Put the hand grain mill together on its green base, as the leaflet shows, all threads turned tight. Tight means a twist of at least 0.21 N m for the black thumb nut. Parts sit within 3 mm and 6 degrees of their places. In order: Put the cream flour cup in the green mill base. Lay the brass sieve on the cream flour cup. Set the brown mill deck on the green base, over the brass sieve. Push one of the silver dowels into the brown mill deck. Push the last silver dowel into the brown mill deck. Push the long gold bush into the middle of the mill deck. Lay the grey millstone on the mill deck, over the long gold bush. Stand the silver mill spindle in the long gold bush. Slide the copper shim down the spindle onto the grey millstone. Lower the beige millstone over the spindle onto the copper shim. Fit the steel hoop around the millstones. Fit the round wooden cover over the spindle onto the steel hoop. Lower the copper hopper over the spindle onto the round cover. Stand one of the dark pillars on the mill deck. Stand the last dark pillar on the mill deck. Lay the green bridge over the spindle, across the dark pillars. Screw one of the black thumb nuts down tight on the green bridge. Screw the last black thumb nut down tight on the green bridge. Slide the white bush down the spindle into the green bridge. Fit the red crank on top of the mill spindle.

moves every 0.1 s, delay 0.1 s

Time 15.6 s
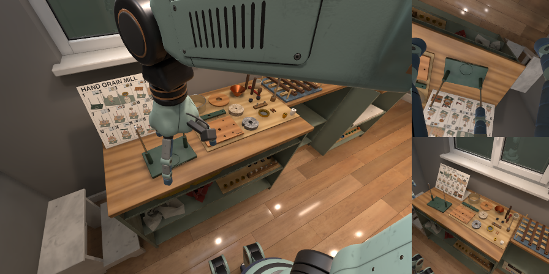C548 R484579310500600500405500469142t500418647i571541647m429541647e550509254 E483548

hold
R500497500
R500490500e500491500
R500482500e500482500
R499476501e500477499
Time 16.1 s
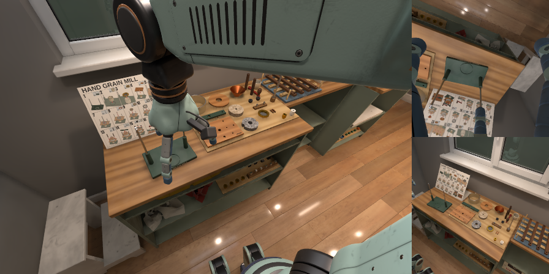C548 R484578310500600500405500469142t500418647i571541647m429541647e550510255 E483548

R500474501500500500500e500477499
R500476501e500477499
R500480501e499477499
R500481500e499477499
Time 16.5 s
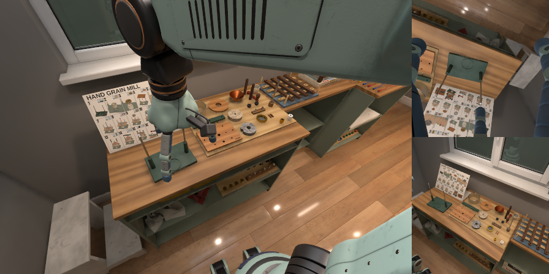C548 R484577311499600500405500469142t500418647i571541647m429541647e550510255 E483548

R500485500e499477499
R500494499e498482500
R500501499
hold
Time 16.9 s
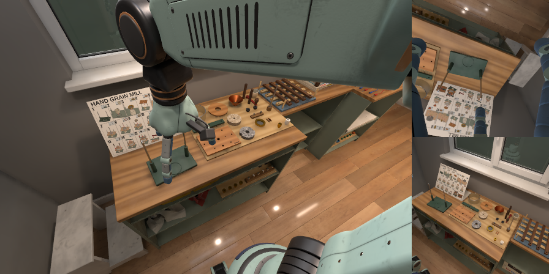C548 R483580311500600500405500469142t500418647i571541647m429541647e549509255 E483548

hold
hold
hold
B501499500
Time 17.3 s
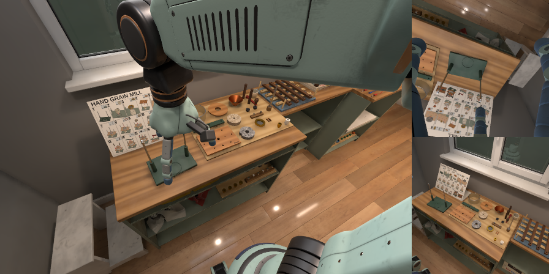C548 R483580311500600500405500469142t500418647i571541647m429541647e549508255 E483548

B501497500
B502494501
B503492502
B504489502
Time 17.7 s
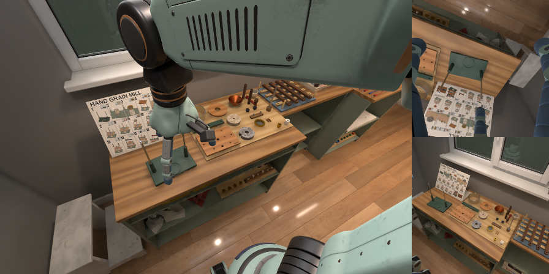C548 R484580311500600500405500469142t500418647i571541647m429541647e549508255 E483548

B505486502
B506484503
B507482504
B507479504
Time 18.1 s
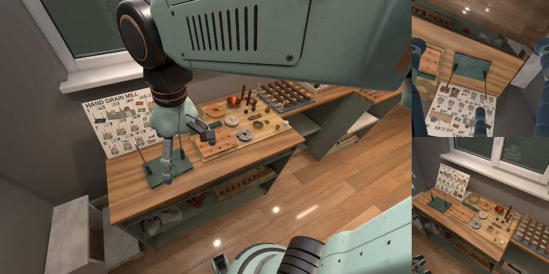C548 R483580311500600500405500469142t500418647i571541647m429541647e548508254 E483548

B508477504
B509475504
B510472505
B511470505
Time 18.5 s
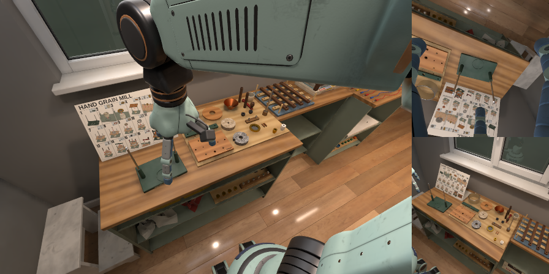C548 R484580311500600500405500469142t500418647i571541647m429541647e548508254 E483548

B512469505
B512468506
B512467506
B512465506
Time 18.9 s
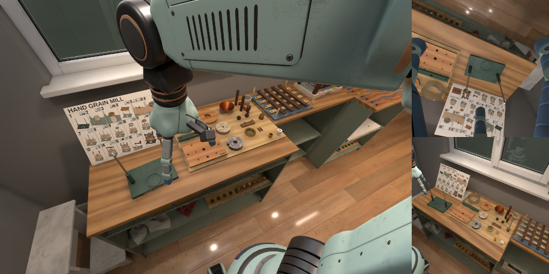C548 R484580311500600500405500469142t500418647i571541647m429541647e548508254 E483548

B513464506
B514463507
B514462507
B514461507
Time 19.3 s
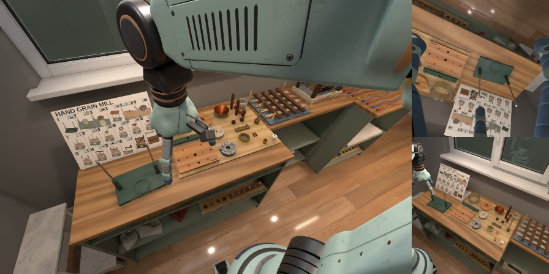C548 R483580311500600500405500469142t500418647i571541647m429541647e547508254 E483548

B514461507
B514461507
B514461507
B515460507
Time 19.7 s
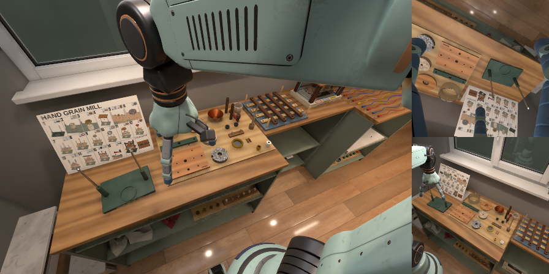C548 R483580311500600500405500469142t500418647i571541647m429541647e547508254 E483548

B515461507
B514462507
B513463507
B513463506
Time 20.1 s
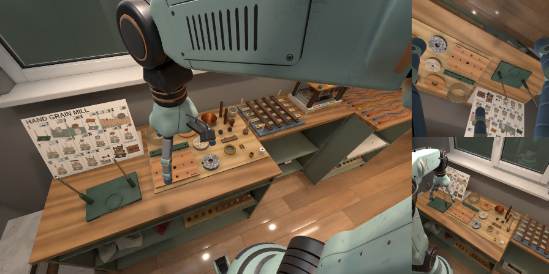C548 R483580311500600500405500469142t500418647i571541647m429541647e547508253 E483548

B513464506
B513465506
B512467506
B512468506
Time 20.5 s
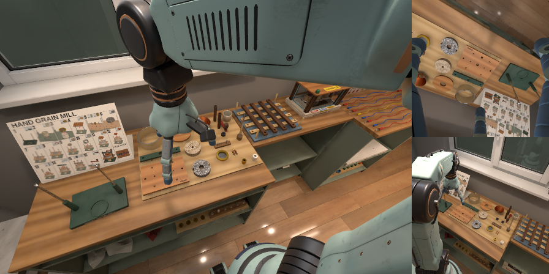C548 R483580311500600500405500469142t500418647i571541647m429541647e547508253 E483548

B511470505
B510472505
B509474505
B509476504
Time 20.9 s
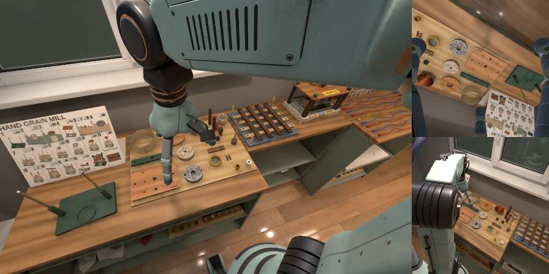C548 R483580311500600500405500469142t500418647i571541647m429541647e547508254 E483548

B508478504
B507481504
B506483503
B505485502
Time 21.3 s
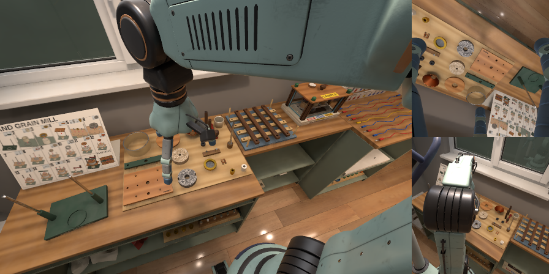C548 R483580311500600500405500469142t500418647i571541647m429541647e548508254 E483548

B504488502
B504490502
B503493501
B501496501
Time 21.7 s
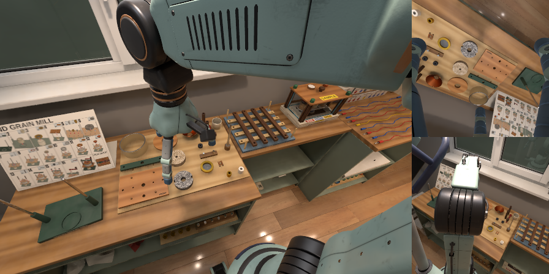C548 R483580311500600500405500469142t500418647i571541647m429541647e548508255 E483548

hold
hold
hold
hold
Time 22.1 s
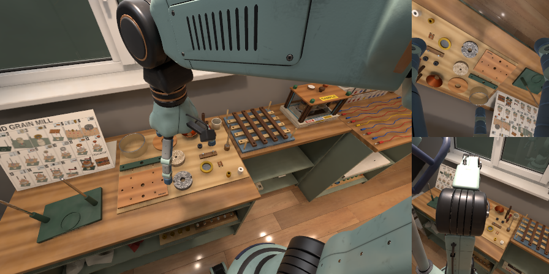C548 R483580311500600500405500469142t500418647i571541647m429541647e549508255 E483548

hold
hold
hold
E509500
E532499
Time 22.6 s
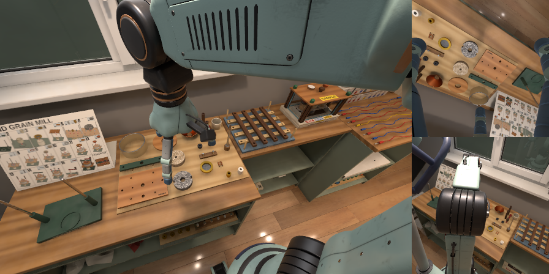C548 R484580311500600500405500469142t500418647i571541647m429541647e549508255 E483548

E562497
E584496
E587496
E568497
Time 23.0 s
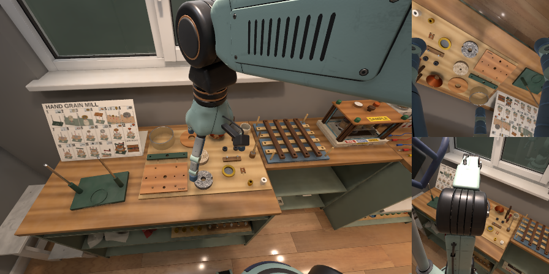C548 R505580312500600500400500495142t500418647i571541647m429541647e554508241 E498547

hold
hold
hold
hold
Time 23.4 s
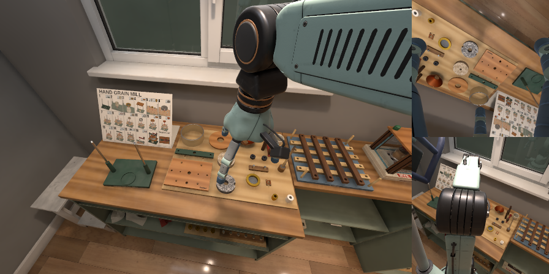C547 R520580310500600500401500513142t500418647i571541647m429541647e555508231 E508547

hold
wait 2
R506504506t500512500i490494500m510494500
R513508514500499500500
R520512521501498500500t500510499i491495499m509495499
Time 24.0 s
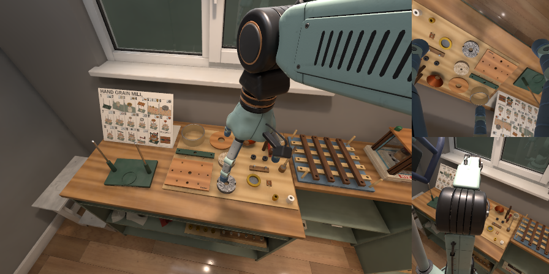C547 R522582312500600500401500513134t500425647i565537647m435537647e555508231 E508547

R525516526501497499500t500507499i491495499m509495499
R528520530501496499500t500506500i490495500m510495500
R530522533501496499500t500506500i490494500m510494500
R531524535502495499500t500506500i489494500m511494500
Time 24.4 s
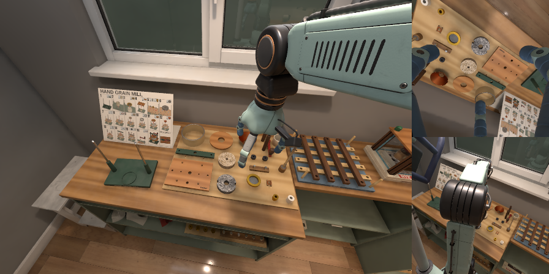C547 R533589324500600501400500508109t500435647i553531647m447531647e552509239 E508547

R531525535502495499500t500507500i490494500m510494500
R531525535502495499500t500508500i491495500m509495500
R530524536502495499500t500508500i496497500m504497500
R530524535502494499500t500509500i497498500m503498500
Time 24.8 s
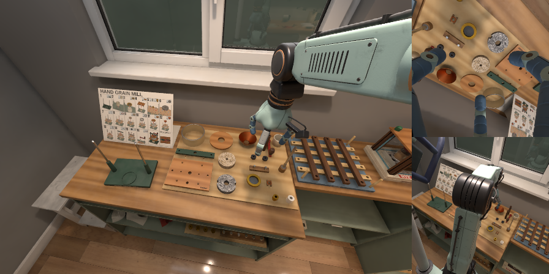C547 R547600339500600503400500501086t500444647i542524647m458524647e552512253 E508547

R530525535502494499500t500509500
R530524536502494499500t500503500i491495499m509495499
R530523536502494499500t500516497i475486493m525486493
R531523537502494499500t500507499i492496499m508496499
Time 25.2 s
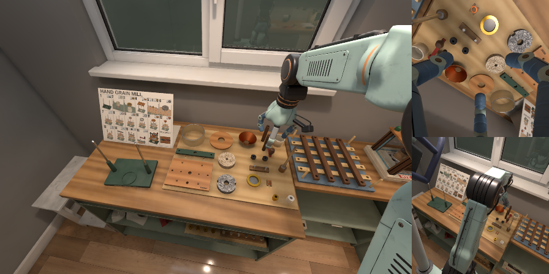C547 R560610355501600504400501492071t500452646i536521646m464521646e554518268 E508547

R531523536502494498500t500499500i508505501m492505501
R530523536502494498500
R529523537502494499500t500495501
R530524537502494499500
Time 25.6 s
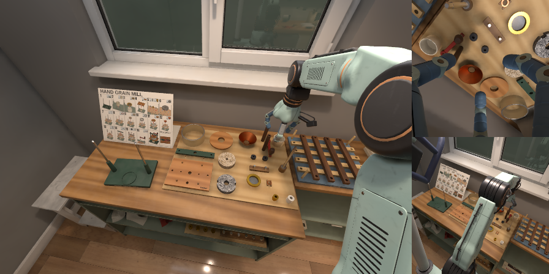C547 R572619369502600506401503484068t500456646i536521646m464521646e560529283 E508547

R529524536503495499500
R529526536503495499500
R528527536502495499500
R527528535502495498500
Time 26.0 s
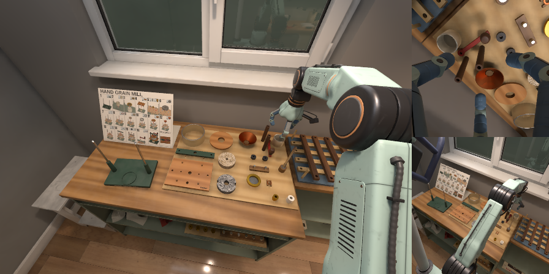C547 R587631386502600509403504475075t500454646i539523646m461523646e567544298 E508547

R526530534502495498500
R524533532502495499500
R521536528502496499500
R515536519501497499500
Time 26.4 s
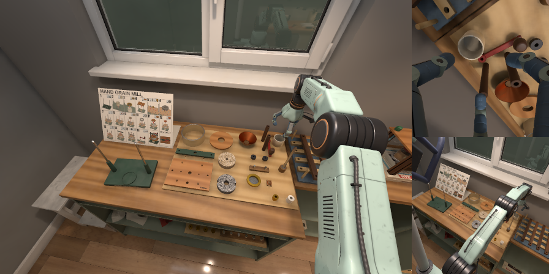C547 R598645400503599510406506467075t500454646i539523646m461523646e573567310 E508547

R508533512501498499500
R503525506
R501518502
R500509501
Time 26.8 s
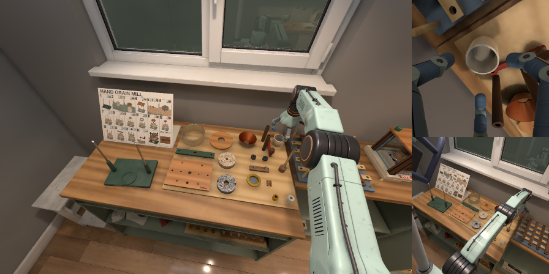C547 R602658405503599511407507465075t500454646i539523646m461523646e576585315 E508547

hold
hold
hold
hold
R500508500
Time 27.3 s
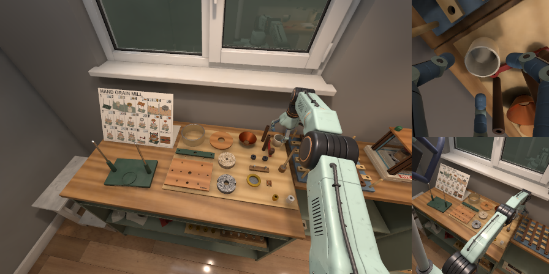C547 R602660405504599512407507465075t500454646i539523646m461523646e576586315 E508547

R500516501500499501500
R500520501
R500521500
R500517500
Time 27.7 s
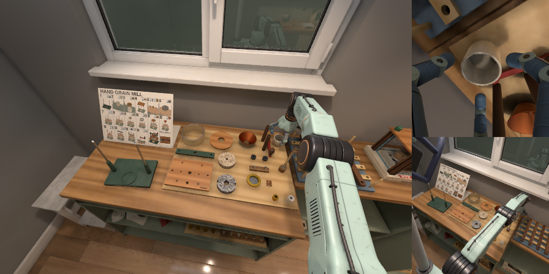C547 R602666405503599512407507464075t500454646i539523646m461523646e577590315 E508547

R500513500
R500506500
hold
R500500500
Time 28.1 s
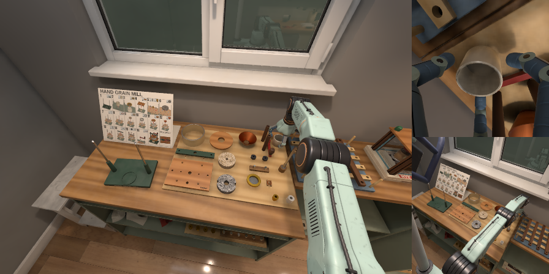C547 R602671405503599512407507464075t500454646i539523646m461523646e577593316 E508547

hold
Rt500506500i495497500m505497500
Rt500512500i490494500m510494500
Rt500512500i490494500m510494500
Rt500501500i499499500m501499500
Rt500503499i495497499m505497499
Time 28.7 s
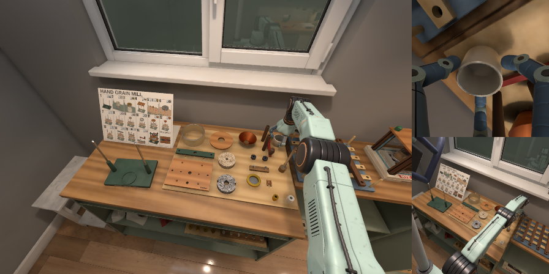C547 R602671405503599512407507464058t500464647i532519646m468519646e577593316 E508547

Rt500507498i490494497m510494497
Rt500511497i487492496m513492496
R500496500
R500492500
R500491500
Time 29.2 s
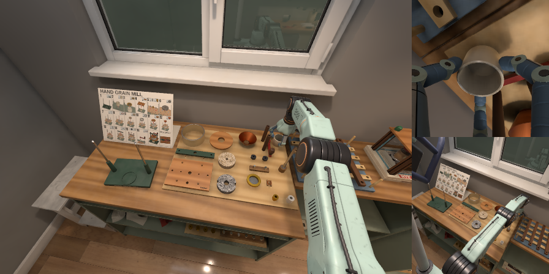C547 R602670405503599512407507464054t500465646i531518646m469517646e577593316 E508547

R500492500
R500495500
hold
hold
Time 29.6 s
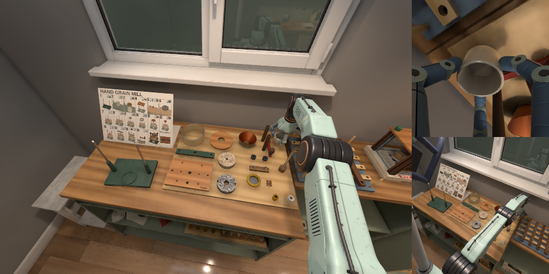C547 R602667405503599512407507464054t500465646i531518646m469517646e577591316 E508547

R499491496
R498481492
R497470487
R496464484
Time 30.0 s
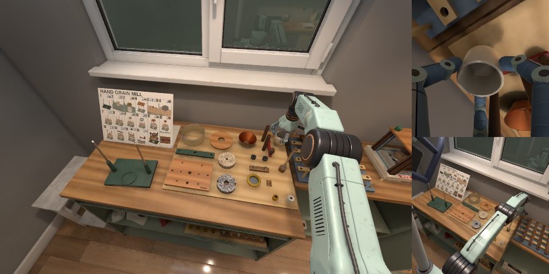C547 R601662403503599512407507464054t500465646i531518646m469517646e576584314 E508547

R495457482
R494456481
R495459483
R496466486
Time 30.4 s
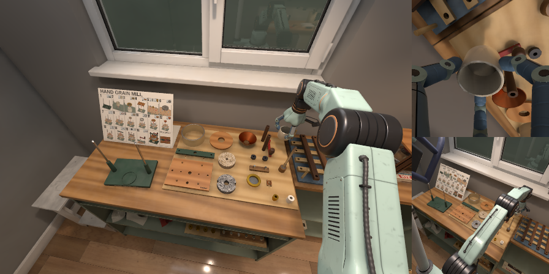C547 R599643395503599512407507465054t500465646i531518646m469517646e574562308 E508547

R497475490
R498483493
R499491496
hold
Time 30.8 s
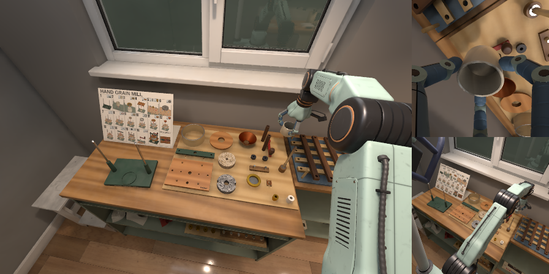C547 R598634391503599512407507465054t500465646i531518646m469517646e573552303 E508547

hold
hold
Rt500508498m512494497
B500503500
B500507500
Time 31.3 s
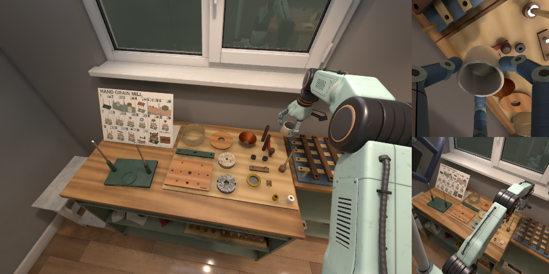C547 R598633391503599512407507464054t500465646i531518646m469517646e573552302 E508547

B500511500
B500516500
B500520500
B500524499
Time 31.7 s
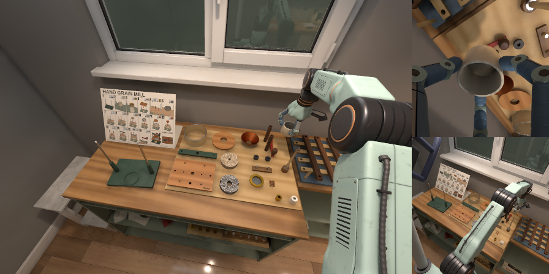C547 R598633391503599512407507464054t500465646i531517646m470518646e572552302 E508547

B500527499
B499531500
B499533500
B500534499
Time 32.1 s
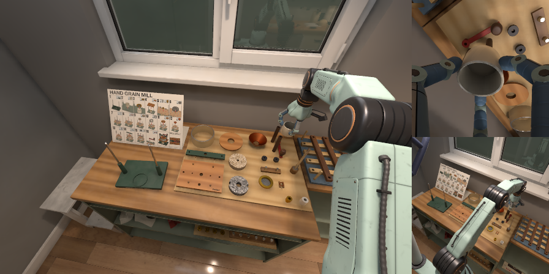C547 R598634391502599512407506464054t500465646i531517646m470518646e572552302 E508547

Ri487494497 B500536499
B500537500
B500536500
B499536499
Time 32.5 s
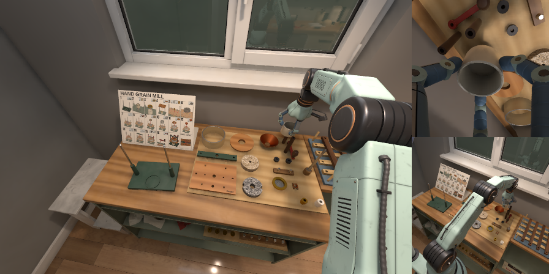C547 R598633391503599512407507464054t500465646i531518646m470518646e572552302 E508547

B499536499
B500534499
B500531500
B500529500
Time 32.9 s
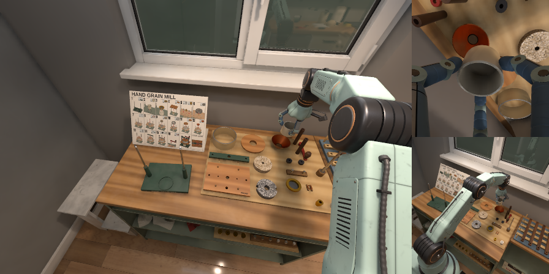C547 R598633391503599512407507464054t500465646i531518646m470518646e573552302 E508547

B500526500
B500522499
B500519499
B500514500
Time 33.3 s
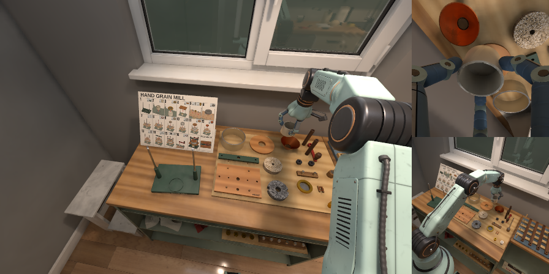C547 R598633391503599512407507464054t500465646i531518646m470518646e573552302 E508547

B499509500
B499505500
hold
hold
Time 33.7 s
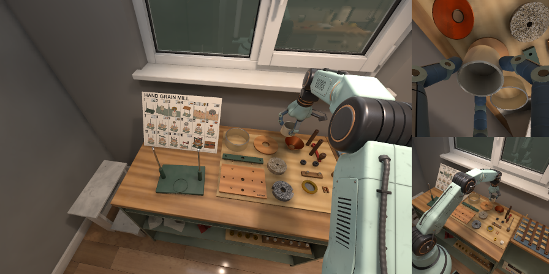C547 R598633391503599512407507465054t500465646i531518646m470518646e573552302 E508547

hold
R490499499
R479499497
R468498496
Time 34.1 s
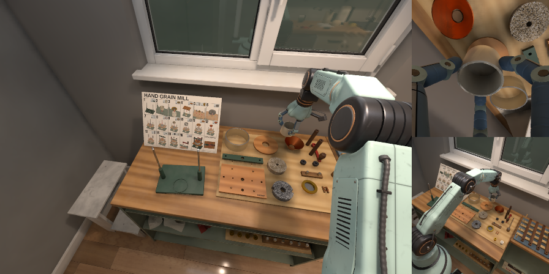C547 R596633391503599512407507465054t500465646i531518646m470518646e572551302 E508547

R461497496500499500500
R453496495
R449495494
R447494494499499500500
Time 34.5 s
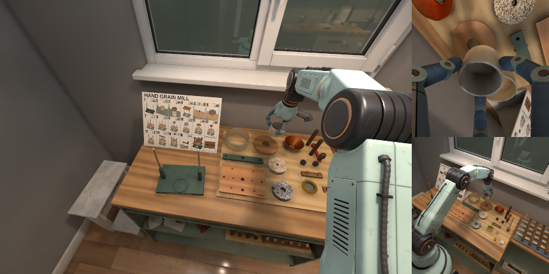C547 R580632389503599512407507464054t500465646i531518646m470518646e564546299 E508547

R448494493
R448493491
R448493489500499500500
R449492489
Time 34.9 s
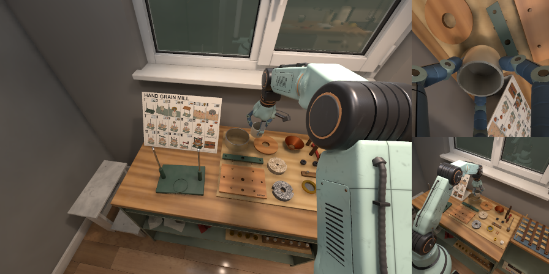C547 R556630386503599511407507463054t500465646i531518646m470518646e553540296 E508547

R449491488499499501500
R450491487499499501500
R449491486
R450491485500499500500
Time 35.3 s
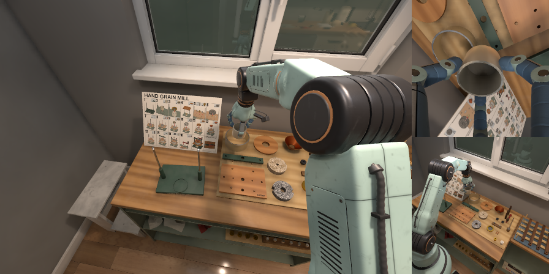C547 R534626380503599511408507462054t500465646i531518646m470518646e544536292 E508547

R450492485499498500500
R451493484
R451495484
R451498482500499501500
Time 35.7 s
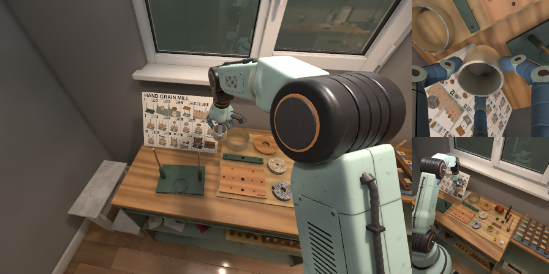C547 R512623373503599510409507460054t500465646i531518646m470518646e535534288 E508547

R451502481
R453510479500499500500
R458518477499498500500
R464527475
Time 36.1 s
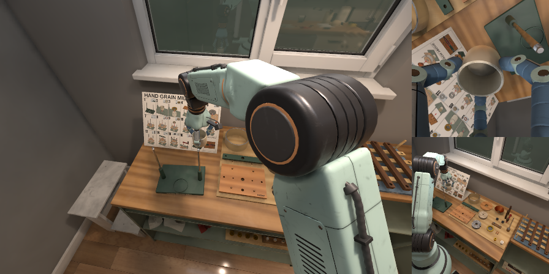C547 R490624365503599510409507459054t500465646i531518646m470518646e526534286 E508547

R470534475
R477538474500499500500
R482540473
R486541473500499501500
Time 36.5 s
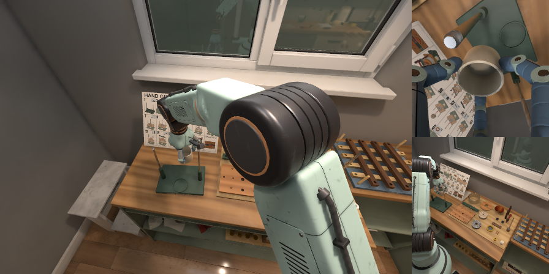C547 R476639354503599510410507457054t500465646i531518646m470518646e519537284 E508547

R489541474
R491537476499499500500
R493531480
R496522486
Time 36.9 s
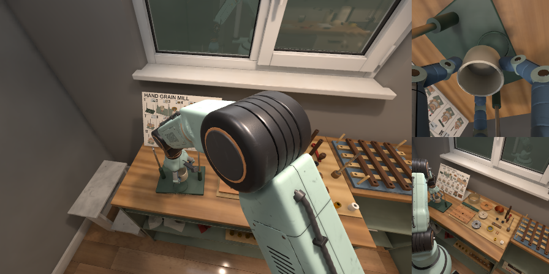C547 R471656343503600509410507456054t500465646i531518646m470518646e513540285 E508547

R498515490i487493495
R499507495
R499502498
hold
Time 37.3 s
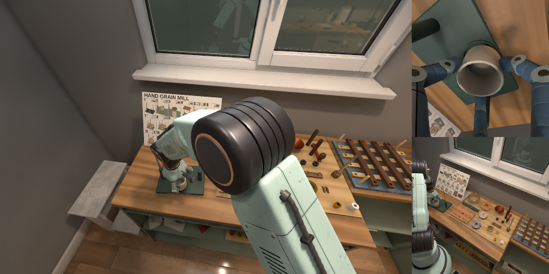C547 R470664338503600509411507456054t500465646i530517646m469517646e510542285 E508547

R500500500
R500501501
R501505503500500501500
R501509504
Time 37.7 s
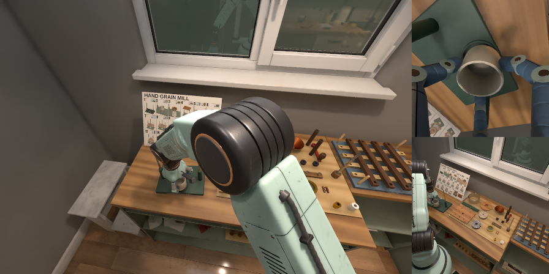C547 R469664338503600509411507456054t500465646i530517646m469517646e510543285 E508547

R500510504501500501500
R499508503
R500506501
R501505501
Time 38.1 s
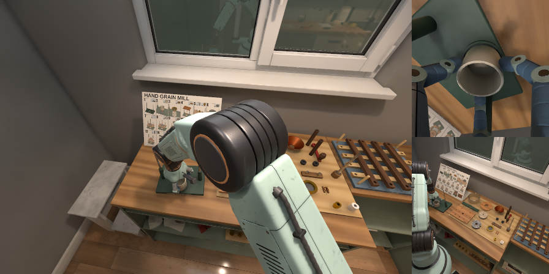C547 R469668340502599510410506456054t500465646i530517646m469517646e510545287 E508547

hold
R500501500
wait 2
Rt500504499i494497498m506497498
R500500500t500501500i500500501m501500500
R500496500t500498500i502501500m498501500
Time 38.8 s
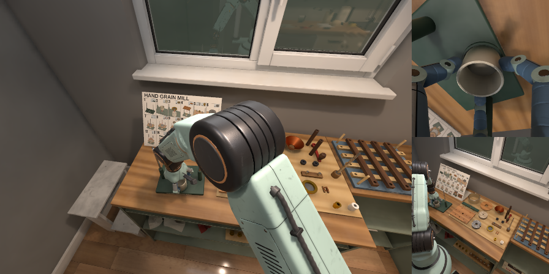C547 R469669340502599510410506456054t500465646i531518646m469517646e509545288 E508547

R501491500t500496500i503502500m497502500
R503484497t500489500i509505500m491505500
R507480493t500488500i510506500m490506500
R517480488t500492500i507504500m493504500
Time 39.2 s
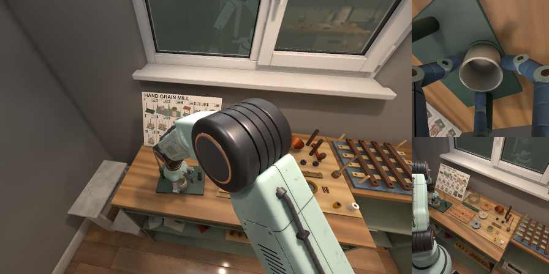C547 R470665339501599510410506456064t500460646i535520646m465520646e511543286 E508547

R528483484
R539487483499500500500
R545491486499501500500
R548495491499501500500
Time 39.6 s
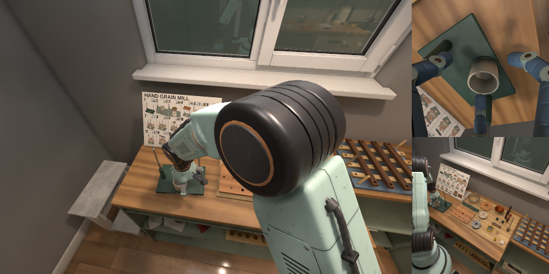C547 R482658333501599510410506456080t500452646i541524646m459524646e519533280 E508547

R551499495498501500500
R552502500
R551504503499501499500
R550506505499501499500
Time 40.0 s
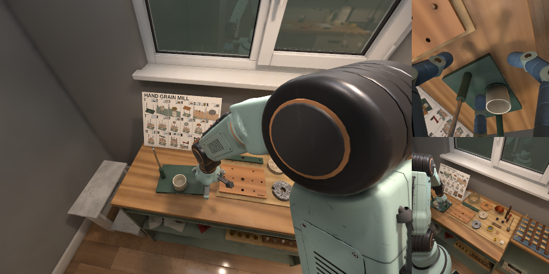C547 R504657331500600508410504457080t500452646i541524646m459524646e531527278 E508547

R550506507499501500500
R550506507499501500500
R549506508499501499500
R549507508499501499500
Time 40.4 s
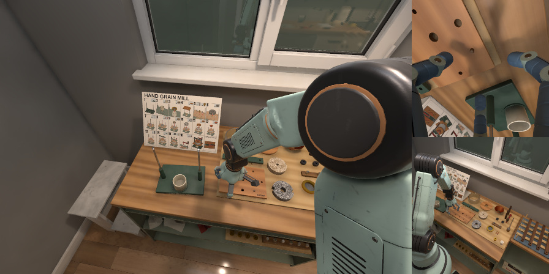C547 R526659333500600507409503458080t500452646i541524646m459524646e541527280 E508547

R550507507499501500500
R550506507499501500500
R550506507499502499500
R550505506499502499500
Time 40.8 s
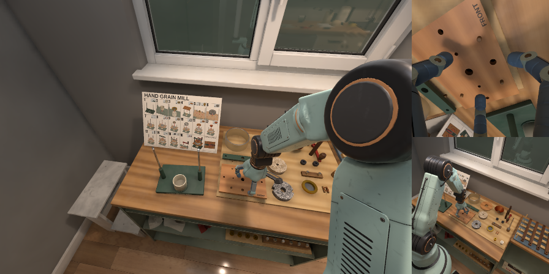C547 R548662337500600505409502459080t500452646i541524646m459524646e551529284 E508547

R550505505499501500500
R550505504499501500500
R550504503499501499500
R550503503499501499500
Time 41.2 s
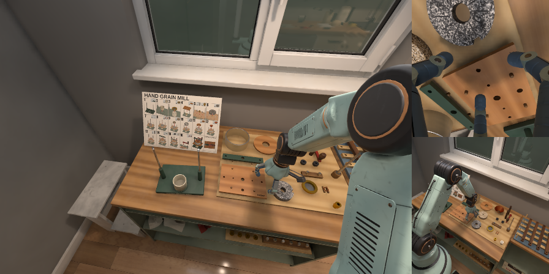C547 R571665339499600503408501461080t500452646i541524646m459524646e562532287 E508547

R550503502499501499500
R550503500499501499500
R550503499499501500500
R549503498
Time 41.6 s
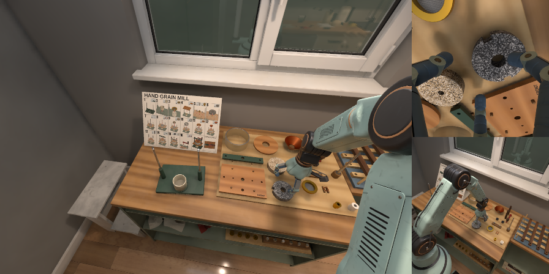C547 R593666339500600502407500463080t500452646i541524646m459524646e573535288 E508547

R547502497499501499500
R539503497
R531505497
R518510498
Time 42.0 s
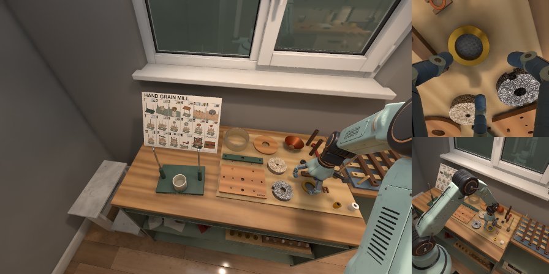C547 R613667338499600500407500464080t500452646i541524646m459524646e583540288 E508547

R506512499500500500500
R501508500
hold
hold
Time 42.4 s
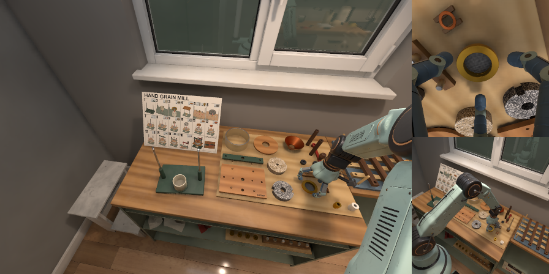C547 R618671338499600500407499464080t500452646i541524646m459524646e587543290 E508547

hold
R501507501
R503513501
R503515500
R501512500
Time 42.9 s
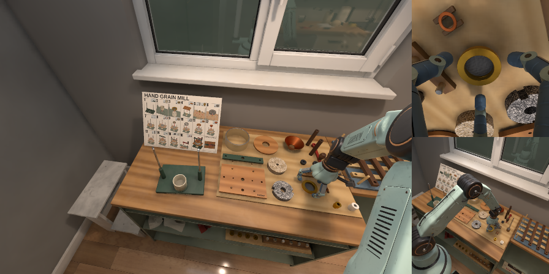C547 R619674338500600500407500464080t500452646i541524646m459524646e588545291 E508547

R500507500
R500502500500500499500
hold
hold
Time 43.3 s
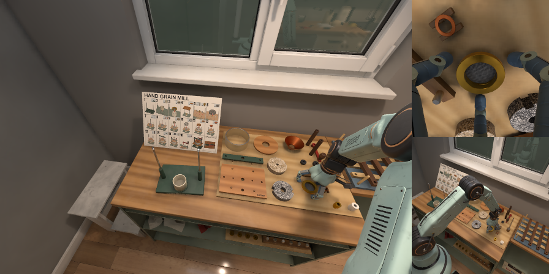C547 R619677338500600500407500464080t500452646i541524646m459524646e589548292 E508547

Rt500506500i495497500m505497500
Rt500512500i490494500m510494500
Rt500512500i490494500m510494500
Rt500502500i497499500m503499500
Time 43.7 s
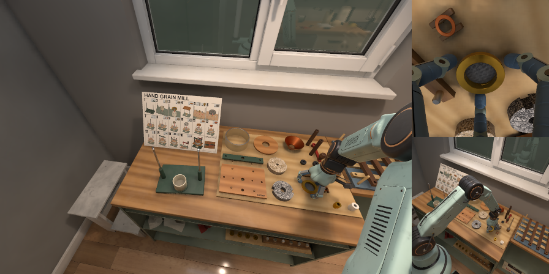C547 R619677338500600500407500464065t500460646i535520646m465520646e589547292 E508547

Rt500506499i492495498m508495498
Rt500511497i486492496m514492496
R500499500t500513497i483490495m517490495
R500494500
R500490500m516492495
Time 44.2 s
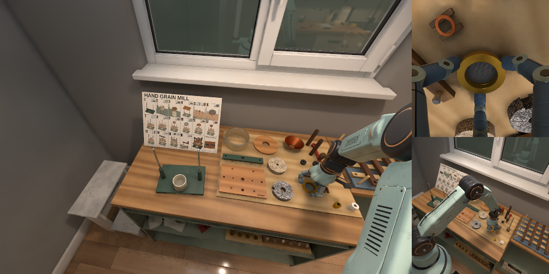C547 R619677338500600500407500464057t500464646i532518646m468518646e589547292 E508547

R500492500
hold
hold
hold
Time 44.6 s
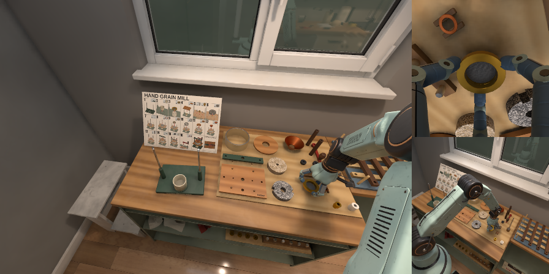C547 R619674338500600500407500464057t500464646i532518646m468517646e588546291 E508547

R491495499
R481489498
R471484498
R464483498
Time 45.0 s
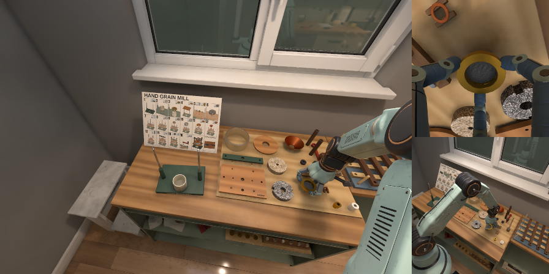C547 R614671337500600500407500464057t500464646i532518646m468517646e585543290 E508547

R457483498500499500500
R451484498
R449486498499499501500
R447488498499499501500
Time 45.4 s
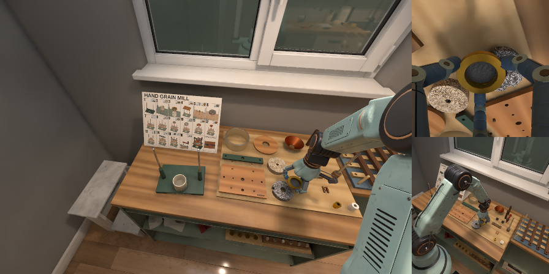C547 R594664337501600500407501463057t500464646i532518646m468517646e574534287 E508547

R448490498500499501500
R448491498500498501500
R448492498m516493496
R447493497500499500500
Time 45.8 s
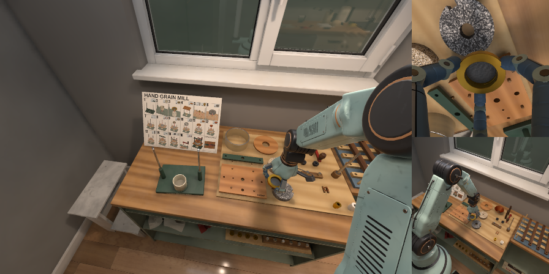C547 R571660336501600500408501461057t500464646i532518646m468518646e562529283 E508547

R447494496500499500500
R447494496500499501500
R447494496500498501500
R447495495
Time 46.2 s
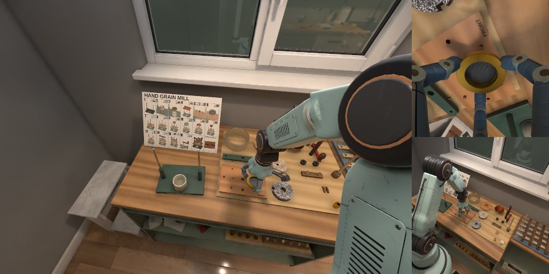C547 R547657334501600500409501459057t500464646i532518646m469518646e552526281 E508547

R447496495500499501500
R447496495500499501500
R448497495
R448498496500499500500
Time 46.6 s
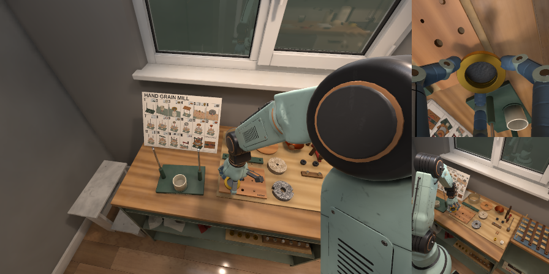C547 R523655332501600501409501458057t500464646i532518646m469518646e541525279 E508547

R447498497500498500500
R446499498
R447501499500499501500
R448503502
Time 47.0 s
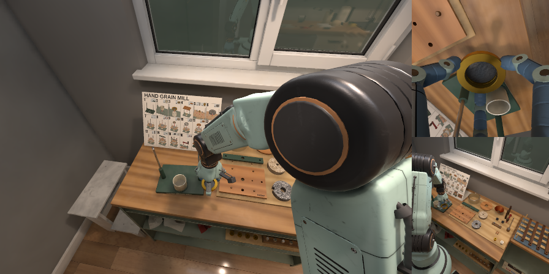C547 R500654330502600501410502456057t500464646i532518646m469518646e530528279 E508547

R448505507500499501500
R451508511i483492495m516493495
R459509515500499501500
R468510518
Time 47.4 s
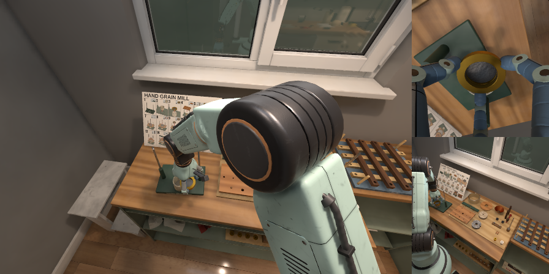C547 R478657334502600500411502455057t500464646i532518646m469518646e518535282 E508547

R479508516
R488506512
R495503507
hold
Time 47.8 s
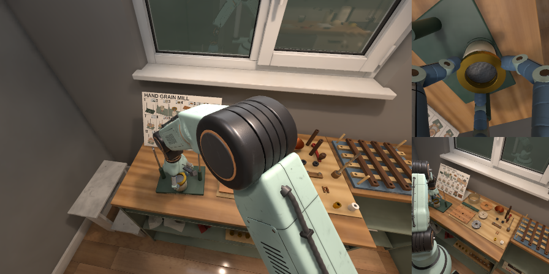C547 R469660340501600500411501455057t500464646i532518646m469518646e512543287 E508547

hold
hold
hold
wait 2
R500502500506500502500
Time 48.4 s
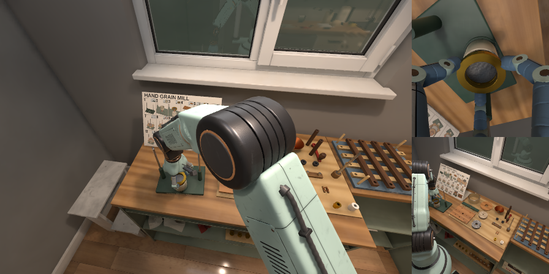C547 R469660340501600501411501455057t500464646i532518646m469518646e512543287 E508547

R500505500510500504500
R500505499507500504500
R500505500503500502500
R500504500
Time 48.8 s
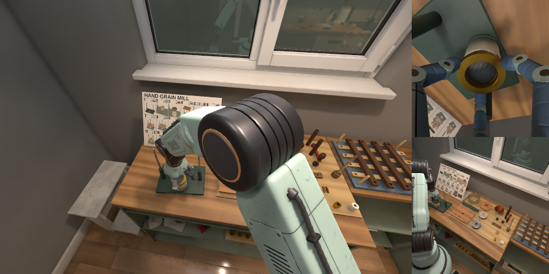C547 R469662341497599510411501455057t500464646i532518646m469518646e513541286 E508547

R501502498
R501500497
R501499497
R501500499498500499500
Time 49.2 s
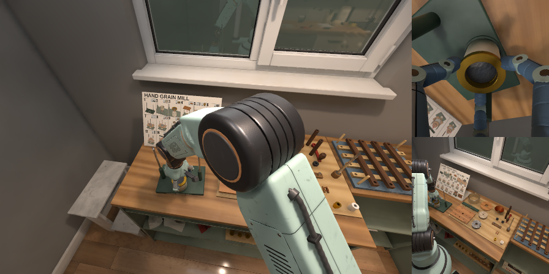C547 R470663340496599511411502455057t500464646i532518646m469518646e513541285 E508547

R500501501496500498500
R499502502495500498500
R499502502495500498500
R499502502495500498500
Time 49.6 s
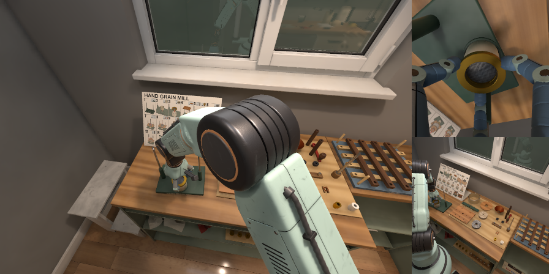C547 R470663340498600506411501455057t500464646i532518646m469518646e512543287 E508547

R499502501
R499501500499500499500
hold
hold
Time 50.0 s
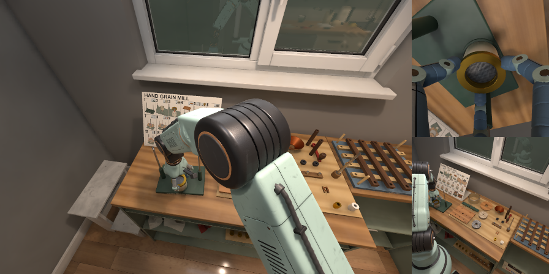C547 R469664340501600501411501455057t500464646i532518646m469518646e511545288 E508547

hold
Rt500506499i491496498m509497498
R500498501t500499500i499500500m501500500
R500495501t500498500i502501500m498501500
R501491499t500496500i503502500m496502500
R504486495500501500500t500490500i509505500m491505500
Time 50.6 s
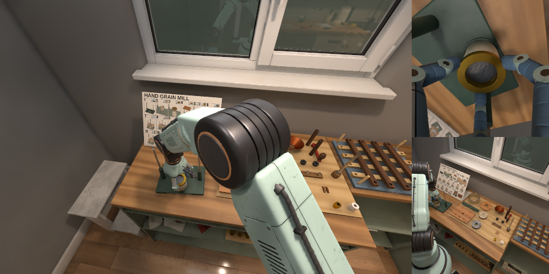C547 R469663340501600501411501455060t500462646i534519646m467519647e511545288 E508547

R509483490500503500500t500490500i508505500m491505500
R518483483499505500500t500493500m494504500
R526487477499507500500
R535492476500509500500
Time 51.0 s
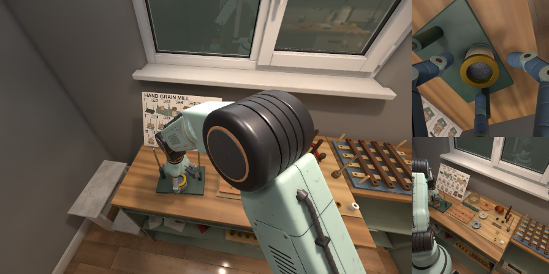C547 R474657336501600501409501458079t500452646i541524646m459524647e515538284 E508547

R542497480500511500500
R546503487499513500500
R548508495499513500500
R549510502499513500500
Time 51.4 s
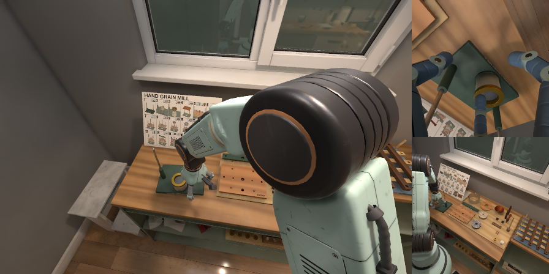C547 R491655327500600501403500474081t500452646i542524646m459524647e525529279 E508547

R549511506499514499500
R549510508500515499500
R548509509500514500500
R549508510500513500500
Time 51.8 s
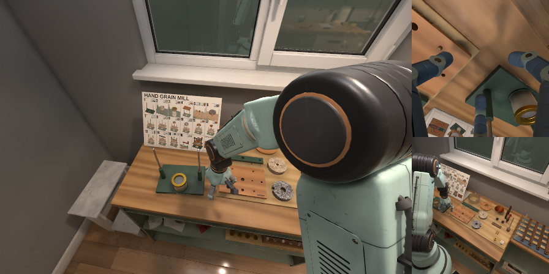C547 R513660329500600500400500495081t500452646i542524646m459524647e535528281 E508547

R548507509500512499500
R545505507500510499500
R540504505500509499500
R533505503500507499500
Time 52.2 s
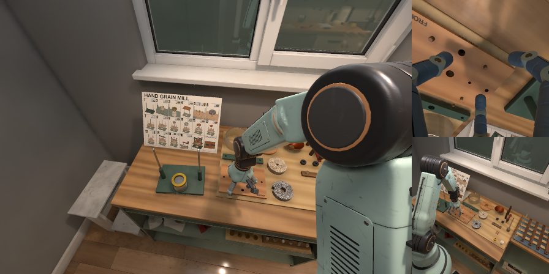C547 R532663333500600500401500512081t500452646i542524646m459524647e544529284 E508547

R526507502500505499500
R515511501
R506512500
R501508500500500500500
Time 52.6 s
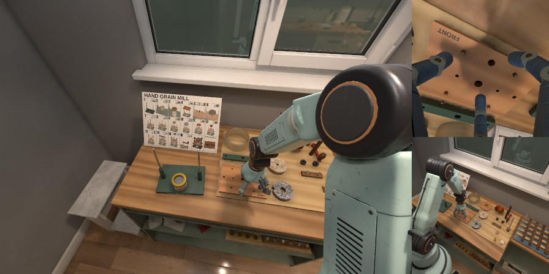C547 R545666334500600500402500521081t500452646i542524646m459524647e549531287 E508547

hold
hold
hold
Rt500481500i505503500m496502500
Rt500483501
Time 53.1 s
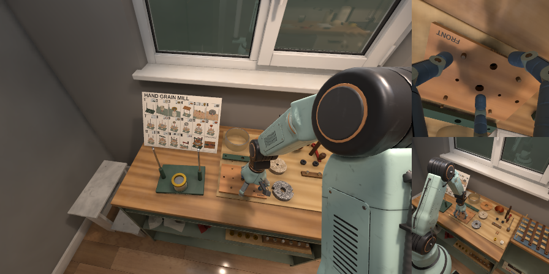C547 R546668334500600500402500521081t500452646i542524646m459524647e550532288 E508547

Rt500475497
Rt500470491
Rt500473490
Rt500480492
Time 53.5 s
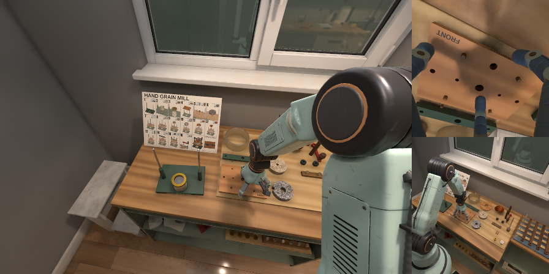C547 R546668334500600500402500521106t500422644i547527646m455526647e550532288 E508547

Rt500487494
Rt500490495
Rt500491495
Rt500491495
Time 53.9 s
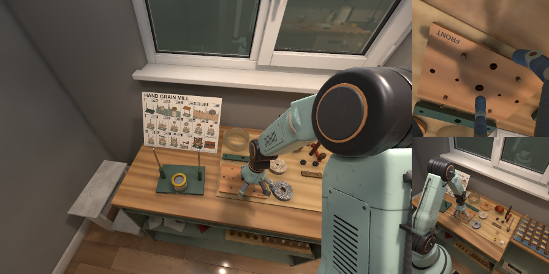C547 R546668334500600500402500521121t500400635i547527646m455526647e550532288 E508547

Rt500491494
Rt500492494
R500501500t500494495
R501509499t500499498
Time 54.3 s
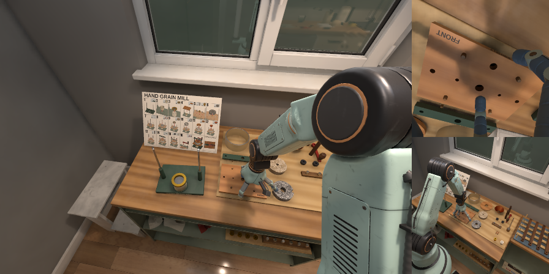C547 R546668334500600500402500521129t500389628i547527646m455526647e550532288 E508547

R502517499
R502519499
R501515500
R500508500
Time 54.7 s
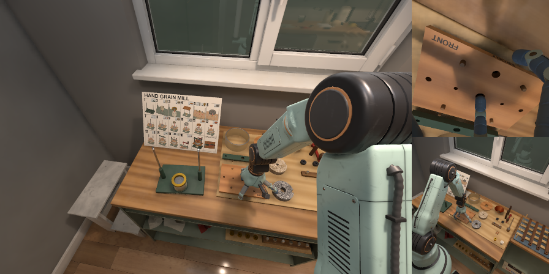C547 R546674334500600500402500521129t500388626i547527646m455526647e550536292 E508547

hold
hold
Ri481489500
Ri486492504
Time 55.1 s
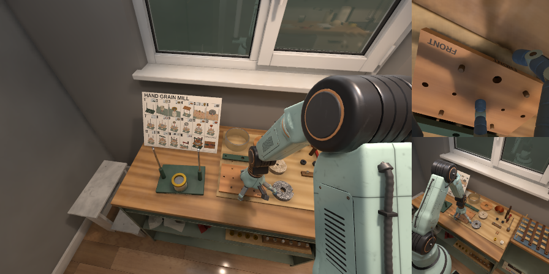C547 R546676334500600500402500521129t500388626i547527646m455526646e550537293 E508547

Ri487492503m519489500
Ri486492502
Ri485492501
Ri481494500
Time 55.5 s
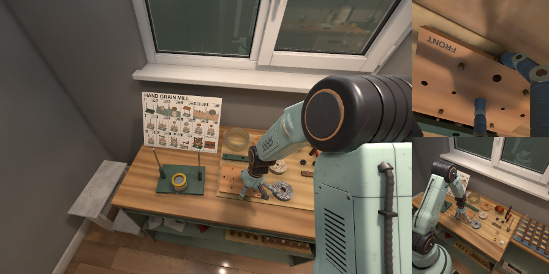C547 R546676334500600500402500521117t500388626i536518650m459523648e550537293 E508547

Ri479497498
Rm515496499
Ri481500498m516496499
hold
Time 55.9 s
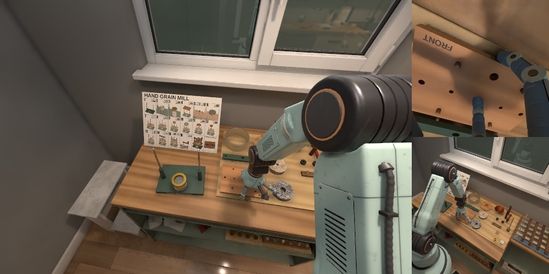C547 R546676334500600500402500521114t500388626i534514653m457520648e550537293 E508547

hold
R500498500
R500495500
R500494500
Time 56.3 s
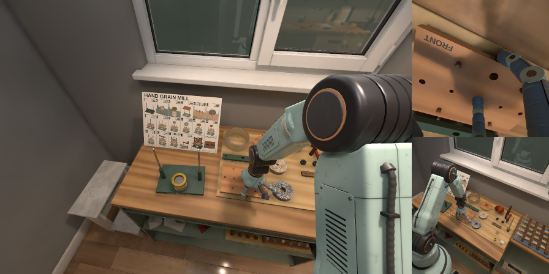C547 R546675334500600500402500521115t500388626i534515653m457520649e550536293 E508547

R500493500
hold
R500497500501500500500
hold
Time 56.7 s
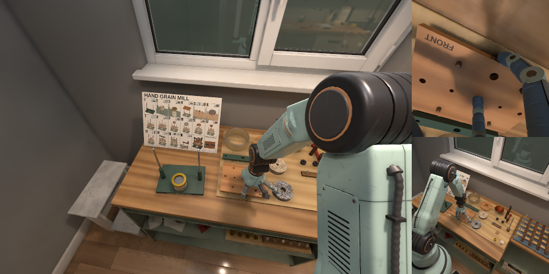C547 R546673334500600500402500521115t500388626i534515653m457520649e550535291 E508547

hold
R498490502
R496480503
R493470504
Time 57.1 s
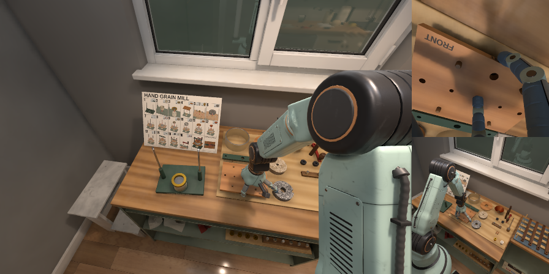C547 R546670334500600500402500521115t500388626i534515653m457520649e550534290 E508547

R491464505
R490456507
R489451508
R488451508
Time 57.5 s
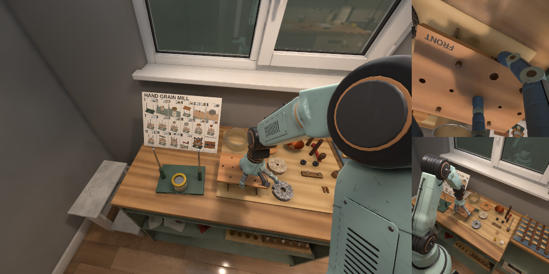C547 R542653337500600500402500521115t500388626i534515653m457520649e549526281 E508547

R487450509
R486451510500501500500
R485452510
R482454511
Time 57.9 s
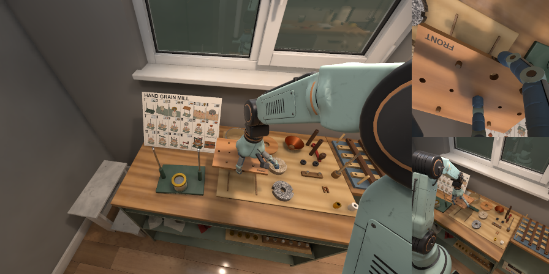C547 R536631340500600500403500522115t500388626i534515654m457520649e548520271 E508547

R478456512
R472462513500501500500
R466470514
R460481515500501501500
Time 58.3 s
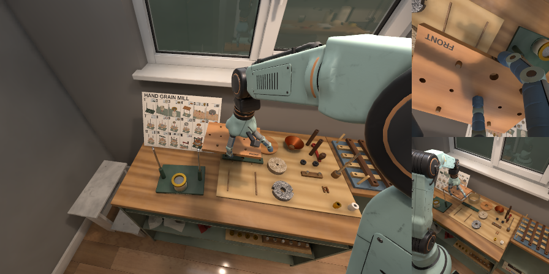C547 R525613346501600500403501523115t500388626i534516654m457520649e545518267 E508547

R455489516
R452496515
R451502514501501500500
R451506514
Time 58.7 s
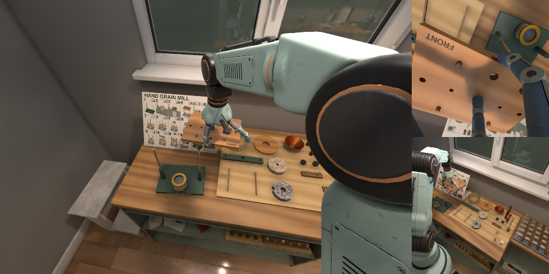C547 R505609352500600499403501524115t500388626i534516654m457520649e538523274 E508547

R454507513
R460508510
R467508508
R476507506
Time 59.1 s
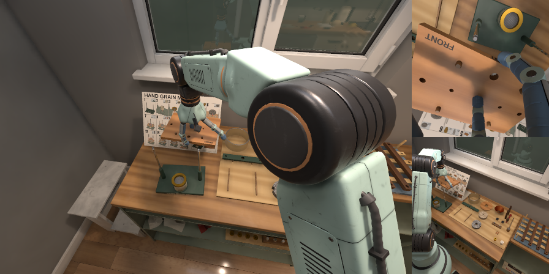C547 R486613357501600499403501525115t500388626i534516654m457520649e527531282 E508547

R484505504
R492502502
R497500500501500501500
hold
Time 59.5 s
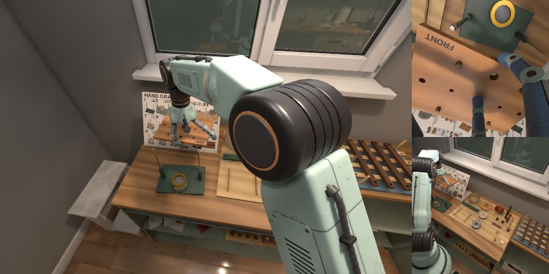C547 R480615359501600500403501525115t500388626i534516654m457520649e522536285 E508547

R501499500
hold
hold
hold
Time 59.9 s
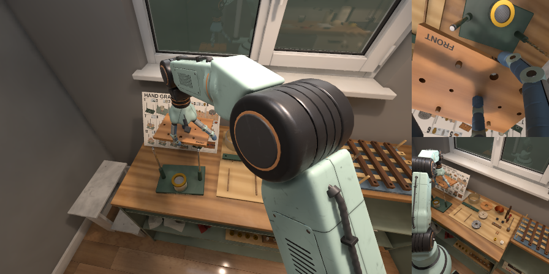C547 R480615359500600500403500525115t500388626i534516654m457520649e523536285 E508547

hold
hold
R498500490500498500500
R495500480500496500500
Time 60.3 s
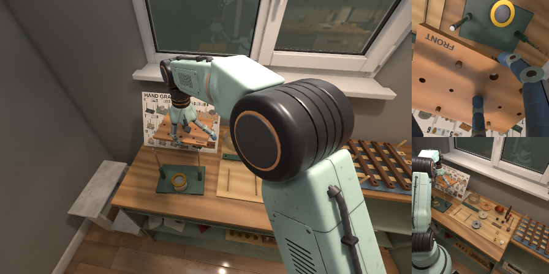C547 R480615358500600500403500524115t500388626i534516654m457520649e523536285 E508547

R493500473501495500500
R493501470501494500500
R493501469500494500500
R493501471500494500500
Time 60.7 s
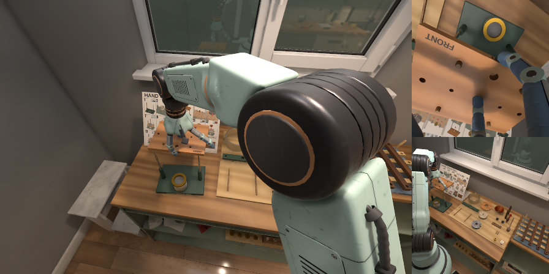C547 R477616346500600500401500516115t500388626i534516654m457520649e523530278 E508547

R495501477500495500500
R496502483500496500500
R498504491
R499506497
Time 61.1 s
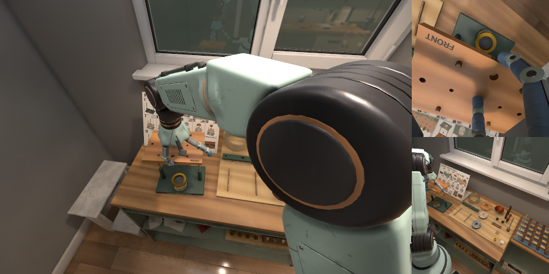C547 R474617337500600500400500509115t500388626i534516654m457520649e524525273 E508547

R500507500500500501500
R500507500
hold
hold
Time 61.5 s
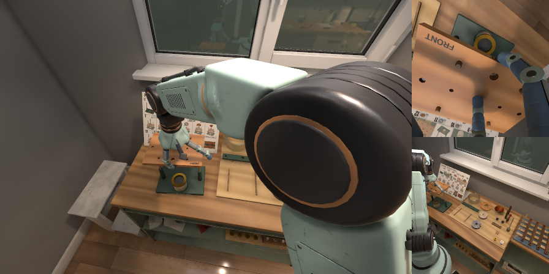C547 R474620337500600500400500509115t500388626i534516654m457520649e524526273 E508547

hold
R500501500
R500503500
R500504500
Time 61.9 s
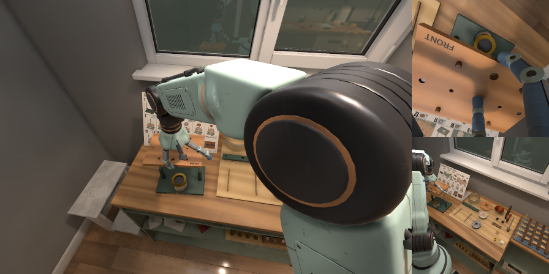C547 R474621337500600500400500509115t500388626i534516654m457520649e524526273 E508547

R500504500
hold
hold
hold
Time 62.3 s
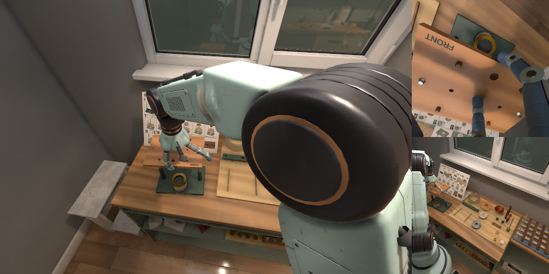C547 R474622337500600500400500509115t500388626i534516654m457520649e523526273 E508547

R501509500
R501518499
R500523500
R500525499
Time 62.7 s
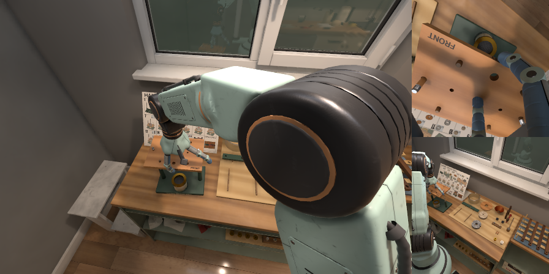C547 R474627337500600500400500509115t500388626i534516654m457520649e523527275 E508547

R500526499
R501526499
R501525500
R500525500
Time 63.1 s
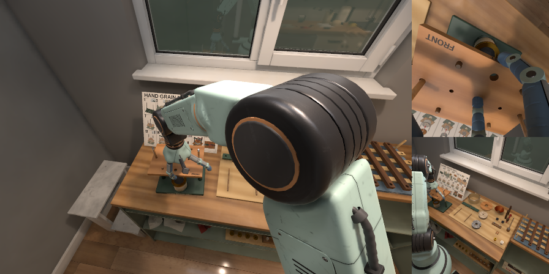C547 R474639337500600500400500509115t500388626i533516654m456520649e520531278 E508547

R500527499
R501527499
R501524499
R500521499
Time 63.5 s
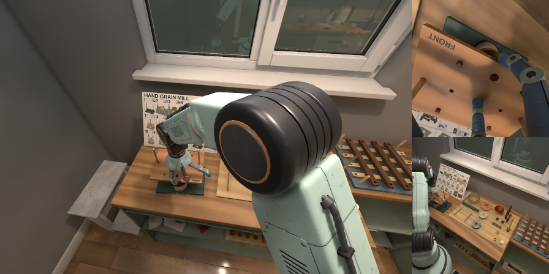C547 R474650337500600500400500509115t500388626i533517654m456520649e518535282 E508547

R500517499
R501511500
hold
R500500499
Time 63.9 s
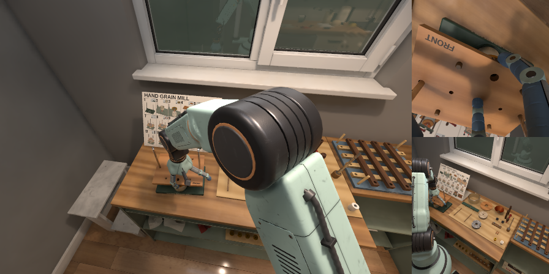C547 R474656337500600500400500509115t500388626i533516654m456520649e516538284 E508547

hold
hold
Ri514509497m500510495
Ri511508497m497517494
Ri510508496m498519493
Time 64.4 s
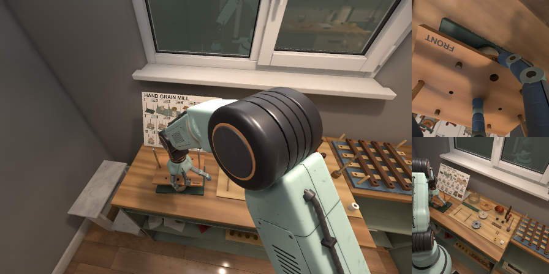C547 R474656337500600500400500510116t500388626i534517653m455521648e516538284 E508547

R499500500i507505498m499518493
R497500501500499500500i502501501m502516497
Ri499499502m503514501
Ri497497502m510507505
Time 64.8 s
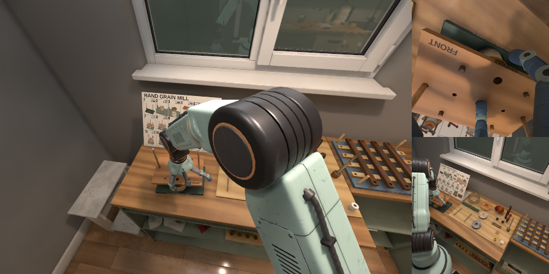C547 R475657337500600500401500510128t500388626i545525650m455528642e515538285 E508547

Rm515503505
Rm514501505
Rm513500505
Rm510500503
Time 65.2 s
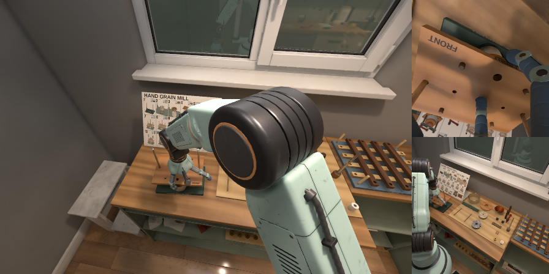C547 R474656337499600501401499511123t500388626i542523652m459526648e516538284 E508547

Rm507501500
R499501497m503504496
R499494498m495510495
R499486499m493511494
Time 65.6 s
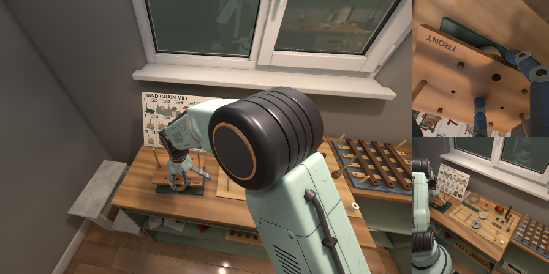C547 R474656337500600501401500510123t500388626i542522652m457524650e516538284 E508547

R498484499m494511493
R499486500i500500499m496507494
R500493501i501502497m502496500
Ri501502496m504492504
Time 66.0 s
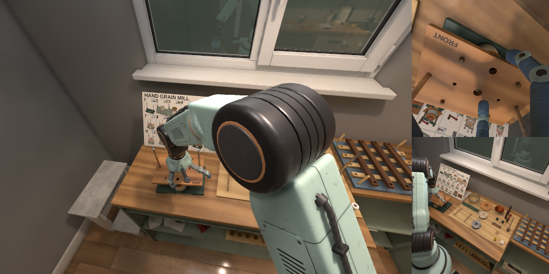C547 R474651337500600500400500509130t500388626i542522652m452534642e517536283 E508547

R500500500i502502496m504492505
Ri502502497m503495503
R501499499t500517513i495498498m506495501
R507496494t500542520i490495499m510494500
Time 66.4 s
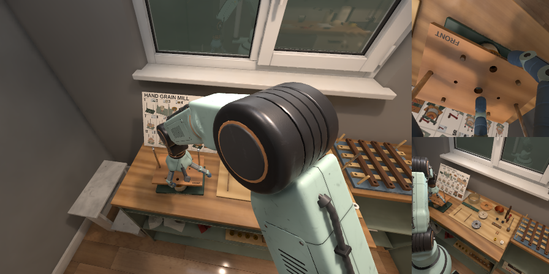C547 R474650337500600500400500509126t500388626i543524648m454527646e517535282 E508547

R515494488i490494500m510494500
R525492482501500500500t500528507i489494500m510494500
R534492479t500517502i489494500m510494500
R542495480t500514501i489494500m510494500
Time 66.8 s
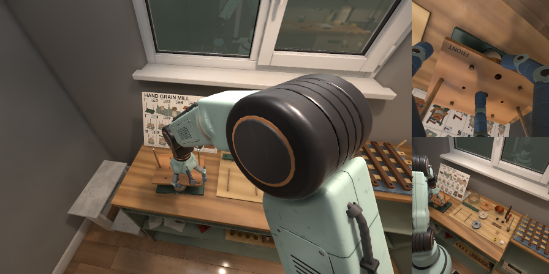C547 R481648332500600501400500509083t500429646i532519647m465520646e522530278 E508547

R549499483501499499500t500515500i490494500m510494500
R552503489t500515500i495497500m510494500
R553506494501499500500t500513500i496498500m504498500
R553508500t500512500i498499500m504498500
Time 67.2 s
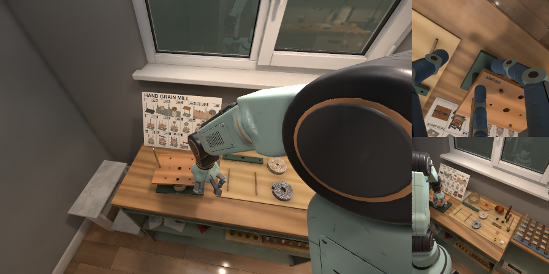C547 R501647325500600502400500508052t500448647i521512647m477513647e533522272 E508547

R553508503501499499500t500512500
R552508506t500512500
R553509507501500499500t500513500
R552508509502500499500t500513500
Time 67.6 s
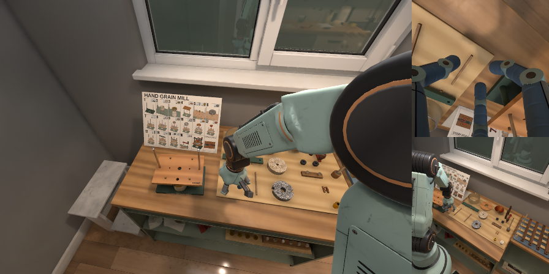C547 R525651326499600504400499507038t500464647i519511647m480511647e542521272 E508547

R552508510502499498500t500504499i495497498m505497498
R552507510502499498500t500515493i479488488m521488488
R552506511t500506498i493496497m506496497
R552506512502499499500t500517494i484491491m515491491
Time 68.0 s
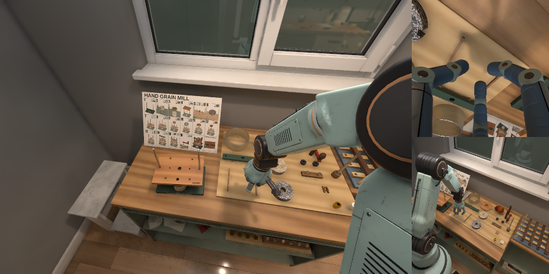C547 R548654330500600506400500506019t500476645i513507644m487508644e551522274 E508547

R553506512t500497504i512507506m488507506
R552505513502500499500
R552504513502500499500
R551504513501499499500
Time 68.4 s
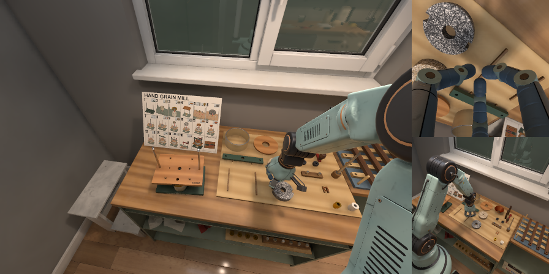C547 R572657335500600509400500505016t500482645i513507645m486507644e561525278 E508547

R552504513501499499500
R552504513502499499500
R551504514
R551504514501500499500
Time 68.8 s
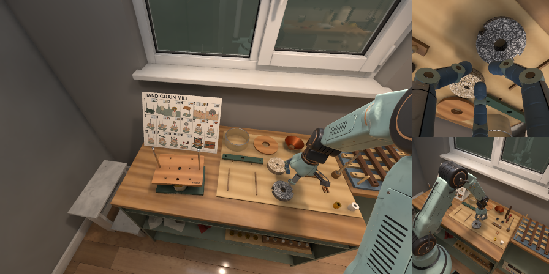C547 R595658341500599511400500503026t500479647i518510647m481511646e572530282 E508547

R551504514502500499500
R548504513
R543504512501500499500
R534504510
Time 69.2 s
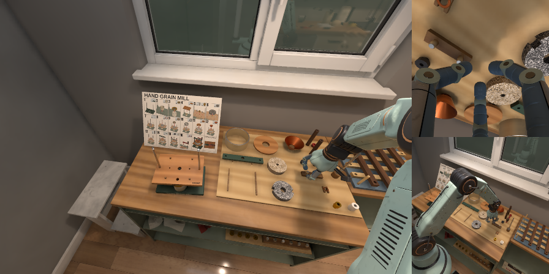C547 R617660347501599512400500503027t500479647i519511647m481511646e583538286 E508547

R526504508501500499500
R521503507
R518503506
R516505505
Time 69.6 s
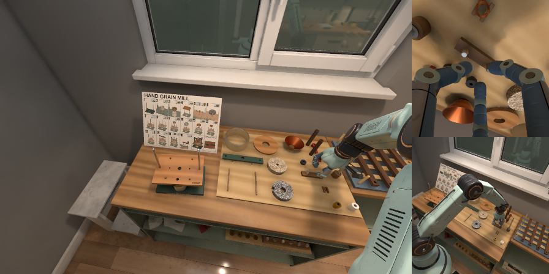C547 R630661351501599513400501503027t500479647i519511647m481511646e590544288 E508547

R514507504
R509511503
R504512502
R501508500
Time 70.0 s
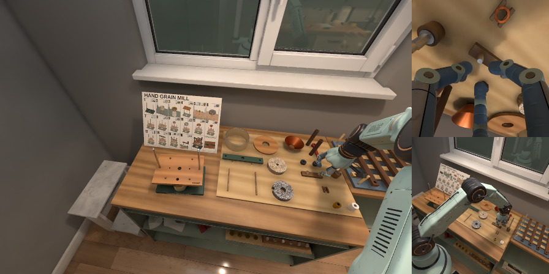C547 R636665353501599513400501503027t500479647i519511647m481511646e594549290 E508547

hold
R500500500
hold
R500501500
R500508500501499500500
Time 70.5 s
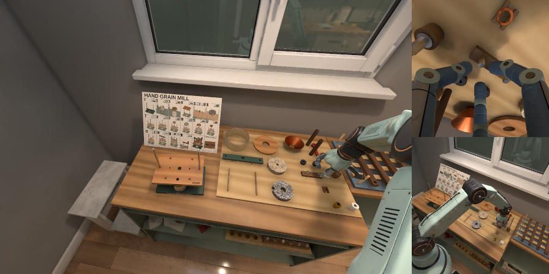C547 R636667353502599513400501503027t500479647i519511647m481511646e594550291 E508547

R500515500
R501516501
R500513501
R500507500
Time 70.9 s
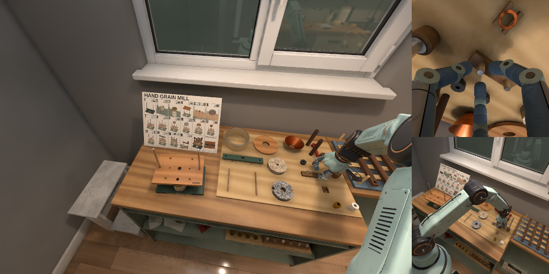C547 R636672353501599514400501502027t500479647i519511647m481511646e596553292 E508547

hold
hold
hold
Rt500506500i496498500m508496500
hold
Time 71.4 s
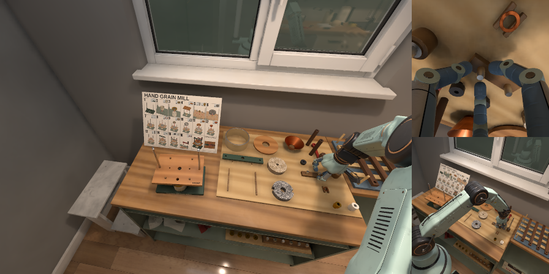C547 R636674353501599514400501502027t500479647i519511647m481511646e596554293 E508547

Rt500506500i495498500m504498500
Rt500505500i495497500m504498500
Ri496497500
Rt500509496i490494495m511493495
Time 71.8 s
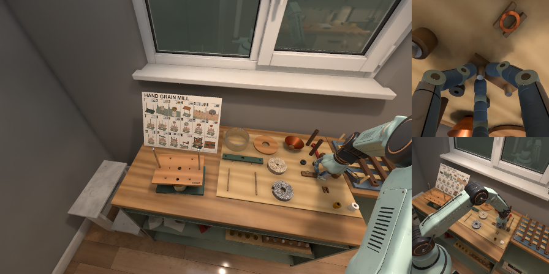C547 R636674353501599514400501502014t500486647i514508647m487507647e596554293 E508547

R500497500t500501500i498499500m501499500
R500492500
R500489500t500499500
R500489500
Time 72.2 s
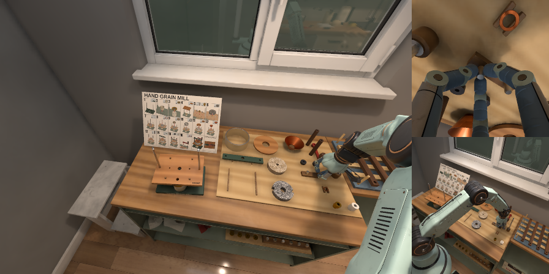C547 R636672353501599514400501502010t500487647i512507647m489506647e596553292 E508547

R500492500i498499499m501499499
Rt500501499
hold
Ri498499499
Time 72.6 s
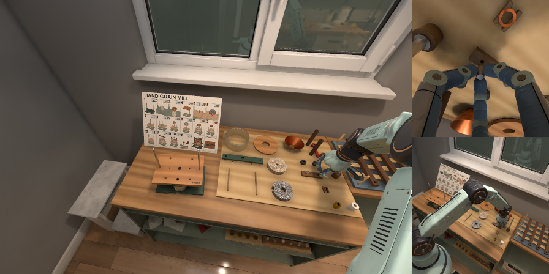C547 R636669353501599514400501502010t500487647i511506647m489506647e595551291 E508547

hold
Rt500502500m502500499
Ri497499499
hold
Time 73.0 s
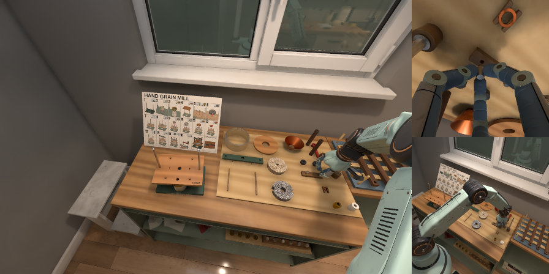C547 R636669353501599514400501502010t500487646i511506647m489506647e595551291 E508547

Rm502499499
hold
Ri497498498
hold
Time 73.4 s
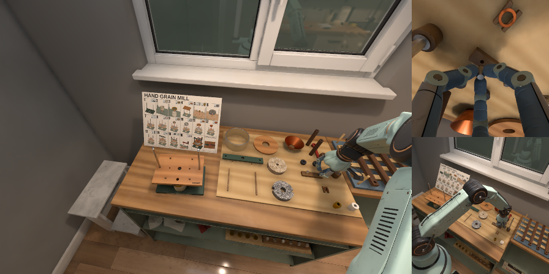C547 R636669353501599514400501502009t500488647i511507647m489507647e595551291 E508547

R496496500500501500500
R489489500500502500500m503499499
R479483500500504500500
R470479499499506500500
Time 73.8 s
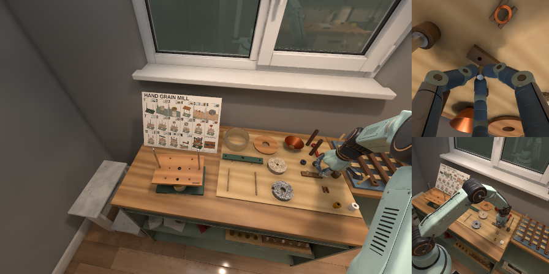C547 R634667353502599514400501503009t500488647i511506647m489506647e593549291 E508547

R461477499499507501500t500502499
R455477499499509501500
R451480498499510501500
R449482499499510502500m503498499
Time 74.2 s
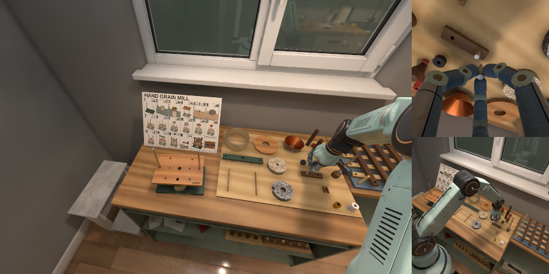C547 R618657352503599513401501515009t500488647i511506647m489506647e583539287 E508547

R449483500499511502500
R449483502499512502500
R448484503499513502500
R448485503499513502500
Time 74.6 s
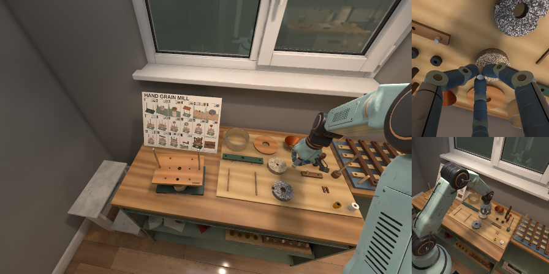C547 R595650352503599512405499531009t500488647i511506647m489506647e570531284 E508547

R449485504499513502500
R449485506499514501500
R449486506499514501500i496498499
R448485507499514502500t500502498i496498498
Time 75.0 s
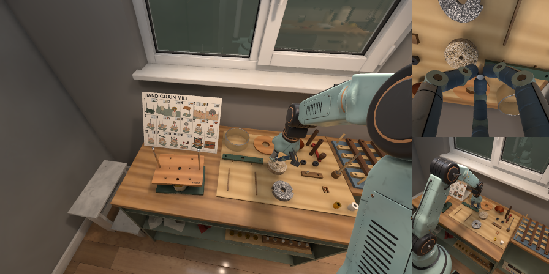C547 R572643354504599510413499550009t500488647i511506647m489506647e560527281 E508547

R449485508499514502500m504499498
R449485508499515502500
R450485508499515501500t500502499
R450485509499514501500
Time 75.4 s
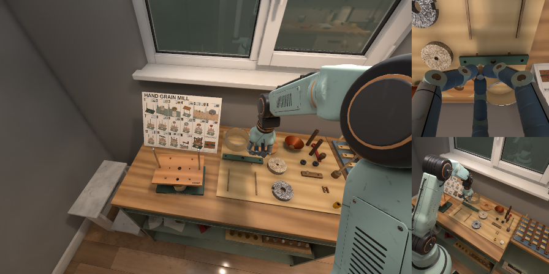C547 R549636357504600507426498568009t500488646i511506647m489506647e551526280 E508547

R448486509499514501500
R448486509499514501500t500502500
R448486509499514501500
R449488508499514501500
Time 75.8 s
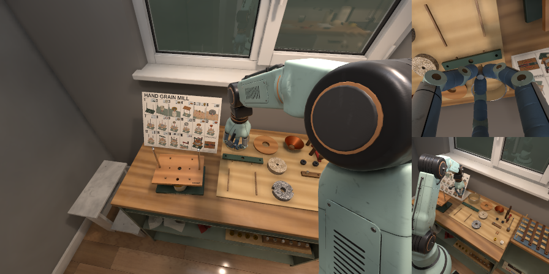C547 R527629361505600505443499582009t500487646i511506647m489506647e542528282 E508547

R448489507500514501500
R447491505500513501500
R448495501500512501500
R451501498500511501500
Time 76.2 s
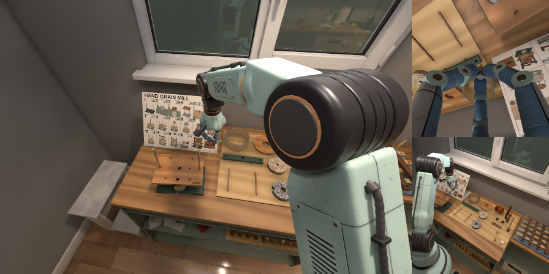C547 R504624364505600503461500592009t500488647i511506647m489506647e532533286 E508547

R457508494499510500500
R465516488499509500500
R475525483500508501500
R484533478500508501500m503498499
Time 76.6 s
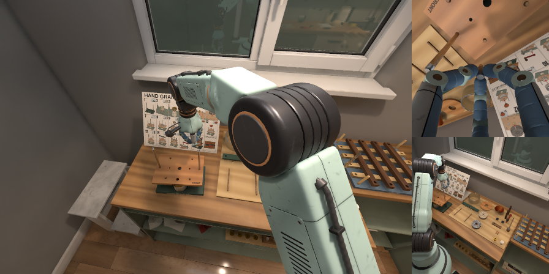C547 R485628361506600501476501597009t500488647i511506647m489506647e522539288 E508547

R492536477500508500500
R498534479500507500500
R502529483500505501500t500503499i495498498
R504520488500503501500
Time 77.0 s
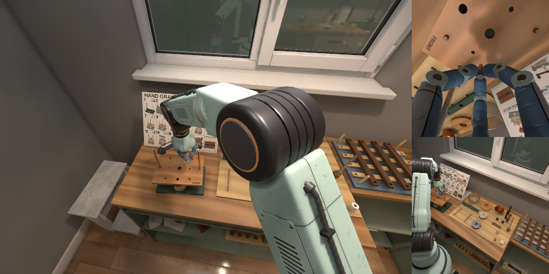C547 R480643351506600500488501599009t500488647i511506647m489506647e518540287 E508547

R503512493500502500500
Rm504499498
R500501500
hold
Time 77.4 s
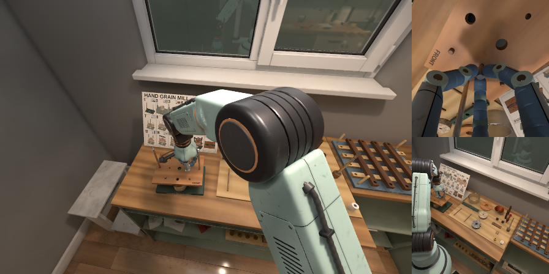C547 R481649348506600500492500600008t500488647i511506647m489506647e518540287 E508547

hold
Ri496497498
R500501501
R500502501
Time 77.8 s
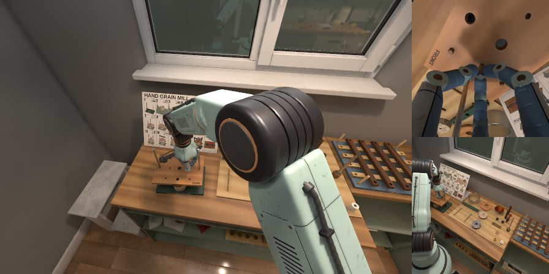C547 R481649348506600500491500600008t500488647i511506647m489506647e518540287 E508547

R501502501m504498498
R501502501
R501503501t500502498
R500505500
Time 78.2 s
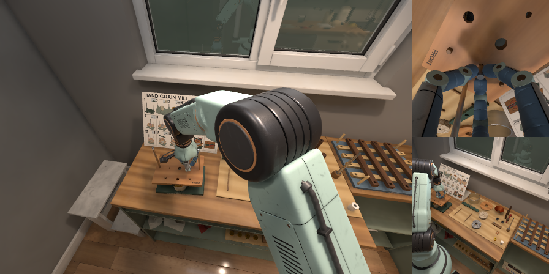C547 R481650349506600500491500600008t500488647i511506647m489506647e518540288 E508547

R500505499
R500504499t500502499i495498498
hold
hold
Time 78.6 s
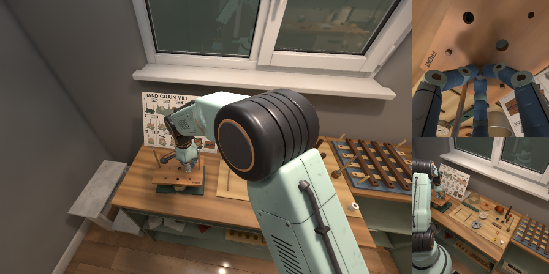C547 R481651348506600500491500600008t500488646i511506647m490506646e518541288 E508547

Rt500502500
Rt500497500i500501498m499501498
R500501500t500496500i501501498m498502498
R500500500t500495500i502502499m497502499
R500498500i502502500m497502500
R500496500i503502501m497501502
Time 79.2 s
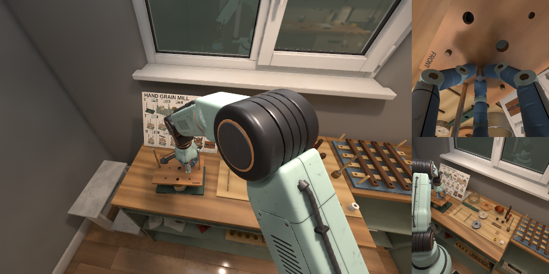C547 R481652348506600500491501600013t500484646i512507645m488507645e518541288 E508547

R500489500
R499483500
R500488500i501500501
R500496500
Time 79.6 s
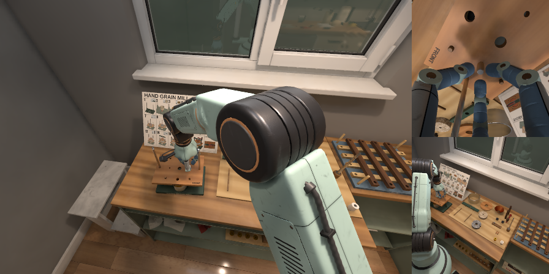C547 R481647348505600500491500600019t500482646i514509646m485509647e519539287 E508547

R500500500499500500500
hold
hold
R500501500t500504500i496497500m505497500
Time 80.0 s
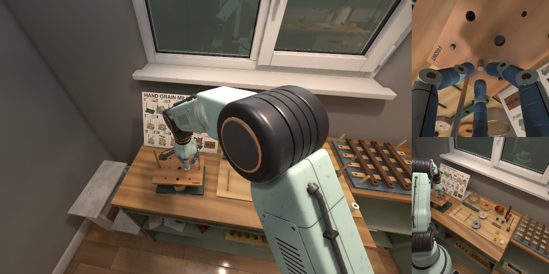C547 R481646348505600499491501600019t500482646i515509647m485509647e519539287 E508547

R500502500
Rt500504500i495497500m505497500
R500501500t500504501i495497500m505497500
R500502500t500504501i495497500m505497500
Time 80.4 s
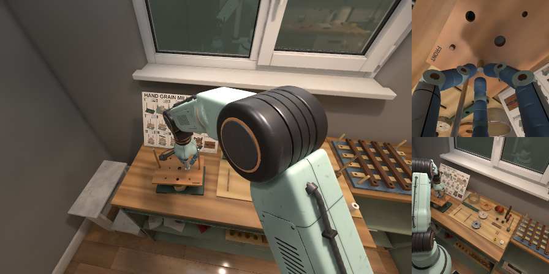C547 R481647348505600499491501600010t500486646i511506647m489506647e519539287 E508547

R500503500t500505500i495497500m505497500
R500508500t500506499i495497499m505497499
R500514500i498499499m502499499
R500518499t500507497i491496495m509495495
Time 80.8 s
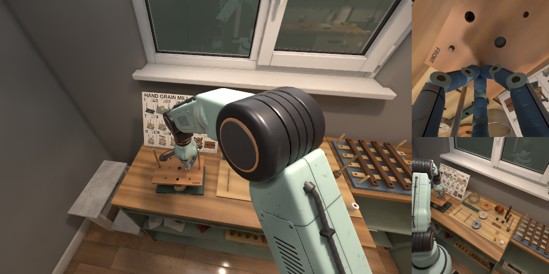C547 R481648348505600499491501600000t500491647i507503647m493503647e518540288 E508547

R500521498
R500520498
Ri491496496
hold
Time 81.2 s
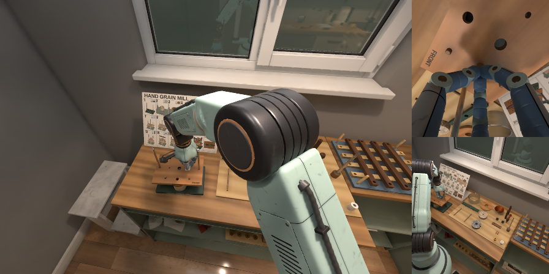C547 R480651349505600501491500600000t500492647i507503647m493503646e517541289 E508547

hold
R500510499
R500499499
R501486500
R501476500t500506497i491495495m510495495
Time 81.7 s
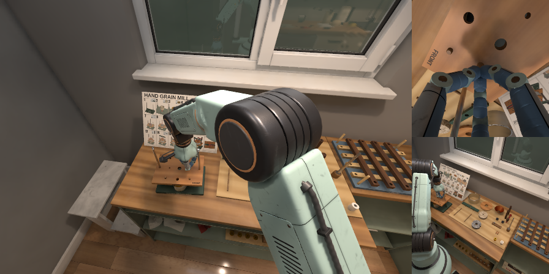C547 R481649348506600499491501600000t500493647i506503647m494503647e518540288 E508547

R500480500t500507496i490495494m510494494
Rt500508496i489494493m511494493
Rt500509495i488494492m512493492
Ri487493492m513493492
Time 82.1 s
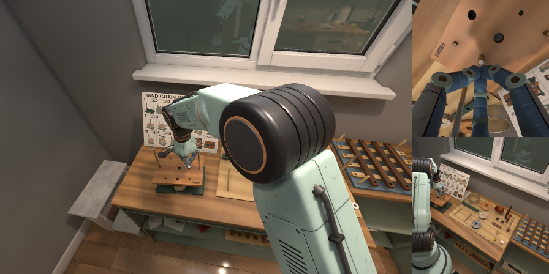C547 R481643348505600499491501600000t500493647i506503647m494503647e519538286 E508547

R501498500
R501490500t500504497i493496495m507496495
R500481501t500494499i504503498m496503498
R500470502t500487500i512508500m487507500
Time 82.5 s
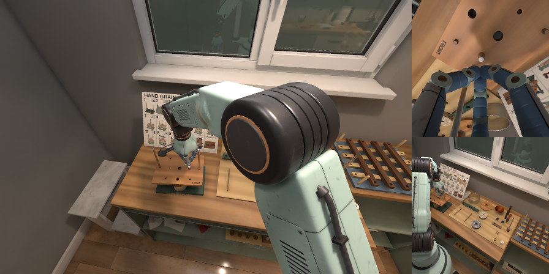C547 R481640349505600499491501600000t500492646i507503647m494503646e520537285 E508547

R501462503t500487501m488508501
R504459505500502500500i509506501
R508460507500504500500
R514467509499505500500m498501500
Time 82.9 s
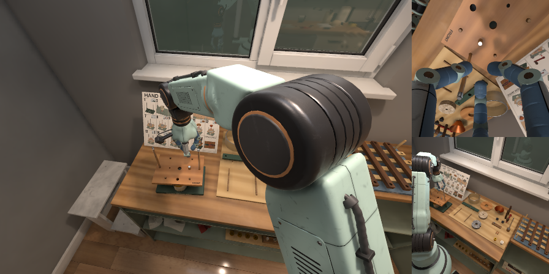C547 R482623350505600500493501600025t500479647i517510646m483510647e523533282 E508547

R521476509499505500500
R532485509499506500500
R541494507499507501500
R547502506499508501500
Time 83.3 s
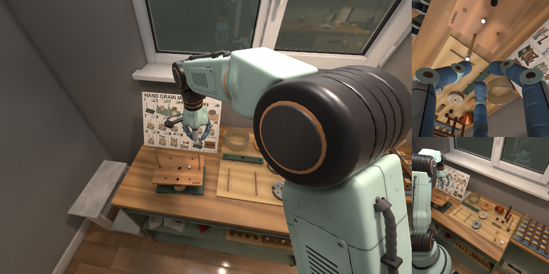C547 R494614354504600498502502600027t500478647i518511646m481511647e528530281 E508547

R550508504499509500500
R551512503499510500500
R551514502499510500500
R549515500499510500500
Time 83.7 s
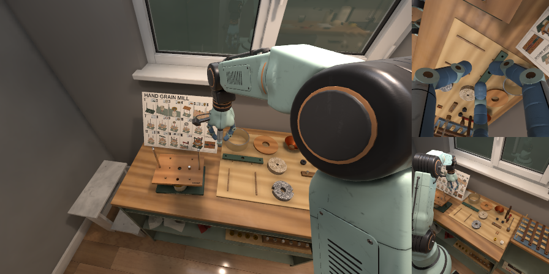C547 R513617355503600496514504599027t500478647i519511646m481511647e538527280 E508547

R549516500499511500500
R550518500498511500500
R549519500498511499500
R548519500499511499500
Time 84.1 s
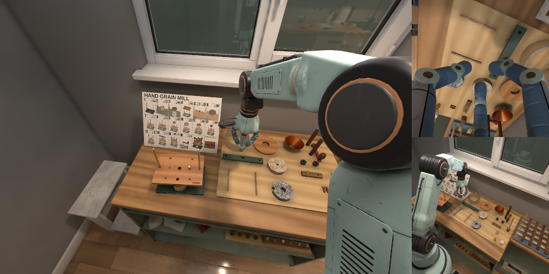C547 R538625356501600493532506595027t500478647i519511646m481511647e546527281 E508547

R548519499499511500500
R548519499498511500500
R548520499498511499500
R549520500499510499500
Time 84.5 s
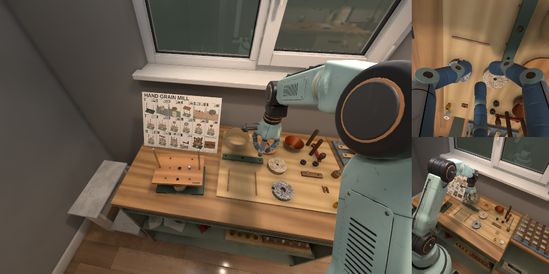C547 R559633355499600490548509587027t500478647i519511646m481511647e554529285 E508547

R548520499499510499500
R548520499498510499500
R547520500498509499500
R547521500499509499500
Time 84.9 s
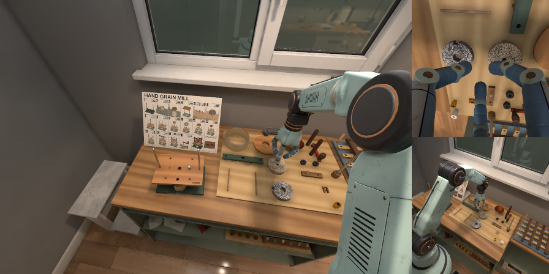C547 R580642355498599488561511579027t500478647i518511646m481511647e564534289 E508547

R548522500499508499500
R548522500499507499500
R546522501499506499500
R545522501500504499500
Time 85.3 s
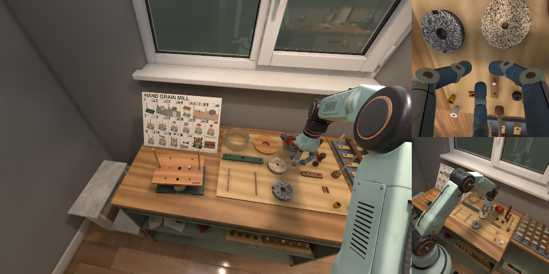C547 R602652355497599486570512571027t500478647i518511646m481511647e575543295 E508547

R543522501500502500500
R537521501
R529520501
R516518500
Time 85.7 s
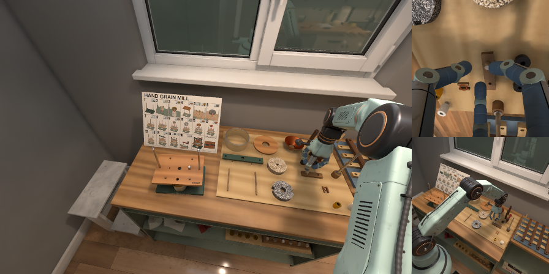C547 R619662355496599486572513569027t500478647i518511646m481511647e586554298 E508547

R505515500
R501509500
hold
hold
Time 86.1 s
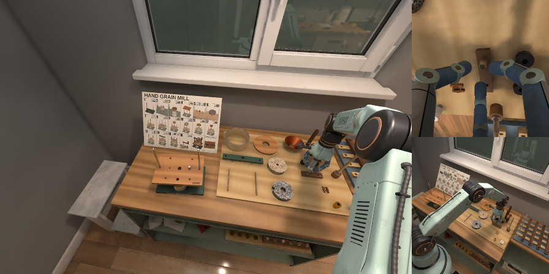C547 R622667355497599486572512569027t500478647i518511646m481511647e589558300 E508547

hold
R500508500500501499500
R500515500
R500516500
R500512500
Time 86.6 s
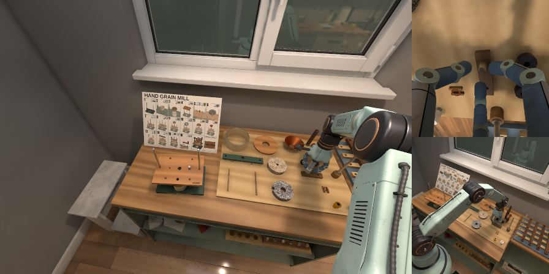C547 R622670355498599486572511568027t500478647i518511646m481511647e589560301 E508547

R500507500
R500503500
hold
hold
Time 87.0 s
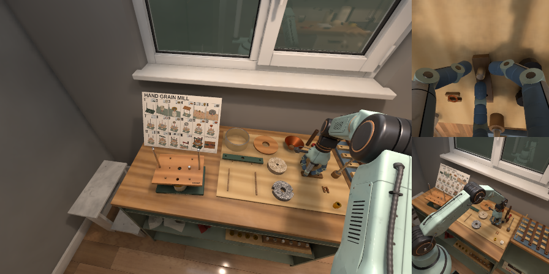C547 R622674355498599486572511568027t500478647i518511646m481511647e589562302 E508547

Rt500506500i496498500m504497500
hold
Rt500506500i496498500m505497500
Rt500505500i496497500m505497500
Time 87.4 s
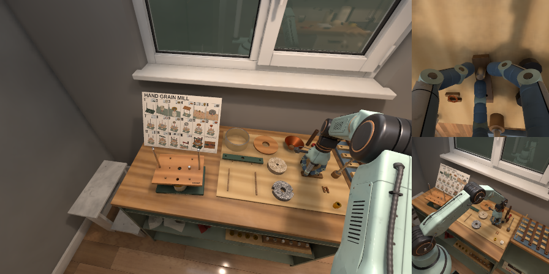C547 R622674355498599486572511568019t500483647i516509646m484509647e589562302 E508547

Ri496497500m505498500
Rt500502499i499499499m501499499
R500499500t500508496i491495495m509495495
R500494500t500501500i498499500m501499500
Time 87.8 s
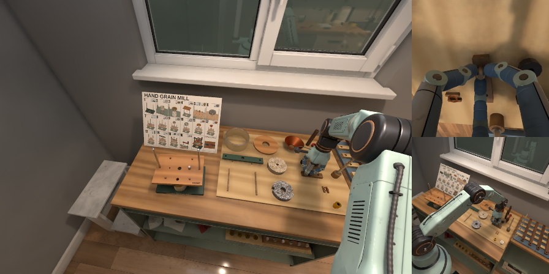C547 R622674355498599486572511568011t500487647i512507646m488507646e589562302 E508547

R500490500t500504498i495497498m506497497
R500489500t500512494i486492492m515491491
R500490500t500518489i478488484m523487483
R500493500t500515492i481489487m519489487
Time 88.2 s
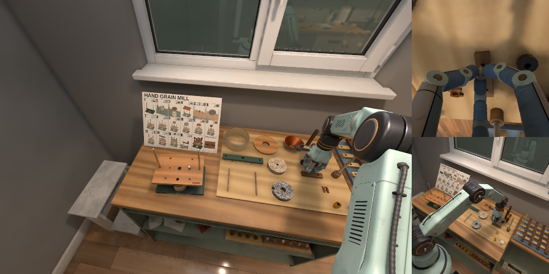C547 R622670355498599486572511568006t500490646i511506645m490506646e589560301 E508547

R500498500t500513493i483490489m518490489
hold
Ri483491489
R499500501t500512493i484491490m517491489
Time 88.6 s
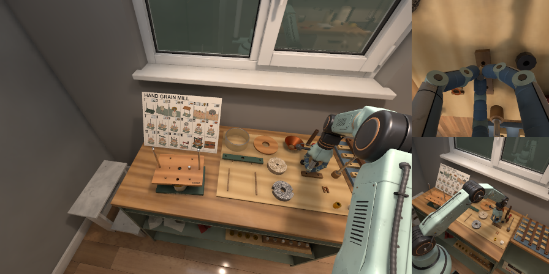C547 R622669355498599486572511568006t500490645i510506645m490505646e589559300 E508547

R492496503500501500500t500512494i485492491m516491490
R483492505501502500500t500511494
R472488507501504499500m515492490
R464485508500506499500i486492491
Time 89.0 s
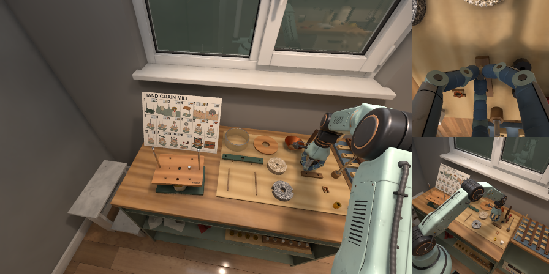C547 R617666357498599487574511566006t500490646i510506645m490505646e587558300 E508547

R457483508500509499500t500510495i486493492m514492491
R452483507501510500500
R450485505501511500500
R450486503501512499500
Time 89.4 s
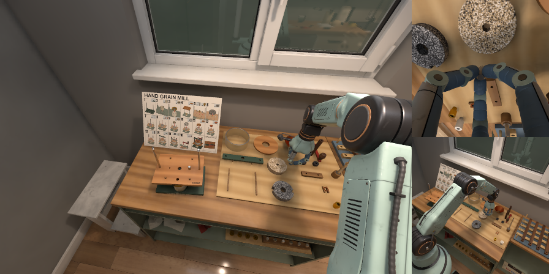C547 R598659360497599488582509556006t500489646i510506645m490505646e577550300 E508547

R450488502501512499500
R448489501500513500500
R448491501500514500500
R448491501501514500500i487493492m514493492
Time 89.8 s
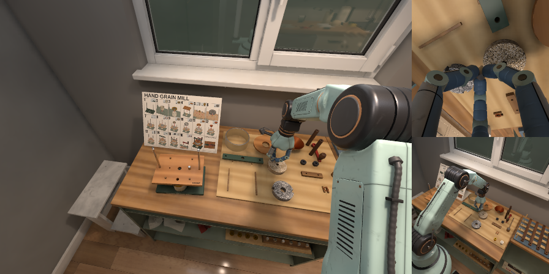C547 R575654361497599490592507539006t500489646i510506645m490505646e565543298 E508547

R449491502501514500500
R449490504501514500500
R449490505501515500500
R449488506501515500500
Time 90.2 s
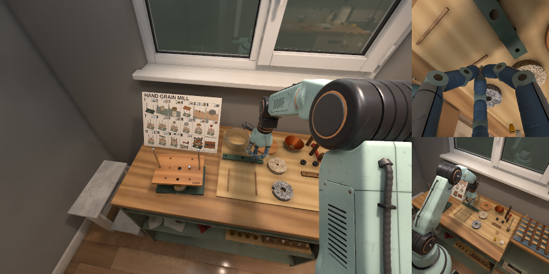C547 R552650363496600492598506518006t500490646i511506645m490505646e555540296 E508547

R450487508500515500500
R450487509501515500500
R451487508501515500500
R450486508501515500500
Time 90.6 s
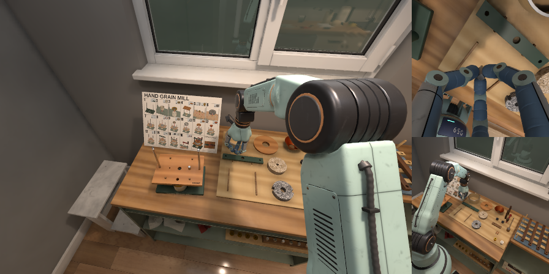C547 R529644366495600494600505495006t500490646i511506645m490505646e545539295 E508547

R449486508501515500500
R449487507500515500500
R449488504500515501500
R449491501501514501500
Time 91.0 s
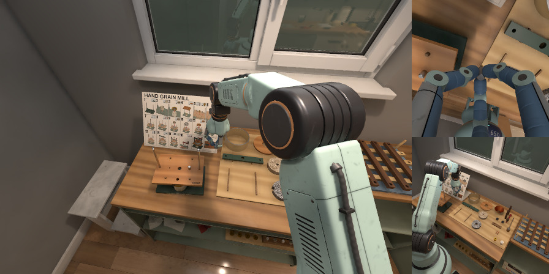C547 R507638369495600496596504473006t500490646i511506645m490505646e535541295 E508547

R448494496501514501500
R449498491501513500500
R452504486500512500500
R453509482500512501500
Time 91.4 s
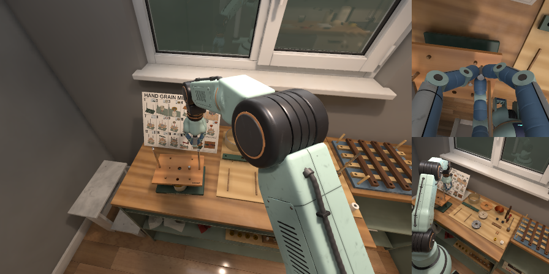C547 R484636366494600498588504454006t500490646i511506645m490505646e525544294 E508547

R457514477501511501500
R462518475501510501500
R468520476500508501500
R476519480500506501500
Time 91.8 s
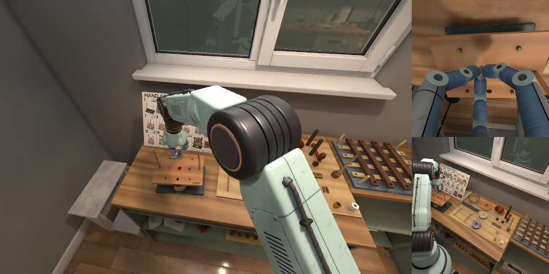C547 R466643357493600500580506440006t500490646i511506645m490505646e516545291 E508547

R483515484500505501500
R490509489
R495505494500501500500
hold
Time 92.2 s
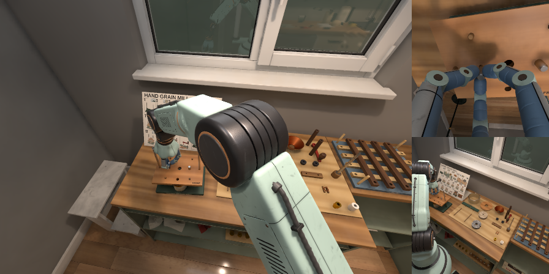C547 R459649350492600500576506435006t500490646i511506645m490505646e511546289 E508547

hold
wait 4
R500501500t500509495i487494492m513494492
R499502499
R499503498
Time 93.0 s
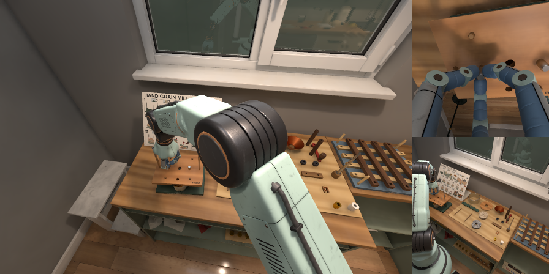C547 R459649350492600500576506435006t500490646i510506645m490505646e511546289 E508547

R500503498t500510495i486493491m515493491
R500503499t500511494i484492490m516492490
R500503499m517491490
R500504499
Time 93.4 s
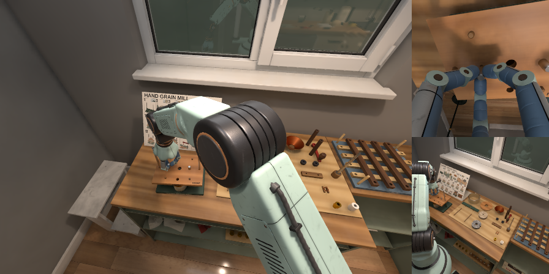C547 R459650350492600500576506435006t500490646i510506645m490506646e510547289 E508547

R500505500
hold
hold
hold
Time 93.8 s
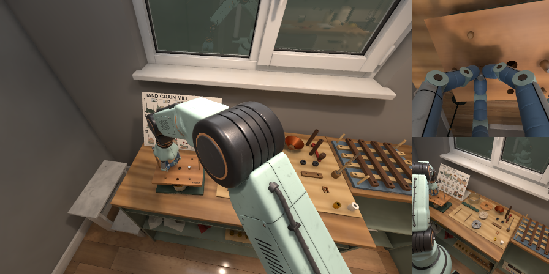C547 R459651350492600500576506435006t500490645i510506645m490505646e510547290 E508547

R500502500t500506497i491495495m509495495
R500500500t500500499i499500500m501500500
R500499500t500498500i502501500m498501500
R500497500t500497500i503502500m497502500
R500489500
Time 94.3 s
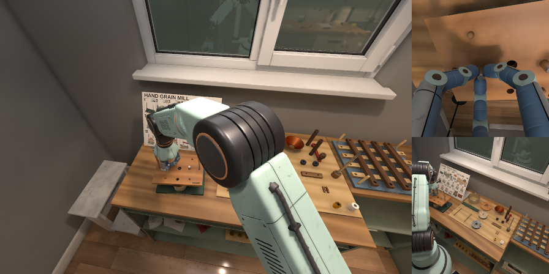C547 R459651350492600500576506435009t500488646i512507646m489506646e510547289 E508547

R500482500
R500486500t500498500m499501500
Rt500497501i501500501m498501501
Ri501501501
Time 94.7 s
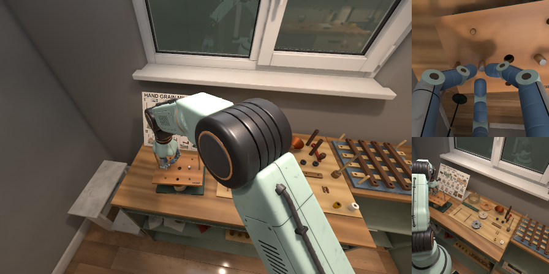C547 R459646350492600500576506435014t500486646i514508645m487508646e511545288 E508547

hold
Rt500504500i497498500m504498500
hold
R500501500t500505500i496498500m505497500
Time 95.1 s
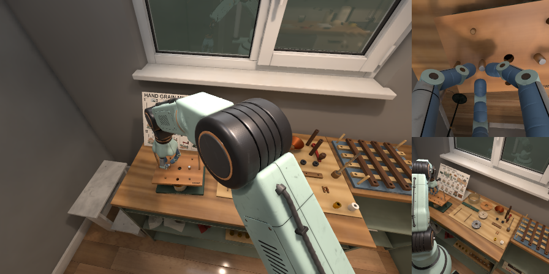C547 R459646350492600500576506435014t500485646i513508646m487508647e511545288 E508547

R500502500t500505500i496498500m505497500
R500502500t500504500i496498500m505497500
R500502500t500505500i496498500m505497500
R500503500t500505500i496498500m505497500
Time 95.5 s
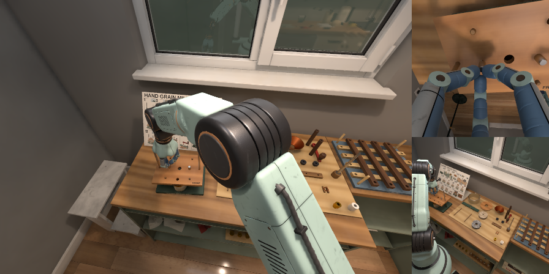C547 R459646350492600500576506435003t500491646i509505646m492504647e511545288 E508547

R501509500i496498500
R501516500i495497500
R501519500t500505497i495497497m507496496
R502522499t500508496i492495495m511494494
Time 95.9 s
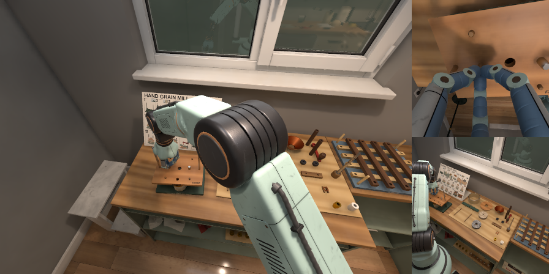C547 R459650350492600501576506435000t500492648i507504647m493503648e510546289 E508547

R501520499
hold
Ri492497496m510496495
hold
R501518500
R500509500
R499499501
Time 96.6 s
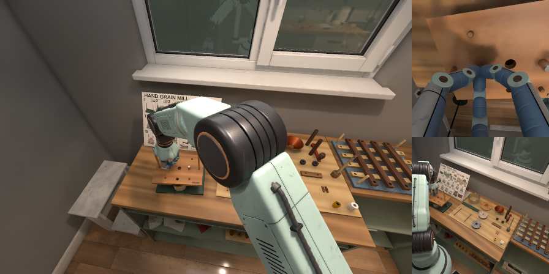C547 R459650350491600501576508435000t500492647i507503646m493502647e510546290 E508547

R499486501
R500475500
R500480500t500508496i491495495m511493494
Rt500509495i490494494m512492493
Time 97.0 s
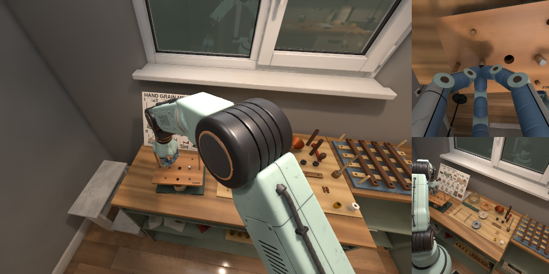C547 R459644350492600500576506435000t500494647i507504646m494504647e512544288 E508547

Rt500510495i489493494m513492492
Rt500511494i488493493m514491491
R500498499
R501490499t500503496i495497495m507495494
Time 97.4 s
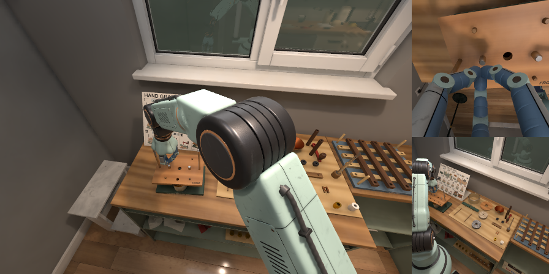C547 R459643350492600500576506435000t500494647i506504646m495504648e512544287 E508547

R502481499t500490499i507504499m493504498
R506473497t500480500i516509500m483510499
R511467493i516509502m483510501
R521467488i512507501m487507501
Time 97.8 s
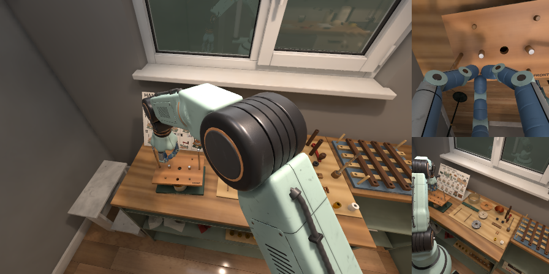C547 R460635349492600500576506435011t500485646i512507645m489506645e514540285 E508547

R530471484t500496500
R538478481500500499500
R543486480
R547494480
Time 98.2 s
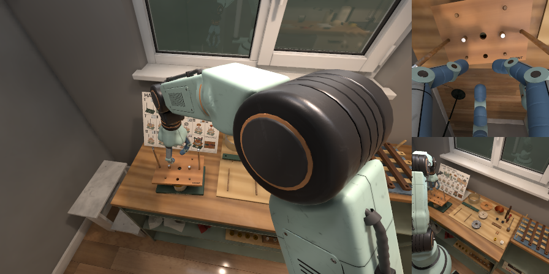C547 R472622342492600501576506435037t500473647i523513646m477513647e524528276 E508547

R548500481499500499500
R549504482
R548506483499499498500
R548509485
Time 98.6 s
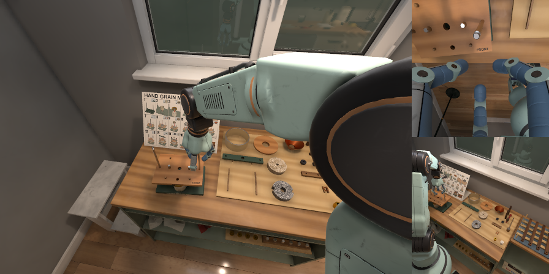C547 R493622334493600501576506435038t500473647i524514646m476513647e536519266 E508547

R549512486
R549513488500500499500
R548513489500500498500
R549515490
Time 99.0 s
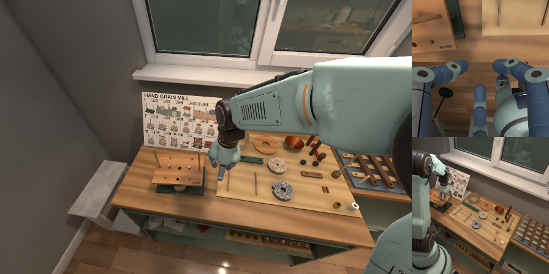C547 R515626328494600500576505436038t500473647i524514646m476513647e544515260 E508547

R548515491500499498500
R548515492
R549516493
R549516494500500498500
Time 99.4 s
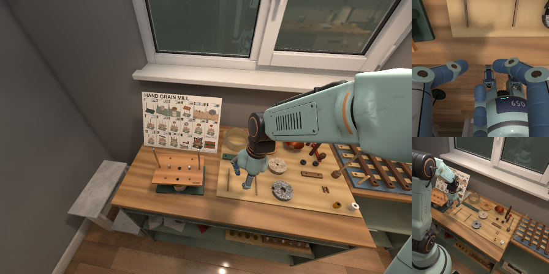C547 R537633324496600500577504436038t500473647i524514646m476513647e550514258 E508547

R548516494
R548517495
R549517496500500498500
R549516497
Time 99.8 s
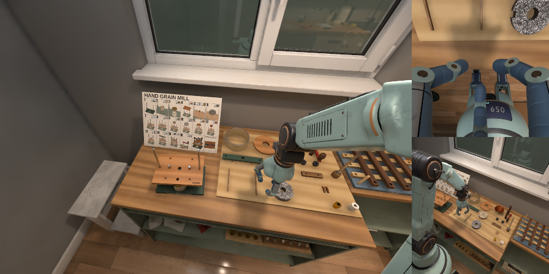C547 R558640321497600501577503436038t500473647i524514646m476513647e555515261 E508547

R549515497499499498500
R549515497
R550515498
R549515498
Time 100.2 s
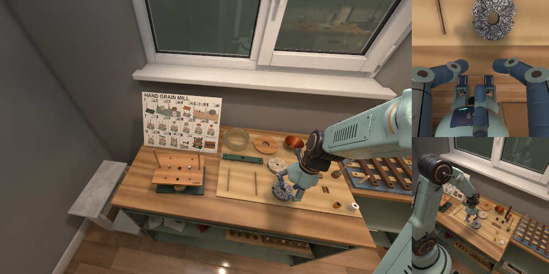C547 R580647319498600500578501437038t500473647i524514646m476513647e563518267 E508547

R549515498500500498500
R549514498
R550514498
R550513498
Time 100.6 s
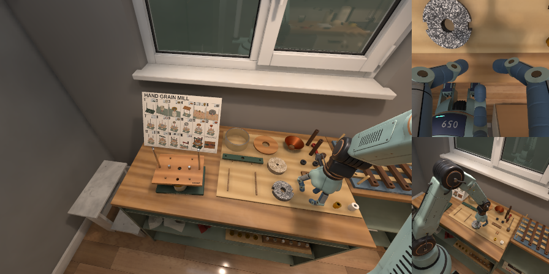C547 R602654318499600500578500437038t500473647i524514646m476513647e574524272 E508547

R550513497
R548513497
R545513497
R539513497
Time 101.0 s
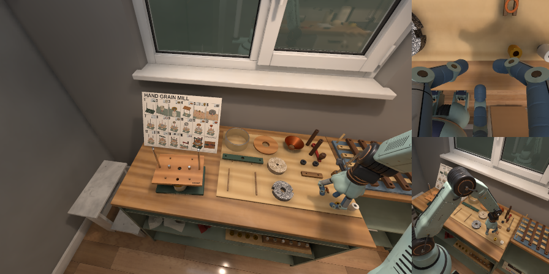C547 R624660317499600500578500437038t500473647i524514646m476513647e587531276 E508547

R532514498
R518514499
R506513499
R501508500
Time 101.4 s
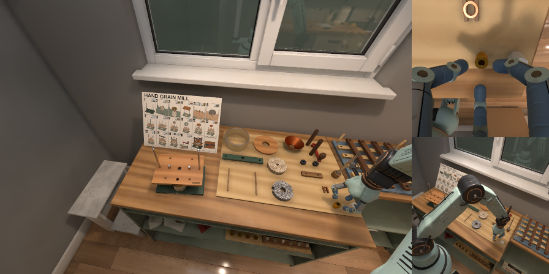C547 R638666316499600500578500437038t500473647i524514646m476513647e596538278 E508547

hold
hold
hold
R499507500
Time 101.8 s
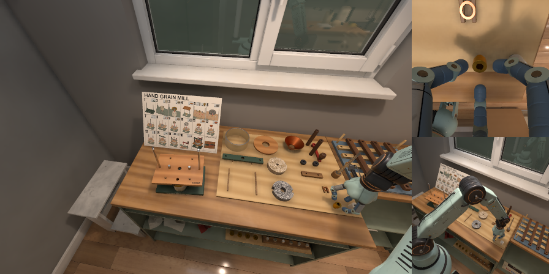C547 R638668316500600500578500437038t500473647i524514646m476513647e597539278 E508547

R498515501
R499516501
R500512501
R500506500501499500500
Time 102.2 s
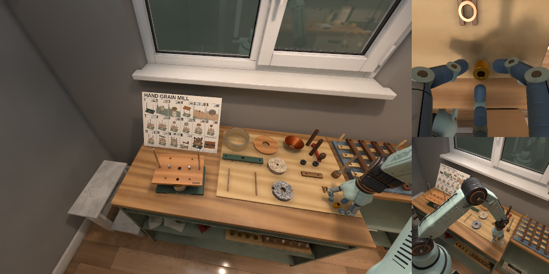C547 R638673316500600500578500437038t500473647i524514646m476513647e598542280 E508547

hold
hold
hold
Rt500505500i491495500m509495500
hold
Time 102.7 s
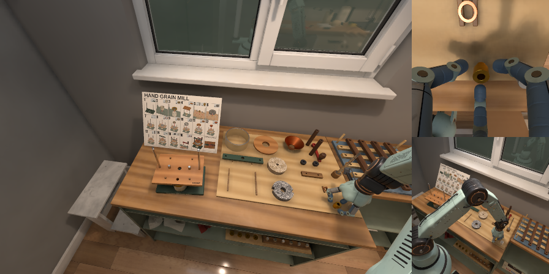C547 R638674316500600500578500438038t500473647i524514646m476513647e599543281 E508547

Rt500505500i496498500m505498500
Rt500505500i496498500m503498500
Rt500505500i498499500m502499500
Rt500509496i487493494m513492493
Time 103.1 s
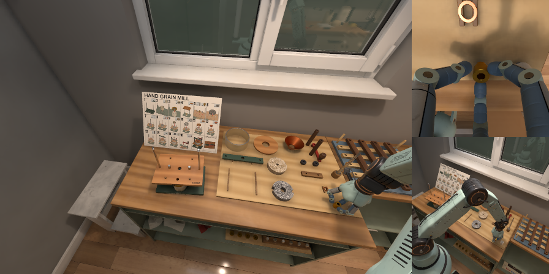C547 R638674316500600500578500438024t500479647i517510646m483510647e599543281 E508547

Rt500519489i474485483m527485482
Rt500501500i499500500m500501500
R500498500t500503500i495498498m504498499
R500494500t500510496i485492492m514493493
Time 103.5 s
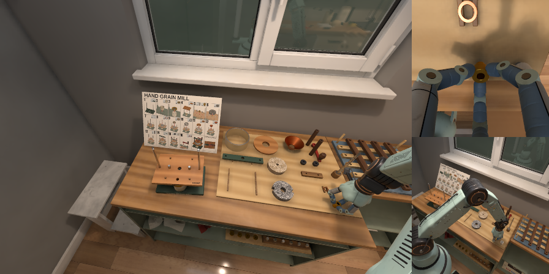C547 R638674316500600500578500438016t500483645i515508646m486507646e599543281 E508547

R500492500t500518491i477487485m523487485
R500492500t500515492i480489488m520490488
R500494500t500511495i484491491m515493492
R500497500t500508496i487492493m512495494
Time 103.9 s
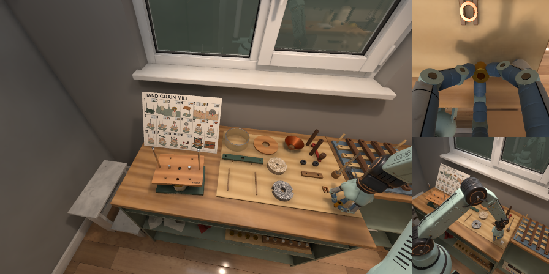C547 R638671316500600501578500438016t500484646i515508646m487507646e598541280 E508547

Rt500507497i488493494m511495495
Rt500506497i489494494m510496495
Rt500506497i490495495m509497496
R495498501t500505497i491495495m508497496
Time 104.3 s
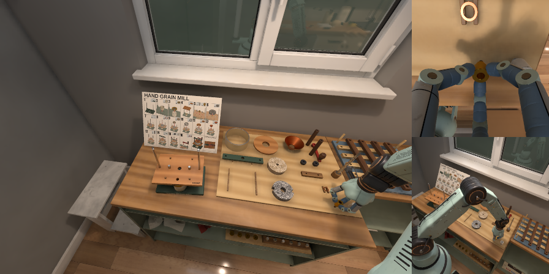C547 R638670316500600500578500438017t500483646i515508646m486507646e598540279 E508547

R487494502t500505498i491495496
R477490504t500506497i489494494m509496495
R467488505t500510496i485492492m513494493
R459486507t500510495
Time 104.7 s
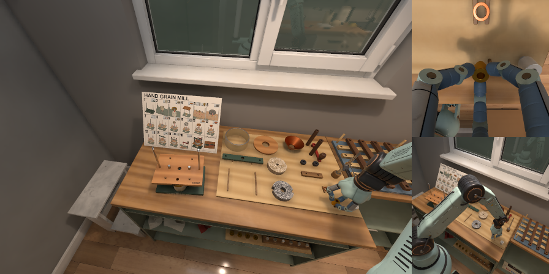C547 R632668317500600500578500438017t500483646i515508646m486507646e594538279 E508547

R454485508500499500500t500511495i483491491m515493492
R450486508i484491491
R449488508m514494492
R448490508t500510496
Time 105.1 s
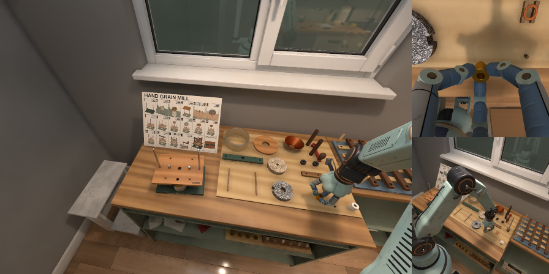C547 R613662321501600501579500439016t500484646i515508646m487507646e582530278 E508547

R449491507500499501500
R449491507
R449491506500499501500t500509496i485492492m513495494
R449492505t500508496i486493493m511496495
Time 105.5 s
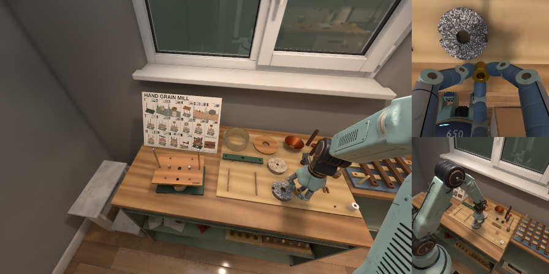C547 R589658324501600501579500439016t500484646i515508646m487507646e569525276 E508547

R449491504500499501500i487494493m510496495
R449490504t500507497i488494494m510496495
R449489503500499501500t500506497i489494494
R449488503
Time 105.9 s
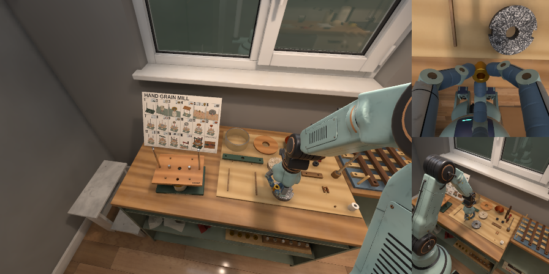C547 R567654326500600501580500440017t500484646i515508646m486508646e559522274 E508547

R449488502500499500500
R449487502500499500500t500507497i487493493
R450486502500498501500t500509496i486493492m512495494
R450486502i485492492m513495494
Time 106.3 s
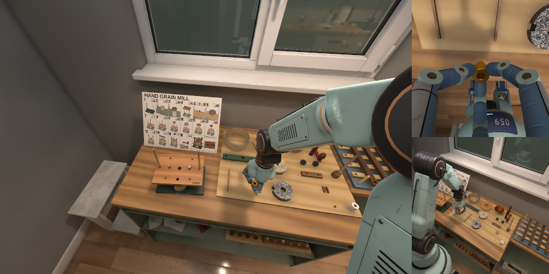C547 R544648327501600501581499442017t500483646i515508646m486507646e550520270 E508547

R450486502
R450485502499499501500
R450486502i486493493
R449487503500499501500
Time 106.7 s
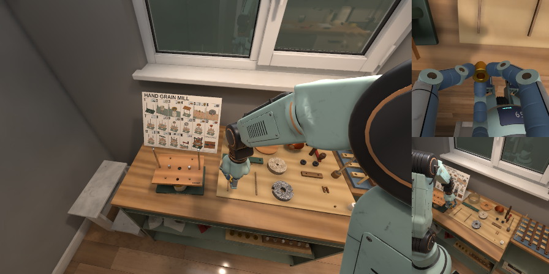C547 R522642328501600500582500443016t500484646i515508646m487507646e542519268 E508547

R449488504t500508496i487493493m512496494
R449490505500499501500
R448493507t501507497m511496495
R449497510m511495494
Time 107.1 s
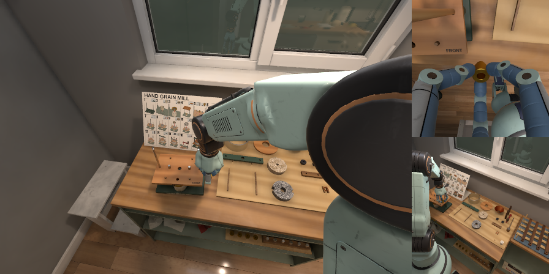C547 R499636329500600500583500444016t500484646i515508646m487508646e534521270 E508547

R452503513500499500500t501508496i486493492m512495494
R457509518i486493493
R465516523
R475520526
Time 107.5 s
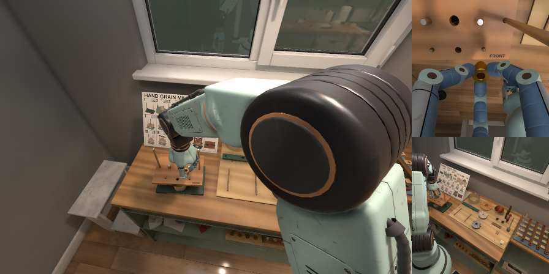C547 R478637335501600500584499445016t500484646i515508646m487508646e522529277 E508547

R485521527t501509496i484492491m513495493
R493518524t501509496
R498513518501499501500t501509496m513494493
R500508511t501509496
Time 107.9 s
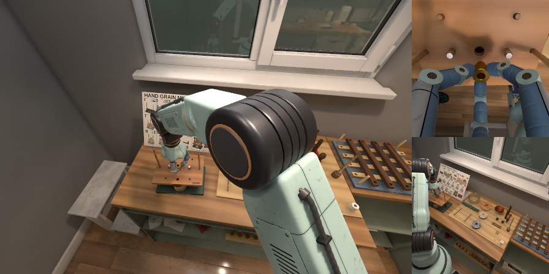C547 R470646346501600500584499445016t500484646i515508646m487508646e515540286 E508547

R500503504
R500500501
hold
hold
hold
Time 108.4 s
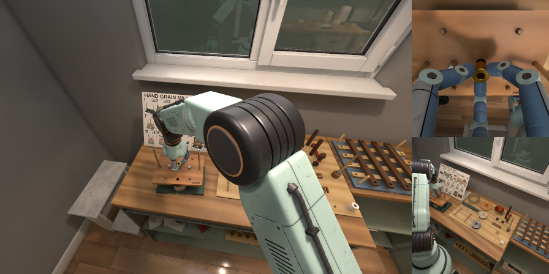C547 R470648349500600501584500446016t500484646i515508646m487508646e514542288 E508547

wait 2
R500500499505500500500
R500501498510500500500
R500501496512500499500
R500502496511500499500
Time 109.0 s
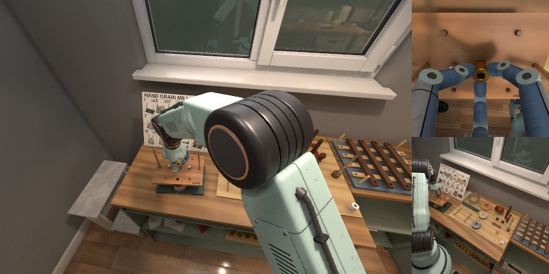C547 R470648349500599510584505446016t500484646i515508646m487507646e515540285 E508547

R499503498507500500500
R499504499
R500503499501500500500
R500501498500500500500
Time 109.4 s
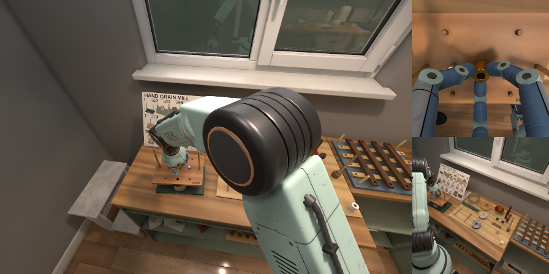C547 R469650348501598519584509447016t500484646i515508646m487507646e514537283 E508547

R500500499498500500500
R501501501496500500500
R501501503492500500500
R501501504490500500500
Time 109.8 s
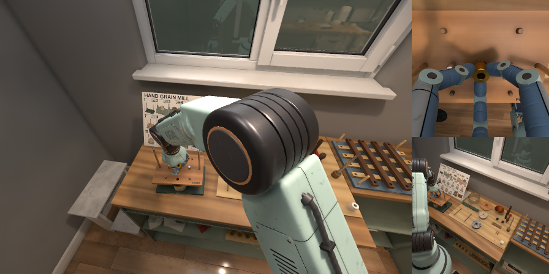C547 R470650348501599515584507446016t500484646i515508646m487507646e514538283 E508547

R500502504490500501500
R500502504491500501500
R500501502495500500500
hold
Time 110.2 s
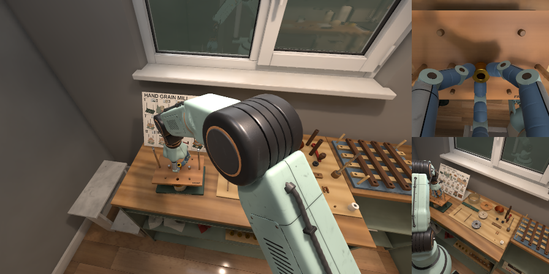C547 R470650349500600501584500446016t500484646i515508646m487507646e514543288 E508547

hold
Rt501507497i487494494m510496495
R500500500t500502499i496498498m503499499
R500499500t500499500i501501500m499501500
R500497500t500497500i503502500m497502500
R500488501t500496500i503502500m497502500
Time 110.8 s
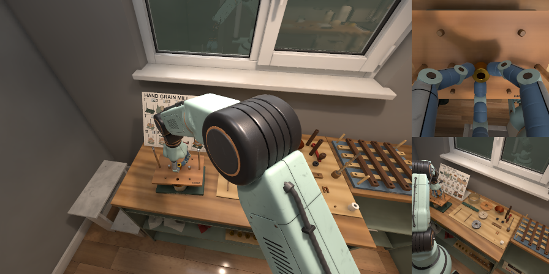C547 R470650349500600500584500446020t500482646i517509646m485508646e514543289 E508547

R500480501
R501486500m497502500
Rt500498500
Ri501501500m498501500
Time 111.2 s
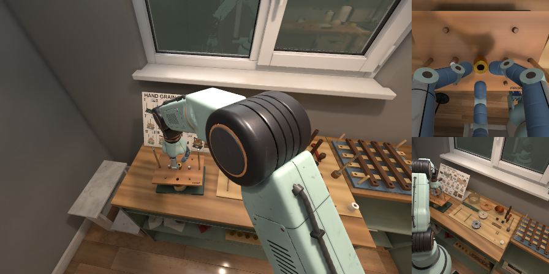C547 R470644349500600500584500446026t500479646i519511646m482510646e515541287 E508547

hold
Rt500503500i496498500m503498500
Rt500503500
R500501500t500503501
R500502500t500503501i496497500m504498500
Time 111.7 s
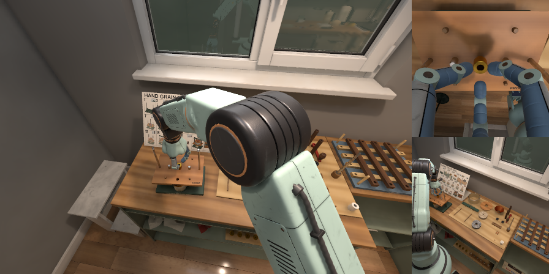C547 R470644349500600500584500446022t500480646i516510647m483509646e515541287 E508547

R500502500t500504500i496498500
R500502500t500505500i496498500m504498500
Rt500505500i496497500m504498500
R500501500t500505500i496497500m504498500
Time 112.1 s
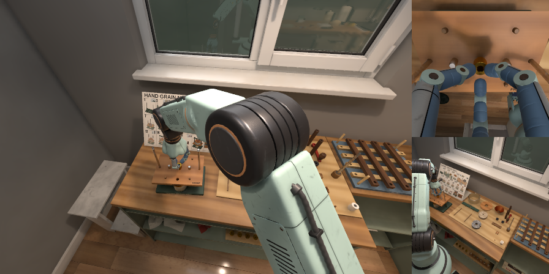C547 R470645349500600500584500446013t500485646i512507647m487507646e515541287 E508547

R500501500t500505500i496497500m504498500
R500502500t500505500i495498500m504498500
R500503500t500505500i495498500m504498500
R500509500t500505500i495498500m504497500
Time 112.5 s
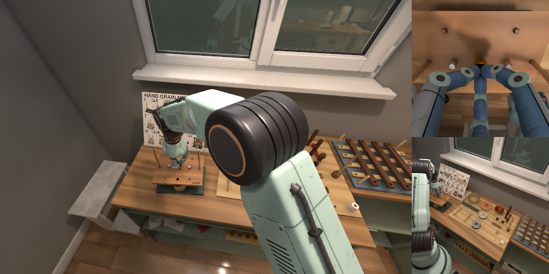C547 R470646349500600500584500446002t500491647i507504647m492505646e515542287 E508547

R500516499t500504500m504497500
R500521499t500508495i489493493m510494494
R500525499t500524484i471483475m529484476
R501523499t500536470i459476453m540477454
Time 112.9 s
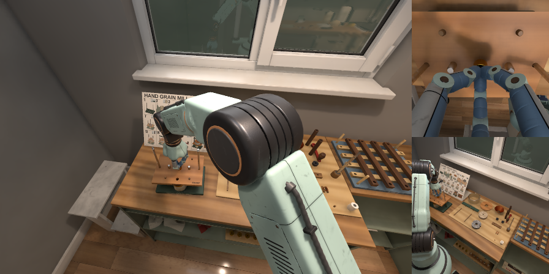C547 R469649350499600501584501446000t500494646i505504646m494504646e514543289 E508547

R501521498498500499500t500538467i458475447m542476449
hold
R502520498t500536469i459474448m541476450
R502518498
R502510499
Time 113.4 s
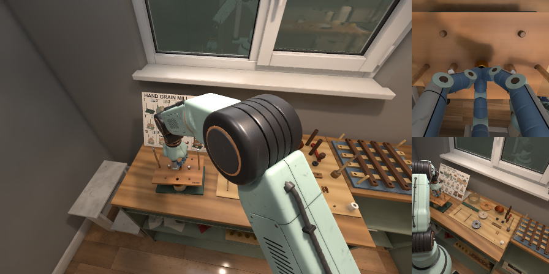C547 R469650350499600501584502446000t500496645i504504645m495503645e514543289 E508547

R502500499
R501486499
R500475500
R500480500
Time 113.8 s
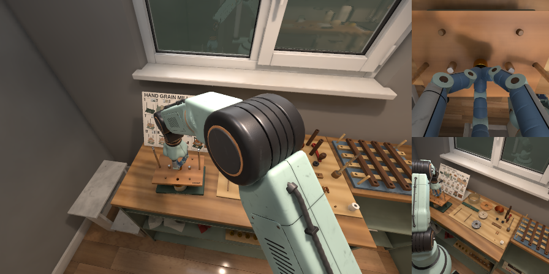C547 R470647349500600500584500446000t500495645i504504646m494503645e515542287 E508547

hold
hold
R500500500
R500498500t500535470i459475450m541477452
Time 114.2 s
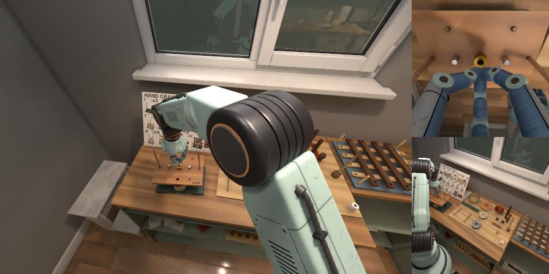C547 R470642349500600500584500446000t500495645i504504646m494503645e515540286 E508547

R501490500t500518485i473483473m526485474
R501480500t500484501i504502497m494503498
R504469501t500447502i542524502m455525502
R508461501500501500500i548529503m452528503
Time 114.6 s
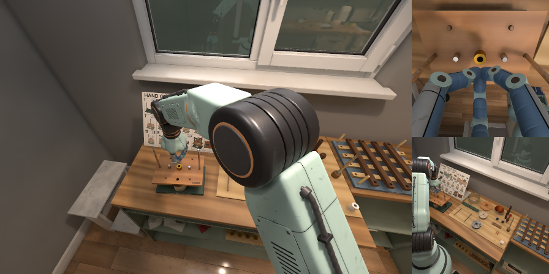C547 R470638349500600500584500446000t500492645i505502645m493502644e516539285 E508547

R516459501t500461499i542525501
R525460502500501500500t500485498i521512498m482511498
R533468502i508504498m494504498
R541477501t500499500m499501499
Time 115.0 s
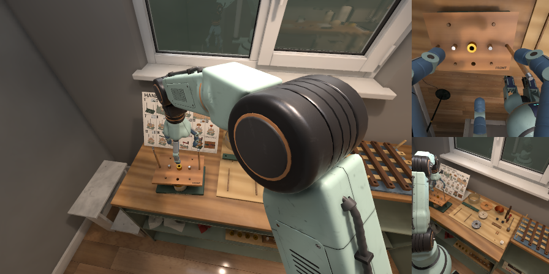C547 R477620350500600500583500445103t500440647i551530647m448529647e523531280 E508547

R547490499499501499500
R550500497499502499500
R551508496i500499500
R551514494500501500500t500501500i499499500m501501500
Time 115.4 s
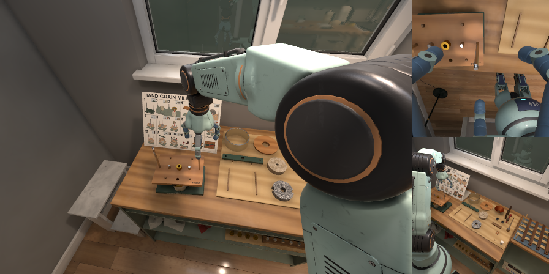C547 R497614349500600500583500444106t500439647i553531647m447530647e533525275 E508547

R550519492
R547522492500501499500m501500500
R546524491500502499500
R546525491
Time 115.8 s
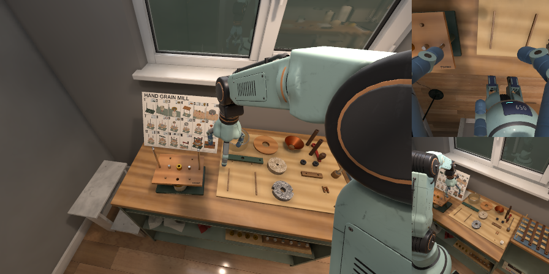C547 R519622346499600500582500442105t500440647i553530647m447531647e542521272 E508547

R545526490500501500500
R545527490500501500500
R544528490500502499500
R544528491
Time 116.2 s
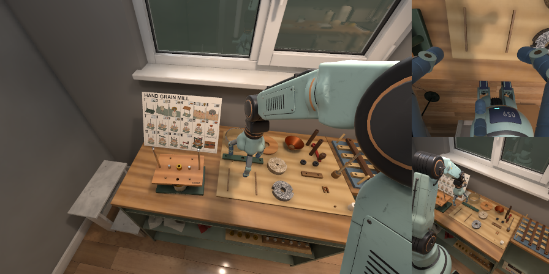C547 R539634342499600500581501441105t500440647i553530647m448530646e549521272 E508547

R543528491500501499500
R544529491
R544528491500501500500
R544529491
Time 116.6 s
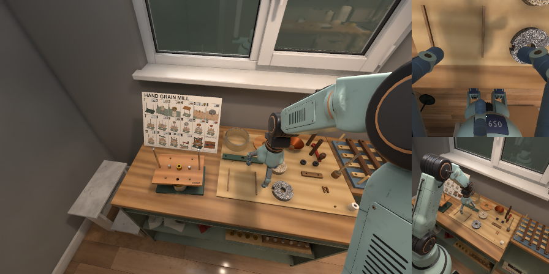C547 R559647338500600500579500439105t500440647i553530647m448530646e555523276 E508547

R543529492500501499500
R541529492500501499500
R535527493
R528524495
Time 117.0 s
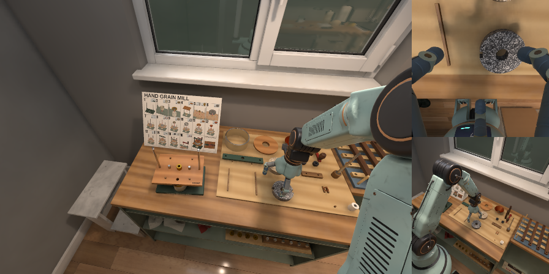C547 R578660335499600500578500438105t500440647i553530647m448530646e565529283 E508547

R516520497
R506516499
R501509500
hold
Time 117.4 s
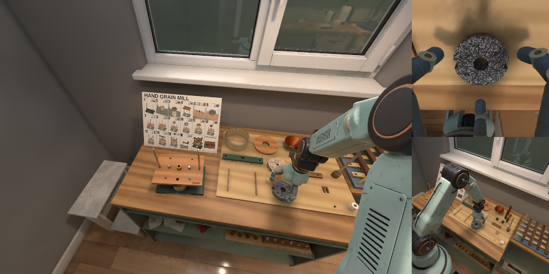C547 R586669333499600499578500438105t500440647i553530647m448530646e570534288 E508547

hold
hold
R499508500500501500500
R499515501
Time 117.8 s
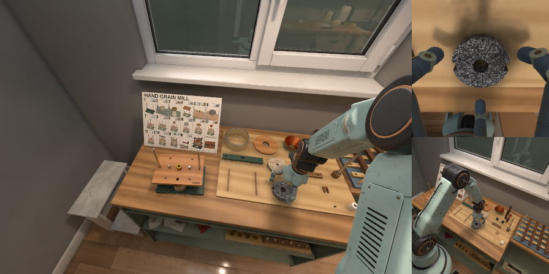C547 R586670333500600500578500438105t500440647i553530647m448530646e570535288 E508547

R500515501
R500512501501500500500
R500507500
hold
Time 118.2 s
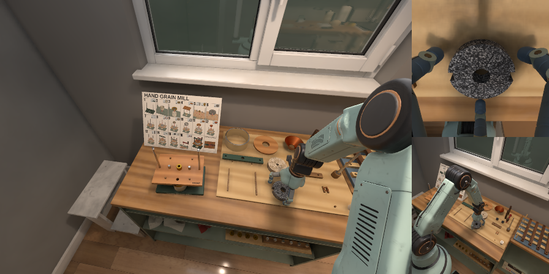C547 R586676333500600500578500437105t500440647i553530647m448530646e571538292 E508547

hold
Rt500505500i495497500m505497500
Rt500511500i489494500m510494500
Rt500511500
Rt500508500i487493500m513492500
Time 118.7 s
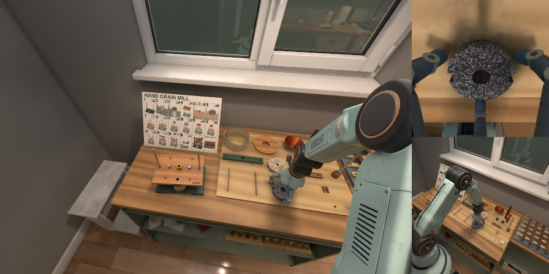C547 R586676334500600500578500437090t500447647i546527647m454527646e572539292 E508547

Rt500522496i469482492m531482492
Rt500538489i452472478m549472478
R500499500t500540486i450472474m551472474
R500494500t500534490i456476481m545476481
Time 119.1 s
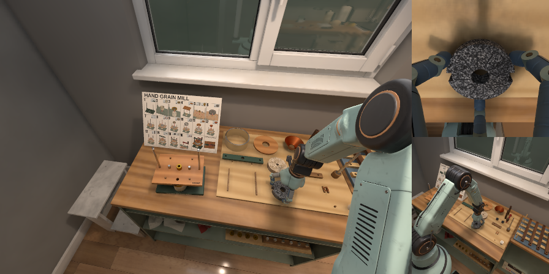C547 R586676334500600500578501437082t500451646i543524647m457524647e572539292 E508547

R500489500t500527494i463480487m537480487
R500491500t500519497i471484492m529484492
R500496500t500512499i480489496m520489496
R500498500t500506500i486493498m514493498
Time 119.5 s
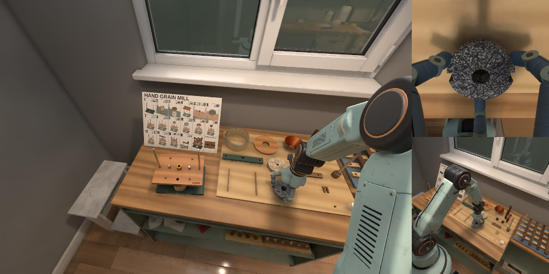C547 R586673334500600500578501437083t500451646i543524647m457524647e571537290 E508547

Rt500506500i487494499m513495499
R499498500t500511499i482491497m518492497
R493492501t500517497i476488495m524488495
R486485502t500521496i471485493m528485493
R478477502t500519496i472486493m528486493
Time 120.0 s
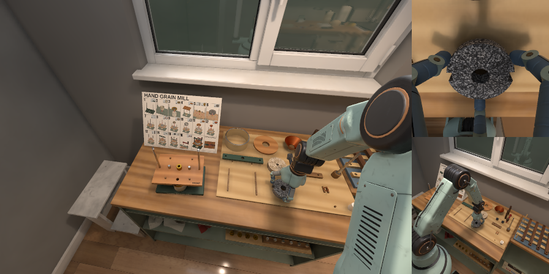C547 R585672334500600500578500437084t500450647i544524647m456524647e570536289 E508547

R472472502t500516497i475487494m525487494
R467467501t500513498i478488495m522489495
R464465500t500511499i480490497m520490497
R462464499t500510499i482491497m518491497
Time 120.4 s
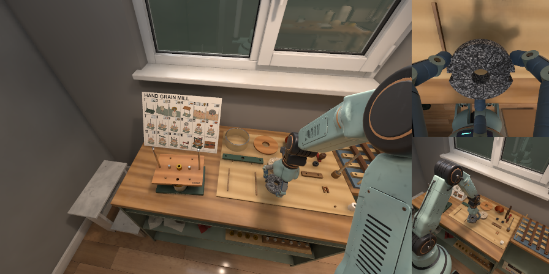C547 R573660335500600500578500437084t500451646i544525647m456524647e562528283 E508547

R460465498500499500500
R460466497t500513499i480490497m520491497
R460467496t500514498i479489496m521490496
R459468495499499501500i478489496
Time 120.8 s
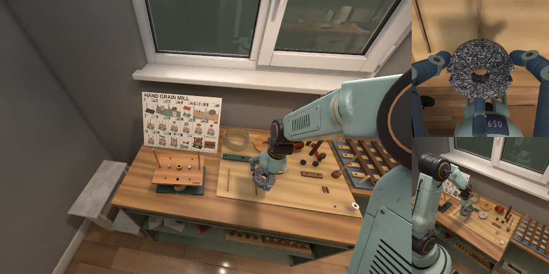C547 R555645334501600501578500438084t500450646i544524647m456524647e554521272 E508547

R457469495
R456471496500499500500i479489496
R456473496500499500500
R454474496500499501500
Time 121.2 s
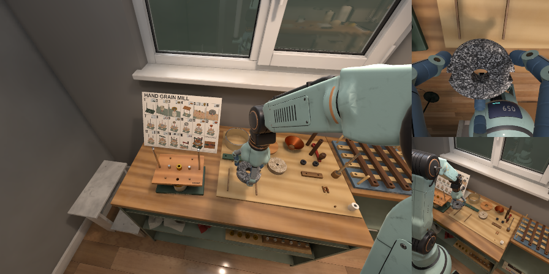C547 R537631331501600500579500439084t500450646i544524647m456524647e548516263 E508547

R453476497
R453478498500499501500t500512498i480490496m520490496
R451480499
R450482501500499501500
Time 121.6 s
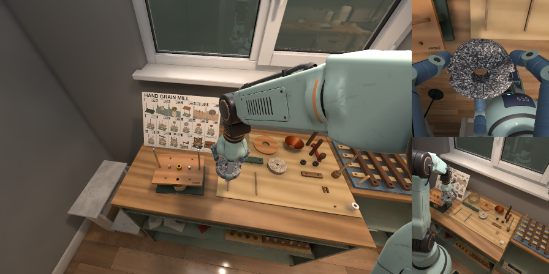C547 R516621330501600501580500440084t500450646i544524647m456524647e544515259 E508547

R449485504
R449490506499499500500
R449495508499498500500
R454503511
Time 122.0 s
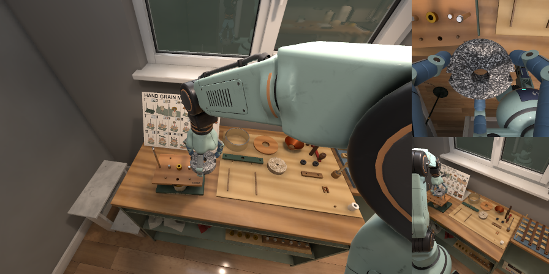C547 R494614331501600500581499441084t500450646i544524647m456524647e535518263 E508547

R460511513
R467522517501499501500
R474531519
R482539520
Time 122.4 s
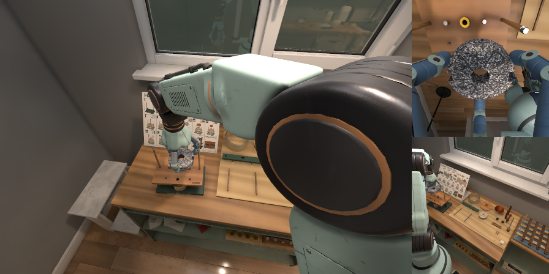C547 R476619337501600500582499443084t500450646i544524647m456524647e524525273 E508547

R490542520500499501500
R496539518t500514499i479490496
R499533515
R500524511
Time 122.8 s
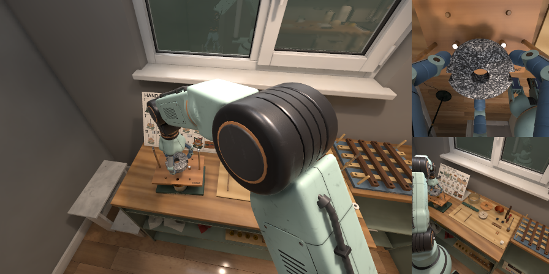C547 R470637345501600499582499443084t500450646i544524647m456524647e517537283 E508547

R501516507
R501507504
hold
hold
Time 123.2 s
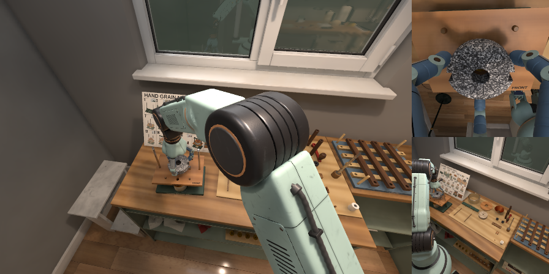C547 R470645349500600500582500443084t500450647i544524647m456524647e515542287 E508547

hold
R500501499500498500500
R500502499500496500500
R499503500500497500500
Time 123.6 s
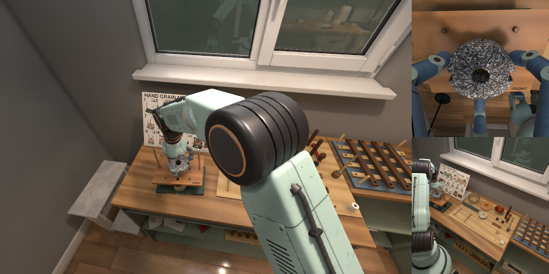C547 R470646349500600500584500445084t500450647i544524647m456524647e515542287 E508547

R499503500500498500500
R500503500
R501504500
hold
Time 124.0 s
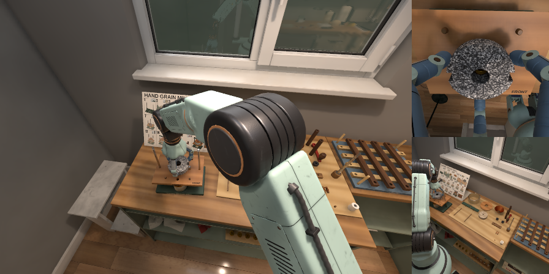C547 R470647349500600500585500447084t500450647i544524647m456524647e514542288 E508547

R500502499500500500500
hold
hold
hold
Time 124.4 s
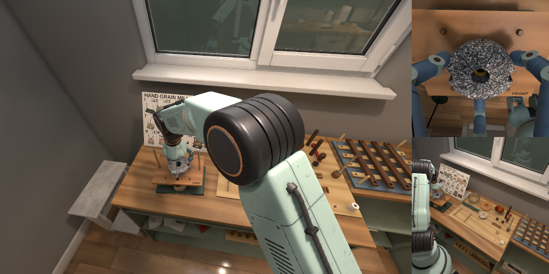C547 R470648349500600500585500447084t500450647i544525647m456524647e514543288 E508547

hold
R500503500
R500508500
R500509499
R500506499
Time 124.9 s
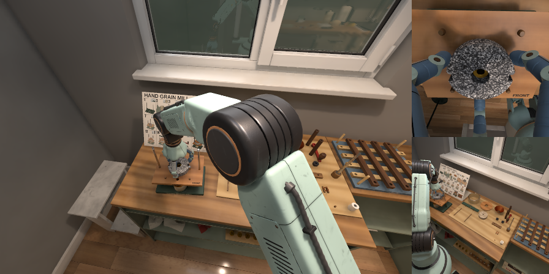C547 R470650349500600500585500447084t500450647i544525647m456524647e514543289 E508547

hold
hold
R500501500
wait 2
Rt500506499i490495499m510496499
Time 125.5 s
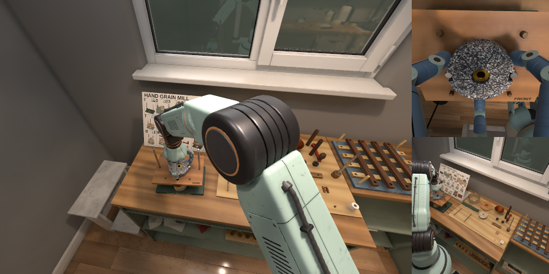C547 R470652349500600500585500447085t500449646i544525647m455524647e514544289 E508547

Rt500501500i500500501m500500501
R500500500t500498500i502501500m498501500
R500498500t500496500i503502500m497502500
R500495500t500490500i508505500m492505500
R500491500t500491500m493505500
R500488500t500494500i505503500
R500487500t500499500
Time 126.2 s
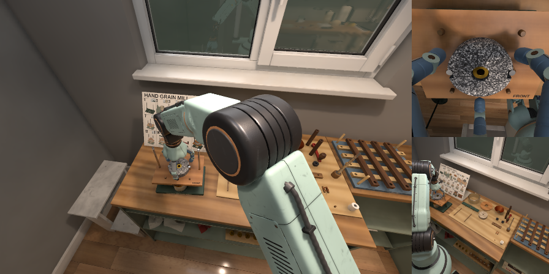C547 R470649349500600500585500447102t500441647i551529647m449528647e514543288 E508547

R500491500m500501500
hold
hold
hold
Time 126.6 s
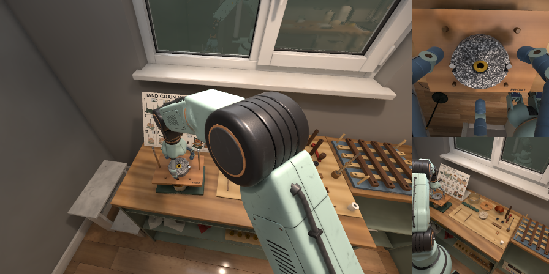C547 R470646349500600500585500447105t500440647i553530647m448530647e515542287 E508547

R504491502t500506500i496498500m504497500
R508481505t500512500i490495500m510494500
R511471507
R514465507500501500500t500507500i490495500m510495500
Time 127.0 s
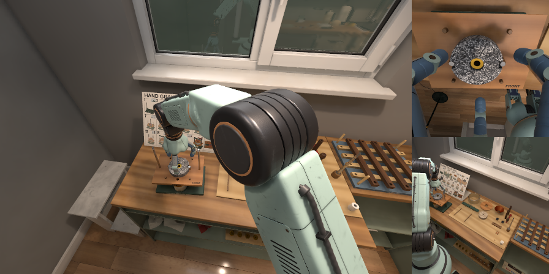C547 R472640350500600500585500447090t500448647i547527647m453527647e516540287 E508547

R518458507t500504500i490494500m510494500
R522455506t500503500i490494500m510494500
R527460505t500511500i490494500m511494500
R533466504500501500500t500512500i489494500m511494500
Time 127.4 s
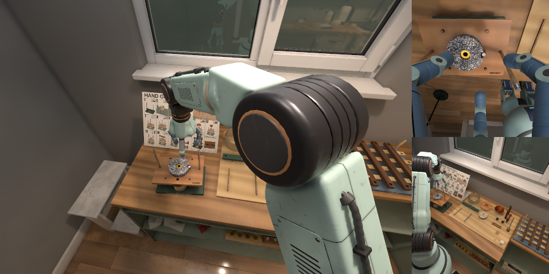C547 R481622353500600501585501447069t500454647i536521647m465520647e523533283 E508547

R541474503t500512500i489493500m511494500
R548483502499501499500t500513500i489493500m511493500
R551491503499501499500t500513500i493496500m507496500
R551496503500501499500t500511499i494497499m505497499
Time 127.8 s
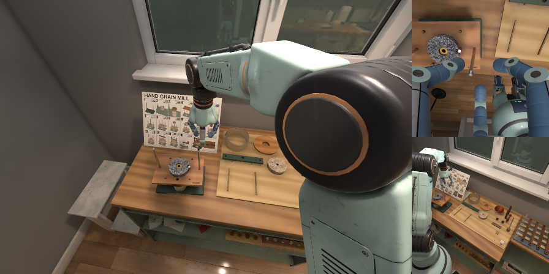C547 R500611354500600500584500445039t500470647i523513647m478513647e533526278 E508547

R553499503500501499500i496498499m504498499
R553501503500501500500t500504498i493496497m507496497
R553503503500501500500t500512495i482490491m518490491
R553504503500502499500t500505498i493496497m506496497
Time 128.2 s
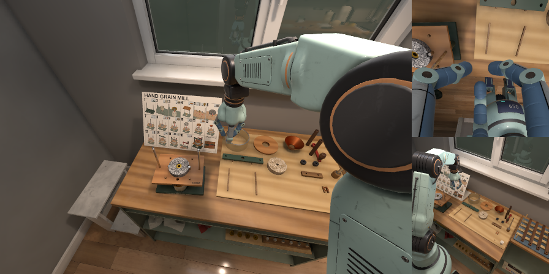C547 R523611355499600500583501444022t500480645i516509645m484509645e542523275 E508547

R552505503t500512495i486492492m513492492
R552505503500501499500t500494503i510506505m490506505
R552505502t500492504
R553505502500501500500m490507506
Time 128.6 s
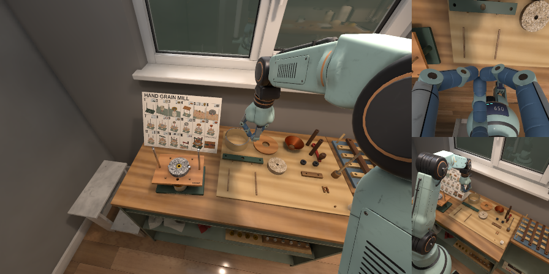C547 R546613357500600500582500442009t500486644i510506643m490505643e550522275 E508547

R552506502500501500500i505503502
R552506502500501499500
R552506502500501499500
R552505501500502499500
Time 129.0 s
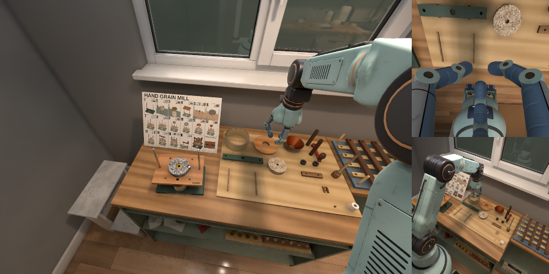C547 R570616357499600500581501441025t500479647i518510646m483510647e558523276 E508547

R552505500
R552506500
R552506501500501499500
R553506500
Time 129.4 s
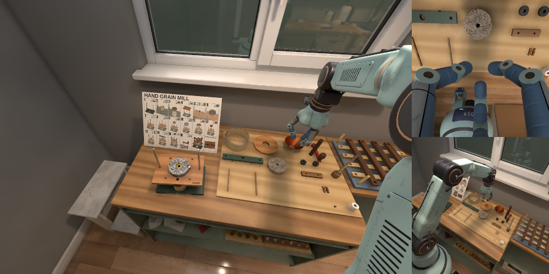C547 R593618358500600500580500440025t500479647i518510646m483510647e566527279 E508547

R552505499500501500500
R552505498
R552505498501501499500
R553505497
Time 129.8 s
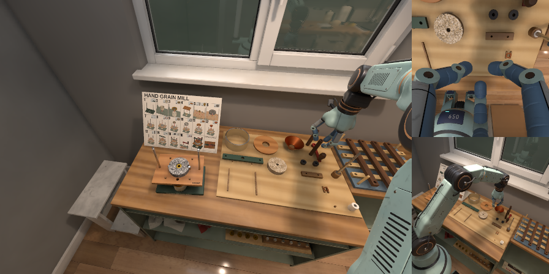C547 R616621357499600500579501439025t500479647i518510646m483510647e577532283 E508547

R553505497500501499500
R552505497
R551505496
R549505494
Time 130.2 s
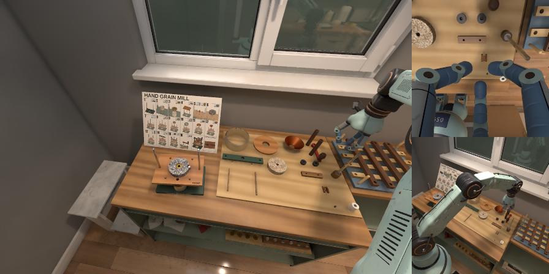C547 R639623356500600500578500438025t500479647i518510646m483510647e589541286 E508547

R542506494
R532507495500501500500
R519510497
R507512499
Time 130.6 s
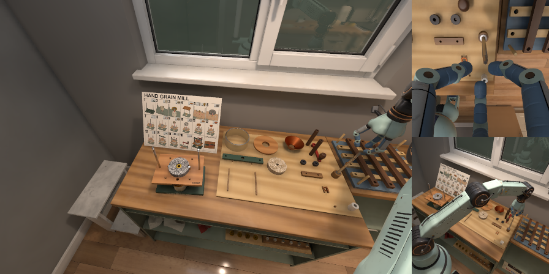C547 R656626353499600500578501437025t500479647i518510646m483510647e600551288 E508547

R501508500
R500503500
hold
hold
R500506501500498499500
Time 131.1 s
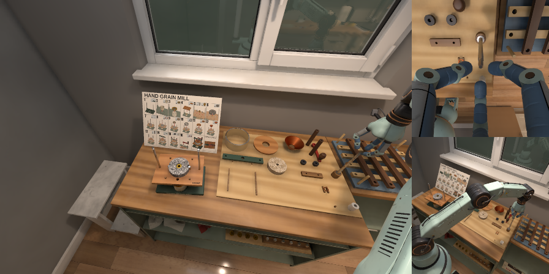C547 R657628353500600500578500437025t500479647i518510646m483510647e601553288 E508547

R500513501500496499500
R499520500500497500500
R500525500
R500528500
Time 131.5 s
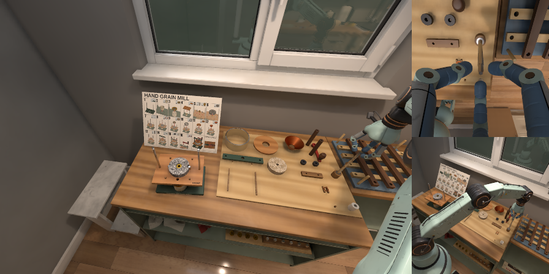C547 R657634353500600500580500440025t500479647i518510646m483510647e601554289 E508547

R500528500
R500527499
R500525499
R500520500
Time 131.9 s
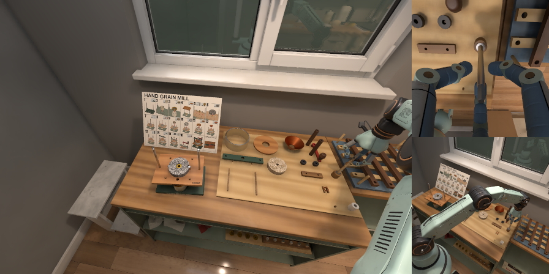C547 R657646353500600500580500440025t500479647i518510646m483510647e603558291 E508547

R500515500
R500507500
hold
hold
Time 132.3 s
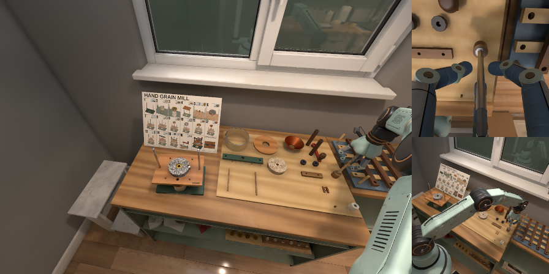C547 R657653353500600500580500440025t500479647i518510646m483510647e604560292 E508547

Rt500505500i496497500m504497500
Ri492495500
Rt500505500i496498500m505497500
Rt500505500i496498500m505497500
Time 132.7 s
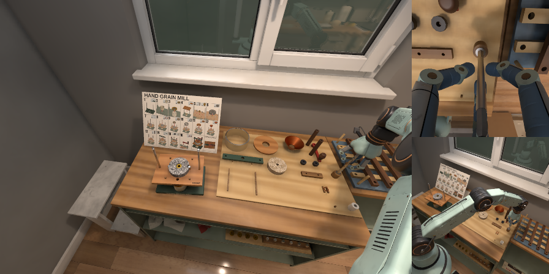C547 R657653353500600500580500440016t500483647i513507647m486508647e604560292 E508547

Rt500505500i497498500m504498500
Rt500505498i493496497m507496497
Rt500515491i479488486m520488486
Rt500517491i478487485m522488485
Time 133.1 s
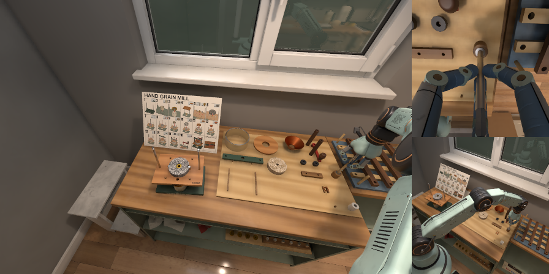C547 R657653353500600500580500440006t500488646i510506646m490505646e604560292 E508547

R500499500t500516491i479488485m521488485
R500494500t500519488i475486481m525486480
R500489500i476486482m525486481
R500487500t500518489i477487483m524487482
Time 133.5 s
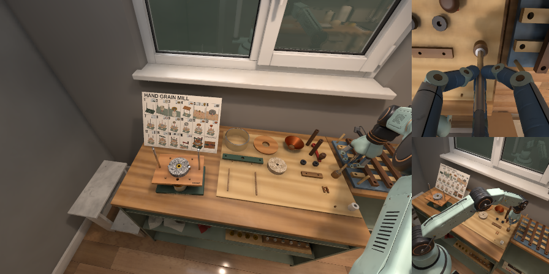C547 R657651353500600500580500440004t500490645i508505645m491505645e603560291 E508547

R500486500
R500488500
R500490500
R500494500
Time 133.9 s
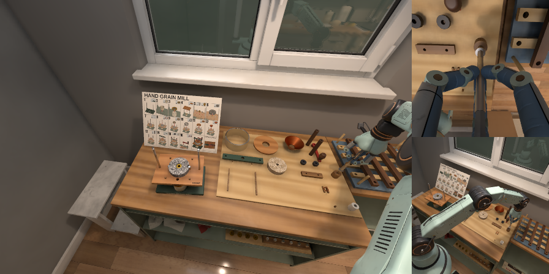C547 R657646353500600500580500440004t500490645i508505645m491505645e603557290 E508547

R500497500
hold
hold
R491497499
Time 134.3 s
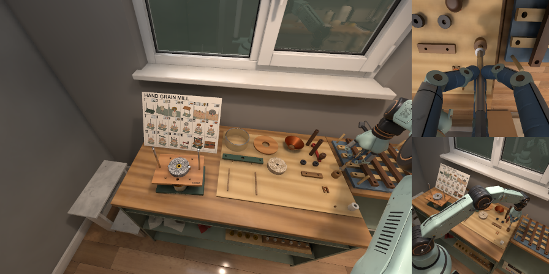C547 R657644353500600500580500440004t500490645i508505645m491505645e603557290 E508547

R481494498
R470491497500499500500
R463490497
R456490497
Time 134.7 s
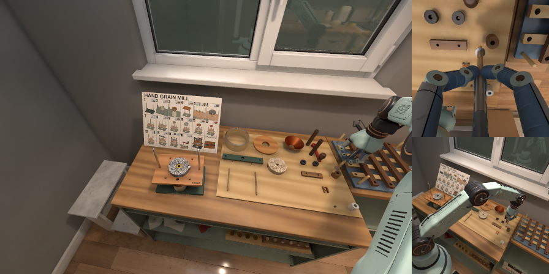C547 R647642352500600500581500441004t500490645i508505645m491505645e598551289 E508547

R452490497500499500500
R449490496
R449491496499499501500
R449492497499499501500
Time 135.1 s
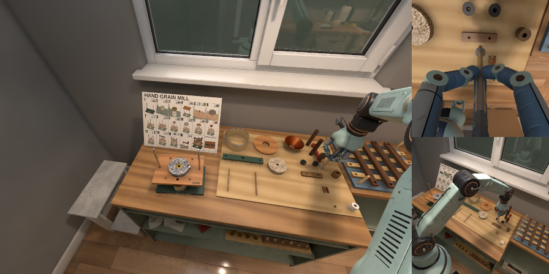C547 R626638351501600501581500442004t500490645i508505645m491505645e586538285 E508547

R450493497500499500500
R449493496500499500500
R449493496500499501500
R449493496500499501500
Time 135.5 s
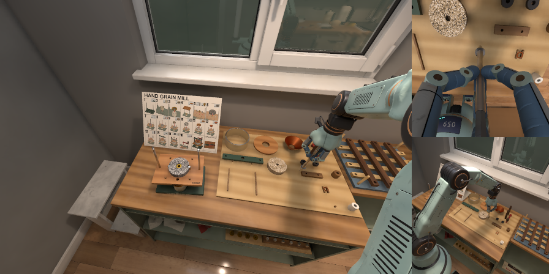C547 R603635349501600500582499443004t500490645i508505645m491505645e574530281 E508547

R450493495499498501500
R449493494
R450493494500499500500
R449492494500499500500
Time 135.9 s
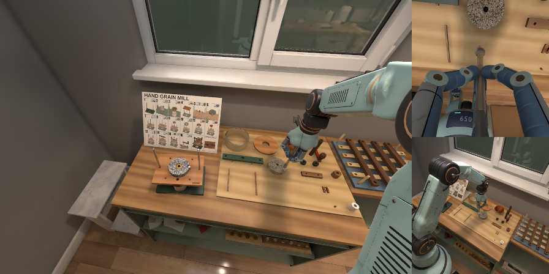C547 R581632347501600500583499445004t500490645i508505645m491505645e564524276 E508547

R450491493500499501500
R451490492500498501500
R452490491
R450489491
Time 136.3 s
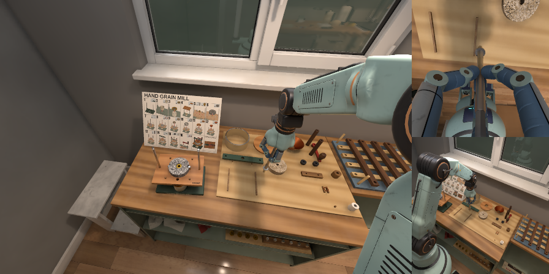C547 R559628344501600500585499447004t500490645i508505645m491505645e556520271 E508547

R451488491499499501500
R451487491499498501500
R451487492500498500500
R451487493
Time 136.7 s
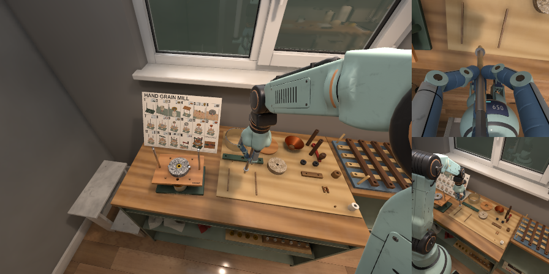C547 R537623340501600500586499448004t500490645i508505645m491505645e549517266 E508547

R451486493500499501500
R451487495
R450488498499499501500
R450491501
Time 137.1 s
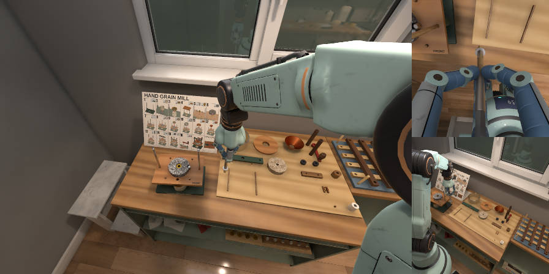C547 R515617337501600500586499450004t500490645i508505645m491505645e543517264 E508547

R450494503500499501500
R450497507
R451500511500498500500
R453506515
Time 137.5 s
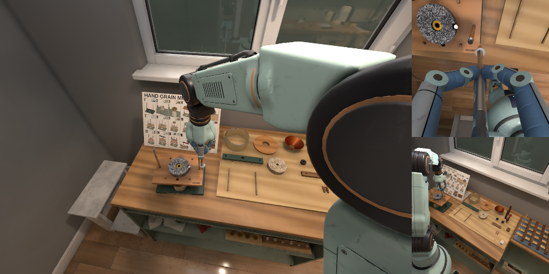C547 R493615339501600500587499451004t500490645i508505645m491505645e534520269 E508547

R455510517
R463512516
R471513515
R480511512500499501500
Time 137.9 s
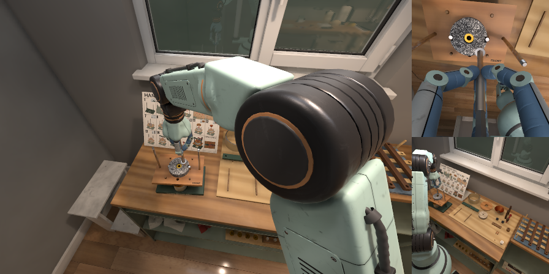C547 R475619346502600499588498452004t500490645i508505645m491505645e523530278 E508547

R487508509
R494504504
hold
R500499500i477486483m524486482
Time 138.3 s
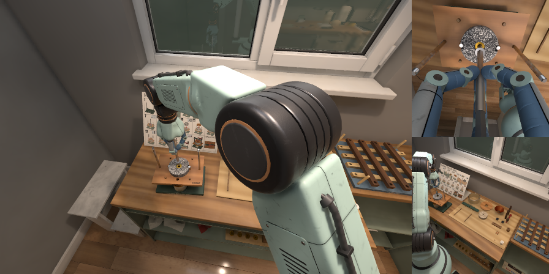C547 R470622349501600499588498453004t500490645i508505645m491505645e518535282 E508547

hold
hold
hold
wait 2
R500501500501503500500t499517490m523487482
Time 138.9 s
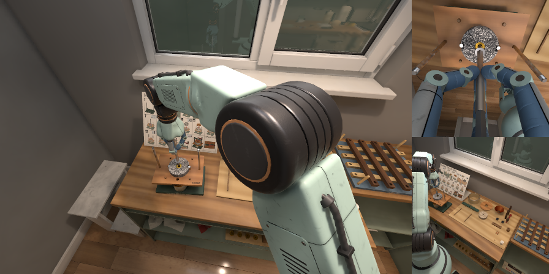C547 R470622349501600499588499453004t500490645i508505645m491505645e518535282 E508547

R500502500501505500500
R500503499500505500500
R500503499499504500500
R500503499500503500500
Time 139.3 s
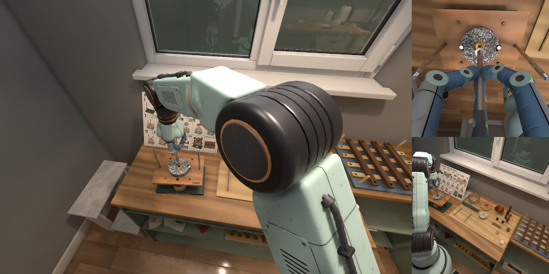C547 R470623349501600500585499447004t500490645i508505645m491505645e518535282 E508547

R500503499
R500503498
R500503499
R500503500
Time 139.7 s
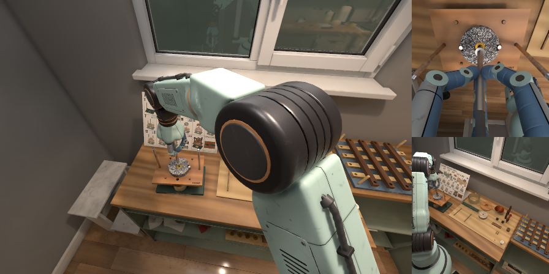C547 R470625348501600500584499446004t500490645i508505645m491505645e518535282 E508547

R500502501
hold
hold
hold
R500507500
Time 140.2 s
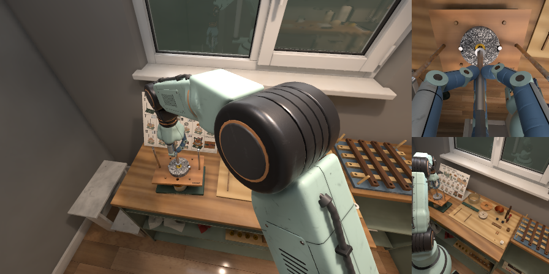C547 R470625349501600500584499446004t500490645i508505645m491505645e518535282 E508547

R501515500
R501514500
R500510500
R500505499
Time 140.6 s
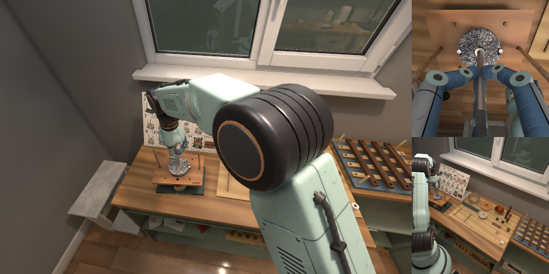C547 R470630349501600500584499446004t500490645i508505645m491505645e517537283 E508547

hold
hold
hold
Rt499513493i483490488m517490488
Rt499494503i499499500m501499500
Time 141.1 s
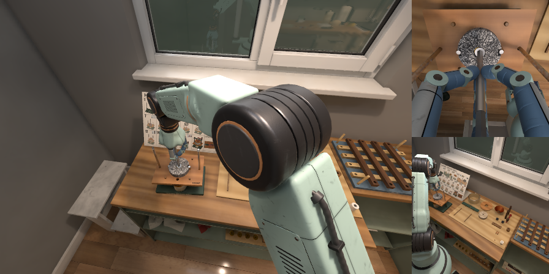C547 R470631349501600500584499446004t500490645i508505645m491504645e517537284 E508547

Rt500461508i529517508m471517508
Rt500438504i552530505m452529506
Rt500444499i557534499m450530502
Rt500466494i538522494m466520496
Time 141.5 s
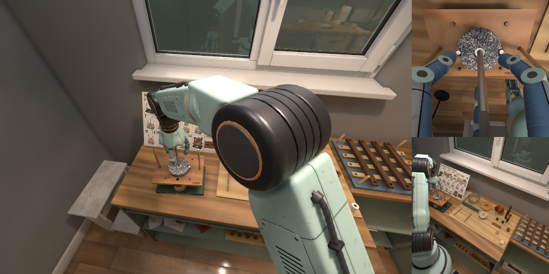C547 R470631349501600500584499446086t500443653i543524654m459523654e517537284 E508547

Ri519512494m478513493
Rt500493498
hold
Rt500497499
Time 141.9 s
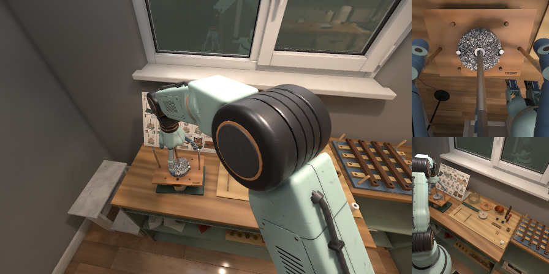C547 R470631349501600500584499446142t500420648i570541647m431540647e517537284 E508547

hold
hold
hold
R500490500t500506500i495497500m505497500
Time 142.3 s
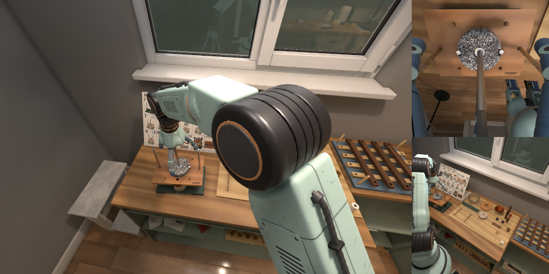C547 R470631349501600500584499446142t500418647i571541647m429541647e517537284 E508547

R500480500t500512500i490494500m510494500
R500473500t500511500m510494500
R500470500t500509499i492495499m509494499
R501470501t500506500i491495500m510494500
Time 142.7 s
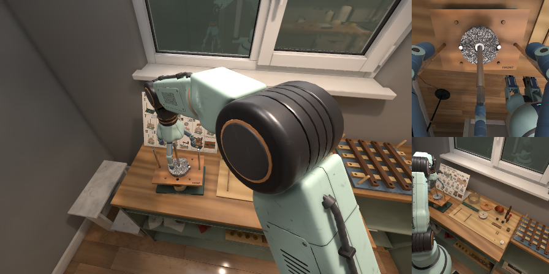C547 R470622349501600500584499446124t500429647i561535647m440535647e518535282 E508547

R505472501t500505500i491495500m510494500
R515475501t500506500i490494500m511494500
R526480501500499500500t500507500i491494500m510494500
R538489501499498500500t500508500i491494500m510494500
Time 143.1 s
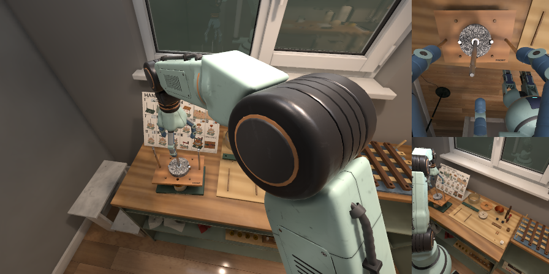C547 R474610349501600500584500446101t500437647i550529647m452527647e521531279 E508547

R547497501499498500500t500508500i490494500m511494497
R551506500500497500500t500508500i490494497m511494494
R552511500500496499500t500509500i490494493m510494490
R550515499500496499500t500509500i490494489m511494489
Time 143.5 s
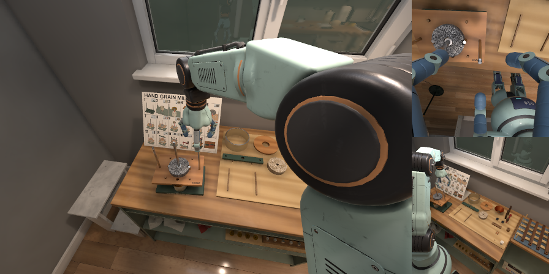C547 R495610349500600500586500450075t500447647i538522645m465520642e531525275 E508547

R550519499500497500500t500511496i490494489m510495492
R549521498500497500500t500512491i491495492m509495496
R549522497500496499500t500512488i491495496m508495498
R549523496500496499500t500512490i492496499
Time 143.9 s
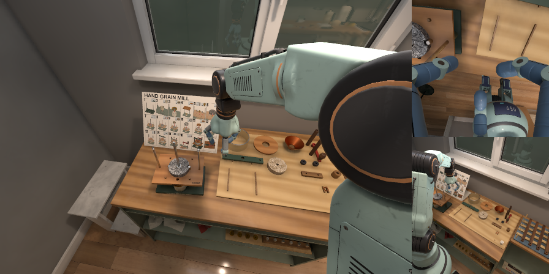C547 R517619348500600499589500454046t500462641i526514633m477513633e540522273 E508547

R548523496500496500500t500509494i495497500m504498500
R547523496500496500500t500507498i496498500m502499500
R548524495500495499500t500505499
R547523495501495499500t500505500
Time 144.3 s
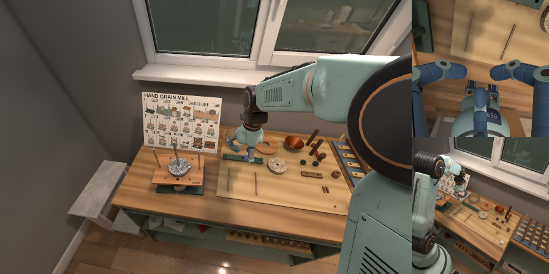C547 R538629347500600499592500460030t500473633i519511633m482511633e547521273 E508547

R547522495501496500500t500504500
R547522494500496500500t500504499i497499499m502499499
R549523494500496499500t500507496i492496495m508496495
R548522495500496499500t500502499i497498498m503498498
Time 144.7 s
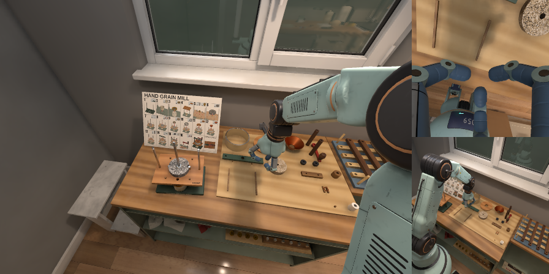C547 R560640344500600500594500467024t500479632i517510632m483510632e555523276 E508547

R549522494500495499500t500500501i502501501m498501501
R548521494500495500500t500498502
R549520494500496500500i504502502
R549520494500496499500i502501501
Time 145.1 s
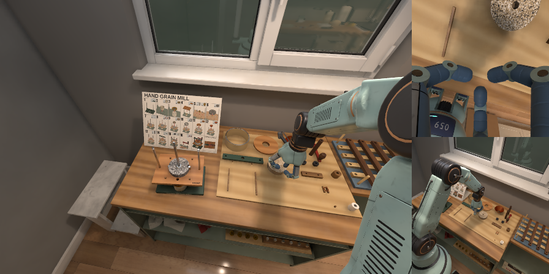C547 R581649342499600500596501473023t500480632i516510632m483510632e564527280 E508547

R549521494501496499500
R549521494500497499500
R550520495500497499500
R549520494500496500500
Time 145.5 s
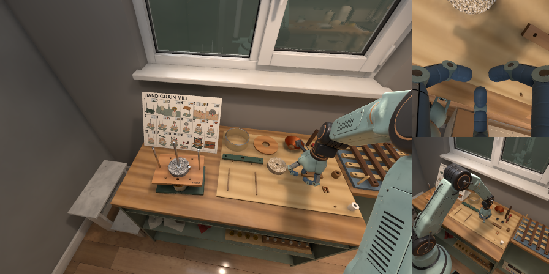C547 R603658339500600500598500479024t500480632i518510633m483510632e575533284 E508547

R549520494500497500500
R549520494500497499500
R547520495501497499500
R540519495
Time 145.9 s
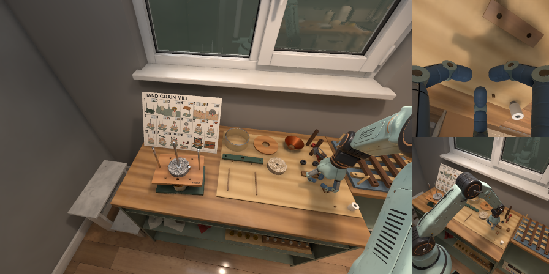C547 R625667337499600500599501484024t500480632i518510633m483510632e588541287 E508547

R533517496
R519516498
R507514500
R501508500
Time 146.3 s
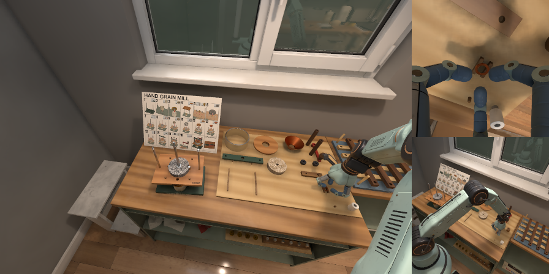C547 R637675335499600501599501484024t500480632i518510633m483510632e597550289 E508547

hold
hold
R500500500
R500501500
R500505500499499500500
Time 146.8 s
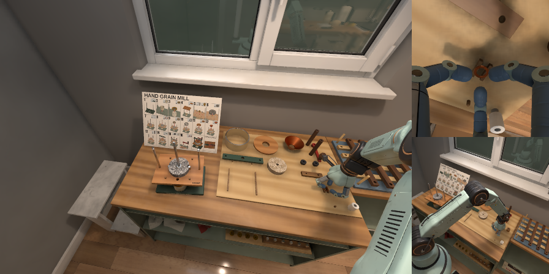C547 R637676335500600501599500484024t500480632i518510633m483510632e598551289 E508547

R501508501
R501508501
R500507500
R500504500
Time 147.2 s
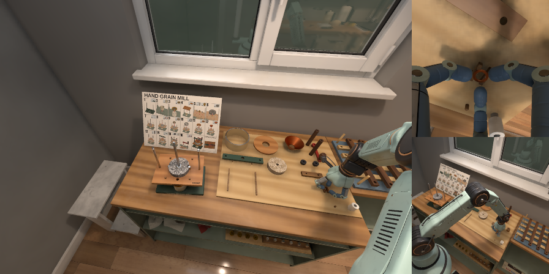C547 R637679335500600500599500485024t500480632i518510633m483510632e598553290 E508547

hold
hold
Rt500505500i496498500m504498500
hold
Rt500505500i496498500
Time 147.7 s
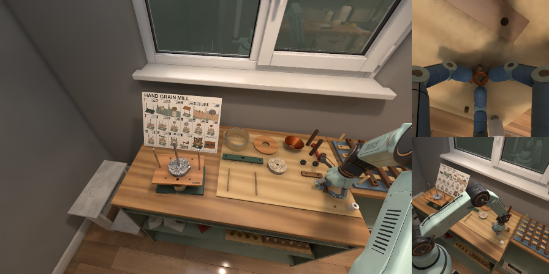C547 R637680335500600500599500485023t500481632i517510632m483510632e599554291 E508547

Rt500504500i496498500m504498500
Rt500501500i498499500m501499500
Rt500500498i498498498m502498498
Rt500502497i495497496m505497496
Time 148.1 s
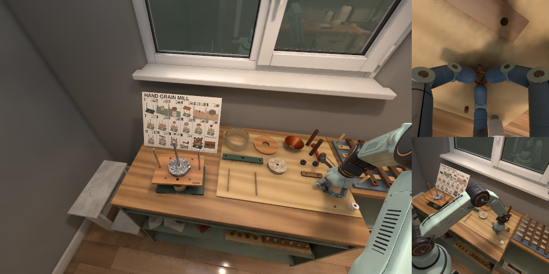C547 R637680336500600500599500485015t500485633i514508633m486508633e599554291 E508547

Rt500504497i493496495m507496495
hold
R500498500
R500495500
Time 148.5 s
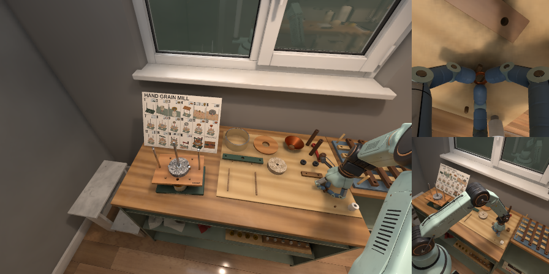C547 R637680335500600500599500485015t500484632i514508632m486508632e599554291 E508547

R500492500
R500490500
R500493500
hold
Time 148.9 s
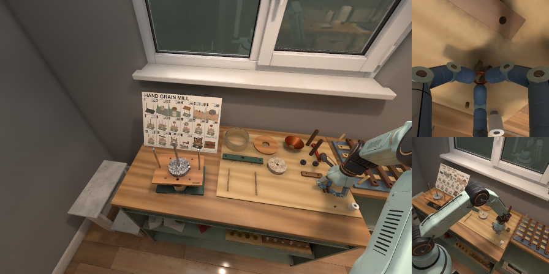C547 R637677335500600500599500485015t500484632i514508632m486508632e598552290 E508547

hold
R491496501
R481491503
R470486504
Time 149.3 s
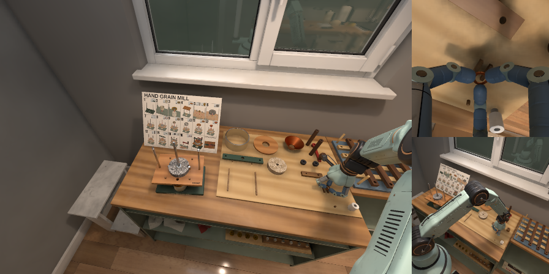C547 R635676336500600500599500485015t500484632i514508632m486508632e597550290 E508547

R463483505499501501500
R458480505498501501500
R454478505497502502500
R452478504497502503500
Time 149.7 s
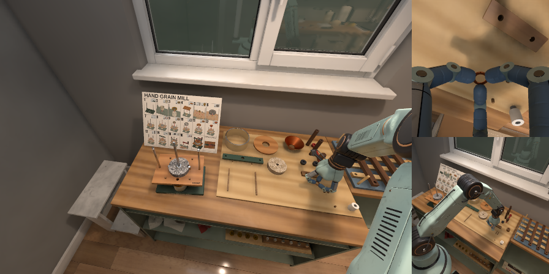C547 R620668338499600499599500484015t500484632i514508632m486508632e587543289 E508547

R451478504496502503500
R451478503496502503500
R452479504496502502500
R451479504496502503500
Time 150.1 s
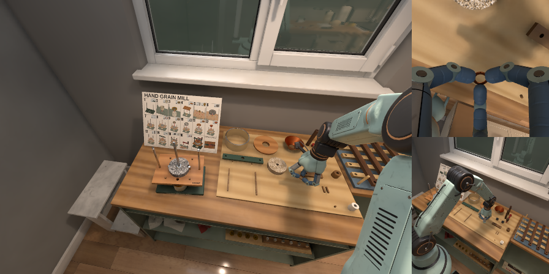C547 R598658339496600494598503481015t500484632i514508632m486508632e575535287 E508547

R451479504495502503500
R451479505495503503500
R451480505495503503500
R450480506495503504500
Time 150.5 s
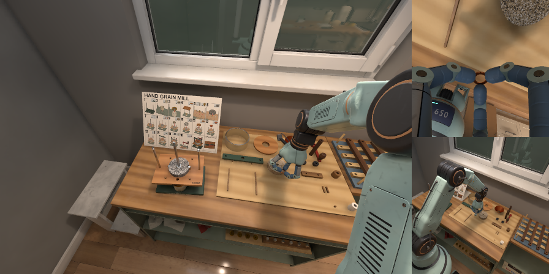C547 R576649341493599487597504477015t500484632i514508632m486508632e565531285 E508547

R451481506495503503500
R451481507495502503500
R451481507495502503500
R451480507495503503500
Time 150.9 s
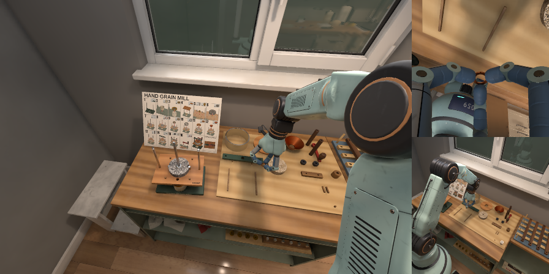C547 R554640343488597480596506473015t500484632i514508632m486508632e557529285 E508547

R451480508495503503500
R452480508495503503500
R452480508495503503500
R452479508495503503500
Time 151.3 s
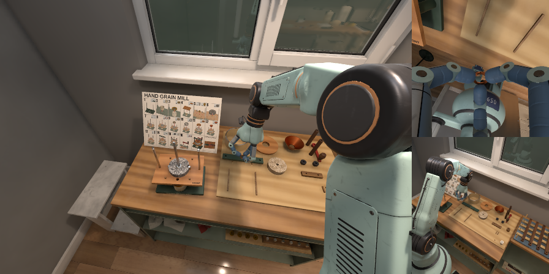C547 R532631346484595474595507469015t500484632i514508632m486508632e549531286 E508547

R451479508495502503500
R451479508496502503500
R452479507496503503500
R451479505496502502500
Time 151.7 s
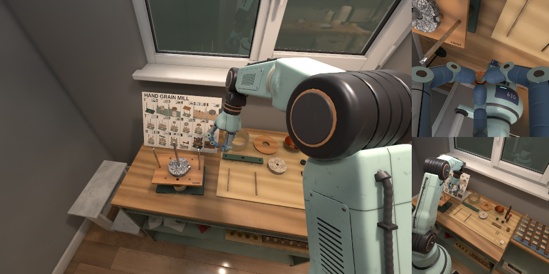C547 R511621349480592468593508465015t500484632i514508632m486508632e541534290 E508547

R450480504495502502500
R450483502496502502500
R451486500497502502500
R457491497497502502500
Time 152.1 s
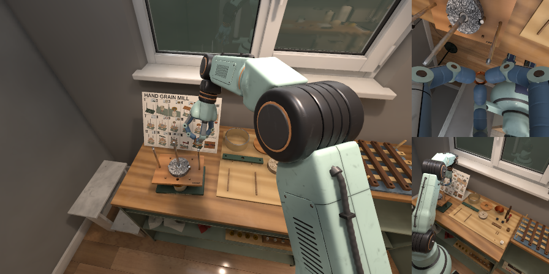C547 R489612351477590462592508462015t500484632i514508632m486508632e531541294 E508547

R463496495497501502500
R472500496
R481501497499501501500
R491501498
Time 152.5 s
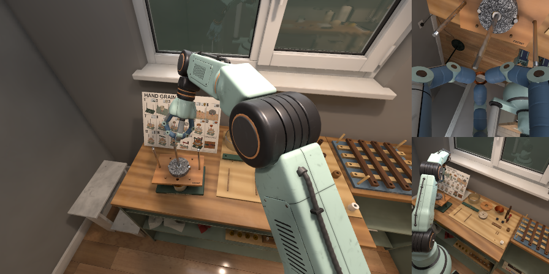C547 R472610349475588459592508461015t500484632i514508632m486508632e524546296 E508547

hold
hold
hold
R500500500
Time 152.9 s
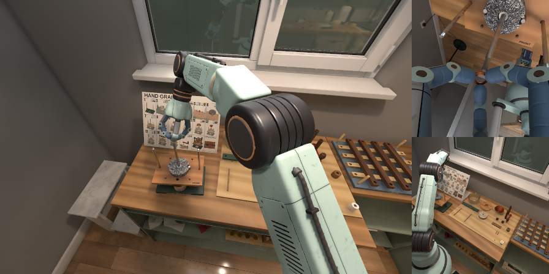C547 R470610349474587459591509460015t500484632i514508632m486508632e522547296 E508547

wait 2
R501503501
R501507501
R501509501
R501508500
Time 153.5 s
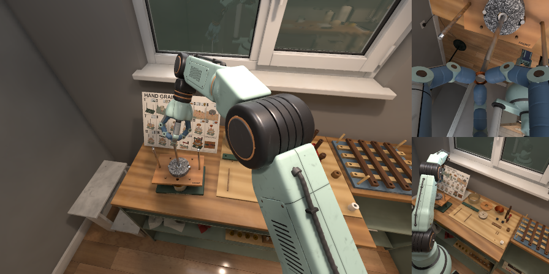C547 R470612349474587459591509460015t500484632i514508632m486508632e523547296 E508547

R500508500
R500509500
R500514500
R500519500
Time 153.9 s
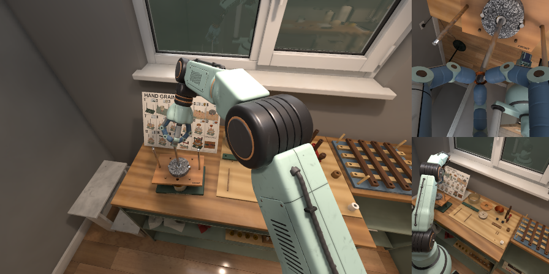C547 R470615349474587459591509460015t500484632i514508632m486508632e523548297 E508547

R500522500
R500524500
R500524499
R500525499
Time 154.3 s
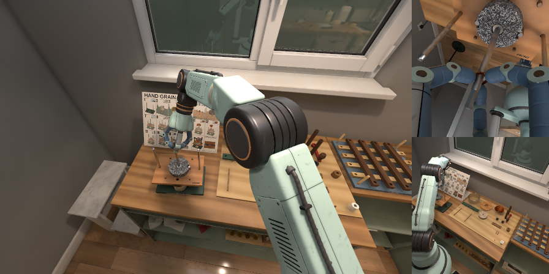C547 R470625349474587459591509460015t500484632i514508632m486508632e522550298 E508547

R500525500
R500524500
R499522500
R499521500
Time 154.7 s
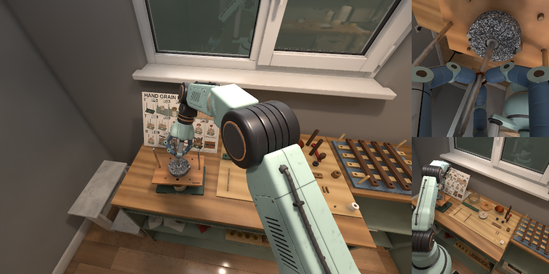C547 R470636349474587459591509460015t500484632i514508632m486508632e521553300 E508547

R500517499
R500512500
R500506500
R500502500
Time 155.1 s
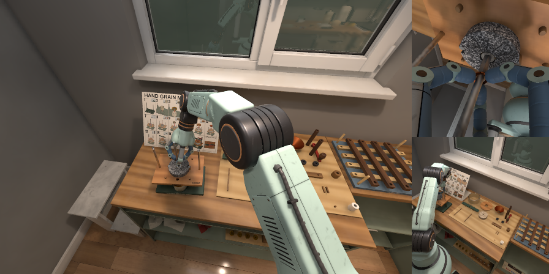C547 R470643349474587459591509460015t500484632i514508632m486508632e521556302 E508547

hold
hold
Rt500502499i497498498m504498498
Rt500501500i499500500m501500500
Rt500498500i502501500m498501500
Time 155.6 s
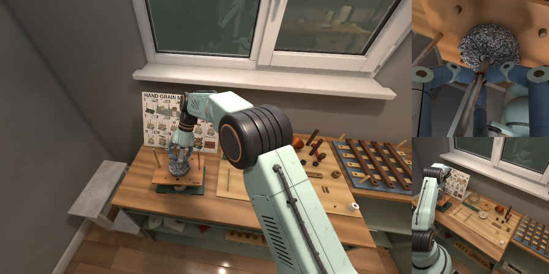C547 R470644349474587459591509460015t500484632i514507632m486508632e520556302 E508547

Rt500495500i504502500m496502500
Rt500491500i508505500m492504500
hold
Rm496503500
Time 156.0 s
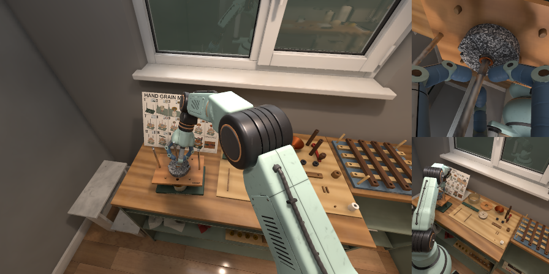C547 R470644349474587459591509460027t500478632i519511632m481510632e520556302 E508547

hold
hold
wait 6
R500491500
R500480500
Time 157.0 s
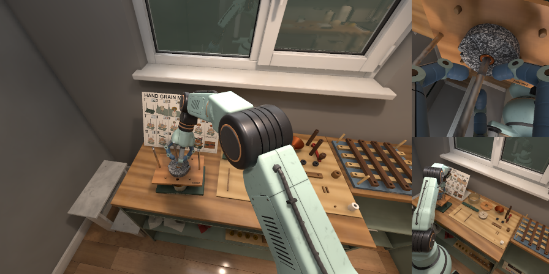C547 R470643349474587459591509460034t500475632i522513632m479512632e521556302 E508547

R500469500
R500463500
R500458500
R499457501
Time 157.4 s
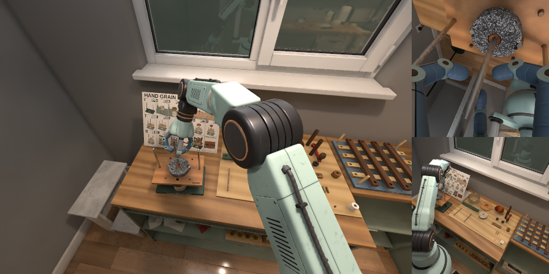C547 R470629349474588459591509460034t500475632i522513632m479512632e522551299 E508547

R500457501
R501459501
R506467501500499500500
R512477503501497500500
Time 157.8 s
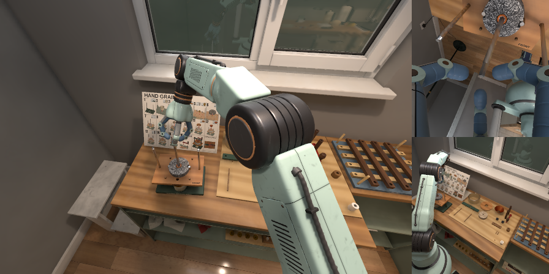C547 R470611349474588460591509460034t500475632i522513632m479512632e523547296 E508547

R524488507503495500500
R535497509505493501500
R544504510507491501500
R548508511509489500500
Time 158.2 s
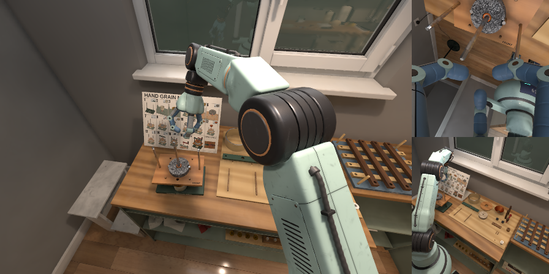C547 R483606352476590463594512468034t500475632i522513632m479512632e527544295 E508547

R549512510509487500500
R548515509510486499500
R546519508510485499500
R545521506510484499500
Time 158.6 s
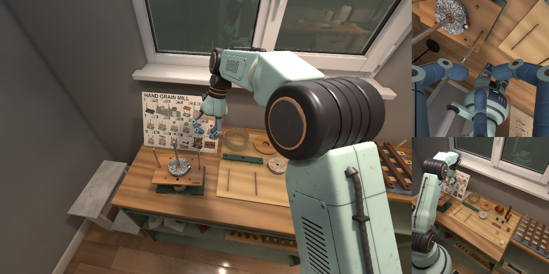C547 R504612357482595472598515490034t500475632i522513632m479512632e536538292 E508547

R543524504510484498500
R541525503510484497500
R538526501509485497500
R538527500509484497500
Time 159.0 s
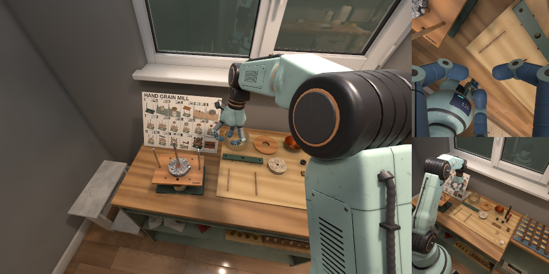C547 R523623359490598483598512515034t500475632i522513632m479512632e543534289 E508547

R538528500509484496500
R538528500508484496500
R538528499508484496500
R539529498508484495500
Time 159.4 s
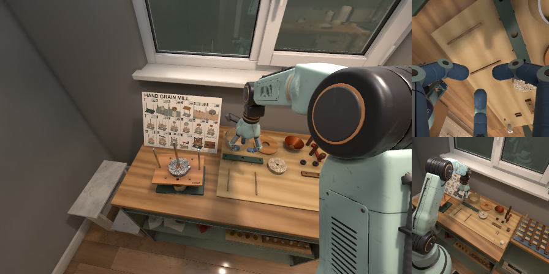C547 R540636359498600494592504540034t500475632i522513632m479512632e548532288 E508547

R540528498507484495500
R542529498507484494500
R543528499507485494500
R543526500506486494500
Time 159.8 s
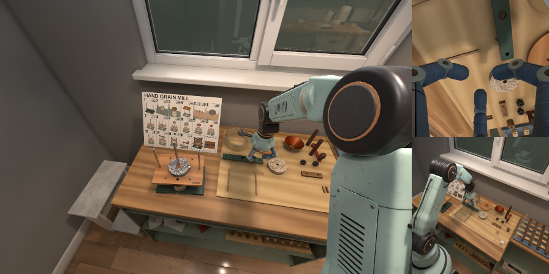C547 R559649359506600506579492561034t500475632i522513632m479512632e553532288 E508547

R543525500505487494500
R542524500504489495500
R536522500503491495500
R528519501503493496500
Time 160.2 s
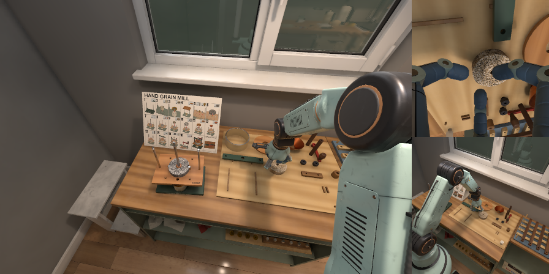C547 R578660359511598514566482573034t500475632i522513632m479512632e561535291 E508547

R516518500502496498500
R506515500501499499500
R501509500
R500502500
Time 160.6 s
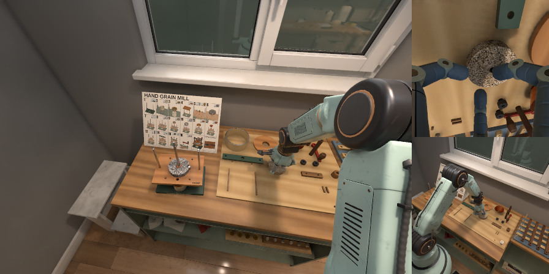C547 R584667360513598517561479576034t500475632i522513632m479512632e564539294 E508547

hold
hold
Rt500492506i493496505m506496505
Rt500466512i510506507m489506507
Rt500467511i519511506m481511506
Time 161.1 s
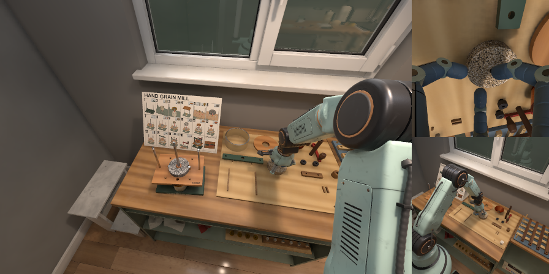C547 R584667360514598517561478576034t500470636i520512635m480511635e564540294 E508547

Rt500458503i523513506m477514506
Rt500456492i517510504m483510504
Rt500460489i512507504m488507504
Rt500471487i510506503m490505503
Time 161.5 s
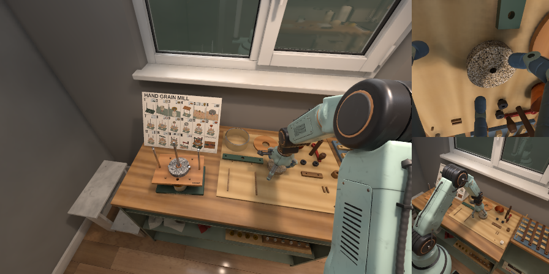C547 R584667360514598517561478576107t500415641i543525643m457525643e564540295 E508547

Rt500484491i509505503m491505503
Ri509505502m491505502
Rt500491494i509505501m491505501
Rt500492494
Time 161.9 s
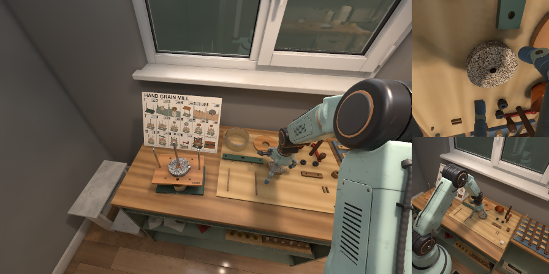C547 R584667360514598517561478576137t500396633i555532646m445531646e564540295 E508547

Rt500492494
R500500500500499500500t500492494
R501502500500497500500t500492493
R502503499500495500500t500496496
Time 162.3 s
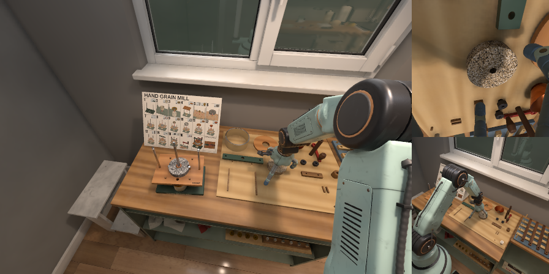C547 R584667360513598517560478577142t500386626i559534646m441534646e564540294 E508547

R503503499500493500500t500501500
R503504499500493500500t500504502
R501510499500495500500
R500516500500497500500t500502501
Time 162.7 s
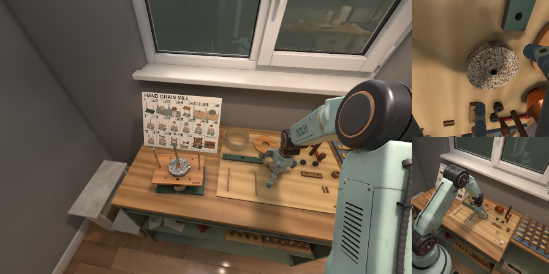C547 R585669359512598518553478582142t500387625i559534646m441534646e566540295 E508547

R500516500
R500513500
R500507500
hold
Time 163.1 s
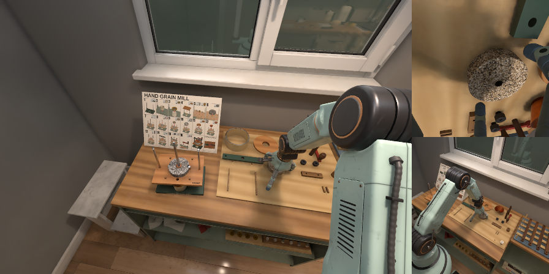C547 R585676359511598518551478583142t500388626i559534646m441534646e567544298 E508547

hold
Ri491495500m509495500
Ri480489500m520489500
Ri481489500
Rm513493500
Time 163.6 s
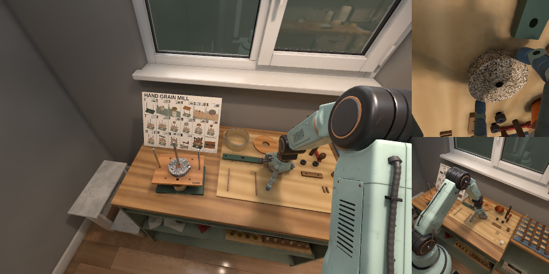C547 R585676359511598518551478583134t500388626i549528647m450528647e567544298 E508547

Ri481491498m521490498
Ri479491498m524490498
Ri479493498m523491498
Rm522494498
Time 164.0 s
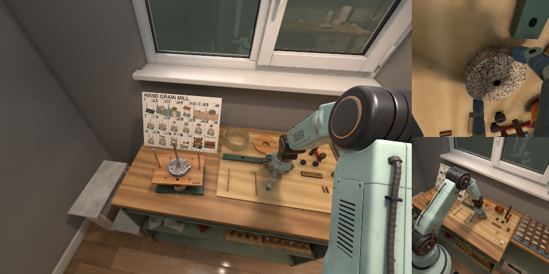C547 R585676359512598519551478583130t500388626i549523646m452523647e567544298 E508547

hold
R500501500m521496498
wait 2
R500495500
R500491500
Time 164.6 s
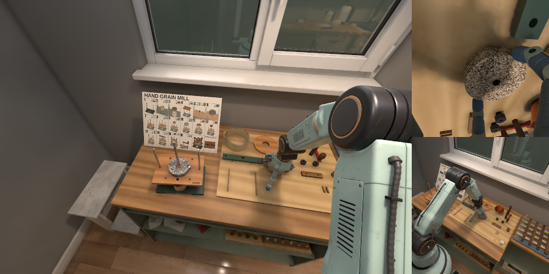C547 R585676359512598518551478583130t500388626i549523646m452523647e567544298 E508547

R500491501
hold
R500497500
hold
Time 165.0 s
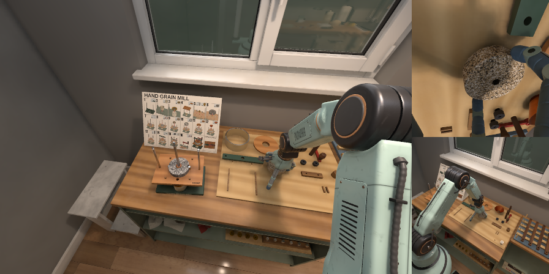C547 R585673359511598518551479583130t500388626i549522647m452522647e566543297 E508547

R499497500
R494492499
R486484498
R479477497501501499500
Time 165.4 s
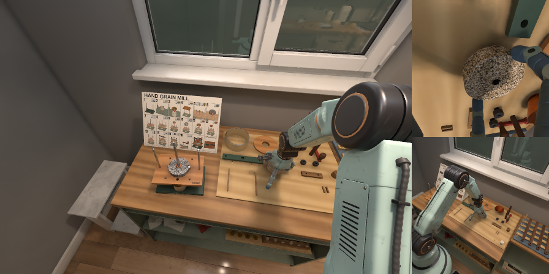C547 R583671359511598518551479583130t500388626i549522647m452522647e565542296 E508547

R473472496501502499500
R467468494501502500500
R462466493501503500500
R460466494501503500500
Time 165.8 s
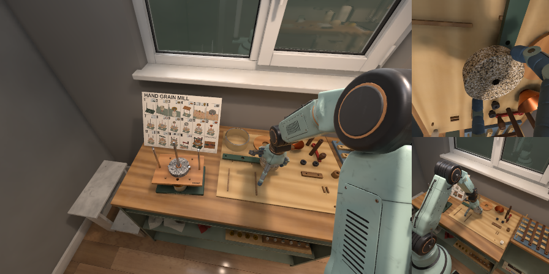C547 R570659357513597519553477581130t500388626i549522647m452522647e559533289 E508547

R458466494501503500500
R457467494501504500500
R457468494501504499500
R457470494501503499500
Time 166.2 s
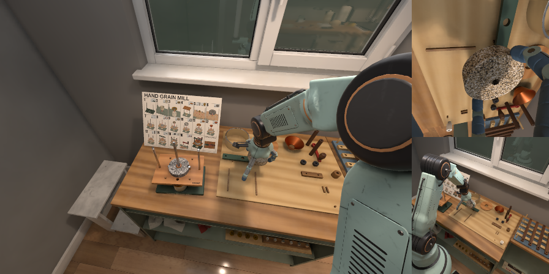C547 R552644354514597520558475578130t500388626i549522647m452522647e550525279 E508547

R457470494501503500500
R456470494501504500500
R456470494501504500500
R456471494501504500500
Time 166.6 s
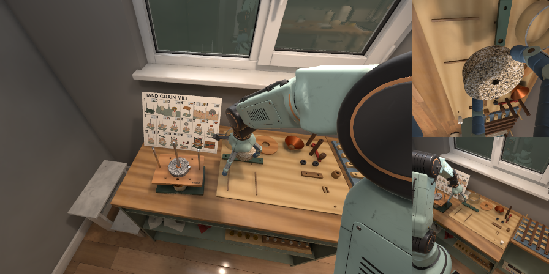C547 R532631351516596521562474574129t500388626i549522647m452522647e543521272 E508547

R456471494501504500500
R456471494501503499500
R457471494501503499500
R455471493502503500500
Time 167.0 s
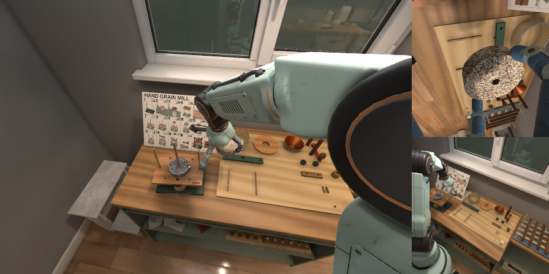C547 R513619349519596521566472570129t500388626i549522647m452522647e538519267 E508547

R455474493502503500500
R455477493501503500500
R454481494501503500500
R457485495
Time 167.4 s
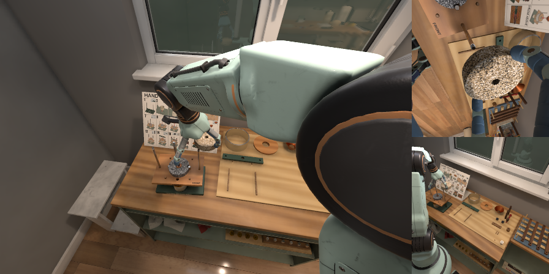C547 R493608346520595522569470566129t500388626i549522647m452522647e531520266 E508547

R464491496500501500500
R474495498500501500500
R482497499501501500500
R491498500
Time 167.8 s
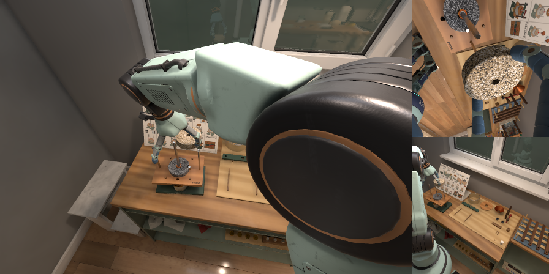C547 R480604344520595522570470565129t500388626i549521647m452522647e523523268 E508547

hold
hold
hold
hold
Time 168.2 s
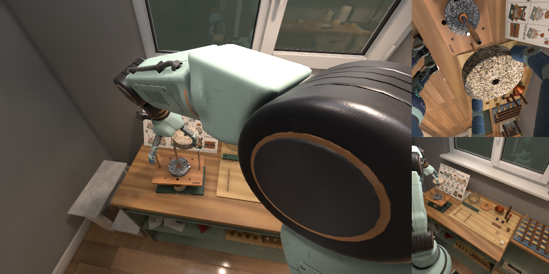C547 R477604344520595522571470564129t500388626i549521647m452522647e522524268 E508547

hold
hold
R492499499500501500500
R484500500
R478500500500502499500
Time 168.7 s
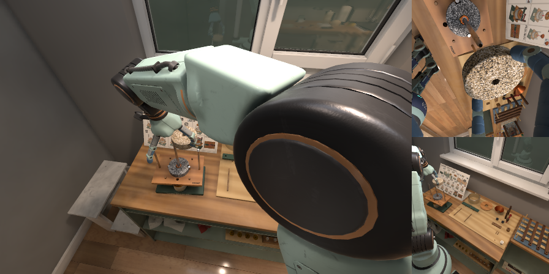C547 R475604344520595522571470564129t500388626i549521647m452522647e521525269 E508547

R476500500501503499500
R481502500501502500500
R489503500500501500500
R495504500500501500500
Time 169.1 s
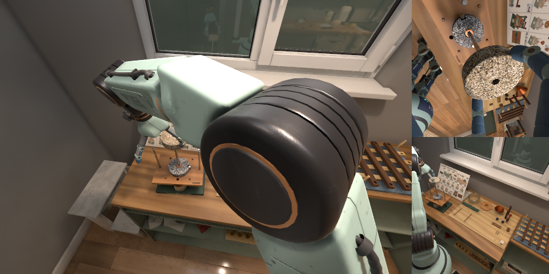C547 R466605344522595522573470561129t500388626i549521647m452522647e515529271 E508547

R498506500
R500506499
R500505499
R500502500
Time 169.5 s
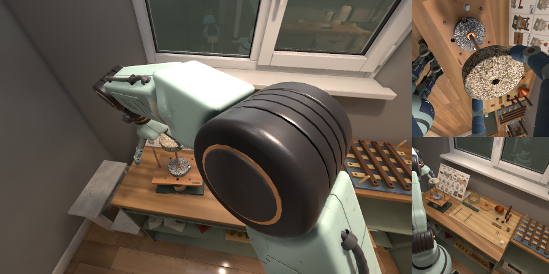C547 R465608344522595521573470561129t500388626i549521647m452522647e513530272 E508547

R500500500
hold
hold
R500503499
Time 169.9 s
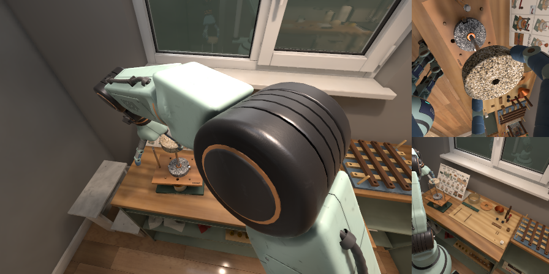C547 R465609344522595521573470561129t500388626i549521647m452522647e513530272 E508547

R500507499
R500508500
R501506500
R500505500
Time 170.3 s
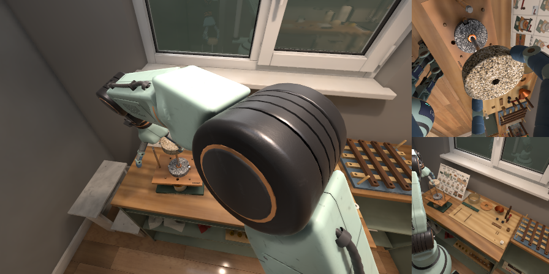C547 R465612344522595521573470561129t500388626i549521647m452522647e512531273 E508547

R500504500
R500502499
hold
hold
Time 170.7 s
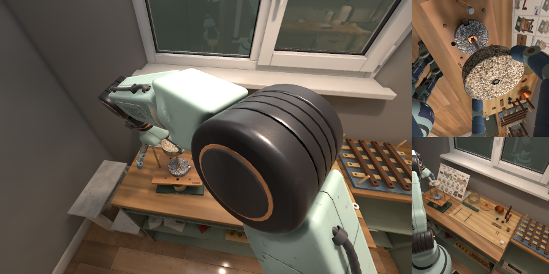C547 R465614344522595521573470561129t500388626i549521647m452522647e512531273 E508547

hold
R500508500
R501517500
R501522499499500499500
R500522499
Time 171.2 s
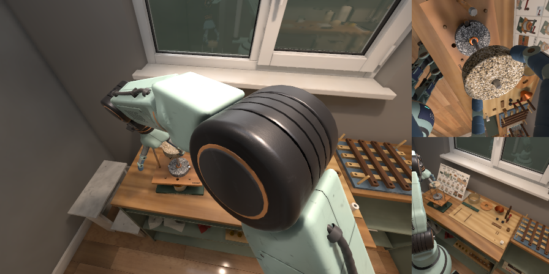C547 R465618344522595521573470561129t500388626i549521647m452522647e512532274 E508547

R500523499
R501523499
R500522499
R500522499
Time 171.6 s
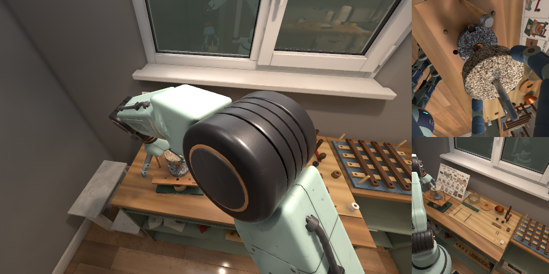C547 R466629344523595520573470561129t500388626i549521647m452522647e509535276 E508547

R500520500
R500516500
R500511499
R501507499
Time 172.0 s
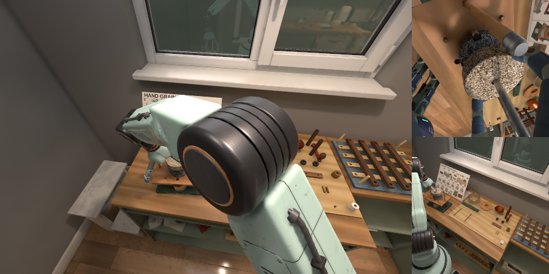C547 R465638344522595520573470561129t500388626i549521647m452522647e507538278 E508547

hold
R500500500
hold
hold
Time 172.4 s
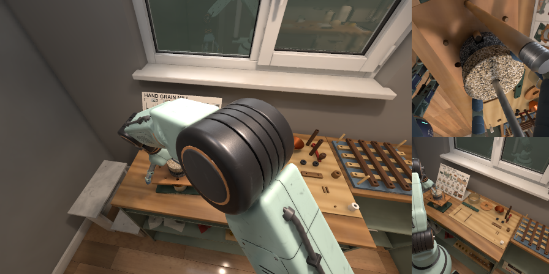C547 R466640344522595520573470561129t500388626i549521647m452522647e507539279 E508547

R500503500
R500508499
R500510499
R500509499
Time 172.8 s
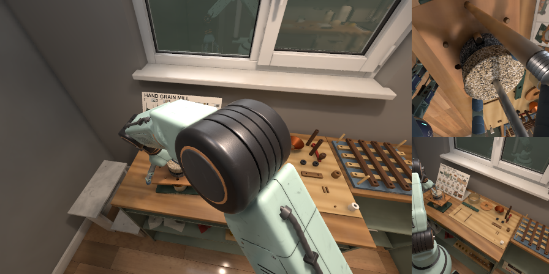C547 R465642344522595520573470561129t500388626i549521647m452522647e506540279 E508547

R500507500
R500504500
R501501499
R501500499
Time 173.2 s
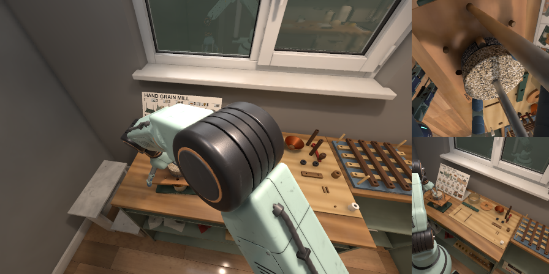C547 R465646344522595520573470561129t500388626i549521647m452522647e506541280 E508547

hold
hold
Ri513507500m486508500
Ri516509499m483510499
Ri525515494m474515494
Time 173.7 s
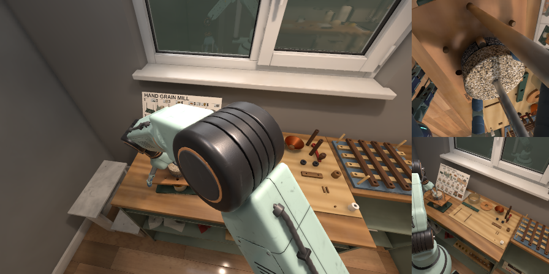C547 R465646344522595521573470561131t500388626i551522647m451522647e506541280 E508547

R500501500499500500500i518513495m481513495
Ri510510497m489510497
Ri504507500m495507499
Ri504506500m495506499
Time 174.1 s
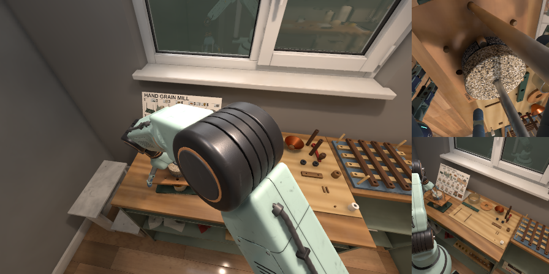C547 R466646344523595520573470561142t500388626i574538643m426539643e505541281 E508547

Ri505505499m494505498
Ri506505497m494505497
Rm496503498
Rm498502499
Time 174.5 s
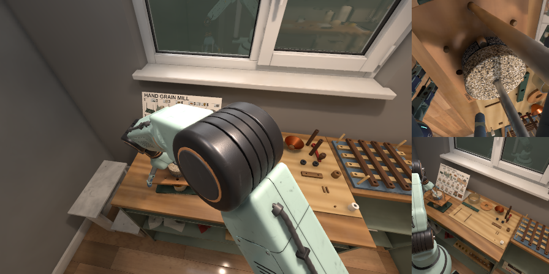C547 R466646344522595520573470561142t500388626i580545642m420546641e505541281 E508547

hold
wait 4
R500492500
R500484500
R500480501
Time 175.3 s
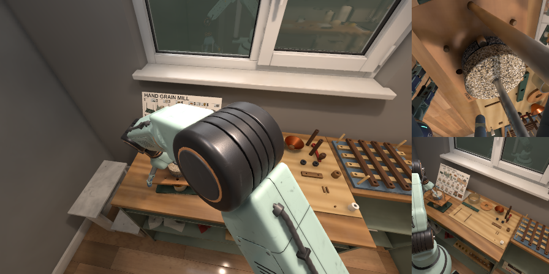C547 R466645344523595520573470561142t500388626i582547640m418547640e506541280 E508547

R502479502
R507479503500499500500
R513479504499499501500
R521481505499499501500
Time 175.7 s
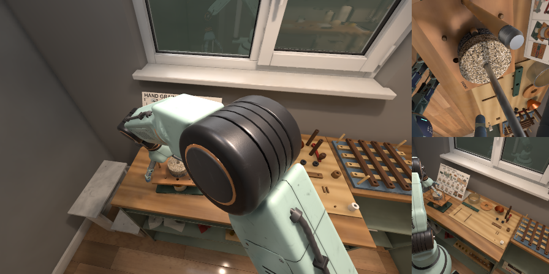C547 R467635345522595520573470562142t500388626i582547640m418548640e509537278 E508547

R530482507499498501500
R540485508498497501500
R547489507497497501500
R550494507497497502500
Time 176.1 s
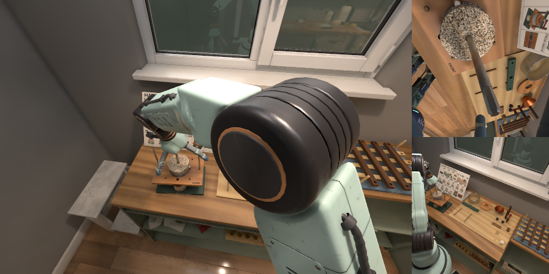C547 R477629347520596519572472564142t500388626i582547640m418548640e518530276 E508547

R549500508498497502500
R548506512498496502500
R546510516497496501500
R542515521497497501500
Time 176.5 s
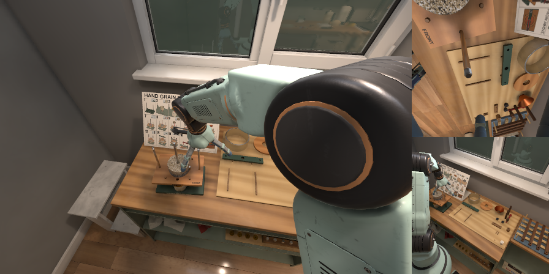C547 R499627350516597516569477569142t500388626i582547640m418548640e530525275 E508547

R538519527498496502500
R533520532498496502500
R529522535498497501500
R525523536499497501500
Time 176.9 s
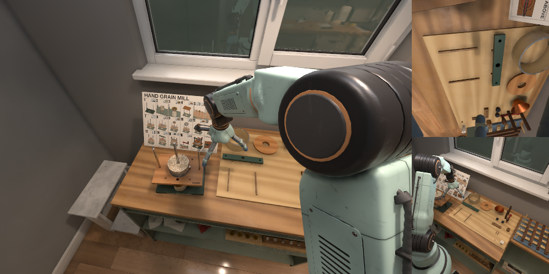C547 R518635363511599513565483574142t500388626i582547640m418548640e536530284 E508547

R523524538499497501500
R520524540500498501500
R517524541500499501500
R515524541
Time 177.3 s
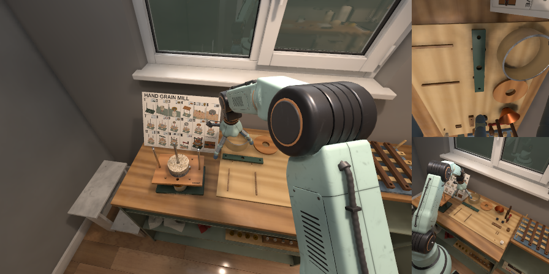C547 R528646379509599511562486577142t500388626i582547640m418548640e539543298 E508547

R514524539
R511522532
R508521526
R503518515
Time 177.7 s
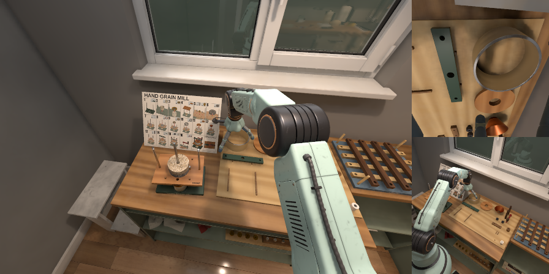C547 R535656396508599510562487578142t500388626i582547640m418548640e541561310 E508547

R500514505
R500507501
hold
hold
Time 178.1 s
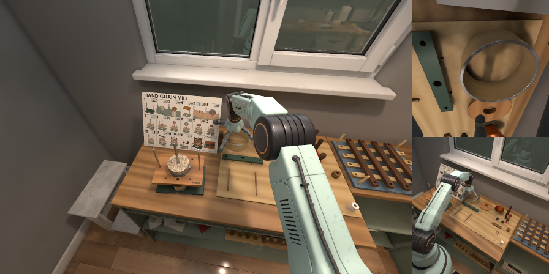C547 R536662400509599510562486577142t500388626i582547640m418548640e541569313 E508547

hold
R501508499
R503516499
R503518499
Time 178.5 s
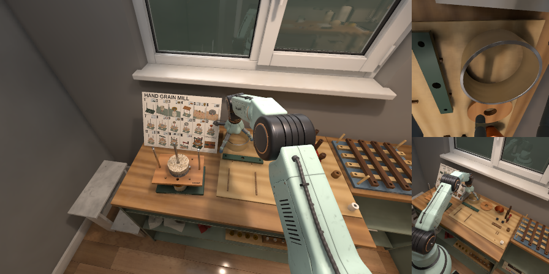C547 R536665400509599511562486577142t500388626i582547640m418548640e541569313 E508547

R501514499
R500508500
hold
hold
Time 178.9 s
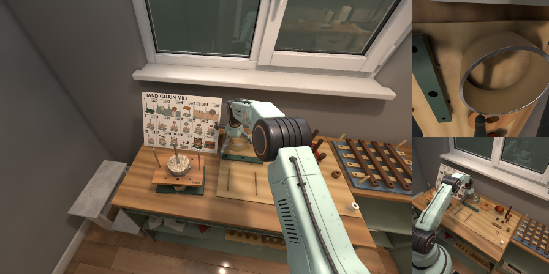C547 R537669399509599511562486577142t500388626i582547640m418548640e542572314 E508547

hold
Ri487493507m511493507
Ri485492506m513492506
Ri486493505m512493505
Ri489494503m508496502
Ri485493503m511496502
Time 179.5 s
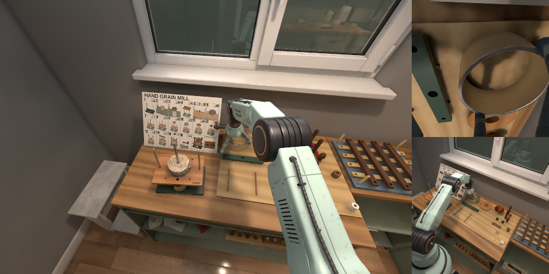C547 R537669400509599511562486577142t500388626i572541645m427541645e542572314 E508547

Ri481492504m514496503
Ri477492504
Ri472493504
Ri469495505m515498504
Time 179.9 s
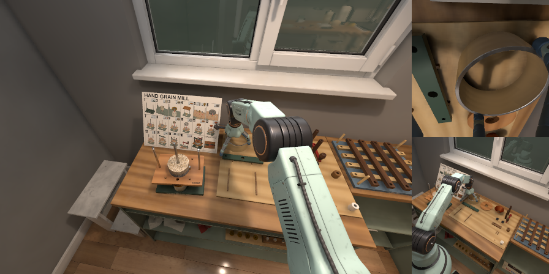C547 R537669400508599511562486577142t500388626i569536645m426539644e542572314 E508547

Ri469499504
hold
hold
R500495500
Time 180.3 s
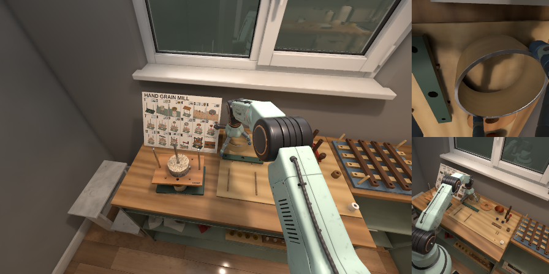C547 R537669400508599511562486577142t500388626i564537646m422540642e542572314 E508547

R500491500
hold
R500497500
R500498500
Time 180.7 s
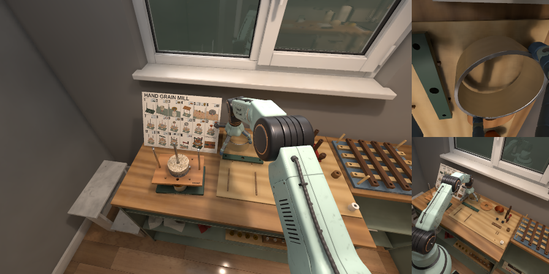C547 R537667399508599511562486577142t500388626i563538647m421540641e542571314 E508547

R500498500501500499500
hold
hold
R497492494
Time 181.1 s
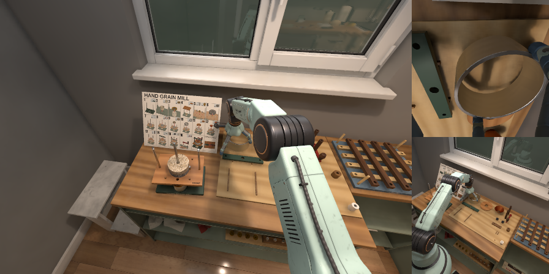C547 R537667399509599511562486577142t500388626i563537647m421540641e542570313 E508547

R493484487
R489475481
R487471475501499500500
R485467471
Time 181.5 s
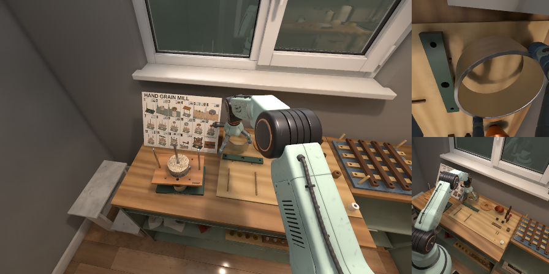C547 R534661394509599511562486577142t500388626i563537647m421540641e540562310 E508547

R483464469501499500500
R481463468501498499500
R480462468
R480462469500499500500
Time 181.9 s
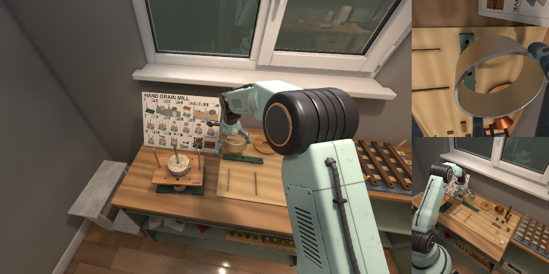C547 R526646381509599514560484578142t500388626i563537647m421540641e538544298 E508547

R480462470501498500500
R479461472
R477460473500498499500
R476460476500498499500
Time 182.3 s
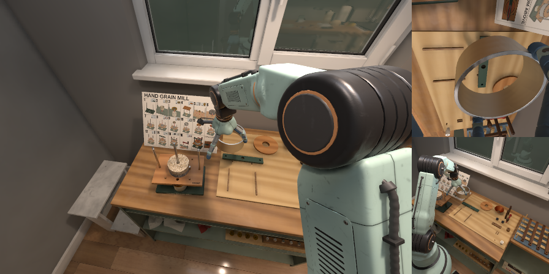C547 R517629368508598516558482579142t500388626i563537647m421540641e537530284 E508547

R474460480501498500500
R471460482
R469462484501499500500
R464466486501498499500
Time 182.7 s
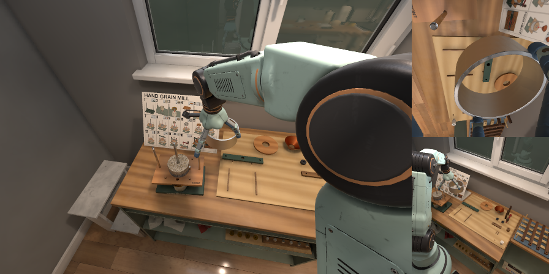C547 R508614359508598517556481581142t500388626i563537647m421540641e535523273 E508547

R460470487501498499500
R457476486501499500500
R455483485501499500500
R454492483
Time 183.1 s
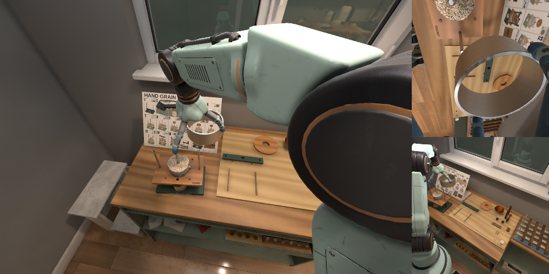C547 R489599352509598519554479582142t500388626i563537647m421540641e530521269 E508547

R455498482
R462503484
R470508486
R479515489
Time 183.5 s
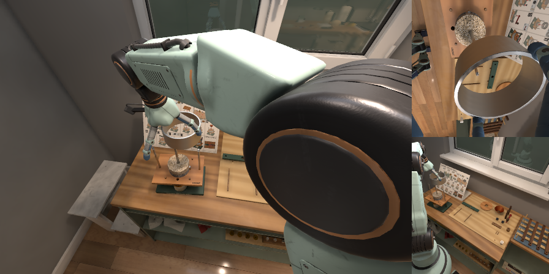C547 R470597344509598519554479582142t500388626i563537647m421540641e522524269 E508547

R487522493
R494526496
R499529498
R501529500
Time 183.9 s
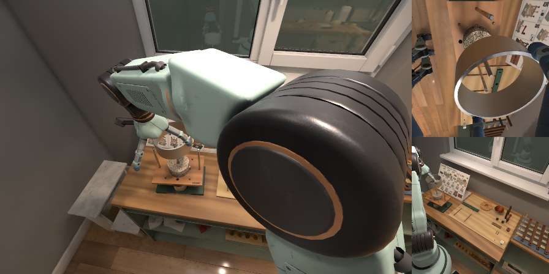C547 R463607341509598519553479582142t500388626i563537647m421540641e517526269 E508547

R501529500
R500529499
R500530499
R501529500
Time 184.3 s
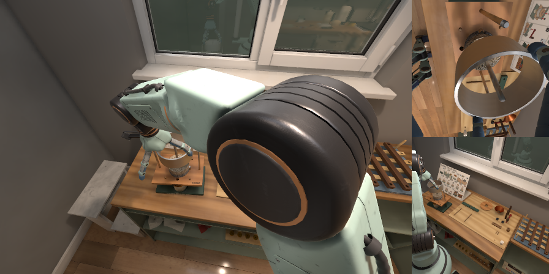C547 R463620341509598519554479582142t500388626i563537647m421540641e515529272 E508547

R501529500
R500529499
R500527499
R500522499
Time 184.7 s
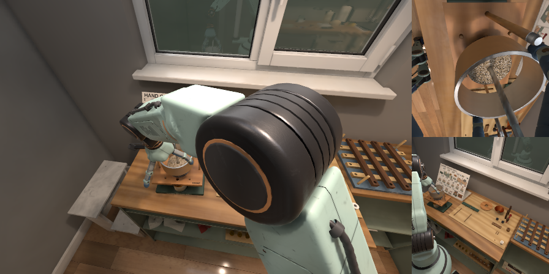C547 R463634341509598519554479582142t500388626i563537647m421540641e513532275 E508547

R500516500
R500508500
hold
hold
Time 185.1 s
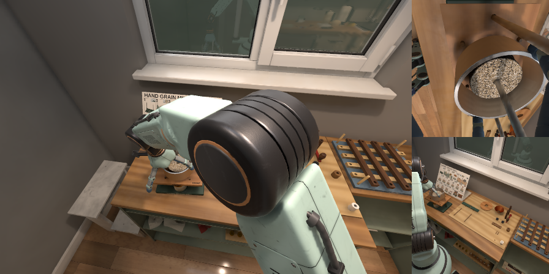C547 R463641341509598519554479582142t500388626i563537647m421540641e511535277 E508547

hold
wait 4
R500503501500500501500
R501507503499500502500
R501507502
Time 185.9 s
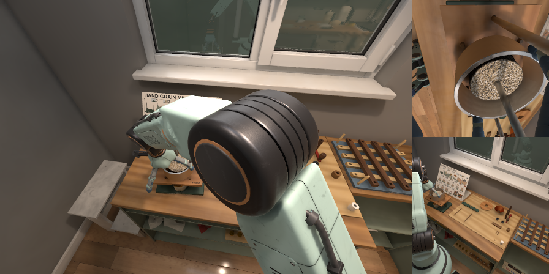C547 R463643341507598519554480582142t500388626i563537647m421540641e511535277 E508547

R500506501
R500505500
R500505500
hold
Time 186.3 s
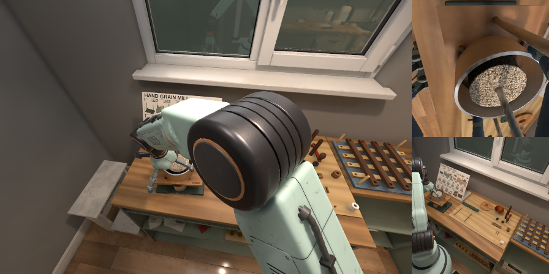C547 R463646342507598518554481582142t500388626i563537647m421540641e510537279 E508547

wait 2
Ri506504500m494504496
Ri515508495m489507493
Ri520512490m489507492
R500501500i520511489m492506494
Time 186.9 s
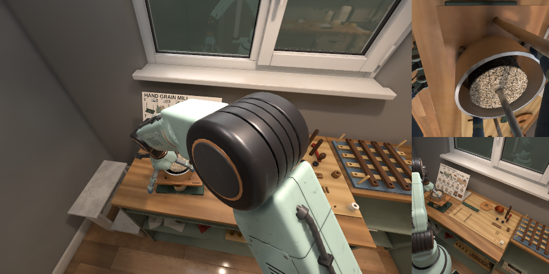C547 R463646342507598519554481582142t500388626i568541646m416543638e510537279 E508547

R500501500499500500500i511505494m501502501
Ri502500500m505500505
Rm507499505
Rm505499504
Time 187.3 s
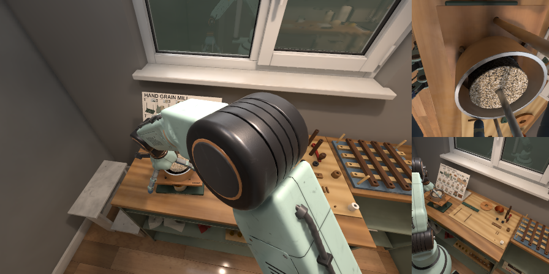C547 R463646342507598518554481582142t500388626i586550637m411548634e510537279 E508547

Rm503500502
hold
hold
R500492500
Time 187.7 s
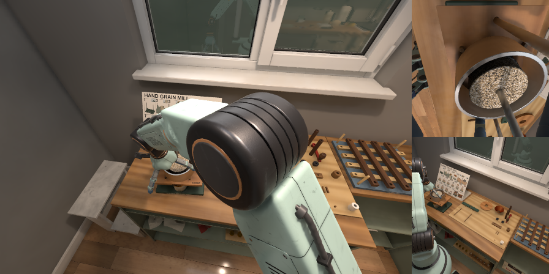C547 R463646342507598518554481582142t500388626i584548639m417548639e510537279 E508547

R501482500
R502476499
R503473499
R508471501
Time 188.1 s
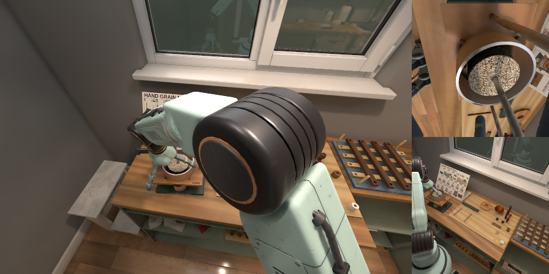C547 R463638342507598518554481582142t500388626i584548639m417548639e512534277 E508547

R516471502
R526475505500500500500
R535480509500499500500
R542488513500497500500
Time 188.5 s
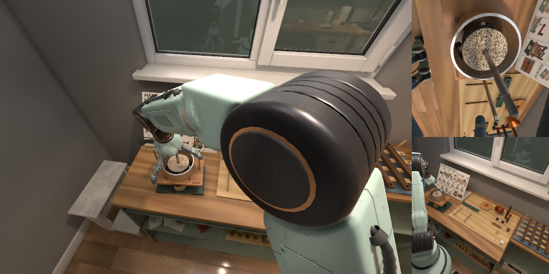C547 R472626343506598518554481582142t500388626i584548639m417548639e519528274 E508547

R547495517499494499500
R549501519498491499500
R547505519499490499500
R547508519499488499500
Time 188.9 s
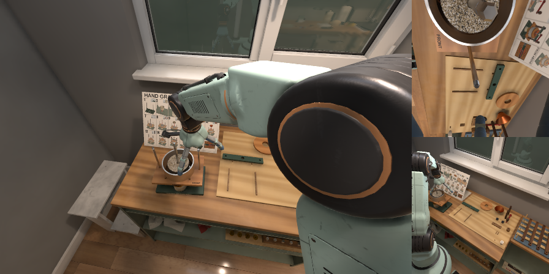C547 R493625351505598517544483588142t500388626i584548639m417548639e529524273 E508547

R547510519498487498500
R546512520498486498500
R546514521499485499500
R545516520499485499500
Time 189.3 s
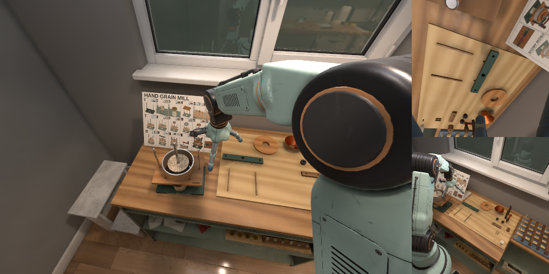C547 R513630359503599515525485596142t500388626i584548639m417548639e537525278 E508547

R546517519499485499500
R546517520499484499500
R544518520499484499500
R543519519499484499500
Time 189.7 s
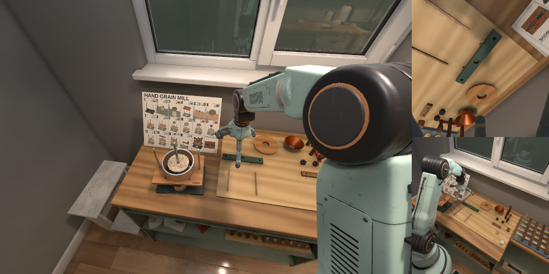C547 R534637368500599514501486599142t500388626i584548639m417548639e544530285 E508547

R544520519499483499500
R544520519499484499500
R544521519499484499500
R543521520500485500500
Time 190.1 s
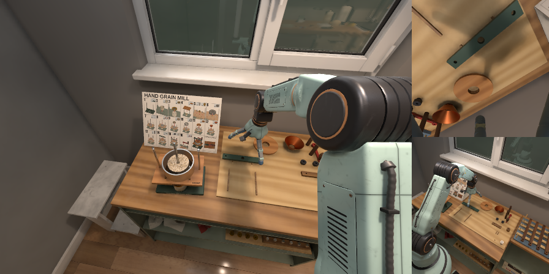C547 R553646376497599511477489597142t500388626i584548639m417548639e553538294 E508547

R543522519500485500500
R543523518500486499500
R543524519500487499500
R540524518500488500500
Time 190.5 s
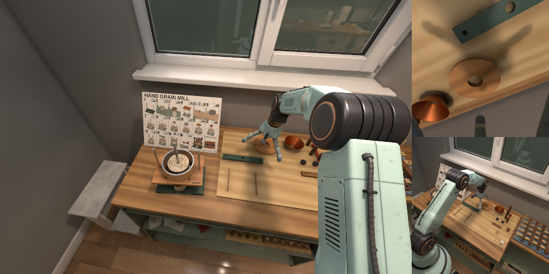C547 R572656385495599509456489589142t500388626i584548639m417548639e562550303 E508547

R538525516500489500500
R532523513500492500500
R525521511501494500500
R515519506
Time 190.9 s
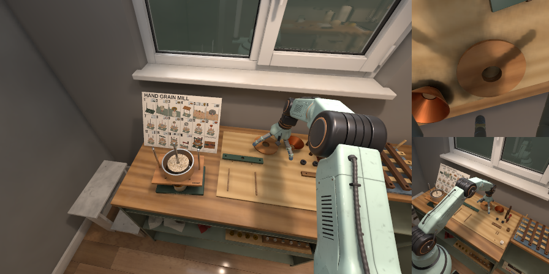C547 R588666391493599508443490581142t500388626i584548639m417548639e571565310 E508547

R505516502500499499500
hold
R499502500
R500500500501500500500
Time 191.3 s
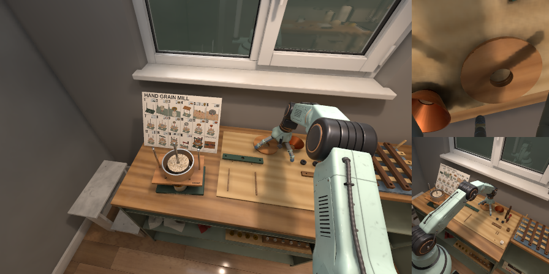C547 R590672392494599508441490580142t500388626i584548639m417548639e574572312 E508547

hold
hold
R500508501
R501516501
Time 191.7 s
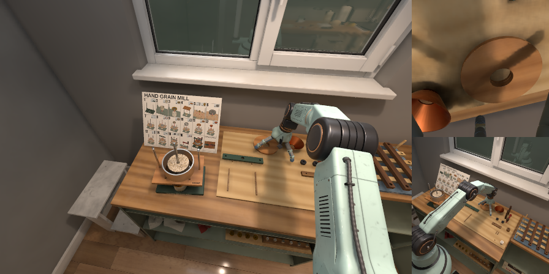C547 R590672393494599509441489580142t500388626i584548639m417548639e574572312 E508547

R501517501
R501513500
R500507500
hold
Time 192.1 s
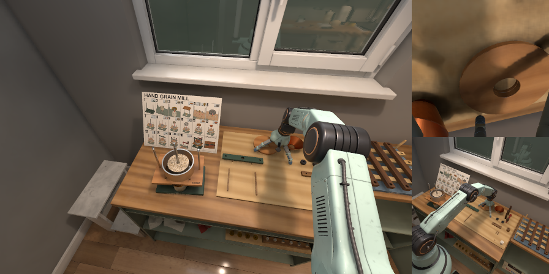C547 R591679393493599508441489580142t500388626i584548639m417548639e574576313 E508547

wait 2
Ri489493507m511494507
Ri486492507m515492507
hold
Ri491495502m509495502
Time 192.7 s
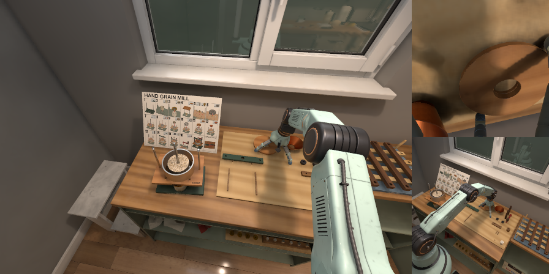C547 R590679393494599508441489580142t500388626i576544644m424544644e574576313 E508547

Ri489496503m513494503
Ri485496504m517494504
Ri479495505m523494505
Ri476495505m529494505
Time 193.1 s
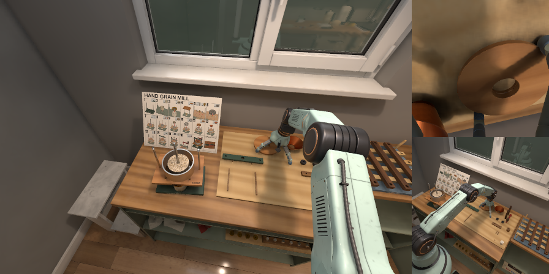C547 R590679393494599508441489580142t500388626i575540644m427538644e574576313 E508547

Rm533496505
Rm534498505
hold
hold
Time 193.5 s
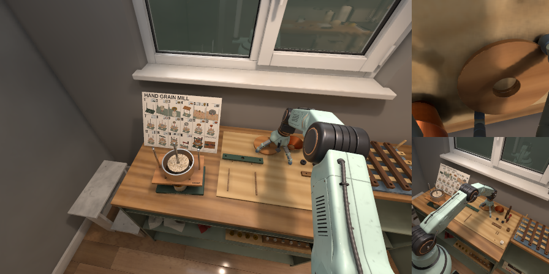C547 R590679393494599509441489580142t500388626i576540643m430539645e574576313 E508547

R500495500
R500491500
R500493500
R500497500
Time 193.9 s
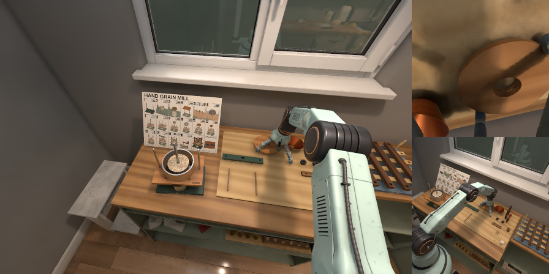C547 R590677393494599508441489580142t500388626i577539642m431540645e574575313 E508547

hold
hold
R492496497
R482491494
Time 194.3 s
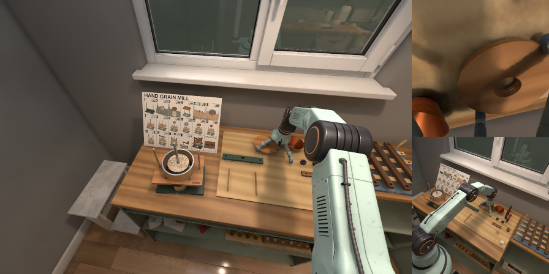C547 R590676392494599508441490580142t500388626i577539642m431540645e574575313 E508547

R473485490
R467482487
R463477485500499501500
R459472484
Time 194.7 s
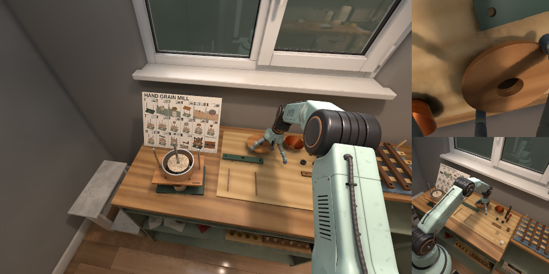C547 R578670388494599509441489580142t500388626i576539643m433540646e568565310 E508547

R459470483501499501500
R461470483
R462469483500499501500
R462467483500498501500
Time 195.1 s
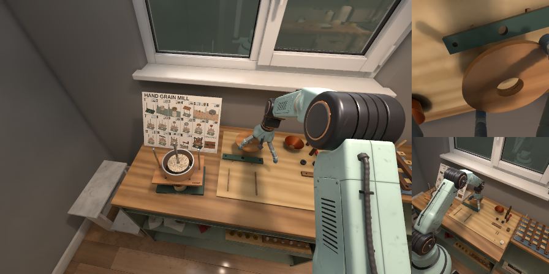C547 R560657380493599510440488579142t500388626i576539643m433540646e559549303 E508547

R463467483
R462466483501499501500
R462467483501498501500
R463467482
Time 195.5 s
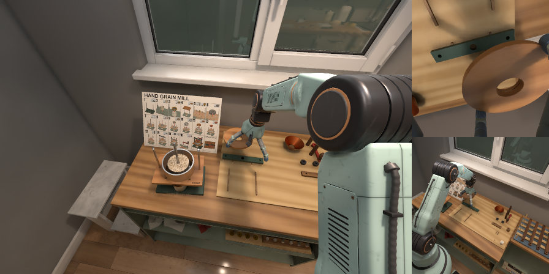C547 R543642373492599511438486577142t500388626i576539643m433540646e552537293 E508547

R464467483500499501500
R463466482500499501500
R463468482501499501500
R463469482501498501500
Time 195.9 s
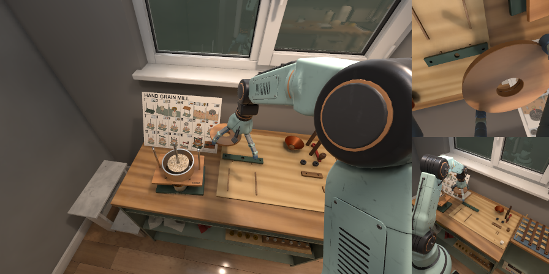C547 R527627365491599512437485576142t500388626i576539643m433540646e546527282 E508547

R461469482
R461470481500499502500
R460472481
R459474480501499501500
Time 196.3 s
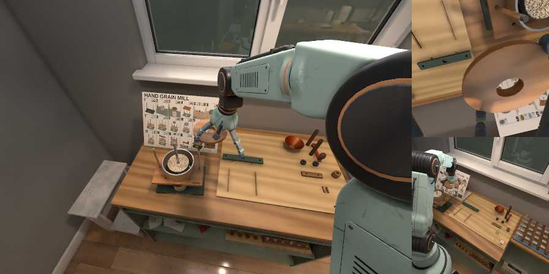C547 R510614356490599513436484575142t500388626i576539643m433540646e542521273 E508547

R457479480501498501500
R455483479
R458491481
R462497483500499501500
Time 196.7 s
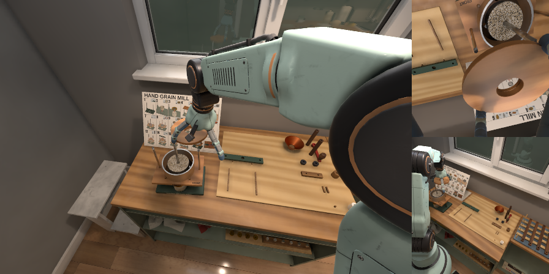C547 R490606347489598514435483574142t500388626i576539643m433540646e537519266 E508547

R470505487
R478512491
R487521495
R494527497
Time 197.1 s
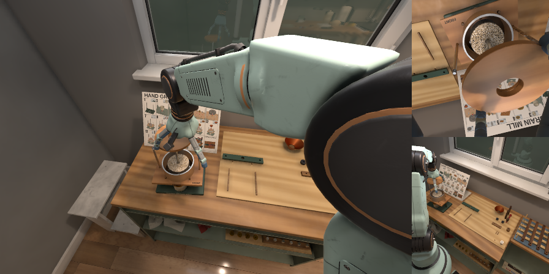C547 R478609342489598514434482573142t500388626i576539643m433540646e532519266 E508547

R498530499
R500529500
R501530499
R500530499
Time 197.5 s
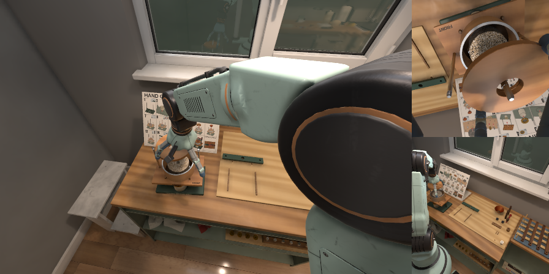C547 R477622342489598514434482573142t500388626i576539643m433540646e529522269 E508547

R500530500
R500529500
R501523500
R500516500
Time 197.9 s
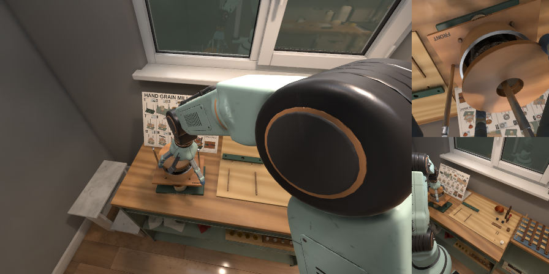C547 R477636342489598513434482573142t500388626i576539643m433540646e527526274 E508547

R500508499
R500503499
hold
hold
R502503500502500500500
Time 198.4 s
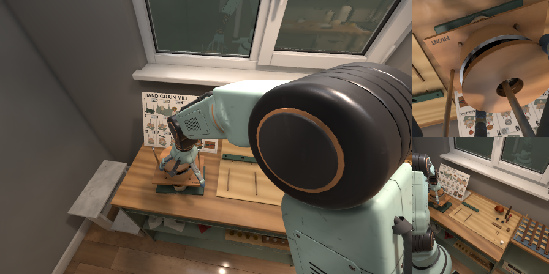C547 R477639342488598514434482573142t500388626i576539643m433540646e525527276 E508547

R503507500502500499500
R502507500
R500506499
R500506500
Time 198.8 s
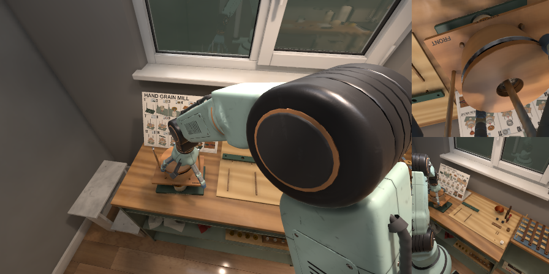C547 R478641342489598515434482573142t500388626i576539643m433540646e525528276 E508547

R500506500
hold
R500505499
hold
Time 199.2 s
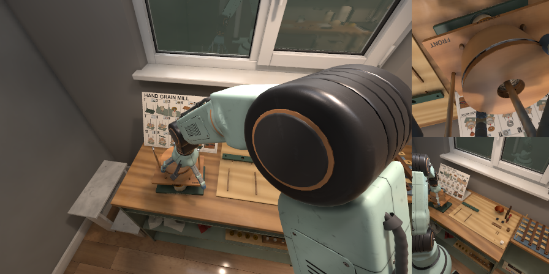C547 R478643342489598516434480573142t500388626i576540642m433541645e525528277 E508547

R500504500499499499500
hold
hold
Ri504503498m493504498
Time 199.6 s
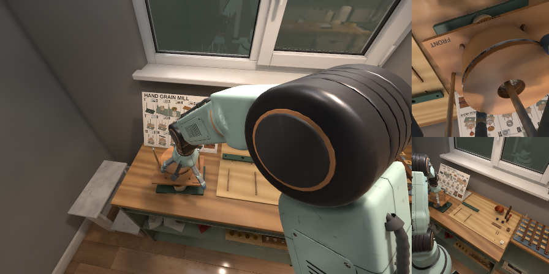C547 R478643342489598517434480572142t500388626i577540642m433541645e525528277 E508547

Ri514508491m483509492
Ri516509490m479512488
Ri513508491m482510488
Ri505505496m495502497
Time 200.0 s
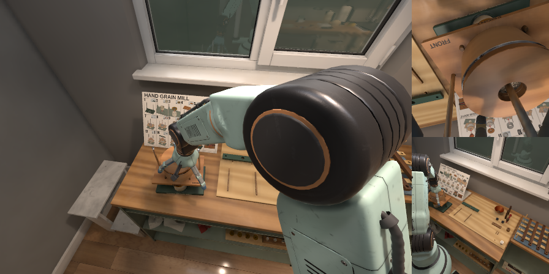C547 R478644342490598516434481572142t500388626i590548634m416550637e525528277 E508547

Ri497501502m503497504
Ri495500504m506495506
hold
hold
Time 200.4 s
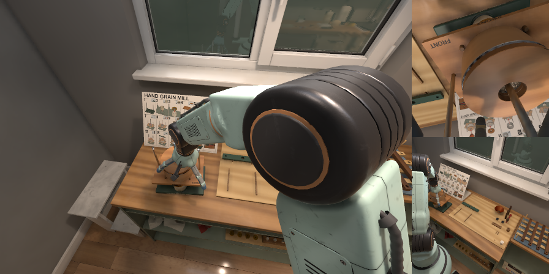C547 R478644342490598516434481572142t500388626i589551635m416549639e524528277 E508547

hold
Rt500501500i502501498m497502497
Rt500502501i505503496m492505493
Rt500502501i507504493m488507490
Ri506504494m490506491
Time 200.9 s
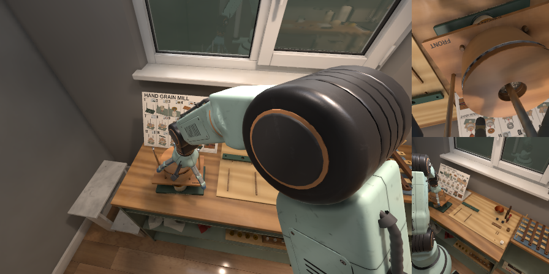C547 R478644342490598516434481572142t500390627i591552633m413551636e524528277 E508547

Rt500501500
hold
Rm499500499
hold
R499499500
R497496500
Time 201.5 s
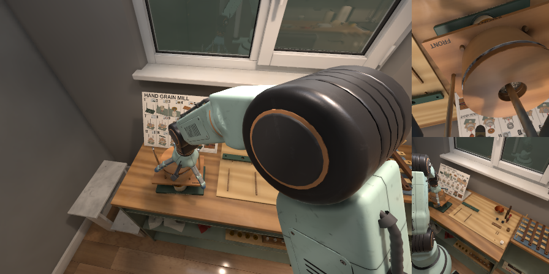C547 R478644342490598516434481572142t500392627i595555629m405555629e524528277 E508547

R496494500
R497494501
R498495501
hold
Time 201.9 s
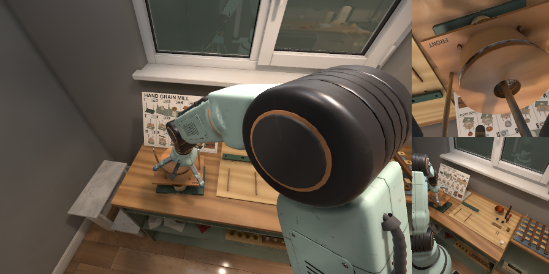C547 R477642342490598516434482572142t500392627i595555629m405555629e524528276 E508547

hold
hold
Ri490494509m510494509
Ri480488516m520488516
Ri477487516m523487516
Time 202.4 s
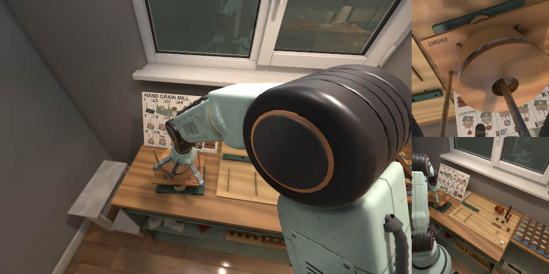C547 R477641342490598516434481572142t500392627i591553633m409552633e524528276 E508547

Ri482490510m518490510
Ri488493505m512494505
Ri490494503m510495503
Ri487494503m512495503
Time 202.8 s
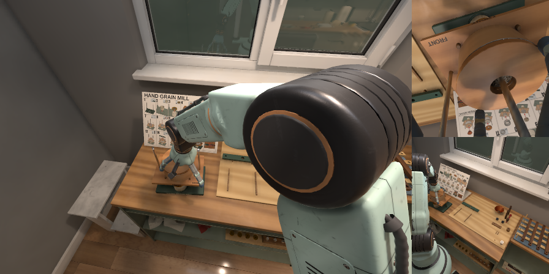C547 R477641342490598516434481572142t500392627i573541645m427541645e524528276 E508547

Ri485495503m513495503
Ri483495503m514494502
Ri482495503m513493502
R501502500i482495504m510493502
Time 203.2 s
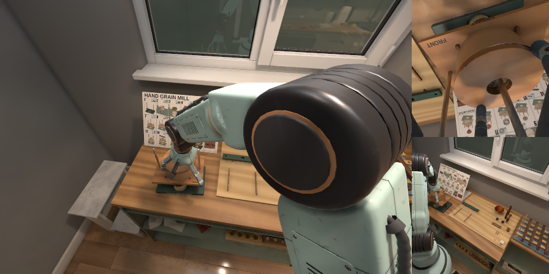C547 R476640342489598516433481572142t500392627i565538646m438538647e524528276 E508547

hold
hold
hold
hold
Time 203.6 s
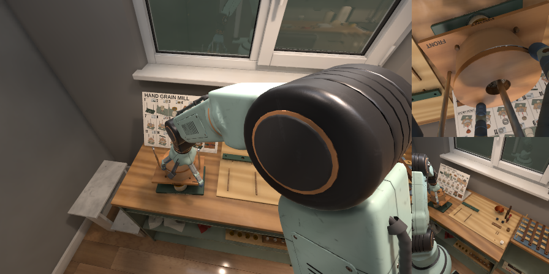C547 R476640342489598517433480572142t500392627i563539647m440536647e525527276 E508547

hold
hold
hold
hold
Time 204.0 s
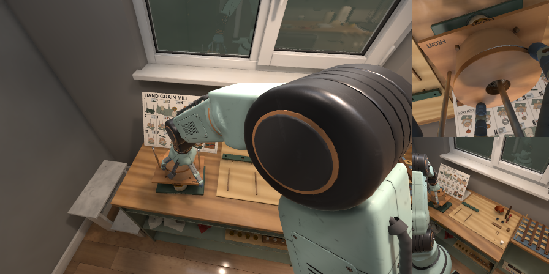C547 R476640342489598517433480572142t500392627i563538647m440536647e525527276 E508547

hold
hold
hold
hold
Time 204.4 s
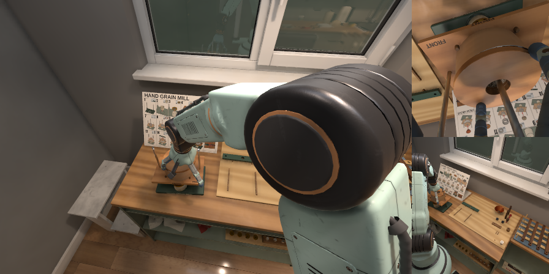C547 R476640342489598517433480572142t500392627i563538647m440536647e525527276 E508547

Ri508504499m489504499
Ri517510493m488503498
Ri525514486m486503497
Ri524514483m489503496
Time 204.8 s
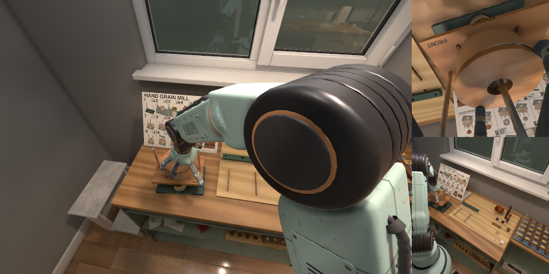C547 R477641342490598516433481572142t500392627i573544644m431539646e524528276 E508547

Ri517510487m496501499
Ri509505493m505499502
Ri503501498m509498503
Rm512497503
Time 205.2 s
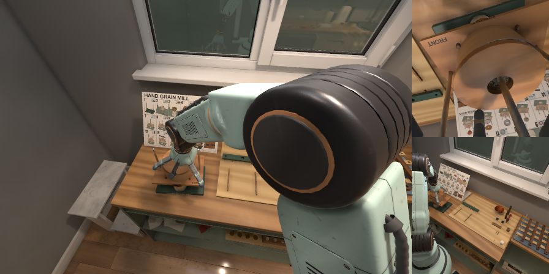C547 R477641342490598516434481572142t500392627i594556629m426541645e524528276 E508547

Rm514496503
Rm515495503
Rm516494503
Rm515493503
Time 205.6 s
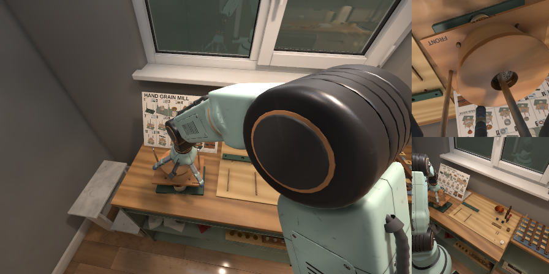C547 R477641342490598516434481573142t500392627i594556629m435539646e524528276 E508547

Rm513493503
R499499499m510493504
R499497498m508493504
R499496498m506495504
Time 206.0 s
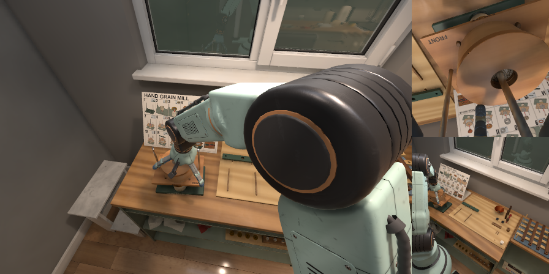C547 R477640342490598516434481573142t500392627i594556629m437536647e524528276 E508547

R499496499m502498502
R499496500m496502499
R500496500m490506496
R500494500m493505496
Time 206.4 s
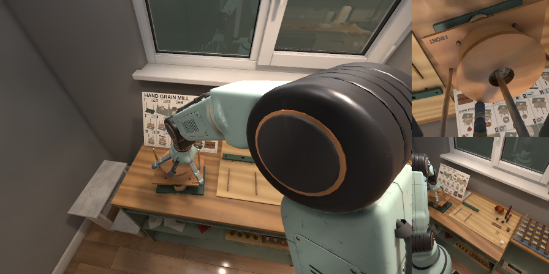C547 R477638342490598516434481572142t500392627i594556629m438535649e525527275 E508547

R500493500i500499500m497503498
R500495500
Ri501499500m501500500
Rm501499500
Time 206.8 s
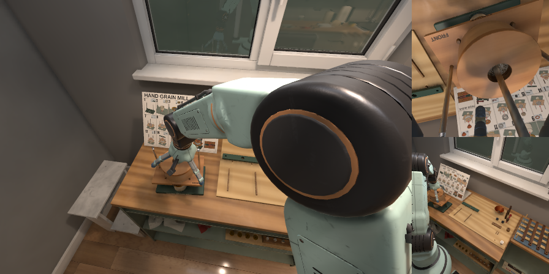C547 R477636342490598516434481572142t500392627i594555630m433539646e526526274 E508547

hold
R500499500
R500493500
R500487500
R500484500
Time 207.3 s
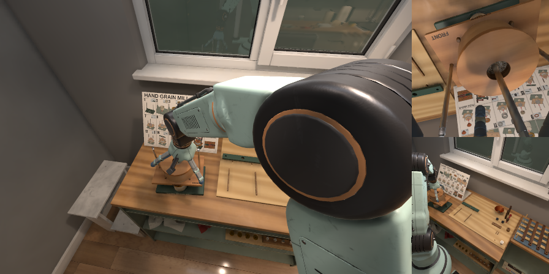C547 R477634342490598516434481572142t500392627i595555629m434538646e526526274 E508547

R500483500
R500485500
R500488501
R500494500
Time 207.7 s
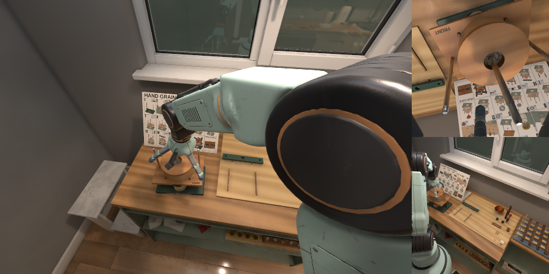C547 R477627342490598516434481572142t500392627i595555629m434538646e528523271 E508547

R500498500
hold
hold
B500498500
B500492500
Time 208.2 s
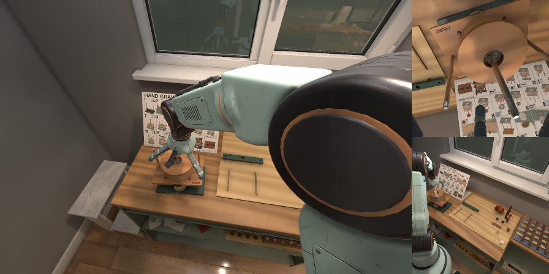C547 R477626342490598516434481572142t500392627i595555629m434538646e528523270 E508547

B500485500
B499477500
B499472500
B499470500
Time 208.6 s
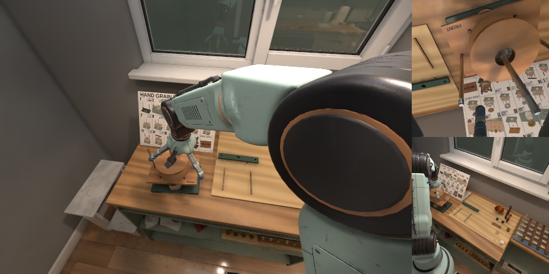C547 R477626342490598516434482572142t500392627i595555629m434538646e527523271 E508547

B500470500
B500473500
B500479500
B499486500
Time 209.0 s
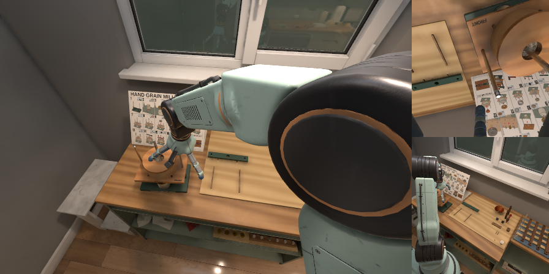C547 R476626342489598516434481572142t500392627i595555629m434538646e526523271 E508547

hold
hold
hold
hold
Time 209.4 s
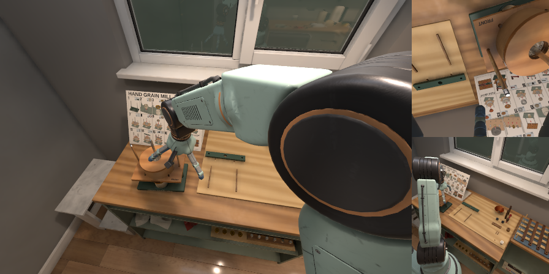C547 R477626342490598516434481572142t500392627i595555629m434538646e528523271 E508547

hold
hold
hold
R509503503t500505505i496498503m505498500
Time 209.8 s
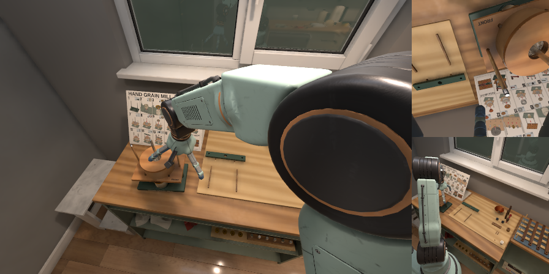C547 R477626342490598516434481572142t500392627i595555629m434538646e528523271 E508547

R519505506t500512510i489494507m509495500
R529507509499501500500t500512510i490494507m505497500
R536509511499501499500t500514510i491495507m504497500
R543510515499501499500t500512508i491495507m502499500
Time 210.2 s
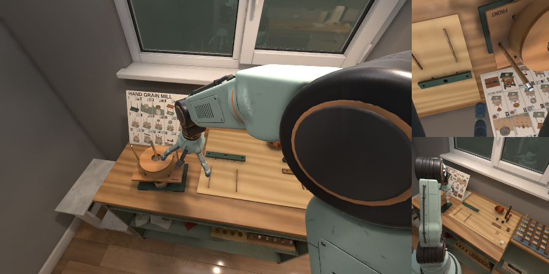C547 R486628345490598515434482573142t500403637i586549636m441534647e531523272 E508547

R547510517499501499500t500512508i488493509
R547510519498501498500t500511505i488493508
R547511521498501498500t500510503i489493505
R545512523499501498500t500509501i489494502
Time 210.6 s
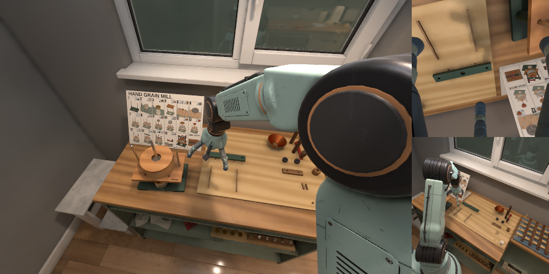C547 R507633353491599512435485574139t500418646i573542645m442533647e537524276 E508547

R545512524499502498500t500508500i490494501
R545512524498502498500t500510500i490494500
R545512525t500509500i496498500
R545512525499501498500t500502500i496498500
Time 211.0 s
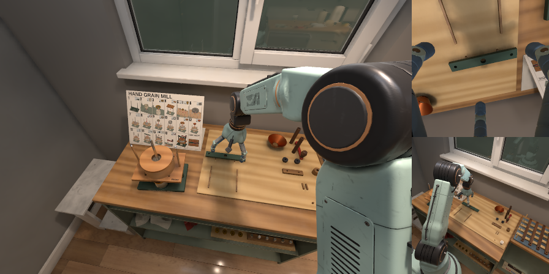C547 R527638364494599510436488576121t500430647i560534647m443533647e543529284 E508547

R544511525498502498500t500501500i497499500
R544511525498502498500t500501500
R545512525499502498500t500503501i494497501m507496501
R545512525499502498500t500515501i479488500m522487500
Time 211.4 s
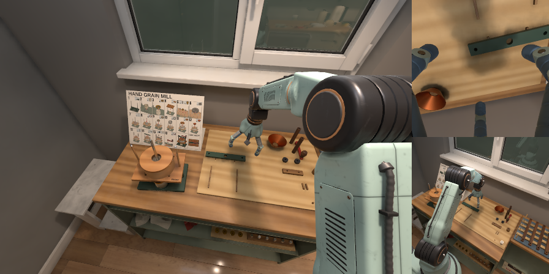C547 R547643374496600507438492578117t500433647i557533647m443533647e550537293 E508547

R544511524499501498500t500506501i492495501m508495501
R545511525499501498500t500497499i506503499m493504499
R545511524499501498500
R545512524499501499500
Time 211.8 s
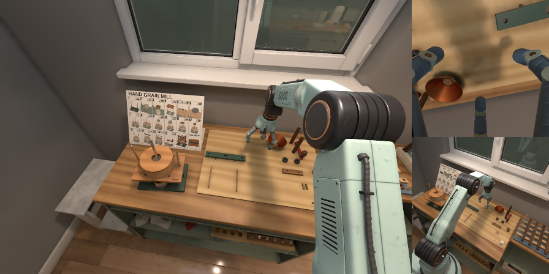C547 R567648385498600505439495579104t500438647i551529648m449529647e559548302 E508547

R545512524499502499500
R544512523
R542512521500501498500
R537512518
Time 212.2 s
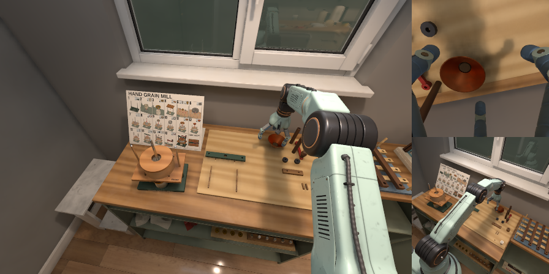C547 R587653395499600503440497580114t500434647i556533647m443533646e568566311 E508547

R529513515
R517513509
R506513504
R501508502
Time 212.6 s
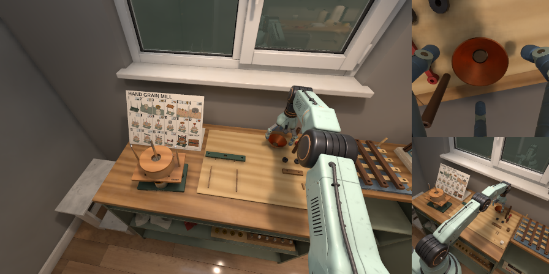C547 R597659400500600503441498580115t500434647i556533647m443533646e575585315 E508547

hold
hold
hold
R502505501
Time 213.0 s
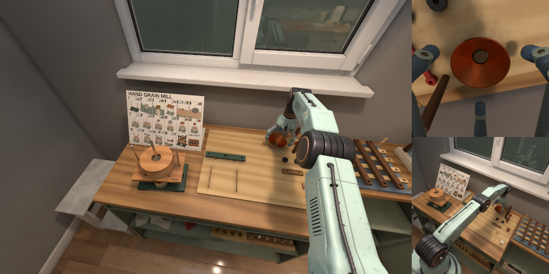C547 R597661400501600503441498580115t500434647i556533647m443533646e575586315 E508547

R503512502499500500500
R503516501
R501517501
R500513500
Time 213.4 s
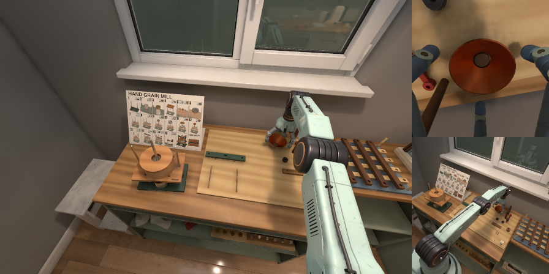C547 R598666401501600502441499580115t500434647i556533647m443533646e575593316 E508547

R500511500
R500505500
R500502500
hold
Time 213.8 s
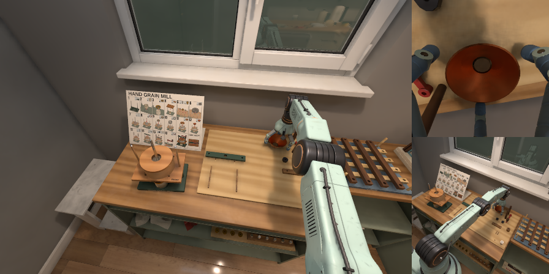C547 R598669401501600502441499580115t500434647i556533647m443533646e576596316 E508547

hold
R500494500
R500488500
R500484500
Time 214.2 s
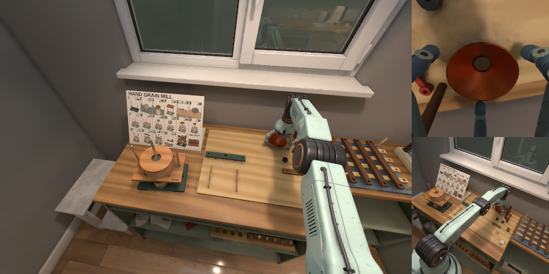C547 R598668401501600502441499580115t500434647i556533647m443533646e575595316 E508547

R500483500
R500486500
R500490500
R500495500
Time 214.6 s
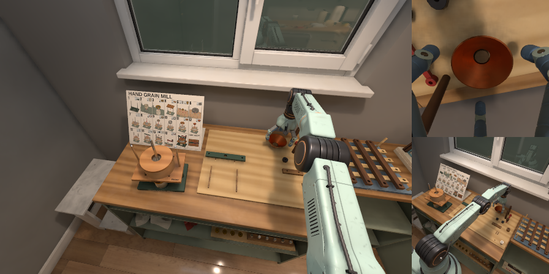C547 R598661401501600502441499580115t500434647i556533647m443533646e575591316 E508547

R500498500
hold
hold
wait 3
R500506500
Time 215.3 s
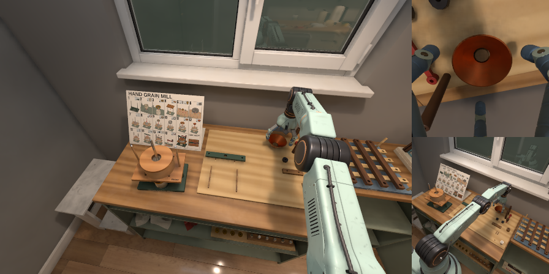C547 R598660401501600502441499580115t500434647i556533647m443533646e575591316 E508547

R500513500
R500517500
R500516500
R500514500
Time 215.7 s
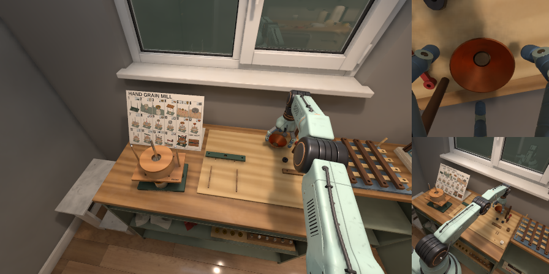C547 R598665401501600502441499580115t500434647i556533647m443533646e575593316 E508547

R500510500
R500505500
hold
hold
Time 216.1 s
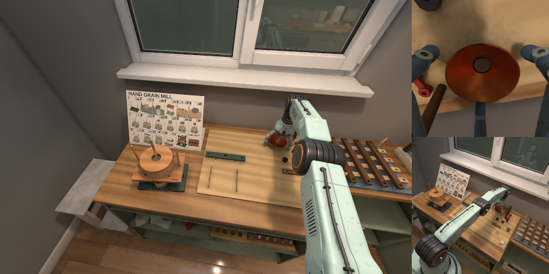C547 R598670401501600502441499580115t500434647i556533647m443533646e576596316 E508547

R501494500
R501488500
R500484500
R500483500
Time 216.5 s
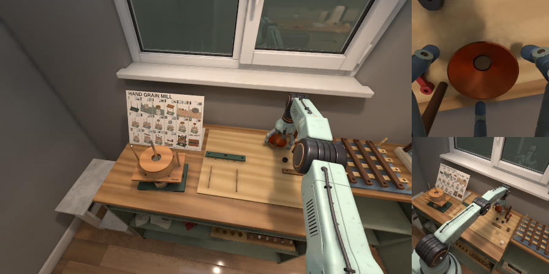C547 R598667401501600502441499580115t500434647i556533647m443533646e576594316 E508547

R500486500
R500489500
hold
hold
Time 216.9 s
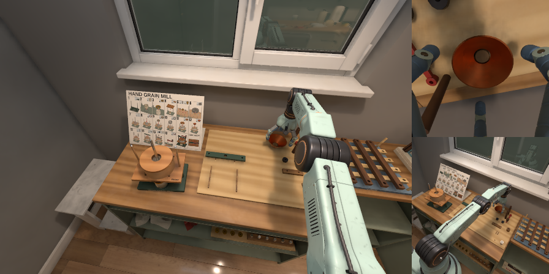C547 R598661401501600502441499580115t500434647i556533647m443533646e575591316 E508547

hold
R500500500
R500501500
R500506500501501500500
R499512501
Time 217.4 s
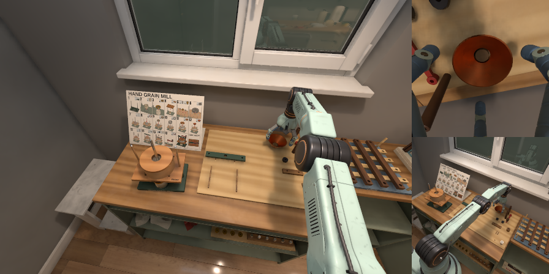C547 R598661401501600502441499580115t500434647i556533647m443533646e575591316 E508547

R499516501
R500517500
R501514500
R500509500
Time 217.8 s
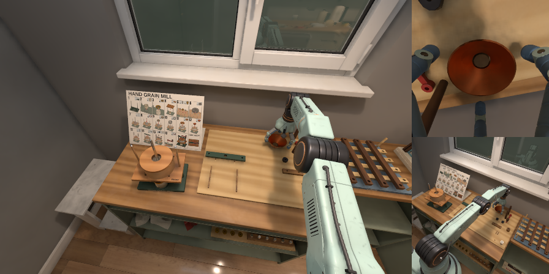C547 R598667401501600503441498581115t500434647i556533647m443533646e575593316 E508547

R500505500
hold
hold
hold
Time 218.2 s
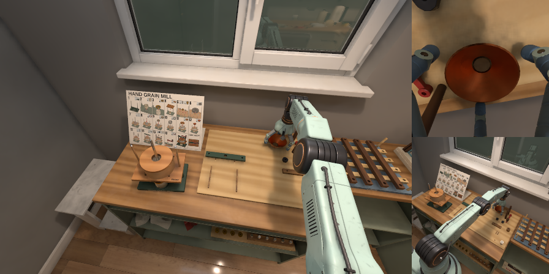C547 R598670401501600503441498581115t500434647i556533647m443533646e576594316 E508547

R500494500
R500488500
R500484500
R500484500
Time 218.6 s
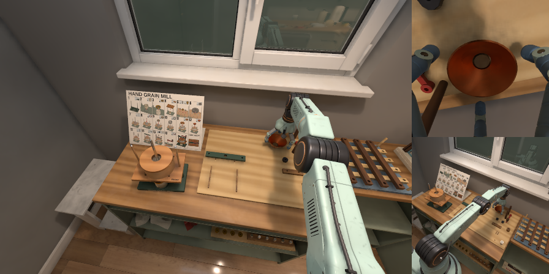C547 R598666401501600503441498581115t500434647i556533647m443533646e575592316 E508547

R500486500
R500490500
R500494500
hold
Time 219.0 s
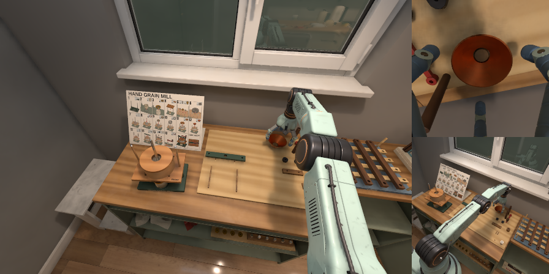C547 R598661401501600503441498581115t500434647i556533647m443533646e575589316 E508547

hold
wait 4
R499507500500499500500
R498514500
R498517500
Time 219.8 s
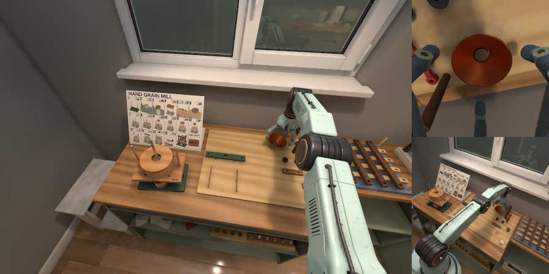C547 R598662401501600503441498581115t500434647i556533647m443533646e575590316 E508547

R499517500
R500515499
R500510500
R500506500
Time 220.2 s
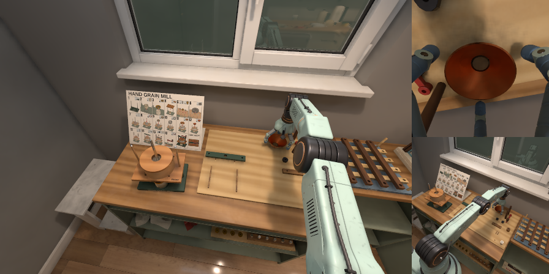C547 R598669401501600503441498580115t500434647i556533647m443533646e575593316 E508547

R500502500
hold
hold
Rt500509500i495497500m506497500
Rt500515500i490494500m511494500
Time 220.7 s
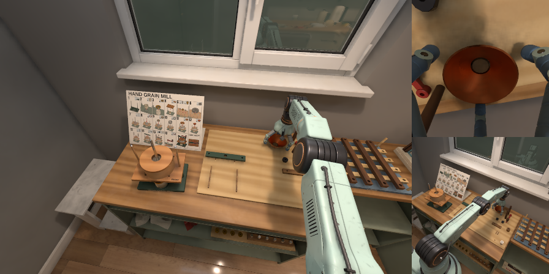C547 R598670401501600503441498580115t500434647i556533647m443533646e575594316 E508547

Rt500513500i489494500m511494500
Rt500506500i490494500m510494500
Rt500502500i496497500m499501500
Rt500491500i499500500m501499500
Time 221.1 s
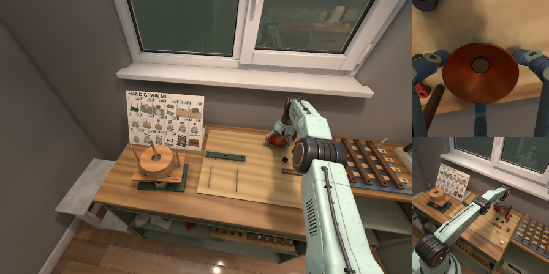C547 R598670401501600503441498580090t500448647i546526647m453527646e575594316 E508547

Rt500495500i496498500m505497500
Rt500497500i494497500m507495500
Rt500504500i492495500m509495500
Rt500506500i493496500m508496500
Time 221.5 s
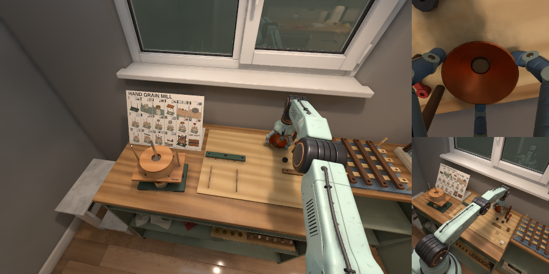C547 R598670401501600503441498580089t500443647i543525647m456525646e575594316 E508547

R500499500i494496499
R500494500i494497499m507496499
R500488500
R500487500
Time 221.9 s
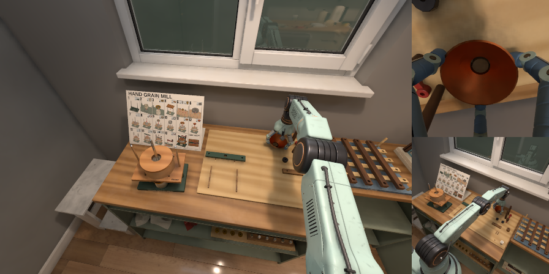C547 R598669401501600503441498580085t500444647i541523647m458524647e575593316 E508547

R500488500m506496500
R500493500
R500497500
hold
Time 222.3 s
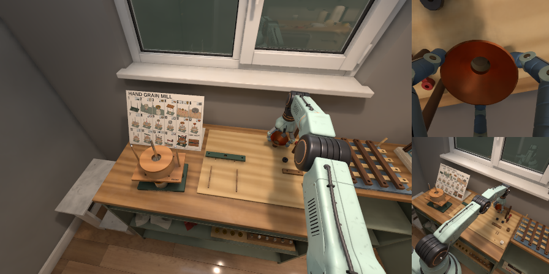C547 R598665401501600503441498580084t500444647i540523647m458524647e575590316 E508547

hold
R492494497
R483488494499499500500
R474482491
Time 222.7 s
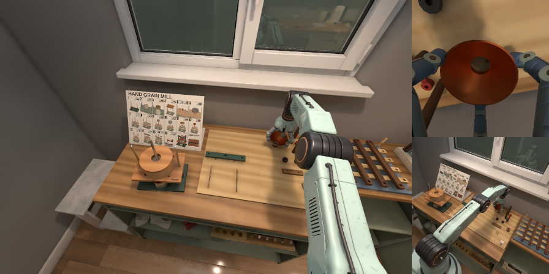C547 R595663400501600503441498580084t500444647i540523646m458524647e574587315 E508547

R467480489500498500500
R461476487500498499500
R456474486499497499500
R455474487499497500500
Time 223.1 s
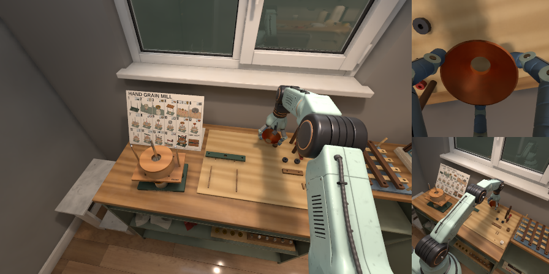C547 R580654395502600503438499579084t500444647i540523646m458524647e567569312 E508547

R454475487499497500500
R454477486499497500500
R454477486499497500500
R455477486498497500500
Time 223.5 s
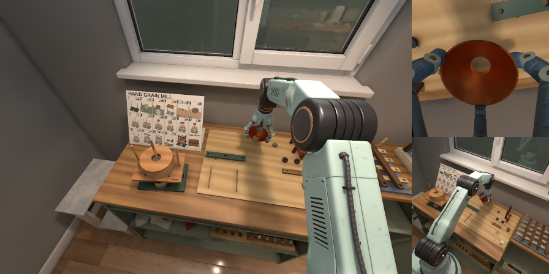C547 R560643389502600502435500576084t500444647i540523646m458524647e556555306 E508547

R454477486498496500500
R455477486499496500500
R454477485499496500500
R455478484499496499500
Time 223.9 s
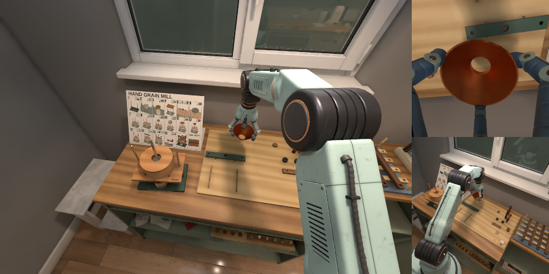C547 R540633383503600501430502572084t500444647i540523646m458524647e547546301 E508547

R454477484499497499500
R456477484499497500500t500505500i495496500m505496499
R455476483498496500500
R455475483498496500500
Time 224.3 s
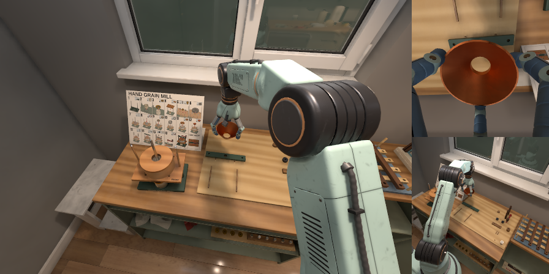C547 R520623376504600499427503568084t500444647i540523647m459524647e539540295 E508547

R455476483499496500500
R456476483499496500500
R456475483499496500500
R456476483499497500500
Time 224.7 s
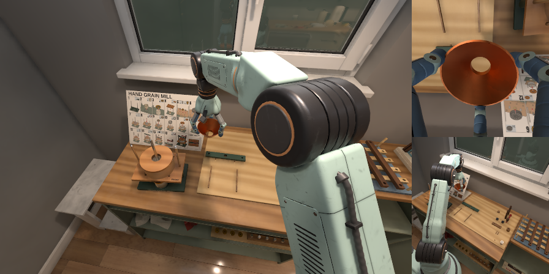C547 R500613368505600498423505563084t500444647i540523647m459524647e530537290 E508547

R456476483498497500500
R455477483498497500500
R455478484499497500500
R454480485499497500500
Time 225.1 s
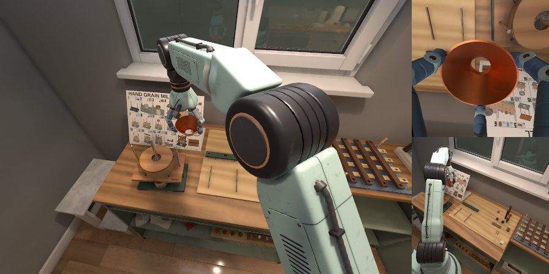C547 R480602360506600497420507560084t500444647i540523647m459524647e522538288 E508547

R453483485499497500500
R453489487499497500500
R457495490
R463503493500498500500
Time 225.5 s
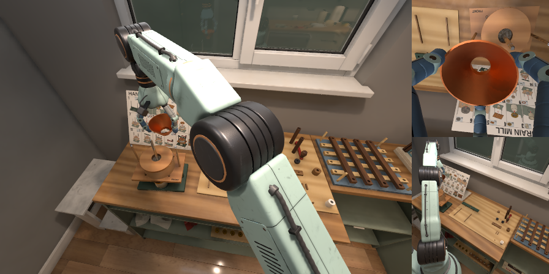C547 R460596354506600496417508556084t500444647i540523647m459524647e509546288 E508547

R470510497
R478513499
R487512501499499501500i495497499m504495499
R495507501
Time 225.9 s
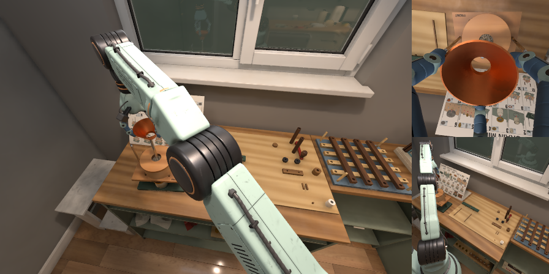C547 R448600353506600496416508554084t500444647i540523647m459524647e498561291 E508547

R499502500500500500500
hold
R500500500
hold
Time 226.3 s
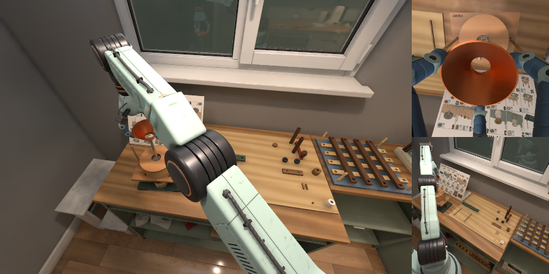C547 R447601353506600495416508554083t500444647i539523647m458523646e497565292 E508547

hold
hold
hold
R499508498
R499517496
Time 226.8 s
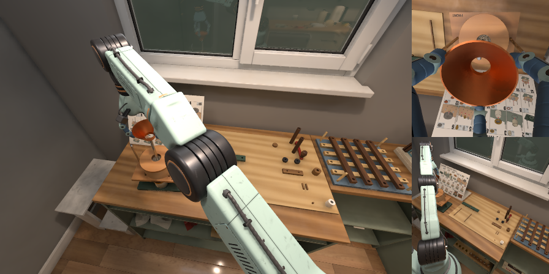C547 R447602353506600495416507554083t500444647i539523647m458523646e497565292 E508547

R500522496i497496500m505497500
R500527498
R500529499
R500530499
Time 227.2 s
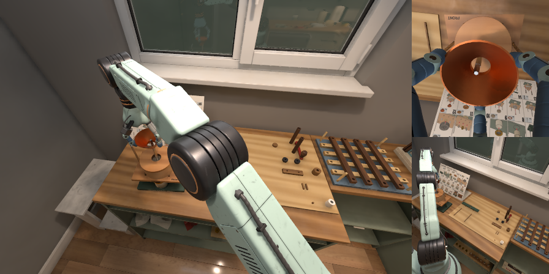C547 R447613352506600495416508554084t500444647i540522647m458523647e500557290 E508547

R500529500
R501528500
R501523500
R500515500
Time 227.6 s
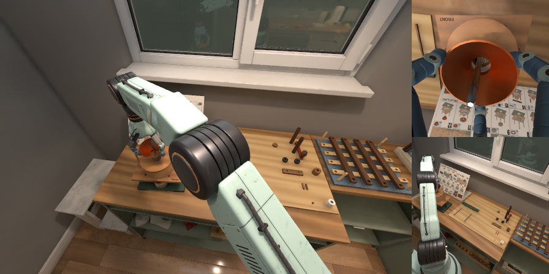C547 R447626352506600495416508554083t500444647i540522647m458523647e500556290 E508547

R500508500
R500502500
hold
hold
hold
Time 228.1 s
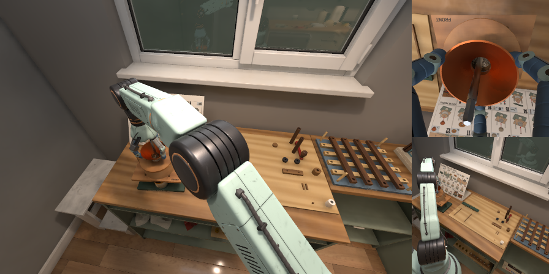C547 R447629352506600495416508554083t500444647i540522647m458523647e500557290 E508547

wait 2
R501501502493500502500
R502503504487500504500
R502506504491500503500i495497499m504496499
R500505501497500502500
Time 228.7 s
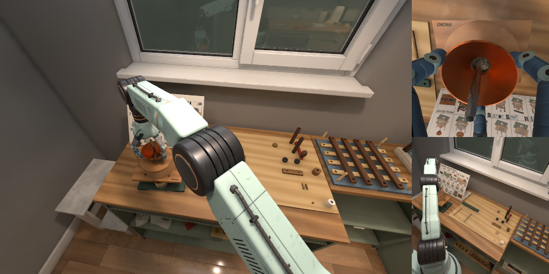C547 R447630352503599484416511553083t500444647i540522647m458523647e500563294 E508547

R500502500
R501501501
R501500503
R501500503
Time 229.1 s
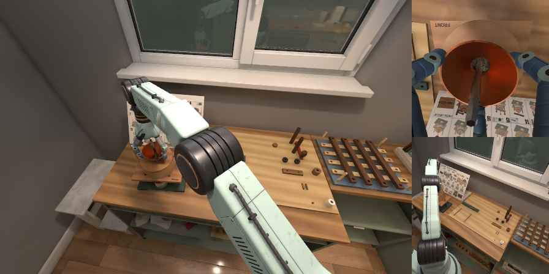C547 R447631353501599483416510553083t500444647i540522647m458523646e500565295 E508547

R501501500502500498500
R500501498504500497500
R499502498506500497500
R500503499506499497500
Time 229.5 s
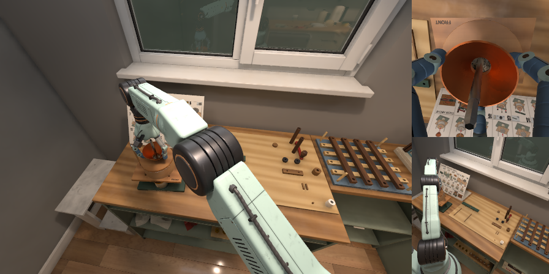C547 R448631353504599487416511553083t500444647i540522647m458523646e500564294 E508547

R500502499505500498500
R500502499503500498500
R500501500502500499500
hold
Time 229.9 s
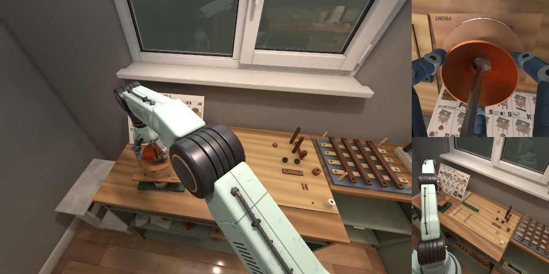C547 R448633353508599494416510554083t500444647i540522647m458523646e499560292 E508547

hold
Rt500503500i497498500m503497500
R500498500t500501500i499499500m501499500
R500496500t500499500i501501500m499501500
R500494500t500497500i503502500m497502500
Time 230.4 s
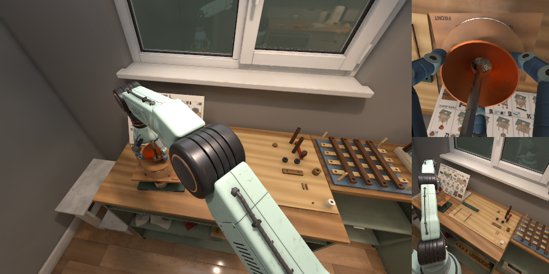C547 R448632353508600494416510554083t500444647i540522647m458523646e499560292 E508547

R500490500t500495500i504503500m495502500
R500487500t500485500i518511500m484510500
R500488500t500488500i520512499
R500491500t500496500i512507499m491506500
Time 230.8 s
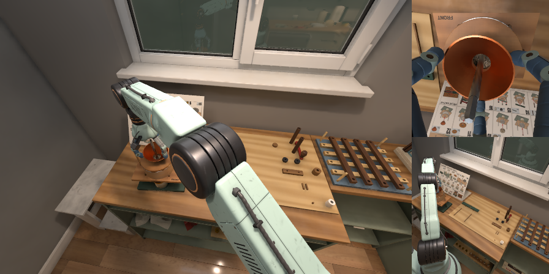C547 R448628353507600494416509554098t500437647i547527647m452527647e500559291 E508547

R500495500t500503500i502501499m498502500
Rt500504500
hold
hold
R507495496t500506500i494497500m505497500
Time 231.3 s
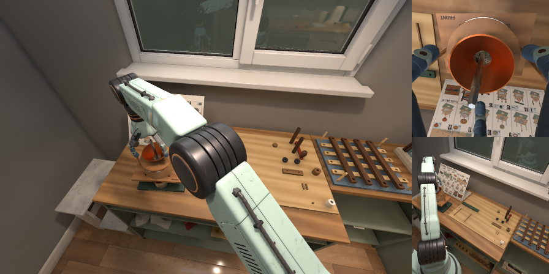C547 R448626353507600494416509554116t500434647i557533646m443533647e500559291 E508547

R516490491500499500500t500510500i489494500m510494500
R524483489500498500500t500509500i489494500m510494500
R530479490500498500500t500507500i489494500m510494500
R537477496500498501500t500505500i489494500m510494500
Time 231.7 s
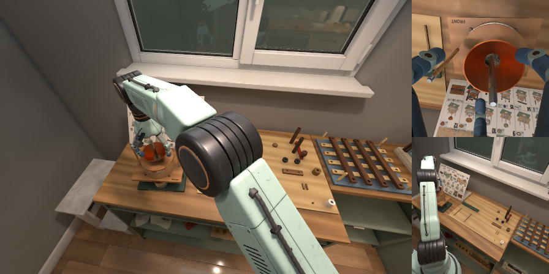C547 R454622350507600494416509553097t500443647i548528646m451528647e505549288 E508547

R544479503500498501500t500505500i489494500m510494500
R548485508500497500500t500506500i490494500m510494500
R551491512500497500500t500507500i490494500m510494500
R550496514500497500500t500511500i490494500m511494500
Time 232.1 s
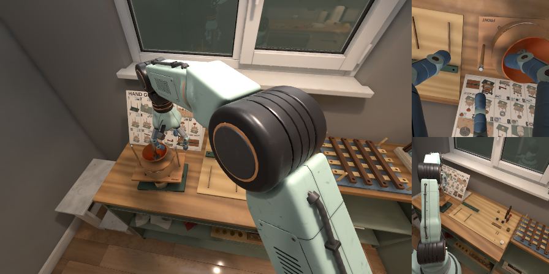C547 R472613350506600495414508550075t500449647i536521646m462522647e517536283 E508547

R551499515500496500500t500512500i490494500m511494500
R551502515500496500500t500512500i491495500m510494500
R551504515500496500500t500513500i496498500m505497500
R551505515500496501500i499499500m501499500
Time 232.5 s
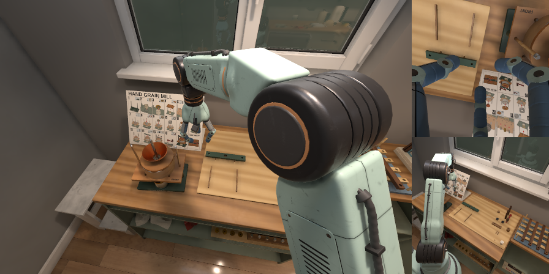C547 R495613357505600495411507545047t500463647i525514646m475515647e529532283 E508547

R551507515500496501500t500511496i486492494m515492494
R550508515501496500500t500505500i498499500m502499500
R549508514501496500500t500512496i486492494m515492493
R550509514501496500500t500499502i505503503m494503503
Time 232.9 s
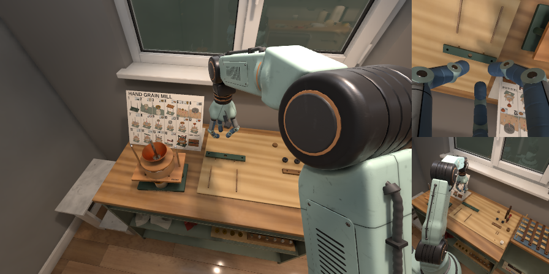C547 R517616363504600496408505539025t500476645i516509644m484509644e538531285 E508547

R550510514500496500500m494503502
R550510514500496500500
R550511514501496500500i504502501
R550511513501496501500
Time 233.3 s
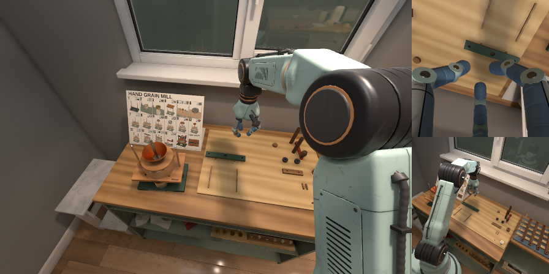C547 R539620369503600497406504533031t500475647i520512646m480512646e547533289 E508547

R550511513501496501500
R550512513501496500500
R549513513501497500500
R549512513501497500500
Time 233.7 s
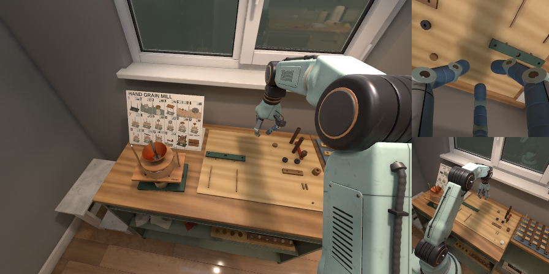C547 R562625375502600498404502527034t500475647i521512647m478512646e556538294 E508547

R550512513501496500500
R551514512501496500500
R550514512501497500500
R549514512501497500500
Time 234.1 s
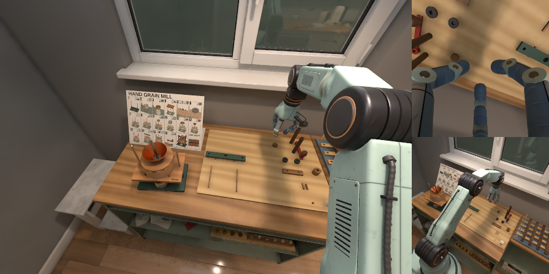C547 R584631381501600499402501522034t500475647i521512647m478512646e566546300 E508547

R550515512500497500500
R548515512500497500500
R547516511501498500500
R541516510501498500500
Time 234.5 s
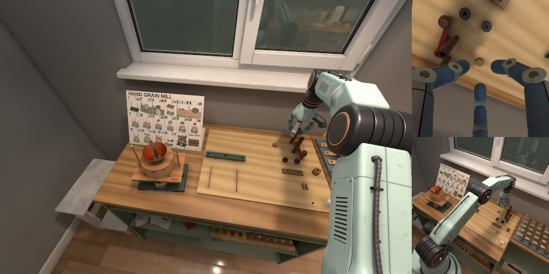C547 R606637386500600499402500517034t500475647i521512647m478512646e578561306 E508547

R533515508
R519515505
R507514502
R501508501
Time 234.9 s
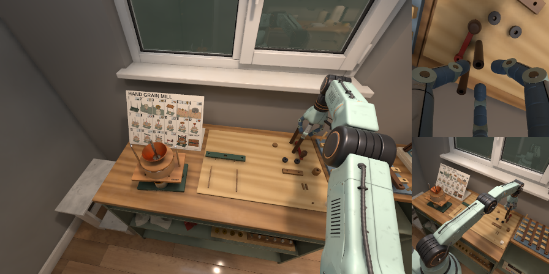C547 R620644389500600499401500515034t500475647i521512647m478512646e586578309 E508547

hold
hold
hold
R500510501501499500500
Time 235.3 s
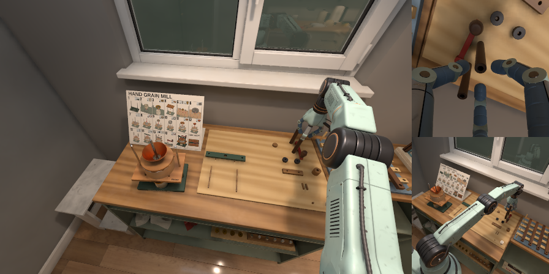C547 R620646389500600500401500515034t500475647i521512647m478512646e586579310 E508547

R500520501
R499526501
R499526501
R500522500
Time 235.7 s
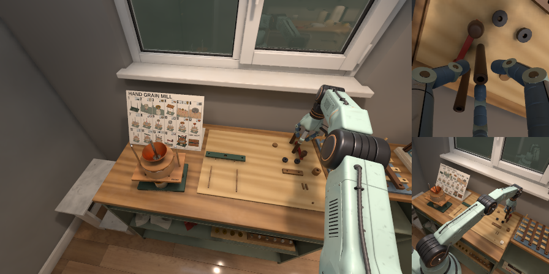C547 R620655390500600500401500515034t500475647i521512647m478512646e586581310 E508547

R500515499
R500507500
R500502500
hold
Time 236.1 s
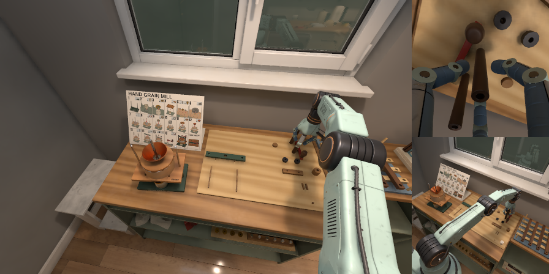C547 R620660390500600501401500515034t500475647i521512647m478512646e587583311 E508547

hold
Rt500506500i496498500m504498500
hold
Rt500506500i496498500m504498500
Rt500506500i496497500m504498500
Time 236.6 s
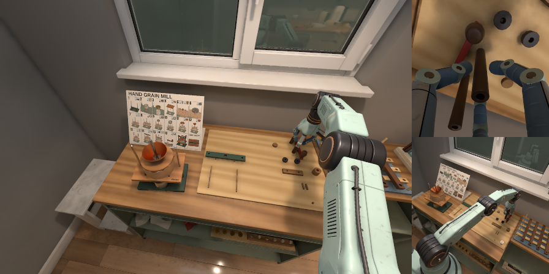C547 R620660390500600501401500515026t500480647i519511647m481511647e587583311 E508547

Ri496497500m504498500
Ri496498500m504498500
Rt500508496i490495495m509495495
Rt500500499i498499500m502499500
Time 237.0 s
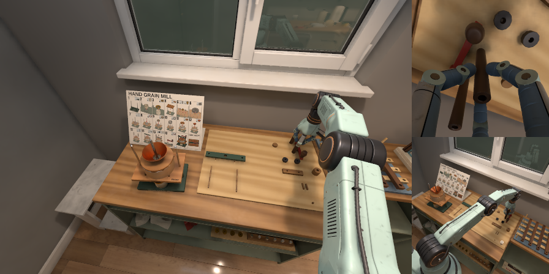C547 R620660390500600501401500515016t500485647i515508647m485509647e587583311 E508547

R500499500t500499500
R500494500
R500488500t500504499i495497498m504497498
R500485500t500508496i490494494m510494494
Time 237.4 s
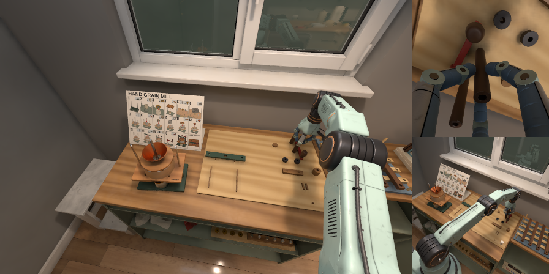C547 R620658390500600501401500515016t500484647i514508647m486508647e587582311 E508547

R500486500t500508496i489494494
R500487500t500505498i492496496m507497497
R500488500m507497497
Rt500506498i491496496m508496496
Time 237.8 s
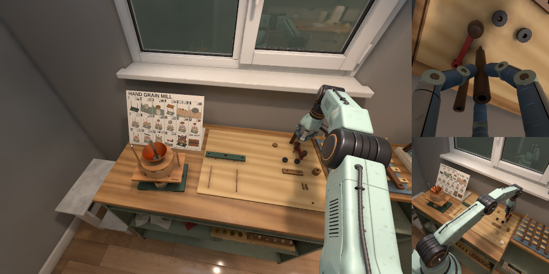C547 R620652390500600501401500515013t500486646i513507646m486507646e586580310 E508547

R500498500t500506497i492496496
Rt500504498i494497497m506497497
Rt500503499i495498498m504498498
R499500500t500502499i496498498m504499498
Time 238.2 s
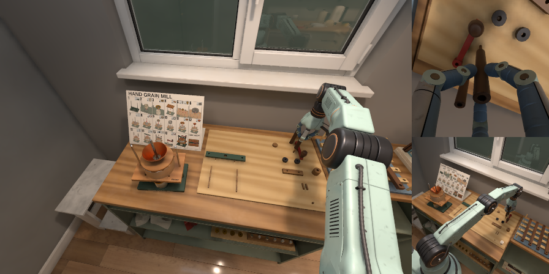C547 R620651390500600501401500515014t500486646i513507646m486508646e586579310 E508547

R491496499
R482492496
R472488492t500503498m505498498
R464486490t500505498i493497496m507497497
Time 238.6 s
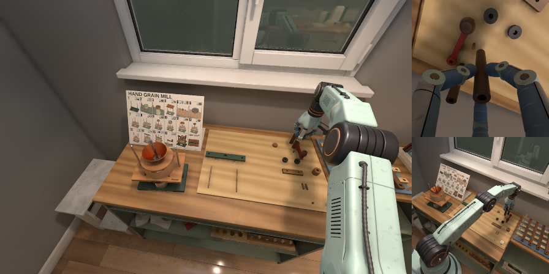C547 R615649389500600501401500515014t500486646i514507647m486508646e584574309 E508547

R458484488500499500500t500506497i491496495m508496496
R454483487t500508496i488494494m511494494
R452482486499499501500t500509496i488493494m512493494
R452482486499499501500t500509496i486493493m514493493
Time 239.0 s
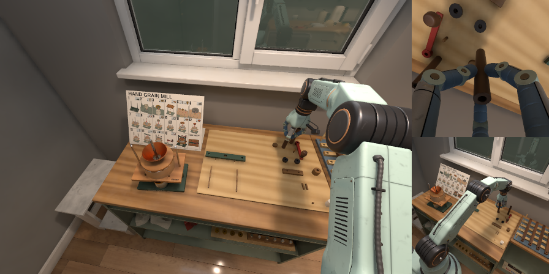C547 R595642384500600501401500514013t500487645i513507646m486508646e574556304 E508547

R453482487500499500500t500510495i485492492m515492492
R453482487500499500500i486493492m513493492
R452482488499498501500t500508496i488494493m512494494
R452482489i489495494m511495495
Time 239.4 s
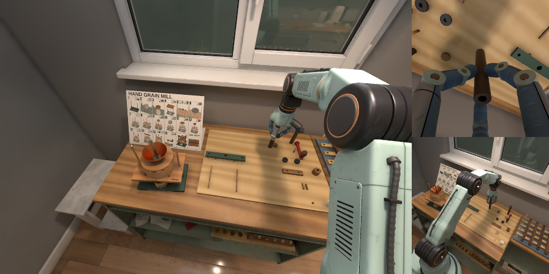C547 R575634378500600501401500512013t500487645i513507646m487508646e563543297 E508547

R452481489500499501500t500507497m510495495
R452481489
R453481489500499501500
R452481490i490495495m510495495
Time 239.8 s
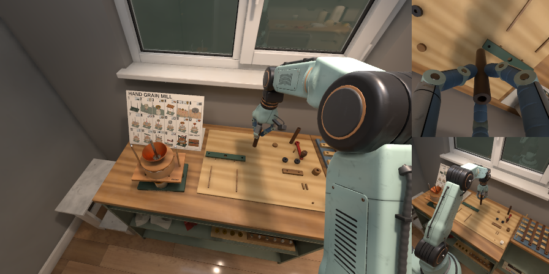C547 R553626373500600501401499510013t500487646i513507646m487508646e554535291 E508547

R453480490499499500500t500506497i491496495m509495495
R453479491500498500500i491496496m509496496
R453480491500498501500t500505498m508496496
R453480491
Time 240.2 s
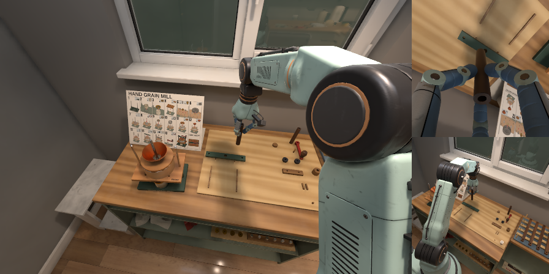C547 R535618369500600501400500508013t500487646i513507646m487508646e546530286 E508547

R453479490
R453479491500499501500i492497496
R453480490t500504498m507497497
R453481490500499500500i493498497m506497497
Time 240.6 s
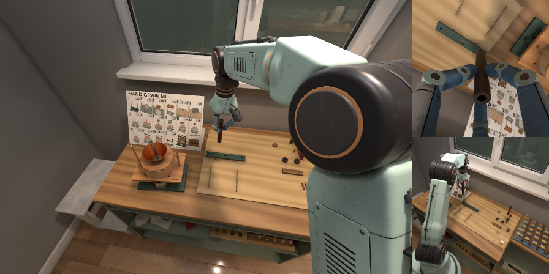C547 R511608364499600501400499507013t500486646i513508646m487508646e538528282 E508547

R453481489i494498497m506498497
R452483488500499501500
R452486488i493497496m507497496
R453489487499499501500t500505497i491495495m509495495
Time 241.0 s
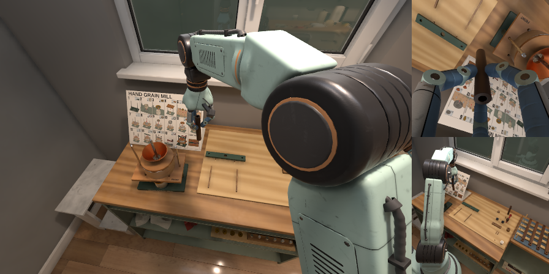C547 R490600359499600502400499506014t500487646i513508646m486508646e530529281 E508547

R459494487t500507496i489494494m511494494
R466499489t500510495i486493492m514493492
R474502492t500513493i481491489m518490489
R483503494t500514492i479489487m520489487
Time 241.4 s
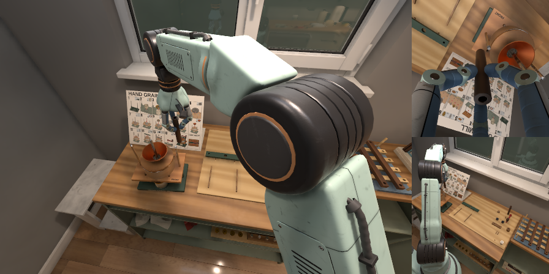C547 R473597354499600501400499505013t500487645i513508646m487508645e522532281 E508547

R492502497t500514492i479489487m521489487
hold
hold
R502502498501500501500m521488487
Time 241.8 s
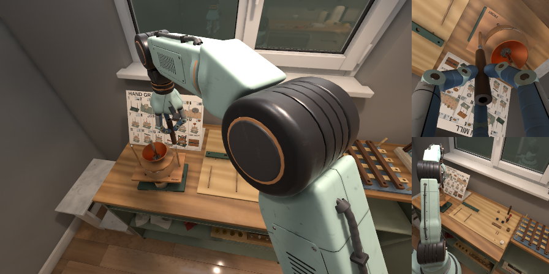C547 R470598352498600501400498505012t500488645i512507645m487508645e520533281 E508547

R504505496
R504505495500500502500
R503504496
R502504499
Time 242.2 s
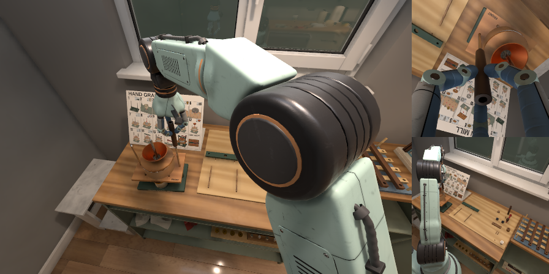C547 R471600351496600501400496505012t500488645i512507645m487508645e521531279 E508547

R500504501
R499505502
R499504501
R500504500
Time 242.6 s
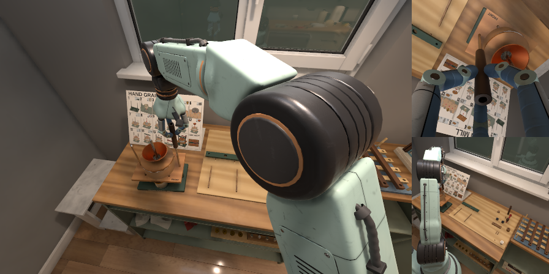C547 R471602351496600501400496505012t500488645i512507645m487508645e522531279 E508547

R501503499
Rt500514493i479491488m521489488
hold
hold
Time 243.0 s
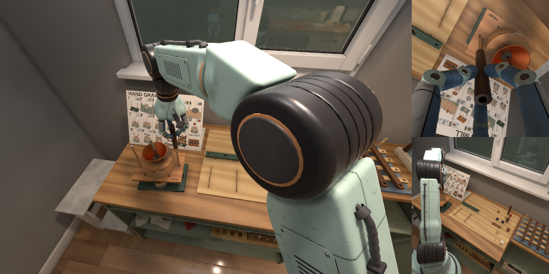C547 R471603351496600501400496505012t500488645i512508646m487508646e522531279 E508547

R500503500t500512494i481491489m519490489
R500505500t500510495i483492491m517492491
R500505500t500509496i485493492m515493492
R500505500t500507496i487494493m513494493
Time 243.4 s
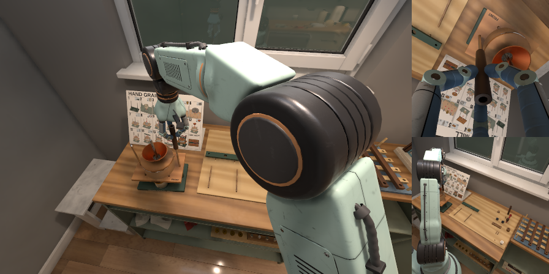C547 R471604351496600501400496505012t500488645i512508646m487508646e522531279 E508547

R500505500t500507497i488495494m512494494
Rt500506497i488496494m511495494
hold
Ri489496495m511495495
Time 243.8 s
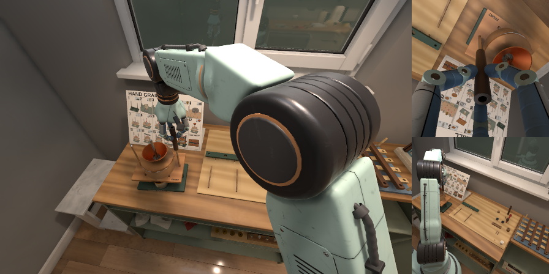C547 R471605351496600501400496505013t500487645i513508646m487508646e522531279 E508547

R500501500
R500508500i488496494m512495494
R500516500
R500522500t500506497i489496494m511495494
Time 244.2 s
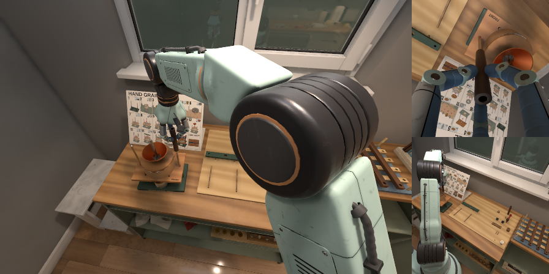C547 R471608351496600501400496505013t500487645i513508646m486509646e522531279 E508547

R500524500m511495495
R501525500
R501525499i488495494m513494494
R500525499t500507497i487494494m514494493
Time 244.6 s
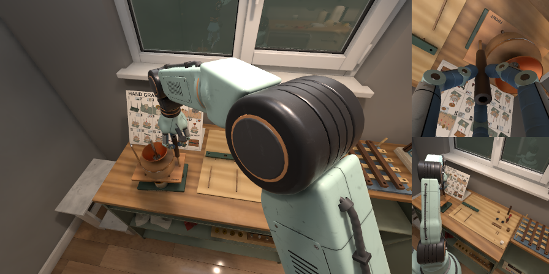C547 R471618351496600501400496505013t500488645i512509646m486509646e521533281 E508547

R501526499i487494493
R501526499
R501525499t499506497i489494494m513494493
R500520499t499504498i490495495m512495494
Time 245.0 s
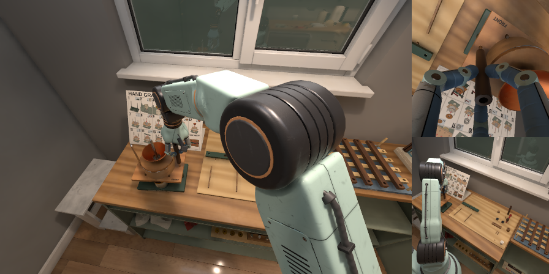C547 R471630351496600501400496505013t500488645i512509646m486509646e519535283 E508547

R500516498i491496496m511495495
R501512499t499503498m510495495
R501508499
Rt499503499m510495495
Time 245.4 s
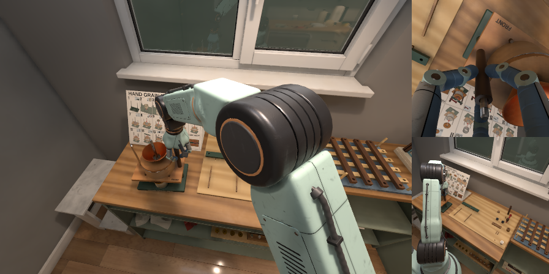C547 R471636351496600501400496505013t500488645i512509646m486510646e518537285 E508547

Rt499505498i489495494m514493493
Rt499507497i487493493m517492491
Rt499506497m515493492
Rt499504498i489495495m513494494
Rt499504498i490495495
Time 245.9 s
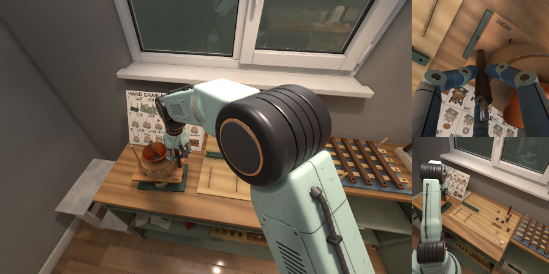C547 R471636351496600502400496505013t500488645i512509646m486510646e518538285 E508547

Rt499503498m512494494
Rt499503498i491495495
Rt499503499
Rt499505498i488494494m516492492
Rt499508497i485493492m518491490
Rt499506497i489495494m514493492
Rt500501499i496498498m505498498
R500499499t500498500i501500500m499500500
R500495499t500496500i503501500m497501500
R500490499t500494500i505502500m496502500
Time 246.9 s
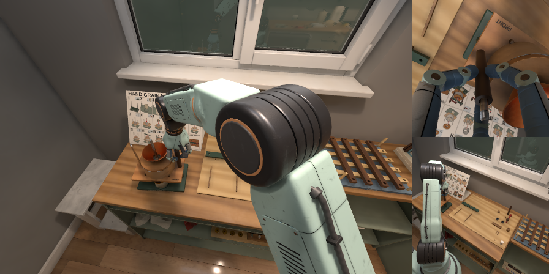C547 R471636351496600501400496505015t500488645i512509646m485510646e518538285 E508547

R500481500t500490501i509504500m493504500
R500475500t500491501
R502473500m497501500
R507473501t500497501
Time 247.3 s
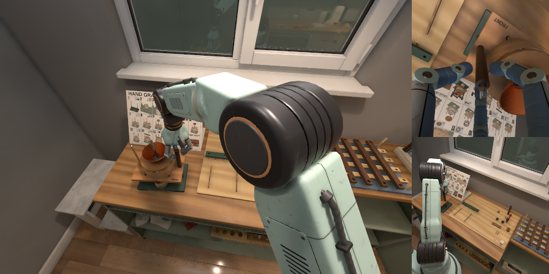C547 R471629351496600501400496505031t500478646i520512646m478513647e519535283 E508547

R517477502
R528482503500502500500
R539485506501505500500
R547488508501507499500
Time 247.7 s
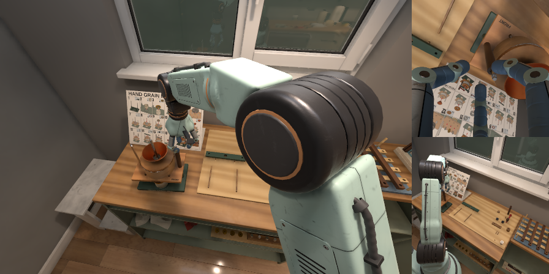C547 R478619352496600502400496506035t500475647i522513646m478513647e525531280 E508547

R549492510501508499500
R550495512502510499500
R551498514502511498500
R550500515502511498500
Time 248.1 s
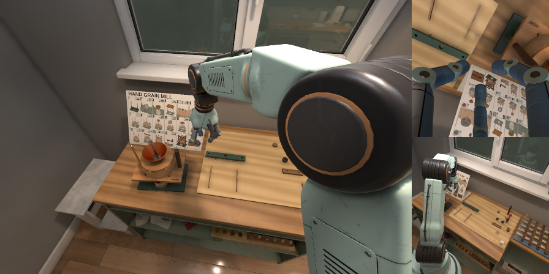C547 R499615356497600504402496519035t500475647i522513646m478513647e534526277 E508547

R549503517502512499500
R549506518502513499500
R548508518503513499500
R546508519503513499500
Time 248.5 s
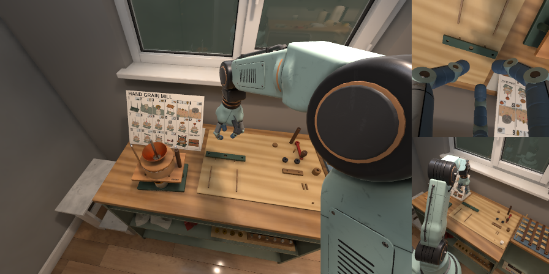C547 R522616363499600507407497536035t500475647i522513646m478513647e542526279 E508547

R546509519503513499500
R546510521504514499500
R546511521504514499500
R545512521503514500500
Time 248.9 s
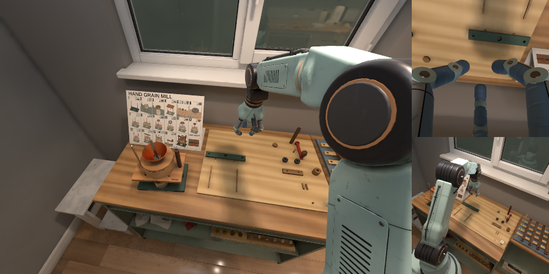C547 R543620372502599512416495555035t500475647i522513646m478513647e549528283 E508547

R546512521503514500500
R546512521504513500500
R546512521504513500500
R546512520504513500500
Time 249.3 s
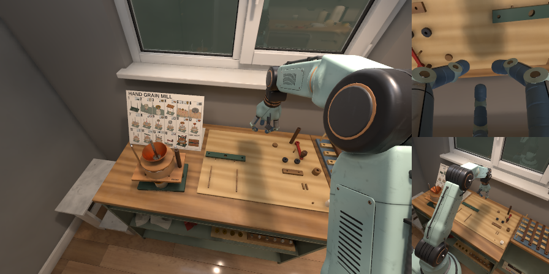C547 R563625382504599516429492570035t500475647i522513646m478513647e556534290 E508547

R545513520504512500500
R545512520504512500500
R546512521504511501500
R546512520503511501500
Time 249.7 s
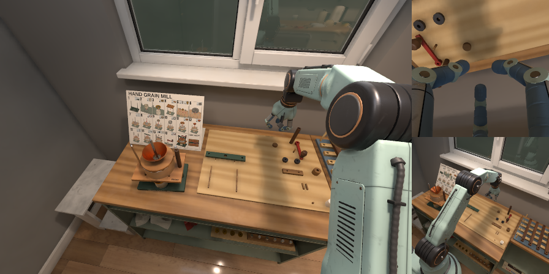C547 R583631391507598520444487582035t500475647i522513646m478513647e564543297 E508547

R547512519503510500500
R547512519503509500500
R546512519503507500500
R544512517503506500500
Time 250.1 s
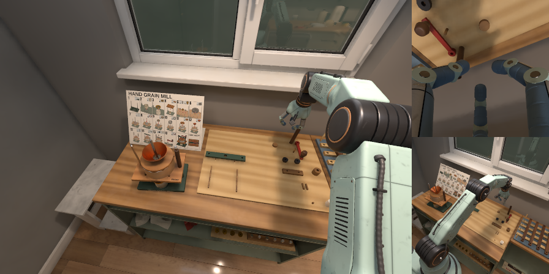C547 R604636400509597522458483589035t500475647i522513646m478513647e574556304 E508547

R538512515
R529512511
R518513507
R507513503
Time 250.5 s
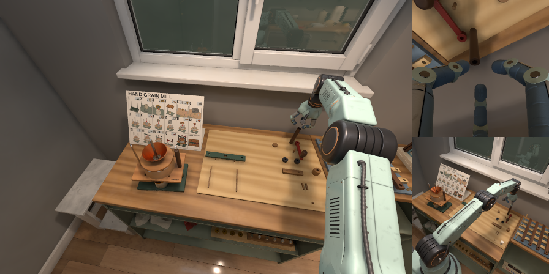C547 R621641406510597524463481591035t500475647i522513646m478513647e583575310 E508547

R501508501
R500503500500500500500
hold
hold
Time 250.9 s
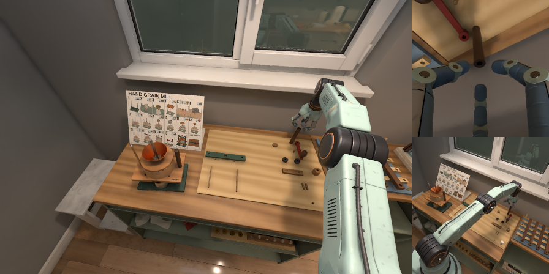C547 R623645406510597524462481591035t500475647i522513646m478513647e585579311 E508547

R500506500
R500514500
R500520500
R500522500
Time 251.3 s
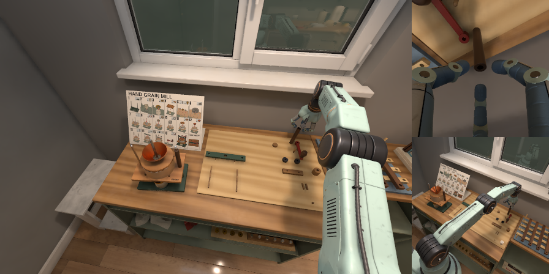C547 R623648406510597524462481591035t500475647i522513646m478513647e585580311 E508547

R500522500
R500520500
R500515500
R500510500
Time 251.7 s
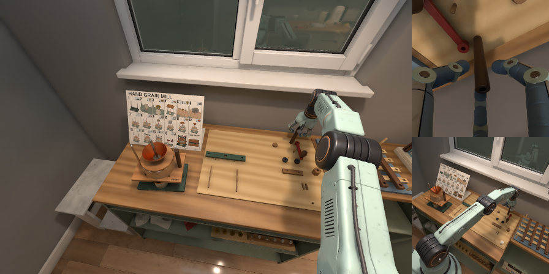C547 R623657406510597524462481591035t500475647i522513646m478513647e585584312 E508547

R500506500
hold
hold
hold
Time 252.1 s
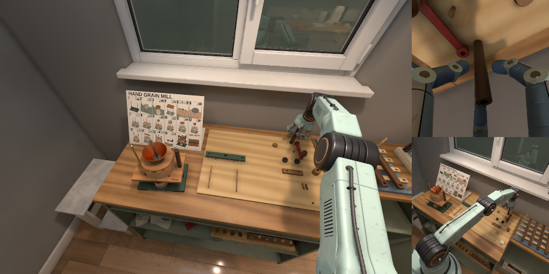C547 R623660407510597524462481591035t500475647i522513646m478513647e585585312 E508547

Rt500506500i491495501m509494500
hold
Rt500506500i496497500m505497500
Rt500505500i496497500m504498500
Rt500510496i488492494m512493494
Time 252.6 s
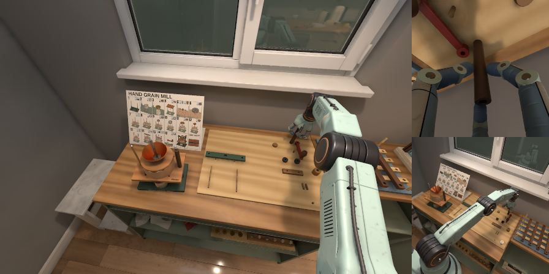C547 R623660407510597524462481591020t500481647i515509647m485508647e585585312 E508547

Rt500503500i498499500m502499500
R500497500
R500491500
R500486500
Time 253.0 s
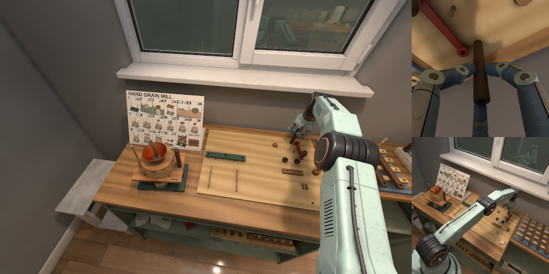C547 R623659406510597524462481591017t500484647i514508647m486508647e585585312 E508547

R500485500
R500486500t500502499i498499499
R500487500m502499499
R500491500
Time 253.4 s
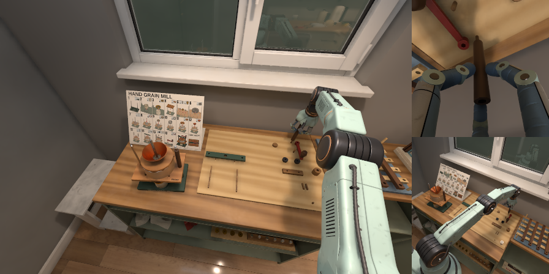C547 R623653407510596524462481591016t500484647i514508647m486508647e585582311 E508547

Rt500502499
Rm502499499
R500500500
Rt500502499i497498499
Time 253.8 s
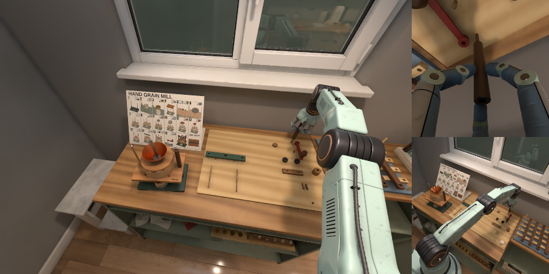C547 R623651406510597524462481591016t500484647i514508647m486508647e585581311 E508547

R498497496i497498498m502499498
R496493489
R494490484
R494492483m502498499
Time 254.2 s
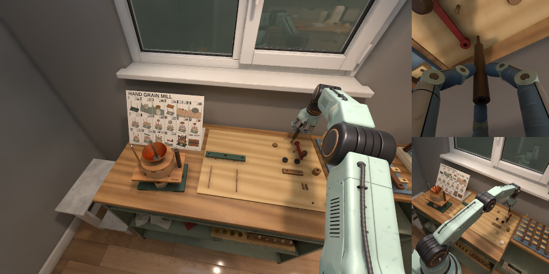C547 R622649403510596524462481591016t500484647i514508647m486508646e584575309 E508547

R495494488t500503499
hold
hold
Ri497498499m503498500
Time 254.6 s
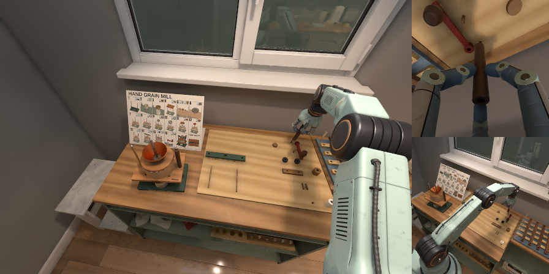C547 R620647400510596525462481591015t500484647i514508646m486508646e582565306 E508547

hold
B500501500
B500506500
Rt500503498 B501513500
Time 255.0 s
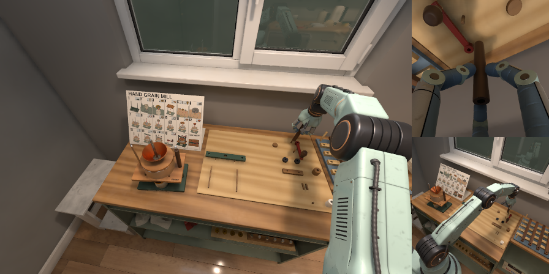C547 R620647400510597524463481591015t500484647i514508647m486508647e582565306 E508547

Ri496498498m504498498 B501520500
R498500500500500500500 B501526500
R499500500 B502530500
B502531501
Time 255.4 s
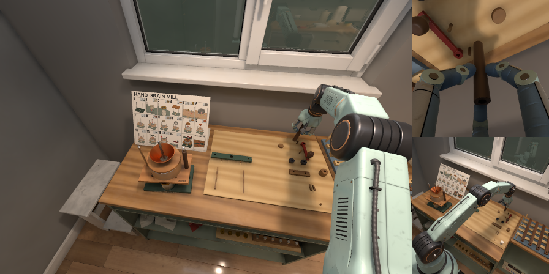C547 R620648399509597524462481591015t500484646i514508647m487508647e582565306 E508547

Rt500503499i496497498 B502530501
B501527500
B501520500
B501513500
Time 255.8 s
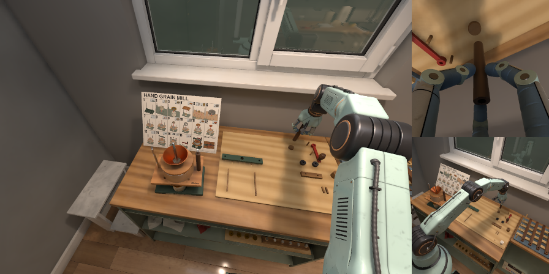C547 R620647399510597524463481591015t500484646i514508647m487508647e584565306 E508547

Rm503498498 B500505500
Rt500504499
hold
hold
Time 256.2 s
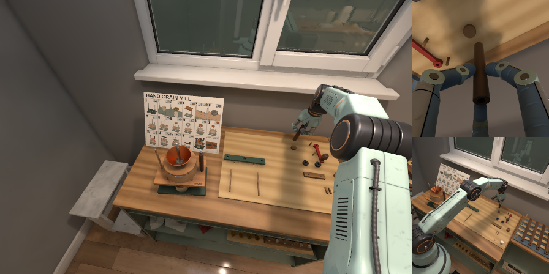C547 R620647400510597524463481591015t500484647i514508647m487508647e582565306 E508547

hold
Ri495498498
hold
R499500499m504498498
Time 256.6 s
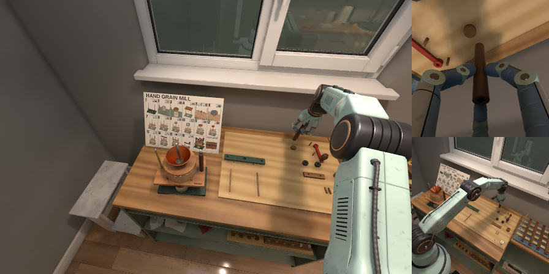C547 R620647400510597524463481591015t500485647i514508647m487508646e583565306 E508547

R492498498
R483495495
R473491492
R466489490i495497498
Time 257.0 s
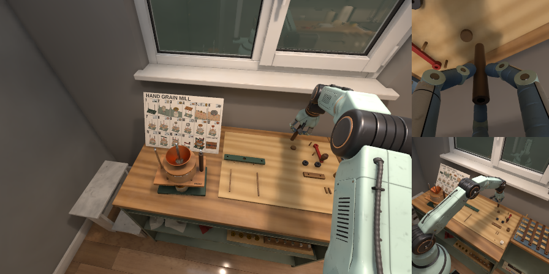C547 R615646398510596524463481591015t500485647i513508647m487508646e580562305 E508547

R459487489
R454486487t500504498
R452486486499499500500
R453486486
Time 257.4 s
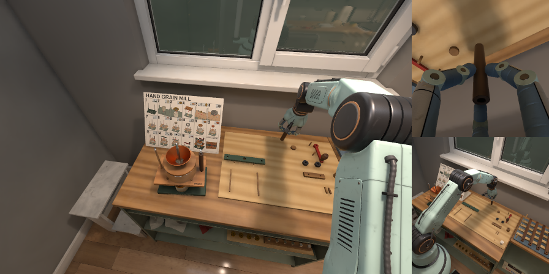C547 R597640393510596525462481591015t500485647i513508647m487508646e571549300 E508547

R452486487499499501500
R452486486499499501500t500503498
R452486486i495496498
R453486486499499500500
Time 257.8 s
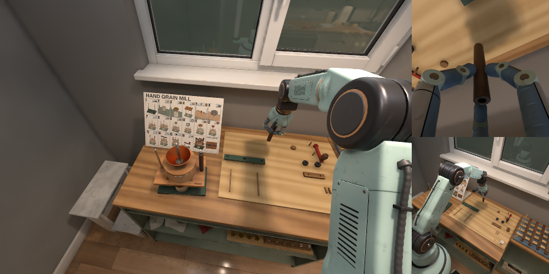C547 R575634387509597524461481590015t500485646i513508647m487508646e561539294 E508547

R453486486
R453485486499499501500m504497499
R453485486499498501500t500504499
R453485486
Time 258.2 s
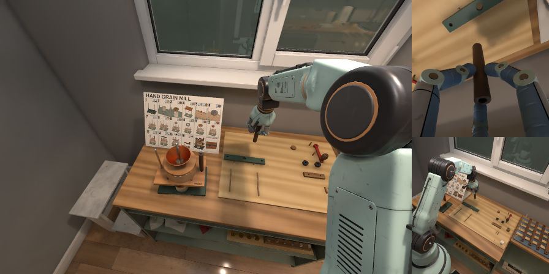C547 R555628381509597523460482590015t500484646i513507647m486508647e552532288 E508547

R453485486499499500500
R454485487499499500500i495497497
R454484487
R454484486499499501500
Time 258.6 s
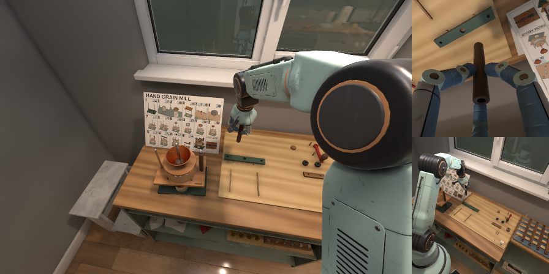C547 R534621374509597523459483589015t500484647i513507647m486507647e545527282 E508547

R453483486499498501500
R453483487i496498497
R454483488m505498497
R453483487499499500500
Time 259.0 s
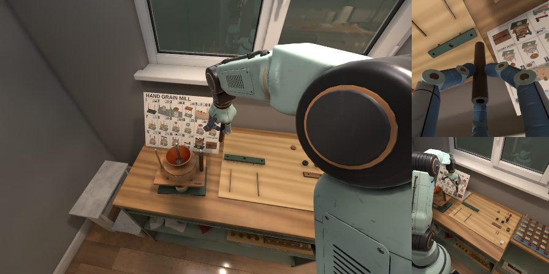C547 R513614368508597522457483589015t500484647i513507646m486507647e538525278 E508547

R453483487
R454484488499499501500i495497498
R454484488
R453484488500499500500i495497499
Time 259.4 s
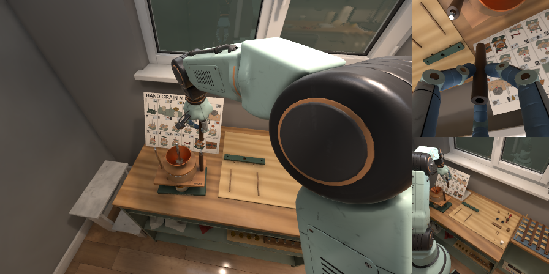C547 R492606363508597521456484588015t500485647i514508646m487508646e530526276 E508547

R453486488500498500500
R452487487
R453489487
R454492486m504498499
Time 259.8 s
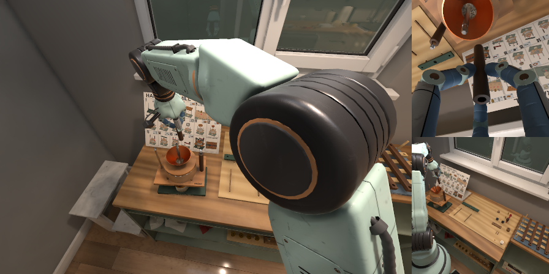C547 R471600357507597521454484588015t500485647i514508647m487508646e521529276 E508547

R459496487
R466499488t500504498
R475500491i495498497
R483501493499499500500
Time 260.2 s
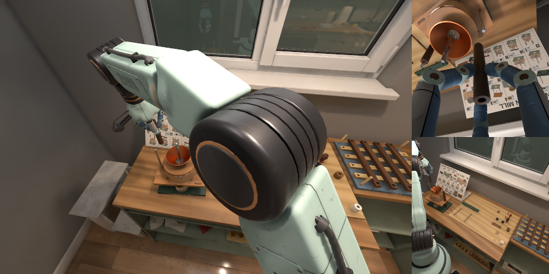C547 R454598351507597521454484588015t500485647i513508647m487508647e511534276 E508547

R491501496t500504498m504497498
hold
hold
Ri495497498
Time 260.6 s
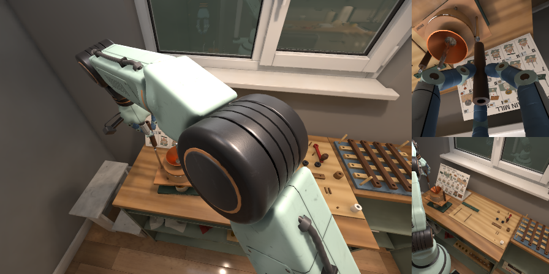C547 R451598350507598521454485587015t500485646i513508646m487508647e508536276 E508547

hold
hold
hold
Rm505497497
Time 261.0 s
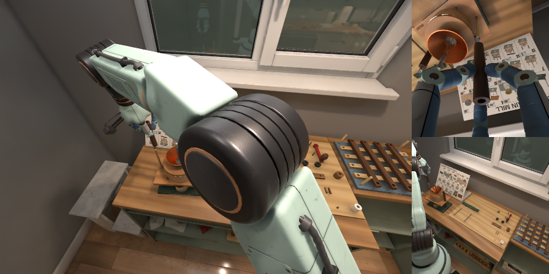C547 R451598350507598521454485587015t500485646i513508647m487508647e508536276 E508547

hold
hold
Rt500504499
hold
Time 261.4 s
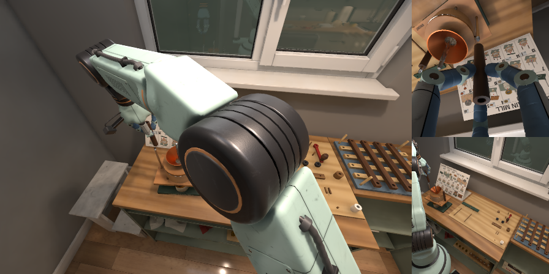C547 R451598350507598521454485587014t500485646i513508647m487508646e508536276 E508547

R500501499500500501500
R498502498498500501500i495497498
R498503496497500501500
R498504496497500501500m504497498
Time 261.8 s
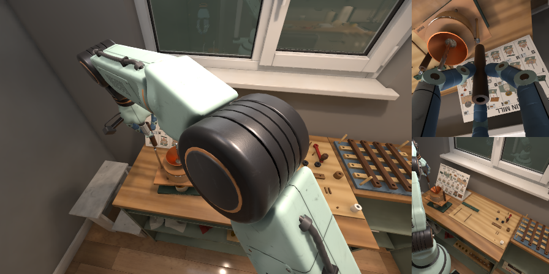C547 R450599349506598519454486588014t500485647i513508647m487508646e508536276 E508547

R499503497498500501500t500504498
R500504500
R500504502
R501504502
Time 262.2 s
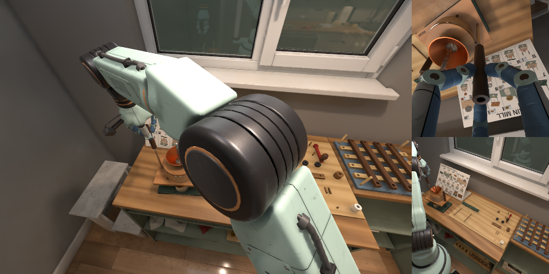C547 R450601348505598516454488588014t500485647i513508647m487508646e508536277 E508547

R501504501
R500504499i495496497
R499504499
Rt500503498
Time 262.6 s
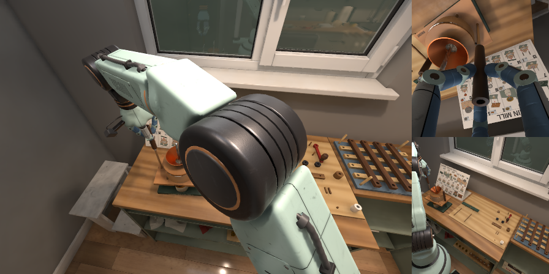C547 R450602348505598517454488588014t500485646i513507646m486508646e508536277 E508547

Ri496497498
Rm505497498
hold
R500501500t500503499
R500499500m506497498
R500498499
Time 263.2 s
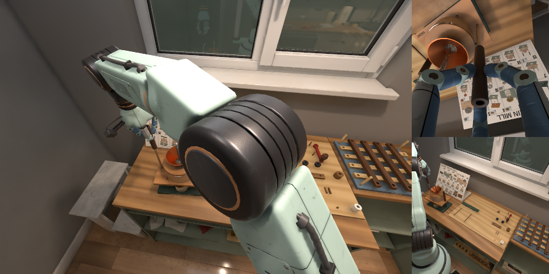C547 R450602348505598516454488588014t500485646i513507646m486508647e508536277 E508547

R500498498
R500500498i496498499
R500502499t500504499
R500504500
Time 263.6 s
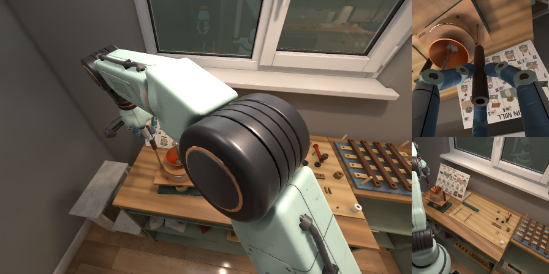C547 R450602348505598517454488588014t500484646i513507647m487508647e508536276 E508547

R500505500i496499498
R500506500499500500500
Rt500503499
hold
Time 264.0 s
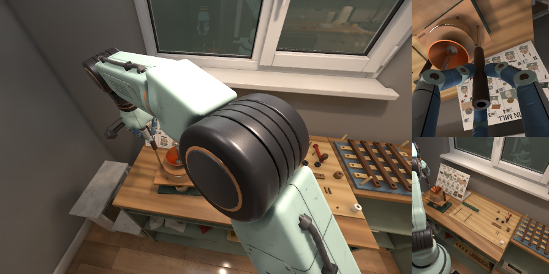C547 R450603348505599516454488588014t500485647i513507646m487508647e508536277 E508547

R500502500
Ri497499499m505497497
R500501500
R500499500
R499498500
R498498499m505496497
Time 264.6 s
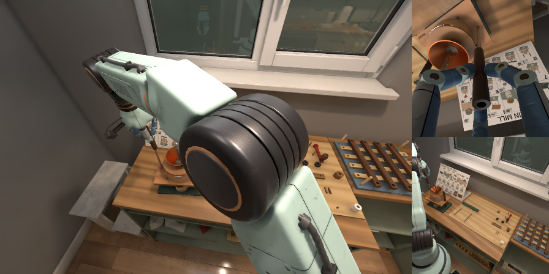C547 R450603347505599516454488588014t500485647i513507646m487508647e508536276 E508547

R498500499
R499502500
R500504500
R500505500
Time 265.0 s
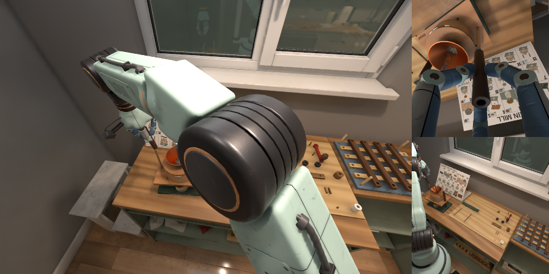C547 R450603347505599516454488588014t500485647i513507647m487508646e508536277 E508547

R500505500i497499499
Rm505496498
hold
Ri497499499
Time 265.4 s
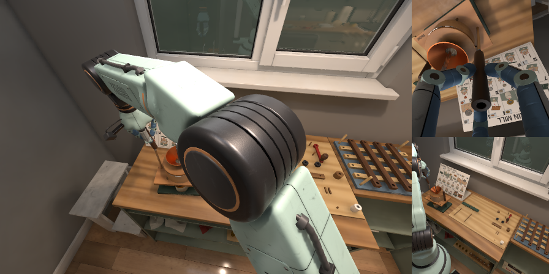C547 R449604347505599516454488588014t500485647i513508647m487508646e508536277 E508547

Rm505496499
R500501500
R500499500
R500497500
Rm504497497
hold
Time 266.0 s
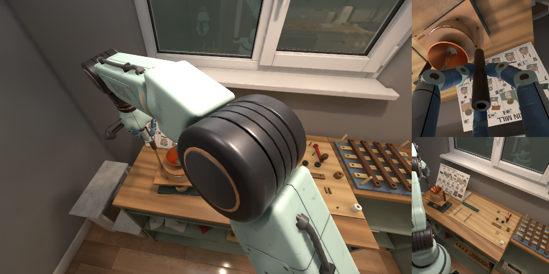C547 R450603347505599516454488588015t500485647i513508647m487508647e508536276 E508547

hold
Ri497499498
hold
hold
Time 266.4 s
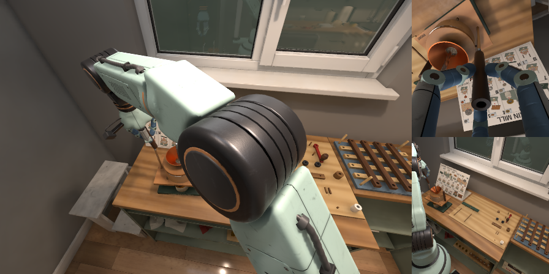C547 R450603347505599516454488588015t500485647i513508647m487508647e508536276 E508547

hold
R500501500
R499501499
R499501498t500504498
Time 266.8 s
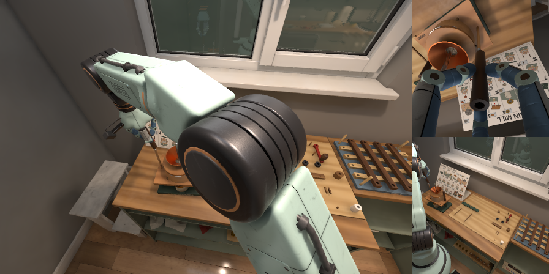C547 R450603347505599516454488588015t500485647i513508646m487508647e508536276 E508547

R500501498i497498499
R500503499m504496498
R500505500t500503498
R500505500
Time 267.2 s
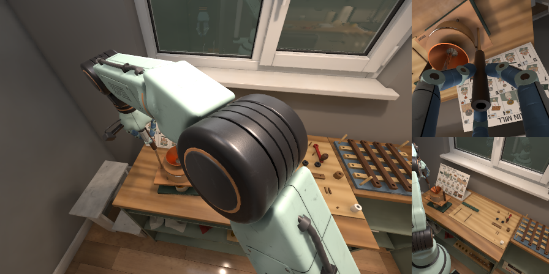C547 R449604347505599516454488588015t500485646i513508646m487508647e508536276 E508547

hold
hold
hold
R500499500t500504499
R500498500
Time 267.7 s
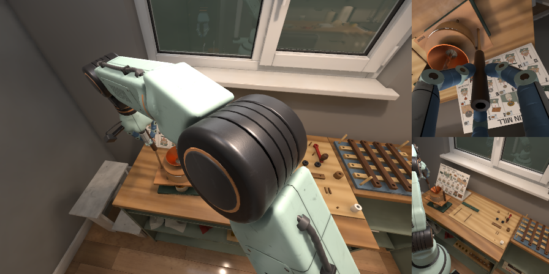C547 R449605347505599516454488588015t500484646i513508646m487507647e508536276 E508547

R500498500
Ri497498499
hold
Rm505497497
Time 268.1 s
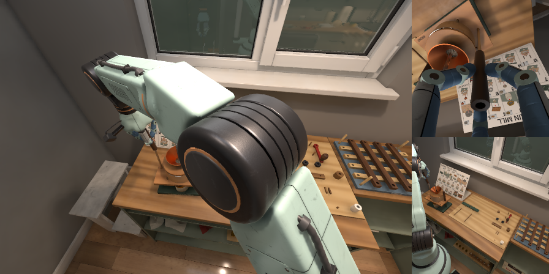C547 R449605347505599516454488588015t500485647i513508647m487507647e508536276 E508547

hold
hold
Rm504497498
R499501499
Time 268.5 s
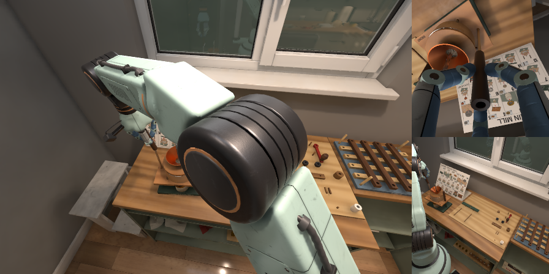C547 R449605347505599516454488588014t500485647i513508647m487508646e508536276 E508547

R498501498
R498501498
R499502499
R500504500
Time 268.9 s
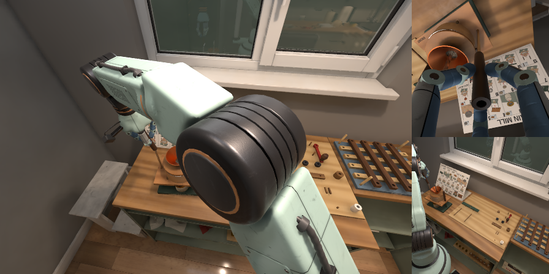C547 R449605346505599516454488588015t500485647i513508647m487508646e508536276 E508547

R500505500
R500504500i496499499
hold
hold
R501499500
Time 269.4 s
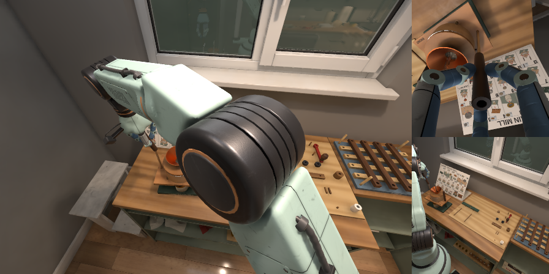C547 R449606346505599516454488588014t500485647i513508647m487508646e508536276 E508547

R501497500
Ri496498498
hold
hold
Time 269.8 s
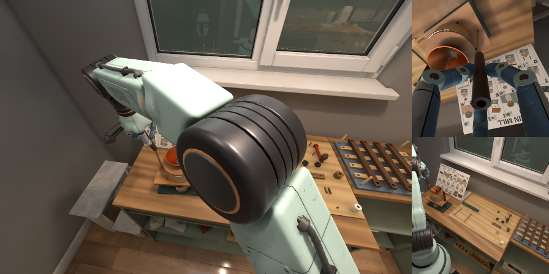C547 R449606346505599516454488588015t500485647i513508647m487508646e508536276 E508547

Rm504497499
R499501499i497498498
R498501497t500503499
R498500496m504496498
R499501497
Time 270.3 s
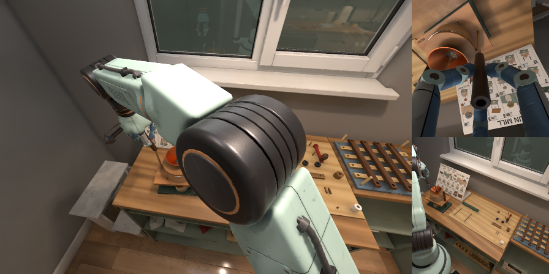C547 R448606345505599516454488588015t500485647i513508647m487508647e508536276 E508547

R499503499
R500504500i497498498m504497498
R500506500t500504498
hold
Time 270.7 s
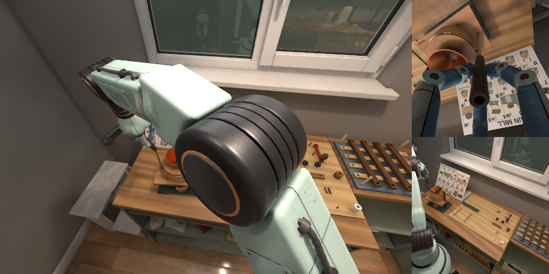C547 R448607345505599516454488588014t500484647i513507646m487507647e508536275 E508547

hold
hold
R500500500
R500497500
Ri497498499
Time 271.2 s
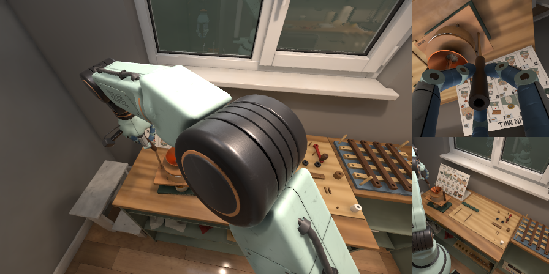C547 R448607344505599516454488588015t500485647i513507646m486508647e508536275 E508547

hold
hold
R501499503498500501500m505497497
R502499505496500502500
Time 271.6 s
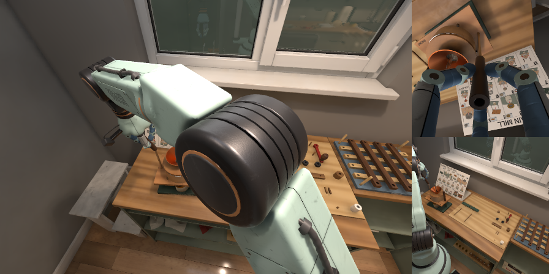C547 R448606344505599516454488588015t500485647i513508646m486508647e508536275 E508547

R503499506495500502500
R503499505495500502500
R503500505495500501500
R503500506495500501500
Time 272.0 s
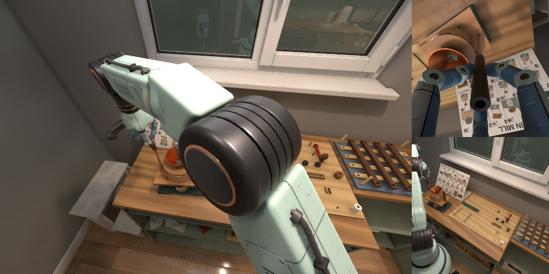C547 R449606346502600509454493589015t500485647i513507646m487508647e508538278 E508547

R503500505494500502500
R503501505495500502500
R502500503497500501500i497499500
hold
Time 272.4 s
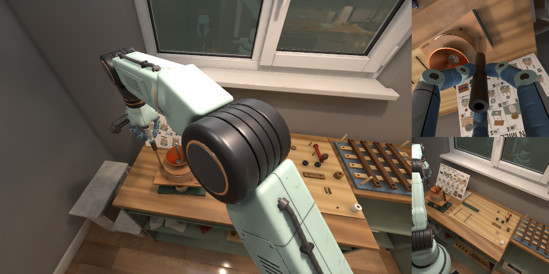C547 R450606348500600501454499589015t500485647i513507646m487508646e508542283 E508547

R500500500
hold
Ri496498498
hold
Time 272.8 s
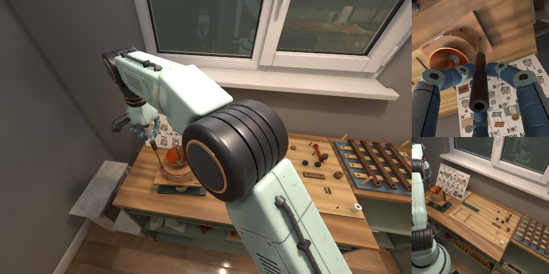C547 R450606349499600500454500589015t500485647i513508647m487508646e508542283 E508547

hold
hold
R500502500
R500505500i497499498
R500506500
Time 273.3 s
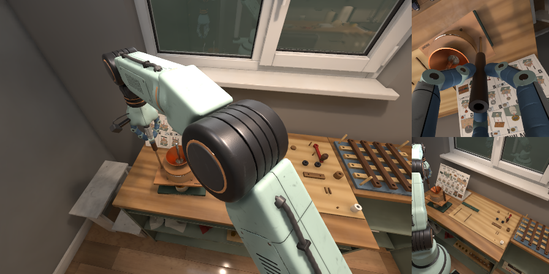C547 R450607349499600500454500589014t500485647i513508647m487508646e508542283 E508547

R500505500
R500506500t500503499
R500507500
Rm503497499
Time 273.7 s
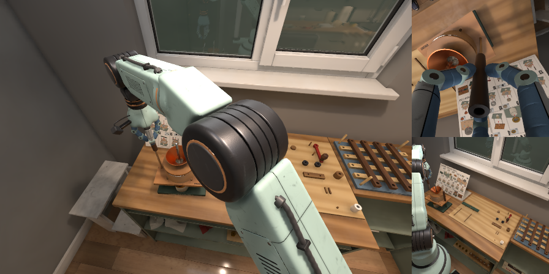C547 R450608349499600500454500589014t500485647i513508646m487508646e508542283 E508547

Ri497497498
Rt500504499
Rm503497499
Ri498497499
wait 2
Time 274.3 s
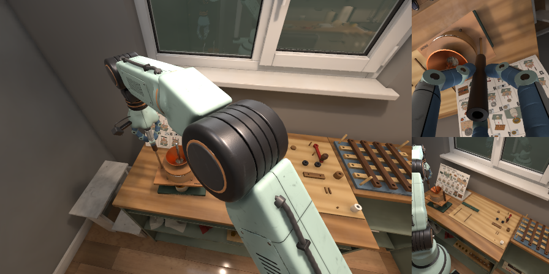C547 R450609349500600500454500589014t500484647i513508646m487507647e508542283 E508547

hold
R500501500
R500499501t500504498
R499499502497500500500i498497499
R499499502495500500500m503497499
R500501501496500500500i498496499
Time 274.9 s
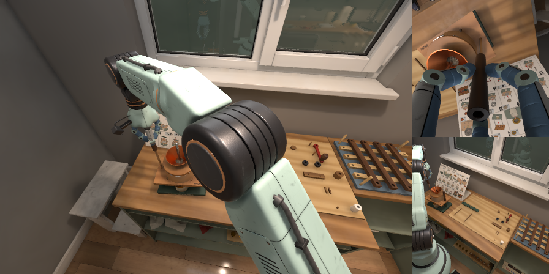C547 R450609349500600498454501589015t500484647i513508646m487507647e507544284 E508547

R500502500m502498499
R500503499
R500504500i497497499
R500505500
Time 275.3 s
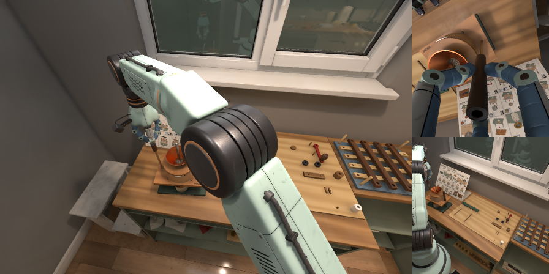C547 R450609349500600495454504589015t500484647i514507647m487507647e506546286 E508547

R500505500m502498498
R500503500t500504498
hold
Ri496499499
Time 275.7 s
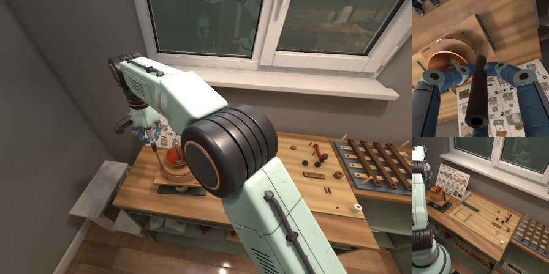C547 R450610349500600495454504589015t500485646i514506647m487508646e507546286 E508547

hold
hold
Rt500503499i496499498
hold
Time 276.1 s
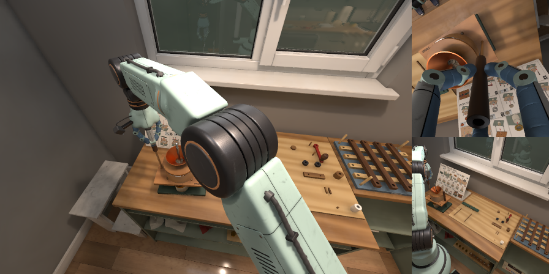C547 R450611349500600495454504589015t500485646i514507647m486508646e507546286 E508547

Rm504497499
hold
hold
R499500499503500500500t500502499m505497498
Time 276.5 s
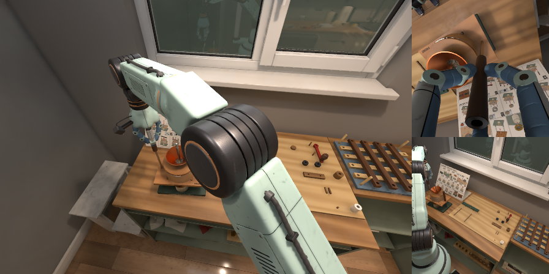C547 R450611349500600495454504589015t500485646i513508647m485508647e507546286 E508547

R499499499505500500500
R500499499504500500500
hold
R500501501m506498498
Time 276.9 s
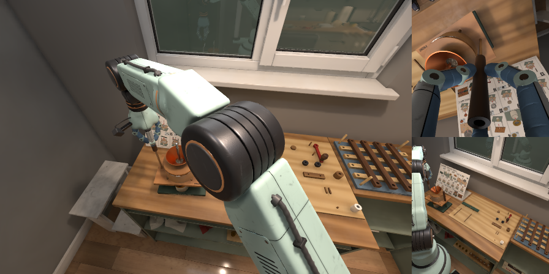C547 R450610349500600500454500589015t500485646i513508647m486507647e507543284 E508547

hold
R499501499
R499501499t500502500
R500501499
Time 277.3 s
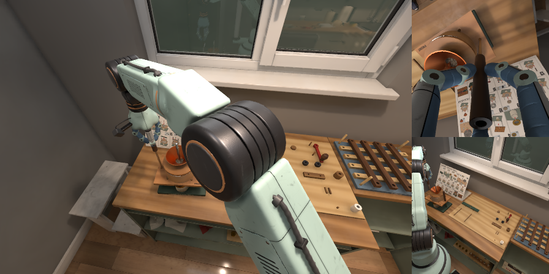C547 R450611349500600500454500589015t500485646i513508647m486508647e507543284 E508547

R501501499m506497497
R501501499t500502499i497499498
R501501500
R501501501
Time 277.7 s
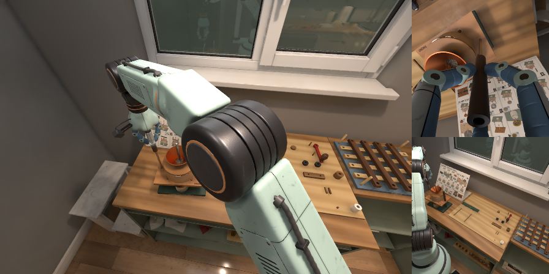C547 R450611349500600500454500589015t500485647i514508647m487508647e508542283 E508547

R501501501i496499498
R500502501
R499502500
R499501500
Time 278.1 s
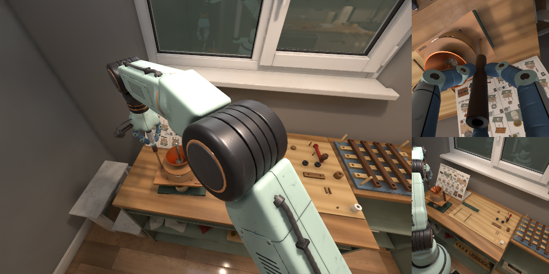C547 R450612349500600500454500589015t500485647i514508646m487508647e508543284 E508547

hold
hold
R500503500
R500506500
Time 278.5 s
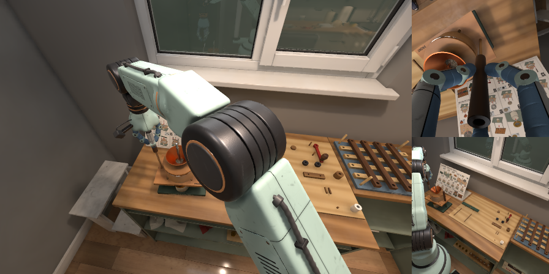C547 R450612349500600500454500589015t500485647i514508646m487508647e507543284 E508547

R500508500m505497497
R500508500
R500508500
R500507500t500502499i495499499
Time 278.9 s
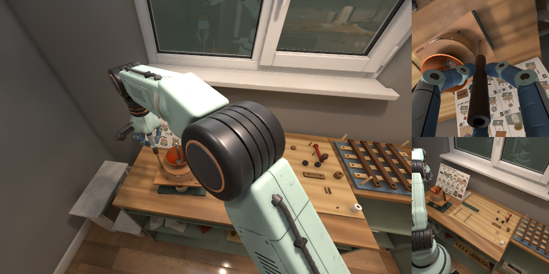C547 R450615349500600500454500589015t500485647i514508646m487508647e507543284 E508547

hold
hold
hold
hold
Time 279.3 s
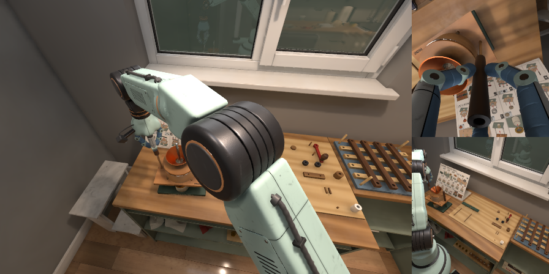C547 R450617349500600500454500589015t500485647i513508647m486507646e507543284 E508547

Ri496499498
hold
hold
R500509500m506498497
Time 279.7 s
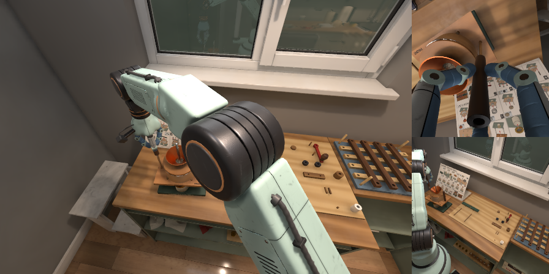C547 R450617349500600500454500589015t500485647i513508647m486507646e507543284 E508547

R500518500
R500522500
R500523499
R500524499t500501499
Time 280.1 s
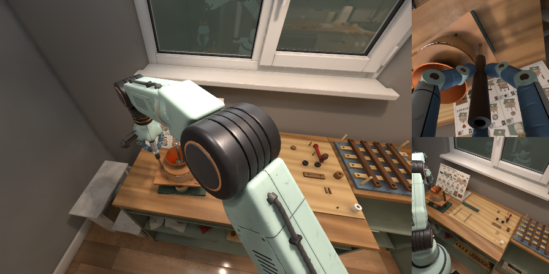C547 R450625349500600500454500589015t500485647i513508647m486508646e507544285 E508547

R500524500i496498498
R500523499t500501499
R500520499
R500516499m507496497
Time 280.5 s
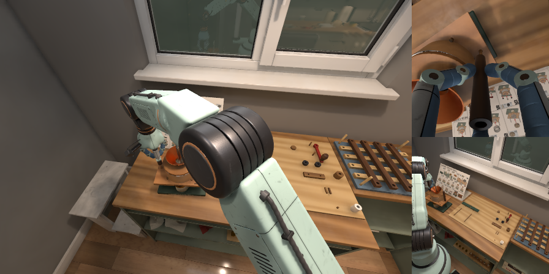C547 R450635349500600500454500589015t500485646i513508646m486508646e506547286 E508547

R500511499m507496498
R500505499
Rt500501500
Rm507496497
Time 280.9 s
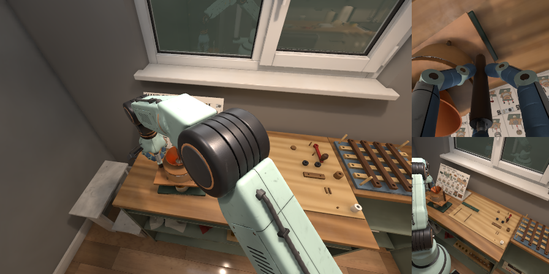C547 R450639349500600500454499589015t500485646i513508646m487508647e505548287 E508547

Ri496497498
hold
hold
Rt500501500m507496496
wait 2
Rt500493500i502501499m500500497
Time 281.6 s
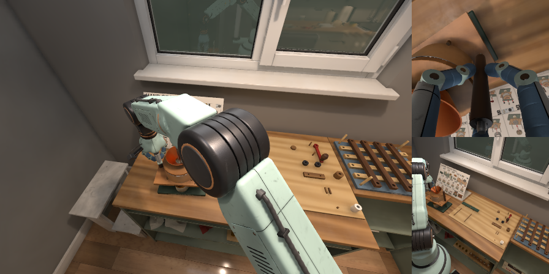C547 R450639349500600500454499589015t500485647i513508646m487508647e505548287 E508547

Rt500492500i503502499m499500497
Ri504502499m499500497
Rt500498500i504502500m499501499
Rt500501500m499501500
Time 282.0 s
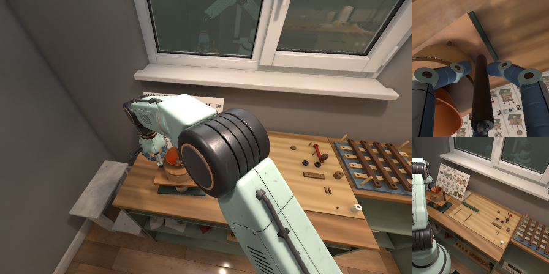C547 R450639349500600500454500589023t500477647i516509645m485509644e505548287 E508547

Ri502501501m498501500
Rm498501501
Rm498501502
Rm498501502
R500495500t500487500i511506500m488507501
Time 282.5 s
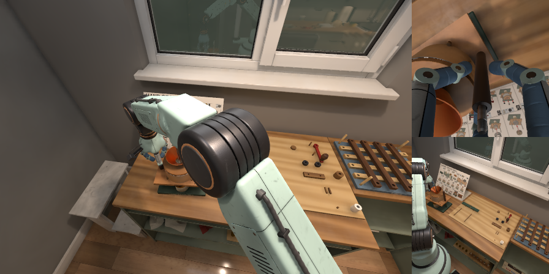C547 R450639349500600500454500589026t500479647i519511646m482510645e505548287 E508547

R500485501t500479500i517510500m482510500
R500477500t500482500m484509500
R500472500
R500470500
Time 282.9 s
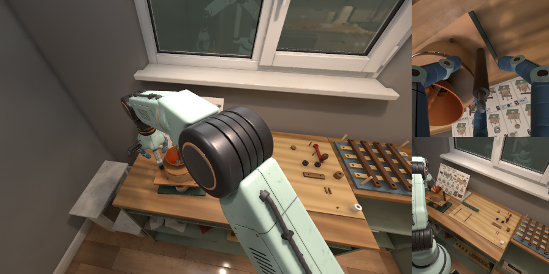C547 R450633349499600500454499589060t500461647i532519647m468519646e506547286 E508547

R501469501500501499500
R505469502500502499500
R512467505500503500500
R521466508500504500500
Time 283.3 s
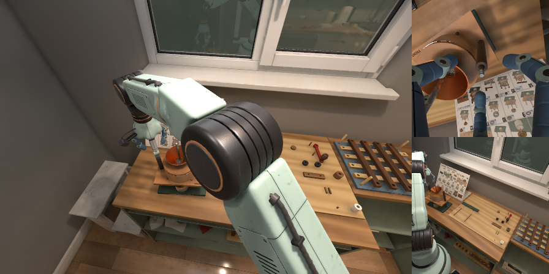C547 R451619349500600501456500590067t500458647i536521646m464521646e508543284 E508547

R530468511499505500500
R536475515499506500500
R540486516500506500500
R543499517500506499500
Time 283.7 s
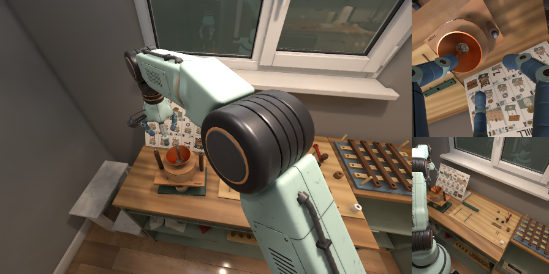C547 R463606354500600500462500593067t500458647i536521646m464521646e515538284 E508547

R545510517500507499500
R545520516500508500500
R542526515500508500500
R540530513500508499500
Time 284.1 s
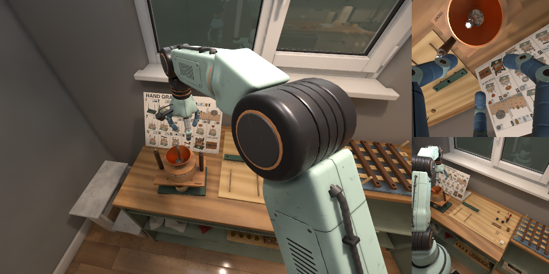C547 R483609361500600500473500596067t500458647i536521646m464521646e524535286 E508547

R539533512500508499500
R539535512500509500500
R538535511500509500500
R538536510500508500500
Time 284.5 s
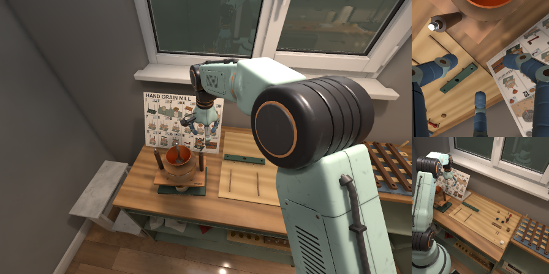C547 R500623367500600499485500599067t500458647i536521646m464521646e531537290 E508547

R538536510501508499500
R539535510501508499500
R539535509500508500500
R539534508500507500500
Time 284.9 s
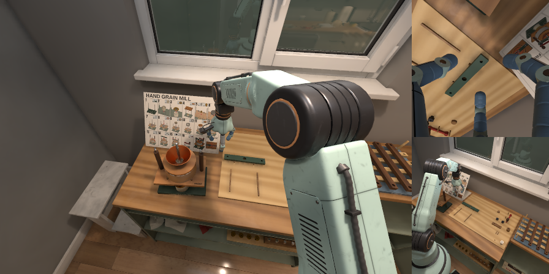C547 R517639372500600500498500600067t500458647i536521646m464521646e537541295 E508547

R540533508500507500500
R540531508500507500500
R540531507501506499500
R538529507501505499500
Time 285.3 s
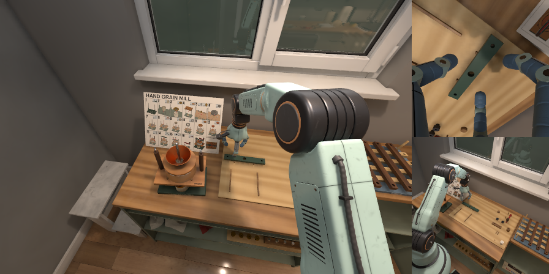C547 R535654375500600499509501600067t500458647i536521646m464521646e545547302 E508547

R532525505500504500500
R522521504500503500500
R511518502
R503512500
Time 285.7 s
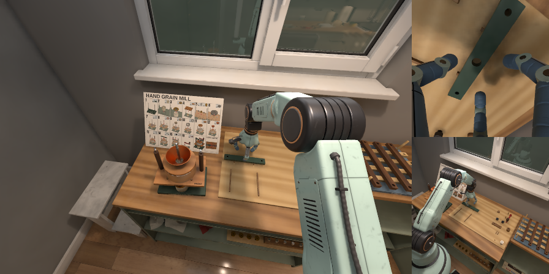C547 R549666378500600499515501599067t500458647i536521646m464521646e551554306 E508547

hold
hold
R500500500
hold
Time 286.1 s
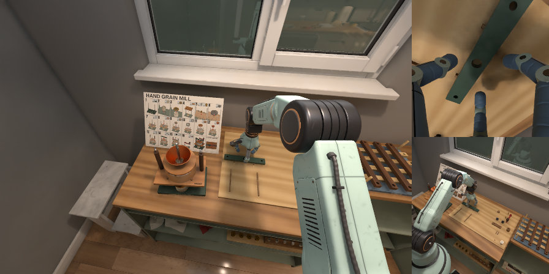C547 R550669378500600500515500599067t500458647i536521646m464521646e551556307 E508547

R500505500
R500514500501500499500
R500519501502500499500
R500517500
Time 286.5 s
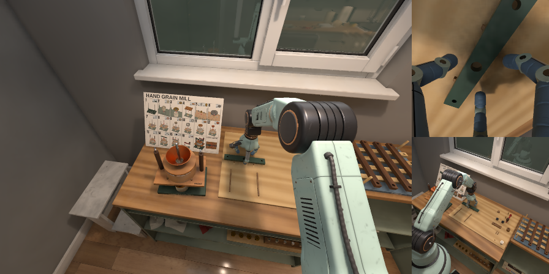C547 R550673378501600500515499599067t500458647i536521646m464521646e551557308 E508547

R500511500
R500505500
hold
hold
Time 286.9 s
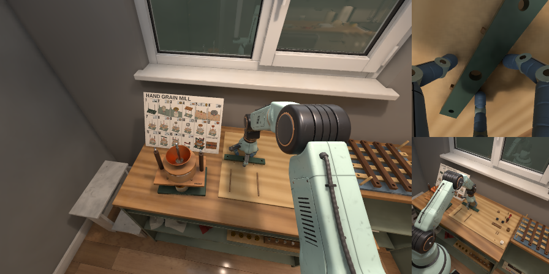C547 R550677378501600501515499599067t500458647i536521646m464521646e551560310 E508547

Rt500512500i490494500m510494500
hold
Rt500513500i490494500m510494500
Rt500506500i491495500m509495500
Rt500501500i499499500m504498500
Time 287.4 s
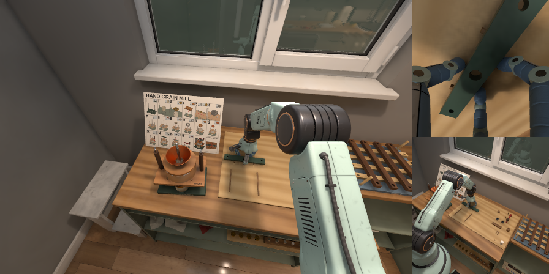C547 R550677378501600501515498599046t500469647i527516647m473516646e551560310 E508547

Rt500500499i501500500m505497500
Rt500507498i494496498m505496498
Rt500516495i483490493m515490493
Rt500523491i474485487m523485487
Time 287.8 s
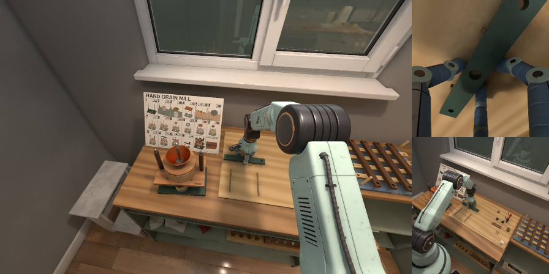C547 R550677378501600501515498599042t500470647i525515647m477515647e551560310 E508547

Rt500525489i477484486m523483485
R500497500i482484488m518484488
R500491500i490485492m510486492
R500490500i491486493m510486493
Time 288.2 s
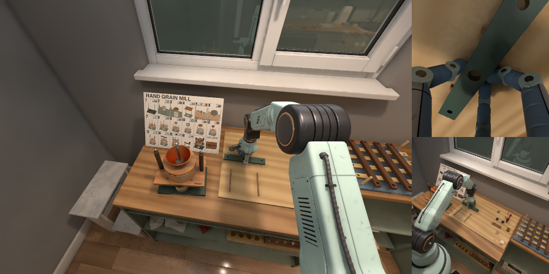C547 R550677378501600501515499599022t500471647i507512640m492512641e551560309 E508547

R500494500
hold
hold
R500499500
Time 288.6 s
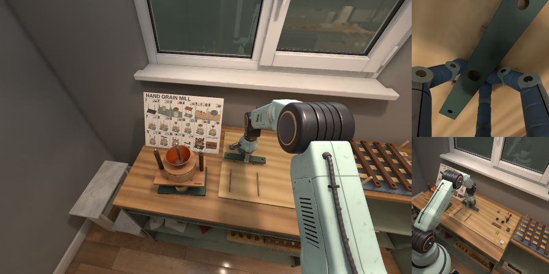C547 R550674378501600501515498599022t500471647i507512641m493513641e551558309 E508547

R497495499
R491487497
R484479495499500500500
R478473492498499500500
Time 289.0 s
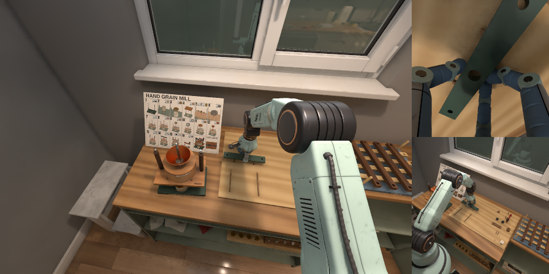C547 R548671377501600502515498599022t500471647i507512641m493513641e550556307 E508547

R472467491498498500500
R468463489497499500500
R466462488497499501500
R464461488497498501500
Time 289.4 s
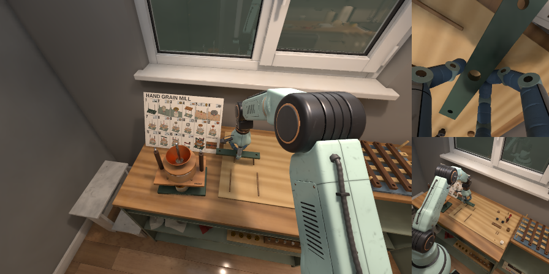C547 R536658373501600499514501599022t500471647i507512641m493513641e545548302 E508547

R465461489497498500500
R465461490497498500500
R465460491496498501500
R467460493496499501500
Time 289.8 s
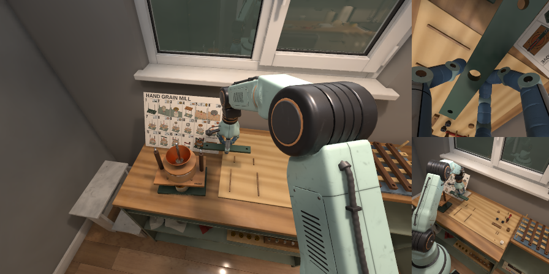C547 R521640368501600495511505599022t500471647i507512641m493513641e538541295 E508547

R466459494497499500500
R465459494497498500500
R464461493497498501500
R463464491497499501500
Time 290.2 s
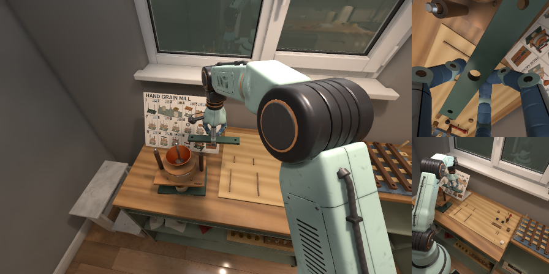C547 R505622365501599490508510599022t500471647i507512641m493513641e532538292 E508547

R460468488497499500500
R457474483497498500500
R459484481
R464494480499499501500
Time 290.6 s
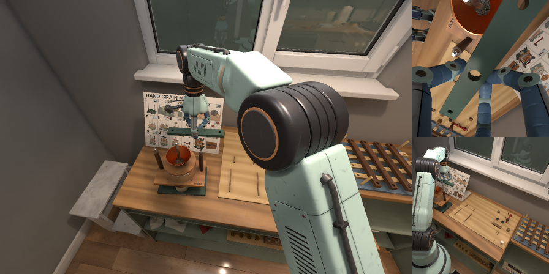C547 R488608359501599486506514599022t500471647i507512641m493513641e525539290 E508547

R471502481
R477508484499500501500
R485514490
R493519496
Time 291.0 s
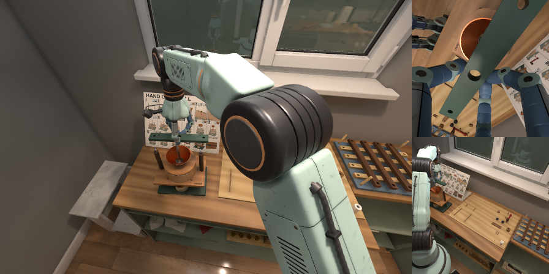C547 R474608351500599485505515599022t500471647i507512641m493513641e519539287 E508547

R500520499
R501517500
R501511500
R501505500
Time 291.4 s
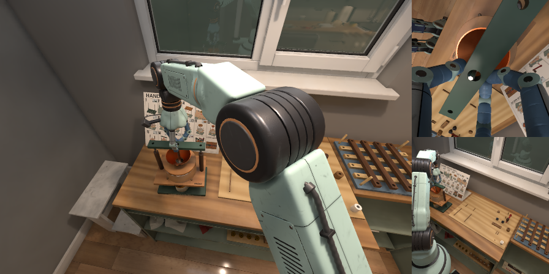C547 R473617350500599484505516599022t500471647i507513641m493513641e518540287 E508547

hold
R500499500
hold
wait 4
R500502500501500499500
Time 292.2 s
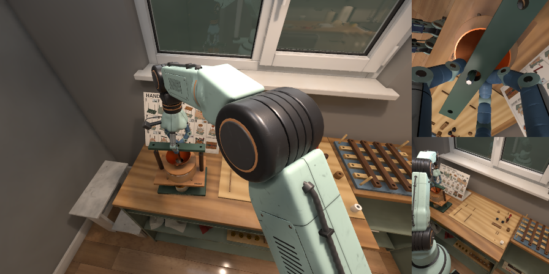C547 R473618350500599484505516599022t500471647i507512641m493513641e518540288 E508547

R499505500
R499506500
R500505500
R501505500
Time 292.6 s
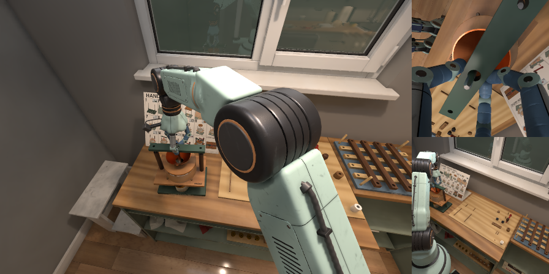C547 R473620350501599485505515599022t500471647i507512641m493513641e518540288 E508547

R500505500
hold
hold
hold
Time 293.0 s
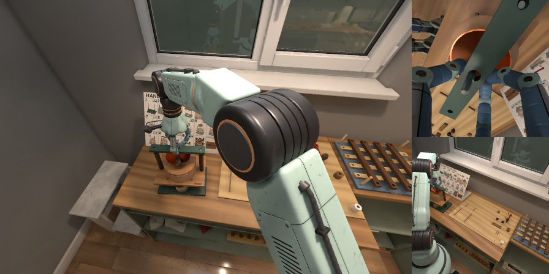C547 R472622350501599485505515599022t500471647i507513641m493513641e518541288 E508547

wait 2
R500502500
R500504500
R501504500
R501505499
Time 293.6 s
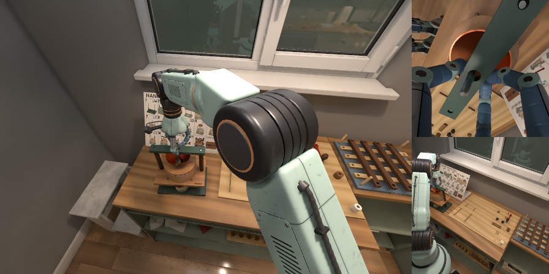C547 R472623350501599485505515599022t500471647i507512641m493513641e518541288 E508547

hold
R500504500
hold
hold
R500502500
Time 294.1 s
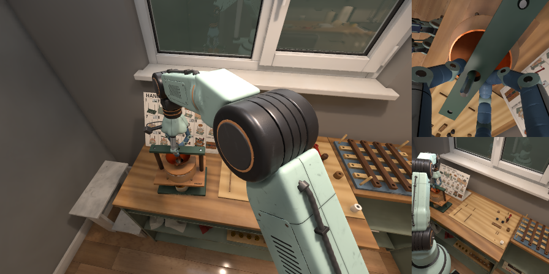C547 R472623350500599486505514599022t500471647i506512641m493512641e517541288 E508547

R500501501
hold
R499501500
hold
R499499498
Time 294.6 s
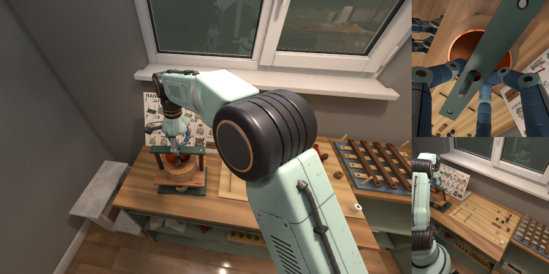C547 R472623350501599485505515599022t500471647i506512641m493513641e517541288 E508547

R499499498
R500499498
R501499498
R502499498
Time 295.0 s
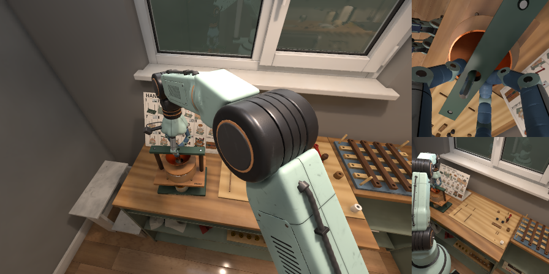C547 R472623350501599485505514599022t500471647i506513641m493513641e517541288 E508547

R503499499t500524490i492486493m508486493
R502499501
R500499500t500523490i493487493m507487493
R499499500i493487494
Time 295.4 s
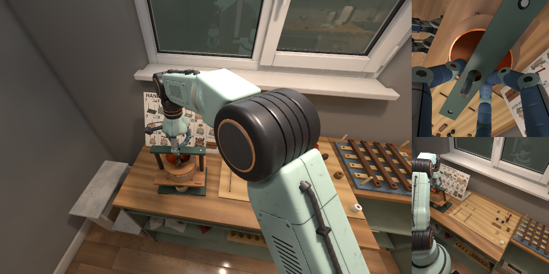C547 R473623350501599485505515599022t500471647i507513641m493513641e518541288 E508547

R499501500t500522491m506487494
R500503500
Rt500523491
R500500500
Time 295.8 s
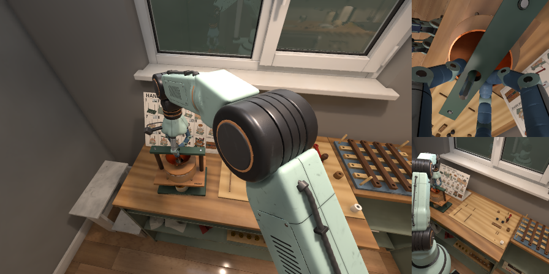C547 R473624350501599485505515599022t500471647i507513641m493513641e518541288 E508547

hold
hold
R500501500t500521491i496488495m504488495
R500503500t500520492i496489496m504489496
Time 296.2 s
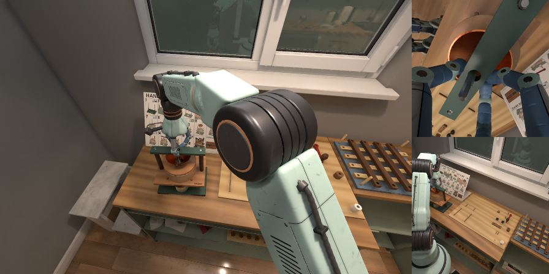C547 R473624350501599485505515599022t500471647i507513641m493513641e517541288 E508547

R500504500i497489496m503489496
R501503500
R501502500
hold
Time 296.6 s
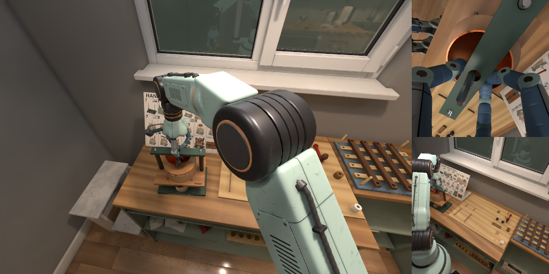C547 R473626350501599485505514599023t500471647i507513641m493513641e517541289 E508547

hold
hold
Rt500521492i496489496m504489496
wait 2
Rt500518493i496494497m504494497
R500500500t500507496i507501502m493501502
R500495500t500494499i521508505m480508505
R500491500t500489499i525510505m475510505
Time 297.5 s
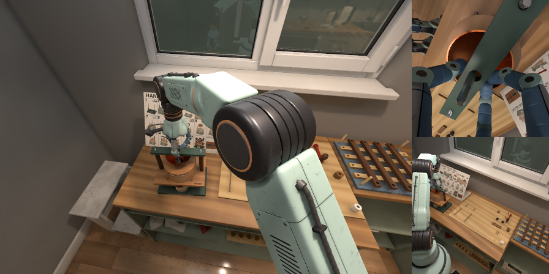C547 R473626350501599485505515599026t500471647i509515642m491515642e517541289 E508547

R500486500t500488500i524509503m476509503
R500486500t500493500i514501501m486501501
R500491500i506498501m494498501
Rm499497500
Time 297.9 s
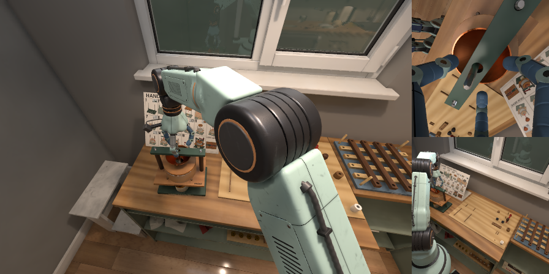C547 R473620350501599485505515599066t500459646i535522646m465522646e518540288 E508547

Rt500501500
hold
R501499500t500505500i495497500m505497500
R509496500500498500500t500503500i495497499m505497499
R519492501501496500500t500517496i477487492m522488493
R530489502501493501500t500504500i496497500m504498500
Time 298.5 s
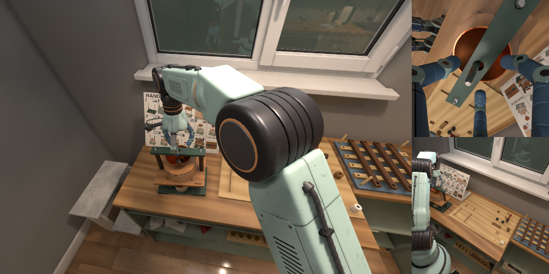C547 R474619350501599485504515599058t500463646i532519647m468518646e519539287 E508547

R538489503500490502500t500503501i498499502m501499502
R545493504500487502500t500504500i496498500m504498500
R551497504501485501500t500521492i475486487m525485487
R553502504501484501500t500505499i493496498m507496498
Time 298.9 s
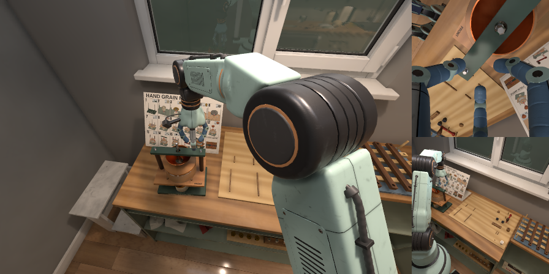C547 R490615352500599487489513598040t500470646i524514646m476514646e528533284 E508547

R554508505501482502500t500493503i509505504m491505504
R551513506501481502500
R549515506501481502500
R547517505502481501500
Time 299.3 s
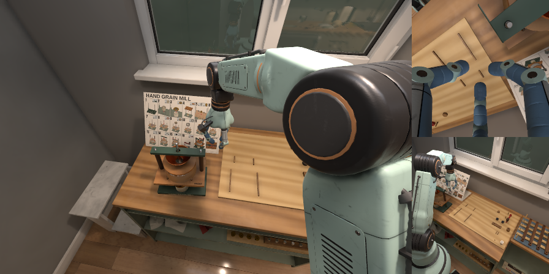C547 R513618354500599488463511592034t500472646i521512646m479512646e538529282 E508547

R546518505502481501500i502501500
R543518505501481501500
R543519506501481501500
R542518506501481501500
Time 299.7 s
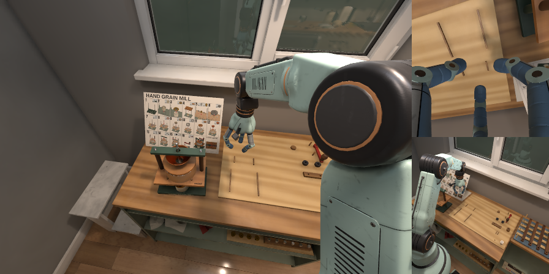C547 R534626356500600491438507578042t500470647i525514647m475514647e546529284 E508547

R541518505502481501500
R541519505502481501500
R541519506501481501500
R542518506501481501500
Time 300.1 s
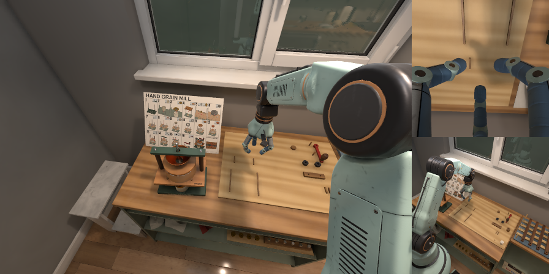C547 R552634359500600493418504557042t500470647i525515647m475514647e553531287 E508547

R542519506502481501500
R542518506502481501500
R543518506501482500500
R545518507501482500500
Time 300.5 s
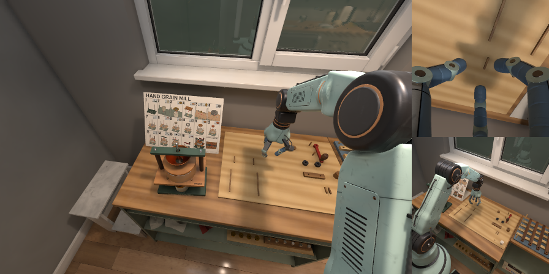C547 R571643361500600495405501531042t500470647i525515647m475514647e561535291 E508547

R546519507502481501500
R547520507502481500500
R548520507502481500500
R549520507502482500500
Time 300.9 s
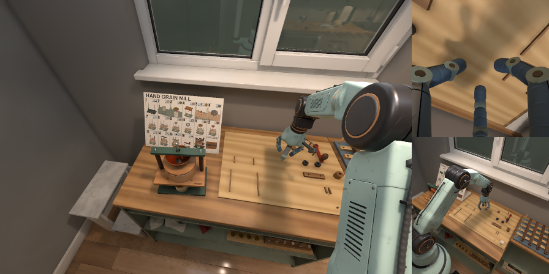C547 R591651365500600497400500503042t500470647i525515647m475514647e571543296 E508547

R549520507501483500500
R548520507501484500500
R546519507502486500500
R540518506502489499500
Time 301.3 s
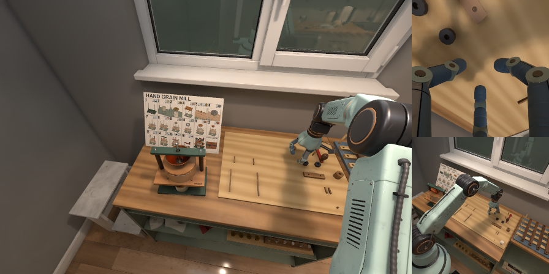C547 R613660368499600498403499477042t500470647i525514647m475514647e582554300 E508547

R531518504501491499500
R517517502
R506514501
R502509500501499499500
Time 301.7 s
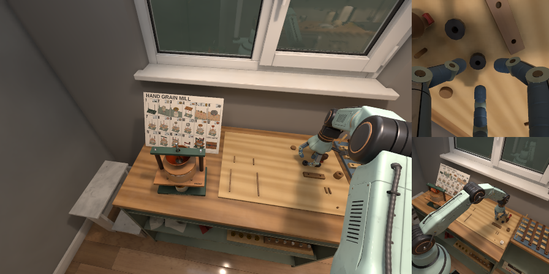C547 R626668370499600500407499464042t500470647i525514647m475514647e590564302 E508547

hold
R500500500500500500500
hold
hold
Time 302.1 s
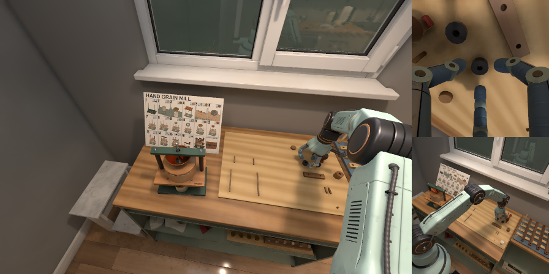C547 R627670370500600500407500464042t500470647i525514647m475514647e591566303 E508547

R500506502
R500512502
R500514501
R500511500
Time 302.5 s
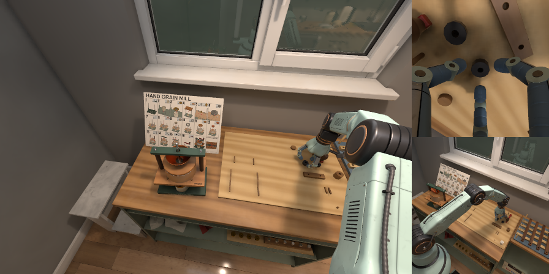C547 R627673370500600500407500464042t500470647i525514647m475514647e591568304 E508547

R500506500
hold
hold
hold
Rt500512500i490494500m510494500
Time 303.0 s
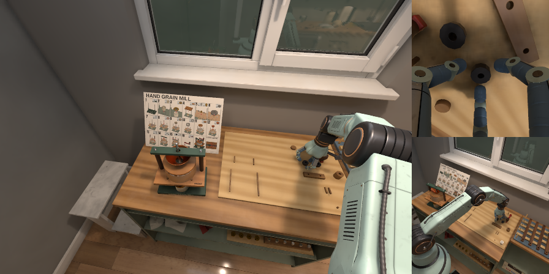C547 R627676370500600500407500464042t500470647i525514647m475514647e591570304 E508547

Rt500504499i496498499m504498499
Rt500504500i497498500m504498500
Rt500505500i496498500m505497500
Rt500504500i497498500m504498500
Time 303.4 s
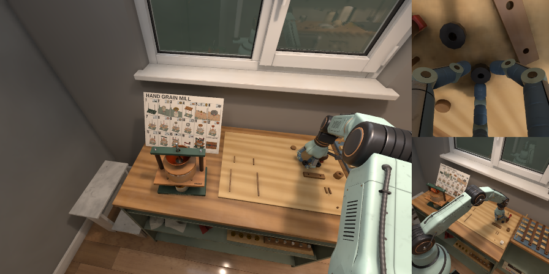C547 R627676370500600500407500464031t500476646i520512646m480511646e591570304 E508547

Rt500505500i496498500m504498500
Rt500502499i497499499m503498499
Rt500505498i493496497m507496497
Rt500508496i489494494m511494494
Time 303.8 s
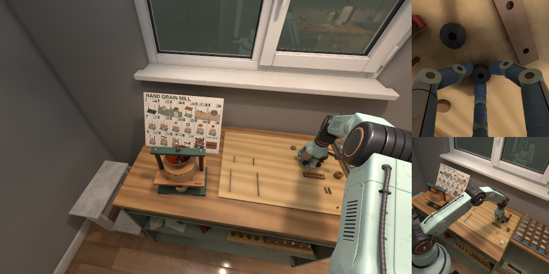C547 R627676370500600500407500464024t500480647i518510647m483510647e591570304 E508547

Rm511494494
R500498500
R500494500
R500492500
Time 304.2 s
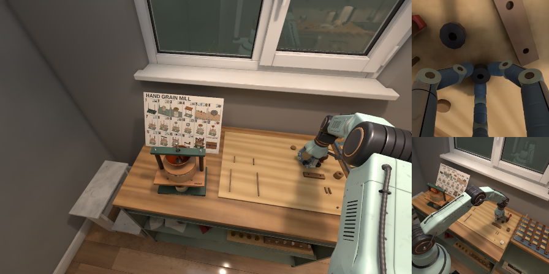C547 R627675370500600500407500464022t500481646i517510646m484509646e591569304 E508547

R500492500i491495496
R500494500
R500497500
hold
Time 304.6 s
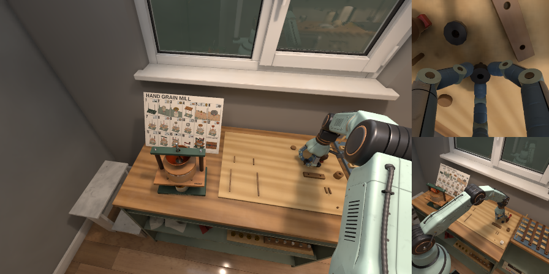C547 R627672370500600500407500464022t500481646i517510646m484509646e591568304 E508547

hold
R491496499500499500500
R480491499500497500500
R470486498500494500500
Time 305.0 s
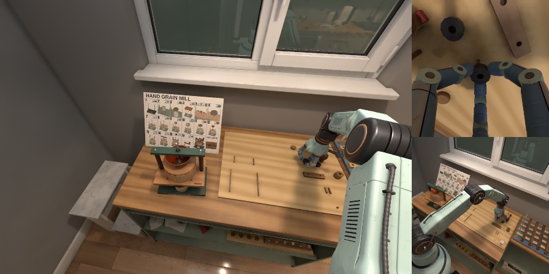C547 R624671370500600500407500463022t500481646i517510646m484509646e590566303 E508547

R463483497500492500500
R457481496500491500500
R452479496500489500500
R451479495499488500500
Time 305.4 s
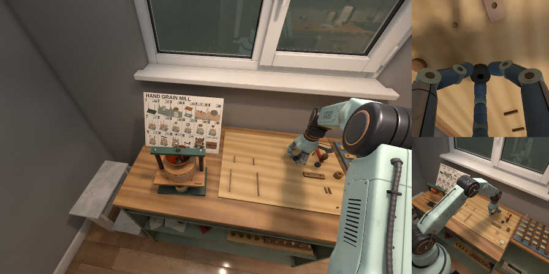C547 R607663369500600501413501451022t500481646i517510646m484509646e581555301 E508547

R450480495499488501500
R450481495500487501500
R451481495500486500500
R450481495499485500500
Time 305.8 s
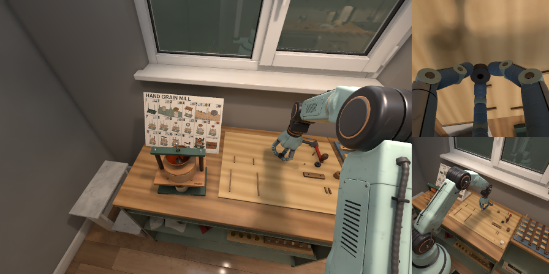C547 R585655366500600501424501435022t500481646i517510646m484509646e569544297 E508547

R450482496499485501500
R450482497500485501500
R450481498500485501500
R451481498500485501500
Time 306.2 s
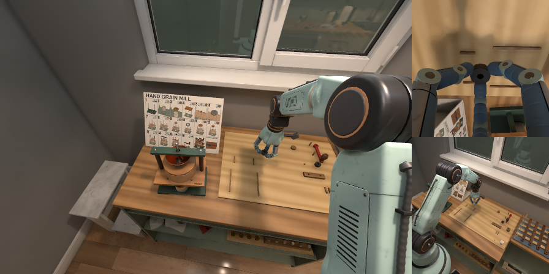C547 R563646365500600500441501419022t500481646i517510646m484509646e558537293 E508547

R451481498500484500500
R451480499499484500500
R449480500499484501500
R450480501500484501500
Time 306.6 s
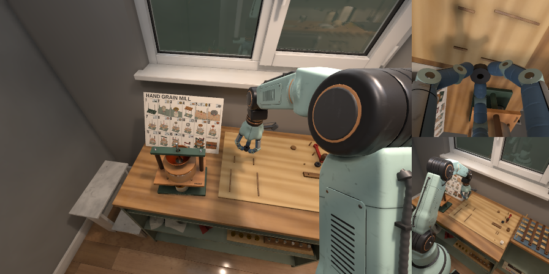C547 R541638364500600500462500407022t500481646i517510646m484509646e549533289 E508547

R451480501500484501500
R451480500500484500500
R451480500500484500500i491494496m509493495
R451480500500485501500
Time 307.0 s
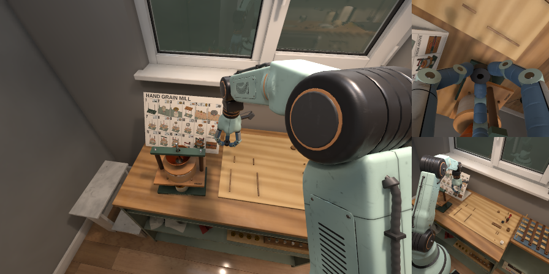C547 R518628364501600500486500401022t500481646i517510646m484509646e540532287 E508547

R451480500500485501500
R450481499500485500500
R450482497499486500500
R450483495499487501500
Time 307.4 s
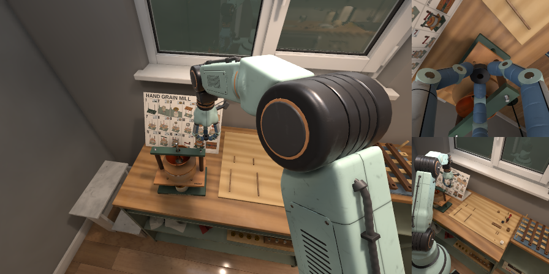C547 R496620364501600500510500400022t500481646i517509646m484509646e531534287 E508547

R450485493500487501500
R449488490500487501500
R449491487500488500500
R450495484500489500500
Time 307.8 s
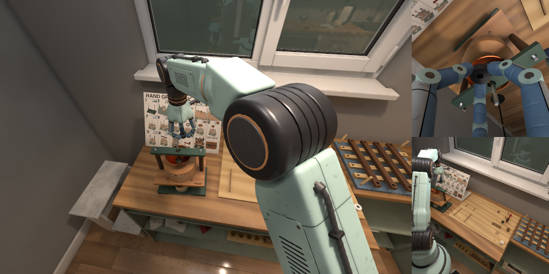C547 R474613360500600500529500404022t500481646i517509646m484509646e521538287 E508547

R453500481500490501500
R460503480500492501500
R468505481500495500500
R477505485
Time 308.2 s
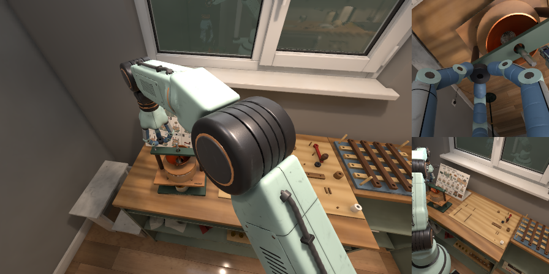C547 R455613351500600500542500409022t500481646i517509646m484509646e510542285 E508547

R485505489500499501500
R493502494
hold
hold
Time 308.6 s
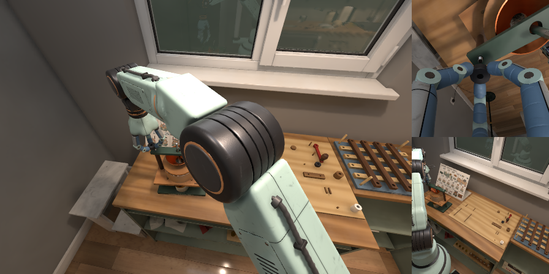C547 R449615347500600500543500410022t500481646i517508646m483509646e507543283 E508547

Ri491498496m511495495
hold
hold
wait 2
R502501503
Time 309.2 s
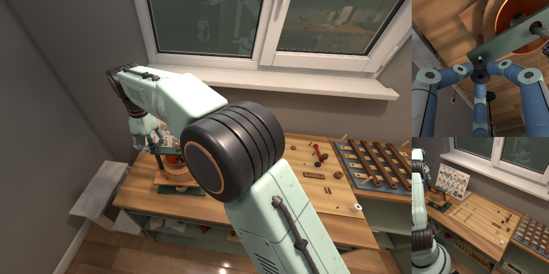C547 R449615347499600500543500410022t500482646i517508646m483509646e507543283 E508547

R504502506
R504503507
R503502505
R501503502i490499496m510493495
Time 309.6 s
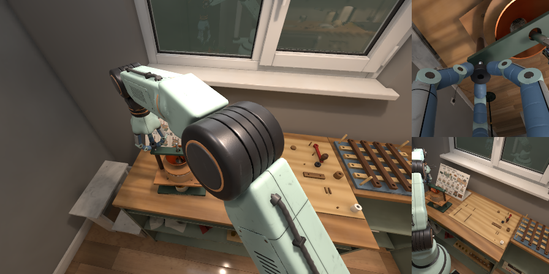C547 R450616349499600500543500410022t500482646i517508646m483509646e507544284 E508547

R499503499
R499504498
R499504498
R500503500
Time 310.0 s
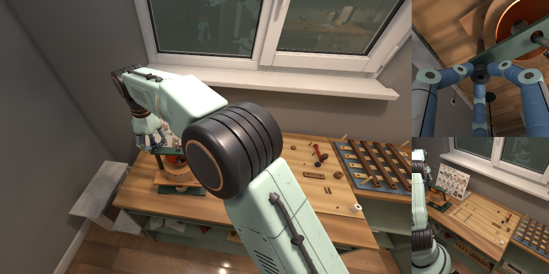C547 R451617350499600500543500410022t500482646i516509645m482508647e507544285 E508547

R500502501i492497497m512495494
R500501501
hold
R500501501500500499500
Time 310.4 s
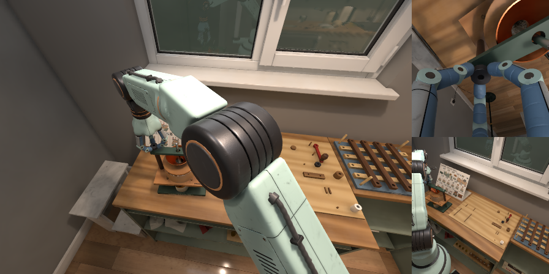C547 R450618350499600500543500410022t500482646i516510646m482509646e507544285 E508547

hold
hold
R501500500500523500500
R501500500501546500500
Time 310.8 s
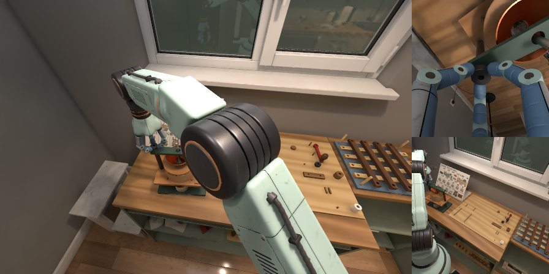C547 R451618350500600500539500408022t500482646i516510646m482510646e507545285 E508547

R501501500501554500500
R500501499500554500500
R500500499500555500500
R500500500500555500500i490498496
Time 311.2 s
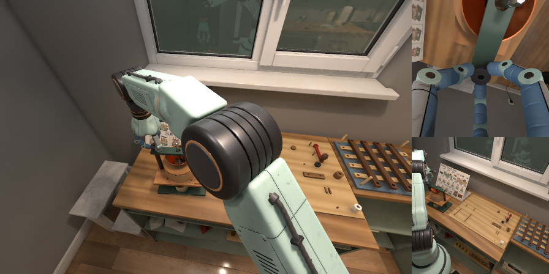C547 R451618349500600500460500408021t500482646i517509646m483510646e507544285 E508547

R500500499500554500500
R500500499500555500500
R499500500500554500500
R499500500500554500500
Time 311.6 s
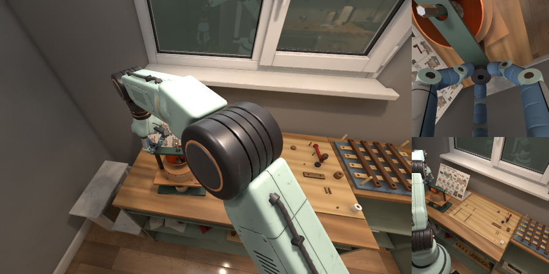C547 R451618349500600500406500467021t500482646i517509646m483510646e507544284 E508547

R499500500500554500500i490499496m512493494
R499500500500555500500
R498500500501555500500
R498500501501555500500
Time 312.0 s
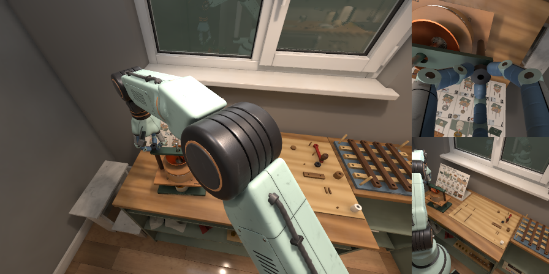C547 R450618349500600500412500547022t500482646i517509646m483509646e507544285 E508547

R499500501500554500500
R499500501500555501500
R499500501500554501500
R499500501500554500500
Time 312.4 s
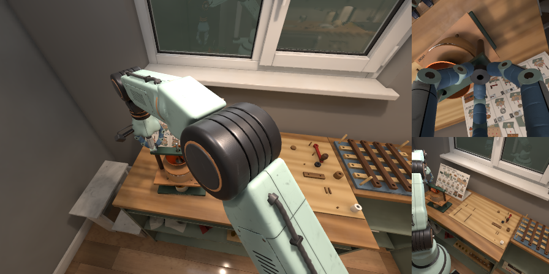C547 R450618349500600500475500597022t500482646i516509645m482509646e507544285 E508547

R499500502500555500500
R499500502501555500500
R500500502501554500500
R500500501500554500500t499506497i492499497m513495494
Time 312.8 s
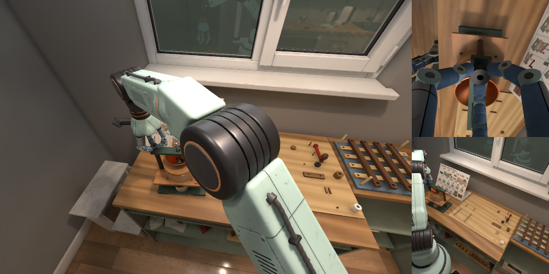C547 R450618350500600500554500584022t500482646i516509645m482509646e506545285 E508547

R500500502500555500500
R500500502501554500500
R501500501501554500500
R501500501500554500500
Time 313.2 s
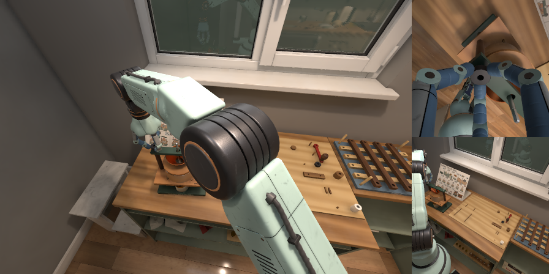C547 R450618350500600500599500517022t500482645i516509646m482510646e506545285 E508547

R501500501500554500500
R501500501501550500500
R501500501501531500500
R500500501500511500500
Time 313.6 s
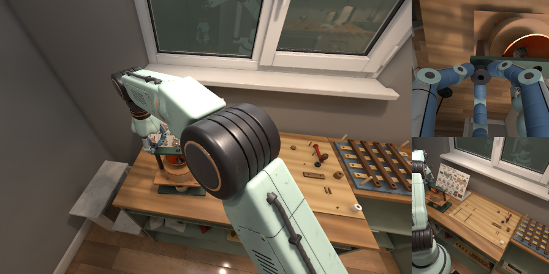C547 R450618350500600500583500445022t500482645i516510646m482510646e507545285 E508547

hold
Rt499505498
Rt499504499i494499498m510495496
Rt500501500i498500500m503498499
R501500500500498500500t500499500i501501500m499501500
R501500500500493500500t500497500i503502500m497502500
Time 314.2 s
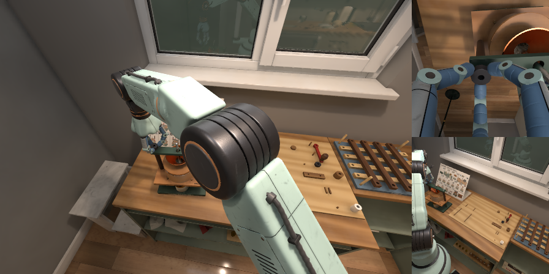C547 R450618350500600500581500441022t500482646i517510646m482510646e507545285 E508547

R500500500500486500500t500495500i504502500m496503500
R500500500500470500500m497502500
R499500500500454500500t500497500i503501500
R499500500500448500500t500497500i502501500
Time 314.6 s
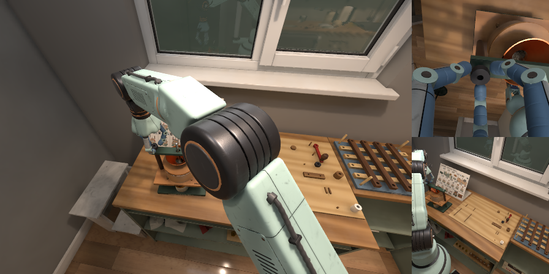C547 R450618350500600500593500464031t500477646i520512646m478512647e507545285 E508547

R500501499500447500500i502501500
R500500499500446500500
R500500500500446500500t500499501
R500500500499446500500
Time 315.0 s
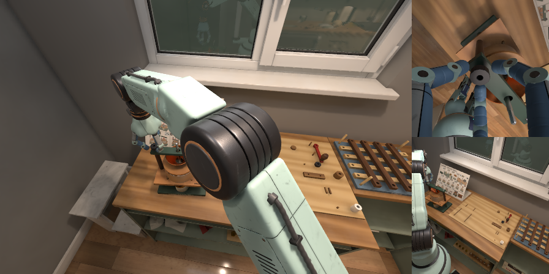C547 R450618350500600500591500542035t500475646i522513646m478513647e507544285 E508547

R500500500499446500500
R500500500500447500500
R500500499500447500500
R500500499500446500500
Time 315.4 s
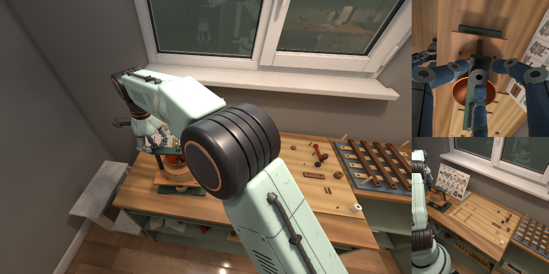C547 R450618350500600500532500595036t500474647i522513646m478513647e507544285 E508547

R500500500500446500500
R500500500500446500500
R500500500500446500500
R501500500500447500500
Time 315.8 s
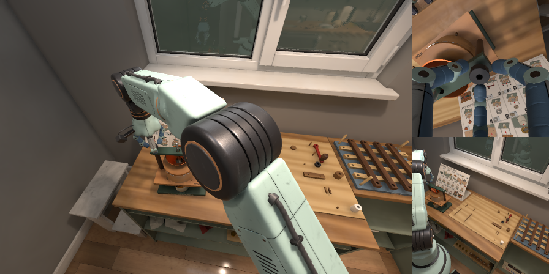C547 R450618349500600500451500587036t500474647i522513646m478513647e507544285 E508547

R501500500500447499500
R500500500500447499500
R500500500500446500500
R500500500500446500500
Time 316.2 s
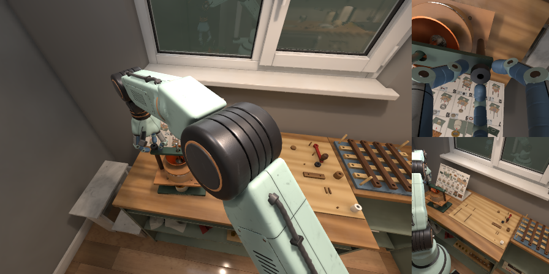C547 R450618349500600500403500525036t500474647i522513646m478513647e507544285 E508547

R500499500500447500500
R500500500500446500500
R500500501500446499500
R500500501500446499500
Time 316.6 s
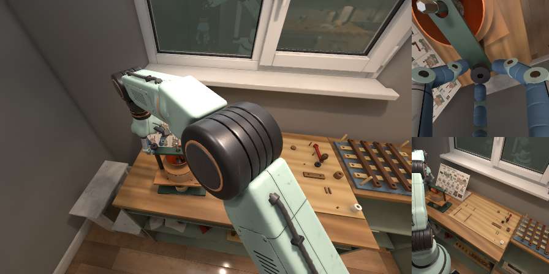C547 R450618349500600500416500446036t500474647i522513646m478513647e507544284 E508547

R500500500500446500500
R500500500500447500500
R500500500500446500500
R500500500500446500500
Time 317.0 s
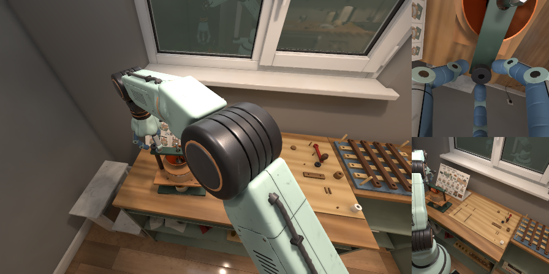C547 R450618350500600500481500402036t500474647i522513646m478513647e507544285 E508547

R500500500500450500500
R500500500500468500500
hold
hold
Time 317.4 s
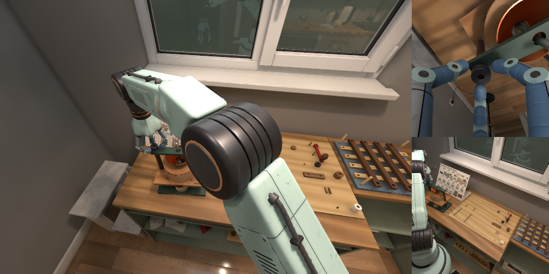C547 R450618350500600500547500412036t500474647i522513646m478513647e507544285 E508547

R500500500500500500500
hold
Rt500506500i497498500m504498500
R500500500500501500500
R500500500500502500500t500506500i497498501m504498500
R500500500500506500500t500504500i496498501m504497500
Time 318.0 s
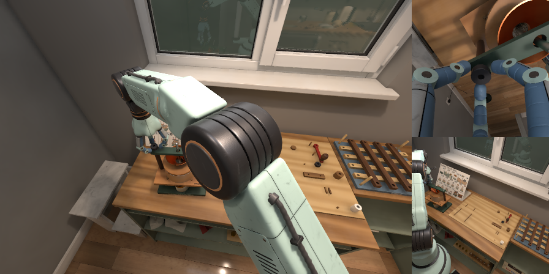C547 R450618350500600500548500412030t500478647i521512646m480512647e507544285 E508547

R500500500500514500500t500503500i496498500m504498500
R500500500500530500500t500502499i498499499m502499499
R500500500500545500500t500505497i495497497m506497497
R500500500500553500500t500507497i492496496m507495496
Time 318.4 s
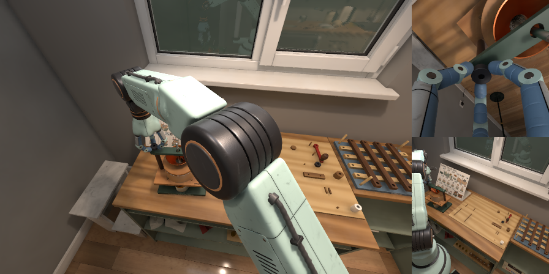C547 R450618350500600500525500403024t500481647i518510647m483511647e507544285 E508547

R500500500500553500500t500508497i491496496m508494496
R500499499500554500500t500508496i490496495
R500499499500555500500t500508496i489495495m508494495
R500500499500553500500
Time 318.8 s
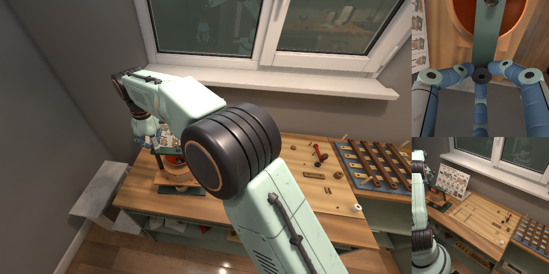C547 R450618350500600500447500415022t500482646i518509646m484510646e507544285 E508547

R499499500500554500500m508494496
R499499500500554500500
R499499500500554500500
R499499500500554501500
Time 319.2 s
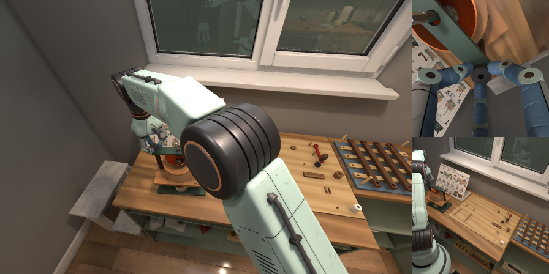C547 R450619350501600500402500481022t500481646i518509646m484509646e507544285 E508547

R499499500501554501500
R499499500500554500500
R499499501500553500500i490497496
R499499501500553500500
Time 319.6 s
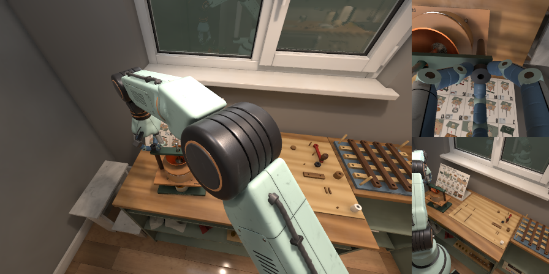C547 R450619349500600500419500559022t500481646i517509646m483509646e507544285 E508547

R499499501501553500500
R499499501501554500500
R499499501501554501500
R500499501501553501500t500510496i492496496
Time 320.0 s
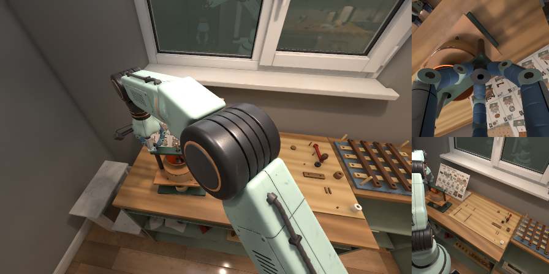C547 R450619349501600500487500599022t500481646i517509646m483508646e507544285 E508547

R500499501500554500500
R500499501500554500500
R500499502501553500500
R500499502501554500500
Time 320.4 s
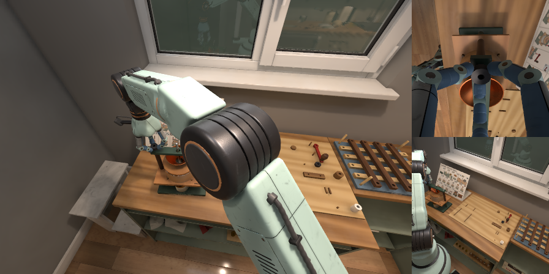C547 R450619349500600499563500577022t500482646i517509646m483509646e507544285 E508547

R500499501501554500500
R501499501501554501500
R501499501500553501500
R501499501500553500500
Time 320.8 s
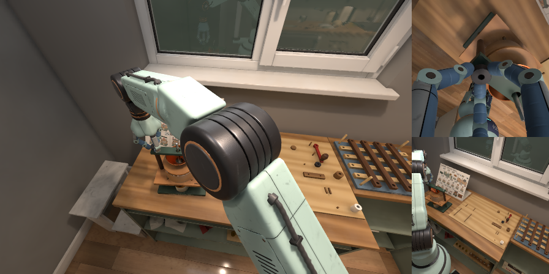C547 R450619349500600500600500506022t500482646i517510646m483509646e507544284 E508547

R501499501500550500500
R501499501500532500500
hold
hold
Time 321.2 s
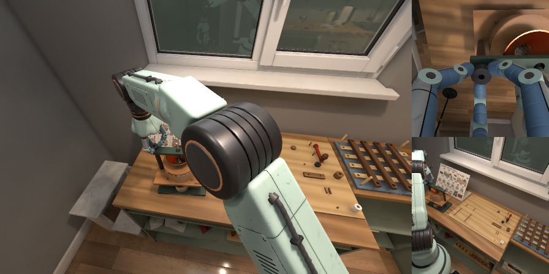C547 R450619349500600500582500443022t500482646i517510646m483509646e507544285 E508547

hold
Rt500504498i496497498m505497498
R501499500500498500500t500499500i500499500m501500500
R501499500500493500500t500498500i502501500m498501500
R501500500500486500500t500496500i504502500m496502500
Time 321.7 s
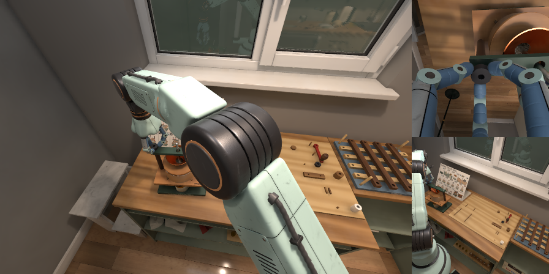C547 R450619349500600500582500442023t500481646i517510646m483509647e507544285 E508547

R500500500500470499500t500496500i504503500m497503500
R500500500500454499500i502502500
R500500500500447500500t500498500i501501500m499501500
R500500500500446501500
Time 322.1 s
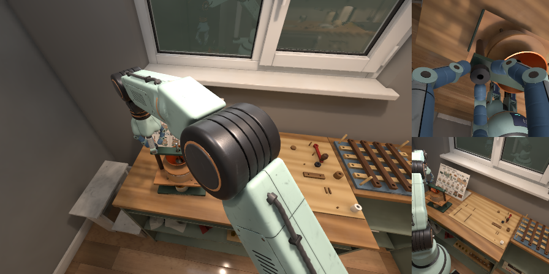C547 R450618349500600500600500493032t500476647i521512646m479512647e507544285 E508547

R500500500500447500500t500499500i501500500m499501500
R500500500500446500500t500499500
R500500500500447500500
R500500500500447500500
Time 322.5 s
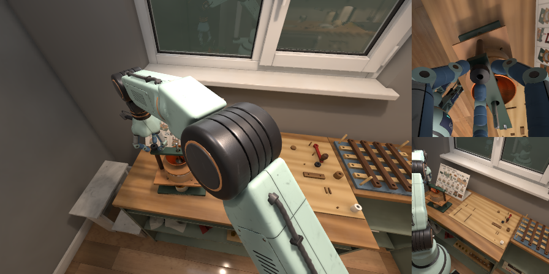C547 R450618349500600500573500568034t500475647i522512646m478513647e507544285 E508547

R500500500500447500500
R500500500500446500500
R500500500500446500500
R500500500500447499500
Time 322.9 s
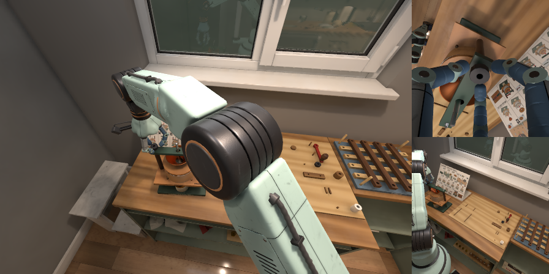C547 R450618349500600500501500600034t500475647i522512646m478513647e507544285 E508547

R500500500500446499500
R500500500499446500500
R500500500499446500500
R500500500500446500500
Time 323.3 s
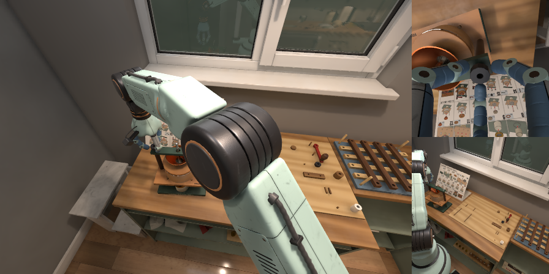C547 R450618349500600500428500569034t500475647i522512646m478513647e507544285 E508547

R500500500500446500500
R500500500500446500500
R500500500500446500500
R500500500500447500500
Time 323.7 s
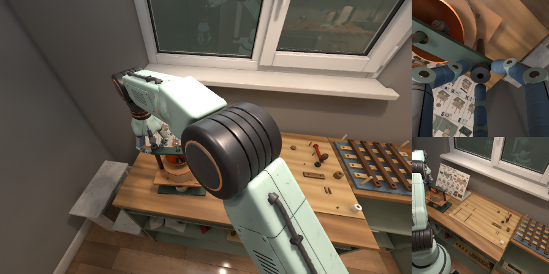C547 R450618349500600500400500494034t500475647i522512646m478513647e507544285 E508547

R500500500500446500500
R500500500500446500500
R500500500500447500500
R500500500500446500500
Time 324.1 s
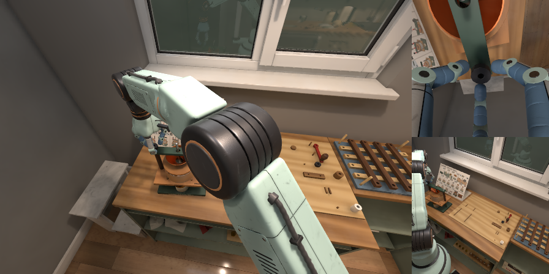C547 R450618349500600500436499423034t500475647i522512646m478513647e507544285 E508547

R500500500500446500500
R500500500501446500500
R500500500501447500500
R500500500500451500500
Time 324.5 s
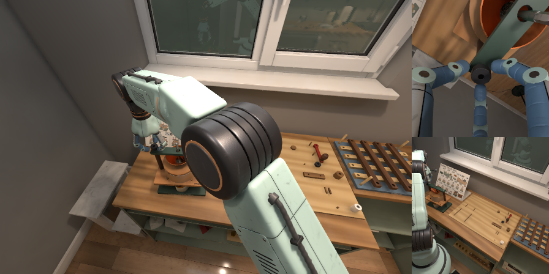C547 R450618349500600500513500401034t500475647i522512646m478513647e507544285 E508547

R500500500500470500500
R500500500500490500500
R500500500500498500500
hold
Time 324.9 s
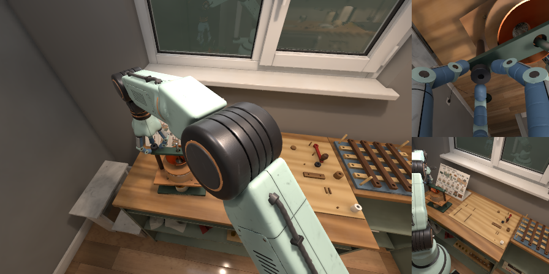C547 R450618349500600500548500412034t500475647i522512646m478513647e507544285 E508547

Rt500505500i496498500m505497500
hold
R500500500500502500500t500505500
R500500500500507500500t500504500i496498500m504498500
R500500500500514500500t500501500i498499500m503498499
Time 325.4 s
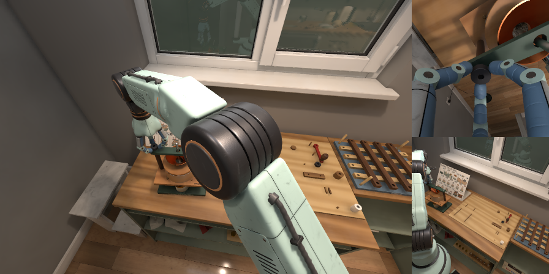C547 R450619349500600500547500412026t500480647i519511646m481511647e507544285 E508547

R500500500500530500500t500504498i494497497m507496496
R500500500500545500500t500505497i493496496m508494495
R500500501500553500500i493496496
R500499501500553500500t500506497i492496496m508493496
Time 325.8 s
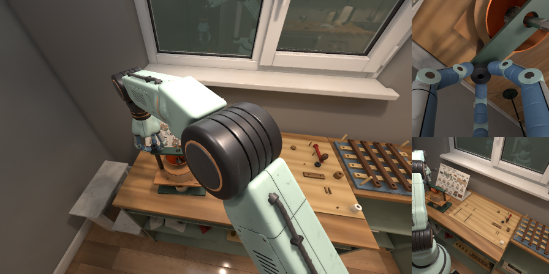C547 R450619349500600500505500400023t500481646i517509646m484511646e507544285 E508547

R500499500500553500500t500507497i491496496m508492496
R500499500500553500500i490496495m509492495
R500499500500553500500
R500499500500554500500i490496496
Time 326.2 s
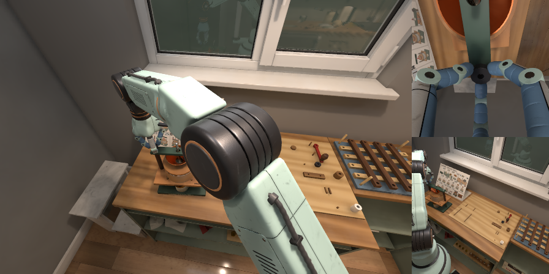C547 R450619349500600500431500428022t500481646i517509646m484510646e507544285 E508547

R500499500500554500500m508492495
R500499500500553500500
R500499500500554500500
R500499500500554500500
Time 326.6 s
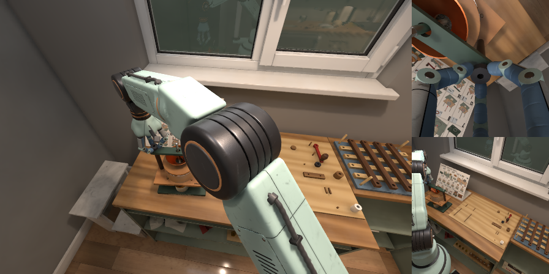C547 R450619349500600500400500501022t500481646i517509646m484510646e507544285 E508547

R500499500500554500500
R500499500500553500500
R500499500501553500500
R500499500501554500500
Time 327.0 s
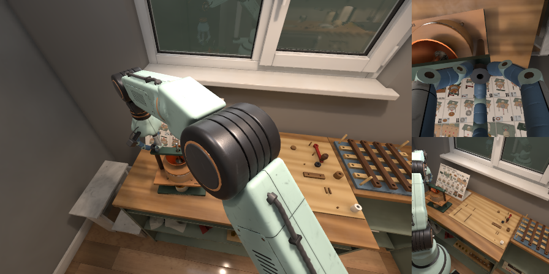C547 R450619349500600500432501573022t500481646i517509646m483509646e507545285 E508547

R500499500500554501500
R500499500500555501500
R500499500500554500500
R500499500500553500500
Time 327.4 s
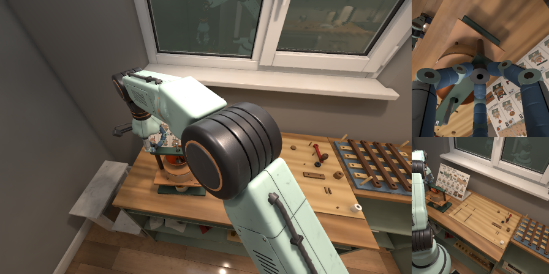C547 R450619349500600500508500600022t500481646i516509646m483509646e507544285 E508547

R500499500500554500500
R500499500500554500500i492496496
R499499501501554500500
R499499501501553500500
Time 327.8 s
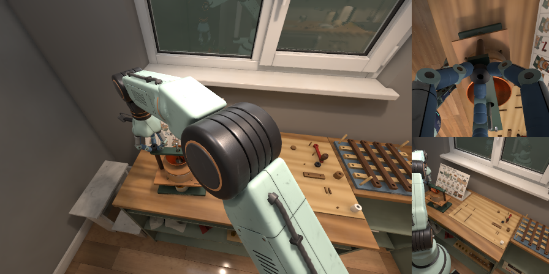C547 R450619349500600500578500562022t500481646i516509646m483509646e507544285 E508547

R500499500500553500500
R500499500500553500500i493494496
R500499501500554500500
R500499500500551500500
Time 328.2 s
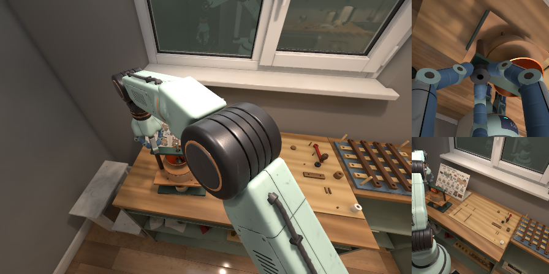C547 R450619349500600500599500486022t500481646i516509646m482509646e507544285 E508547

R500499500501532500500
R499499501501511500500
hold
R500499501500500500500
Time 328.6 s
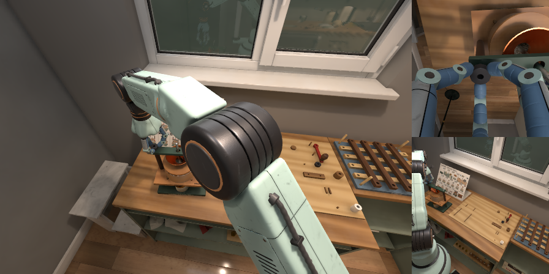C547 R450619349500600500581500442022t500481646i517509646m483510646e507544285 E508547

Rt500505498i494496497m507494497
R500499501500499500500t500502499i498499499m502498499
R500499501500497500500t500499500i501501500m499501500
R500500501500493500500t500497500i503501500m497501500
R500500500500486500500t500495500i504502500m496502500
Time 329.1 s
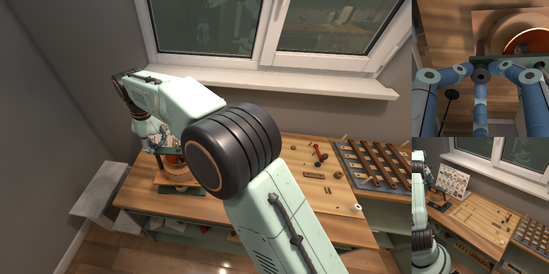C547 R450619350500600500582500443024t500481646i517510646m482511647e507544285 E508547

R500500500500470500500
R500500500500454500500t500497500
R500500500500448500500t500498500i502501500
R500500500500446500500
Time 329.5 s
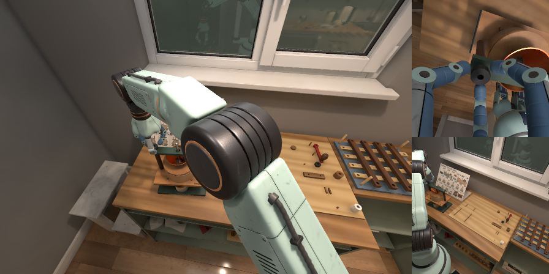C547 R450619350500600500598500483033t500476646i521512646m478513647e507544285 E508547

R500500500500446500500t500498501
R500500500500446499500i501501501
R500500500500447499500
R500500500499447500500
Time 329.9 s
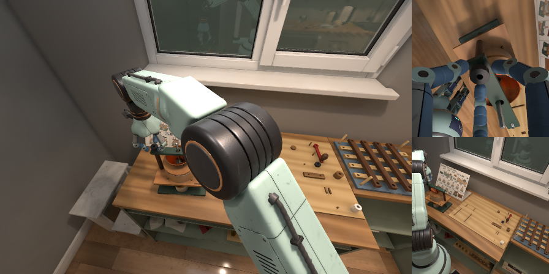C547 R450619350500600500580500560036t500474647i522513646m478513647e507544285 E508547

R500500500499446500500
R500500500500446500500
R500500500500446500500
R500500500500447500500
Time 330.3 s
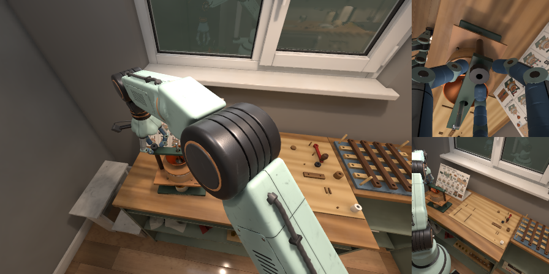C547 R450619350500600500511500599036t500473647i523513647m478513647e507544285 E508547

R500500500500447500500
R500500500500446500500
R500500500500446500500
R500500500500446499500
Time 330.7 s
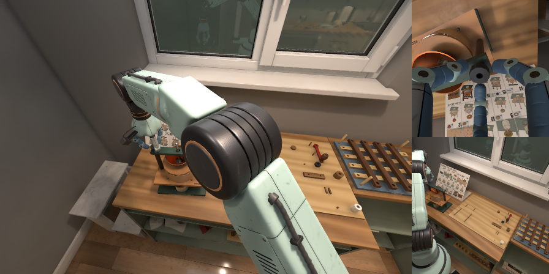C547 R450619350500600500435500576036t500473647i523513647m478513647e507544285 E508547

R500500500500446499500
R500500500500446500500
R500500500499447500500
R500500500500446500500
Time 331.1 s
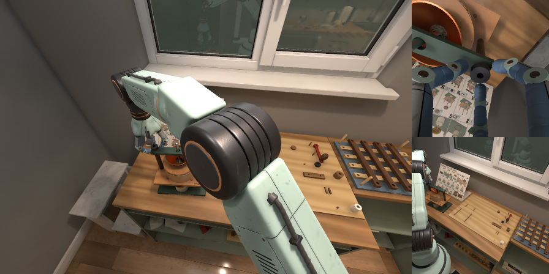C547 R450619350500600500400500505036t500473647i523513647m478513647e507544285 E508547

R500500500500447500500
R500500500500445500500
R500500500500446500500
R500500500500447500500
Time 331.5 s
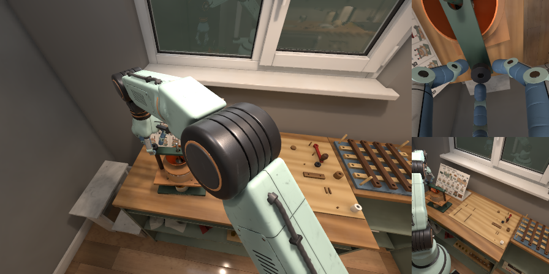C547 R450619350500600500429500429036t500473647i523513647m478513647e507544285 E508547

R500500500500446500500
R500500500500446500500
R500500500500446500500
R500500500500451500500
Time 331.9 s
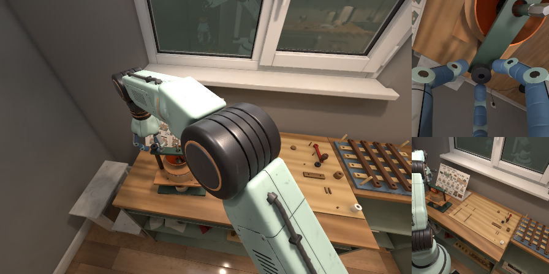C547 R450619350500600500503500400036t500473647i523513647m478513647e507544285 E508547

R500500500500469500500
R500500500501489500500
hold
R500500500500500500500
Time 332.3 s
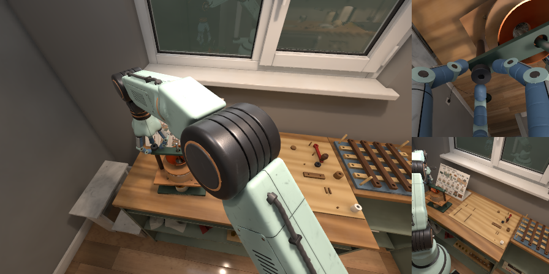C547 R450619350500600500549500413036t500473647i523513647m478513647e507544285 E508547

R500500500
Rt500506500i495497500m505497500
R500500500500501500500
R500500500500502500500t500506500i495497500m505497500
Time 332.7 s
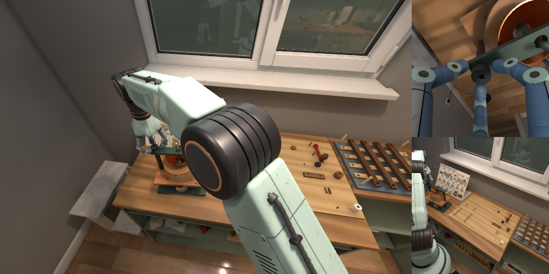C547 R450619350500600500549500413034t500475647i522513647m478512647e507544285 E508547

R500500500500506500500
R500500500500514500500t500504499i495497498m505497498
R500500500500530500500t500506497i491495495m509495495
R500500500500546500500t500508496i488494494m511493494
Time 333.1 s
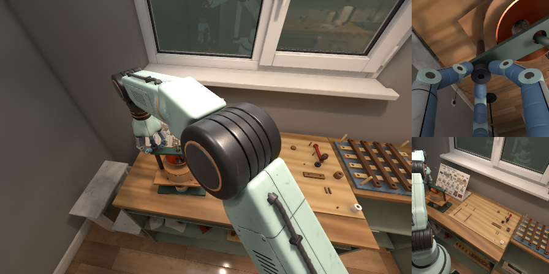C547 R450619350500600500539500408024t500481647i519510647m483511647e507544285 E508547

R500500500500553500500
R500500500500553500500
R500499500500554500500t500506497
R500499500500554500500
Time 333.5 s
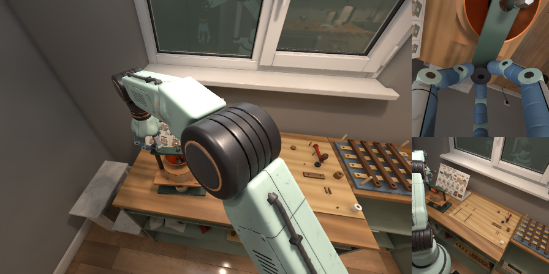C547 R450619349500600500466500406022t500482646i518509646m484510646e507544285 E508547

R499500500500553500500i489496495
R499499500500554500500
R500499500500554500500
R500500501500554500500
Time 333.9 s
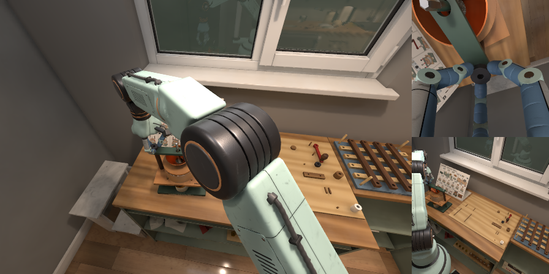C547 R450619349500600500408500460022t500481646i518508646m484510646e507544285 E508547

R500499501500554500500
R500499500501554500500
R500500500501555500500
R500499501500554500500
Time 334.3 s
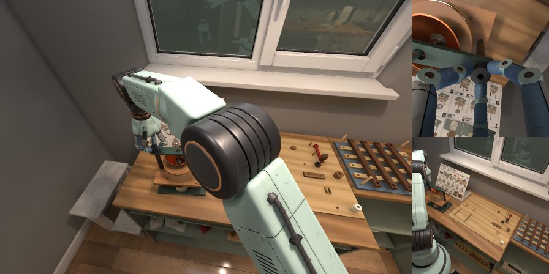C547 R450619349500600500409500541022t500481646i518508646m484510646e507544285 E508547

R500499501500554500500
R500499501500554500500i488498496m508494496
R500499500500553501500
R500500500501554500500
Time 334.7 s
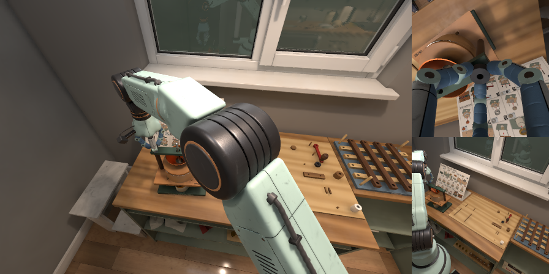C547 R450619349500600500467500594022t500481646i518508646m484509646e507545285 E508547

R500500501500554500500
R500499501500554500500
R500499500500554500500i490497495m510495495
R500500500501553500500
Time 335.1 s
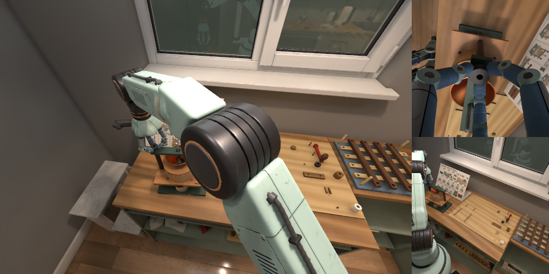C547 R450619350500600500547500588022t500481646i516509646m483509646e507545285 E508547

R500500500501553500500
R500499500500554500500
R500499500500555500500
R500499500500553500500
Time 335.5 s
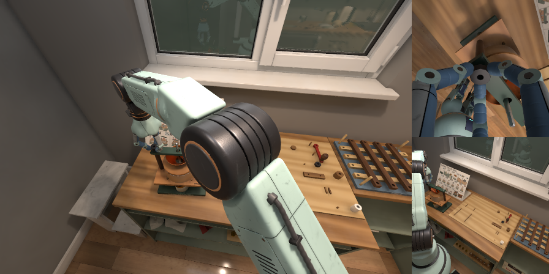C547 R450619349500600500596500526022t500481646i517509646m483509646e507544285 E508547

R500499500500554500500i491496496m511494495
R500499500501551500500
R500499500501532500500
R500499500500511500500
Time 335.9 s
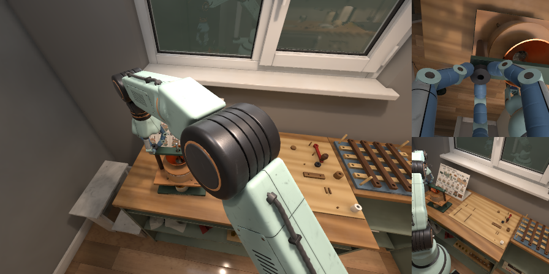C547 R450619349500600500586500450022t500482646i517509646m483510646e507544285 E508547

hold
hold
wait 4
R500498500t500503499i495498498m506497498
R500498500500498500500t500501500i499500500m501500500
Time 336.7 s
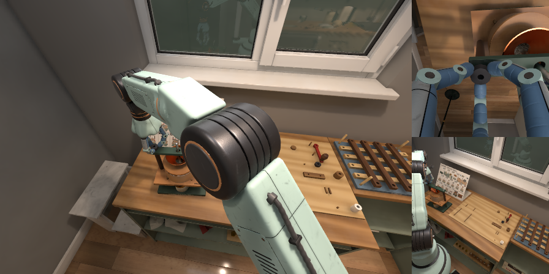C547 R450619349500600500581500442022t500482646i517509646m483510646e507544285 E508547

R500499500500493500500t500498500i502501500m498501500
R500499500500486500500t500496500i503502500m497502500
R500500500500470500500t500495499i504502499m497502499
R500500500500455500500t500497500i503502500m497502500
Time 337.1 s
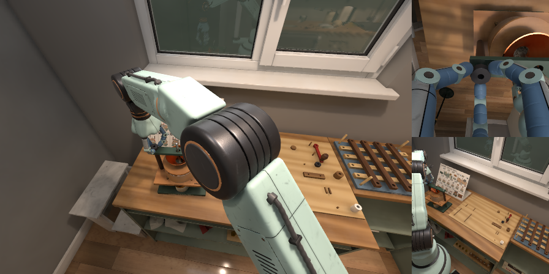C547 R450619350500600500587500451027t500479646i519510647m481511647e507544285 E508547

R500500500500448500500t500497500
R501500500500447500500t500498501i501501500
R501500500500446500500i501501500
R500500500500446500500
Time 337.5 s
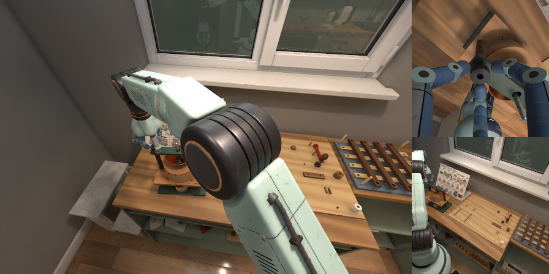C547 R450619350500600500597500523034t500475646i522512646m478513647e507544285 E508547

R500500500499446500500
R500500500499447500500
R500500500500446500500
R500500500500447500500
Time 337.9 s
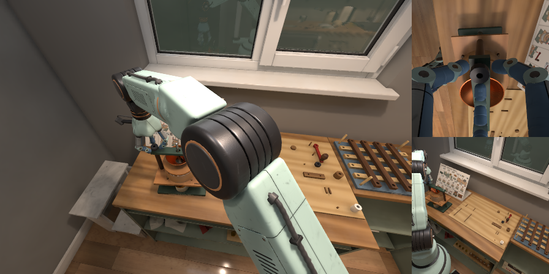C547 R450619350500600500549500587035t500474647i522513646m478513647e507544285 E508547

R500500500500446500500
R500500500500446500500
R500500500500446500500
R500500500500446500500
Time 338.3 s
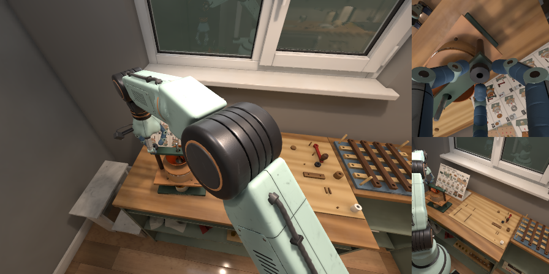C547 R450619349500600500470500596035t500474647i522513646m478513647e507544285 E508547

R500500500500446500500
R500500500500447499500
R500500500500446499500
R500500500500446500500
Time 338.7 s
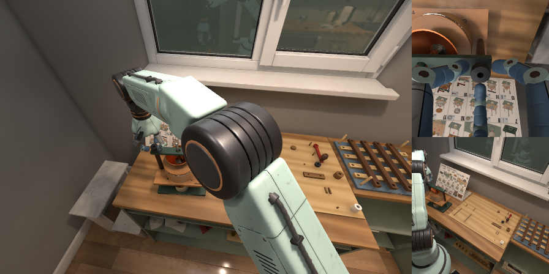C547 R450619350500600500410500544035t500474647i522513646m478513647e507544285 E508547

R500500500500447500500
R500500500500447500500
R500500500500446500500
R500500500500446500500
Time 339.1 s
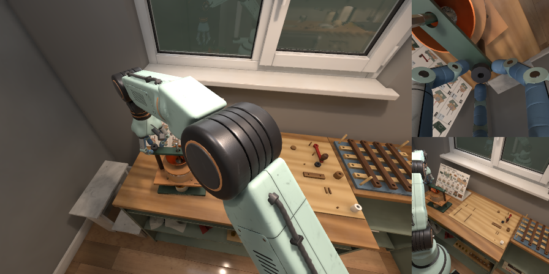C547 R450619349500600500407500464035t500474647i522513646m478513647e507544285 E508547

R500500500500446500500
R500500500500446499500
R500500500500447499500
R500500500500446500500
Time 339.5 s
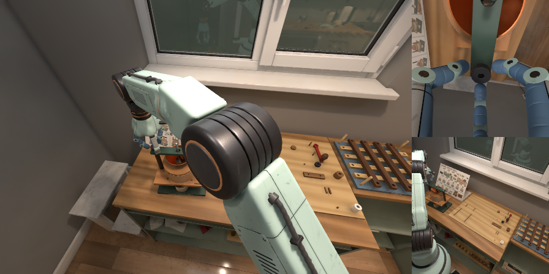C547 R450619350500600500453500412035t500474647i522513646m478513647e507544285 E508547

R500500500500446500500
R500500500500450500500
R500500500500469500500
R500500500500490500500
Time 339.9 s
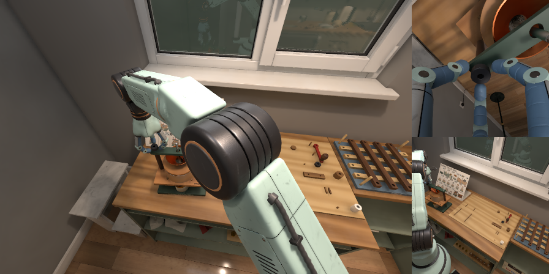C547 R450619350500600500540500409035t500474647i522513646m478513647e507544285 E508547

hold
hold
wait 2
R500501500
hold
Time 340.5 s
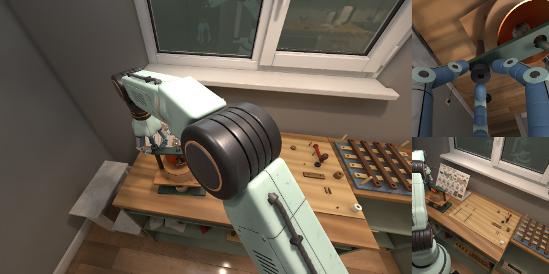C547 R450619350500600500548500412035t500474647i522513646m478513647e507544285 E508547

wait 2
Rt500505500i496498500m505497500
R500500500500502500500
R500500500500506500500t500505500i496498500m505497500
R500500500500514500500t500505500i496498500m504498500
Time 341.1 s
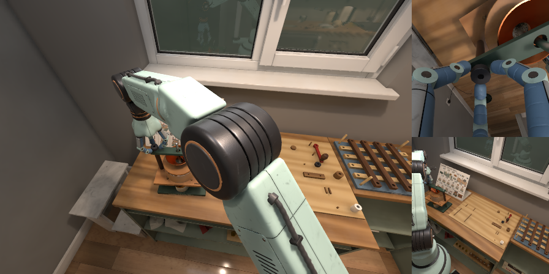C547 R450619350500600500547500412029t500478647i520512646m481511647e507544285 E508547

R500500500500531500500i496498500m501500499
R500501500500547500500t500507497i491495496m511493495
R500501500500555500500t500514492i482490489m519487488
R500500500500557500500t500518489i476488484m525484483
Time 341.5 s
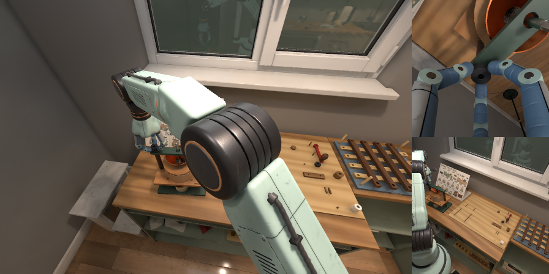C547 R450619349500600500504500400023t500481647i518509647m483511647e507544285 E508547

R500500500500557500500t500519489i475488484m525483482
R500499500500556500500t500523486i470486479m530481477
R500499500500557500500t500523486i469486478m530480476
R499499500501556500500
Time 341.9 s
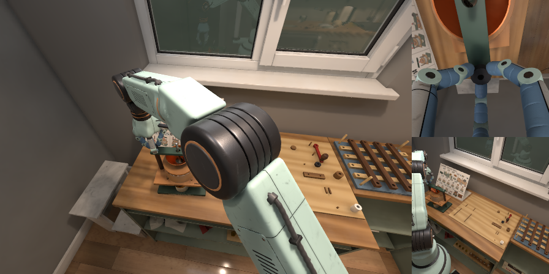C547 R451619349500600500427500432020t500483645i517508645m485510646e507544285 E508547

R499499500501556500500t500523486i468487478
R499499500500556500500
R499499501500557500500i468488478m530479476
R499499501500558500500
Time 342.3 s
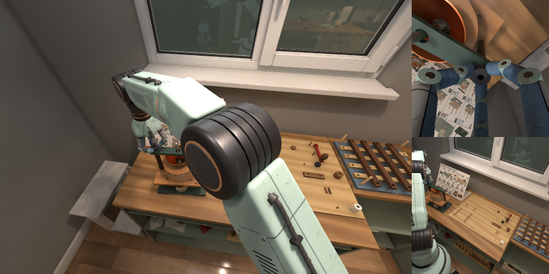C547 R450619349500600500400500510019t500483645i517507645m485510646e507544285 E508547

R500499501500557501500
R500499501501556501500
R500499501501557500500
R500499501500553500500
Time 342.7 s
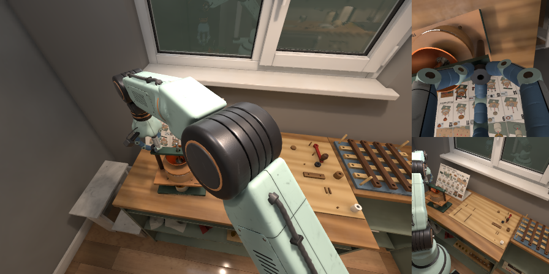C547 R450620349500600500443500582019t500483645i516507645m485510646e507544285 E508547

R500499501500532500500i468489478m530479476
R500499501500512500500
hold
hold
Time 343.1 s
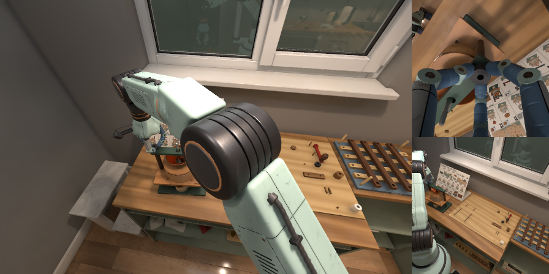C547 R450620349500600500491500600019t500483645i516507645m485510646e507544285 E508547

R500499501500523500500i468490478m529478476
R500499501500546500500
R500499501500554500500
R501499501501551500500
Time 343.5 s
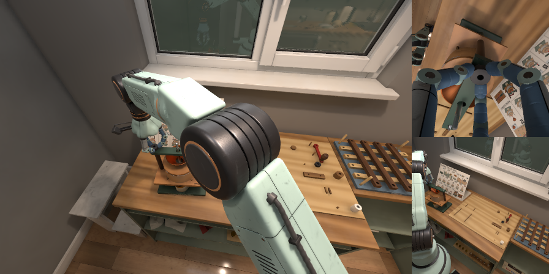C547 R450620349500600500524500597019t500483645i516507645m485510646e507545285 E508547

R501499501501533500500i467491479
hold
Ri466493478m528476476
hold
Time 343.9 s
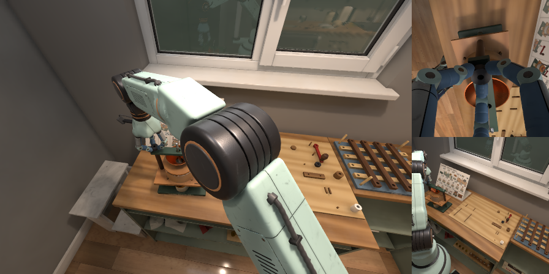C547 R450620349500600500567500574019t500483645i517506645m486511646e507544285 E508547

R500499501500504500500
R501499501500519501500i465494478m528475475
R501499501500535501500
R501499501500542500500
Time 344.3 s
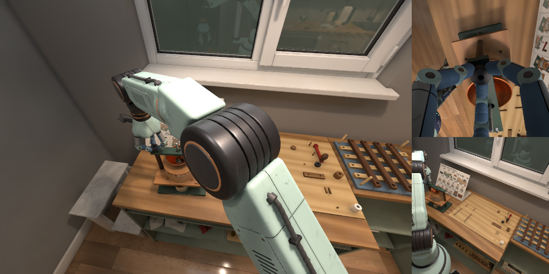C547 R450620349500600500576500565019t500483645i517506645m485511646e507544285 E508547

R501499501500541500500i465495479m527475476
R501499500500527500500m526472476
Rt501522487i464498478m525471475
Rt501523487m525470474
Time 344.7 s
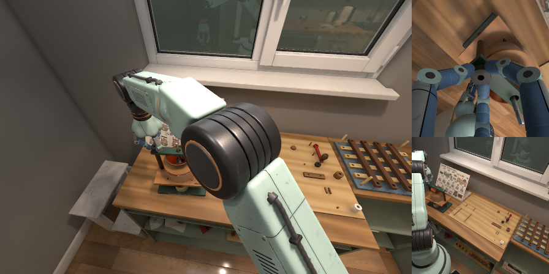C547 R450620349500600500598500519020t500483645i518505645m487513646e507544285 E508547

Rt501523487i463499478m524469475
R500499500501505500500
R500499500500525500500
R500499499500541500500t501523486m524468474
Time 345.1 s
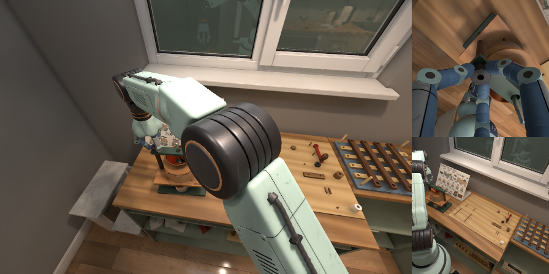C547 R450620349500600500599500516020t500483645i517507645m487513646e507544285 E508547

R499499500500530500500t501524486i470488480
R499499500500512500500t501524486i471488480m522468476
Rt501525485i489475486m518471478
Rt501524486i499483496m522486484
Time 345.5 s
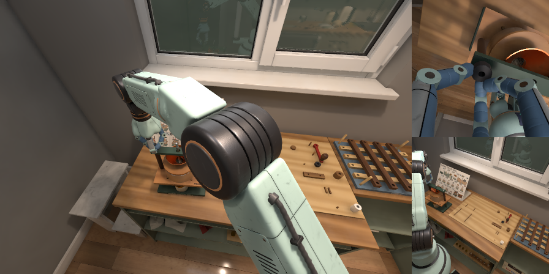C547 R450619349499600500597500477012t500484645i491511634m487499643e507544285 E508547

Rt500518490i503492502m519502491
Rt500511495i506497504m513505496
R505499501500498500500t500498499i518505509m499513503
R505499502500493499500t500490501i527510512m488519507
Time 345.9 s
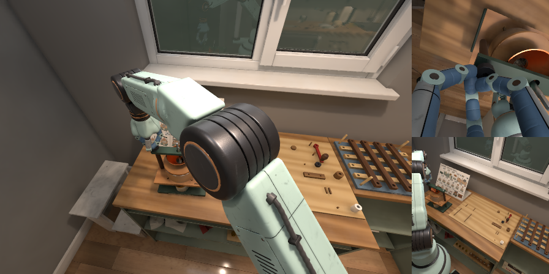C547 R450619349500600500597500476007t500487645i493504634m492490639e507545285 E508547

R504500502500486499500t500489501i529511512m486520507
R503503502500468500500t500490501i528512511m487518507
R502505502500451500500t500496501i527511510m492513504
R501505502500443499500i529511510m498505502
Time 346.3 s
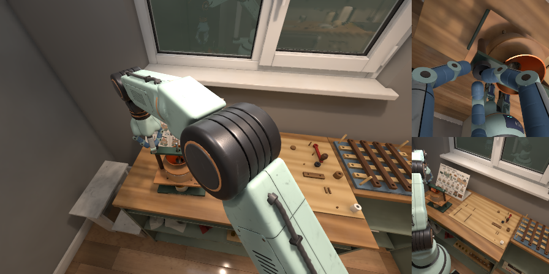C547 R450618349500600500600500500022t500476646i508507640m479508646e507544285 E508547

R500506502500442499500i531512510m501501500
R499507502499441500500i531512509m502499499
R499507502499442500500i531511509
R498508502499442499500i532510509
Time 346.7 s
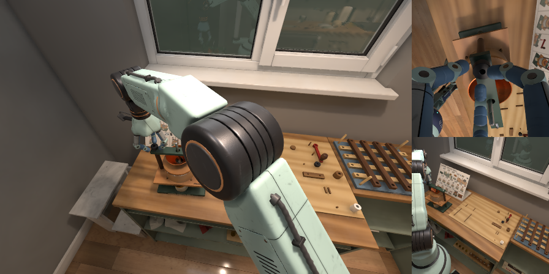C547 R450617350500600501565500576031t500474647i515512642m477513647e507544285 E508547

R497508501499441499500i532509508
R495509500499441499500i534509508
R496507500499441499500i514501503
R500500500499442500500i485494497
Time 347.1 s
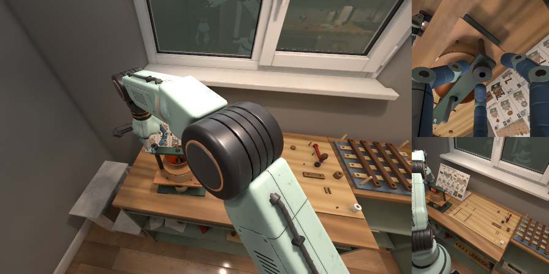C547 R450619349500600500483500599048t500475647i541520651m478513646e507544284 E508547

R502499500499447500500i479491496
R500500500500468500500i483494496
R499500500500488500500
hold
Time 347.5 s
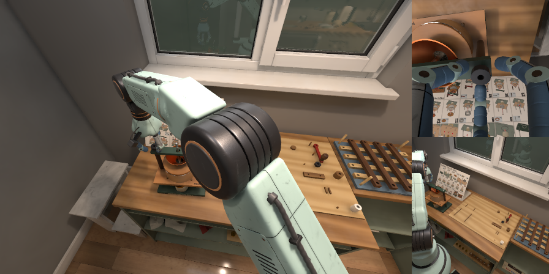C547 R450619349500600500422500563037t500475647i525514648m478513646e507544285 E508547

hold
R500500500500501500500t500505500i496497500m504498500
R500501500500503500500i496497500
R500501500500507500500t500505500i496497500m504497500
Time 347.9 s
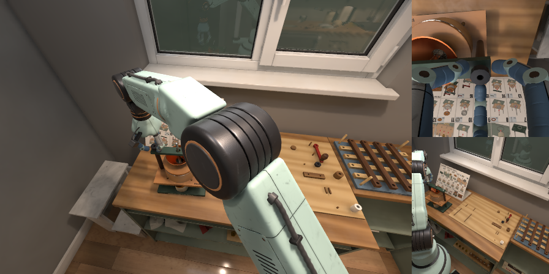C547 R450619349500600500421500562033t500476647i521513647m479513646e507544285 E508547

R500500500500513500500t500504500i495497500m504497500
R500500500500529500500t500506497i492496496m508495496
R500500500500541500500t500513493i484491490m517489490
R500500499500529500500t500515492i482490489m519486488
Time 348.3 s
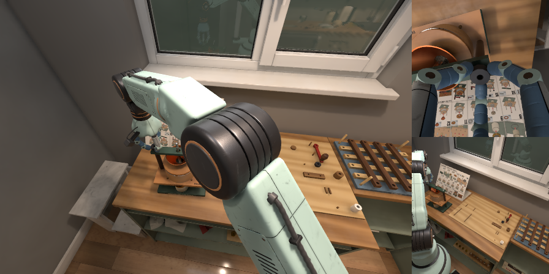C547 R450619350500600500439500579024t500481647i517509647m483512647e507544285 E508547

R500499499t500518491i478491487m519482486
Ri478493488
R500499500500500500500t500519490i475492485m521479483
Rt500516492i478494488m518480486
R500499500500503500500m518480486
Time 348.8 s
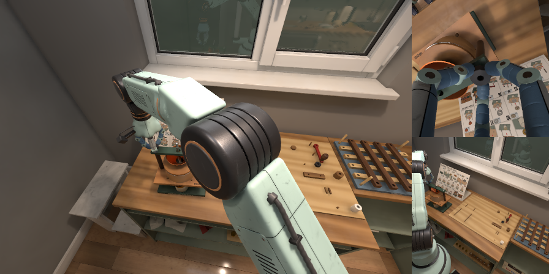C547 R450620349500600500461500592020t500483645i516506645m485514646e507545285 E508547

R501499500500517500500t500519490i475493486m521478484
R501499499500531500500t500521488i472492482m523476480
R501498499500538500500t500523486i469491479m525473477
R500498500500539500500i468494480m522471478
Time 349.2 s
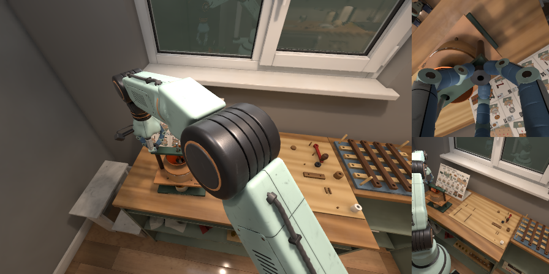C547 R450620349500600500484500599019t500483645i517503645m487515645e507545285 E508547

R501498500501539500500i467497481m520469478
R501498500501536500500i467501481m518466478
R500498500500523500500t501523486i466504482m515463478
Rt501522487i469507484m513461478
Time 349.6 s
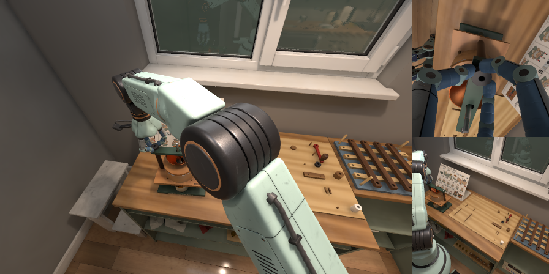C547 R450620350500600500540500592018t500485644i515497643m493519643e507545285 E508547

Rt501522487i471510486m512459478
Rt501522487i471512486m512458477
R504497499t501517491i477509490m515467481
Rt500506497i492501497m507488495
R504497499500498500500t500499500i501500500m499500500
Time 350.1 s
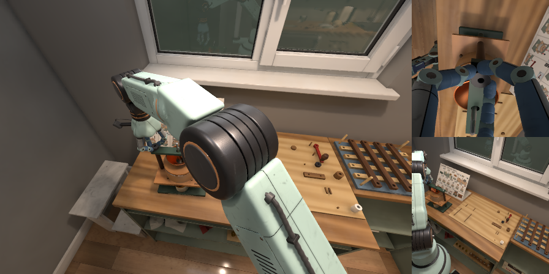C547 R450620349500600500546500589017t500485644i513496642m494520643e507545285 E508547

R503497499501494500500t500497500i502502500m497501500
R503498500500486500500t500496500i502503500m495502501
R502499500500469500500m496501500
R501500500500453500500
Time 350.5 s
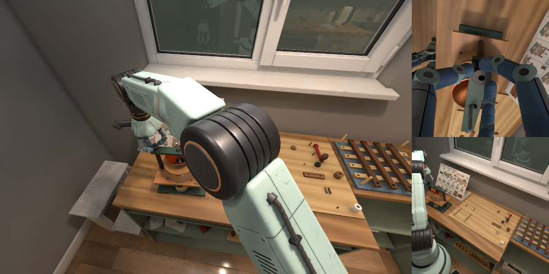C547 R450619350500600500537500593025t500481645i519497643m492522644e507545285 E508547

R500500500500446500500i498502499
R500500500500444500500t500501499i498501498
R500500500500444500500
R501500500499447500500t500501500
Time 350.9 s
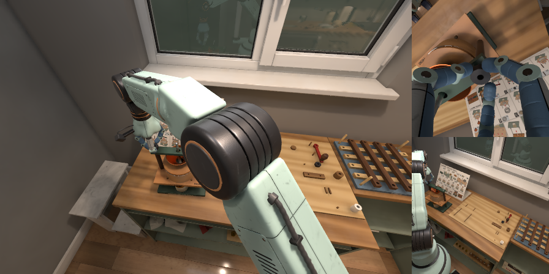C547 R450619350500600500461500592027t500480644i519501644m489522644e507544285 E508547

R501500500500468500500i498499499
R500500500500489500500t500501500
Ri498498499
hold
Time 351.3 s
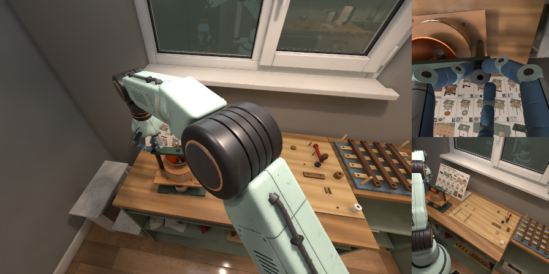C547 R450619349500600500421500562026t500480644i518500642m489522644e507544285 E508547

Rt500496500i504504501m495499501
Rt500493501i507508502m491496502
Rt500493502i506513504m490495502
Rm492494502
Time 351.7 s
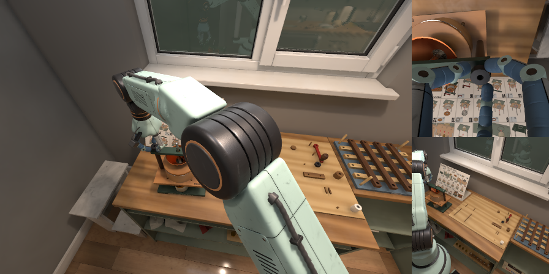C547 R450619349500600500421500562032t500476645i522505644m483520645e507544285 E508547

Rt500498501m495496501
Ri500503501m497497501
hold
Rt500499500
Rm499500500
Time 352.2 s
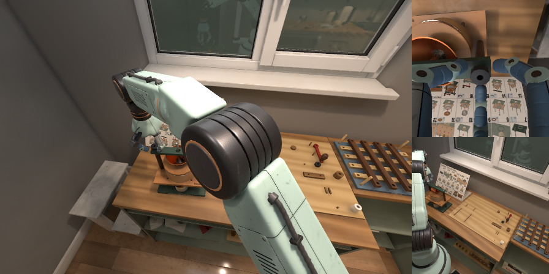C547 R450619349500600500421500562039t500472646i524514647m476514647e507544285 E508547

Rt500505500i495497500m504497500
Rt500510500i491495500m505497500
R500500500500502500500t500502500i496498499m504498499
R500500500500507500500t500510496i486492493m515491493
R500500500500513500500t500504500i497498500m504497500
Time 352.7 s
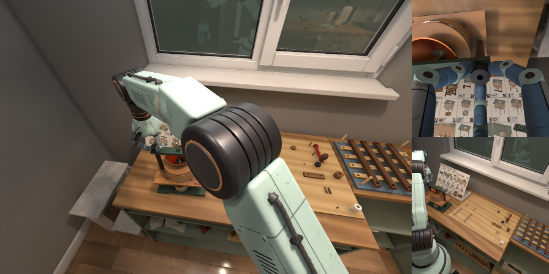C547 R450619349500600500423500564027t500478646i518510646m481512646e507544285 E508547

R500500500500529500500t500504499i494497498m506496498
R500500499500540500500t500513494i482491490m518489490
R500500499500528500500t500522487i471485479m528480479
R500500500500510500500t500523486i469486478m528477477
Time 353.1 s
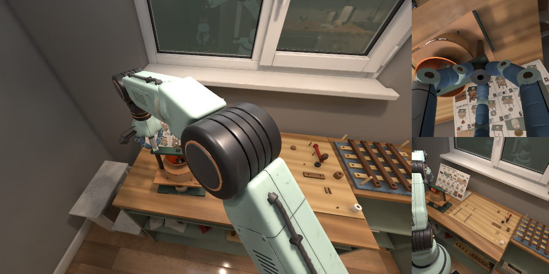C547 R450619349500600500457500590021t500482645i516506645m485514646e507544285 E508547

hold
Rt500520489i472491482m524478480
Rt500514493i478495488m518481487
hold
R501499500i477495488m518480487
R501498500t500517491i474494485m521478484
Rt500520489i471492482m523477481
Rt500522487i468491479m526475477
hold
Rm526474477
R502498499500512500500i468492479
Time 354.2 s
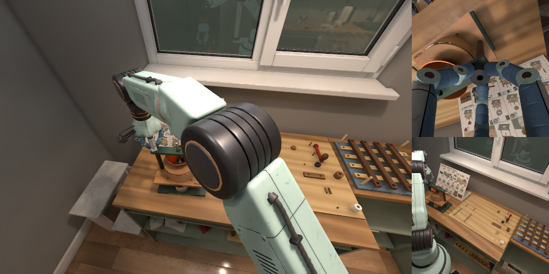C547 R450619350500600500460500592020t500483645i515506645m484513645e507544285 E508547

R502498499500534500500
R501498500500549500500
R501498500500554500500i467496479m523471477
R502498500500542500500i466500480m520468477
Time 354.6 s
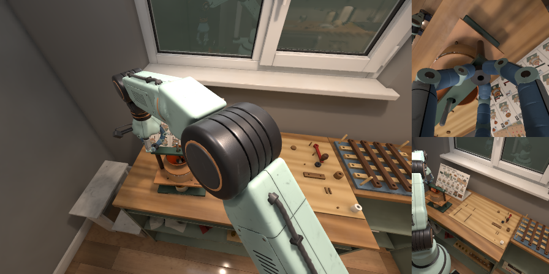C547 R450619349500600500502500600019t500484644i516501644m488516645e507544285 E508547

R501498500500521500500t501521488i465504481m517464477
Rt501520488i467507482m514462478
Rt501520488i469510483m514461477
Rt501520488i469511483m513459476
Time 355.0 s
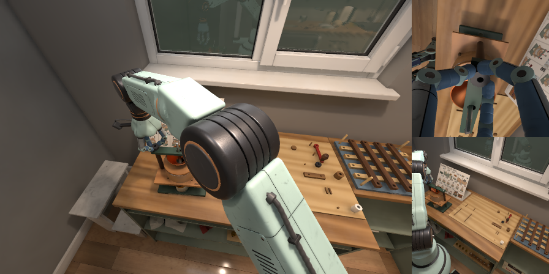C547 R450620349500600500539500592017t500485644i513497643m492519644e507545285 E508547

Rt501510495i483505493m513478488
Rt500499500i500499500m501500500
R504497499500497500500t500498500i502501500m498501500
R503498499500491500500t500496500i502503500m496501500
R502499500500479500500t500497500i501503499m495501500
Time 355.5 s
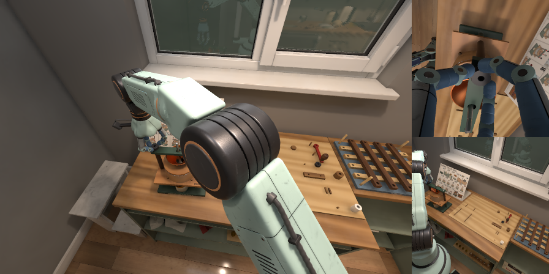C547 R450619349500600500538500593022t500482644i517496644m492521644e507545285 E508547

R502499500500462500500
R501499500500451500500t500501500i499502499
R500500500500448500500t500501500i498501499
R500500500500447500500
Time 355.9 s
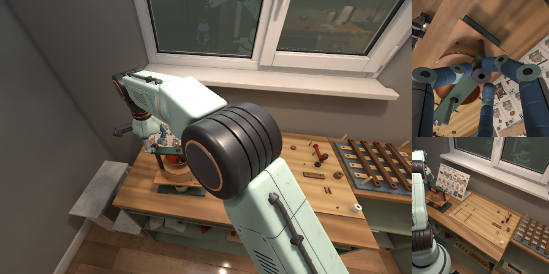C547 R451619349500600500488500599027t500480644i520500644m487522644e507544285 E508547

R500500500500447500500i497499499
R501500500500459500500
R500500500500481500500i498499499
R500500500500495500500
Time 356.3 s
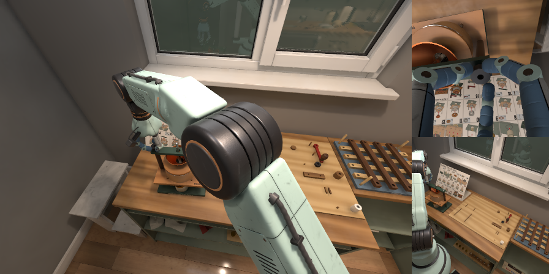C547 R451619349500600500424500565026t500480644i519501643m487522644e507544285 E508547

Ri498498499
hold
Rt500496501i504507501m494497501
Rt500494502i507509503m492495502
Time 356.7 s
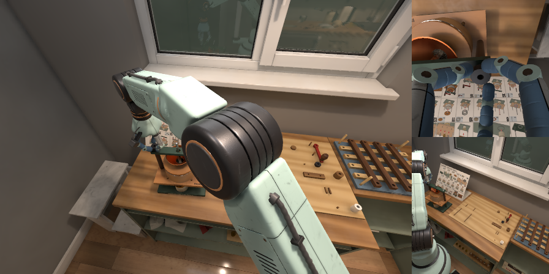C547 R451619349500600500422500562026t500480644i518500643m487522644e507544285 E508547

Rt500493502i509511503m491494502
Ri504509502
Rm496498501
Ri499503501
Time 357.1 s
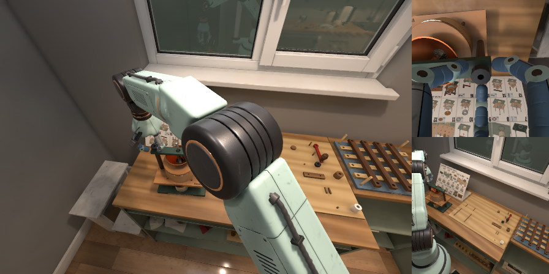C547 R451619349500600500422500562038t500473646i525512646m478515646e507544285 E508547

Rt500499500m499499500
Rm499499500
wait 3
R500501500
hold
hold
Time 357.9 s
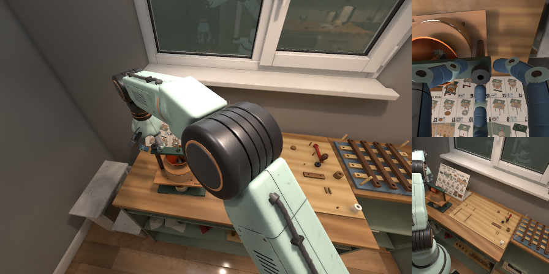C547 R451619349500600500422500562040t500472646i525514647m476514647e507544285 E508547

hold
R499500500500501500500t500510500i490495500m509495500
R499500500500502500500t500506498i491495497m508495497
R500500500500506500500t500503500i496498500m503498500
R500500500500513500500t500504500i497498500
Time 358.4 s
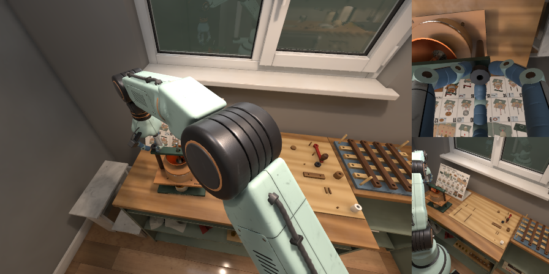C547 R450619349500600500423500564026t500479645i517510646m481511646e507544285 E508547

R500499500500529500500t500502501i502501501
R500499500500540500500t500504500
R500500500500528500500t500506497i490494495m511494495
R500500500500510500500t500516491i477487486m523487486
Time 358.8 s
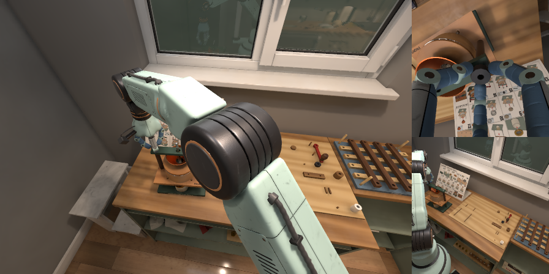C547 R450619350500600500457500591026t500481646i518510646m480511647e507544285 E508547

Rt500524485i468482477m532482477
hold
Rt500522487
Ri471485479
R501498500
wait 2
R501498500500524500500
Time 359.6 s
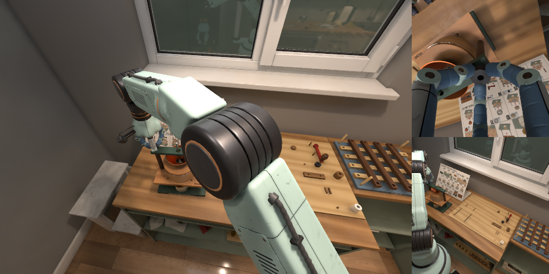C547 R450619349500600500461500592019t500483645i515508645m483510645e507544285 E508547

R501498500500549500500
R501498500500558500500i469487478m528480478
R500498500500553500500i466492478m524476479
R499497500500533500500i464497478m519472480
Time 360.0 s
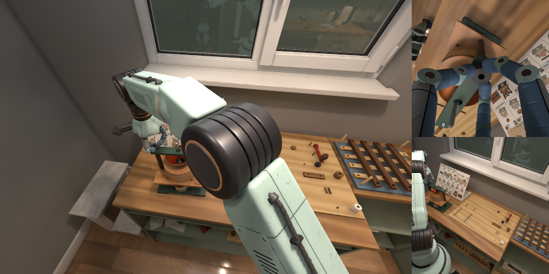C547 R451619349500600500518500598020t500484644i519500644m490516644e507544285 E508547

R499497501501513500500i463501479m515468480
Ri465504481m515465479
Rt501522487i467506482m515464478
R502497499500502501500t501522487i467508483m515463478
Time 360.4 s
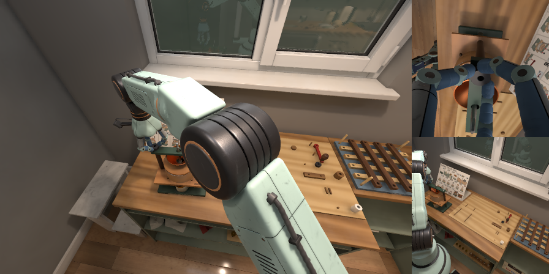C547 R450619349500600500546500589018t500484644i515496643m491518644e507544285 E508547

R502497499500516501500t501522487i467509483m515462477
R503497499500531500500t501522487i467510483m514460477
R503497499500538500500t501521487i467512483
R504496499500539500500t500519489i472497482m519472481
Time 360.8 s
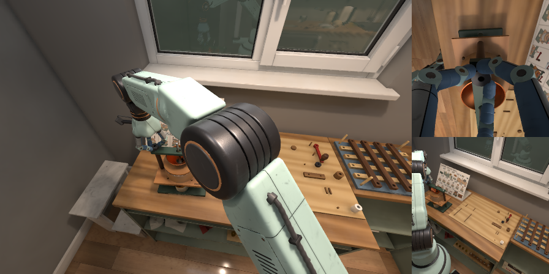C547 R450620349500600500566500575018t500485644i514495642m494520643e507545285 E508547

R504496499500539500500
R504496500501537500500i473500483m512471484
R504495499501523500500t500517490i477504487m506473488
R504496498500508500500t500517492i480505491m498480497
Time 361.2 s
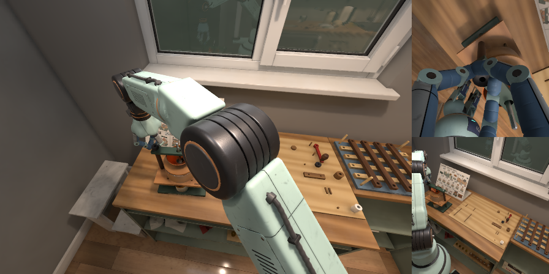C547 R450620350500600500596500528015t500486643i510490639m509516635e507545285 E508547

Rt500514494i485506496m493487503
Rt500511495i488507497m494495504
R505499500500500499500t500509495i490505498m495497503
R503495500t500504497i496508501m491502505
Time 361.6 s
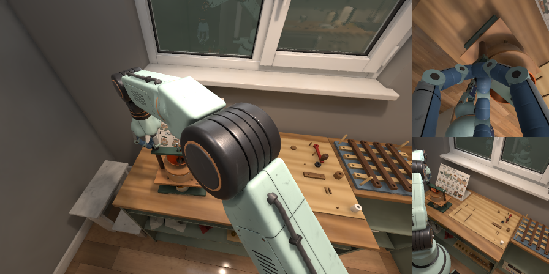C547 R450619350499600500598501521003t500487645i508491639m503502637e507544285 E508547

R500490500t500495499i507515505m481508508
R500488500t500487501i516520507m476512508
R499489500500496500500t500485502i517516506m480510505
R500493500500478500500t500488502i511511503
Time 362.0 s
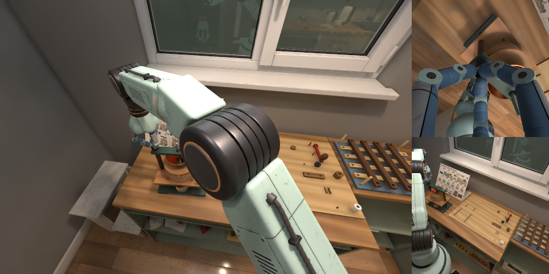C547 R449615350500600500598500521015t500482644i514503644m487508644e506544285 E508547

R500498500500460500500
R501500500500452500500
R501500500500450500500i501501500
R501500500500449500500
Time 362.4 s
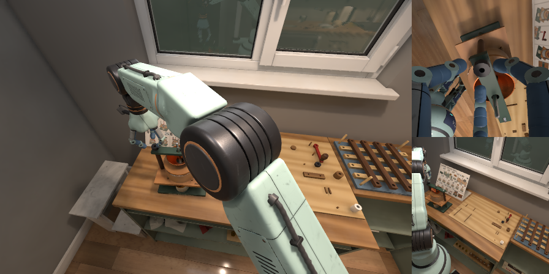C547 R450613350500600500575500566041t500471646i524514647m475514646e507544284 E508547

R501500500500450499500
R501500500500450499500
R500500500499450500500
R500500500499450500500
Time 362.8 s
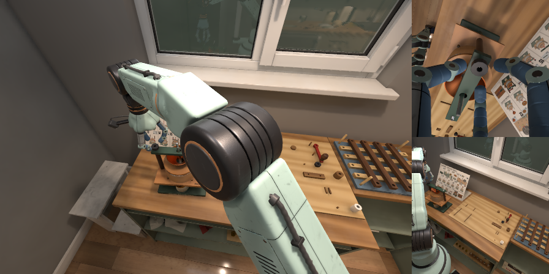C547 R450613350500600501508499600042t500471646i525514647m475514646e507544284 E508547

R501500500500449500500
R501500500500450500500
R501500500500450500500
R501500500500450500500
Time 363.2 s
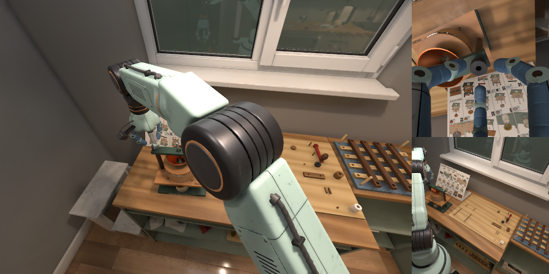C547 R450613350500600500437500577042t500471646i525514647m475514646e507544284 E508547

R501500500500454500500
R500500500500472500500
R500500500500490500500
hold
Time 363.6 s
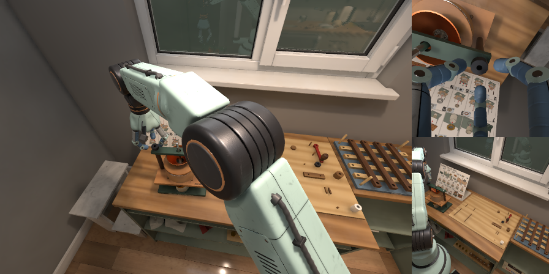C547 R451613350500600500403500526042t500471646i525514647m475514646e507543284 E508547

hold
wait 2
R499500500
R499501500
hold
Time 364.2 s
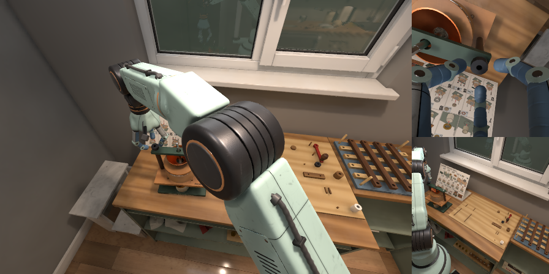C547 R451613350500600500403500524042t500471646i525514647m475514646e507543284 E508547

hold
hold
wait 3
R502505500t500504499i495497498m505497498
R503510500t500517494i478488490m521488490
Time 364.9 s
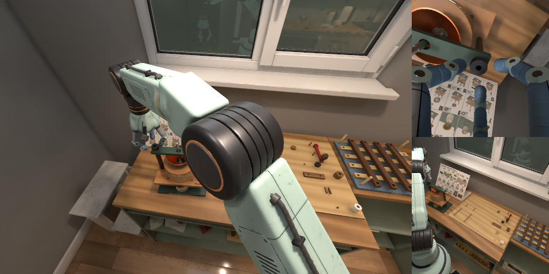C547 R450614350500600500403500524042t500471646i525514647m475514646e507544284 E508547

R502512500t500506498i492496497m508496497
R501512500t500517492i478488488m521488488
R500508500t500492504i511506506m489506506
Ri515509507m486508507
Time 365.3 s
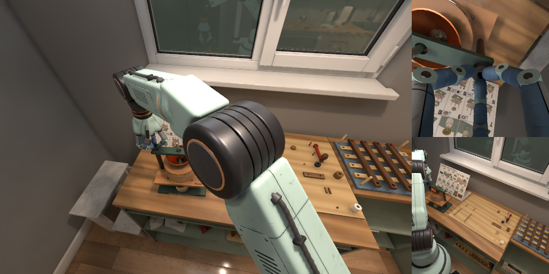C547 R451618350500600500403500524005t500485641i507504638m493504638e508544285 E508547

Rt500487507i520512510
Rt500495502i521512509m482510508
Rt500506500i510505507m492504507
Rt500509499i505503505m495503505
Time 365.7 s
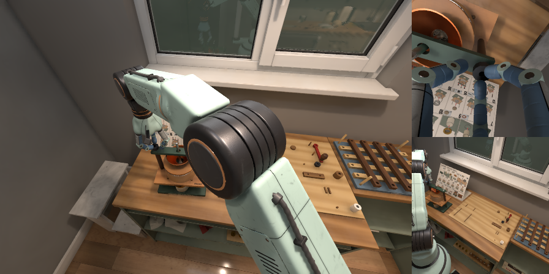C547 R451617350499600500403499524023t500473647i514508642m486508642e507543285 E508547

Ri503502504m497502504
R498509500499501499500t500504500i502501504m499501504
R499510500499502499500t500504499i501501502m500501502
R499510500499504499500t500513494i490495495m511495495
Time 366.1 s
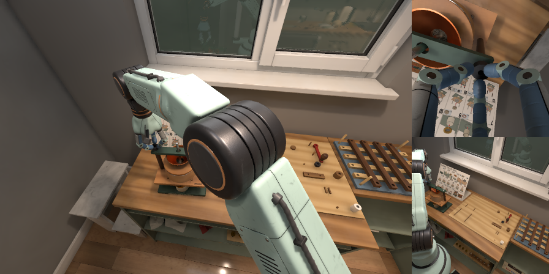C547 R451617350499600501403499525016t500482647i513506644m486506644e507543285 E508547

R500510500499507499500i489496495m511495495
R500510500499516499500t500508496i492497497m508496497
R499509499499524499500i497499499m508495497
R498509498499518499500t500506497i499499500m508494497
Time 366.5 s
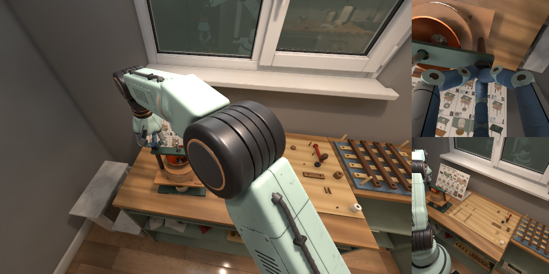C547 R451617350499600501410499543004t500488644i505503640m490508642e507543285 E508547

Rt500507497i497499499m507492496
Rt500508497i496498498m507491496
Rt500509496m508490495
R497507498t500508497m508492496
R498501499t500501499i504502502m502495499
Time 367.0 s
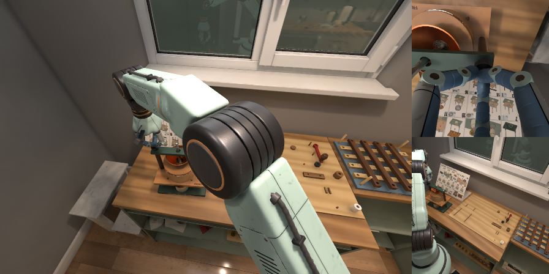C547 R451617350500600501414500552002t500489644i503502640m492510642e507544285 E508547

R500495500t500489502i515509505m490502503
R499491501t500481503i521514507m480508505
R500491500500497501500t500482503i519512505m481508504
R499495498500478500500
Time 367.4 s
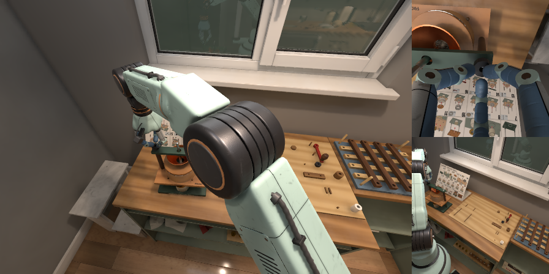C547 R452615350500600500414500552021t500479645i515508644m485510644e508544285 E508547

R498498498500458500500
R498500498500449500500
R499500499500448500500
R500500500500448500500
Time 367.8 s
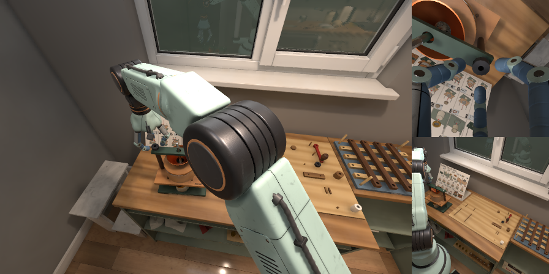C547 R451614350500600500400500501045t500469647i527515647m473515646e508543284 E508547

R500500500500451500500
R500500500500470500500
hold
hold
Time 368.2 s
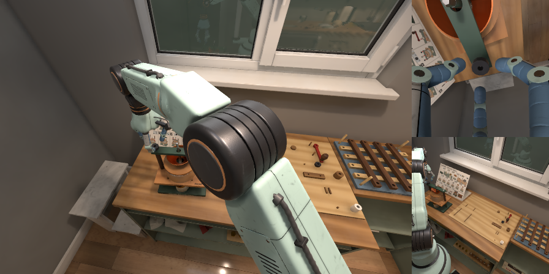C547 R451614350500600500420500440046t500469647i527516647m473515646e508543284 E508547

R500501500500500500500
hold
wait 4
R500505500
R500509500
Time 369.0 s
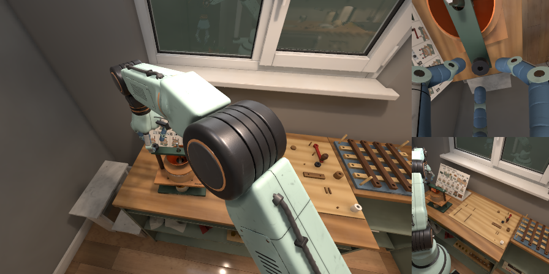C547 R451614350500600500421500439046t500469647i527516647m473515646e508543284 E508547

R500510500
R500508500
R500507500
R500506500
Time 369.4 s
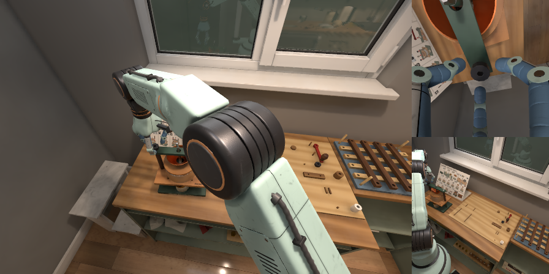C547 R451618350500600500421500439046t500469647i527516647m473515646e508544284 E508547

hold
hold
hold
Rt500513500i490494500m510495500
hold
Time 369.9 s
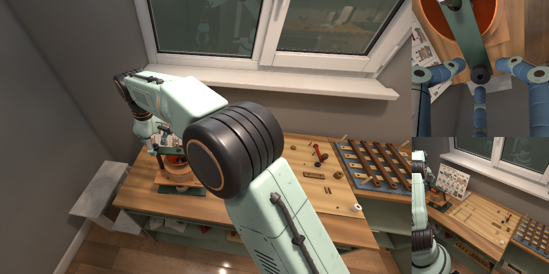C547 R451619350500600500421500439046t500469647i527516647m473515646e507544285 E508547

R500500500500501500500t500508500i490494500m510494500
Rt500504500m505497500
Rt500506498i495497498m505497498
R500500500500501500500t500514494i486492492m514492492
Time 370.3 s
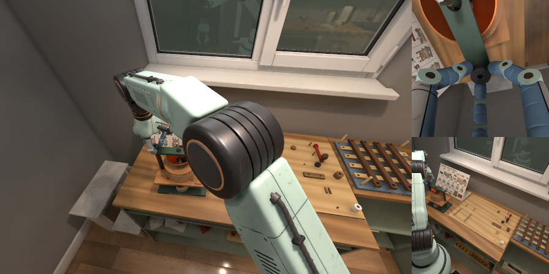C547 R451619350500600500420500440024t500480647i517510647m482510647e507544285 E508547

Rt500517491i481489488m519489488
Rt500514493i485491491m516491491
R500500499500501500500t500513494m514492492
Rt500514493i484491490m515491491
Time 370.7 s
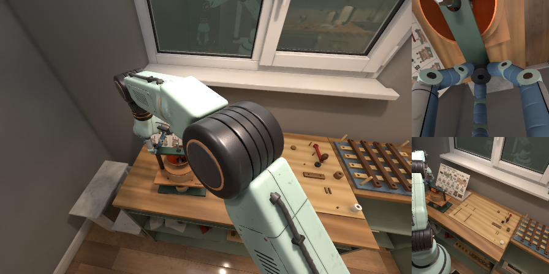C547 R451619350500600500420500441021t500482646i516509646m483509646e507544285 E508547

Rt500515492i482490489m518490490
Rt500518491i479488487m521488487
Rt500521488i475485483m525486483
Rt500524486i472484480m527484480
R500499499500504500500m527484481
R500499499500525500500t500524486i471483479m528484480
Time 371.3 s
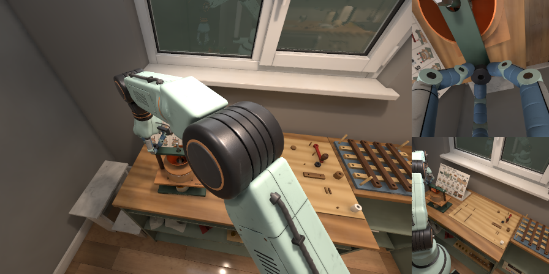C547 R451620350500600500419500442020t500483646i516509646m484509645e507544285 E508547

R500499499500543500500t500525485i470483478m529483479
R500499499500532500500i468485477m527481479
Rt500522487i470490481m522479482
Rt500517491i476497487m515480488
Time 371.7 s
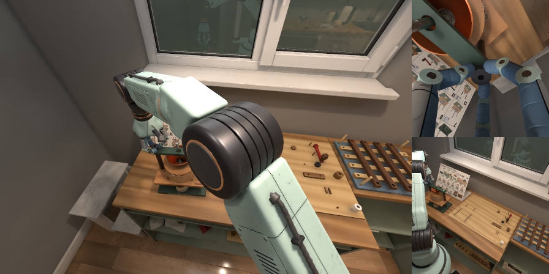C547 R451620350500600500402500481019t500484646i518503645m488514645e507544285 E508547

Rt500519490i472496485m517478486
R500499499500505500500t500523487i467493480m522475481
R500499500500525500500t500525485i466493478m523474478
R499499500500542500500m523473479
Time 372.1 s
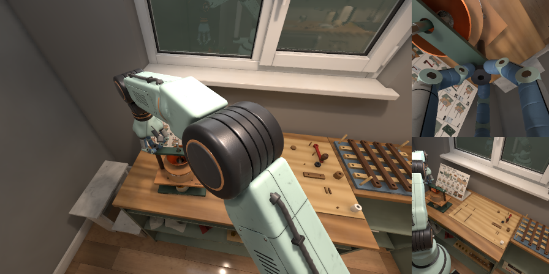C547 R451620350500600500401500489019t500484646i517503645m487514645e507544285 E508547

R499499500500532500500t501524486i466497479m520471479
R499498500500512501500t501523487i466502482m516468481
Rt501522488i466505483m513466482
Rt501521488i467507484m511466482
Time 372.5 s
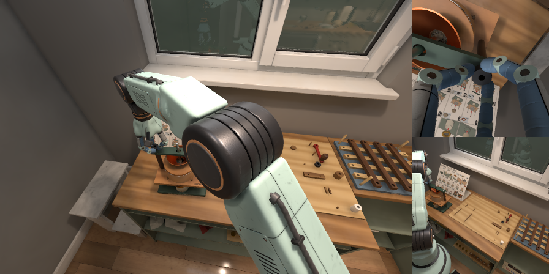C547 R451620350500600500403500524019t500484645i518499644m492517644e507544285 E508547

R499498500500503500500t501520489i468508485m510465483
R499498500500509500500t501520489i468510485m509465483
R499498500500514501500t502520489
R499498500500510501500t502520489m509465484
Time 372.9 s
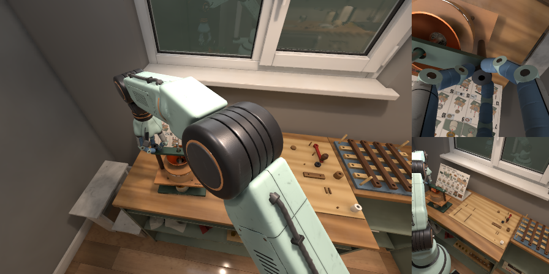C547 R451620349500600500405500531020t500483646i517499644m491518644e507544285 E508547

Rt502520488i470511486
R500498503500502500500t502520489i473511488
Rt502519490m511465484
Rt502519490
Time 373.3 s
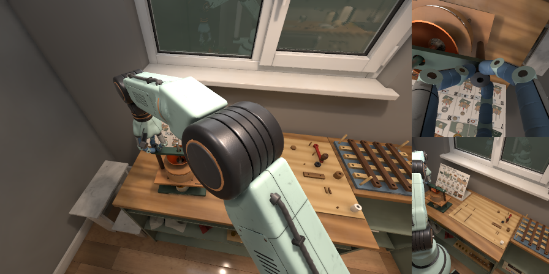C547 R451620349500600500407500537018t500484645i514498643m490518645e507544285 E508547

Rt501515492i479507491m510473488
Rt500505498i494501498m505492497
Rt500499500i501501500m499500500
Rt500497500i502502500m497501500
Rt500496499i503504499m494502500
Rt500490500i510510501m487500501
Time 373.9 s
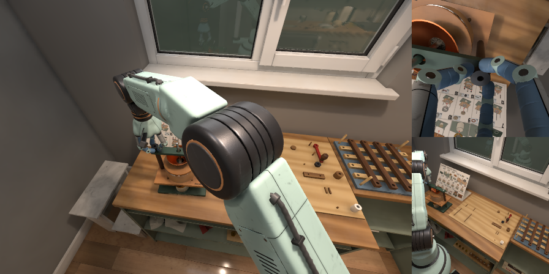C547 R451620349500600500407500537023t500481646i518497644m489520645e507544285 E508547

Rt500489500i509517502m488497501
Rt500493501i507517503m491496502
Rt500498501i501509502m496496501
Ri499502501
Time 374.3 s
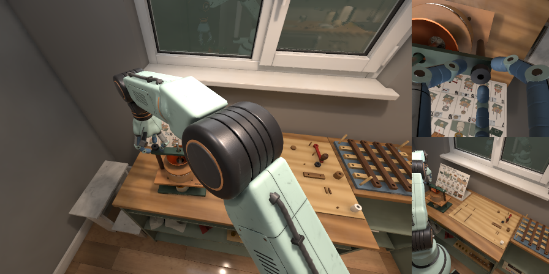C547 R451619350500600500407500538042t500471646i526512646m477517646e507544285 E508547

hold
hold
hold
Rt500512500i490494500m509494500
R500500500500501500500
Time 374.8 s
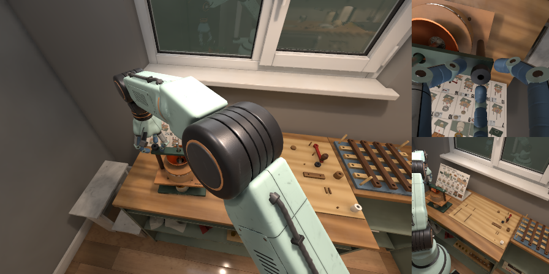C547 R451619350500600500407500538041t500471647i525514647m476515646e507544285 E508547

Rt500512500i489494500m510494500
Rt500505498i494496498m506496498
Rt500517490i479488486m521488486
R500500501500501500500t500529480i466480471m534480471
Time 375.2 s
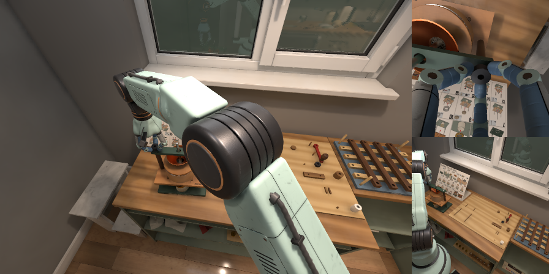C547 R451619350500600500408500538022t500481647i517510647m483510647e507544285 E508547

R500500501500502500500t500533477i462479465m538478465
R500499501500506500500t500533477i462479465m538478465
R500498501500524500500m538478464
R500498501500540500500i462480465m538477464
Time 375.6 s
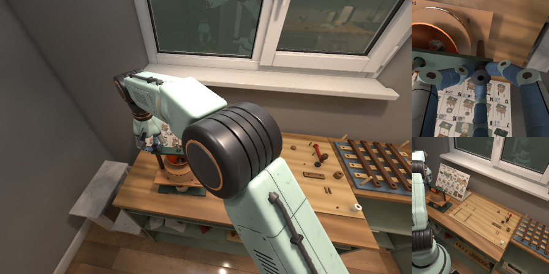C547 R451620350500600500412500547019t500484645i516507645m485510645e507544285 E508547

R500498500500529500500i460483465m536475465
R499498500501511501500t500531478i457487465m532472467
Ri456490465m529470468
R498498499500500500500i455491465m529469468
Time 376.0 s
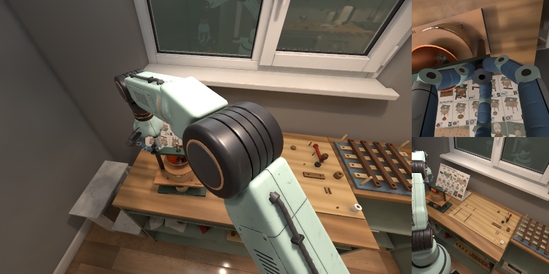C547 R451620350500600500433500574019t500484645i520501645m491514644e507544285 E508547

Ri455492465m528468467
hold
R499497500501503500500t501531479i454493465m528467466
R499498500501516500500
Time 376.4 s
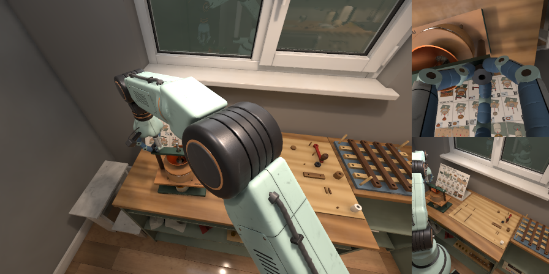C547 R451620350500600499433501575019t500484645i519501645m490514644e507544285 E508547

R498498500500527501500t501530479i454494465m528465466
R498497500500520501500t501530479i454496465m527463465
Rt501530478i453498465m526461464
Rt502530479i453500466m524460465
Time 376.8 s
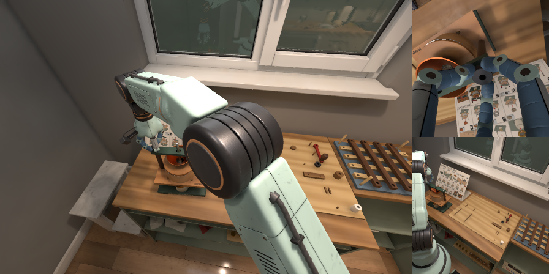C547 R451620349500600499455501589019t500484645i519498644m493517644e507544285 E508547

Rt502530479i452501466m523459465
R498497501501503500500t502530479i452502466m522458465
R498497501501510500500t502530479i451503466m522457464
R498497500500516501500t502530479i451504466m522457463
R497497501500512501500t503530479m522456463
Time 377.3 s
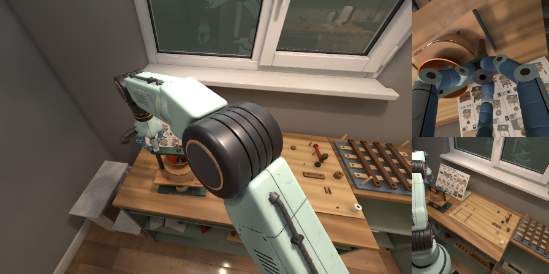C547 R452620350501600500460501592020t500485644i520498644m494517643e507544285 E508547

R497497501t503530479i451505466
Rt503530479
R496497500501502501500t503530479i450506465
Rt503530479m518455464
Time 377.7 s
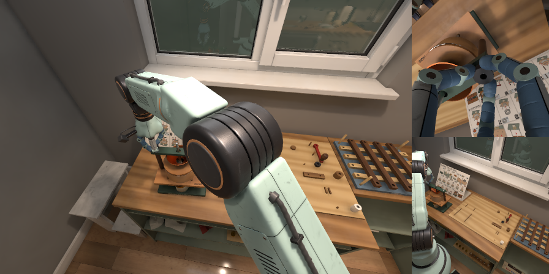C547 R452620350500600499468501595020t500485644i520496644m497518642e507544285 E508547

Rt503530479m518455465
Rt502523486i455500470m520462469
Rt501508496i481500493m511487492
Rt500499500i501501500m499500500
Rt500497500i503502500m497502500
Rt500497500i504503500m496502500
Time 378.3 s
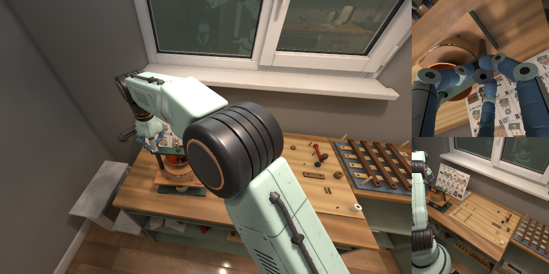C547 R452620349500600499469501595023t500483645i521495644m496519643e507544285 E508547

Rt500491500i508512502m487503501
Rt500488501i505513503m483498503
Rt500492502i502512503m486497503
Rt500498501i499509501m491494502
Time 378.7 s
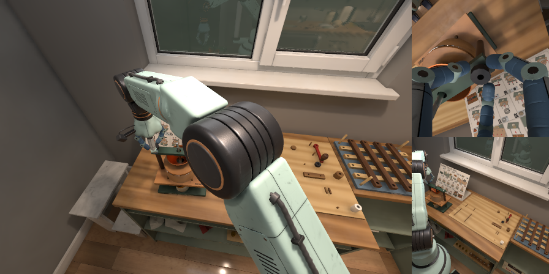C547 R451619350499600500470500595037t500473645i526505645m485521644e507544285 E508547

hold
hold
R501490500i500502500m499499500
R502481500
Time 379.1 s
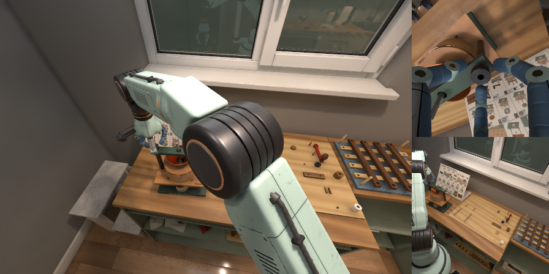C547 R451619350499600500470500595041t500471646i525513646m476515646e507544285 E508547

R506476500
R513475501
R526478501
R537483501500499500500
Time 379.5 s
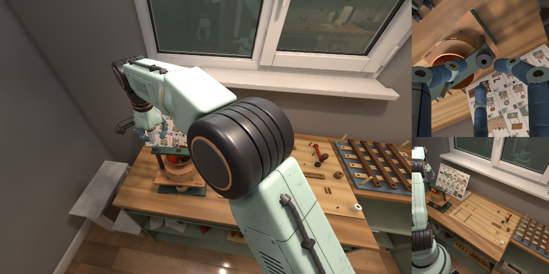C547 R454610350499600500470500595041t500471646i525514646m476515646e510541283 E508547

R546490502500496500500
R550496503500494499500
R551502504500493499500
R551506504499493499500
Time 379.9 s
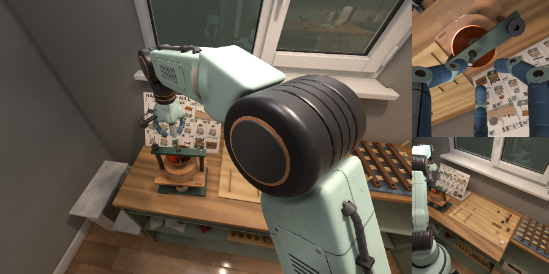C547 R473605351499600500465500594041t500471646i525514646m475515646e522531279 E508547

R551509504499492500500
R550511505500492500500
R550512505500491499500
R548514505500491499500
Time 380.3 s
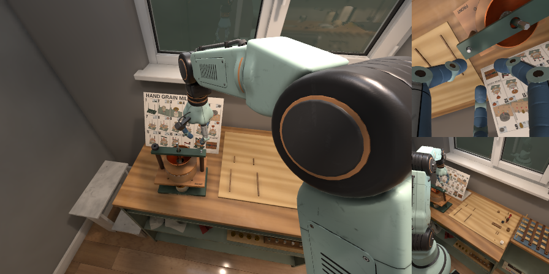C547 R496609353499600500454500589042t500471646i525514646m475515646e533526277 E508547

R548517506500491499500
R549517506500490499500
R548518506500490500500
R546519506500490500500
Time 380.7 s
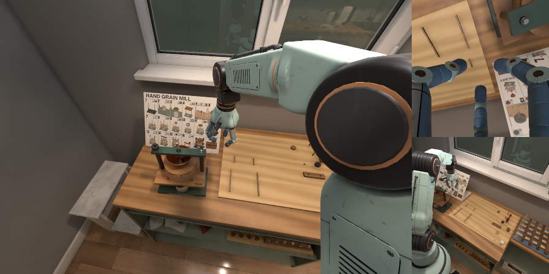C547 R515615355500600500443500582042t500471646i525514646m475515646e541524277 E508547

R546520507500489499500
R547520507500489499500
R547520507501489499500
R547521506501489499500
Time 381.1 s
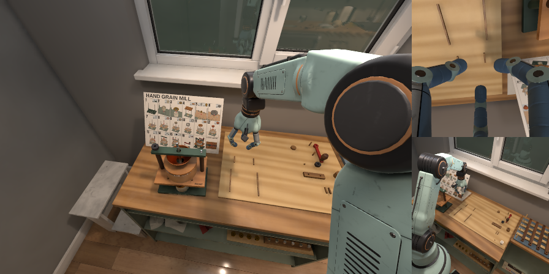C547 R538625358499600499429500570042t500471646i525514646m475515646e548526280 E508547

R547521506500489500500
R547520506500490500500
R547521506500490499500
R547520506500489499500
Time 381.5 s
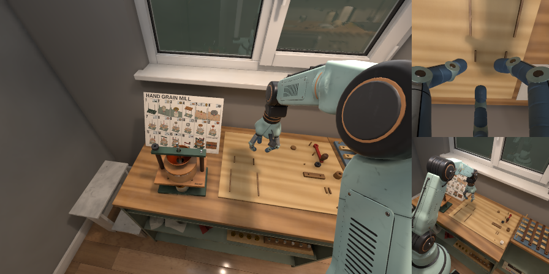C547 R559634361499600500418500558042t500471646i525514646m475515646e555530285 E508547

R547520505500489499500
R546520505501490499500
R547519505501491500500
R548519505500491500500
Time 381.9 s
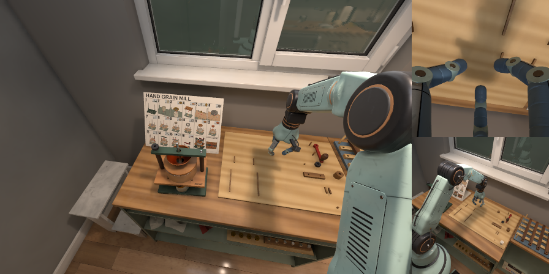C547 R580643363500600500410500544042t500471646i525514646m475515646e565536291 E508547

R547519504500491499500
R548519504500491499500
R548517504500491499500
R548518504501492499500
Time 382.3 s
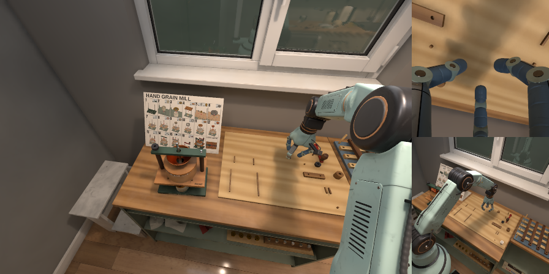C547 R601651365500600499405500531042t500471646i525514646m475515646e575544296 E508547

R548518503501493500500
R548517503500493500500
R548517503500494499500
R546517502500496499500
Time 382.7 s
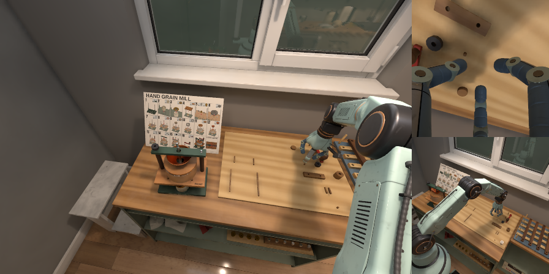C547 R623659367499600500402499519042t500471646i525514646m475515646e587556299 E508547

R540516502
R532516501
R518515500
R506513500
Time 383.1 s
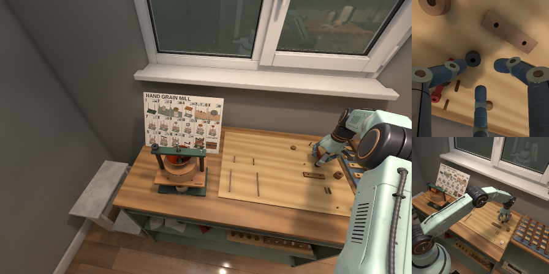C547 R640666367500600499401500516042t500471646i525514646m475515646e597569301 E508547

R501508500
hold
hold
R500500500
R500501501
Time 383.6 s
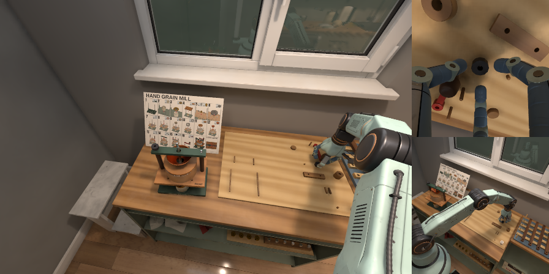C547 R642670367500600500401500516042t500471646i525514646m475515646e598572301 E508547

R500507501501499500500
R500513501
R500514501
R500511501
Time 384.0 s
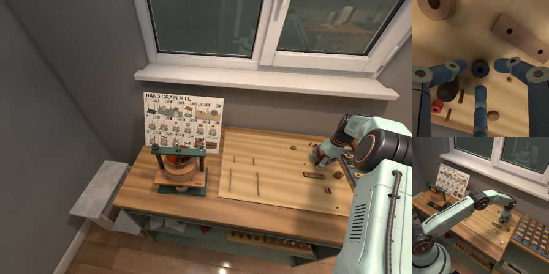C547 R642673368500600500401500515042t500471646i525514646m475515646e598574302 E508547

R500506500
hold
hold
hold
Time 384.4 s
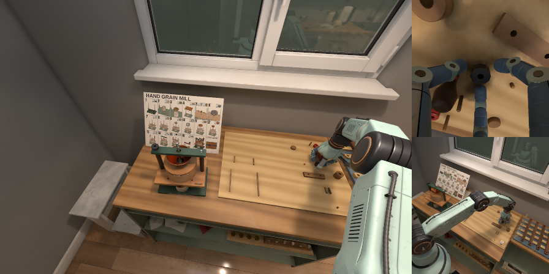C547 R642676368500600500401500515042t500471646i525514646m475515646e599576302 E508547

Rt500511500i491495500m509494500
hold
Rt500505500i496498500m504497500
Rt500504499i495497498m505497498
Rt500506497i492495496m509495496
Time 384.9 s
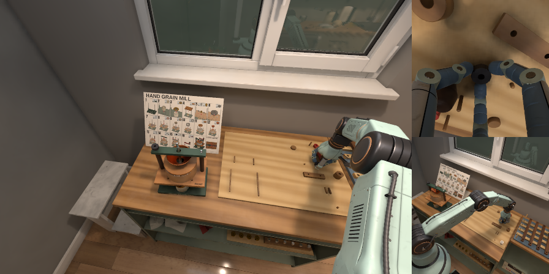C547 R642676368500600500401500515025t500480647i518511646m482510647e599575302 E508547

Ri493496497m508496497
R500498500m507496497
R500494500i493497497
R500491500
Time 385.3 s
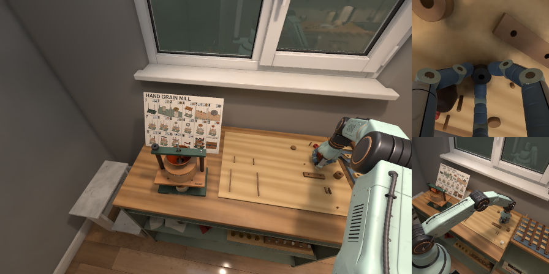C547 R642676368500600500401500515022t500481646i517510646m484510646e599575302 E508547

R500492500t500505498i493496497
R500494500m508495496
Ri492496497
Rt500506498
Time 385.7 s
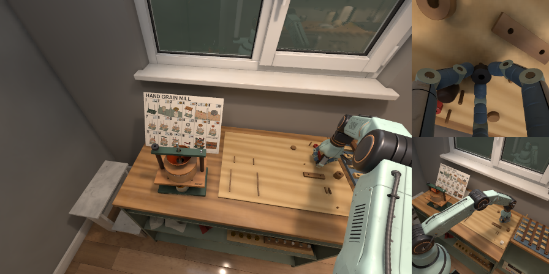C547 R642672368500600500401500515022t500481646i517510645m484510646e598573302 E508547

hold
hold
R491496498500498500500i492495496m509495496
R482491497500496500500i491495496
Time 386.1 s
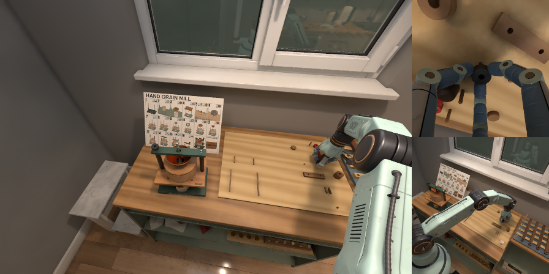C547 R642672368500600500401500515022t500481646i517510646m483509646e598573302 E508547

R473486496500493500500t500507497
R466483495500490500500
R460480494500488500500m510495496
R456478493499486501500
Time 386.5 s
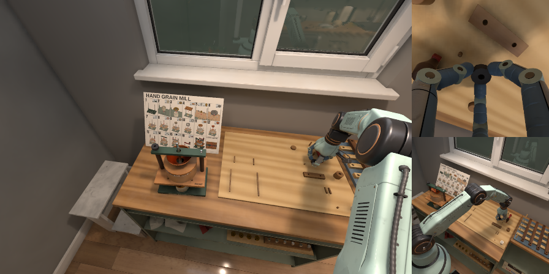C547 R631667366500600501400500504022t500481646i517510646m484509646e592562300 E508547

R455477493499484501500
R454477494499483500500
R455478494500483500500
R456478494500483501500
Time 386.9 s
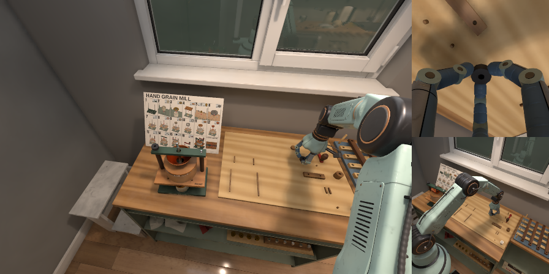C547 R611657363501600500402501481022t500481646i517510646m484509646e580548296 E508547

R458479494499483501500
R458480495499482501500
R459480495500482500500
R460480494500482500500
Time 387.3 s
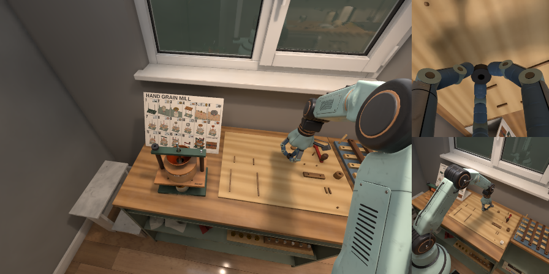C547 R592648361500600500411500455022t500481646i517510646m484509646e570537291 E508547

R461481493499482501500
R461482494499482501500
R461483494500482501500
R460482494500482500500
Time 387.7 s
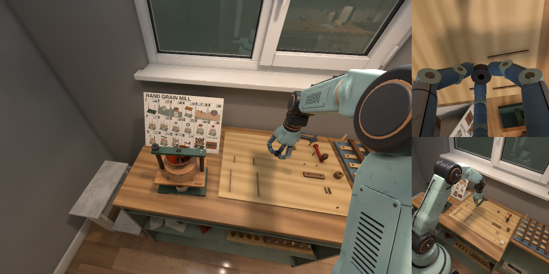C547 R574639358500600500426500432022t500481646i517510646m484509646e561530285 E508547

R460482493500482500500
R461482493499482501500
R460482493499482501500
R459482494500482500500
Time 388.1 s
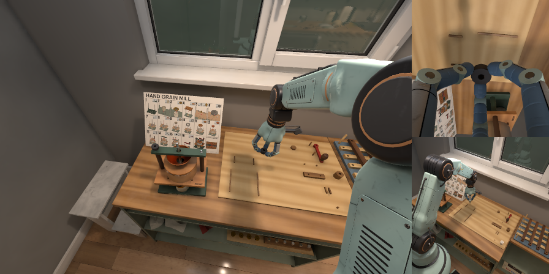C547 R556631355500600500448500415022t500481646i517510646m484509646e554525280 E508547

R458482493500482500500
R458482493500483501500
R455482492499482501500
R453483492499482501500
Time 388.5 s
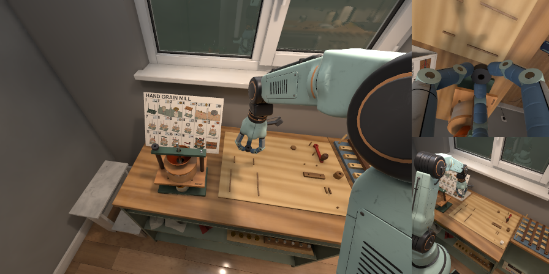C547 R538623352500600500473500404022t500481646i517510646m484509646e548522274 E508547

R452484493500483500500
R452485493500484500500
R452488493500485501500
R453493494500486501500
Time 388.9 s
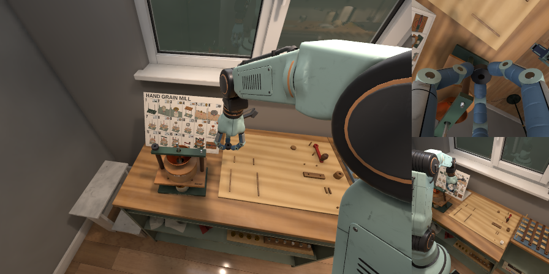C547 R517616348501600500499500400022t500481646i517510646m484509646e541521272 E508547

R458498495500488501500
R465501496499491501500
R475503498499494500500
R483504499500496500500
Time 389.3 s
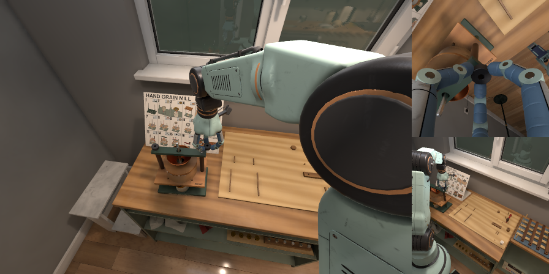C547 R499614346500600500517500402022t500481646i517510646m484509646e535523273 E508547

R491503499
R498501500500500501500
hold
hold
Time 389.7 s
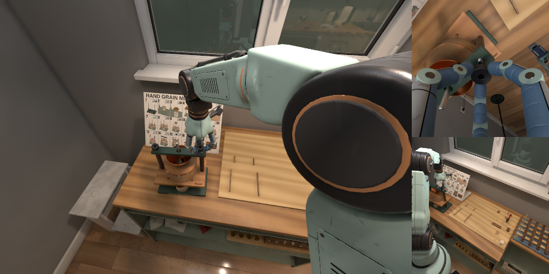C547 R494615346500600500521500402022t500481646i517510646m484509646e532524274 E508547

hold
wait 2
R502502503
R504503505
R503504503501500500500
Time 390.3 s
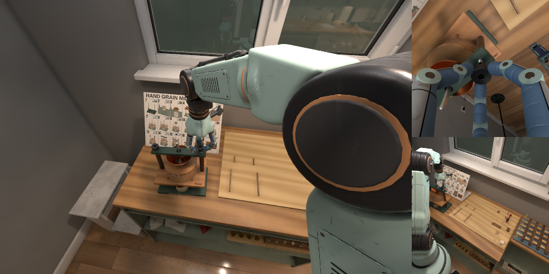C547 R494616346500600500521500402022t500481646i517510646m484509646e532524274 E508547

R500504500
R498504498
R499504499
R500503500
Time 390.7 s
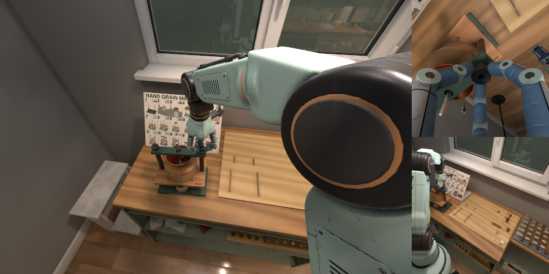C547 R494617347500600501521501402022t500481646i517510646m484509646e532524274 E508547

R501502501
hold
hold
R501501500500523500500
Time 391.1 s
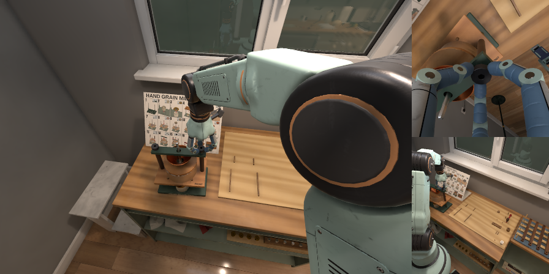C547 R495618347500600501521501402022t500481646i517510646m484509646e532524275 E508547

R501501500500546500500
R501501500500554500500
R501501500500554500500
R501500499500554500500
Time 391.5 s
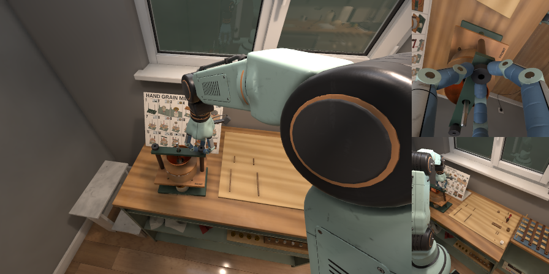C547 R495618347500600501466501406022t500481646i518509646m484510646e532524275 E508547

R501500499500555500500
R501501499499554500500
R500501499499554500500i490496496m510494495
R500501499500554500500
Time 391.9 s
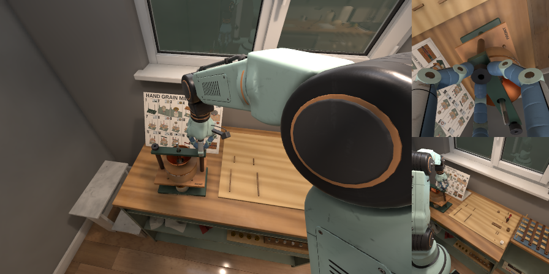C547 R495618347500600500408500461022t500481646i517509646m484510646e532524275 E508547

R500500498500554500500
R499500498500555500500
R499501499500554500500
R499500499500554500500
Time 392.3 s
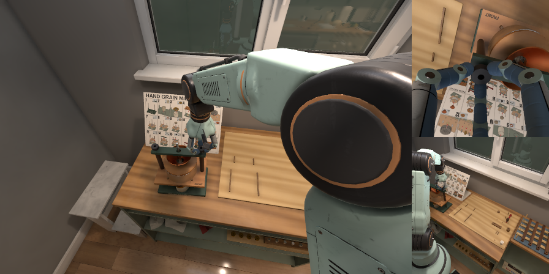C547 R495618346500600500409500541022t500481646i517509646m484509646e532524274 E508547

R499500499500555500500
R499501499500554500500
R499500499500554500500
R498500500500554500500
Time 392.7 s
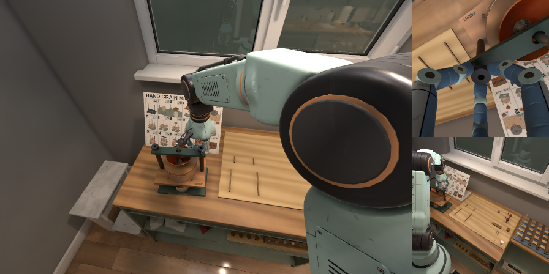C547 R495618346500600500468500595022t500481646i517509646m484510646e532524275 E508547

R498500500500554501500
R499500500500554501500
R499500500500555500500
R499500501500553500500m510493494
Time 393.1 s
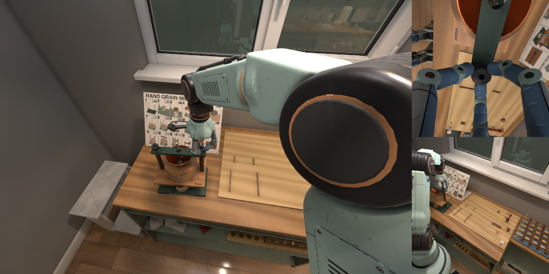C547 R495618346500600500549501587022t500482646i517509646m484510646e532524275 E508547

R499500501501554500500
R499500501501554500500
R499500501500554500500
R500500501500554500500
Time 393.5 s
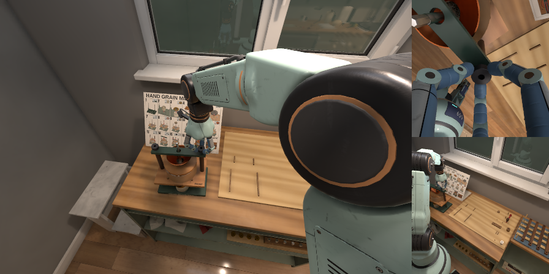C547 R494618346500600500594500534022t500482646i517509646m484509646e532525275 E508547

R500500501500554500500
R500500501500555500500
R500500501500550500500
R500500501501531500500
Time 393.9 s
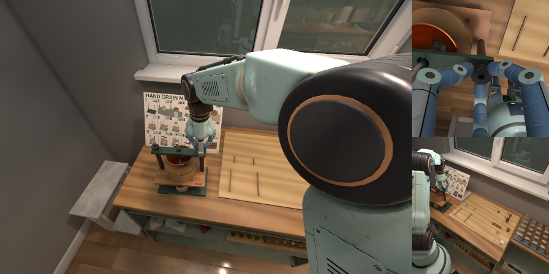C547 R494618347500600500583500445022t500482646i517509646m484509646e532525275 E508547

hold
R500500500500502500500
hold
hold
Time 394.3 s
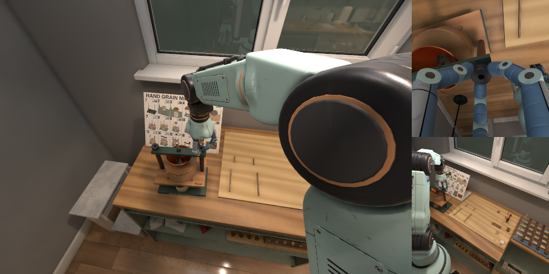C547 R494618347500600500565500424022t500482646i517509646m484509646e532525275 E508547

R500500500500499500500t500505498i492497497m507495497
R500500500500498500500t500502499i497499499m503498499
R500500500500493500500t500499500i501500500m499501500
R500500500500486500500t500497500i503501500m497502500
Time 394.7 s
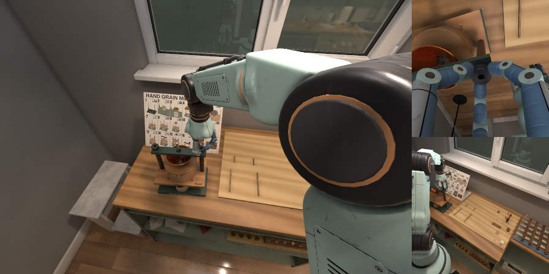C547 R495618347500600500566500425022t500481646i517510646m483509646e532525275 E508547

R500500500500470500500t500495500i504502500m496503500
R500500500500455500500
R500500500500447500500t500497500m498501500
R500500499500447500500t500498500m499501500
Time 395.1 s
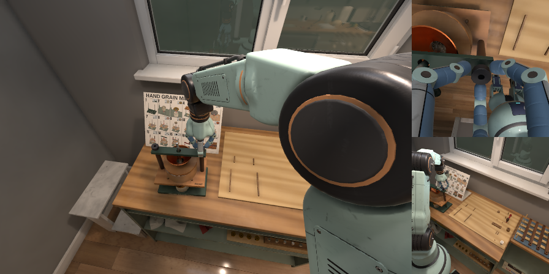C547 R494618347500600500592500460031t500477646i521511646m479512646e532525275 E508547

R500500499500447500500i501501500m499501500
R500500499500446500500t500499500
R500500500499446500500
R500500500499446500500t500499500m499500500
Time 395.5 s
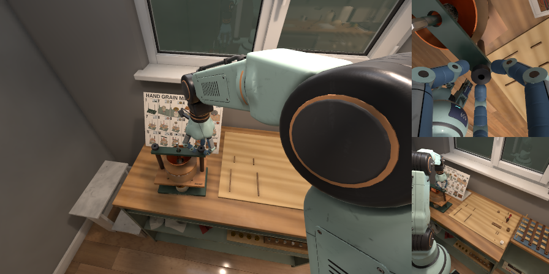C547 R494618346500600500592500539034t500475646i522512646m478513646e532524275 E508547

R500500500500446500500
R500500500500446500500
R500500500500446500500
R500500500500446500500
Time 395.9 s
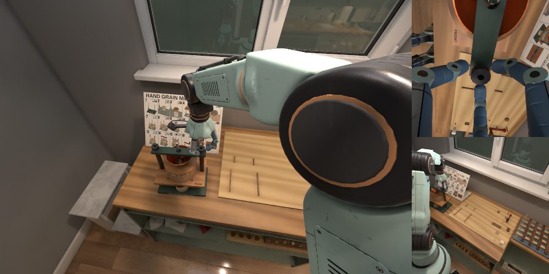C547 R494618346500600500534500594036t500474646i522513646m477513646e532525275 E508547

R501500500500447500500
R501500500500447500500
R500500500500446500500
R500500500500446500500
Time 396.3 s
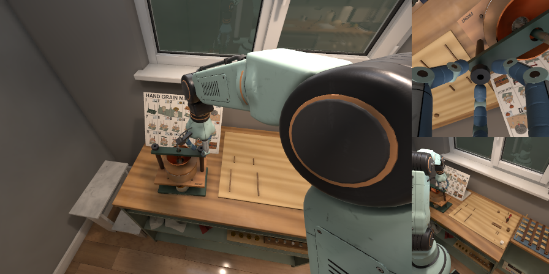C547 R495618346500600500455500589036t500474646i522513646m477513646e532524275 E508547

R500500500500446499500
R500500500500447499500
R500500500500446500500
R500500500500447500500
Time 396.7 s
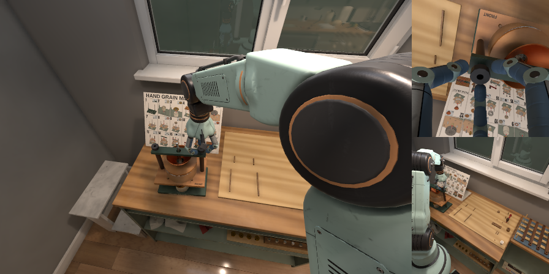C547 R495618346500600500404500527036t500474646i522513646m477513646e532524275 E508547

R500500500500446500500
R500500500500446500500
R500500501500445500500
R500500500500446500500
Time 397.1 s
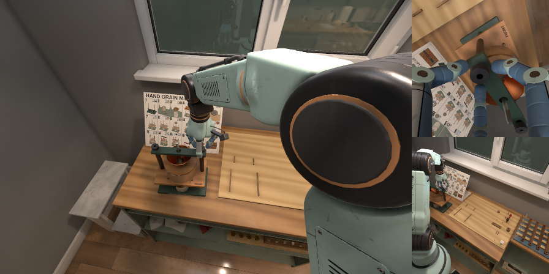C547 R495618346500600500414500449036t500474646i522513646m477513646e532524275 E508547

R500500500500447499500
R500500500500447499500
R500500500500447500500
R500500500500449500500
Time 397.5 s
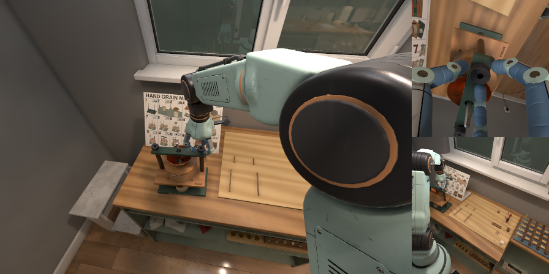C547 R495618346500600500479500402036t500474646i522513646m477513646e532524275 E508547

R500500500500469500500
R500500500500489500500
hold
hold
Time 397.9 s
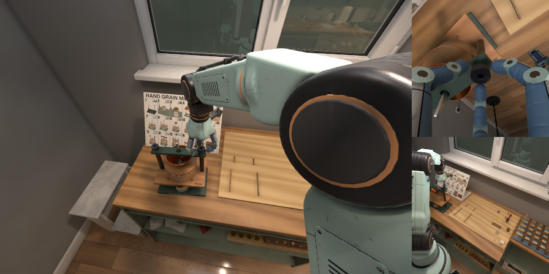C547 R495618346500600500527500404036t500474646i522513646m477513646e532524275 E508547

R500500500500501500500t500504500i496498500m504498500
R500500500500502500500
R500500500500507500500t500504500
R500500500500514500500t500504500i496498500m504498500
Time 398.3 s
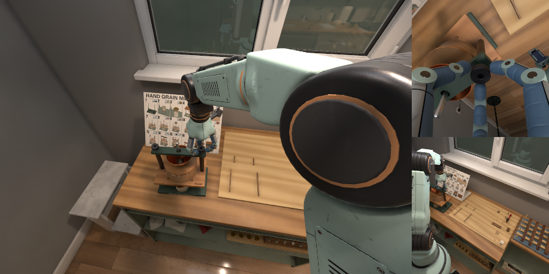C547 R495618346500600500525500403029t500477646i519511646m480511646e532524275 E508547

R500500500500530500500t500504500i496498500m504498500
R500500500500546500500t500504500
R500500500500553500500t500502499i497498498m503498498
R500500500500554500500t500505497i492496496m506496496
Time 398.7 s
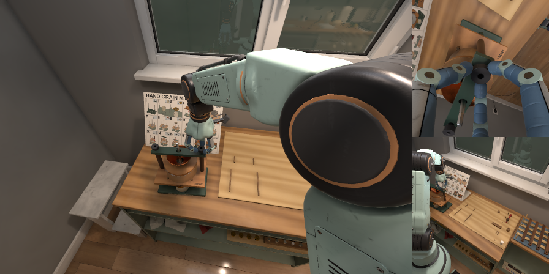C547 R495618347500600500472500404024t500480647i518510647m483510647e532524275 E508547

R500500500500553500500t500507496i489495494m509494495
R500500500500554500500
R500500500500554500500
R500500501500555500500
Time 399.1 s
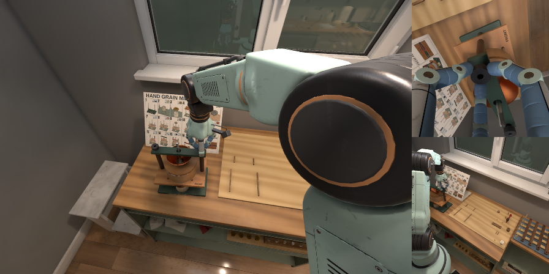C547 R495619346500600500411500453022t500480646i517509646m484510646e532525275 E508547

R500499501500555500500m508495496
R500499500501554500500
R500500500501554500500
R500500500500553500500
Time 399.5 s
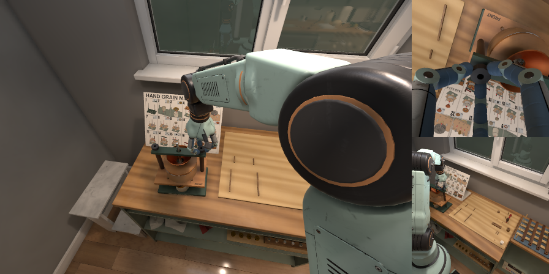C547 R495619347501600500406500534022t500480646i517509646m484510645e532525275 E508547

R500499501500553500500
R500499501500554500500
R500500500500554501500
R500500500500555501500
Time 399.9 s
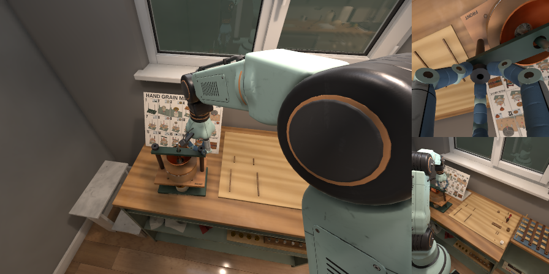C547 R495619347500600500460501592022t500480646i517508646m484509645e532525275 E508547

R500499500500554500500
R500499500500553500500
R500500500501554500500
R500500500500553500500t500507497i490497496m507495496
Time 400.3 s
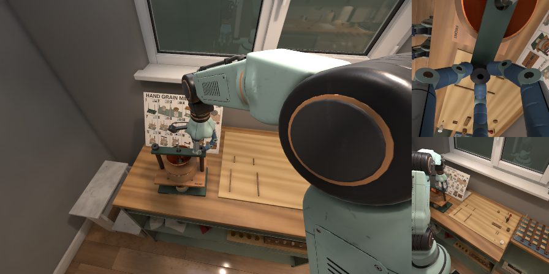C547 R495619347500600500540501592022t500480646i517508646m484509645e532525275 E508547

R500499500500554500500
R500499500500554500500
R500500500500554500500
R500500500500553500500
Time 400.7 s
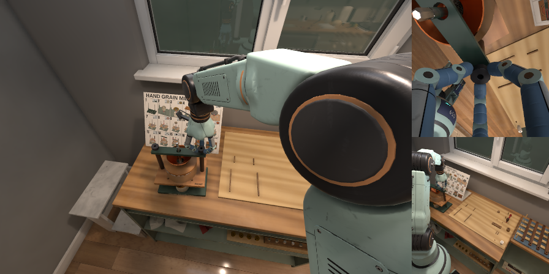C547 R495619346500600500594501533022t500480646i516509646m483509646e532525275 E508547

R500499500500554500500
R500499500500554500500
R500499500500554500500
R500499500500550499500
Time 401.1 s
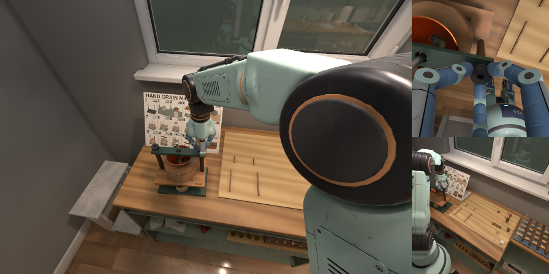C547 R495619346499600500589500454022t500480646i516509646m483509646e532525275 E508547

R500499500500531499500
R500499500500511500500
Rt500505498i493496497m506496497
Rt500504498i494497497m505497498
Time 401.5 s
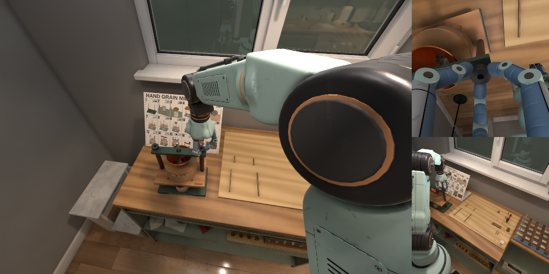C547 R495619347500600500565500424022t500480645i516509646m483509646e532525275 E508547

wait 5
Rt500502499i497498499m503498499
R500499500501498500500t500499500i499500500m501500500
R500499500501494500500t500498500i502501500m498501500
R500499500500487500500t500496500i504502500m496502500
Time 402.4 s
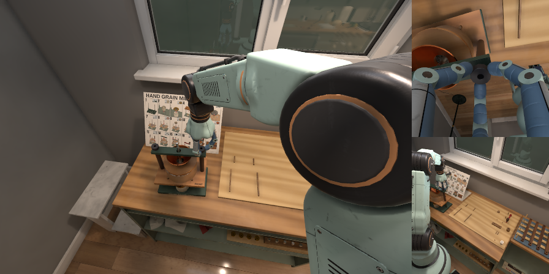C547 R495619347500600500566500425024t500480646i517510646m482510646e532524275 E508547

R500500500499470500500t500496500m496502500
R500500500500454500500i504502500m496502500
R500500500500448500500t500498500i503502500m497502500
R500500500500446500500t500498501i503502500
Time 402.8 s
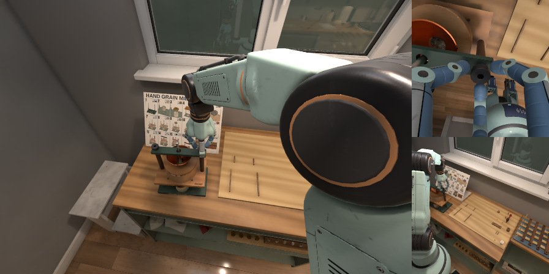C547 R495618347500600500595500469033t500475646i521512646m478512646e532524275 E508547

R500500500500447500500t500498501
R500500500500446500500
R500500500500446500500
R500500500500446500500
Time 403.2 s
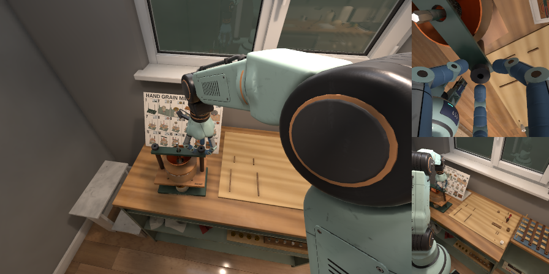C547 R495618347500600500587500549038t500473647i523514646m477513646e532524275 E508547

R500500500500447500500
R500500500500447500500
R500500500500446500500t500499500
R500500500500446499500
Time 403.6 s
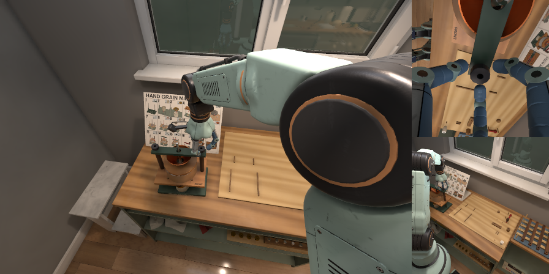C547 R495618347500600500525500597038t500473647i524514646m477513646e532524275 E508547

R500500500500447499500
R500500500499446500500
R501500500499446500500
R501500500500446500500
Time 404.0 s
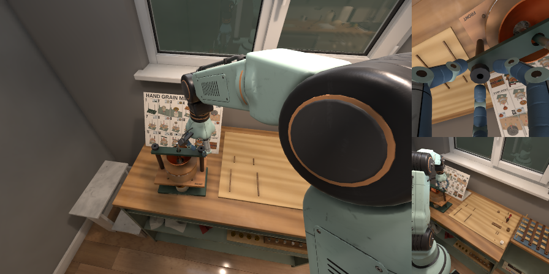C547 R495618347500600500446500584038t500472647i524514646m477513646e532525275 E508547

R500500500500446500500
R499500500500446500500
R500500500500446500500
R500500500500446500500
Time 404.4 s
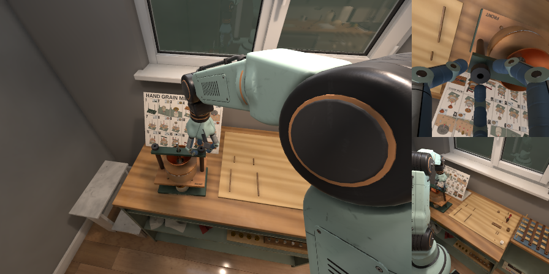C547 R495618347500600500402500518038t500472647i524514646m477513646e532525275 E508547

R500500500500447500500
R500500500500447500500
R500500500500447500500
R500500500500446500500
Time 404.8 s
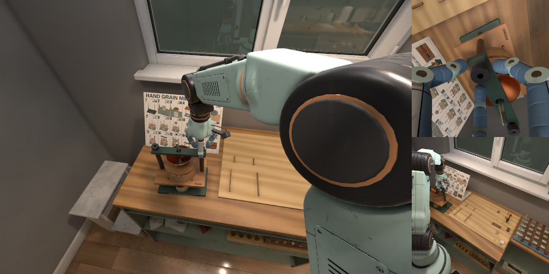C547 R495618347500600500419500441038t500472647i524514646m477513646e532524275 E508547

R500500500500446500500
R500500500500446500500
R500500500500446500500
R500500500500450500500
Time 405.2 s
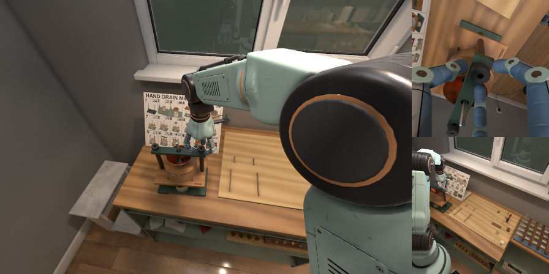C547 R495618347500600500488500401038t500472647i524514646m477513646e532524275 E508547

R500500500500469500500
hold
hold
hold
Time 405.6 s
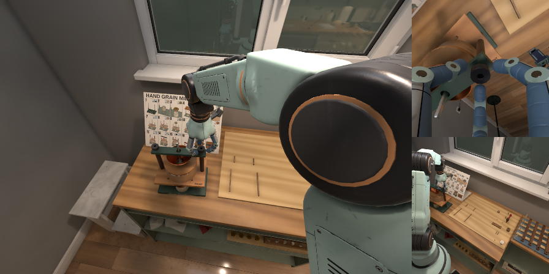C547 R495618347500600500526500403038t500472647i524514646m477513646e532525275 E508547

hold
hold
R500501500
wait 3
Rt500510500i491495500m508496500
R500500500500501500500t500503499i496498499m504498499
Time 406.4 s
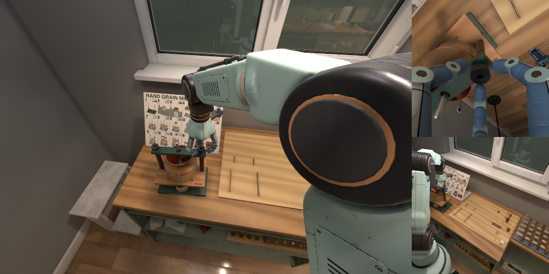C547 R495619347500600500525500403038t500472647i524514646m477513646e532525275 E508547

R500500500500506500500t500503500i498499500m503499500
R500500500500514500500t500505500i496498500m504498500
R500500500501530500500t500504501i497498501m503498501
R500500500501545500500t500504500m503498500
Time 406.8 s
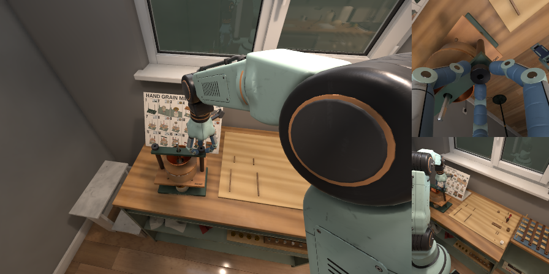C547 R495619347500600500515500401028t500478646i519511646m481511646e532525275 E508547

R500500500500553500500t500502499i498499499m502498499
R500500500499554500500t500505497i493498496m506496497
R500500500500554500500t500508496i489496494m510494495
R500500500500553500500
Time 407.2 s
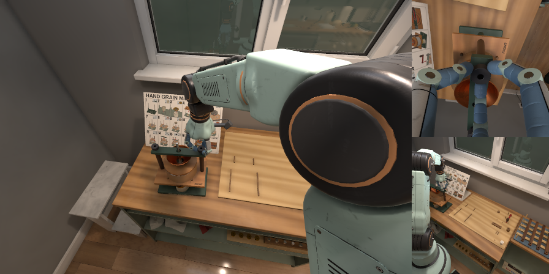C547 R495619347500600500444500417023t500481647i518509647m483510647e532525275 E508547

R500499500500554500500i489496495m509494495
R500499501500555500500i489497495
R500499501500554500500m509493495
R500499501500553500500
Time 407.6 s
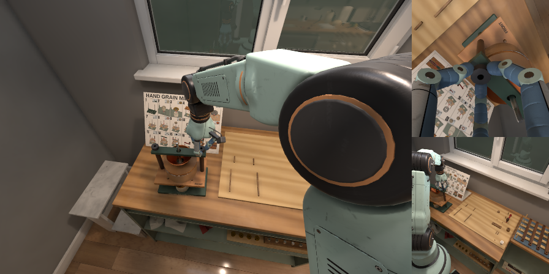C547 R495619347500600500401500485022t500481646i517508646m484510646e532525275 E508547

R500499501500553500500
R500499501500554500500
R500499501501554500500
R500499501501553500500
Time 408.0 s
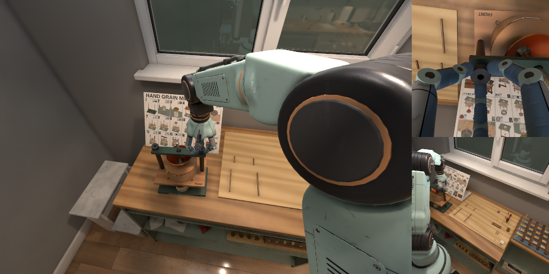C547 R495619347500600499421501562022t500481646i517508646m484510646e532525275 E508547

R500499501500553500500
R500499501500554500500i489498496
R500499501500555500500
R500499501501554500500
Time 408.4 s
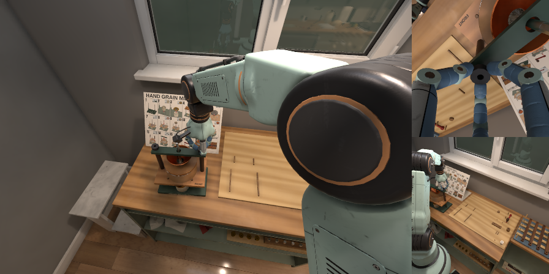C547 R495619346500600499490501600022t500481646i517508646m484509646e532525275 E508547

R501499501501554500500
R501499500500554500500
R501499500500553500500
R501499500501554500500
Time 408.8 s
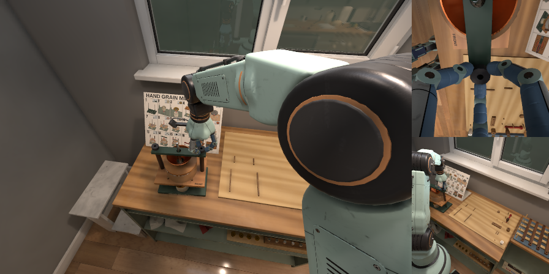C547 R495619347500600499566500575022t500481646i517509646m484509646e532525275 E508547

R500499500501554500500
R500499500500553500500
R501499500500553500500
R501499500500553500500i489499495
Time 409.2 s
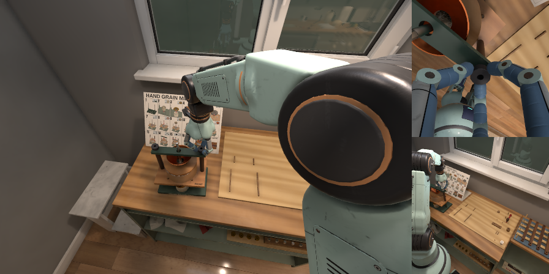C547 R495619347500600500600500503022t500481646i517509646m483509646e532525275 E508547

R500499500501554500500
R500499500501551500500
R500499500500531500500
R500499500500510500500
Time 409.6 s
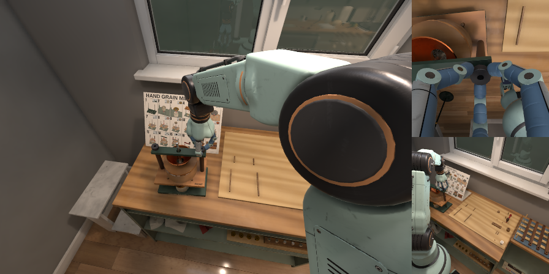C547 R495619347500600500572500430022t500482646i516510646m483509646e532525275 E508547

Rt500504498i494499497m507496496
R500499499500500500500
Rt500503499i495499498m506497497
Rt500501500i498500500m502499500
R500499500500498500500t500499500i500501500m499500500
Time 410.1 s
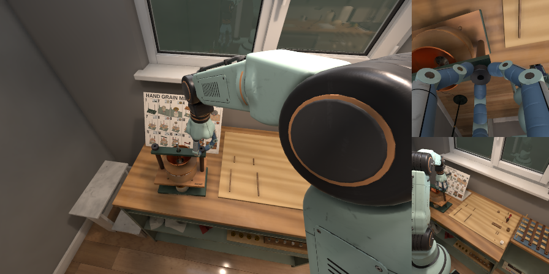C547 R495619347500600500565500424023t500481646i516510646m483510646e532525275 E508547

R500499500500493500500t500497500i502502500m497501500
R500500499500486500500t500495500i504502500m496502500
R500500499500470500500
R500500500500455500500t500497500m498502500
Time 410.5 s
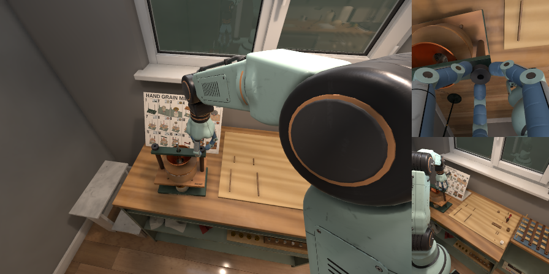C547 R495619347500600500573500432028t500478646i518512646m480511646e532525275 E508547

R500500501500448500500t500498500i502501500
R500500500500446500500
R500500500500447500500
R500500500500446500500i501500500
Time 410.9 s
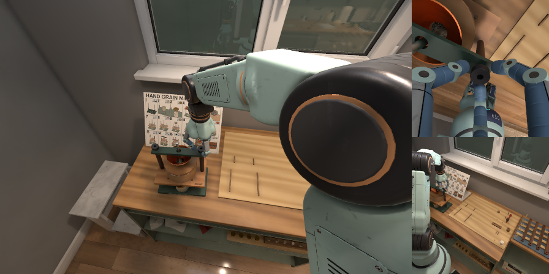C547 R495619347500600500600500499034t500475646i521513646m478513646e532525275 E508547

R500500500500447500500
R500500500500447500500
R500500500500446500500
R500500500500446499500
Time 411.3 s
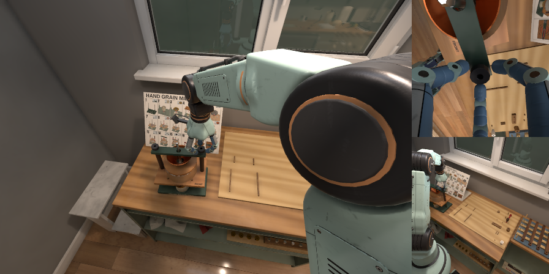C547 R495619347499600500569500572035t500474646i522513646m478513646e532525275 E508547

R500500500500446499500
R500500500499445500500
R500500500499447500500
R500500500500447500500
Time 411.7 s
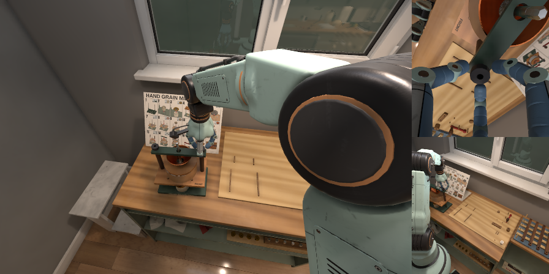C547 R495619347500600500493500600035t500474646i522513646m478513646e532525275 E508547

R500500500500446500500
R500500500500447500500
R500500500500447500500
R500500500500446500500
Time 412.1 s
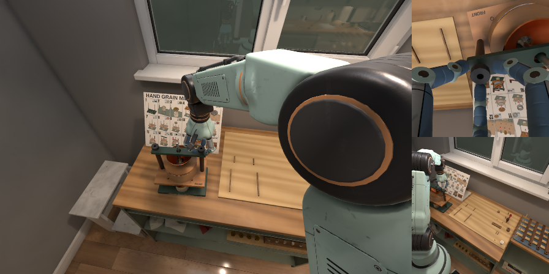C547 R495619347500600500423500564035t500474646i522513646m478513646e532525275 E508547

R500500500500446500500
R500500500500447500500
R500500500500447500500
R500500500500446500500
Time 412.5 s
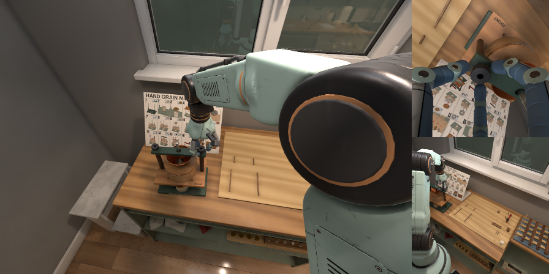C547 R495619347500600500401500487035t500474646i522513646m478513646e532525275 E508547

R500500500500447500500
R500500500500446500500
R500500500500446500500
R500500500500446500500
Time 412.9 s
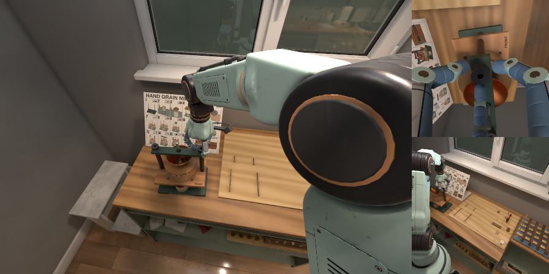C547 R495619347500600500442500419035t500474646i522513646m478513646e532525275 E508547

R500500500500447500500
R500500500500450500500
R500500500501469500500
R500500500501488500500
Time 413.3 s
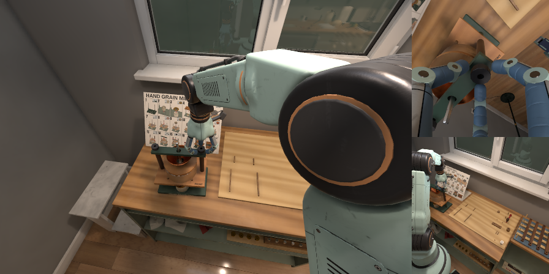C547 R495619347500600500517500401035t500474646i522513646m478513646e532525275 E508547

R500500500500498500500
hold
Rt500505500i496498500m504498500
R500500500500501500500
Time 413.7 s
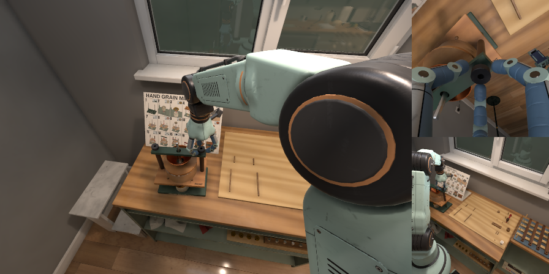C547 R495619347500600500527500404035t500474646i522513646m478513646e532525275 E508547

R500500500500502500500i496498500
R500500500500506500500t500505500i496498500m504498500
R501500500500514500500i496498500m504498500
R501500500500530500500t500502499i497498499m503498499
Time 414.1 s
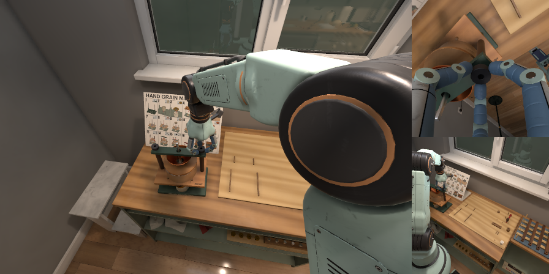C547 R495619347500600500522500403026t500480646i518511646m482511647e532525275 E508547

R500500500500546500500t500505497i494496496m507495496
R500500500500552500500i493496496m508495496
R500500500500554500500t500506497i492496496m508495496
R501499500500554500500t500507497i491496496m508494496
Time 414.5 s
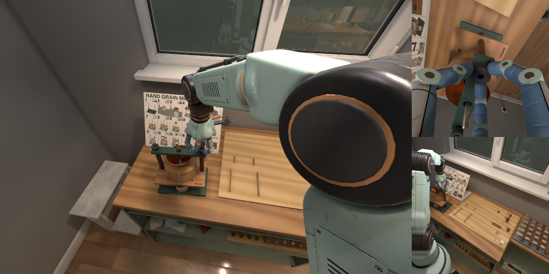C547 R495619347500600500463500407023t500481646i517509646m483510646e532525275 E508547

R501499499500554500500
R500499499500554500500m508494495
R500499499500554500500
R500500500500554500500
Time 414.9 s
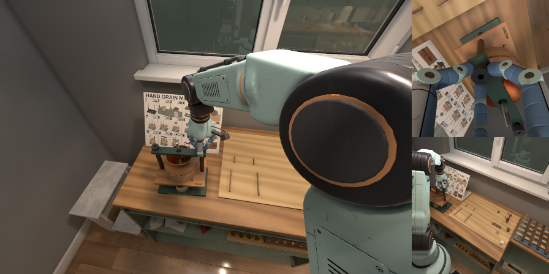C547 R495619346500600500407500464022t500481646i517510646m483510646e532525275 E508547

R500499500500554500500
R500499500500554500500
R500499500500555500500
R500499500500554500500
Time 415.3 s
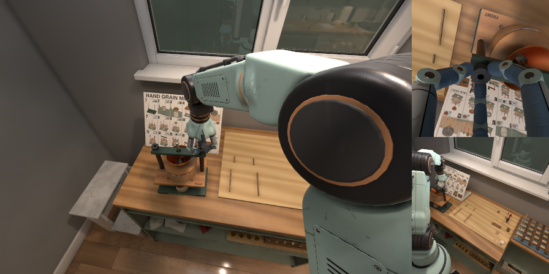C547 R495619346500600500410500543022t500481646i517510646m484510646e532525275 E508547

R500499500500553500500
R499499500501553500500
R499499500501554500500
R500499500500555500500
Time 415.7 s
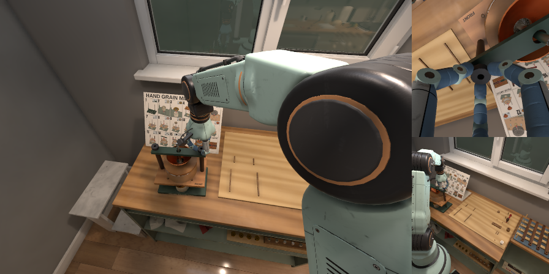C547 R495619346500600500470500595022t500481646i517509646m483509646e532525275 E508547

R500499500500554500500
R500499500501554500500
R500499500501554500500
R500499500500553500500
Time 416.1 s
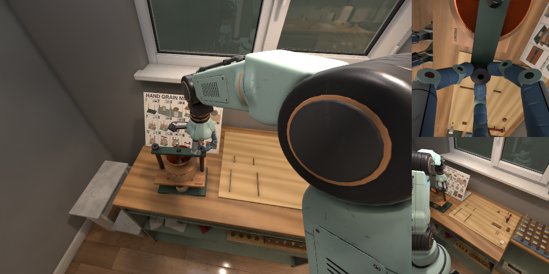C547 R495619346500600500550500587022t500481646i517509646m483509646e532525275 E508547

R500499501500553500500
R500499501500555500500
R500499500501554500500
R500499500501554500500
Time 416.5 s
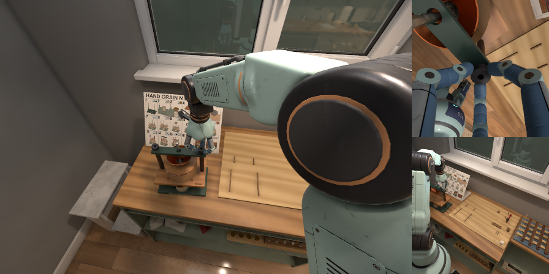C547 R495619346500600499597500523022t500481646i517510646m483509646e532525275 E508547

R501499500500553500500
R501499500500553500500
R500499500500550500500
R500499500500532500500
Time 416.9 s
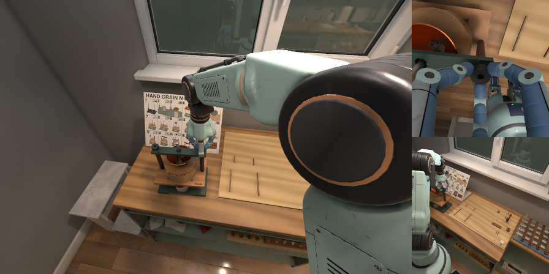C547 R495619346500600500584500445022t500481646i516510646m483509646e532525275 E508547

R501499500500511500500
Rt500506497i493496496m507496497
Rt500504498i495497497m505497498
Ri496498498m504498498
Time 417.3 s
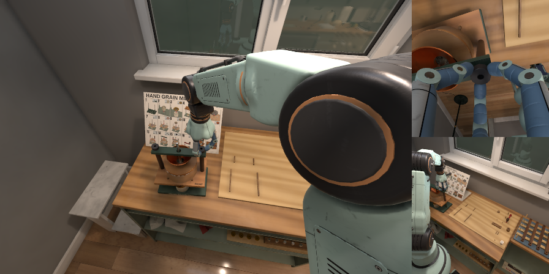C547 R495619346500600500565500424023t500481646i517510646m483510646e532525275 E508547

Rt500501499i498499499m502499499
R500499500500498500500t500499500i501501500m499500500
R500499500500493500500t500497500i503502500m498501500
R500500500500486500500t500496500i504502500m496502500
R500500500500470500500
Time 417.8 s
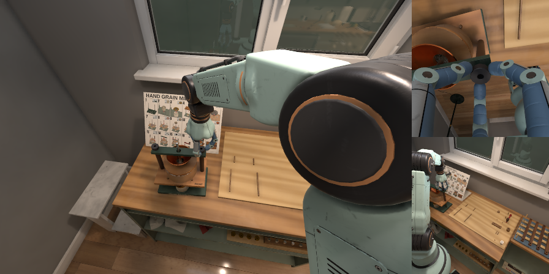C547 R495619347500600500570500429027t500478646i519511646m481510646e532525275 E508547

R500500500500455500500t500497500
R500500500500448500500i502501500m499501500
R500500500500446500500t500498501i502501501m499501501
R500500500500446500500
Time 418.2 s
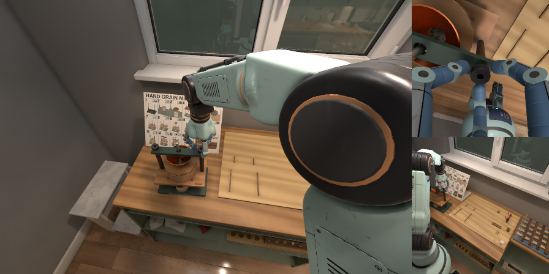C547 R495619347500600500599500489034t500475646i522512646m478512646e532525275 E508547

R500500500500447500500m499501500
R500500500500447500500
R500500500500446500500
R500500500500447500500
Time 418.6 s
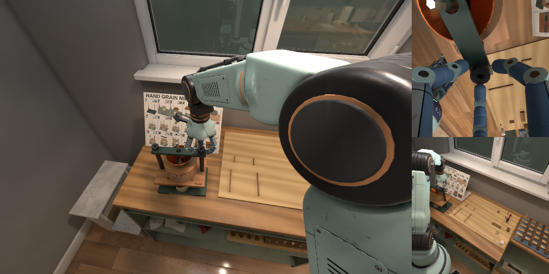C547 R495619347500600500576500565036t500474647i523513647m477513646e532525275 E508547

R500500500500446500500
R500500500499445500500
R500500500499447499500
R500500500500447500500
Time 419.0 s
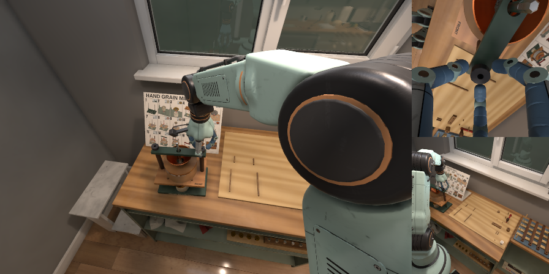C547 R495619346500600499504501600036t500474647i523513647m477513646e532525275 E508547

R500500500500446500500
R501500500500446500500
R500500500500446500500
R500500500500447500500
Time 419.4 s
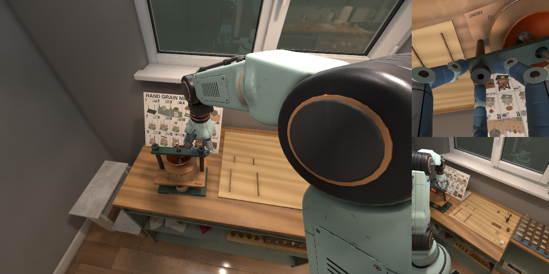C547 R495619346500600500430500571036t500474647i523513647m477513646e532525275 E508547

R500500500500447500500
R500500500500446500500
R500500500500446500500
R500500500500446500500
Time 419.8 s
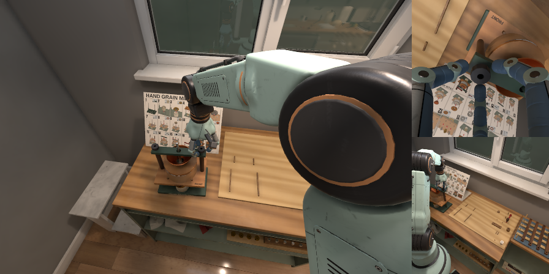C547 R495619347500600500400500497036t500474647i523513647m477513646e532525275 E508547

R500500500500447500500
R500500500500447500500
R500500500500446499500
R500500500500446499500
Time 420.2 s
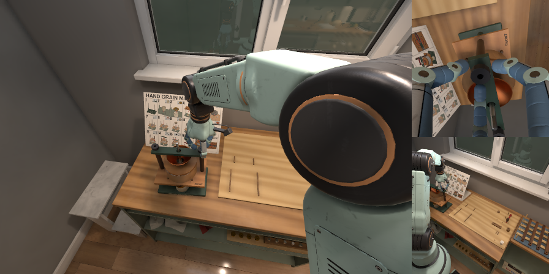C547 R495619347500600500433500426036t500474647i523513647m477513646e532525275 E508547

R500500500500445500500
R500500500500446500500
R500500500500450500500
R500500500500470500500
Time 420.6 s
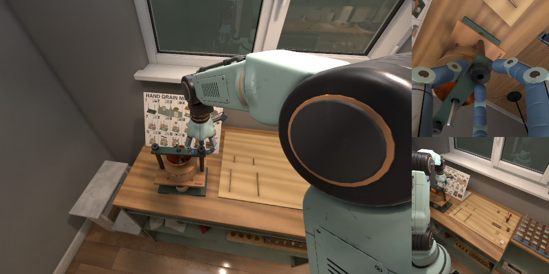C547 R495619347500600500509500400036t500474647i523513647m477513646e532525275 E508547

R500500500500489500500
hold
hold
R500500500500501500500t500506500i495497500m505498500
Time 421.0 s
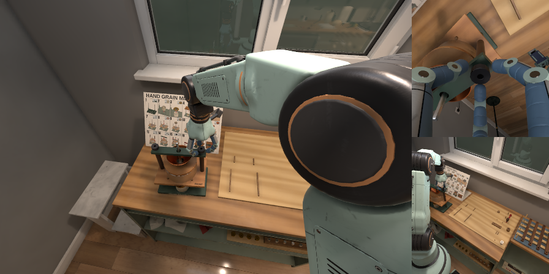C547 R495619347500600500527500404036t500474647i523513647m477513646e532525275 E508547

R500500500500502500500i491495500m509495500
R500500500500507500500t500506500i495497500
R500500500500514500500t500506500i495497500m504498500
R500500500500531500500t500506497i492496496m507496496
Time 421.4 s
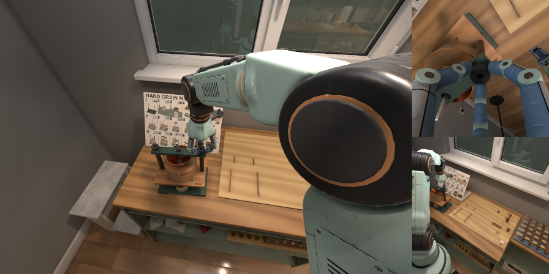C547 R495619346500600500519500402024t500480647i518510647m483510647e532525275 E508547

R500500500500548500500t500516491i478488486m520487487
R500500500500556500500t500522487i471484480m527483481
R500500500500557500500t500525486i469483477m529481478
R500499501500557500500t500527483i466481473m532479474
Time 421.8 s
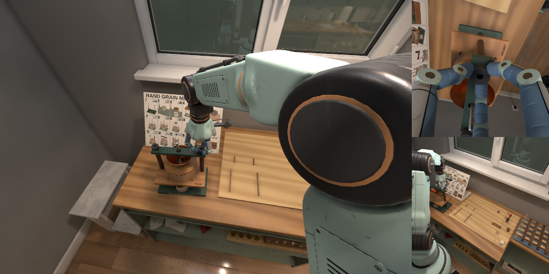C547 R495619346500600500450500413020t500482646i516509646m485510646e532525275 E508547

R500499501501557500500t500529482i465480471m533478472
R500499500501556500500m532478472
R500499500500556500500t500528482
R500499500500557500500
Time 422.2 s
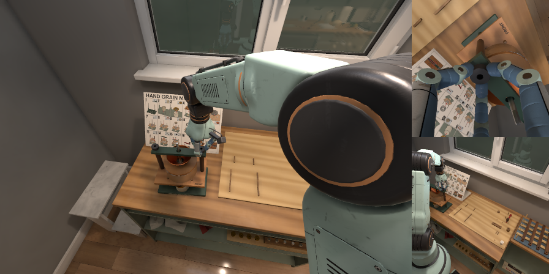C547 R495620346500600500402500482019t500482646i515509646m486510646e532525275 E508547

R500499500500556500500
R500499500500556500500
R500499500500557500500
R500499500500557500500
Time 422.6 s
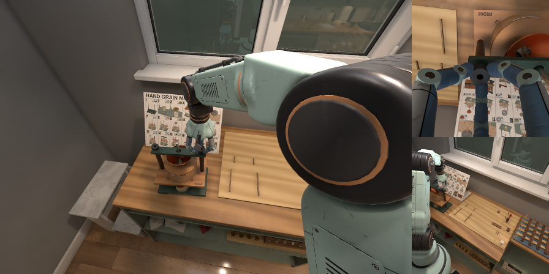C547 R495620346501600500422501562019t500482646i515509646m486510646e532525275 E508547

R500499500501558500500
R500499500501556500500m531477472
R500499500500552500500
R500499500500533500500
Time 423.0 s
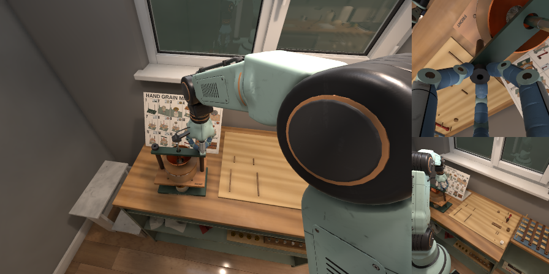C547 R495620347500600500495500600019t500482646i515509646m486510646e532525275 E508547

R500499500500512500500
hold
hold
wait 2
R500498500
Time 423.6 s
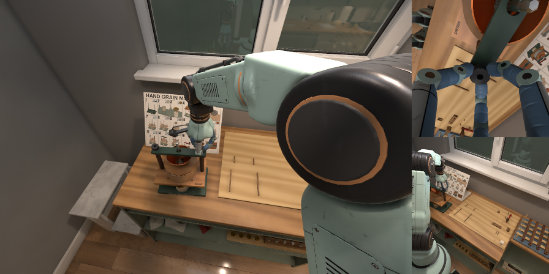C547 R495620347500600499515500599019t500482646i515509646m486510646e532525275 E508547

Rm531476472
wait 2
R500498499500523500500
R500498499500546500500
R500498499501554500500
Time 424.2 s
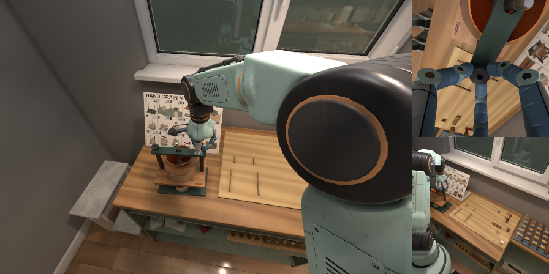C547 R495620347500600499528500596019t500482646i515509646m485510646e532525275 E508547

R500498499501550500500
R499498500500531500500
R499498500
Rt500529482m530474472
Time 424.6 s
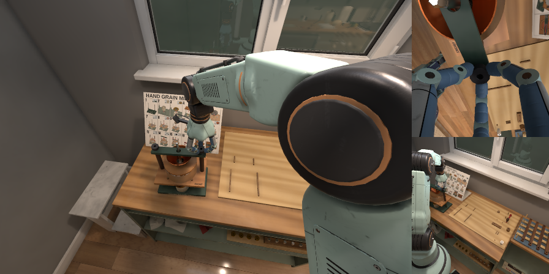C547 R495620347500600500581500558019t500482646i515508646m486510646e532525275 E508547

hold
R499498500500504500500
R499498500500521500500
R499498500501540500500
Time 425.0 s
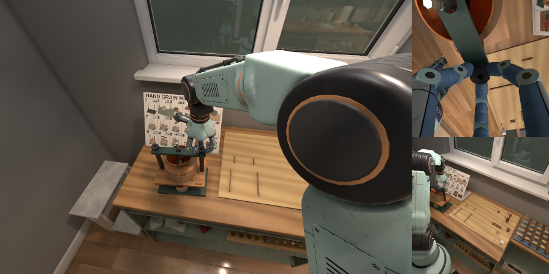C547 R495620346500600499584500555019t500482646i516508646m486510646e532525275 E508547

R499498500501549500500i465482472m529473472
R499498500500547501500
R499498501500530501500
Ri463485472
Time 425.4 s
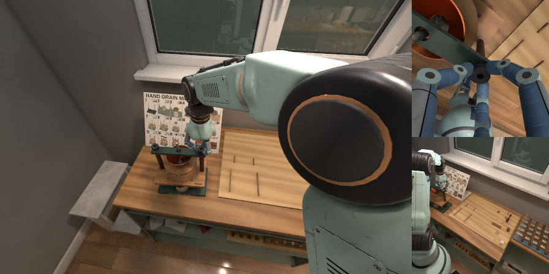C547 R495620346500600500600500494020t500482646i517506646m488512645e532525275 E508547

Ri462486472m526470472
hold
R499498501500504500500
R499498501500517500500i462487472m525469472
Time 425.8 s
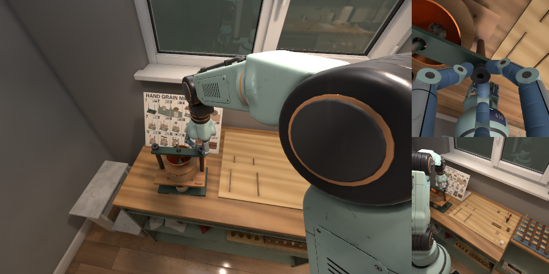C547 R495620346499600500599501485020t500482646i517506646m488512645e532525275 E508547

R499498502500531500500
R499498502500538500500
R500498502501538500500t501529482i461488472m524467472
R500498502501524500500
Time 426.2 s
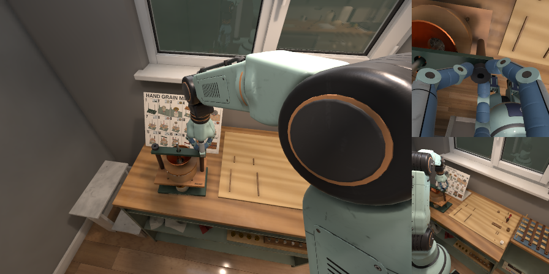C547 R495620346499600500586500450020t500482646i519505646m489512645e532525275 E508547

R502498502500509500500t501528482i456491470m526474474
hold
Rt501528482i456493469
Rt501522487i464492476m525481480
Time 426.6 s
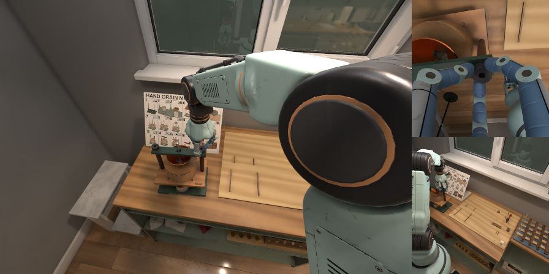C547 R494620346500600500574500433019t500483645i520503646m485507645e532525275 E508547

Rt500507497i489497495m510491495
Rt500498501i503500501m501500500
Rt500496500i505502500m499500499
Rt500495500i505503500m497501499
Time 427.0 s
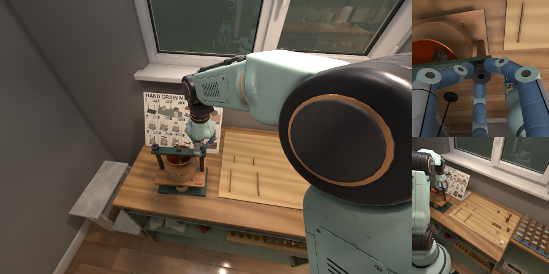C547 R495619346499600500574500433022t500481646i520503646m483508646e532525275 E508547

Rt500490500i507509500m492505500
Rt500492500i504509500m491506500
Rt500495500i502507500m494505501
Ri500504500
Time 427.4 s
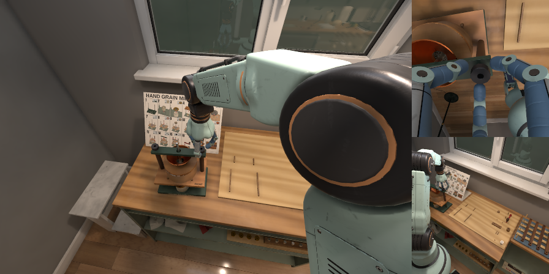C547 R495619347499600500574501433039t500472646i526510646m477512646e532525275 E508547

Rt500500501m500500501
hold
Rm501500500
Ri500501500
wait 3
R500501500
hold
hold
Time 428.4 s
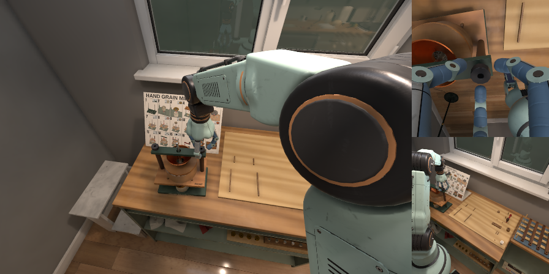C547 R495619346499600500574501433042t500471647i525515646m475515647e532525275 E508547

hold
R500500500500477500500
R500500500500453500500
R500500500500445500500
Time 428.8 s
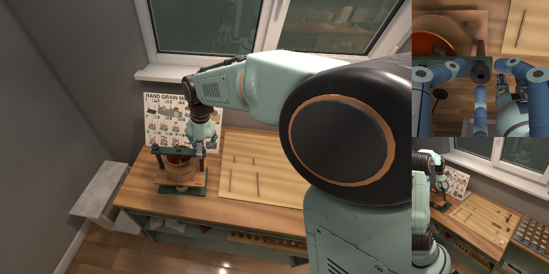C547 R495619346499600500588501453042t500471647i525515646m475515647e532525275 E508547

R500500500500445500500
R500500500500444500500
R500500500500445500500
R500500501500445500500
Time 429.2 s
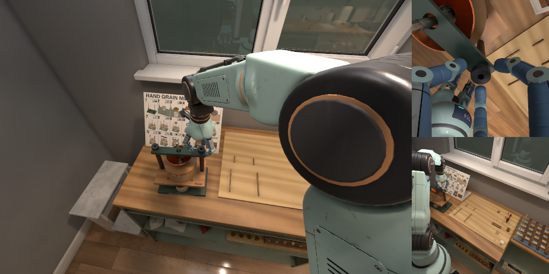C547 R495619346500600500594500535042t500471647i525515646m475515647e532525275 E508547

R500500501500448500500
R500500500500468500500
hold
hold
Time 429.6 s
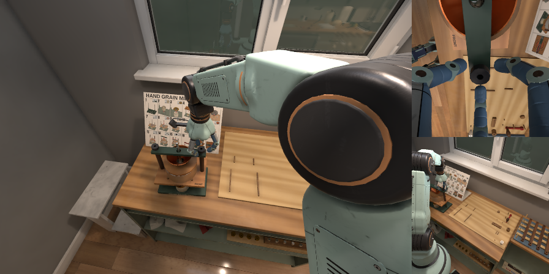C547 R495619347500600500558500582042t500471647i525515646m475515647e532525275 E508547

R500500500500500500500
hold
Rt500507500i495497500m505497500
Rt500513500i490494500m510494500
Rt500513500i490494500m510494500
R500500500500501500500t500506500i494496500m505497500
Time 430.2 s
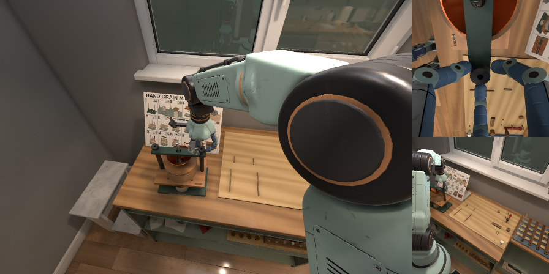C547 R495619347500600500557500582027t500480647i520511647m481511647e532525275 E508547

Rt500500499i495497500m500499500
R501500500500502500500t500510495i490495495m511493494
R501500500500506500500t500524487i475486483m527484482
R500500500500518500500t500529484i469483477m532482477
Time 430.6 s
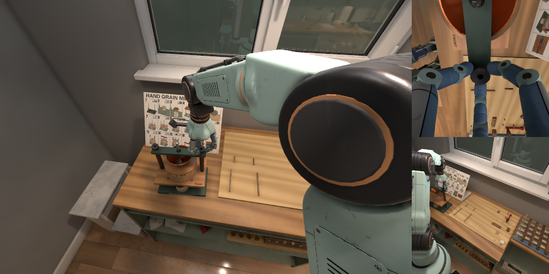C547 R495619346500600500560500580022t500481647i516509647m483510647e532525275 E508547

R500500500500530500500t500532480i465481471m535479471
R501499500500536500500t500533479i462482468m536476468
R500499501500535500500t500534476i458483464m535472465
R500499501500522500500i456487463m531470466
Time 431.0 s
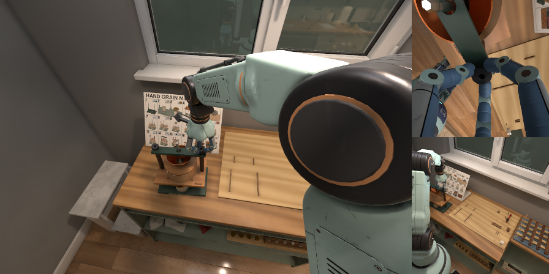C547 R495620346500600499588501547019t500484646i520501646m491515645e532525275 E508547

Rt500531479i456493468m527467469
Rt501529480i457499471m524465470
Rt501529481i457500472m523464471
Rt501523487i464499479m521470478
Rt500508496i488498495m507489495
R501498503t500499500i501500500m499501500
Rt500497500i502502500m498502500
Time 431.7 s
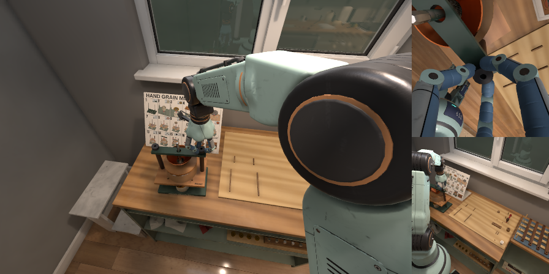C547 R495620346500600499593501536020t500485646i520497644m493517645e532525275 E508547

Rt500496500i503503500m496502500
Rt500489500i509510501m487503501
Rt500488499i505514502m485498501
Rt500492500i502512502m488497501
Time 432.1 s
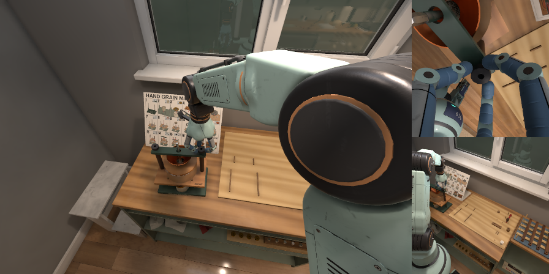C547 R495619346500600500594501535030t500478646i524500645m488519645e532525275 E508547

Rt500498500i499508501m494496501
Ri499504501
hold
Ri500502500m499499500
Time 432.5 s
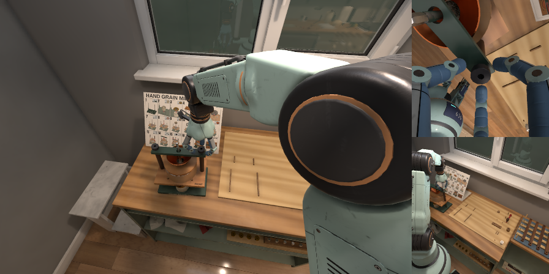C547 R495619346500600500594501535042t500470646i526513647m476515647e532525275 E508547

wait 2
R501491500
R503482499
R513480496
R525484493
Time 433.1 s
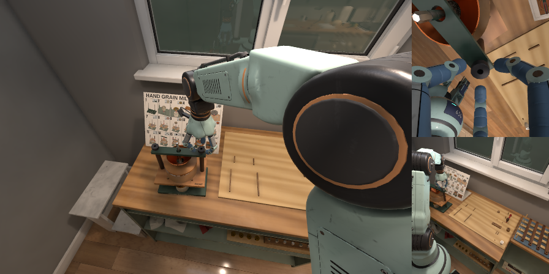C547 R495616346499600500594501535043t500470646i526515647m475515647e533524274 E508547

R537488490
R545493488
R548499487
R549504487
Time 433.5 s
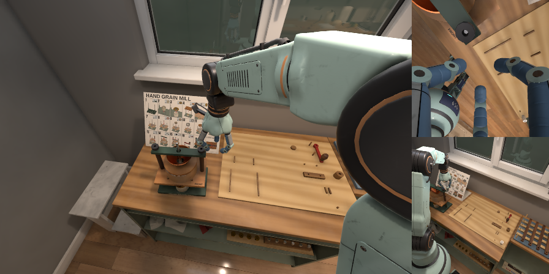C547 R510610342499600500594501535043t500471646i526515647m475515647e541518266 E508547

R549508488
R549512489
R547515490
R547517490
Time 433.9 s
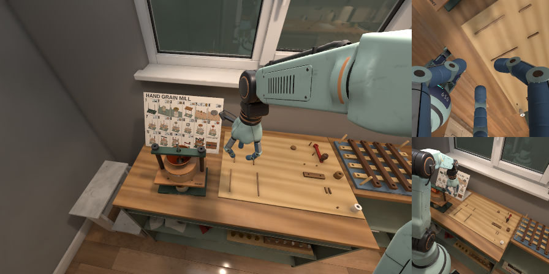C547 R532614337499600500594501535043t500471646i526515647m475515647e548515260 E508547

R547518490
R546519490
R546521490
R546521491
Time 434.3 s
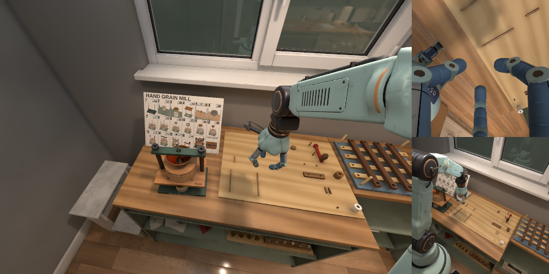C547 R553622332499600500594501535043t500471646i526515647m475515647e553514258 E508547

R546521492
R546522491
R545521492
R546521491
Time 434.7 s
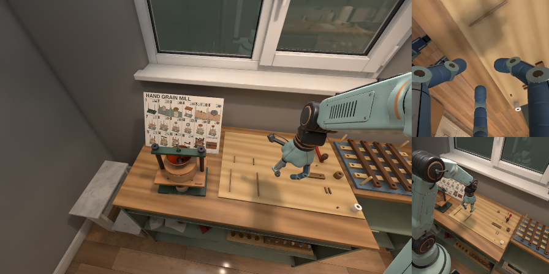C547 R573631328499600500594501535043t500471646i526515647m475515647e559516262 E508547

R547521491
R546520492500499499500
R546520492
R545519491
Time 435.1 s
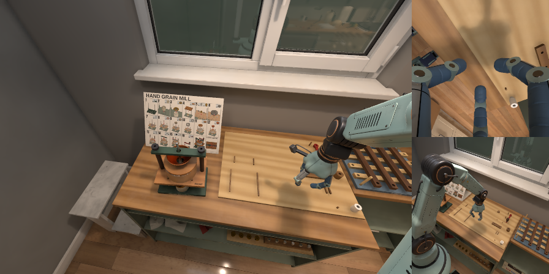C547 R594641325499600500593501536043t500471646i526515647m475515647e567519267 E508547

R547518491
R547517491
R547517492
R547517491
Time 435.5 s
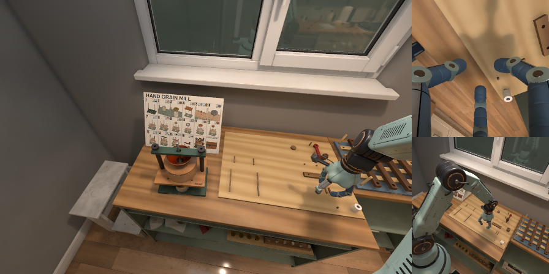C547 R615649321499600500593501536043t500471646i526515647m475515647e579525272 E508547

R547516491
R547515491
R547514491
R545513491
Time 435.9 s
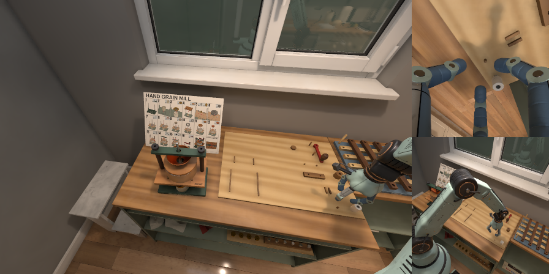C547 R636656317499600500593501536043t500471646i526515647m475515647e592533274 E508547

R539513492
R531513494
R518513496
R506513498
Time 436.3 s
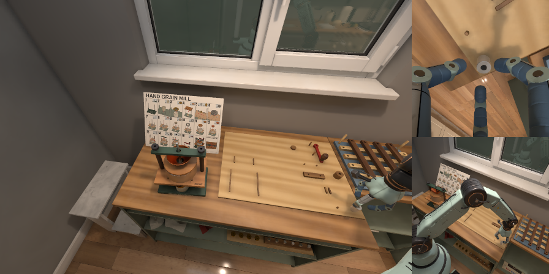C547 R653662313499600500593501536043t500471646i526515647m475515647e603541275 E508547

R500508500
hold
hold
hold
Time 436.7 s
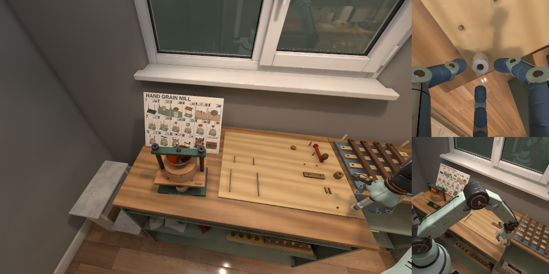C547 R655666313500600500593500536043t500471646i526515647m475515647e605543276 E508547

R500508500
R499516500
R499516500
R500512500
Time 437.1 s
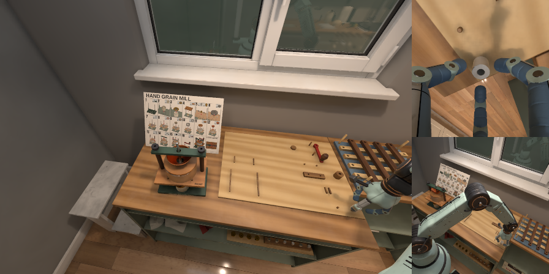C547 R655670313500600500593500536043t500471646i526515647m475515647e606545277 E508547

R500507500
hold
hold
Rt500505500i495497500m505497500
Rt500511500i490494500m510494500
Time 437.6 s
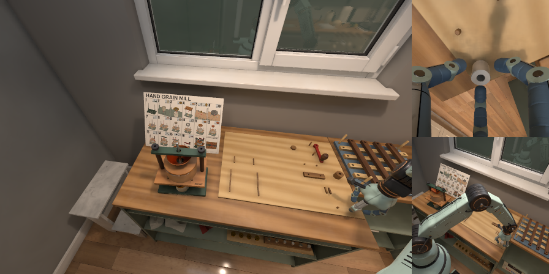C547 R655672313500600500593500536042t500471646i525515647m475515647e607547278 E508547

Rt500504499i495497498m505497498
Rt500516493i479488489m521488489
Rt500502499i496498498m504498498
Rt500516493i481489489m520489489
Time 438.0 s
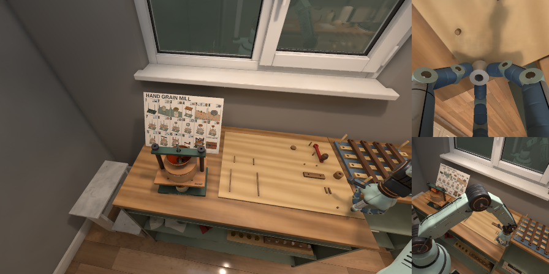C547 R655672313500600500593500536020t500481644i515508644m485509644e607547277 E508547

Rt500529483i466481473m534480472
Rt500536474i460477460m540476459
Ri460478461m539476460
R500495500i461478462m537476462
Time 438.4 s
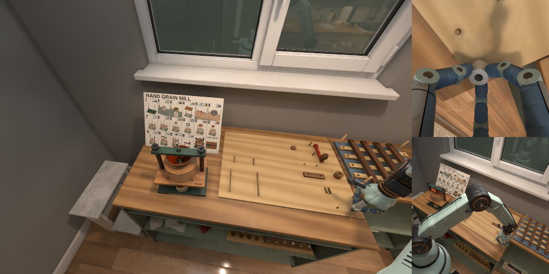C547 R655672313500600500593500536017t500481645i514507643m488509643e607547277 E508547

R500491500
R500490500t500535475
R500491500
hold
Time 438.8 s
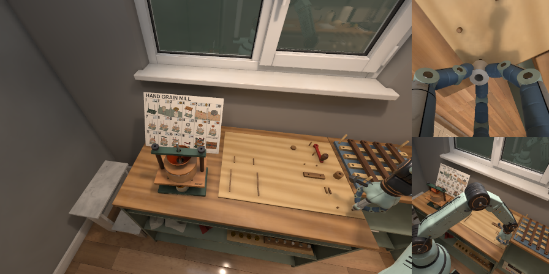C547 R655669313500600500593500536017t500482644i514508643m488509643e606545277 E508547

hold
R500500500
hold
R498499500m536474462
R491497502
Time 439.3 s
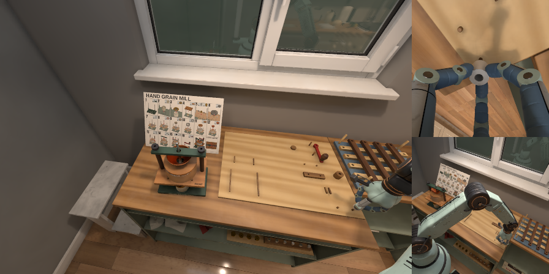C547 R655668313500600500593500536017t500482644i514508643m488509643e605544276 E508547

R483493504
R473489506
R465486507500499500500
R459484509
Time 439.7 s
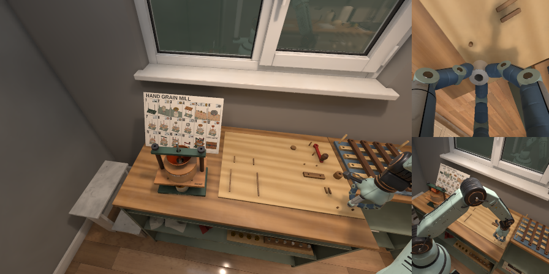C547 R645664315500600500593500536017t500482644i514508643m488509643e600540276 E508547

R455482510
R453481509
R453480509m535474462
R454479509500499501500
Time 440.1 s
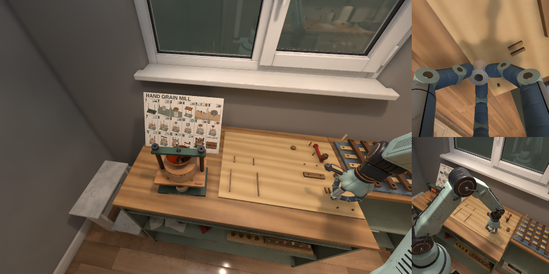C547 R626656319501600500593499537017t500482644i514508643m488509643e588531275 E508547

R454479508
R454480508
R453480509
R454480509500499500500
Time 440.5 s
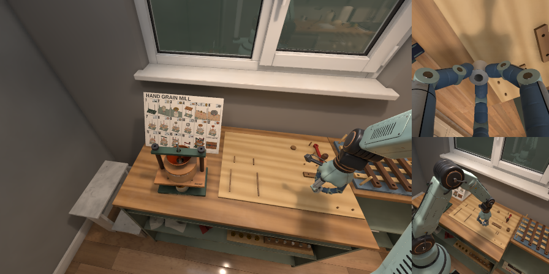C547 R605647323500600500593500538017t500482644i514508643m488509643e575523271 E508547

R454480509
R453480509500499501500
R454480509t500535474m535473462
R455481509
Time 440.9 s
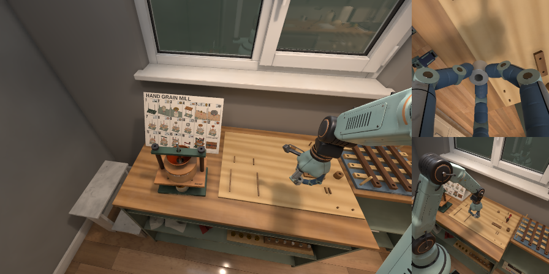C547 R584638327501600500592499539017t500482644i514508643m488509643e564518266 E508547

R454481510500499501500
R453481510
R453481510
R453481510500499501500
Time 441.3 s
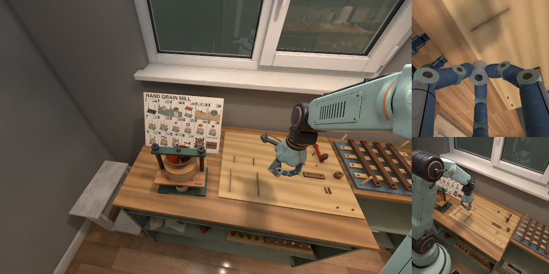C547 R563630331501600500592499540017t500481644i513508643m487508644e556516262 E508547

R454481510
R454482510
R453482510i463478463
R453482510500499501500
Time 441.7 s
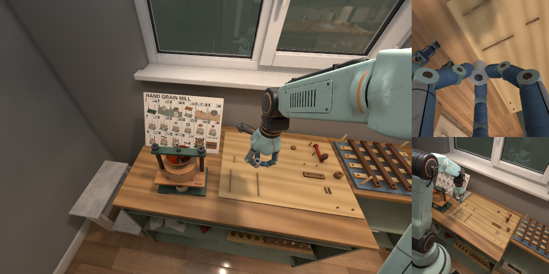C547 R543621335501600500591499541016t500481644i513508643m487508644e551515260 E508547

R453482510
R454482510
R453482510500499500500
R452483510
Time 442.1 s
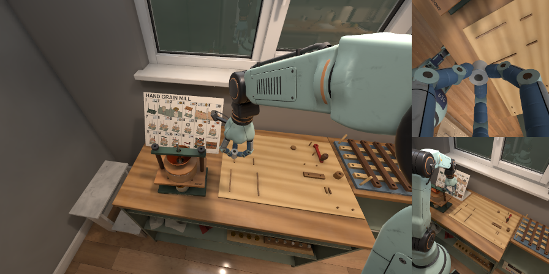C547 R522613339500600500591499542017t500481644i513508643m487508643e545516262 E508547

R452483510
R453484509
R452486509500499501500i463478464m535473463
R451488509
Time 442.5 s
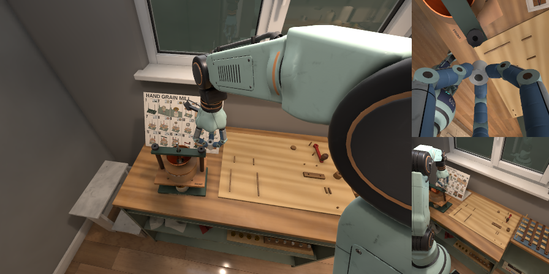C547 R501605343501600500590499543017t500481644i513508643m487508644e538519267 E508547

R453490508
R458494507
R465497505
R475500504
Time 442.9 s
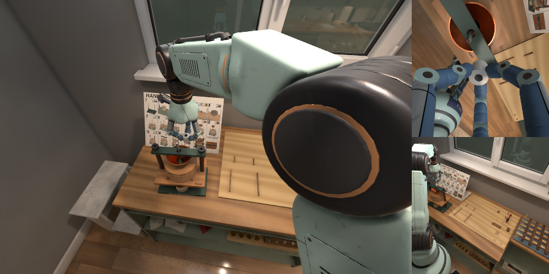C547 R481602346501600500590499543017t500481644i513508643m487508644e528525274 E508547

R482501503
R491502501
R498501500
hold
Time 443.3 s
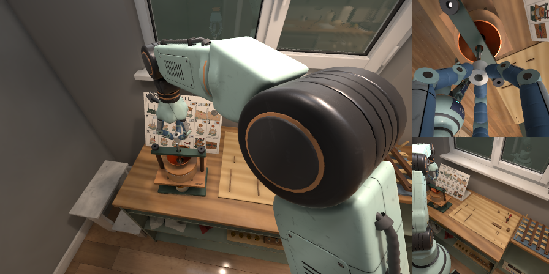C547 R474602347500600500590500543017t500481644i513508643m487508644e523528276 E508547

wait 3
Rt500536473i464477465m534473463
hold
hold
R498504500
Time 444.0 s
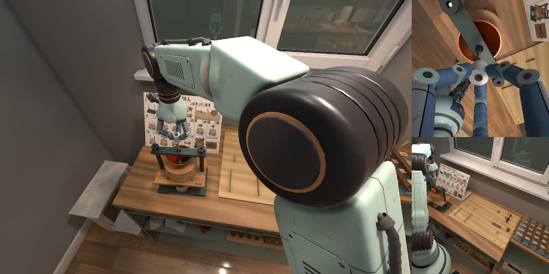C547 R475602347500600500590500543017t500481644i513508643m487508644e523528276 E508547

R497508501
R498508501
R499506500
R500505500
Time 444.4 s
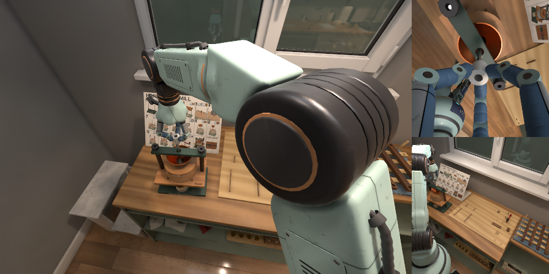C547 R474604348500600500590500543017t500482644i513508643m487508644e523529277 E508547

hold
hold
R500503501
R500502501
R499502501
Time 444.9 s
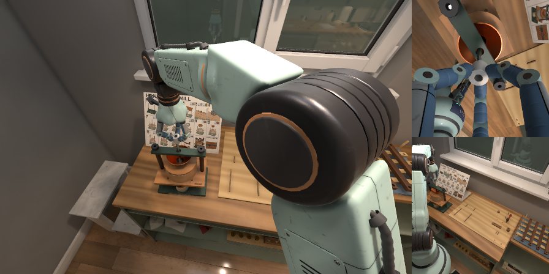C547 R474604348500600500590500543017t500482644i513508643m487508644e523529277 E508547

hold
R499502500
R499502499
R499502498
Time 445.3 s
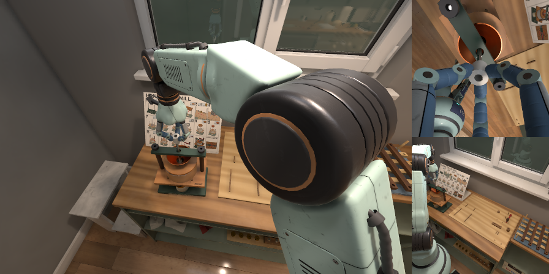C547 R474604348500600500590500543017t500482644i513508643m487508644e522529277 E508547

R500502498
R502502499i464477466m534472464
R502502500
R502502502
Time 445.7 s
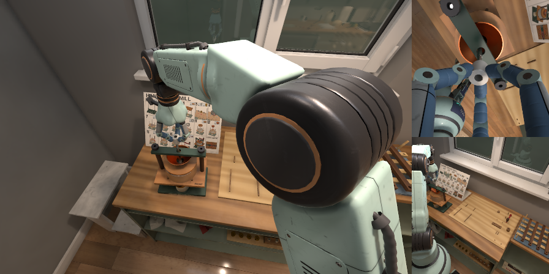C547 R474604347500600500590500543017t500482644i513508643m487508644e523529277 E508547

R501502503
R499502502
R498502500
R499504500
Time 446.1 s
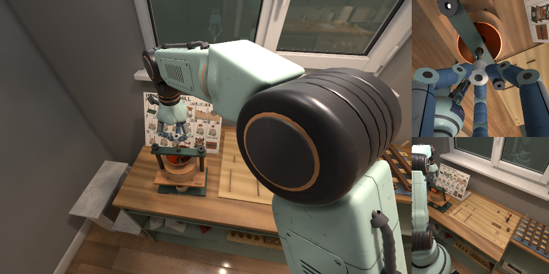C547 R474604348500600500590500543017t500481644i513508643m487508644e523529277 E508547

R500505500
R500505500
hold
hold
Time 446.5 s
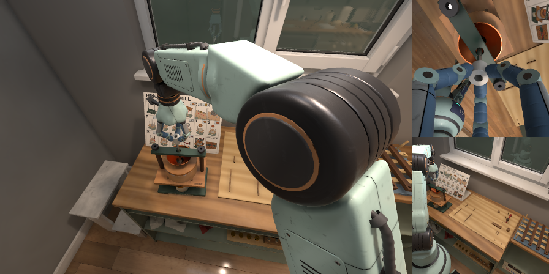C547 R474604348500600500590500543017t500482644i513508643m487508644e523529277 E508547

R500503502i465477467
R500502503
R499502502
R497502501
R497502499
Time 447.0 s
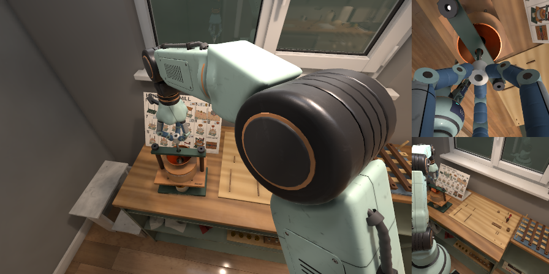C547 R474604348500600500590500543017t500481644i513508643m487508644e522529278 E508547

R498502497
R500502496500499500500
R502502497
R503502499
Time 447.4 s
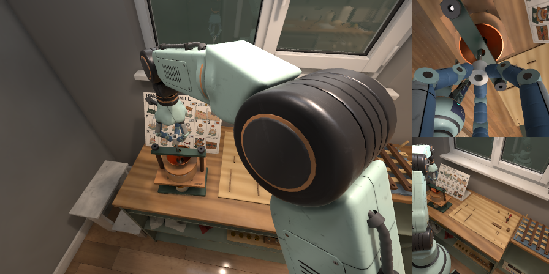C547 R473604347500600500590500544017t500481644i513508643m487508644e522529277 E508547

R504502500
R503502502
R502502504
R499502502
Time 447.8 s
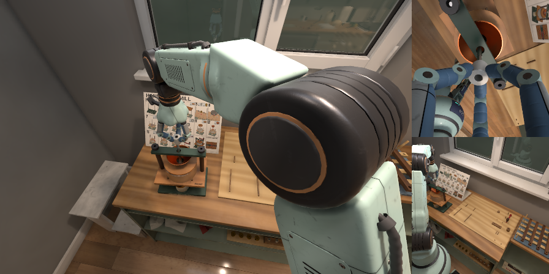C547 R474604347500600500590500544017t500481644i513508643m487508644e523528277 E508547

R497502500
R498504500
R499506500i466477468m533472465
hold
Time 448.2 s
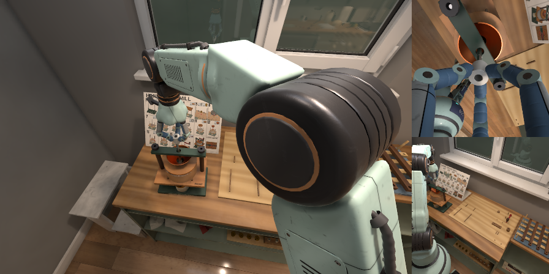C547 R474604348500600500590500544017t500481644i513508643m487508644e523529277 E508547

hold
hold
R500504501
R500502502
R499502502
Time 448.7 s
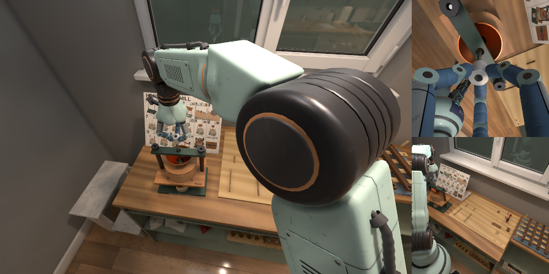C547 R474604348500600500590500544017t500481644i513508643m487508644e523529277 E508547

R498502501
R498502499
R499502498
R500502498
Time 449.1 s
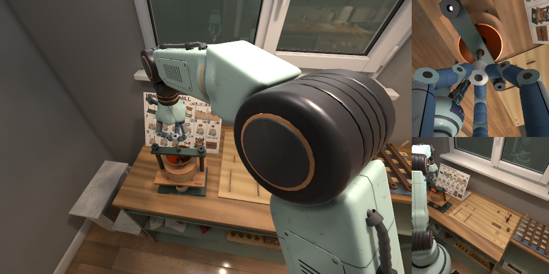C547 R473604348500600500590500544017t500481644i513508643m487508644e522529277 E508547

R501502498
R502502498
R503502500
R503502502t500537472
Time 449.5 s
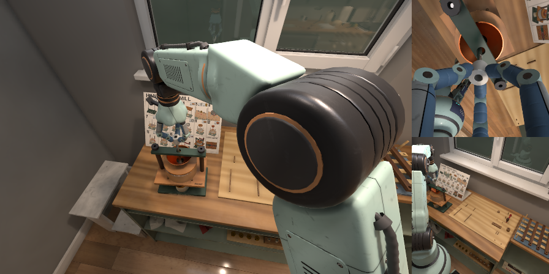C547 R474604347500600500590500544017t500481644i513508643m487508644e523529277 E508547

R502502503
R499502502
R497502500
R498504500
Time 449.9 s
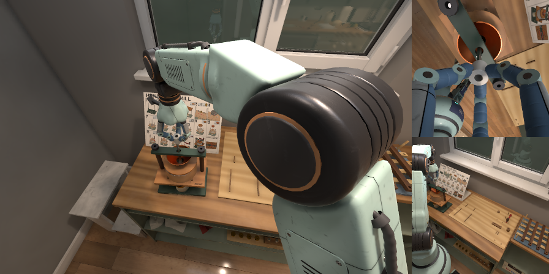C547 R474604348500600500590500544017t500481644i513508643m487508644e523529277 E508547

R499506500
R500506500
Ri467476469
hold
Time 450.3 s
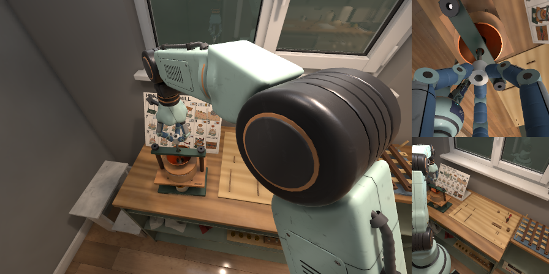C547 R474604348499600500590500544017t500482644i513507643m487508644e523529277 E508547

hold
R500504502
R500502504
R499502503
R497502501
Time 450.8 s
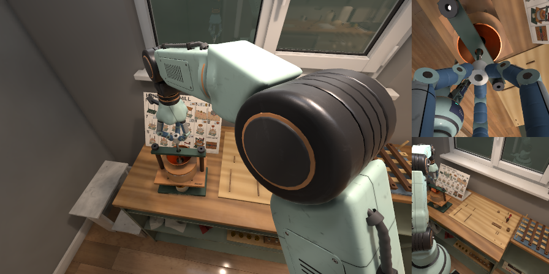C547 R474604348500600500590500544017t500481644i514507643m487508644e523529278 E508547

R497502498
R497502496
R500502496
R502502496
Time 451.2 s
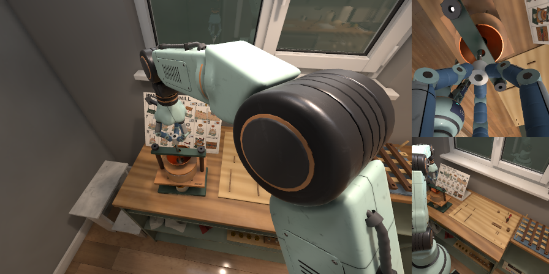C547 R473604347500600500590500544017t500481644i514507643m487508644e522529277 E508547

R504502498
R505502500m532471465
R505502503
R503502504
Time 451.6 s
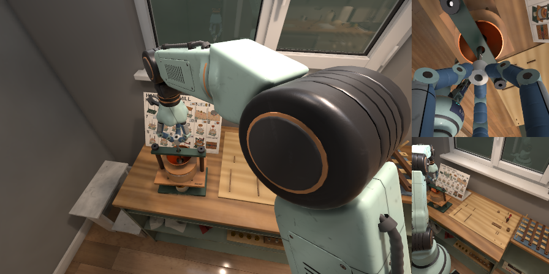C547 R475604347500600500590500544017t500481644i514507643m487507644e523528276 E508547

R499502503
R496503501
R496505500
R499506500
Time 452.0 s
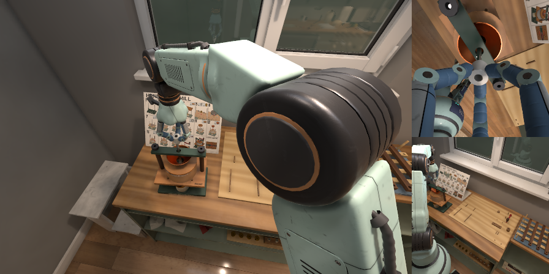C547 R474604348500600500590500544017t500481644i514507643m487507644e523529277 E508547

R500507500
hold
hold
R500503500
R500500500
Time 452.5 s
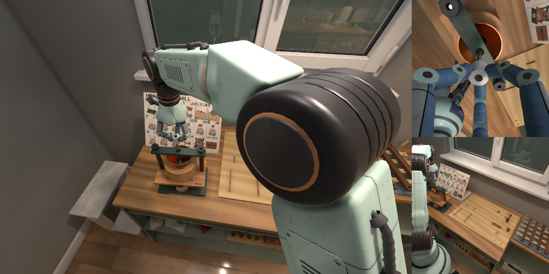C547 R474604348499600501590500544017t500481644i514507643m487507644e523529277 E508547

R500498501
R500495501
hold
hold
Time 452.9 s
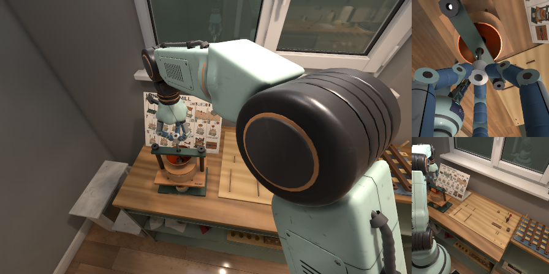C547 R474603348500600500590500544017t500481644i514507643m487507644e523529277 E508547

hold
R500501500499500503500
R500501500498500506500
R501502500498500505500t500537471i467476470m532472466
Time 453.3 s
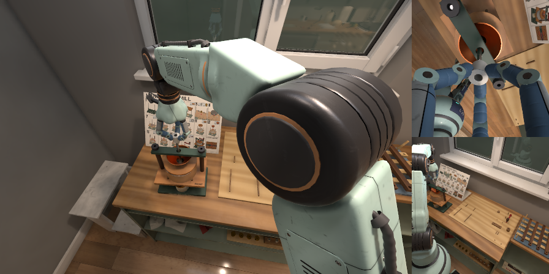C547 R474603348498600500590502544017t500481644i514507643m487507644e523529277 E508547

R500502501
R499503500
R500504499
R501503499
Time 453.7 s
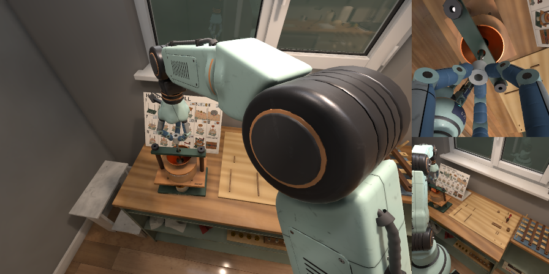C547 R474604348494600498590506544017t500481644i514507644m487507644e524529277 E508547

R501503500
R500504500
R499504500
hold
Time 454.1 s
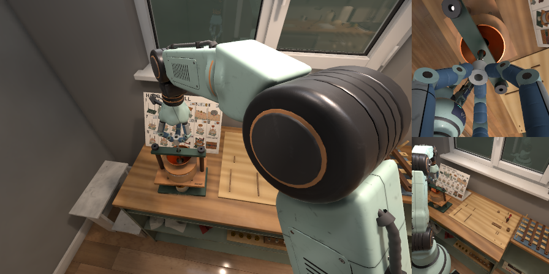C547 R474605348494600498590506544017t500481644i514507644m487507644e524529277 E508547

hold
hold
R500506500
R500512500
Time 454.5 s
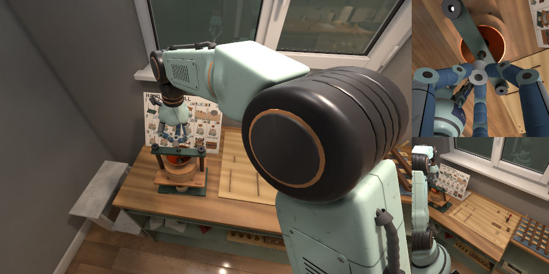C547 R474606348494600498590506544017t500481644i514507644m487507644e524529277 E508547

R500516501
R500516501
R501515500
R500510500m531471467
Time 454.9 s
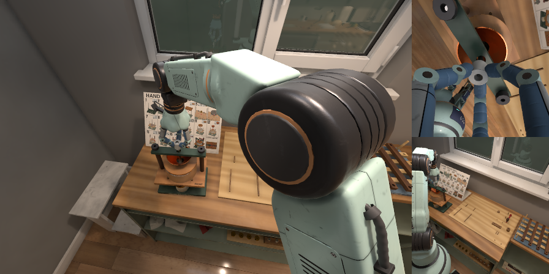C547 R474613348494600498590506544017t500481644i514507644m487507644e524530279 E508547

R500507500
R500504500
R500503500
R500503500
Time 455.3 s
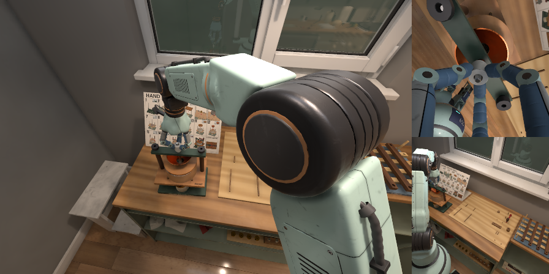C547 R474616348494600498590506544017t500481644i513507644m486507644e523530279 E508547

R501502501
R501502502
R499502502
R498502500
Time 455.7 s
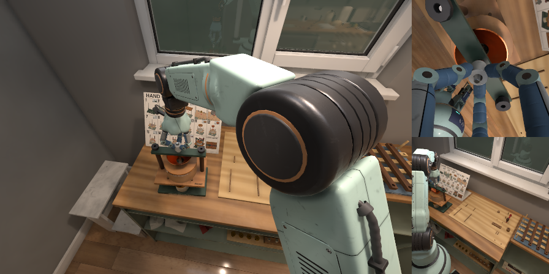C547 R474616349494600498590507544017t500481644i513507644m486507644e523531280 E508547

R498502499
R498502497
R499502497
R501502497
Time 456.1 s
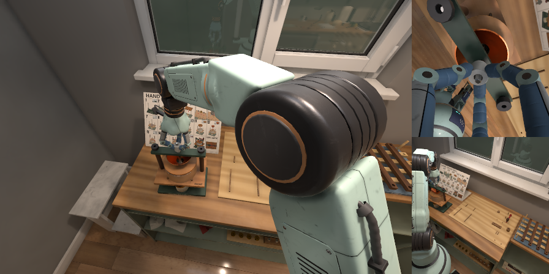C547 R473616348494600498590506544017t500481644i513507644m486507644e523531279 E508547

R502502498
R503502499
R503502500
R502502501
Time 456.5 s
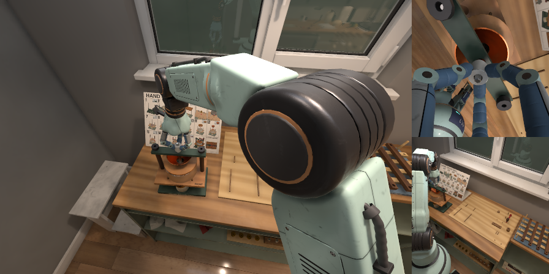C547 R474616348494600498590507544017t500481644i513507644m486507644e524530279 E508547

R500503501
R499503501i468476469m532472467
R499505500
R500506499
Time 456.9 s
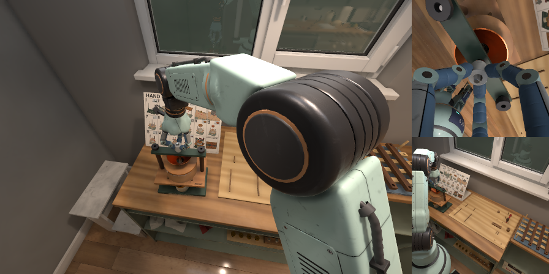C547 R474616348494600498590507544017t500481644i513507644m486507644e523530280 E508547

R500509499
R500511499
R500511499t500535476i462478461m539479461
R500511499
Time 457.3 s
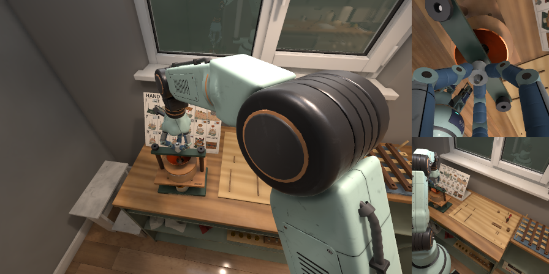C547 R474616348493600498590507544017t500481644i513507644m487507643e523531280 E508547

hold
hold
R500503501
R500497501
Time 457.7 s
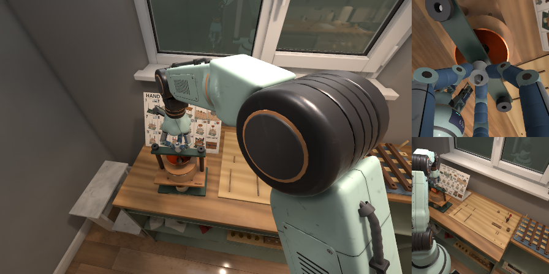C547 R474616348493600498590507544016t500481644i513508644m488508643e523531280 E508547

R500497501
R500499500
R500502500
R500503501
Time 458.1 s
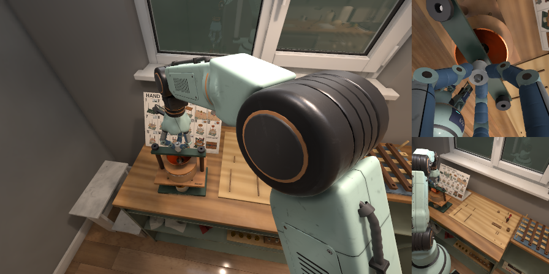C547 R474616348494600498590507544016t500481644i513508644m488509643e523531280 E508547

R500502502
R501501502
R500500502
R498500501
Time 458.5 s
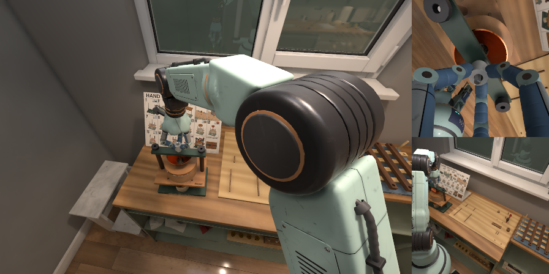C547 R474616349494600498590507544016t500481644i513508644m488509643e523531280 E508547

R498500499
R498500498
R499500498
R501500497
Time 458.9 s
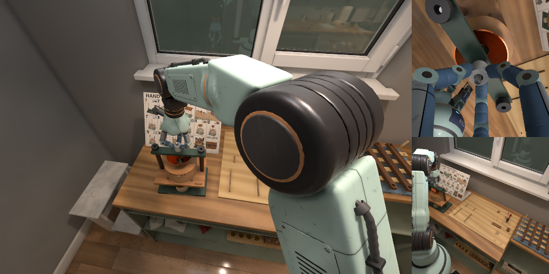C547 R473616348494600498590506544016t500481644i513508644m488509643e523531280 E508547

R502500498
R503500500
R503500501
R502500502
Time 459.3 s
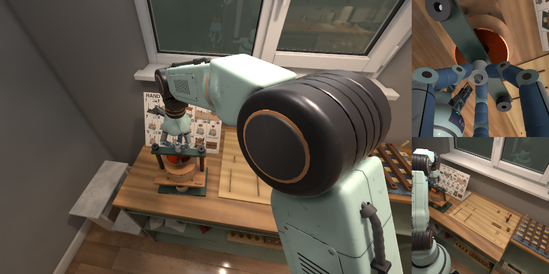C547 R474616348494600498590506544016t500481644i513508644m489509643e524530279 E508547

R501501502i461478460m536476462
R500501502
R499503500
R499504500
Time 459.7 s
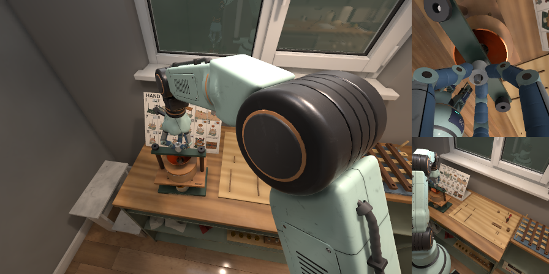C547 R474616349494600498590507544016t500481644i513508644m488509643e523531280 E508547

R500507500
R500508500
R500507500
R500506500
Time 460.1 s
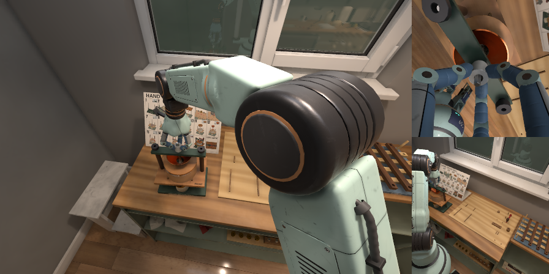C547 R474618349494600498590507544016t500481644i513508644m488509643e523531280 E508547

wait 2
R500503500t500520490i477487484m522486485
R500500500t500499500i499500500m501500500
R500500500t500498500i501500500m499501500
R500497500
R499487499
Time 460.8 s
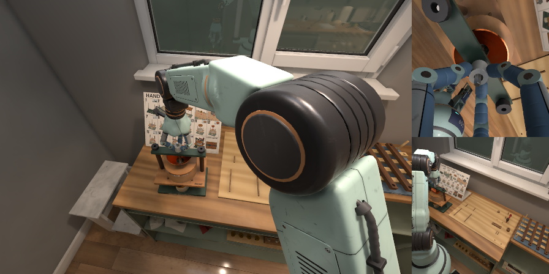C547 R474618348494600498590506544020t500479645i515509645m487510644e523531280 E508547

R498477498
R498483498t500502500m501499500
R499494499t500500501i504502501m496501502
Rt500498502i506503502m494502503
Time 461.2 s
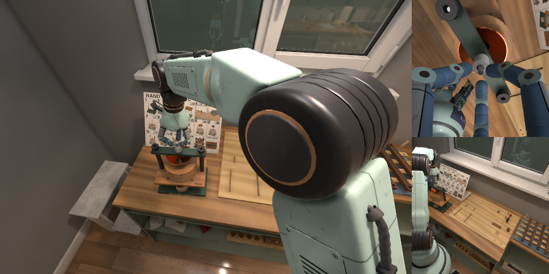C547 R473611348494600498590506544020t500479644i514509644m487510643e524530278 E508547

Rm494502502
Rt500503502i498498502m501498502
Rt500509501i493495501m505496501
R500501500t500504498i495497498m506496498
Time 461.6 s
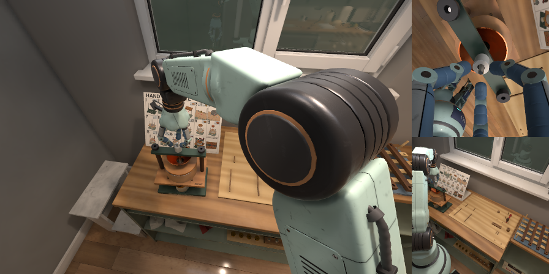C547 R473611348494600498590506544027t500478646i519511646m482511646e524529278 E508547

R500502500t500518490i478487486m523487486
R500502500t500507497i492496496m507496496
R500502500t500518492i479488487m520489487
R500502500t500512495i484491490m514492491
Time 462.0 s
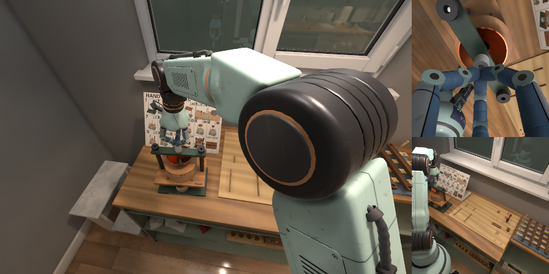C547 R473611348494600498590506544000t500491642i507503641m494503641e524530278 E508547

R500503500t500505498i491495495m508496496
R499504499t500501500i496499498m502499499
Rt500497502i501501501m498501502
R499505500
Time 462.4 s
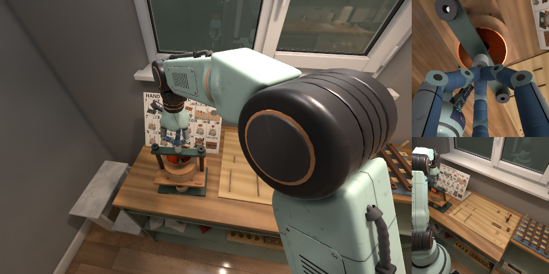C547 R473611348494600498590506544000t500493643i507503643m494504642e523530279 E508547

R500511499
R501517499i501501501
R501523499t500502499
R501523499t500503498i496498499m501499499
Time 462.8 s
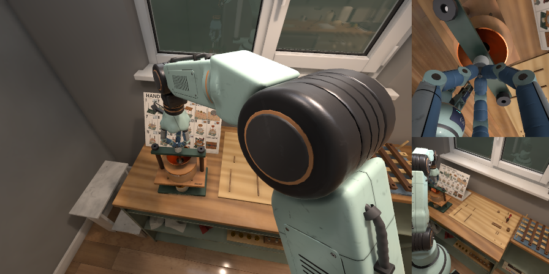C547 R473614348494600498590507544005t500488645i510505644m492505644e523530279 E508547

R501521499i496497499m502498499
Rt500503499i495497498m503497498
Rt500504499i494497498m504497498
Rt500505499i493496498m505497498
R501518500i492495497m506496497
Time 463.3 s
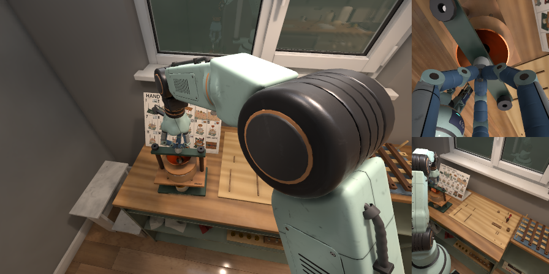C547 R473616348492600499589507544004t500489643i509506642m493505642e523530280 E508547

R500510500t500506498i491495497m507495497
R499501500t500507498i490494496m508495496
R499499500t500508497i489494495m509494495
Rt500509496i488493493m510494494
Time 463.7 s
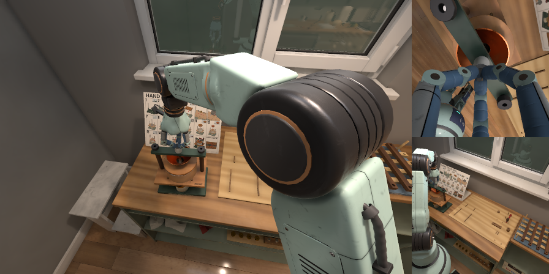C547 R473615348494600498590507544004t500489644i509505643m493505643e523530279 E508547

R500500500t500510495i487492492m511493493
Rt500511494i486491491m512492492
Rt500509495i489493493m509494494
R500499500t500503498i496498498m503498498
R500498500t500499500i501501500m499501500
R500495500t500497500i503502500m497502500
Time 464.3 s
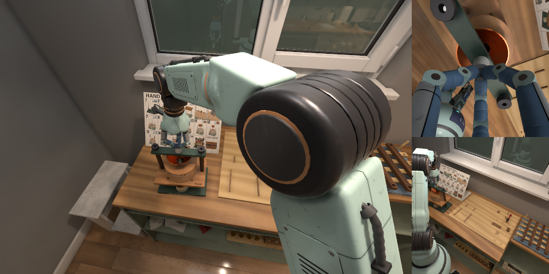C547 R473615348494600498590506544005t500488645i509506644m493505643e523530279 E508547

R500490500t500495500i504502500m496502500
R501483500t500483501i515508502m484508502
R504478500i513507502
R516481500t500489501i511506502m488506502
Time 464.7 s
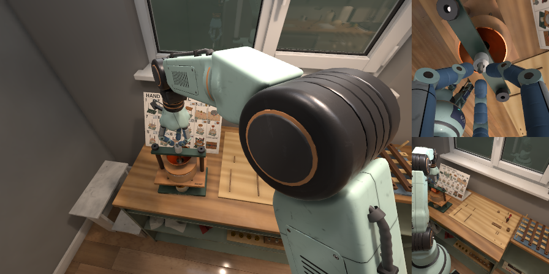C547 R474609348494600498590506544026t500477645i518510645m484510645e524529278 E508547

R529488501
R541494502t500499501m497502501
R547498503
R550503504500499499500
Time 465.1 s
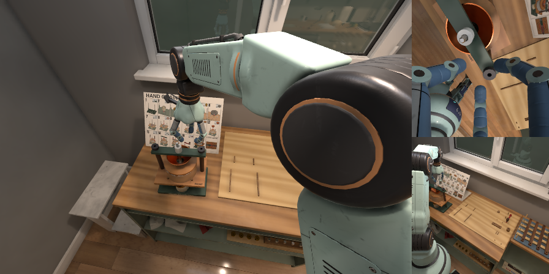C547 R488604348494600498590507544042t500470646i525514646m475514646e530525275 E508547

R551507506
R551510507500499499500
R550512507
R549514508500498499500
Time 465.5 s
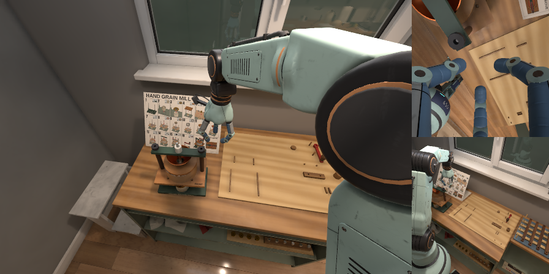C547 R510608351494600498589506545043t500470647i525515646m475515646e539522273 E508547

R548515509
R548518509500499499500
R547518509501499499500
R548519509501498498500
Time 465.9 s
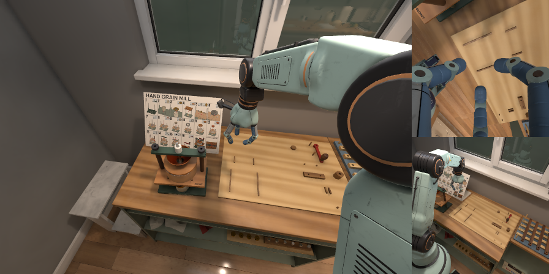C547 R532615355495600498588506547043t500470647i525515646m475515646e546522275 E508547

R547519509
R546519509500498499500
R546519509
R548520510500499499500
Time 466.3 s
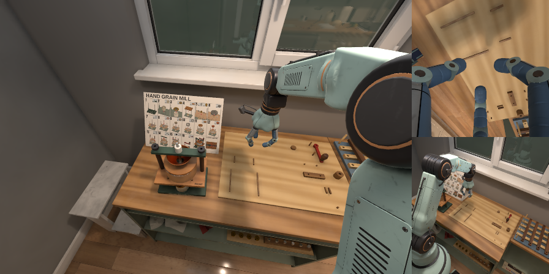C547 R553623359496600498587505550043t500470647i525515646m475515646e553525280 E508547

R548520510501498499500
R547519509501498499500
R547518508500499498500
R548518509500499498500
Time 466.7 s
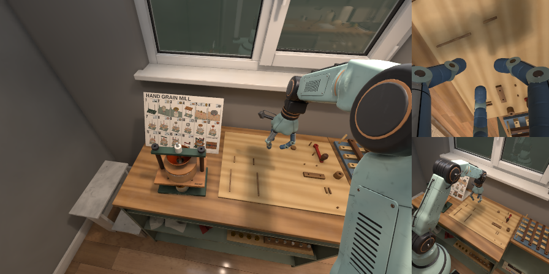C547 R574632363496600499585504552043t500470647i525515646m475515646e561531286 E508547

R548519509501498499500
R548518508501498499500
R548517508
R548517508500498499500
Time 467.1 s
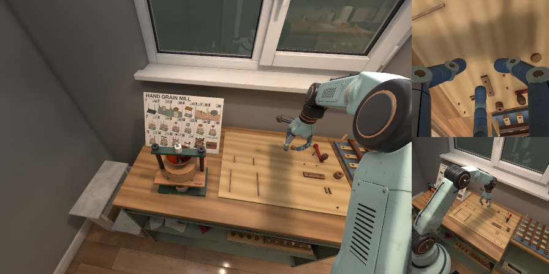C547 R595640367498600499584502554043t500470647i525515646m475515646e571539292 E508547

R549517508
R550516508501499499500
R549515507501499499500
R549515507501499498500
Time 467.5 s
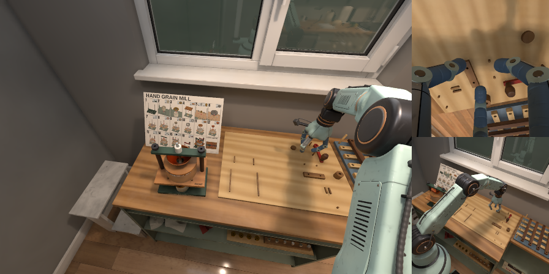C547 R617647370498600499583502556043t500470647i525515646m475515646e582550298 E508547

R549515507500499498500
R548514507500499499500
R547515506501499499500
R542514505501499499500
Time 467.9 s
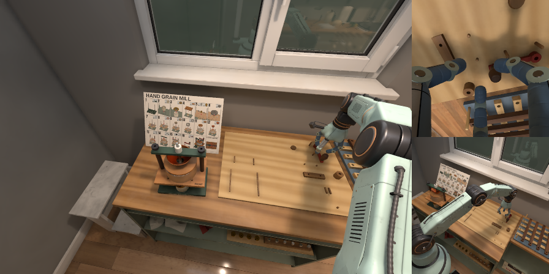C547 R639653373499600499582501557043t500470647i525515646m475515646e594567302 E508547

R533513504
R519514503
R507514502
R501507501
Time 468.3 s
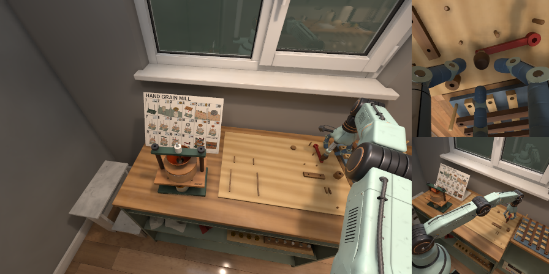C547 R651659374500600500582500558043t500470647i525515646m475515646e602586303 E508547

R500502500
hold
hold
R499506501500498500500
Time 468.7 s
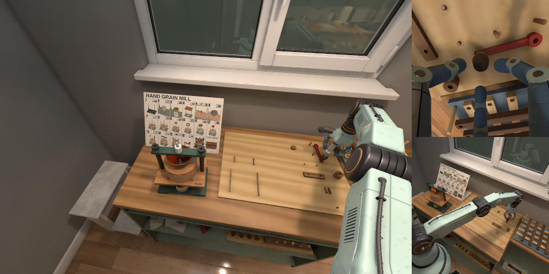C547 R651660375500600500582500558043t500470647i525515646m475515646e602587303 E508547

R499513501
R499516501500499500500
R499516500
R500514500
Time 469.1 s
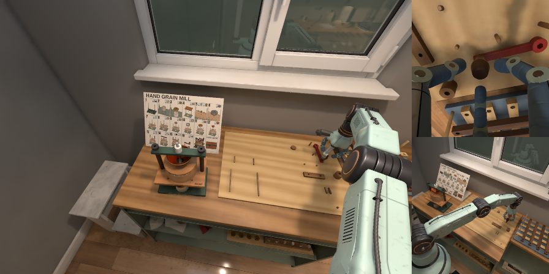C547 R650666375500600500581500559043t500470647i525515646m475515646e602590304 E508547

R500510500
hold
R500501500
hold
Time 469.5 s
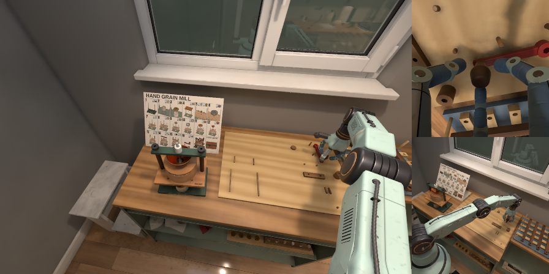C547 R650669375500600500580500559043t500470647i525515646m475515646e603592304 E508547

hold
Rt500512500i490494500m510494500
Rt500505499i495497499m505497499
Rt500515494i482490492m518490492
Rt500505500i496498500m504498500
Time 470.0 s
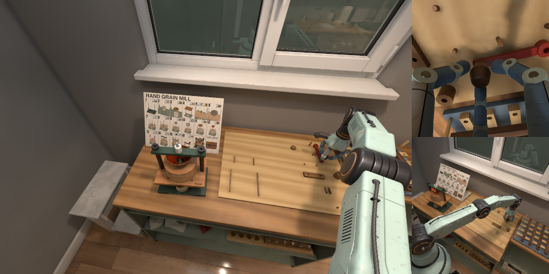C547 R650669375500600500580500559030t500477647i520511646m480512646e603592304 E508547

Rt500499501i500500501m499500501
Rt500511495i486492493m513492493
Rt500523486i473484480m527484480
Rt500528482i467481473m533481473
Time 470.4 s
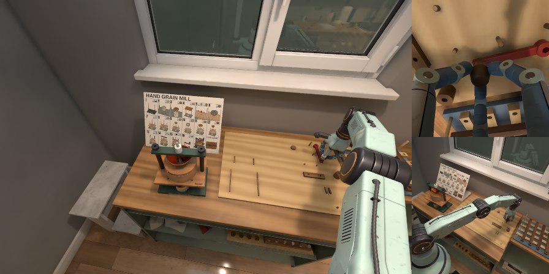C547 R651669375500600500580500559024t500480646i517510645m483510645e603592304 E508547

R500498500t500526484i469481475m532481475
R500494500m531481476
R500491500
R500491500
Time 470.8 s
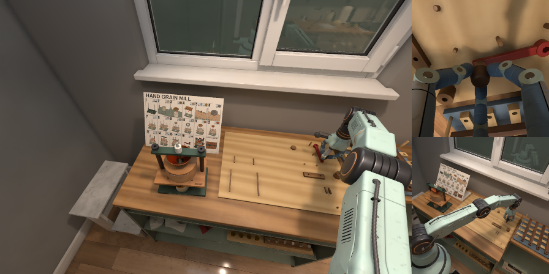C547 R650668375500600500580500559021t500482644i516509644m485510644e603591304 E508547

R500493500
hold
hold
hold
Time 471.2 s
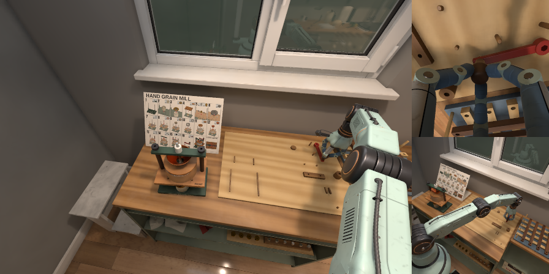C547 R650666375500600500580500559017t500482644i514508644m486509644e602590304 E508547

R498490498
R495480495
R489471492
R482467490500499500500m528482477
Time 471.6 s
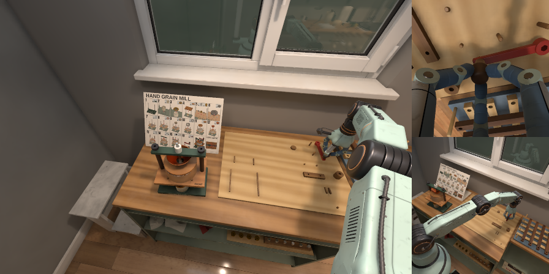C547 R649660373500600500581500559017t500482644i514508644m486509644e602584303 E508547

R472466488500495500500
R463467487500491501500
R458471487500489501500
R455474488500487501500
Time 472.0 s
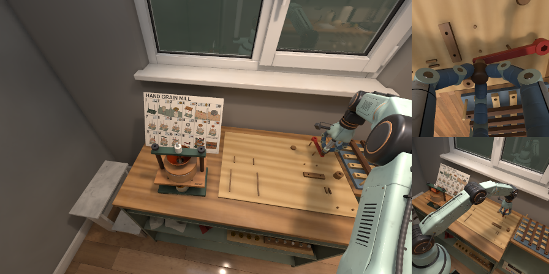C547 R636646368500600501575500567017t500482644i514508644m486509644e594560298 E508547

R453478489500486500500
R453481490500486500500
R452482491500485501500
R452482492499484501500
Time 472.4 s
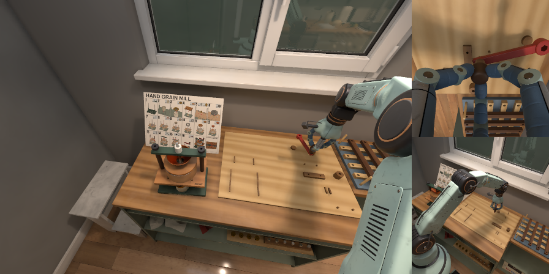C547 R615637364500600501559499581017t500482644i514508644m486509643e581542291 E508547

R452482492499483501500
R451483493500483501500
R450483493500482501500
R451482493500482501500m528481477
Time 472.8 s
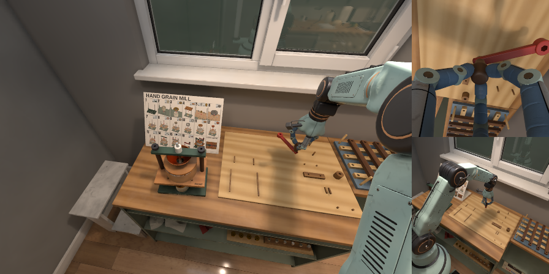C547 R593629360500600501536499593017t500482644i514508644m486509643e570532285 E508547

R452481493501482501500
R452481493501482501500
R452481494500482500500
R452479494500481500500
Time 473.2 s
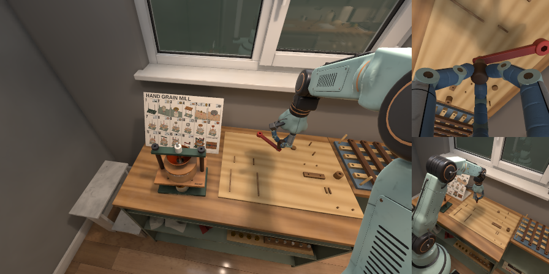C547 R571621357499600502509498600017t500482644i514508644m486509644e561525278 E508547

R453479493500482501500
R453479493500483501500
R452478493500483501500
R453477493501483501500
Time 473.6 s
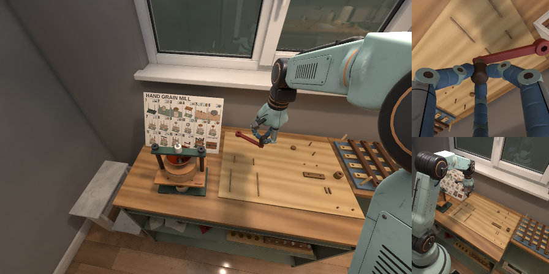C547 R550612354499600502481498598017t500482644i514508644m486509644e553520272 E508547

R454478493501484500500
R454478493500485500500i472481476m527481477
R452480492500485501500
R451482491500486501500
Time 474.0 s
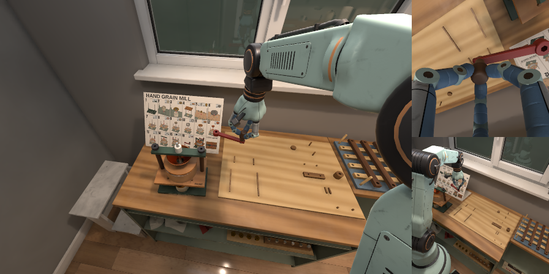C547 R530602351499600502458497591017t500482644i514508644m486509643e547518267 E508547

R451487490500487500500
R452492490500489500500
R458498492501492501500
R465502494500495501500
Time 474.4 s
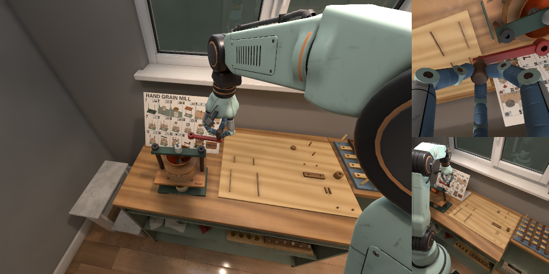C547 R508597346498600503442497581017t500482644i514508644m486509643e541518266 E508547

R474504496
R482504497500499501500
R492503498
R498501499
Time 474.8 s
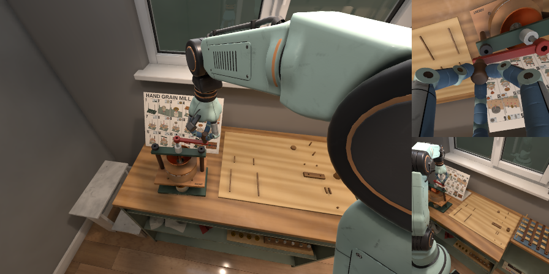C547 R498599345498600503439496579017t500482644i514508644m486509643e537519267 E508547

hold
Ri472481477m527480478
hold
hold
hold
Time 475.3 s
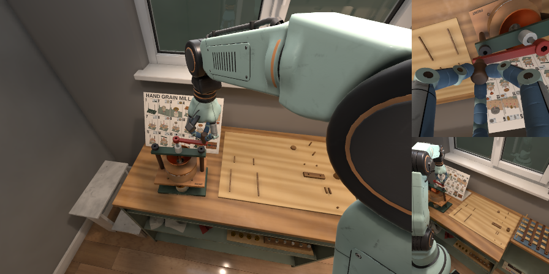C547 R498599345497600503439496579017t500482644i514508644m486508644e537519267 E508547

hold
R501501500500499501500
R502502500501498501500
R503503500501497501500
R502502500
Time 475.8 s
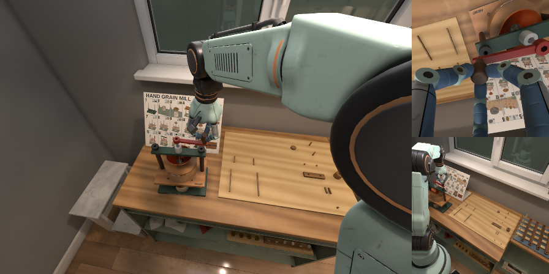C547 R498600345496600504437495578017t500482644i514508644m486508644e537519266 E508547

R501503501500499500500
R499503502
R499503502
R499503501
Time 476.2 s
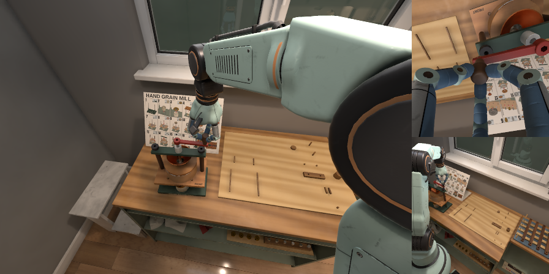C547 R498601345496600504436495577017t500482644i514508644m486508644e538519267 E508547

R500504500
R500504499
R501503499
hold
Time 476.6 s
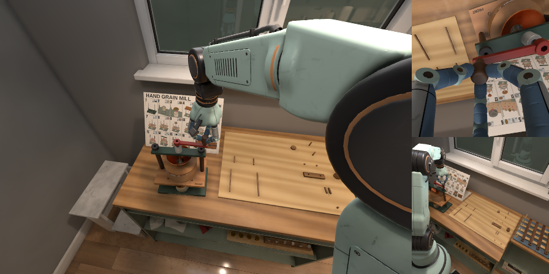C547 R498603345496600504436495577017t500482644i514508644m486508644e537519267 E508547

hold
R500499500
hold
R500502500
R500506500
R500507500
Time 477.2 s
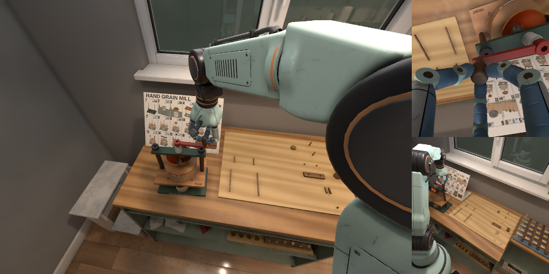C547 R498604345496600504436495577017t500482644i514508644m486508644e537519267 E508547

R500506500
hold
hold
R500501500
hold
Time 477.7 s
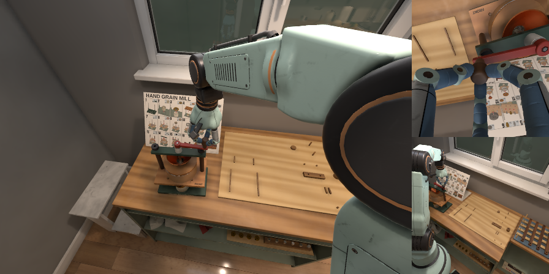C547 R498606345496600504436495577017t500482644i514508644m486508644e537519268 E508547

R500500500500499500500
R500500503500497500500
R500500505500494500500
R500500507500493500500
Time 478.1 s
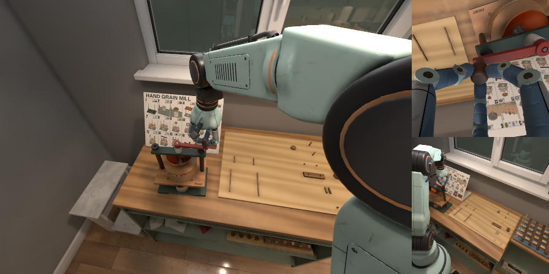C547 R498606346496600504435495575017t500482644i514508644m486508644e537520268 E508547

R500499508500492500500i473481477m527480478
R500500508500492500500
R499500507500492500500
R499500507500491500500
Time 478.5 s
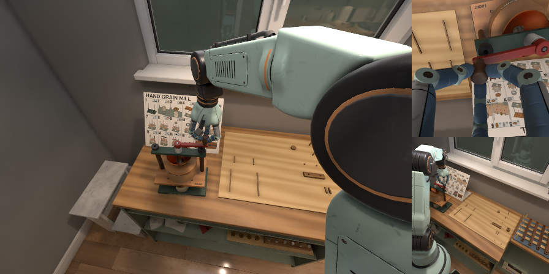C547 R499605349495600503426495567017t500482644i514508644m486508644e536521271 E508547

R499500507500492500500
R499500503501497500500
R500500498501502500500
R500500495500505500500
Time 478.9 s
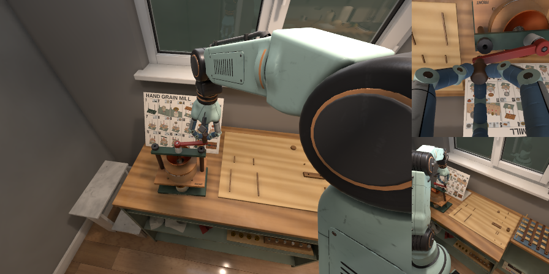C547 R498605351495600502420495560017t500482644i514508644m486508644e536522272 E508547

R500500493500507500500
R501500493500508500500
R501499493500508500500t500526484i474480477m526480478
R500499494500507500500
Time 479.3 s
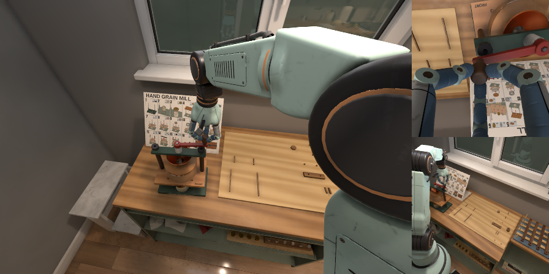C547 R498606348495600503426495567017t500482644i514508644m486508644e536521270 E508547

R500499495500506500500
hold
hold
hold
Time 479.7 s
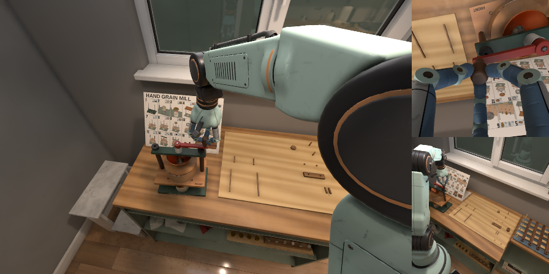C547 R498605346496600503432495573017t500482644i514508644m486508644e537520269 E508547

R500500497500503500500
R500500494500506500500
R499500494500507500500
R499500495500506500500
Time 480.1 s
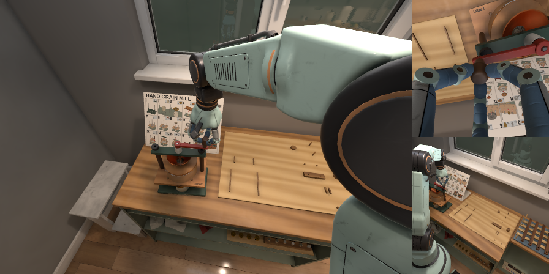C547 R498605345496600504435495576017t500482644i514508644m486508644e537519268 E508547

R500500500500500500500
R501500504500495500500
R501500506500493500500
R501500505500494500500
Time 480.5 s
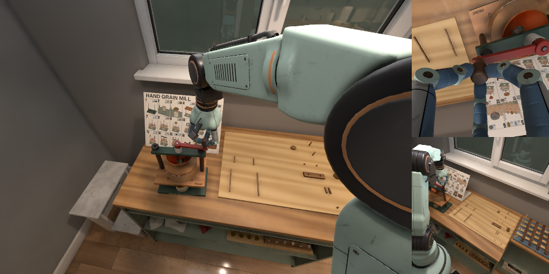C547 R498605345496600504436495577017t500482644i514507644m486508644e537519268 E508547

R500500503
R500499501
hold
hold
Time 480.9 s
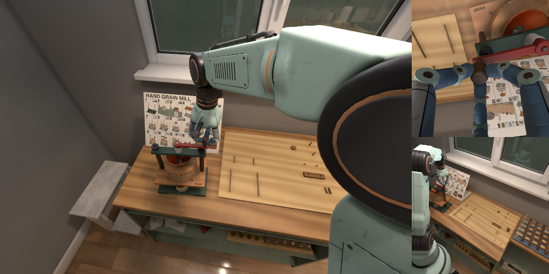C547 R498605346496600503432495574017t500482644i514507644m486508644e537520269 E508547

Rt500520489i479485485m521485485
R500498500t500507497i492494496m507494496
R500494500t500499500i501500500m499500500
R500489500t500497500i502501500m497501500
R501482499t500496500i504502500m496502500
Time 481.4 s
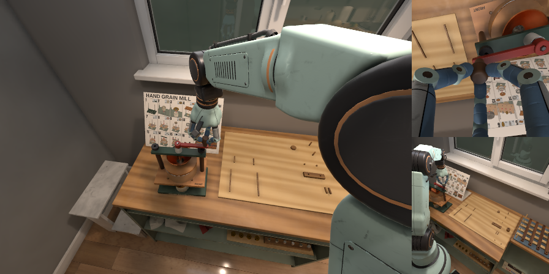C547 R498604346496600503432495574020t500480645i515508645m485509644e537520268 E508547

R502476495t500493501i508505501m492505501
R506476486t500493502i508505502m492505502
R511478475499499499500t500494502i507505502m494504502
R516478464m496503501
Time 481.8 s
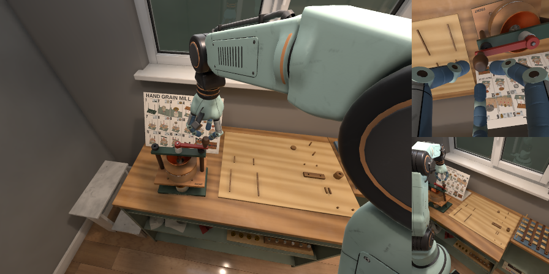C547 R500595344496600504432495574034t500474645i521512645m478512645e539517264 E508547

R518478459498500499500m498502501
R519479457498500498500t500499500
R519481458498500498500
R518483462498500498500
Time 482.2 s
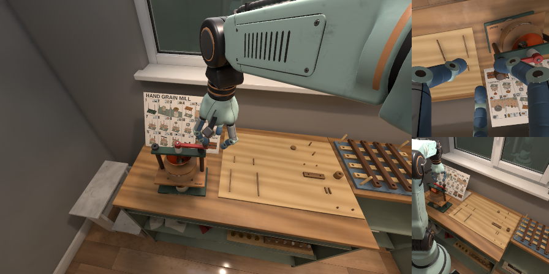C547 R507586326498600502432497573042t500471647i525515646m475515646e547511248 E508547

R515485468
R511488477i501500500
R507492485499500499500
R504496493
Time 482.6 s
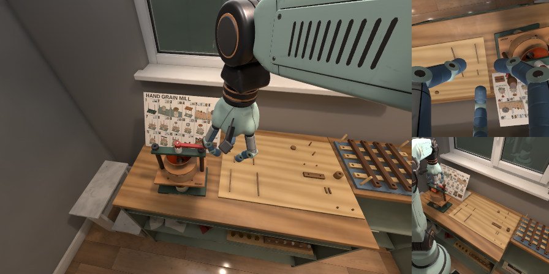C547 R514579312499600501432499573043t500470647i525515646m474515647e553509234 E508547

R501499498
hold
hold
hold
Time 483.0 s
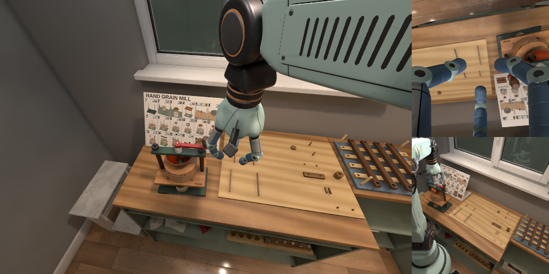C547 R515578310500600500432500573043t500470647i526515646m474515647e554509233 E508547

hold
hold
hold
hold
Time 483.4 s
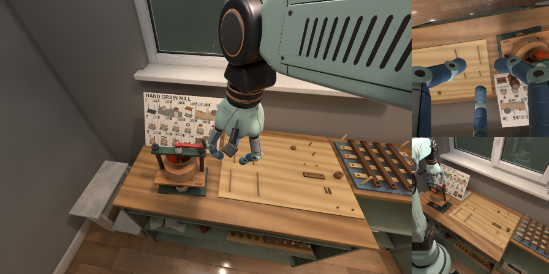C547 R515578310500600500432500573043t500470647i526515646m474515647e554509233 E508547

hold
hold
hold
hold
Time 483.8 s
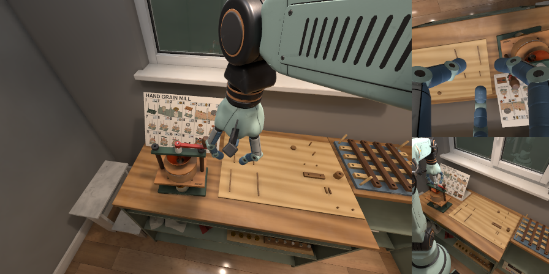C547 R515578310500600500432500573043t500470647i526515646m474515647e554509233 E508547

done
